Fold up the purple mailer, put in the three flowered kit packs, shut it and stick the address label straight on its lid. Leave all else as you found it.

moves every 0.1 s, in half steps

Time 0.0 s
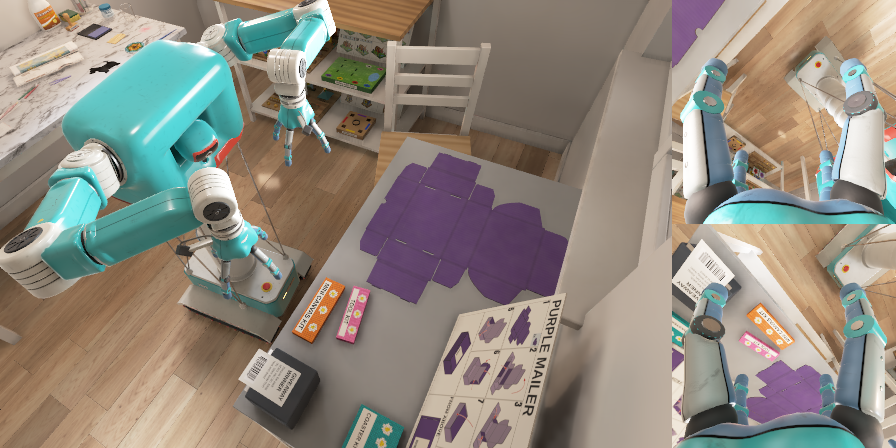C554 R442670350500600501540499592126t500427623i572500623m500572623r428500623e373629330 L465673439500600501461501408126t500573623i573500623m500427623r427500623e476630509

R498496502 L498498502
R498490502 L498490502
R498476502e503498496 L498476502e500490498
R498458500e505490495 L498458500e500478498
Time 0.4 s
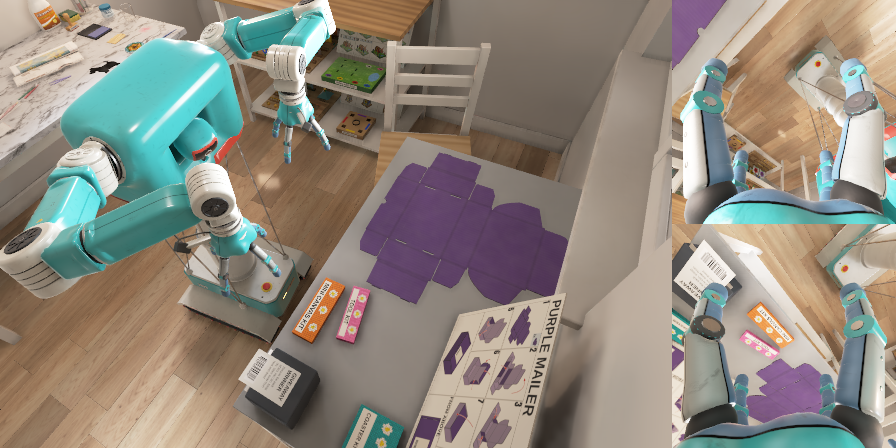C554 R442667350500600501540499592126t500427623i572500623m500572623r428500623e373629329 L465669439499600501461501408126t500573623i573500623m500427623r427500623e476629509

R498450500e505478497 L498450500e498466498
R498450502e506476499 L498450502e498464498
R500456502e504476499 L498456502e498466500
R500470500e504484499 L500470500e500476500
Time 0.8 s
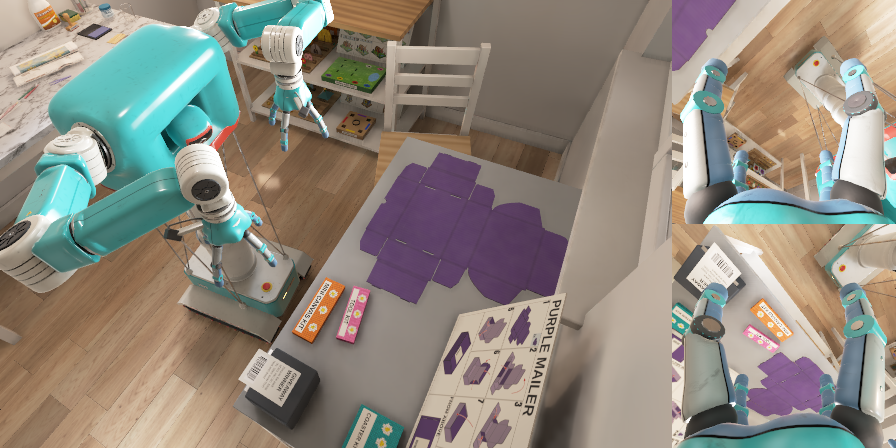C554 R442657350500600501540499592126t500427623i572500623m500572623r428500623e374623329 L464660439499600501461500408126t500573623i573500623m500427623r427500623e475621508

Re504500499 Le502494498
hold
hold
hold
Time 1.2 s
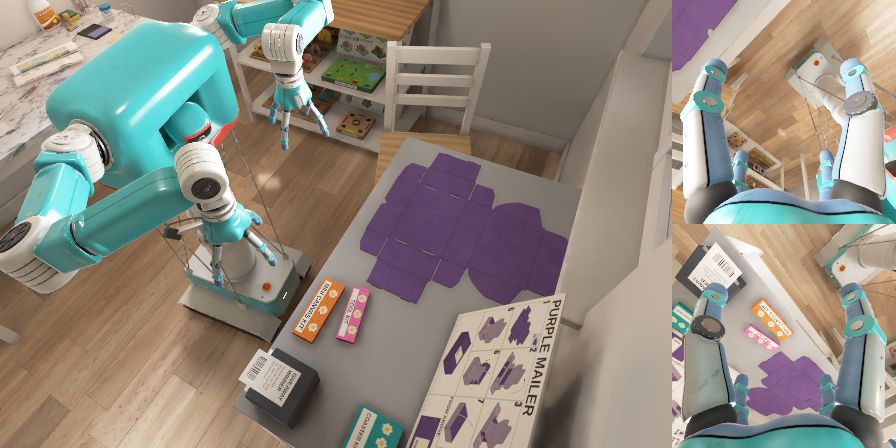C554 R442657350500600501540499592126t500427623i572500623m500572623r428500623e375623329 L465659439499600501461501408126t500573623i573500623m500427623r427500623e476620508

hold
B500500501
B500500506
B500500516
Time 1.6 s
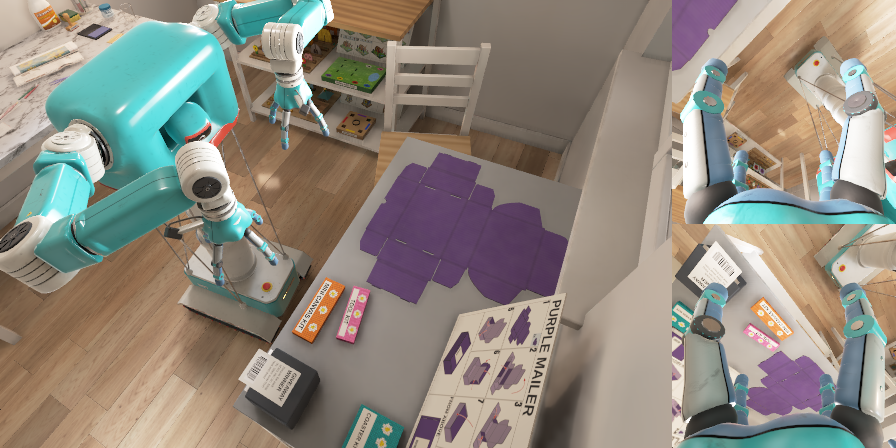C554 R443657350500600501539499592126t500427623i572500623m500572623r428500623e375623329 L465659439499600501462501408126t500573623i573500623m500427623r427500623e475620509

B500500529
R499496504 L497498504 B500501540
B500502548
B500504555
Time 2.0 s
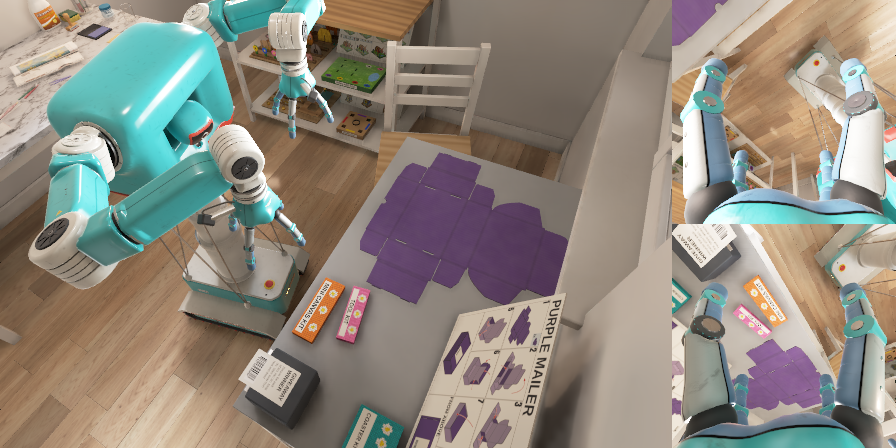C554 R456657360500600501527499596126t500427623i572500623m500572623r428500623e390623330 L467659451499600501474501404126t500573623i573500623m500427623r427500623e470620519

L500498502 B500505563
R500498502 B500508567
B500510572
R500498502 B500513574
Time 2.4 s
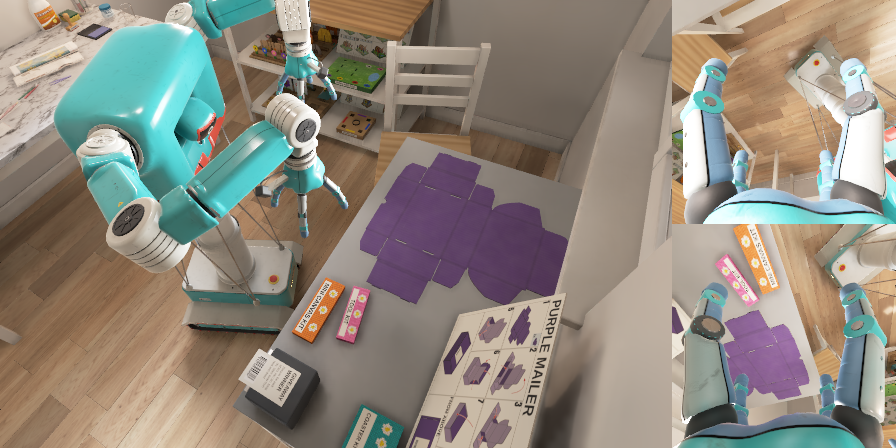C554 R477657379500600501507499600126t500427623i572500623m500572623r428500623e417623335 L468659470499600501494501400126t500573623i573500623m500427623r427500623e457620537

B501515576
B502517577
B503520573
B503522568
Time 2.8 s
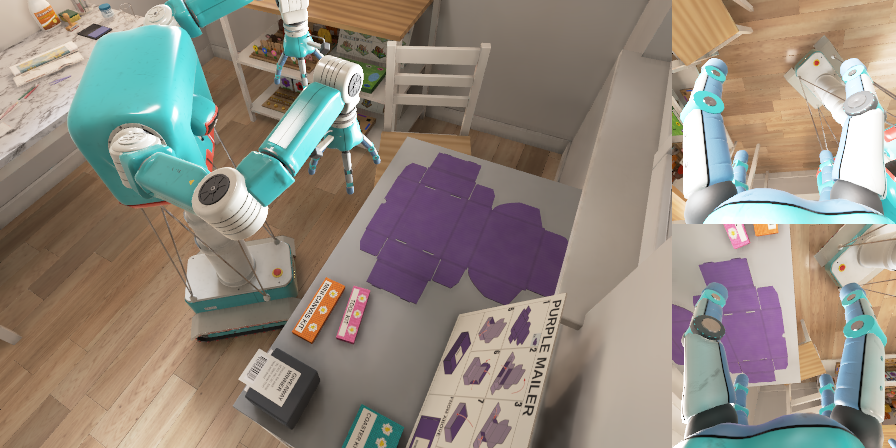C554 R495657406500600501482499598126t500427623i572500623m500572623r428500623e447623349 L465659493499600500518501402126t500573623i573500623m500427623r427500623e438620555

R500498500 L500496500 B503525561
B503527553
B502530543
B502532537
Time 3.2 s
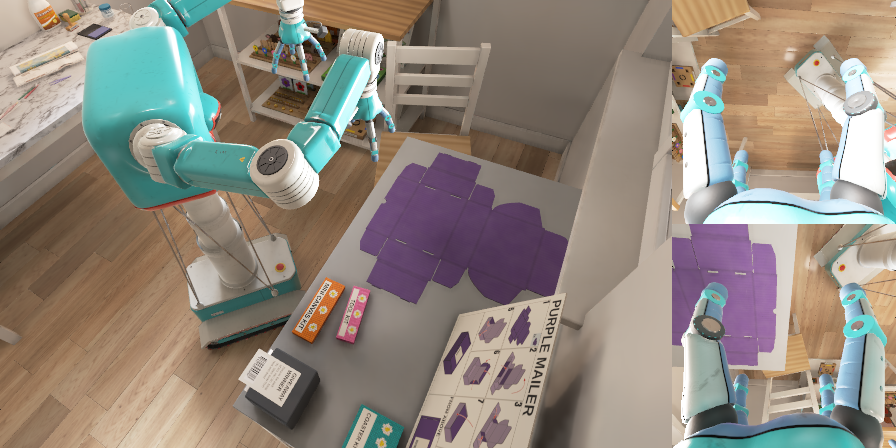C554 R505657426499600500467499594126t500427623i572500623m500572623r428500623e468623364 L461659507499600500534500406126t500573623i573500623m500427623r427500623e423620565

R497496495 B501533532
B501535517
L499498496 B500536510
B503537502
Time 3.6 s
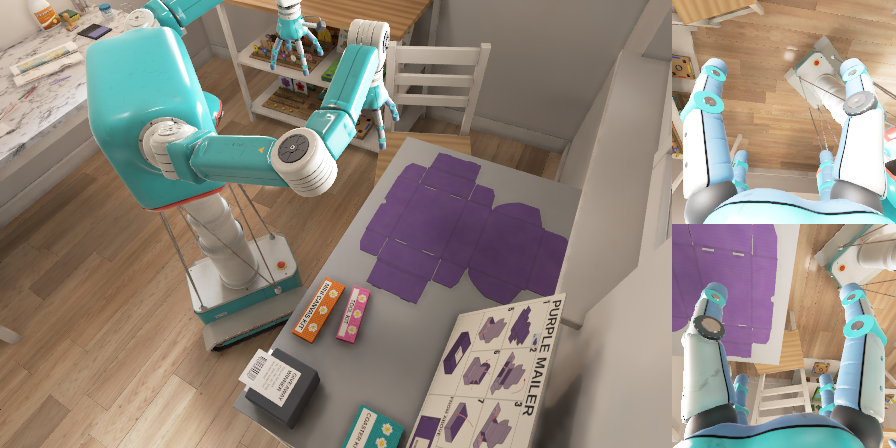C554 R508657434499600500461499592126t500427623i572500623m500572623r428500623e476623371 L459659512499600500540501408126t500573623i573500623m500427623r427500623e417620568

R494496497 B513537500
B527537489
B539536482
L508502500 B548535479
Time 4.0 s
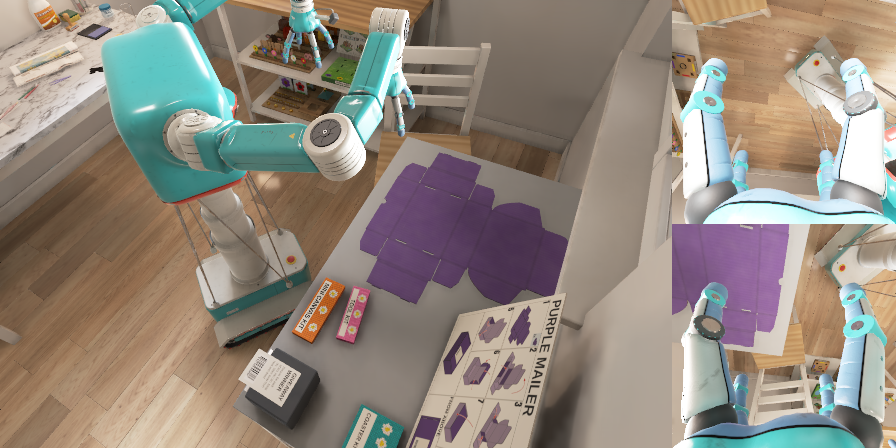C554 R522657445499600501458499591126t500427623i572500623m500572623r428500623e490623380 L470659521499600500543501410126t500573623i573500623m500427623r427500623e423620574

R500498498 B555534478
B559533477
B557532477
B553531477
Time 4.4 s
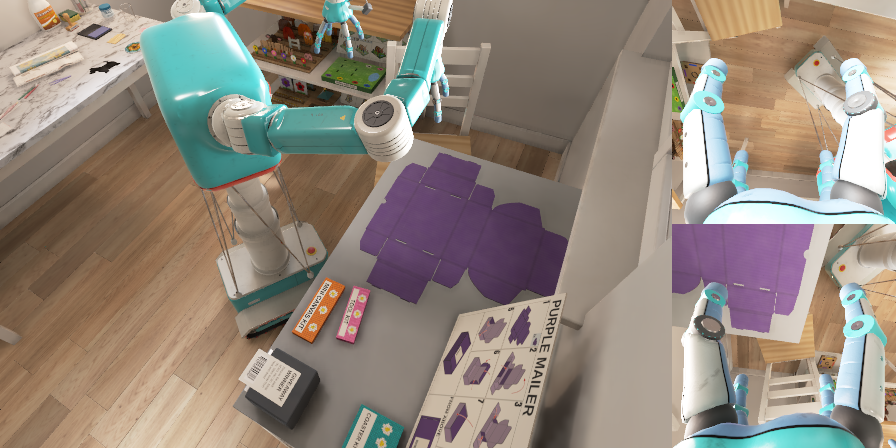C554 R544657455499600500458499591126t500427623i572500623m500572623r428500623e512623390 L493659532499600500543501410126t500573623i573500623m500427623r427500623e445620585

B545530476
B534530476
B520529476
B507529474
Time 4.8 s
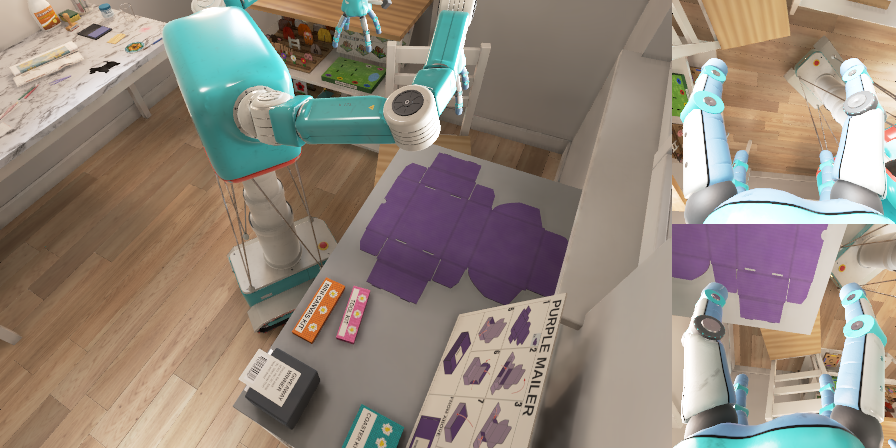C554 R555657460499600500459499591126t500427623i572500623m500572623r428500623e525623396 L504659537499600500542501409126t500573623i573500623m500427623r427500623e458620591

L493494495 B502529469
B499528474
B499526470
R500498498 B499525466
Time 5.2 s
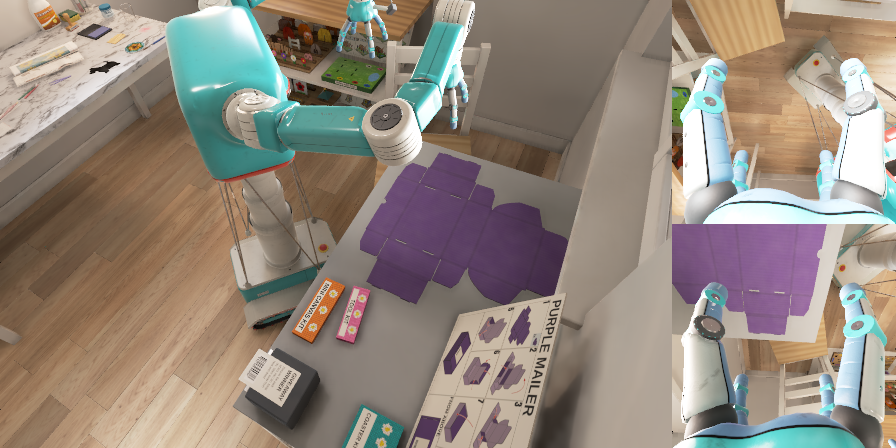C554 R551657447500600501468499595126t500427623i572500623m500572623r428500623e516623387 L508659528499600500533501406126t500573623i573500623m500427623r427500623e468620587

B499524456
B498522448
B498520444
L500498500 B499518438
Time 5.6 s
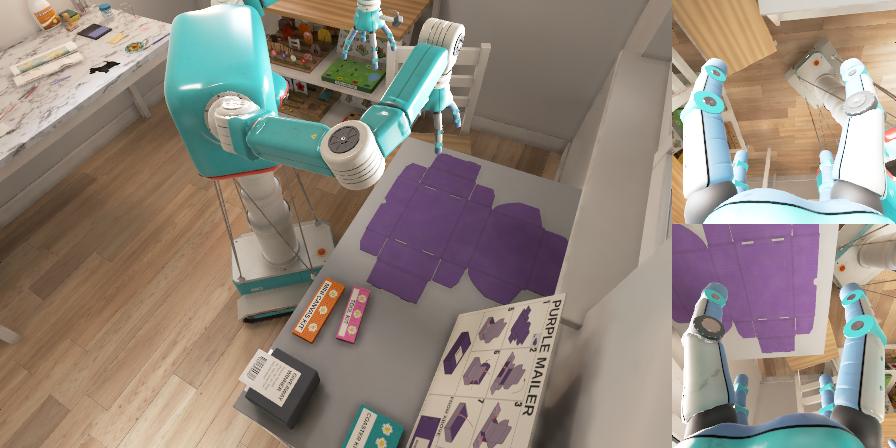C554 R540657426500600501484499599126t500427623i572500623m500572623r428500623e498623374 L512659513499600500517501401126t500573623i573500623m500427623r427500623e482620579

R500498500 B500516430
B500514425
R498498498 B500511423
L498498500 B501508422
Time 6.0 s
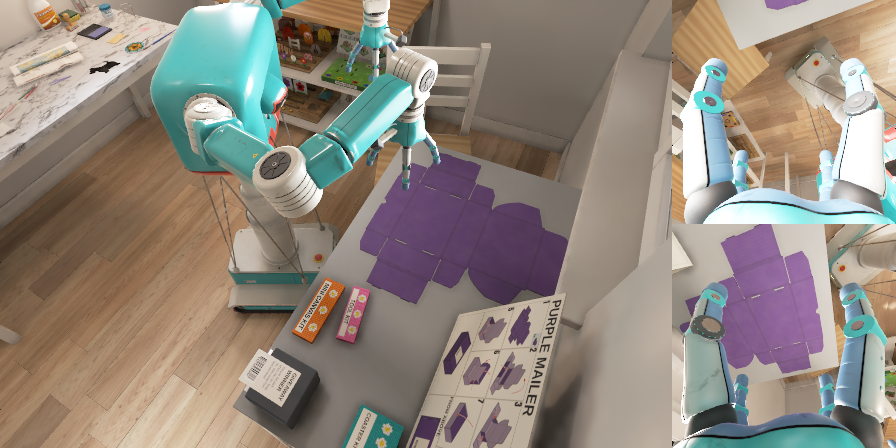C554 R523657401500600501507499600126t500427623i572500623m500572623r428500623e470623360 L515659492499600501494501400126t500573623i573500623m500427623r427500623e500620564

L500498498 B502505422
B502503423
B502501425
B503498430
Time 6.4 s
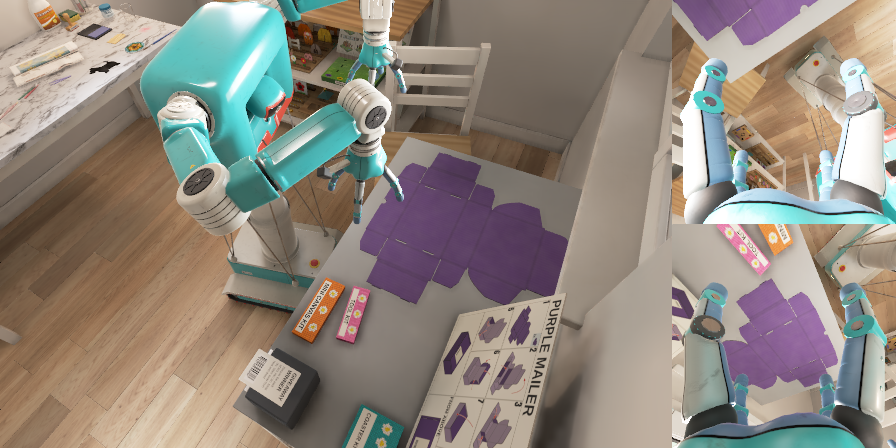C554 R501657381500600501529499596126t500427623i572500623m500572623r428500623e440623353 L513659472499600501472501404126t500573623i573500623m500427623r427500623e515620544

B503495435
B502493443
B502491451
R500496502 B502489461
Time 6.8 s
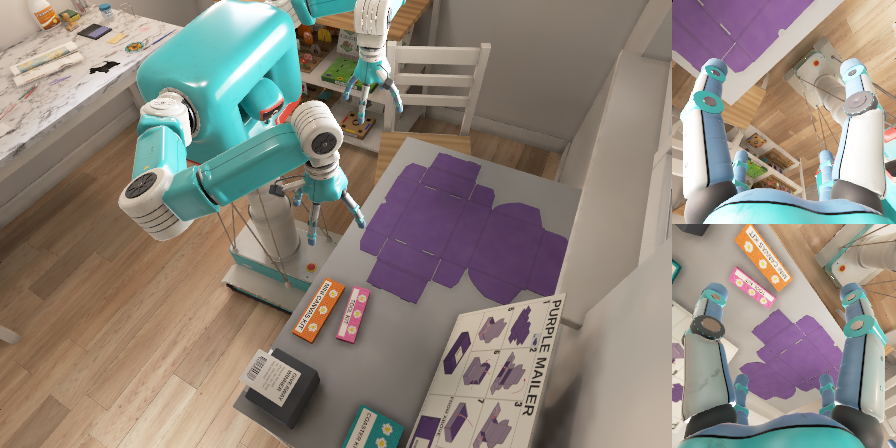C554 R483657369500600501544499590126t500427623i572500623m500572623r428500623e417623351 L510659456500600501456501410126t500573623i573500623m500427623r427500623e525620527

B501487471
L500498502 B500486481
B500485490
R497494504 L497496506
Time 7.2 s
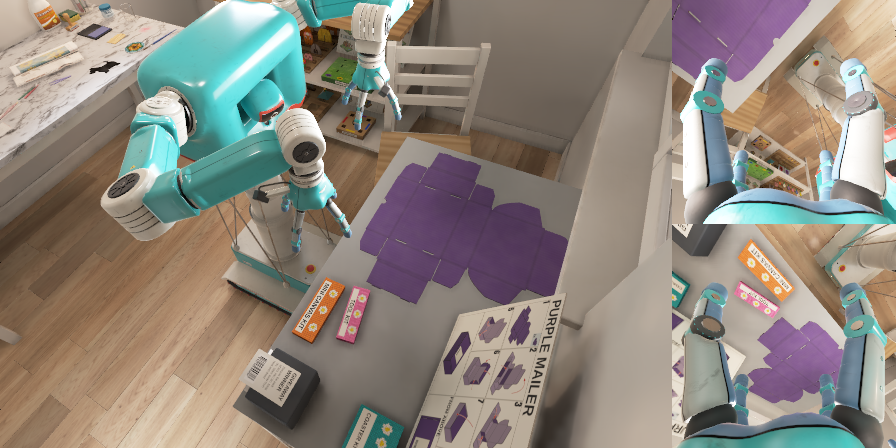C554 R478657366500600501549499587126t500427623i572500623m500572623r428500623e409623352 L510659452500600501452501412126t500573623i573500623m500427623r427500623e528620520

hold
hold
R500498502
hold
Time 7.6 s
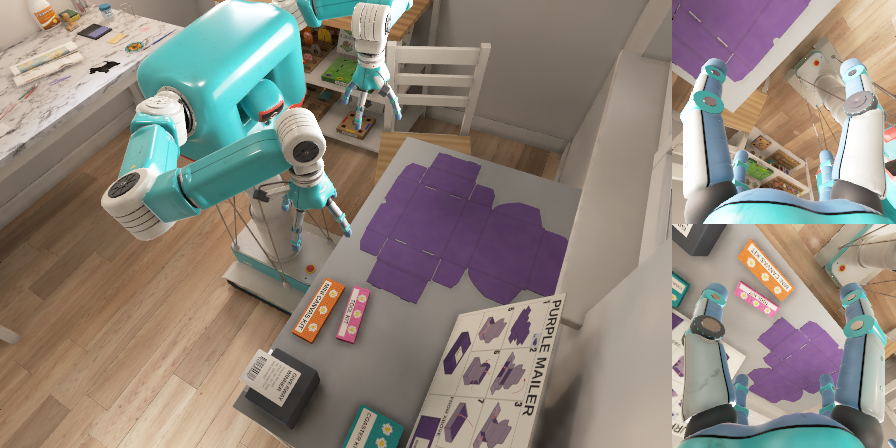C554 R478657366500600501549499587126t500427623i572500623m500572623r428500623e409623352 L510659452500600501452501412126t500573623i573500623m500427623r427500623e528620520

hold
B500500500
L496498499500498502500
L491500496498496508500
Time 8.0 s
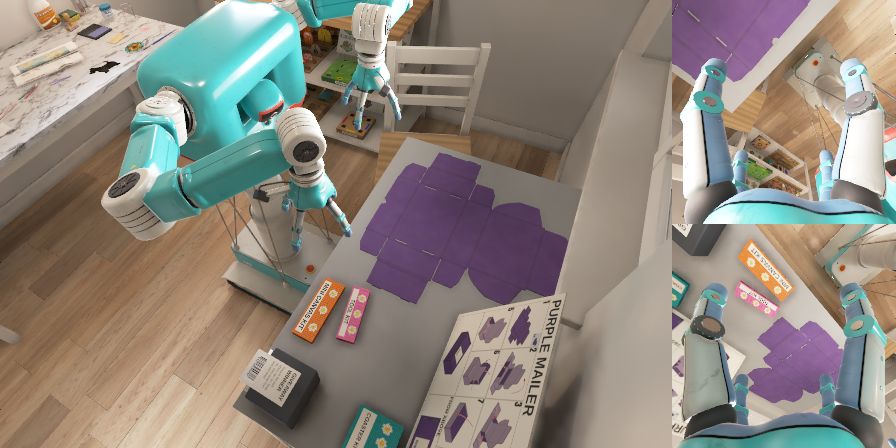C554 R478657366500600501549499587126t500427623i572500623m500572623r428500623e409623352 L509659452498600501453500412126t500573623i573500623m500427623r427500623e528620520

L485502493495494517500
L478504490493490527500
L472504485491484535500
L467500479492480543500e507530503
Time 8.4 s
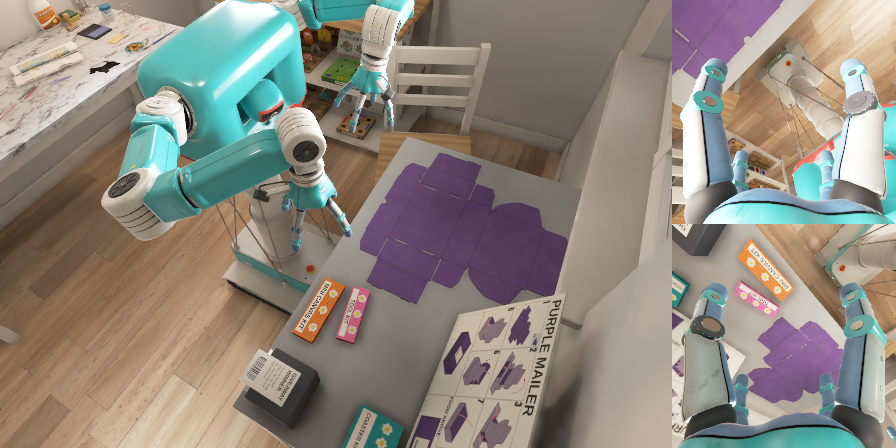C554 R478657366500600501549499587126t500427623i572500623m500572623r428500623e409623352 L504660449477597494463486408126t500573623i573500623m500427623r427500623e529625520

L464492475490476553500e509534508
L465482469488472561500e509542508
L470474466489466569500e508552512
L481462462491462578500e508562510
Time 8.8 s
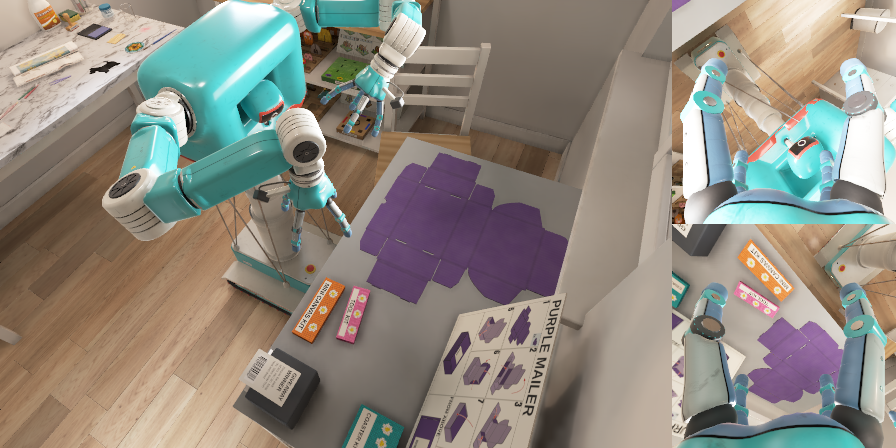C554 R478657366500600501549499587126t500427623i572500623m500572623r428500623e409624352 L496656441437575478497469405126t500573623i573500623m500427623r427500623e531634522

L498446459494456586500e507564516
L520438459494454595500e505570515
L553430459497450601500e502574521
L588430464501448610500e498578522
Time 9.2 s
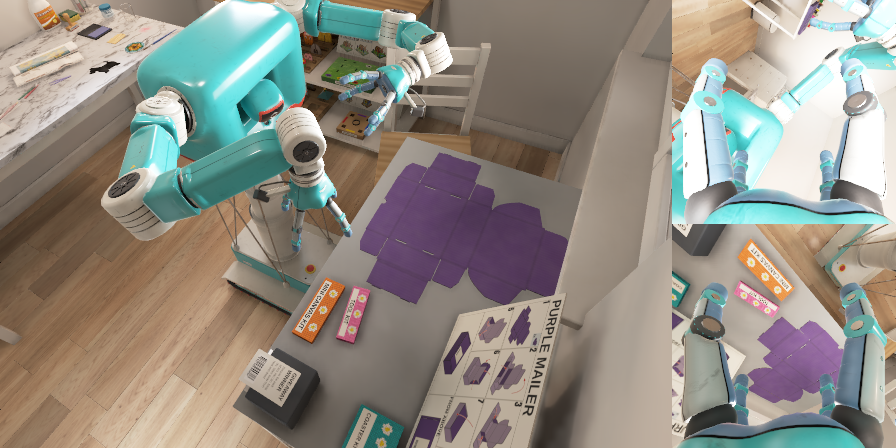C554 R478657366500600501549499587126t500427623i572500623m500572623r428500623e409623352 L503641431416518449549485414126t500573623i573500623m500427623r427500623e532648526

L626436471504446617500e493582525
L666452483506446625500e490578529
L702478500509446634500e488576532
L719508516510450636500e487566534
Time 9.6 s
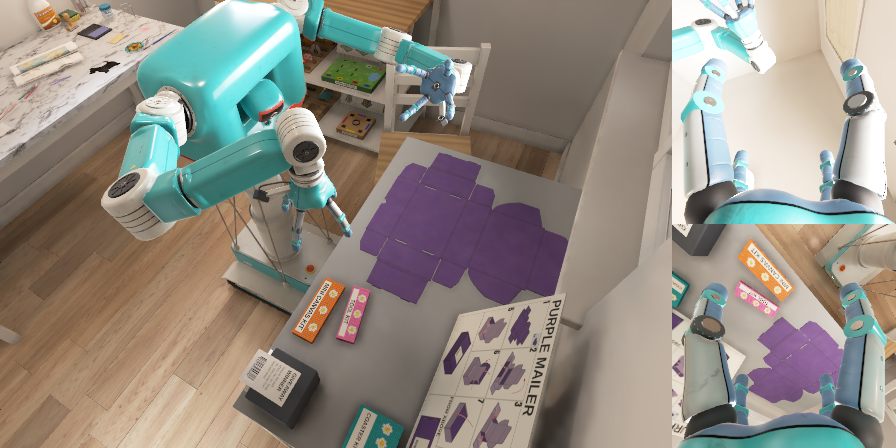C554 R478657366500600501549499587126t500427623i572500623m500572623r428500623e409623352 L543632427459458420563550441126t500573623i573500623m500427623r427500623e530665531

L711536526513456635500e488554532
L688556530512466627500e489540526
L655566530510472616500e494524521
L625570528510476608500e496514520
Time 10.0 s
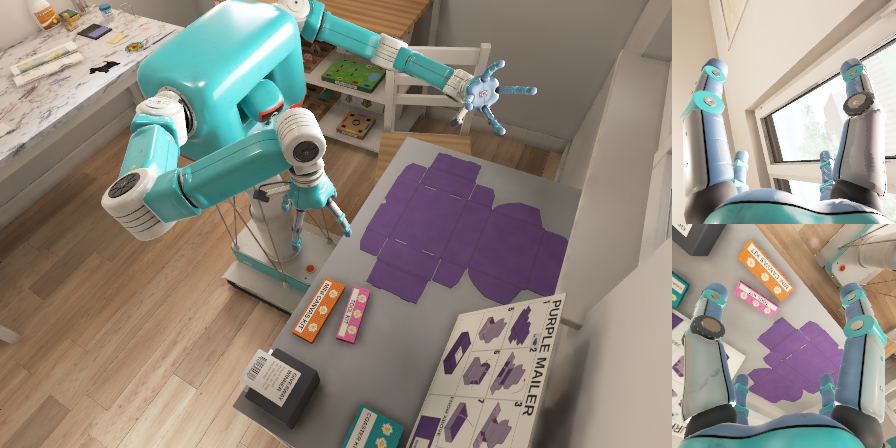C554 R478657366500600501549499587126t500427623i572500623m500572623r428500623e409623352 L583645433523458412506591458126t500573623i573500623m500427623r427500623e528673537

L595570524507480601500
L575570523504482594500
L559572523503482588500
L544572527504480584500
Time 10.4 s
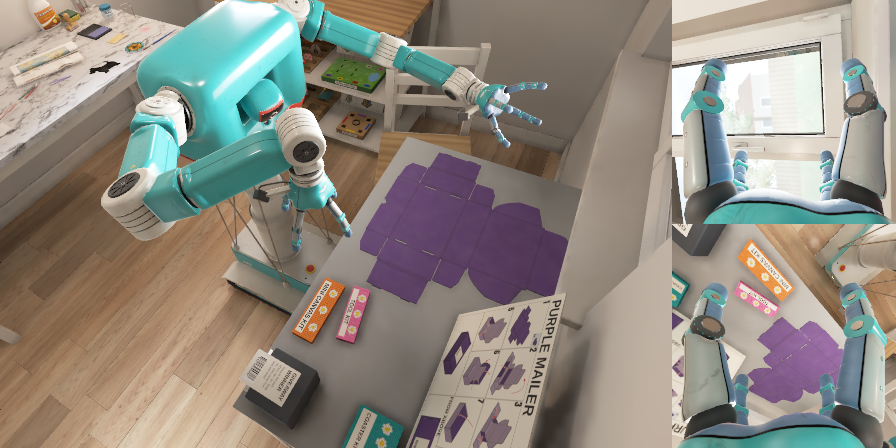C554 R478657366500600501549499587126t500427623i572500623m500572623r428500623e409623352 L600662438554490417450576458126t500573623i573500623m500427623r427500623e528673540

L529570528503480580500e504494511
L519568530502478576500e506490511
L510566532503476570500e504492509
L502564533504476564500e502494509
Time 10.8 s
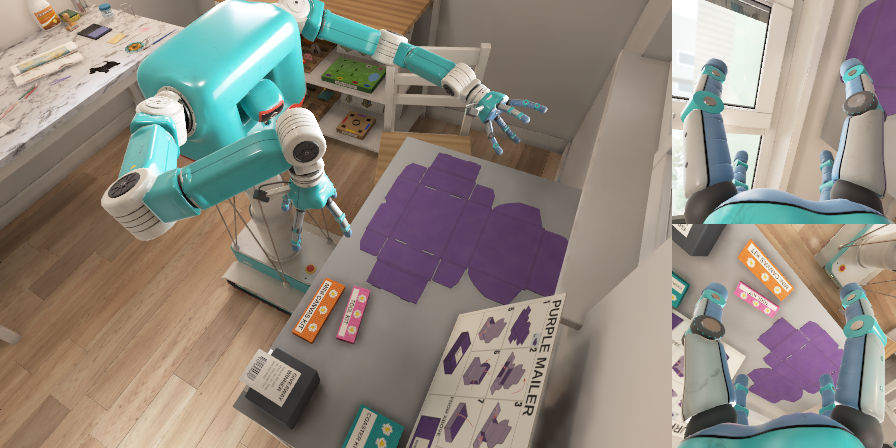C554 R478657366500600501549499587126t500427623i572500623m500572623r428500623e409623352 L604679445563525427424541449126t500573623i573500623m500427623r427500623e529672543

L494558533503478558500e502494509
L488552532504478552500e503494507
L486546530503480545500e503494507
L485538528503482539500e503496505
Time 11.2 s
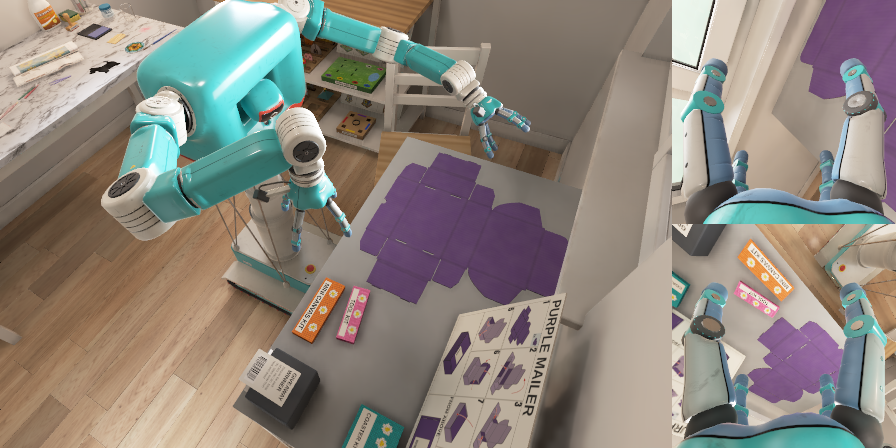C554 R478657366500600501549499587126t500427623i572500623m500572623r428500623e409623352 L602691452560550437423513437126t500573623i573500623m500427623r427500623e530671544

L485530526504484533500e501496504
L486524522505486525500e502496502
L487516516504490519500
L490510510503492515500
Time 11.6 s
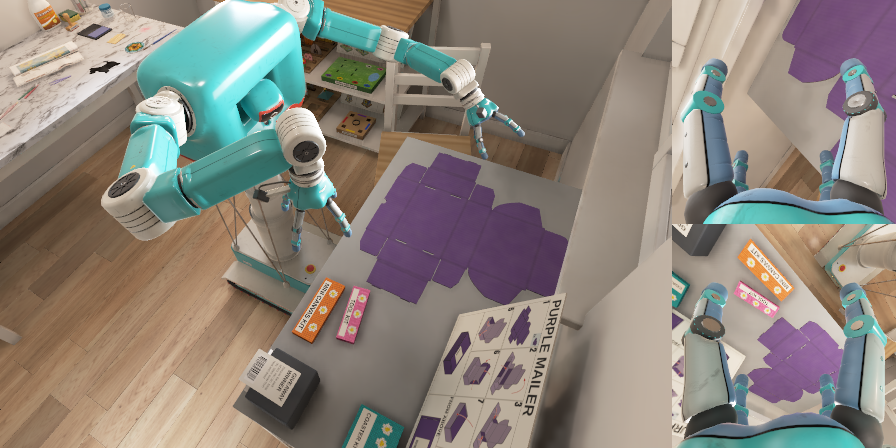C554 R478657366500600501549499587126t500427623i572500623m500572623r428500623e409623352 L599697456555563445428501431126t500573623i573500623m500427623r427500623e530671545

L495502507
L495498503500498502500
L498498502
hold
hold
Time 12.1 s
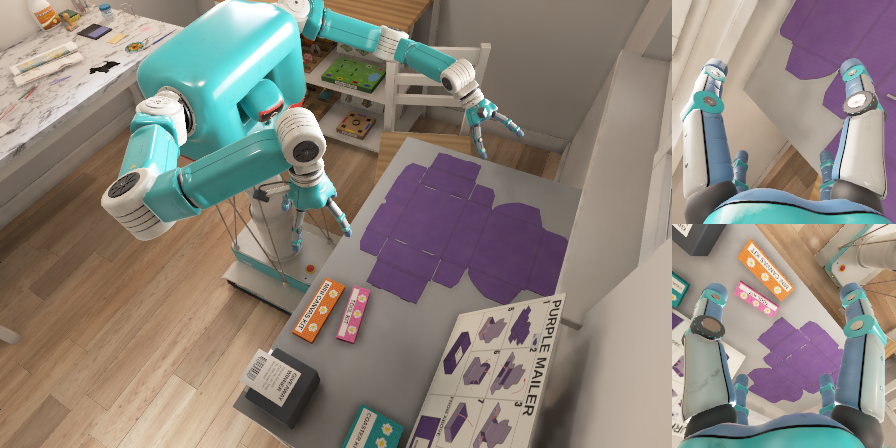C554 R478657366500600501549499587126t500427623i572500623m500572623r428500623e409623352 L599698456554564446429500429126t500573623i573500623m500427623r427500623e530671545

hold
hold
L498494502
L498492502
L498494502
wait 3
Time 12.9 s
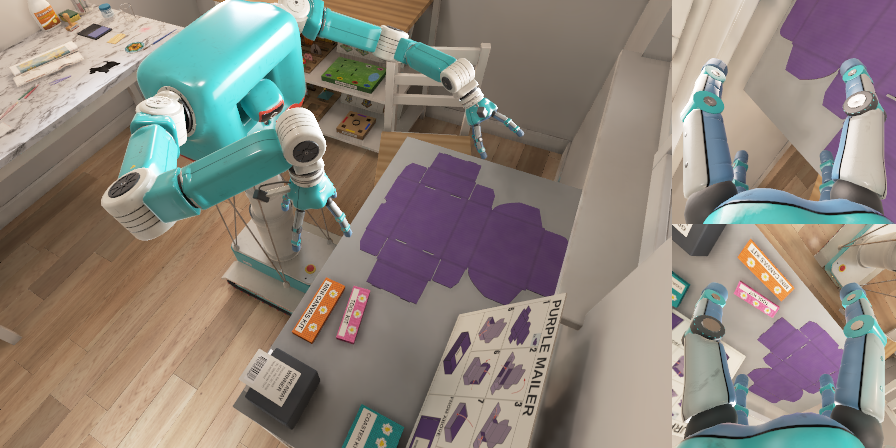C554 R478657366500600501549499587126t500427623i572500623m500572623r428500623e409623352 L599697456554564446429500429126t500573623i573500623m500427623r427500623e530671545

R503500507504500499500
R509506518511498496500
R517510530517498495500
R523514541524498492500e510512500
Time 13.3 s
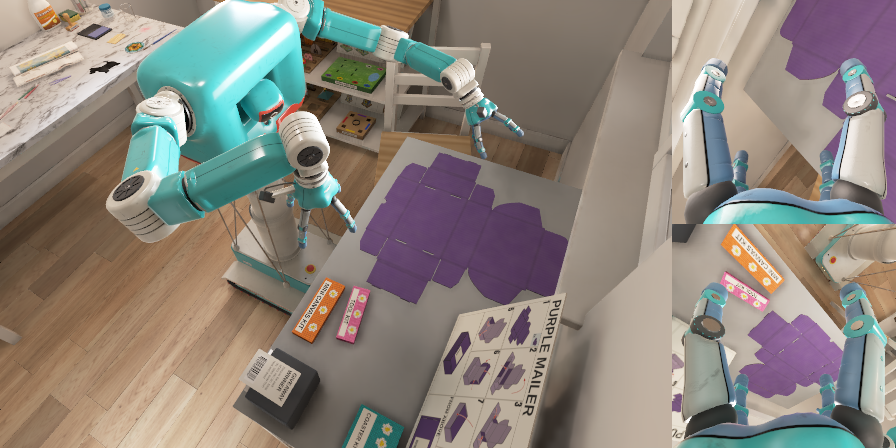C554 R481659371503599510548489587126t500427623i572500623m500572623r428500623e411625352 L599697456554564446429500429126t500573623i573500623m500427623r427500623e530671545

R529516550531498490500e510514500
R535516562537500489500e512518500
R541514571545502486500e516522501
R550508579554506486500e518528501
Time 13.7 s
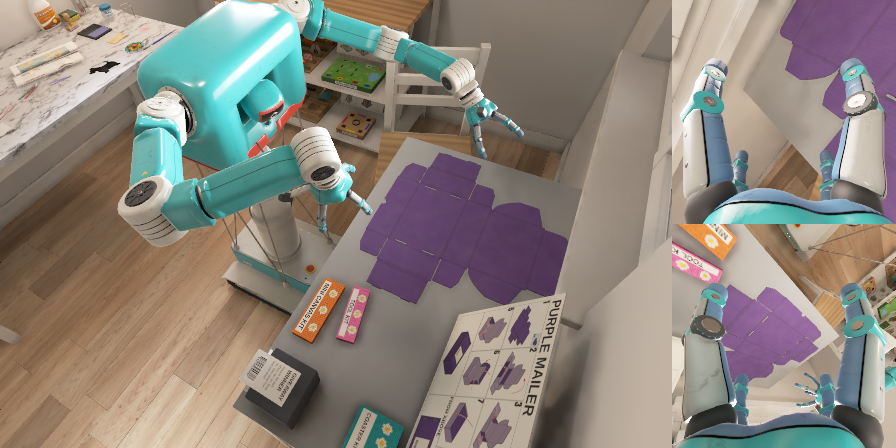C554 R490662385512591540546460579126t500427623i572500623m500572623r428500623e413629352 L599697457554564446429500429126t500573623i573500623m500427623r427500623e530671545

R554500582558510485500e518534501
R559490583564514486500e520542502
R565482578570522487500e518544501
R573474565574530488500e518544503
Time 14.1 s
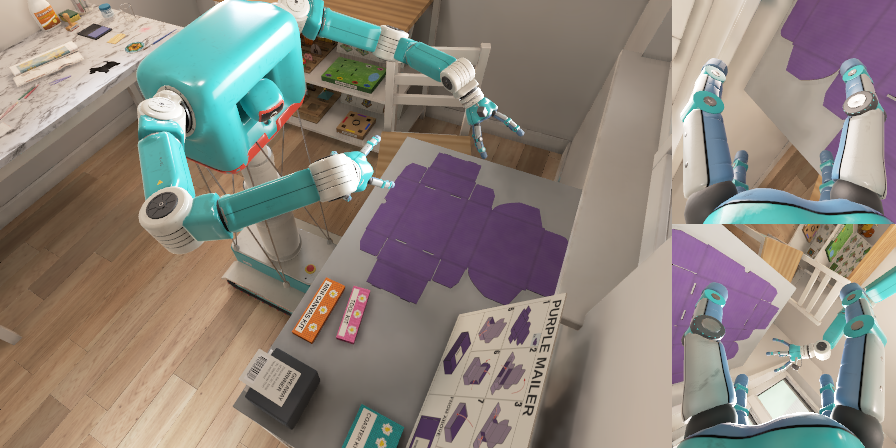C554 R505660403528560575548424543126t500427623i572500623m500572623r428500623e418636353 L599698456554564446429500429126t500573623i573500623m500427623r427500623e530670545

R579470546575536492500e517552505 Le502500500
R587464525576544496500e517552507
R591466501576550498500e514558511
R594476477571556501500e514556511
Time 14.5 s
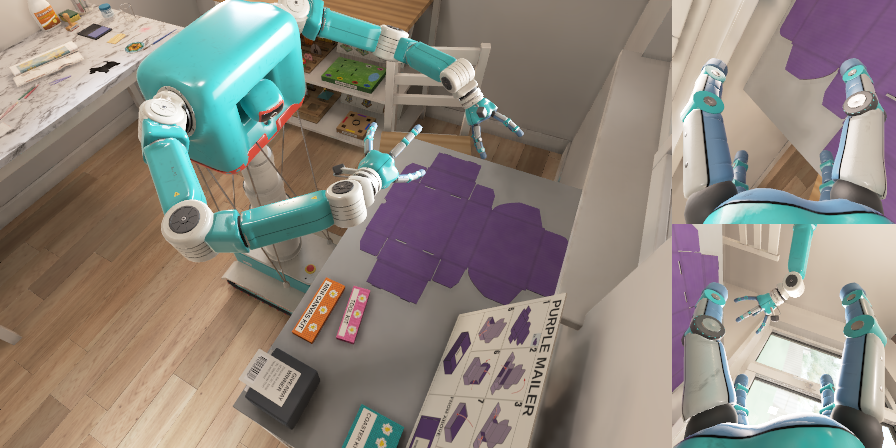C554 R525652406557513581550416479126t500427623i572500623m500572623r428500623e422648354 L599697456554564446429500429126t500573623i573500623m500427623r427500623e530670546

R596476455567560503500e514550513
R591482438558560503500e515548515
R583482426550562504500e517542518
R573488418543562508500e517536518
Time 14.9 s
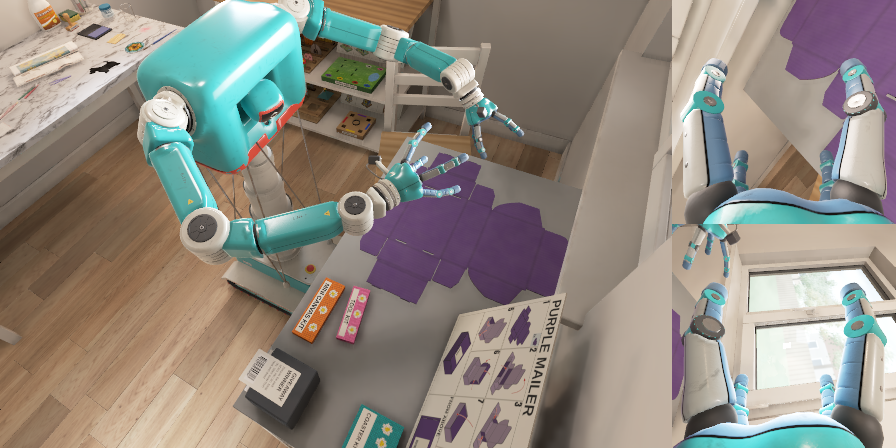C554 R545648391587487548530437428126t500427623i572500623m500572623r428500623e426657358 L599697456554564446429500429126t500573623i573500623m500427623r427500623e530670546

R561502414539560511500e517532518
R549518416535558517500
R537538422534554525500
R525552432533548529500
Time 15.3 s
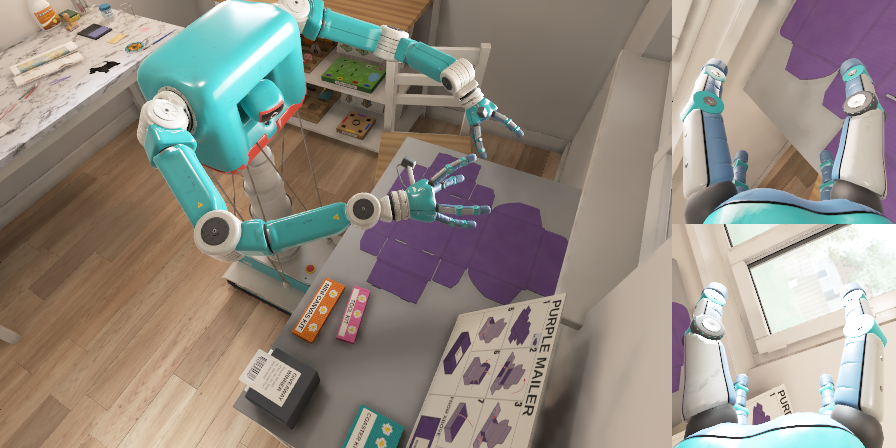C554 R556654372600495506504463407126t500427623i572500623m500572623r428500623e430663361 L599697456554564446429500429126t500573623i573500623m500427623r427500623e530670546

R513566441530542532500e516530521
R503574452530538536500e514532523
R494580466527532540500e512526521
R488580479525524539500e511522518
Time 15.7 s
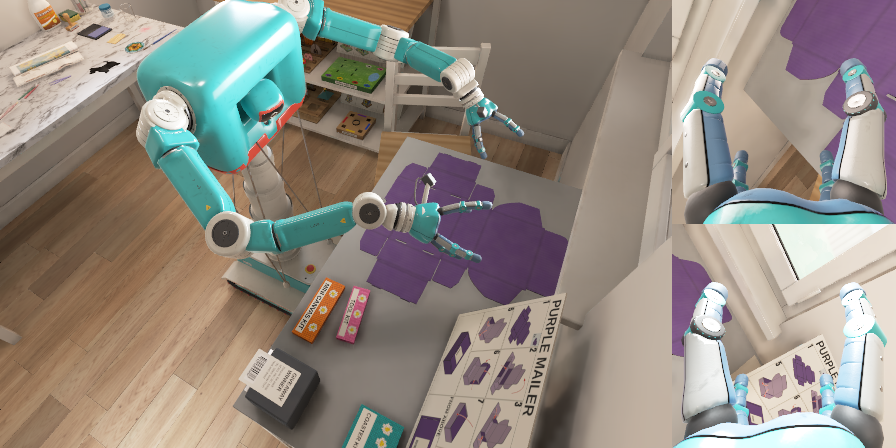C554 R556673362595524482486483402126t500427623i572500623m500572623r428500623e433669366 L599697456554564446429500429126t500573623i573500623m500427623r427500623e530670546

R481578490525520537500e511520516
R478570500522516535500e510516514
R477562506518512532500e510514514
R478554510517508530500e508512514
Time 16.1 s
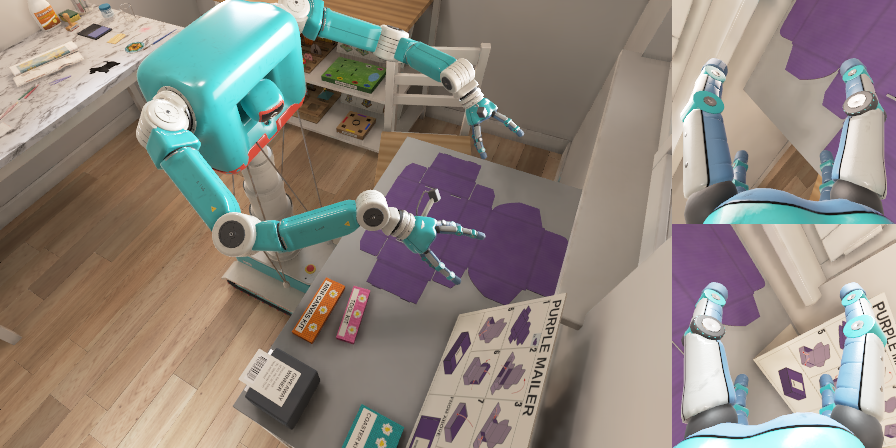C554 R552689362584550479479494402126t500427623i572500623m500572623r428500623e435673369 L599697456554564446429500429126t500573623i573500623m500427623r427500623e530670546

R479544512515504525500e506510511
R481534513512504521500e504508509
R484524511508502514500e503506505
R488516508504502509500e501506504
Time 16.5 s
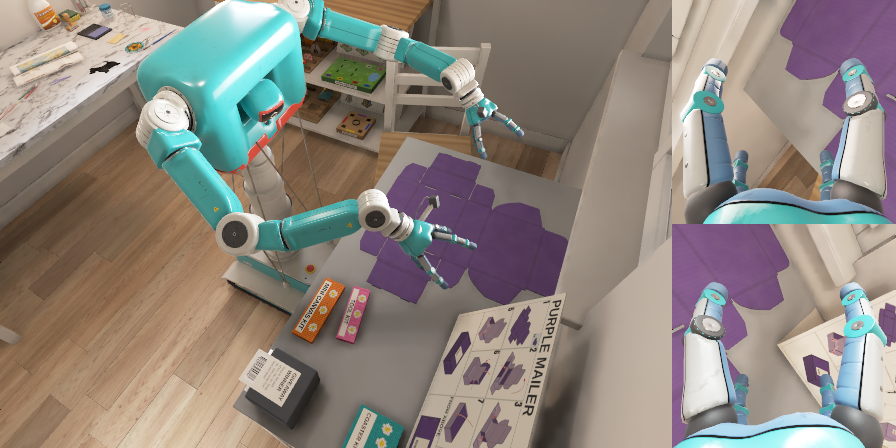C554 R548697365576563482477499403126t500427623i572500623m500572623r428500623e436675371 L599697456554564446429500429126t500573623i573500623m500427623r427500623e530670546

R493504503503500505500
R498498502502500502500
hold
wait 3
R498494502
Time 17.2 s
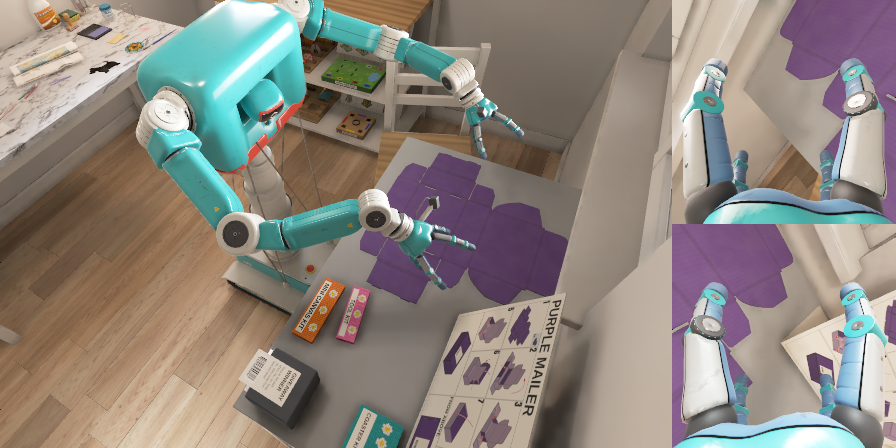C554 R548698365574564483477500403126t500427623i572500623m500572623r428500623e436675371 L599697456554564446429500429126t500573623i573500623m500427623r427500623e530670546

R498492502
hold
hold
hold
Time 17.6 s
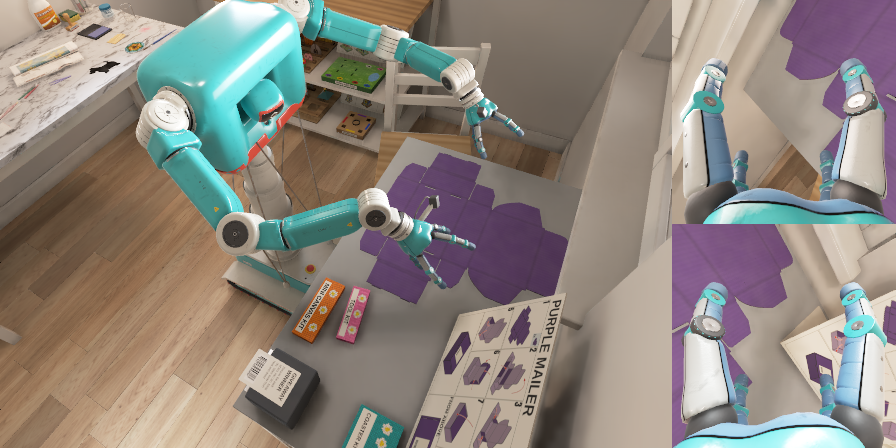C554 R547697365574564483477500403126t500427623i572500623m500572623r428500623e436675371 L599697456554564446429500429126t500573623i573500623m500427623r427500623e530670546

R512536492t500507500i493500500m500493500r507500500 L512536492t500492500i492500500m500508500r508500500
R525578486t500512500i488500500m500488500r512500500 L525576486t500488500i488500500m500512500r512500500
R525600488t500511500i489500500m500489500r511500500 L523598486t500489500i489500500m500511500r511500500
R514590492t500509499i490500499m500490499r510500499 L514590492t500491499i490500499m500511499r510500499
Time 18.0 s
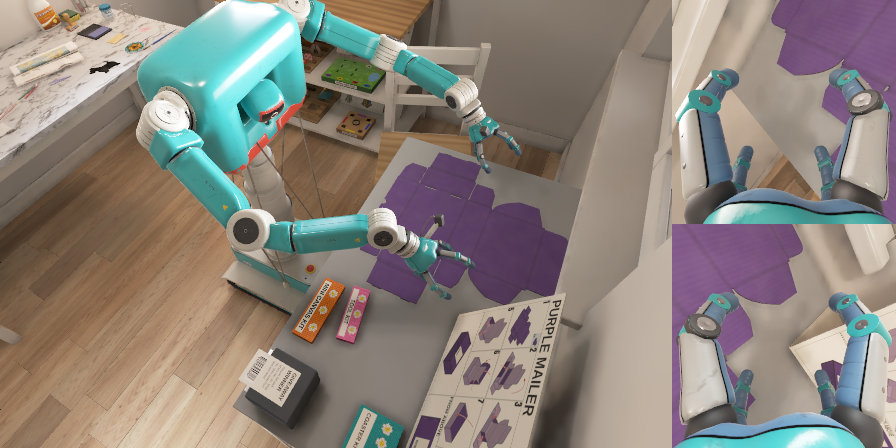C554 R552714362574565483477500403109t500439623i561500624m500561624r439500624e439678376 L603714454554564446429500429109t500561623i561500623m500439623r439500623e528675539

R502552498t500506500i489500500m500489500r510500500 L502554500500500500500t500494500i489500500m500511500r511500500
R498514502t500505500i489500500m500489500r511500500 L498514502t500495500i489500500m500511500r511500500
R498498502t500505500i488500500m500488500r512500500 Lt500495500i488500500m500512500r512500500
Rt500506500i489500500m500489500r511500500 Lt500494500i488500500m500512500r512500500
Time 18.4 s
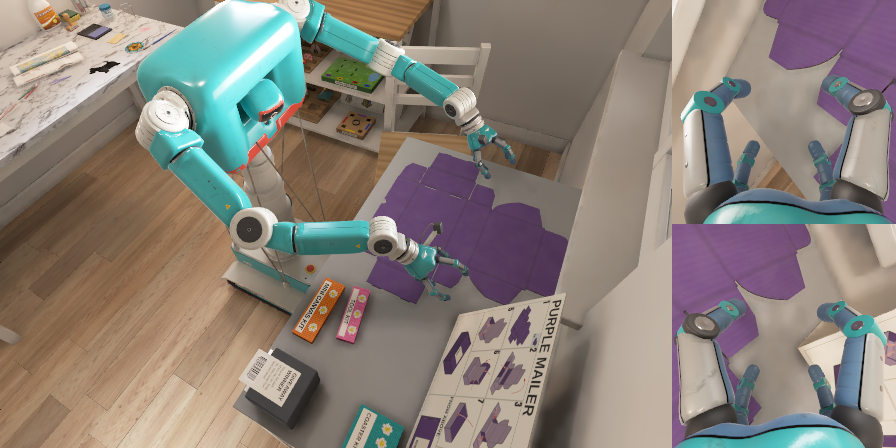C554 R552719362574564482477500403089t500446623i548500623m500548623r452500623e440681379 L603718454554564446429500429088t500554623i548500623m500452623r452500623e526677537

Rt500508500i490500500m500490500r510500500 Lt500492500i490500500m500510500r510500500
Rt500508500i495500500m500495500r505500500 Lt500492500i495500500m500505500r505500500
Rt500509500i496500500m500496500r504500500 Lt500491500i497500500m500503500r503500500
Rt500508500 Lt500492500i498500500r502500500
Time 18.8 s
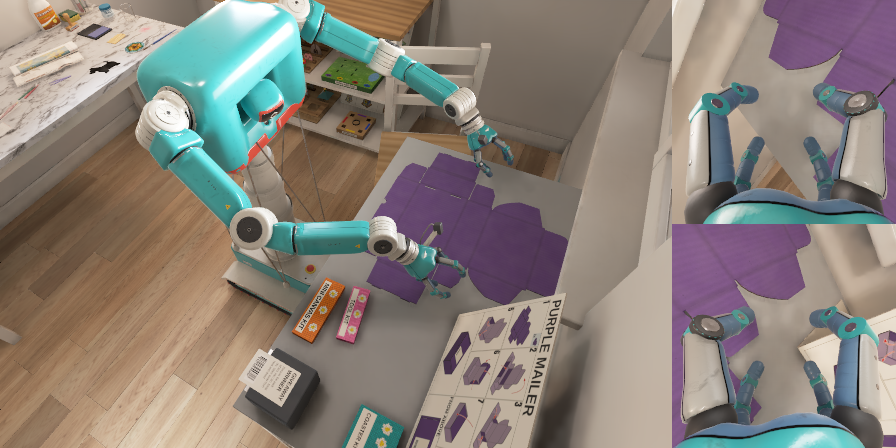C554 R552719362574564482477500403072t500456623i541500623m500541623r459500623e440681379 L603718454554564446429500429071t500544623i541500623m500459623r459500623e526677537

Rt500507499i485500497m500485497r515500497 Lt500493499i485500497m500515497r515500497
Rt500502500i499500500m500499500r501500500 Lt500498500i499500500m500501500r501500500
Rt500501500 Lt500499500
hold
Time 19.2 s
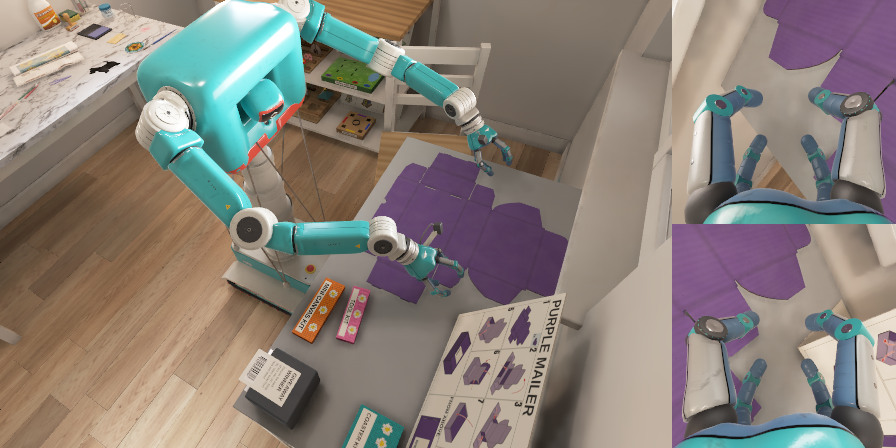C554 R552719362574564482477500403064t500460623i537500623m500538623r462500623e440681379 L603718454554564446429500429064t500540623i538500623m500463623r462500623e526677537

hold
hold
hold
R499514496 L499516496500502500500
R497532493 L500534492
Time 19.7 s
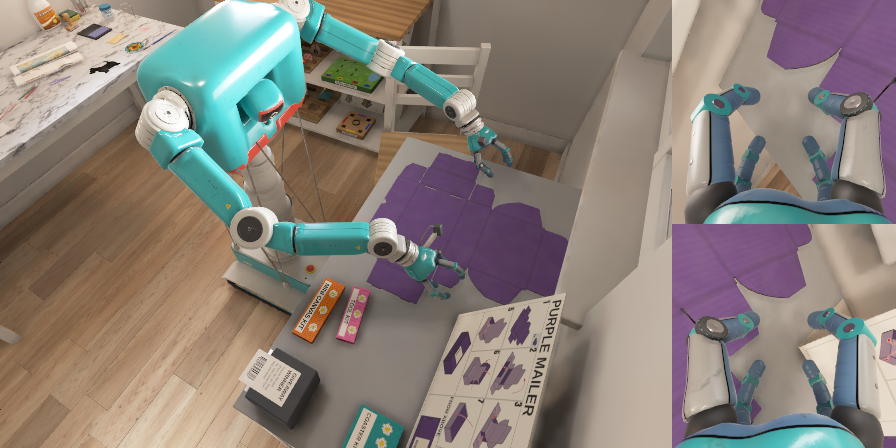C554 R552721362574564482477500403066t500460623i539500623m500539623r461500623e440681379 L603721453553564445429500430066t500540623i539500623m500461623r461500623e526677536

R497534495 L500534492
R496526499 L497526495
R494518501 L496518501
R494514501 L495514503
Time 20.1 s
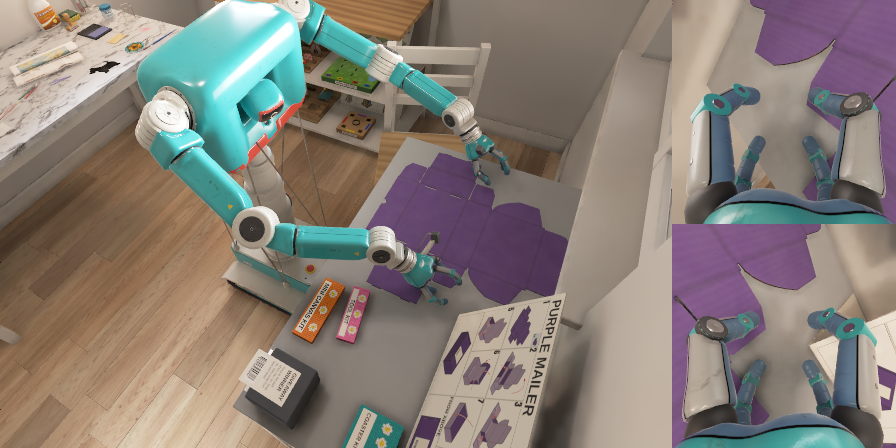C554 R551727361575564482477500403066t500460623i539500623m500539623r462500623e440683381 L603727452553564445429500430066t500540623i539500623m500461623r461500623e524679532

L498506502
hold
Rr495500500 L498502500
Rr494500500 Lr498500500
R498504502r493500500 Lr497500500
R496502509r492500500 L491500496
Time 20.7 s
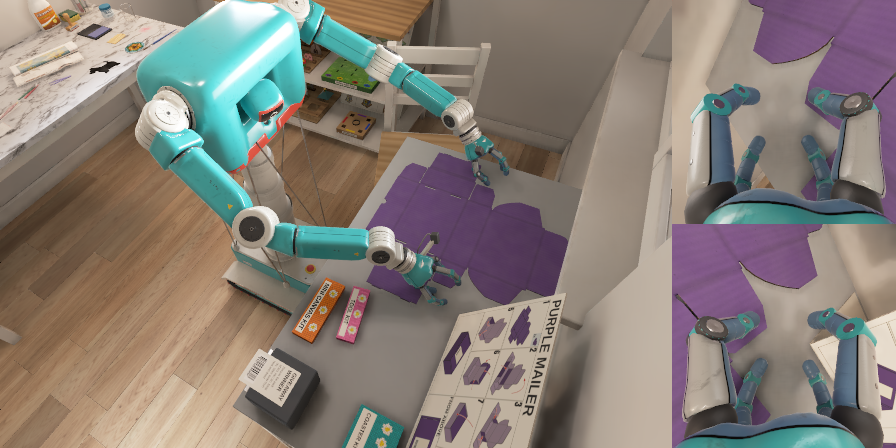C554 R551727361574564482477500403066t500460623i539500623m500539623r465500623e440683381 L603727453553565445428500430066t500540623i539500623m500461623r463500623e524680532

R495500517r491500500 L483500495r496500500
R492498521500502498500r491500500e487510493 L478500498r495500500
R488498522r491500500 L477500504500500500500e499510524
R482500521 L474500509e498510530
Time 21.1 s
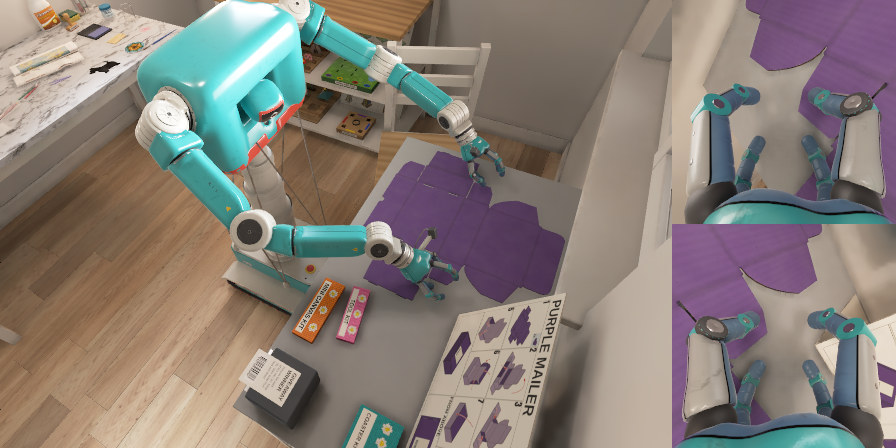C554 R550726365575564482477500403066t500460623i539500623m500539623r461500623e438685380 L599727452553564445428500430066t500540623i539500623m500461623r462500623e524682535

R475500522 L471502515r494500500e495516536
R464500528500500500500r493500501 L463502525e493522549
R457502532 L455502534
R452502536 L452502538r494500501
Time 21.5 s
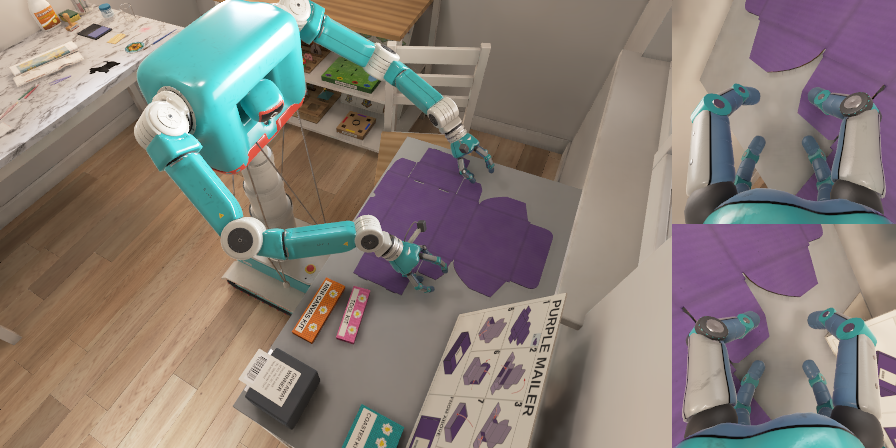C554 R544726371575564482477500403066t500460623i539500623m500539623r460500623e431690378 L592727457553564445428500430066t500540623i539500623m500461623r462500623e523685545

R450502537 L452502538
R450502537 L450502537500498500500r494500501
R450502537 L450502539
R448500537e456522494 L450502539
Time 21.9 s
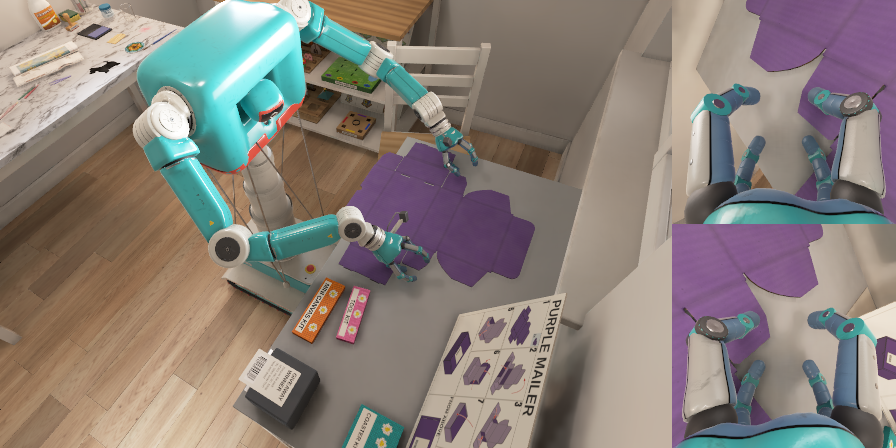C554 R534726378575564482477500403066t500460623i539500623m500539623r461500623e422696377 L581727464554564445429500430066t500540623i539500623m500461623r462500623e519690557

R448500537 L452502538r493500500
R448502535 L448502535e478512549
R447502531 L447504533e479510545
R450502527r494500500 L450504529r493500500
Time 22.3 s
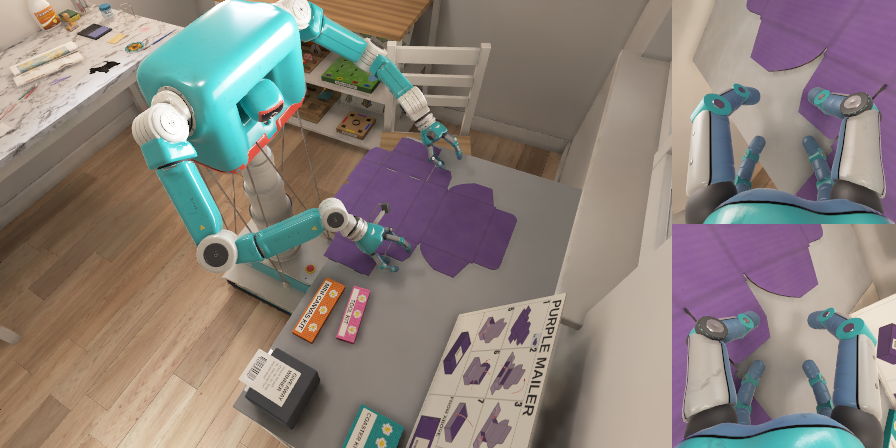C554 R523726386575564482477500403066t500460623i539500623m500539623r460500623e413700376 L571727471554564445429500430066t500540623i539500623m500461623r461500623e515693567

R454502526 L454504526
R461502521 L463504523
R468502516 L470504519r492500500
R482502509 L482504511
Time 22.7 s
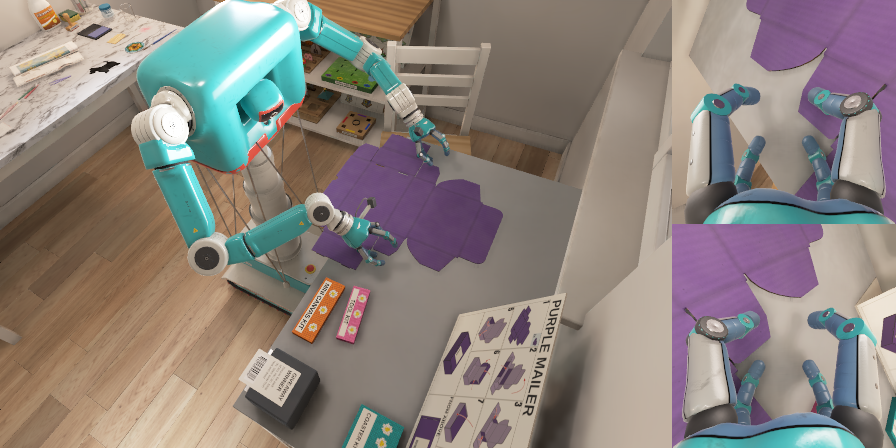C554 R515726390575564482477500403066t500460623i539500623m500539623r460500623e407703377 L563727476554564445429500430066t500540623i539500623m500461623r461500623e511695573

hold
hold
R487486495t500496500i505500500m500505500r490500500 L500488512t500504500i504500500m500496500r488500500
R473468493500502500500t500488500i513500500m500512500r480500499e481490480 L504472521500502502500t500510500i510500500m500490500r480500499
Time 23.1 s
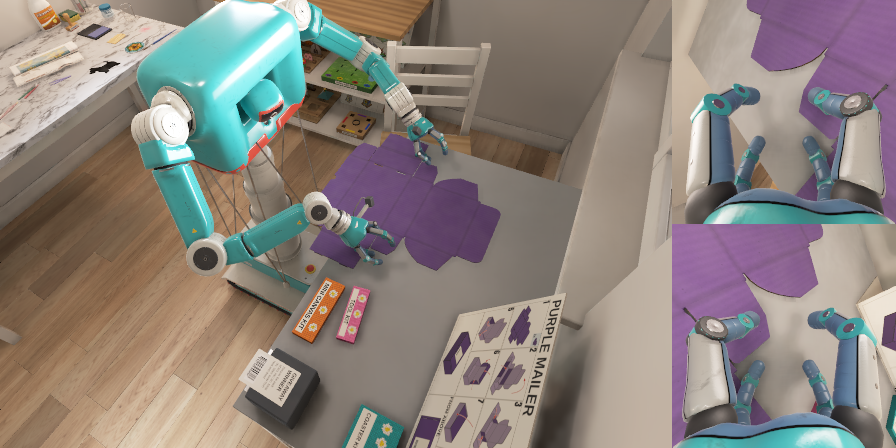C554 R514726390574564482477500403067t500460623i540500623m500540623r457500623e406703377 L563726477553565446429500430067t500540623i540500623m500460623r458500623e511695574

R458450504i512500500m500512500e477488479 L509466516494502509500m500490500r481500498
R451444523500500500500r494500500e480492486 L513470505488502518500r495500500
R459466545496492509500r503500500e499494494 L515476495485502524500r504500500
R472492562490482519500e522494500 L516480491485500528500r507500501
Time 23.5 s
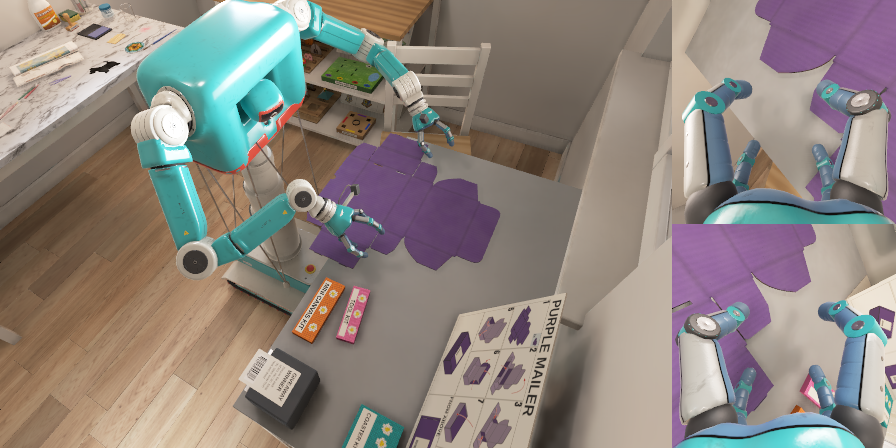C554 R504717395573566482478498402089t500449623i551500623m500551623r445500623e403701373 L565721478545567440428487431085t500549623i549500623m500451623r445500623e514689577

R480504572487478524500e538494505 L518482489482500531500i501500500e519474496
R480506572485478524500e543494510 L518482491482502531500r503500500
R480506573487478524500e546494513 L516480491482502529500
R480506572487478524500 L514482490482500529500r501500500
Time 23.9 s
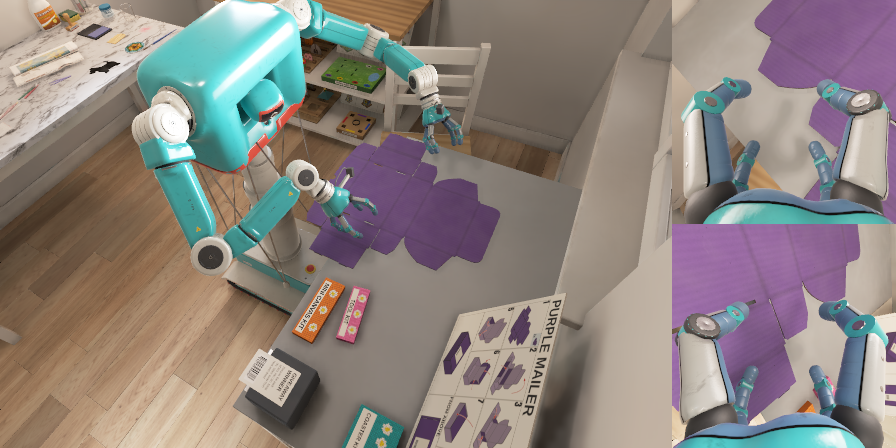C554 R500719410563577487496486401090t500448623i552500623m500552623r448500623e411700375 L569717476529567431434462435086t500549623i549500623m500451623r450500623e518684575

R480506572487478524500 L514486489482500531500
R480506572487478524500 L515490487482500531500
R478508573487476524500 L513498484484500530500
R478508571487478524500 L510506481484502530500
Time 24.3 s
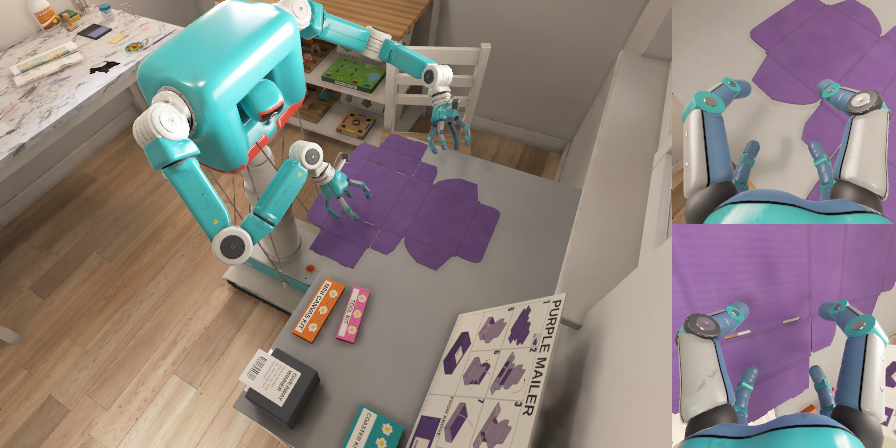C554 R496721426550586488517477404090t500448623i552500623m500552623r448500623e423699381 L572716473514562423446440441086t500550623i549500623m500451623r450500623e520685570

R480508572487478524500e557490542 L510508480482502531500
R482508570487478524500 L512508480482500531500
R482516562490484519500 L510508481482500529500
R484526550496490511500 L510508481482500529500
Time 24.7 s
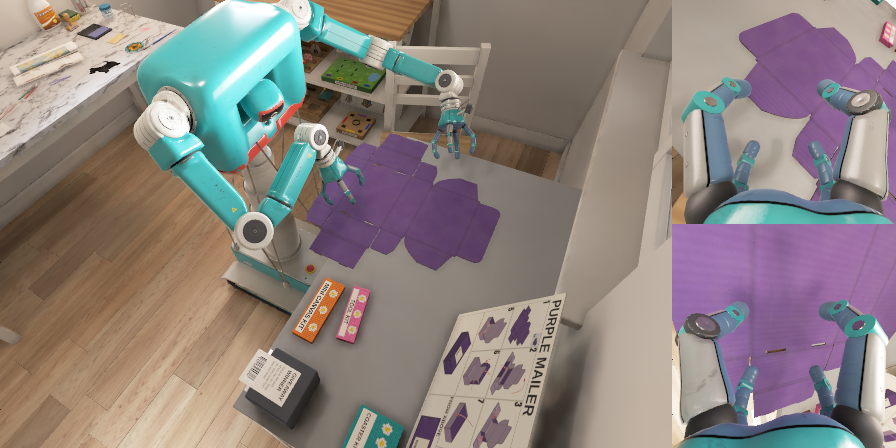C554 R491724441537592487535473410090t500448623i552500623m500552623r448500623e433698391 L574718468500553415462422451086t500550623i549500623m500451623r450500623e520688561

R490530533 L510508481484500530500
R495530517500498502500 L508510479485500528500
R497524507 L497514473488500518500
R497520504 L485518471
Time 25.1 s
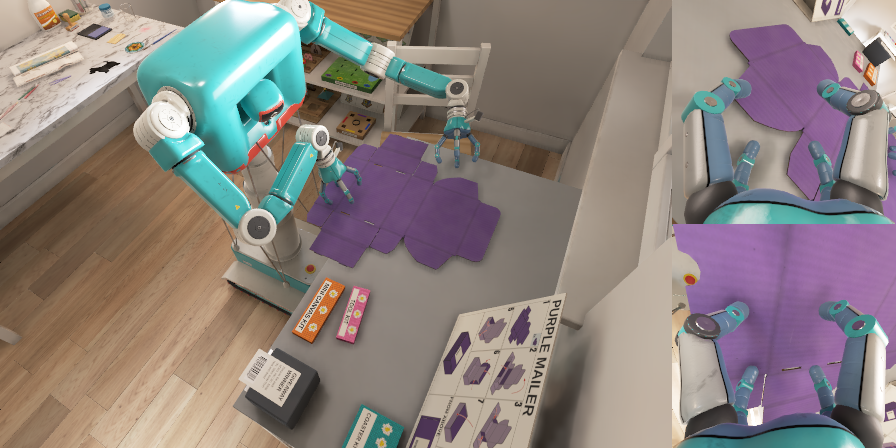C554 R490731446535593487538473411090t500448623i552500623m500552623r448500623e433700394 L575721463490542410478411460086t500550623i549500623m500451623r450500623e520689551

L481510470500500502500
L481504472
R500498500 L481498472
L481498472
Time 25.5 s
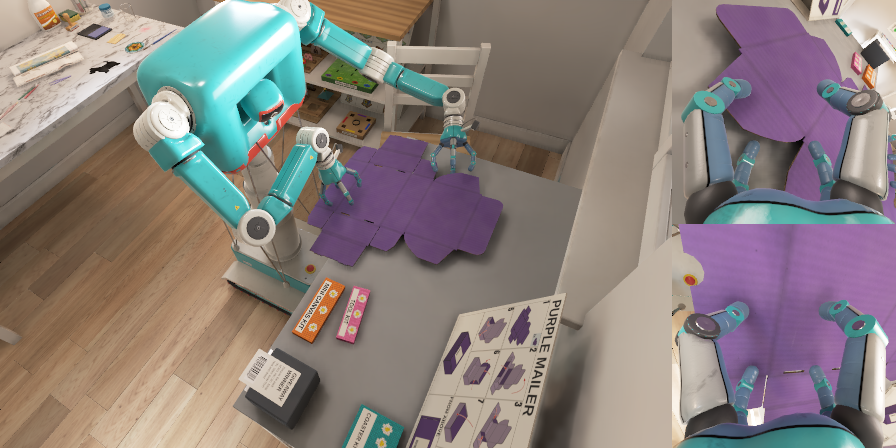C554 R490732446535593487538473411090t500448623i552500623m500552623r448500623e432701394 L571722457490542410479411461086t500550623i549500623m500451623r450500623e519691548

L481498472
L483498474
L487498483
hold
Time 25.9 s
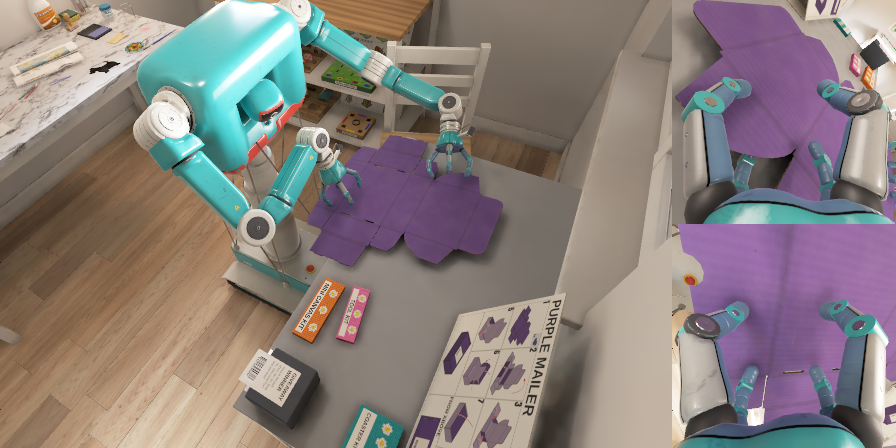C554 R490732446535593487538474411090t500448623i552500623m500552623r448500623e432701394 L568723451490542410479411461086t500550623i549500623m500451623r450500623e518692546

hold
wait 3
Rr501500501
R500500500
hold
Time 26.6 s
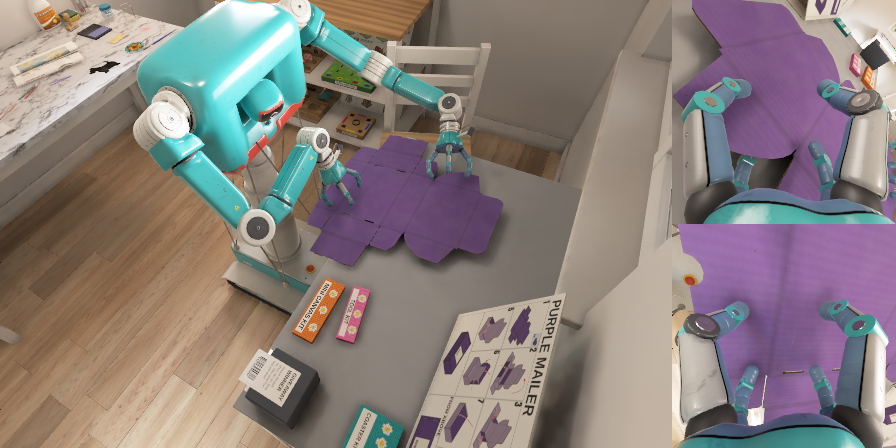C554 R490733446535593487538474411090t500448623i552500623m500552623r448500624e432701394 L568723451490542410479411461086t500550623i549500623m500451623r450500623e518692546

Rr501500500
hold
L498496498
L492496488
R498496500 L486498479
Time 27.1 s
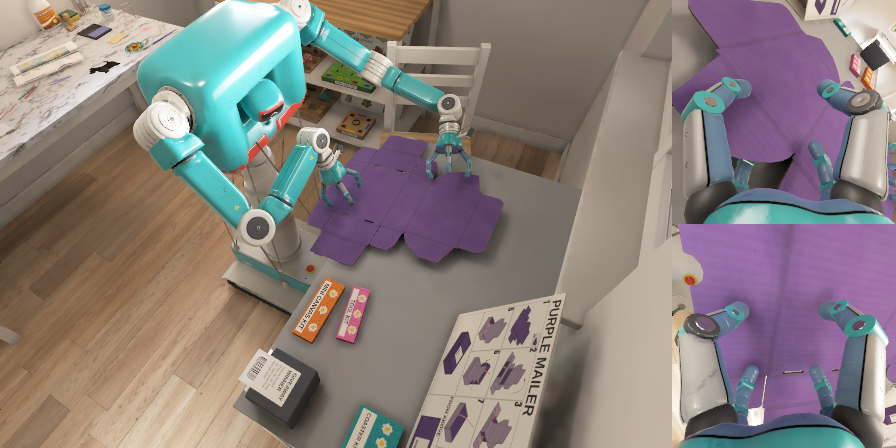C554 R490733446535593487538474411090t500448623i552500623m500552623r449500623e432701394 L567723449490542410479411461086t500550623i549500623m500451623r450500623e518692545

R500484500 L487498483
R502474498
R508476500500490502500
R511484496497478506500r499500500e517476485
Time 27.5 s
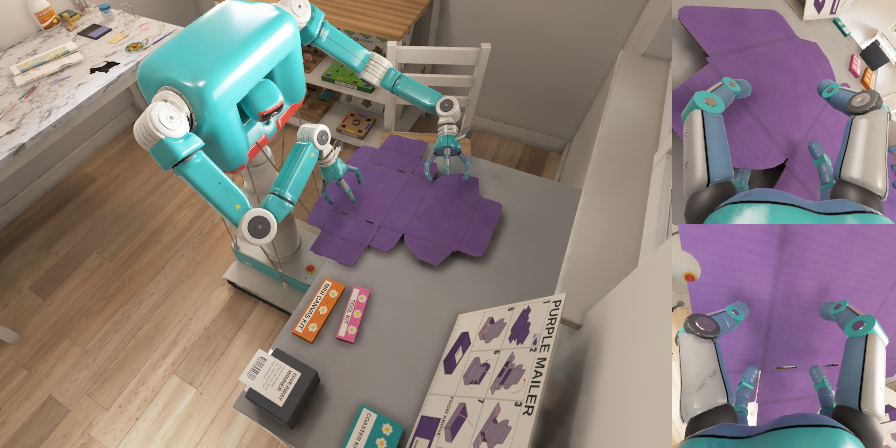C554 R491729445534593489543474413090t500448623i552500623m500552623r449500623e434700394 L566723448490542410479411460086t500550623i549500623m500450623r450500623e518692544

R516490493497472507500
R518494493496468509500
R519494496496464509500
R519494496496464509500
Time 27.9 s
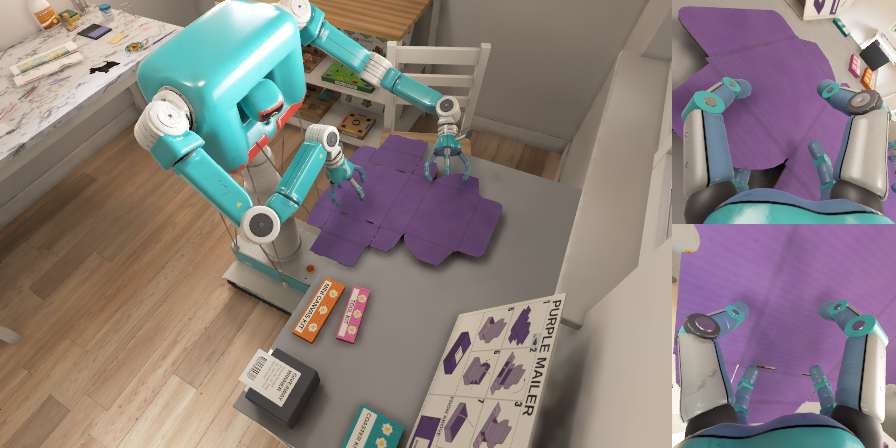C554 R495728444530595494564475428090t500448623i552500623m500552623r448500623e437694390 L566723448490542410479411461086t500550623i549500623m500450623r450500623e518692544

R520494494496464509500
R520494494496466509500
R520496494496466511500
R520496494496464511500
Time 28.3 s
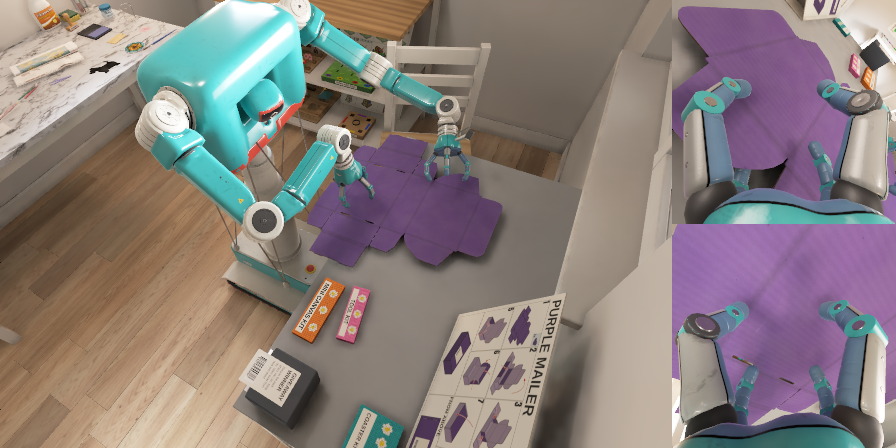C554 R500727442523597498583479448090t500448623i552500623m500552623r448500623e441688388 L566723448490542410479411461086t500550623i549500623m500450623r450500623e518692544

R518496493496464509500
R517496495496466509500
R519498496496466509500
R519498496496464509500
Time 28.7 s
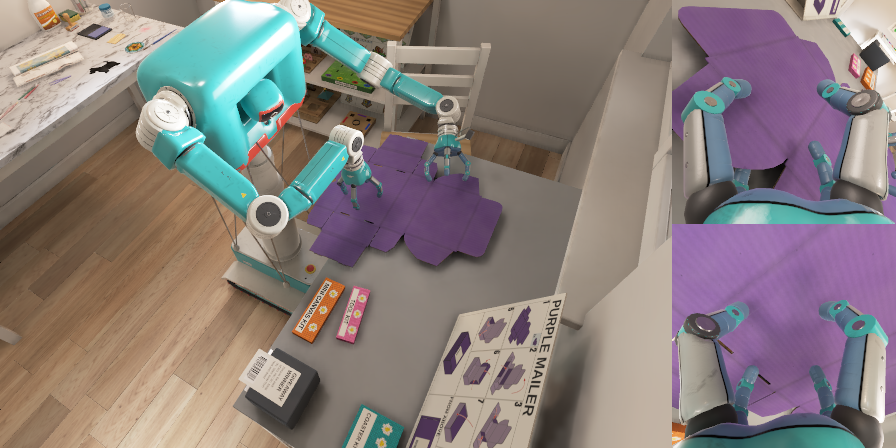C554 R504727441516599501595485472090t500448623i552500623m500552623r448500623e445683388 L566723448490542410479411461086t500550623i549500623m500450623r450500623e518692544

R520502494496464509500
R520502494496466511500
R519504496496466511500
R519504496496464509500
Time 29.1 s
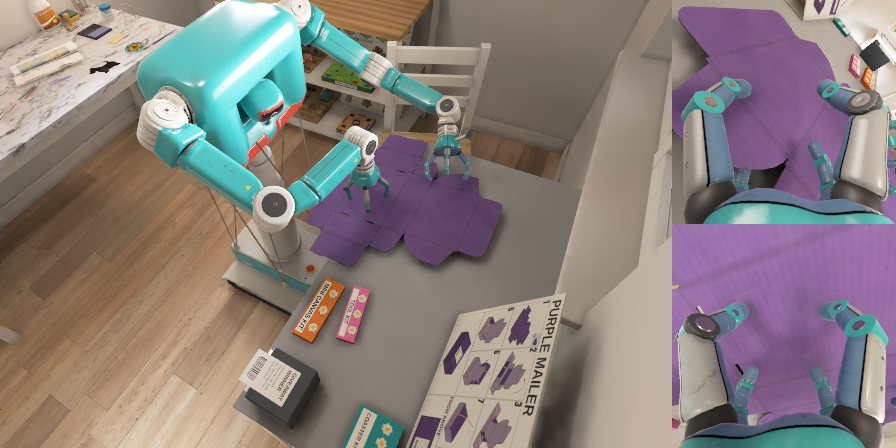C554 R508729440508600502600492499090t500448623i552500623m500552623r448500623e450679390 L566723448490542410479411461086t500550623i549500623m500450623r450500623e518692544

R517504495496464509500
R517506495496466509500
R517508495497472507500
R511512496497478506500 Lm500501499
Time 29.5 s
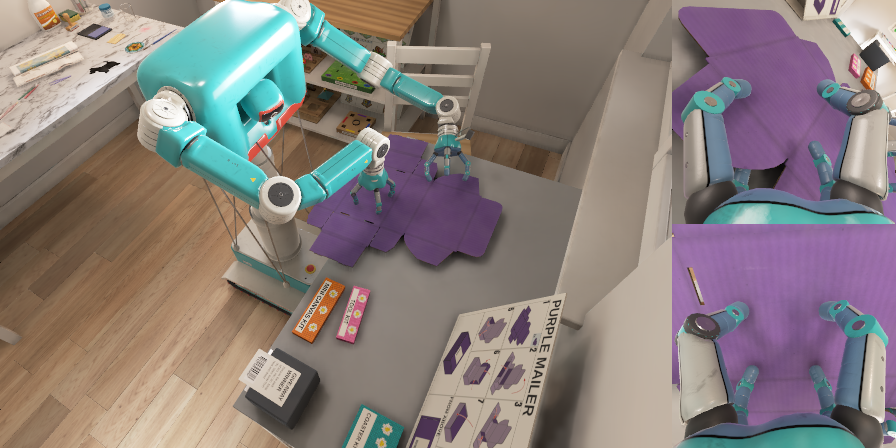C554 R512731439501600500598499522090t500448623i552500623m500552623r448500623e453675394 L566723448490542410479411461086t500550623i549500623m500450623r450500623e518692544

R504520499499488504500
R500524500
R498518502 Lm500501500
Rm500501500 L500496500
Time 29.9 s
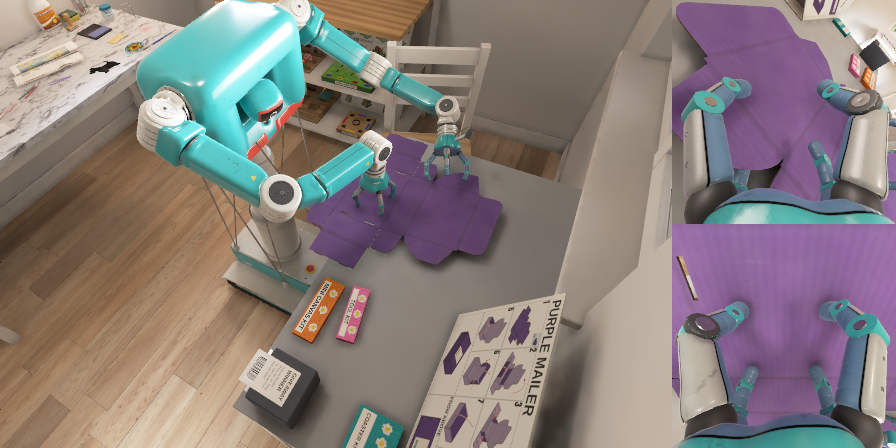C554 R513733438501600501597499526090t500448623i552500623m500551623r448500623e454676395 L566723448490542410478411461087t500550623i549500623m500449622r450500623e518692544

Lm500502501
hold
R498516502498500502500r501500500 L498496502498502498500m500503501
L487486504490514488500
L477476506482526478500
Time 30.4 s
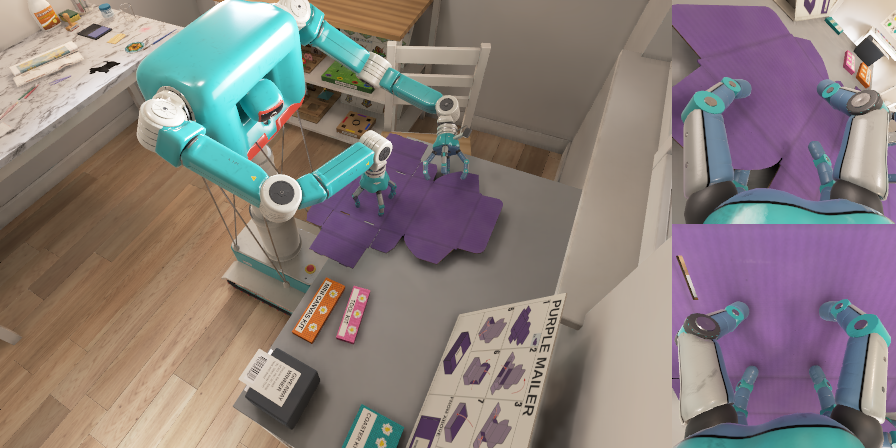C554 R513733438501600500597499526090t500448623i552500622m500551623r448500623e454676395 L564721449486538409470410467088t500550623i549500623m500448623r450500623e517693544

L470472508479528470500m500504501
Rm500502500 L467470512478526465500m500506501
Rr501500501 L465472514479526463500
L464472516477526463500m500509500
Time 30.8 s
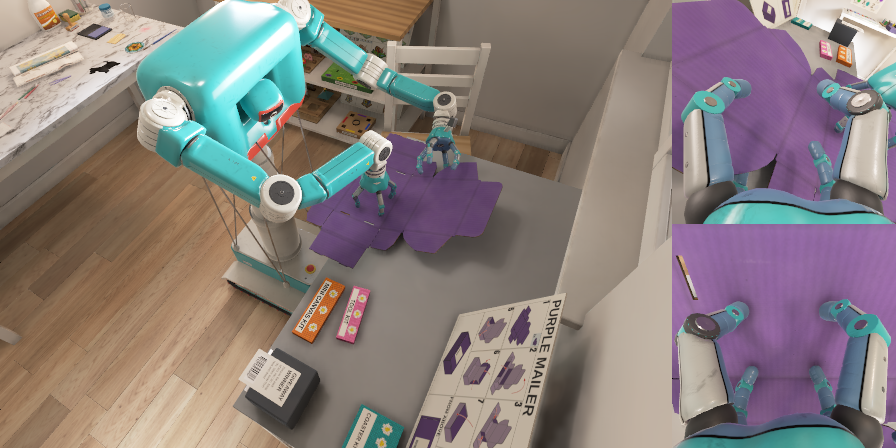C554 R513733438501600500597499526090t500448623i552500622m500551623r448500623e454676395 L557715452477529407443418489091t500549623i549500623m500445623r450500623e515696548

Ri500500502m500502501 L466476518477524463500m500510500e490512520
L464480519479526461500m500511500
Rr502500501 L463482521479526461500m500511500
L465484524479524463500m500511500
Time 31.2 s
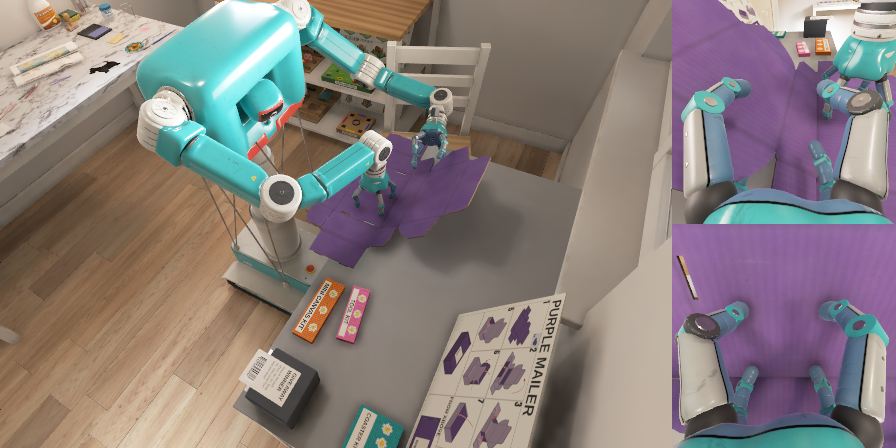C554 R513732438501600501597499526090t500448623i551500623m500551623r448500623e454676395 L550711457468521408422438513088t500549623i549500623m500448623r450500623e513698552

Ri501500501 L465488524479524463500m500511500
L464494526479524461500m500511500
L464498526479524461500
Rm500503500 L464502528479522461500m500510500
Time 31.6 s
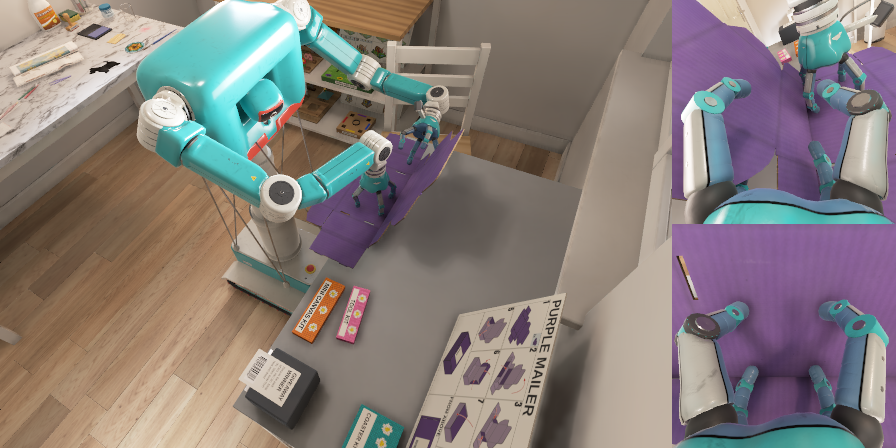C554 R513732438501600501597499526090t500448623i551500623m500551623r448500623e454676395 L543710462458518411412467534085t500550623i549500623m500451623r450500623e510701555

L464508528479518459500
L464514526479514459500
L464516526480512457500m500508500
L464518526480512457500m500507500
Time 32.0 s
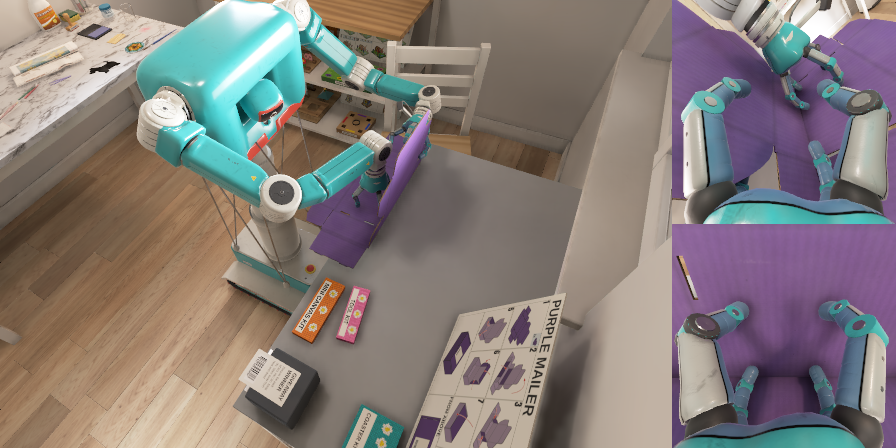C554 R513733439501600501597499526090t500448623i551500623m500552623r448500623e454676395 L536712468456517412411502545084t500550623i549500623m500453623r450500623e505705560

Ri502500501r503500501 L464520526480514457500
L467518524481512462500m500505500
L481510515488506477500
R498516500 L493502505497502495500
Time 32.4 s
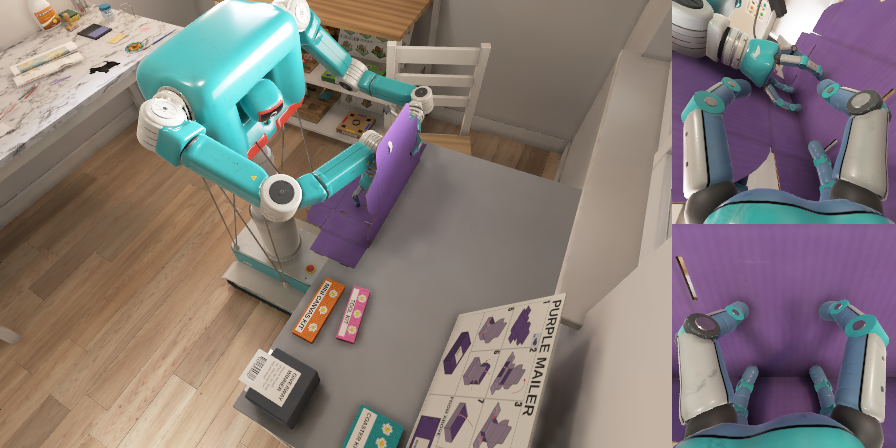C554 R513732439501600501596499527091t500448623i551500623m500552623r448500623e454676395 L531715472454517413417527549089t500550623i549500623m500447623r450500623e499708564

L510490490509496518500
L524482480518488536500
L533478476522484545500m500509500
L535480476522484545500m500506500
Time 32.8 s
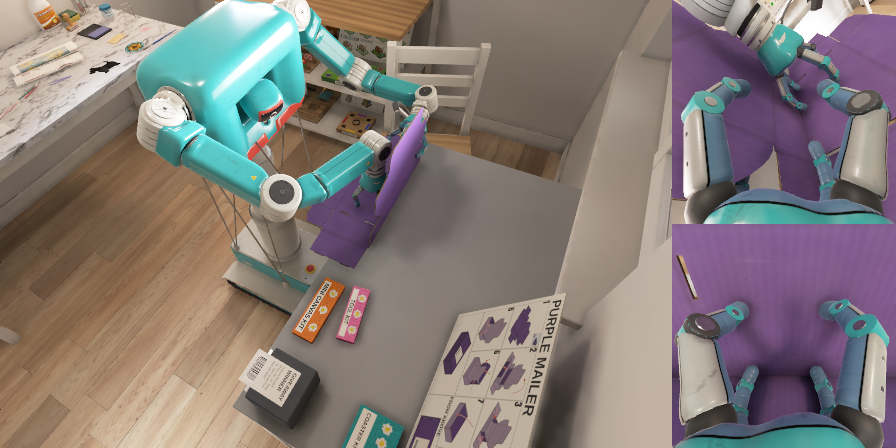C554 R513732439500600500596499527092t500448623i552500623m500553623r448500623e454676395 L536712468457517411410498543082t500550623i549500623m500455623r450500623e502706561

Rm500501500 L539484479520482545500m500504500
Rm500500499 L542486484520480545500m500502500
Rm500499500 L545492490518478544500m500500501
Rr502500500 L548496495516476544500m500499500
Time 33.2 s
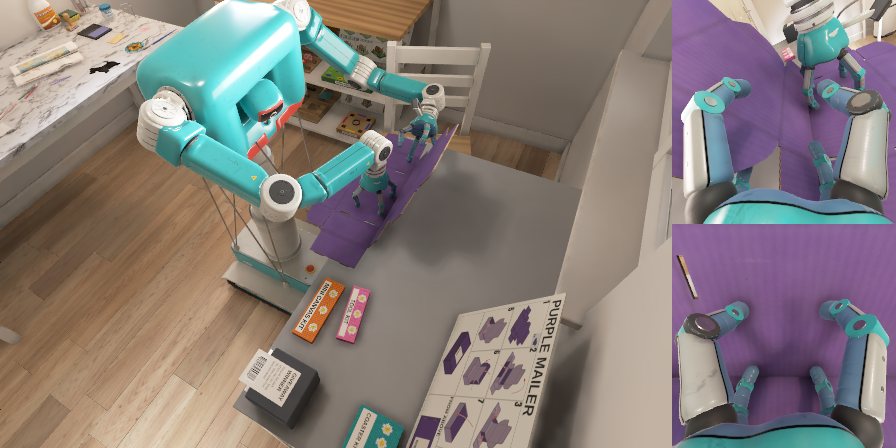C554 R513732439500600500596500527091t500448623i552500623m500553623r449500623e454676396 L545710465465517408411462527082t500550623i549500623m500455624r450500623e507703559

L554506504516478546500m500499500
Rm500499500 L560516516516480546500m500499500
L565526525514480545500m500498500
L562528526512480541500m500497500
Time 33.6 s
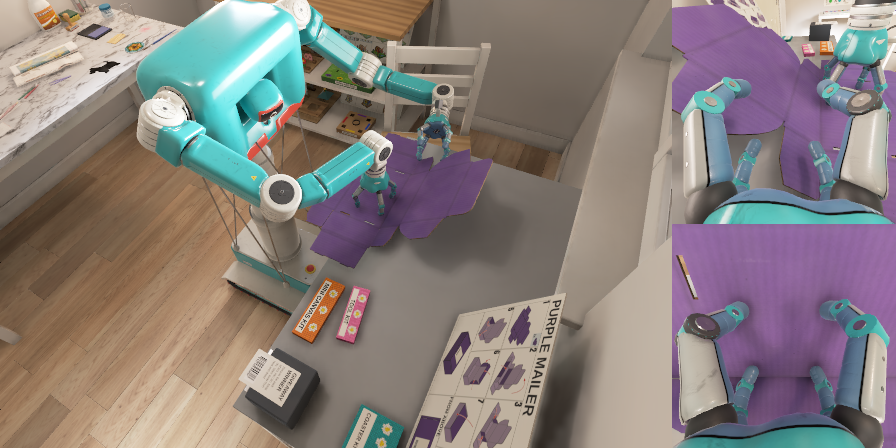C554 R513733439500600501596499527091t500448623i552500623m500553623r448500623e454676395 L559715468474517405427432508083t500550623i549500623m500453624r450500623e511700556

Ri500500501 L539518518507488526500
Rm500498500
hold
Rr502500501
hold
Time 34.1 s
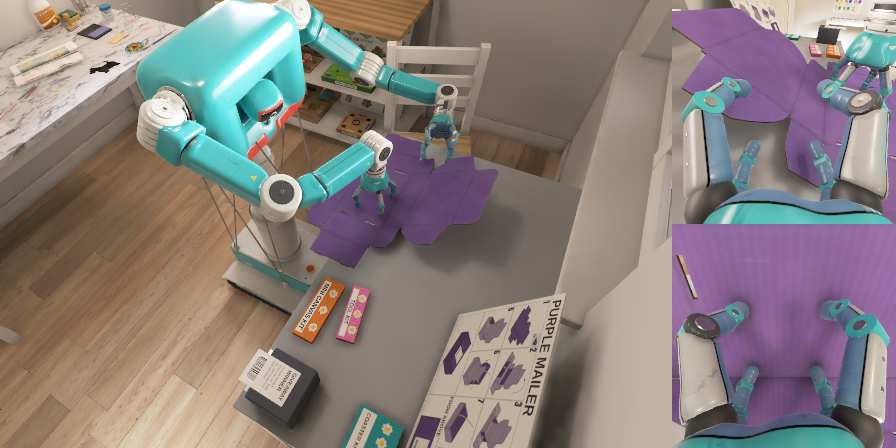C554 R513733439500600501596500527090t500448623i552500623m500552623r448500623e454676395 L562716469476517405432427504085t500550623i549500623m500451624r450500623e512698555

hold
L502500498
Rm500499501 L504502499
hold
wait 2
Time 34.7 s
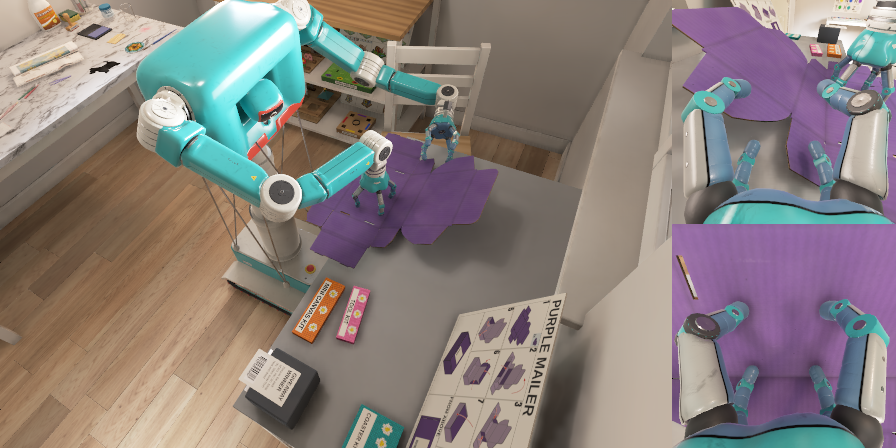C554 R513732439501600501596499527090t500448623i552500623m500551623r448500623e454676395 L562717469476517405432427504085t500550623i549500623m500451624r450500623e513698555

R503516496 L507498497
R509516494i499500501m500499500 L511498494
R514516490i499500501 L514500492
R514516489m500501500 L514500492
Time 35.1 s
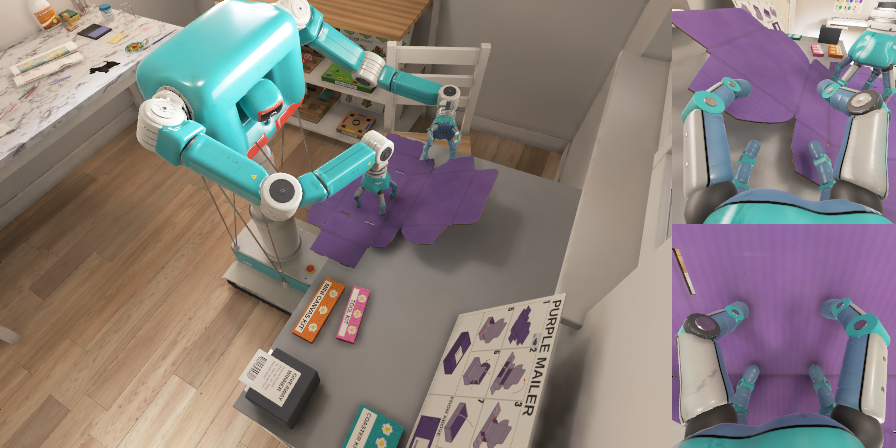C554 R514732438501600501596499527088t500448623i555500623m500549623r450500623e455675396 L564716468476517405432427504085t500550623i549500623m500451624r450500623e514697553

R510516492i496500501r499500501
Rm500503500
Ri493500501r496500501 L502500498
Rm500504500
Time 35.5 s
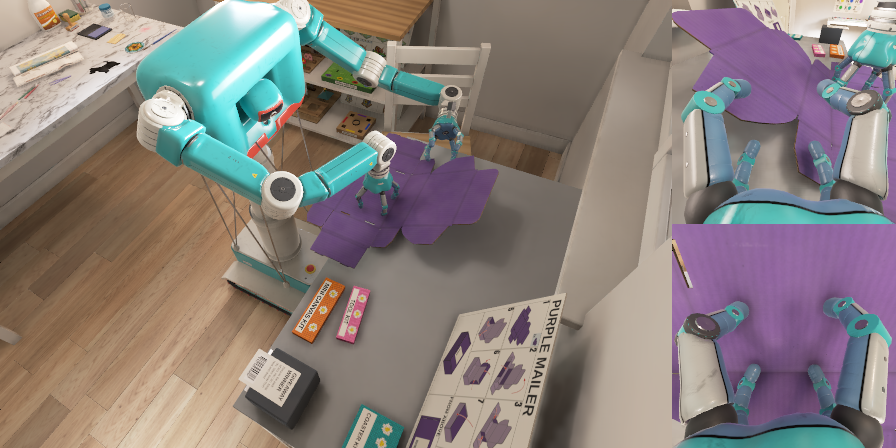C554 R515732438500600500596499527088t500448623i556500623m500550623r452500623e455675397 L565716468476517405432427504085t500550623i549500623m500451624r450500623e515696551

Ri492500501r495500500
Ri491500500m500504500r494500500 L500500502502500502500t500496500i496500500m500503500r504500500
Ri490500500 L493512507507502516500t500495500i490500500m500509500r505500500
Rr493500500 L483524513511504527500t500495500i495500500m500504500r505500500
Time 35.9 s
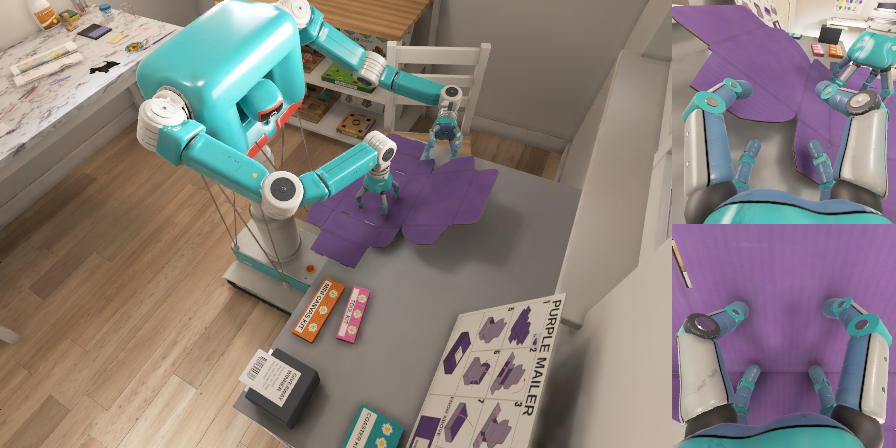C554 R515733438501600500596499526089t500448623i555500623m500550623r451500623e455675397 L564718468474518405435424503080t500547623i546500623m500454624r453500623e515696552

Ri490500501 L479530516514504531500t500495500i495500500m500504500r505500500e502498511
Ri490500501m500505501r493500501 L479530516514504531500t500495500i496500500m500504500r505500500
Rr492500501 L482524509511504529500t500495500r505500500
Ri490500501 L482516501508504522500t500491498i486500497m500514497r514500498
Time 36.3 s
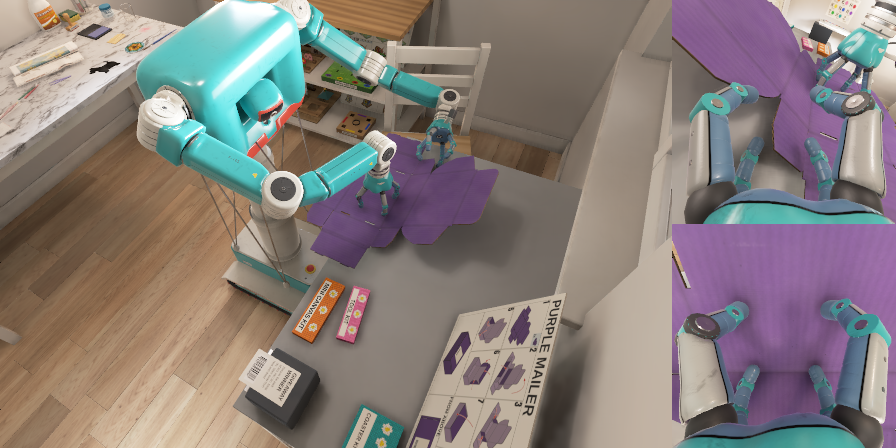C554 R515732438501600500596499526090t500448623i553500623m500551623r450500623e455675397 L559724472467520408454411497069t500541623i541500623m500459624r458500623e515696553

Ri490500501r492500500 L478492496506502511500t500499500i499500500m500501500r502500500
L472472497m500498500
L460456496t500503501
Rm500505500 L447450492
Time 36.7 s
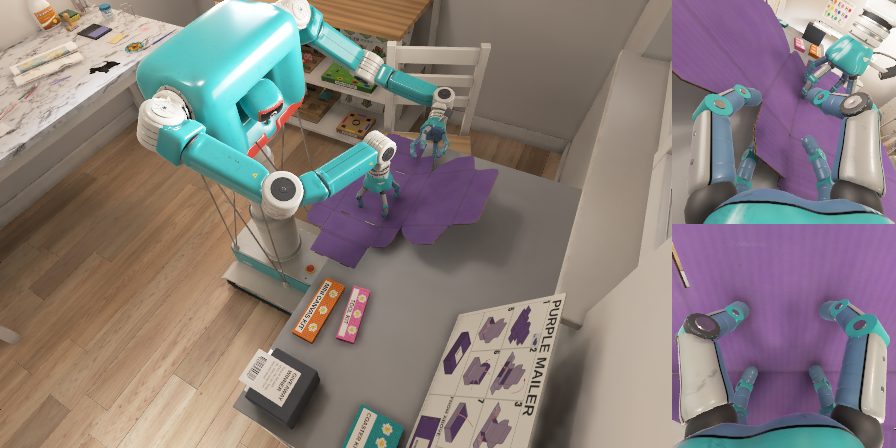C554 R515732438501600501596499527090t500448623i552500623m500551624r446500623e455675397 L553719471465521409459409494066t500539623i538500623m500460623r461500623e512698559

L436460482
Rm500505499 L433478469
Rr497500500 L437500455m500502500
L445516445
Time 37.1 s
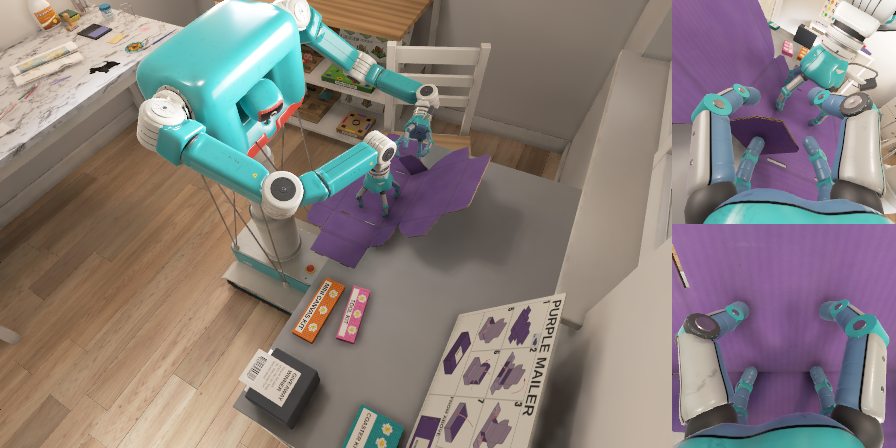C554 R515733438501600501596499527093t500448623i552500623m500554623r446500623e455675397 L539714465465521409458409495067t500540623i539500623m500459623r460500623e506703564

Rm500499500r498500500 L468526445m500502500
Rm500497500r499500500 L487530451m500502500
L499522465
Rr499500500 L500514480
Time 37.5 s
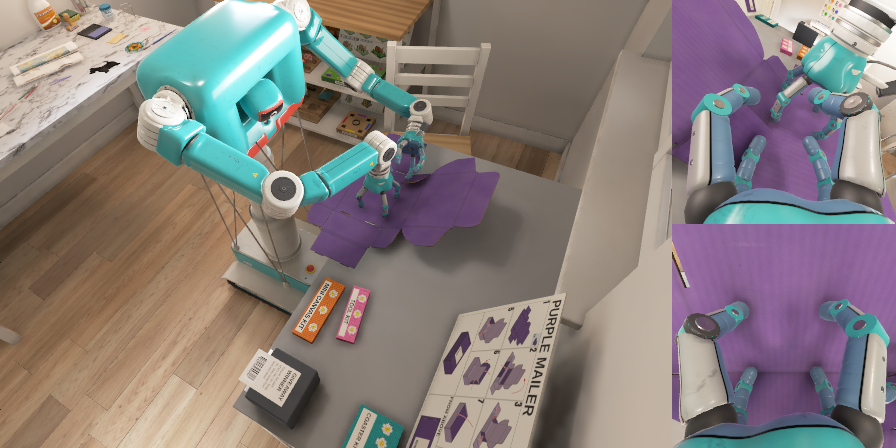C554 R515733438500600501596500527092t500448623i552500623m500553623r446500623e455675397 L534720455465521409459409495064t500540623i539500623m500462623r460500623e504705557

Rm500498500r501500500 L505506507m500499500
L510500532
L520498563m500498500
Rr502500501 L527496585m500497500
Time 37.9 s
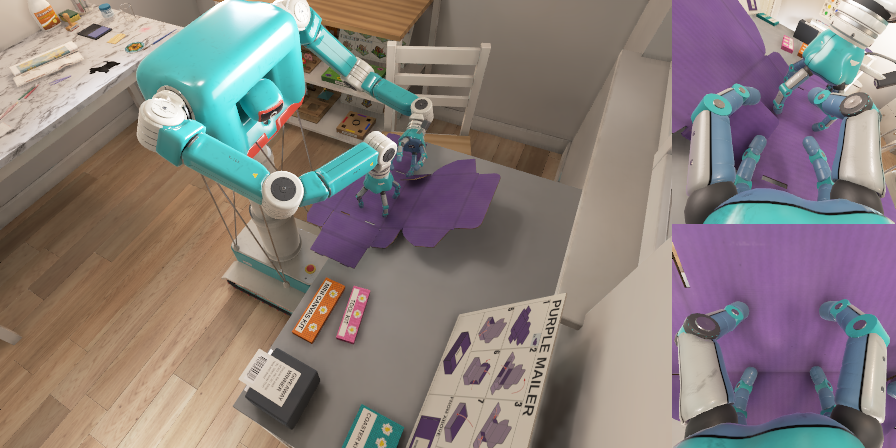C554 R515733438500600501596499527091t500448623i552500623m500553623r446500622e455675397 L536720461465521409459409495064t500540623i539500623m500462623r460500623e504705561

Rm500498501 L532494596
Rr503500501 L536492590m500499500e504482552
L524494556
hold
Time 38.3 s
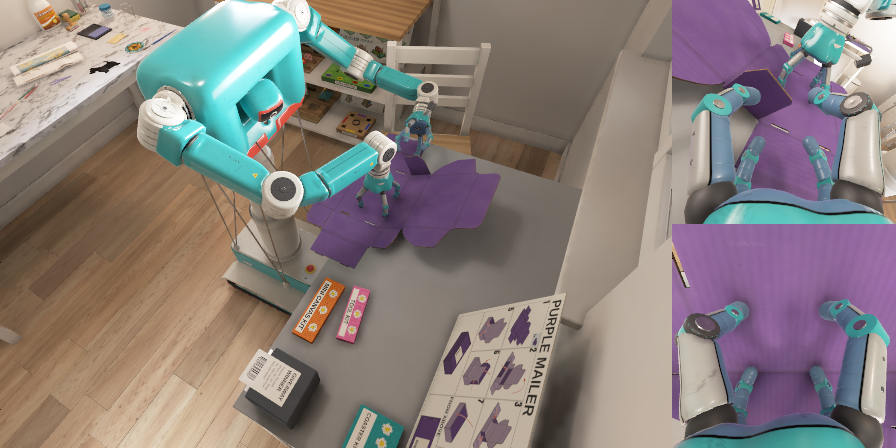C554 R515733438501600501596499527091t500448623i552500623m500553623r446500623e455675397 L543719479465521409458409495066t500540623i539500623m500460623r460500623e504702571

Rm500498500r504500501
Rm500497500 L500498498
Rr505500501
L495498507492504486500
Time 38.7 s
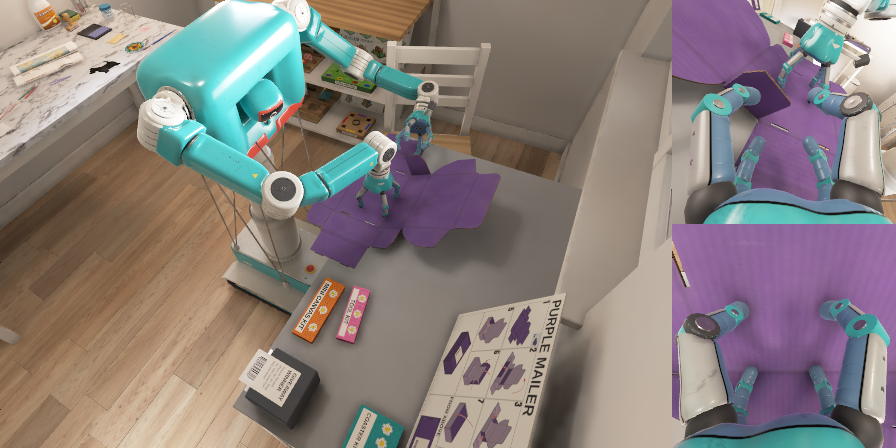C554 R515733438501600501596499527090t500448623i552500623m500552623r446500623e455675397 L543719479465521409459409495066t500540623i539500623m500460623r460500623e504702571

Ri490500501r505500501 L488498520482508466500
Rr505500501 L483498527476510455500
Ri489500501m500498501r506500501 L483498527477512453500
L483498525477512453500
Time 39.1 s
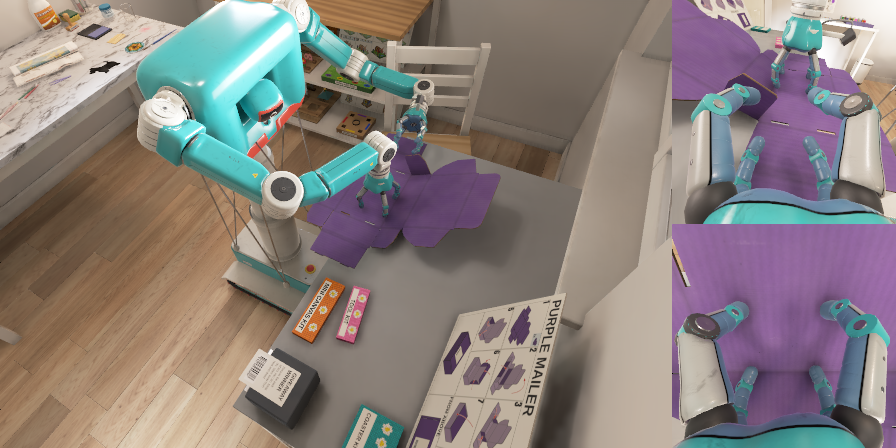C554 R516733438500600501596499527090t500448623i553500623m500551623r447500623e455675397 L539719484464517408434426512066t500540623i539500623m500460623r460500623e500705574

L483498527477512453500
Rr506500501 L483496527477512453500
Rr507500501 L485496528477512453500
Rm500499500 L485498528477512453500
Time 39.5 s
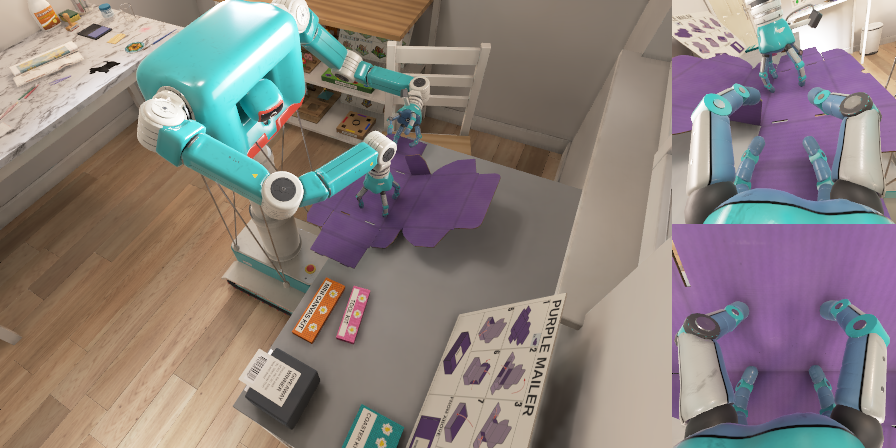C554 R516732438501600501596499527090t500448623i553500623m500551623r447500623e455675397 L536718490462514409414457529066t500540623i539500623m500460623r460500623e495707577

Ri488500501 L483498527475512452500
L483498527475512452500
Rr508500501 L483496527477510453500
L483496527477510451500
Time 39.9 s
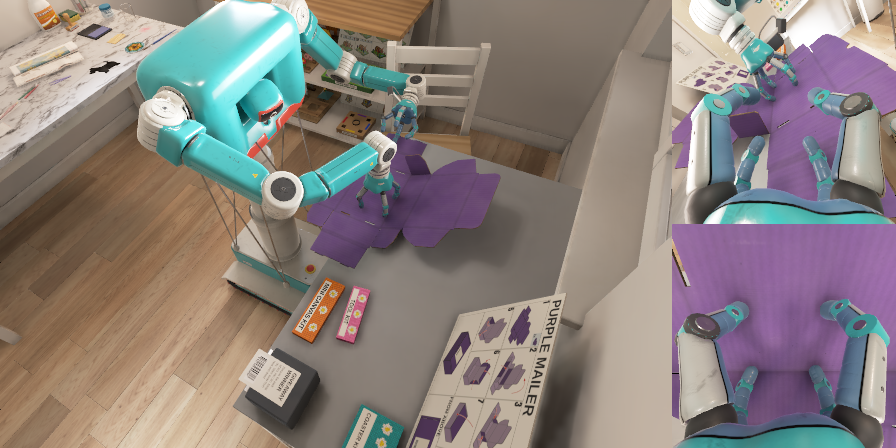C554 R516732438501600501596499527090t500448623i553500623m500551623r447500623e455675397 L531718496459511409409497541066t500540623i539500623m500460623r460500623e490709579

L485496526477512453500
Rr508500500 L485498526477512453500
Ri487500501 L483498527475512452500
L474506528472508454500
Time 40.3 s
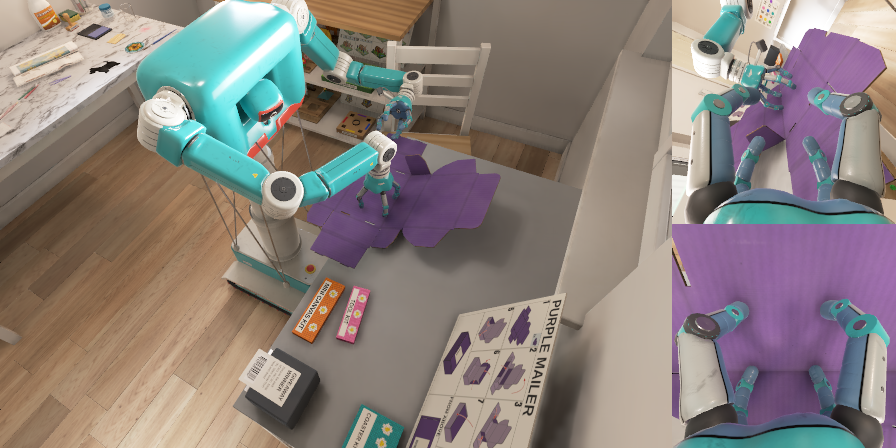C554 R516732438501600501596499527090t500448623i553500623m500551623r448500623e455675397 L528718502456510411418537545066t500540623i539500623m500460623r460500623e486710580

Rr507500500 L466516528468504457500
L462524529465502459500
Rm500500501 L462524527465502459500
Ri486500501m500501500r506500501 L462524527465502459500
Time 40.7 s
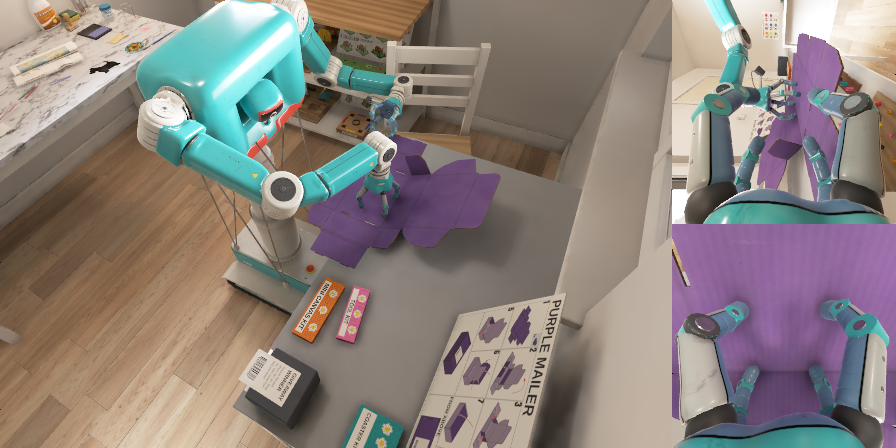C554 R516733438501600501596499527090t500448623i553500623m500551623r450500623e455675397 L520722509456502410437570532066t500540623i539500623m500460623r460500623e476714581

Ri486500500m500501500 L462524527465502459500
Rr505500501 L463528525465502459500
L465532522465502459500e476506499
L476546508465498459500e494502497
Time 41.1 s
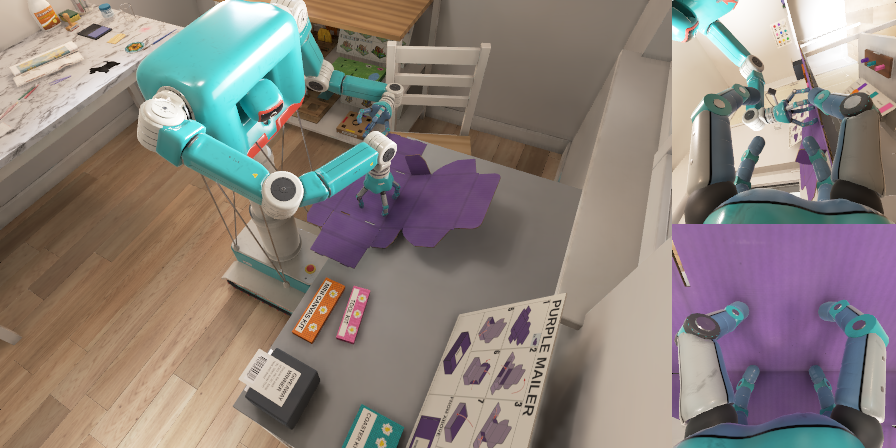C554 R516733438501600501596499526090t500448623i551500623m500551623r450500623e455675397 L512728515454492412463592511066t500540623i539500623m500460623r460500623e468717580

Rr504500501 L487568491463496458500e512506478
L492580480463494458500e529508465
L492580478465494461500e538506452
Ri489500501 L490572466470494466500e536508440
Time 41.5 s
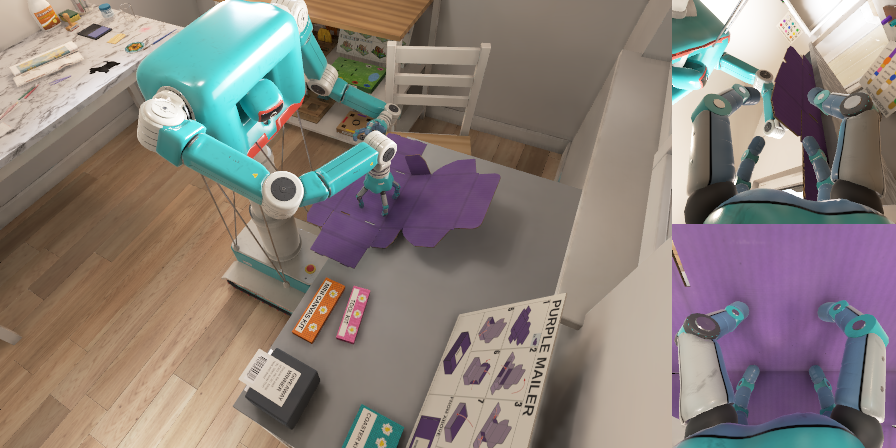C554 R516732438501600500596499526090t500448623i550500623m500551623r450500623e455675397 L509744512453481413492598483066t500540623i539500623m500460623r460500623e473718573

Rr503500501 L485560442478496475500e531508433
Ri490500501 L469536419489498486500
L455508404
Rr502500501 L447492396500500498500
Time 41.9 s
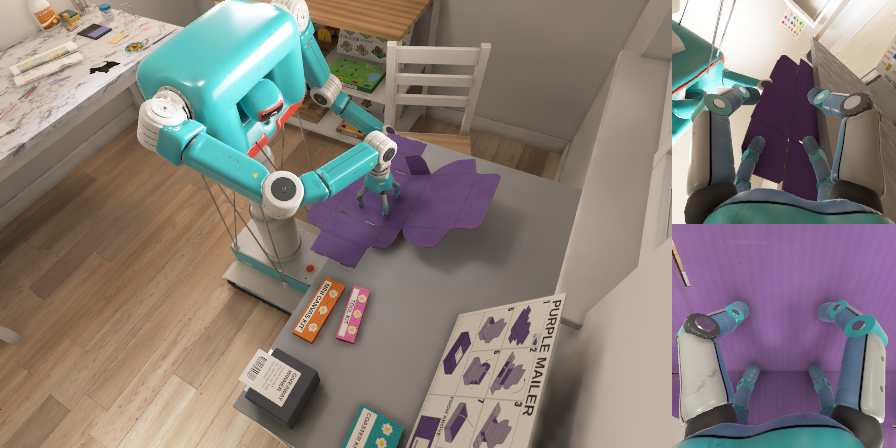C554 R516732438501600501596499526090t500448623i550500623m500551623r450500623e455675397 L502752496453477415504596472066t500540623i539500623m500460623r460500623e474721560

Ri491500501 L445486396
L461488425
Rr501500501 L485494471
hold
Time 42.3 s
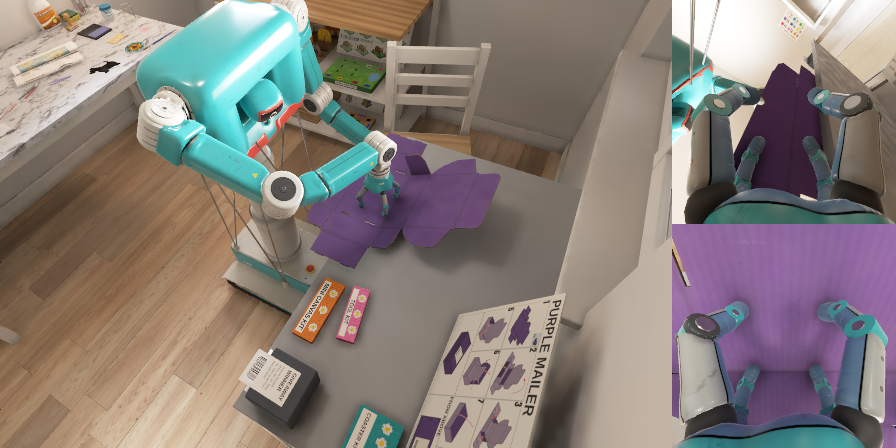C554 R516732438501600500596499526090t500448623i550500623m500552623r450500623e455675397 L494750480453478415504596472066t500540623i539500623m500460623r460500623e466723554

Ri492500501r501500500
Rr501500500 L500498500
Ri493500501 L495486503508498514500
Rr500500501 L489466506518498534500
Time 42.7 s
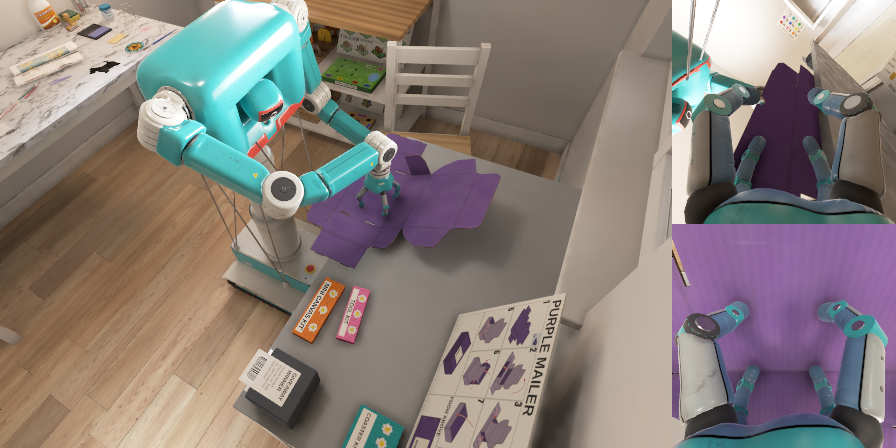C554 R516732438500600501596499526091t500448623i550500623m500552623r450500623e455675397 L493749481455478414497597477065t500540623i539500623m500461623r460500623e464723555

Rr500500501 L486458508526498546500
Ri494500501 L487460506527500548500e454498540
L491462502525500548500
Ri495500501r499500500 L494462501525500548500m500495501
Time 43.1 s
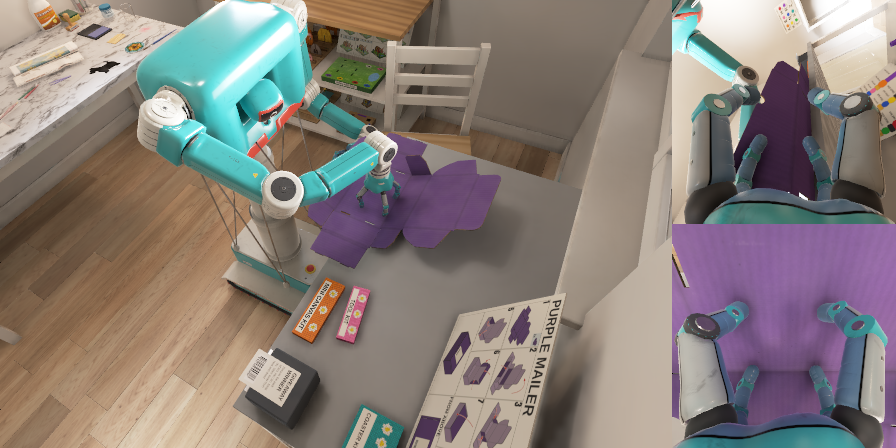C554 R516732438500600501597499526091t500448623i549500623m500552623r449500623e455675397 L491741482463480409463593495062t500540623i539500623m500464623r460500623e454723563

L498462500527498548500
Ri496500501 L500462498528500546500m500494501
L503462496529500548500m500493500
Ri497500502 L507464495529500548500m500492500
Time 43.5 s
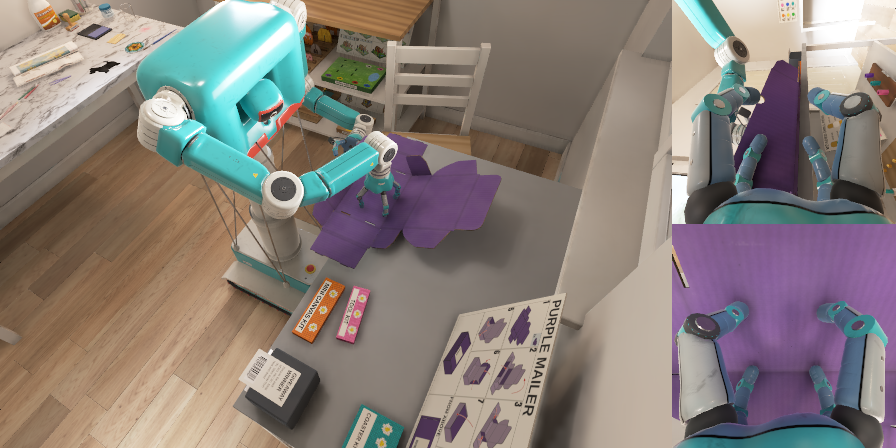C554 R516732438500600501597499526091t500448623i549500623m500552623r449500623e455675397 L491733482470488406432572512062t500540623i539500623m500464623r460500623e449721570

Ri498500502 L512466492528500546500
L514466490528500546500m500491500
Ri499500501 L516468491527500548500m500491500
L520470490527500548500m500491500
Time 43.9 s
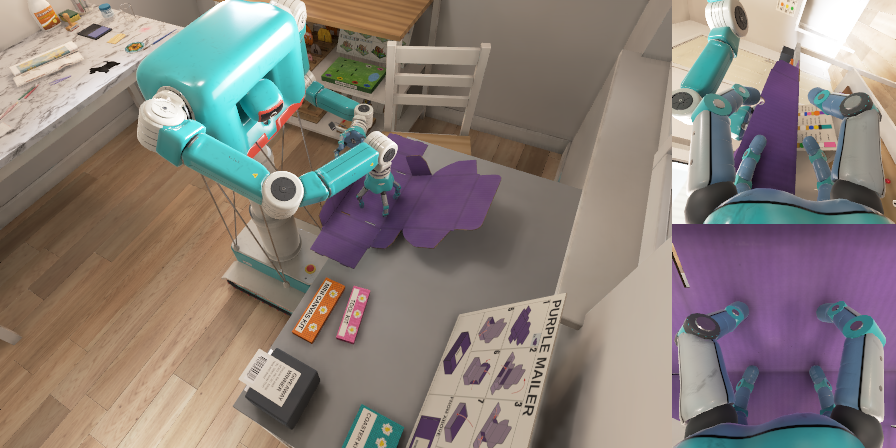C554 R516732438501600501597499526091t500448623i549500623m500552623r449500623e455675397 L493727481472497404412540524064t500540623i539500623m500462623r460500623e450720575

Ri500500501 L525474488528500546500m500491500
L527478487528500546500m500491500
Ri501500501 L529482487527500548500
L529484485527500548500m500491500
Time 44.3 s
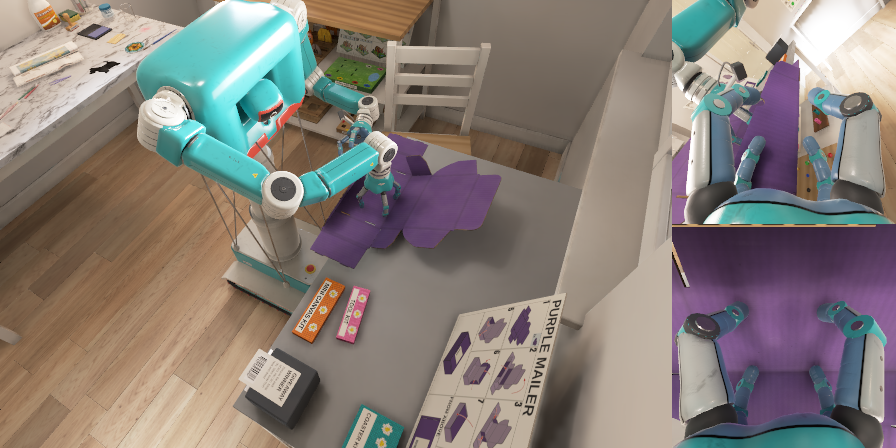C554 R516732438501600501597499526091t500448623i549500623m500552623r449500623e455675397 L498722478471506404404501529066t500540623i539500623m500461623r460500623e459719578

Ri502500501 L531486486527500548500
L533490486528500546500
Ri503500501
Rr498500501 L506504499500498498500m500493500
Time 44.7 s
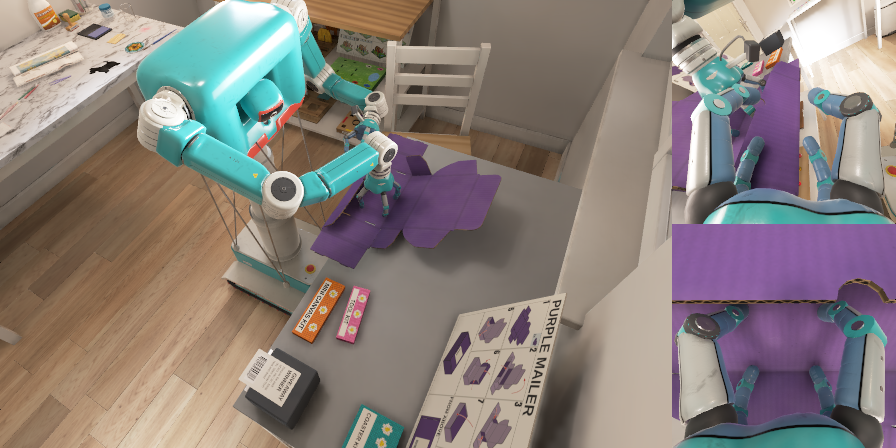C554 R516732437501600501597499526091t500448623i550500623m500552623r449500623e455675397 L502720476469512406407474527068t500540623i539500623m500459623r460500623e469717578

Ri503500501 L490508508486498475500m500494500
L481512515477500459500m500495500
Ri504500501 L477516514475500452500m500497500
L477518512475500452500
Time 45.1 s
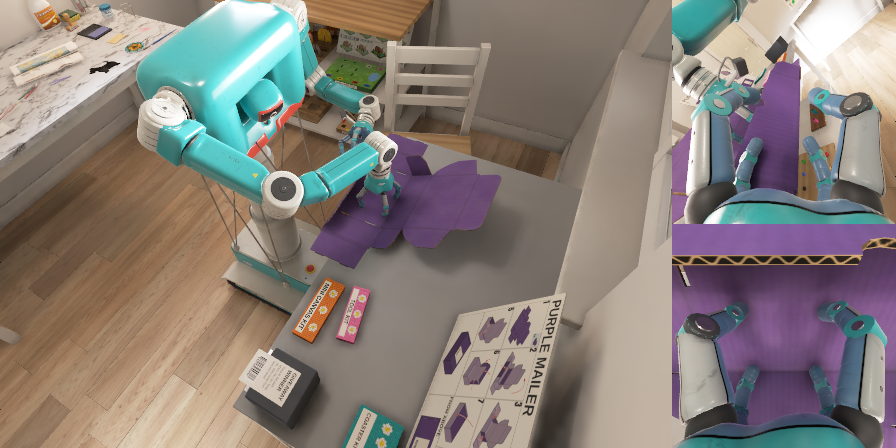C554 R516732437501600501597499526091t500448623i550500623m500552623r450500623e455675397 L498723478472505404404507528070t500540623i539500623m500456623r460500623e460719578

Rr497500500 L477520512474500454500m500499500
Rr496500500 L479522512474500454500m500500499
Ri505500500 L482524511473502452500m500501499
L484524507473502452500m500501500
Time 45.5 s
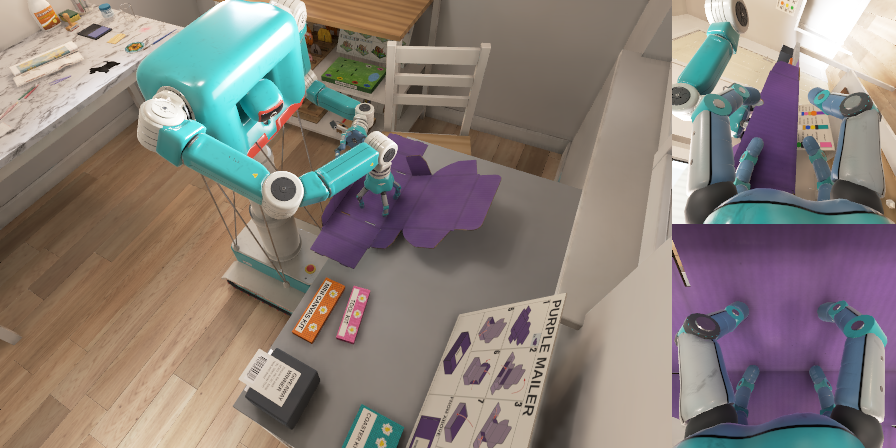C554 R516732437501600501597499526091t500448623i550500623m500552623r450500623e455675397 L493728481472495404414545523068t500540623i539500623m500458623r460500623e452720576

L487528506473500452500m500501500
Ri506500500r495500500 L487528506475500452500m500501500
L491518504482500466500m500502500
hold
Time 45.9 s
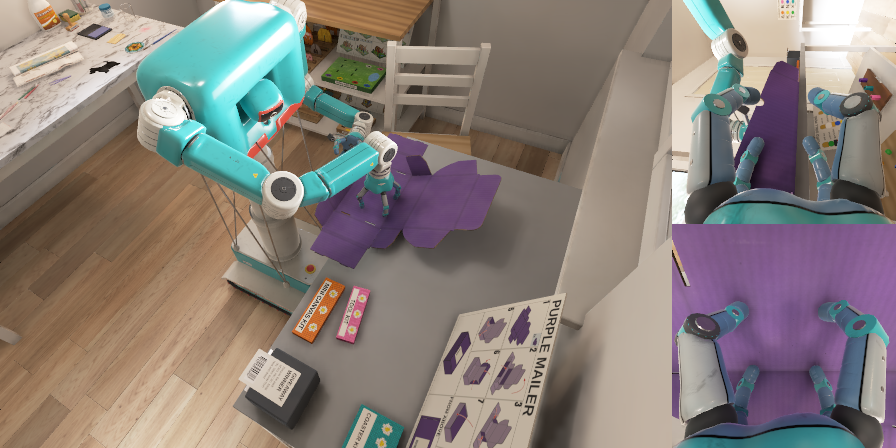C554 R516733437501600500597499526091t500448623i551500623m500552623r450500623e455675397 L491733482470488405430571513067t500540623i539500623m500459623r460500623e449721571

Ri506500501r494500500
hold
Ri507500501
L513486517506502501500
Rm500499500 L529470542516506501500
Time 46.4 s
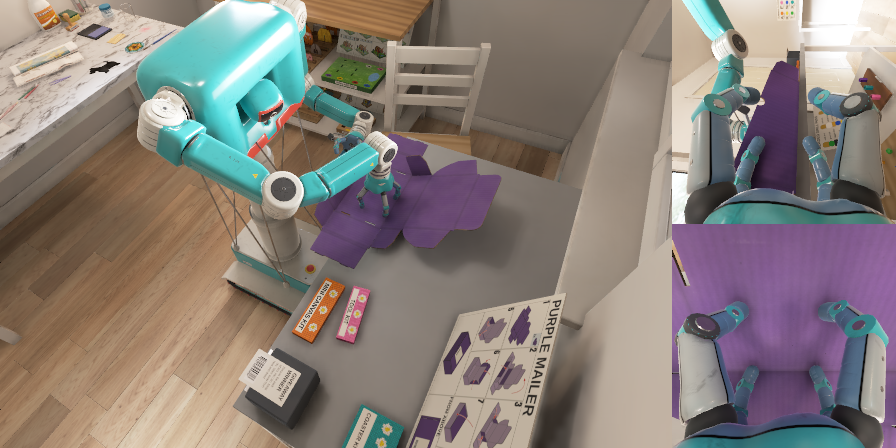C554 R516733437501600501597499526091t500448623i551500623m500552623r449500623e455675397 L492732484470490405430570515066t500540623i539500623m500461623r460500623e449721573

Rr494500500 L538460558522506502500
Ri507500500 L541458561522506502500
Ri508500500 L543458551521506506500
Rm500500499 L547458542520504512500
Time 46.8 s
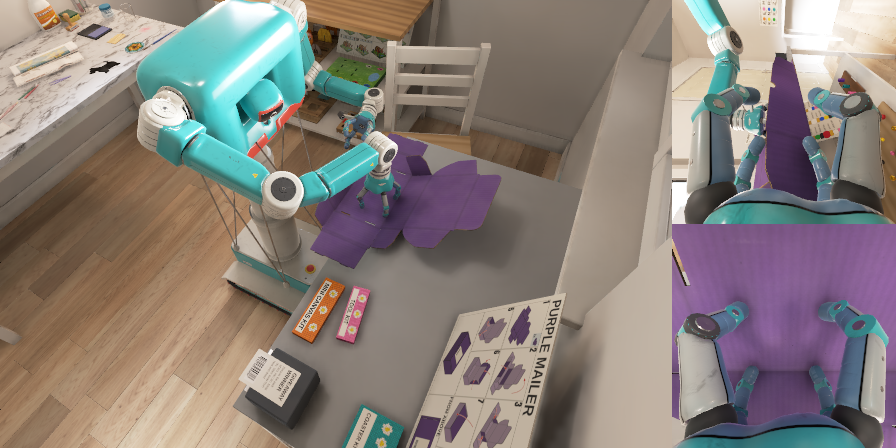C554 R516733437501600501597499526090t500448623i551500623m500552623r448500623e455675397 L500724496465505406430565530066t500540623i539500623m500460623r460500623e459716584

Rm500501500 L552462516518502524500
Rm500501500 L557464489517498538500
Rm500500501 L557468468518496546500
L547472458518496546500
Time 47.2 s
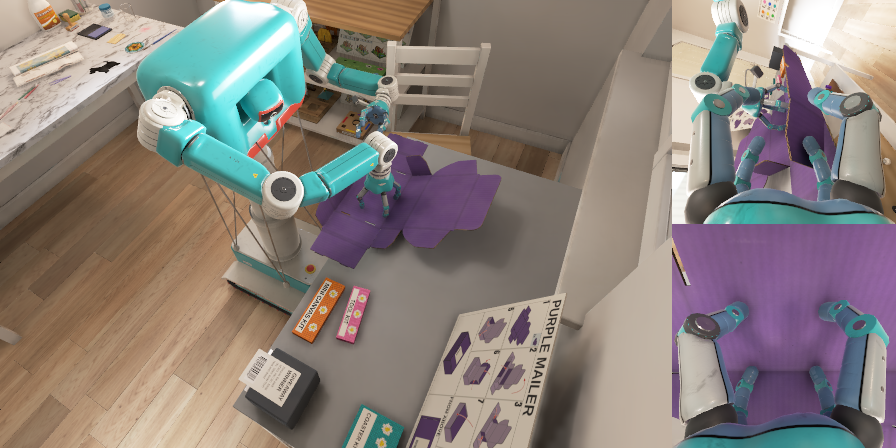C554 R516733437501600501597499526091t500448623i551500623m500552623r448500623e455675397 L512716495463509407416541537066t500540623i539500623m500460623r460500623e472713585

Ri509500501m500499500 L536476450520494547500
L527480446520494547500r501500500
Rr497500501 L512484439515496540500
L492490435509498526500
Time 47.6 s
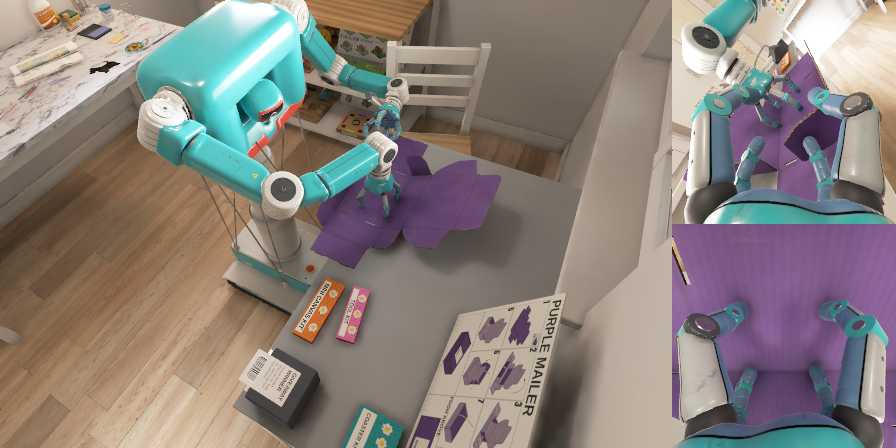C554 R516732437501600501597499526090t500448623i551500623m500552623r446500623e455675397 L518712483463509407407506537066t500540623i539500623m500460623r460500623e483712579

Rr499500501 L484496454504498511500
Rr499500500 L489500484500498500500
L502502523494500489500
Ri508500500r499500500 L514502556490502478500
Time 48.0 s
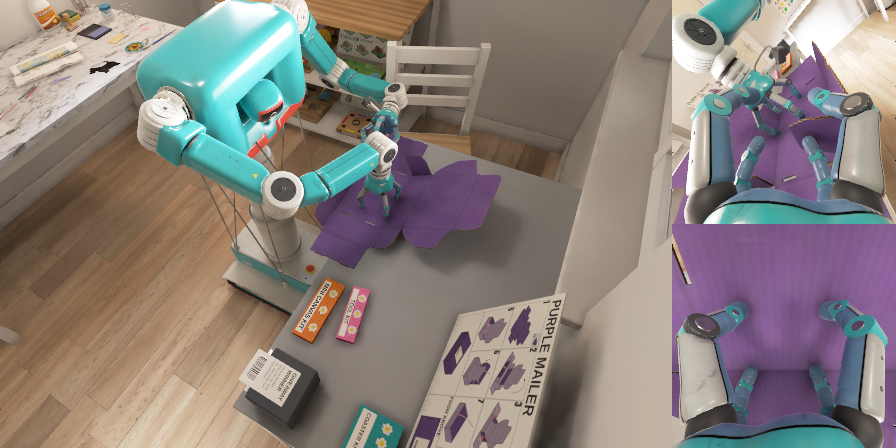C554 R516732437501600501597499526090t500448623i552500624m500552623r446500623e455675397 L516712479464509407407505537066t500540623i539500623m500460623r461500623e482713577

Rr501500500 L515500552494502480500
L506498523
Ri509500499
Rr502500500
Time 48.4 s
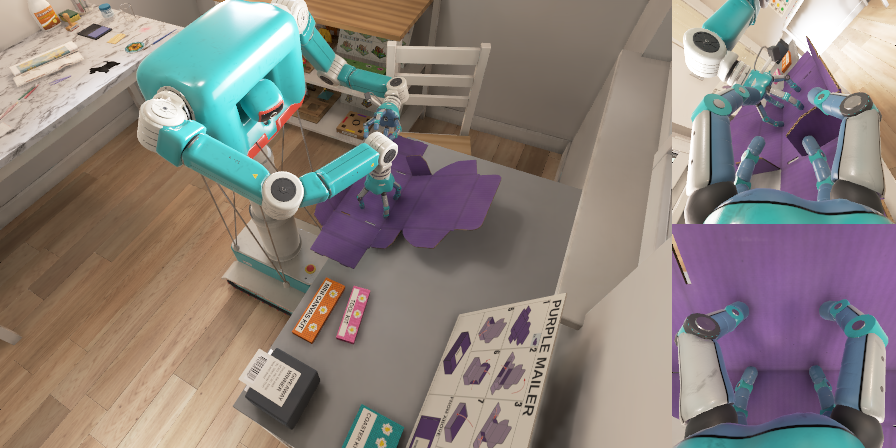C554 R516733437501600501597499526090t500448623i552500623m500552623r447500623e455675397 L518712486464509407408514537066t500540623i539500623m500460623r461500623e481712581

Lt500502500i502500500m500499500r498500500
L496512534494506487500t500510500i510500500m500490500r489500500
Ri507500500r502500501 L487530579490514468500t500518500i519500500m500482500r480500500
Rr503500501 L480540606486518457500t500522500i524500500m500476500r475500500
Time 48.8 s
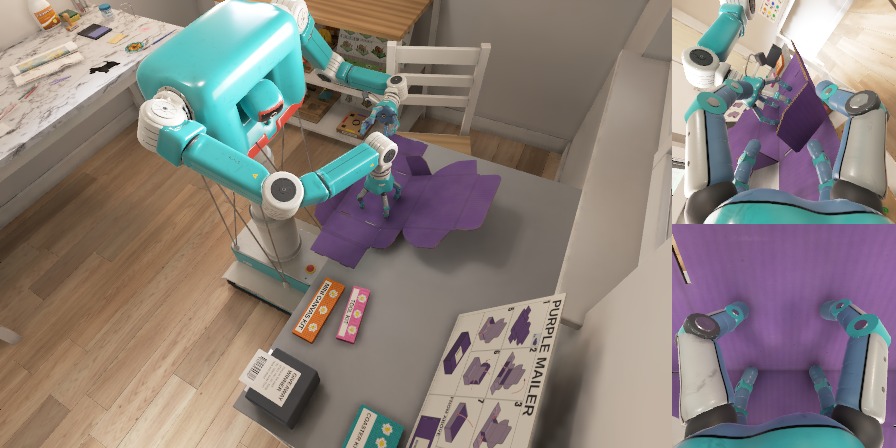C554 R516733437501600501597499526090t500448623i553500623m500552623r447500623e455675397 L516717497459511409414530542090t500552623i551500624m500449623r448500624e479712584

L478540612484520454500t500517500r482500500
L478540612486520455500
L479540610486520455500
Ri506500501r504500501 L486562581490516468500
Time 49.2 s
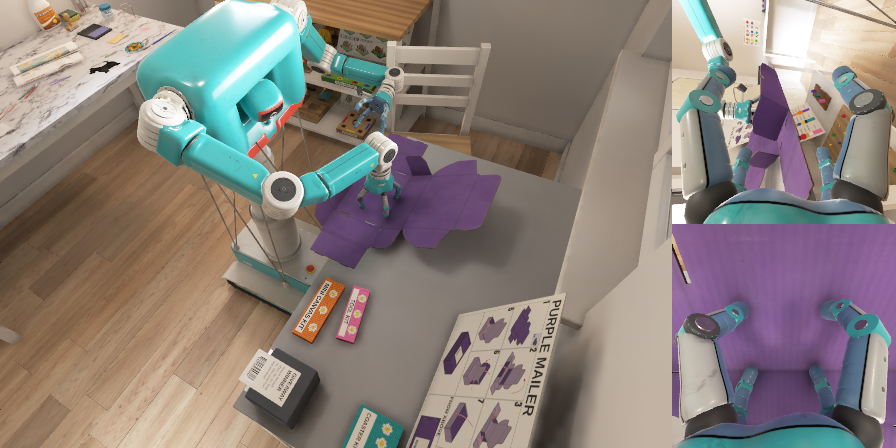C554 R516733437501600500597499526090t500448623i553500623m500552623r447500623e455675397 L511727521451516414436560548117t500565623i565500624m500435623r435500624e472708594

L501592537495508485500
L509608506
Rr505500501 L513606496
L521578488
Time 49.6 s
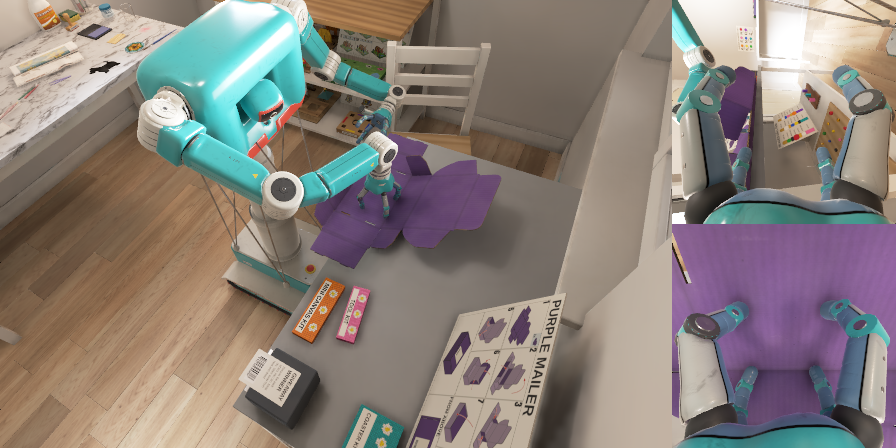C554 R516732437501600501597499526090t500448623i553500623m500552623r447500623e455675397 L513749523450516415439563548117t500565623i565500624m500435623r435500624e475711587

Rr505500500 L533534478502500498500
Ri505500501 L537504475
Rr506500500 L539494475
L528492483
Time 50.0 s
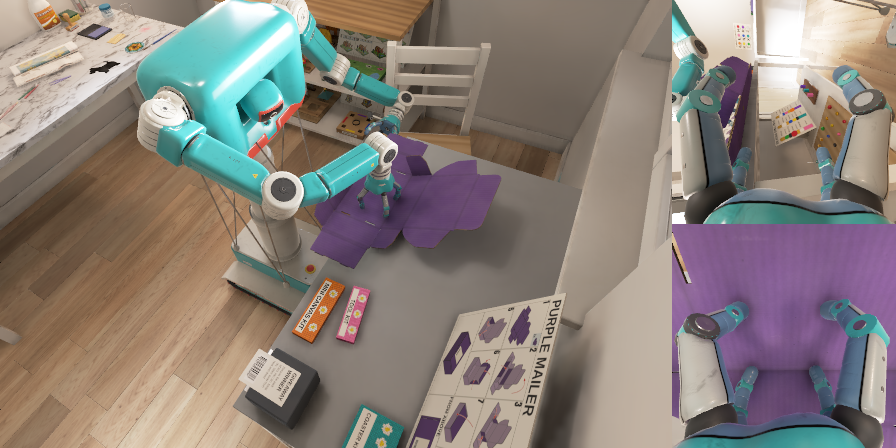C554 R516733437501600501597499526090t500448623i553500623m500552623r447500623e455675397 L521751518450517415439563548117t500565623i565500624m500435623r435500624e484712580

L512494492
hold
Ri504500500
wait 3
Ri503500501r506500501 L500498502
hold
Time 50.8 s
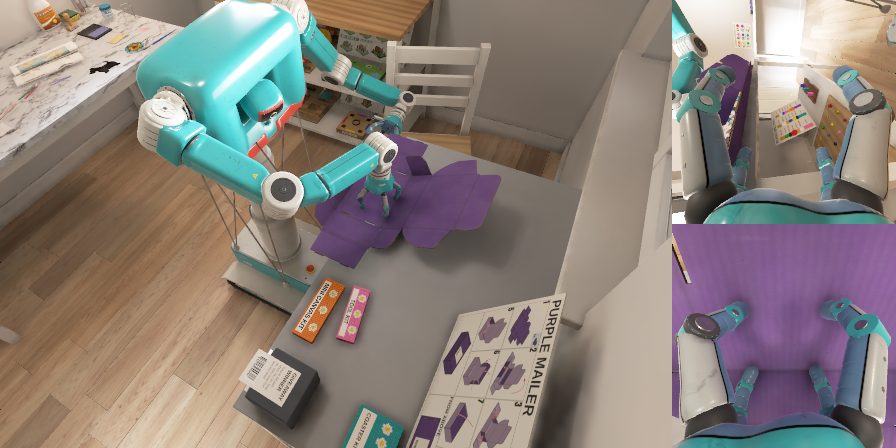C554 R516733437501600501597499526090t500448623i553500623m500552623r448500623e455675397 L522751517450517415439563548117t500565623i565500624m500435623r435500624e485711579

hold
L500484500500500498500
Ri502500501 L500468500503500494500
L502456502507502493500
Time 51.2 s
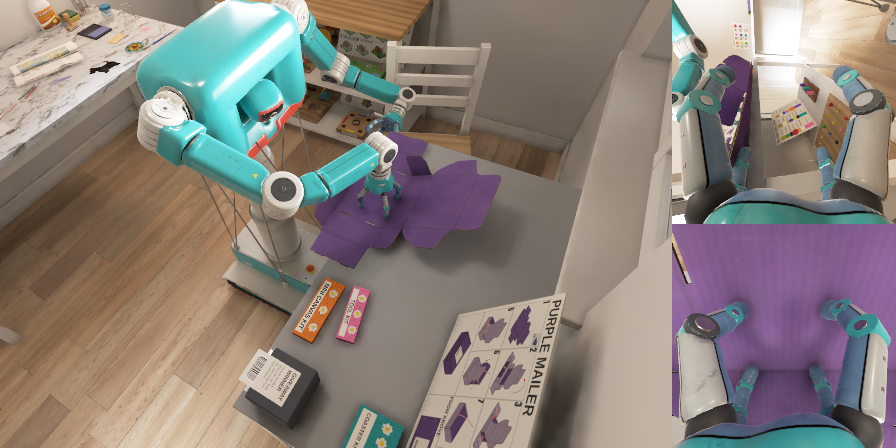C554 R516733437501600501597499526090t500448623i553500623m500552623r448500623e455675397 L522746517451520415441564550117t500565623i565500624m500435623r435500624e484711581

L502446500512502490500
L501434496517500485500m500499500
L498426489522500480500
L495430483523502476500
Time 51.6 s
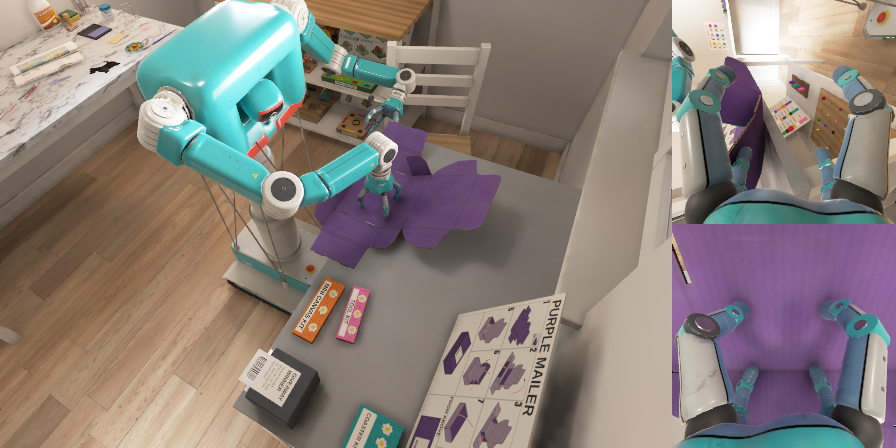C554 R516733437501600501597499526090t500448623i553500623m500552623r448500623e455675397 L522733516454538420449562559117t500565623i565500624m500436623r435500624e482707589

Ri501500501r507500501 L494438478521500474500m500498500
L493446474518498471500
L494454470514498470500
L494462468512498468500m500497499
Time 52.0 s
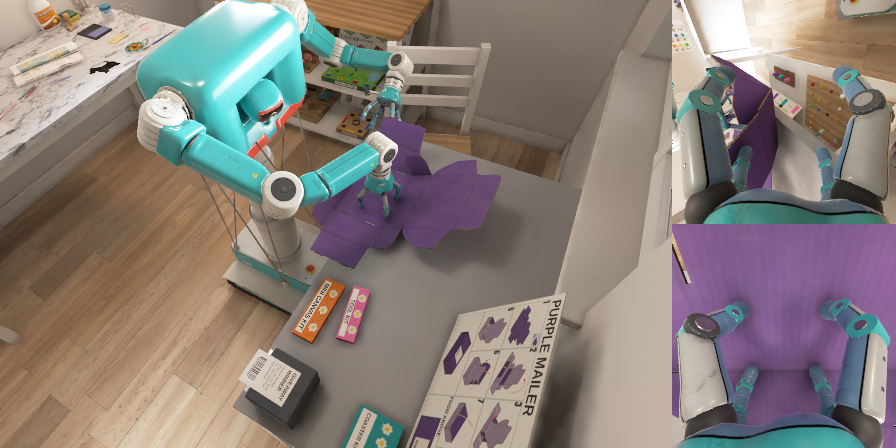C554 R516733437501600500597499526090t500448623i553500623m500552623r448500623e455675397 L520723510465558426463564567116t500565623i565500624m500436624r435500624e483703594

L494468466510498467500m500496499
Ri501500502 L489470461510498467500
L486472457510496467500m500496499
L479474449512494468500m500496499
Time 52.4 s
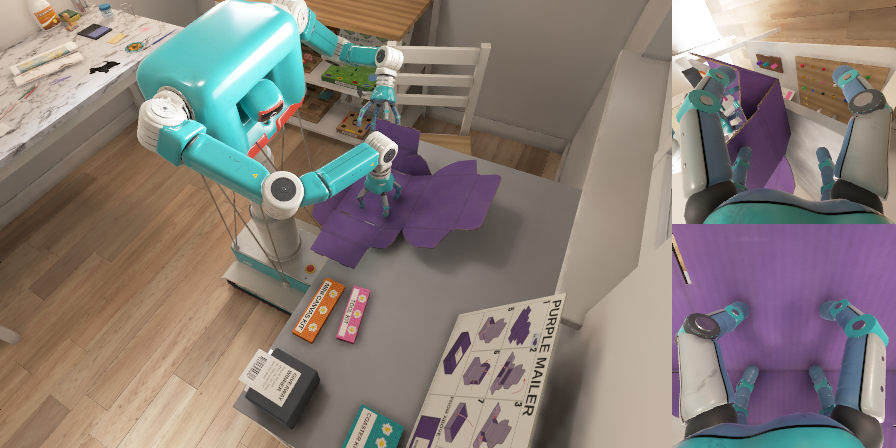C554 R516732437501600501597499526090t500448623i552500623m500552623r448500623e455675397 L518717502483570431477566572117t500566623i565500624m500435624r435500624e486702594

Ri501500501 L474476442512492470500
Rr507500500 L469482437512492478500m500496499
L469490441514494489500
L491492484513496496500
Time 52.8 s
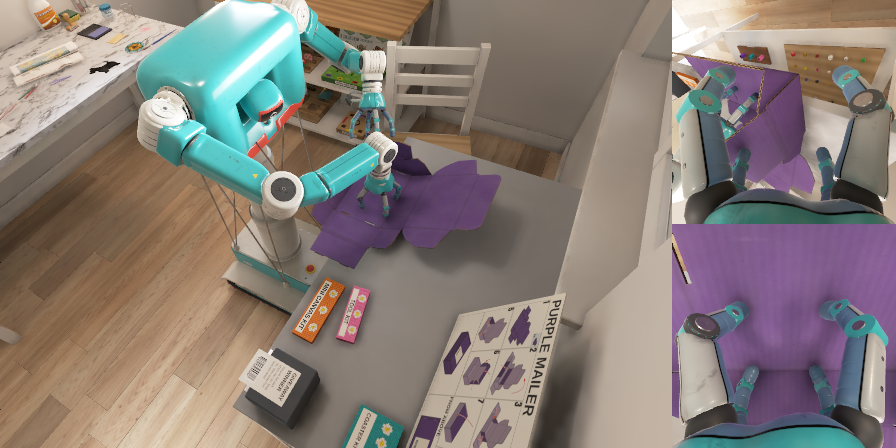C554 R516732437501600501597499526090t500448623i552500623m500552623r449500623e455675397 L512714490497578438482561577119t500565623i565500624m500433623r435500624e493704586

L514490531510498502500m500498499
Ri500500501 L531490561514498503500m500499499
L536490566518496503500m500500499
Rr505500501 L539484564522496504500m500501500
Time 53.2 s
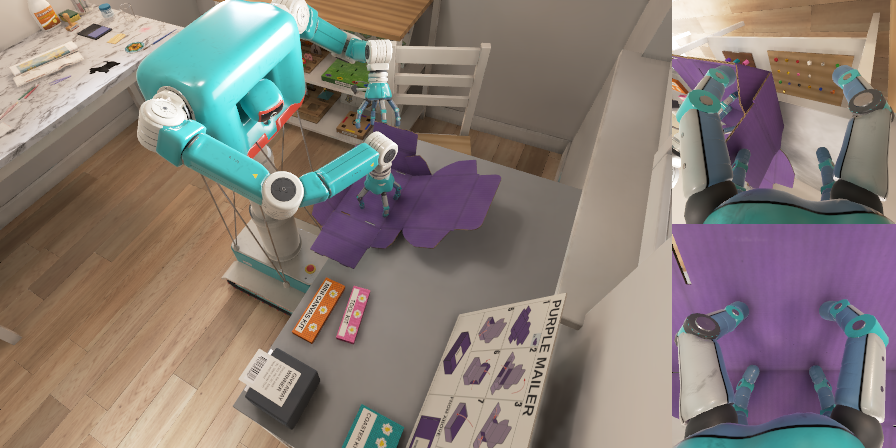C554 R516732437501600501597499526090t500448623i552500623m500552623r450500623e455675397 L519712503497585447479552583120t500565623i565500624m500433622r435500624e496698591

L539478564526496503500
L539466562530494504500m500501500
L536460554530494504500
Rr504500500 L524472533520496502500m500501501
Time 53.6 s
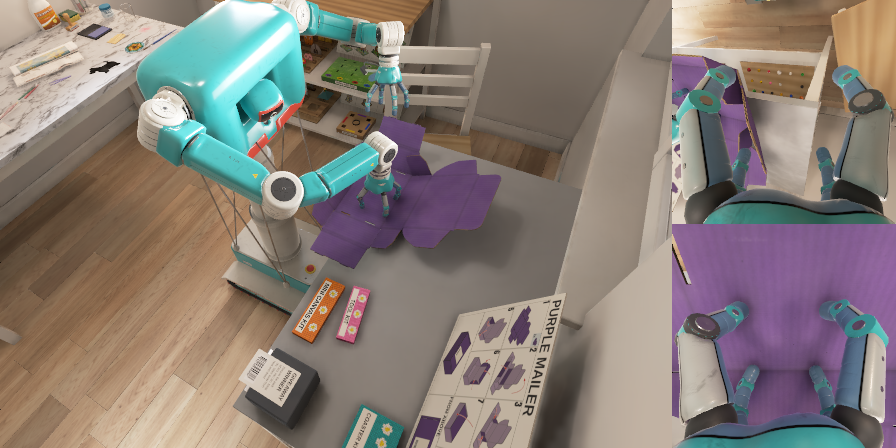C554 R516732437501600501597499526090t500448623i552500623m500552623r450500623e455675397 L527706515497594465475533591118t500566623i565500624m500434623r435500624e504686595

Le512482502
L500498500502500500500
Rr503500500
L500498500
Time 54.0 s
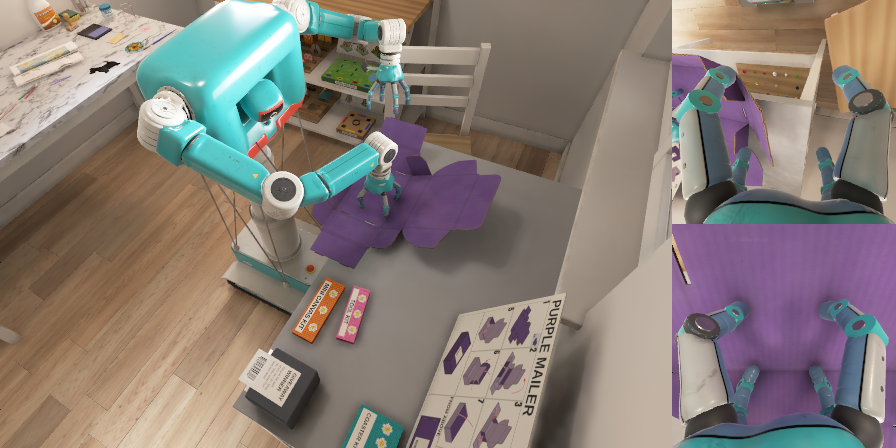C554 R516732437500600501597499526090t500448623i552500623m500552623r449500623e455675397 L527706516496594467475531592118t500565623i565500624m500434623r435500624e506684595

R492512500t500496500i505500500m500504500r499500501 L501496496504500501500
R485494503t500488500i515500500m500513500r488500501 L505484474522500500500
R478474506498498502500t500483500i523500498m500517500r480500500e497488483 L509470451541498498500
R480458500506504501500i518500498m500514500 L509466431544496494500e596450382
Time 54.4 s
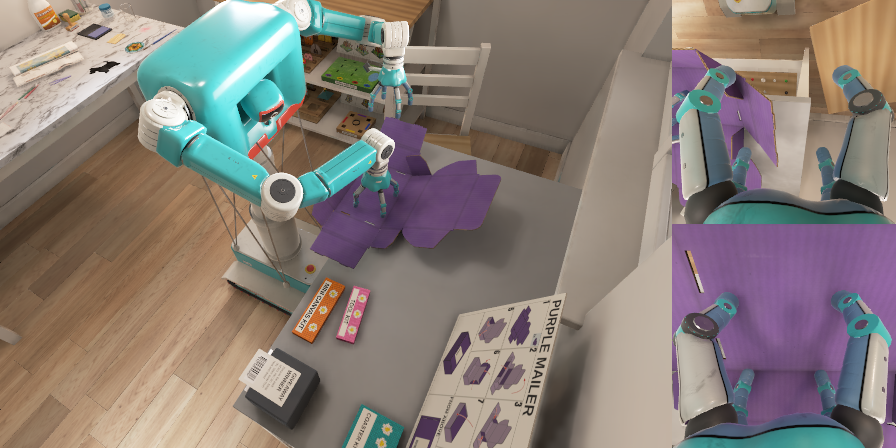C554 R513729438500600501596500526117t500434623i568500623m500565623r436500624e455674395 L529702509498599487474512596118t500565623i565500624m500434623r435500624e516680584

R479456492513510505500i506500499r491500499 L505474420538496495500e582440381
R478464475525520509500 L496486404521498496500e562440388
R479472461534528513500i497500501 L490498384e549436395
R480478455540532514500 L485506377e536434397
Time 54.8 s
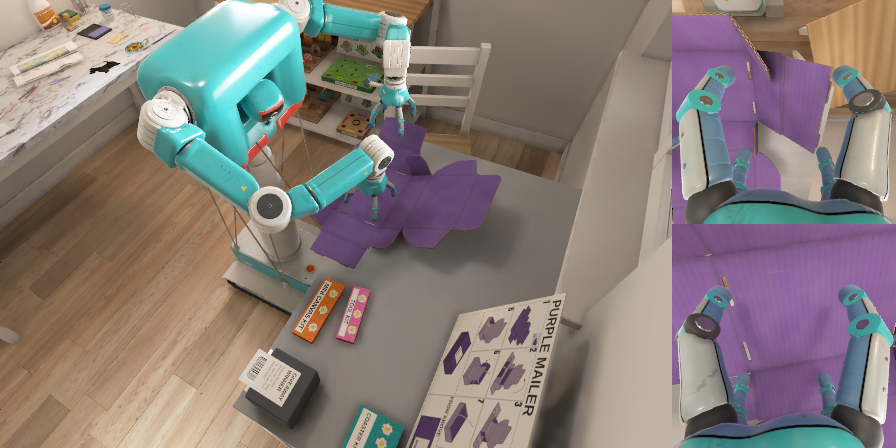C554 R509722432495597522599503510126t500430623i570500623m500570623r431500623e449674386 L528701487500600501473499596118t500565623i565500624m500434623r435500624e531667559

R482478458540532514500 L484510381e522446394
R480478457540534514500 L475524385e504482393
R480478455540532514500 L465542396
R482480456540532514500 L468560421
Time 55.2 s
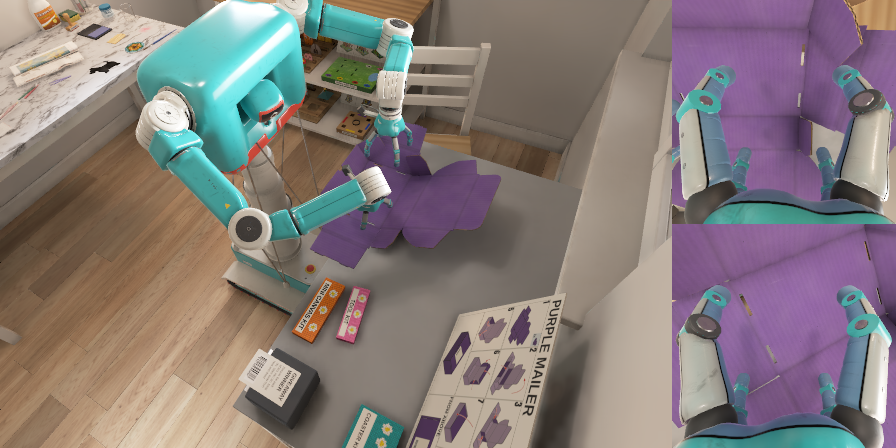C554 R505717423495585552598513488126t500430623i569500623m500570623r431500623e439679377 L522708463500600500473500596118t500565623i565500624m500434623r435500624e532662536

R482482456540532514500 L477572449
R487488453540532514500 L486580475
R494492448540532514500 L494582491
R496496446538532513500 L496572497500500500500
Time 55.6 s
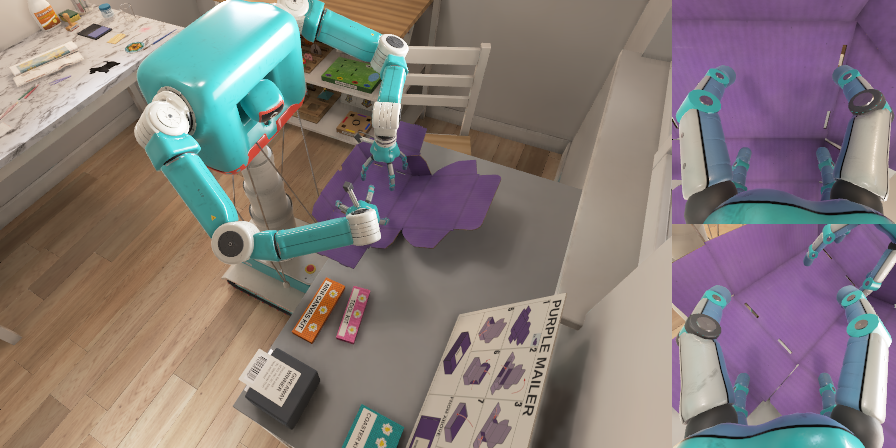C554 R503715412503565576591530471126t500430623i569500623m500570623r431500623e430685373 L520726458500600500473500596118t500565623i565500624m500434623r435500624e528671530

R496498446538532513500 L496558497
R496496446540532514500 L496542497
R498496449540532512500 L498530502
R504500456540532512500 L500514502
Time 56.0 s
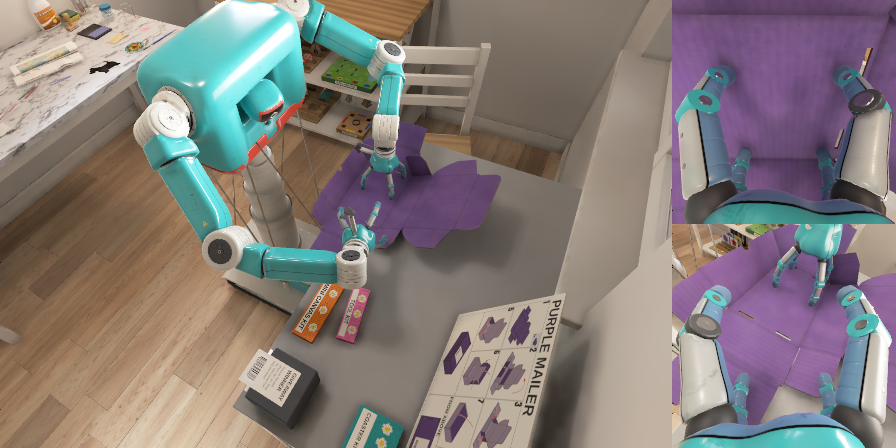C554 R503714401518541590579548462126t500430623i569500623m500570623r431500623e424689372 L520733457500600500473500596118t500566623i566500623m500434623r434500623e526675529

R513506466540532514500
R520508471540532514500
R523508478536530513500
R519518496525520509500
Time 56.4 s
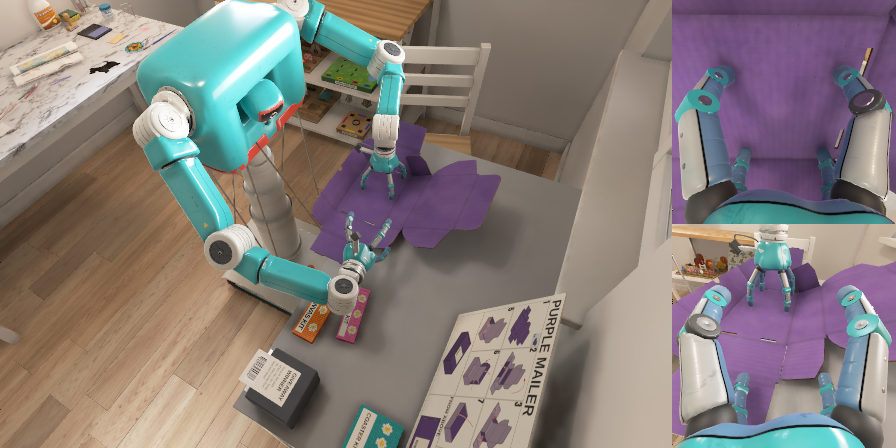C554 R507716395536517592565566462126t500430623i569500623m500570623r431500623e423693375 L520734457500600500473500596118t500566623i566500623m500434623r434500623e526675529

R519528518
R522522535
R524508543 Lm500501500
R524502545
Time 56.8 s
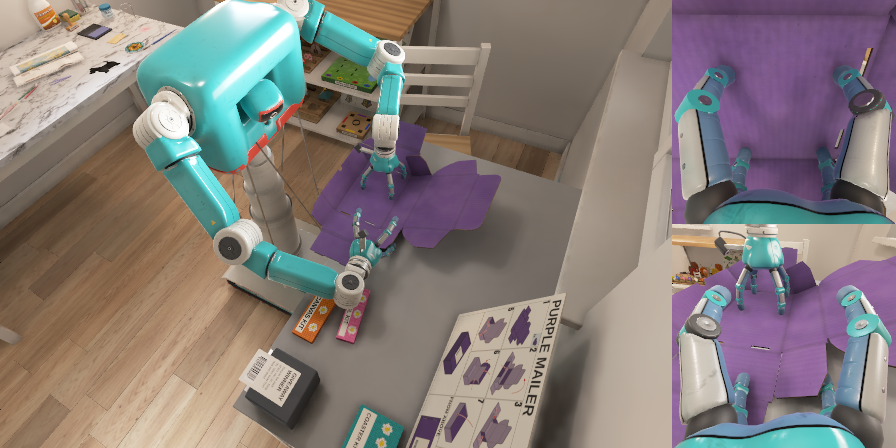C554 R512720403537515592564567463126t500430623i569500623m500570623r431500623e426695380 L520734457500600500473500596118t500566623i566500623m500434623r434500623e526675529

R524500545 Lm500501499r500500499
R523500541500502500500
R519500538
R514502533 Lt500500499
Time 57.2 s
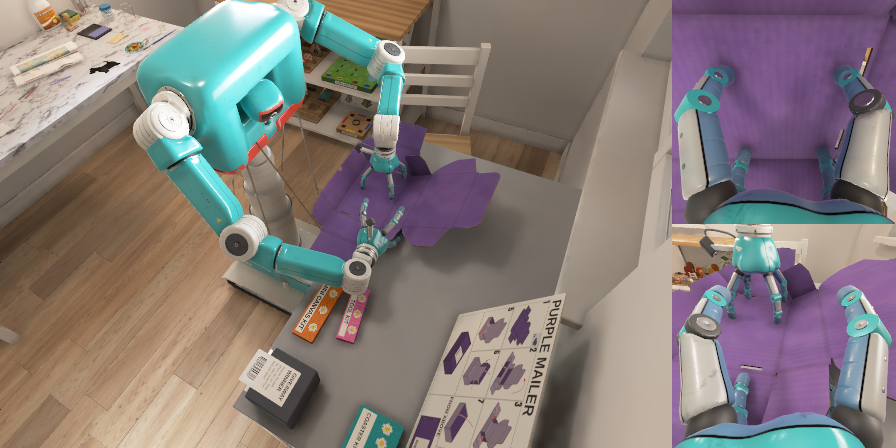C554 R517721411538516591564567462126t500430623i569500623m500570623r431500623e429697384 L520734457499600500473500596118t500566623i566500623m500434622r434500622e526675529

R511506527
R507512518m500499500 Lr500500501
R502518509 Lm500500501
R499516504m500499500 Lt500500501
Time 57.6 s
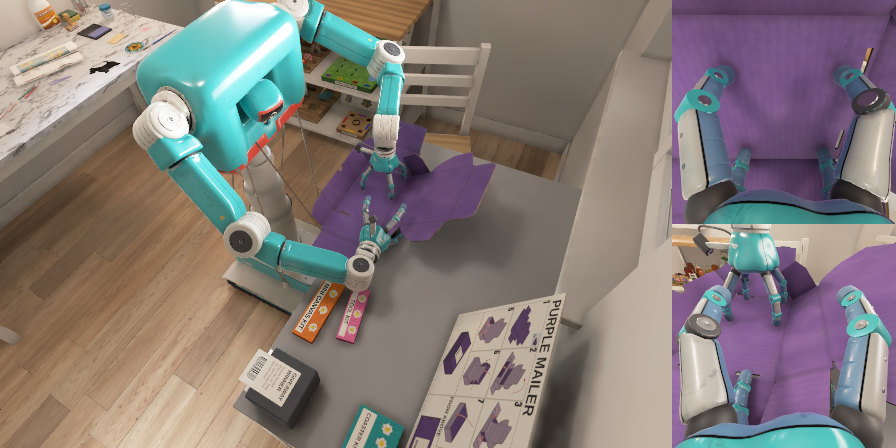C554 R518722414537515592563568463125t500430623i569500623m500569623r437500625e431697386 L520734457499600500473500596118t500566622i565500623m500434623r434500623e526676529

Rr494500498 Lr500500501
Rr491500497 Li501500500
Rr490500497
Rt500504500i497500500r495500497
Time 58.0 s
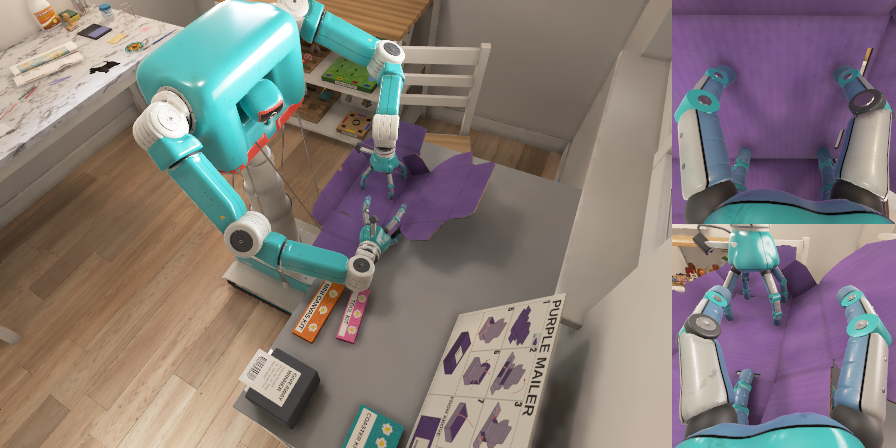C554 R518722414537516592563568463125t500431623i569500623m500569623r437500625e431696386 L520734457500600500473500596118t500566623i565500623m500434623r434500623e526675529

R495508505496500489500t500512500i488500500r506500498
R488504508492498478500t500512500r507500498
R486502508490500476500t500510500i489500500r509500499
R486502508492502478500t500506500i489500500r510500500
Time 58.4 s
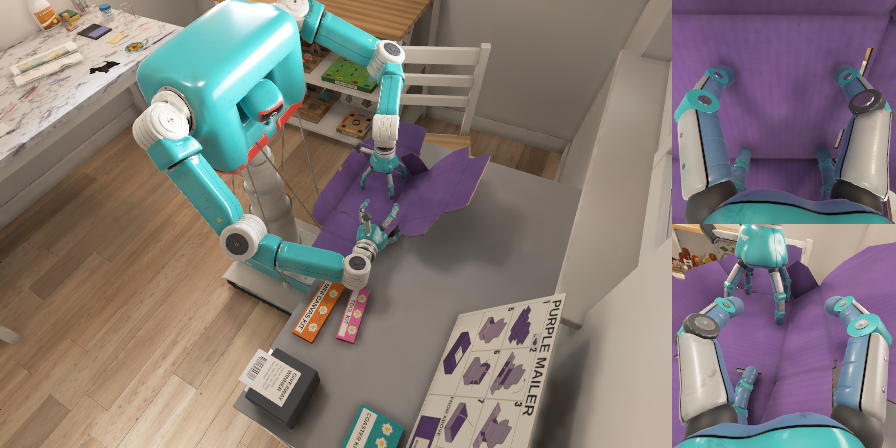C554 R516722415538517591571558460112t500444623i556500623m500569623r448500623e428699386 L520734457500600500473500596118t500566623i566500623m500434623r434500623e526675529

R486502508494504480500t500505500i488500500r505500500e468518496
R487504506495504483500t500505500i489500500r505500500
R485504505495504483500t500505500i496500500r504500500
R485504505495504485500t500506500i497500500
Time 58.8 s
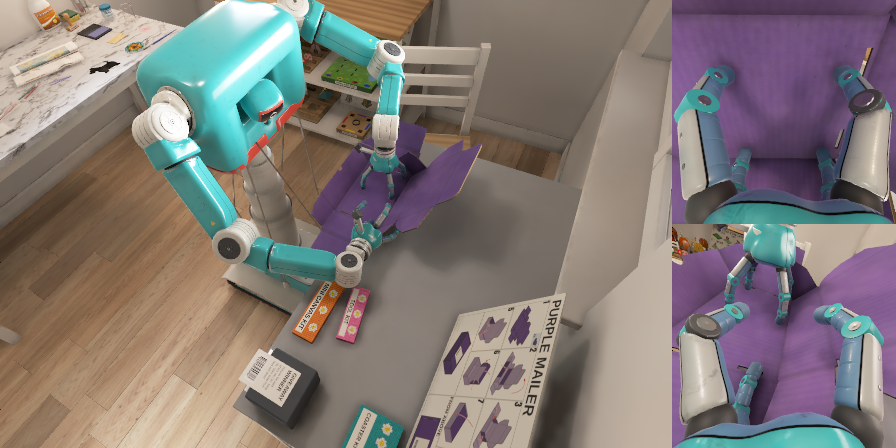C554 R514723416542516589577546455106t500450623i546500623m500569623r457500623e422702385 L520734457500600500473500596118t500566623i566500623m500434623r434500623e526675529

R487504506494504487500t500506500
R489504504495504485500t500498500i494500499m500493502r505500499
R489506504493502484500t500508500i477500496m500474504r521500495 Lr499500500
R487506506491500482500t500523495i460500485m500452498r537500484 Lr499500499
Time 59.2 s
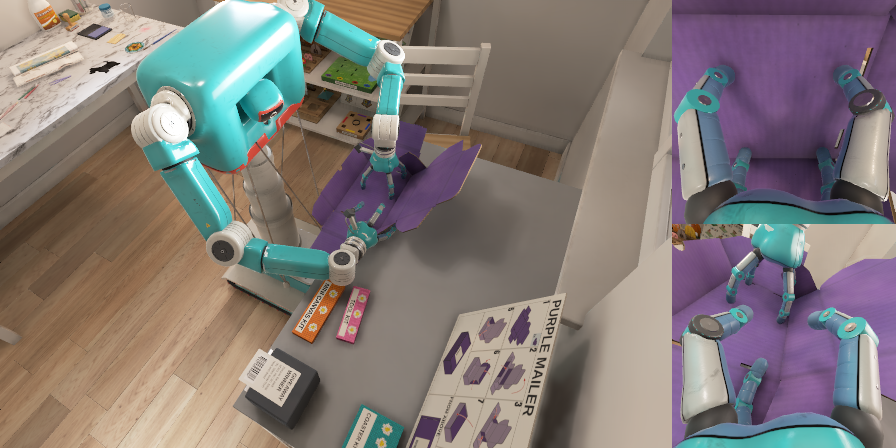C554 R512723416545517587580535452087t500456624i533500622m500556626r471500621e418704385 L520734457500600500473500596118t500566623i566500623m500434623r434500623e526675529

R487506506492500480500t500533491i455500477m500442489r542500476
R486504508492498478500t500492500i518500503m500505498r478500504
R486502510490496478500t500483504m500509497 Lt500499500
R488502510490494480500t500480504m500518497r462500513 Lt500498500i498500501
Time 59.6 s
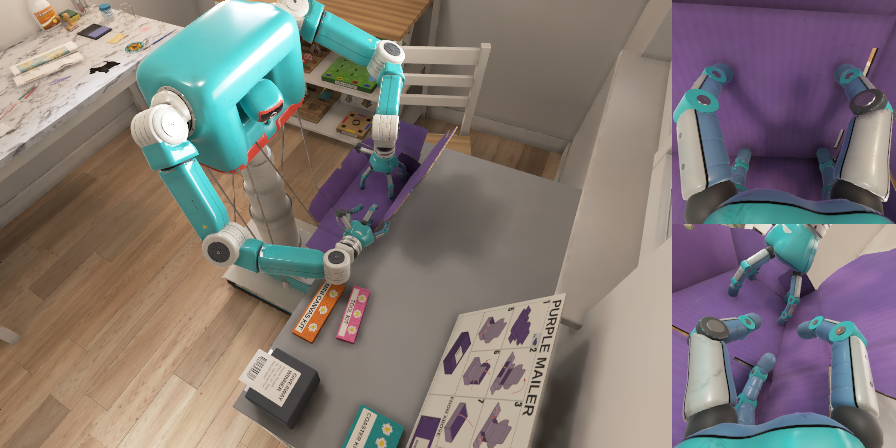C554 R510723417547516587585518450073t500459623i533500622m500545624r474500622e414707386 L520734457500600499473500596120t500567623i568500623m500434623r434500623e526675529

R487510506490494480500m500506496r474500503
R485516501491496482500r477500500 Lt500497500i497500501
R490518500494498489500r476500498 Lr500500501
Rm500496499r475500497
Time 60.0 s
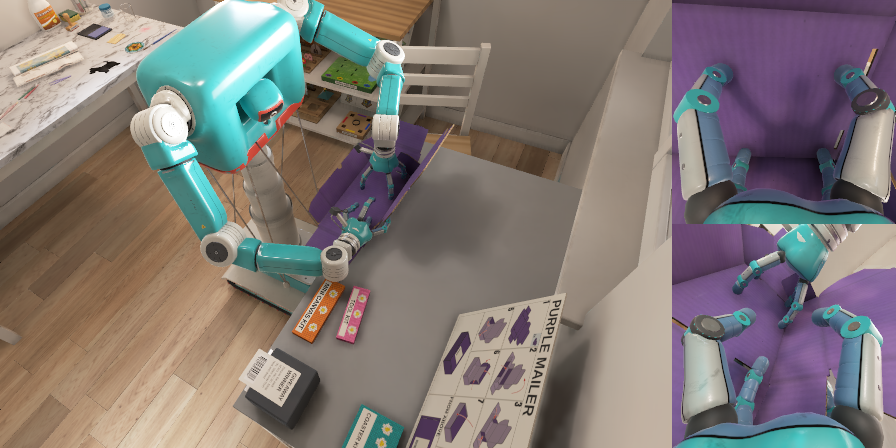C554 R509722419547516587587506452082t500456623i544500623m500551621r466500624e413708387 L519734457500600499473501596119t500566622i568500623m500433623r433500623e526675529

Rm500494500r474500497 Li496500501m500502501
Rm500493500r473500496 Lt500498501
Rm500493501r473500495 Li496500501r501500500
R491522494499500494500m500492501r472500494 L502508502502500500500m500502500
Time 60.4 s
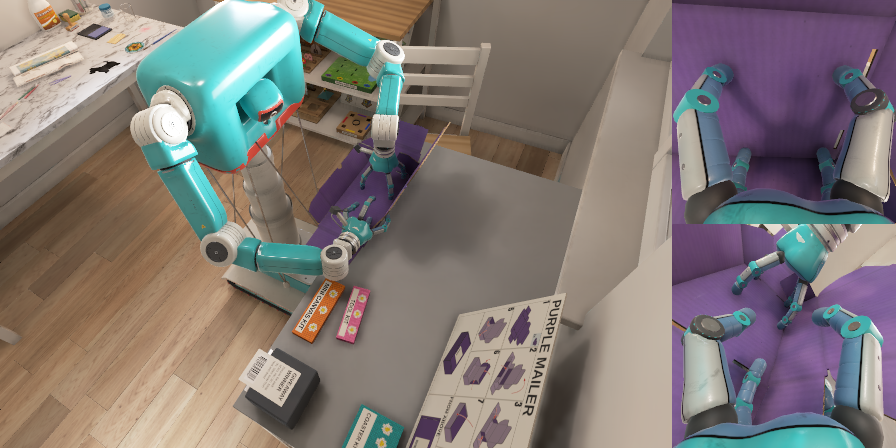C554 R509722419547516587587506451080t500456623i544500623m500549621r462500624e413708387 L519734457500600500473500596118t500565623i567500623m500434623r433500623e526675529

R489522496494498487500m500492501r472500493 Li495500501
R486524497491498484500m500491501r471500493 Lt500499501
R487524495491498482500m500491501r471500493 Lr502500500
R487526495489498482500m500490501r470500493 Li495500501m500503501r502500501
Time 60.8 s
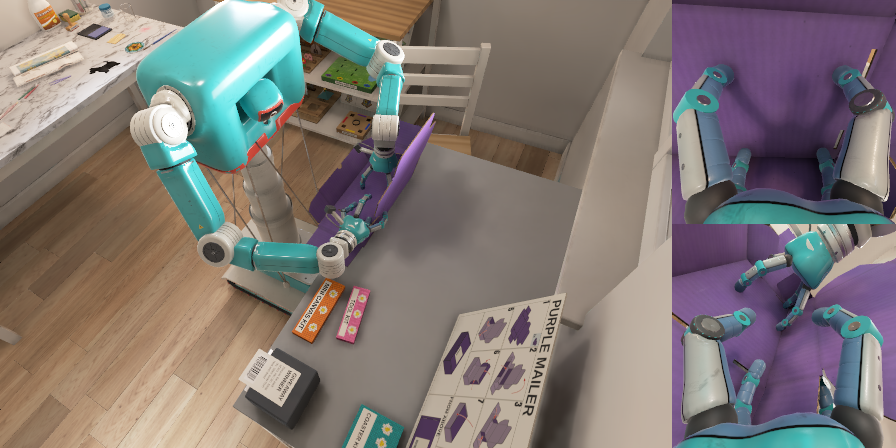C554 R507722420549516586587492451078t500456623i544500623m500547623r461500624e410709388 L519734457499600500473500596118t500565623i566500623m500433623r434500623e525675529

R487526495489498482500r469500492
R489526494492498486500m500491500r469500492
R492526490497498493500 Li495500502
Rr470500492
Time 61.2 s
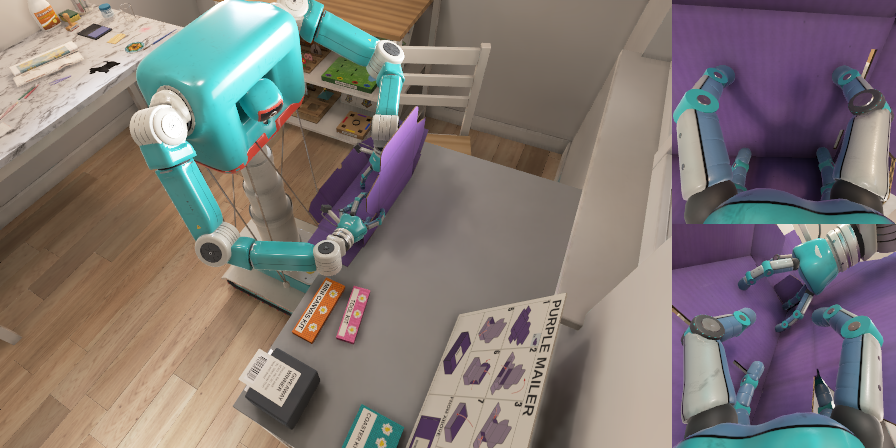C554 R506722421550517585586482452075t500456623i544500623m500544623r458500623e408710388 L519734457500600500473500596118t500565623i566500623m500434623r434500623e525675529

Rr470500492 Lm500503501
Rr469500492
R497526485503498505500 Lt500500501
R499526484506500509500 Lt500501500
R499526484506500509500r469500492 Li496500501r502500500
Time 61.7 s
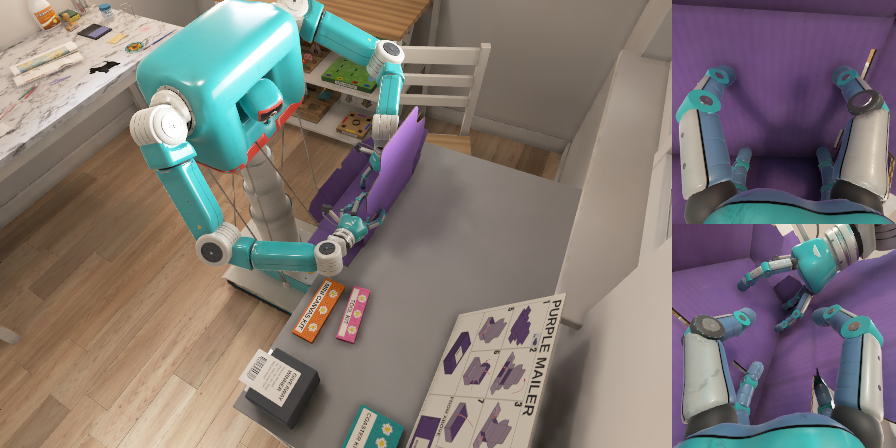C554 R507721421550516585587486452074t500456623i544500623m500543623r457500623e409710388 L519733457499600500473500596117t500565624i565500623m500435623r434500623e526675529

R497528485
Rr469500492
Rm500495499
hold
R493530484m500496499r469500492 Lt500501499r501500500
R491530482 Lm500501500
R488530477
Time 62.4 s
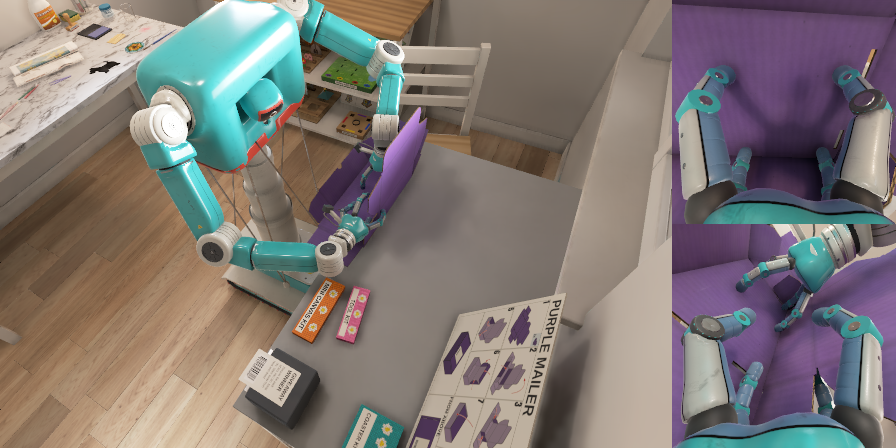C554 R507721421549516585587488452074t500456623i544500623m500543623r457500623e409710388 L519734457499600499473500596117t500566623i566500623m500435623r435500623e526675529

R487532473r468500492
R486532475
Rm500496500
Li496500501m500499500r500500501
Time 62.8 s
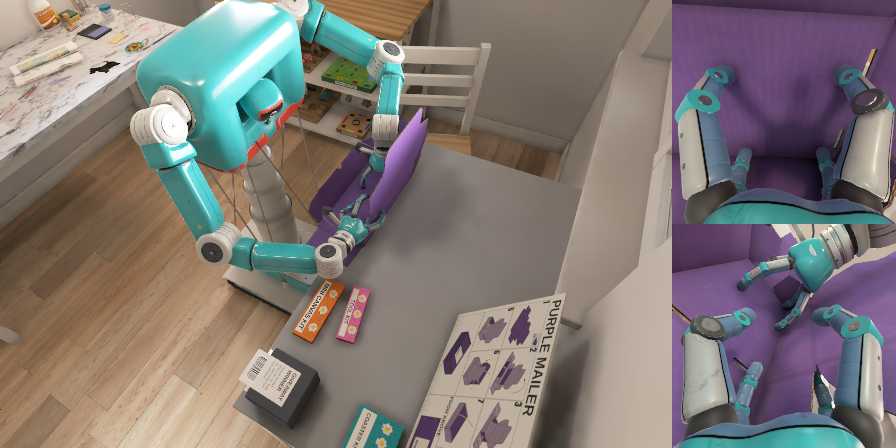C554 R507721420549515586587487452074t500456623i544500623m500544623r456500623e409710388 L519734457499600499473501596117t500566623i566500623m500435623r435500623e526675529

hold
hold
R493530484m500496499 L499486504502504498500
R494530489 L498458508502508500500
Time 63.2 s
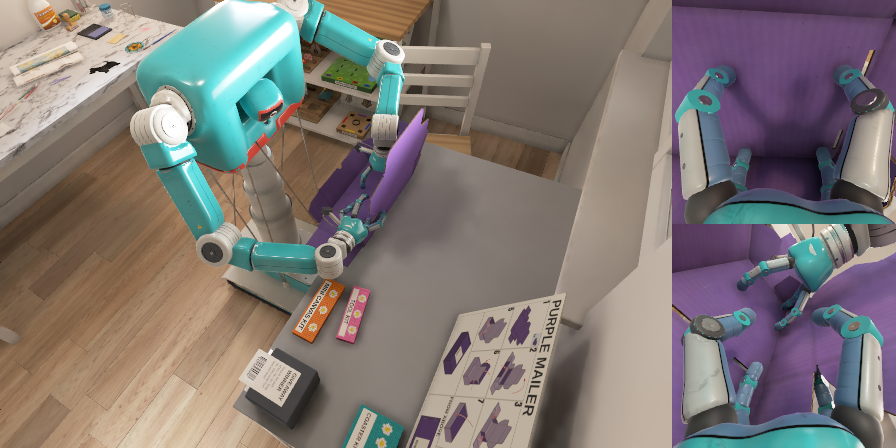C554 R507721420549515586587487452075t500456623i544500623m500544623r456500623e409710388 L519733458500600500474500597118t500566623i564500624m500434623r435500624e526675529

R496528491 L498418508500508500500i499500500
R497526493 L502394513i502500499
R497526495 L507394526i503500499
L516408546
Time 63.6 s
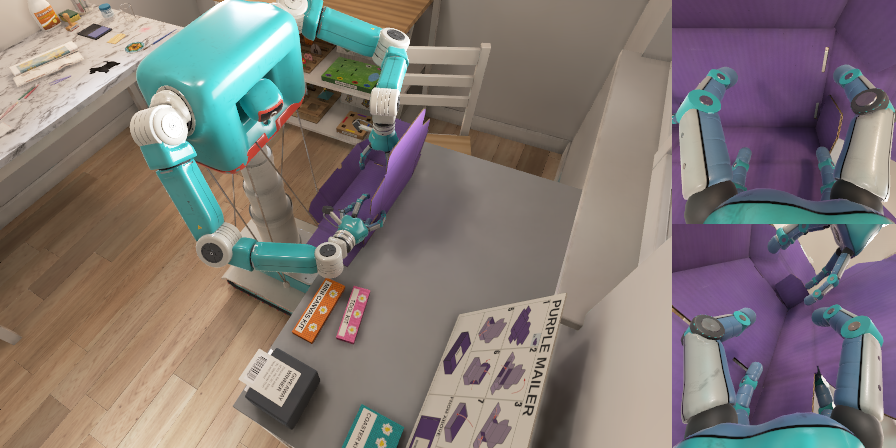C554 R507721420549516585587488452075t500456623i544500623m500545623r456500623e409710388 L519713462500600500478501597119t500566623i564500623m500434623r435500624e530666533

L529430573e521458571
Rm500495500 L537452595
L537468605
L536476611
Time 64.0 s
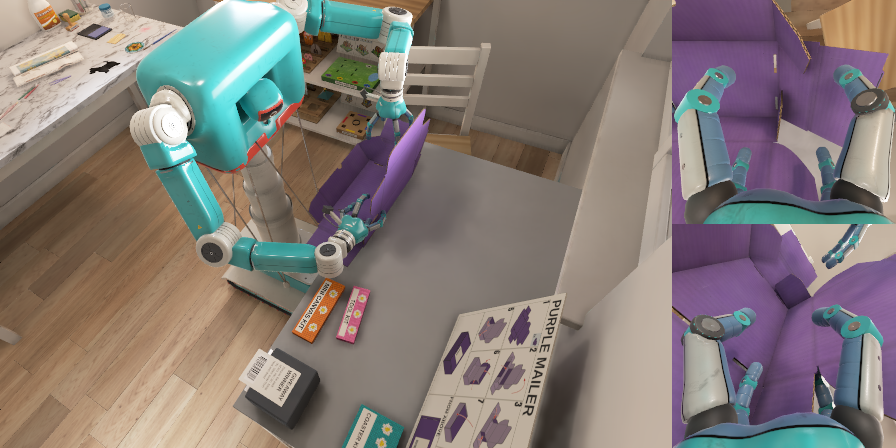C554 R507721420549517585587488452075t500456623i544500623m500545623r456500623e409709388 L526701481500600499478501597119t500566623i565500623m500434623r435500624e533659552

L535486615
L533496614
L531504612498500502500
L525510605491500504500
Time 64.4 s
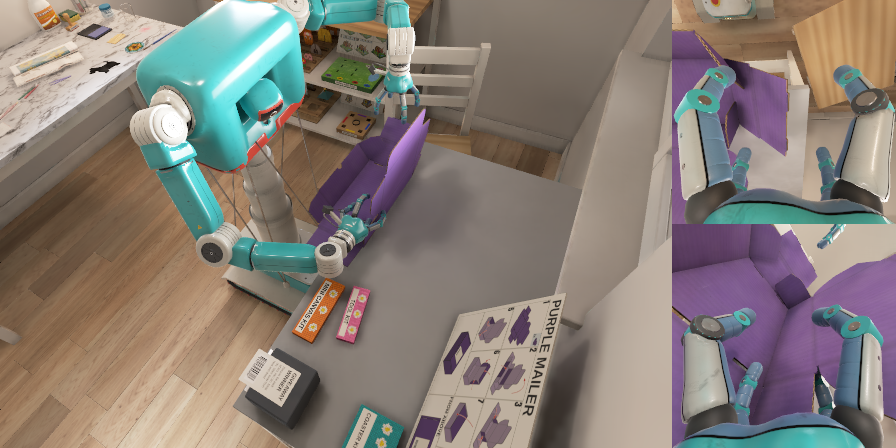C554 R507721420549517585587488452075t500456623i544500623m500545623r456500623e409709388 L533700506500600499477501597119t500566623i565500623m500434623r435500624e528654578

Rr470500492 L509530589474502507500
L494550574457504512500
L487556567451504513500
Rr469500493 L489558557449504513500
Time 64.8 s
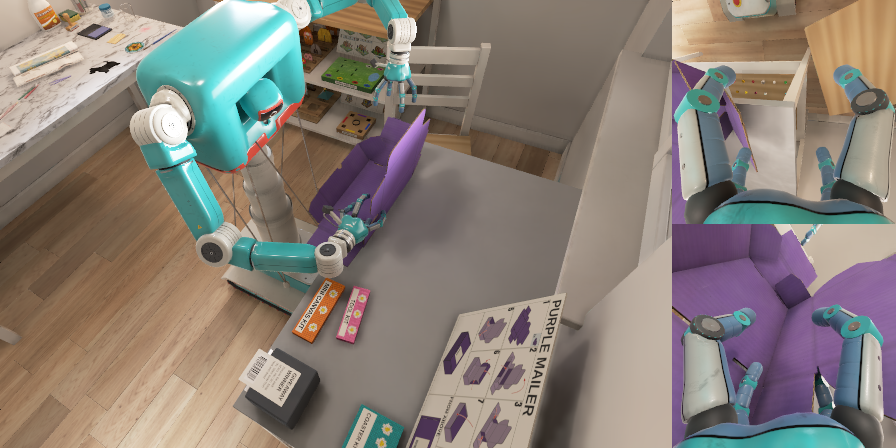C554 R507721420550517585587488452075t500456623i544500623m500545623r456500623e409709388 L532709523492596472478526594119t500566623i565500623m500434623r435500624e511648605

R495526493 L493562525447508510500
L496566491448510506500e469540523
Rm500495500r470500493 L497568473450510505500e480574508
L494562470456508504500
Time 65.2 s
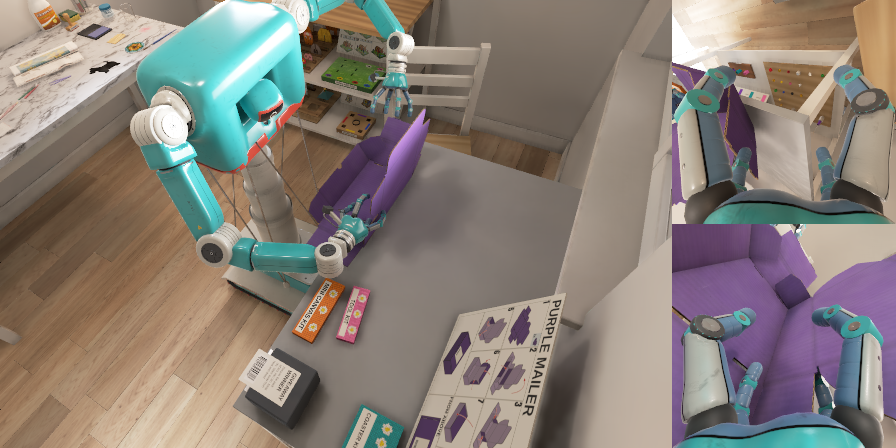C554 R507721420549516585587488452075t500456623i544500623m500545623r455500623e409710387 L531722523484577438481559579119t500566623i565500623m500434623r435500624e502654612

L485544462473506503500
L480520457
Rm500494500 L485506471
L494500489
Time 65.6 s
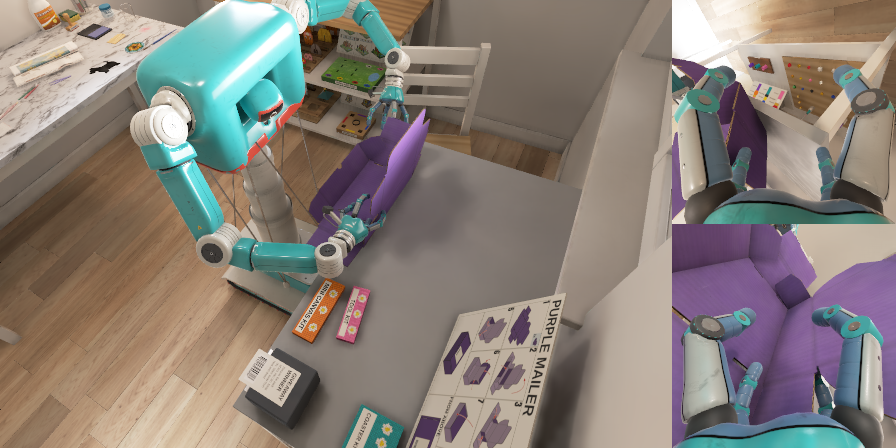C554 R507721420549516585587488452075t500456623i544500623m500545623r455500623e409710388 L527728516481569430482568571119t500566623i565500623m500434623r435500624e501665610

Rr471500493
hold
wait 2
Rr471500494 L503500496
L505502497
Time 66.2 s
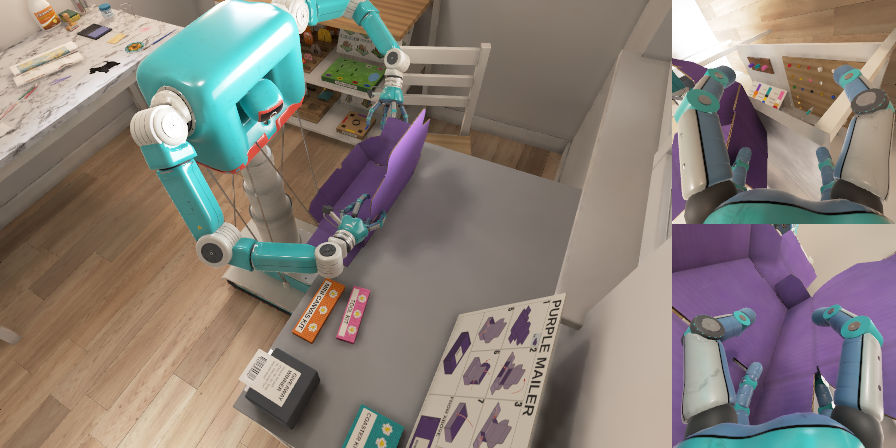C554 R507721420550516585587488452075t500456623i544500623m500544623r455500623e409710388 L527728516481569430482568571119t500566623i565500623m500434623r435500624e501665610

hold
hold
hold
R495526495500500500500 L492482478492500490500
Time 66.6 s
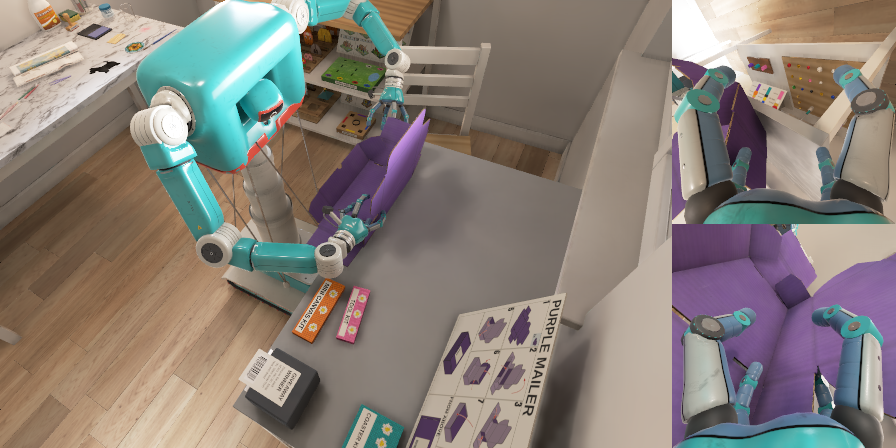C554 R507721420550516585587488452075t500456623i544500623m500544623r456500624e409710388 L527728515482569430483568571119t500566623i565500623m500434623r435500624e501665610

R493526497499500496500r472500494 L484466458483502481500
L479466449480502476500
R495526495500498500500 L478476445480502476500
L474484442483500474500
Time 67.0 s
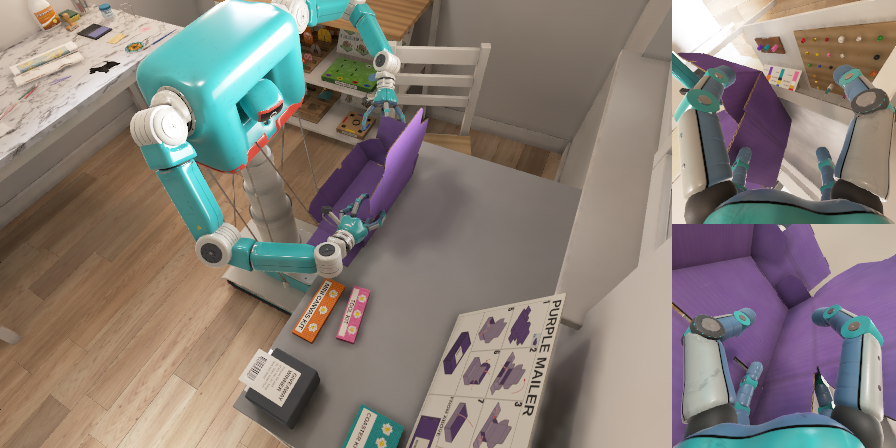C554 R506721420550517585587485453075t500456623i544500623m500545623r456500624e409710388 L522722504492560420497580560118t500566623i565500623m500434623r435500624e500667610

L474490442485500475500
L474494444488500479500
L475498448491500484500
L482500454496498487500
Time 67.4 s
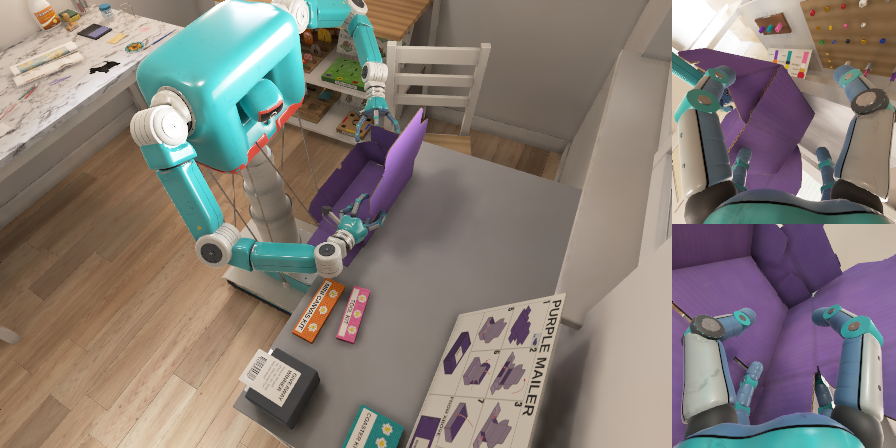C554 R506721420550517585587485452075t500456623i544500623m500545623r456500624e409710388 L517721493501553415509584553118t500566623i565500623m500434623r435500624e501674607

L491502462502496492500
Rr472500493 L504500468505492495500
L514500470511490496500
L518496469521486498500
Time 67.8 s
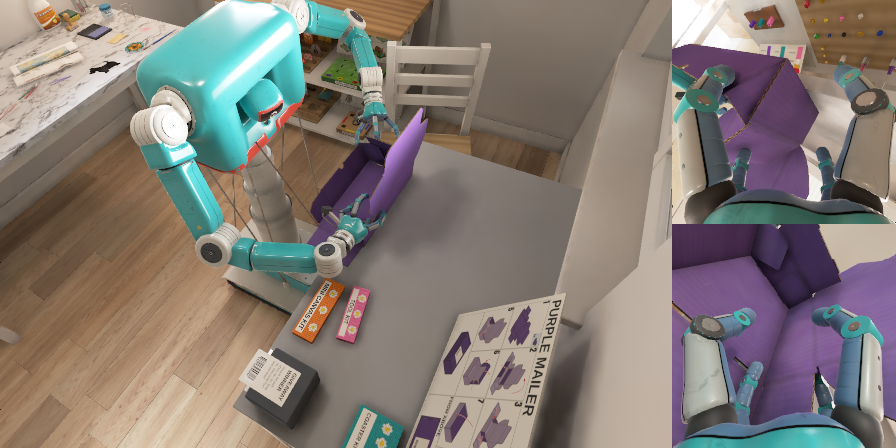C554 R506721420550517585587485452075t500456623i544500623m500545623r457500623e409710388 L518721487508557418509581558119t500566623i566500623m500434623r435500624e499684601

L519492467529482499500
L518488471532480502500
L515486474534480504500
Rr471500493 L505494474535482509500i498500501m500502501
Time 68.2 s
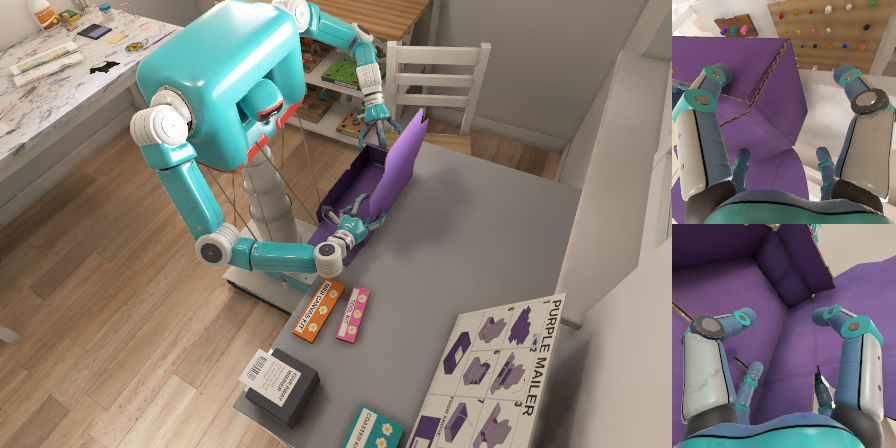C554 R506721420550517585587485452075t500456623i544500623m500545623r457500623e409710388 L520719481517574435498567575120t500566623i568500622m500433623r435500624e505691589

R495524495502500500500m500493499 L497504475533486508500
L497506483521492506500
L502504492i495500502m500503501
hold
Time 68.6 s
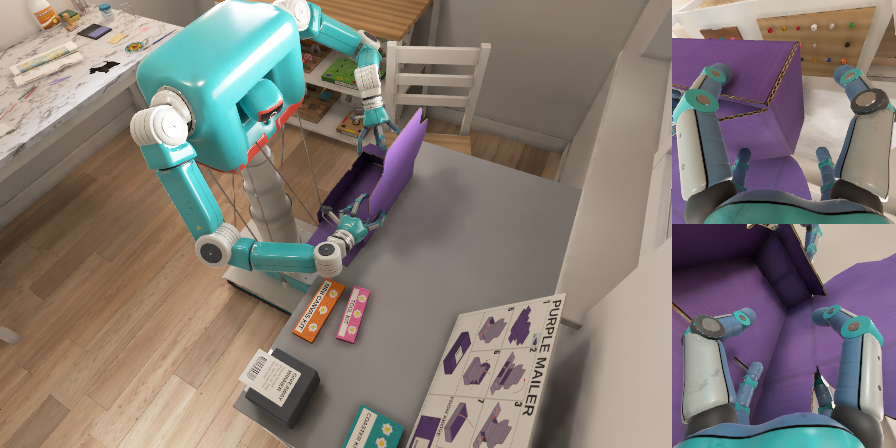C554 R506721420550517585586484452075t500456623i544500623m500544623r456500623e409710388 L519719479517581444492558581120t500566623i568500623m500433623r435500624e510692579

Rr471500493 Li495500502
Lt500498500i497500501m500503500r500500499
L499504494512498502500t500495500i499500500m500506500r503500499
L494506487521494506500r504500499
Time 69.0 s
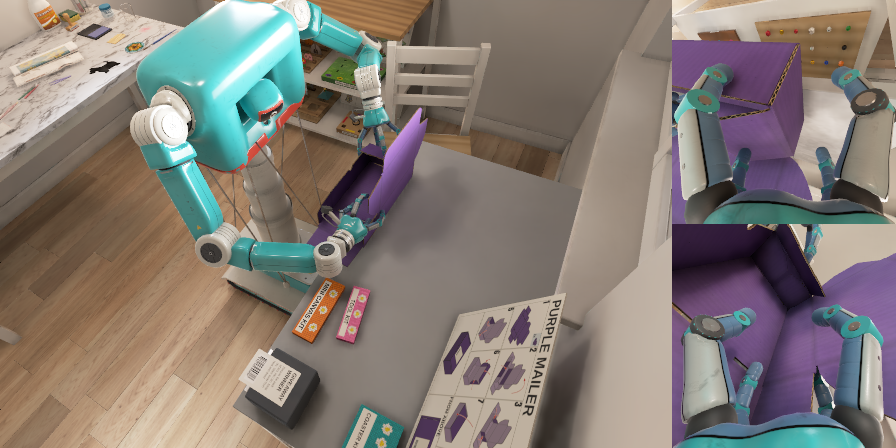C554 R506721420550517585586484452075t500456623i544500623m500544623r456500623e409710388 L519719479517584448491554584115t500563623i568500623m500435623r437500623e511692577

Rm500494499 L493508484527492507500t500496500m500506500r505500500
L490506486529492508500m500507500r506500500
L490506488529492506500t500498500m500506500r506500500
Rm500495500r470500494 L490506490530494504500t500503500m500507500r506500500
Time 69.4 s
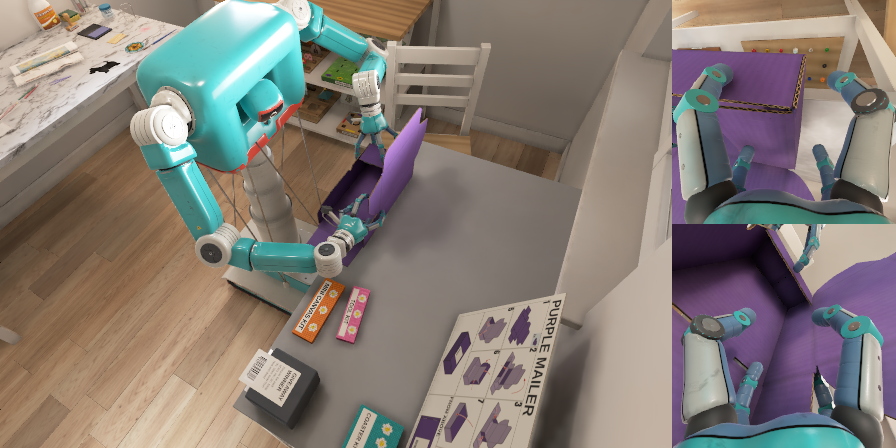C554 R506721420550517585586484452074t500456623i544500623m500544623r456500623e409710388 L517721476516593467484536592105t500560623i567500623m500441622r443500623e516692564

L491506492528496503500m500507501r506500501
L491508492524496505500m500507501r506500500
L493510493522496504500m500507501r505500500
Rr471500493 L495510495520496502500m500506501r504500500e513486466
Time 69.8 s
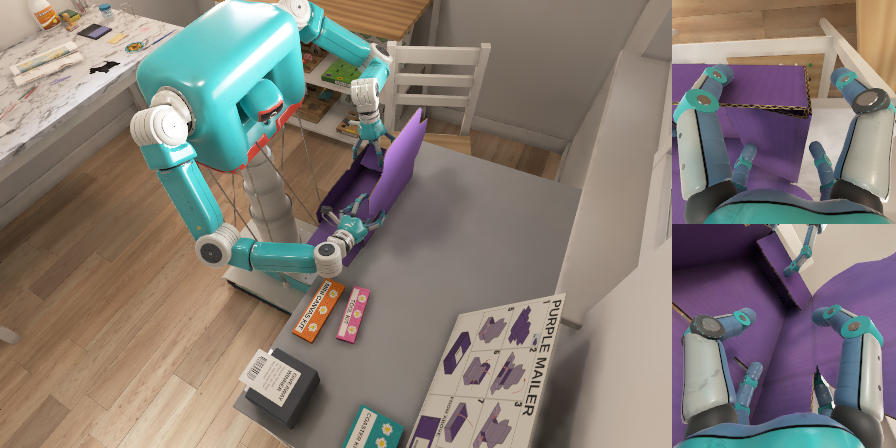C554 R506721420550517585586484452075t500456623i544500623m500544623r456500624e409710388 L515723475514598483480520596105t500563623i567500623m500445623r449500623e519691553

L494510497516498501500m500506500r505500500e513482474
L498510500514498501500m500506500r505500500e512484480
L498512502512498502500r505500500e509486483
L498512502512498500500m500506500r505500500e509486485
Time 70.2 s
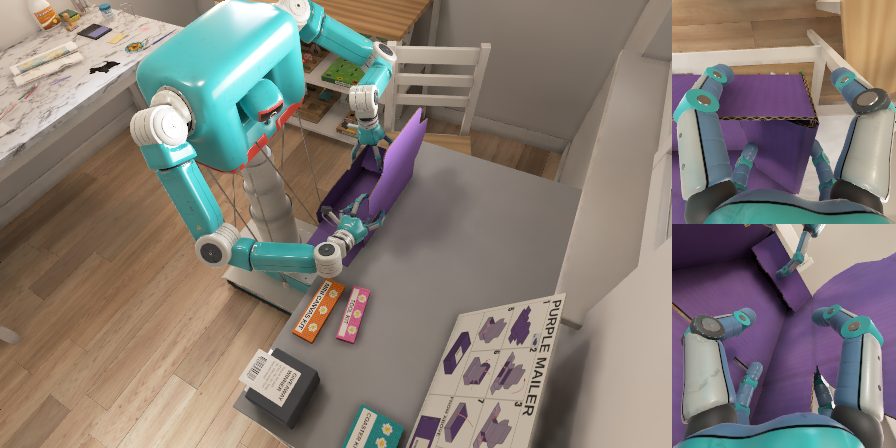C554 R506721420550517585586484452075t500456623i544500623m500544623r456500624e409710388 L514725476514599493478510597103t500563623i567500623m500447622r454500623e522687549

L500510502510498500500m500506500r505500500e509486487
Rm500496499 L497510504508500500500m500507501r505500500e508486489
L499510504509500498500r505500500e508486491
Rr472500493 L501508504509498498500m500501501r505500500e508486491
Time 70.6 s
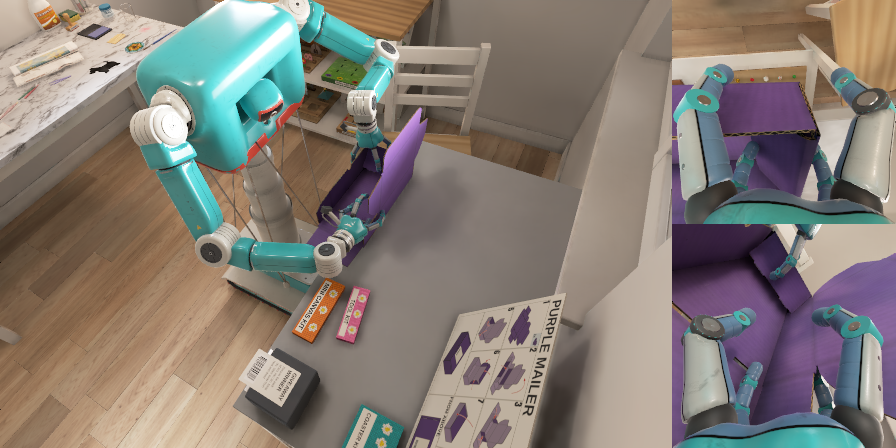C554 R506721420550517585586484452075t500456623i544500623m500544623r456500624e409710388 L513727477516599499478505597100t500563623i567500623m500450623r460500623e523684547

Rm500496500 L501508504507498497500r505500500e508488491
L499508506507498495500r505500500e507488493
Rr471500494 L499506506507500495500r505500500e508486491
L499504504507500497500m500501500r505500500
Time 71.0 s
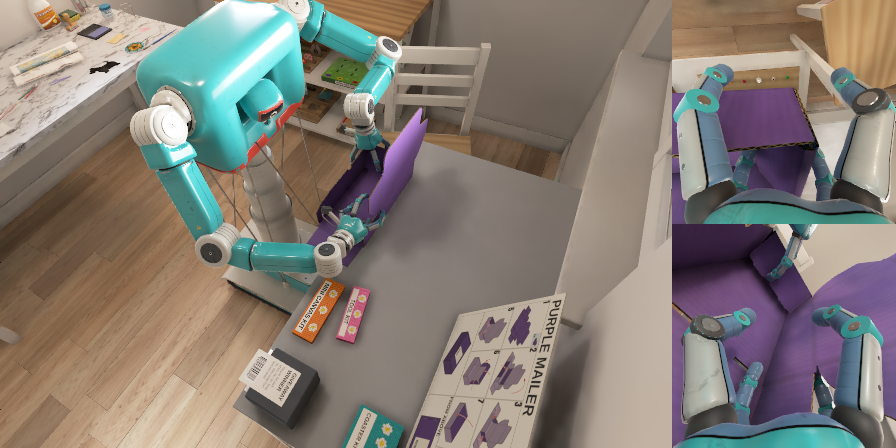C554 R506721420550517585586484452075t500456623i544500623m500544623r456500623e409710388 L513729478519598503477501597103t500563623i567500623m500447623r465500623e525681545

L499504504507498497500m500501500r505500500e506488491
L501504506507498497500m500501500r505500500e508482489
L501504506509498498500m500501500r505500500e508484491
L501504506508500500500m500501500r505500500e508484491
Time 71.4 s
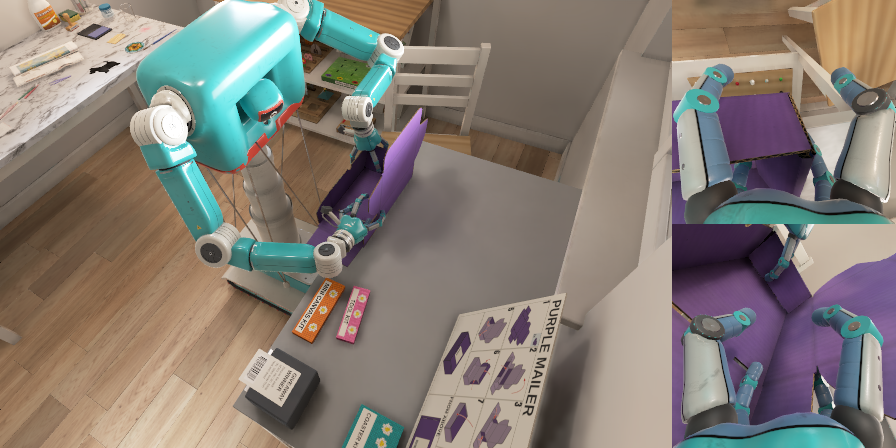C554 R506721420550517585586484452075t500456623i544500623m500544623r456500624e409710388 L513729480521597509476497597106t500563623i567500623m500445623r471500623e527678543

Rr472500494 L499502504506500501500r505500500e508484491
L499502504506500501500r505500500e505486493
Rm500495500 L499502504508500502500m500502501r505500500e506486491
L501500504508498502500r505500500e506484491
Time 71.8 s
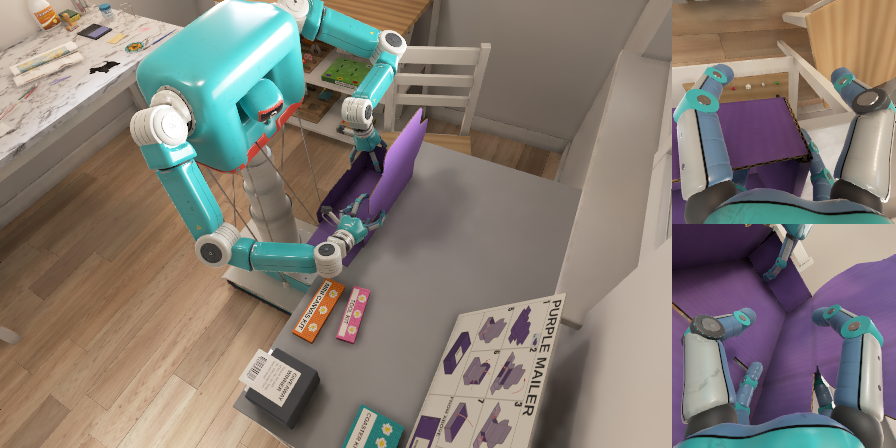C554 R506721420550517585586484452075t500456623i544500623m500544623r456500624e409710388 L512730481521597513476492597108t500564623i567500623m500443622r476500623e528675541

L501502504506498501500m500502501r505500500e505484493
L501502504506500503500m500502501r505500500e505484493
Lm500501501r505500500e505490497
L500500500502500500500r505500500
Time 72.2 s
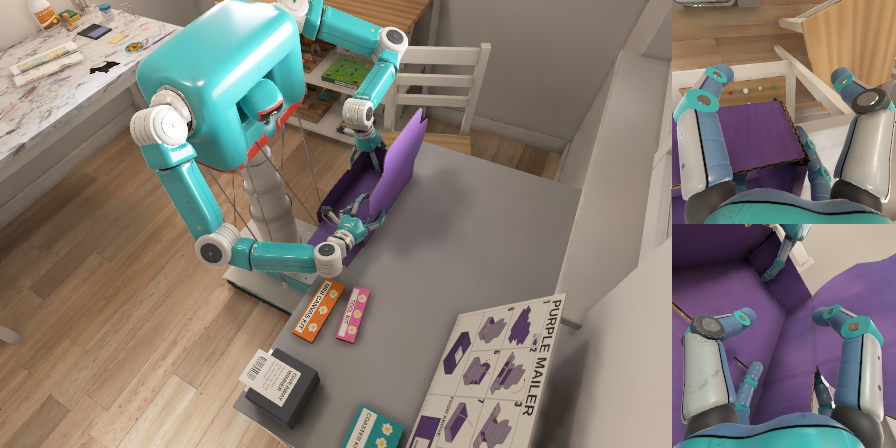C554 R506721420550517585586484452075t500456623i544500623m500544623r456500624e409710388 L512730482520597516476489596109t500564623i567500623m500441623r482500623e529671540

Lm500501500r506500499
Lm500501500r506500499
Lr505500500
Lt500496501i497500501m500503501r501500500
Lt500479500i481500503m500519501r513500492
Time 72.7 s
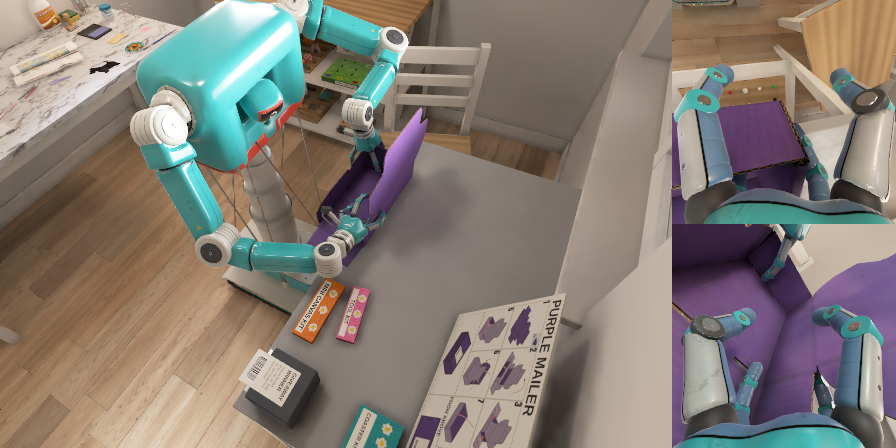C554 R506721420550517585586484452075t500456623i544500623m500544623r456500624e409710388 L512730482520597516476489596107t500561623i566500623m500441623r486500624e529671540

Lt500466498i461500501m500538497r528500480
Lt500458491i445500491m500554486r537500465
Lt500470491i454500488m500547484r532500469
Lt500486495i470500490m500542485r528500472
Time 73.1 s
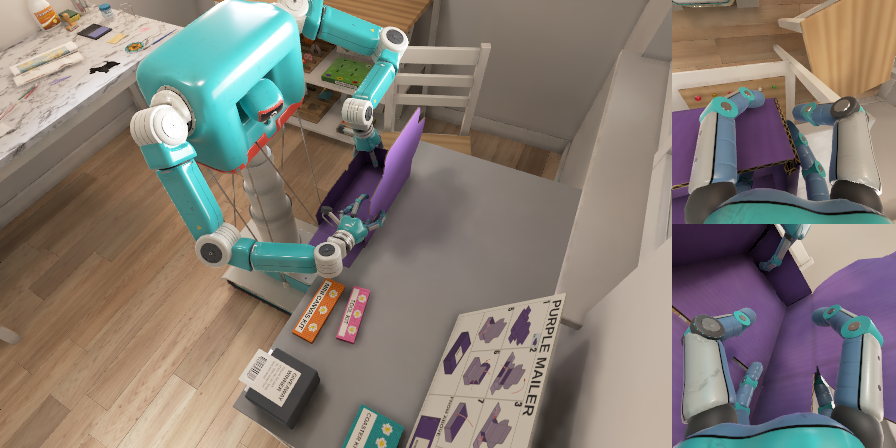C554 R506721420550517585587484453075t500456623i544500623m500544623r456500624e409710388 L512730483520597516477489597029t500518616i534500624m500476619r497500617e529671540

Lt500499501i472500491m500529489r527500474
Lt500504503m500516495r526500474
Lt500503502
Lt500501500m500517493r527500473
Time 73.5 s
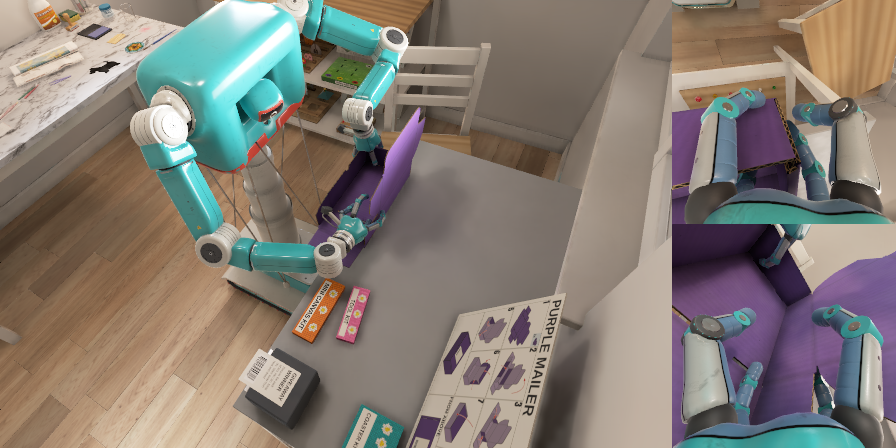C554 R506721420550517585587484453075t500456623i544500623m500544623r456500624e409710388 L512730483520597516477489597030t500520618i533500625m500477620r497500618e529671540

L503498494t500499499m500517493
Rm500496499
hold
Rr473500494
Lt500500501
Rm500496500
hold
hold
hold
Lt500500499
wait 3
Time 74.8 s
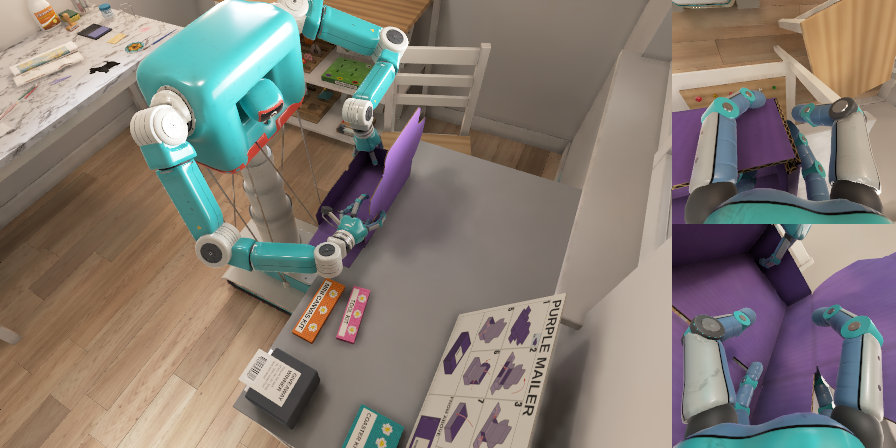C554 R506721420550517585587484453075t500456623i544500623m500544623r456500623e409710388 L512730483520597516477489597029t500519617i533500625m500477620r497500618e529671540

hold
hold
hold
hold
hold
hold
hold
hold
hold
hold
hold
hold
hold
hold
hold
hold
hold
hold
Rm500497500
hold
hold
hold
Rm500496500
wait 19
Rr472500495
hold
hold
hold
Rr473500494 Lt500500501r526500474
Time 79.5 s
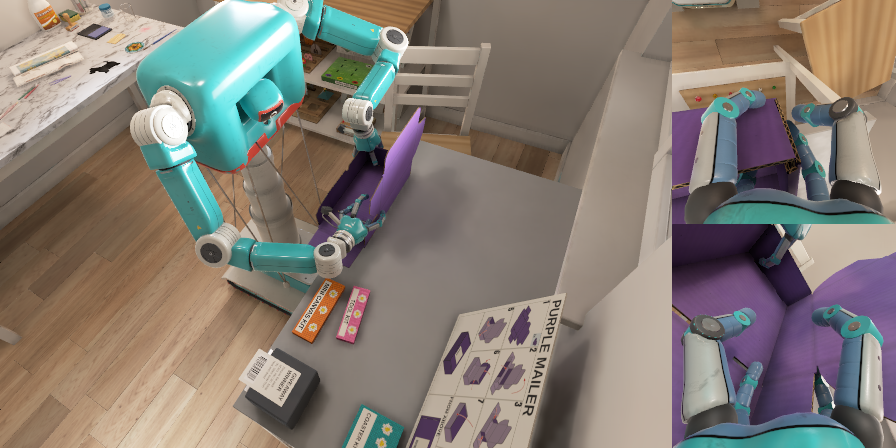C554 R506721419550517585587484453075t500456623i544500623m500544623r456500624e409710388 L512730483520597516477489597029t500520617i533500625m500477620r497500618e529671540

R496524497 Lt500503502i479500493m500511496r515500486
Lt500507505i489500497m500500501r492500501
Lt500509505i496500498m500494503r475500505
Lm500492503r473500505
Lt500504502r476500504
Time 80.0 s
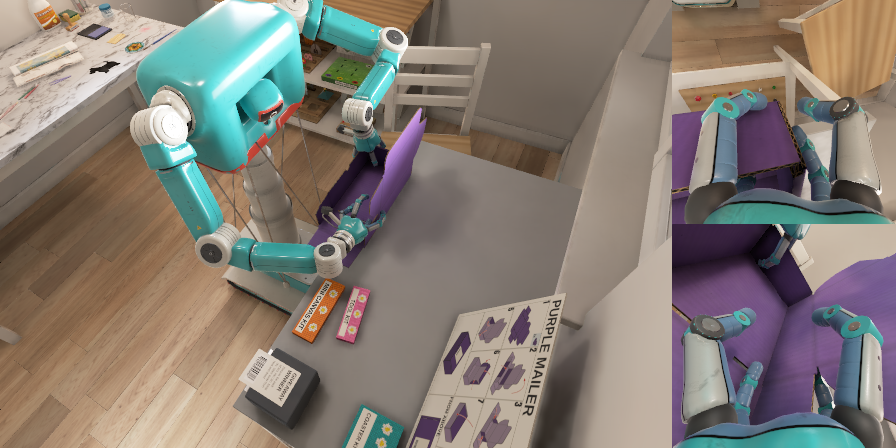C554 R507721419550517585586484452075t500456623i544500623m500544623r456500624e409710388 L512730482520597516476489596041t500528623i532500624m500473622r479500622e529671540

Li497500499r490500502
Lt500501500m500499500r498500500
Li496500499
hold
Li495500498r501500500
hold
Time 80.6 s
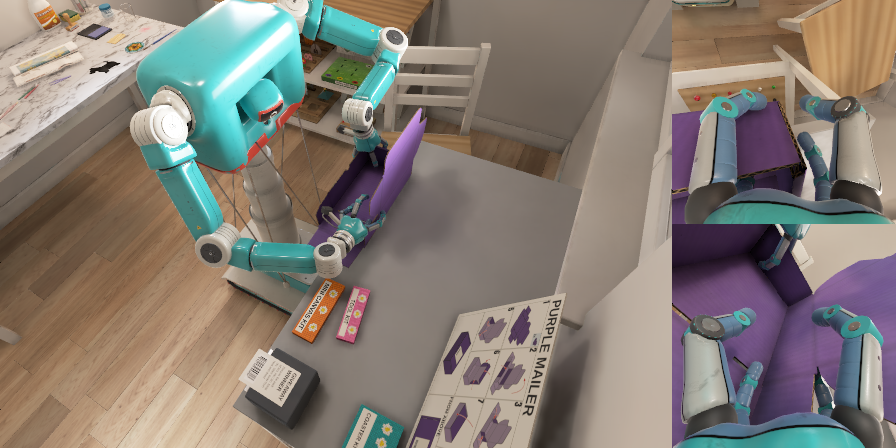C554 R507721419550517585586484452075t500456623i544500623m500544623r456500624e409710388 L512730482520597516476489596046t500530623i531500623m500470623r470500623e529671540

Li495500498
Li495500499
hold
Li495500499
hold
Lt500506500i501500499m500495500r495500500
Lt500514500i511500500m500486500r486500500
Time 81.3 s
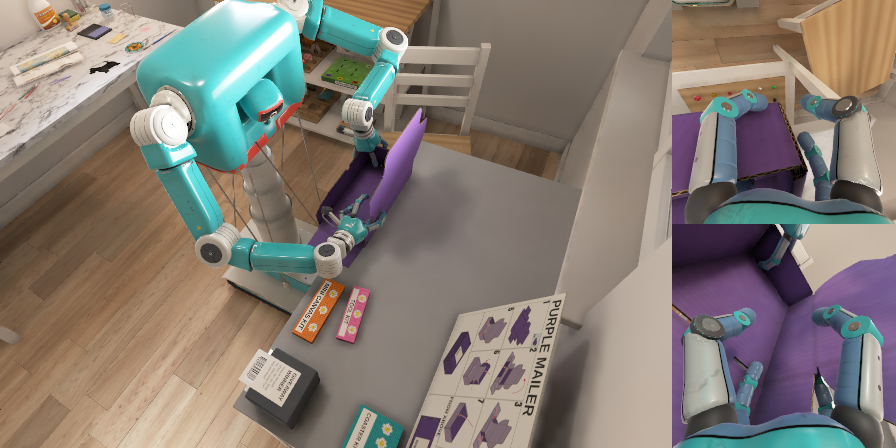C554 R507721419550517585586484452075t500456623i544500623m500544623r456500624e409710388 L512730482520597516476489596051t500532623i531500623m500468623r468500623e529671540

Lt500521500i522500499m500479500r479500500
Rm500496499 Li524500499
Li515500500
Li505500500m500495500
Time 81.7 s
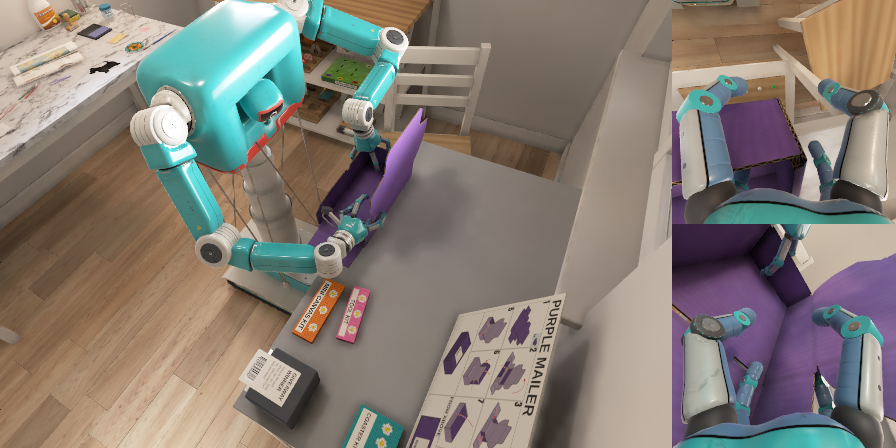C554 R507721419550517585586484452075t500456623i544500623m500545623r456500624e409710388 L512730482520597516476489596089t500551623i553500623m500449623r449500623e529671540

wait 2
L500496498
L500484498e507478495
Rr473500493 L500472498e513462494
L500468498e511466494
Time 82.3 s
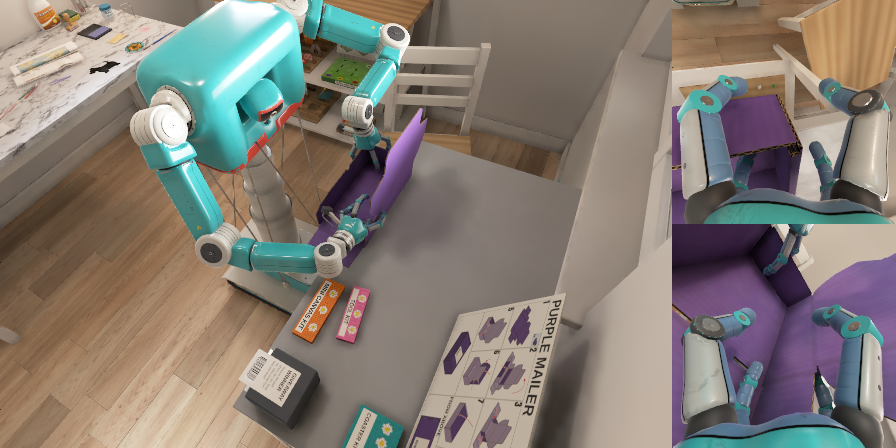C554 R507721419550517585586484452075t500456623i544500623m500545623r456500624e409710388 L512727482520597516476489596090t500551623i553500623m500448623r449500623e531667539

Rm500495500 L501466496e507474493
L501460496e509466494
L499454494500500502500e511454494
L503444484497500504500e508454489
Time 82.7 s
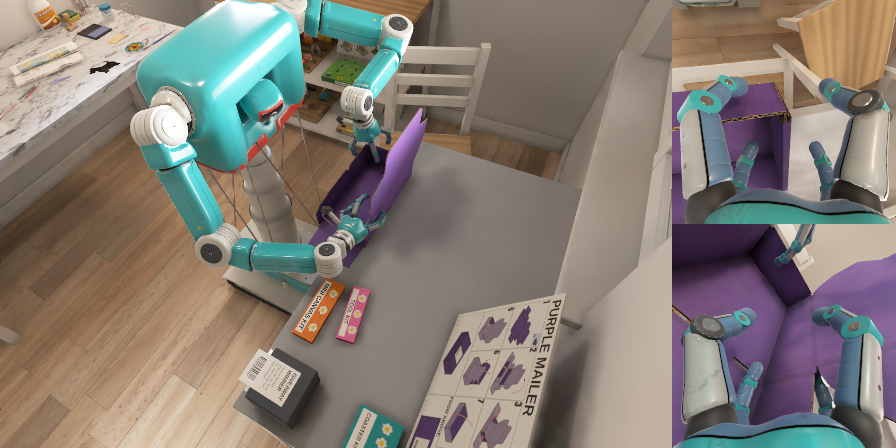C554 R507721420550517585586484452075t500456623i544500623m500544623r457500623e409710388 L512719481520597516476489596090t500551623i553500623m500448623r449500623e533659537

Rr472500494 L510440467495500507500
L518464438491500513500
L523488413486498518500
L527498401484498521500
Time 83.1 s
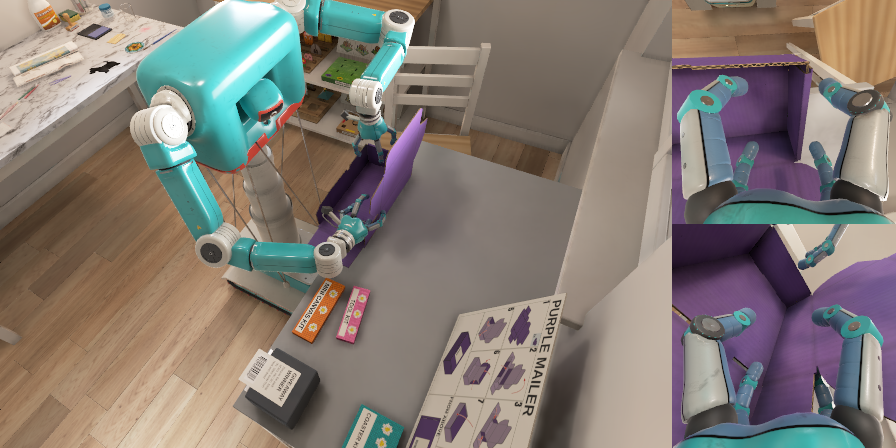C554 R507721420550517585586484452075t500456623i544500623m500544623r456500623e409710388 L515711469511599509476494597090t500551623i553500623m500448623r449500623e533655532

L526502407484500519500
Rm500495500 L519520432487500514500
L510538461493500507500
L505554483
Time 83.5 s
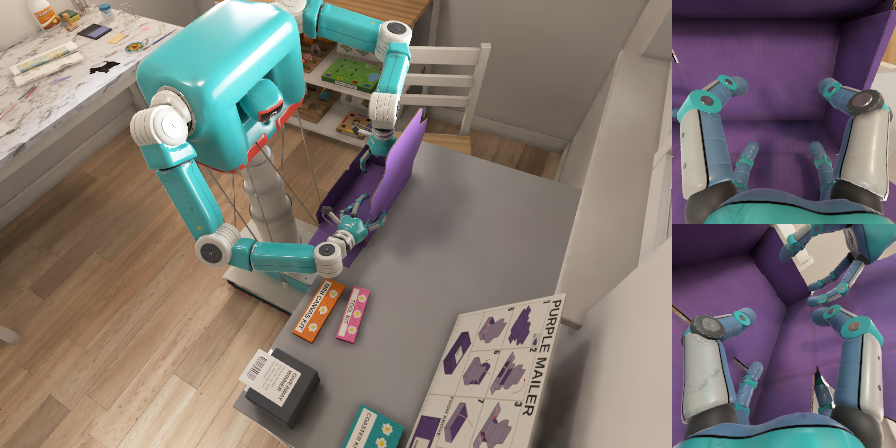C554 R507721420550517585586484452075t500456623i544500623m500544623r456500623e409710388 L518715454500600501476499597090t500551623i553500623m500448623r449500623e530659525

L503562494e488542500
Rr471500495 L500564500
L500558500
L502544500
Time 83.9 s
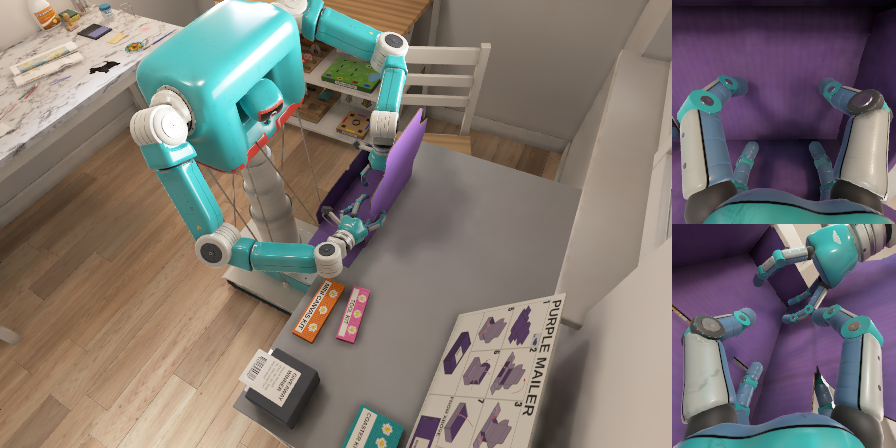C554 R507721419550517585586484452075t500456623i544500623m500544623r456500624e409710388 L519729453500600501476500597090t500551623i553500623m500448623r449500623e527667524

L502530498
L502524500500500502500
L500520500
Rr472500494 L500512500500500500500
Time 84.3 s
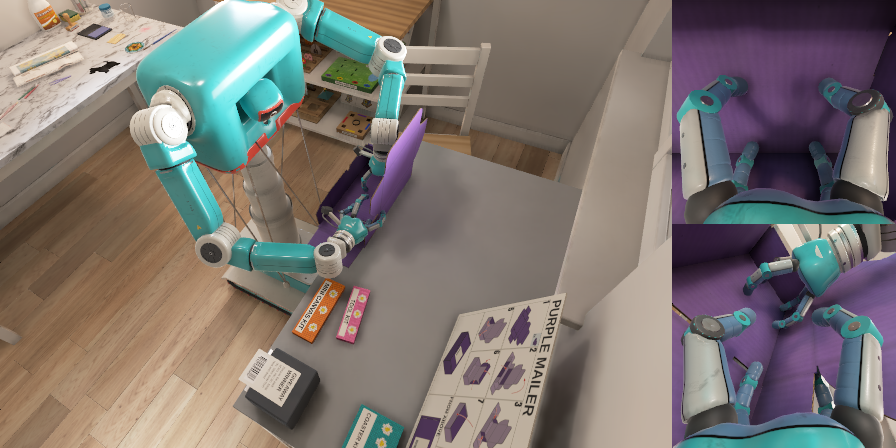C554 R507721419550517585586484452075t500456623i544500623m500545623r456500624e409710388 L519733453500600499476500597089t500551623i553500623m500449623r449500623e526670524

Li499500501
hold
hold
R495512495t500504500i496500500m500498500r492500499 L500514500
R498502491503500505500t500509499i487500499m500486498r510500498 L500516500i498500501m500499500
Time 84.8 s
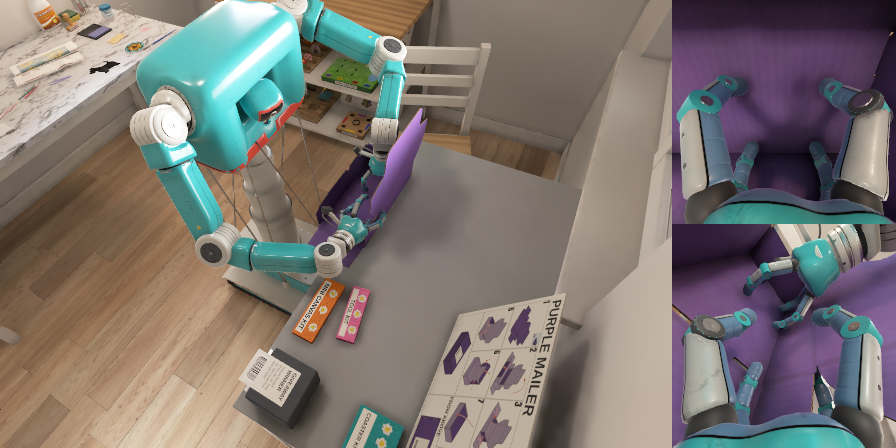C554 R507721419550517585586484452074t500458623i542500623m500545623r457500623e409710388 L519733453500600499476501597090t500552623i553500623m500449623r449500623e526670525

R497496485504504511500t500523495i468500491m500467491r531500491 L500518500r499500501
R496494481507508518500t500532487i456500478m500452477r546500478
R493498482507512526500t500495501i508500502m500501500r495500501
R493502482508514530500t500483505m500515503e480492478
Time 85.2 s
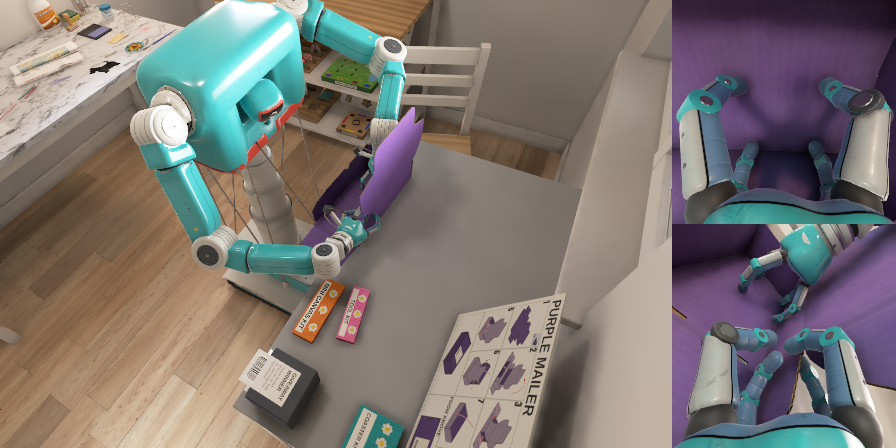C554 R506721416553521582584500446036t500475619i517500617m500525620r482500617e407709385 L518733453500600499477501597090t500552623i553500623m500449623r450500623e526670524

R492506480508516532500m500524505e480490476 Li497500502
R490504476506514532500m500516502e481492480 Lm500499501r497500501
R474504466504508519500m500504500r495500501e471494480 Li496500502
R457502461m500498500e457498481 L503518505r496500501
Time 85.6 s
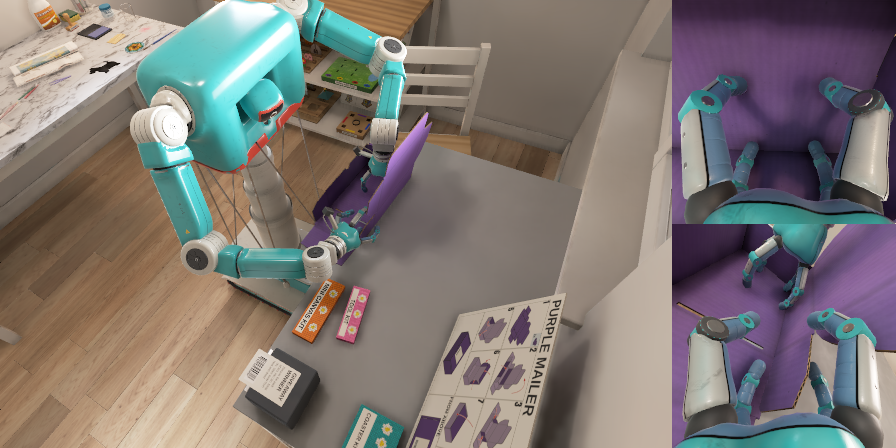C554 R502722410555527579578516440070t500461623i539500623m500543623r461500623e402707381 L518733453499600499477501597090t500552623i553500623m500448623r450500623e526670524

R448500496m500496500e446506496 Li495500501m500499500
R453496544500500500500m500497500e447514510 Lr495500501
R470496572e464518519
R489498577m500497500 Li494500501r494500501
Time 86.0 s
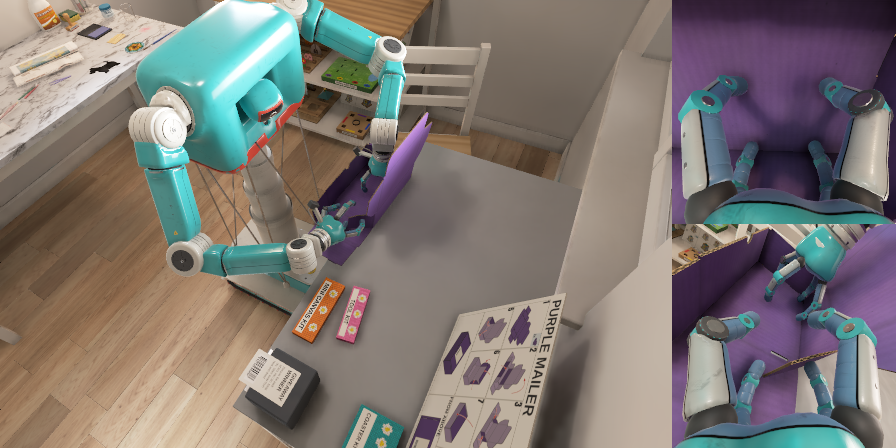C554 R493722419556527578578516439069t500461623i539500623m500543623r460500623e392709382 L518733453500600499477501597091t500552623i553500623m500448623r450500623e526670524

R518500577
R542498567m500496500
R558498546m500497500 Li494500501r494500500
R561500524 Lm500501500
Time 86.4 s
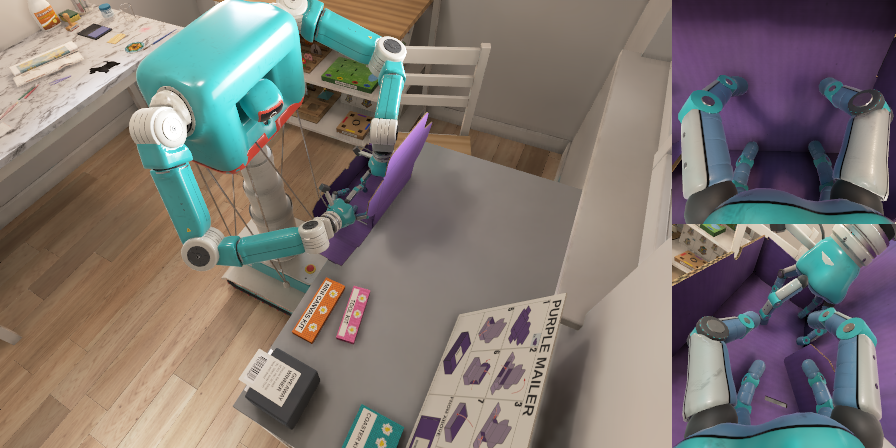C554 R502722431555527579578516440064t500461623i539500623m500538623r461500623e399712387 L518733453500600499477501597091t500552623i553500623m500448623r450500623e526670524

R549502511 Lr493500500
R528500501 Li493500501
R506500489
R486500477m500503499
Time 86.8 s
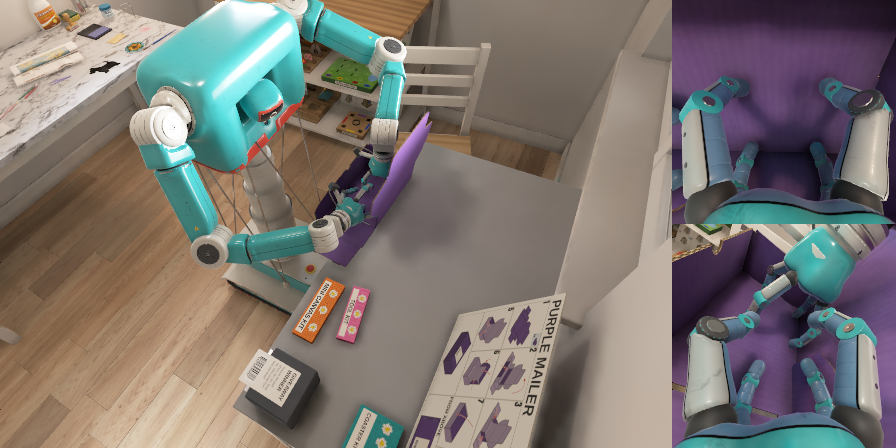C554 R506722431555527579578516440062t500461623i539500623m500536623r461500623e405711388 L519733452500600499476501597090t500552623i551500623m500448623r447500623e526670524

R458498451
R438496433m500504500 Li496500501
R432496422m500503500 Lr497500500
R439494425
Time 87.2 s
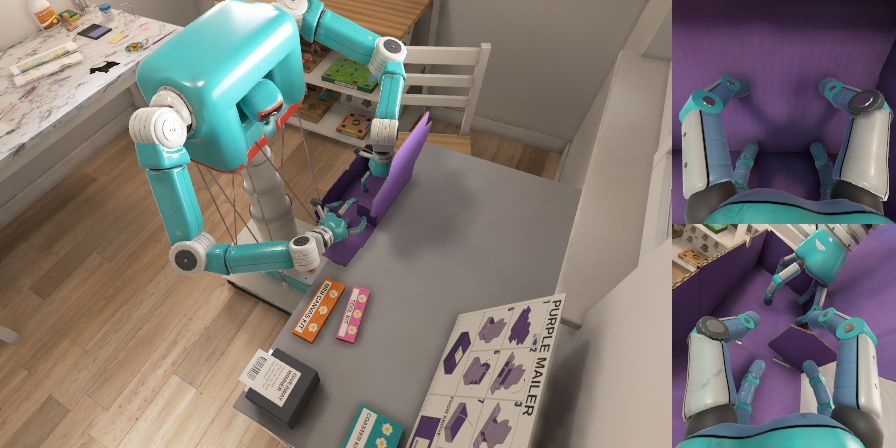C554 R493721416556527579578516439066t500461623i539500623m500540623r461500623e393710382 L518733452500600499476501597090t500552623i551500623m500448623r447500623e526670524

R462494452
R489498484m500500501 Lr498500501
hold
R502498500m500499500 Li497500501m500500499
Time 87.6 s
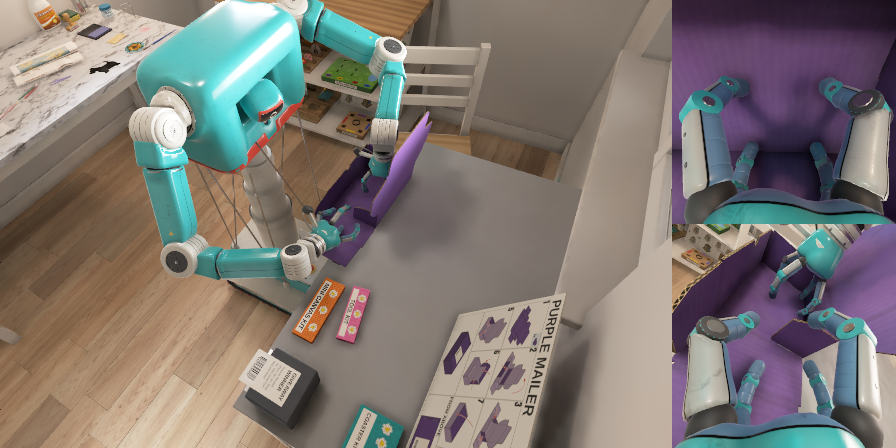C554 R490721412555527579578516440067t500461623i539500623m500540624r461500623e389709380 L519733452500600499476501597090t500552623i551500623m500448623r447500623e526670524

Lr499500501
R494496501
R461486503498492489500 Lm500499500
R424474506496486479500 Li497500502m500500501
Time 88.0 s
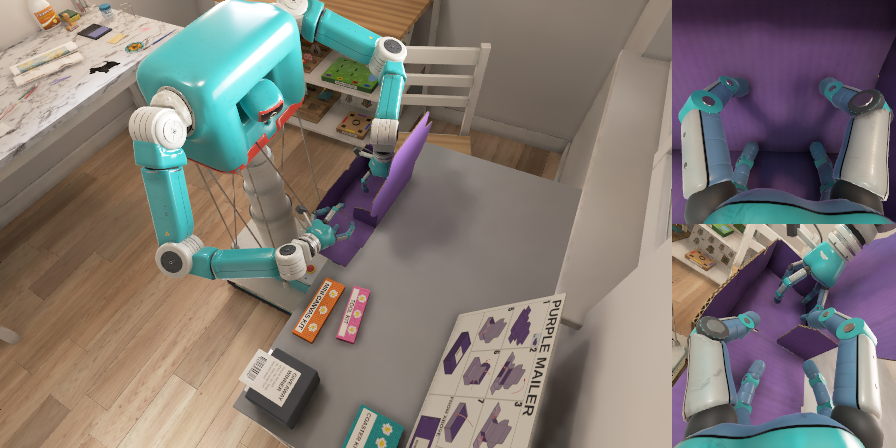C554 R484719413554525581581511442065t500461623i539500623m500539623r461500623e386709380 L519733452500600499476501597090t500552623i551500623m500448623r447500623e526670524

R408470511496484477500 Lr499500501
R410474521496486479500
R427484539498492487500
R455494552501496496500
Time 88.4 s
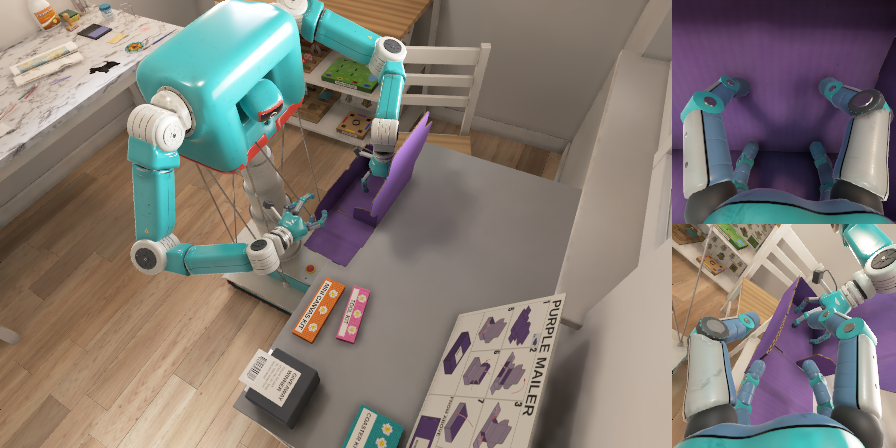C554 R466715419550521584586500449065t500461623i539500623m500539623r461500623e369708383 L519733452499600499476501597090t500552623i551500624m500448623r447500623e526670524

R505496548 Lr500500501
R550496534 Li498500501r501500500
R575496510
R580494497
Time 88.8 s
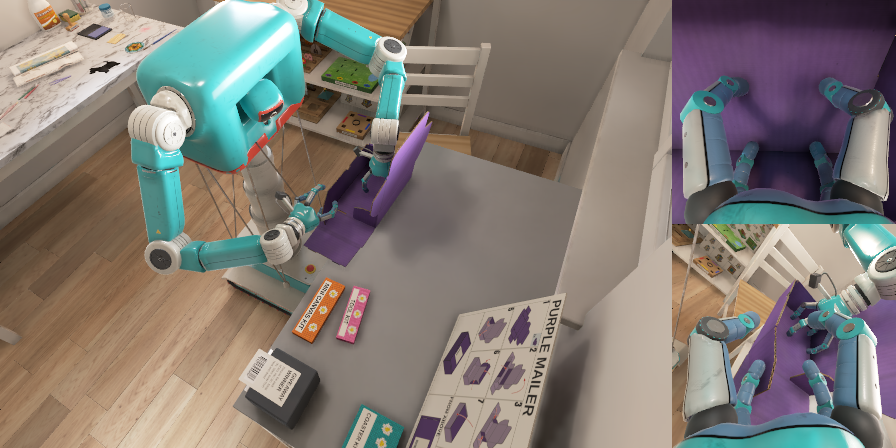C554 R477714425550521584586500449065t500461623i539500623m500539623r461500623e376711384 L519733452499600499476501597090t500552623i552500623m500448623r448500623e526670524

R578494507
R572496528
R555498553
R534498568
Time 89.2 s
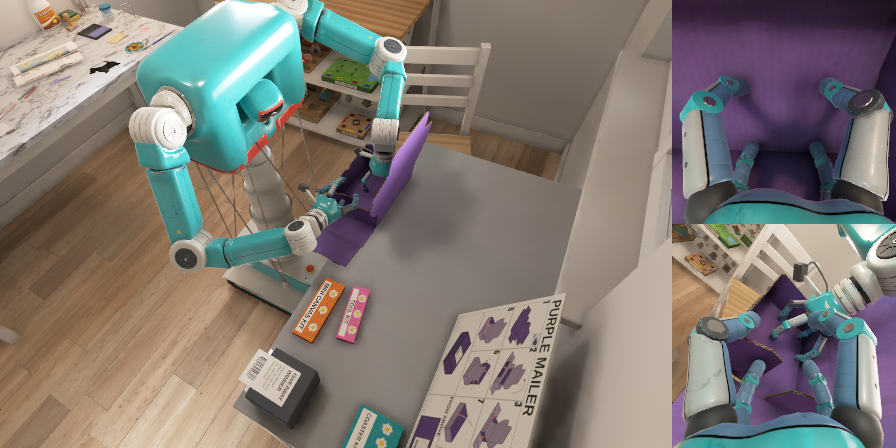C554 R491714433549521585586500450065t500461623i539500623m500539623r460500623e391712386 L519733452499600499476501597090t500552623i552500623m500448623r448500623e526670524

R511498567
R495500560 Li498500501
R490502543
R492500523 Lm500500499
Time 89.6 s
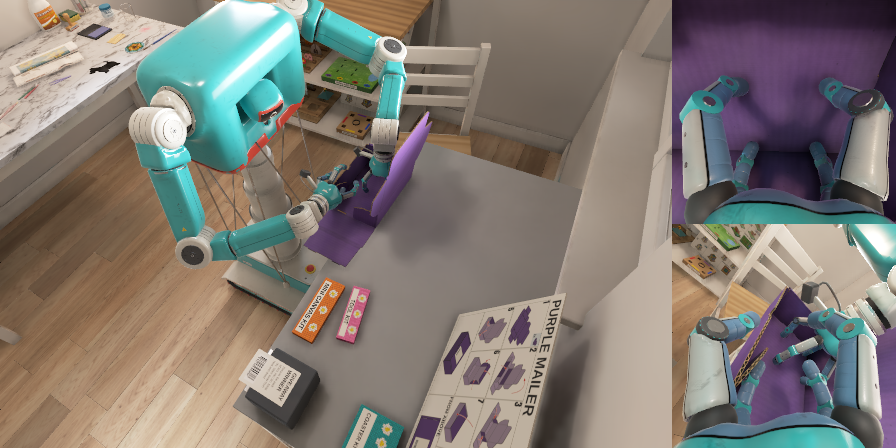C554 R490714444550521584586500449065t500461623i539500623m500539623r460500623e393714390 L519733452499600499476501597090t500552623i552500623m500448623r448500623e526670524

R493498497 Li497500500r501500501
R489498471
R479498439 Lm500499500
R470498415 Li497500501
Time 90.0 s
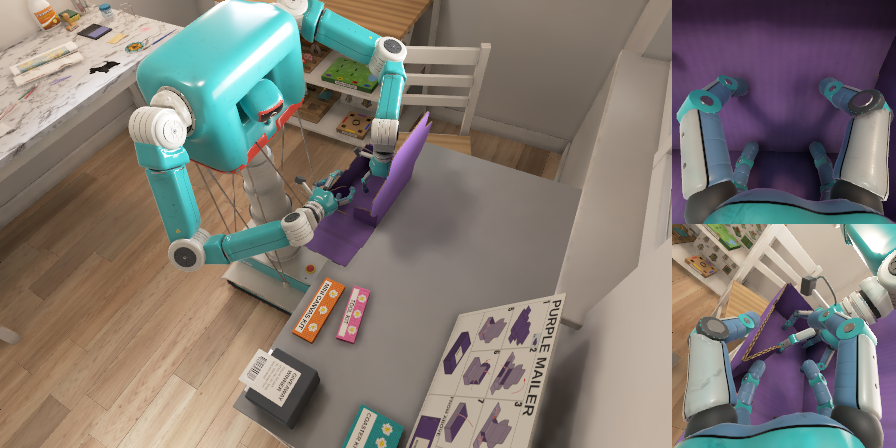C554 R486714435550521584586500449065t500461623i539500623m500539623r461500623e389713388 L519733452500600499476501597090t500552623i552500622m500448623r448500623e526670524

R463496405
R462492413
R476494446
hold
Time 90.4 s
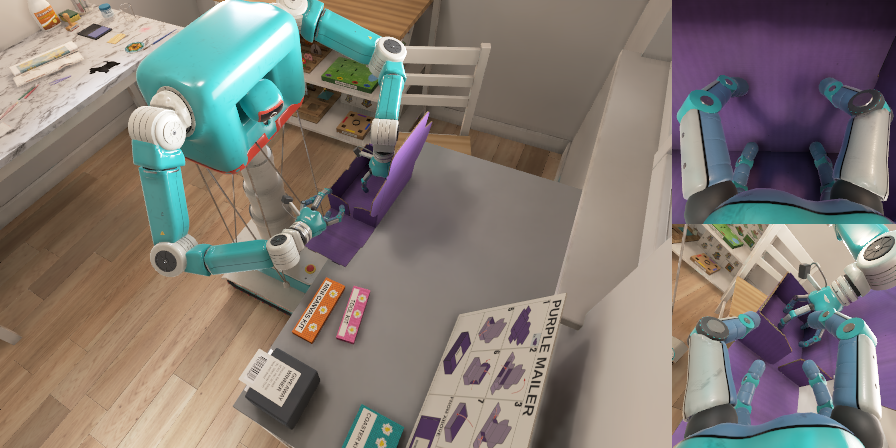C554 R480713420550520584586500449065t500461623i539500623m500539623r461500623e381709382 L519733452500600499476501597091t500552623i552500622m500448623r448500623e526670524

Li497500502
Lr502500501
hold
R500498500
R478506496494498489500t500492500i508500500m500508500r492500500
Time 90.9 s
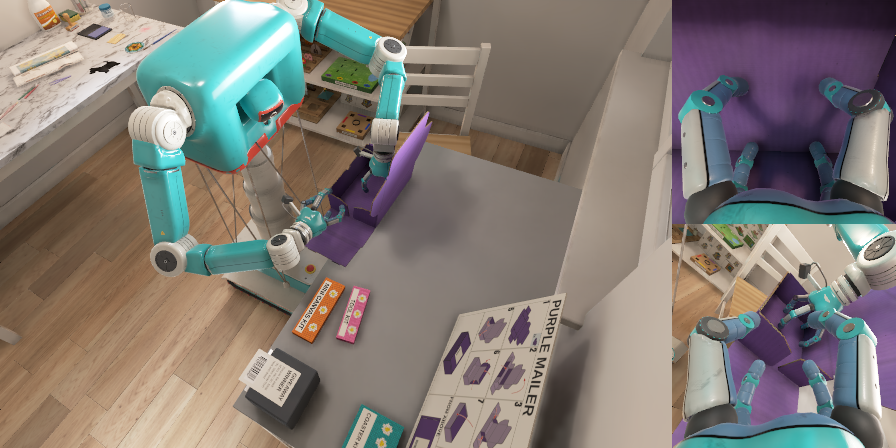C554 R480713420550520584586500449065t500461623i539500623m500539623r461500623e381709382 L519733452500600499476501597091t500552623i552500623m500448623r448500623e526670524

R439518488484494468500
R412528483476492455500i507500500
R403530483473490450500 Li496500501
R405530484473490450500m500502500
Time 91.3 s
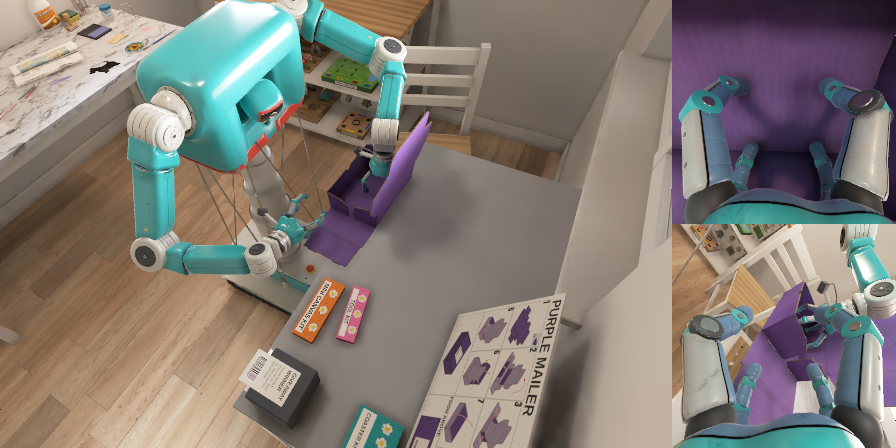C554 R463718417551519584584467456080t500453623i547500623m500546623r453500623e365710387 L519733452500600499476501597091t500552623i552500623m500448623r448500623e526670524

R405530484475490450500
R423546485480492457500
R460576486487494473500
R488602488494496489500
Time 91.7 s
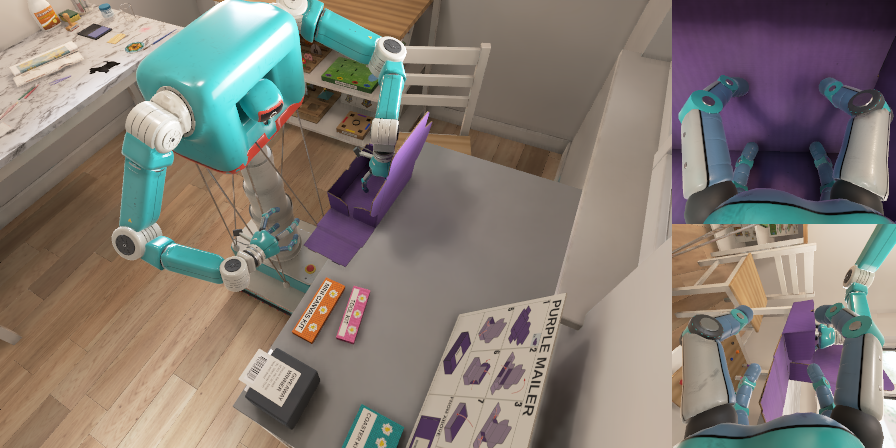C554 R447730414552517583571438468081t500453623i547500623m500547623r453500623e353710396 L519733452500600499476501597091t500552623i552500623m500448623r448500623e526670524

R504614489
R517592487
R532546484
R543510480
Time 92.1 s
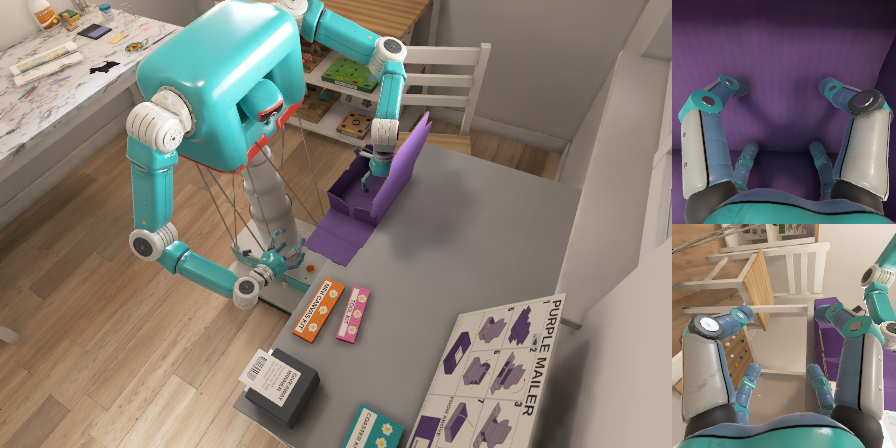C554 R451748411552516584571436469082t500453623i547500623m500547623r453500623e362714397 L519733452500600499476501597091t500552623i552500623m500448623r448500623e526670524

R545496478
R534492482 Li496500502r503500501
R516494491
hold
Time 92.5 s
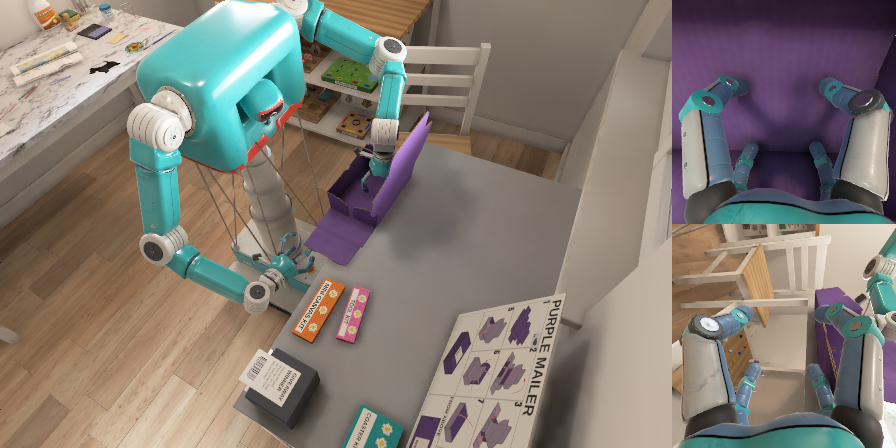C554 R457748407552517584571437469082t500453623i547500623m500547623r453500623e369714394 L519733452500600499476501597091t500552623i552500623m500448623r448500623e526670524

hold
hold
Li496500501
R502500498
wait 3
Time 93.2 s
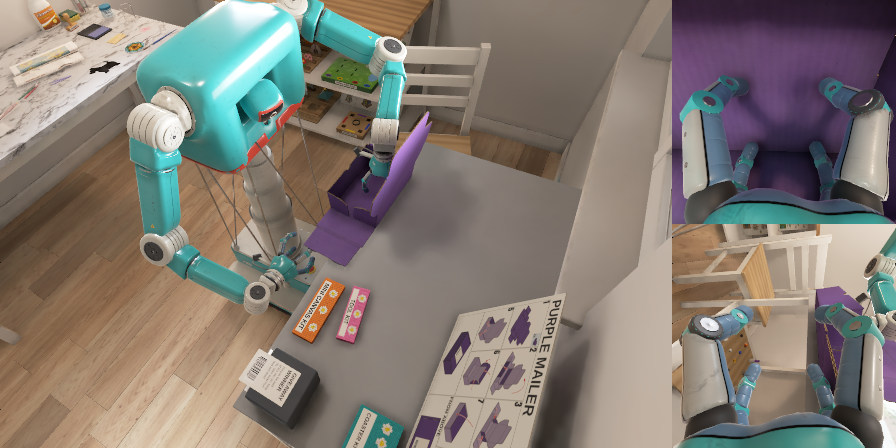C554 R457748407552517584571437469082t500453623i547500623m500547623r453500623e369714394 L519733452499600499476501597091t500552623i552500623m500448623r448500623e526670524

R502482502496500499500
R504466503494500501500
R504454503489500504500
R506446503485500505500
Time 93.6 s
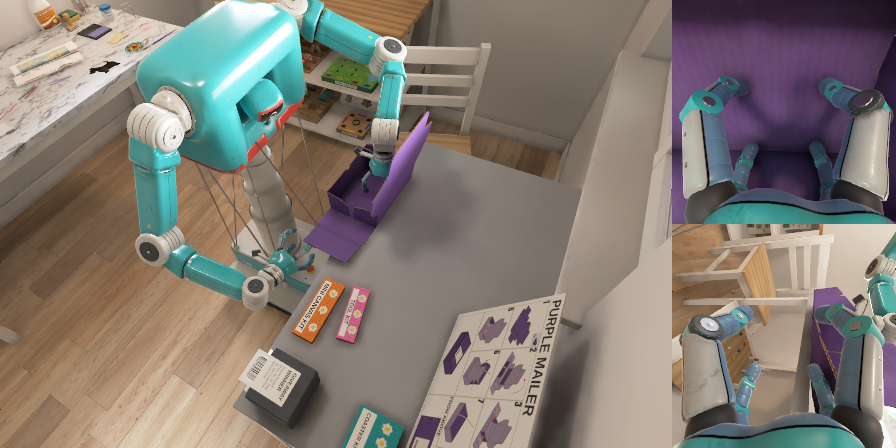C554 R458742407552522583572436472082t500453623i547500623m500547623r453500623e366713392 L519733452499600499476501597091t500552623i552500623m500448623r448500623e526670524

R507436505478498508500
R511430508472498509500
R518432512466500506500
R524440515465502501500 Li495500500
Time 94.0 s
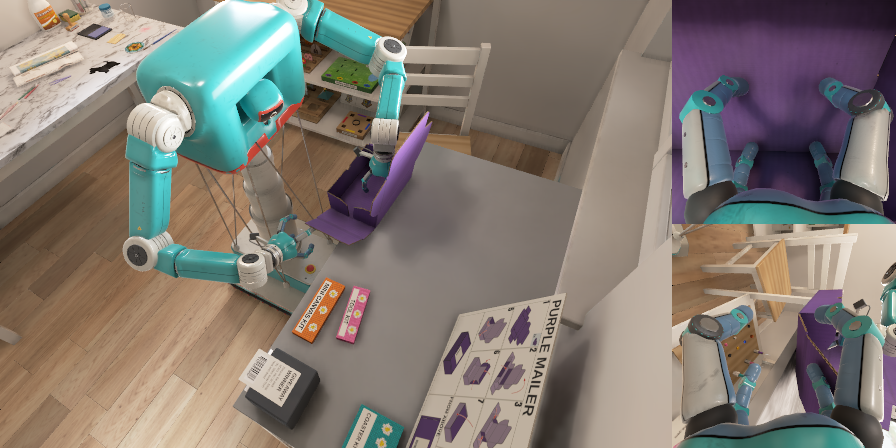C554 R460729409549541577576436486081t500453623i547500623m500547623r453500623e363708385 L519733452499600499476501597091t500552623i552500623m500448623r448500623e526670524

R530448512464502499500
R537456509464502497500m500502500
R546464507462504497500 Li495500501
R550468506464504497500 Lr504500501
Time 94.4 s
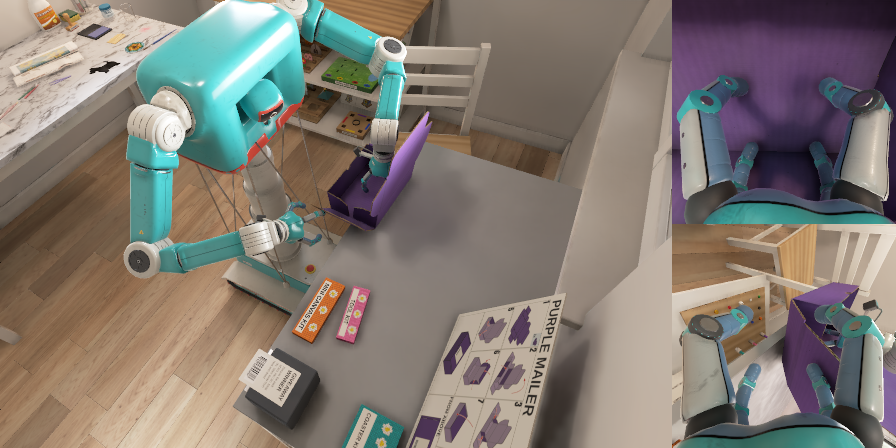C554 R468720411551560561575434503081t500453623i547500623m500547623r453500623e370704377 L519733452500600499476501597091t500552623i552500622m500448623r448500623e526670524

R556468507467504504500
R560468507469506512500m500503500
R565466511472508521500
R568466515475508526500 Li495500502
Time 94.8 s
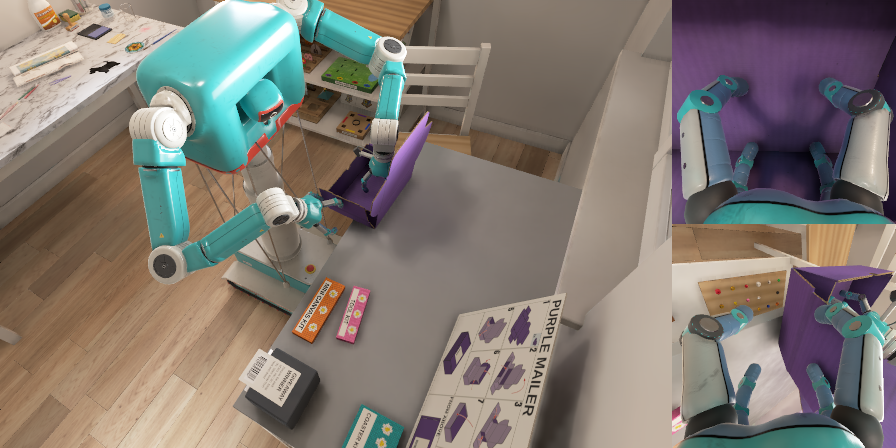C554 R480713412547577543580442514081t500453623i547500623m500547623r453500623e391700370 L519733452500600499476501597091t500552623i552500623m500448623r448500623e526670524

R561474524480506531500
R547482531483504533500
R540488536485504534500
R538490538483502533500e608456523
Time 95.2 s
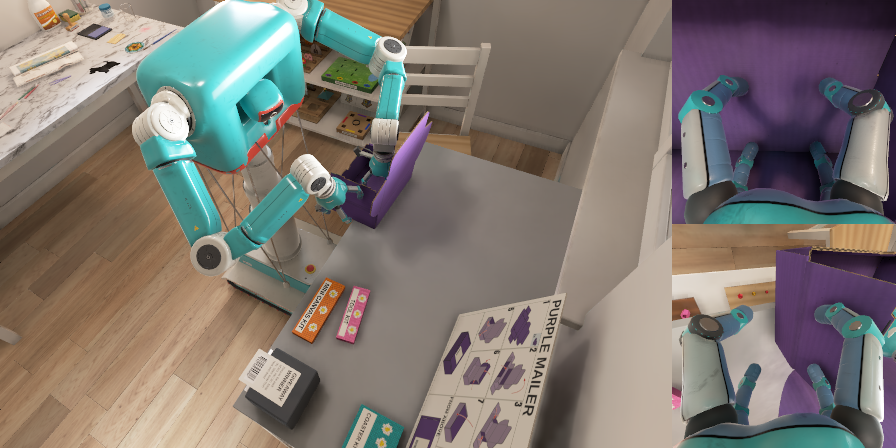C554 R491709418528591530592466518082t500453623i547500623m500548623r453500623e418692372 L519733452500600499476501597091t500552623i552500623m500448623r448500623e526670524

R534500537480502531500e596446519
R530510536475502526500i503500500e584444520
R523522531472500521500e573442520
R515532525470500519500e563446522 Li494500501
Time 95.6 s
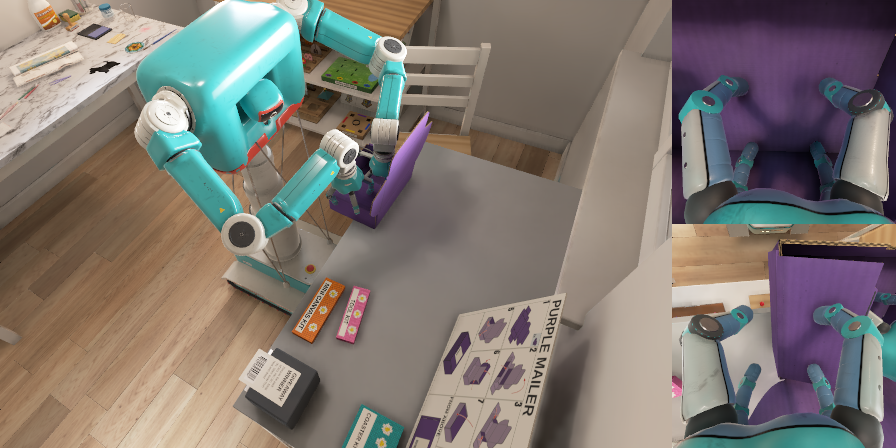C554 R497711425509599513597489521082t500453623i546500623m500548623r453500623e437680376 L519733452500600499476501597091t500552623i552500623m500448623r448500623e526670524

R508544514477500516500i504500500e541472522
R503548505486500511500m500499500
R502532500493500505500i504500500
R500514500
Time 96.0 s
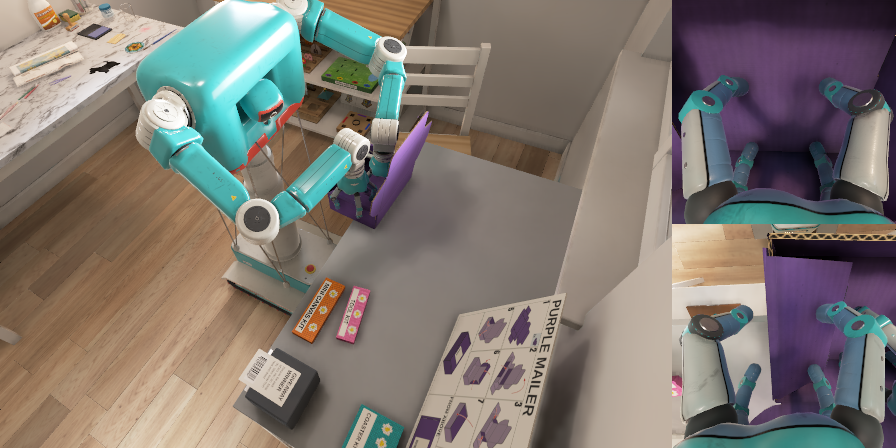C554 R498720427500600500598500521083t500453623i549500623m500549623r453500623e443677380 L519733452500600499476501597091t500552623i552500623m500448623r448500623e526670524

hold
Rm500499500
Rt500504500i496500500m500496500r504500500 Lr504500500
R500506500t500505500i495500500m500495500r505500500
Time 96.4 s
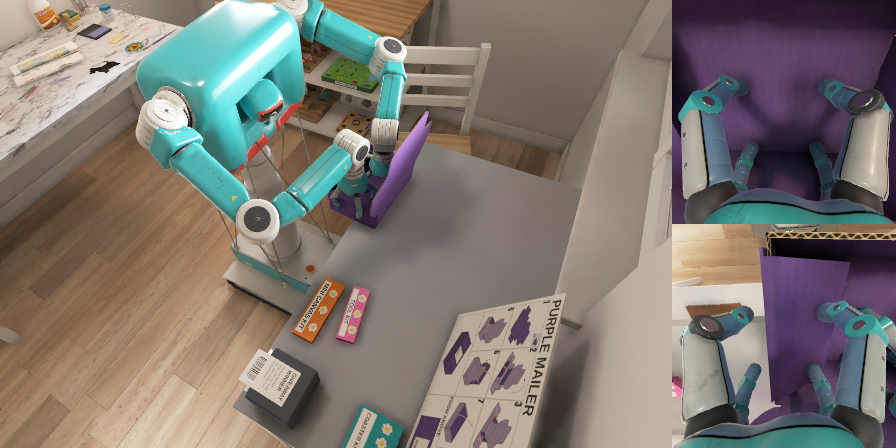C554 R498720427501600500598499521080t500454623i549500623m500548623r454500623e443677380 L519733452500600499476501597091t500552623i552500623m500448623r448500623e526670524

R500512502i494500500m500495500
R500516502t500505500m500495500r505500500
R500516500t500505500i494500501m500495500r505500500 Lr505500501
R498514500t500505500m500495500r505500500
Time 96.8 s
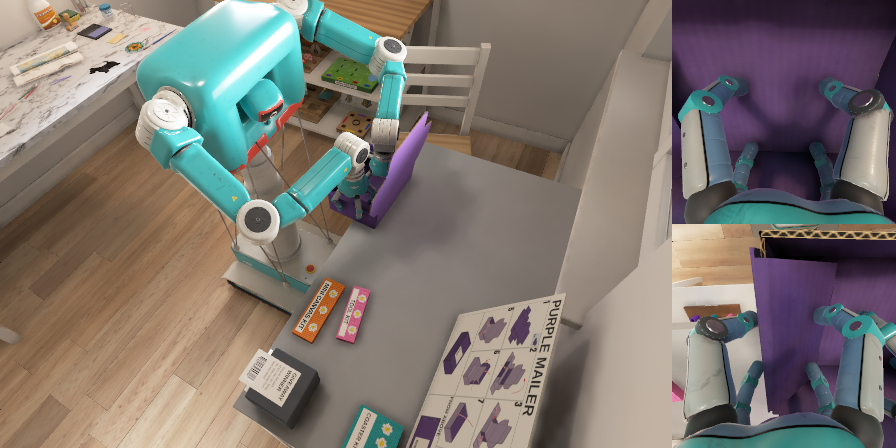C554 R498723427501600500598499521070t500460623i545500623m500543623r460500623e443678380 L519733452499600499476501597091t500552623i552500623m500448623r448500623e526670524

R498514500t500505500i495500500m500495500r505500500
R500514498t500505500i495500500m500501500r505500500
R500512498t500505500i501500500m500501500r505500500 Li494500502
R498510498t500506500i501500500r505500500
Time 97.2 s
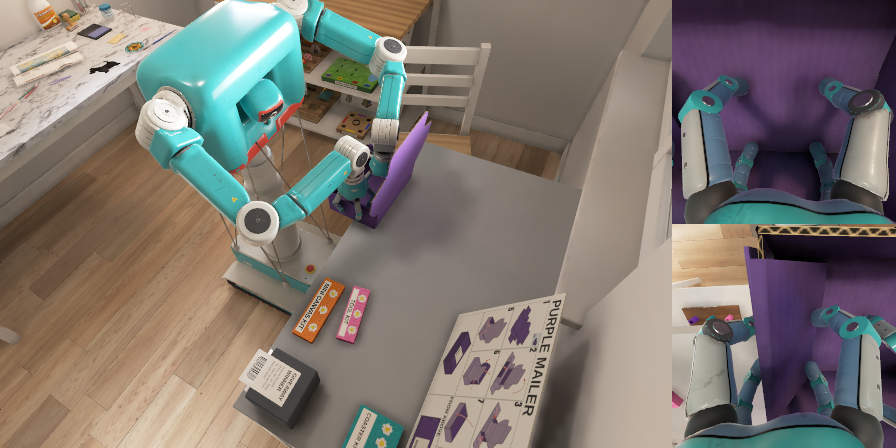C554 R498726427501600500598499521063t500466623i543500623m500542623r465500623e442680380 L519733452499600499476501597091t500552623i552500623m500448623r448500623e526670524

R498510498t500506500r505500500
R499510496t500506500r506500500
R499510496t500506500r506500500 Lr505500501
R499508496t500506500r506500500 Li493500501
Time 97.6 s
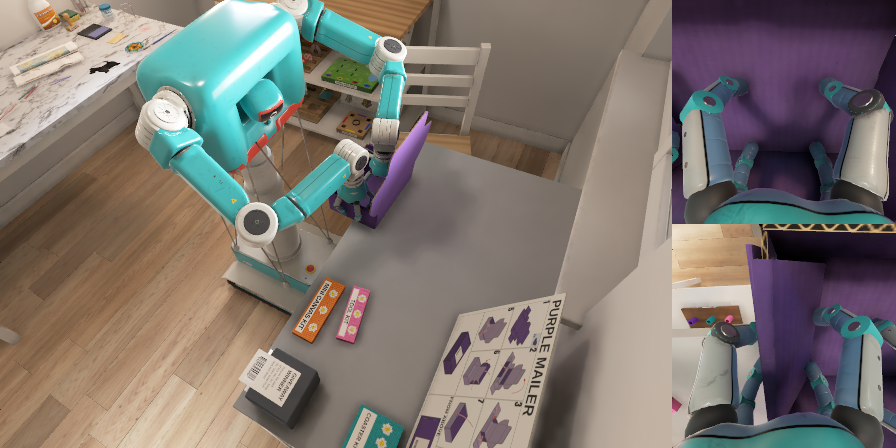C554 R497728426501600500598499522056t500473624i544500623m500543623r471500623e441681380 L519733452499600499476501597091t500552623i552500623m500448623r448500623e526670524

R496508497t500503500r506500500
R496506497t500500499r506500500
R499504496r506500499 Lr505500502
R499504496t500498500r506500500
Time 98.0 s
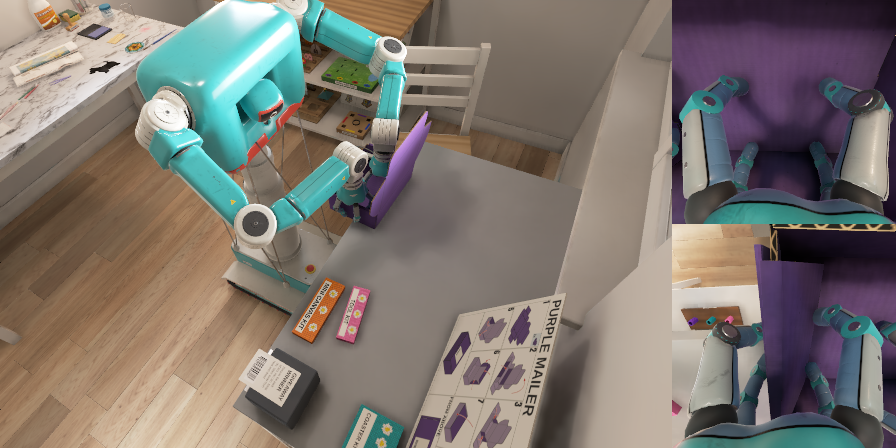C554 R497729425501600500598499521055t500474623i544500623m500543623r478500623e440681380 L519733452499600499476501597091t500552623i552500623m500448623r448500623e526670524

R499504496r506500500
R498502498r505500500
Rr506500500
R500502498t500506498i491500499m500491499r509500496 Lr505500501
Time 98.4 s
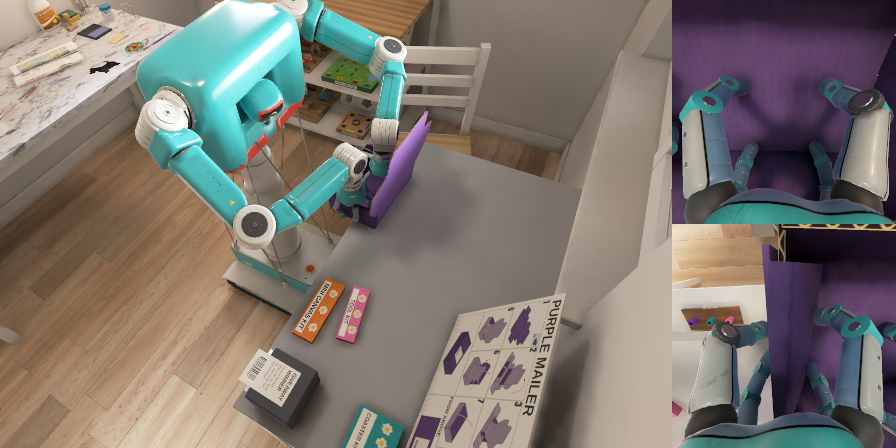C554 R496730425501600500598499521056t500474623i544500623m500543623r482500624e440681379 L519733452500600499476501597091t500552623i552500623m500448623r448500624e526670524

Rt500519492i472500493m500472493r525500485
Rt500528484i456500482m500457482r536500470
R500498502t500525483i458500478m500458478r537500466 Lr505500500
Rt500516488i468500483m500467482
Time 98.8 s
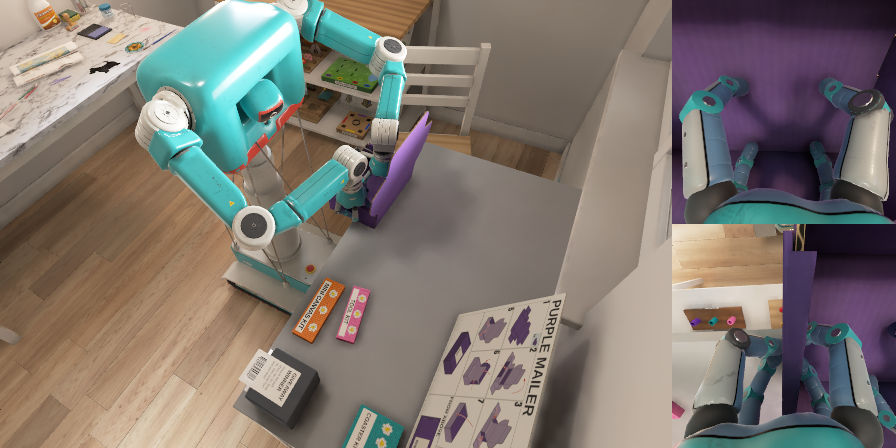C554 R496731424500600500598500521012t500493614i518500616m500518617r492500618e439682379 L519733452500600499476500597091t500552623i552500623m500448623r448500623e526670524

Rt500515491i476500486m500475485r534500470
hold
hold
Rt500516489r535500467
Ri476500484m500475483 Lr506500500
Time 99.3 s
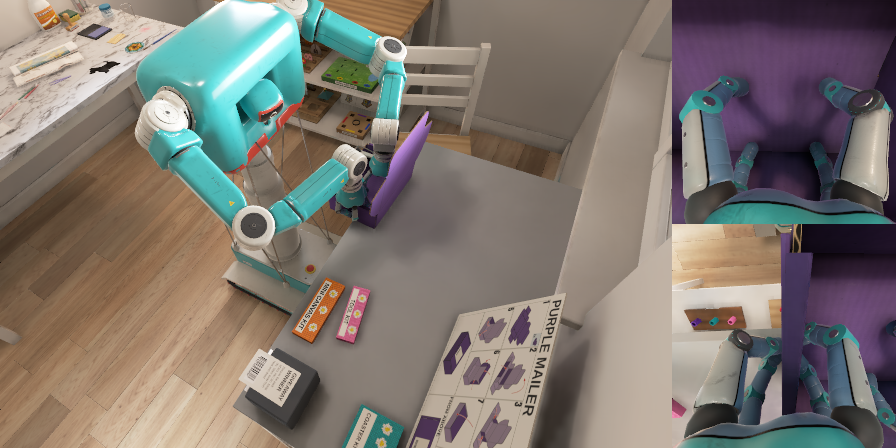C554 R496730424500600499598500520011t500493617i518500618m500518618r493500620e439682379 L519733453499600499476501597091t500552623i552500623m500448623r448500623e526670524

Li494500501r506500501
hold
R503498507500496500500 Lr507500501
R503500507493496505500
R502500509486498510500
R502502509481498513500
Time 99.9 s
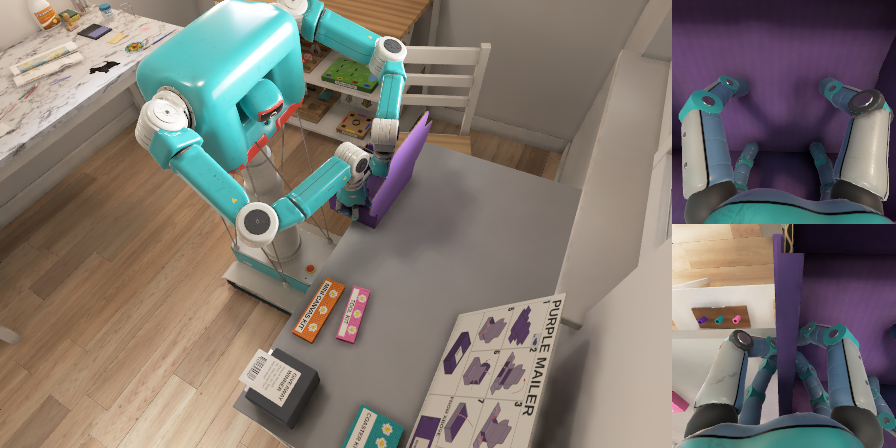C554 R496730424497600494598504520012t500493617i518500618m500518618r493500621e442681381 L519733453499600499476501597091t500552623i552500623m500448623r448500623e526670524

R503504507481496513500e534480525
R501504506488498508500
R501504504t500518486r535500465 Li494500501
hold
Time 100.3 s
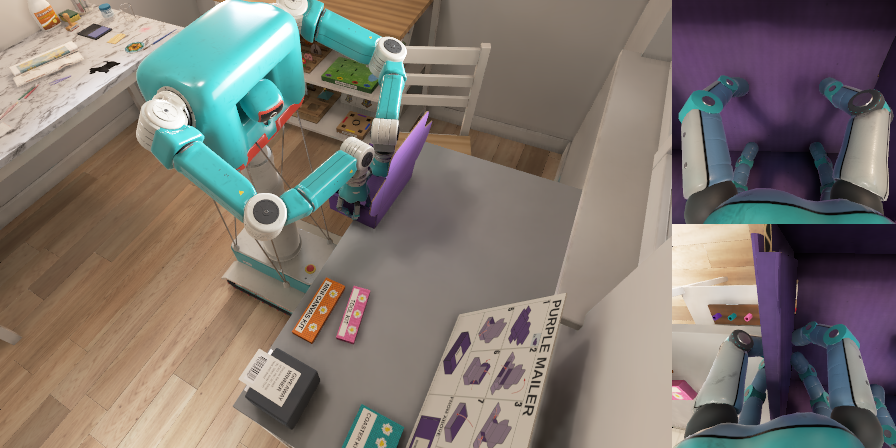C554 R496730424492599486597511520012t500492618i518500618m500518618r493500621e446678384 L519733453500600499476501597091t500552623i552500623m500448623r448500623e526670524

R501504504498498502500
Lr508500501
hold
L499514506t500496500i492500500m500505500
L501496506502502498500t500495500i494500500m500506500r507500500
L502472509502504500500r506500500
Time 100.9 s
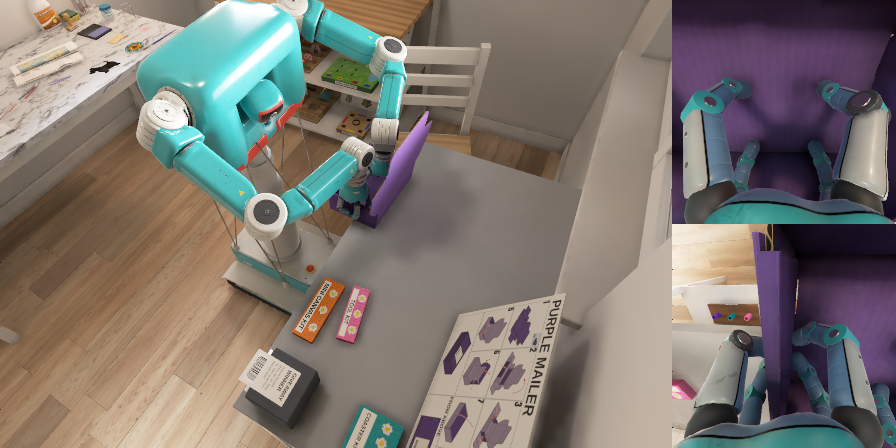C554 R496730424491599486597511521012t500492618i518500618m500518618r493500621e446678384 L519733453500600500477500597083t500548623i547500623m500452623r452500623e527670524

L506448501500504500500i495500500m500505500r505500500
R500504502 L510436492t500499500i495500500m500506500r505500500
R507504493 L519426477t500498500i495500500r505500500
R516504481498498502500 L530422471t500496500i495500500m500505500r505500500
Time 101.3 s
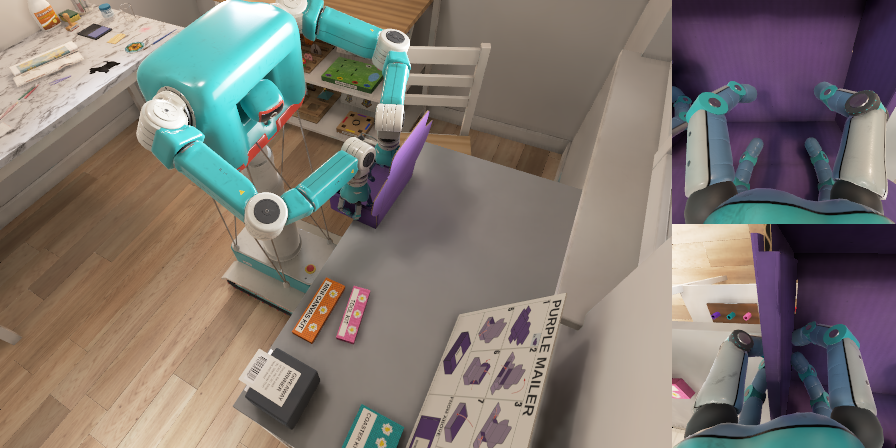C554 R498730424492599486597511521012t500492618i518500618m500518618r493500621e446678384 L522718450500600500479500598075t500546623i542500623m500457623r457500623e528663523

R527504466498496502500 L542432484500498500500t500495500i495500500m500505500r505500500
R532504459498496502500 L554450506500494500500t500495500i495500500m500505500r505500500
R535504456496496501500 L570466528500490500500t500495500i495500500m500505500r505500500
R535504454496496501500 L572478538500490500500t500495500i495500500m500505500r505500500
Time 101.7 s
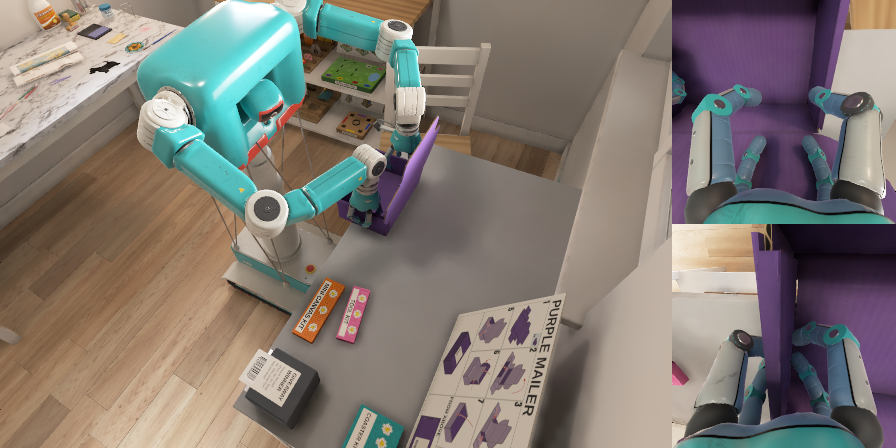C554 R504730415492599486596511525012t500492618i518500618m500518618r493500621e447675383 L535709452500600500474500597064t500540623i537500623m500463623r463500623e530657524

R535504454496496501500 L546490527500494500500t500495500i495500500m500505500r505500500e510486524
R535504456 L516496511t500495500i495500500m500505500r505500500
R530504461498498502500t500518485m500475484r535500464 Lt500495500i495500500m500504500r505500500
R522504470498498502500 Lt500495500i495500500m500504500r505500500
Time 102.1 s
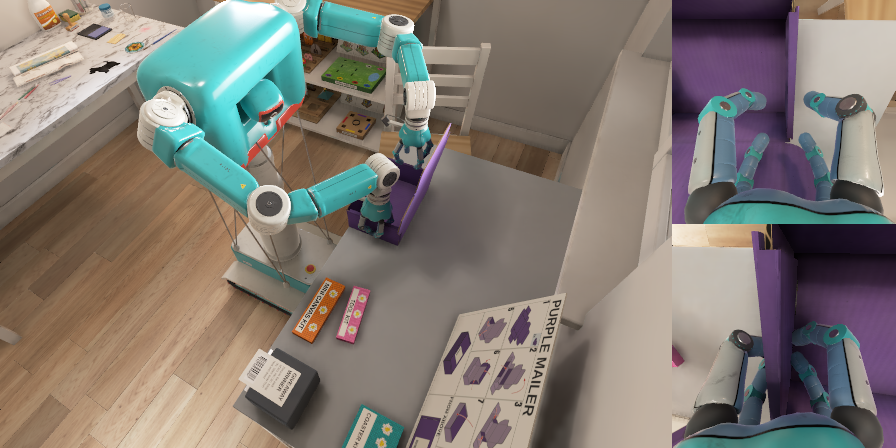C554 R511730407492599486595511528012t500492618i518500618m500518618r493500621e449672384 L540708455500600500472500596053t500534623i531500623m500468623r468500623e532655527

R512504482 Lt500495500i495500500m500504500r505500500
Lt500495500i495500500m500504500r505500500
Lt500495500i495500500m500504500r505500500
Lt500495500i495500500m500504500r505500500
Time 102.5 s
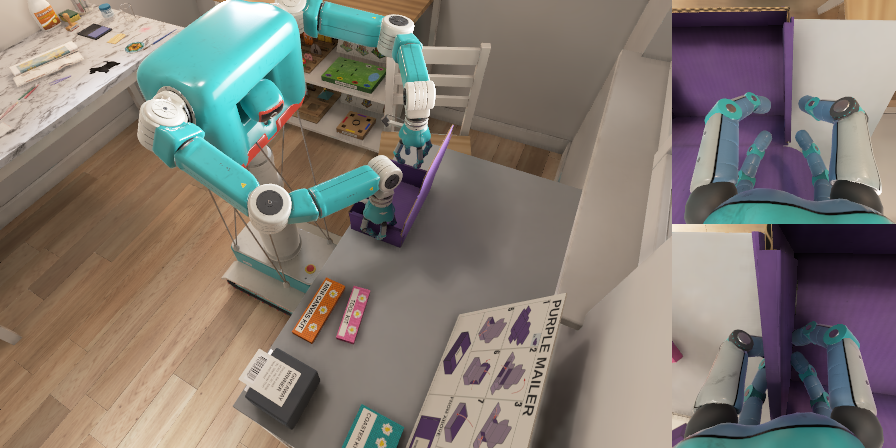C554 R512730406493599486595511528012t500492618i518500618m500518618r493500621e450671384 L539708455500600500472500596042t500528623i526500623m500472623r474500623e532655527

Lt500495500i495500500m500504500r505500500
Lt500495500i495500500m500504500r505500500
L498498500t500495500i495500500m500504500r505500500
L496498499t500495500i495500500m500504500r505500500
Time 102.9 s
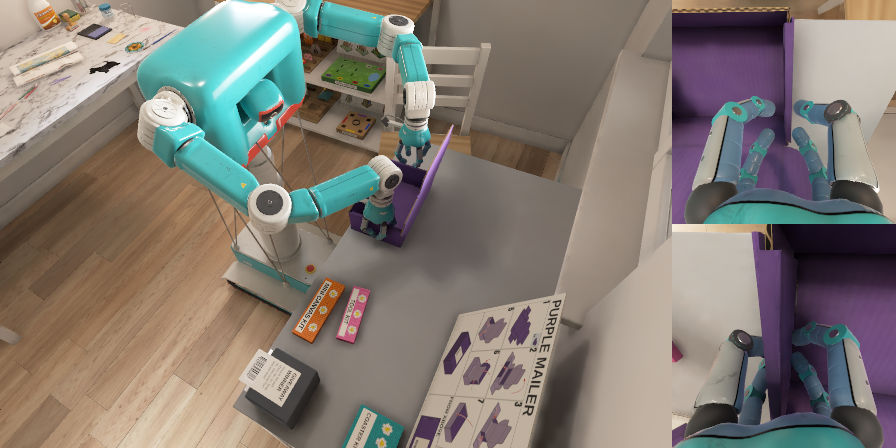C554 R512730406493599486595511528012t500492618i518500618m500518618r493500621e450671384 L539708455500600500472500596032t500522623i521500623m500477623r479500623e532655527

Lt500495500i495500500m500504500r505500500
Lt500495500i495500500m500504500r505500500
Rt500519484i476499485r535499464 Lt500495500i495500500m500504500r506500500
Lt500495500i495500500m500504500r506500500
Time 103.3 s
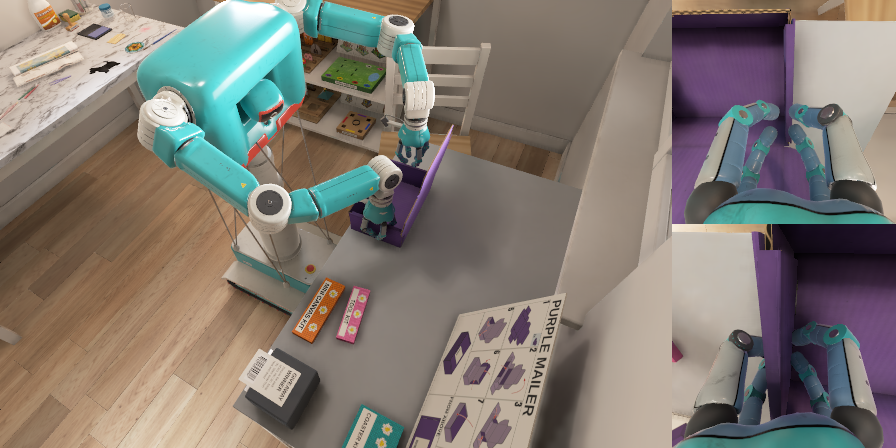C554 R512730406493599486595511528012t500492618i518500618m500518618r493500621e450671384 L539708455500600500472500596021t500516623i515500623m500481623r485500624e532655527

Lt500495500i495500500m500504500r506500500 B503500500
Lt500495500i495500500m500505500r506500500 B513500500
Lt500495500i495500500m500505500r506500500 B528500500
Lt500495500i494500500m500505500r506500499 B541500500
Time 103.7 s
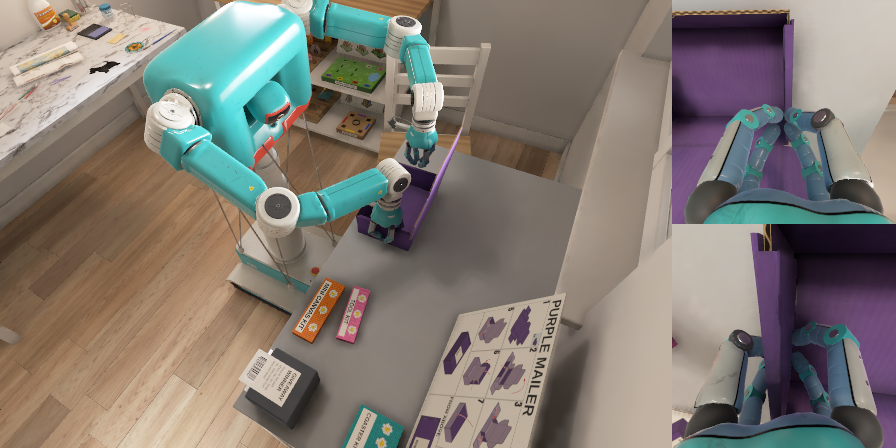C554 R520730402493599486595511528012t500492618i518500618m500518618r493500621e456671381 L546708451500600500472500596010t500510623i510500624m500486623r491500624e537655524

Lt500495500i494500500m500505500r507500499 B549500500
Lt500495500i494500499m500505500 B554500500
Lt500494499i495500499m500505500 B553500500
Lt500495499m500505500 B548500500
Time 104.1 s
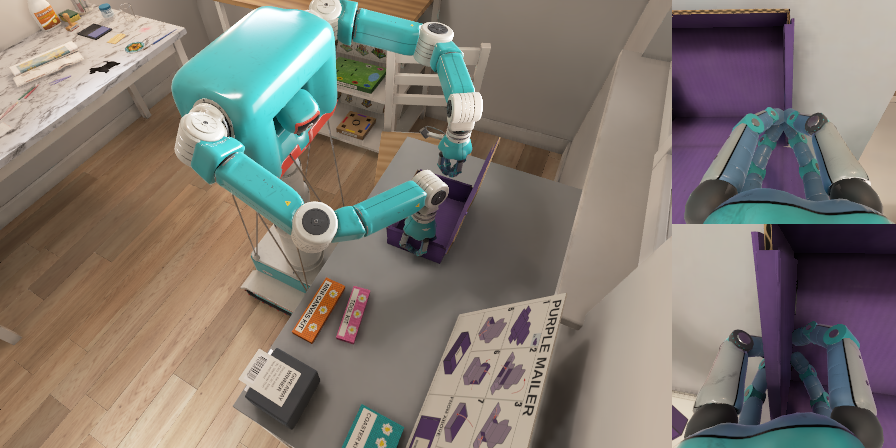C554 R540730391492599486595511528012t500492618i518500618m500518618r493500621e475671370 L567708440500600500472500596004t500507625i507500625m500490624r493500625e557655513

Lm500506500 B538500500
Ri476499485m500476485r535499464 Lm500507499 B524500499
Lt500492496i491500495m500507496r509500495
hold
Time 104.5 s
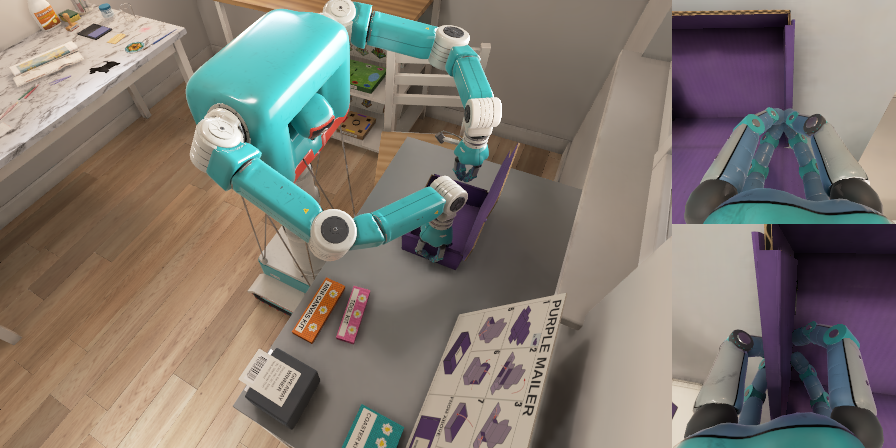C554 R547730387493599486595511528012t500492618i518500618m500518618r493500621e484671365 L573708436500600500472500596001t500507625i507500625m500492625r493500625e566655508

Li491500496r509500496
Li491500495m500507496r509500495
Ri476499485r535499463
Ri476499485r535499463 Lt500493496r508500495
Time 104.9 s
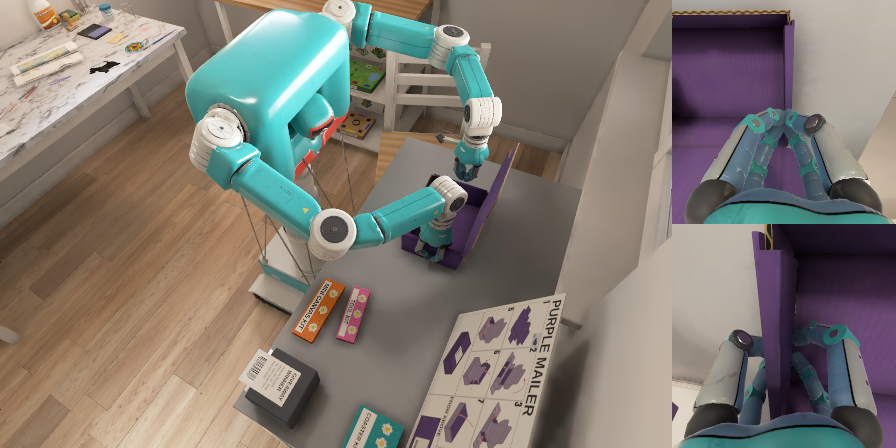C554 R547730387492599486595511528012t500492618i518500618m500518618r493500621e484671365 L574708436500600500472500596002t500507625i506500624m500492624r494500624e566655508

Ri476499485r535499463 Li492500496r508500496
Rt500519483i476499485r535499463
Ri476499485r535499463
Ri476499485r535499463 Lr508500496
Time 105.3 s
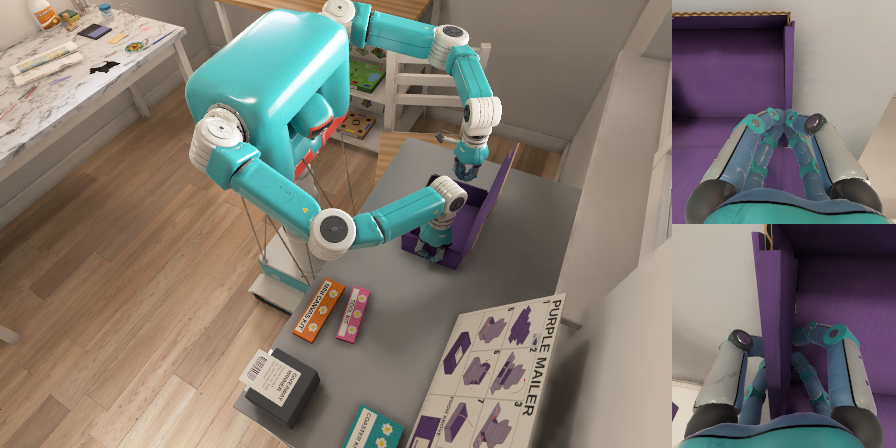C554 R547730387493599486595511528012t500492618i518500618m500518618r493500621e484671365 L573708436500600500472500596002t500507625i507500624m500492624r494500624e566655508

R500498500500500500500i476499485r535499463 L500500500502500498500
Ri476499485r535499463 L505508497507500497500t500494497i492500496
Ri476499485r535499463 L507516495509498494500r507500496
R498498502i476499485r535499463 L507518497512498492500
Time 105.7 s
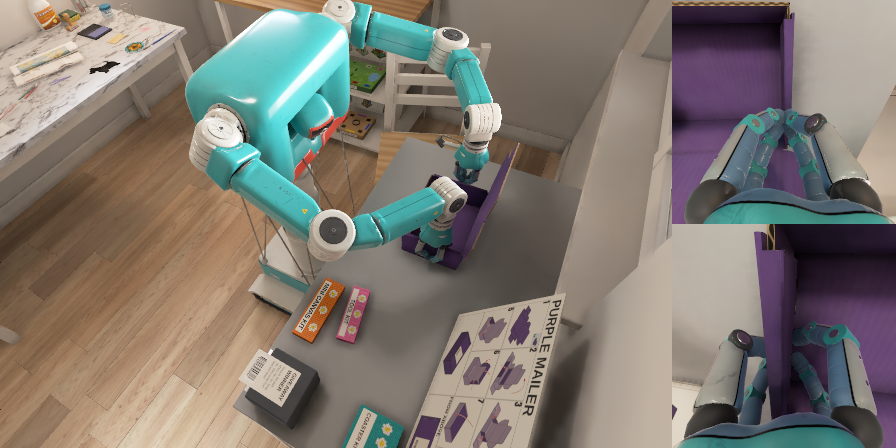C554 R547730386493599487595510528012t500492618i518500618m500518618r493500621e484671365 L575711435503600505472496596002t500507625i507500624m500492624r494500624e565655505

Rt500519484i476499485r535499463 L507516497511500494500t500494496i493500496
Ri476499485r535499463 L507516495511500494500
Ri476498485r535499463 L505516497
Ri476498485r535499463 L502516500503500496500
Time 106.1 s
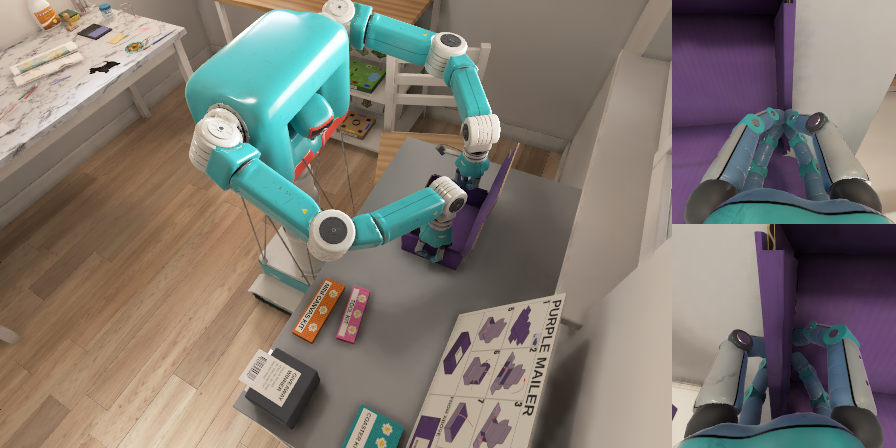C554 R547730386493599487595510528012t500492618i518500618m500518618r493500621e484671365 L576715434506599512471491595002t500507624i507500624m500492624r494500624e563656500

Ri476498485r535499463 L500518502r506500496
Ri476498486r535499463 L498522502t500495497m500506497
Ri476498486r535499463 L498526502t500485491i480500487m500519488r518500488
Ri476498485r535499463 L499526504t500474481i466500470m500533472r532500472
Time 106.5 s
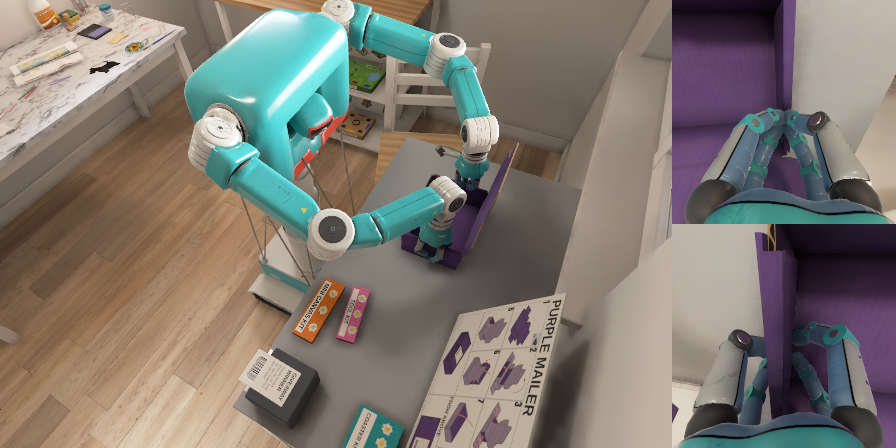C554 R547730387493599487595510528012t500492618i518500618m500518618r493500621e484671365 L576715434508599512471491595000t500507623i506500624m500493623r495500623e563656499

Ri476498485r535499463 L499518504t500467472i459500455m500540458r540500457
Ri476498485r535499463 L500496502r541500458
Ri476498486r535499463 L491482506m500538459
Ri476498486r535499463 L469480514t500469474i461500458m500537461r538500460
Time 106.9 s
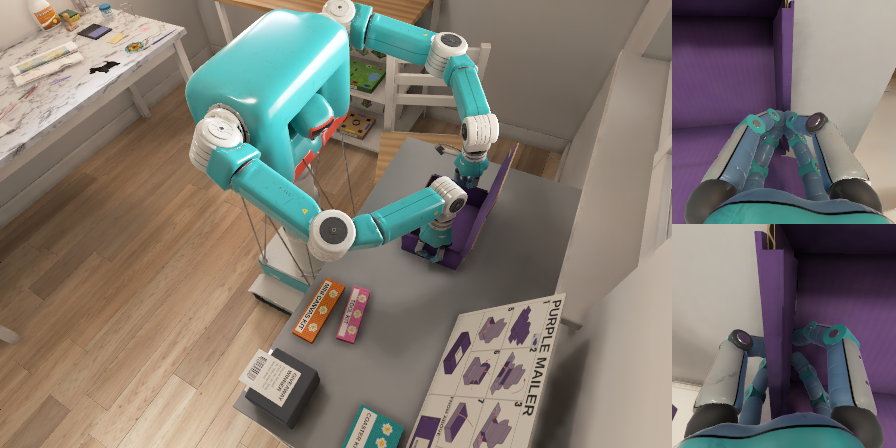C554 R547730386493599487595510528012t500492618i518500618m500518618r493500621e484671365 L575713435507599512471490595000t500505623i505500623m500494623r496500623e563656500

Ri476498486r535499463 L451488523i461500459m500537462
Ri476498485r535499462 L444496526t500468473i460500456m500538459r540500457
Ri476498485r535499462 L453500522
Ri476498485r535499462 L475512512t500468472
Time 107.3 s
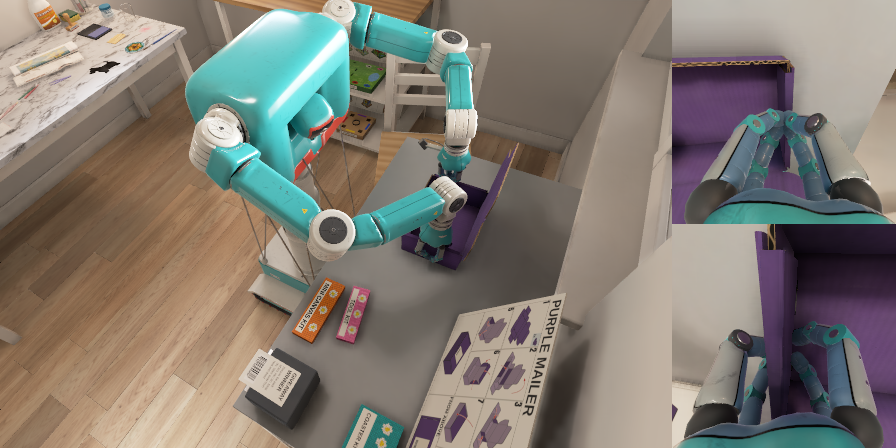C554 R547730386493599487595510528012t500492618i518500618m500518618r493500621e484671365 L565713440507599512471491595000t500505623i505500623m500494623r496500623e565657506

Ri476498486r535499463 L493522505
Ri476498486r535499463 L498524502t500469473i461500458m500536461r538500459
Ri476498485r535499462 L500524502t500474480i466500469m500531471r533500469
Ri476498485r535499462 L500524502t500477483i469500474m500528476r531500474
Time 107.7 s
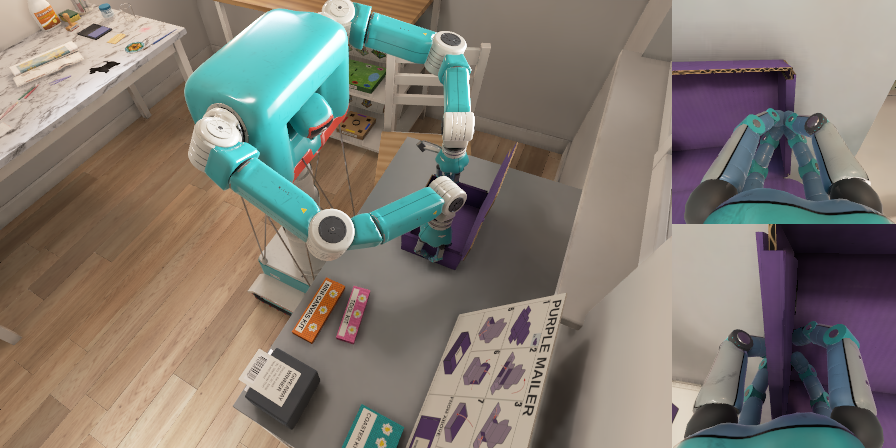C554 R547730387493599487595510528012t500492618i518500618m500518618r493500621e484671365 L564715440507599512471491595000t500505623i505500623m500494623r496500623e565658506

Ri476498485r535499462 L500524502t500469473i460500456m500537460r539500457
Ri476498485m501476485r535499462
Ri476498485r535499462
Ri476498485r535499462 Lt500468473i459500456m500538460r540500457
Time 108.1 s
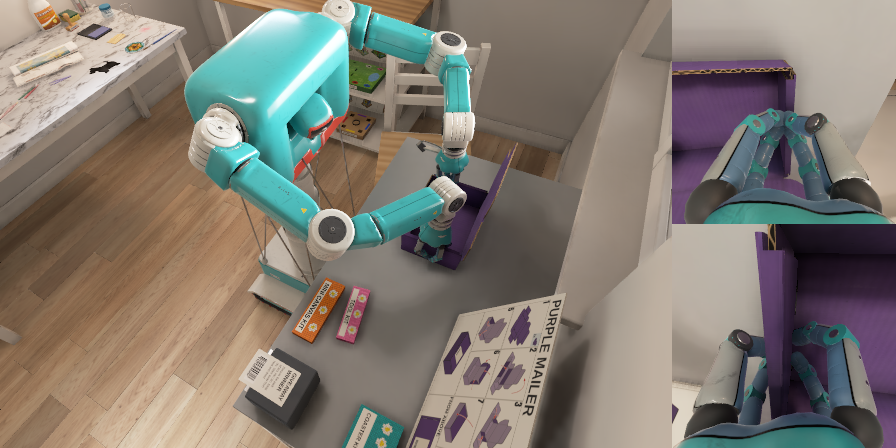C554 R547730387493599487595510528012t500492618i518500618m500518618r493500621e484671365 L564715440507599512471491595000t500505623i505500623m500494622r496500623e565659506

Ri476498485r535499462
Rt500512491i485499492m500485492r525499480
R500500500t500502499i497500499m500497499r505500498
R500504498t500499500i501500500m500501500r499500500
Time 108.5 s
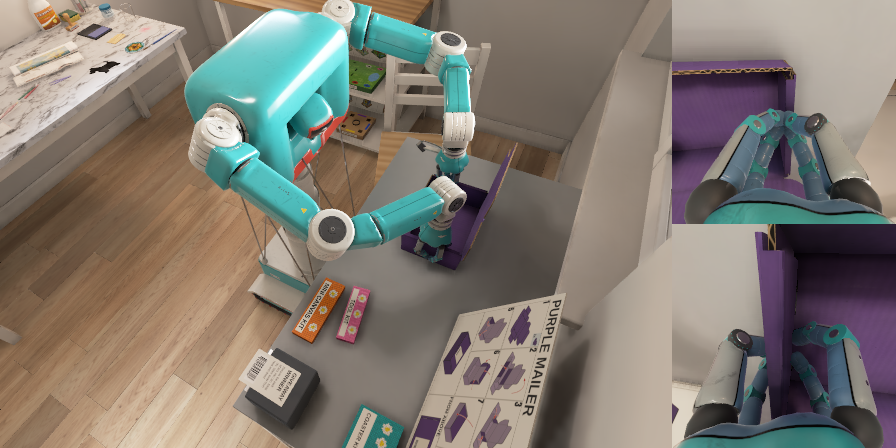C554 R547730387493599487595510528013t500491618i518500618m500518618r492500622e484671365 L564715440507599512471491595000t500505623i505500624m500494622r496500623e565659506

R498506498t500498500i503500500m500503500r498500500
R498508498t500497500i504500500m500504500r497500499
R498508498t500490502i507500502m500508502r491500501
R501506496t500486504i512500504m500512504r481500501
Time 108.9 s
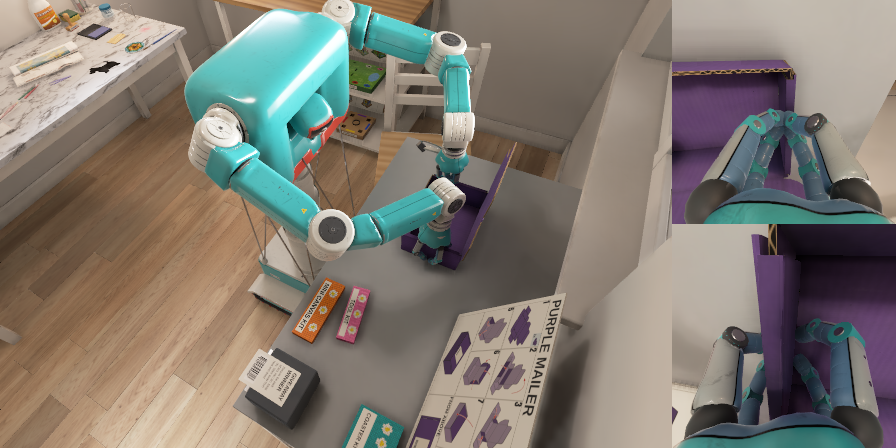C554 R546732386493599486595511528026t500485619i524500619m500524619r487500622e484672365 L564715440507599512471491595000t500505623i505500624m500494622r496500623e565659505

R501504496t500487504i514500505m500514505r484500502
R500504498t500491503m500508503
Ri505500502m500503502
Rm500503502
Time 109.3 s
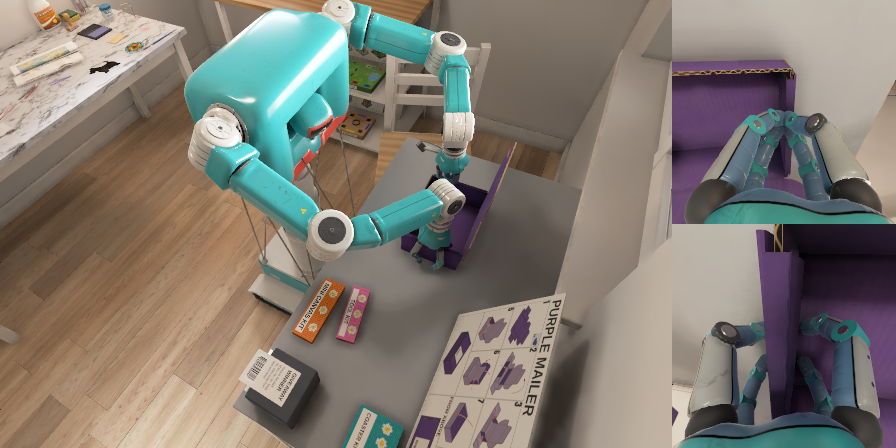C554 R546732386493599486595511528043t500474623i531500622m500530622r473500623e484672365 L564715440507599512471491595000t500505623i505500624m500494622r496500623e565659505

Rt500498500i505500502
Rt500499500i506500502m500504502r499500500
Ri506500502m500505502
Ri507500502
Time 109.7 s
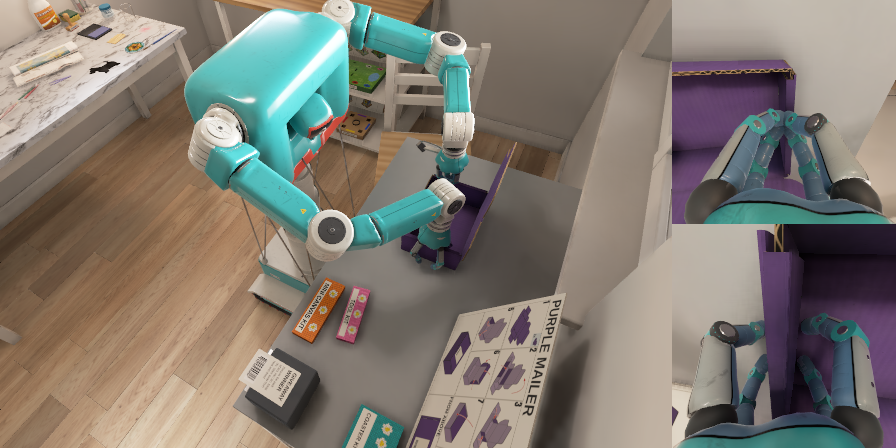C554 R546732386493599486595511528044t500473623i531500622m500530623r473500623e484672365 L564715440507599512471491595000t500505623i505500624m500494622r496500623e565659505

Ri507500502
Rm500506501
R502504502i508500502
R501502504m500507501
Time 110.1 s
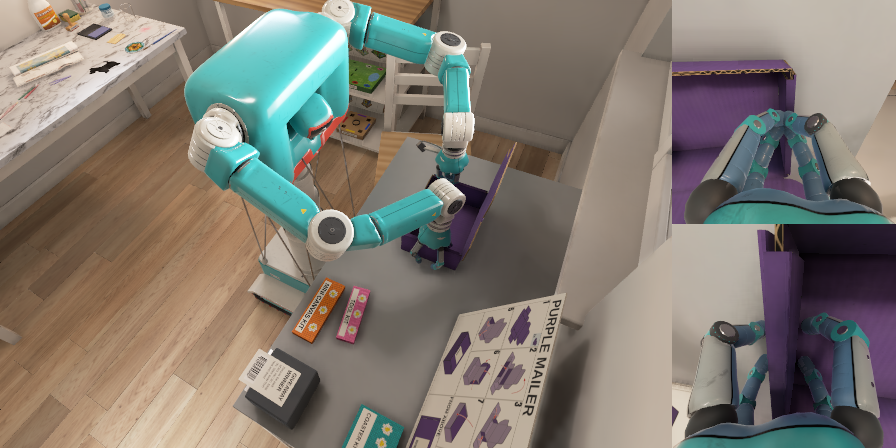C554 R546732386493599486595511528045t500473623i532500623m500531623r472500623e484672365 L564715440507599512471491595000t500505623i505500624m500494622r496500623e565659505

R502498509i509500502
R502496511
R502496511m500503501
Rm500496500
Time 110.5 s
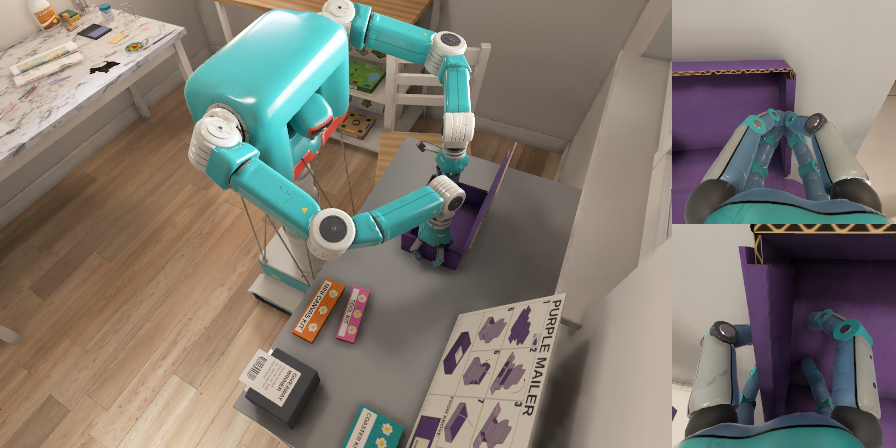C554 R546731388493599486595511528051t500473623i538500624m500536624r472500623e484672366 L564715440507599512471491595000t500505623i505500624m500494622r496500623e565659505

Ri502500500m500492499
Ri501500500m500492499
Ri499500499
R500490498502500498500t500504500i494500499m500494500r505500500
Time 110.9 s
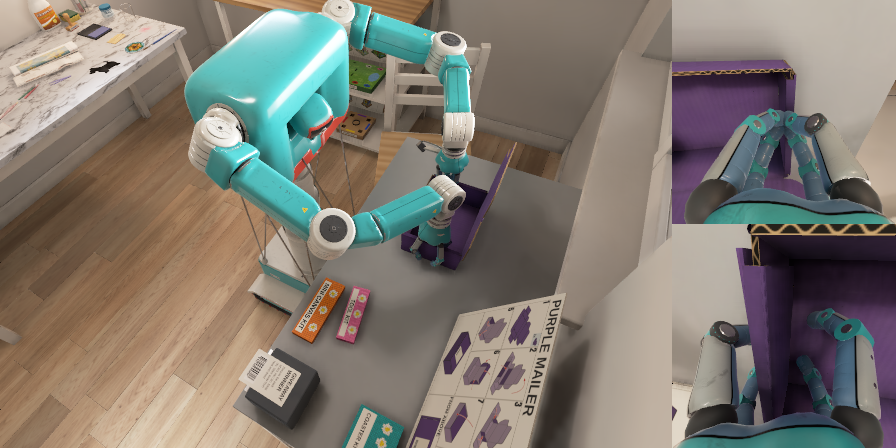C554 R546731388493599486595511528043t500473623i538500624m500529623r472500623e484672366 L564715440507599512471491595000t500505623i505500624m500494622r496500623e565659506

R500466498507500497500i493500499m500495500
R500448498511500494500t500504500m500495500r505500500
R500442498513500494500t500504500i494500500m500495500r505500500
R498442498511500494500t500504500i494500500m500495500r505500500
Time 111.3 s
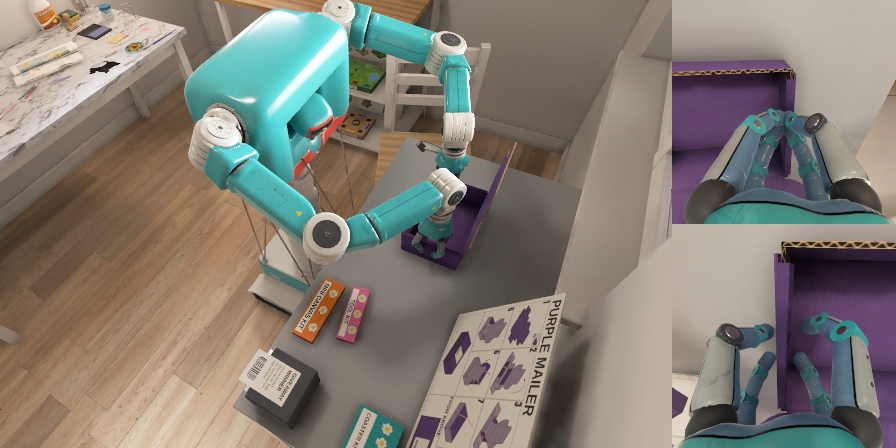C554 R546720388497600494596505529032t500478623i531500623m500523623r478500623e482669361 L564715440507599512471491595000t500505623i505500624m500494622r496500623e565659506

R500442498511502494500t500504500i495500500m500495500r505500500
R504452499t500504500i494500500m500494500r505500500
R509472498500500502500t500504500i494500500m500494500r505500500
R513488498493500505500t500504500i494500500m500494500r505500500
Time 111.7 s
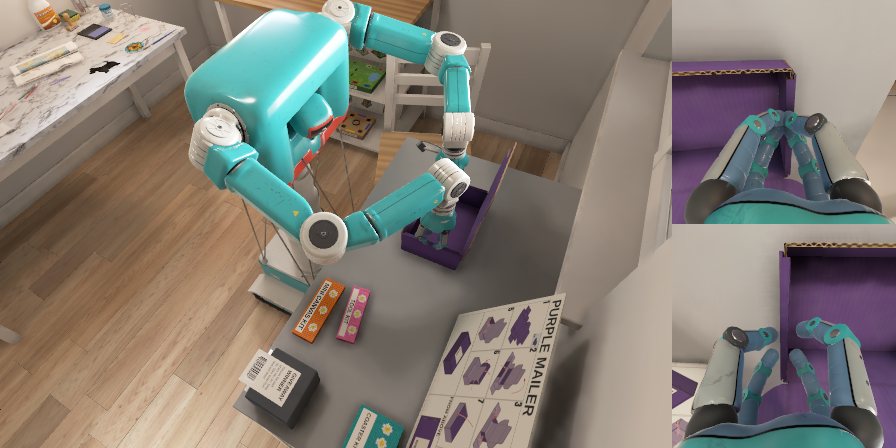C554 R547712387498600497596503528021t500483623i524500624m500517624r484500623e482665359 L564715440507599512471491595000t500505623i505500624m500494622r496500623e565659506

R513496498489500506500t500504501i494500500m500494500r506500500
R513496498489500506500t500504501i494500500m500494500r506500500
R513496498489500506500t500505500i494500500m500494500r506500500
R513494498491500504500t500506499i494500499m500494499r506500499
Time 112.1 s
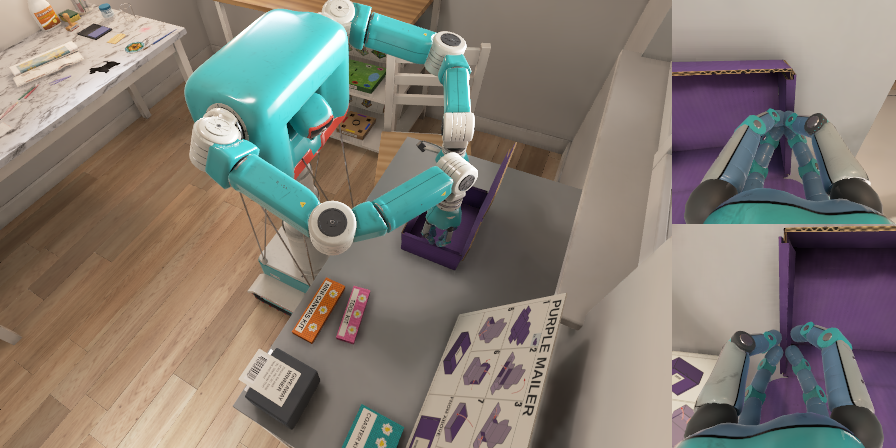C554 R549711387494599489596509528009t500488624i518500624m500510624r490500624e486663363 L564715440507599512471491595000t500505623i505500624m500494622r496500623e565659505

Rt500506499i494500499m500494499r506500499
Rt500505500i494500500m500494500r506500500
Rt500505500i495500500m500494500
R502502500t500505500i495500500m500495499r505500499
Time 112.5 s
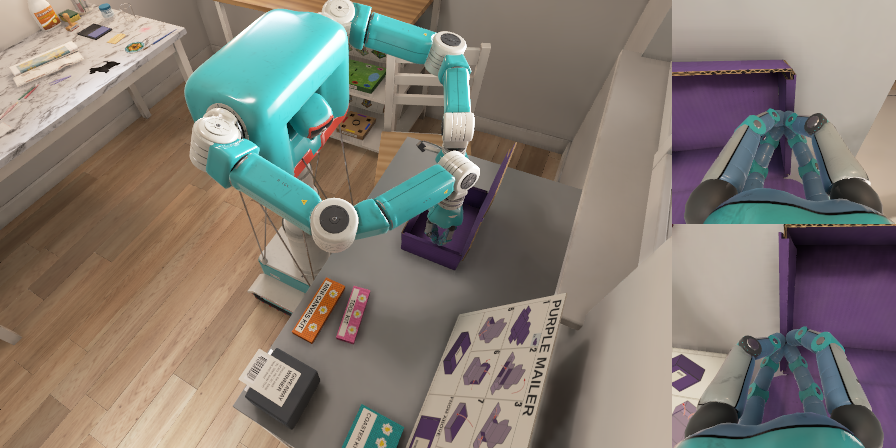C554 R550711387493599488596510527001t500493624i512500623m500507625r492500625e487662364 L564715440507599512471491595000t500505623i505500624m500494622r496500623e565659505

R502510500t500505499i494500500
R502518498i495500500
R502518498i494500500
R502516500t500504498i496500498m500494497r506500497
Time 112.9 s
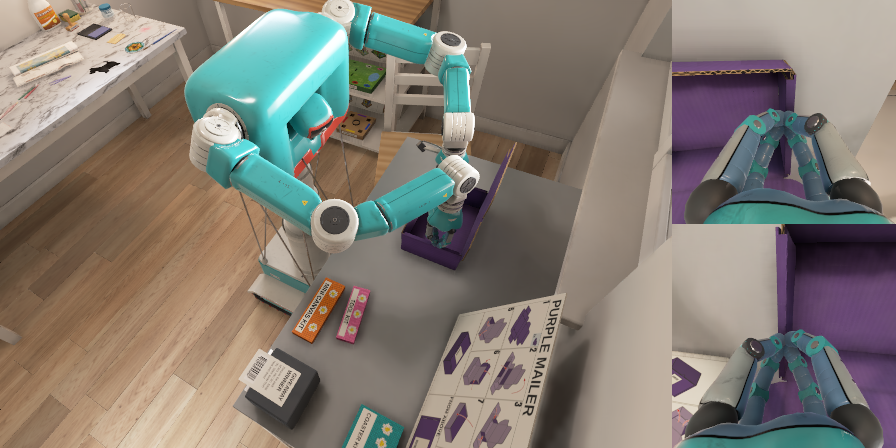C554 R550714387494599488596510527000t500494625i509500625m500507625r493500625e487663365 L564715440507599512471491595000t500505623i505500624m500494622r496500623e565659506

R502516500t500507497i493500496m500490495r510500495
R502522500
R502528502t500510495i489500494m500487493r513500493
R500532502t500521485i474500480m500471477r529500478 Li459500455
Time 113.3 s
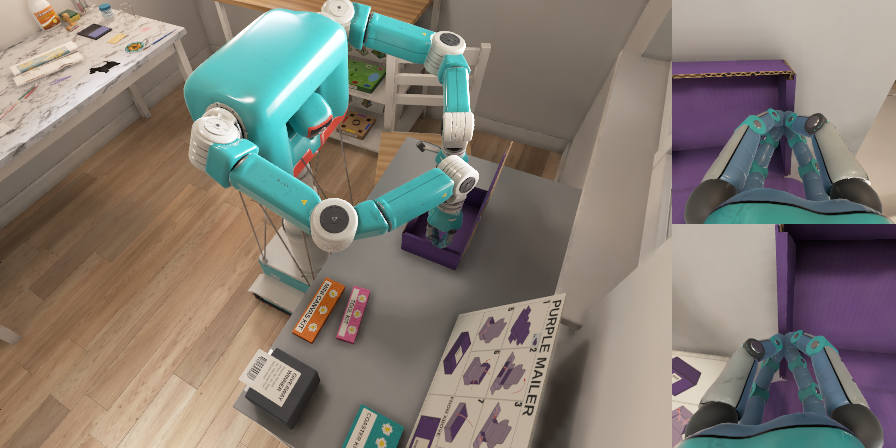C554 R550714387494599487596509527000t500494625i508500624m500506625r493500624e487664365 L564715440508599512471491595000t500505623i505500624m500494622r496500623e565659506

Rt500531474i462500463m500459459r541500460
R500524502t500533470i461500458m500456453r543500454
R498504500t500531472i463500461r543500455
R489488506
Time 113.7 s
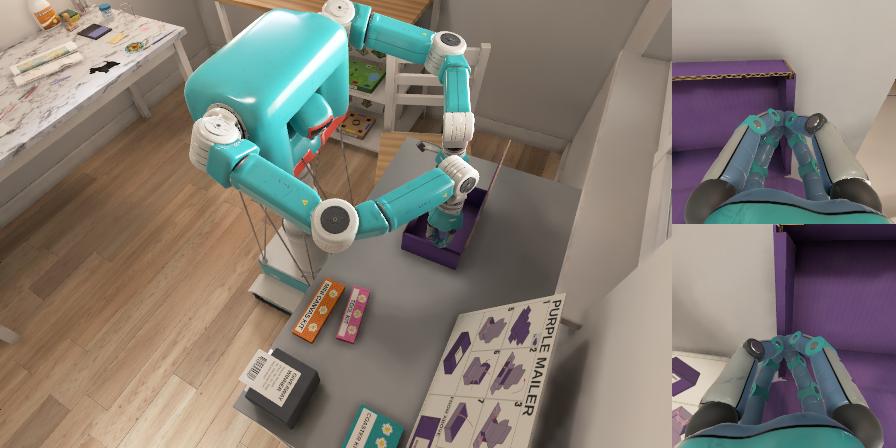C554 R550714387494599487596510527000t500496623i505500622m500505624r495500624e487664365 L564715440507599512471490595000t500505623i505500624m500494622r496500623e565659506

R470486517m500458454
R456490526m500459454r541500454e481500474
R452496529e483490472
R461502525e488492479 Le500504502
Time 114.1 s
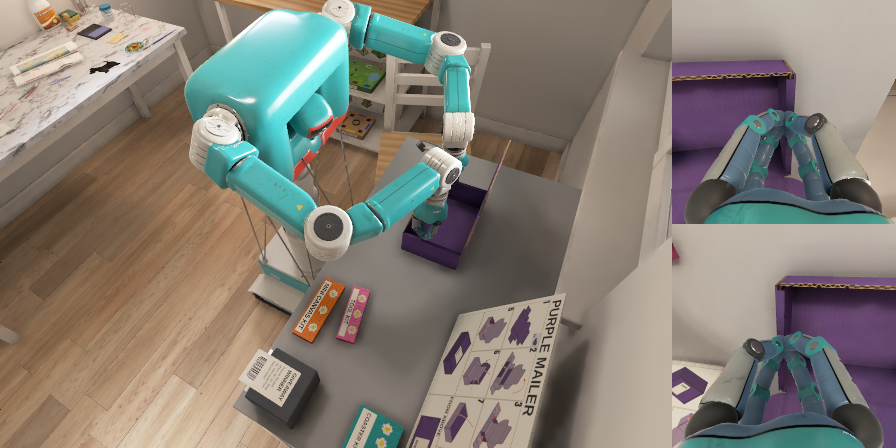C554 R541712393494599487596509527000t500496623i505500622m500505624r495500624e484663360 L564715440507599512471490595000t500505623i505500624m500494622r496500623e565659506

R477514514
R493524505
R502526500t500527477i467500468m500463462r538500462
R502530500t500526479i469500472m500464466r536500467
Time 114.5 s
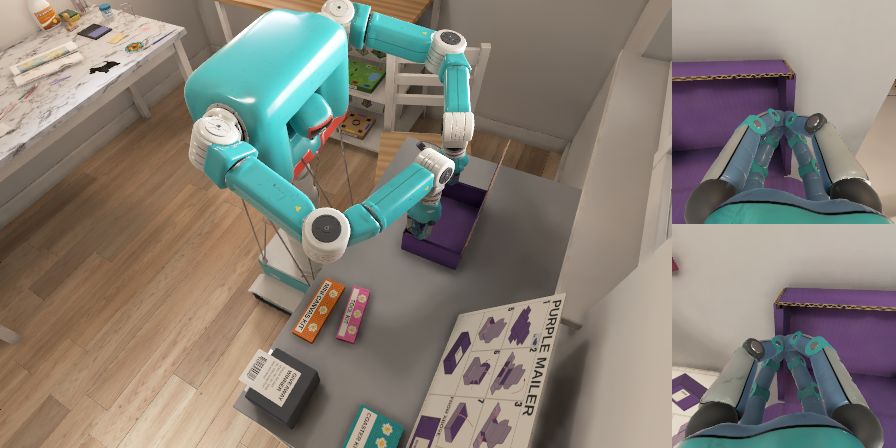C554 R539714394494599487596509527000t500496623i505500622m500505624r495500624e483664359 L564715440508599512471491595000t500505623i505500624m500494622r496500623e565658505

Rt500531472i463500461m500459454r541500455
hold
hold
R500504498504498501500t500528476i466500466m500462459r539500461 L502504502499498504500t500470475i461500459m500536463r538500460
R500482492506500499500t500503497i489500493m500484488r516500489 L504484503497498506500t500484487i476500478m500522480r524500479
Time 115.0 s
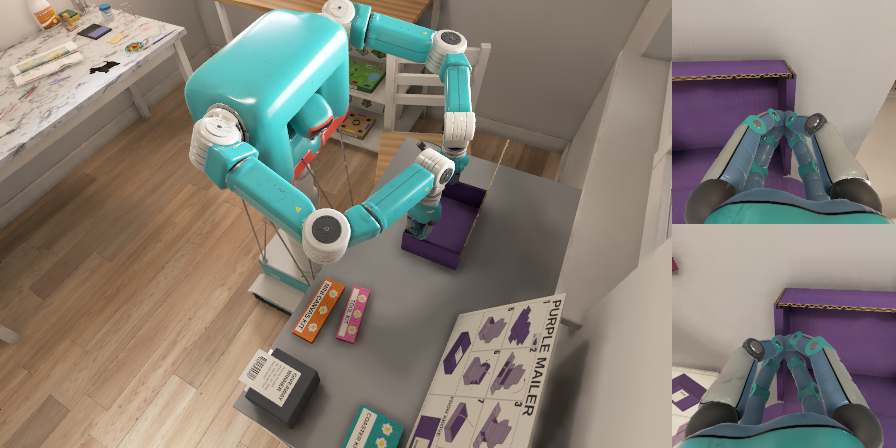C554 R539714393494599488596509528000t500495623i505500622m500505624r495500624e483664359 L565715440506599512471490595000t500505623i505500624m500494622r496500623e565658506

R488470465507506497500t500467506i532500507m500523504r476500505 L511460508493500505500t500507497i503500495m500497496r496500496
R473468440507512495500t500437501i565500501m500566499r441500502 L517438516491502502500t500518499i518500499m500483500r481500500
R463480418507516495500t500443501i563500500r436500499 L532428524491500502500t500517501i518500501m500483502
R459488405505518497500t500460494m500549495r451500495 L549426530491500504500
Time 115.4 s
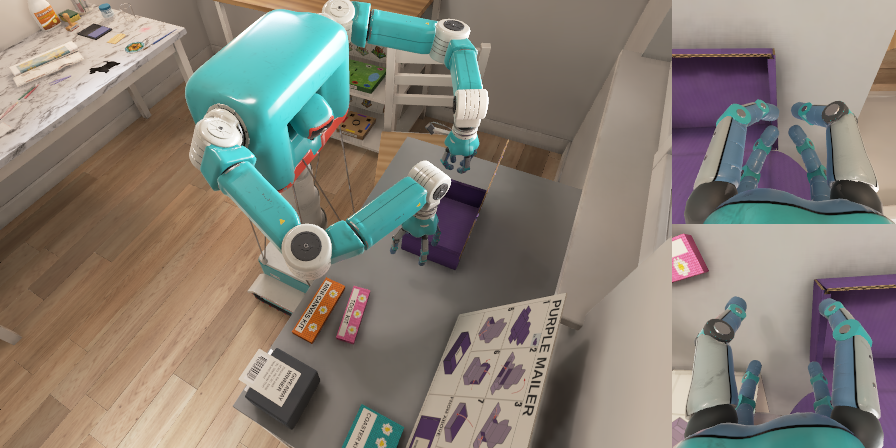C554 R534709379496600494598505519107t500439627i560500627m500559627r444500628e474663350 L570703444503600506471496596027t500521623i519500622m500481622r481500622e567653512

R458490400505520497500t500484495 L557424533491500506500
R457490404505520497500 L551428532491500506500
R457492404505520497500i503500499 L529454520493500503500m500499500
R458492400505520497500 Lr499500500
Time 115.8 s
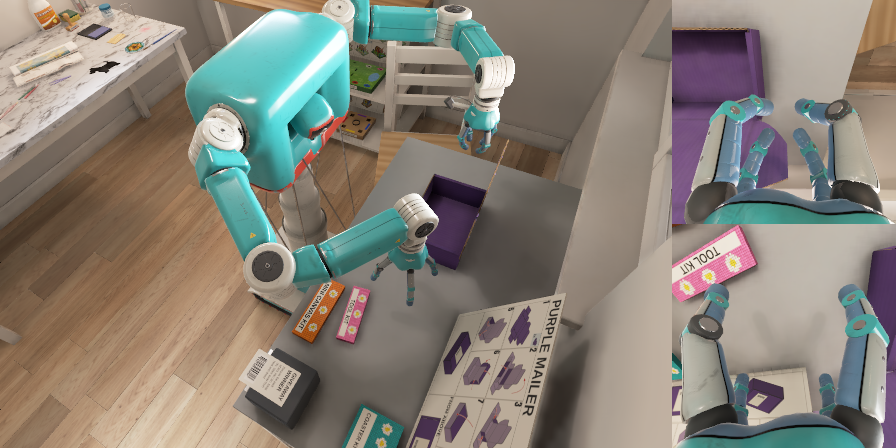C554 R524708358498600498600502504126t500428623i571500623m500571623r429500623e458661339 L579691449500600500471500596034t500524624i523500623m500476623r477500623e569646520

R458494402505520497500
R458494402503520496500e436480471
R460496401499522496500 L498498502
R462500401496522497500
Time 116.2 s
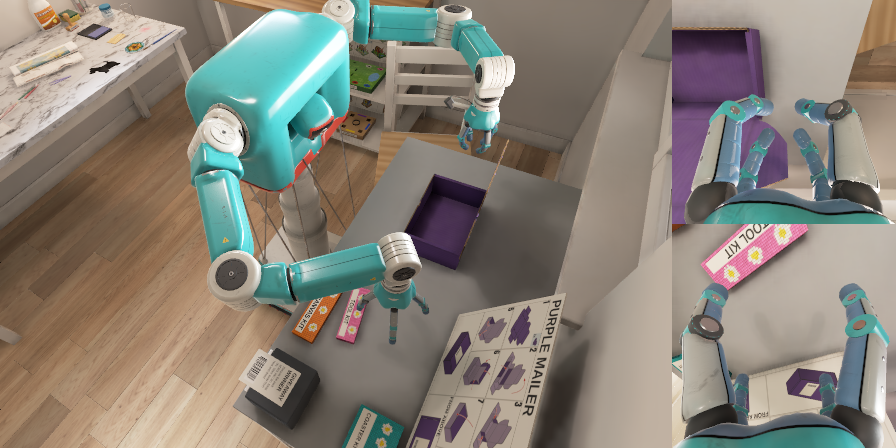C554 R516707336501600499599499488126t500428623i572500623m500572623r429500623e444658332 L579691449500600500471500596034t500524624i523500623m500476623r476500623e569646520

R464504401496522497500
R464504401496522497500
R462502399496522497500
R462502401497522495500
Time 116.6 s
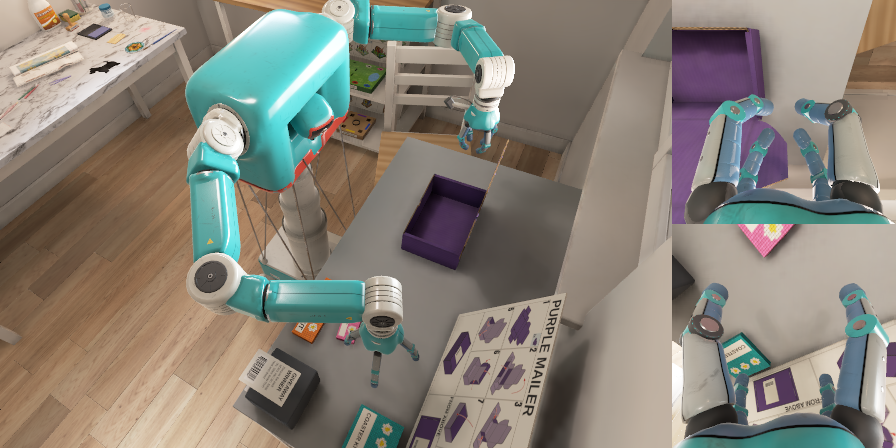C554 R508708314503600497596497472126t500428623i572500623m500572623r429500623e436656330 L579691449500600500471500596034t500524624i523500623m500476623r476500623e569646520

R464502401495522495500
R464502401494522497500
R466502404496522497500
R472508411498520498500
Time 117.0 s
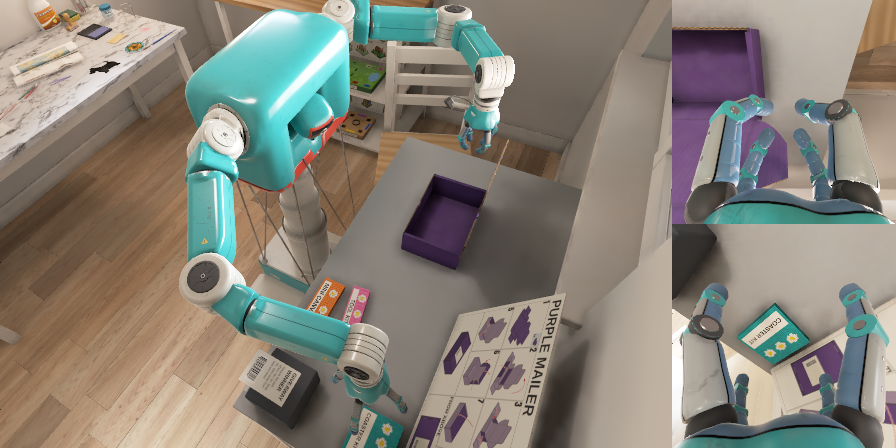C554 R500709293504600494590493456126t500428623i572500623m500572623r429500623e433655330 L579691449500600500471500596034t500524624i523500623m500476623r476500623e569646520

R489526433500512500500
R504540456504504503500
R508530479
hold
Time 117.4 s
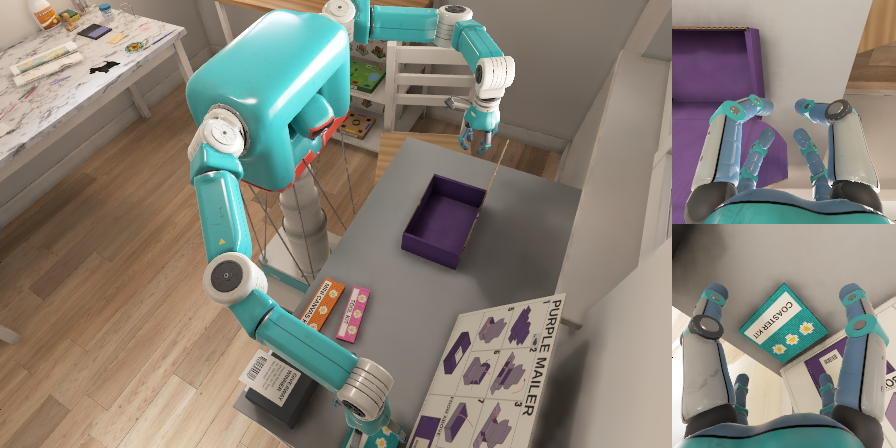C554 R501716284503600496588496453126t500428623i572500623m500572623r429500623e442658332 L580691449500600500471500596034t500524624i523500623m500476623r476500623e569646520

hold
hold
hold
hold
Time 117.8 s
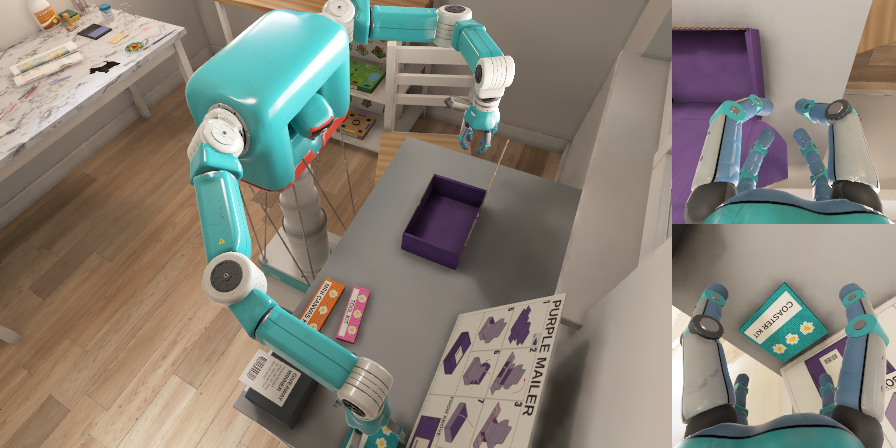C554 R501716284503600496588495453126t500428623i572500623m500572623r429500623e442658332 L579691449500600500471500596034t500524624i523500623m500476623r476500623e569646520

hold
R498496502
R498496502
hold
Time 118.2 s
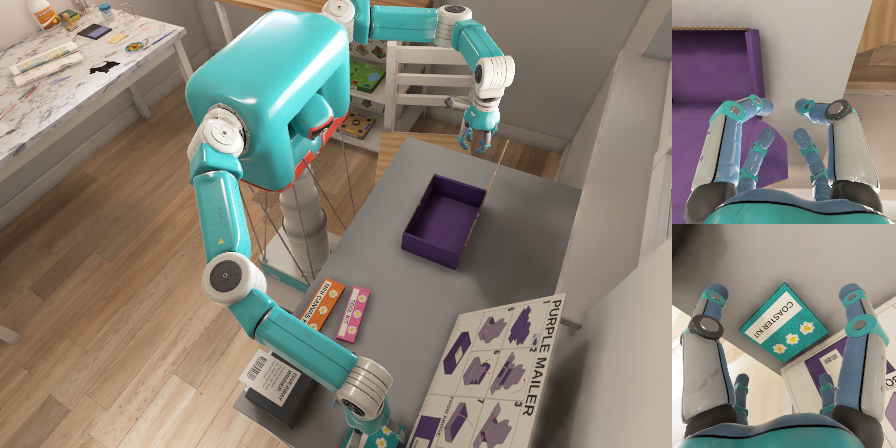C554 R501716284503600496588495453126t500428623i572500623m500572623r429500623e442658332 L579691449500600500471500596034t500524624i523500623m500476623r476500623e569646520

hold
R499534494502500502500
R498568487
R500570492
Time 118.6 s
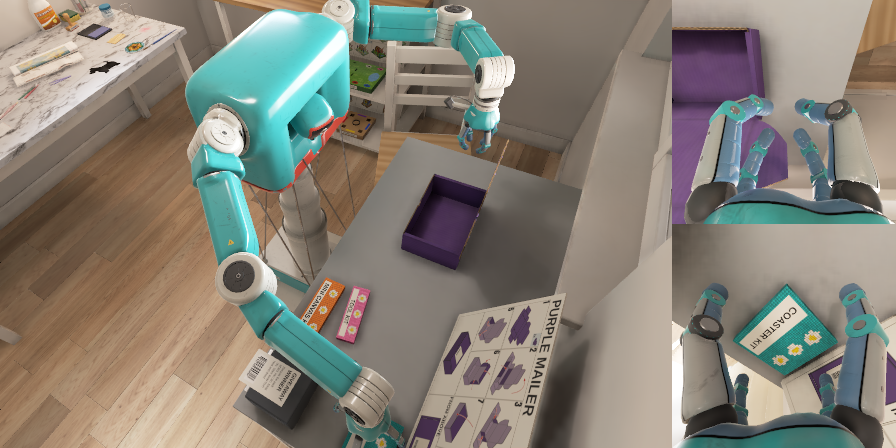C554 R501726283502600497588497453126t500428623i572500623m500572623r429500623e446661334 L579691449500600500471500596034t500524624i523500623m500476623r476500623e569646520

R499550496500500500500
R498534500
R498526500
R498514500
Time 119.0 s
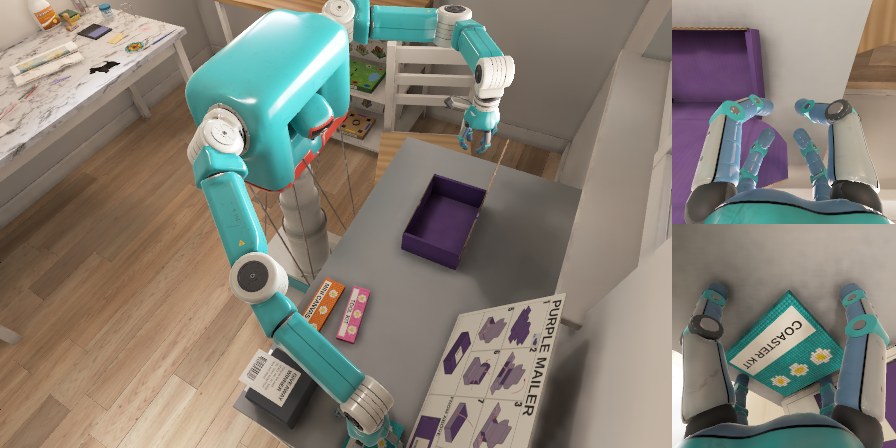C554 R500733282502600497588497453126t500428623i572500623m500572623r429500623e451665336 L579691449500600500471500596034t500524624i523500623m500476623r476500623e569646520

hold
hold
Rt500509500i491500500m500492500r508500500
Rt500513500i488500500m500488500r512500500
Rt500512500i488500500m500489500
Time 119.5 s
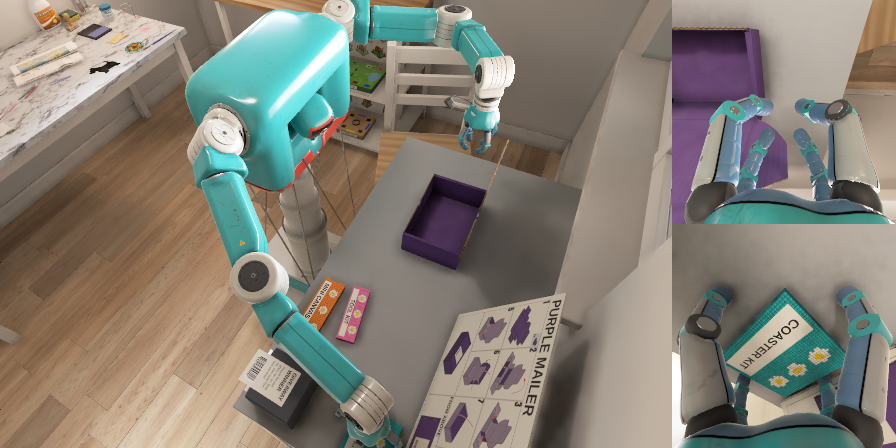C554 R500733282502600497588497453118t500434623i567500623m500565624r435500624e452665337 L579691449500600500471500596034t500524624i523500623m500476623r476500623e569646520

Rt500510500i487500500m500489499r510500499
Rt500507500i488500500m500489499r510500499
Rt500506500i494500500m500501500r504500500
Rt500506500i493500500r505500500
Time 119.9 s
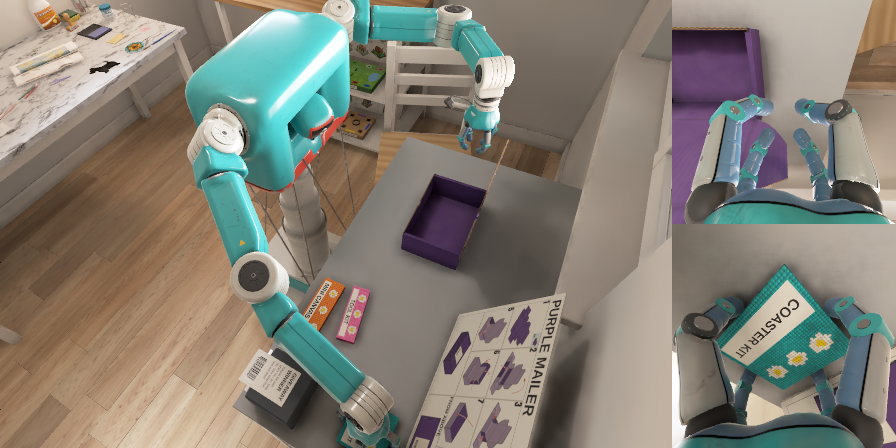C554 R500733282502600497588497453099t500443623i556500622m500555623r445500623e452665337 L579691449500600500471500596034t500524624i523500623m500476623r476500623e569646520

Rt500499501i493500501m500493501r506500501
Rt500504502i482500501m500479500r518500500
Rt500512501i472500498m500469497r528500497
Rt500516500i469500497m500471496r530500496
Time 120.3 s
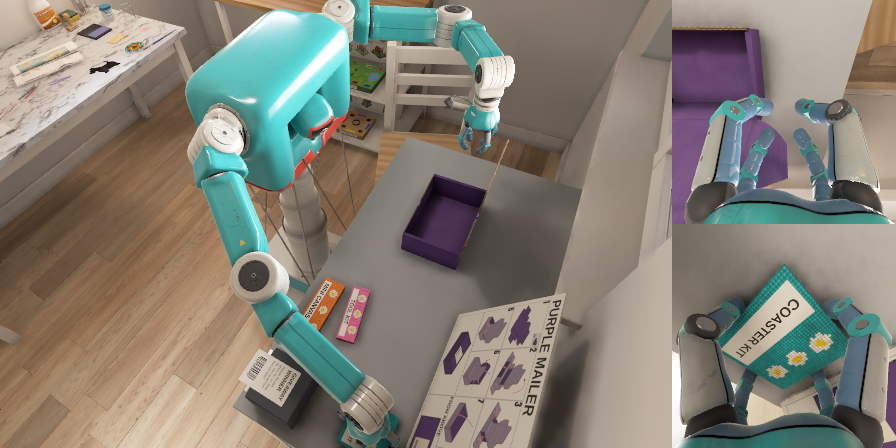C554 R501733282502600497588497453095t500444624i554500623m500553623r447500623e452665337 L579691449500600500471500596034t500524624i523500623m500476623r476500623e569646520

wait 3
Ri470499497r529499496
hold
hold
Ri470499497r529499496
Ri470499497r529499496
Ri470498497r529498496
Ri470498497r529498496
Ri470498497r529498496
Ri470498497r529498496
Ri470498497r529498496
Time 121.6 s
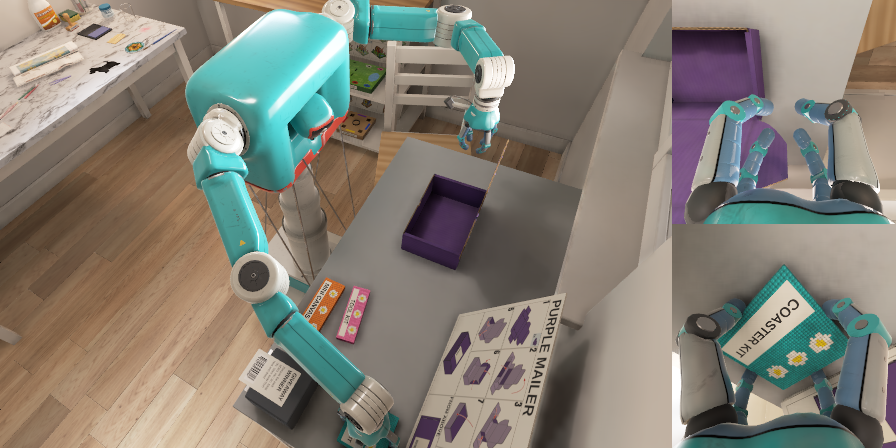C554 R501733282502600497588497453094t500445624i554500623m500553623r447500623e452665337 L579691449500600500471500596034t500524624i523500623m500476623r476500623e569646520

R498490502i470498497r529498496
R495472505500500500500i470497497r529497496
R494448511502500500500i470497497r529497497
R493424517502500502500i470497497r529497497e461464478
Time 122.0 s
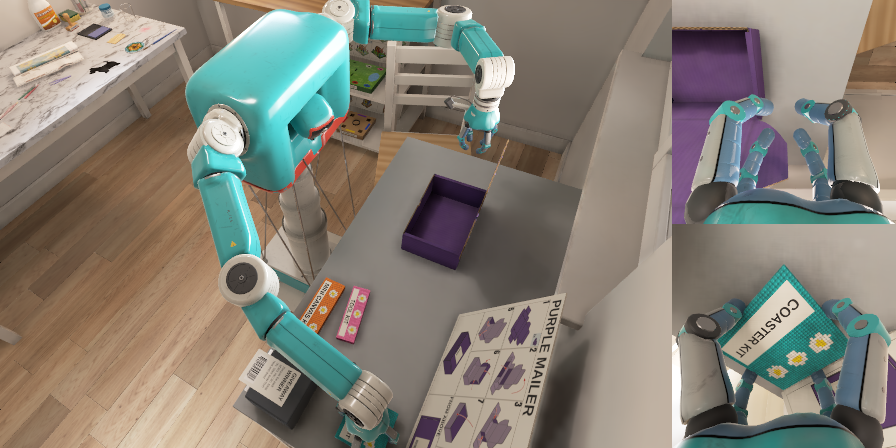C554 R500726284501600498588498453094t500445624i554500623m500553623r447500623e447663334 L579691449500600500471500596034t500524624i523500623m500476623r476500623e569646520

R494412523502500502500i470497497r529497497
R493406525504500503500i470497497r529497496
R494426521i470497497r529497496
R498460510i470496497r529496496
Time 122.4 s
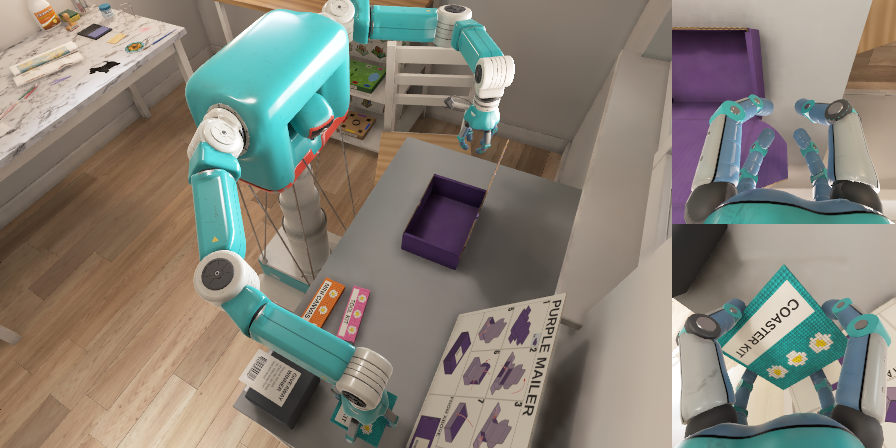C554 R499709289500600499588500453094t500445624i554500623m500553623r447500623e440655331 L579691449500600500471500596034t500524624i523500623m500476623r476500623e569646520

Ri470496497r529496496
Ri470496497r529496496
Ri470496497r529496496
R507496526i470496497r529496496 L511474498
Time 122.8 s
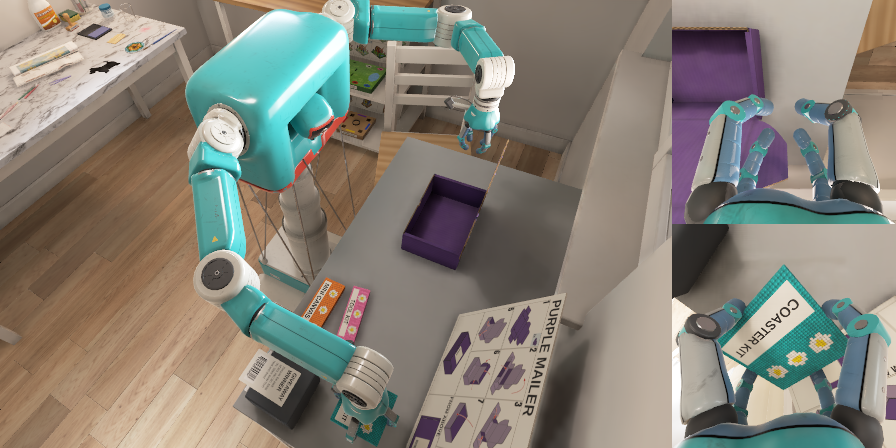C554 R499709289500600500588500453094t500445624i554500623m500553623r447500623e440654331 L580691449500600500471500596034t500524624i523500623m500476623r476500623e569646520

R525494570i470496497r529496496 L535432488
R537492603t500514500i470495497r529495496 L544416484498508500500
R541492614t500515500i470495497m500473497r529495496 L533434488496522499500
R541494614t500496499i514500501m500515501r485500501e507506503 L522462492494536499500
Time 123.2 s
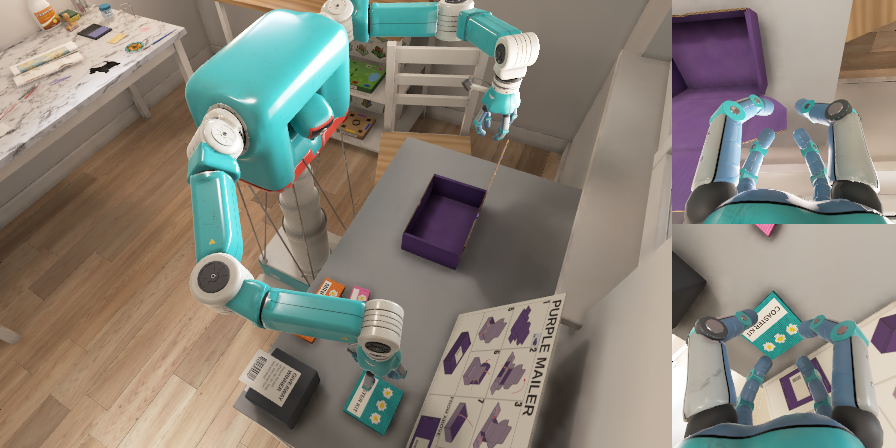C554 R508708310500600499588500453056t500458624i527500621m500528621r474500620e437656331 L588677446500600498482502598034t500524624i523500623m500476623r476500623e569639515

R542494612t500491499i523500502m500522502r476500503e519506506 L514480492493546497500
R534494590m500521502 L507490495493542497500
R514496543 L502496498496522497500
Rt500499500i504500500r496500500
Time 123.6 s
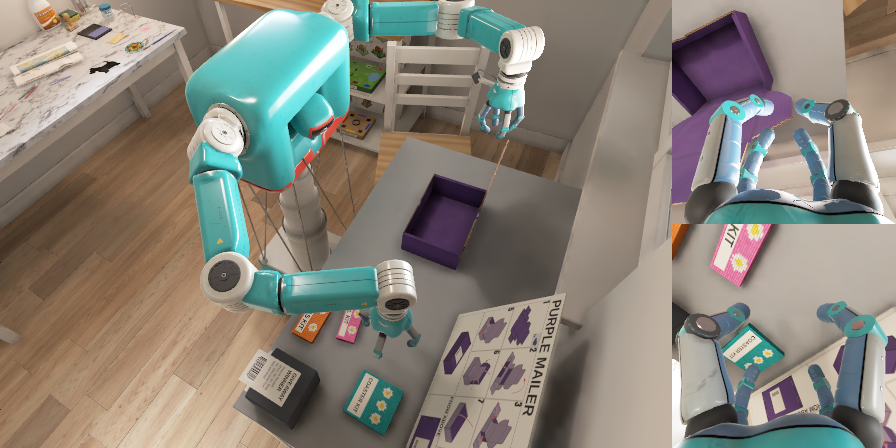C554 R513708325499600499588500453087t500449623i550500623m500550623r450500623e441658332 L590675444501600494506506600034t500524624i523500623m500476623r476500623e569638515

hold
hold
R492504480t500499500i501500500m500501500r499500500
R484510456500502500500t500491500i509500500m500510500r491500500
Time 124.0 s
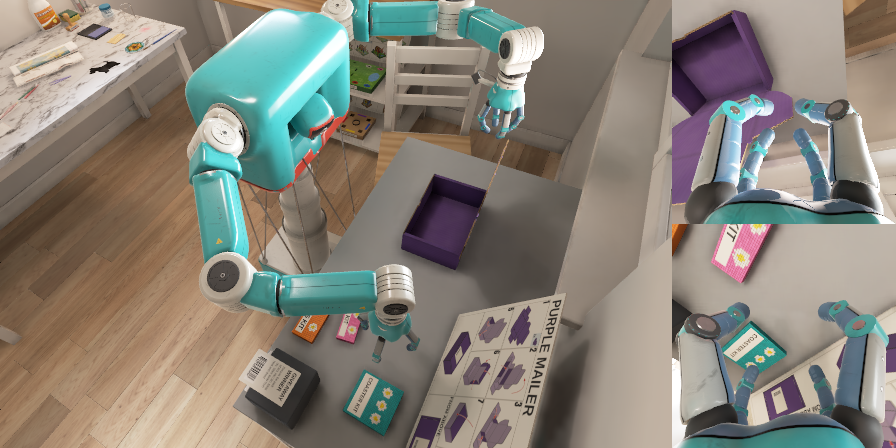C554 R512709322499600500588501453089t500449623i551500623m500551623r449500623e441658332 L589675444501600494505506600034t500524624i523500623m500476623r476500623e569638515

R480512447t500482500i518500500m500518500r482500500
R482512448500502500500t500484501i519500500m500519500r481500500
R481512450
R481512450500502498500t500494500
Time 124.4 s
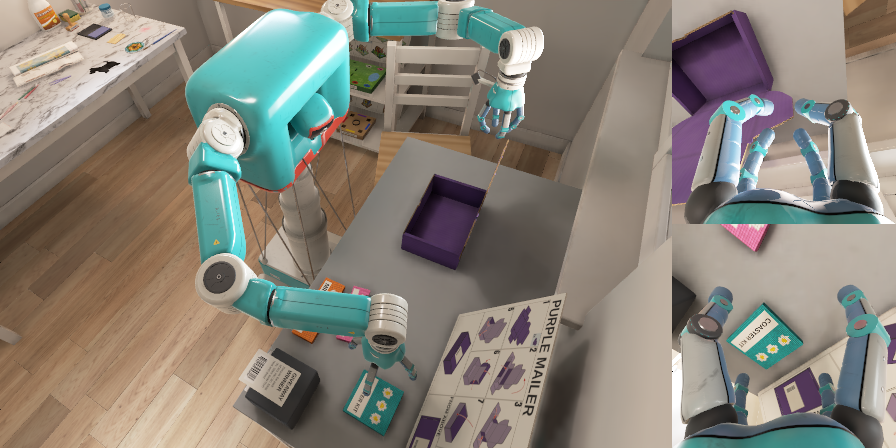C554 R508712311499600500588501452126t500431624i571500623m500571623r429500623e439658331 L589675444501600494505506600034t500524624i523500623m500476623r476500623e569638515

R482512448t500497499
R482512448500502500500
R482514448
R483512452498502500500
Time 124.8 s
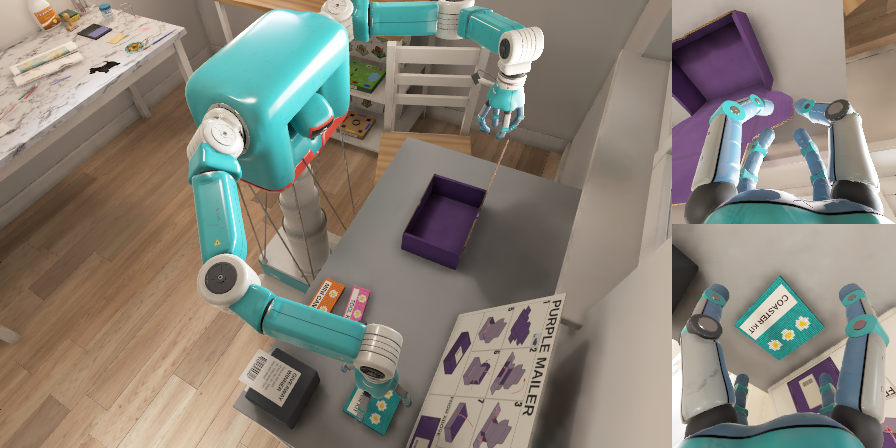C554 R505716299500600501587500450126t500429623i572500623m500572623r428500623e439659331 L589675444501600494505506600034t500524624i523500623m500476623r476500623e569638515

R489506471
hold
hold
hold
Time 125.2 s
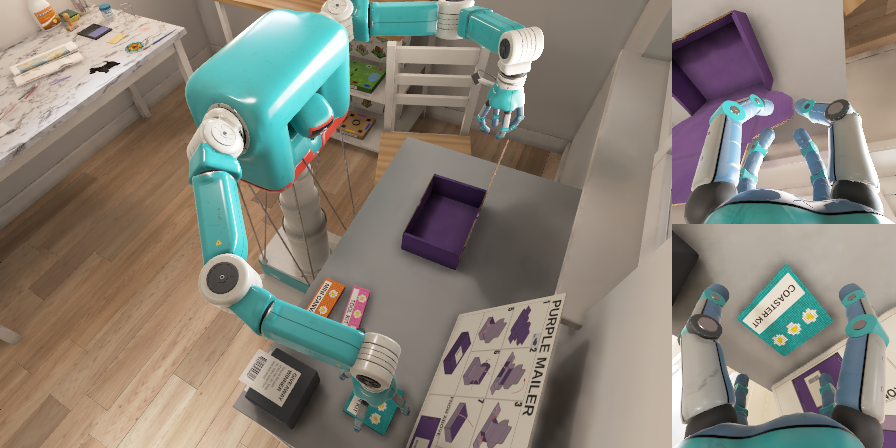C554 R504716297500600500587500450126t500429623i571500623m500572623r428500623e440659332 L589675444501600494505506600034t500524624i523500623m500476623r476500623e569638515

R498528500t500505500i496500500m500496500r504500500
R498556500t500512500i488500500m500489500r512500500
R500564502t500512500i488500500m500489500
R500554502500502500500t500509500i489500500m500490500r511500500
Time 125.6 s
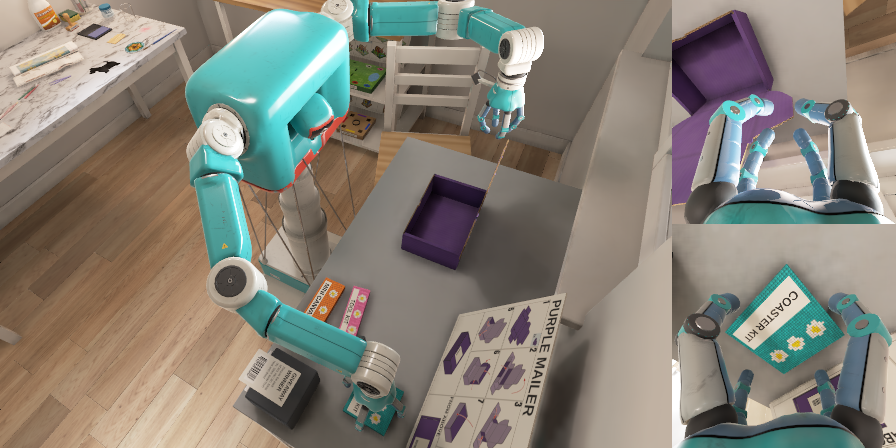C554 R504727296500600500586500450107t500440623i560500623m500561624r440500624e442663333 L589675444501600494505506600034t500524624i523500623m500476623r476500623e569638515

R500542502t500506500i489500500m500490500r511500500
R498532502t500504500i489500500m500490500r511500500
R498516502t500504500i496500500m500490500r509500500
Rt500499500i499500500m500501500r501500500
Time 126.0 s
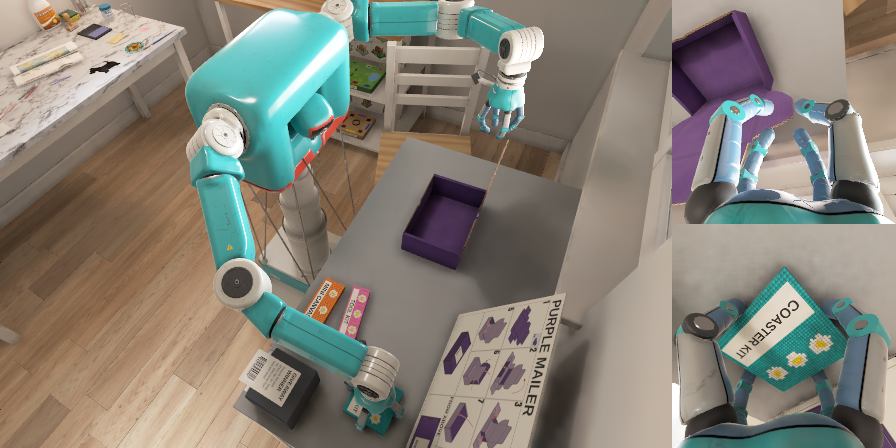C554 R504733297500600500586500449098t500444623i555500623m500555623r445500623e443667335 L589675444501600494505506600034t500524624i523500623m500476623r476500623e569638515

Rt500504501i485500500m500487500r515500500
Rt500514501i470500497m500472498r529500497
Rt500522500i461500494m500462494r539500494
Rt500521499i462500493
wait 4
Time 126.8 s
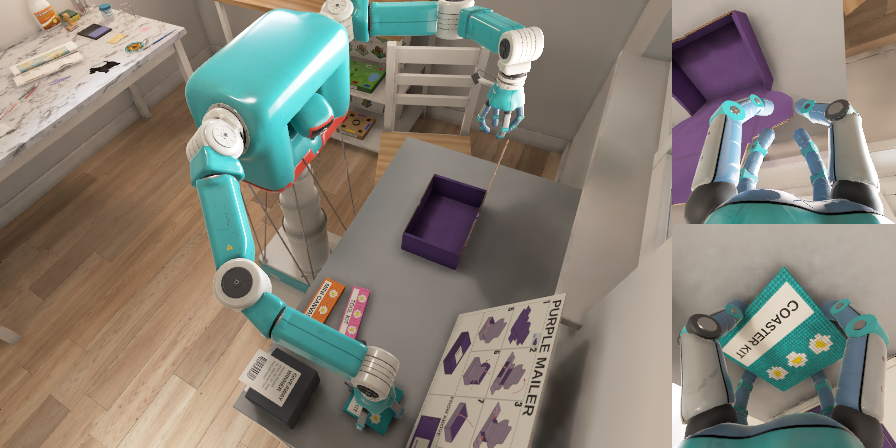C554 R504733297500600500586500449094t500446624i553500623m500553623r447500623e443667335 L589675444501600494505506600034t500524624i523500623m500476623r476500623e569638515

hold
R498498502
R498482502
R498462500
R498434500
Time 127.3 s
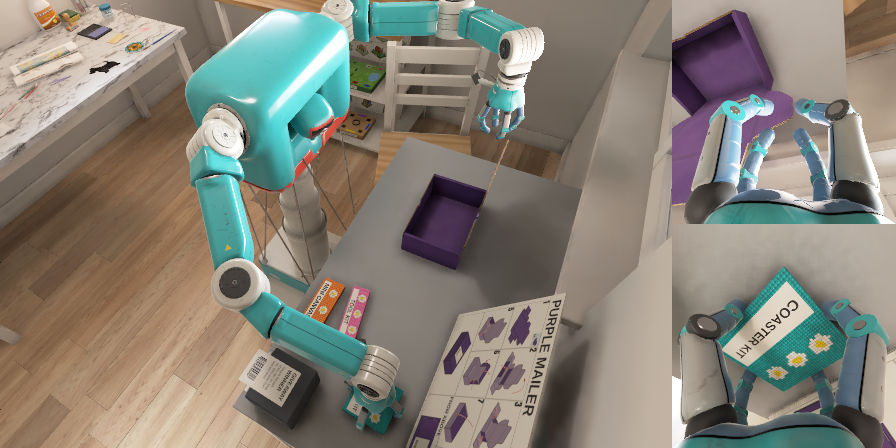C554 R504730297500600500586500449094t500446624i553500623m500553624r447500623e442665334 L589675444501600494505506600034t500524624i523500623m500476623r476500623e569638515

R498416502e487458485
R498406500
R500410500
R500444502
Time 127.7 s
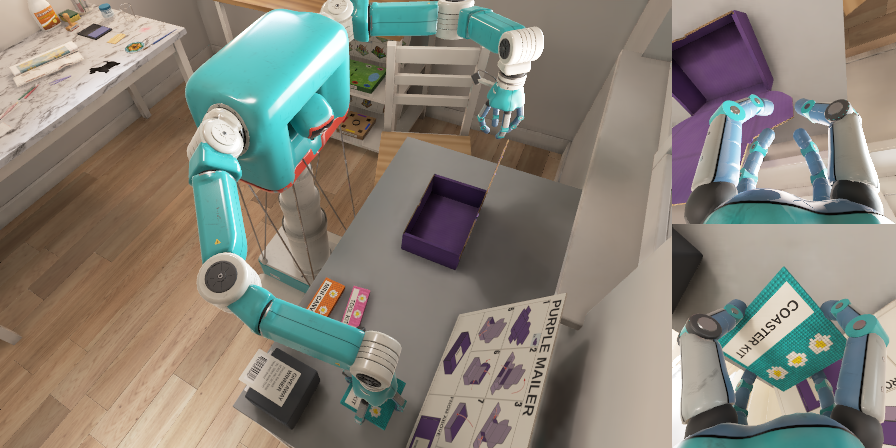C554 R504712296500600500586500449094t500446624i553500623m500553624r447500623e440656331 L589675444501600494505506600034t500524624i523500623m500476623r476500623e569638515

R498480502
hold
hold
R516494546500498500500 L495498505504476501500
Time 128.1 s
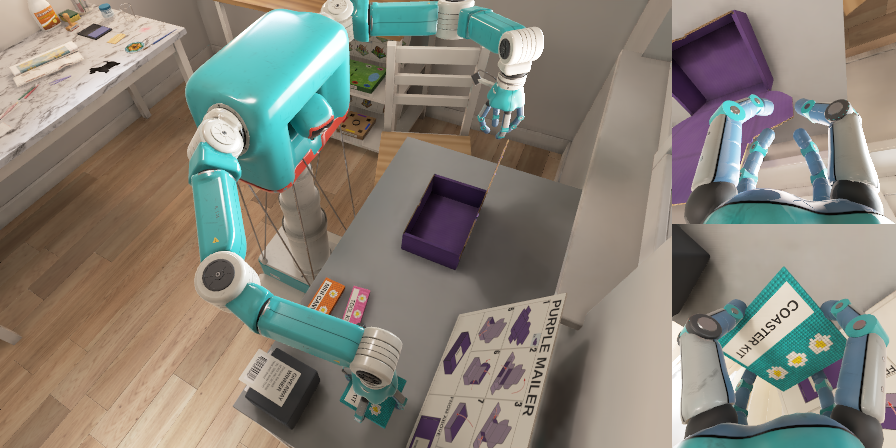C554 R504709297500600500586500449094t500446624i553500623m500553624r447500623e440656331 L589675444501600494503506600034t500524624i523500623m500476623r476500623e569638515

R531492592 L490500508507456503500
R536492609500498500500 L490500508506462503500
R535492604500498500500 L495498505502480500500
R537492605e521504506 L500496500498512498500
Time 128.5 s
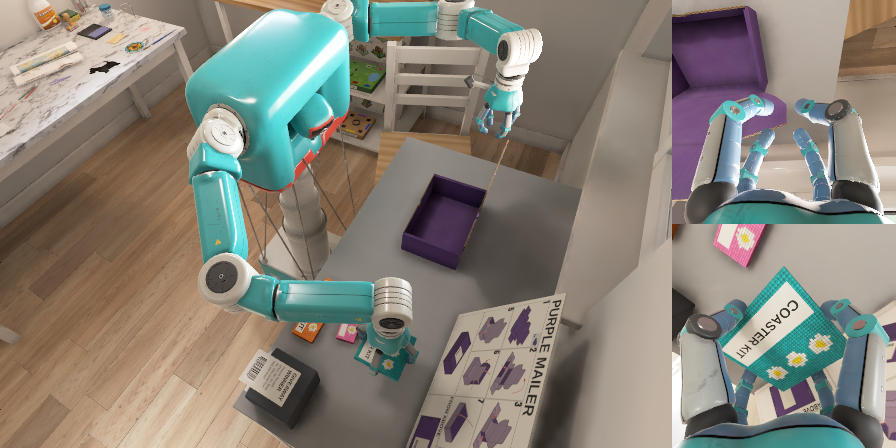C554 R513708320500600500587500451094t500446624i553500623m500553624r447500623e440658331 L588676445501600498482502598034t500524624i523500623m500476623r476500623e569638514

R536492607500498498500 L505494495494542497500
R536490609 L509492494490556498500
R537490605500498500500 L509492496490556498500
R539492605502496500500 L507492495491556496500
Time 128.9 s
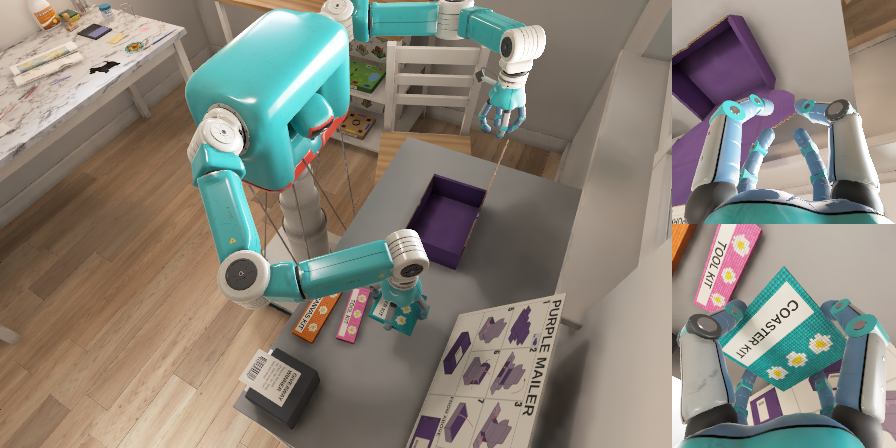C554 R521707343500600500588500452094t500446624i553500623m500553624r447500623e448660334 L590675444500600491521509597034t500524624i523500623m500476623r476500623e569638515

R538494607 L507492493491556496500
R543494604 L507492493491556496500
R548496601 L507490493491556496500
R550498599 L509492494491556496500
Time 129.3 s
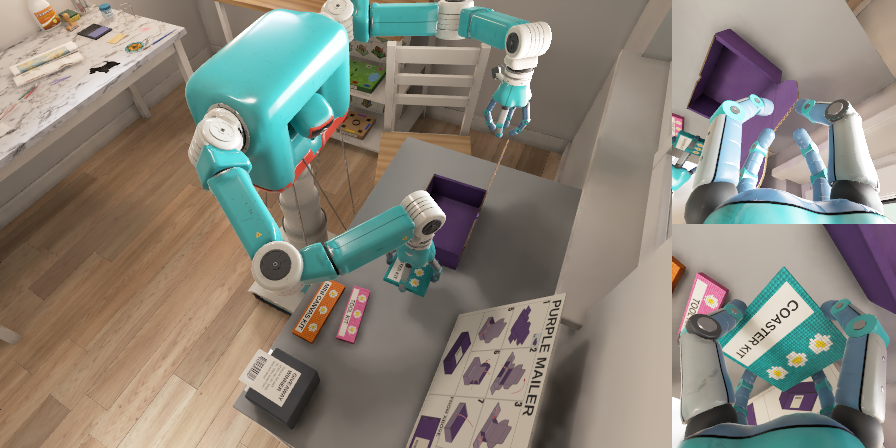C554 R531707366500600500588501453094t500446624i553500623m500553624r447500623e461663341 L592673442498599484560514579034t500524624i523500623m500476623r476500623e569639516

R552498600 L507492493491558496500
R552498598 L507492493491556496500
R554498600 L507490493491556496500e500492492
R557500596 L509492494491556496500
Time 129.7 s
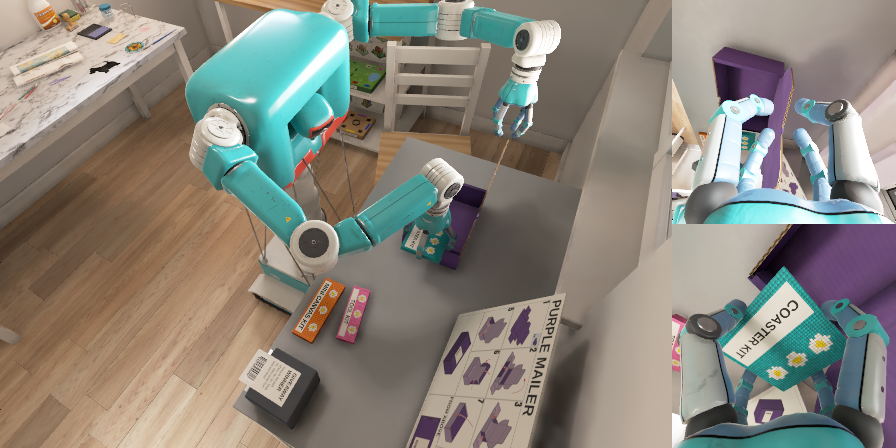C554 R544707387499600501588501453094t500446624i553500623m500553624r447500623e477664353 L594672440492598479587517546034t500524624i523500623m500476623r476500623e569639515

R559502595 L507492495493552497500
R560506593 L503494496494534497500
R558510591498500498500e555488584
R546530576e541496575
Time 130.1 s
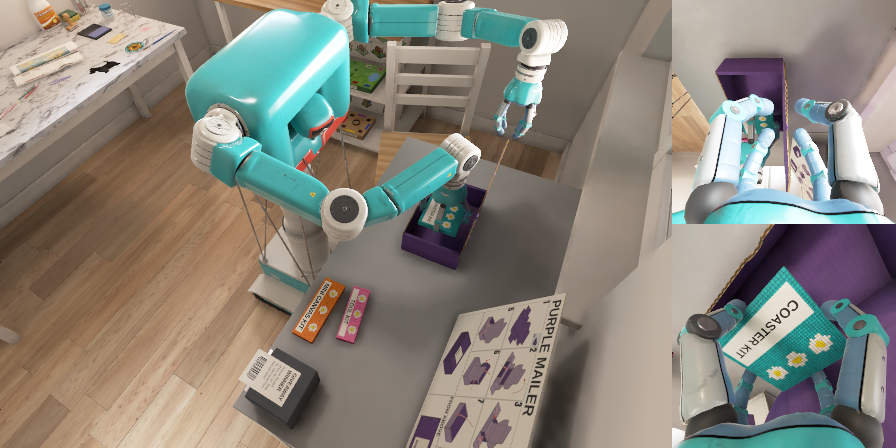C554 R557710407500600500588500453094t500446624i553500623m500553624r447500623e491662371 L595672439489597478595516527034t500524624i523500623m500476623r476500623e568639513

R534550557500500498500
R516562532
R504564511
R498558500 L498498502
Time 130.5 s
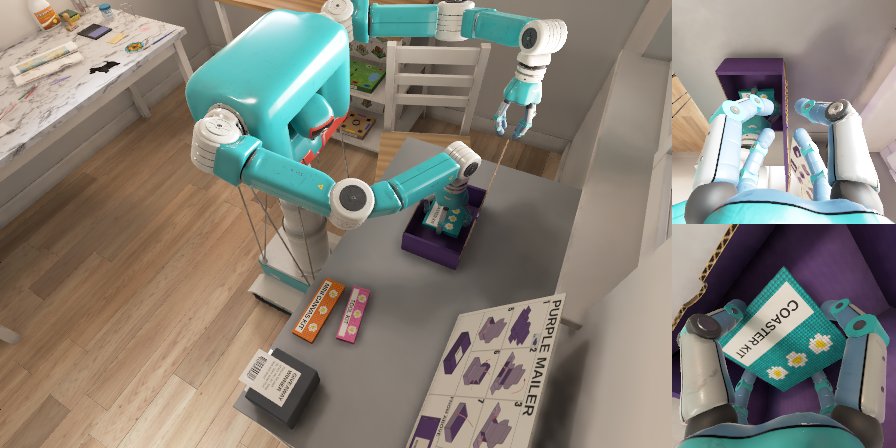C554 R560724413500600500588500453094t500446624i553500623m500553624r447500623e495667382 L595672439490597478595516527034t500524624i523500623m500476623r476500623e568639513

R498552502
R498540502
R498526502
R498512500
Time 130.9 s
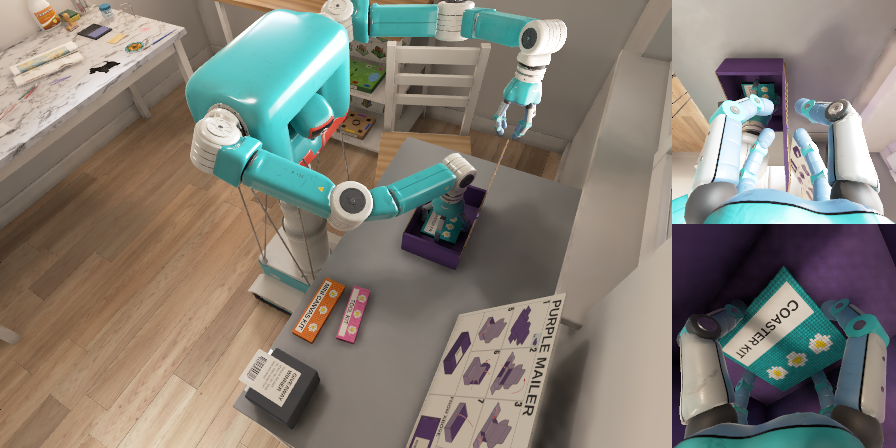C554 R560732413500600500588500453094t500446624i553500623m500553624r447500623e494671384 L595672439490597478595516527034t500524624i523500623m500476623r476500623e568639513

hold
hold
hold
Rt500510500i481500499m500481499r519500499
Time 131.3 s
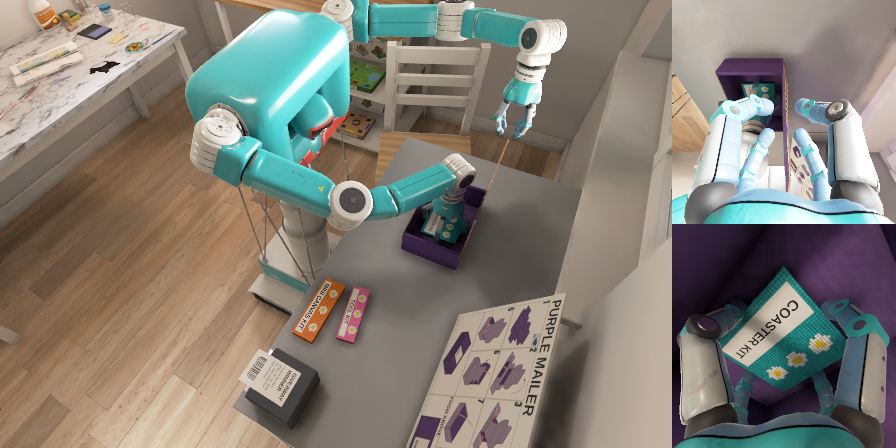C554 R560732413500600500588500453094t500446624i553500623m500553624r447500623e494671384 L595672440490597478595516527034t500524624i523500623m500476623r476500623e568639513

Rt500501500i500500501m500500501r500500501
Rt500499500i501500500m500501500r499500500
Rt500497500i502500500m500503500r498500500
Rt500496500i503500500m500503500r497500500
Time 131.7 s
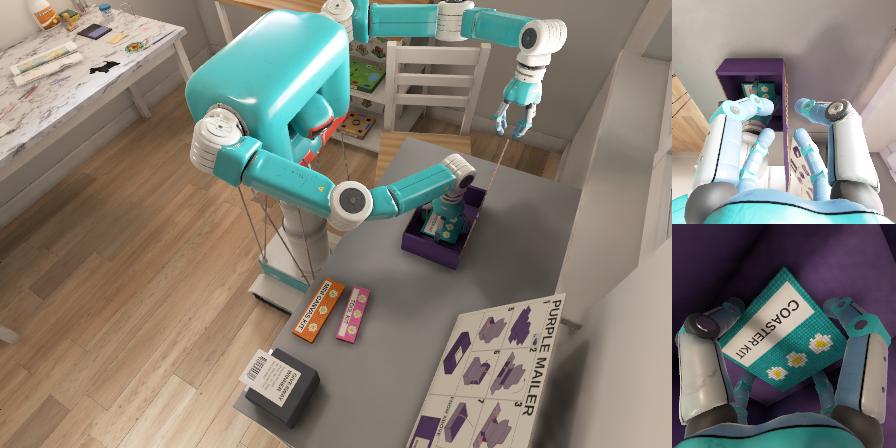C554 R560732413500600500588500453100t500443624i556500623m500556624r444500623e494671384 L595672440490597478595516527034t500524624i523500623m500476623r476500623e568639513

Rt500492500i507500500m500508500r493500500
Rt500489499i514500499m500515499r488500500
Rt500492499i515500499m500514499r490500500
Ri510500499m500506499
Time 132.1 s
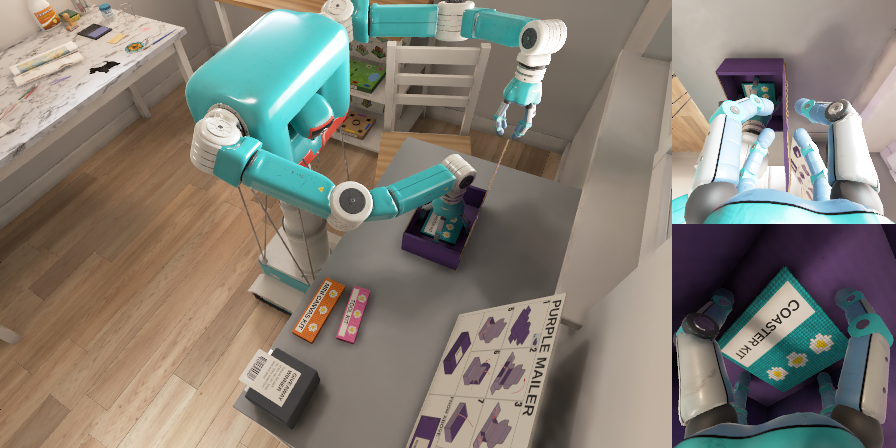C554 R560733413500600500588500453123t500433623i570500623m500569623r432500623e493671384 L595672439490597478595516527034t500524624i523500623m500476623r476500623e568639513

Ri501500500r499500500
Rm500498500
Ri497500501
hold
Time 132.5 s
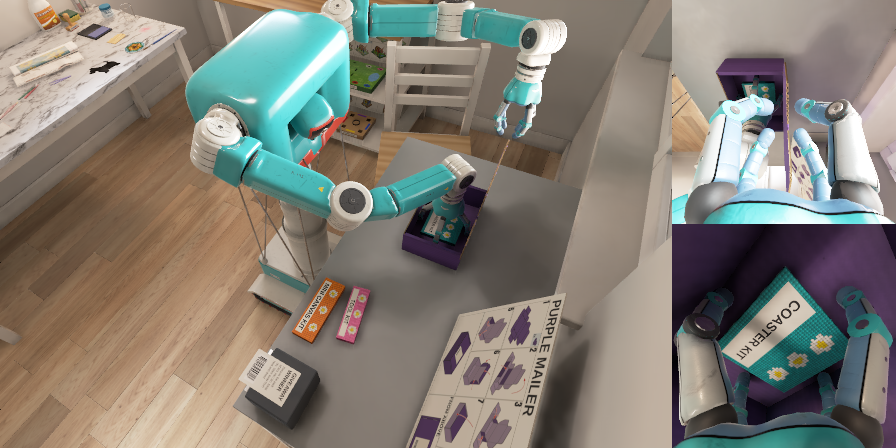C554 R560733413500600500588500453122t500433623i569500623m500568623r432500623e493671384 L595672439490597478595516527034t500524624i523500623m500476623r476500623e568639513

hold
R498488502i499500500
R498470502
R500450500t500499500
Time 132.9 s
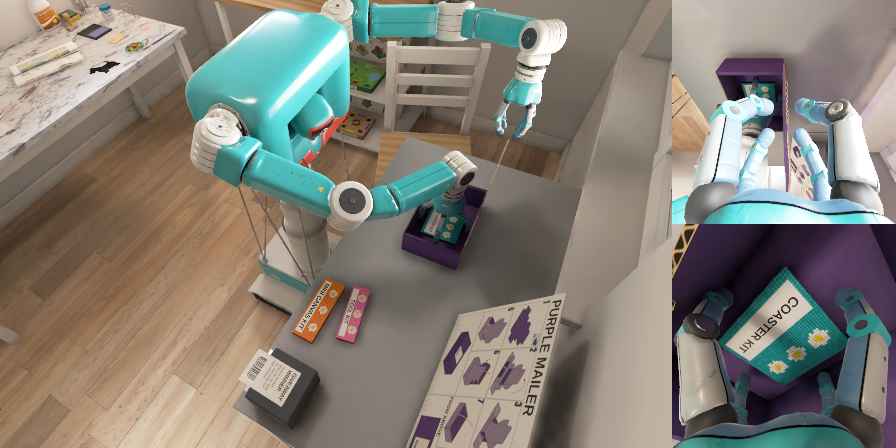C554 R560729413500600500588500453122t500432623i568500623m500568623r432500623e494671383 L595672439490597478595516527034t500524624i523500623m500476623r476500623e568639513

R498434500
R498422500
R500410500
R486428479e496466467
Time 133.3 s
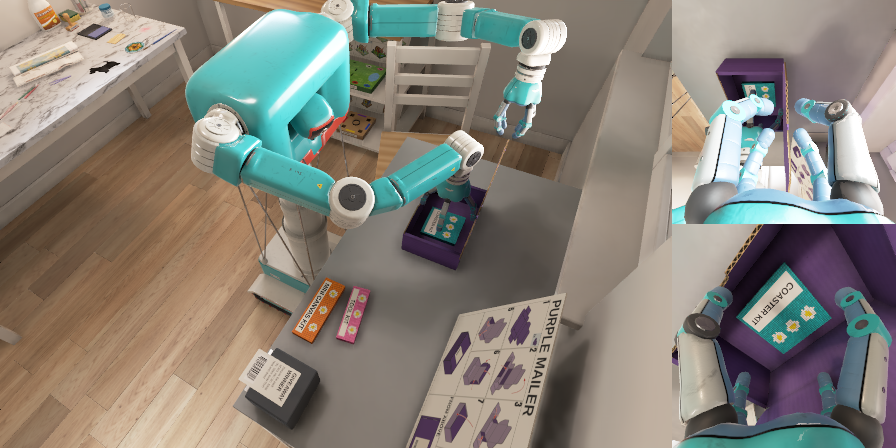C554 R560712412500600500588500453123t500432623i568500623m500568623r432500623e495664380 L595672440490597478595516527034t500524624i523500623m500476623r476500623e568639513

R460460441e473488430
R442488411
R437494404
R439494405
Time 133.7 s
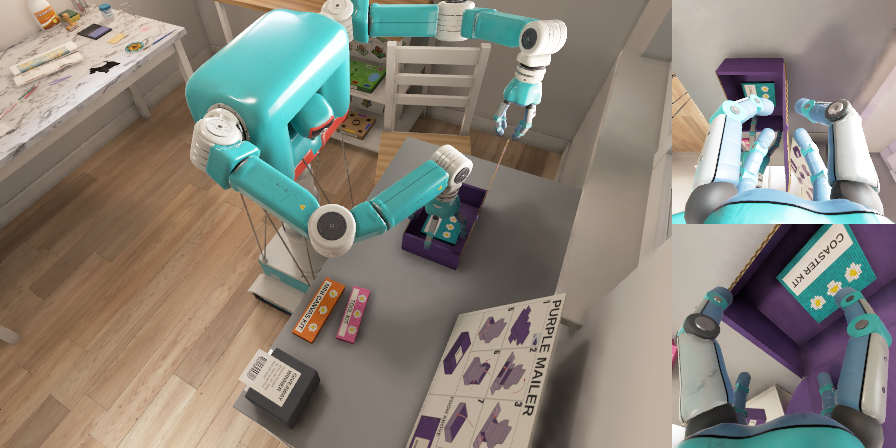C554 R548709394501600500588500453123t500432623i568500623m500568623r432500623e485664363 L595672439490597478595516527034t500524624i523500623m500476623r476500623e568639513

R440494407
R429496415500492502500
R413498434500480502500
R402498451500472502500
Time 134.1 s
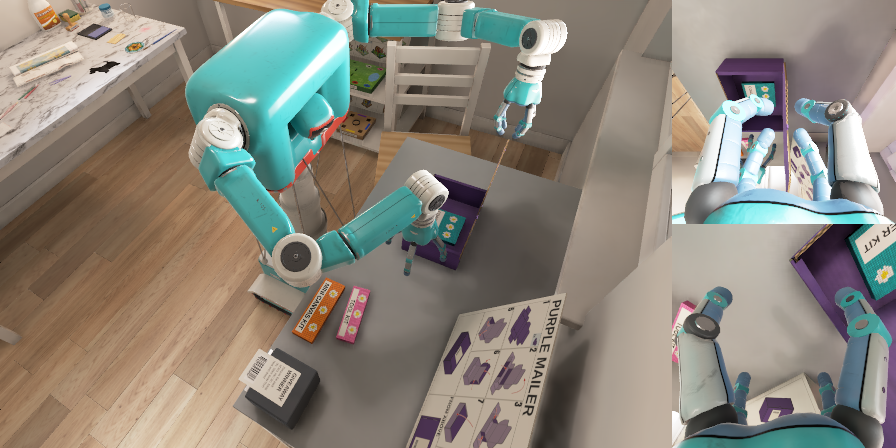C554 R531709377500600500592500462123t500432623i568500623m500568623r432500623e469665347 L595672439490597478595516527034t500524624i523500623m500476623r476500623e568639513

R396498458500468500500
R394498457500466500500e403488445
R396500458500466502500
R396498458500466502500
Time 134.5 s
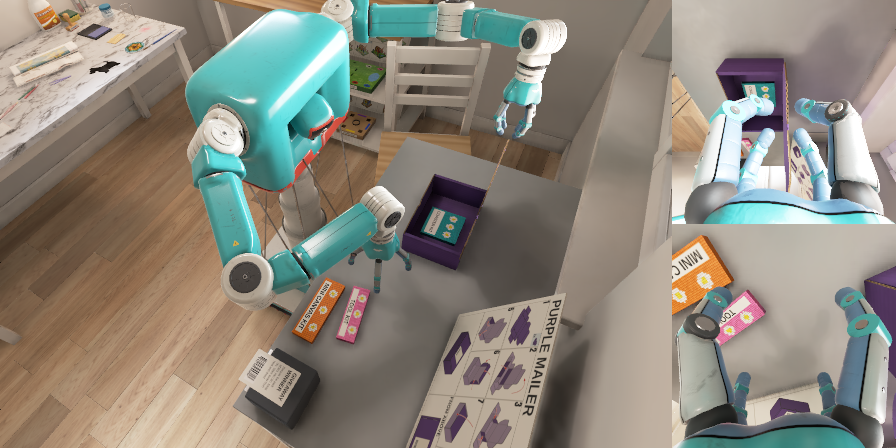C554 R509709368500600500599499486123t500432623i568500623m500568623r432500623e448663335 L595672439490597478595516527034t500524624i523500623m500476623r476500623e568639513

R396498460502466502500
R394498459502466502500
R396498458500468500500
R394498457500468500500
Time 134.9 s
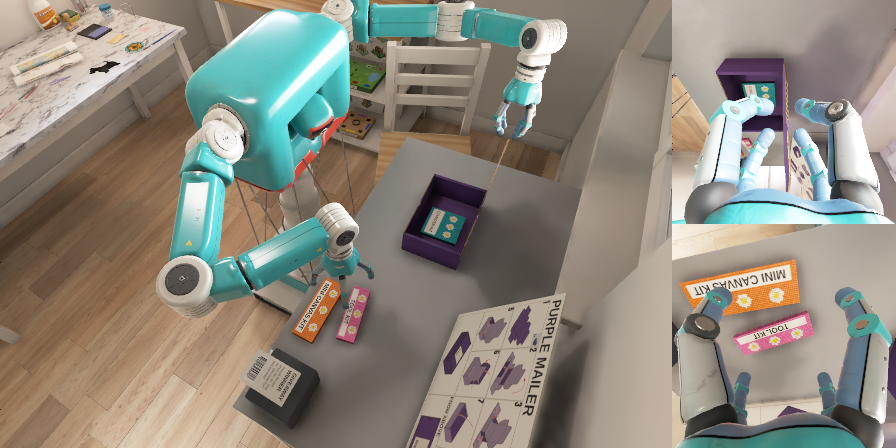C554 R486709358501600500599499512123t500432623i568500623m500568623r432500623e423656329 L595672439490597478595516527034t500524624i523500623m500476623r476500623e568639513

R396498458502466502500
R419512468502474502500
R460538486500488500500
R491542496500496500500
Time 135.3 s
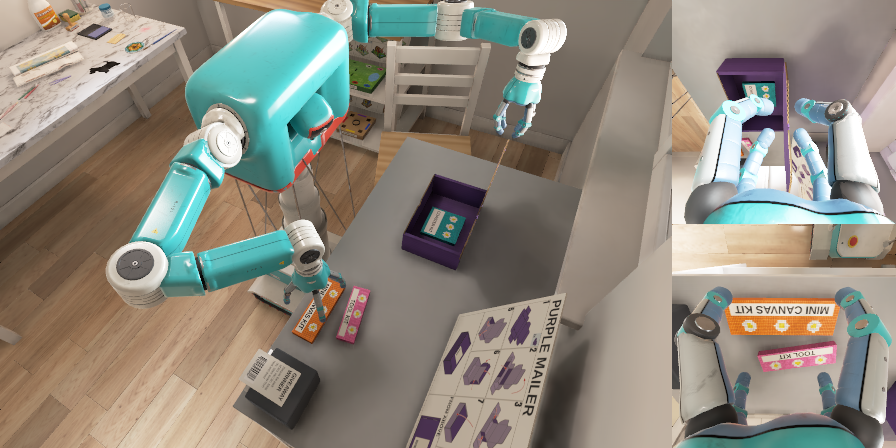C554 R473715353500600500596500527123t500432623i568500623m500568623r432500623e405646331 L595672440490597478595516527034t500524624i523500623m500476623r476500623e568639513

R500520500
hold
hold
hold
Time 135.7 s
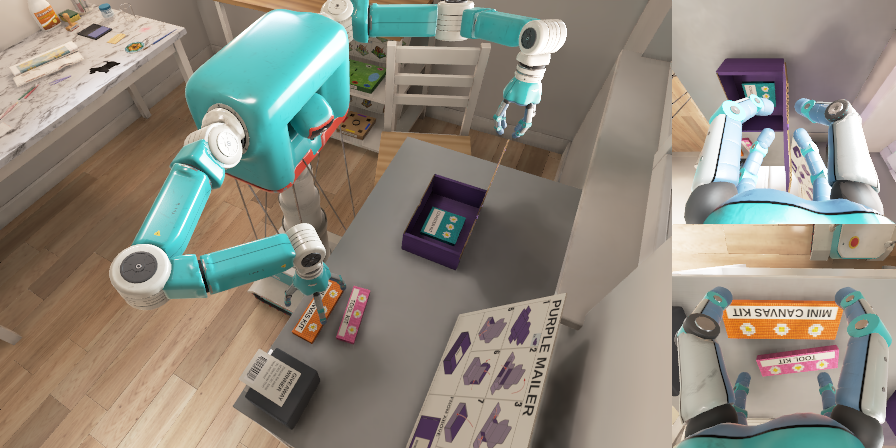C554 R473716353500600500596500527123t500432623i568500623m500568623r432500623e405648331 L595672440490597478595516527034t500524624i523500623m500476623r476500623e568639513

R501544494t500509500i492500500m500492500r508500500
R500586490500498500500t500512500i488500500m500488500r511500500
R497584493t500511500i489500500m500489500r511500500
R498554498t500507500i489500500m500489500r510500500
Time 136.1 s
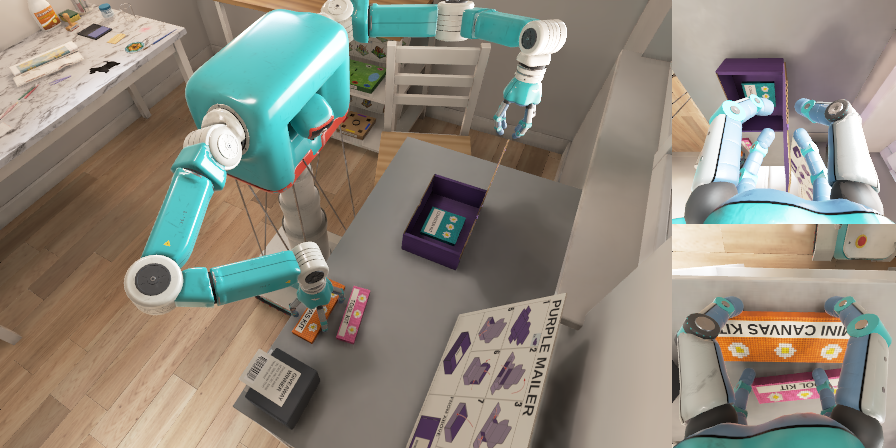C554 R473731351500600500596500528100t500443623i557500623m500557623r443500624e406656331 L595672439490597478595516527034t500524624i523500623m500476623r476500623e568639513

R498524500t500505500i489500500m500489500r511500500
R498506502t500504500i489500500m500489500r511500500
Rt500505500i490500500m500490500r510500500
Rt500507500i501500500m500501500r504500500
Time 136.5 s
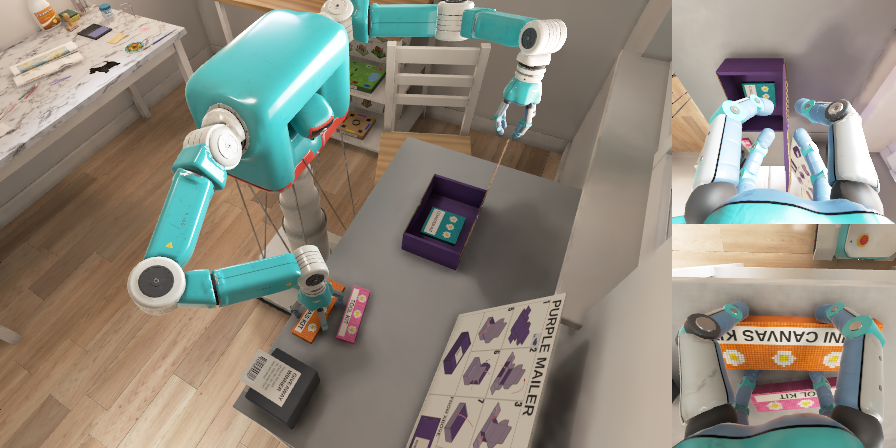C554 R473733351500600500596500528087t500449623i548500624m500549623r453500624e406658331 L595672440490597478595516527034t500524624i523500623m500476623r476500623e568639513

Rt500509500r499500500
Rt500501500i493500499m500494499r506500499
Rt500506500i482500498m500480498r517500498
Rt500513499i473500495m500470495r528500495
Rt500516498i473500494m500471494r528501494
R498494500t500516498r525501494
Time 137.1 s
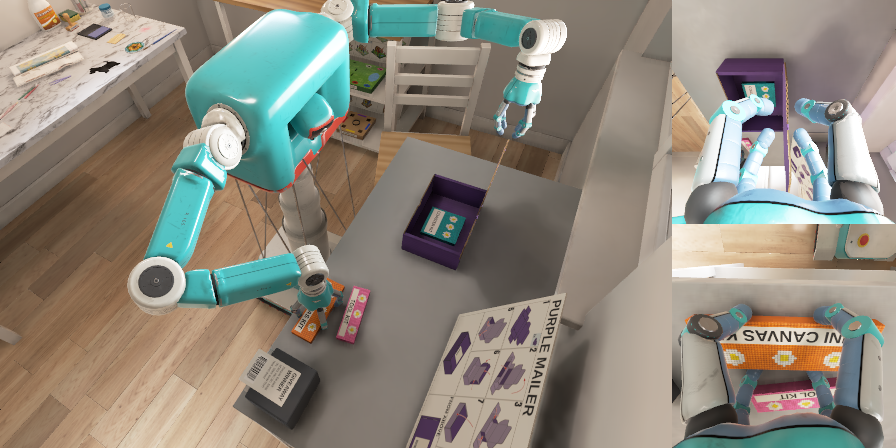C554 R473733351500600500596500528081t500452623i546500623m500546623r456500623e406658331 L595672440490597478595516527034t500524624i523500623m500476623r476500623e568639513

R498480500r525501494
R500460500r525501494
R500436500r525501494
R500420502
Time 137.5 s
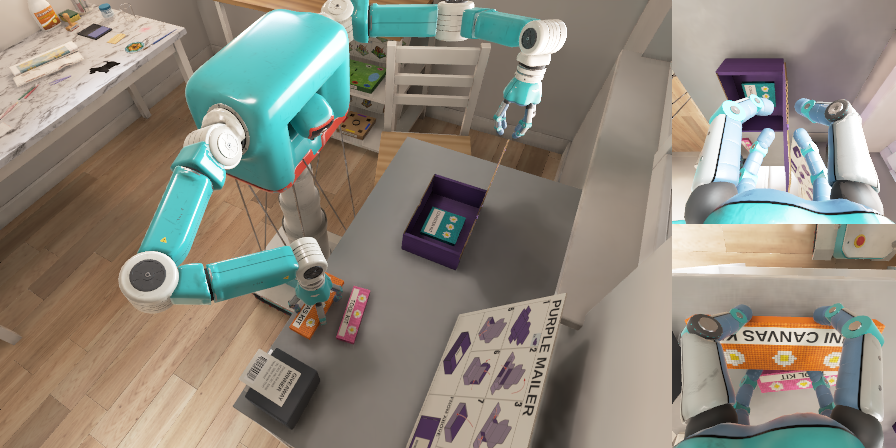C554 R473723351500600500596500528081t500452623i546500623m500546623r456500623e405653331 L595672439490597478595516527034t500524624i523500623m500476623r476500623e568639513

R500412500
R498414500
R498446502m500475495r524501494
R500480502
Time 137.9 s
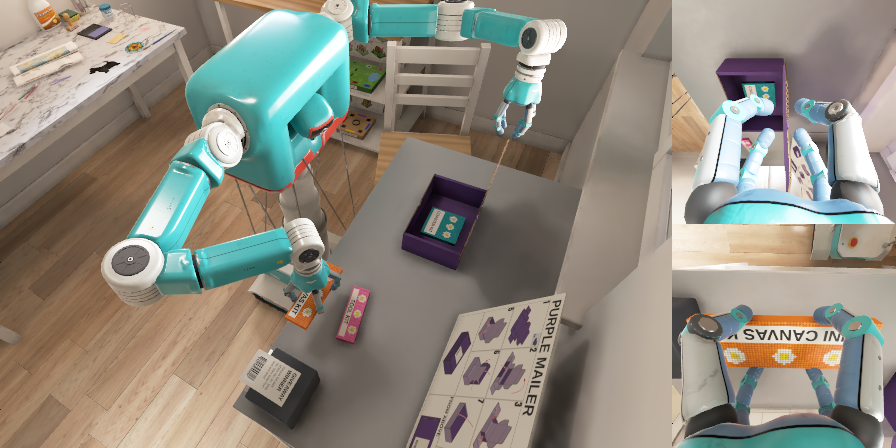C554 R473709351500600500596500528080t500452623i546500623m500545623r457500623e404644331 L595672440490597478595516527034t500524624i523500623m500476623r476500623e568639513

R500496500
hold
R506496501
R544494504
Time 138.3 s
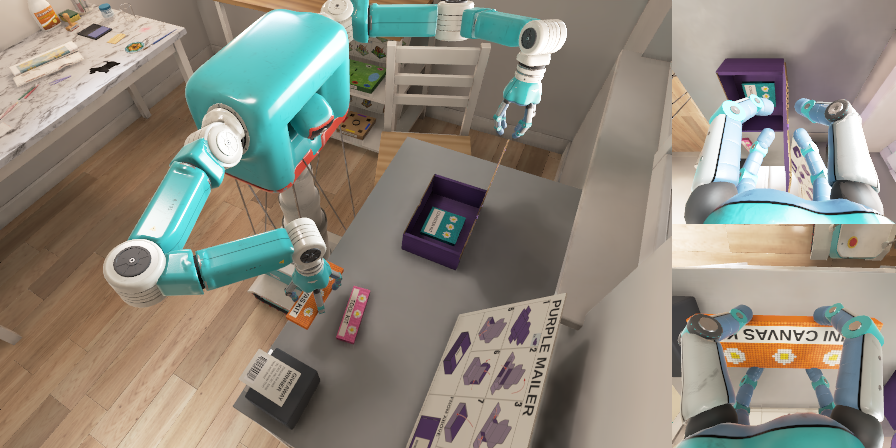C554 R474709351500600500596500528080t500452623i546500623m500545623r457500623e405644331 L595672440490597478595516527034t500524624i523500623m500476623r476500623e568639513

R586494506
R611494507
R613492507498498500500
R608490511
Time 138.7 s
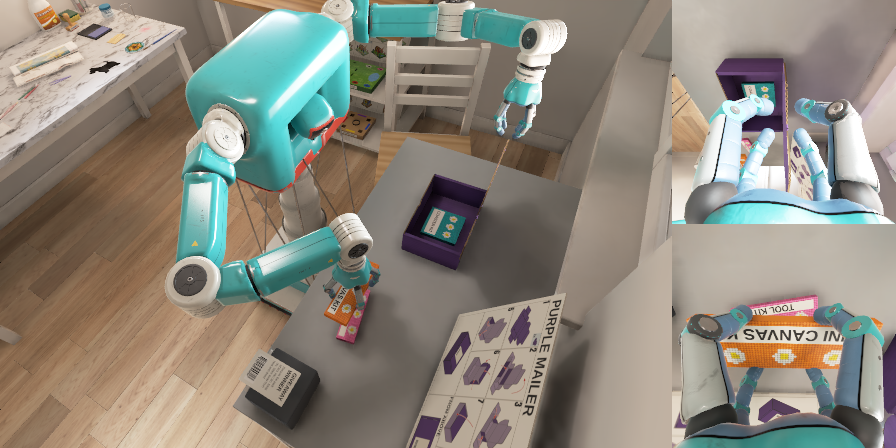C554 R498708353500600500596500529080t500452623i546500623m500545623r457500623e426657329 L595672439490597478595516527034t500524624i523500623m500476623r476500623e568639513

R608490511e605516516
R608492509
R606492512
R593494534
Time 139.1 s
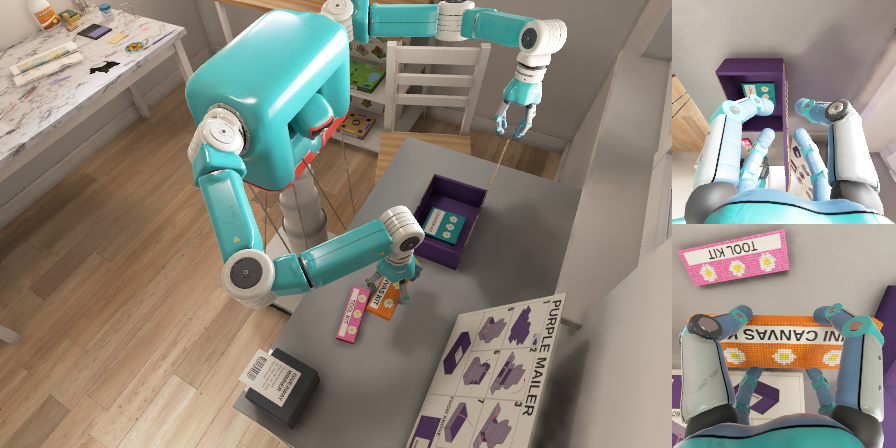C554 R521707355499600500596500529080t500452623i546500623m500545623r457500623e449660334 L595672439490597478595516527034t500524624i523500623m500476623r476500623e568639513

R577494557498498498500
R562496579
R556496592
R551498597
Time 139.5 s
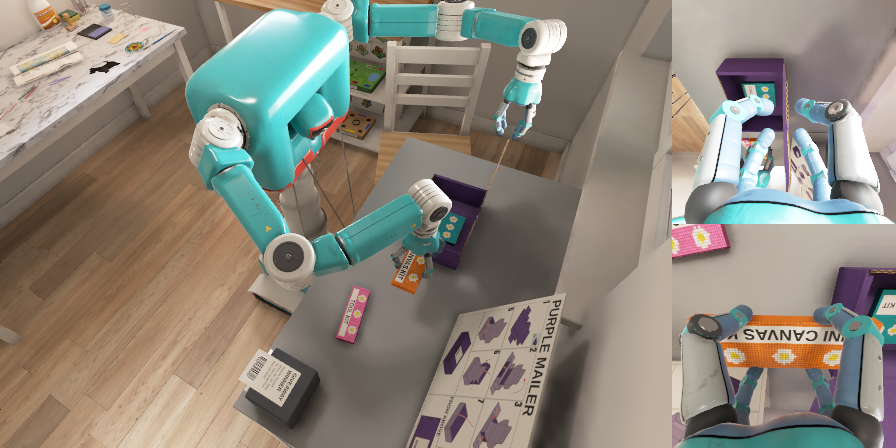C554 R536707373500600500596500530080t500452623i546500623m500545623r457500623e467661344 L595672439490597478595516527034t500524624i523500623m500476623r476500623e568639513

R551498597
R553500596
R557500596
R559502595
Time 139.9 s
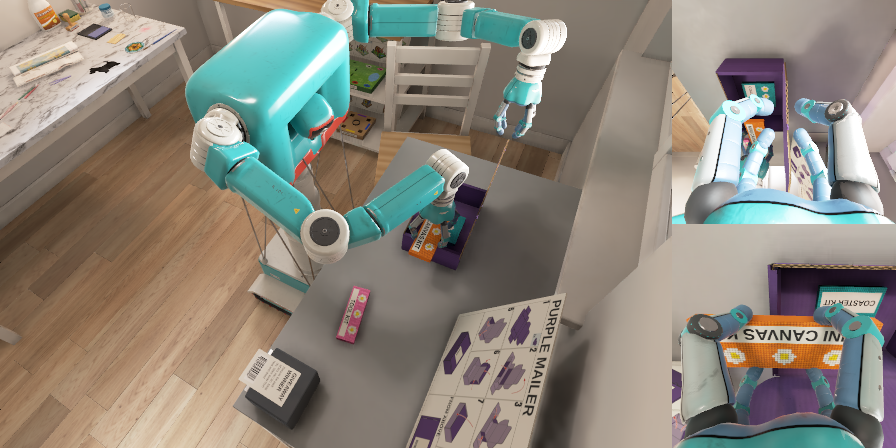C554 R548708394500600500596500529080t500452623i546500623m500545623r457500623e482662358 L595672439490597478595516527034t500524624i523500623m500476623r476500623e568639513

R558506591
R552520587
R548536578
R531550551
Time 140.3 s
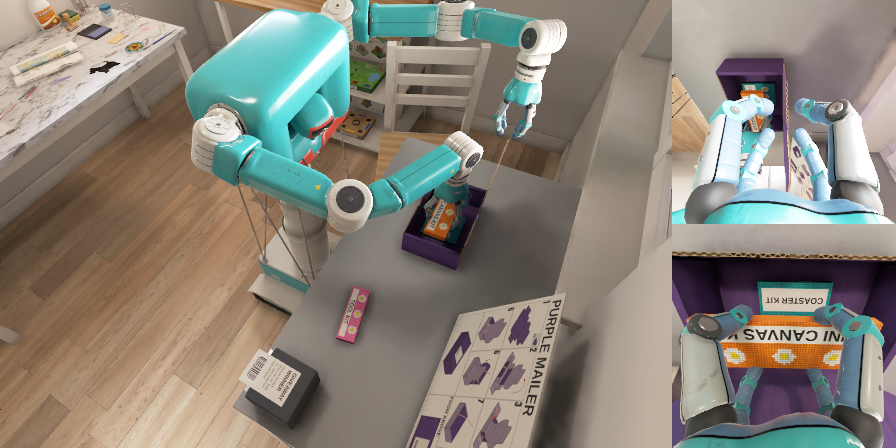C554 R559714411499600500596501529080t500452623i546500623m500545623r457500623e494662377 L595672440490597478595516527034t500524624i523500623m500476623r476500623e568639513

R512558523
R501556504
R498550500
R498540502e497514506
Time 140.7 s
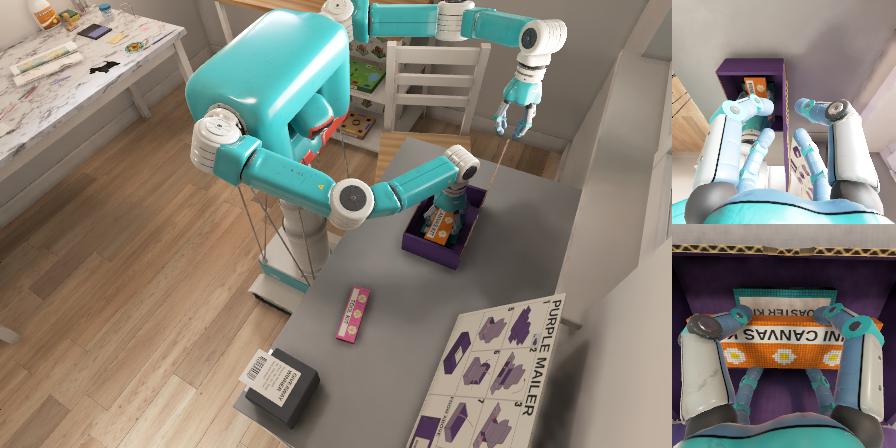C554 R560727413500600500596500529080t500452623i546500623m500545623r457500623e494668382 L595672440490597478595516527034t500524624i523500623m500476623r476500623e568639513

R498526502
R498510500
hold
R498502500
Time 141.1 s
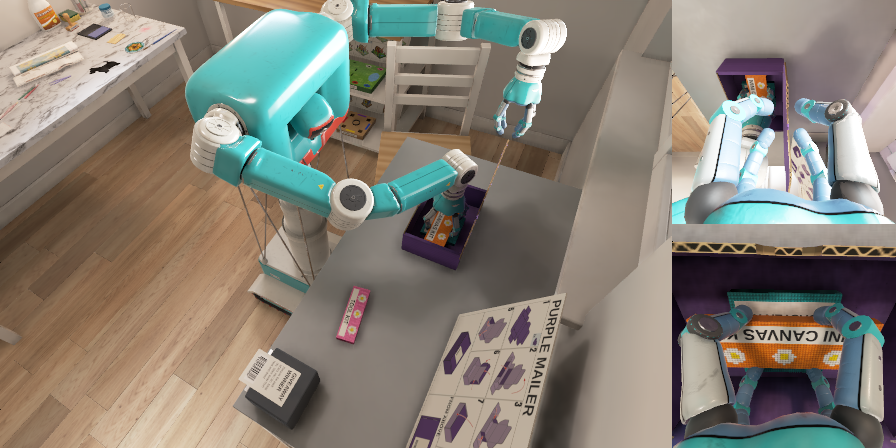C554 R560729413500600500596500529080t500452623i546500623m500545623r457500623e494669383 L595672440490597478595516527034t500524624i523500623m500476623r476500623e568639513

hold
Rt500511499i480500497m500481497r518501497
Rt500504500i493500500m500493500r506500500
Rt500499500i501500500m500501500r499500500
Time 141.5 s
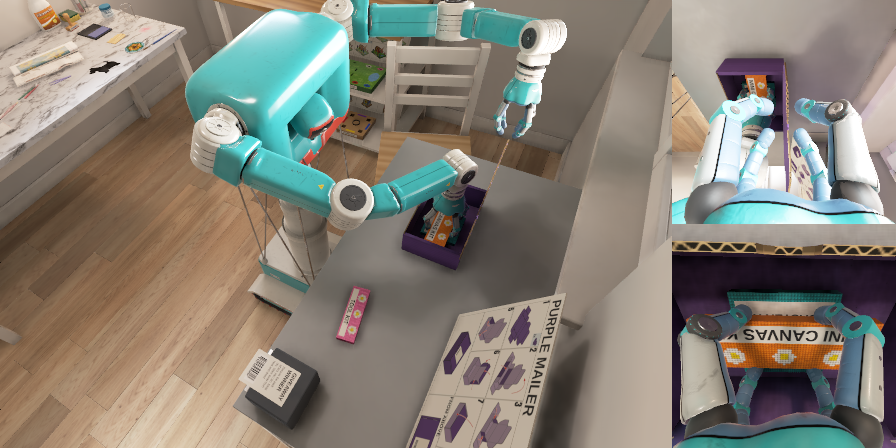C554 R560729413500600500596500529081t500451623i547500623m500546623r456500623e494669383 L595672440490597478595516527034t500524624i523500623m500476623r476500623e568639513

Rt500498500i502500500m500502500r498500500
Rt500497500i503500500m500503500r497500500
Rt500496500i503500500m500503500r497500500
Rt500488500i512500500m500513500r485500500
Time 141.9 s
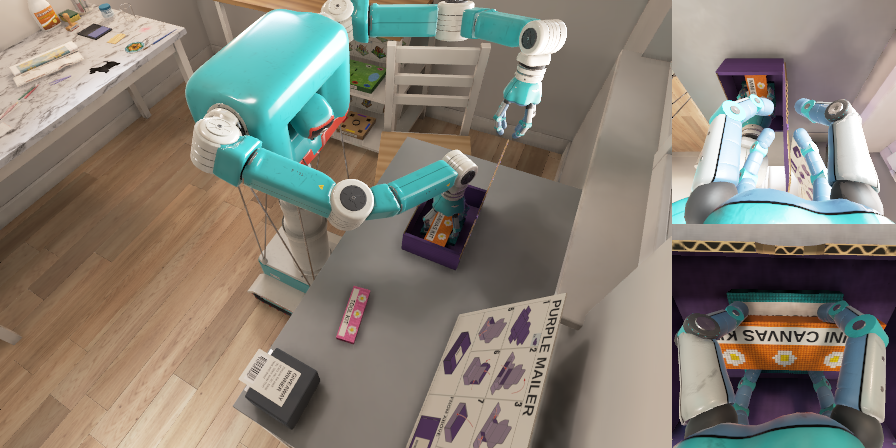C554 R560729413500600500596500529089t500447623i550500623m500549623r452500623e494669383 L595672439490597478595516527034t500524624i523500623m500476623r476500623e568639513

Rt500484499i517500500m500518500r479500499
Rt500491500i518500499m500519499r486500500
Rt500498500i513500498m500510499r495500499
Ri503500499m500499500r501500500
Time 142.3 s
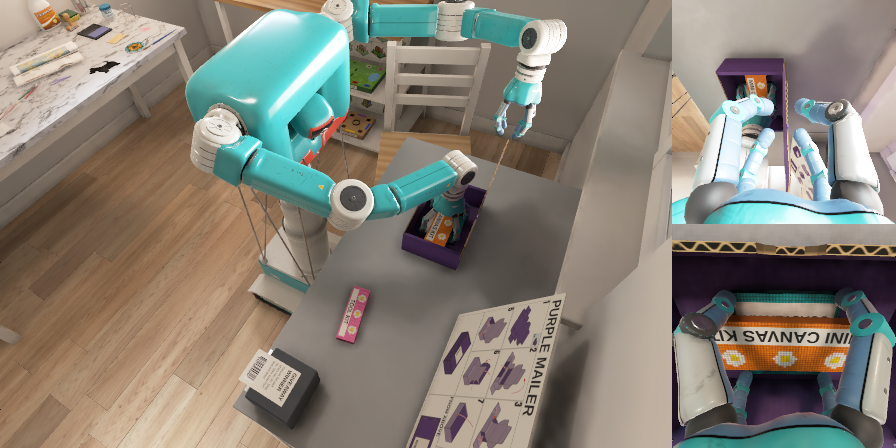C554 R560729412500600500596500529118t500436623i568500622m500568623r437500623e494669383 L595672439490597478595516527034t500524624i523500623m500476623r476500623e568639513

Rt500502500i496500500
Ri494500501
Rm500498500
R498494502
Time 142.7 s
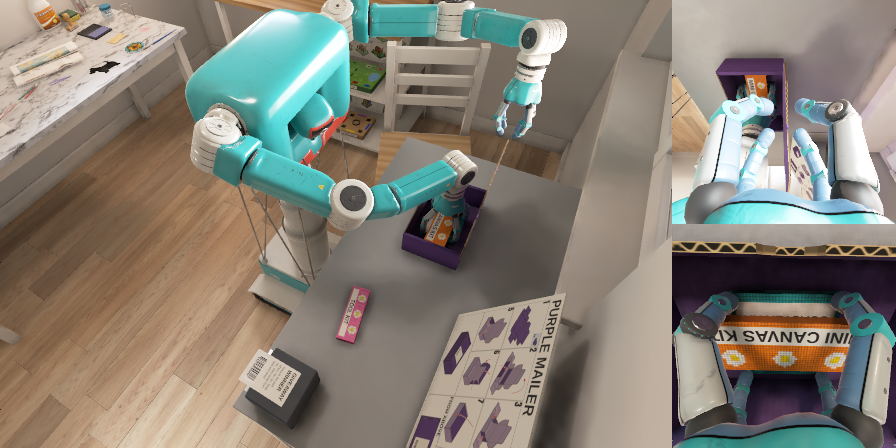C554 R560729413500600500596500529113t500437623i563500623m500564623r437500623e494669383 L595672439490597478595516527034t500524624i523500623m500476623r476500623e568639513

R498482502
R500464500
R500450500
R498440500
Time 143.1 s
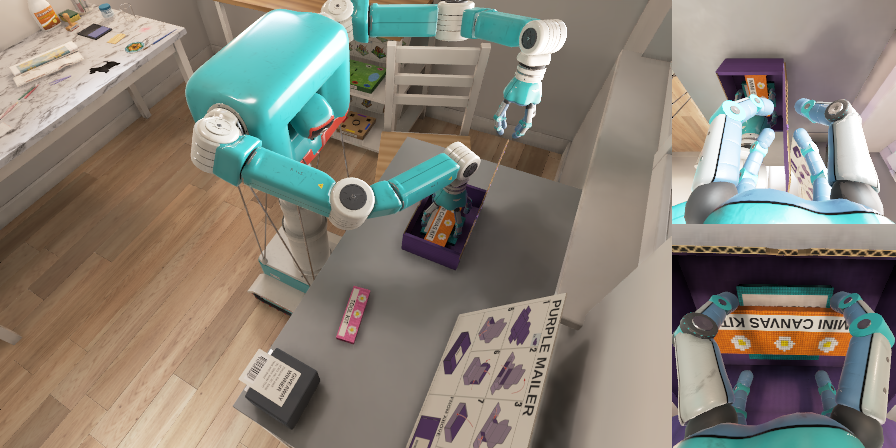C554 R560721413500600500596500529112t500437623i563500623m500563623r437500623e495666381 L595672440490597478595516527034t500524624i523500623m500476623r476500623e568639513

R498430502
R495424493
R472448456
R446478418
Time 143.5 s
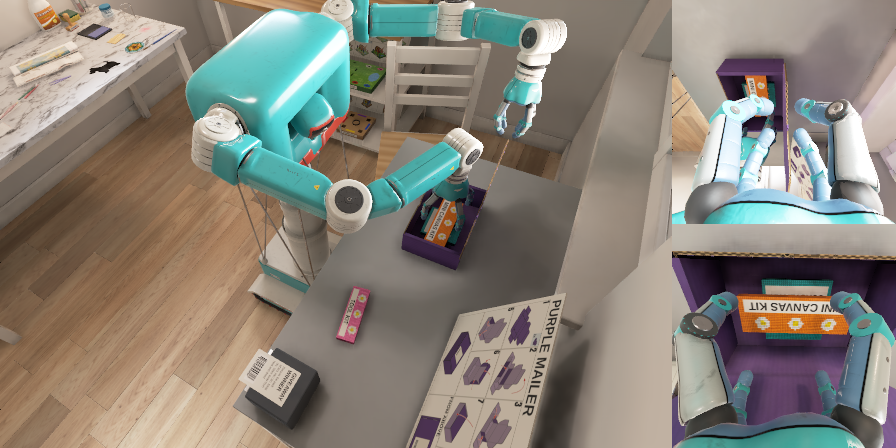C554 R556709406500600500596500529112t500437623i563500623m500563623r437500623e494661375 L595672440490597478595516527034t500524624i523500623m500476623r476500623e568639513

R432494397e436510396
R432494397e431504403 L498496500
R433494402
R429496403
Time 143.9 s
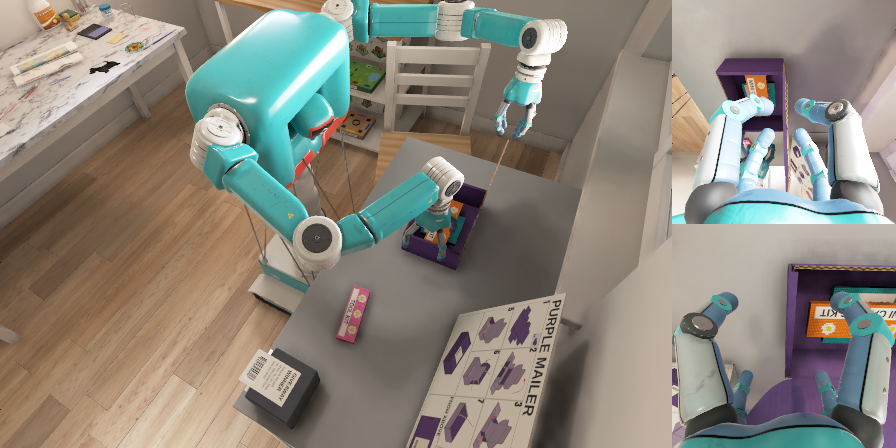C554 R542709384500600500596500529112t500437623i563500623m500563623r437500623e479663354 L595672440490597478595516527034t500524624i523500623m500476623r476500623e568639513

R417498411500494502500
R407498423500490502500
R401498430502490500500
R399500430502490500500
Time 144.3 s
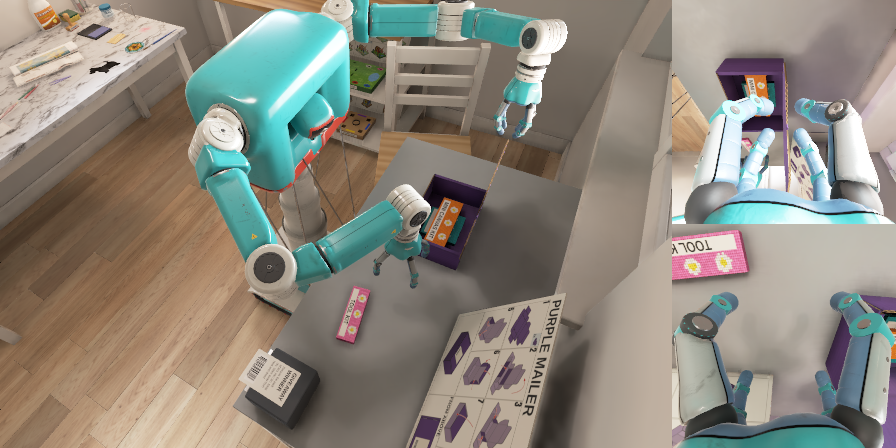C554 R522709367501600500593499536112t500437623i563500623m500563623r437500623e458663339 L595672439490597478595516527034t500524624i523500623m500476623r476500623e568639513

R399500430500490502500
R399500430500490502500
R401498430500490500500
R407502433500492500500
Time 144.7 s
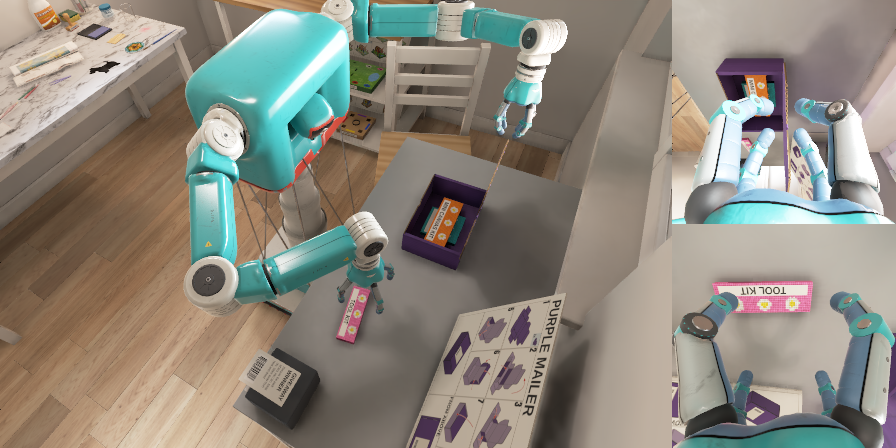C554 R500709352501600500591499542112t500437623i563500623m500563623r437500623e433659330 L595672439490597478595516527034t500524624i523500623m500476623r476500623e568639513

R439524458500494502500
R473544483
R494534497
hold
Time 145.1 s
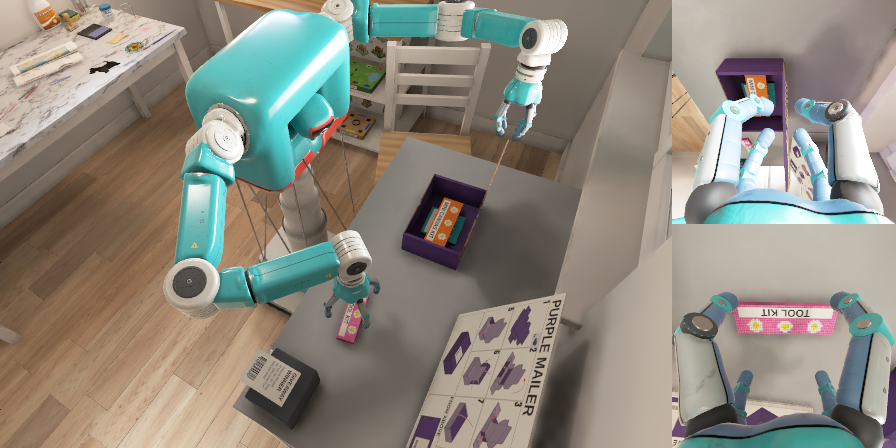C554 R495716348500600500590500544112t500437623i563500623m500563623r437500623e424659330 L595672439490597478595516527034t500524624i523500623m500476623r476500623e568639513

hold
hold
R500544502t500503500i495500500m500495500r504500500
R500586502t500511500i487500500m500487500r512500500
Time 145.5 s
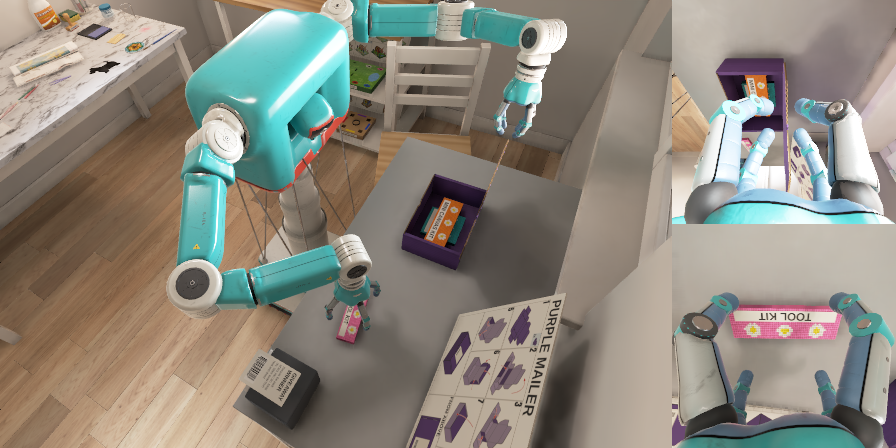C554 R495723348499600500590501544108t500439623i561500623m500561623r439500623e425660330 L595672440490597478595516527034t500524624i523500623m500476623r476500623e568639513

R498582502500498500500i487500500m500487500r512500500
R500554502t500509500i487500500m500487500r512500500
R500526502t500505500i488500500m500487500r512500500
Rt500504500i488500500m500487500r512500500
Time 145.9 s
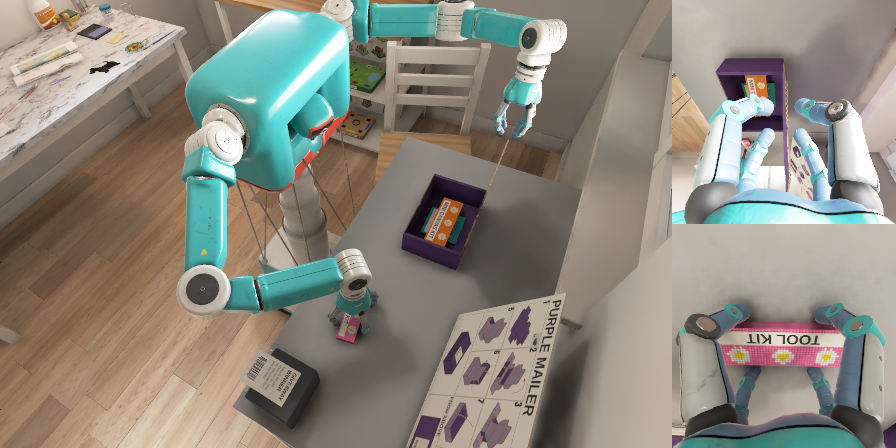C554 R495733348500600500589500545083t500450623i545500623m500546623r454500623e425667332 L595672440490597478595516527034t500524624i523500623m500476623r476500623e568639513

Rt500505500i488500500m500488500r512500500
Rt500508500i490500500m500489500r511500500
Rt500509500i495500500m500495500r505500500
Rt500512500i501500500m500501500r505500500
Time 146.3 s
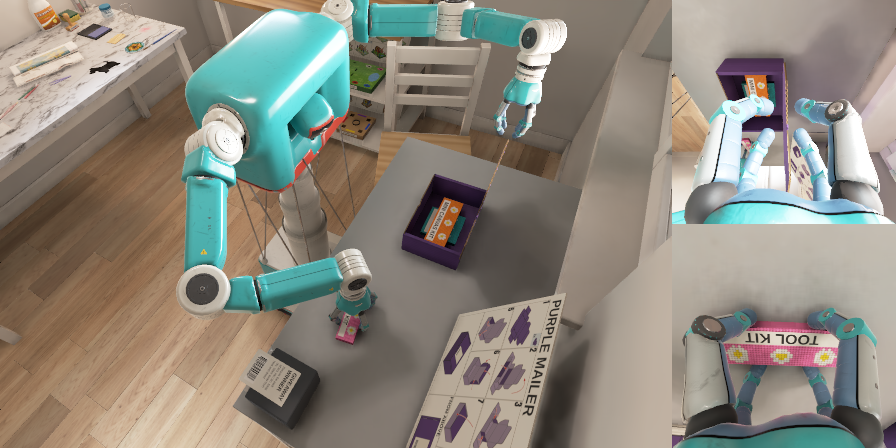C554 R495733348500600500589500545068t500457623i539500623m500539623r463500623e425667332 L595672440490597478595516527034t500524624i523500623m500476623r476500623e568639513

Rt500502500i494500499m500494499r505500499
Rt500508498i483500496m500483496r516500495
Rt500514496i473500492m500473492r525500491
R496496501t500517496i472500491m500473491r526500491
R498480502
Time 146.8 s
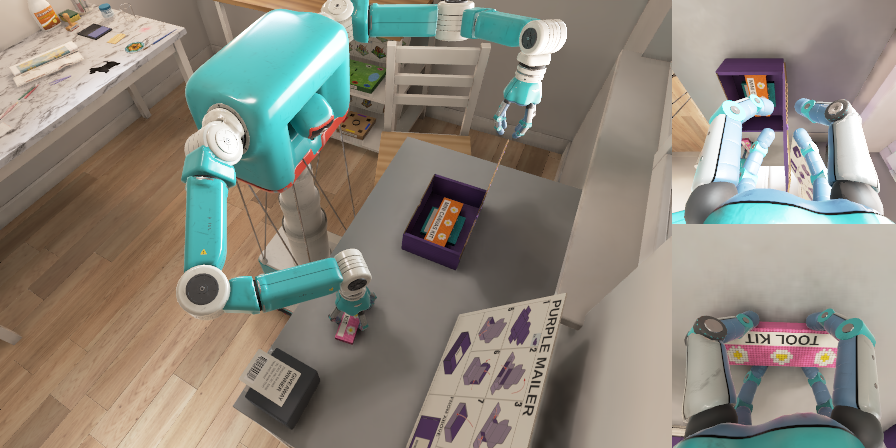C554 R495733348500600500589500545064t500460623i537500623m500537622r466500622e425667332 L595672439490597478595516527034t500524624i523500623m500476623r476500623e568639513

R500460500m500474492e499476494
R500436500i474501492r524501492e498460489
R498418500i474501492r524501492e496458489
R498410500e498458491
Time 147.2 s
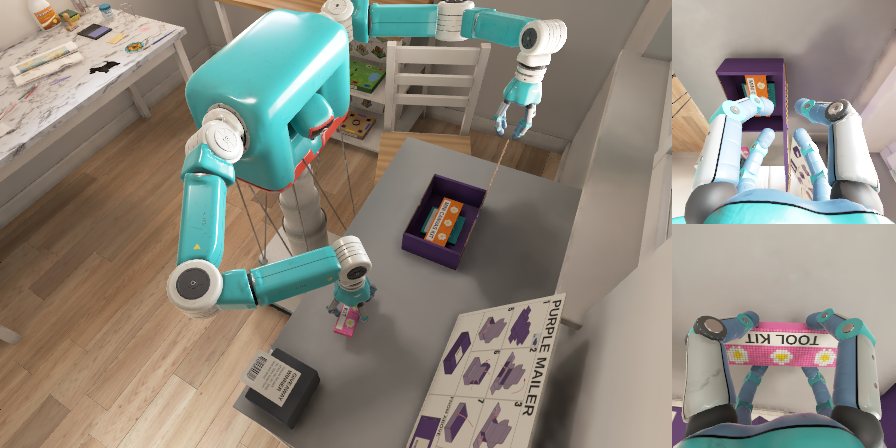C554 R495719348500600500589500545064t500460623i537500623m500537622r466500622e425660330 L595672439490597478595516527034t500524624i523500623m500476623r476500623e568639513

R500412500
R500444502
R498480502
hold
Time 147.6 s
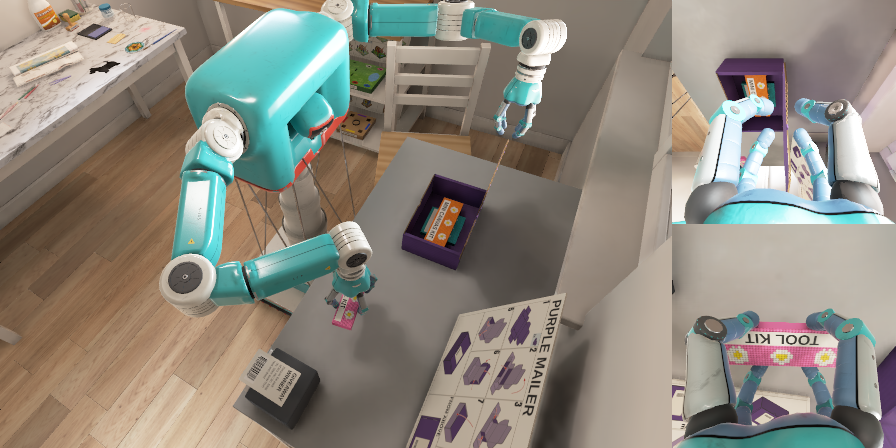C554 R495709348500600500589500545064t500460623i537500623m500537622r466500622e425655329 L595672439490597478595516527034t500524624i523500623m500476623r476500623e568638513

hold
R549494511500508500500i474501492r524501492
R597488523500516500500i474501492r524501492
R619486529500518500500i474501492r524501492
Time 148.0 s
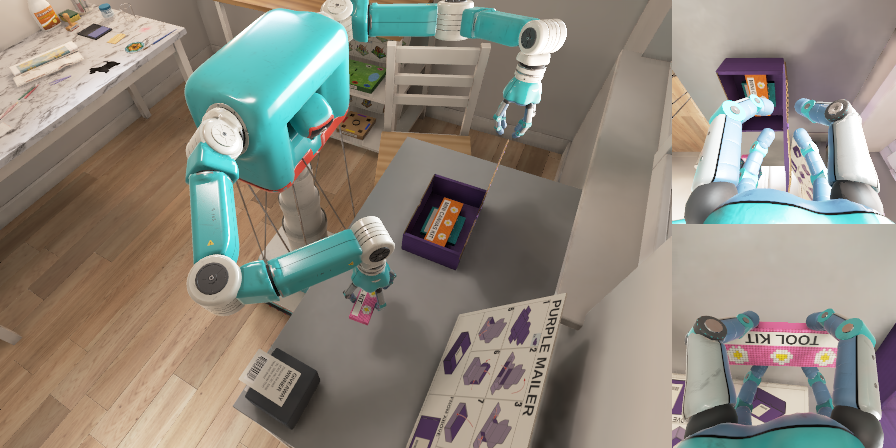C554 R508708351499600500592500538064t500460623i537500623m500537622r466500622e435658331 L595672439490597478595516527034t500524624i523500623m500476623r476500623e568638513

R612488530500518500500i474501492m501475492r524501492
R597490547498514498500i474502492m501475492r524502492
R585492567498510498500i474502492m501475492r524502492
R571494587i474502492m501475492r524502492
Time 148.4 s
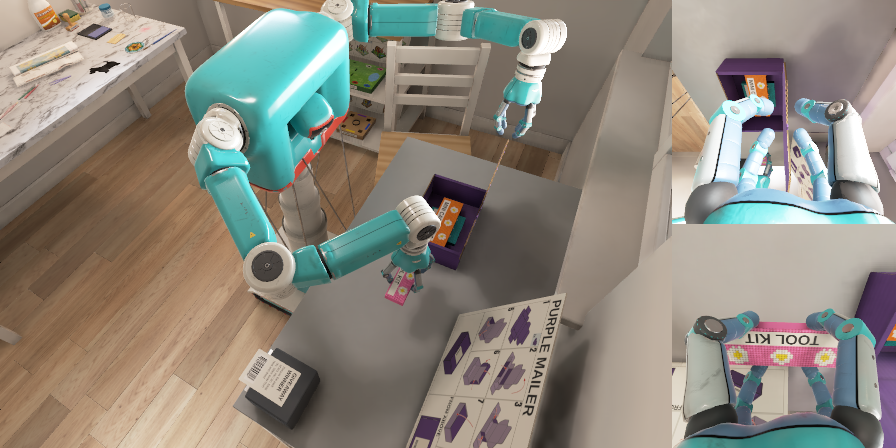C554 R529707362500600500596500529064t500460623i537500623m500537622r466500622e458661339 L595672439490597478595516527034t500524624i523500623m500476623r476500623e568638513

R560498599i474502492m501475492r524502492
R555498604i474502491m501475492r524502492
R555498604i474502491m501475492r524502492
R558500603i474502491m501475492r524502492
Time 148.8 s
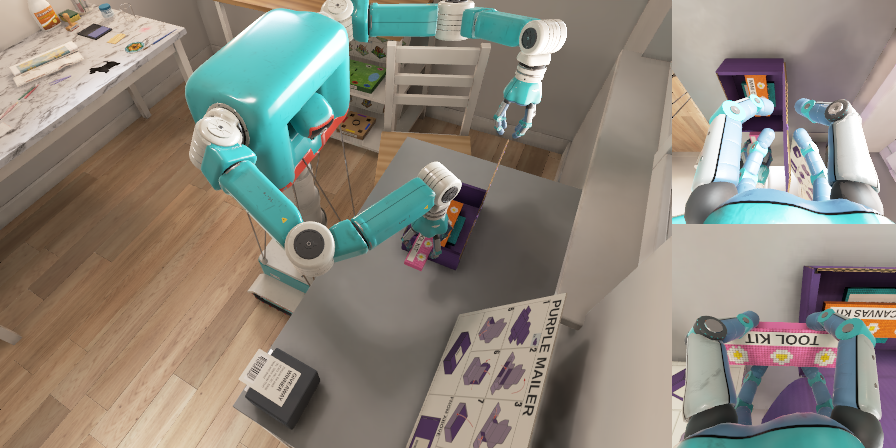C554 R542707385499600500596500529064t500460623i537500623m500537622r466500622e476662351 L595672439490597478595516527034t500524624i523500623m500476623r476500623e568638513

R562502602i474502492m501475492r524502492
R564504602i474502492m501475492r524502492
R561508597i474502491m501475492r524502492
R551528583i474502491m501475492r524502492
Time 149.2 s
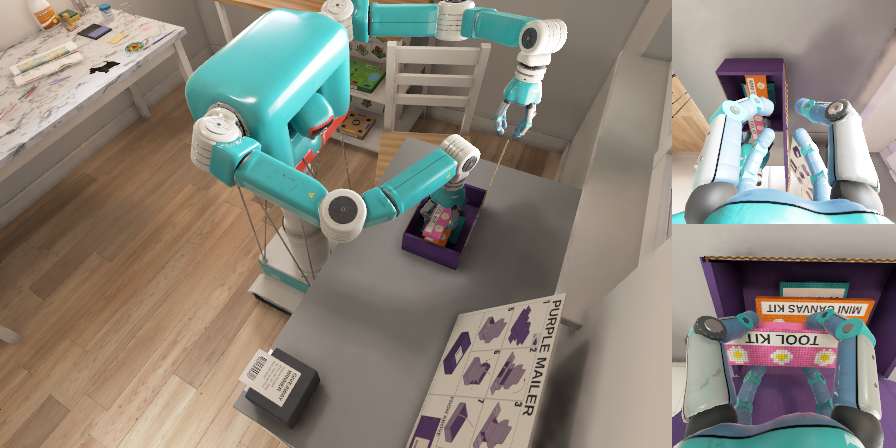C554 R556710406499600500596501529064t500460623i537500623m500537622r466500622e491662370 L595672440490597478595516527034t500524624i523500623m500476623r476500623e568638513

R538552566i474502491m501475492r524502492
R519562536i474502491m501475492r524502492e514518545
R506558511i474502491m501475492r524502492
R498544500i474503491m501475492r524503492
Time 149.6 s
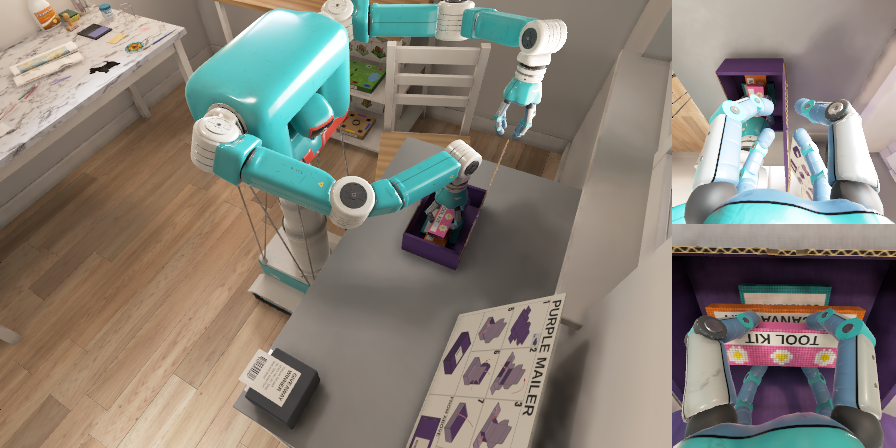C554 R560723413499600500596501529064t500460623i537500623m500537622r466500622e495665381 L595672439490597478595516527034t500524624i523500623m500476623r476500623e568639513

R498530502i474503491m501475492r524503492
R498512502i474503491m501475492r524503492
R498502500i474503491m501475492r524503492
Ri474503492m501475492r524503492
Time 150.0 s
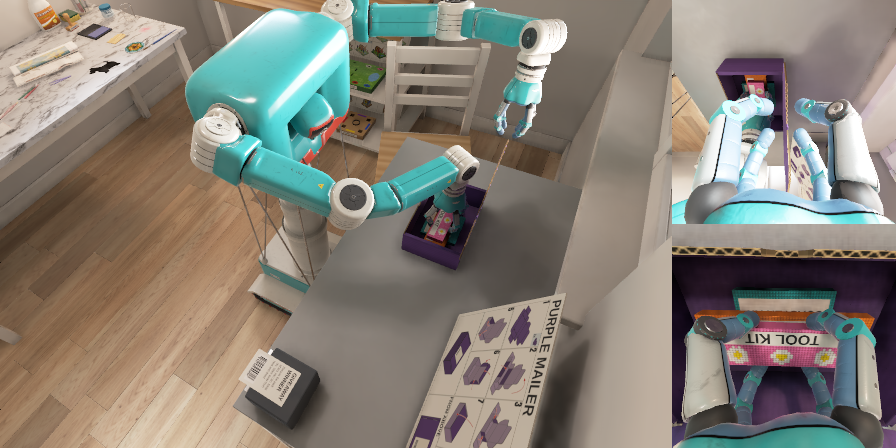C554 R560726413500600500596500529064t500460623i537500623m500537622r466500622e494667382 L595672439490597478595516527034t500524624i523500623m500476623r476500623e568638513

Ri474503492m501475492r524503492
Rt500512498i480502495m501481495r519502495
Rt500504499i493501499m500493499r506501499
Rt500499500i501500500m500501500r499500500
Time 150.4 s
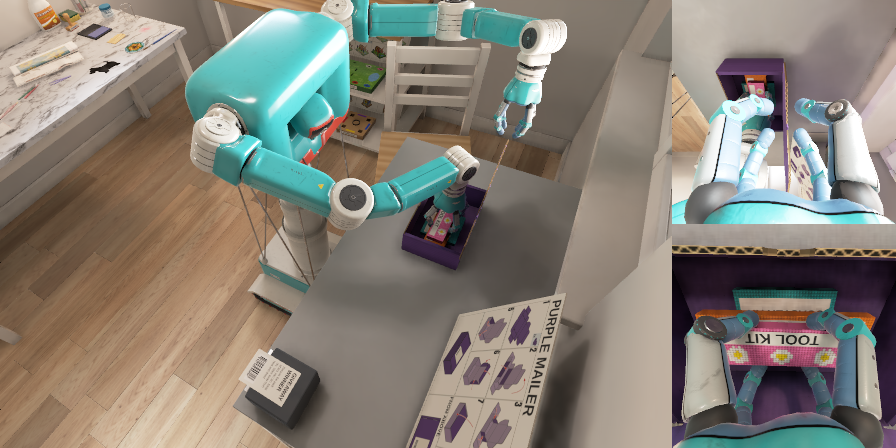C554 R560726413500600500596500529066t500459623i538500623m500538623r465500623e494667382 L595672439490597478595516527034t500524624i523500623m500476623r476500623e568638513

Rt500498500i502500500m500502500r498500500
Rt500497500i503500500m500503500r497500500
Rt500496500i504500500m500504500r497500500
Rt500488500i514500500m500514500r484500500
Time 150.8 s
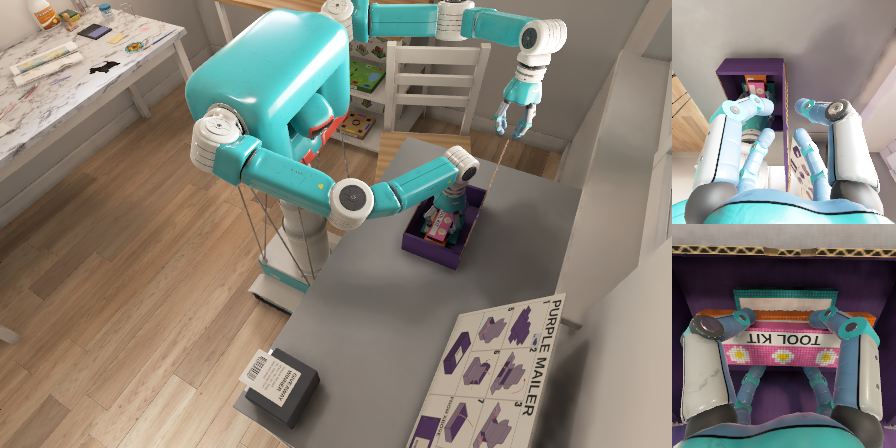C554 R560726412500600500596500529073t500455623i541500623m500541623r461500623e494667382 L595672439490597478595516527034t500524624i523500623m500476623r476500623e568638513

Ri515500500m500515500
Rt500495500i515500500m500515500r489500500
Ri505500500m500505500
Rt500502500i499500500m500499500
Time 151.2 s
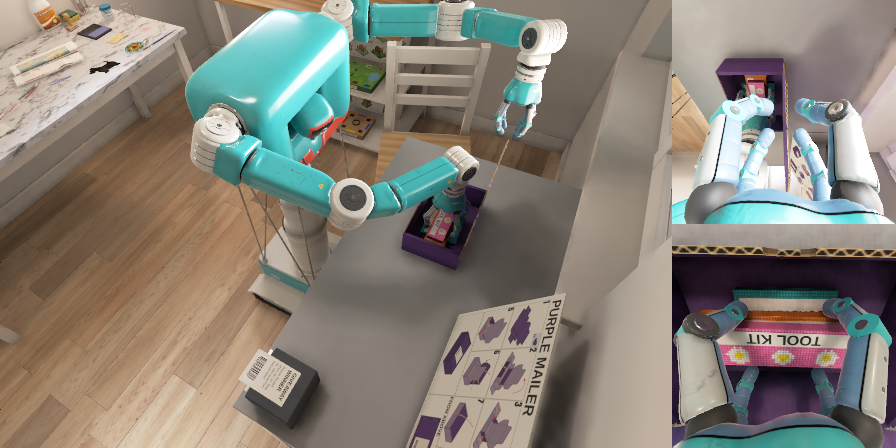C554 R560726413500600500596500529094t500447623i555500623m500555623r449500623e494667382 L595672439490597478595516527034t500524624i523500623m500476623r476500623e568638513

hold
R500494502i497500500m500497500
R500476502
R498452500
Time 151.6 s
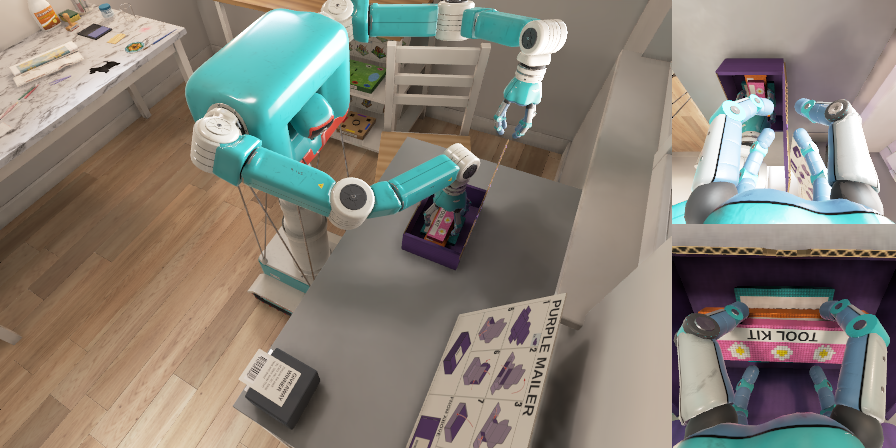C554 R560723413500600500596500529091t500448623i552500623m500552623r449500623e495667382 L595672439490597478595516527034t500524624i523500623m500476623r476500623e568638513

R498426500
R498416502
R498442500
R498478500
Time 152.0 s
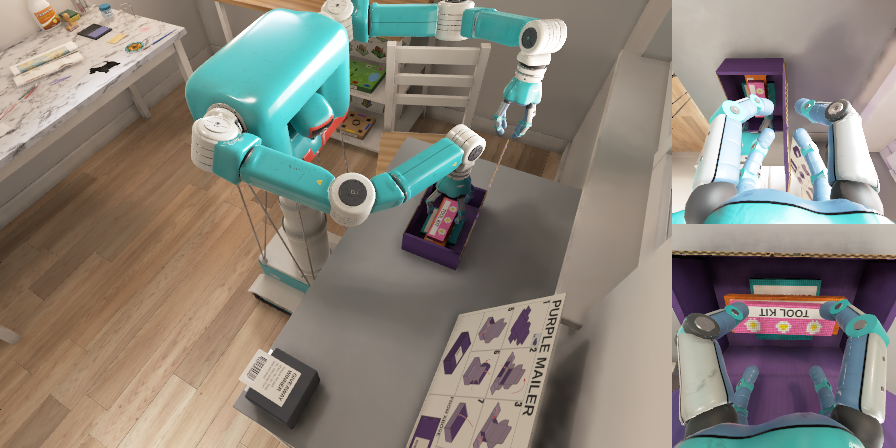C554 R560710413500600500596500529090t500448623i552500623m500552623r449500623e495660379 L595672440490597478595516527034t500524624i523500623m500476623r476500623e568638513

hold
R500498502
hold
R495492495t500503500i496500500m500495500r504500500 L498502500
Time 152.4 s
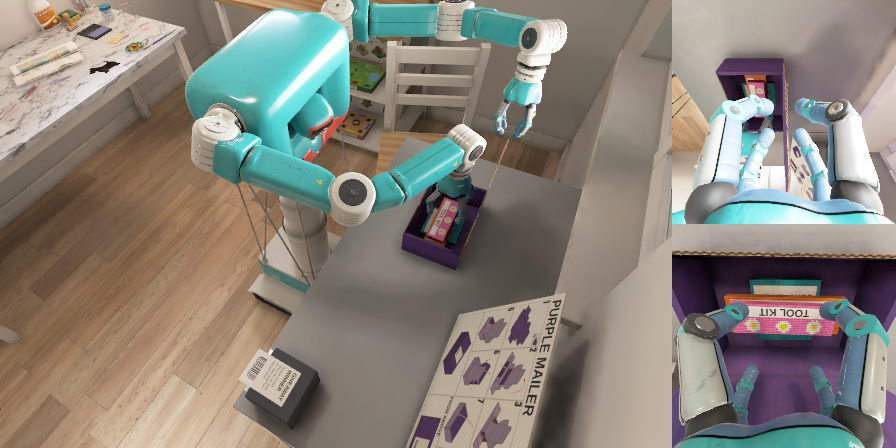C554 R560710413500600500596500529090t500448623i552500623m500552623r449500623e496660379 L595672439490597478595516527034t500524624i523500623m500476623r476500623e568638513

R477472461t500511500i488500500m500488500r512500500 L495526495
R460448423i488500500m500488500r512500500 L492546490
R449436405t500508500i488500500m500488500r512500500e455478408 L494534491
R447434404t500508500i488500500m500488500r512500500e452472413
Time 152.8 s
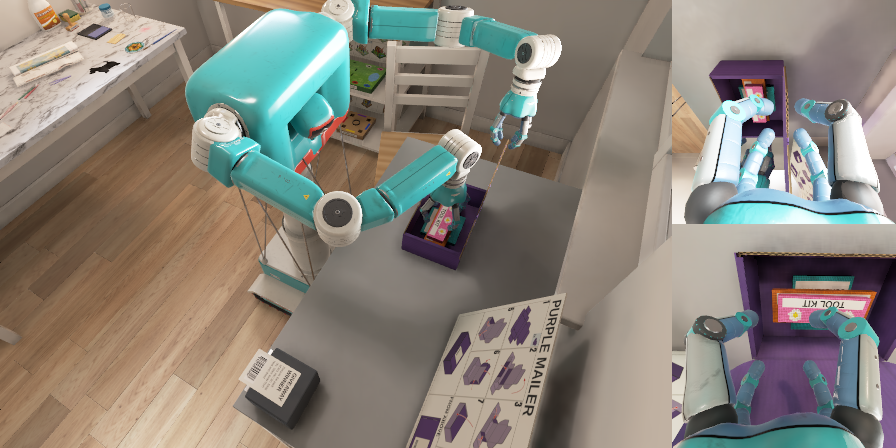C554 R552699396500600500596500529067t500459623i539500623m500539623r461500623e489658365 L594679438490597478595516527034t500524624i523500623m500476623r476500623e568643513

R448436409t500511500i488500500m500488500r512500500e448458419
R454434410t500512500i488500500m500488500r512500500e450448429
R483422419t500512500i490500500m500493500r505500500e469434457
R514416438500498500500t500505500i495500500m500495500r505500500e500430492
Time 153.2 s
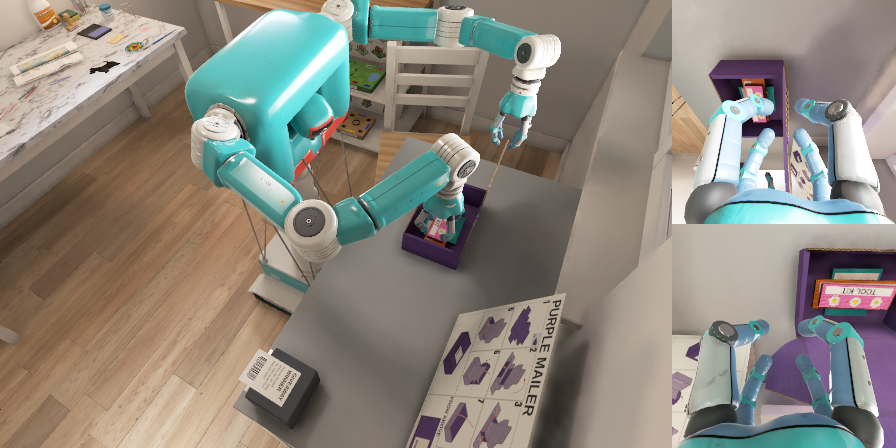C554 R545684378501600501596499529041t500473623i527500623m500527623r472500623e479647351 L594679438490597478595516527034t500524624i523500623m500476623r476500623e568643513

R531424457500488500500t500505500i496500500m500496500r504500500e512440511
R530442469500476498500t500504499i494500498m500493498r508500498
R520466481501462494500t500502500i498500500m500498500r502500500
R512484492502450490500t500506498i491500497m500491497r509500497
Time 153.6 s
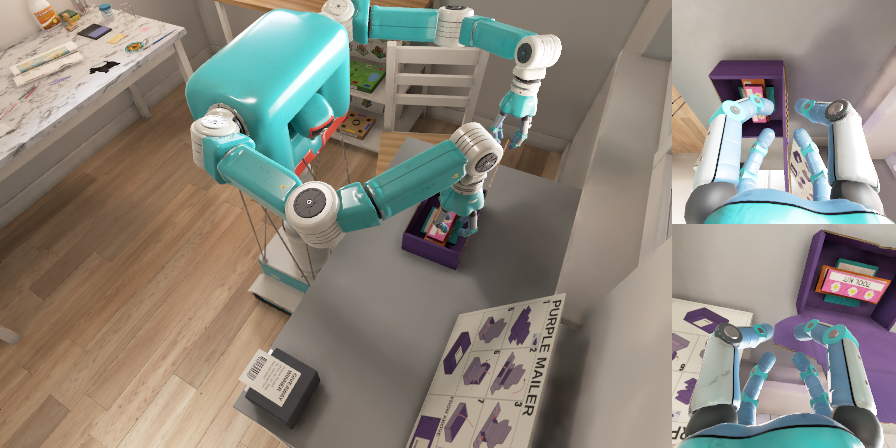C554 R551674372503600502587496550033t500477623i522500623m500522622r477500623e481637353 L595679438490597478595516527034t500524624i523500623m500476623r476500623e568643513

R507494495502446490500t500500501i501500501m500501501r499500501
R507494495502444490500i502500501m500502501
R507494495504444491500t500497501
R507494495503444493500
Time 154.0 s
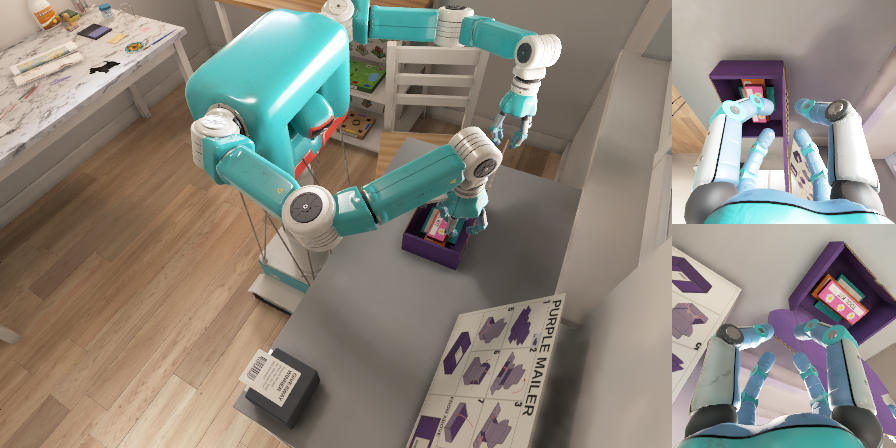C554 R553673371509599507558489580033t500477623i523500623m500523623r477500623e480638351 L594679438490597478595516527034t500524624i523500623m500476623r476500623e568643513

R507494495502444490500
R507494495502444490500
R507492495502446490500
R507492495504446491500
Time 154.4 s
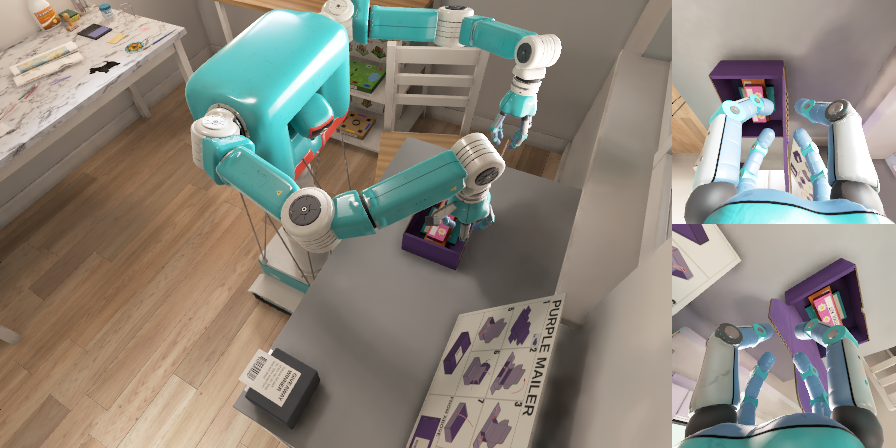C554 R555672370513598512520485597034t500476623i523500623m500523623r477500623e479639351 L594679438490597478595516527034t500524624i523500623m500476623r476500623e568643513

R507494495503444493500
R507494495502444492500
R507494495502446490500
R507500497502450490500
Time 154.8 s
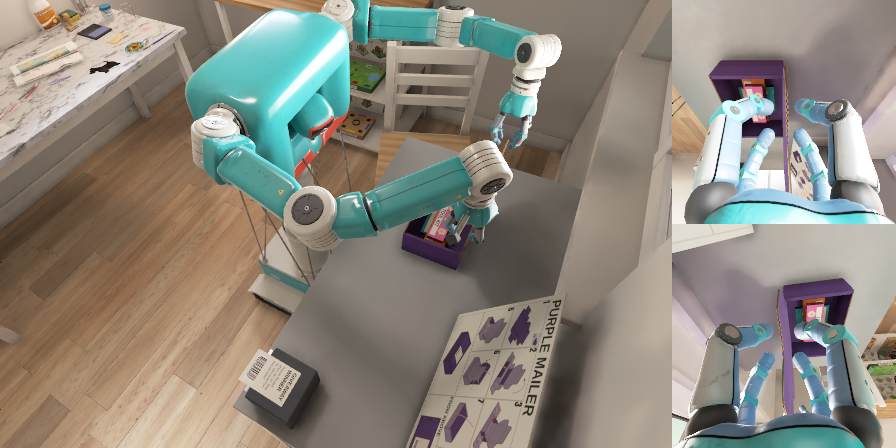C554 R557671368512597520479483596034t500476623i523500623m500523623r477500623e481639352 L595679438490597478595516527034t500524624i523500623m500476623r476500623e568643513

R507524505501470494500
R506544511500488498500
R502534509500498500500e500514500
R499510504
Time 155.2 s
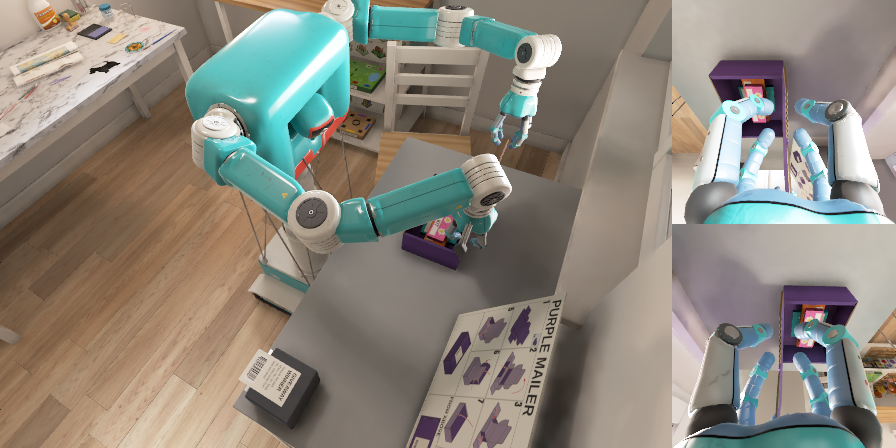C554 R559678370512597521469484594034t500476623i523500623m500523623r477500623e481643353 L595679438490597478595516527034t500524624i523500623m500476623r476500623e568643513

hold
hold
hold
hold
hold
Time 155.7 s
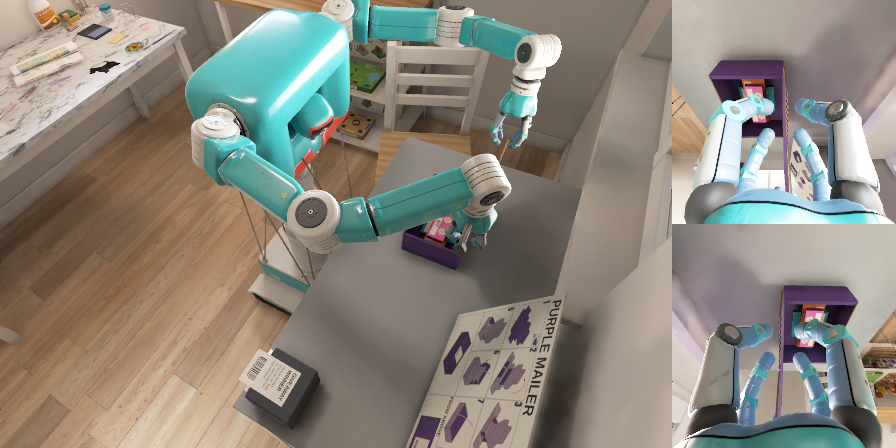C554 R558678370512597521470484594034t500476623i523500623m500523623r477500623e481642353 L594679438490597478595516527034t500524624i523500623m500476623r476500623e568643513

R496496501 L498496502
hold
L498496502
hold
hold
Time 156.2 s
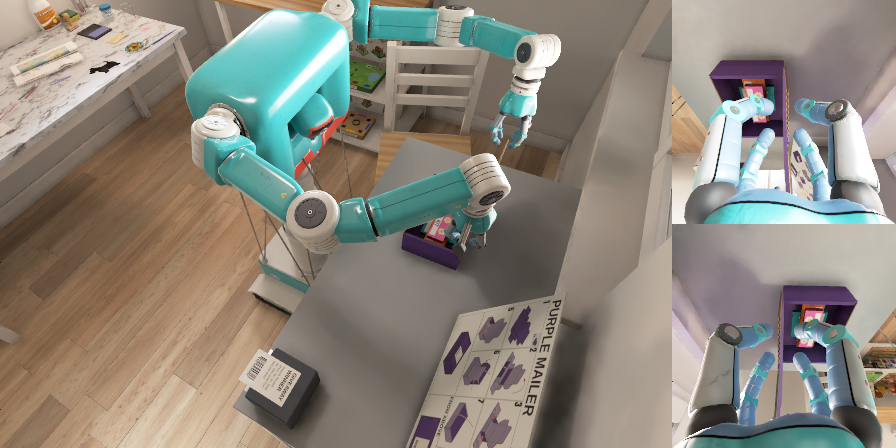C554 R558678370512597521470484594034t500476623i523500623m500523623r477500623e481642352 L594679438490597478595516527034t500524624i523500623m500476623r476500623e568643513

R505522505502498502500t500505500i495500500m500495500r505500500 L497522493502498502500t500494500i495500500m500505500r505500500
R510546510 L497546485
R510552512502498502500t500505500i494500500m500495500r506500500 L497552485502500502500t500494500i495500500m500505500
R504536509t500505500i494500500m500495500r506500500 L496538491t500494500i495500500m500505500r505500500
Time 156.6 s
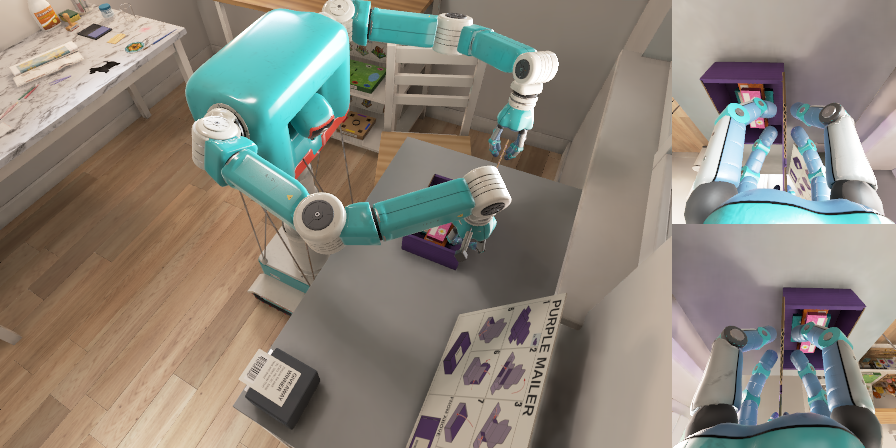C554 R560687372510597522469482593025t500481623i518500623m500519623r482500623e483646355 L594688435488597479594518528024t500518624i519500623m500481623r481500623e568646511

R499518506t500505500i494500500m500495500r506500500 L493518497t500494500i495500500m500505500r505500500
Rt500505500i494500500m500495500r506500500 Lt500494500i495500500m500505500r505500500
R500498502t500505500i494500500m500494500r506500500 Lt500494500i494500500m500506500r505500500
Rt500505500i494500500m500494500r506500500 L500498502t500494500i494500500m500506500r505500500
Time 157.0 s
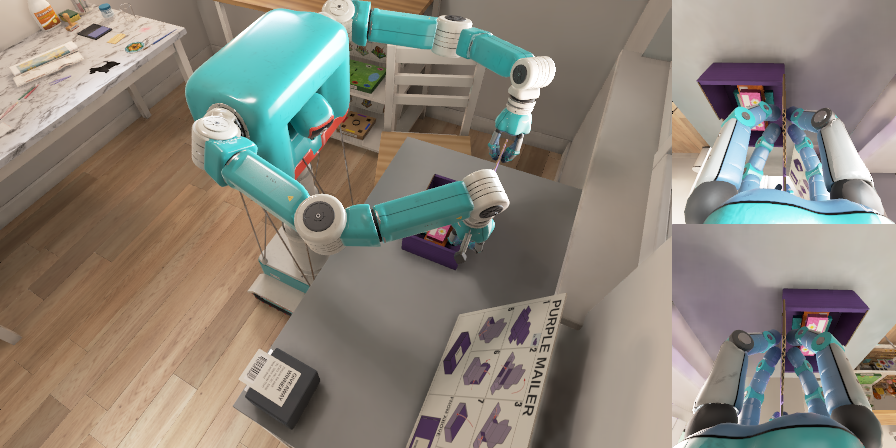C554 R560689372510597522469482593013t500487623i512500624m500513624r488500624e483648355 L593690435488597479594518528011t500511624i513500624m500487624r486500623e568648510

Rt500505500i494500500m500494500r506500500 Lt500494500i494500500m500506500r505500500
Rt500505500i493500499m500494499r507500499 Li494500500m500506500r505500500
Rt500505500i499500499m500494500r502500499 Lt500499499i499500499m500502499r506500500
Rt500506497i488500494m500490495r512500494 Lr506500500
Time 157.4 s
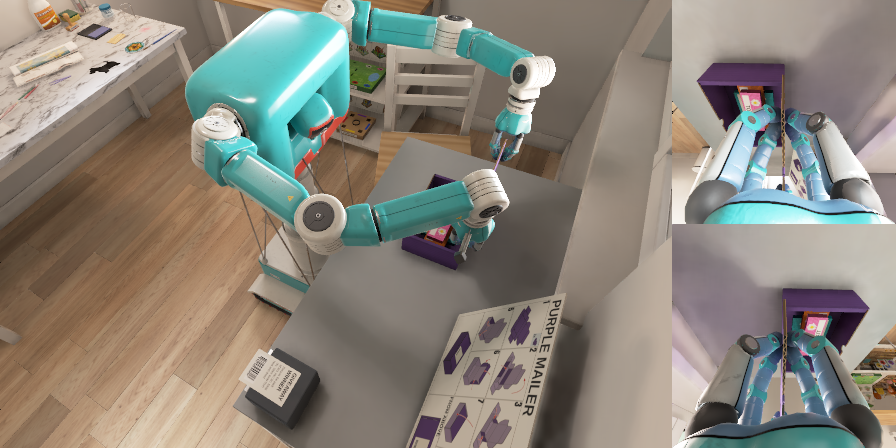C554 R560689372510597522469482593005t500491624i510500625m500509625r490500625e483648355 L593690435488597479594518528006t500509625i511500624m500489624r491500624e568648510

Rt500518487i472500479m500474481r528500479 Lt500495498i495500498m500505498r502500499
Rt500527477i461500462m500463463r539500462 Lt500483491i478500487m500522487r518500488
Rt500528474i460500457m500462458r540500457 Lt500473481i464500472m500535472r532500472
Rt500527476i461500459m500463460r539500459 Lt500468472i459500458m500541458r538500459
Li460500459r537500460
Lm500539459r537500461
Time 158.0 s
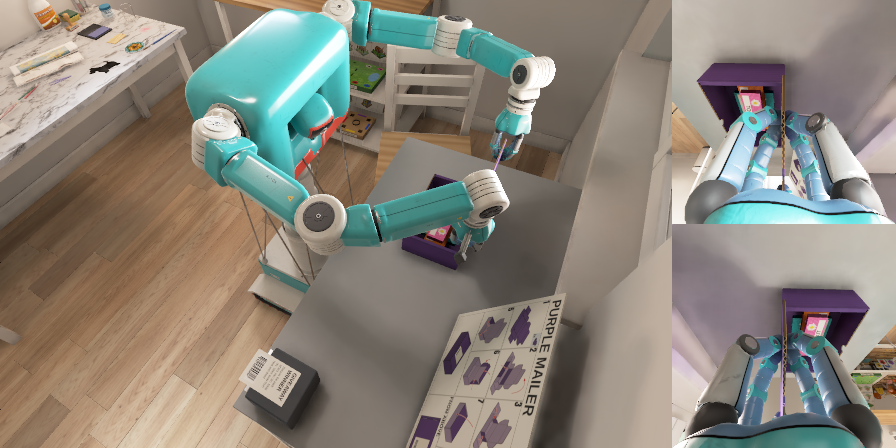C554 R560689372510597522469482593000t500494622i507500623m500507623r493500623e483648355 L593690435488597479594518528000t500506623i508500623m500492623r493500622e568648510

R496496501498506500500t500526477 L498496502500494500500
R491496504498524500500 L491496502500476500500
R488496510500540500500 L487496504500460498500
R486496511500546500500 L483496505500452498500
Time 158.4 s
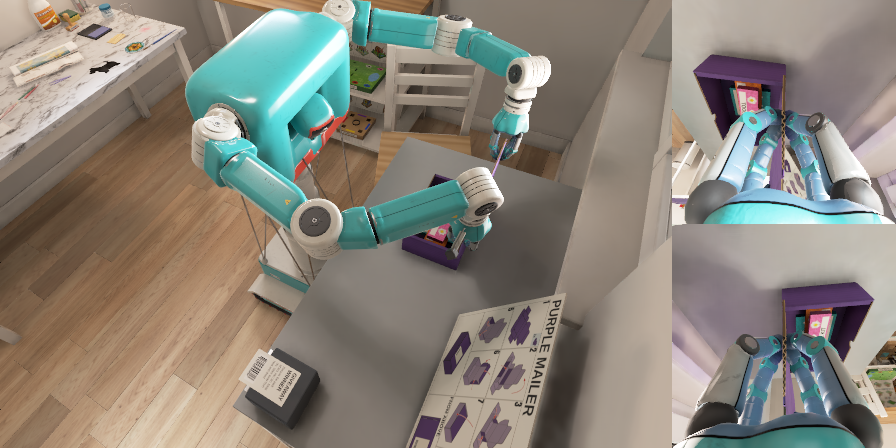C554 R559689373513597520484482597000t500493622i507500623m500507623r493500623e481649353 L592690435492597478589517543000t500506623i508500623m500492623r493500622e568649513

R486496511498546500500 L483496505498452500500e505500525
R489496514498548500500 L483496503500454500500
R489496514500550500500e486496487 L484496501500452500500
R489496514500548500500 L482496499500452500500
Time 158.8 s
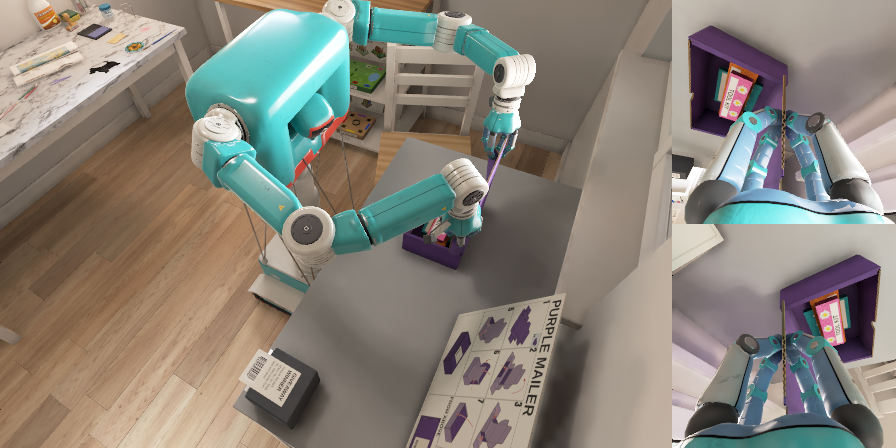C554 R557689375520597514519482597000t500493622i507500623m500507623r493500623e477650349 L589690436500597476568517571000t500506623i507500623m500492623r493500622e569649517

R491496515498546500500 L482496499500454500500
R493496517498548500500 L482498497500452500500
R495496517500548500500 L483498495500452500500
R497496518500548500500 L483496493500452498500
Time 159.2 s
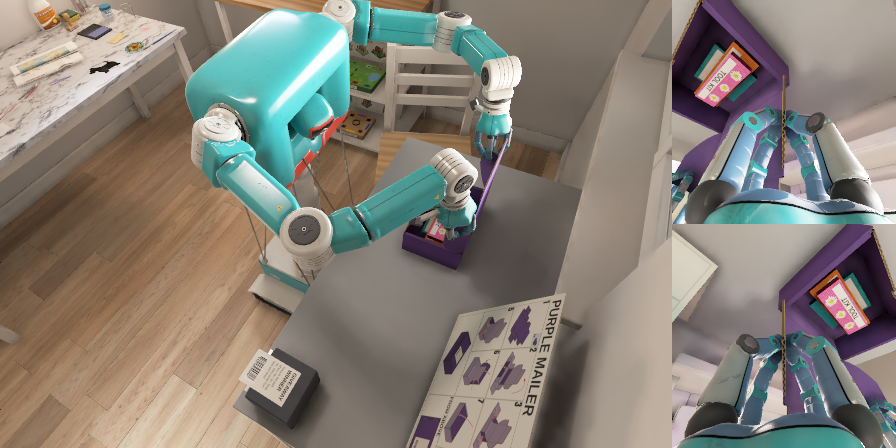C554 R556689378523597506551483584000t500493622i507500623m500507623r493500623e477649349 L586690435508597478540517590000t500506623i507500623m500492623r493500622e569649518

R497496518498548500500 L485496493500454498500
R499496518498548500500 L485496491500454500500
R501496516500548500500 L485496491500452500500
R501496516500548500500 L488496489500452500500
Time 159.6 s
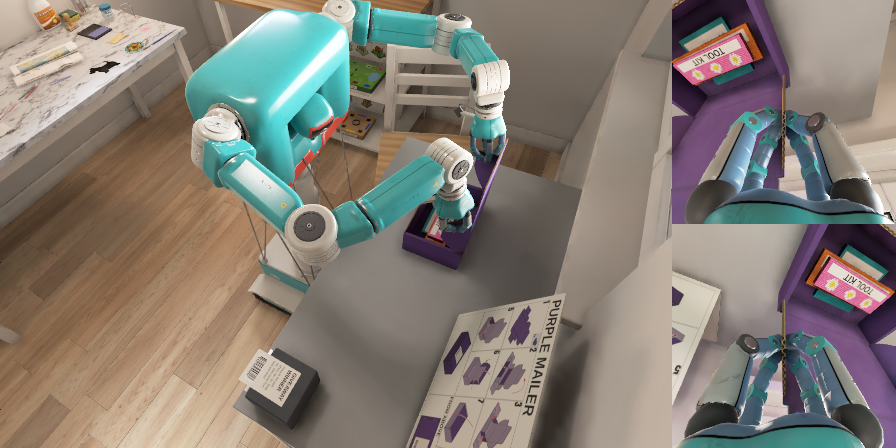C554 R556689381523597498578483561000t500493622i507500623m500507623r493500623e479650351 L583690434516597482506517598000t500506623i507500623m500492623r493500622e568649514

R501496516498548500500 L488496489500454500500
R503496517498546500500 L490496490500454498500
R505496515498546500500 L490498488500454498500
R503498515498546498500i462500460m500463459 L488498489499456496500e494494477
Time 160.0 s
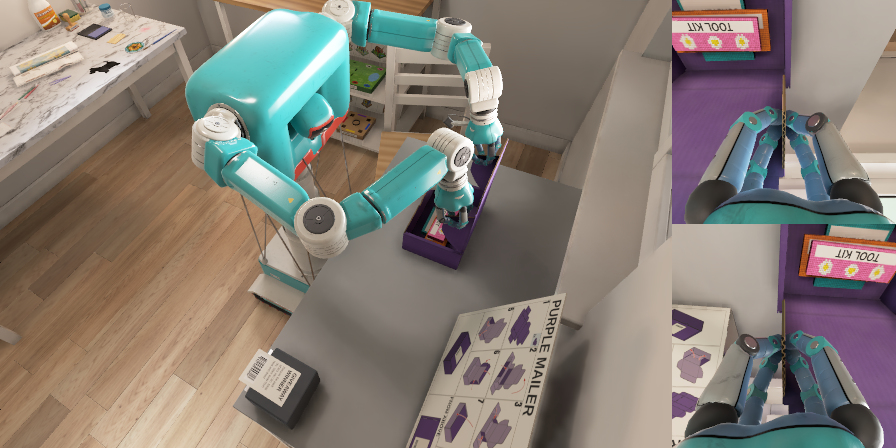C554 R557689384521597489594483530000t500493622i507500623m500507623r493500623e483650355 L582689431521597488472517595000t500506623i507500623m500492623r493500622e567649509

R495500515496540491500 L482502497494464489500
R476508520488520477500 L470510508486482475500i461500461m500539460r537500460
R461516523481506464500 L461518521482494464500
R457520522477502459500e467520469 L459522523479498459500
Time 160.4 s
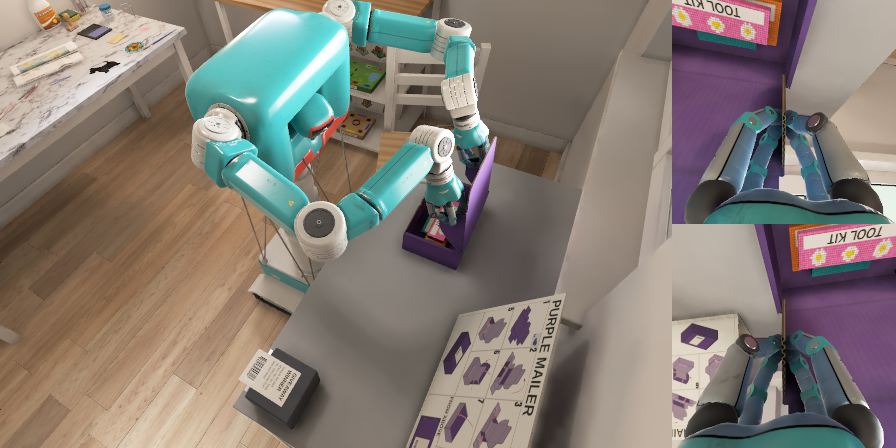C554 R553691388534591477594469515000t500493622i507500623m500507623r493500623e481653353 L576692432538591484462531587000t500506623i507500623m500492623r493500622e567651512

R459524523477500459500 L461528523478500457500
R461530521477498459500 L463532521480500457500
R464532518477498459500 L468534520481500460500
R466536516477498461500 L470538517482502458500
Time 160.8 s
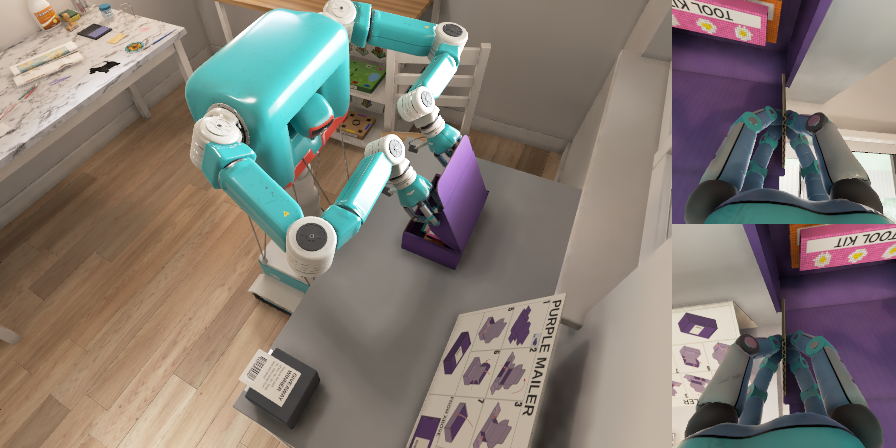C554 R546698392560571464580445524000t500493622i507500623m500507623r493500623e475659350 L569698436563571470476555580000t500506623i507500623m500492623r493500622e567659517

R471538515477498461500 L475540515482504456500
R475542512475496461500 L479542514482504456500
R478540510474494464500e495540513 L481540513486506459500e487540493
R481530504474490477500e498520508 L488530512497510465500
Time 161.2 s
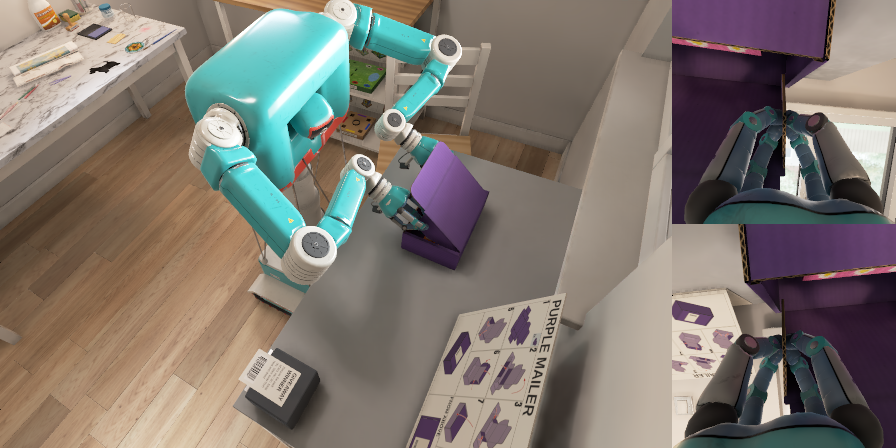C554 R541706394578544455561431538000t500493622i507500623m500507623r493500623e473669352 L564707439580544459498570572000t500506623i507500623m500492623r493500622e565668518

R485518501476488489500 L494518511505512473500
R492506500486492497500 L497506506505506485500
R496500501
L500496500
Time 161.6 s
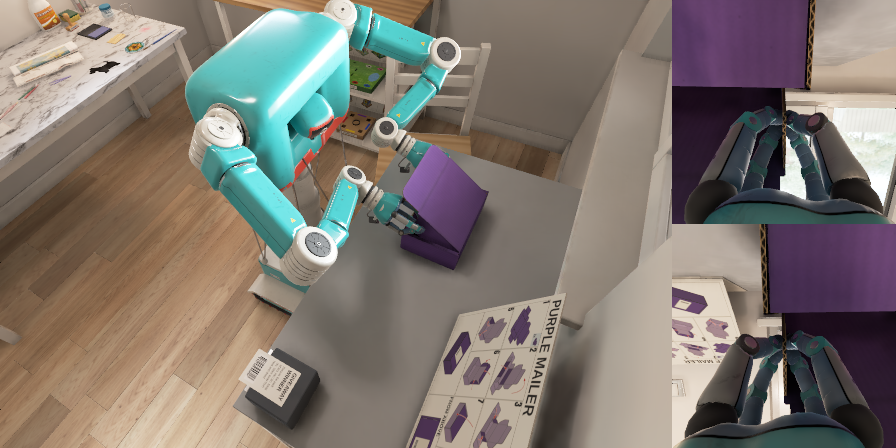C554 R539709394582535455555433549000t500493622i507500623m500507623r493500623e473670352 L564709441582535455511568573000t500506623i508500623m500492623r493500622e564669518

R498498502500500500500
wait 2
Rt500524481i464500466m500464463r537500464 Lt500472477i464501466m501537465r535501465
Rt500512493i481500488m500480487r520500487 Lt500486491i481500488m500520487r519500487
Rt500499500i500500501m500501500r499500500 Lt500501500i501500500m500499500r499500500
Rt500498500i502500500m500502500r498500500 Lt500502500i502500500m500498500r498500500
Rt500498499i503500499m500503499r497500499 Lt500502500i503500500m500497500r497500500
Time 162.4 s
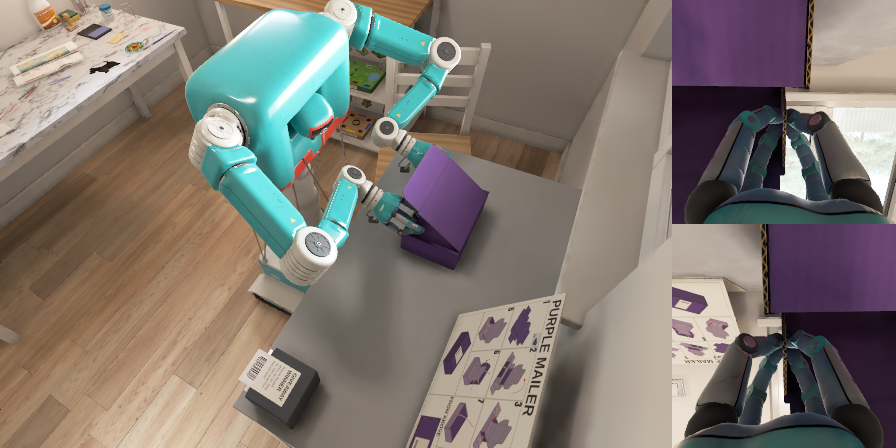C554 R539709394582535455556433549005t500491623i509500624m500509624r490500624e473670352 L564709441582535456511568573005t500509624i510500624m500490624r491500623e564669518

Rt500497499i503500499m500503499r497500499 Lt500503499i503500499m500497499r497500499
Rt500490500i511500500m500510500r490500500 Lt500510499i509500499m500491499r491500499
Rt500483501i517500500m500516500r484500500 Lt500520498i519500499m500481499r480500499
Rt500483500i513500500m500512500r487500500 Lt500529497i524500500m500476500r474500500
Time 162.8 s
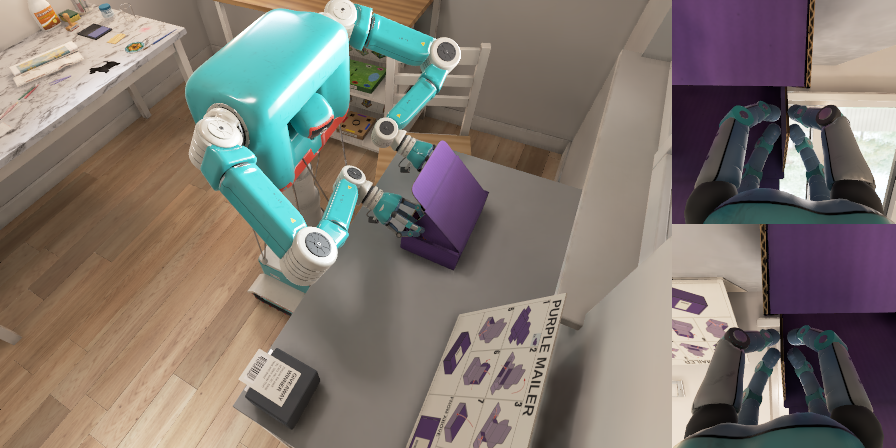C554 R539709394582535455556433549022t500482622i517500623m500517623r483500623e473670352 L564709441583535456511568573022t500518623i517500622m500483622r483500622e564669517

Rt500494500i507500500m500507500r493500500 Lt500528499i525500501m500475501r474500501
Rt500501500 Lt500515501r483500501
Lt500504501
Lt500499501i504500500m500496500r497500500
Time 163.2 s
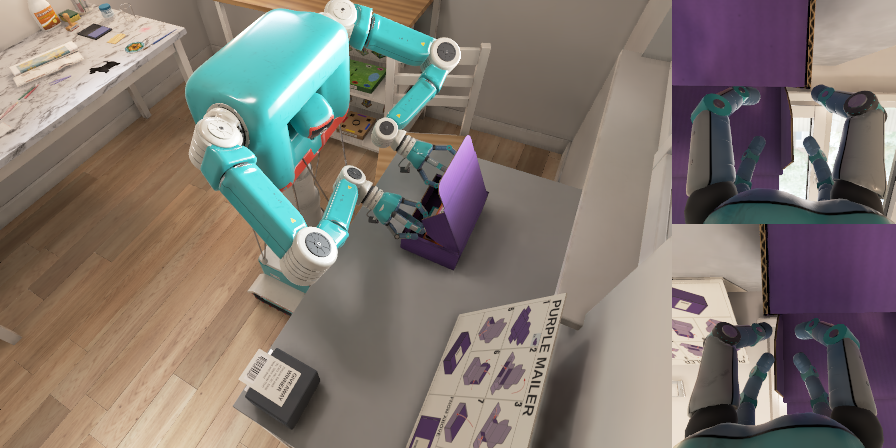C554 R539709394582535455556433549035t500476623i524500623m500524623r476500623e473670352 L564709441583535456511568573070t500543623i540500623m500460623r459500623e564669517

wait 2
Rr501500500
hold
Le494522511
L498498500e482552529
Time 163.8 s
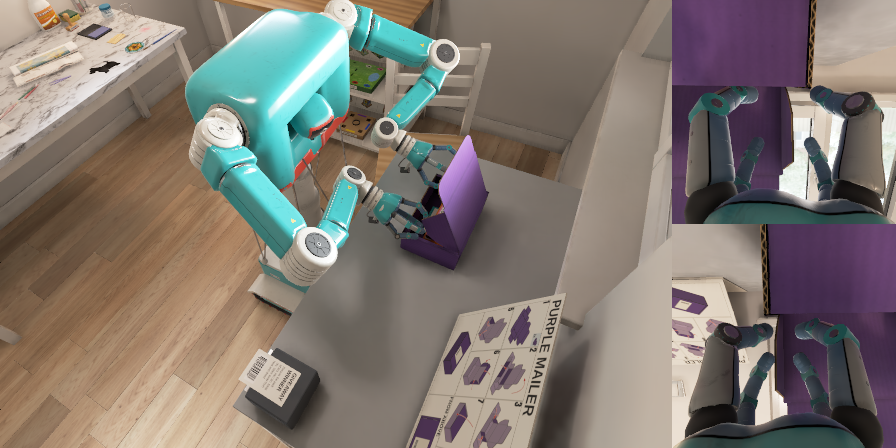C554 R539709394582535455556433549034t500476623i524500623m500524623r476500623e473670352 L564709440583535456511568573070t500542623i542500623m500458623r458500623e564671518

Le472572539
Le464574538
L498498502e459576535
L498498502e453572532
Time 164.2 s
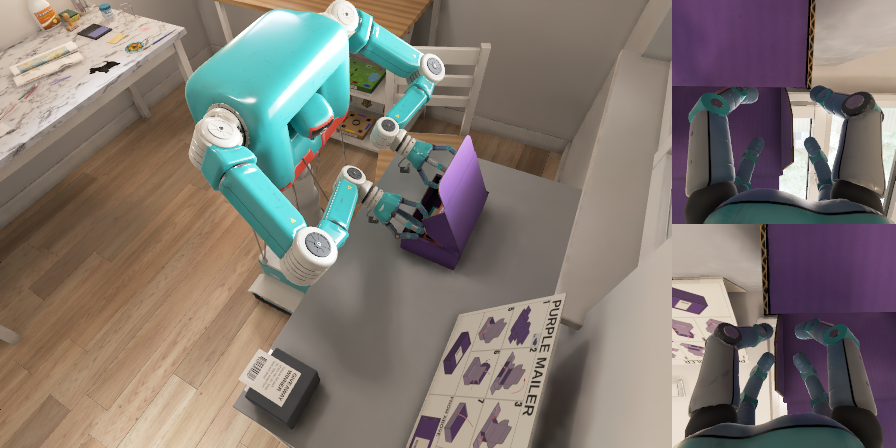C554 R539709394582535455556433549034t500476623i524500623m500524623r477500623e473670352 L564709440582535456510568573070t500542623i542500623m500458623r458500623e557686526

Le446572528
L500498502502500498500e441570523
Le435570518
L498498500500500500500e430564513
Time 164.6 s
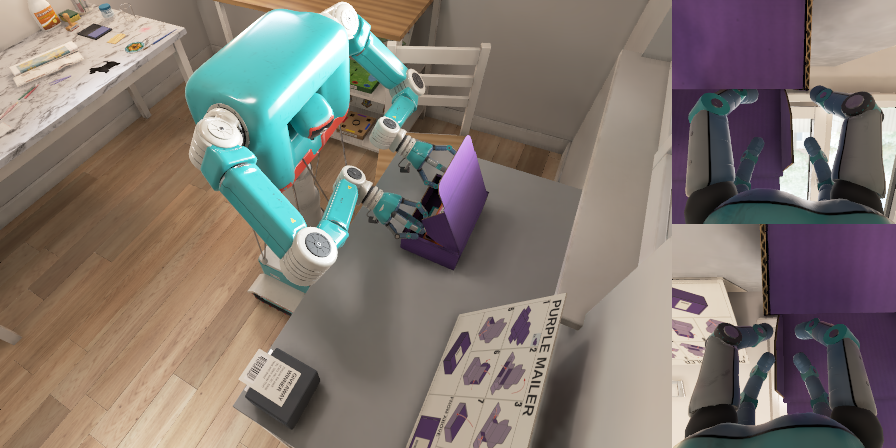C554 R539709394582535455556433549034t500476623i524500623m500524623r477500623e473670352 L564709441583535456511567574070t500542623i542500623m500458623r458500623e544702531

Le423562510
L498498502e418558505
Le415552498
Le410548493
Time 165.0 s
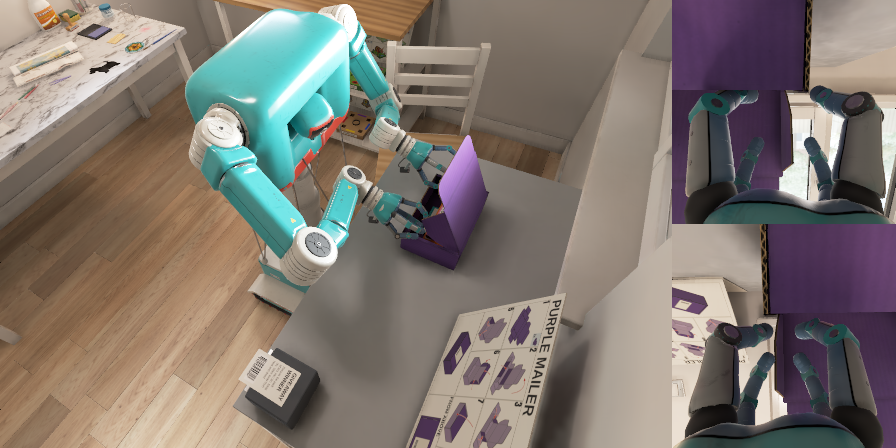C554 R539709394582535455556433549034t500476623i524500623m500524623r477500623e473670352 L564709441583535456511567573070t500542623i542500623m500458623r458500623e526714532

R495496503 L493496503e414538490
R482492509500502500500 L482492511500502500500e443522501
R468486516 L472484519500504500500e473510515
R463484521498504500500 L469482525500506498500
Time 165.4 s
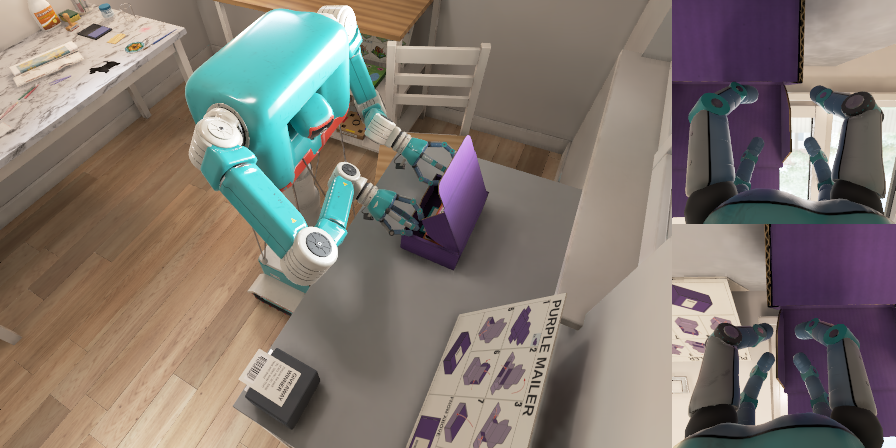C554 R534707396582535454556433548034t500476623i524500623m500524623r477500623e473670352 L560707443582535454512567573070t500542623i542500623m500458623r458500623e514720532

R464478518500504502500 L477484532500512498500
R470454498502500509500 L511486559500526498500
R476430477503498515500e486448465 L543488582503540496500e551448650
R479408461501504525500e487426461 L559494573509542504500e577420641
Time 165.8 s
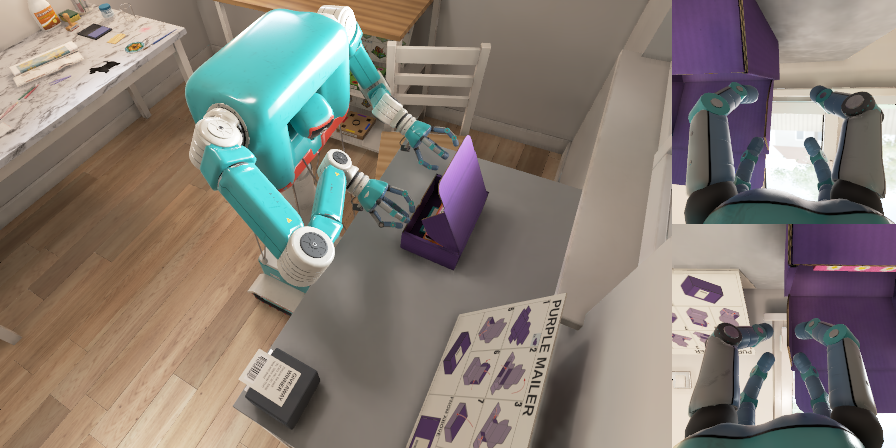C554 R528696395578543454562437547034t500476623i524500623m500524623r477500623e472666350 L564705456570535438529565570070t500542623i542500623m500458623r458500623e519715552

R480394455502510533500e490418466 L567500543518536514500
R494398480508496532500e490424476 L573508510528528524500
R510410520514478525500e498420487 L575516490535524531500
R526420558517470519500e518414503 L577518482536522535500
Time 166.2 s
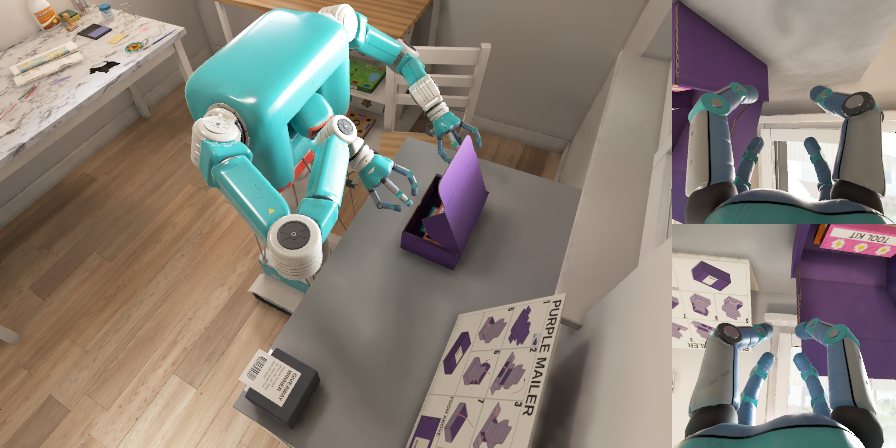C554 R528676394570561464570448548034t500476623i524500623m500524623r477500623e471649344 L580709458548560436533555577070t500542623i542500623m500458623r458500623e542694563

R535426580517472518500e538430526 L577518480536520535500
R542430590517476519500 L574518477536520535500
R544438588518480522500 L568520472536524535500
R545466574519490518500 L556524462532528533500
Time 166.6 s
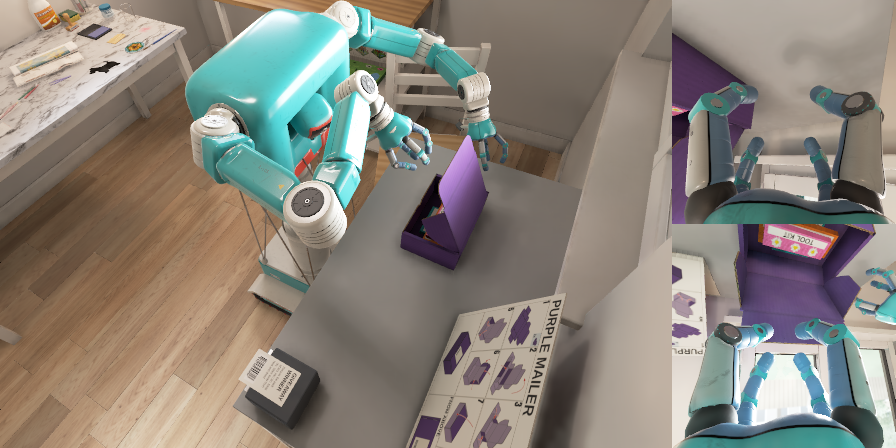C554 R537662413564575485569451553034t500476623i524500623m500524623r477500623e481636352 L595714452520584450535542584070t500542623i542500623m500458623r458500623e559678549

R548492558520502512500 L546526450529532530500
R546504546519508506500 L534524450523532527500
R538504536515508505500 L528520459520528522500
R534504535513508505500 L525520466519524520500
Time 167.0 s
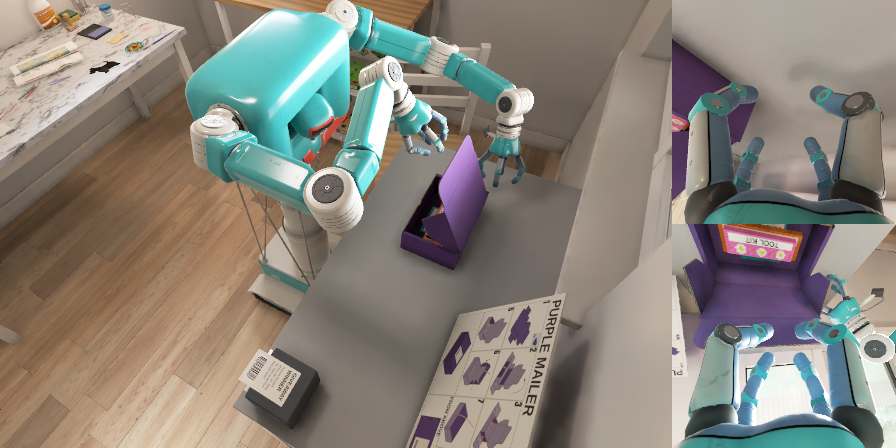C554 R547664423559580492575449543034t500476623i524500623m500524623r477500623e488638361 L602720442493593464546535581070t500542623i542500623m500458623r458500623e564671524

R539504540515508505500 L507520463512514512500
R546506546519508506500 L486524459
R532502535514506503500 L478526457
R511498514 L476524457
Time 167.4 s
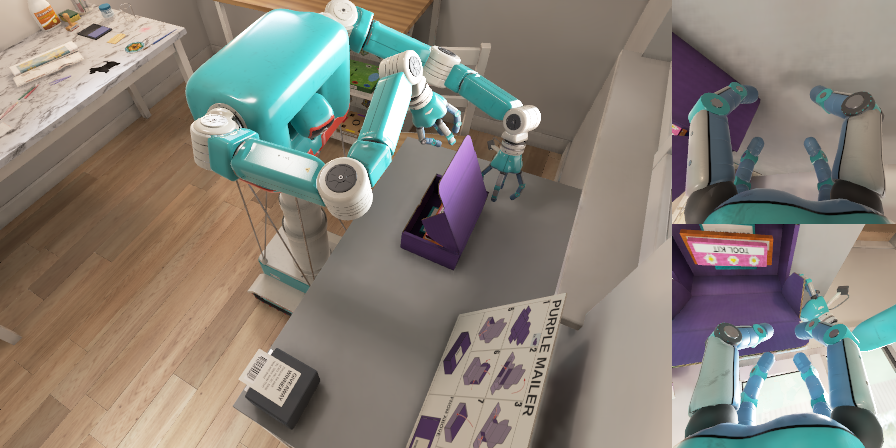C554 R555665431556583497579448533034t500476623i524500623m500524623r477500623e493640369 L600726433488594468548534581070t500542623i542500623m500458623r458500623e562670508

L483514470
R498498500500500500500 L492504488
L500500500500500500500
R498498502 L500498502
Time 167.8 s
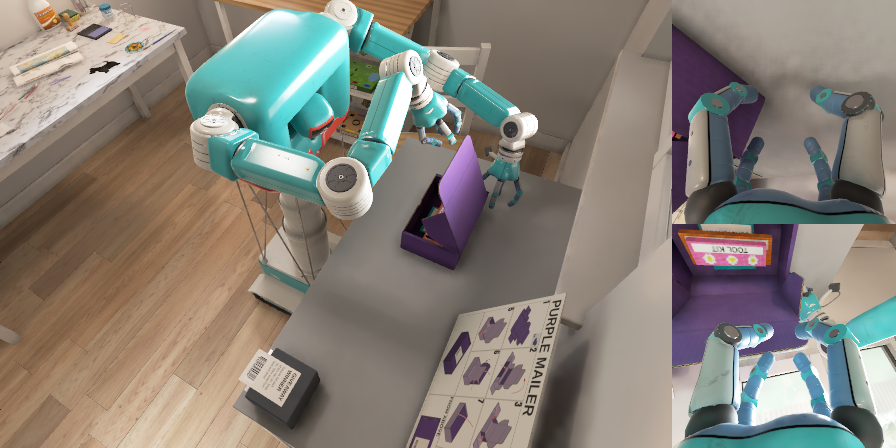C554 R555665431556583497579448533034t500476623i524500623m500524623r477500623e494640370 L598728430488594468548534581070t500542623i542500623m500458623r458500623e561670505

hold
hold
hold
L500496502
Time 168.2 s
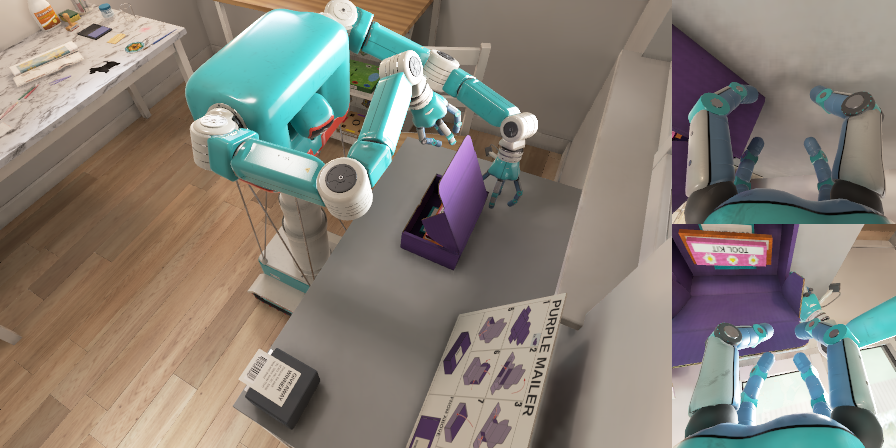C554 R555665431556583497579448533034t500476623i524500623m500524623r477500623e493640369 L598728430488594468548534581070t500542623i542500623m500458623r458500623e561670505

hold
hold
R511494496503500505500 L497496504
R525492488506500509500
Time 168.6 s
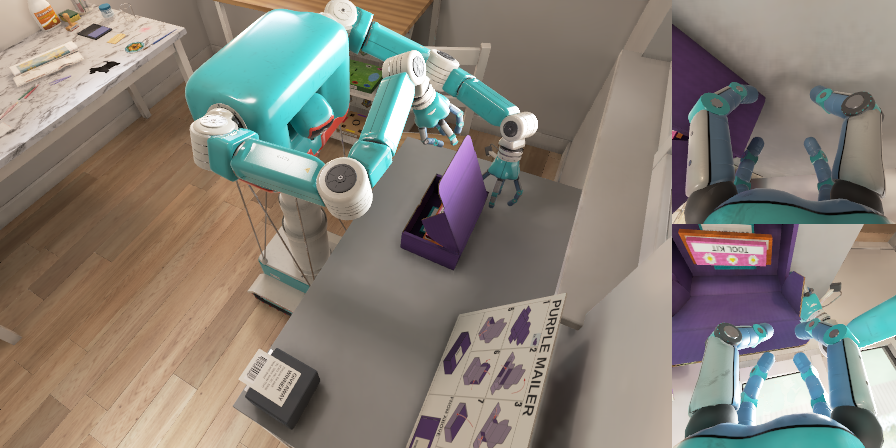C554 R556665430554584499580449532034t500476623i524500623m500524623r477500623e494640370 L598727431488594468548534581070t500542623i542500623m500458623r458500623e561670505

R529490487506500511500 L497498504
R527492489506500511500
R515494495
R504496499
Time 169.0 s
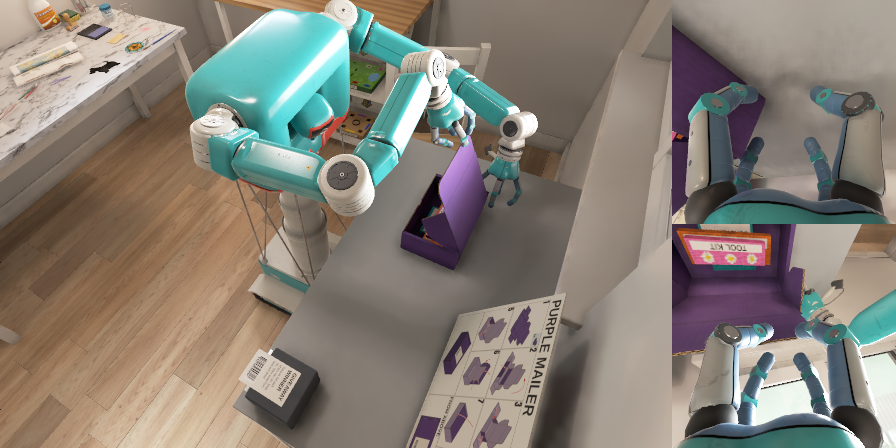C554 R561664428548587502583453531034t500476623i524500623m500524623r477500623e494639371 L598728431488594468548534581070t500542623i542500623m500458623r458500623e561671506

hold
hold
hold
L498496500
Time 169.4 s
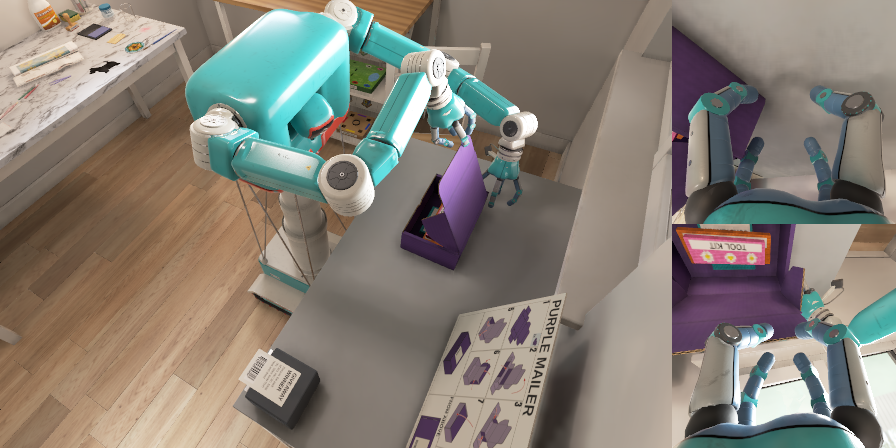C554 R561664428549587502583453531034t500476623i524500623m500524623r477500623e494639371 L598728431488594468548534581070t500542623i542500623m500458623r458500623e561671506

hold
L496496497
hold
hold
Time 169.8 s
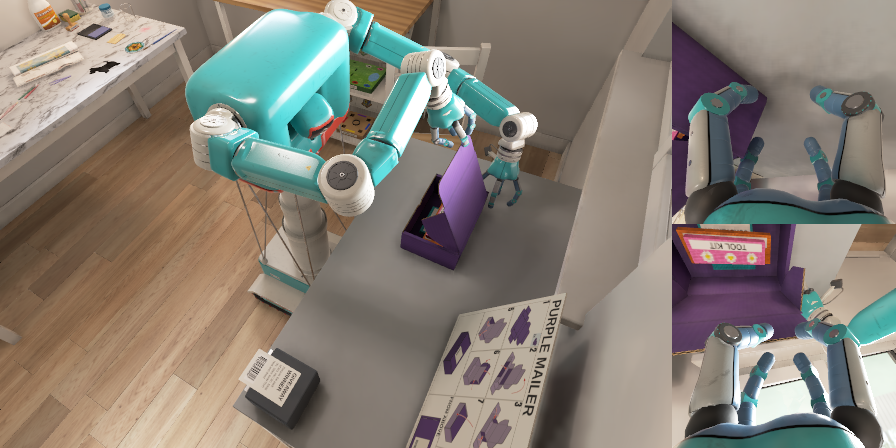C554 R561664428549587502583453531034t500476623i524500623m500524623r477500623e494639371 L598728430488594468548534581070t500542623i542500623m500458623r458500623e561670505

L500496502
hold
R502504500t500504500i495500500m500496500r505500500 L497496504
R510518502 L493496505
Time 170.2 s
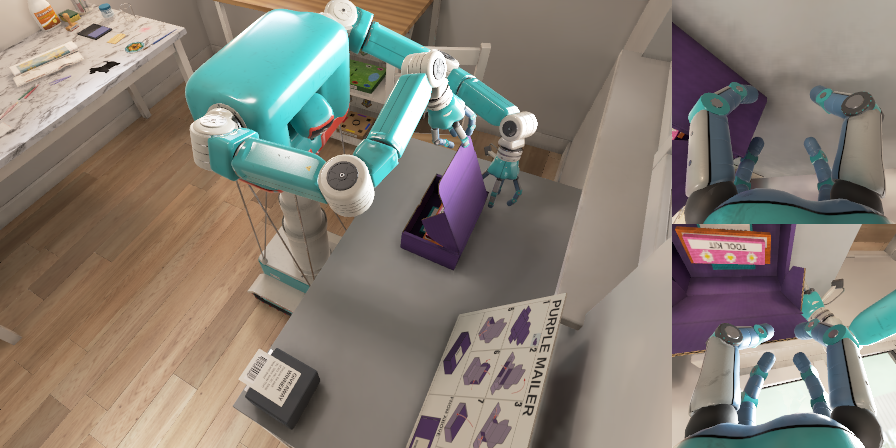C554 R562665428549587502583453531031t500478623i522500623m500522623r478500623e494640371 L598727431488594468548534581070t500542623i542500623m500458623r458500623e561671506

R516530503r505500500 L489498506
R518532503t500504500i495500500m500496500r505500500 L489498506
R512524500t500504500i495500500m500496500r505500500 L491498504
R504508501500500500500i495500500m500496500r505500500 L495496503
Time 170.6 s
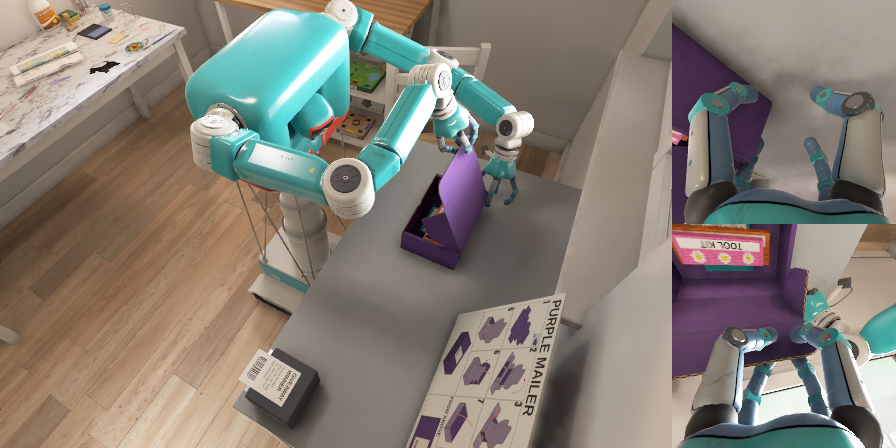C554 R565671428549587502583453531022t500483623i517500623m500518623r484500623e495643372 L596728432488594468548534581070t500542623i542500623m500458623r458500623e561672508

Rt500504500i495500500m500496500r505500500
Rt500504500i495500500m500496500r505500500
Rt500504500i495500500m500496500r505500500
Rt500504501i495500500m500495501r506500500
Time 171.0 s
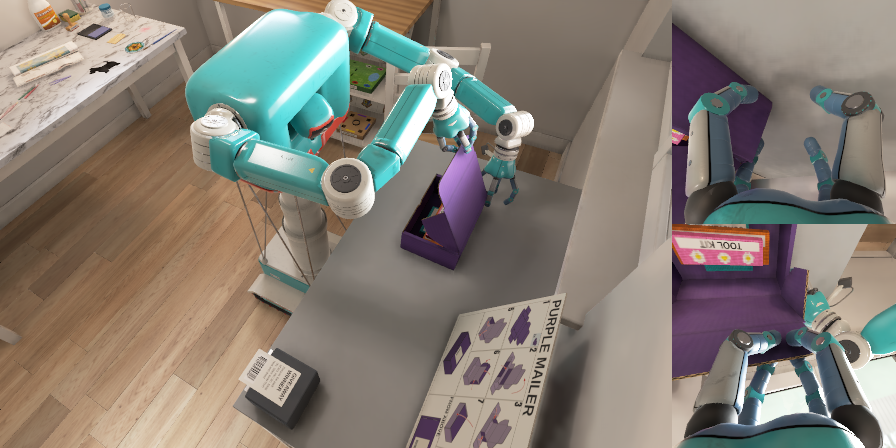C554 R565671428549587502583453531013t500487623i511500623m500514623r488500624e495643373 L596727432488594468548534581070t500542623i542500623m500458623r458500623e561672509

Rt500504500i495500499m500495500r501500499
Rt500504500i494500500m500495500
R498498502t500505500i498500500m500494500r499500499
Rt500505500i500500499m500499499
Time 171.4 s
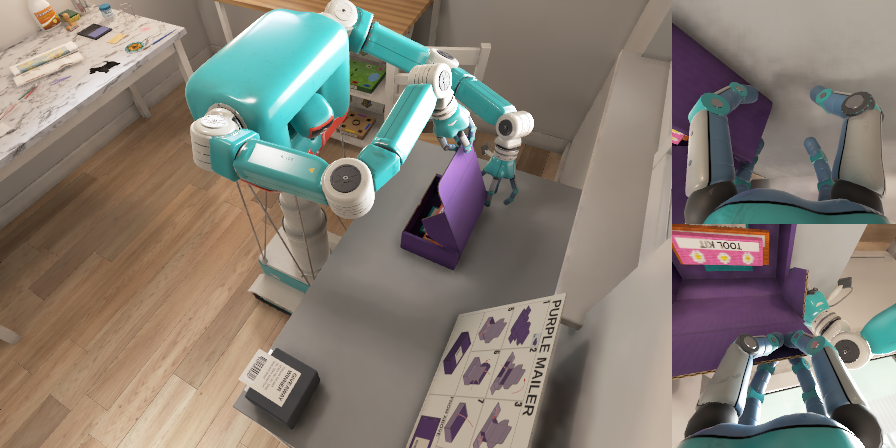C554 R565671428549587502583453531006t500491624i509500624m500511625r488500623e495643372 L596727432488594468548534581070t500542623i542500623m500458623r458500623e561672509

Rt500502498i494500496m500494496r507500497
Rt500505496i489500494m500489493r512500495
Rt500508494i485500492m500484491r515500492
R489504506496500491500m500486492r513500493
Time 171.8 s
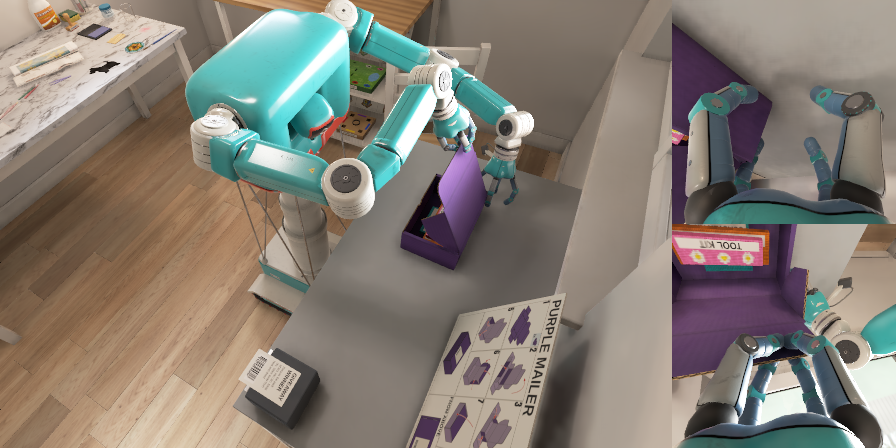C554 R565672428549587501583453531004t500492622i507500623m500509623r491500623e495643372 L596727432488594468548534581070t500542623i542500623m500458623r458500623e561672509

R470518517486500477500
R457528524480500468500i487500493e492512486
R452534525480500466500
R452540525480500466500
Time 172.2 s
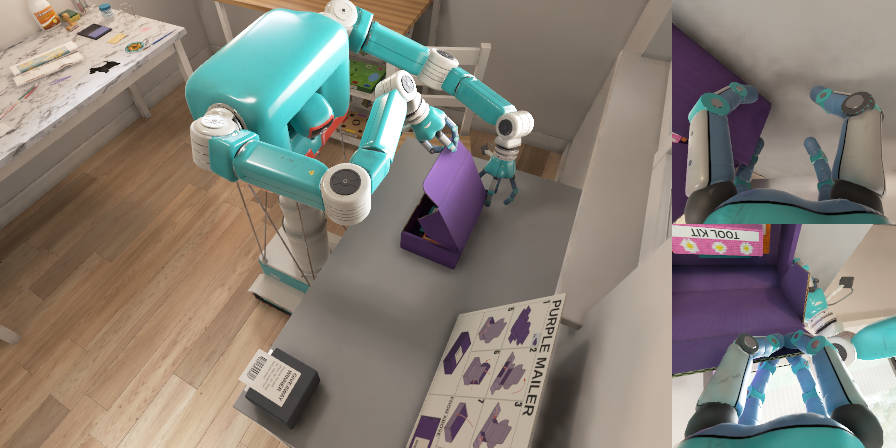C554 R558676432569571490569439539004t500492623i508500623m500509623r490500623e494645371 L596727432488594468548534581070t500542623i542500623m500458623r458500623e561672508

R455546524480500466500
R459548521480500466500
R466546520480500466500
R468548518480500466500
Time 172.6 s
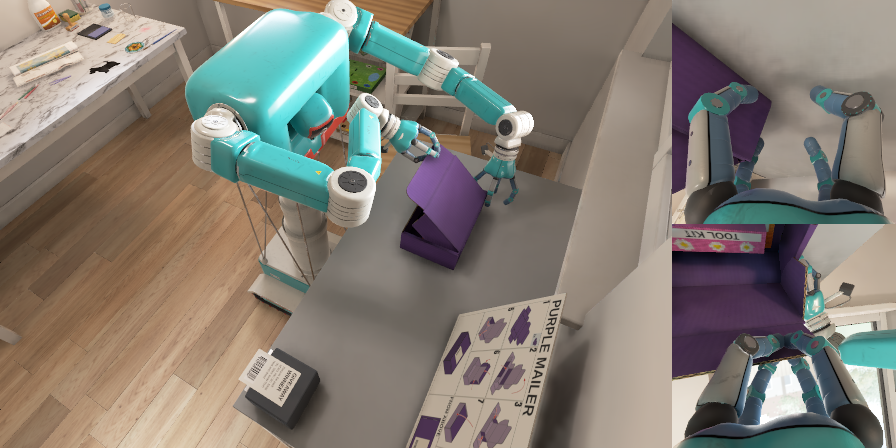C554 R550686437585549480552430549003t500492622i507500623m500509622r491500622e495652375 L596727432488594468548534581070t500542623i542500623m500458623r458500623e561672508

R470550517481500464500e510532541
R473550515481502464500e511532547
R473550515479502463500
R479538512479500463500
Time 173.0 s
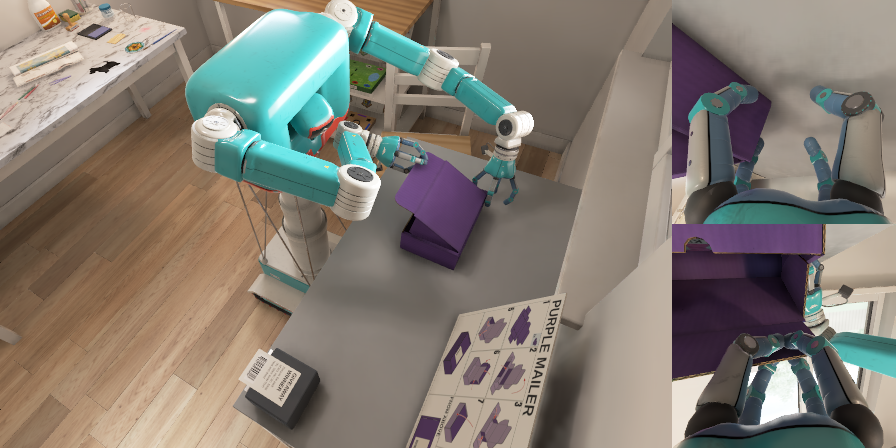C554 R544697440594521474533427560003t500492622i507500623m500509622r491500622e497659384 L596727432488594468548534581070t500542623i542500623m500458623r458500623e561672509

R491518504479500463500
R507496495480500468500
R521480488483500472500
R534466480490500480500e506472499
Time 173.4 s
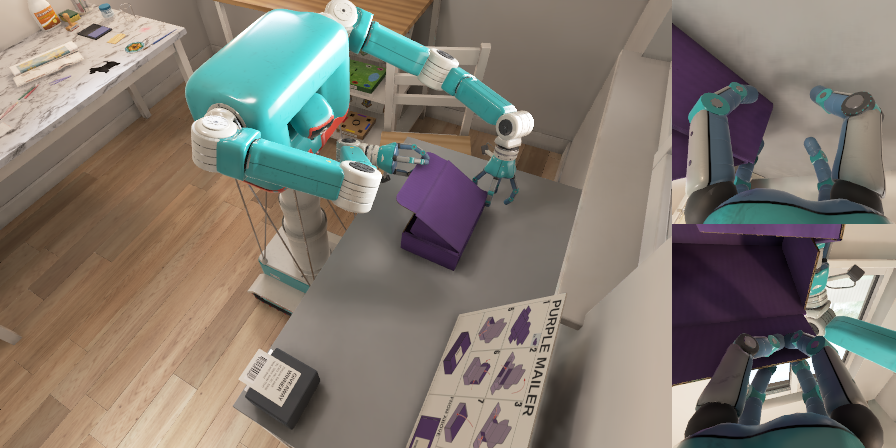C554 R547695438596496474516430570004t500493622i508500623m500510623r491500623e498661390 L596727432488594468548534581070t500542623i542500623m500458623r458500623e561672509

R544458474e505460483
R541462475e502466478 L496498501500502500500
R525482485t500506497m500485492r512501493
hold
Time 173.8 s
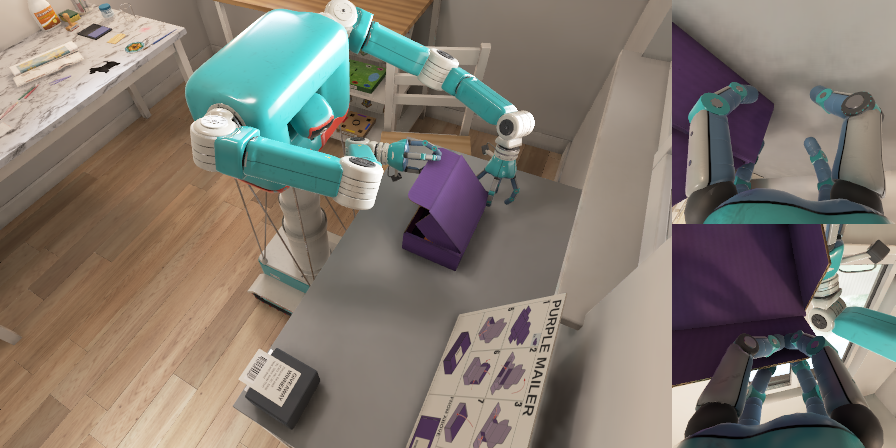C554 R553689435596493474514430570004t500493622i507500623m500510623r491500622e499655387 L596727432488594468548534581070t500542623i542500623m500459623r458500623e561672508

hold
Lm500499499
R507502495i487501492m500485491r512501493
R512504492i487501492r512501493
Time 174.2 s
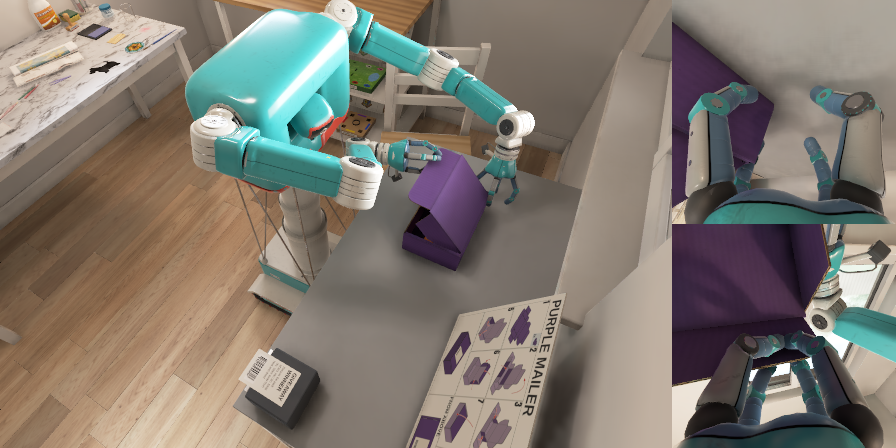C554 R553689435596493474514430570003t500493622i507500623m500509623r491500622e499655387 L596727432488594468547534581070t500542623i542500623m500459623r458500623e561672508

R514508490500502502500i488501493r512501494
R514508490i488502493r512502494
R511508494500502502500i488502493r512502494 Lm500499500
Ri488502493m500486492r512502493
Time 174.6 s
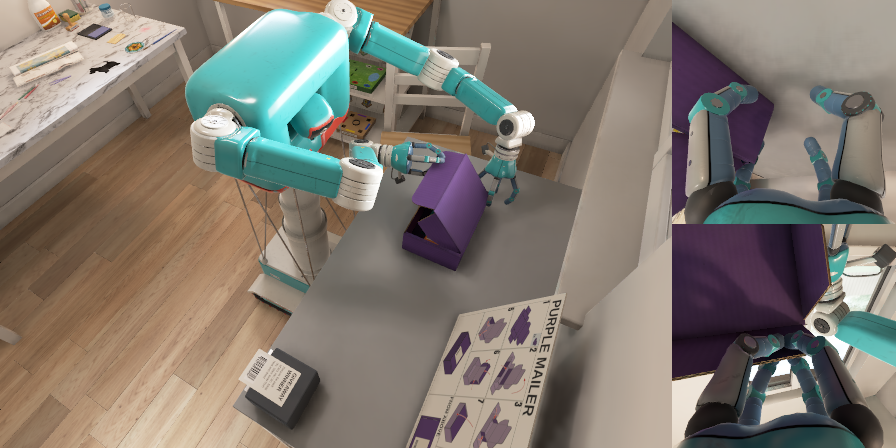C554 R555690434596493473514431571003t500492622i507500623m500509622r491500622e499656386 L596727432488594468547534581070t500542623i542500623m500459623r458500623e561672508

Ri488502493r512502493
Ri487502493r512502493
Ri487502493r512502493 Lm500498501
R502506498500500500500t500503498i493501496m500493496r506501497
R498512498t500501500i500500499m500499500r501500500
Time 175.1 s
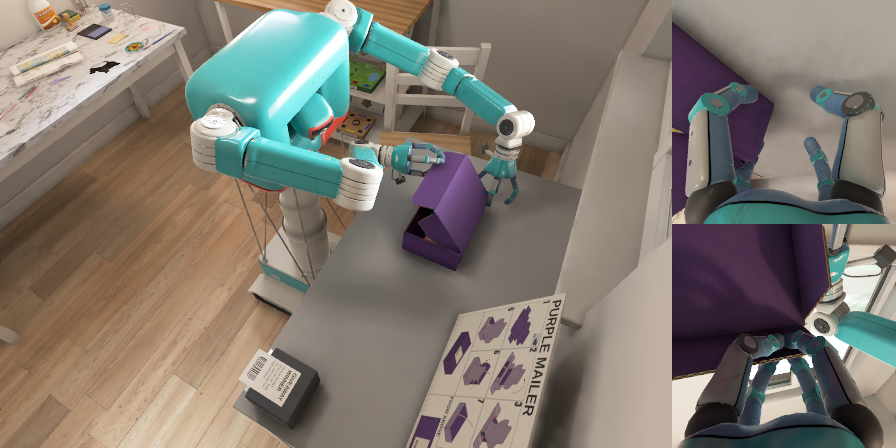C554 R555690434596491473514431571004t500492622i508500623m500509622r491500622e499656387 L596727432488594468547534581070t500542623i542500623m500458623r458500623e561672508

R498518498t500499500i501500500m500502500r499500500
R505526495t500497500i503500500m500503500r497500500
R512530492503502507500t500496500i503500500m500504500r497500500
R514528489504502509500t500492500i509500499m500509500r493500500
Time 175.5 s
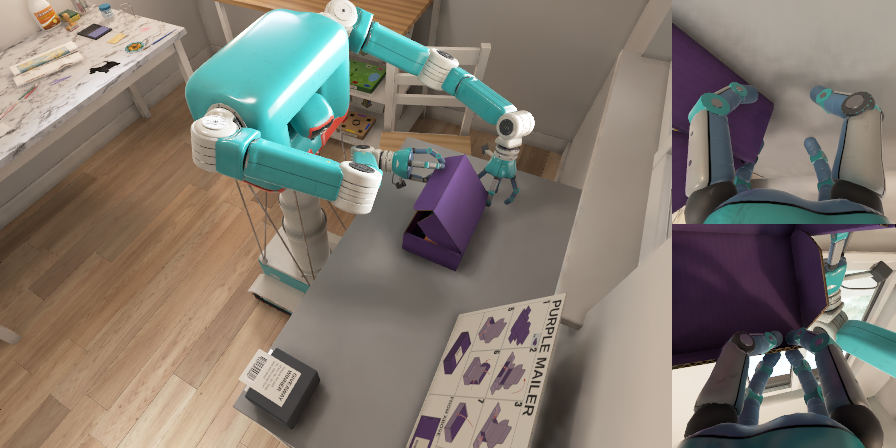C554 R556695433596493473515431570012t500487623i513500624m500512622r485500623e498659387 L596727432488594468548534581070t500542623i542500623m500458624r458500623e561672508

R514526489506500511500t500482499i519500498m500516500r484500499e497504493
R514526489509500516500t500473498i528500497m500523501r475500499
R512518492512500521500t500473499i534500496m500524501r469500497 Lm500499499
R505512495514500523500t500485500i519500499r472500496
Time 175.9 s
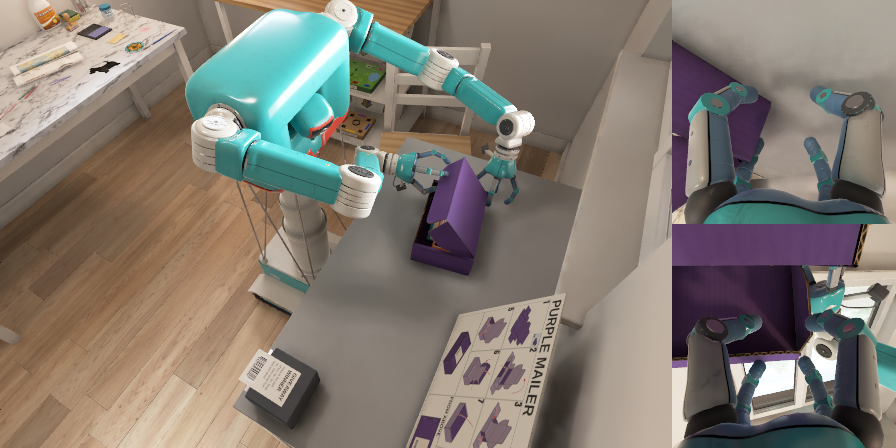C554 R558700431596505473523428566062t500459622i541500621m500535623r457500622e498660385 L596727432488594468548534581070t500542623i542500623m500458623r458500623e561672508

R496502501518502532500t500495501i506500501m500510500r480500497
R484490509522508543500t500501501e498480479
R477482514525510550500i497500502r498500501e499476484
R477480516525510550500i498500501r505500502e499482485
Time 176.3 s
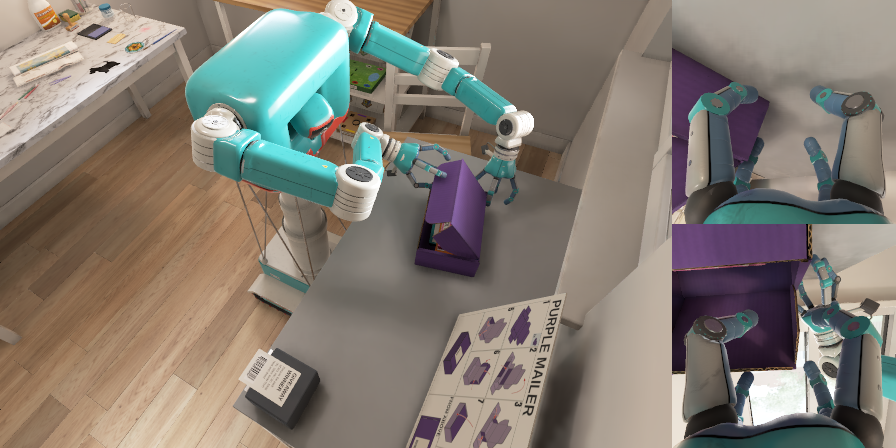C554 R555699433587539471549430552069t500458623i543500623m500541623r441500619e497656381 L596727432488594468548534581070t500542623i542500623m500458623r458500623e561672508

R479474512526510554500r509500503e499482485
R484466511527510560500i499500500r513500503
R488460510528508565500r514500503
R488458510528508565500r514500502 Lm500499501
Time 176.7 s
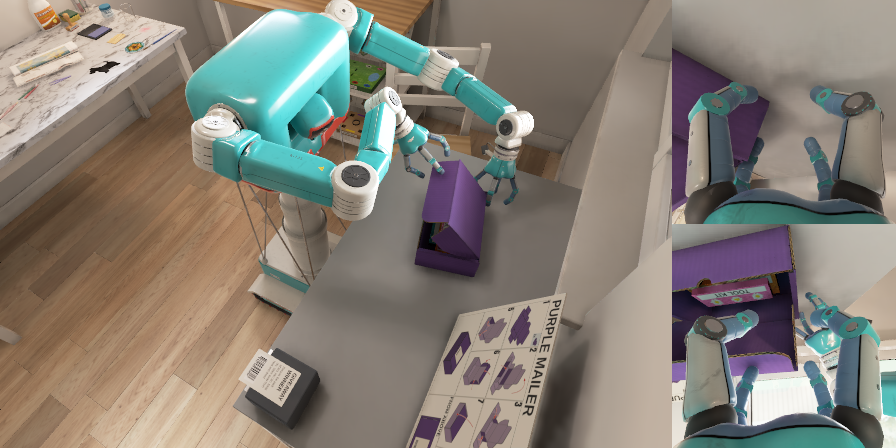C554 R551693436559578478579450535069t500459623i542500623m500541623r451500622e497652379 L596727432488594468548534581070t500542623i542500623m500458623r458500623e561672509

R493460507526506564500r512500501
R500460502526504566500r510500501
R506460499526504564500r507500500 Lm500499500
R507462495526504566500r501500500e514466535
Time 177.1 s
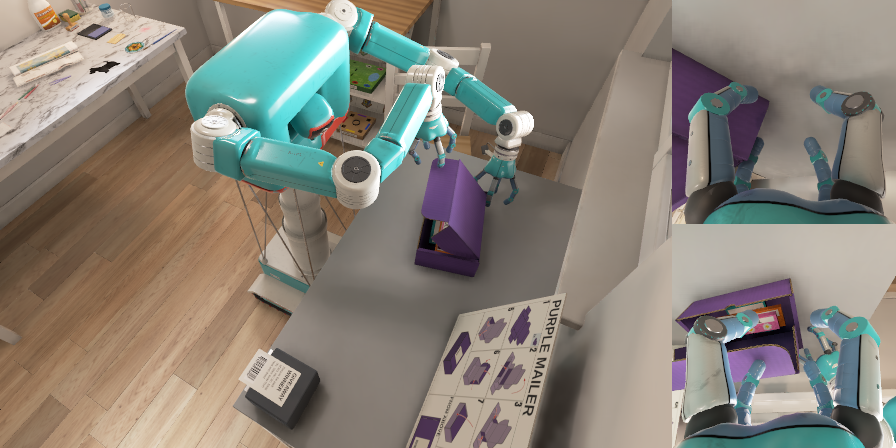C554 R551685436514599495596488525069t500459623i542500623m500541623r461500623e499648382 L596727432488594468548534581071t500542623i542500623m500458623r458500623e561672509

R514470489520502553500r498500500e512456533
R529484475511500527500
R538496462506500511500r498500500
R541498457503500507500
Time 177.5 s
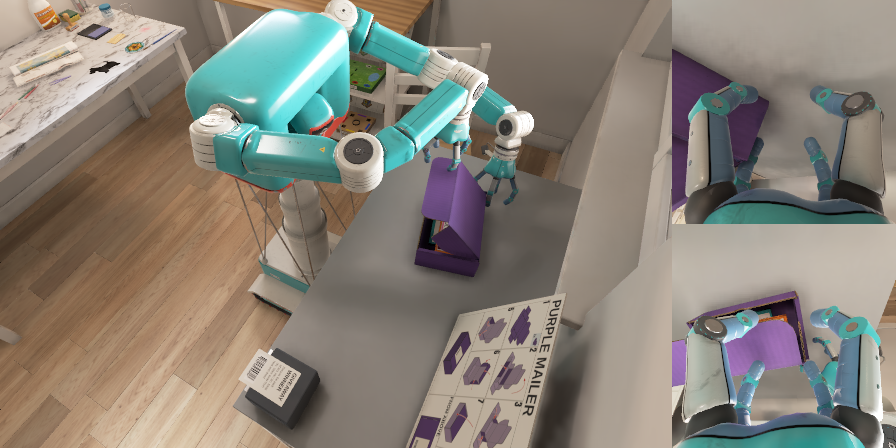C554 R557683430493600504597506525069t500459623i542500623m500541623r459500623e501642388 L596727432488594468548534581071t500542623i542500623m500458623r458500623e561672509

R533498466
R515498487500500500500
Lm500501500
hold
hold
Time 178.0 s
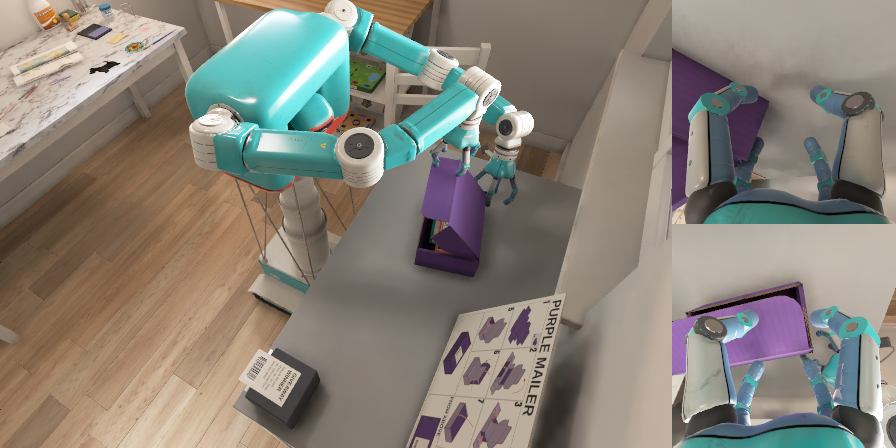C554 R560683427492600505597506525069t500459623i542500623m500541623r459500623e501641390 L596727432488594468548534581071t500542623i542500623m500458623r458500623e561672509

R500496492500490500500 L503496494500510500500
R499496484500478500500 L507496487500518500500
R500496480500474500500 L504496480500516500500
R499498482498474498500 L496496479500508500500
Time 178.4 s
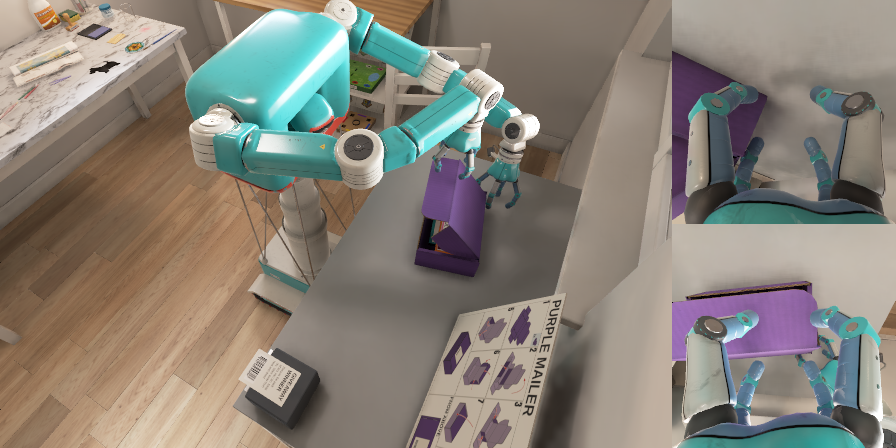C554 R560683424492600503592506539069t500459623i542500623m500541623r459500623e501641389 L597727429484594469556534576070t500542623i542500623m500458623r458500623e560669502

R498502487497480493500 L490496486
R497510493496486487500 L489496494500500498500
R494518497494494478500
R492524500491498472500 L496498499
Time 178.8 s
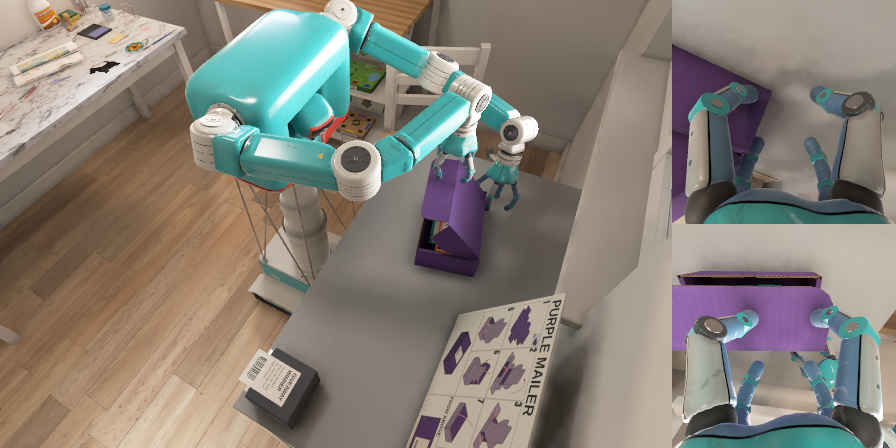C554 R560686422504600499588497547069t500459623i542500623m500541623r459500623e499643383 L595727427485594470557533575070t500542623i542500623m500459623r458500623e560669501

R493522503490500469500
R496520501492500470500 Lm500499500
R502524500493500472500e487512471
R504534499492500476500i499500500
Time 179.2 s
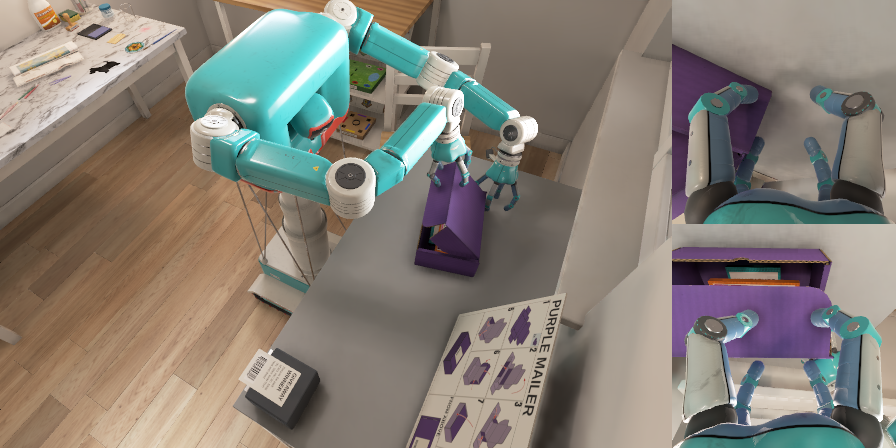C554 R560691422525596493586481548069t500459623i543500623m500541623r459500623e496646375 L595727427485594470556533575070t500542623i542500623m500459623r458500623e560669501

R506540499494500478500i498500500
R506540499495500483500
R504526499
Ri498500501
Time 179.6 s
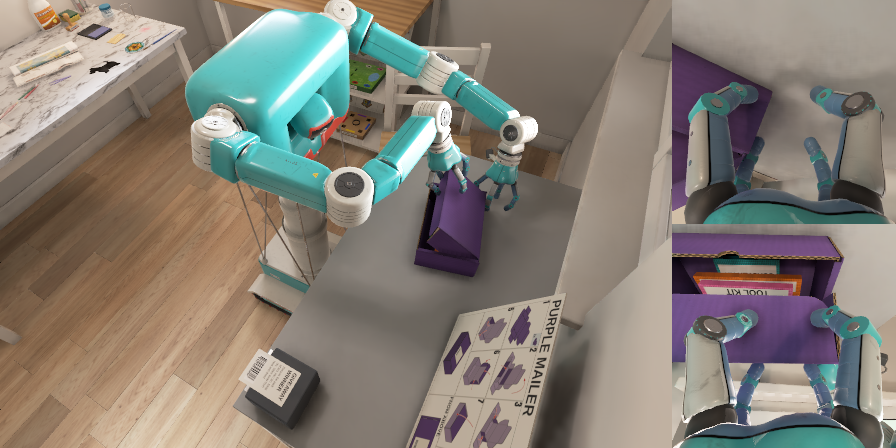C554 R561698422534593490583475549070t500458623i542500623m500541623r459500623e495651373 L595727427485594470556534576070t500542623i542500623m500459623r458500623e560669501

Lm500498500
Ri498500501
R500502500499502496500i497500500 Lm500498499
R494512501495502485500
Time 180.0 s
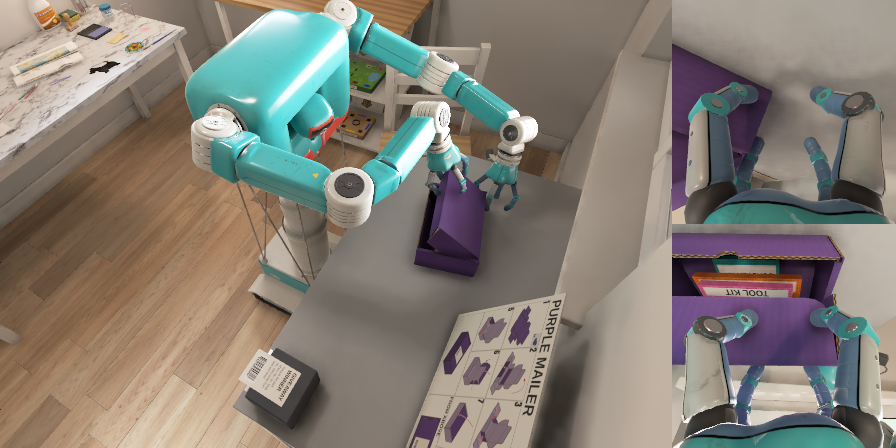C554 R561698422536592489583473549070t500458623i542500623m500541623r459500623e495651373 L595727427485594470556534576070t500542623i542500623m500459623r458500623e560669501

R487522504492500476500
R483526505493500474500
R483528505494500477500 Lm500497500
R482528507495500483500 Lm500497501
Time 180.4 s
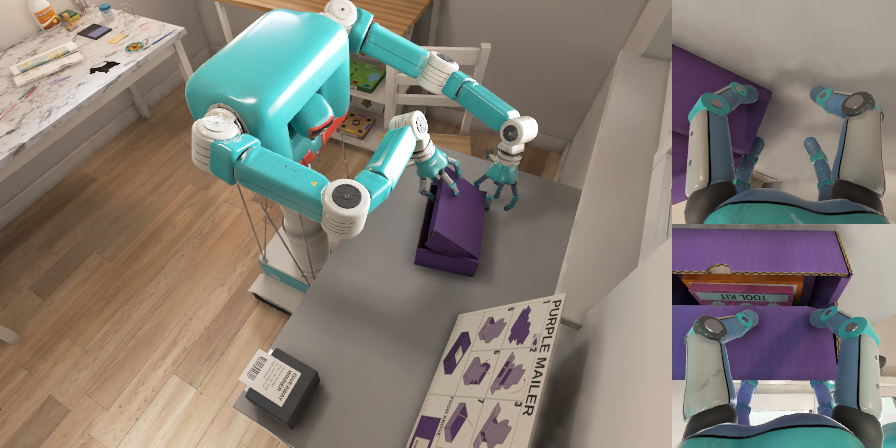C554 R558704423552584485577461551070t500458623i542500623m500542623r458500623e492655370 L595727427485594470556533576069t500542623i542500623m500459622r458500623e560669501

R482530507496500487500
R485530505496500491500
R485528505497500493500
R489516504
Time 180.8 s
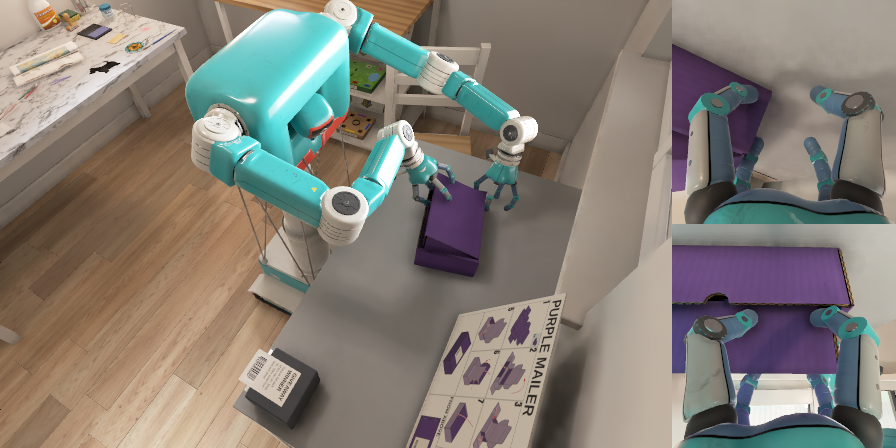C554 R555710424558580483574457551072t500458623i542500623m500543623r457500623e491660369 L595727427485594470556534575071t500542623i542500623m500458623r458500623e560669501

Rm500498500 Lm500498500
R498500502
Rm500497500
R498500502499500504500i497500499m500496499
R494498501503502515500t500502499r502500499
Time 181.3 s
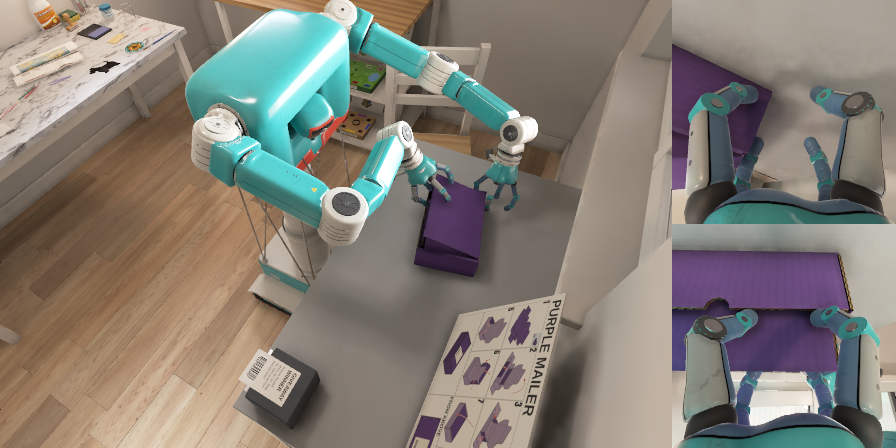C554 R555710424556581483575458551073t500458623i542500623m500544623r457500623e491661369 L595727427485594470556533575071t500542623i542500623m500458623r458500623e560669501

R488496500507502528500i496500499r503500499
R488500500510500534500m500495500
R489508502509500536500i499500500 Lm500499500
R491510502509500536500t500499501i502500501m500495500r503500500 Lm500501500
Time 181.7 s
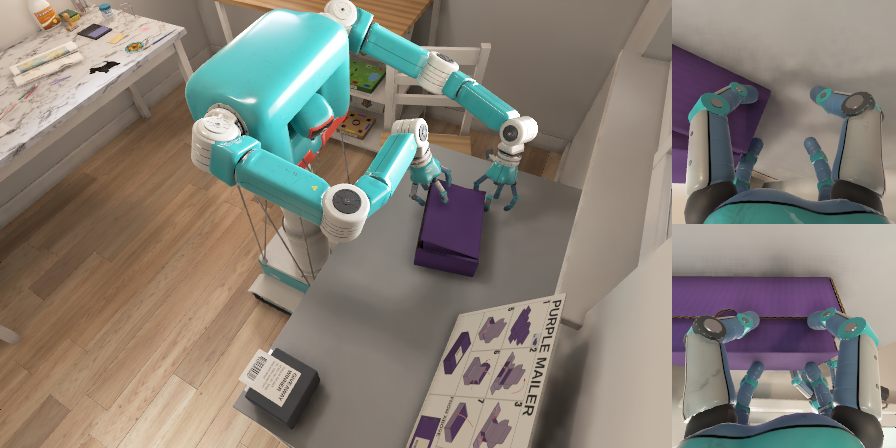C554 R552711424534593489584475548070t500460622i539500623m500543623r459500622e492659370 L595727427485594470557533575072t500542623i542500623m500457623r458500623e560669501

R494510501510500534500r501500501e509494516
R496510501510500534500m500495500r499500501 Lm500502500
R496512501510500534500i501500500m500495500
R498514502508500530500 Lm500501500
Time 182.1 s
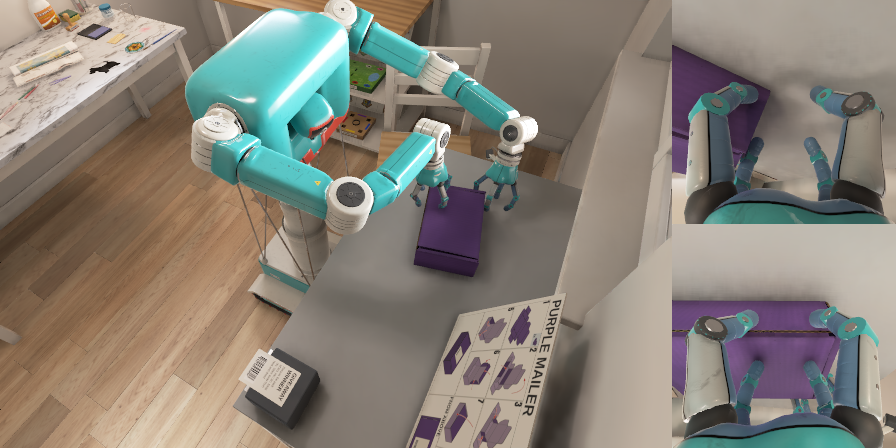C554 R551714425510599497588493547069t500459623i541500623m500541623r459500623e494659375 L595727427485594470557533575071t500542623i542500623m500458623r458500623e559669501

R500512500507500526500
R498508500505500517500
Rm500498500
Rm500499500
hold
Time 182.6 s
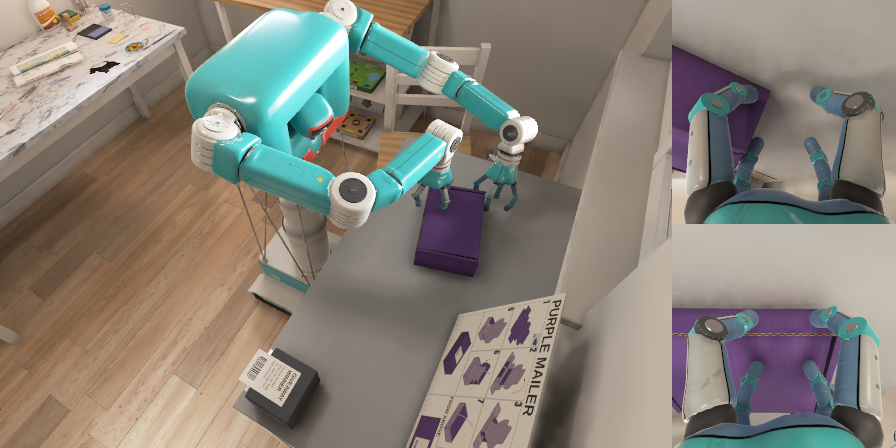C554 R551715425500600500588499547068t500459623i542500623m500540623r458500623e495659378 L595727427485594470557533575070t500542623i542500623m500458623r458500623e559669501

R496500499t500504500i496500500m500495500r504500500 L500496502500498500500t500496500i496500500m500504500r504500500
R493478497t500505500i495500500r505500500 L500490512500486500500t500488500i488500500m500512500r512500500
R485454491502504500500t500505500i495500500 L501482525500472500500t500488500i488500500m500512500r512500500
R468452476511514496500t500506500i495500500m500496500r505500500 L500480531498466500500t500488500i487500500m500512500r512500500
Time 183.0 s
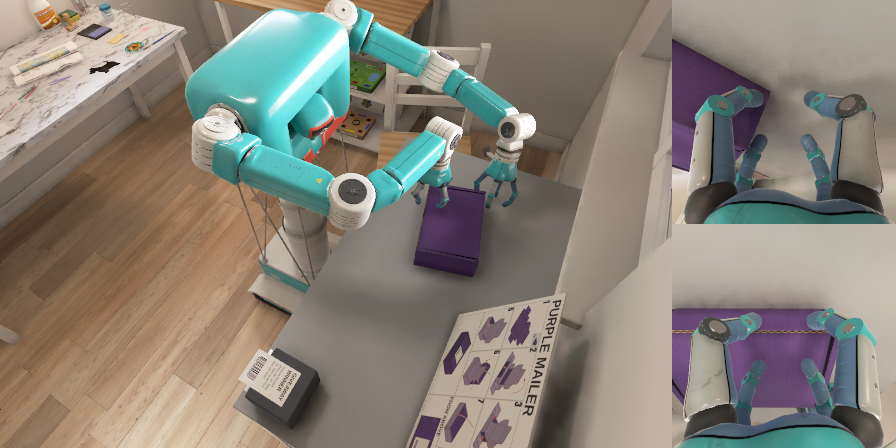C554 R550711424500600501589500546060t500463623i538500623m500536623r462500623e495658376 L595726429488594468548533581053t500533623i534500624m500466623r466500623e561671506

R446468455520526494500i495500500m500497500r505500500 L501478529498466500500t500498499i497500499m500503499r502500499
R431482438528536491500t500502500i498500500m500499500r502500500 L500466522500470500500t500494499i492500498m500508498r508500498
R423488432534542490500t500505499i492500499m500493499r507500499 L501450518500476500500t500496500i495500500m500505500r505500500
R421490434534542490500t500501500i498500500m500499500r502500500 L500432510500486500500r503500501
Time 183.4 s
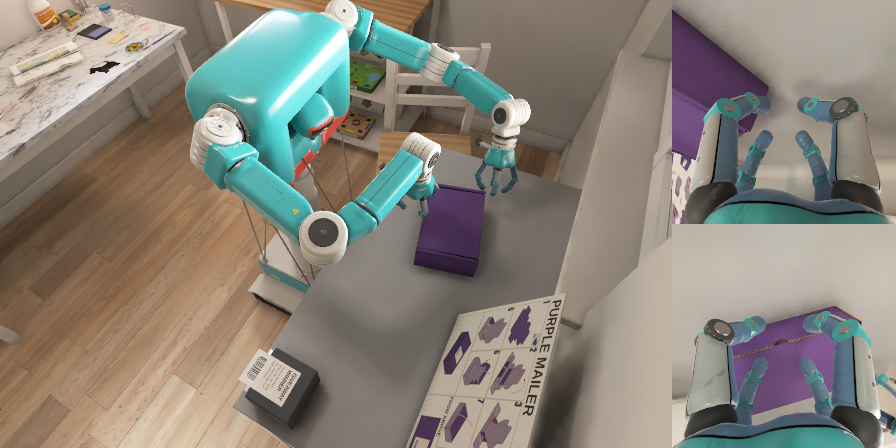C554 R536706412509598519597487521052t500467623i533500623m500533623r466500623e478663354 L596719435496594466529534589038t500526623i525500622m500474622r474500622e563671516

R419490432534542492500i499500500e371528408 L496422499500492502500t500501501i501500501m500499501r499500501
R419492432536542493500 L485440485498486510500t500496499i494500498m500506498r505500498
R421492432536542491500t500499500 L476470477497476516500t500499500i499500500m500501500r502500500
R421492434534542490500 L470484474497470518500
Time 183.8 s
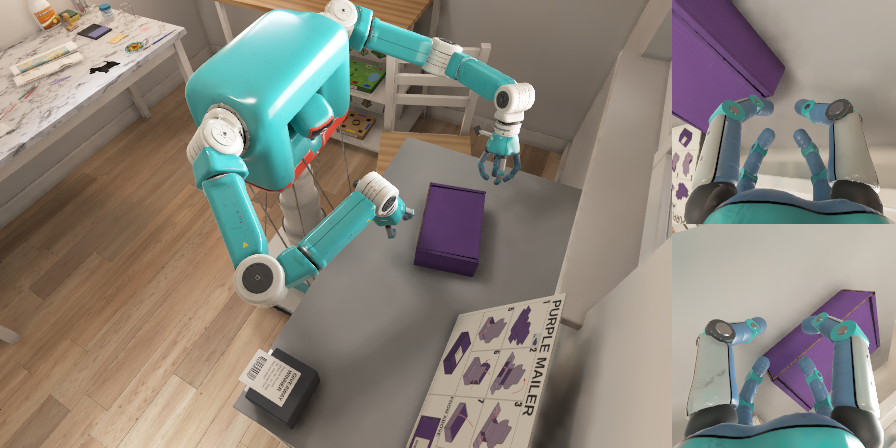C554 R520704398525589539597479485051t500468623i532500623m500532623r468500623e447669336 L593707432494593464516536592032t500523623i522500622m500478622r477500622e565667515

R421492434534542490500 L468486474496470520500i502500501
R421492434534542490500 L466486473496470520500
R423492436534542492500 L470488474497470518500
R425496443532538492500e352442508 L472488476497472516500
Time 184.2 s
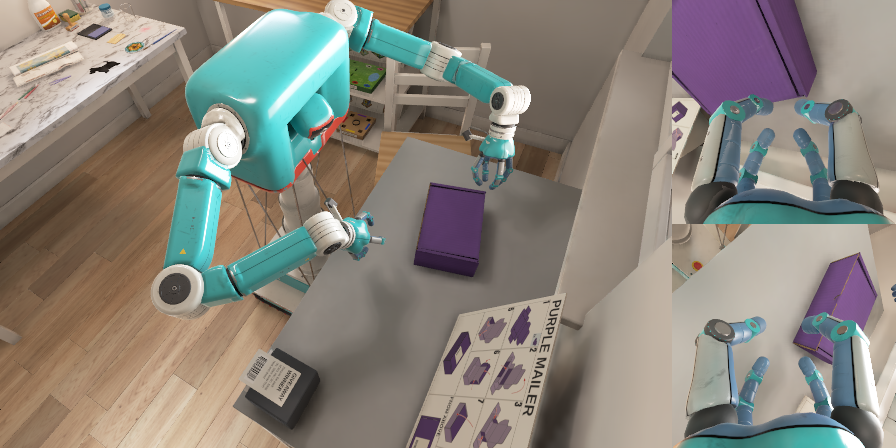C554 R503703383546575548584481450051t500468623i532500623m500532623r468500623e411665332 L587705426489591460489539592034t500523623i524500623m500477623r476500623e564668512

R426498449530534492500e368426517 L474488479497476516500
R431500454526532493500 L477488481497478514500
R440502462522528494500 L479490484498480512500
R447502467520524494500 L483490484496482509500
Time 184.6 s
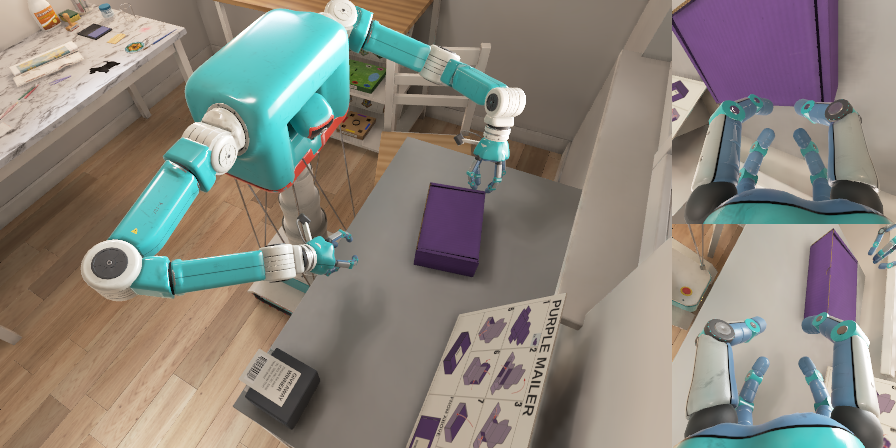C554 R489702373562562549569488428051t500468623i532500623m500532623r468500623e387650337 L582703422487589457470538587034t500523623i524500623m500477623r476500623e563670510

R447502467521524496500 L483492484496484509500
R442502464522526494500e416530555 L481492484498482510500
R436502461524528492500e402566577 L479490484498480512500
R427504455526532493500e403568591 L479490484498482512500
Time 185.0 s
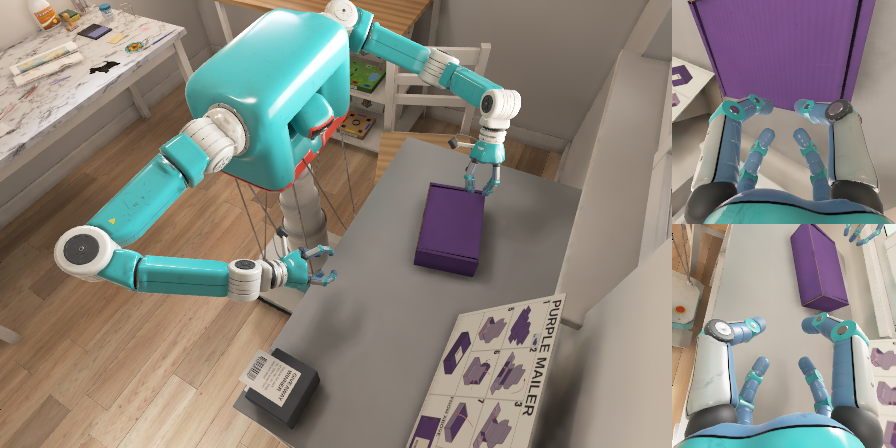C554 R477703364574551545553498415051t500468623i532500623m500532623r468500623e368655349 L578702418486587453455536581034t500523623i524500623m500477623r476500623e562671509

R420504450528536493500e413558601 L487492491499488506500
R411504442532540492500e420548611 L496496497500496502500
R406502439534542490500e435550616
R407502441534542490500e457564616
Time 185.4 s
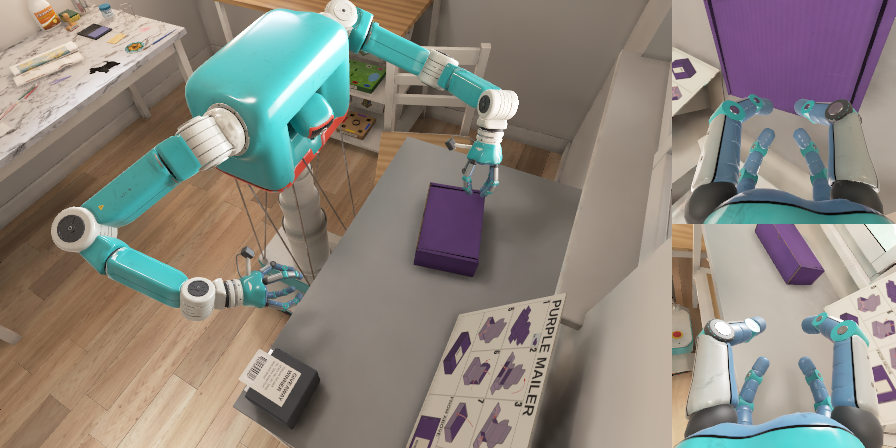C554 R458704352588536531527516405051t500468623i532500623m500532623r468500623e351666373 L576701416486587452450535579034t500523623i524500623m500477623r476500623e561672508

R407504441534544490500e476572615
R412506440534542492500e495572601
R425514437534542490500e507556571 L500498502
R439522433534542490500e515550548
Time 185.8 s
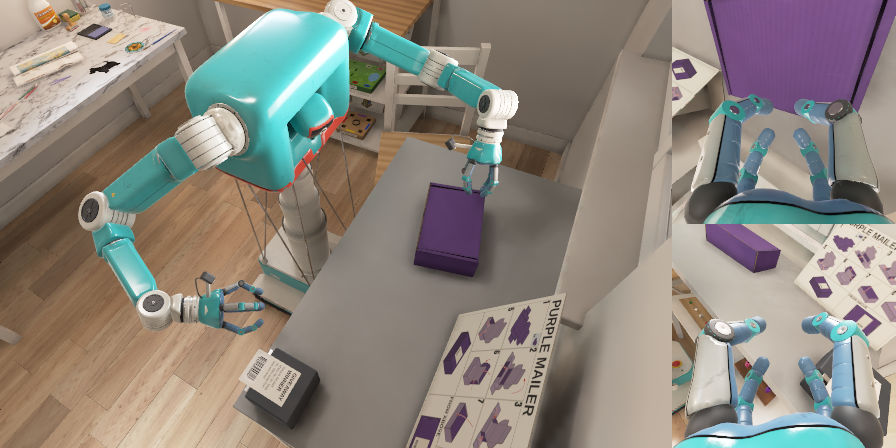C554 R439705338597524509498541409051t500468623i532500623m500532623r468500623e349680394 L576701417486587452450535579034t500523623i524500623m500477623r476500623e561672508

R446526431534544490500e516542532
R446526431534544490500e513528519
R445526428534542492500
R451522436530538492500e511516506
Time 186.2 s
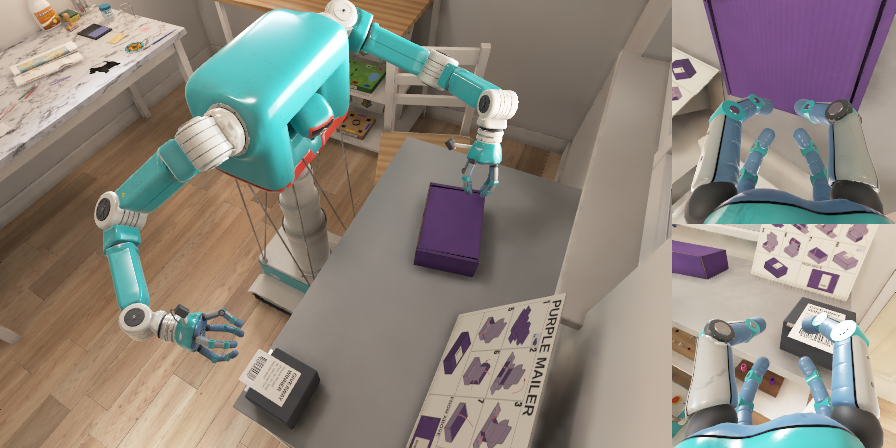C554 R427711322597518483475564427051t500468623i532500623m500532623r468500623e352686399 L576701417486587452450535579034t500523623i524500623m500477623r476500623e561672508

R471512462517524495500e509514508
hold
hold
hold
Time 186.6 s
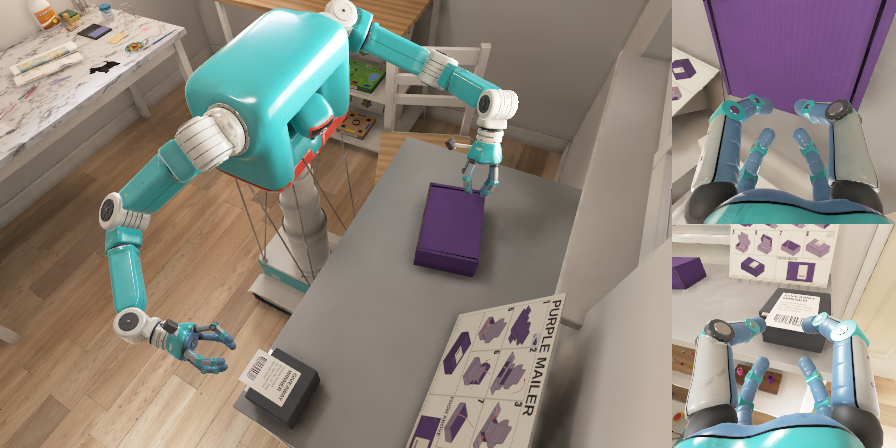C554 R423713317595517474470570435051t500468623i532500623m500532623r468500623e353688399 L576701417486587452450535579034t500523623i524500623m500477623r476500623e561672508

R500498500500500500500
hold
L500498500
hold
L500498500
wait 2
R524506492t500505500i495500500m500496500r505500500
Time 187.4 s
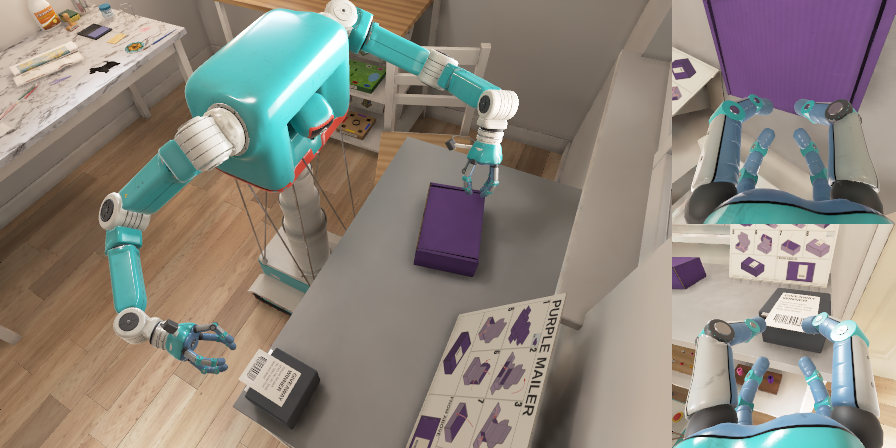C554 R423713317595517474470570435051t500468623i532500623m500532623r468500623e353688399 L576701417486587452450535579034t500523623i524500623m500477623r476500623e561672508

R548514485
R550514483t500505500i495500500m500496500
R539510487t500505500i495500500m500496500r505500500
R532506492500502500500t500505500i495500500m500496500r505500500
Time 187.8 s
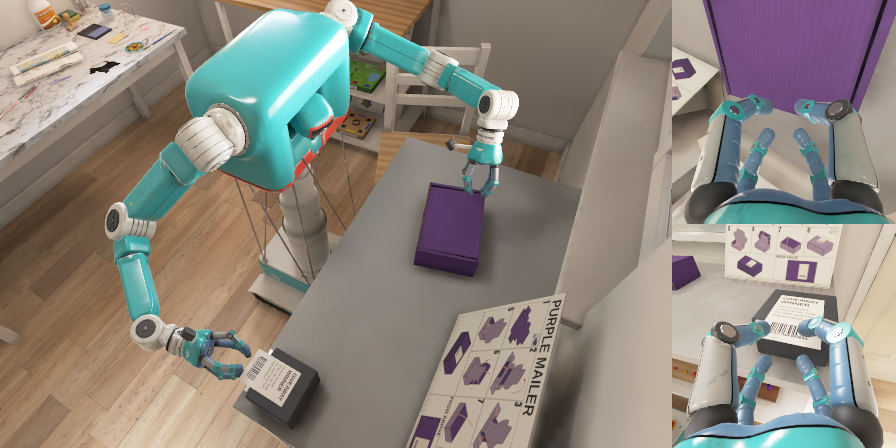C554 R433716314595517474470570435041t500473623i527500623m500528623r473500623e357692394 L576701416486587452450535579034t500523623i524500623m500477623r476500623e561672508

R530502494t500505500i495500500m500496500r505500500
R519500496t500505500i495500500m500496500r505500500
Rt500505500i495500500m500496500r505500500
R500498500t500505500i495500500m500496500r505500500
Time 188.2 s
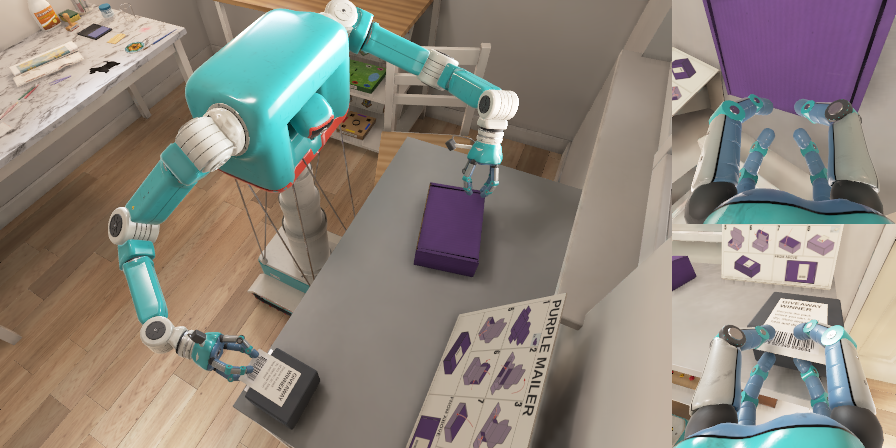C554 R437717313595517474469570435031t500480623i521500623m500524623r478500623e358693392 L576701417486587452450535579034t500523623i524500623m500477623r476500623e561672508

Rt500505500i495500500m500496500r505500500
Rt500505500i494500500m500496500r505500500
R500498498t500505500i494500500m500496500r505500500
Rt500505500i494500500m500495500r505500500
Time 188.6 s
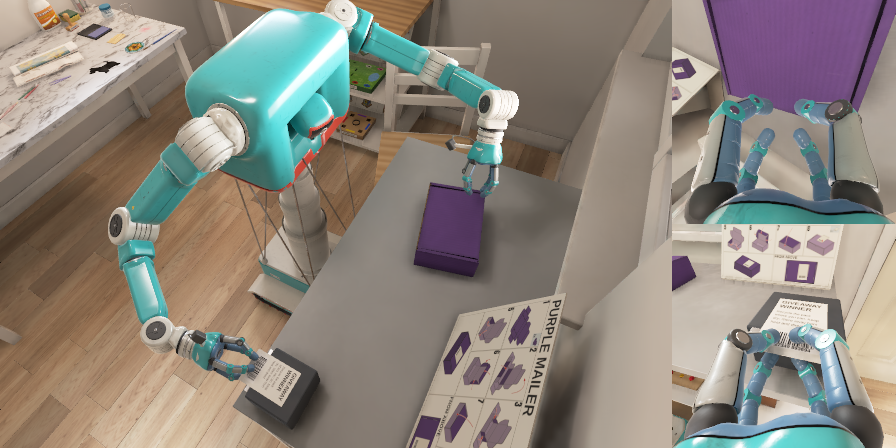C554 R437717313595517473469570435020t500486623i515500624m500519623r484500623e358693392 L576701417486587452450535579034t500523623i524500623m500477623r476500623e561672508

R502498500t500505500i494500500m500495500r505500500
Rt500505500i494500500m500495500r505500500
Rt500505500i494500500m500495500r506500500
R500496500t500505500i494500499m500495500r506500500
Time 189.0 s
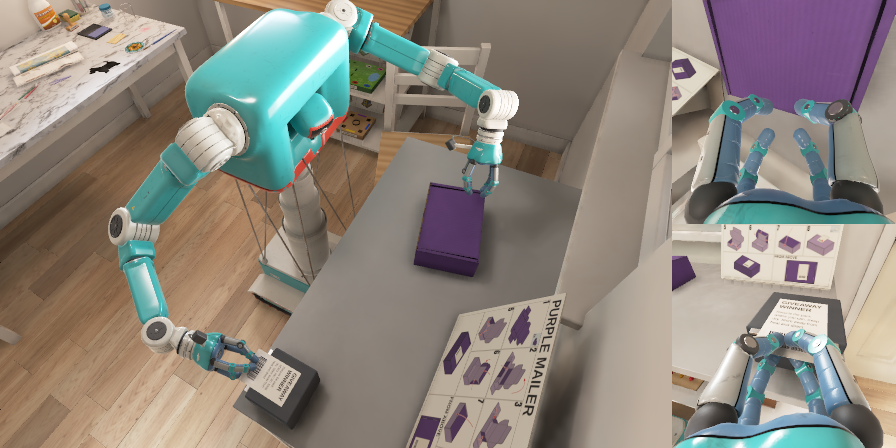C554 R437717313595517474469570435009t500492624i509500624m500514623r489500624e358693392 L576701417486587452450535579034t500523623i524500623m500477623r476500623e561672508

Rt500506500i493500499m500495500r506500500
R500498498t500501499m500495500r501500499
R502498498i497500499m500495500
Rt500504498i495500498m500498499r505500498
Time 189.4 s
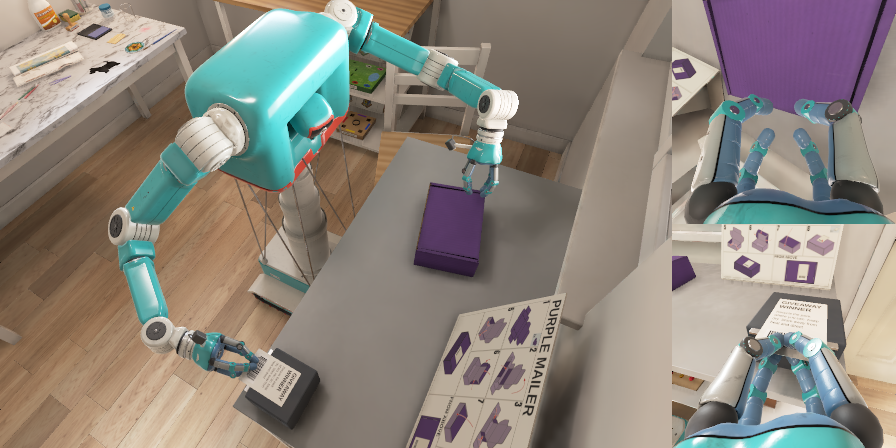C554 R437717312595517473469570435004t500492624i507500625m500509624r491500624e358693392 L576701417486587452450535579034t500523623i524500623m500477623r476500623e561672508

R502496500t500511495i486500492m500491495r513500494
R500490502t500517491i477500485m500482488r522500488
R495484503t500521487i472500479m500477483r526500482
R491480504i473500480m500478484
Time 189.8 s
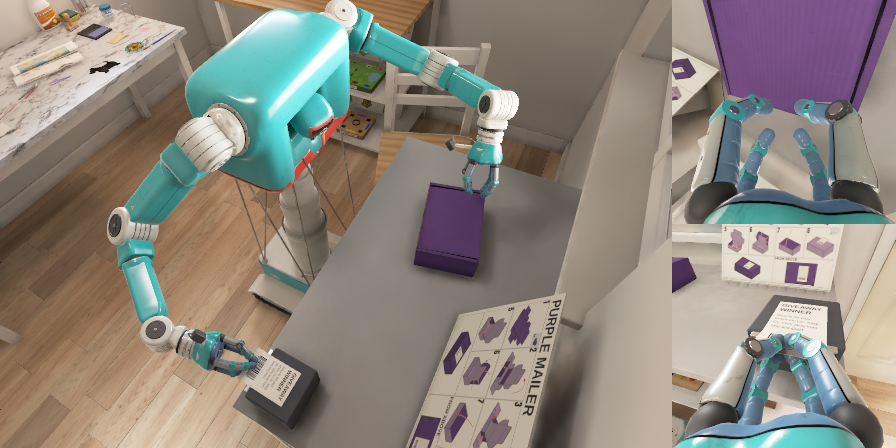C554 R437715313595517474469570435000t500494624i506500624m500507622r494500623e358693392 L576701416486587452450535579034t500523623i524500623m500477623r476500623e561672508

R487478506m500479485r524500483
R484468509t500515491i480500487m500486491r517500489
R482458511
R479452512
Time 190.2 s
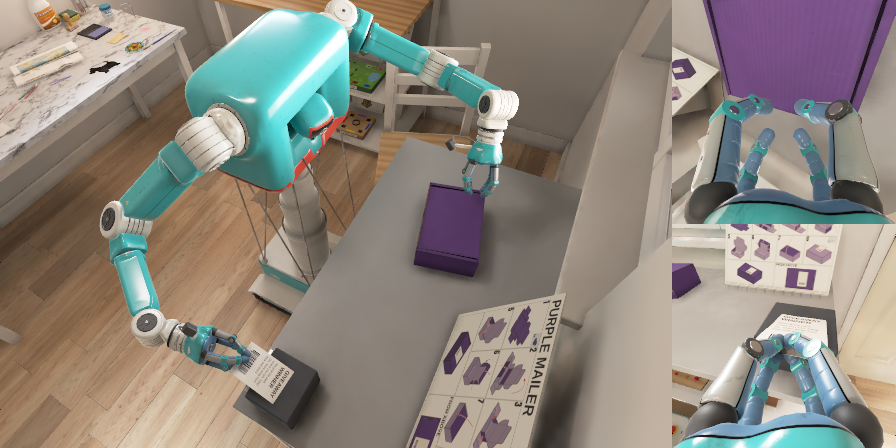C554 R434709314595517473469570435000t500494624i506500624m500507622r494500623e354689394 L576701416486587452450535579034t500523623i524500623m500477623r476500623e561672508

R479456512
R486474508
R495490503
hold
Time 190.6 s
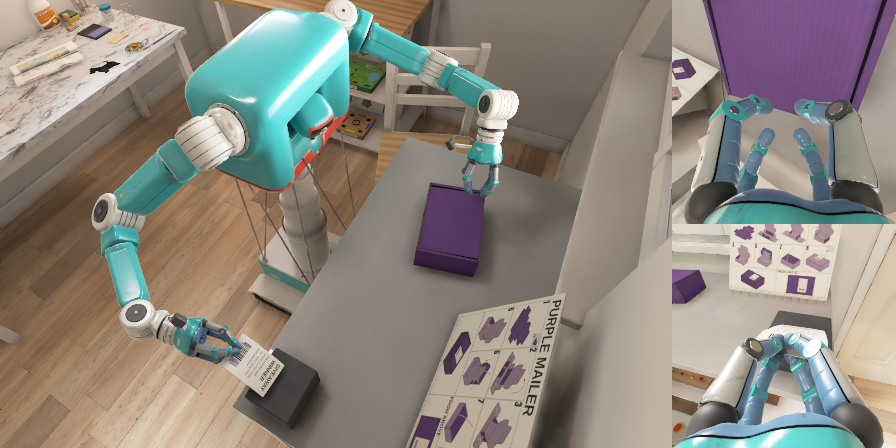C554 R431703316595517473469570435000t500494624i506500624m500507622r494500623e352685396 L576701417486587452450535579034t500523623i524500623m500477623r476500623e561672508

hold
R515482519e489484504
R535468539500498500500
R568472550500496500500 L500498502
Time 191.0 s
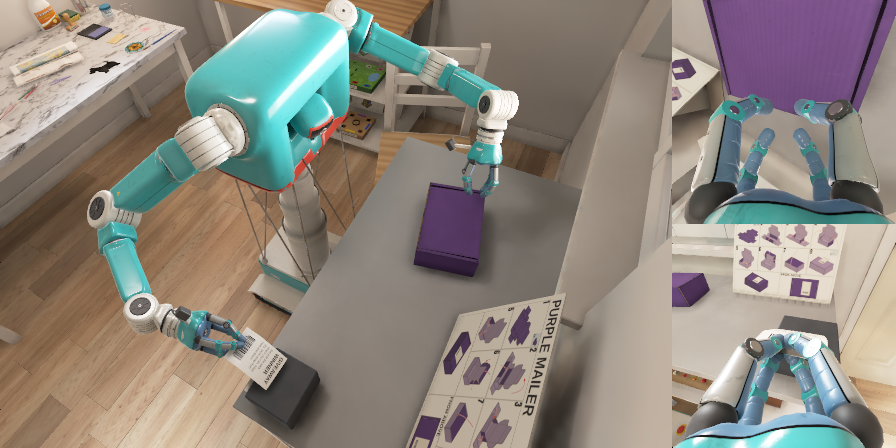C554 R435700320595517474470570435000t500494624i506500624m500507622r494500623e350682397 L576701416486587452450535579034t500523623i524500623m500477623r476500623e561672508

R596484551500496500500t500516490m500487492r516499490
R611490550500496500500
R611490550500494500500i479500486m500485491r518499489
R608490551500494500500r518499489
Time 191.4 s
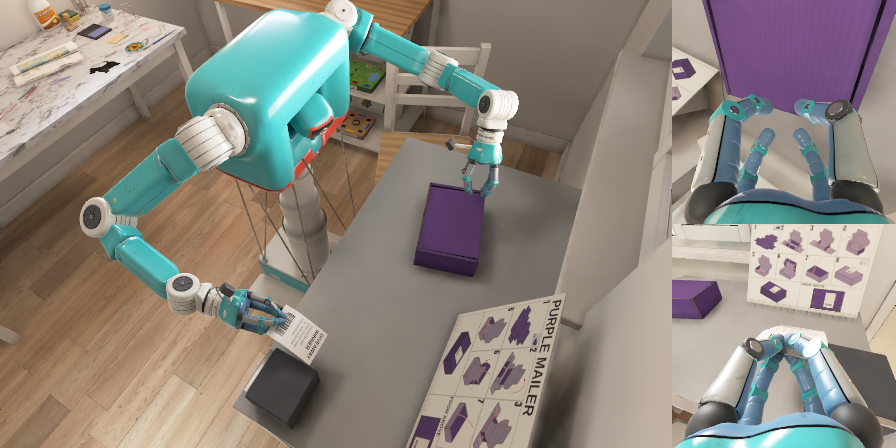C554 R458698331596518478472570434000t500494624i506500624m500507622r494500623e351680388 L576701417486587452450535579034t500523623i524500623m500477623r476500623e561672508

R608490551500496498500t500518488i477500483m500483489r520499487
R609492556500494498500t500517489i479500486m500485491r517499489
R606494561500494500500t500518488i477500484m500483489r520499487e580422348
R595496565500496500500t500520486i475500481m500481487r522499485
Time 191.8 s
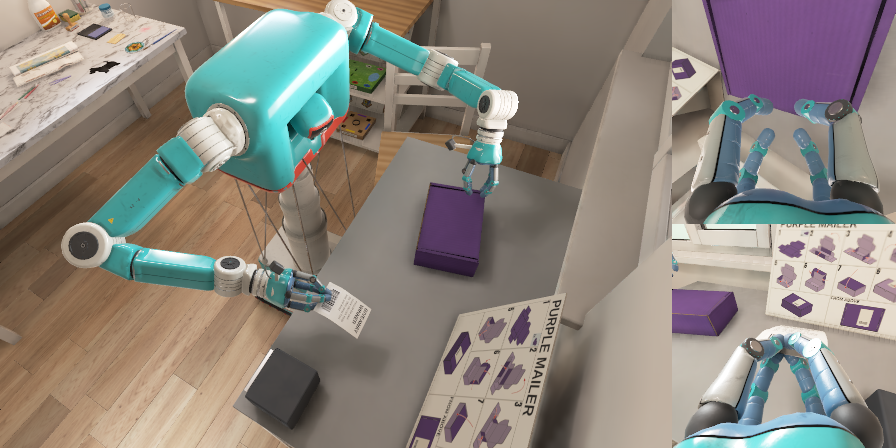C554 R483696343597517482476570433000t500494624i506500624m500507622r494500623e362666359 L576701417486587452450535579034t500523623i524500623m500477623r476500623e561672508

R587498566500496500500t500519487i476500482m500482488r521499486e601492409
R583498567500496502500t500521485i474500480m500480486r523499484e600524436
R584500569500496502500r523499484
R588500572500494500500r523499485
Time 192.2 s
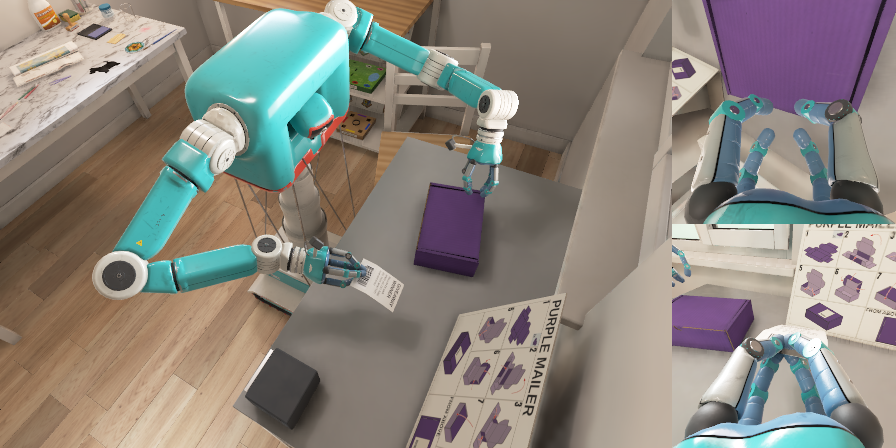C554 R502697357597517484477570432000t500495624i506500624m500507622r494500623e383670343 L576701417486587452450535579034t500523623i524500623m500477623r476500623e561672509

R593498577500492500500m500481487r523499485
R588498580500492500500r522499485
R583500587500494500500r522499484
R580500593500494500500r522499484
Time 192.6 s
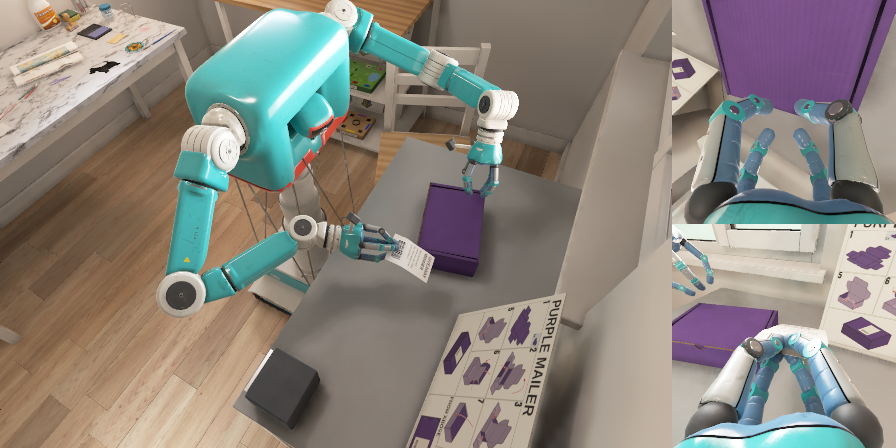C554 R522698375598517489480570431000t500495624i506500624m500507622r494500623e408686342 L576701417486587452450535579034t500523623i524500623m500477623r476500623e561672508

R580500595500492500500t500518488i478500484m500485490r518499488
R578500590500492500500t500516490i480500487m500487493r516499491
R573500585500494500500t500518488i478500485m500486491r517499489
R563502575500496500500t500517489i479500486m500487492r516499490
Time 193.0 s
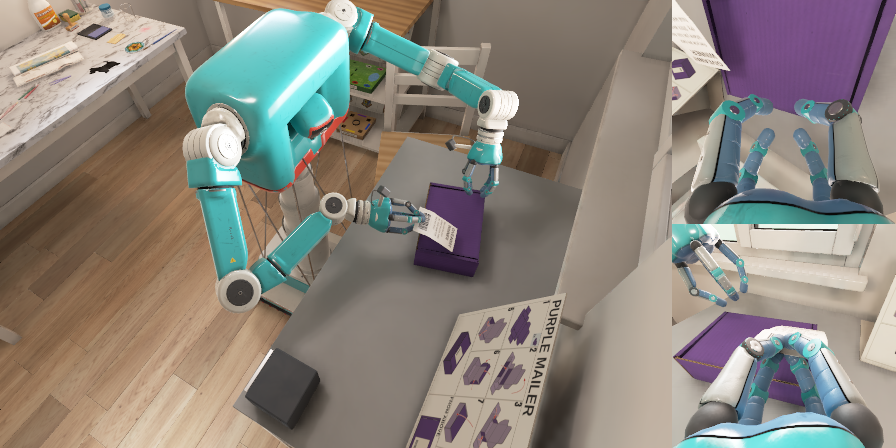C554 R539698395598517494483570430000t500494624i506500624m500507622r494500624e433698350 L576701417486587452450535579034t500523623i524500623m500477623r476500623e561672508

R550504558500496500500i480500487r516498490
R543506551500496500500r516498490
R541506551500496500500r516498490
R528504536r516498490
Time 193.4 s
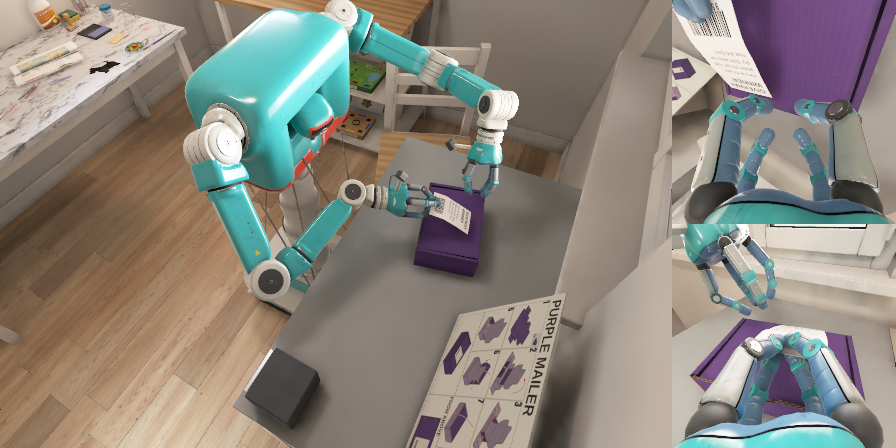C554 R550700407598517496485569430000t500494624i506500624m500507622r494500623e446702359 L576701417486587452450535579034t500523623i524500623m500477623r476500623e561672508

R510500514r516498490
R500496502r516498490
Rr516498491
Rr516498491
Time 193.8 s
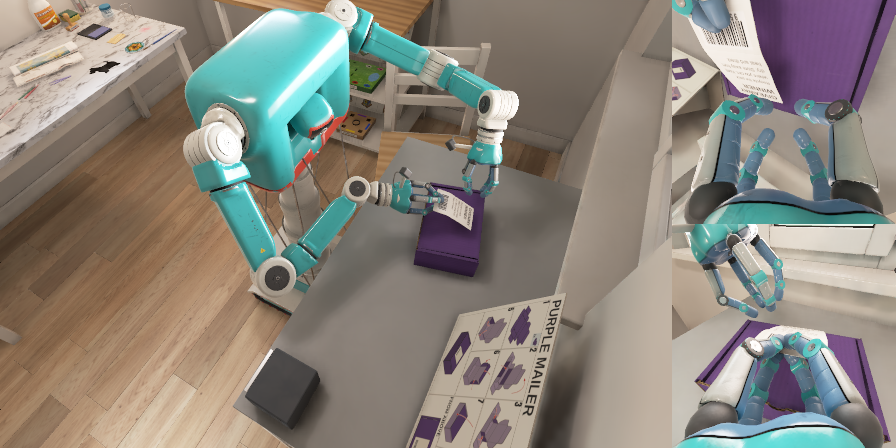C554 R552700409598517497485569430000t500494624i506500624m500507622r494500624e448702360 L576701417486587452450535579034t500523623i524500623m500477623r476500623e561672508

R500506500501500504500r515498491
R502518500502500509500r516498491
R502524500504502511500m501488493r516498491
R502524502504502513500r516498491 L498498500
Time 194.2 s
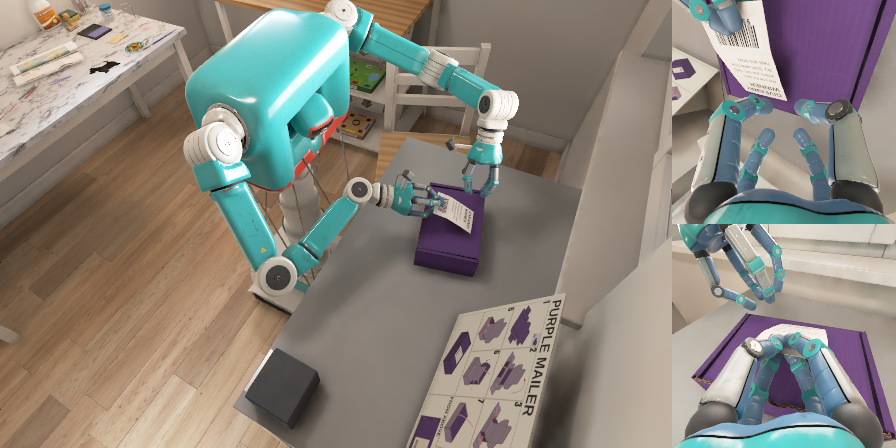C554 R552704409597522497481570431000t500494624i506500624m500507622r494500624e448702361 L576701417486587452450535579034t500523623i524500623m500477623r476500623e561672508

R502522502504502511500r516498491 L486504475
R504518503502502509500r516498490 L469512439
R502516509502500509500r516498490e533466478 L465520428
R501514506502500509500r516498491e558422450 L471526439
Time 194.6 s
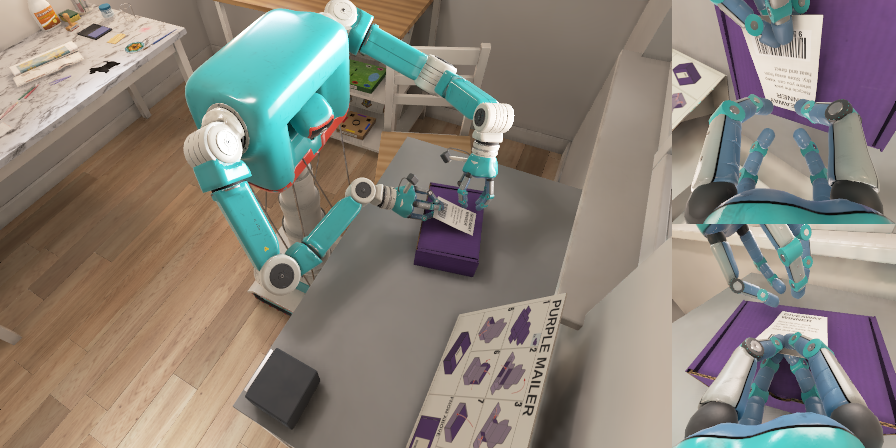C554 R553709410595530496476570433000t500494624i506500624m500507622r494500624e452700360 L571704406486587452450535579034t500523623i524500623m500477623r476500623e558672499

R501510496r515498491e549426456 L483530462
R499504494t500518488r516498490e520466481 L490526480
Rr516498491 L493522493
Rr515498491 L498518500
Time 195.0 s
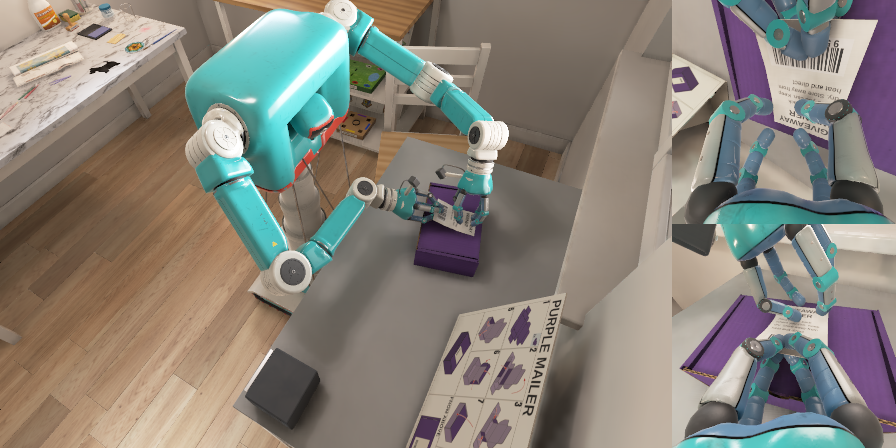C554 R553711409595532496474570433000t500495624i506500624m500507622r494500624e458690354 L569711401486587452450535579034t500523623i524500623m500477623r476500623e555673494

Rr515498491 L500518502500502500500
Rr515498491 L498516502
Rr515498491 L498510502
Ri479500486m501487492r516498490 L498508502
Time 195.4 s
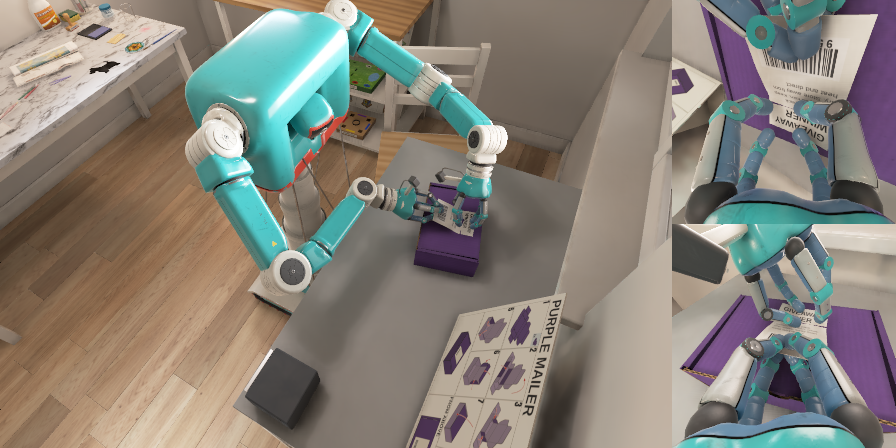C554 R553711409595532496474570433000t500495624i506500624m500508622r494500624e458690354 L569713401485587452450535579032t500522622i524500623m500477623r478500622e554674494

Rt500520486i477500484m501484490r518498488 Lt500502501r498500501
Rt500521485i475500482m501482488r520498486 Lt500503501
Rt500522484i474500480m501481487r522498485 Lr497500501
Rm501481487r522498485 L500504500
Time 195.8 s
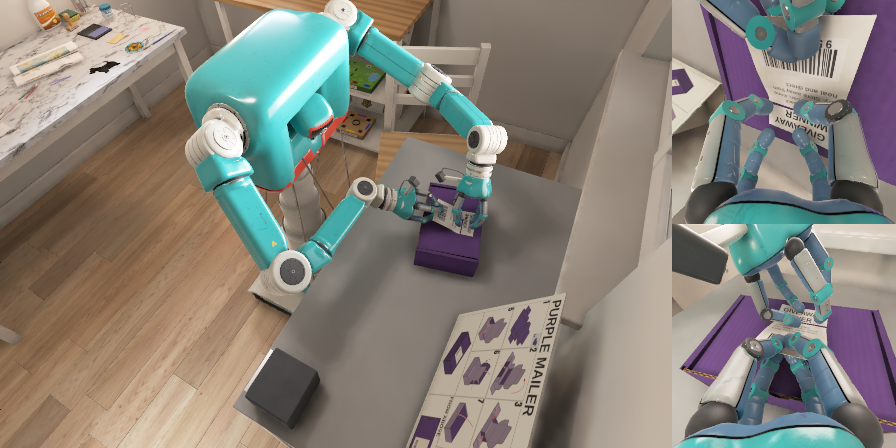C554 R553711409595532496474570433000t500495624i506500624m500507622r494500623e458690354 L569713401485587452450535579032t500522622i524500623m500477623r478500622e554674494

Rm501481487r521498485 L498498500t500504502r496500502
R498496500r521498486
R498496498499496496500m501481488r521498486 L498498502t500504502r496500502
R496498497497494493500t500521485i476500483m501484490r519498488 Lr496500501
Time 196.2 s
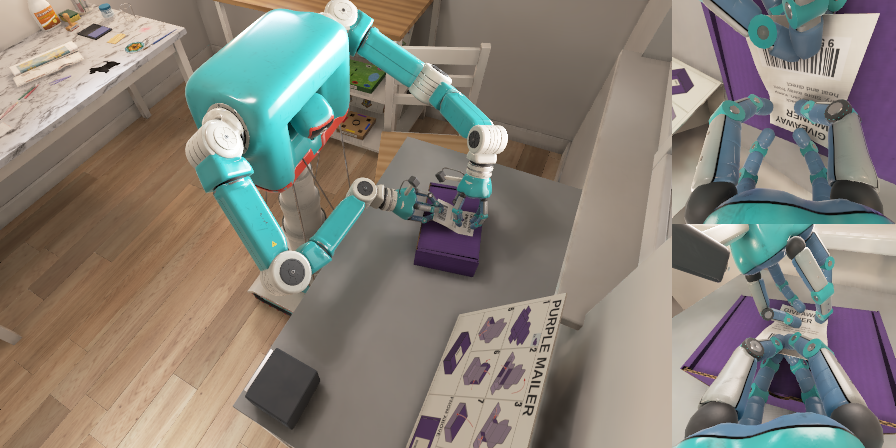C554 R553710409595531497475570433000t500495624i506500624m500507622r494500623e457690354 L569713401485587452450535579033t500523623i524500623m500477623r477500623e554674494

R497498495497494493500t500522484i474500481m501482488r521498486 Lt500504501
R498498498497496495500m501481488r521498486 L500504502t500504501
Rm501481488r521498486 L500508502
R498498500m501481488r521498486 L498510502
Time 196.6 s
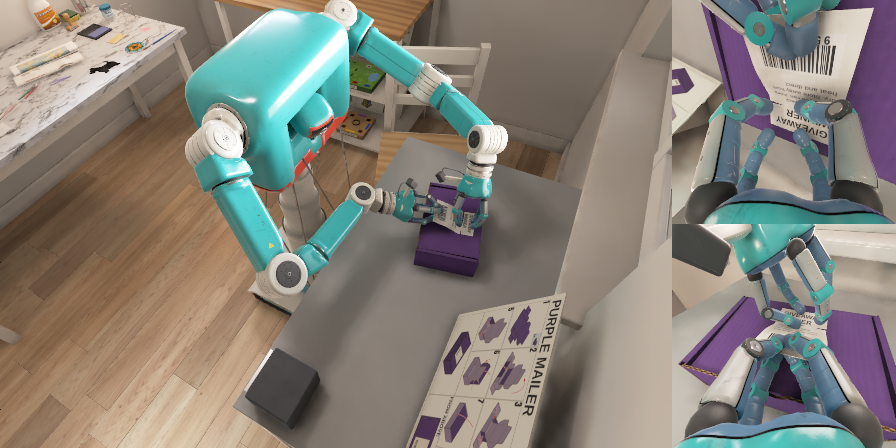C554 R553711408596527499480570431000t500495624i506500624m500507622r494500623e456690353 L569713400485587452450535579033t500523623i524500623m500477623r477500623e554674494

Rm501481488r521498486 Lt500505501
Rm501481488r521498486 Lt500505502
Rm501481488r521498486 Lr496500502
Rt500521485i476500483m501483489r519498487
Rt500510494i488500493m500492495r509499495 Lt500506502
Rt500499500i501500500m500501500r499500500
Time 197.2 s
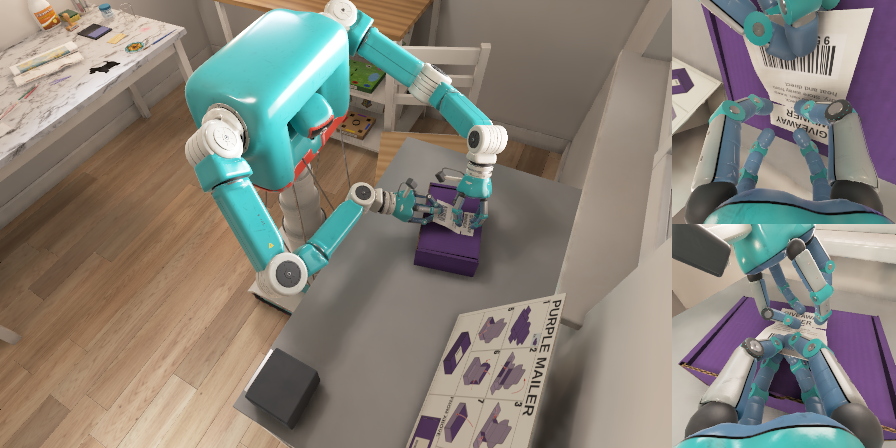C554 R553711408596527499480570431000t500494624i506500624m500507622r494500623e456690353 L569713400485587452450535579033t500523623i524500623m500477623r477500623e554674494

Rt500498500i502500500m500502500r498500500
Rt500497500i503500500m500503500r497500500 Lr495500502
Rt500497499i503500499m500504500r496500500
Rt500493499i506500499m500507500r493500500
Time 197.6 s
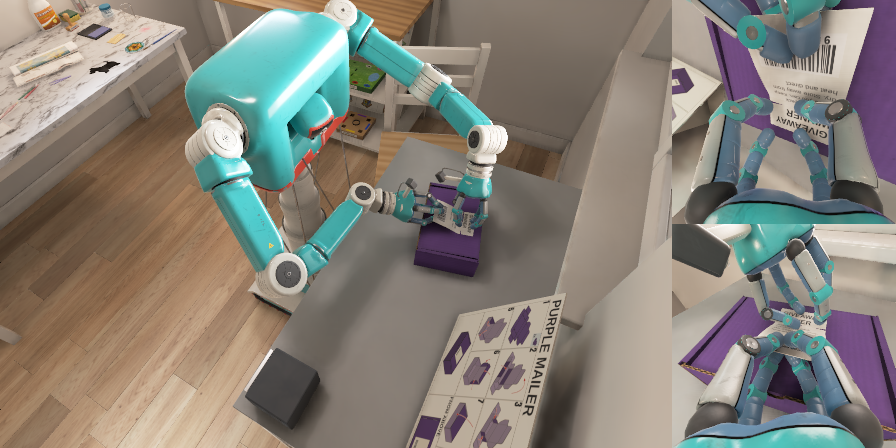C554 R553711408596527499480569431007t500491624i509500624m500511623r492500623e455690353 L569713400486587452450535579033t500523623i524500623m500477623r477500623e554674494

Rm500508500r492500500 Lt500507502
Rt500497500m500507501r492500500
Ri502500500m500503501
Rt500501500m500498501r494500501
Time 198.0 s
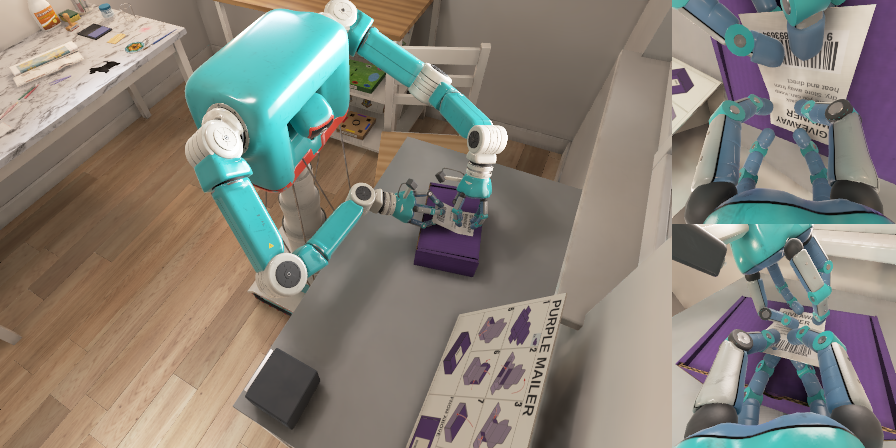C554 R553711408596527499479569431019t500486624i514500623m500518623r487500622e455690353 L569713400486587452450535579033t500523623i524500623m500477623r477500623e554674494

Rm500496500
Lr494500502
Rr495500502
Rm500496499r501500501 Lt500507502
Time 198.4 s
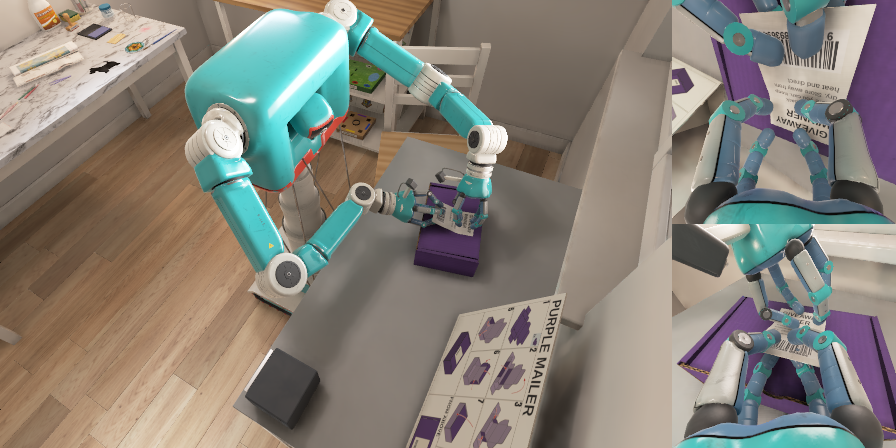C554 R553711408596527499480569431018t500486623i514500623m500517624r483500623e455690353 L569713400486587452451535579033t500523623i524500623m500477623r477500623e554674494

R493496505m500495499r503500500
R482494507m500494499
R474494509m500492497
R470494508m500495498r502500500 Lt500507502
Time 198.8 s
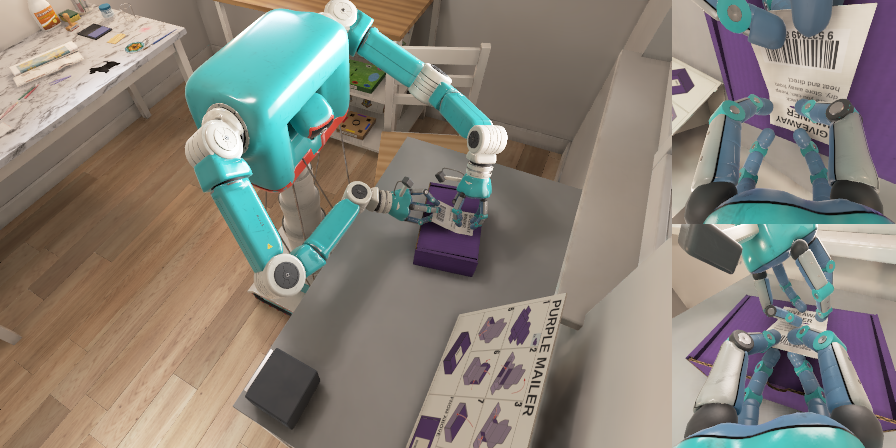C554 R550710409596527499480569431014t500486623i514500623m500513624r485500623e454691352 L569713400485587452450535579034t500524623i524500623m500477623r477500623e554674494

R468490508m500500499
R464484509r501500500
R472486507 Lt500507503r494500502
hold
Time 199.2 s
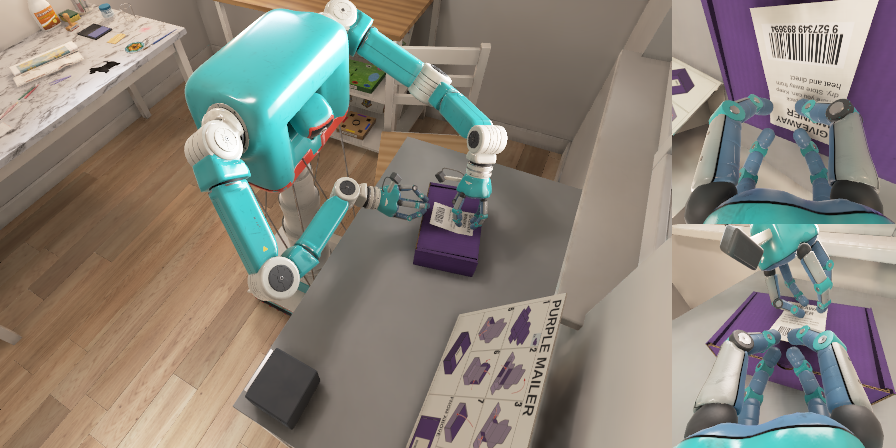C554 R543708411596527499480569431013t500486623i514500623m500513623r486500623e451692351 L569713400485587452451535579034t500524623i524500623m500477623r477500623e554674494

R498496500
R500498500 L500510502r494500502
hold
hold
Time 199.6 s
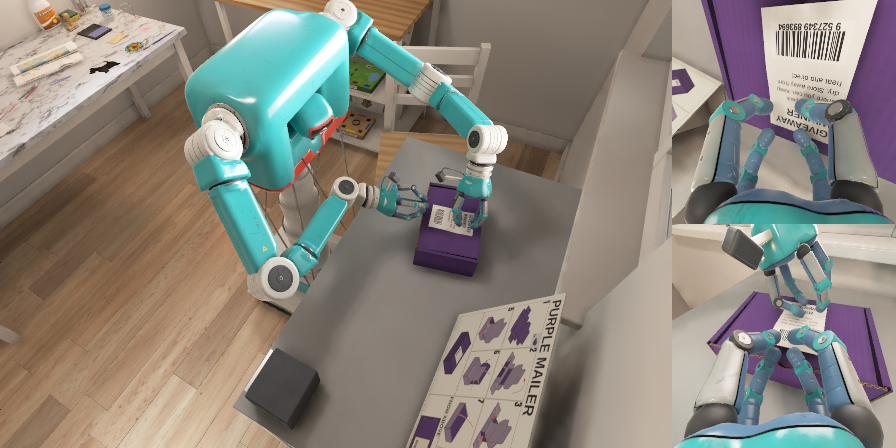C554 R542708411596527499480569431014t500486623i514500623m500513623r486500623e451692351 L569713400485587452451535579034t500524623i524500623m500477623r476500623e554674494

R502498500 Lr494500502
hold
R502498500
Lt500507502
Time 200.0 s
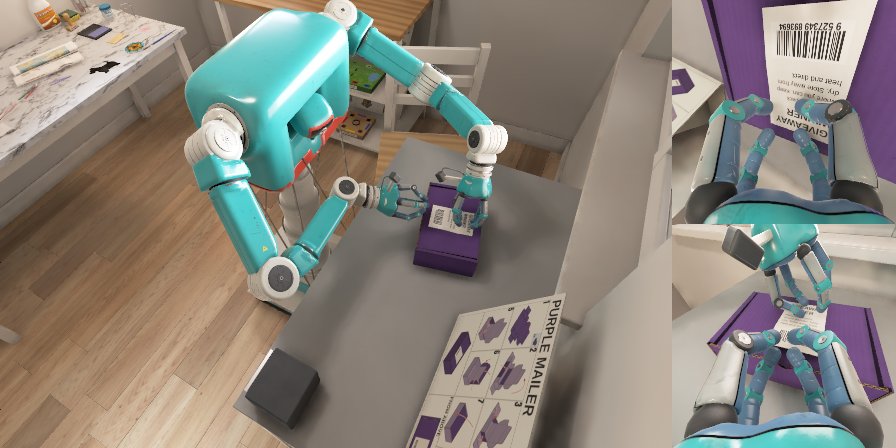C554 R543708411596527499480569431014t500486623i514500623m500513623r486500623e451692352 L569713400485587452451535579034t500524623i524500623m500477623r476500623e554674494

hold
hold
R504498499502504502500
R506498499501508506500
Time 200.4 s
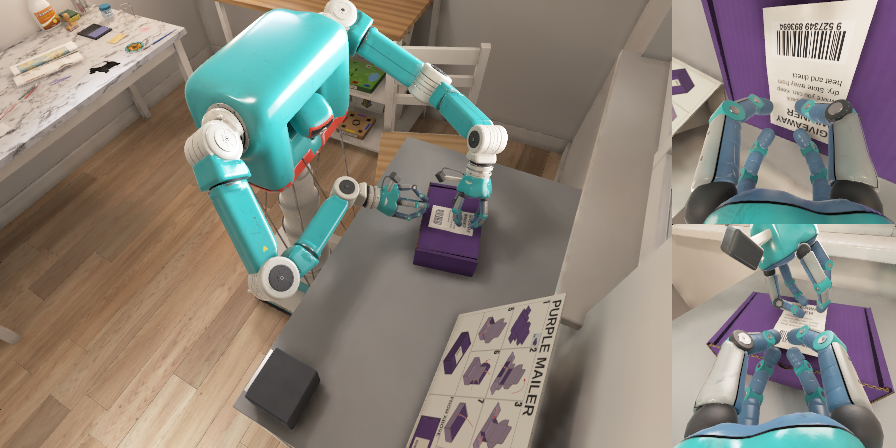C554 R543708411596528498478570431014t500486623i514500623m500513623r486500623e451692352 L569713400485587452451535579034t500524623i524500623m500477623r476500623e554674494

R508496500500510508500 Lt500507501
R506496499500510508500
R508492514500506508500e496544542
R509490516501506506500e448614602
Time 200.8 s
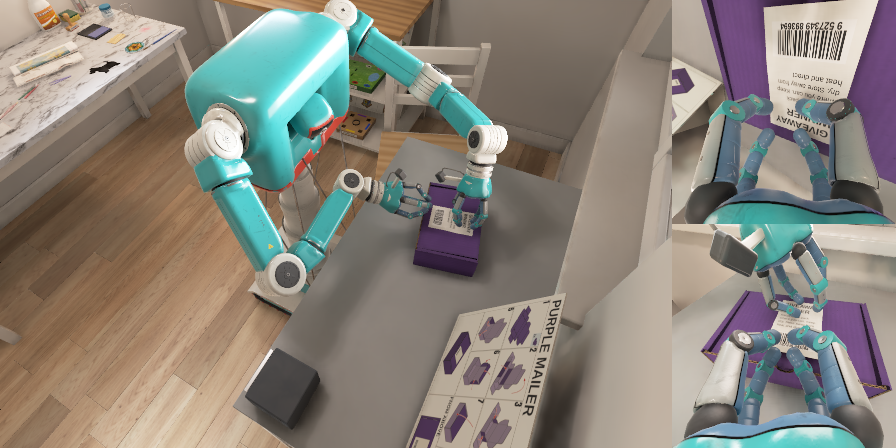C554 R545707412594534493470568433014t500486623i514500623m500513623r486500623e454696357 L569713400485587452450535579035t500524623i524500623m500477623r476500623e554674494

R512494490500516510500e428636651 Lt500506502
R515498474499526518500e476584636 Lr493500502
R521502484498526520500e521530590
R526510493498516512500e525506548 Lt500505502
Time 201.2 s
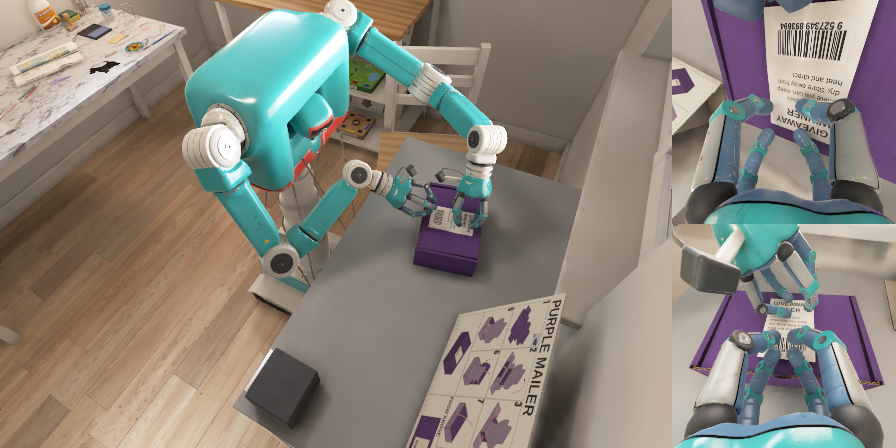C554 R548708410587545480453564439014t500486623i514500623m500513623r486500623e448715383 L569713400485587452451536579035t500524623i524500623m500477623r476500623e554674494

R524518492499506506500e512502521
R517522495e503500507
R511520498e498500502
R506518499e494502501 Lt500504502
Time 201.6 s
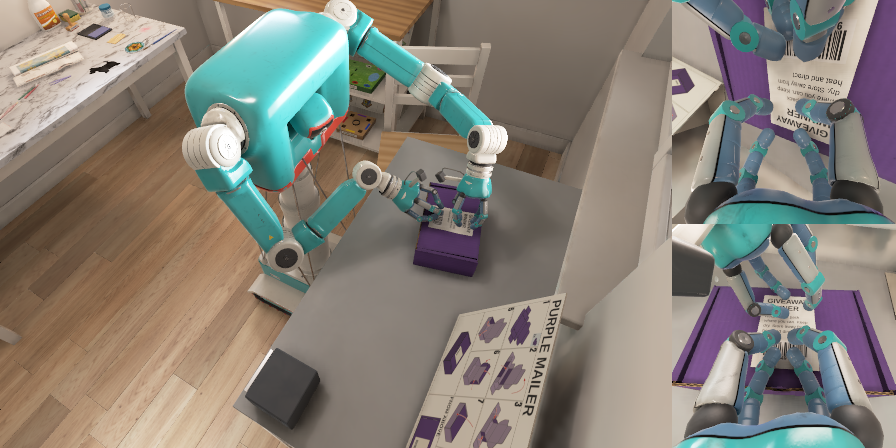C554 R552712409585547477449562440014t500486623i514500623m500513623r486500623e450715386 L569713400485587452451535579035t500524623i524500623m500477623r476500623e554674494

R502514498e496502499
hold
R500502500m500501501
hold
Rr499500500 Lt500504502
Rm500502501
hold
R500496500t500493500i507500500m500510501r490500501
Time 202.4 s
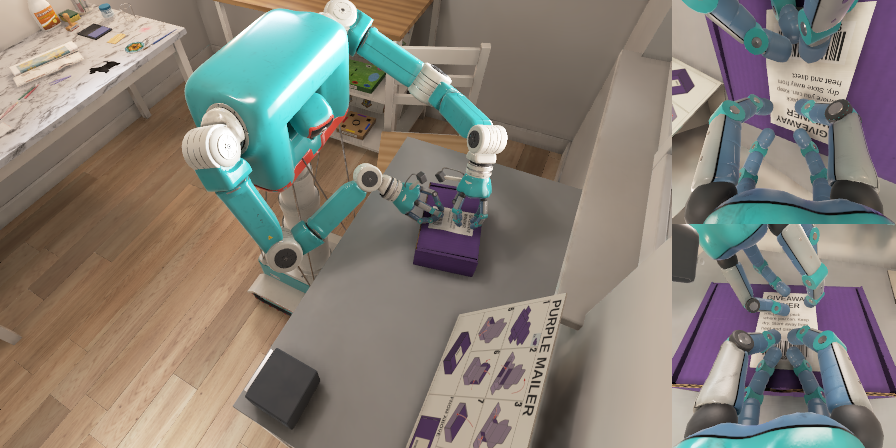C554 R552714408585547477449562440013t500486623i514500623m500513623r487500623e449715385 L569713401485587452451535579034t500524623i524500623m500477623r476500623e554674494

R496480501t500484500i515500500m500521500r480500500
R485466491499500496500i515500500m500523499r477500499 L500504502
R470460468498500489500m500513500r487500500 L500494502
R455458447497498485500m500503500r496500500 L498484502502500498500t500504501
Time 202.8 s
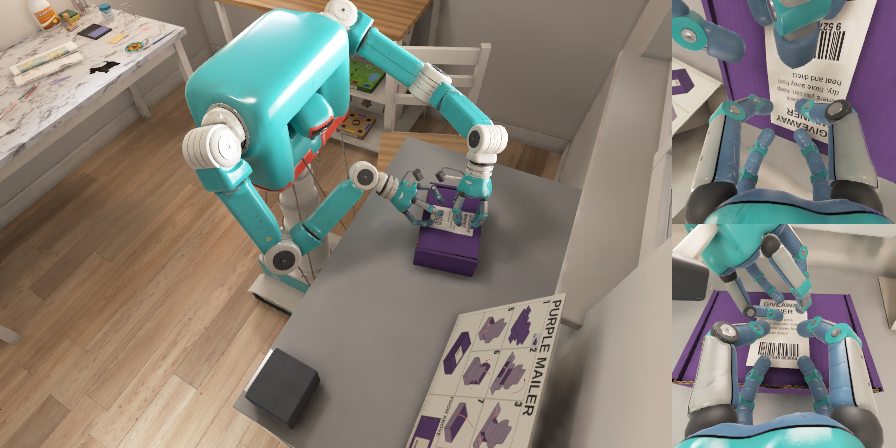C554 R549708405587544477451563440048t500471623i528500623m500532623r468500623e447715383 L569713401485587453450535580035t500525624i524500623m500477623r475500624e554674494

R445456438496496481500r502500501 L495478503509500498500
R450464443496496481500m500497500e434490439 L495480503513500496500t500498499r502500499
R464480454496498487500r502500500e464456403 L495488503515500495500t500497499r505500499
R477490463498498491500e476452412 L497496504515500495500t500497499r505500498
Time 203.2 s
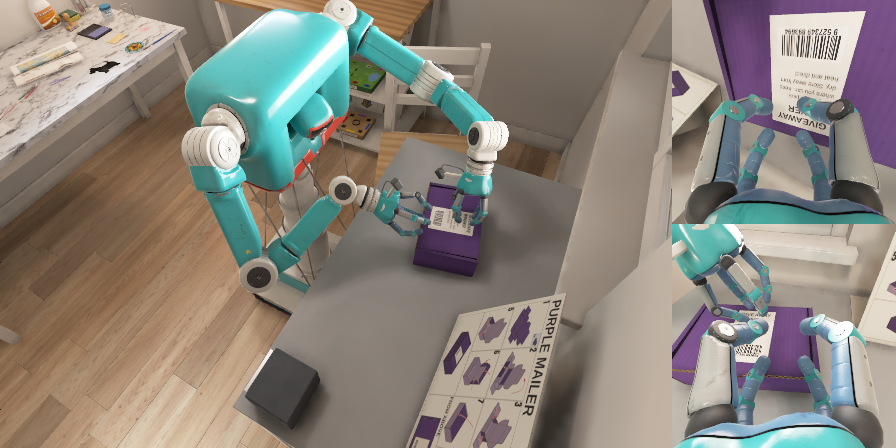C554 R539701394592532478461567437047t500470623i530500623m500530623r470500623e435711367 L568710401488591460451529582036t500526624i524500623m500477623r472500624e555670491

R481494464498498491500e467472449 L498498502515500495500r504500499
R480496468500498492500e458488474 L495496503515500495500
R474492456498498487500e442486473 L493494503522500494500
R464490434496498481500 L493498505531500490500
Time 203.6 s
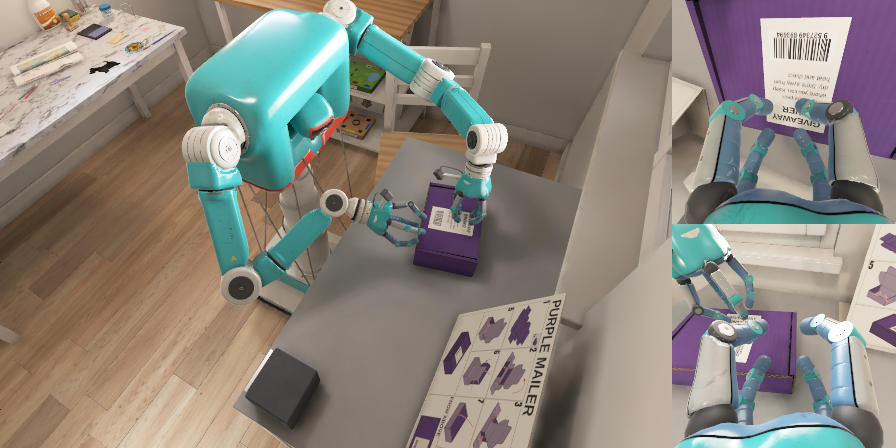C554 R535700385594525479467569435046t500470623i530500623m500530623r470500623e426706358 L568710402491596473453520586035t500524623i524500623m500477623r476500623e553665486

R465492438495498483500 L491498504537500489500
R479494472 L489498504539500489500
R495496495 L493498505531500490500
L497496504515500495500
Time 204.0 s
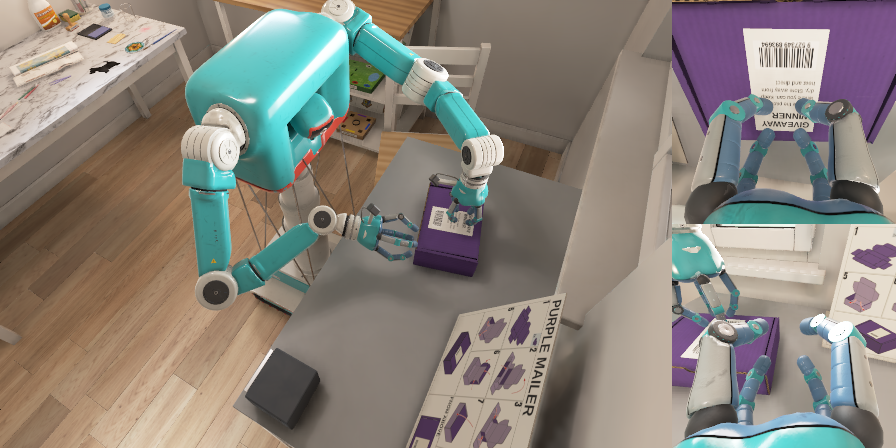C554 R530699377596518479473570434046t500470623i530500623m500530623r470500623e415703355 L567710403500600498454501589035t500524623i524500623m500477623r476500623e545657474

hold
hold
hold
L498502500t500508500i508500500m500491500r492500500
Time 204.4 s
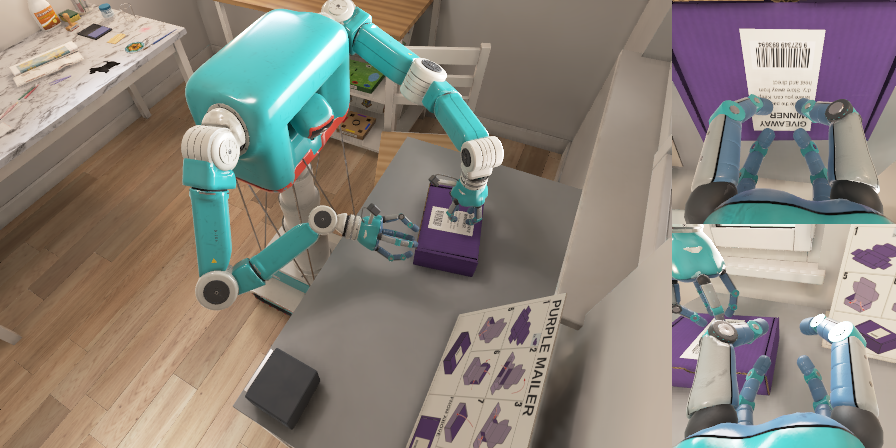C554 R530699377596518479473570434046t500470623i530500623m500530623r470500623e416703355 L567710404500600500454500589035t500524623i524500623m500477623r476500623e545656473

L500504502t500512500i513500500m500487500r487500500
L500504502m500488500
L500504500
L500504500
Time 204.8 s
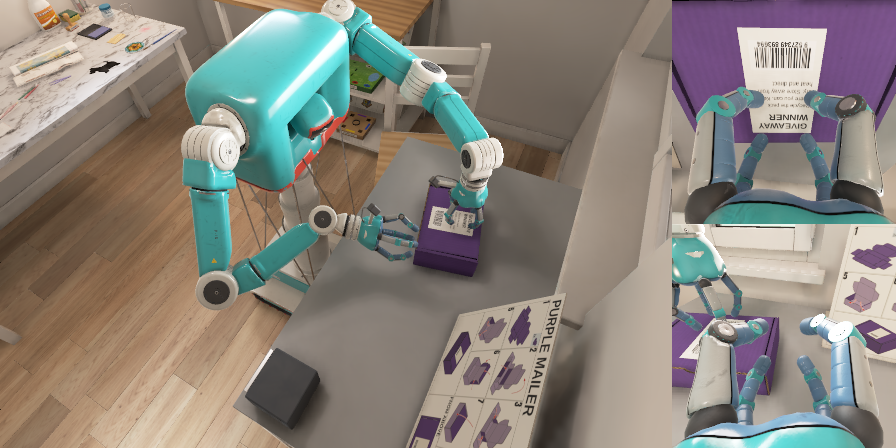C554 R530699377596518479473570434046t500470623i530500623m500530623r470500623e416703355 L567711404500600500454500589058t500536624i535500623m500465623r465500623e544657472

L500504500
L500504502
L498504502
L500508500
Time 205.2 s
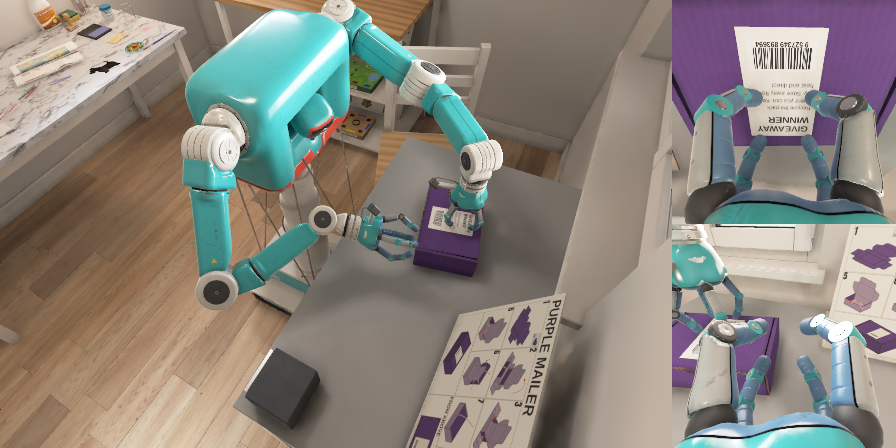C554 R530699377596518479473570434046t500470623i530500623m500530623r470500623e416703355 L567713404500600500454500589060t500536623i537500623m500463623r463500623e544658472

L500514500
L500518502
L498516502
L498514502
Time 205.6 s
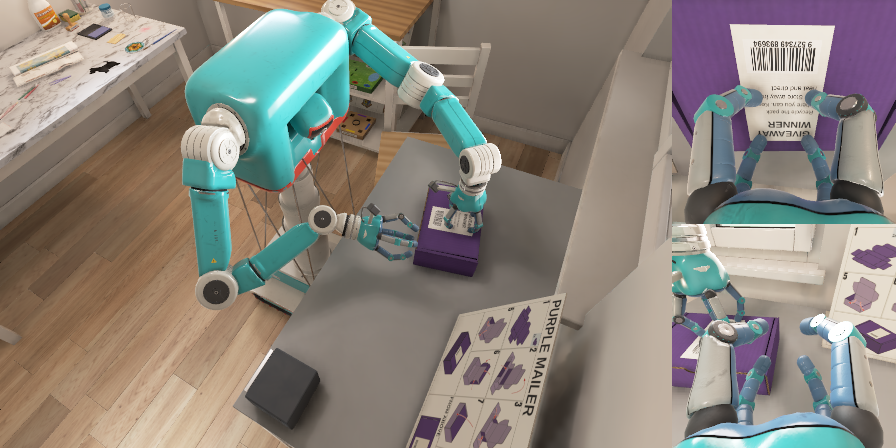C554 R530699377596518479473570434046t500470623i530500623m500530623r470500623e416703355 L567715404501600499454501589060t500536623i537500623m500463623r463500623e543659472

L498510502
L498496502
L493484503
L478478508
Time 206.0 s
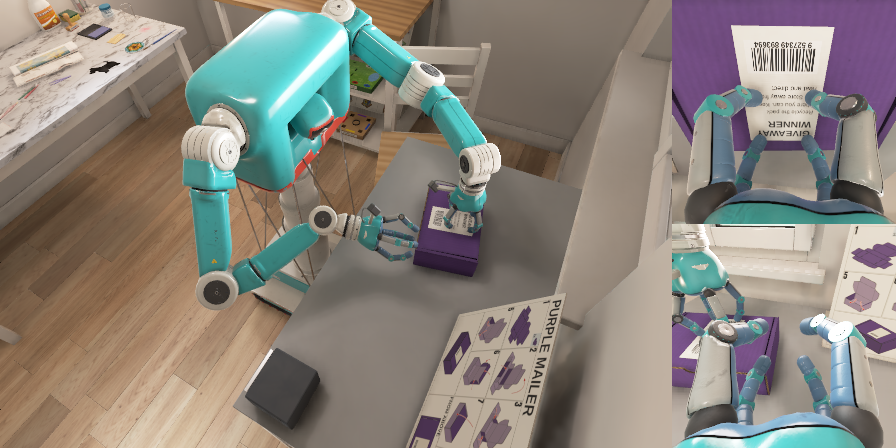C554 R530699377596518479473570434046t500470623i530500623m500530623r470500623e416704355 L567714404500600500454500589060t500536623i537500623m500463623r463500623e544659473

L461482513
L452490515500498500500
L450496515
L467506512
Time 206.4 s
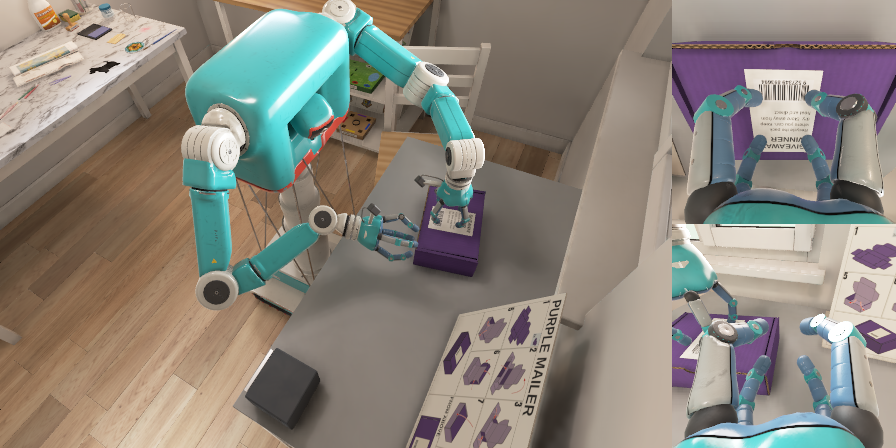C554 R530699377596518479473570434046t500470623i530500623m500530623r470500623e416703355 L558712406500600500453500588060t500536623i537500623m500463623r463500623e548663478

L487516506
L496520501
L498520500
hold
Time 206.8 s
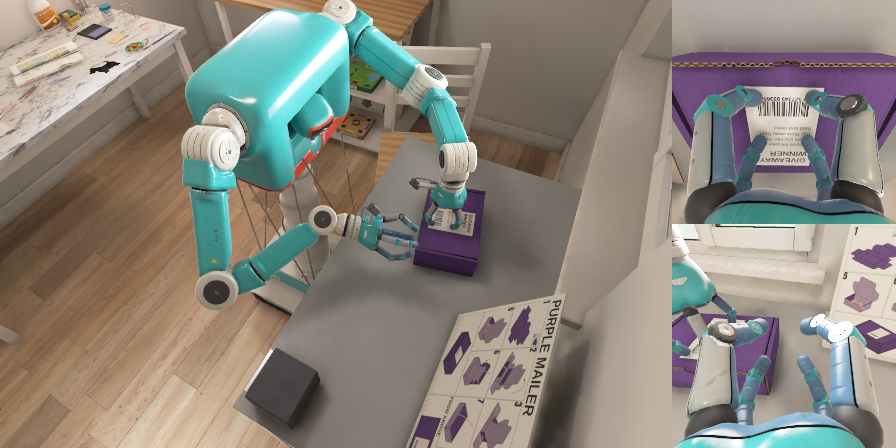C554 R530699377596518479473570434046t500470623i530500623m500530623r470500623e416703355 L556716407501600500453501588059t500536623i537500623m500464623r463500623e548666479

R500498500 L498510502
hold
hold
hold
L498490502r500500501
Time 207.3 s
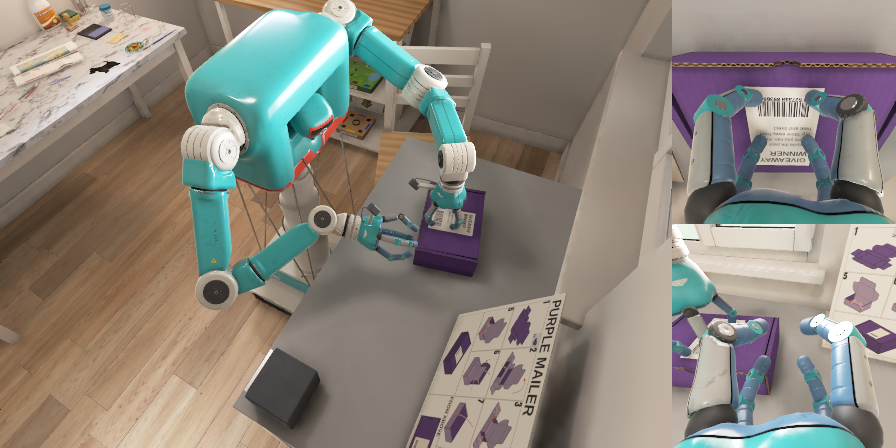C554 R530699377596518479473570434046t500470623i530500623m500530623r470500623e416703355 L556716407501600499453501588060t500536623i537500623m500463623r463500623e548666479

L499470506
L505454527495502503500e530490534
L512452555489502504500e550504571
L517456579485500505500e554518592
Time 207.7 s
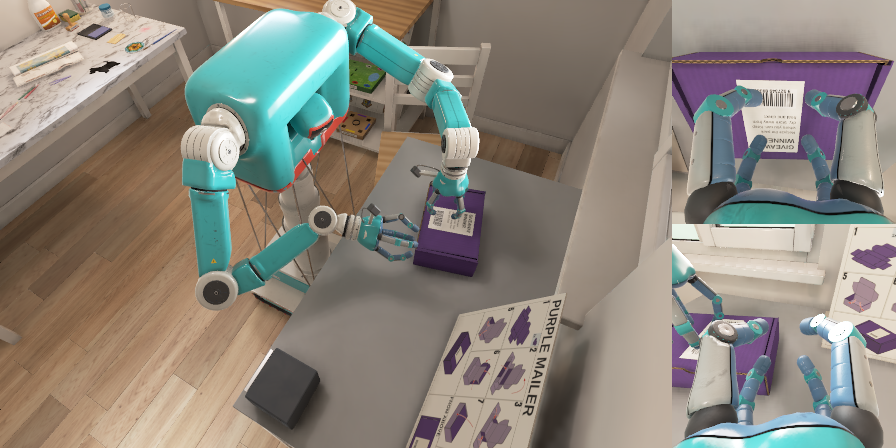C554 R530699377596518479473570434046t500470623i530500623m500530623r470500623e416703355 L557708413499600496453503588060t500536623i537500623m500463623r463500624e554665487

L518460587482500507500e549522607
L517458591482500507500e540520610
L519458593482500507500
L519464593485500505500
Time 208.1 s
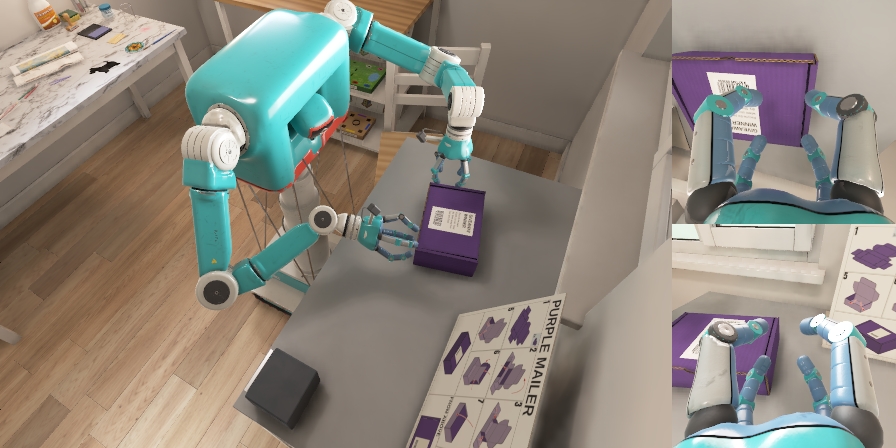C554 R530699377596518479473570434046t500470623i530500623m500530623r470500623e416703355 L561700432495598482453513587060t500536623i537500623m500463623r463500624e563670510

L518472595487500504500
L518478595487500504500
L520478596487500504500
L520478596489500504500
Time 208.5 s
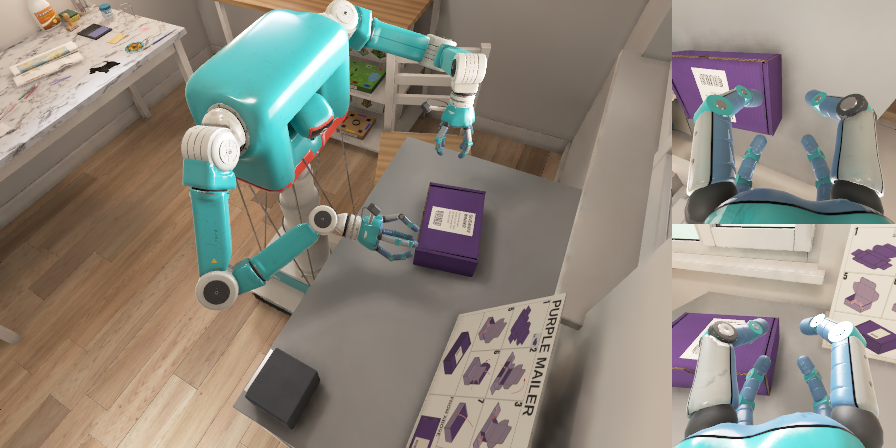C554 R530699377596518479473570434046t500470623i530500623m500530623r470500623e416703355 L566694452492596472452521585060t500536623i537500623m500463623r463500624e564672533

L517480591489500504500
L509486557
L502494519
hold
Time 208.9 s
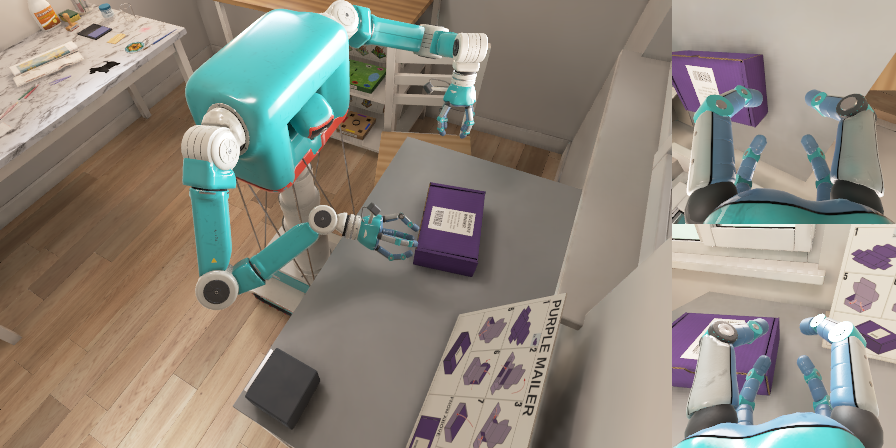C554 R530699377596518479473570434046t500470623i530500623m500530623r470500623e416703355 L568692465491594467452525584060t500536623i537500623m500463623r463500624e562672547

hold
R488482479498504491500t500496500i504500500m500504500r496500500
R476470457497508483500t500490500i510500500m500510500r490500500
R471466450495510483500r491500500
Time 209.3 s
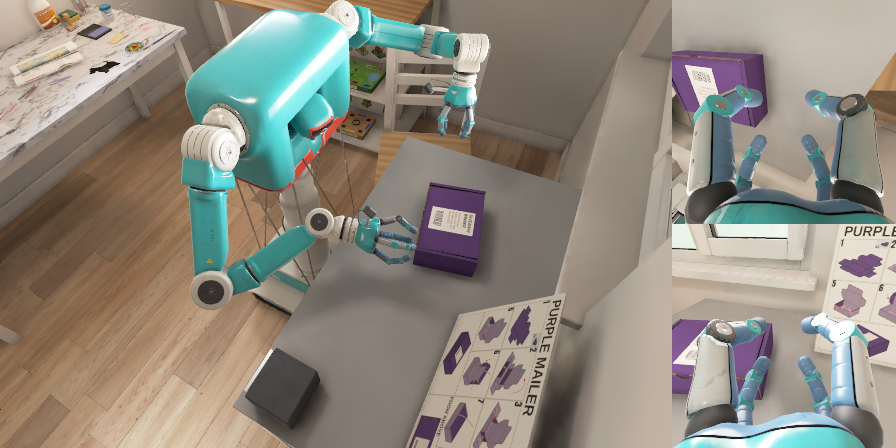C554 R528696372596512476475570434053t500467624i533500624m500533623r467500623e411703355 L568692465491594467452524584060t500536623i537500623m500463623r463500624e562672547

R474466454495512483500
R485478473
R494490491499502496500
hold
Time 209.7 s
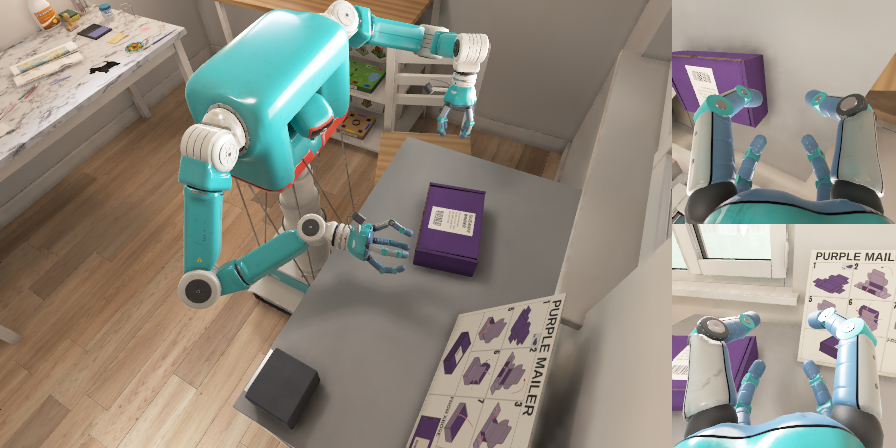C554 R524691365596504471477571433066t500461623i540500623m500539623r461500623e406703356 L568692465491594467452524584060t500536623i537500623m500463623r463500624e562672547

hold
hold
hold
hold
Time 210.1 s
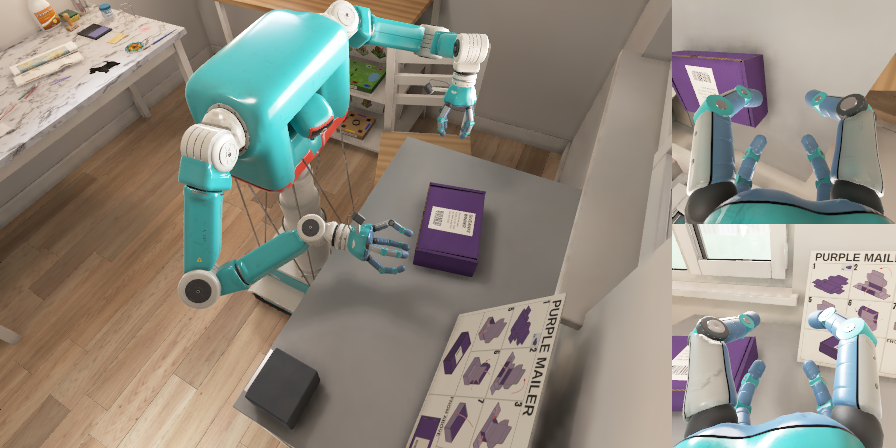C554 R524691365596503471477571433066t500461623i540500623m500540623r461500623e406703356 L568692465491594467452524584060t500536623i537500623m500463623r463500624e562672547

hold
hold
hold
hold
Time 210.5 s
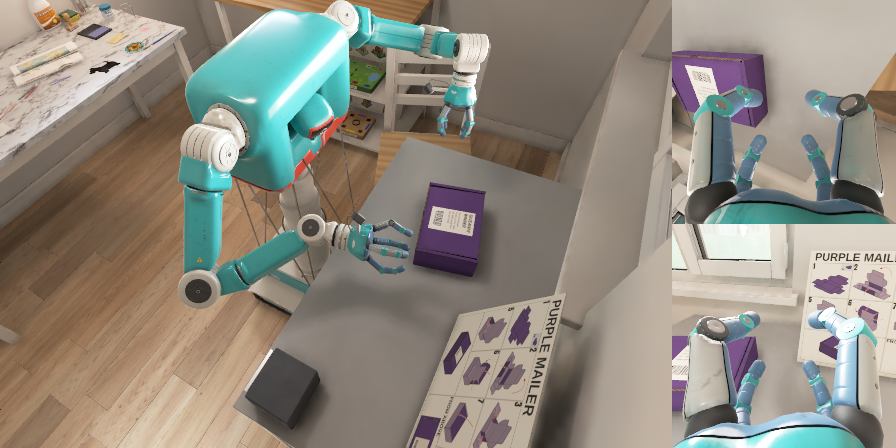C554 R524691365596503471477571433066t500461623i540500623m500540623r461500623e406703356 L568692465491594467452524584060t500536623i537500623m500463623r463500624e562672547

done
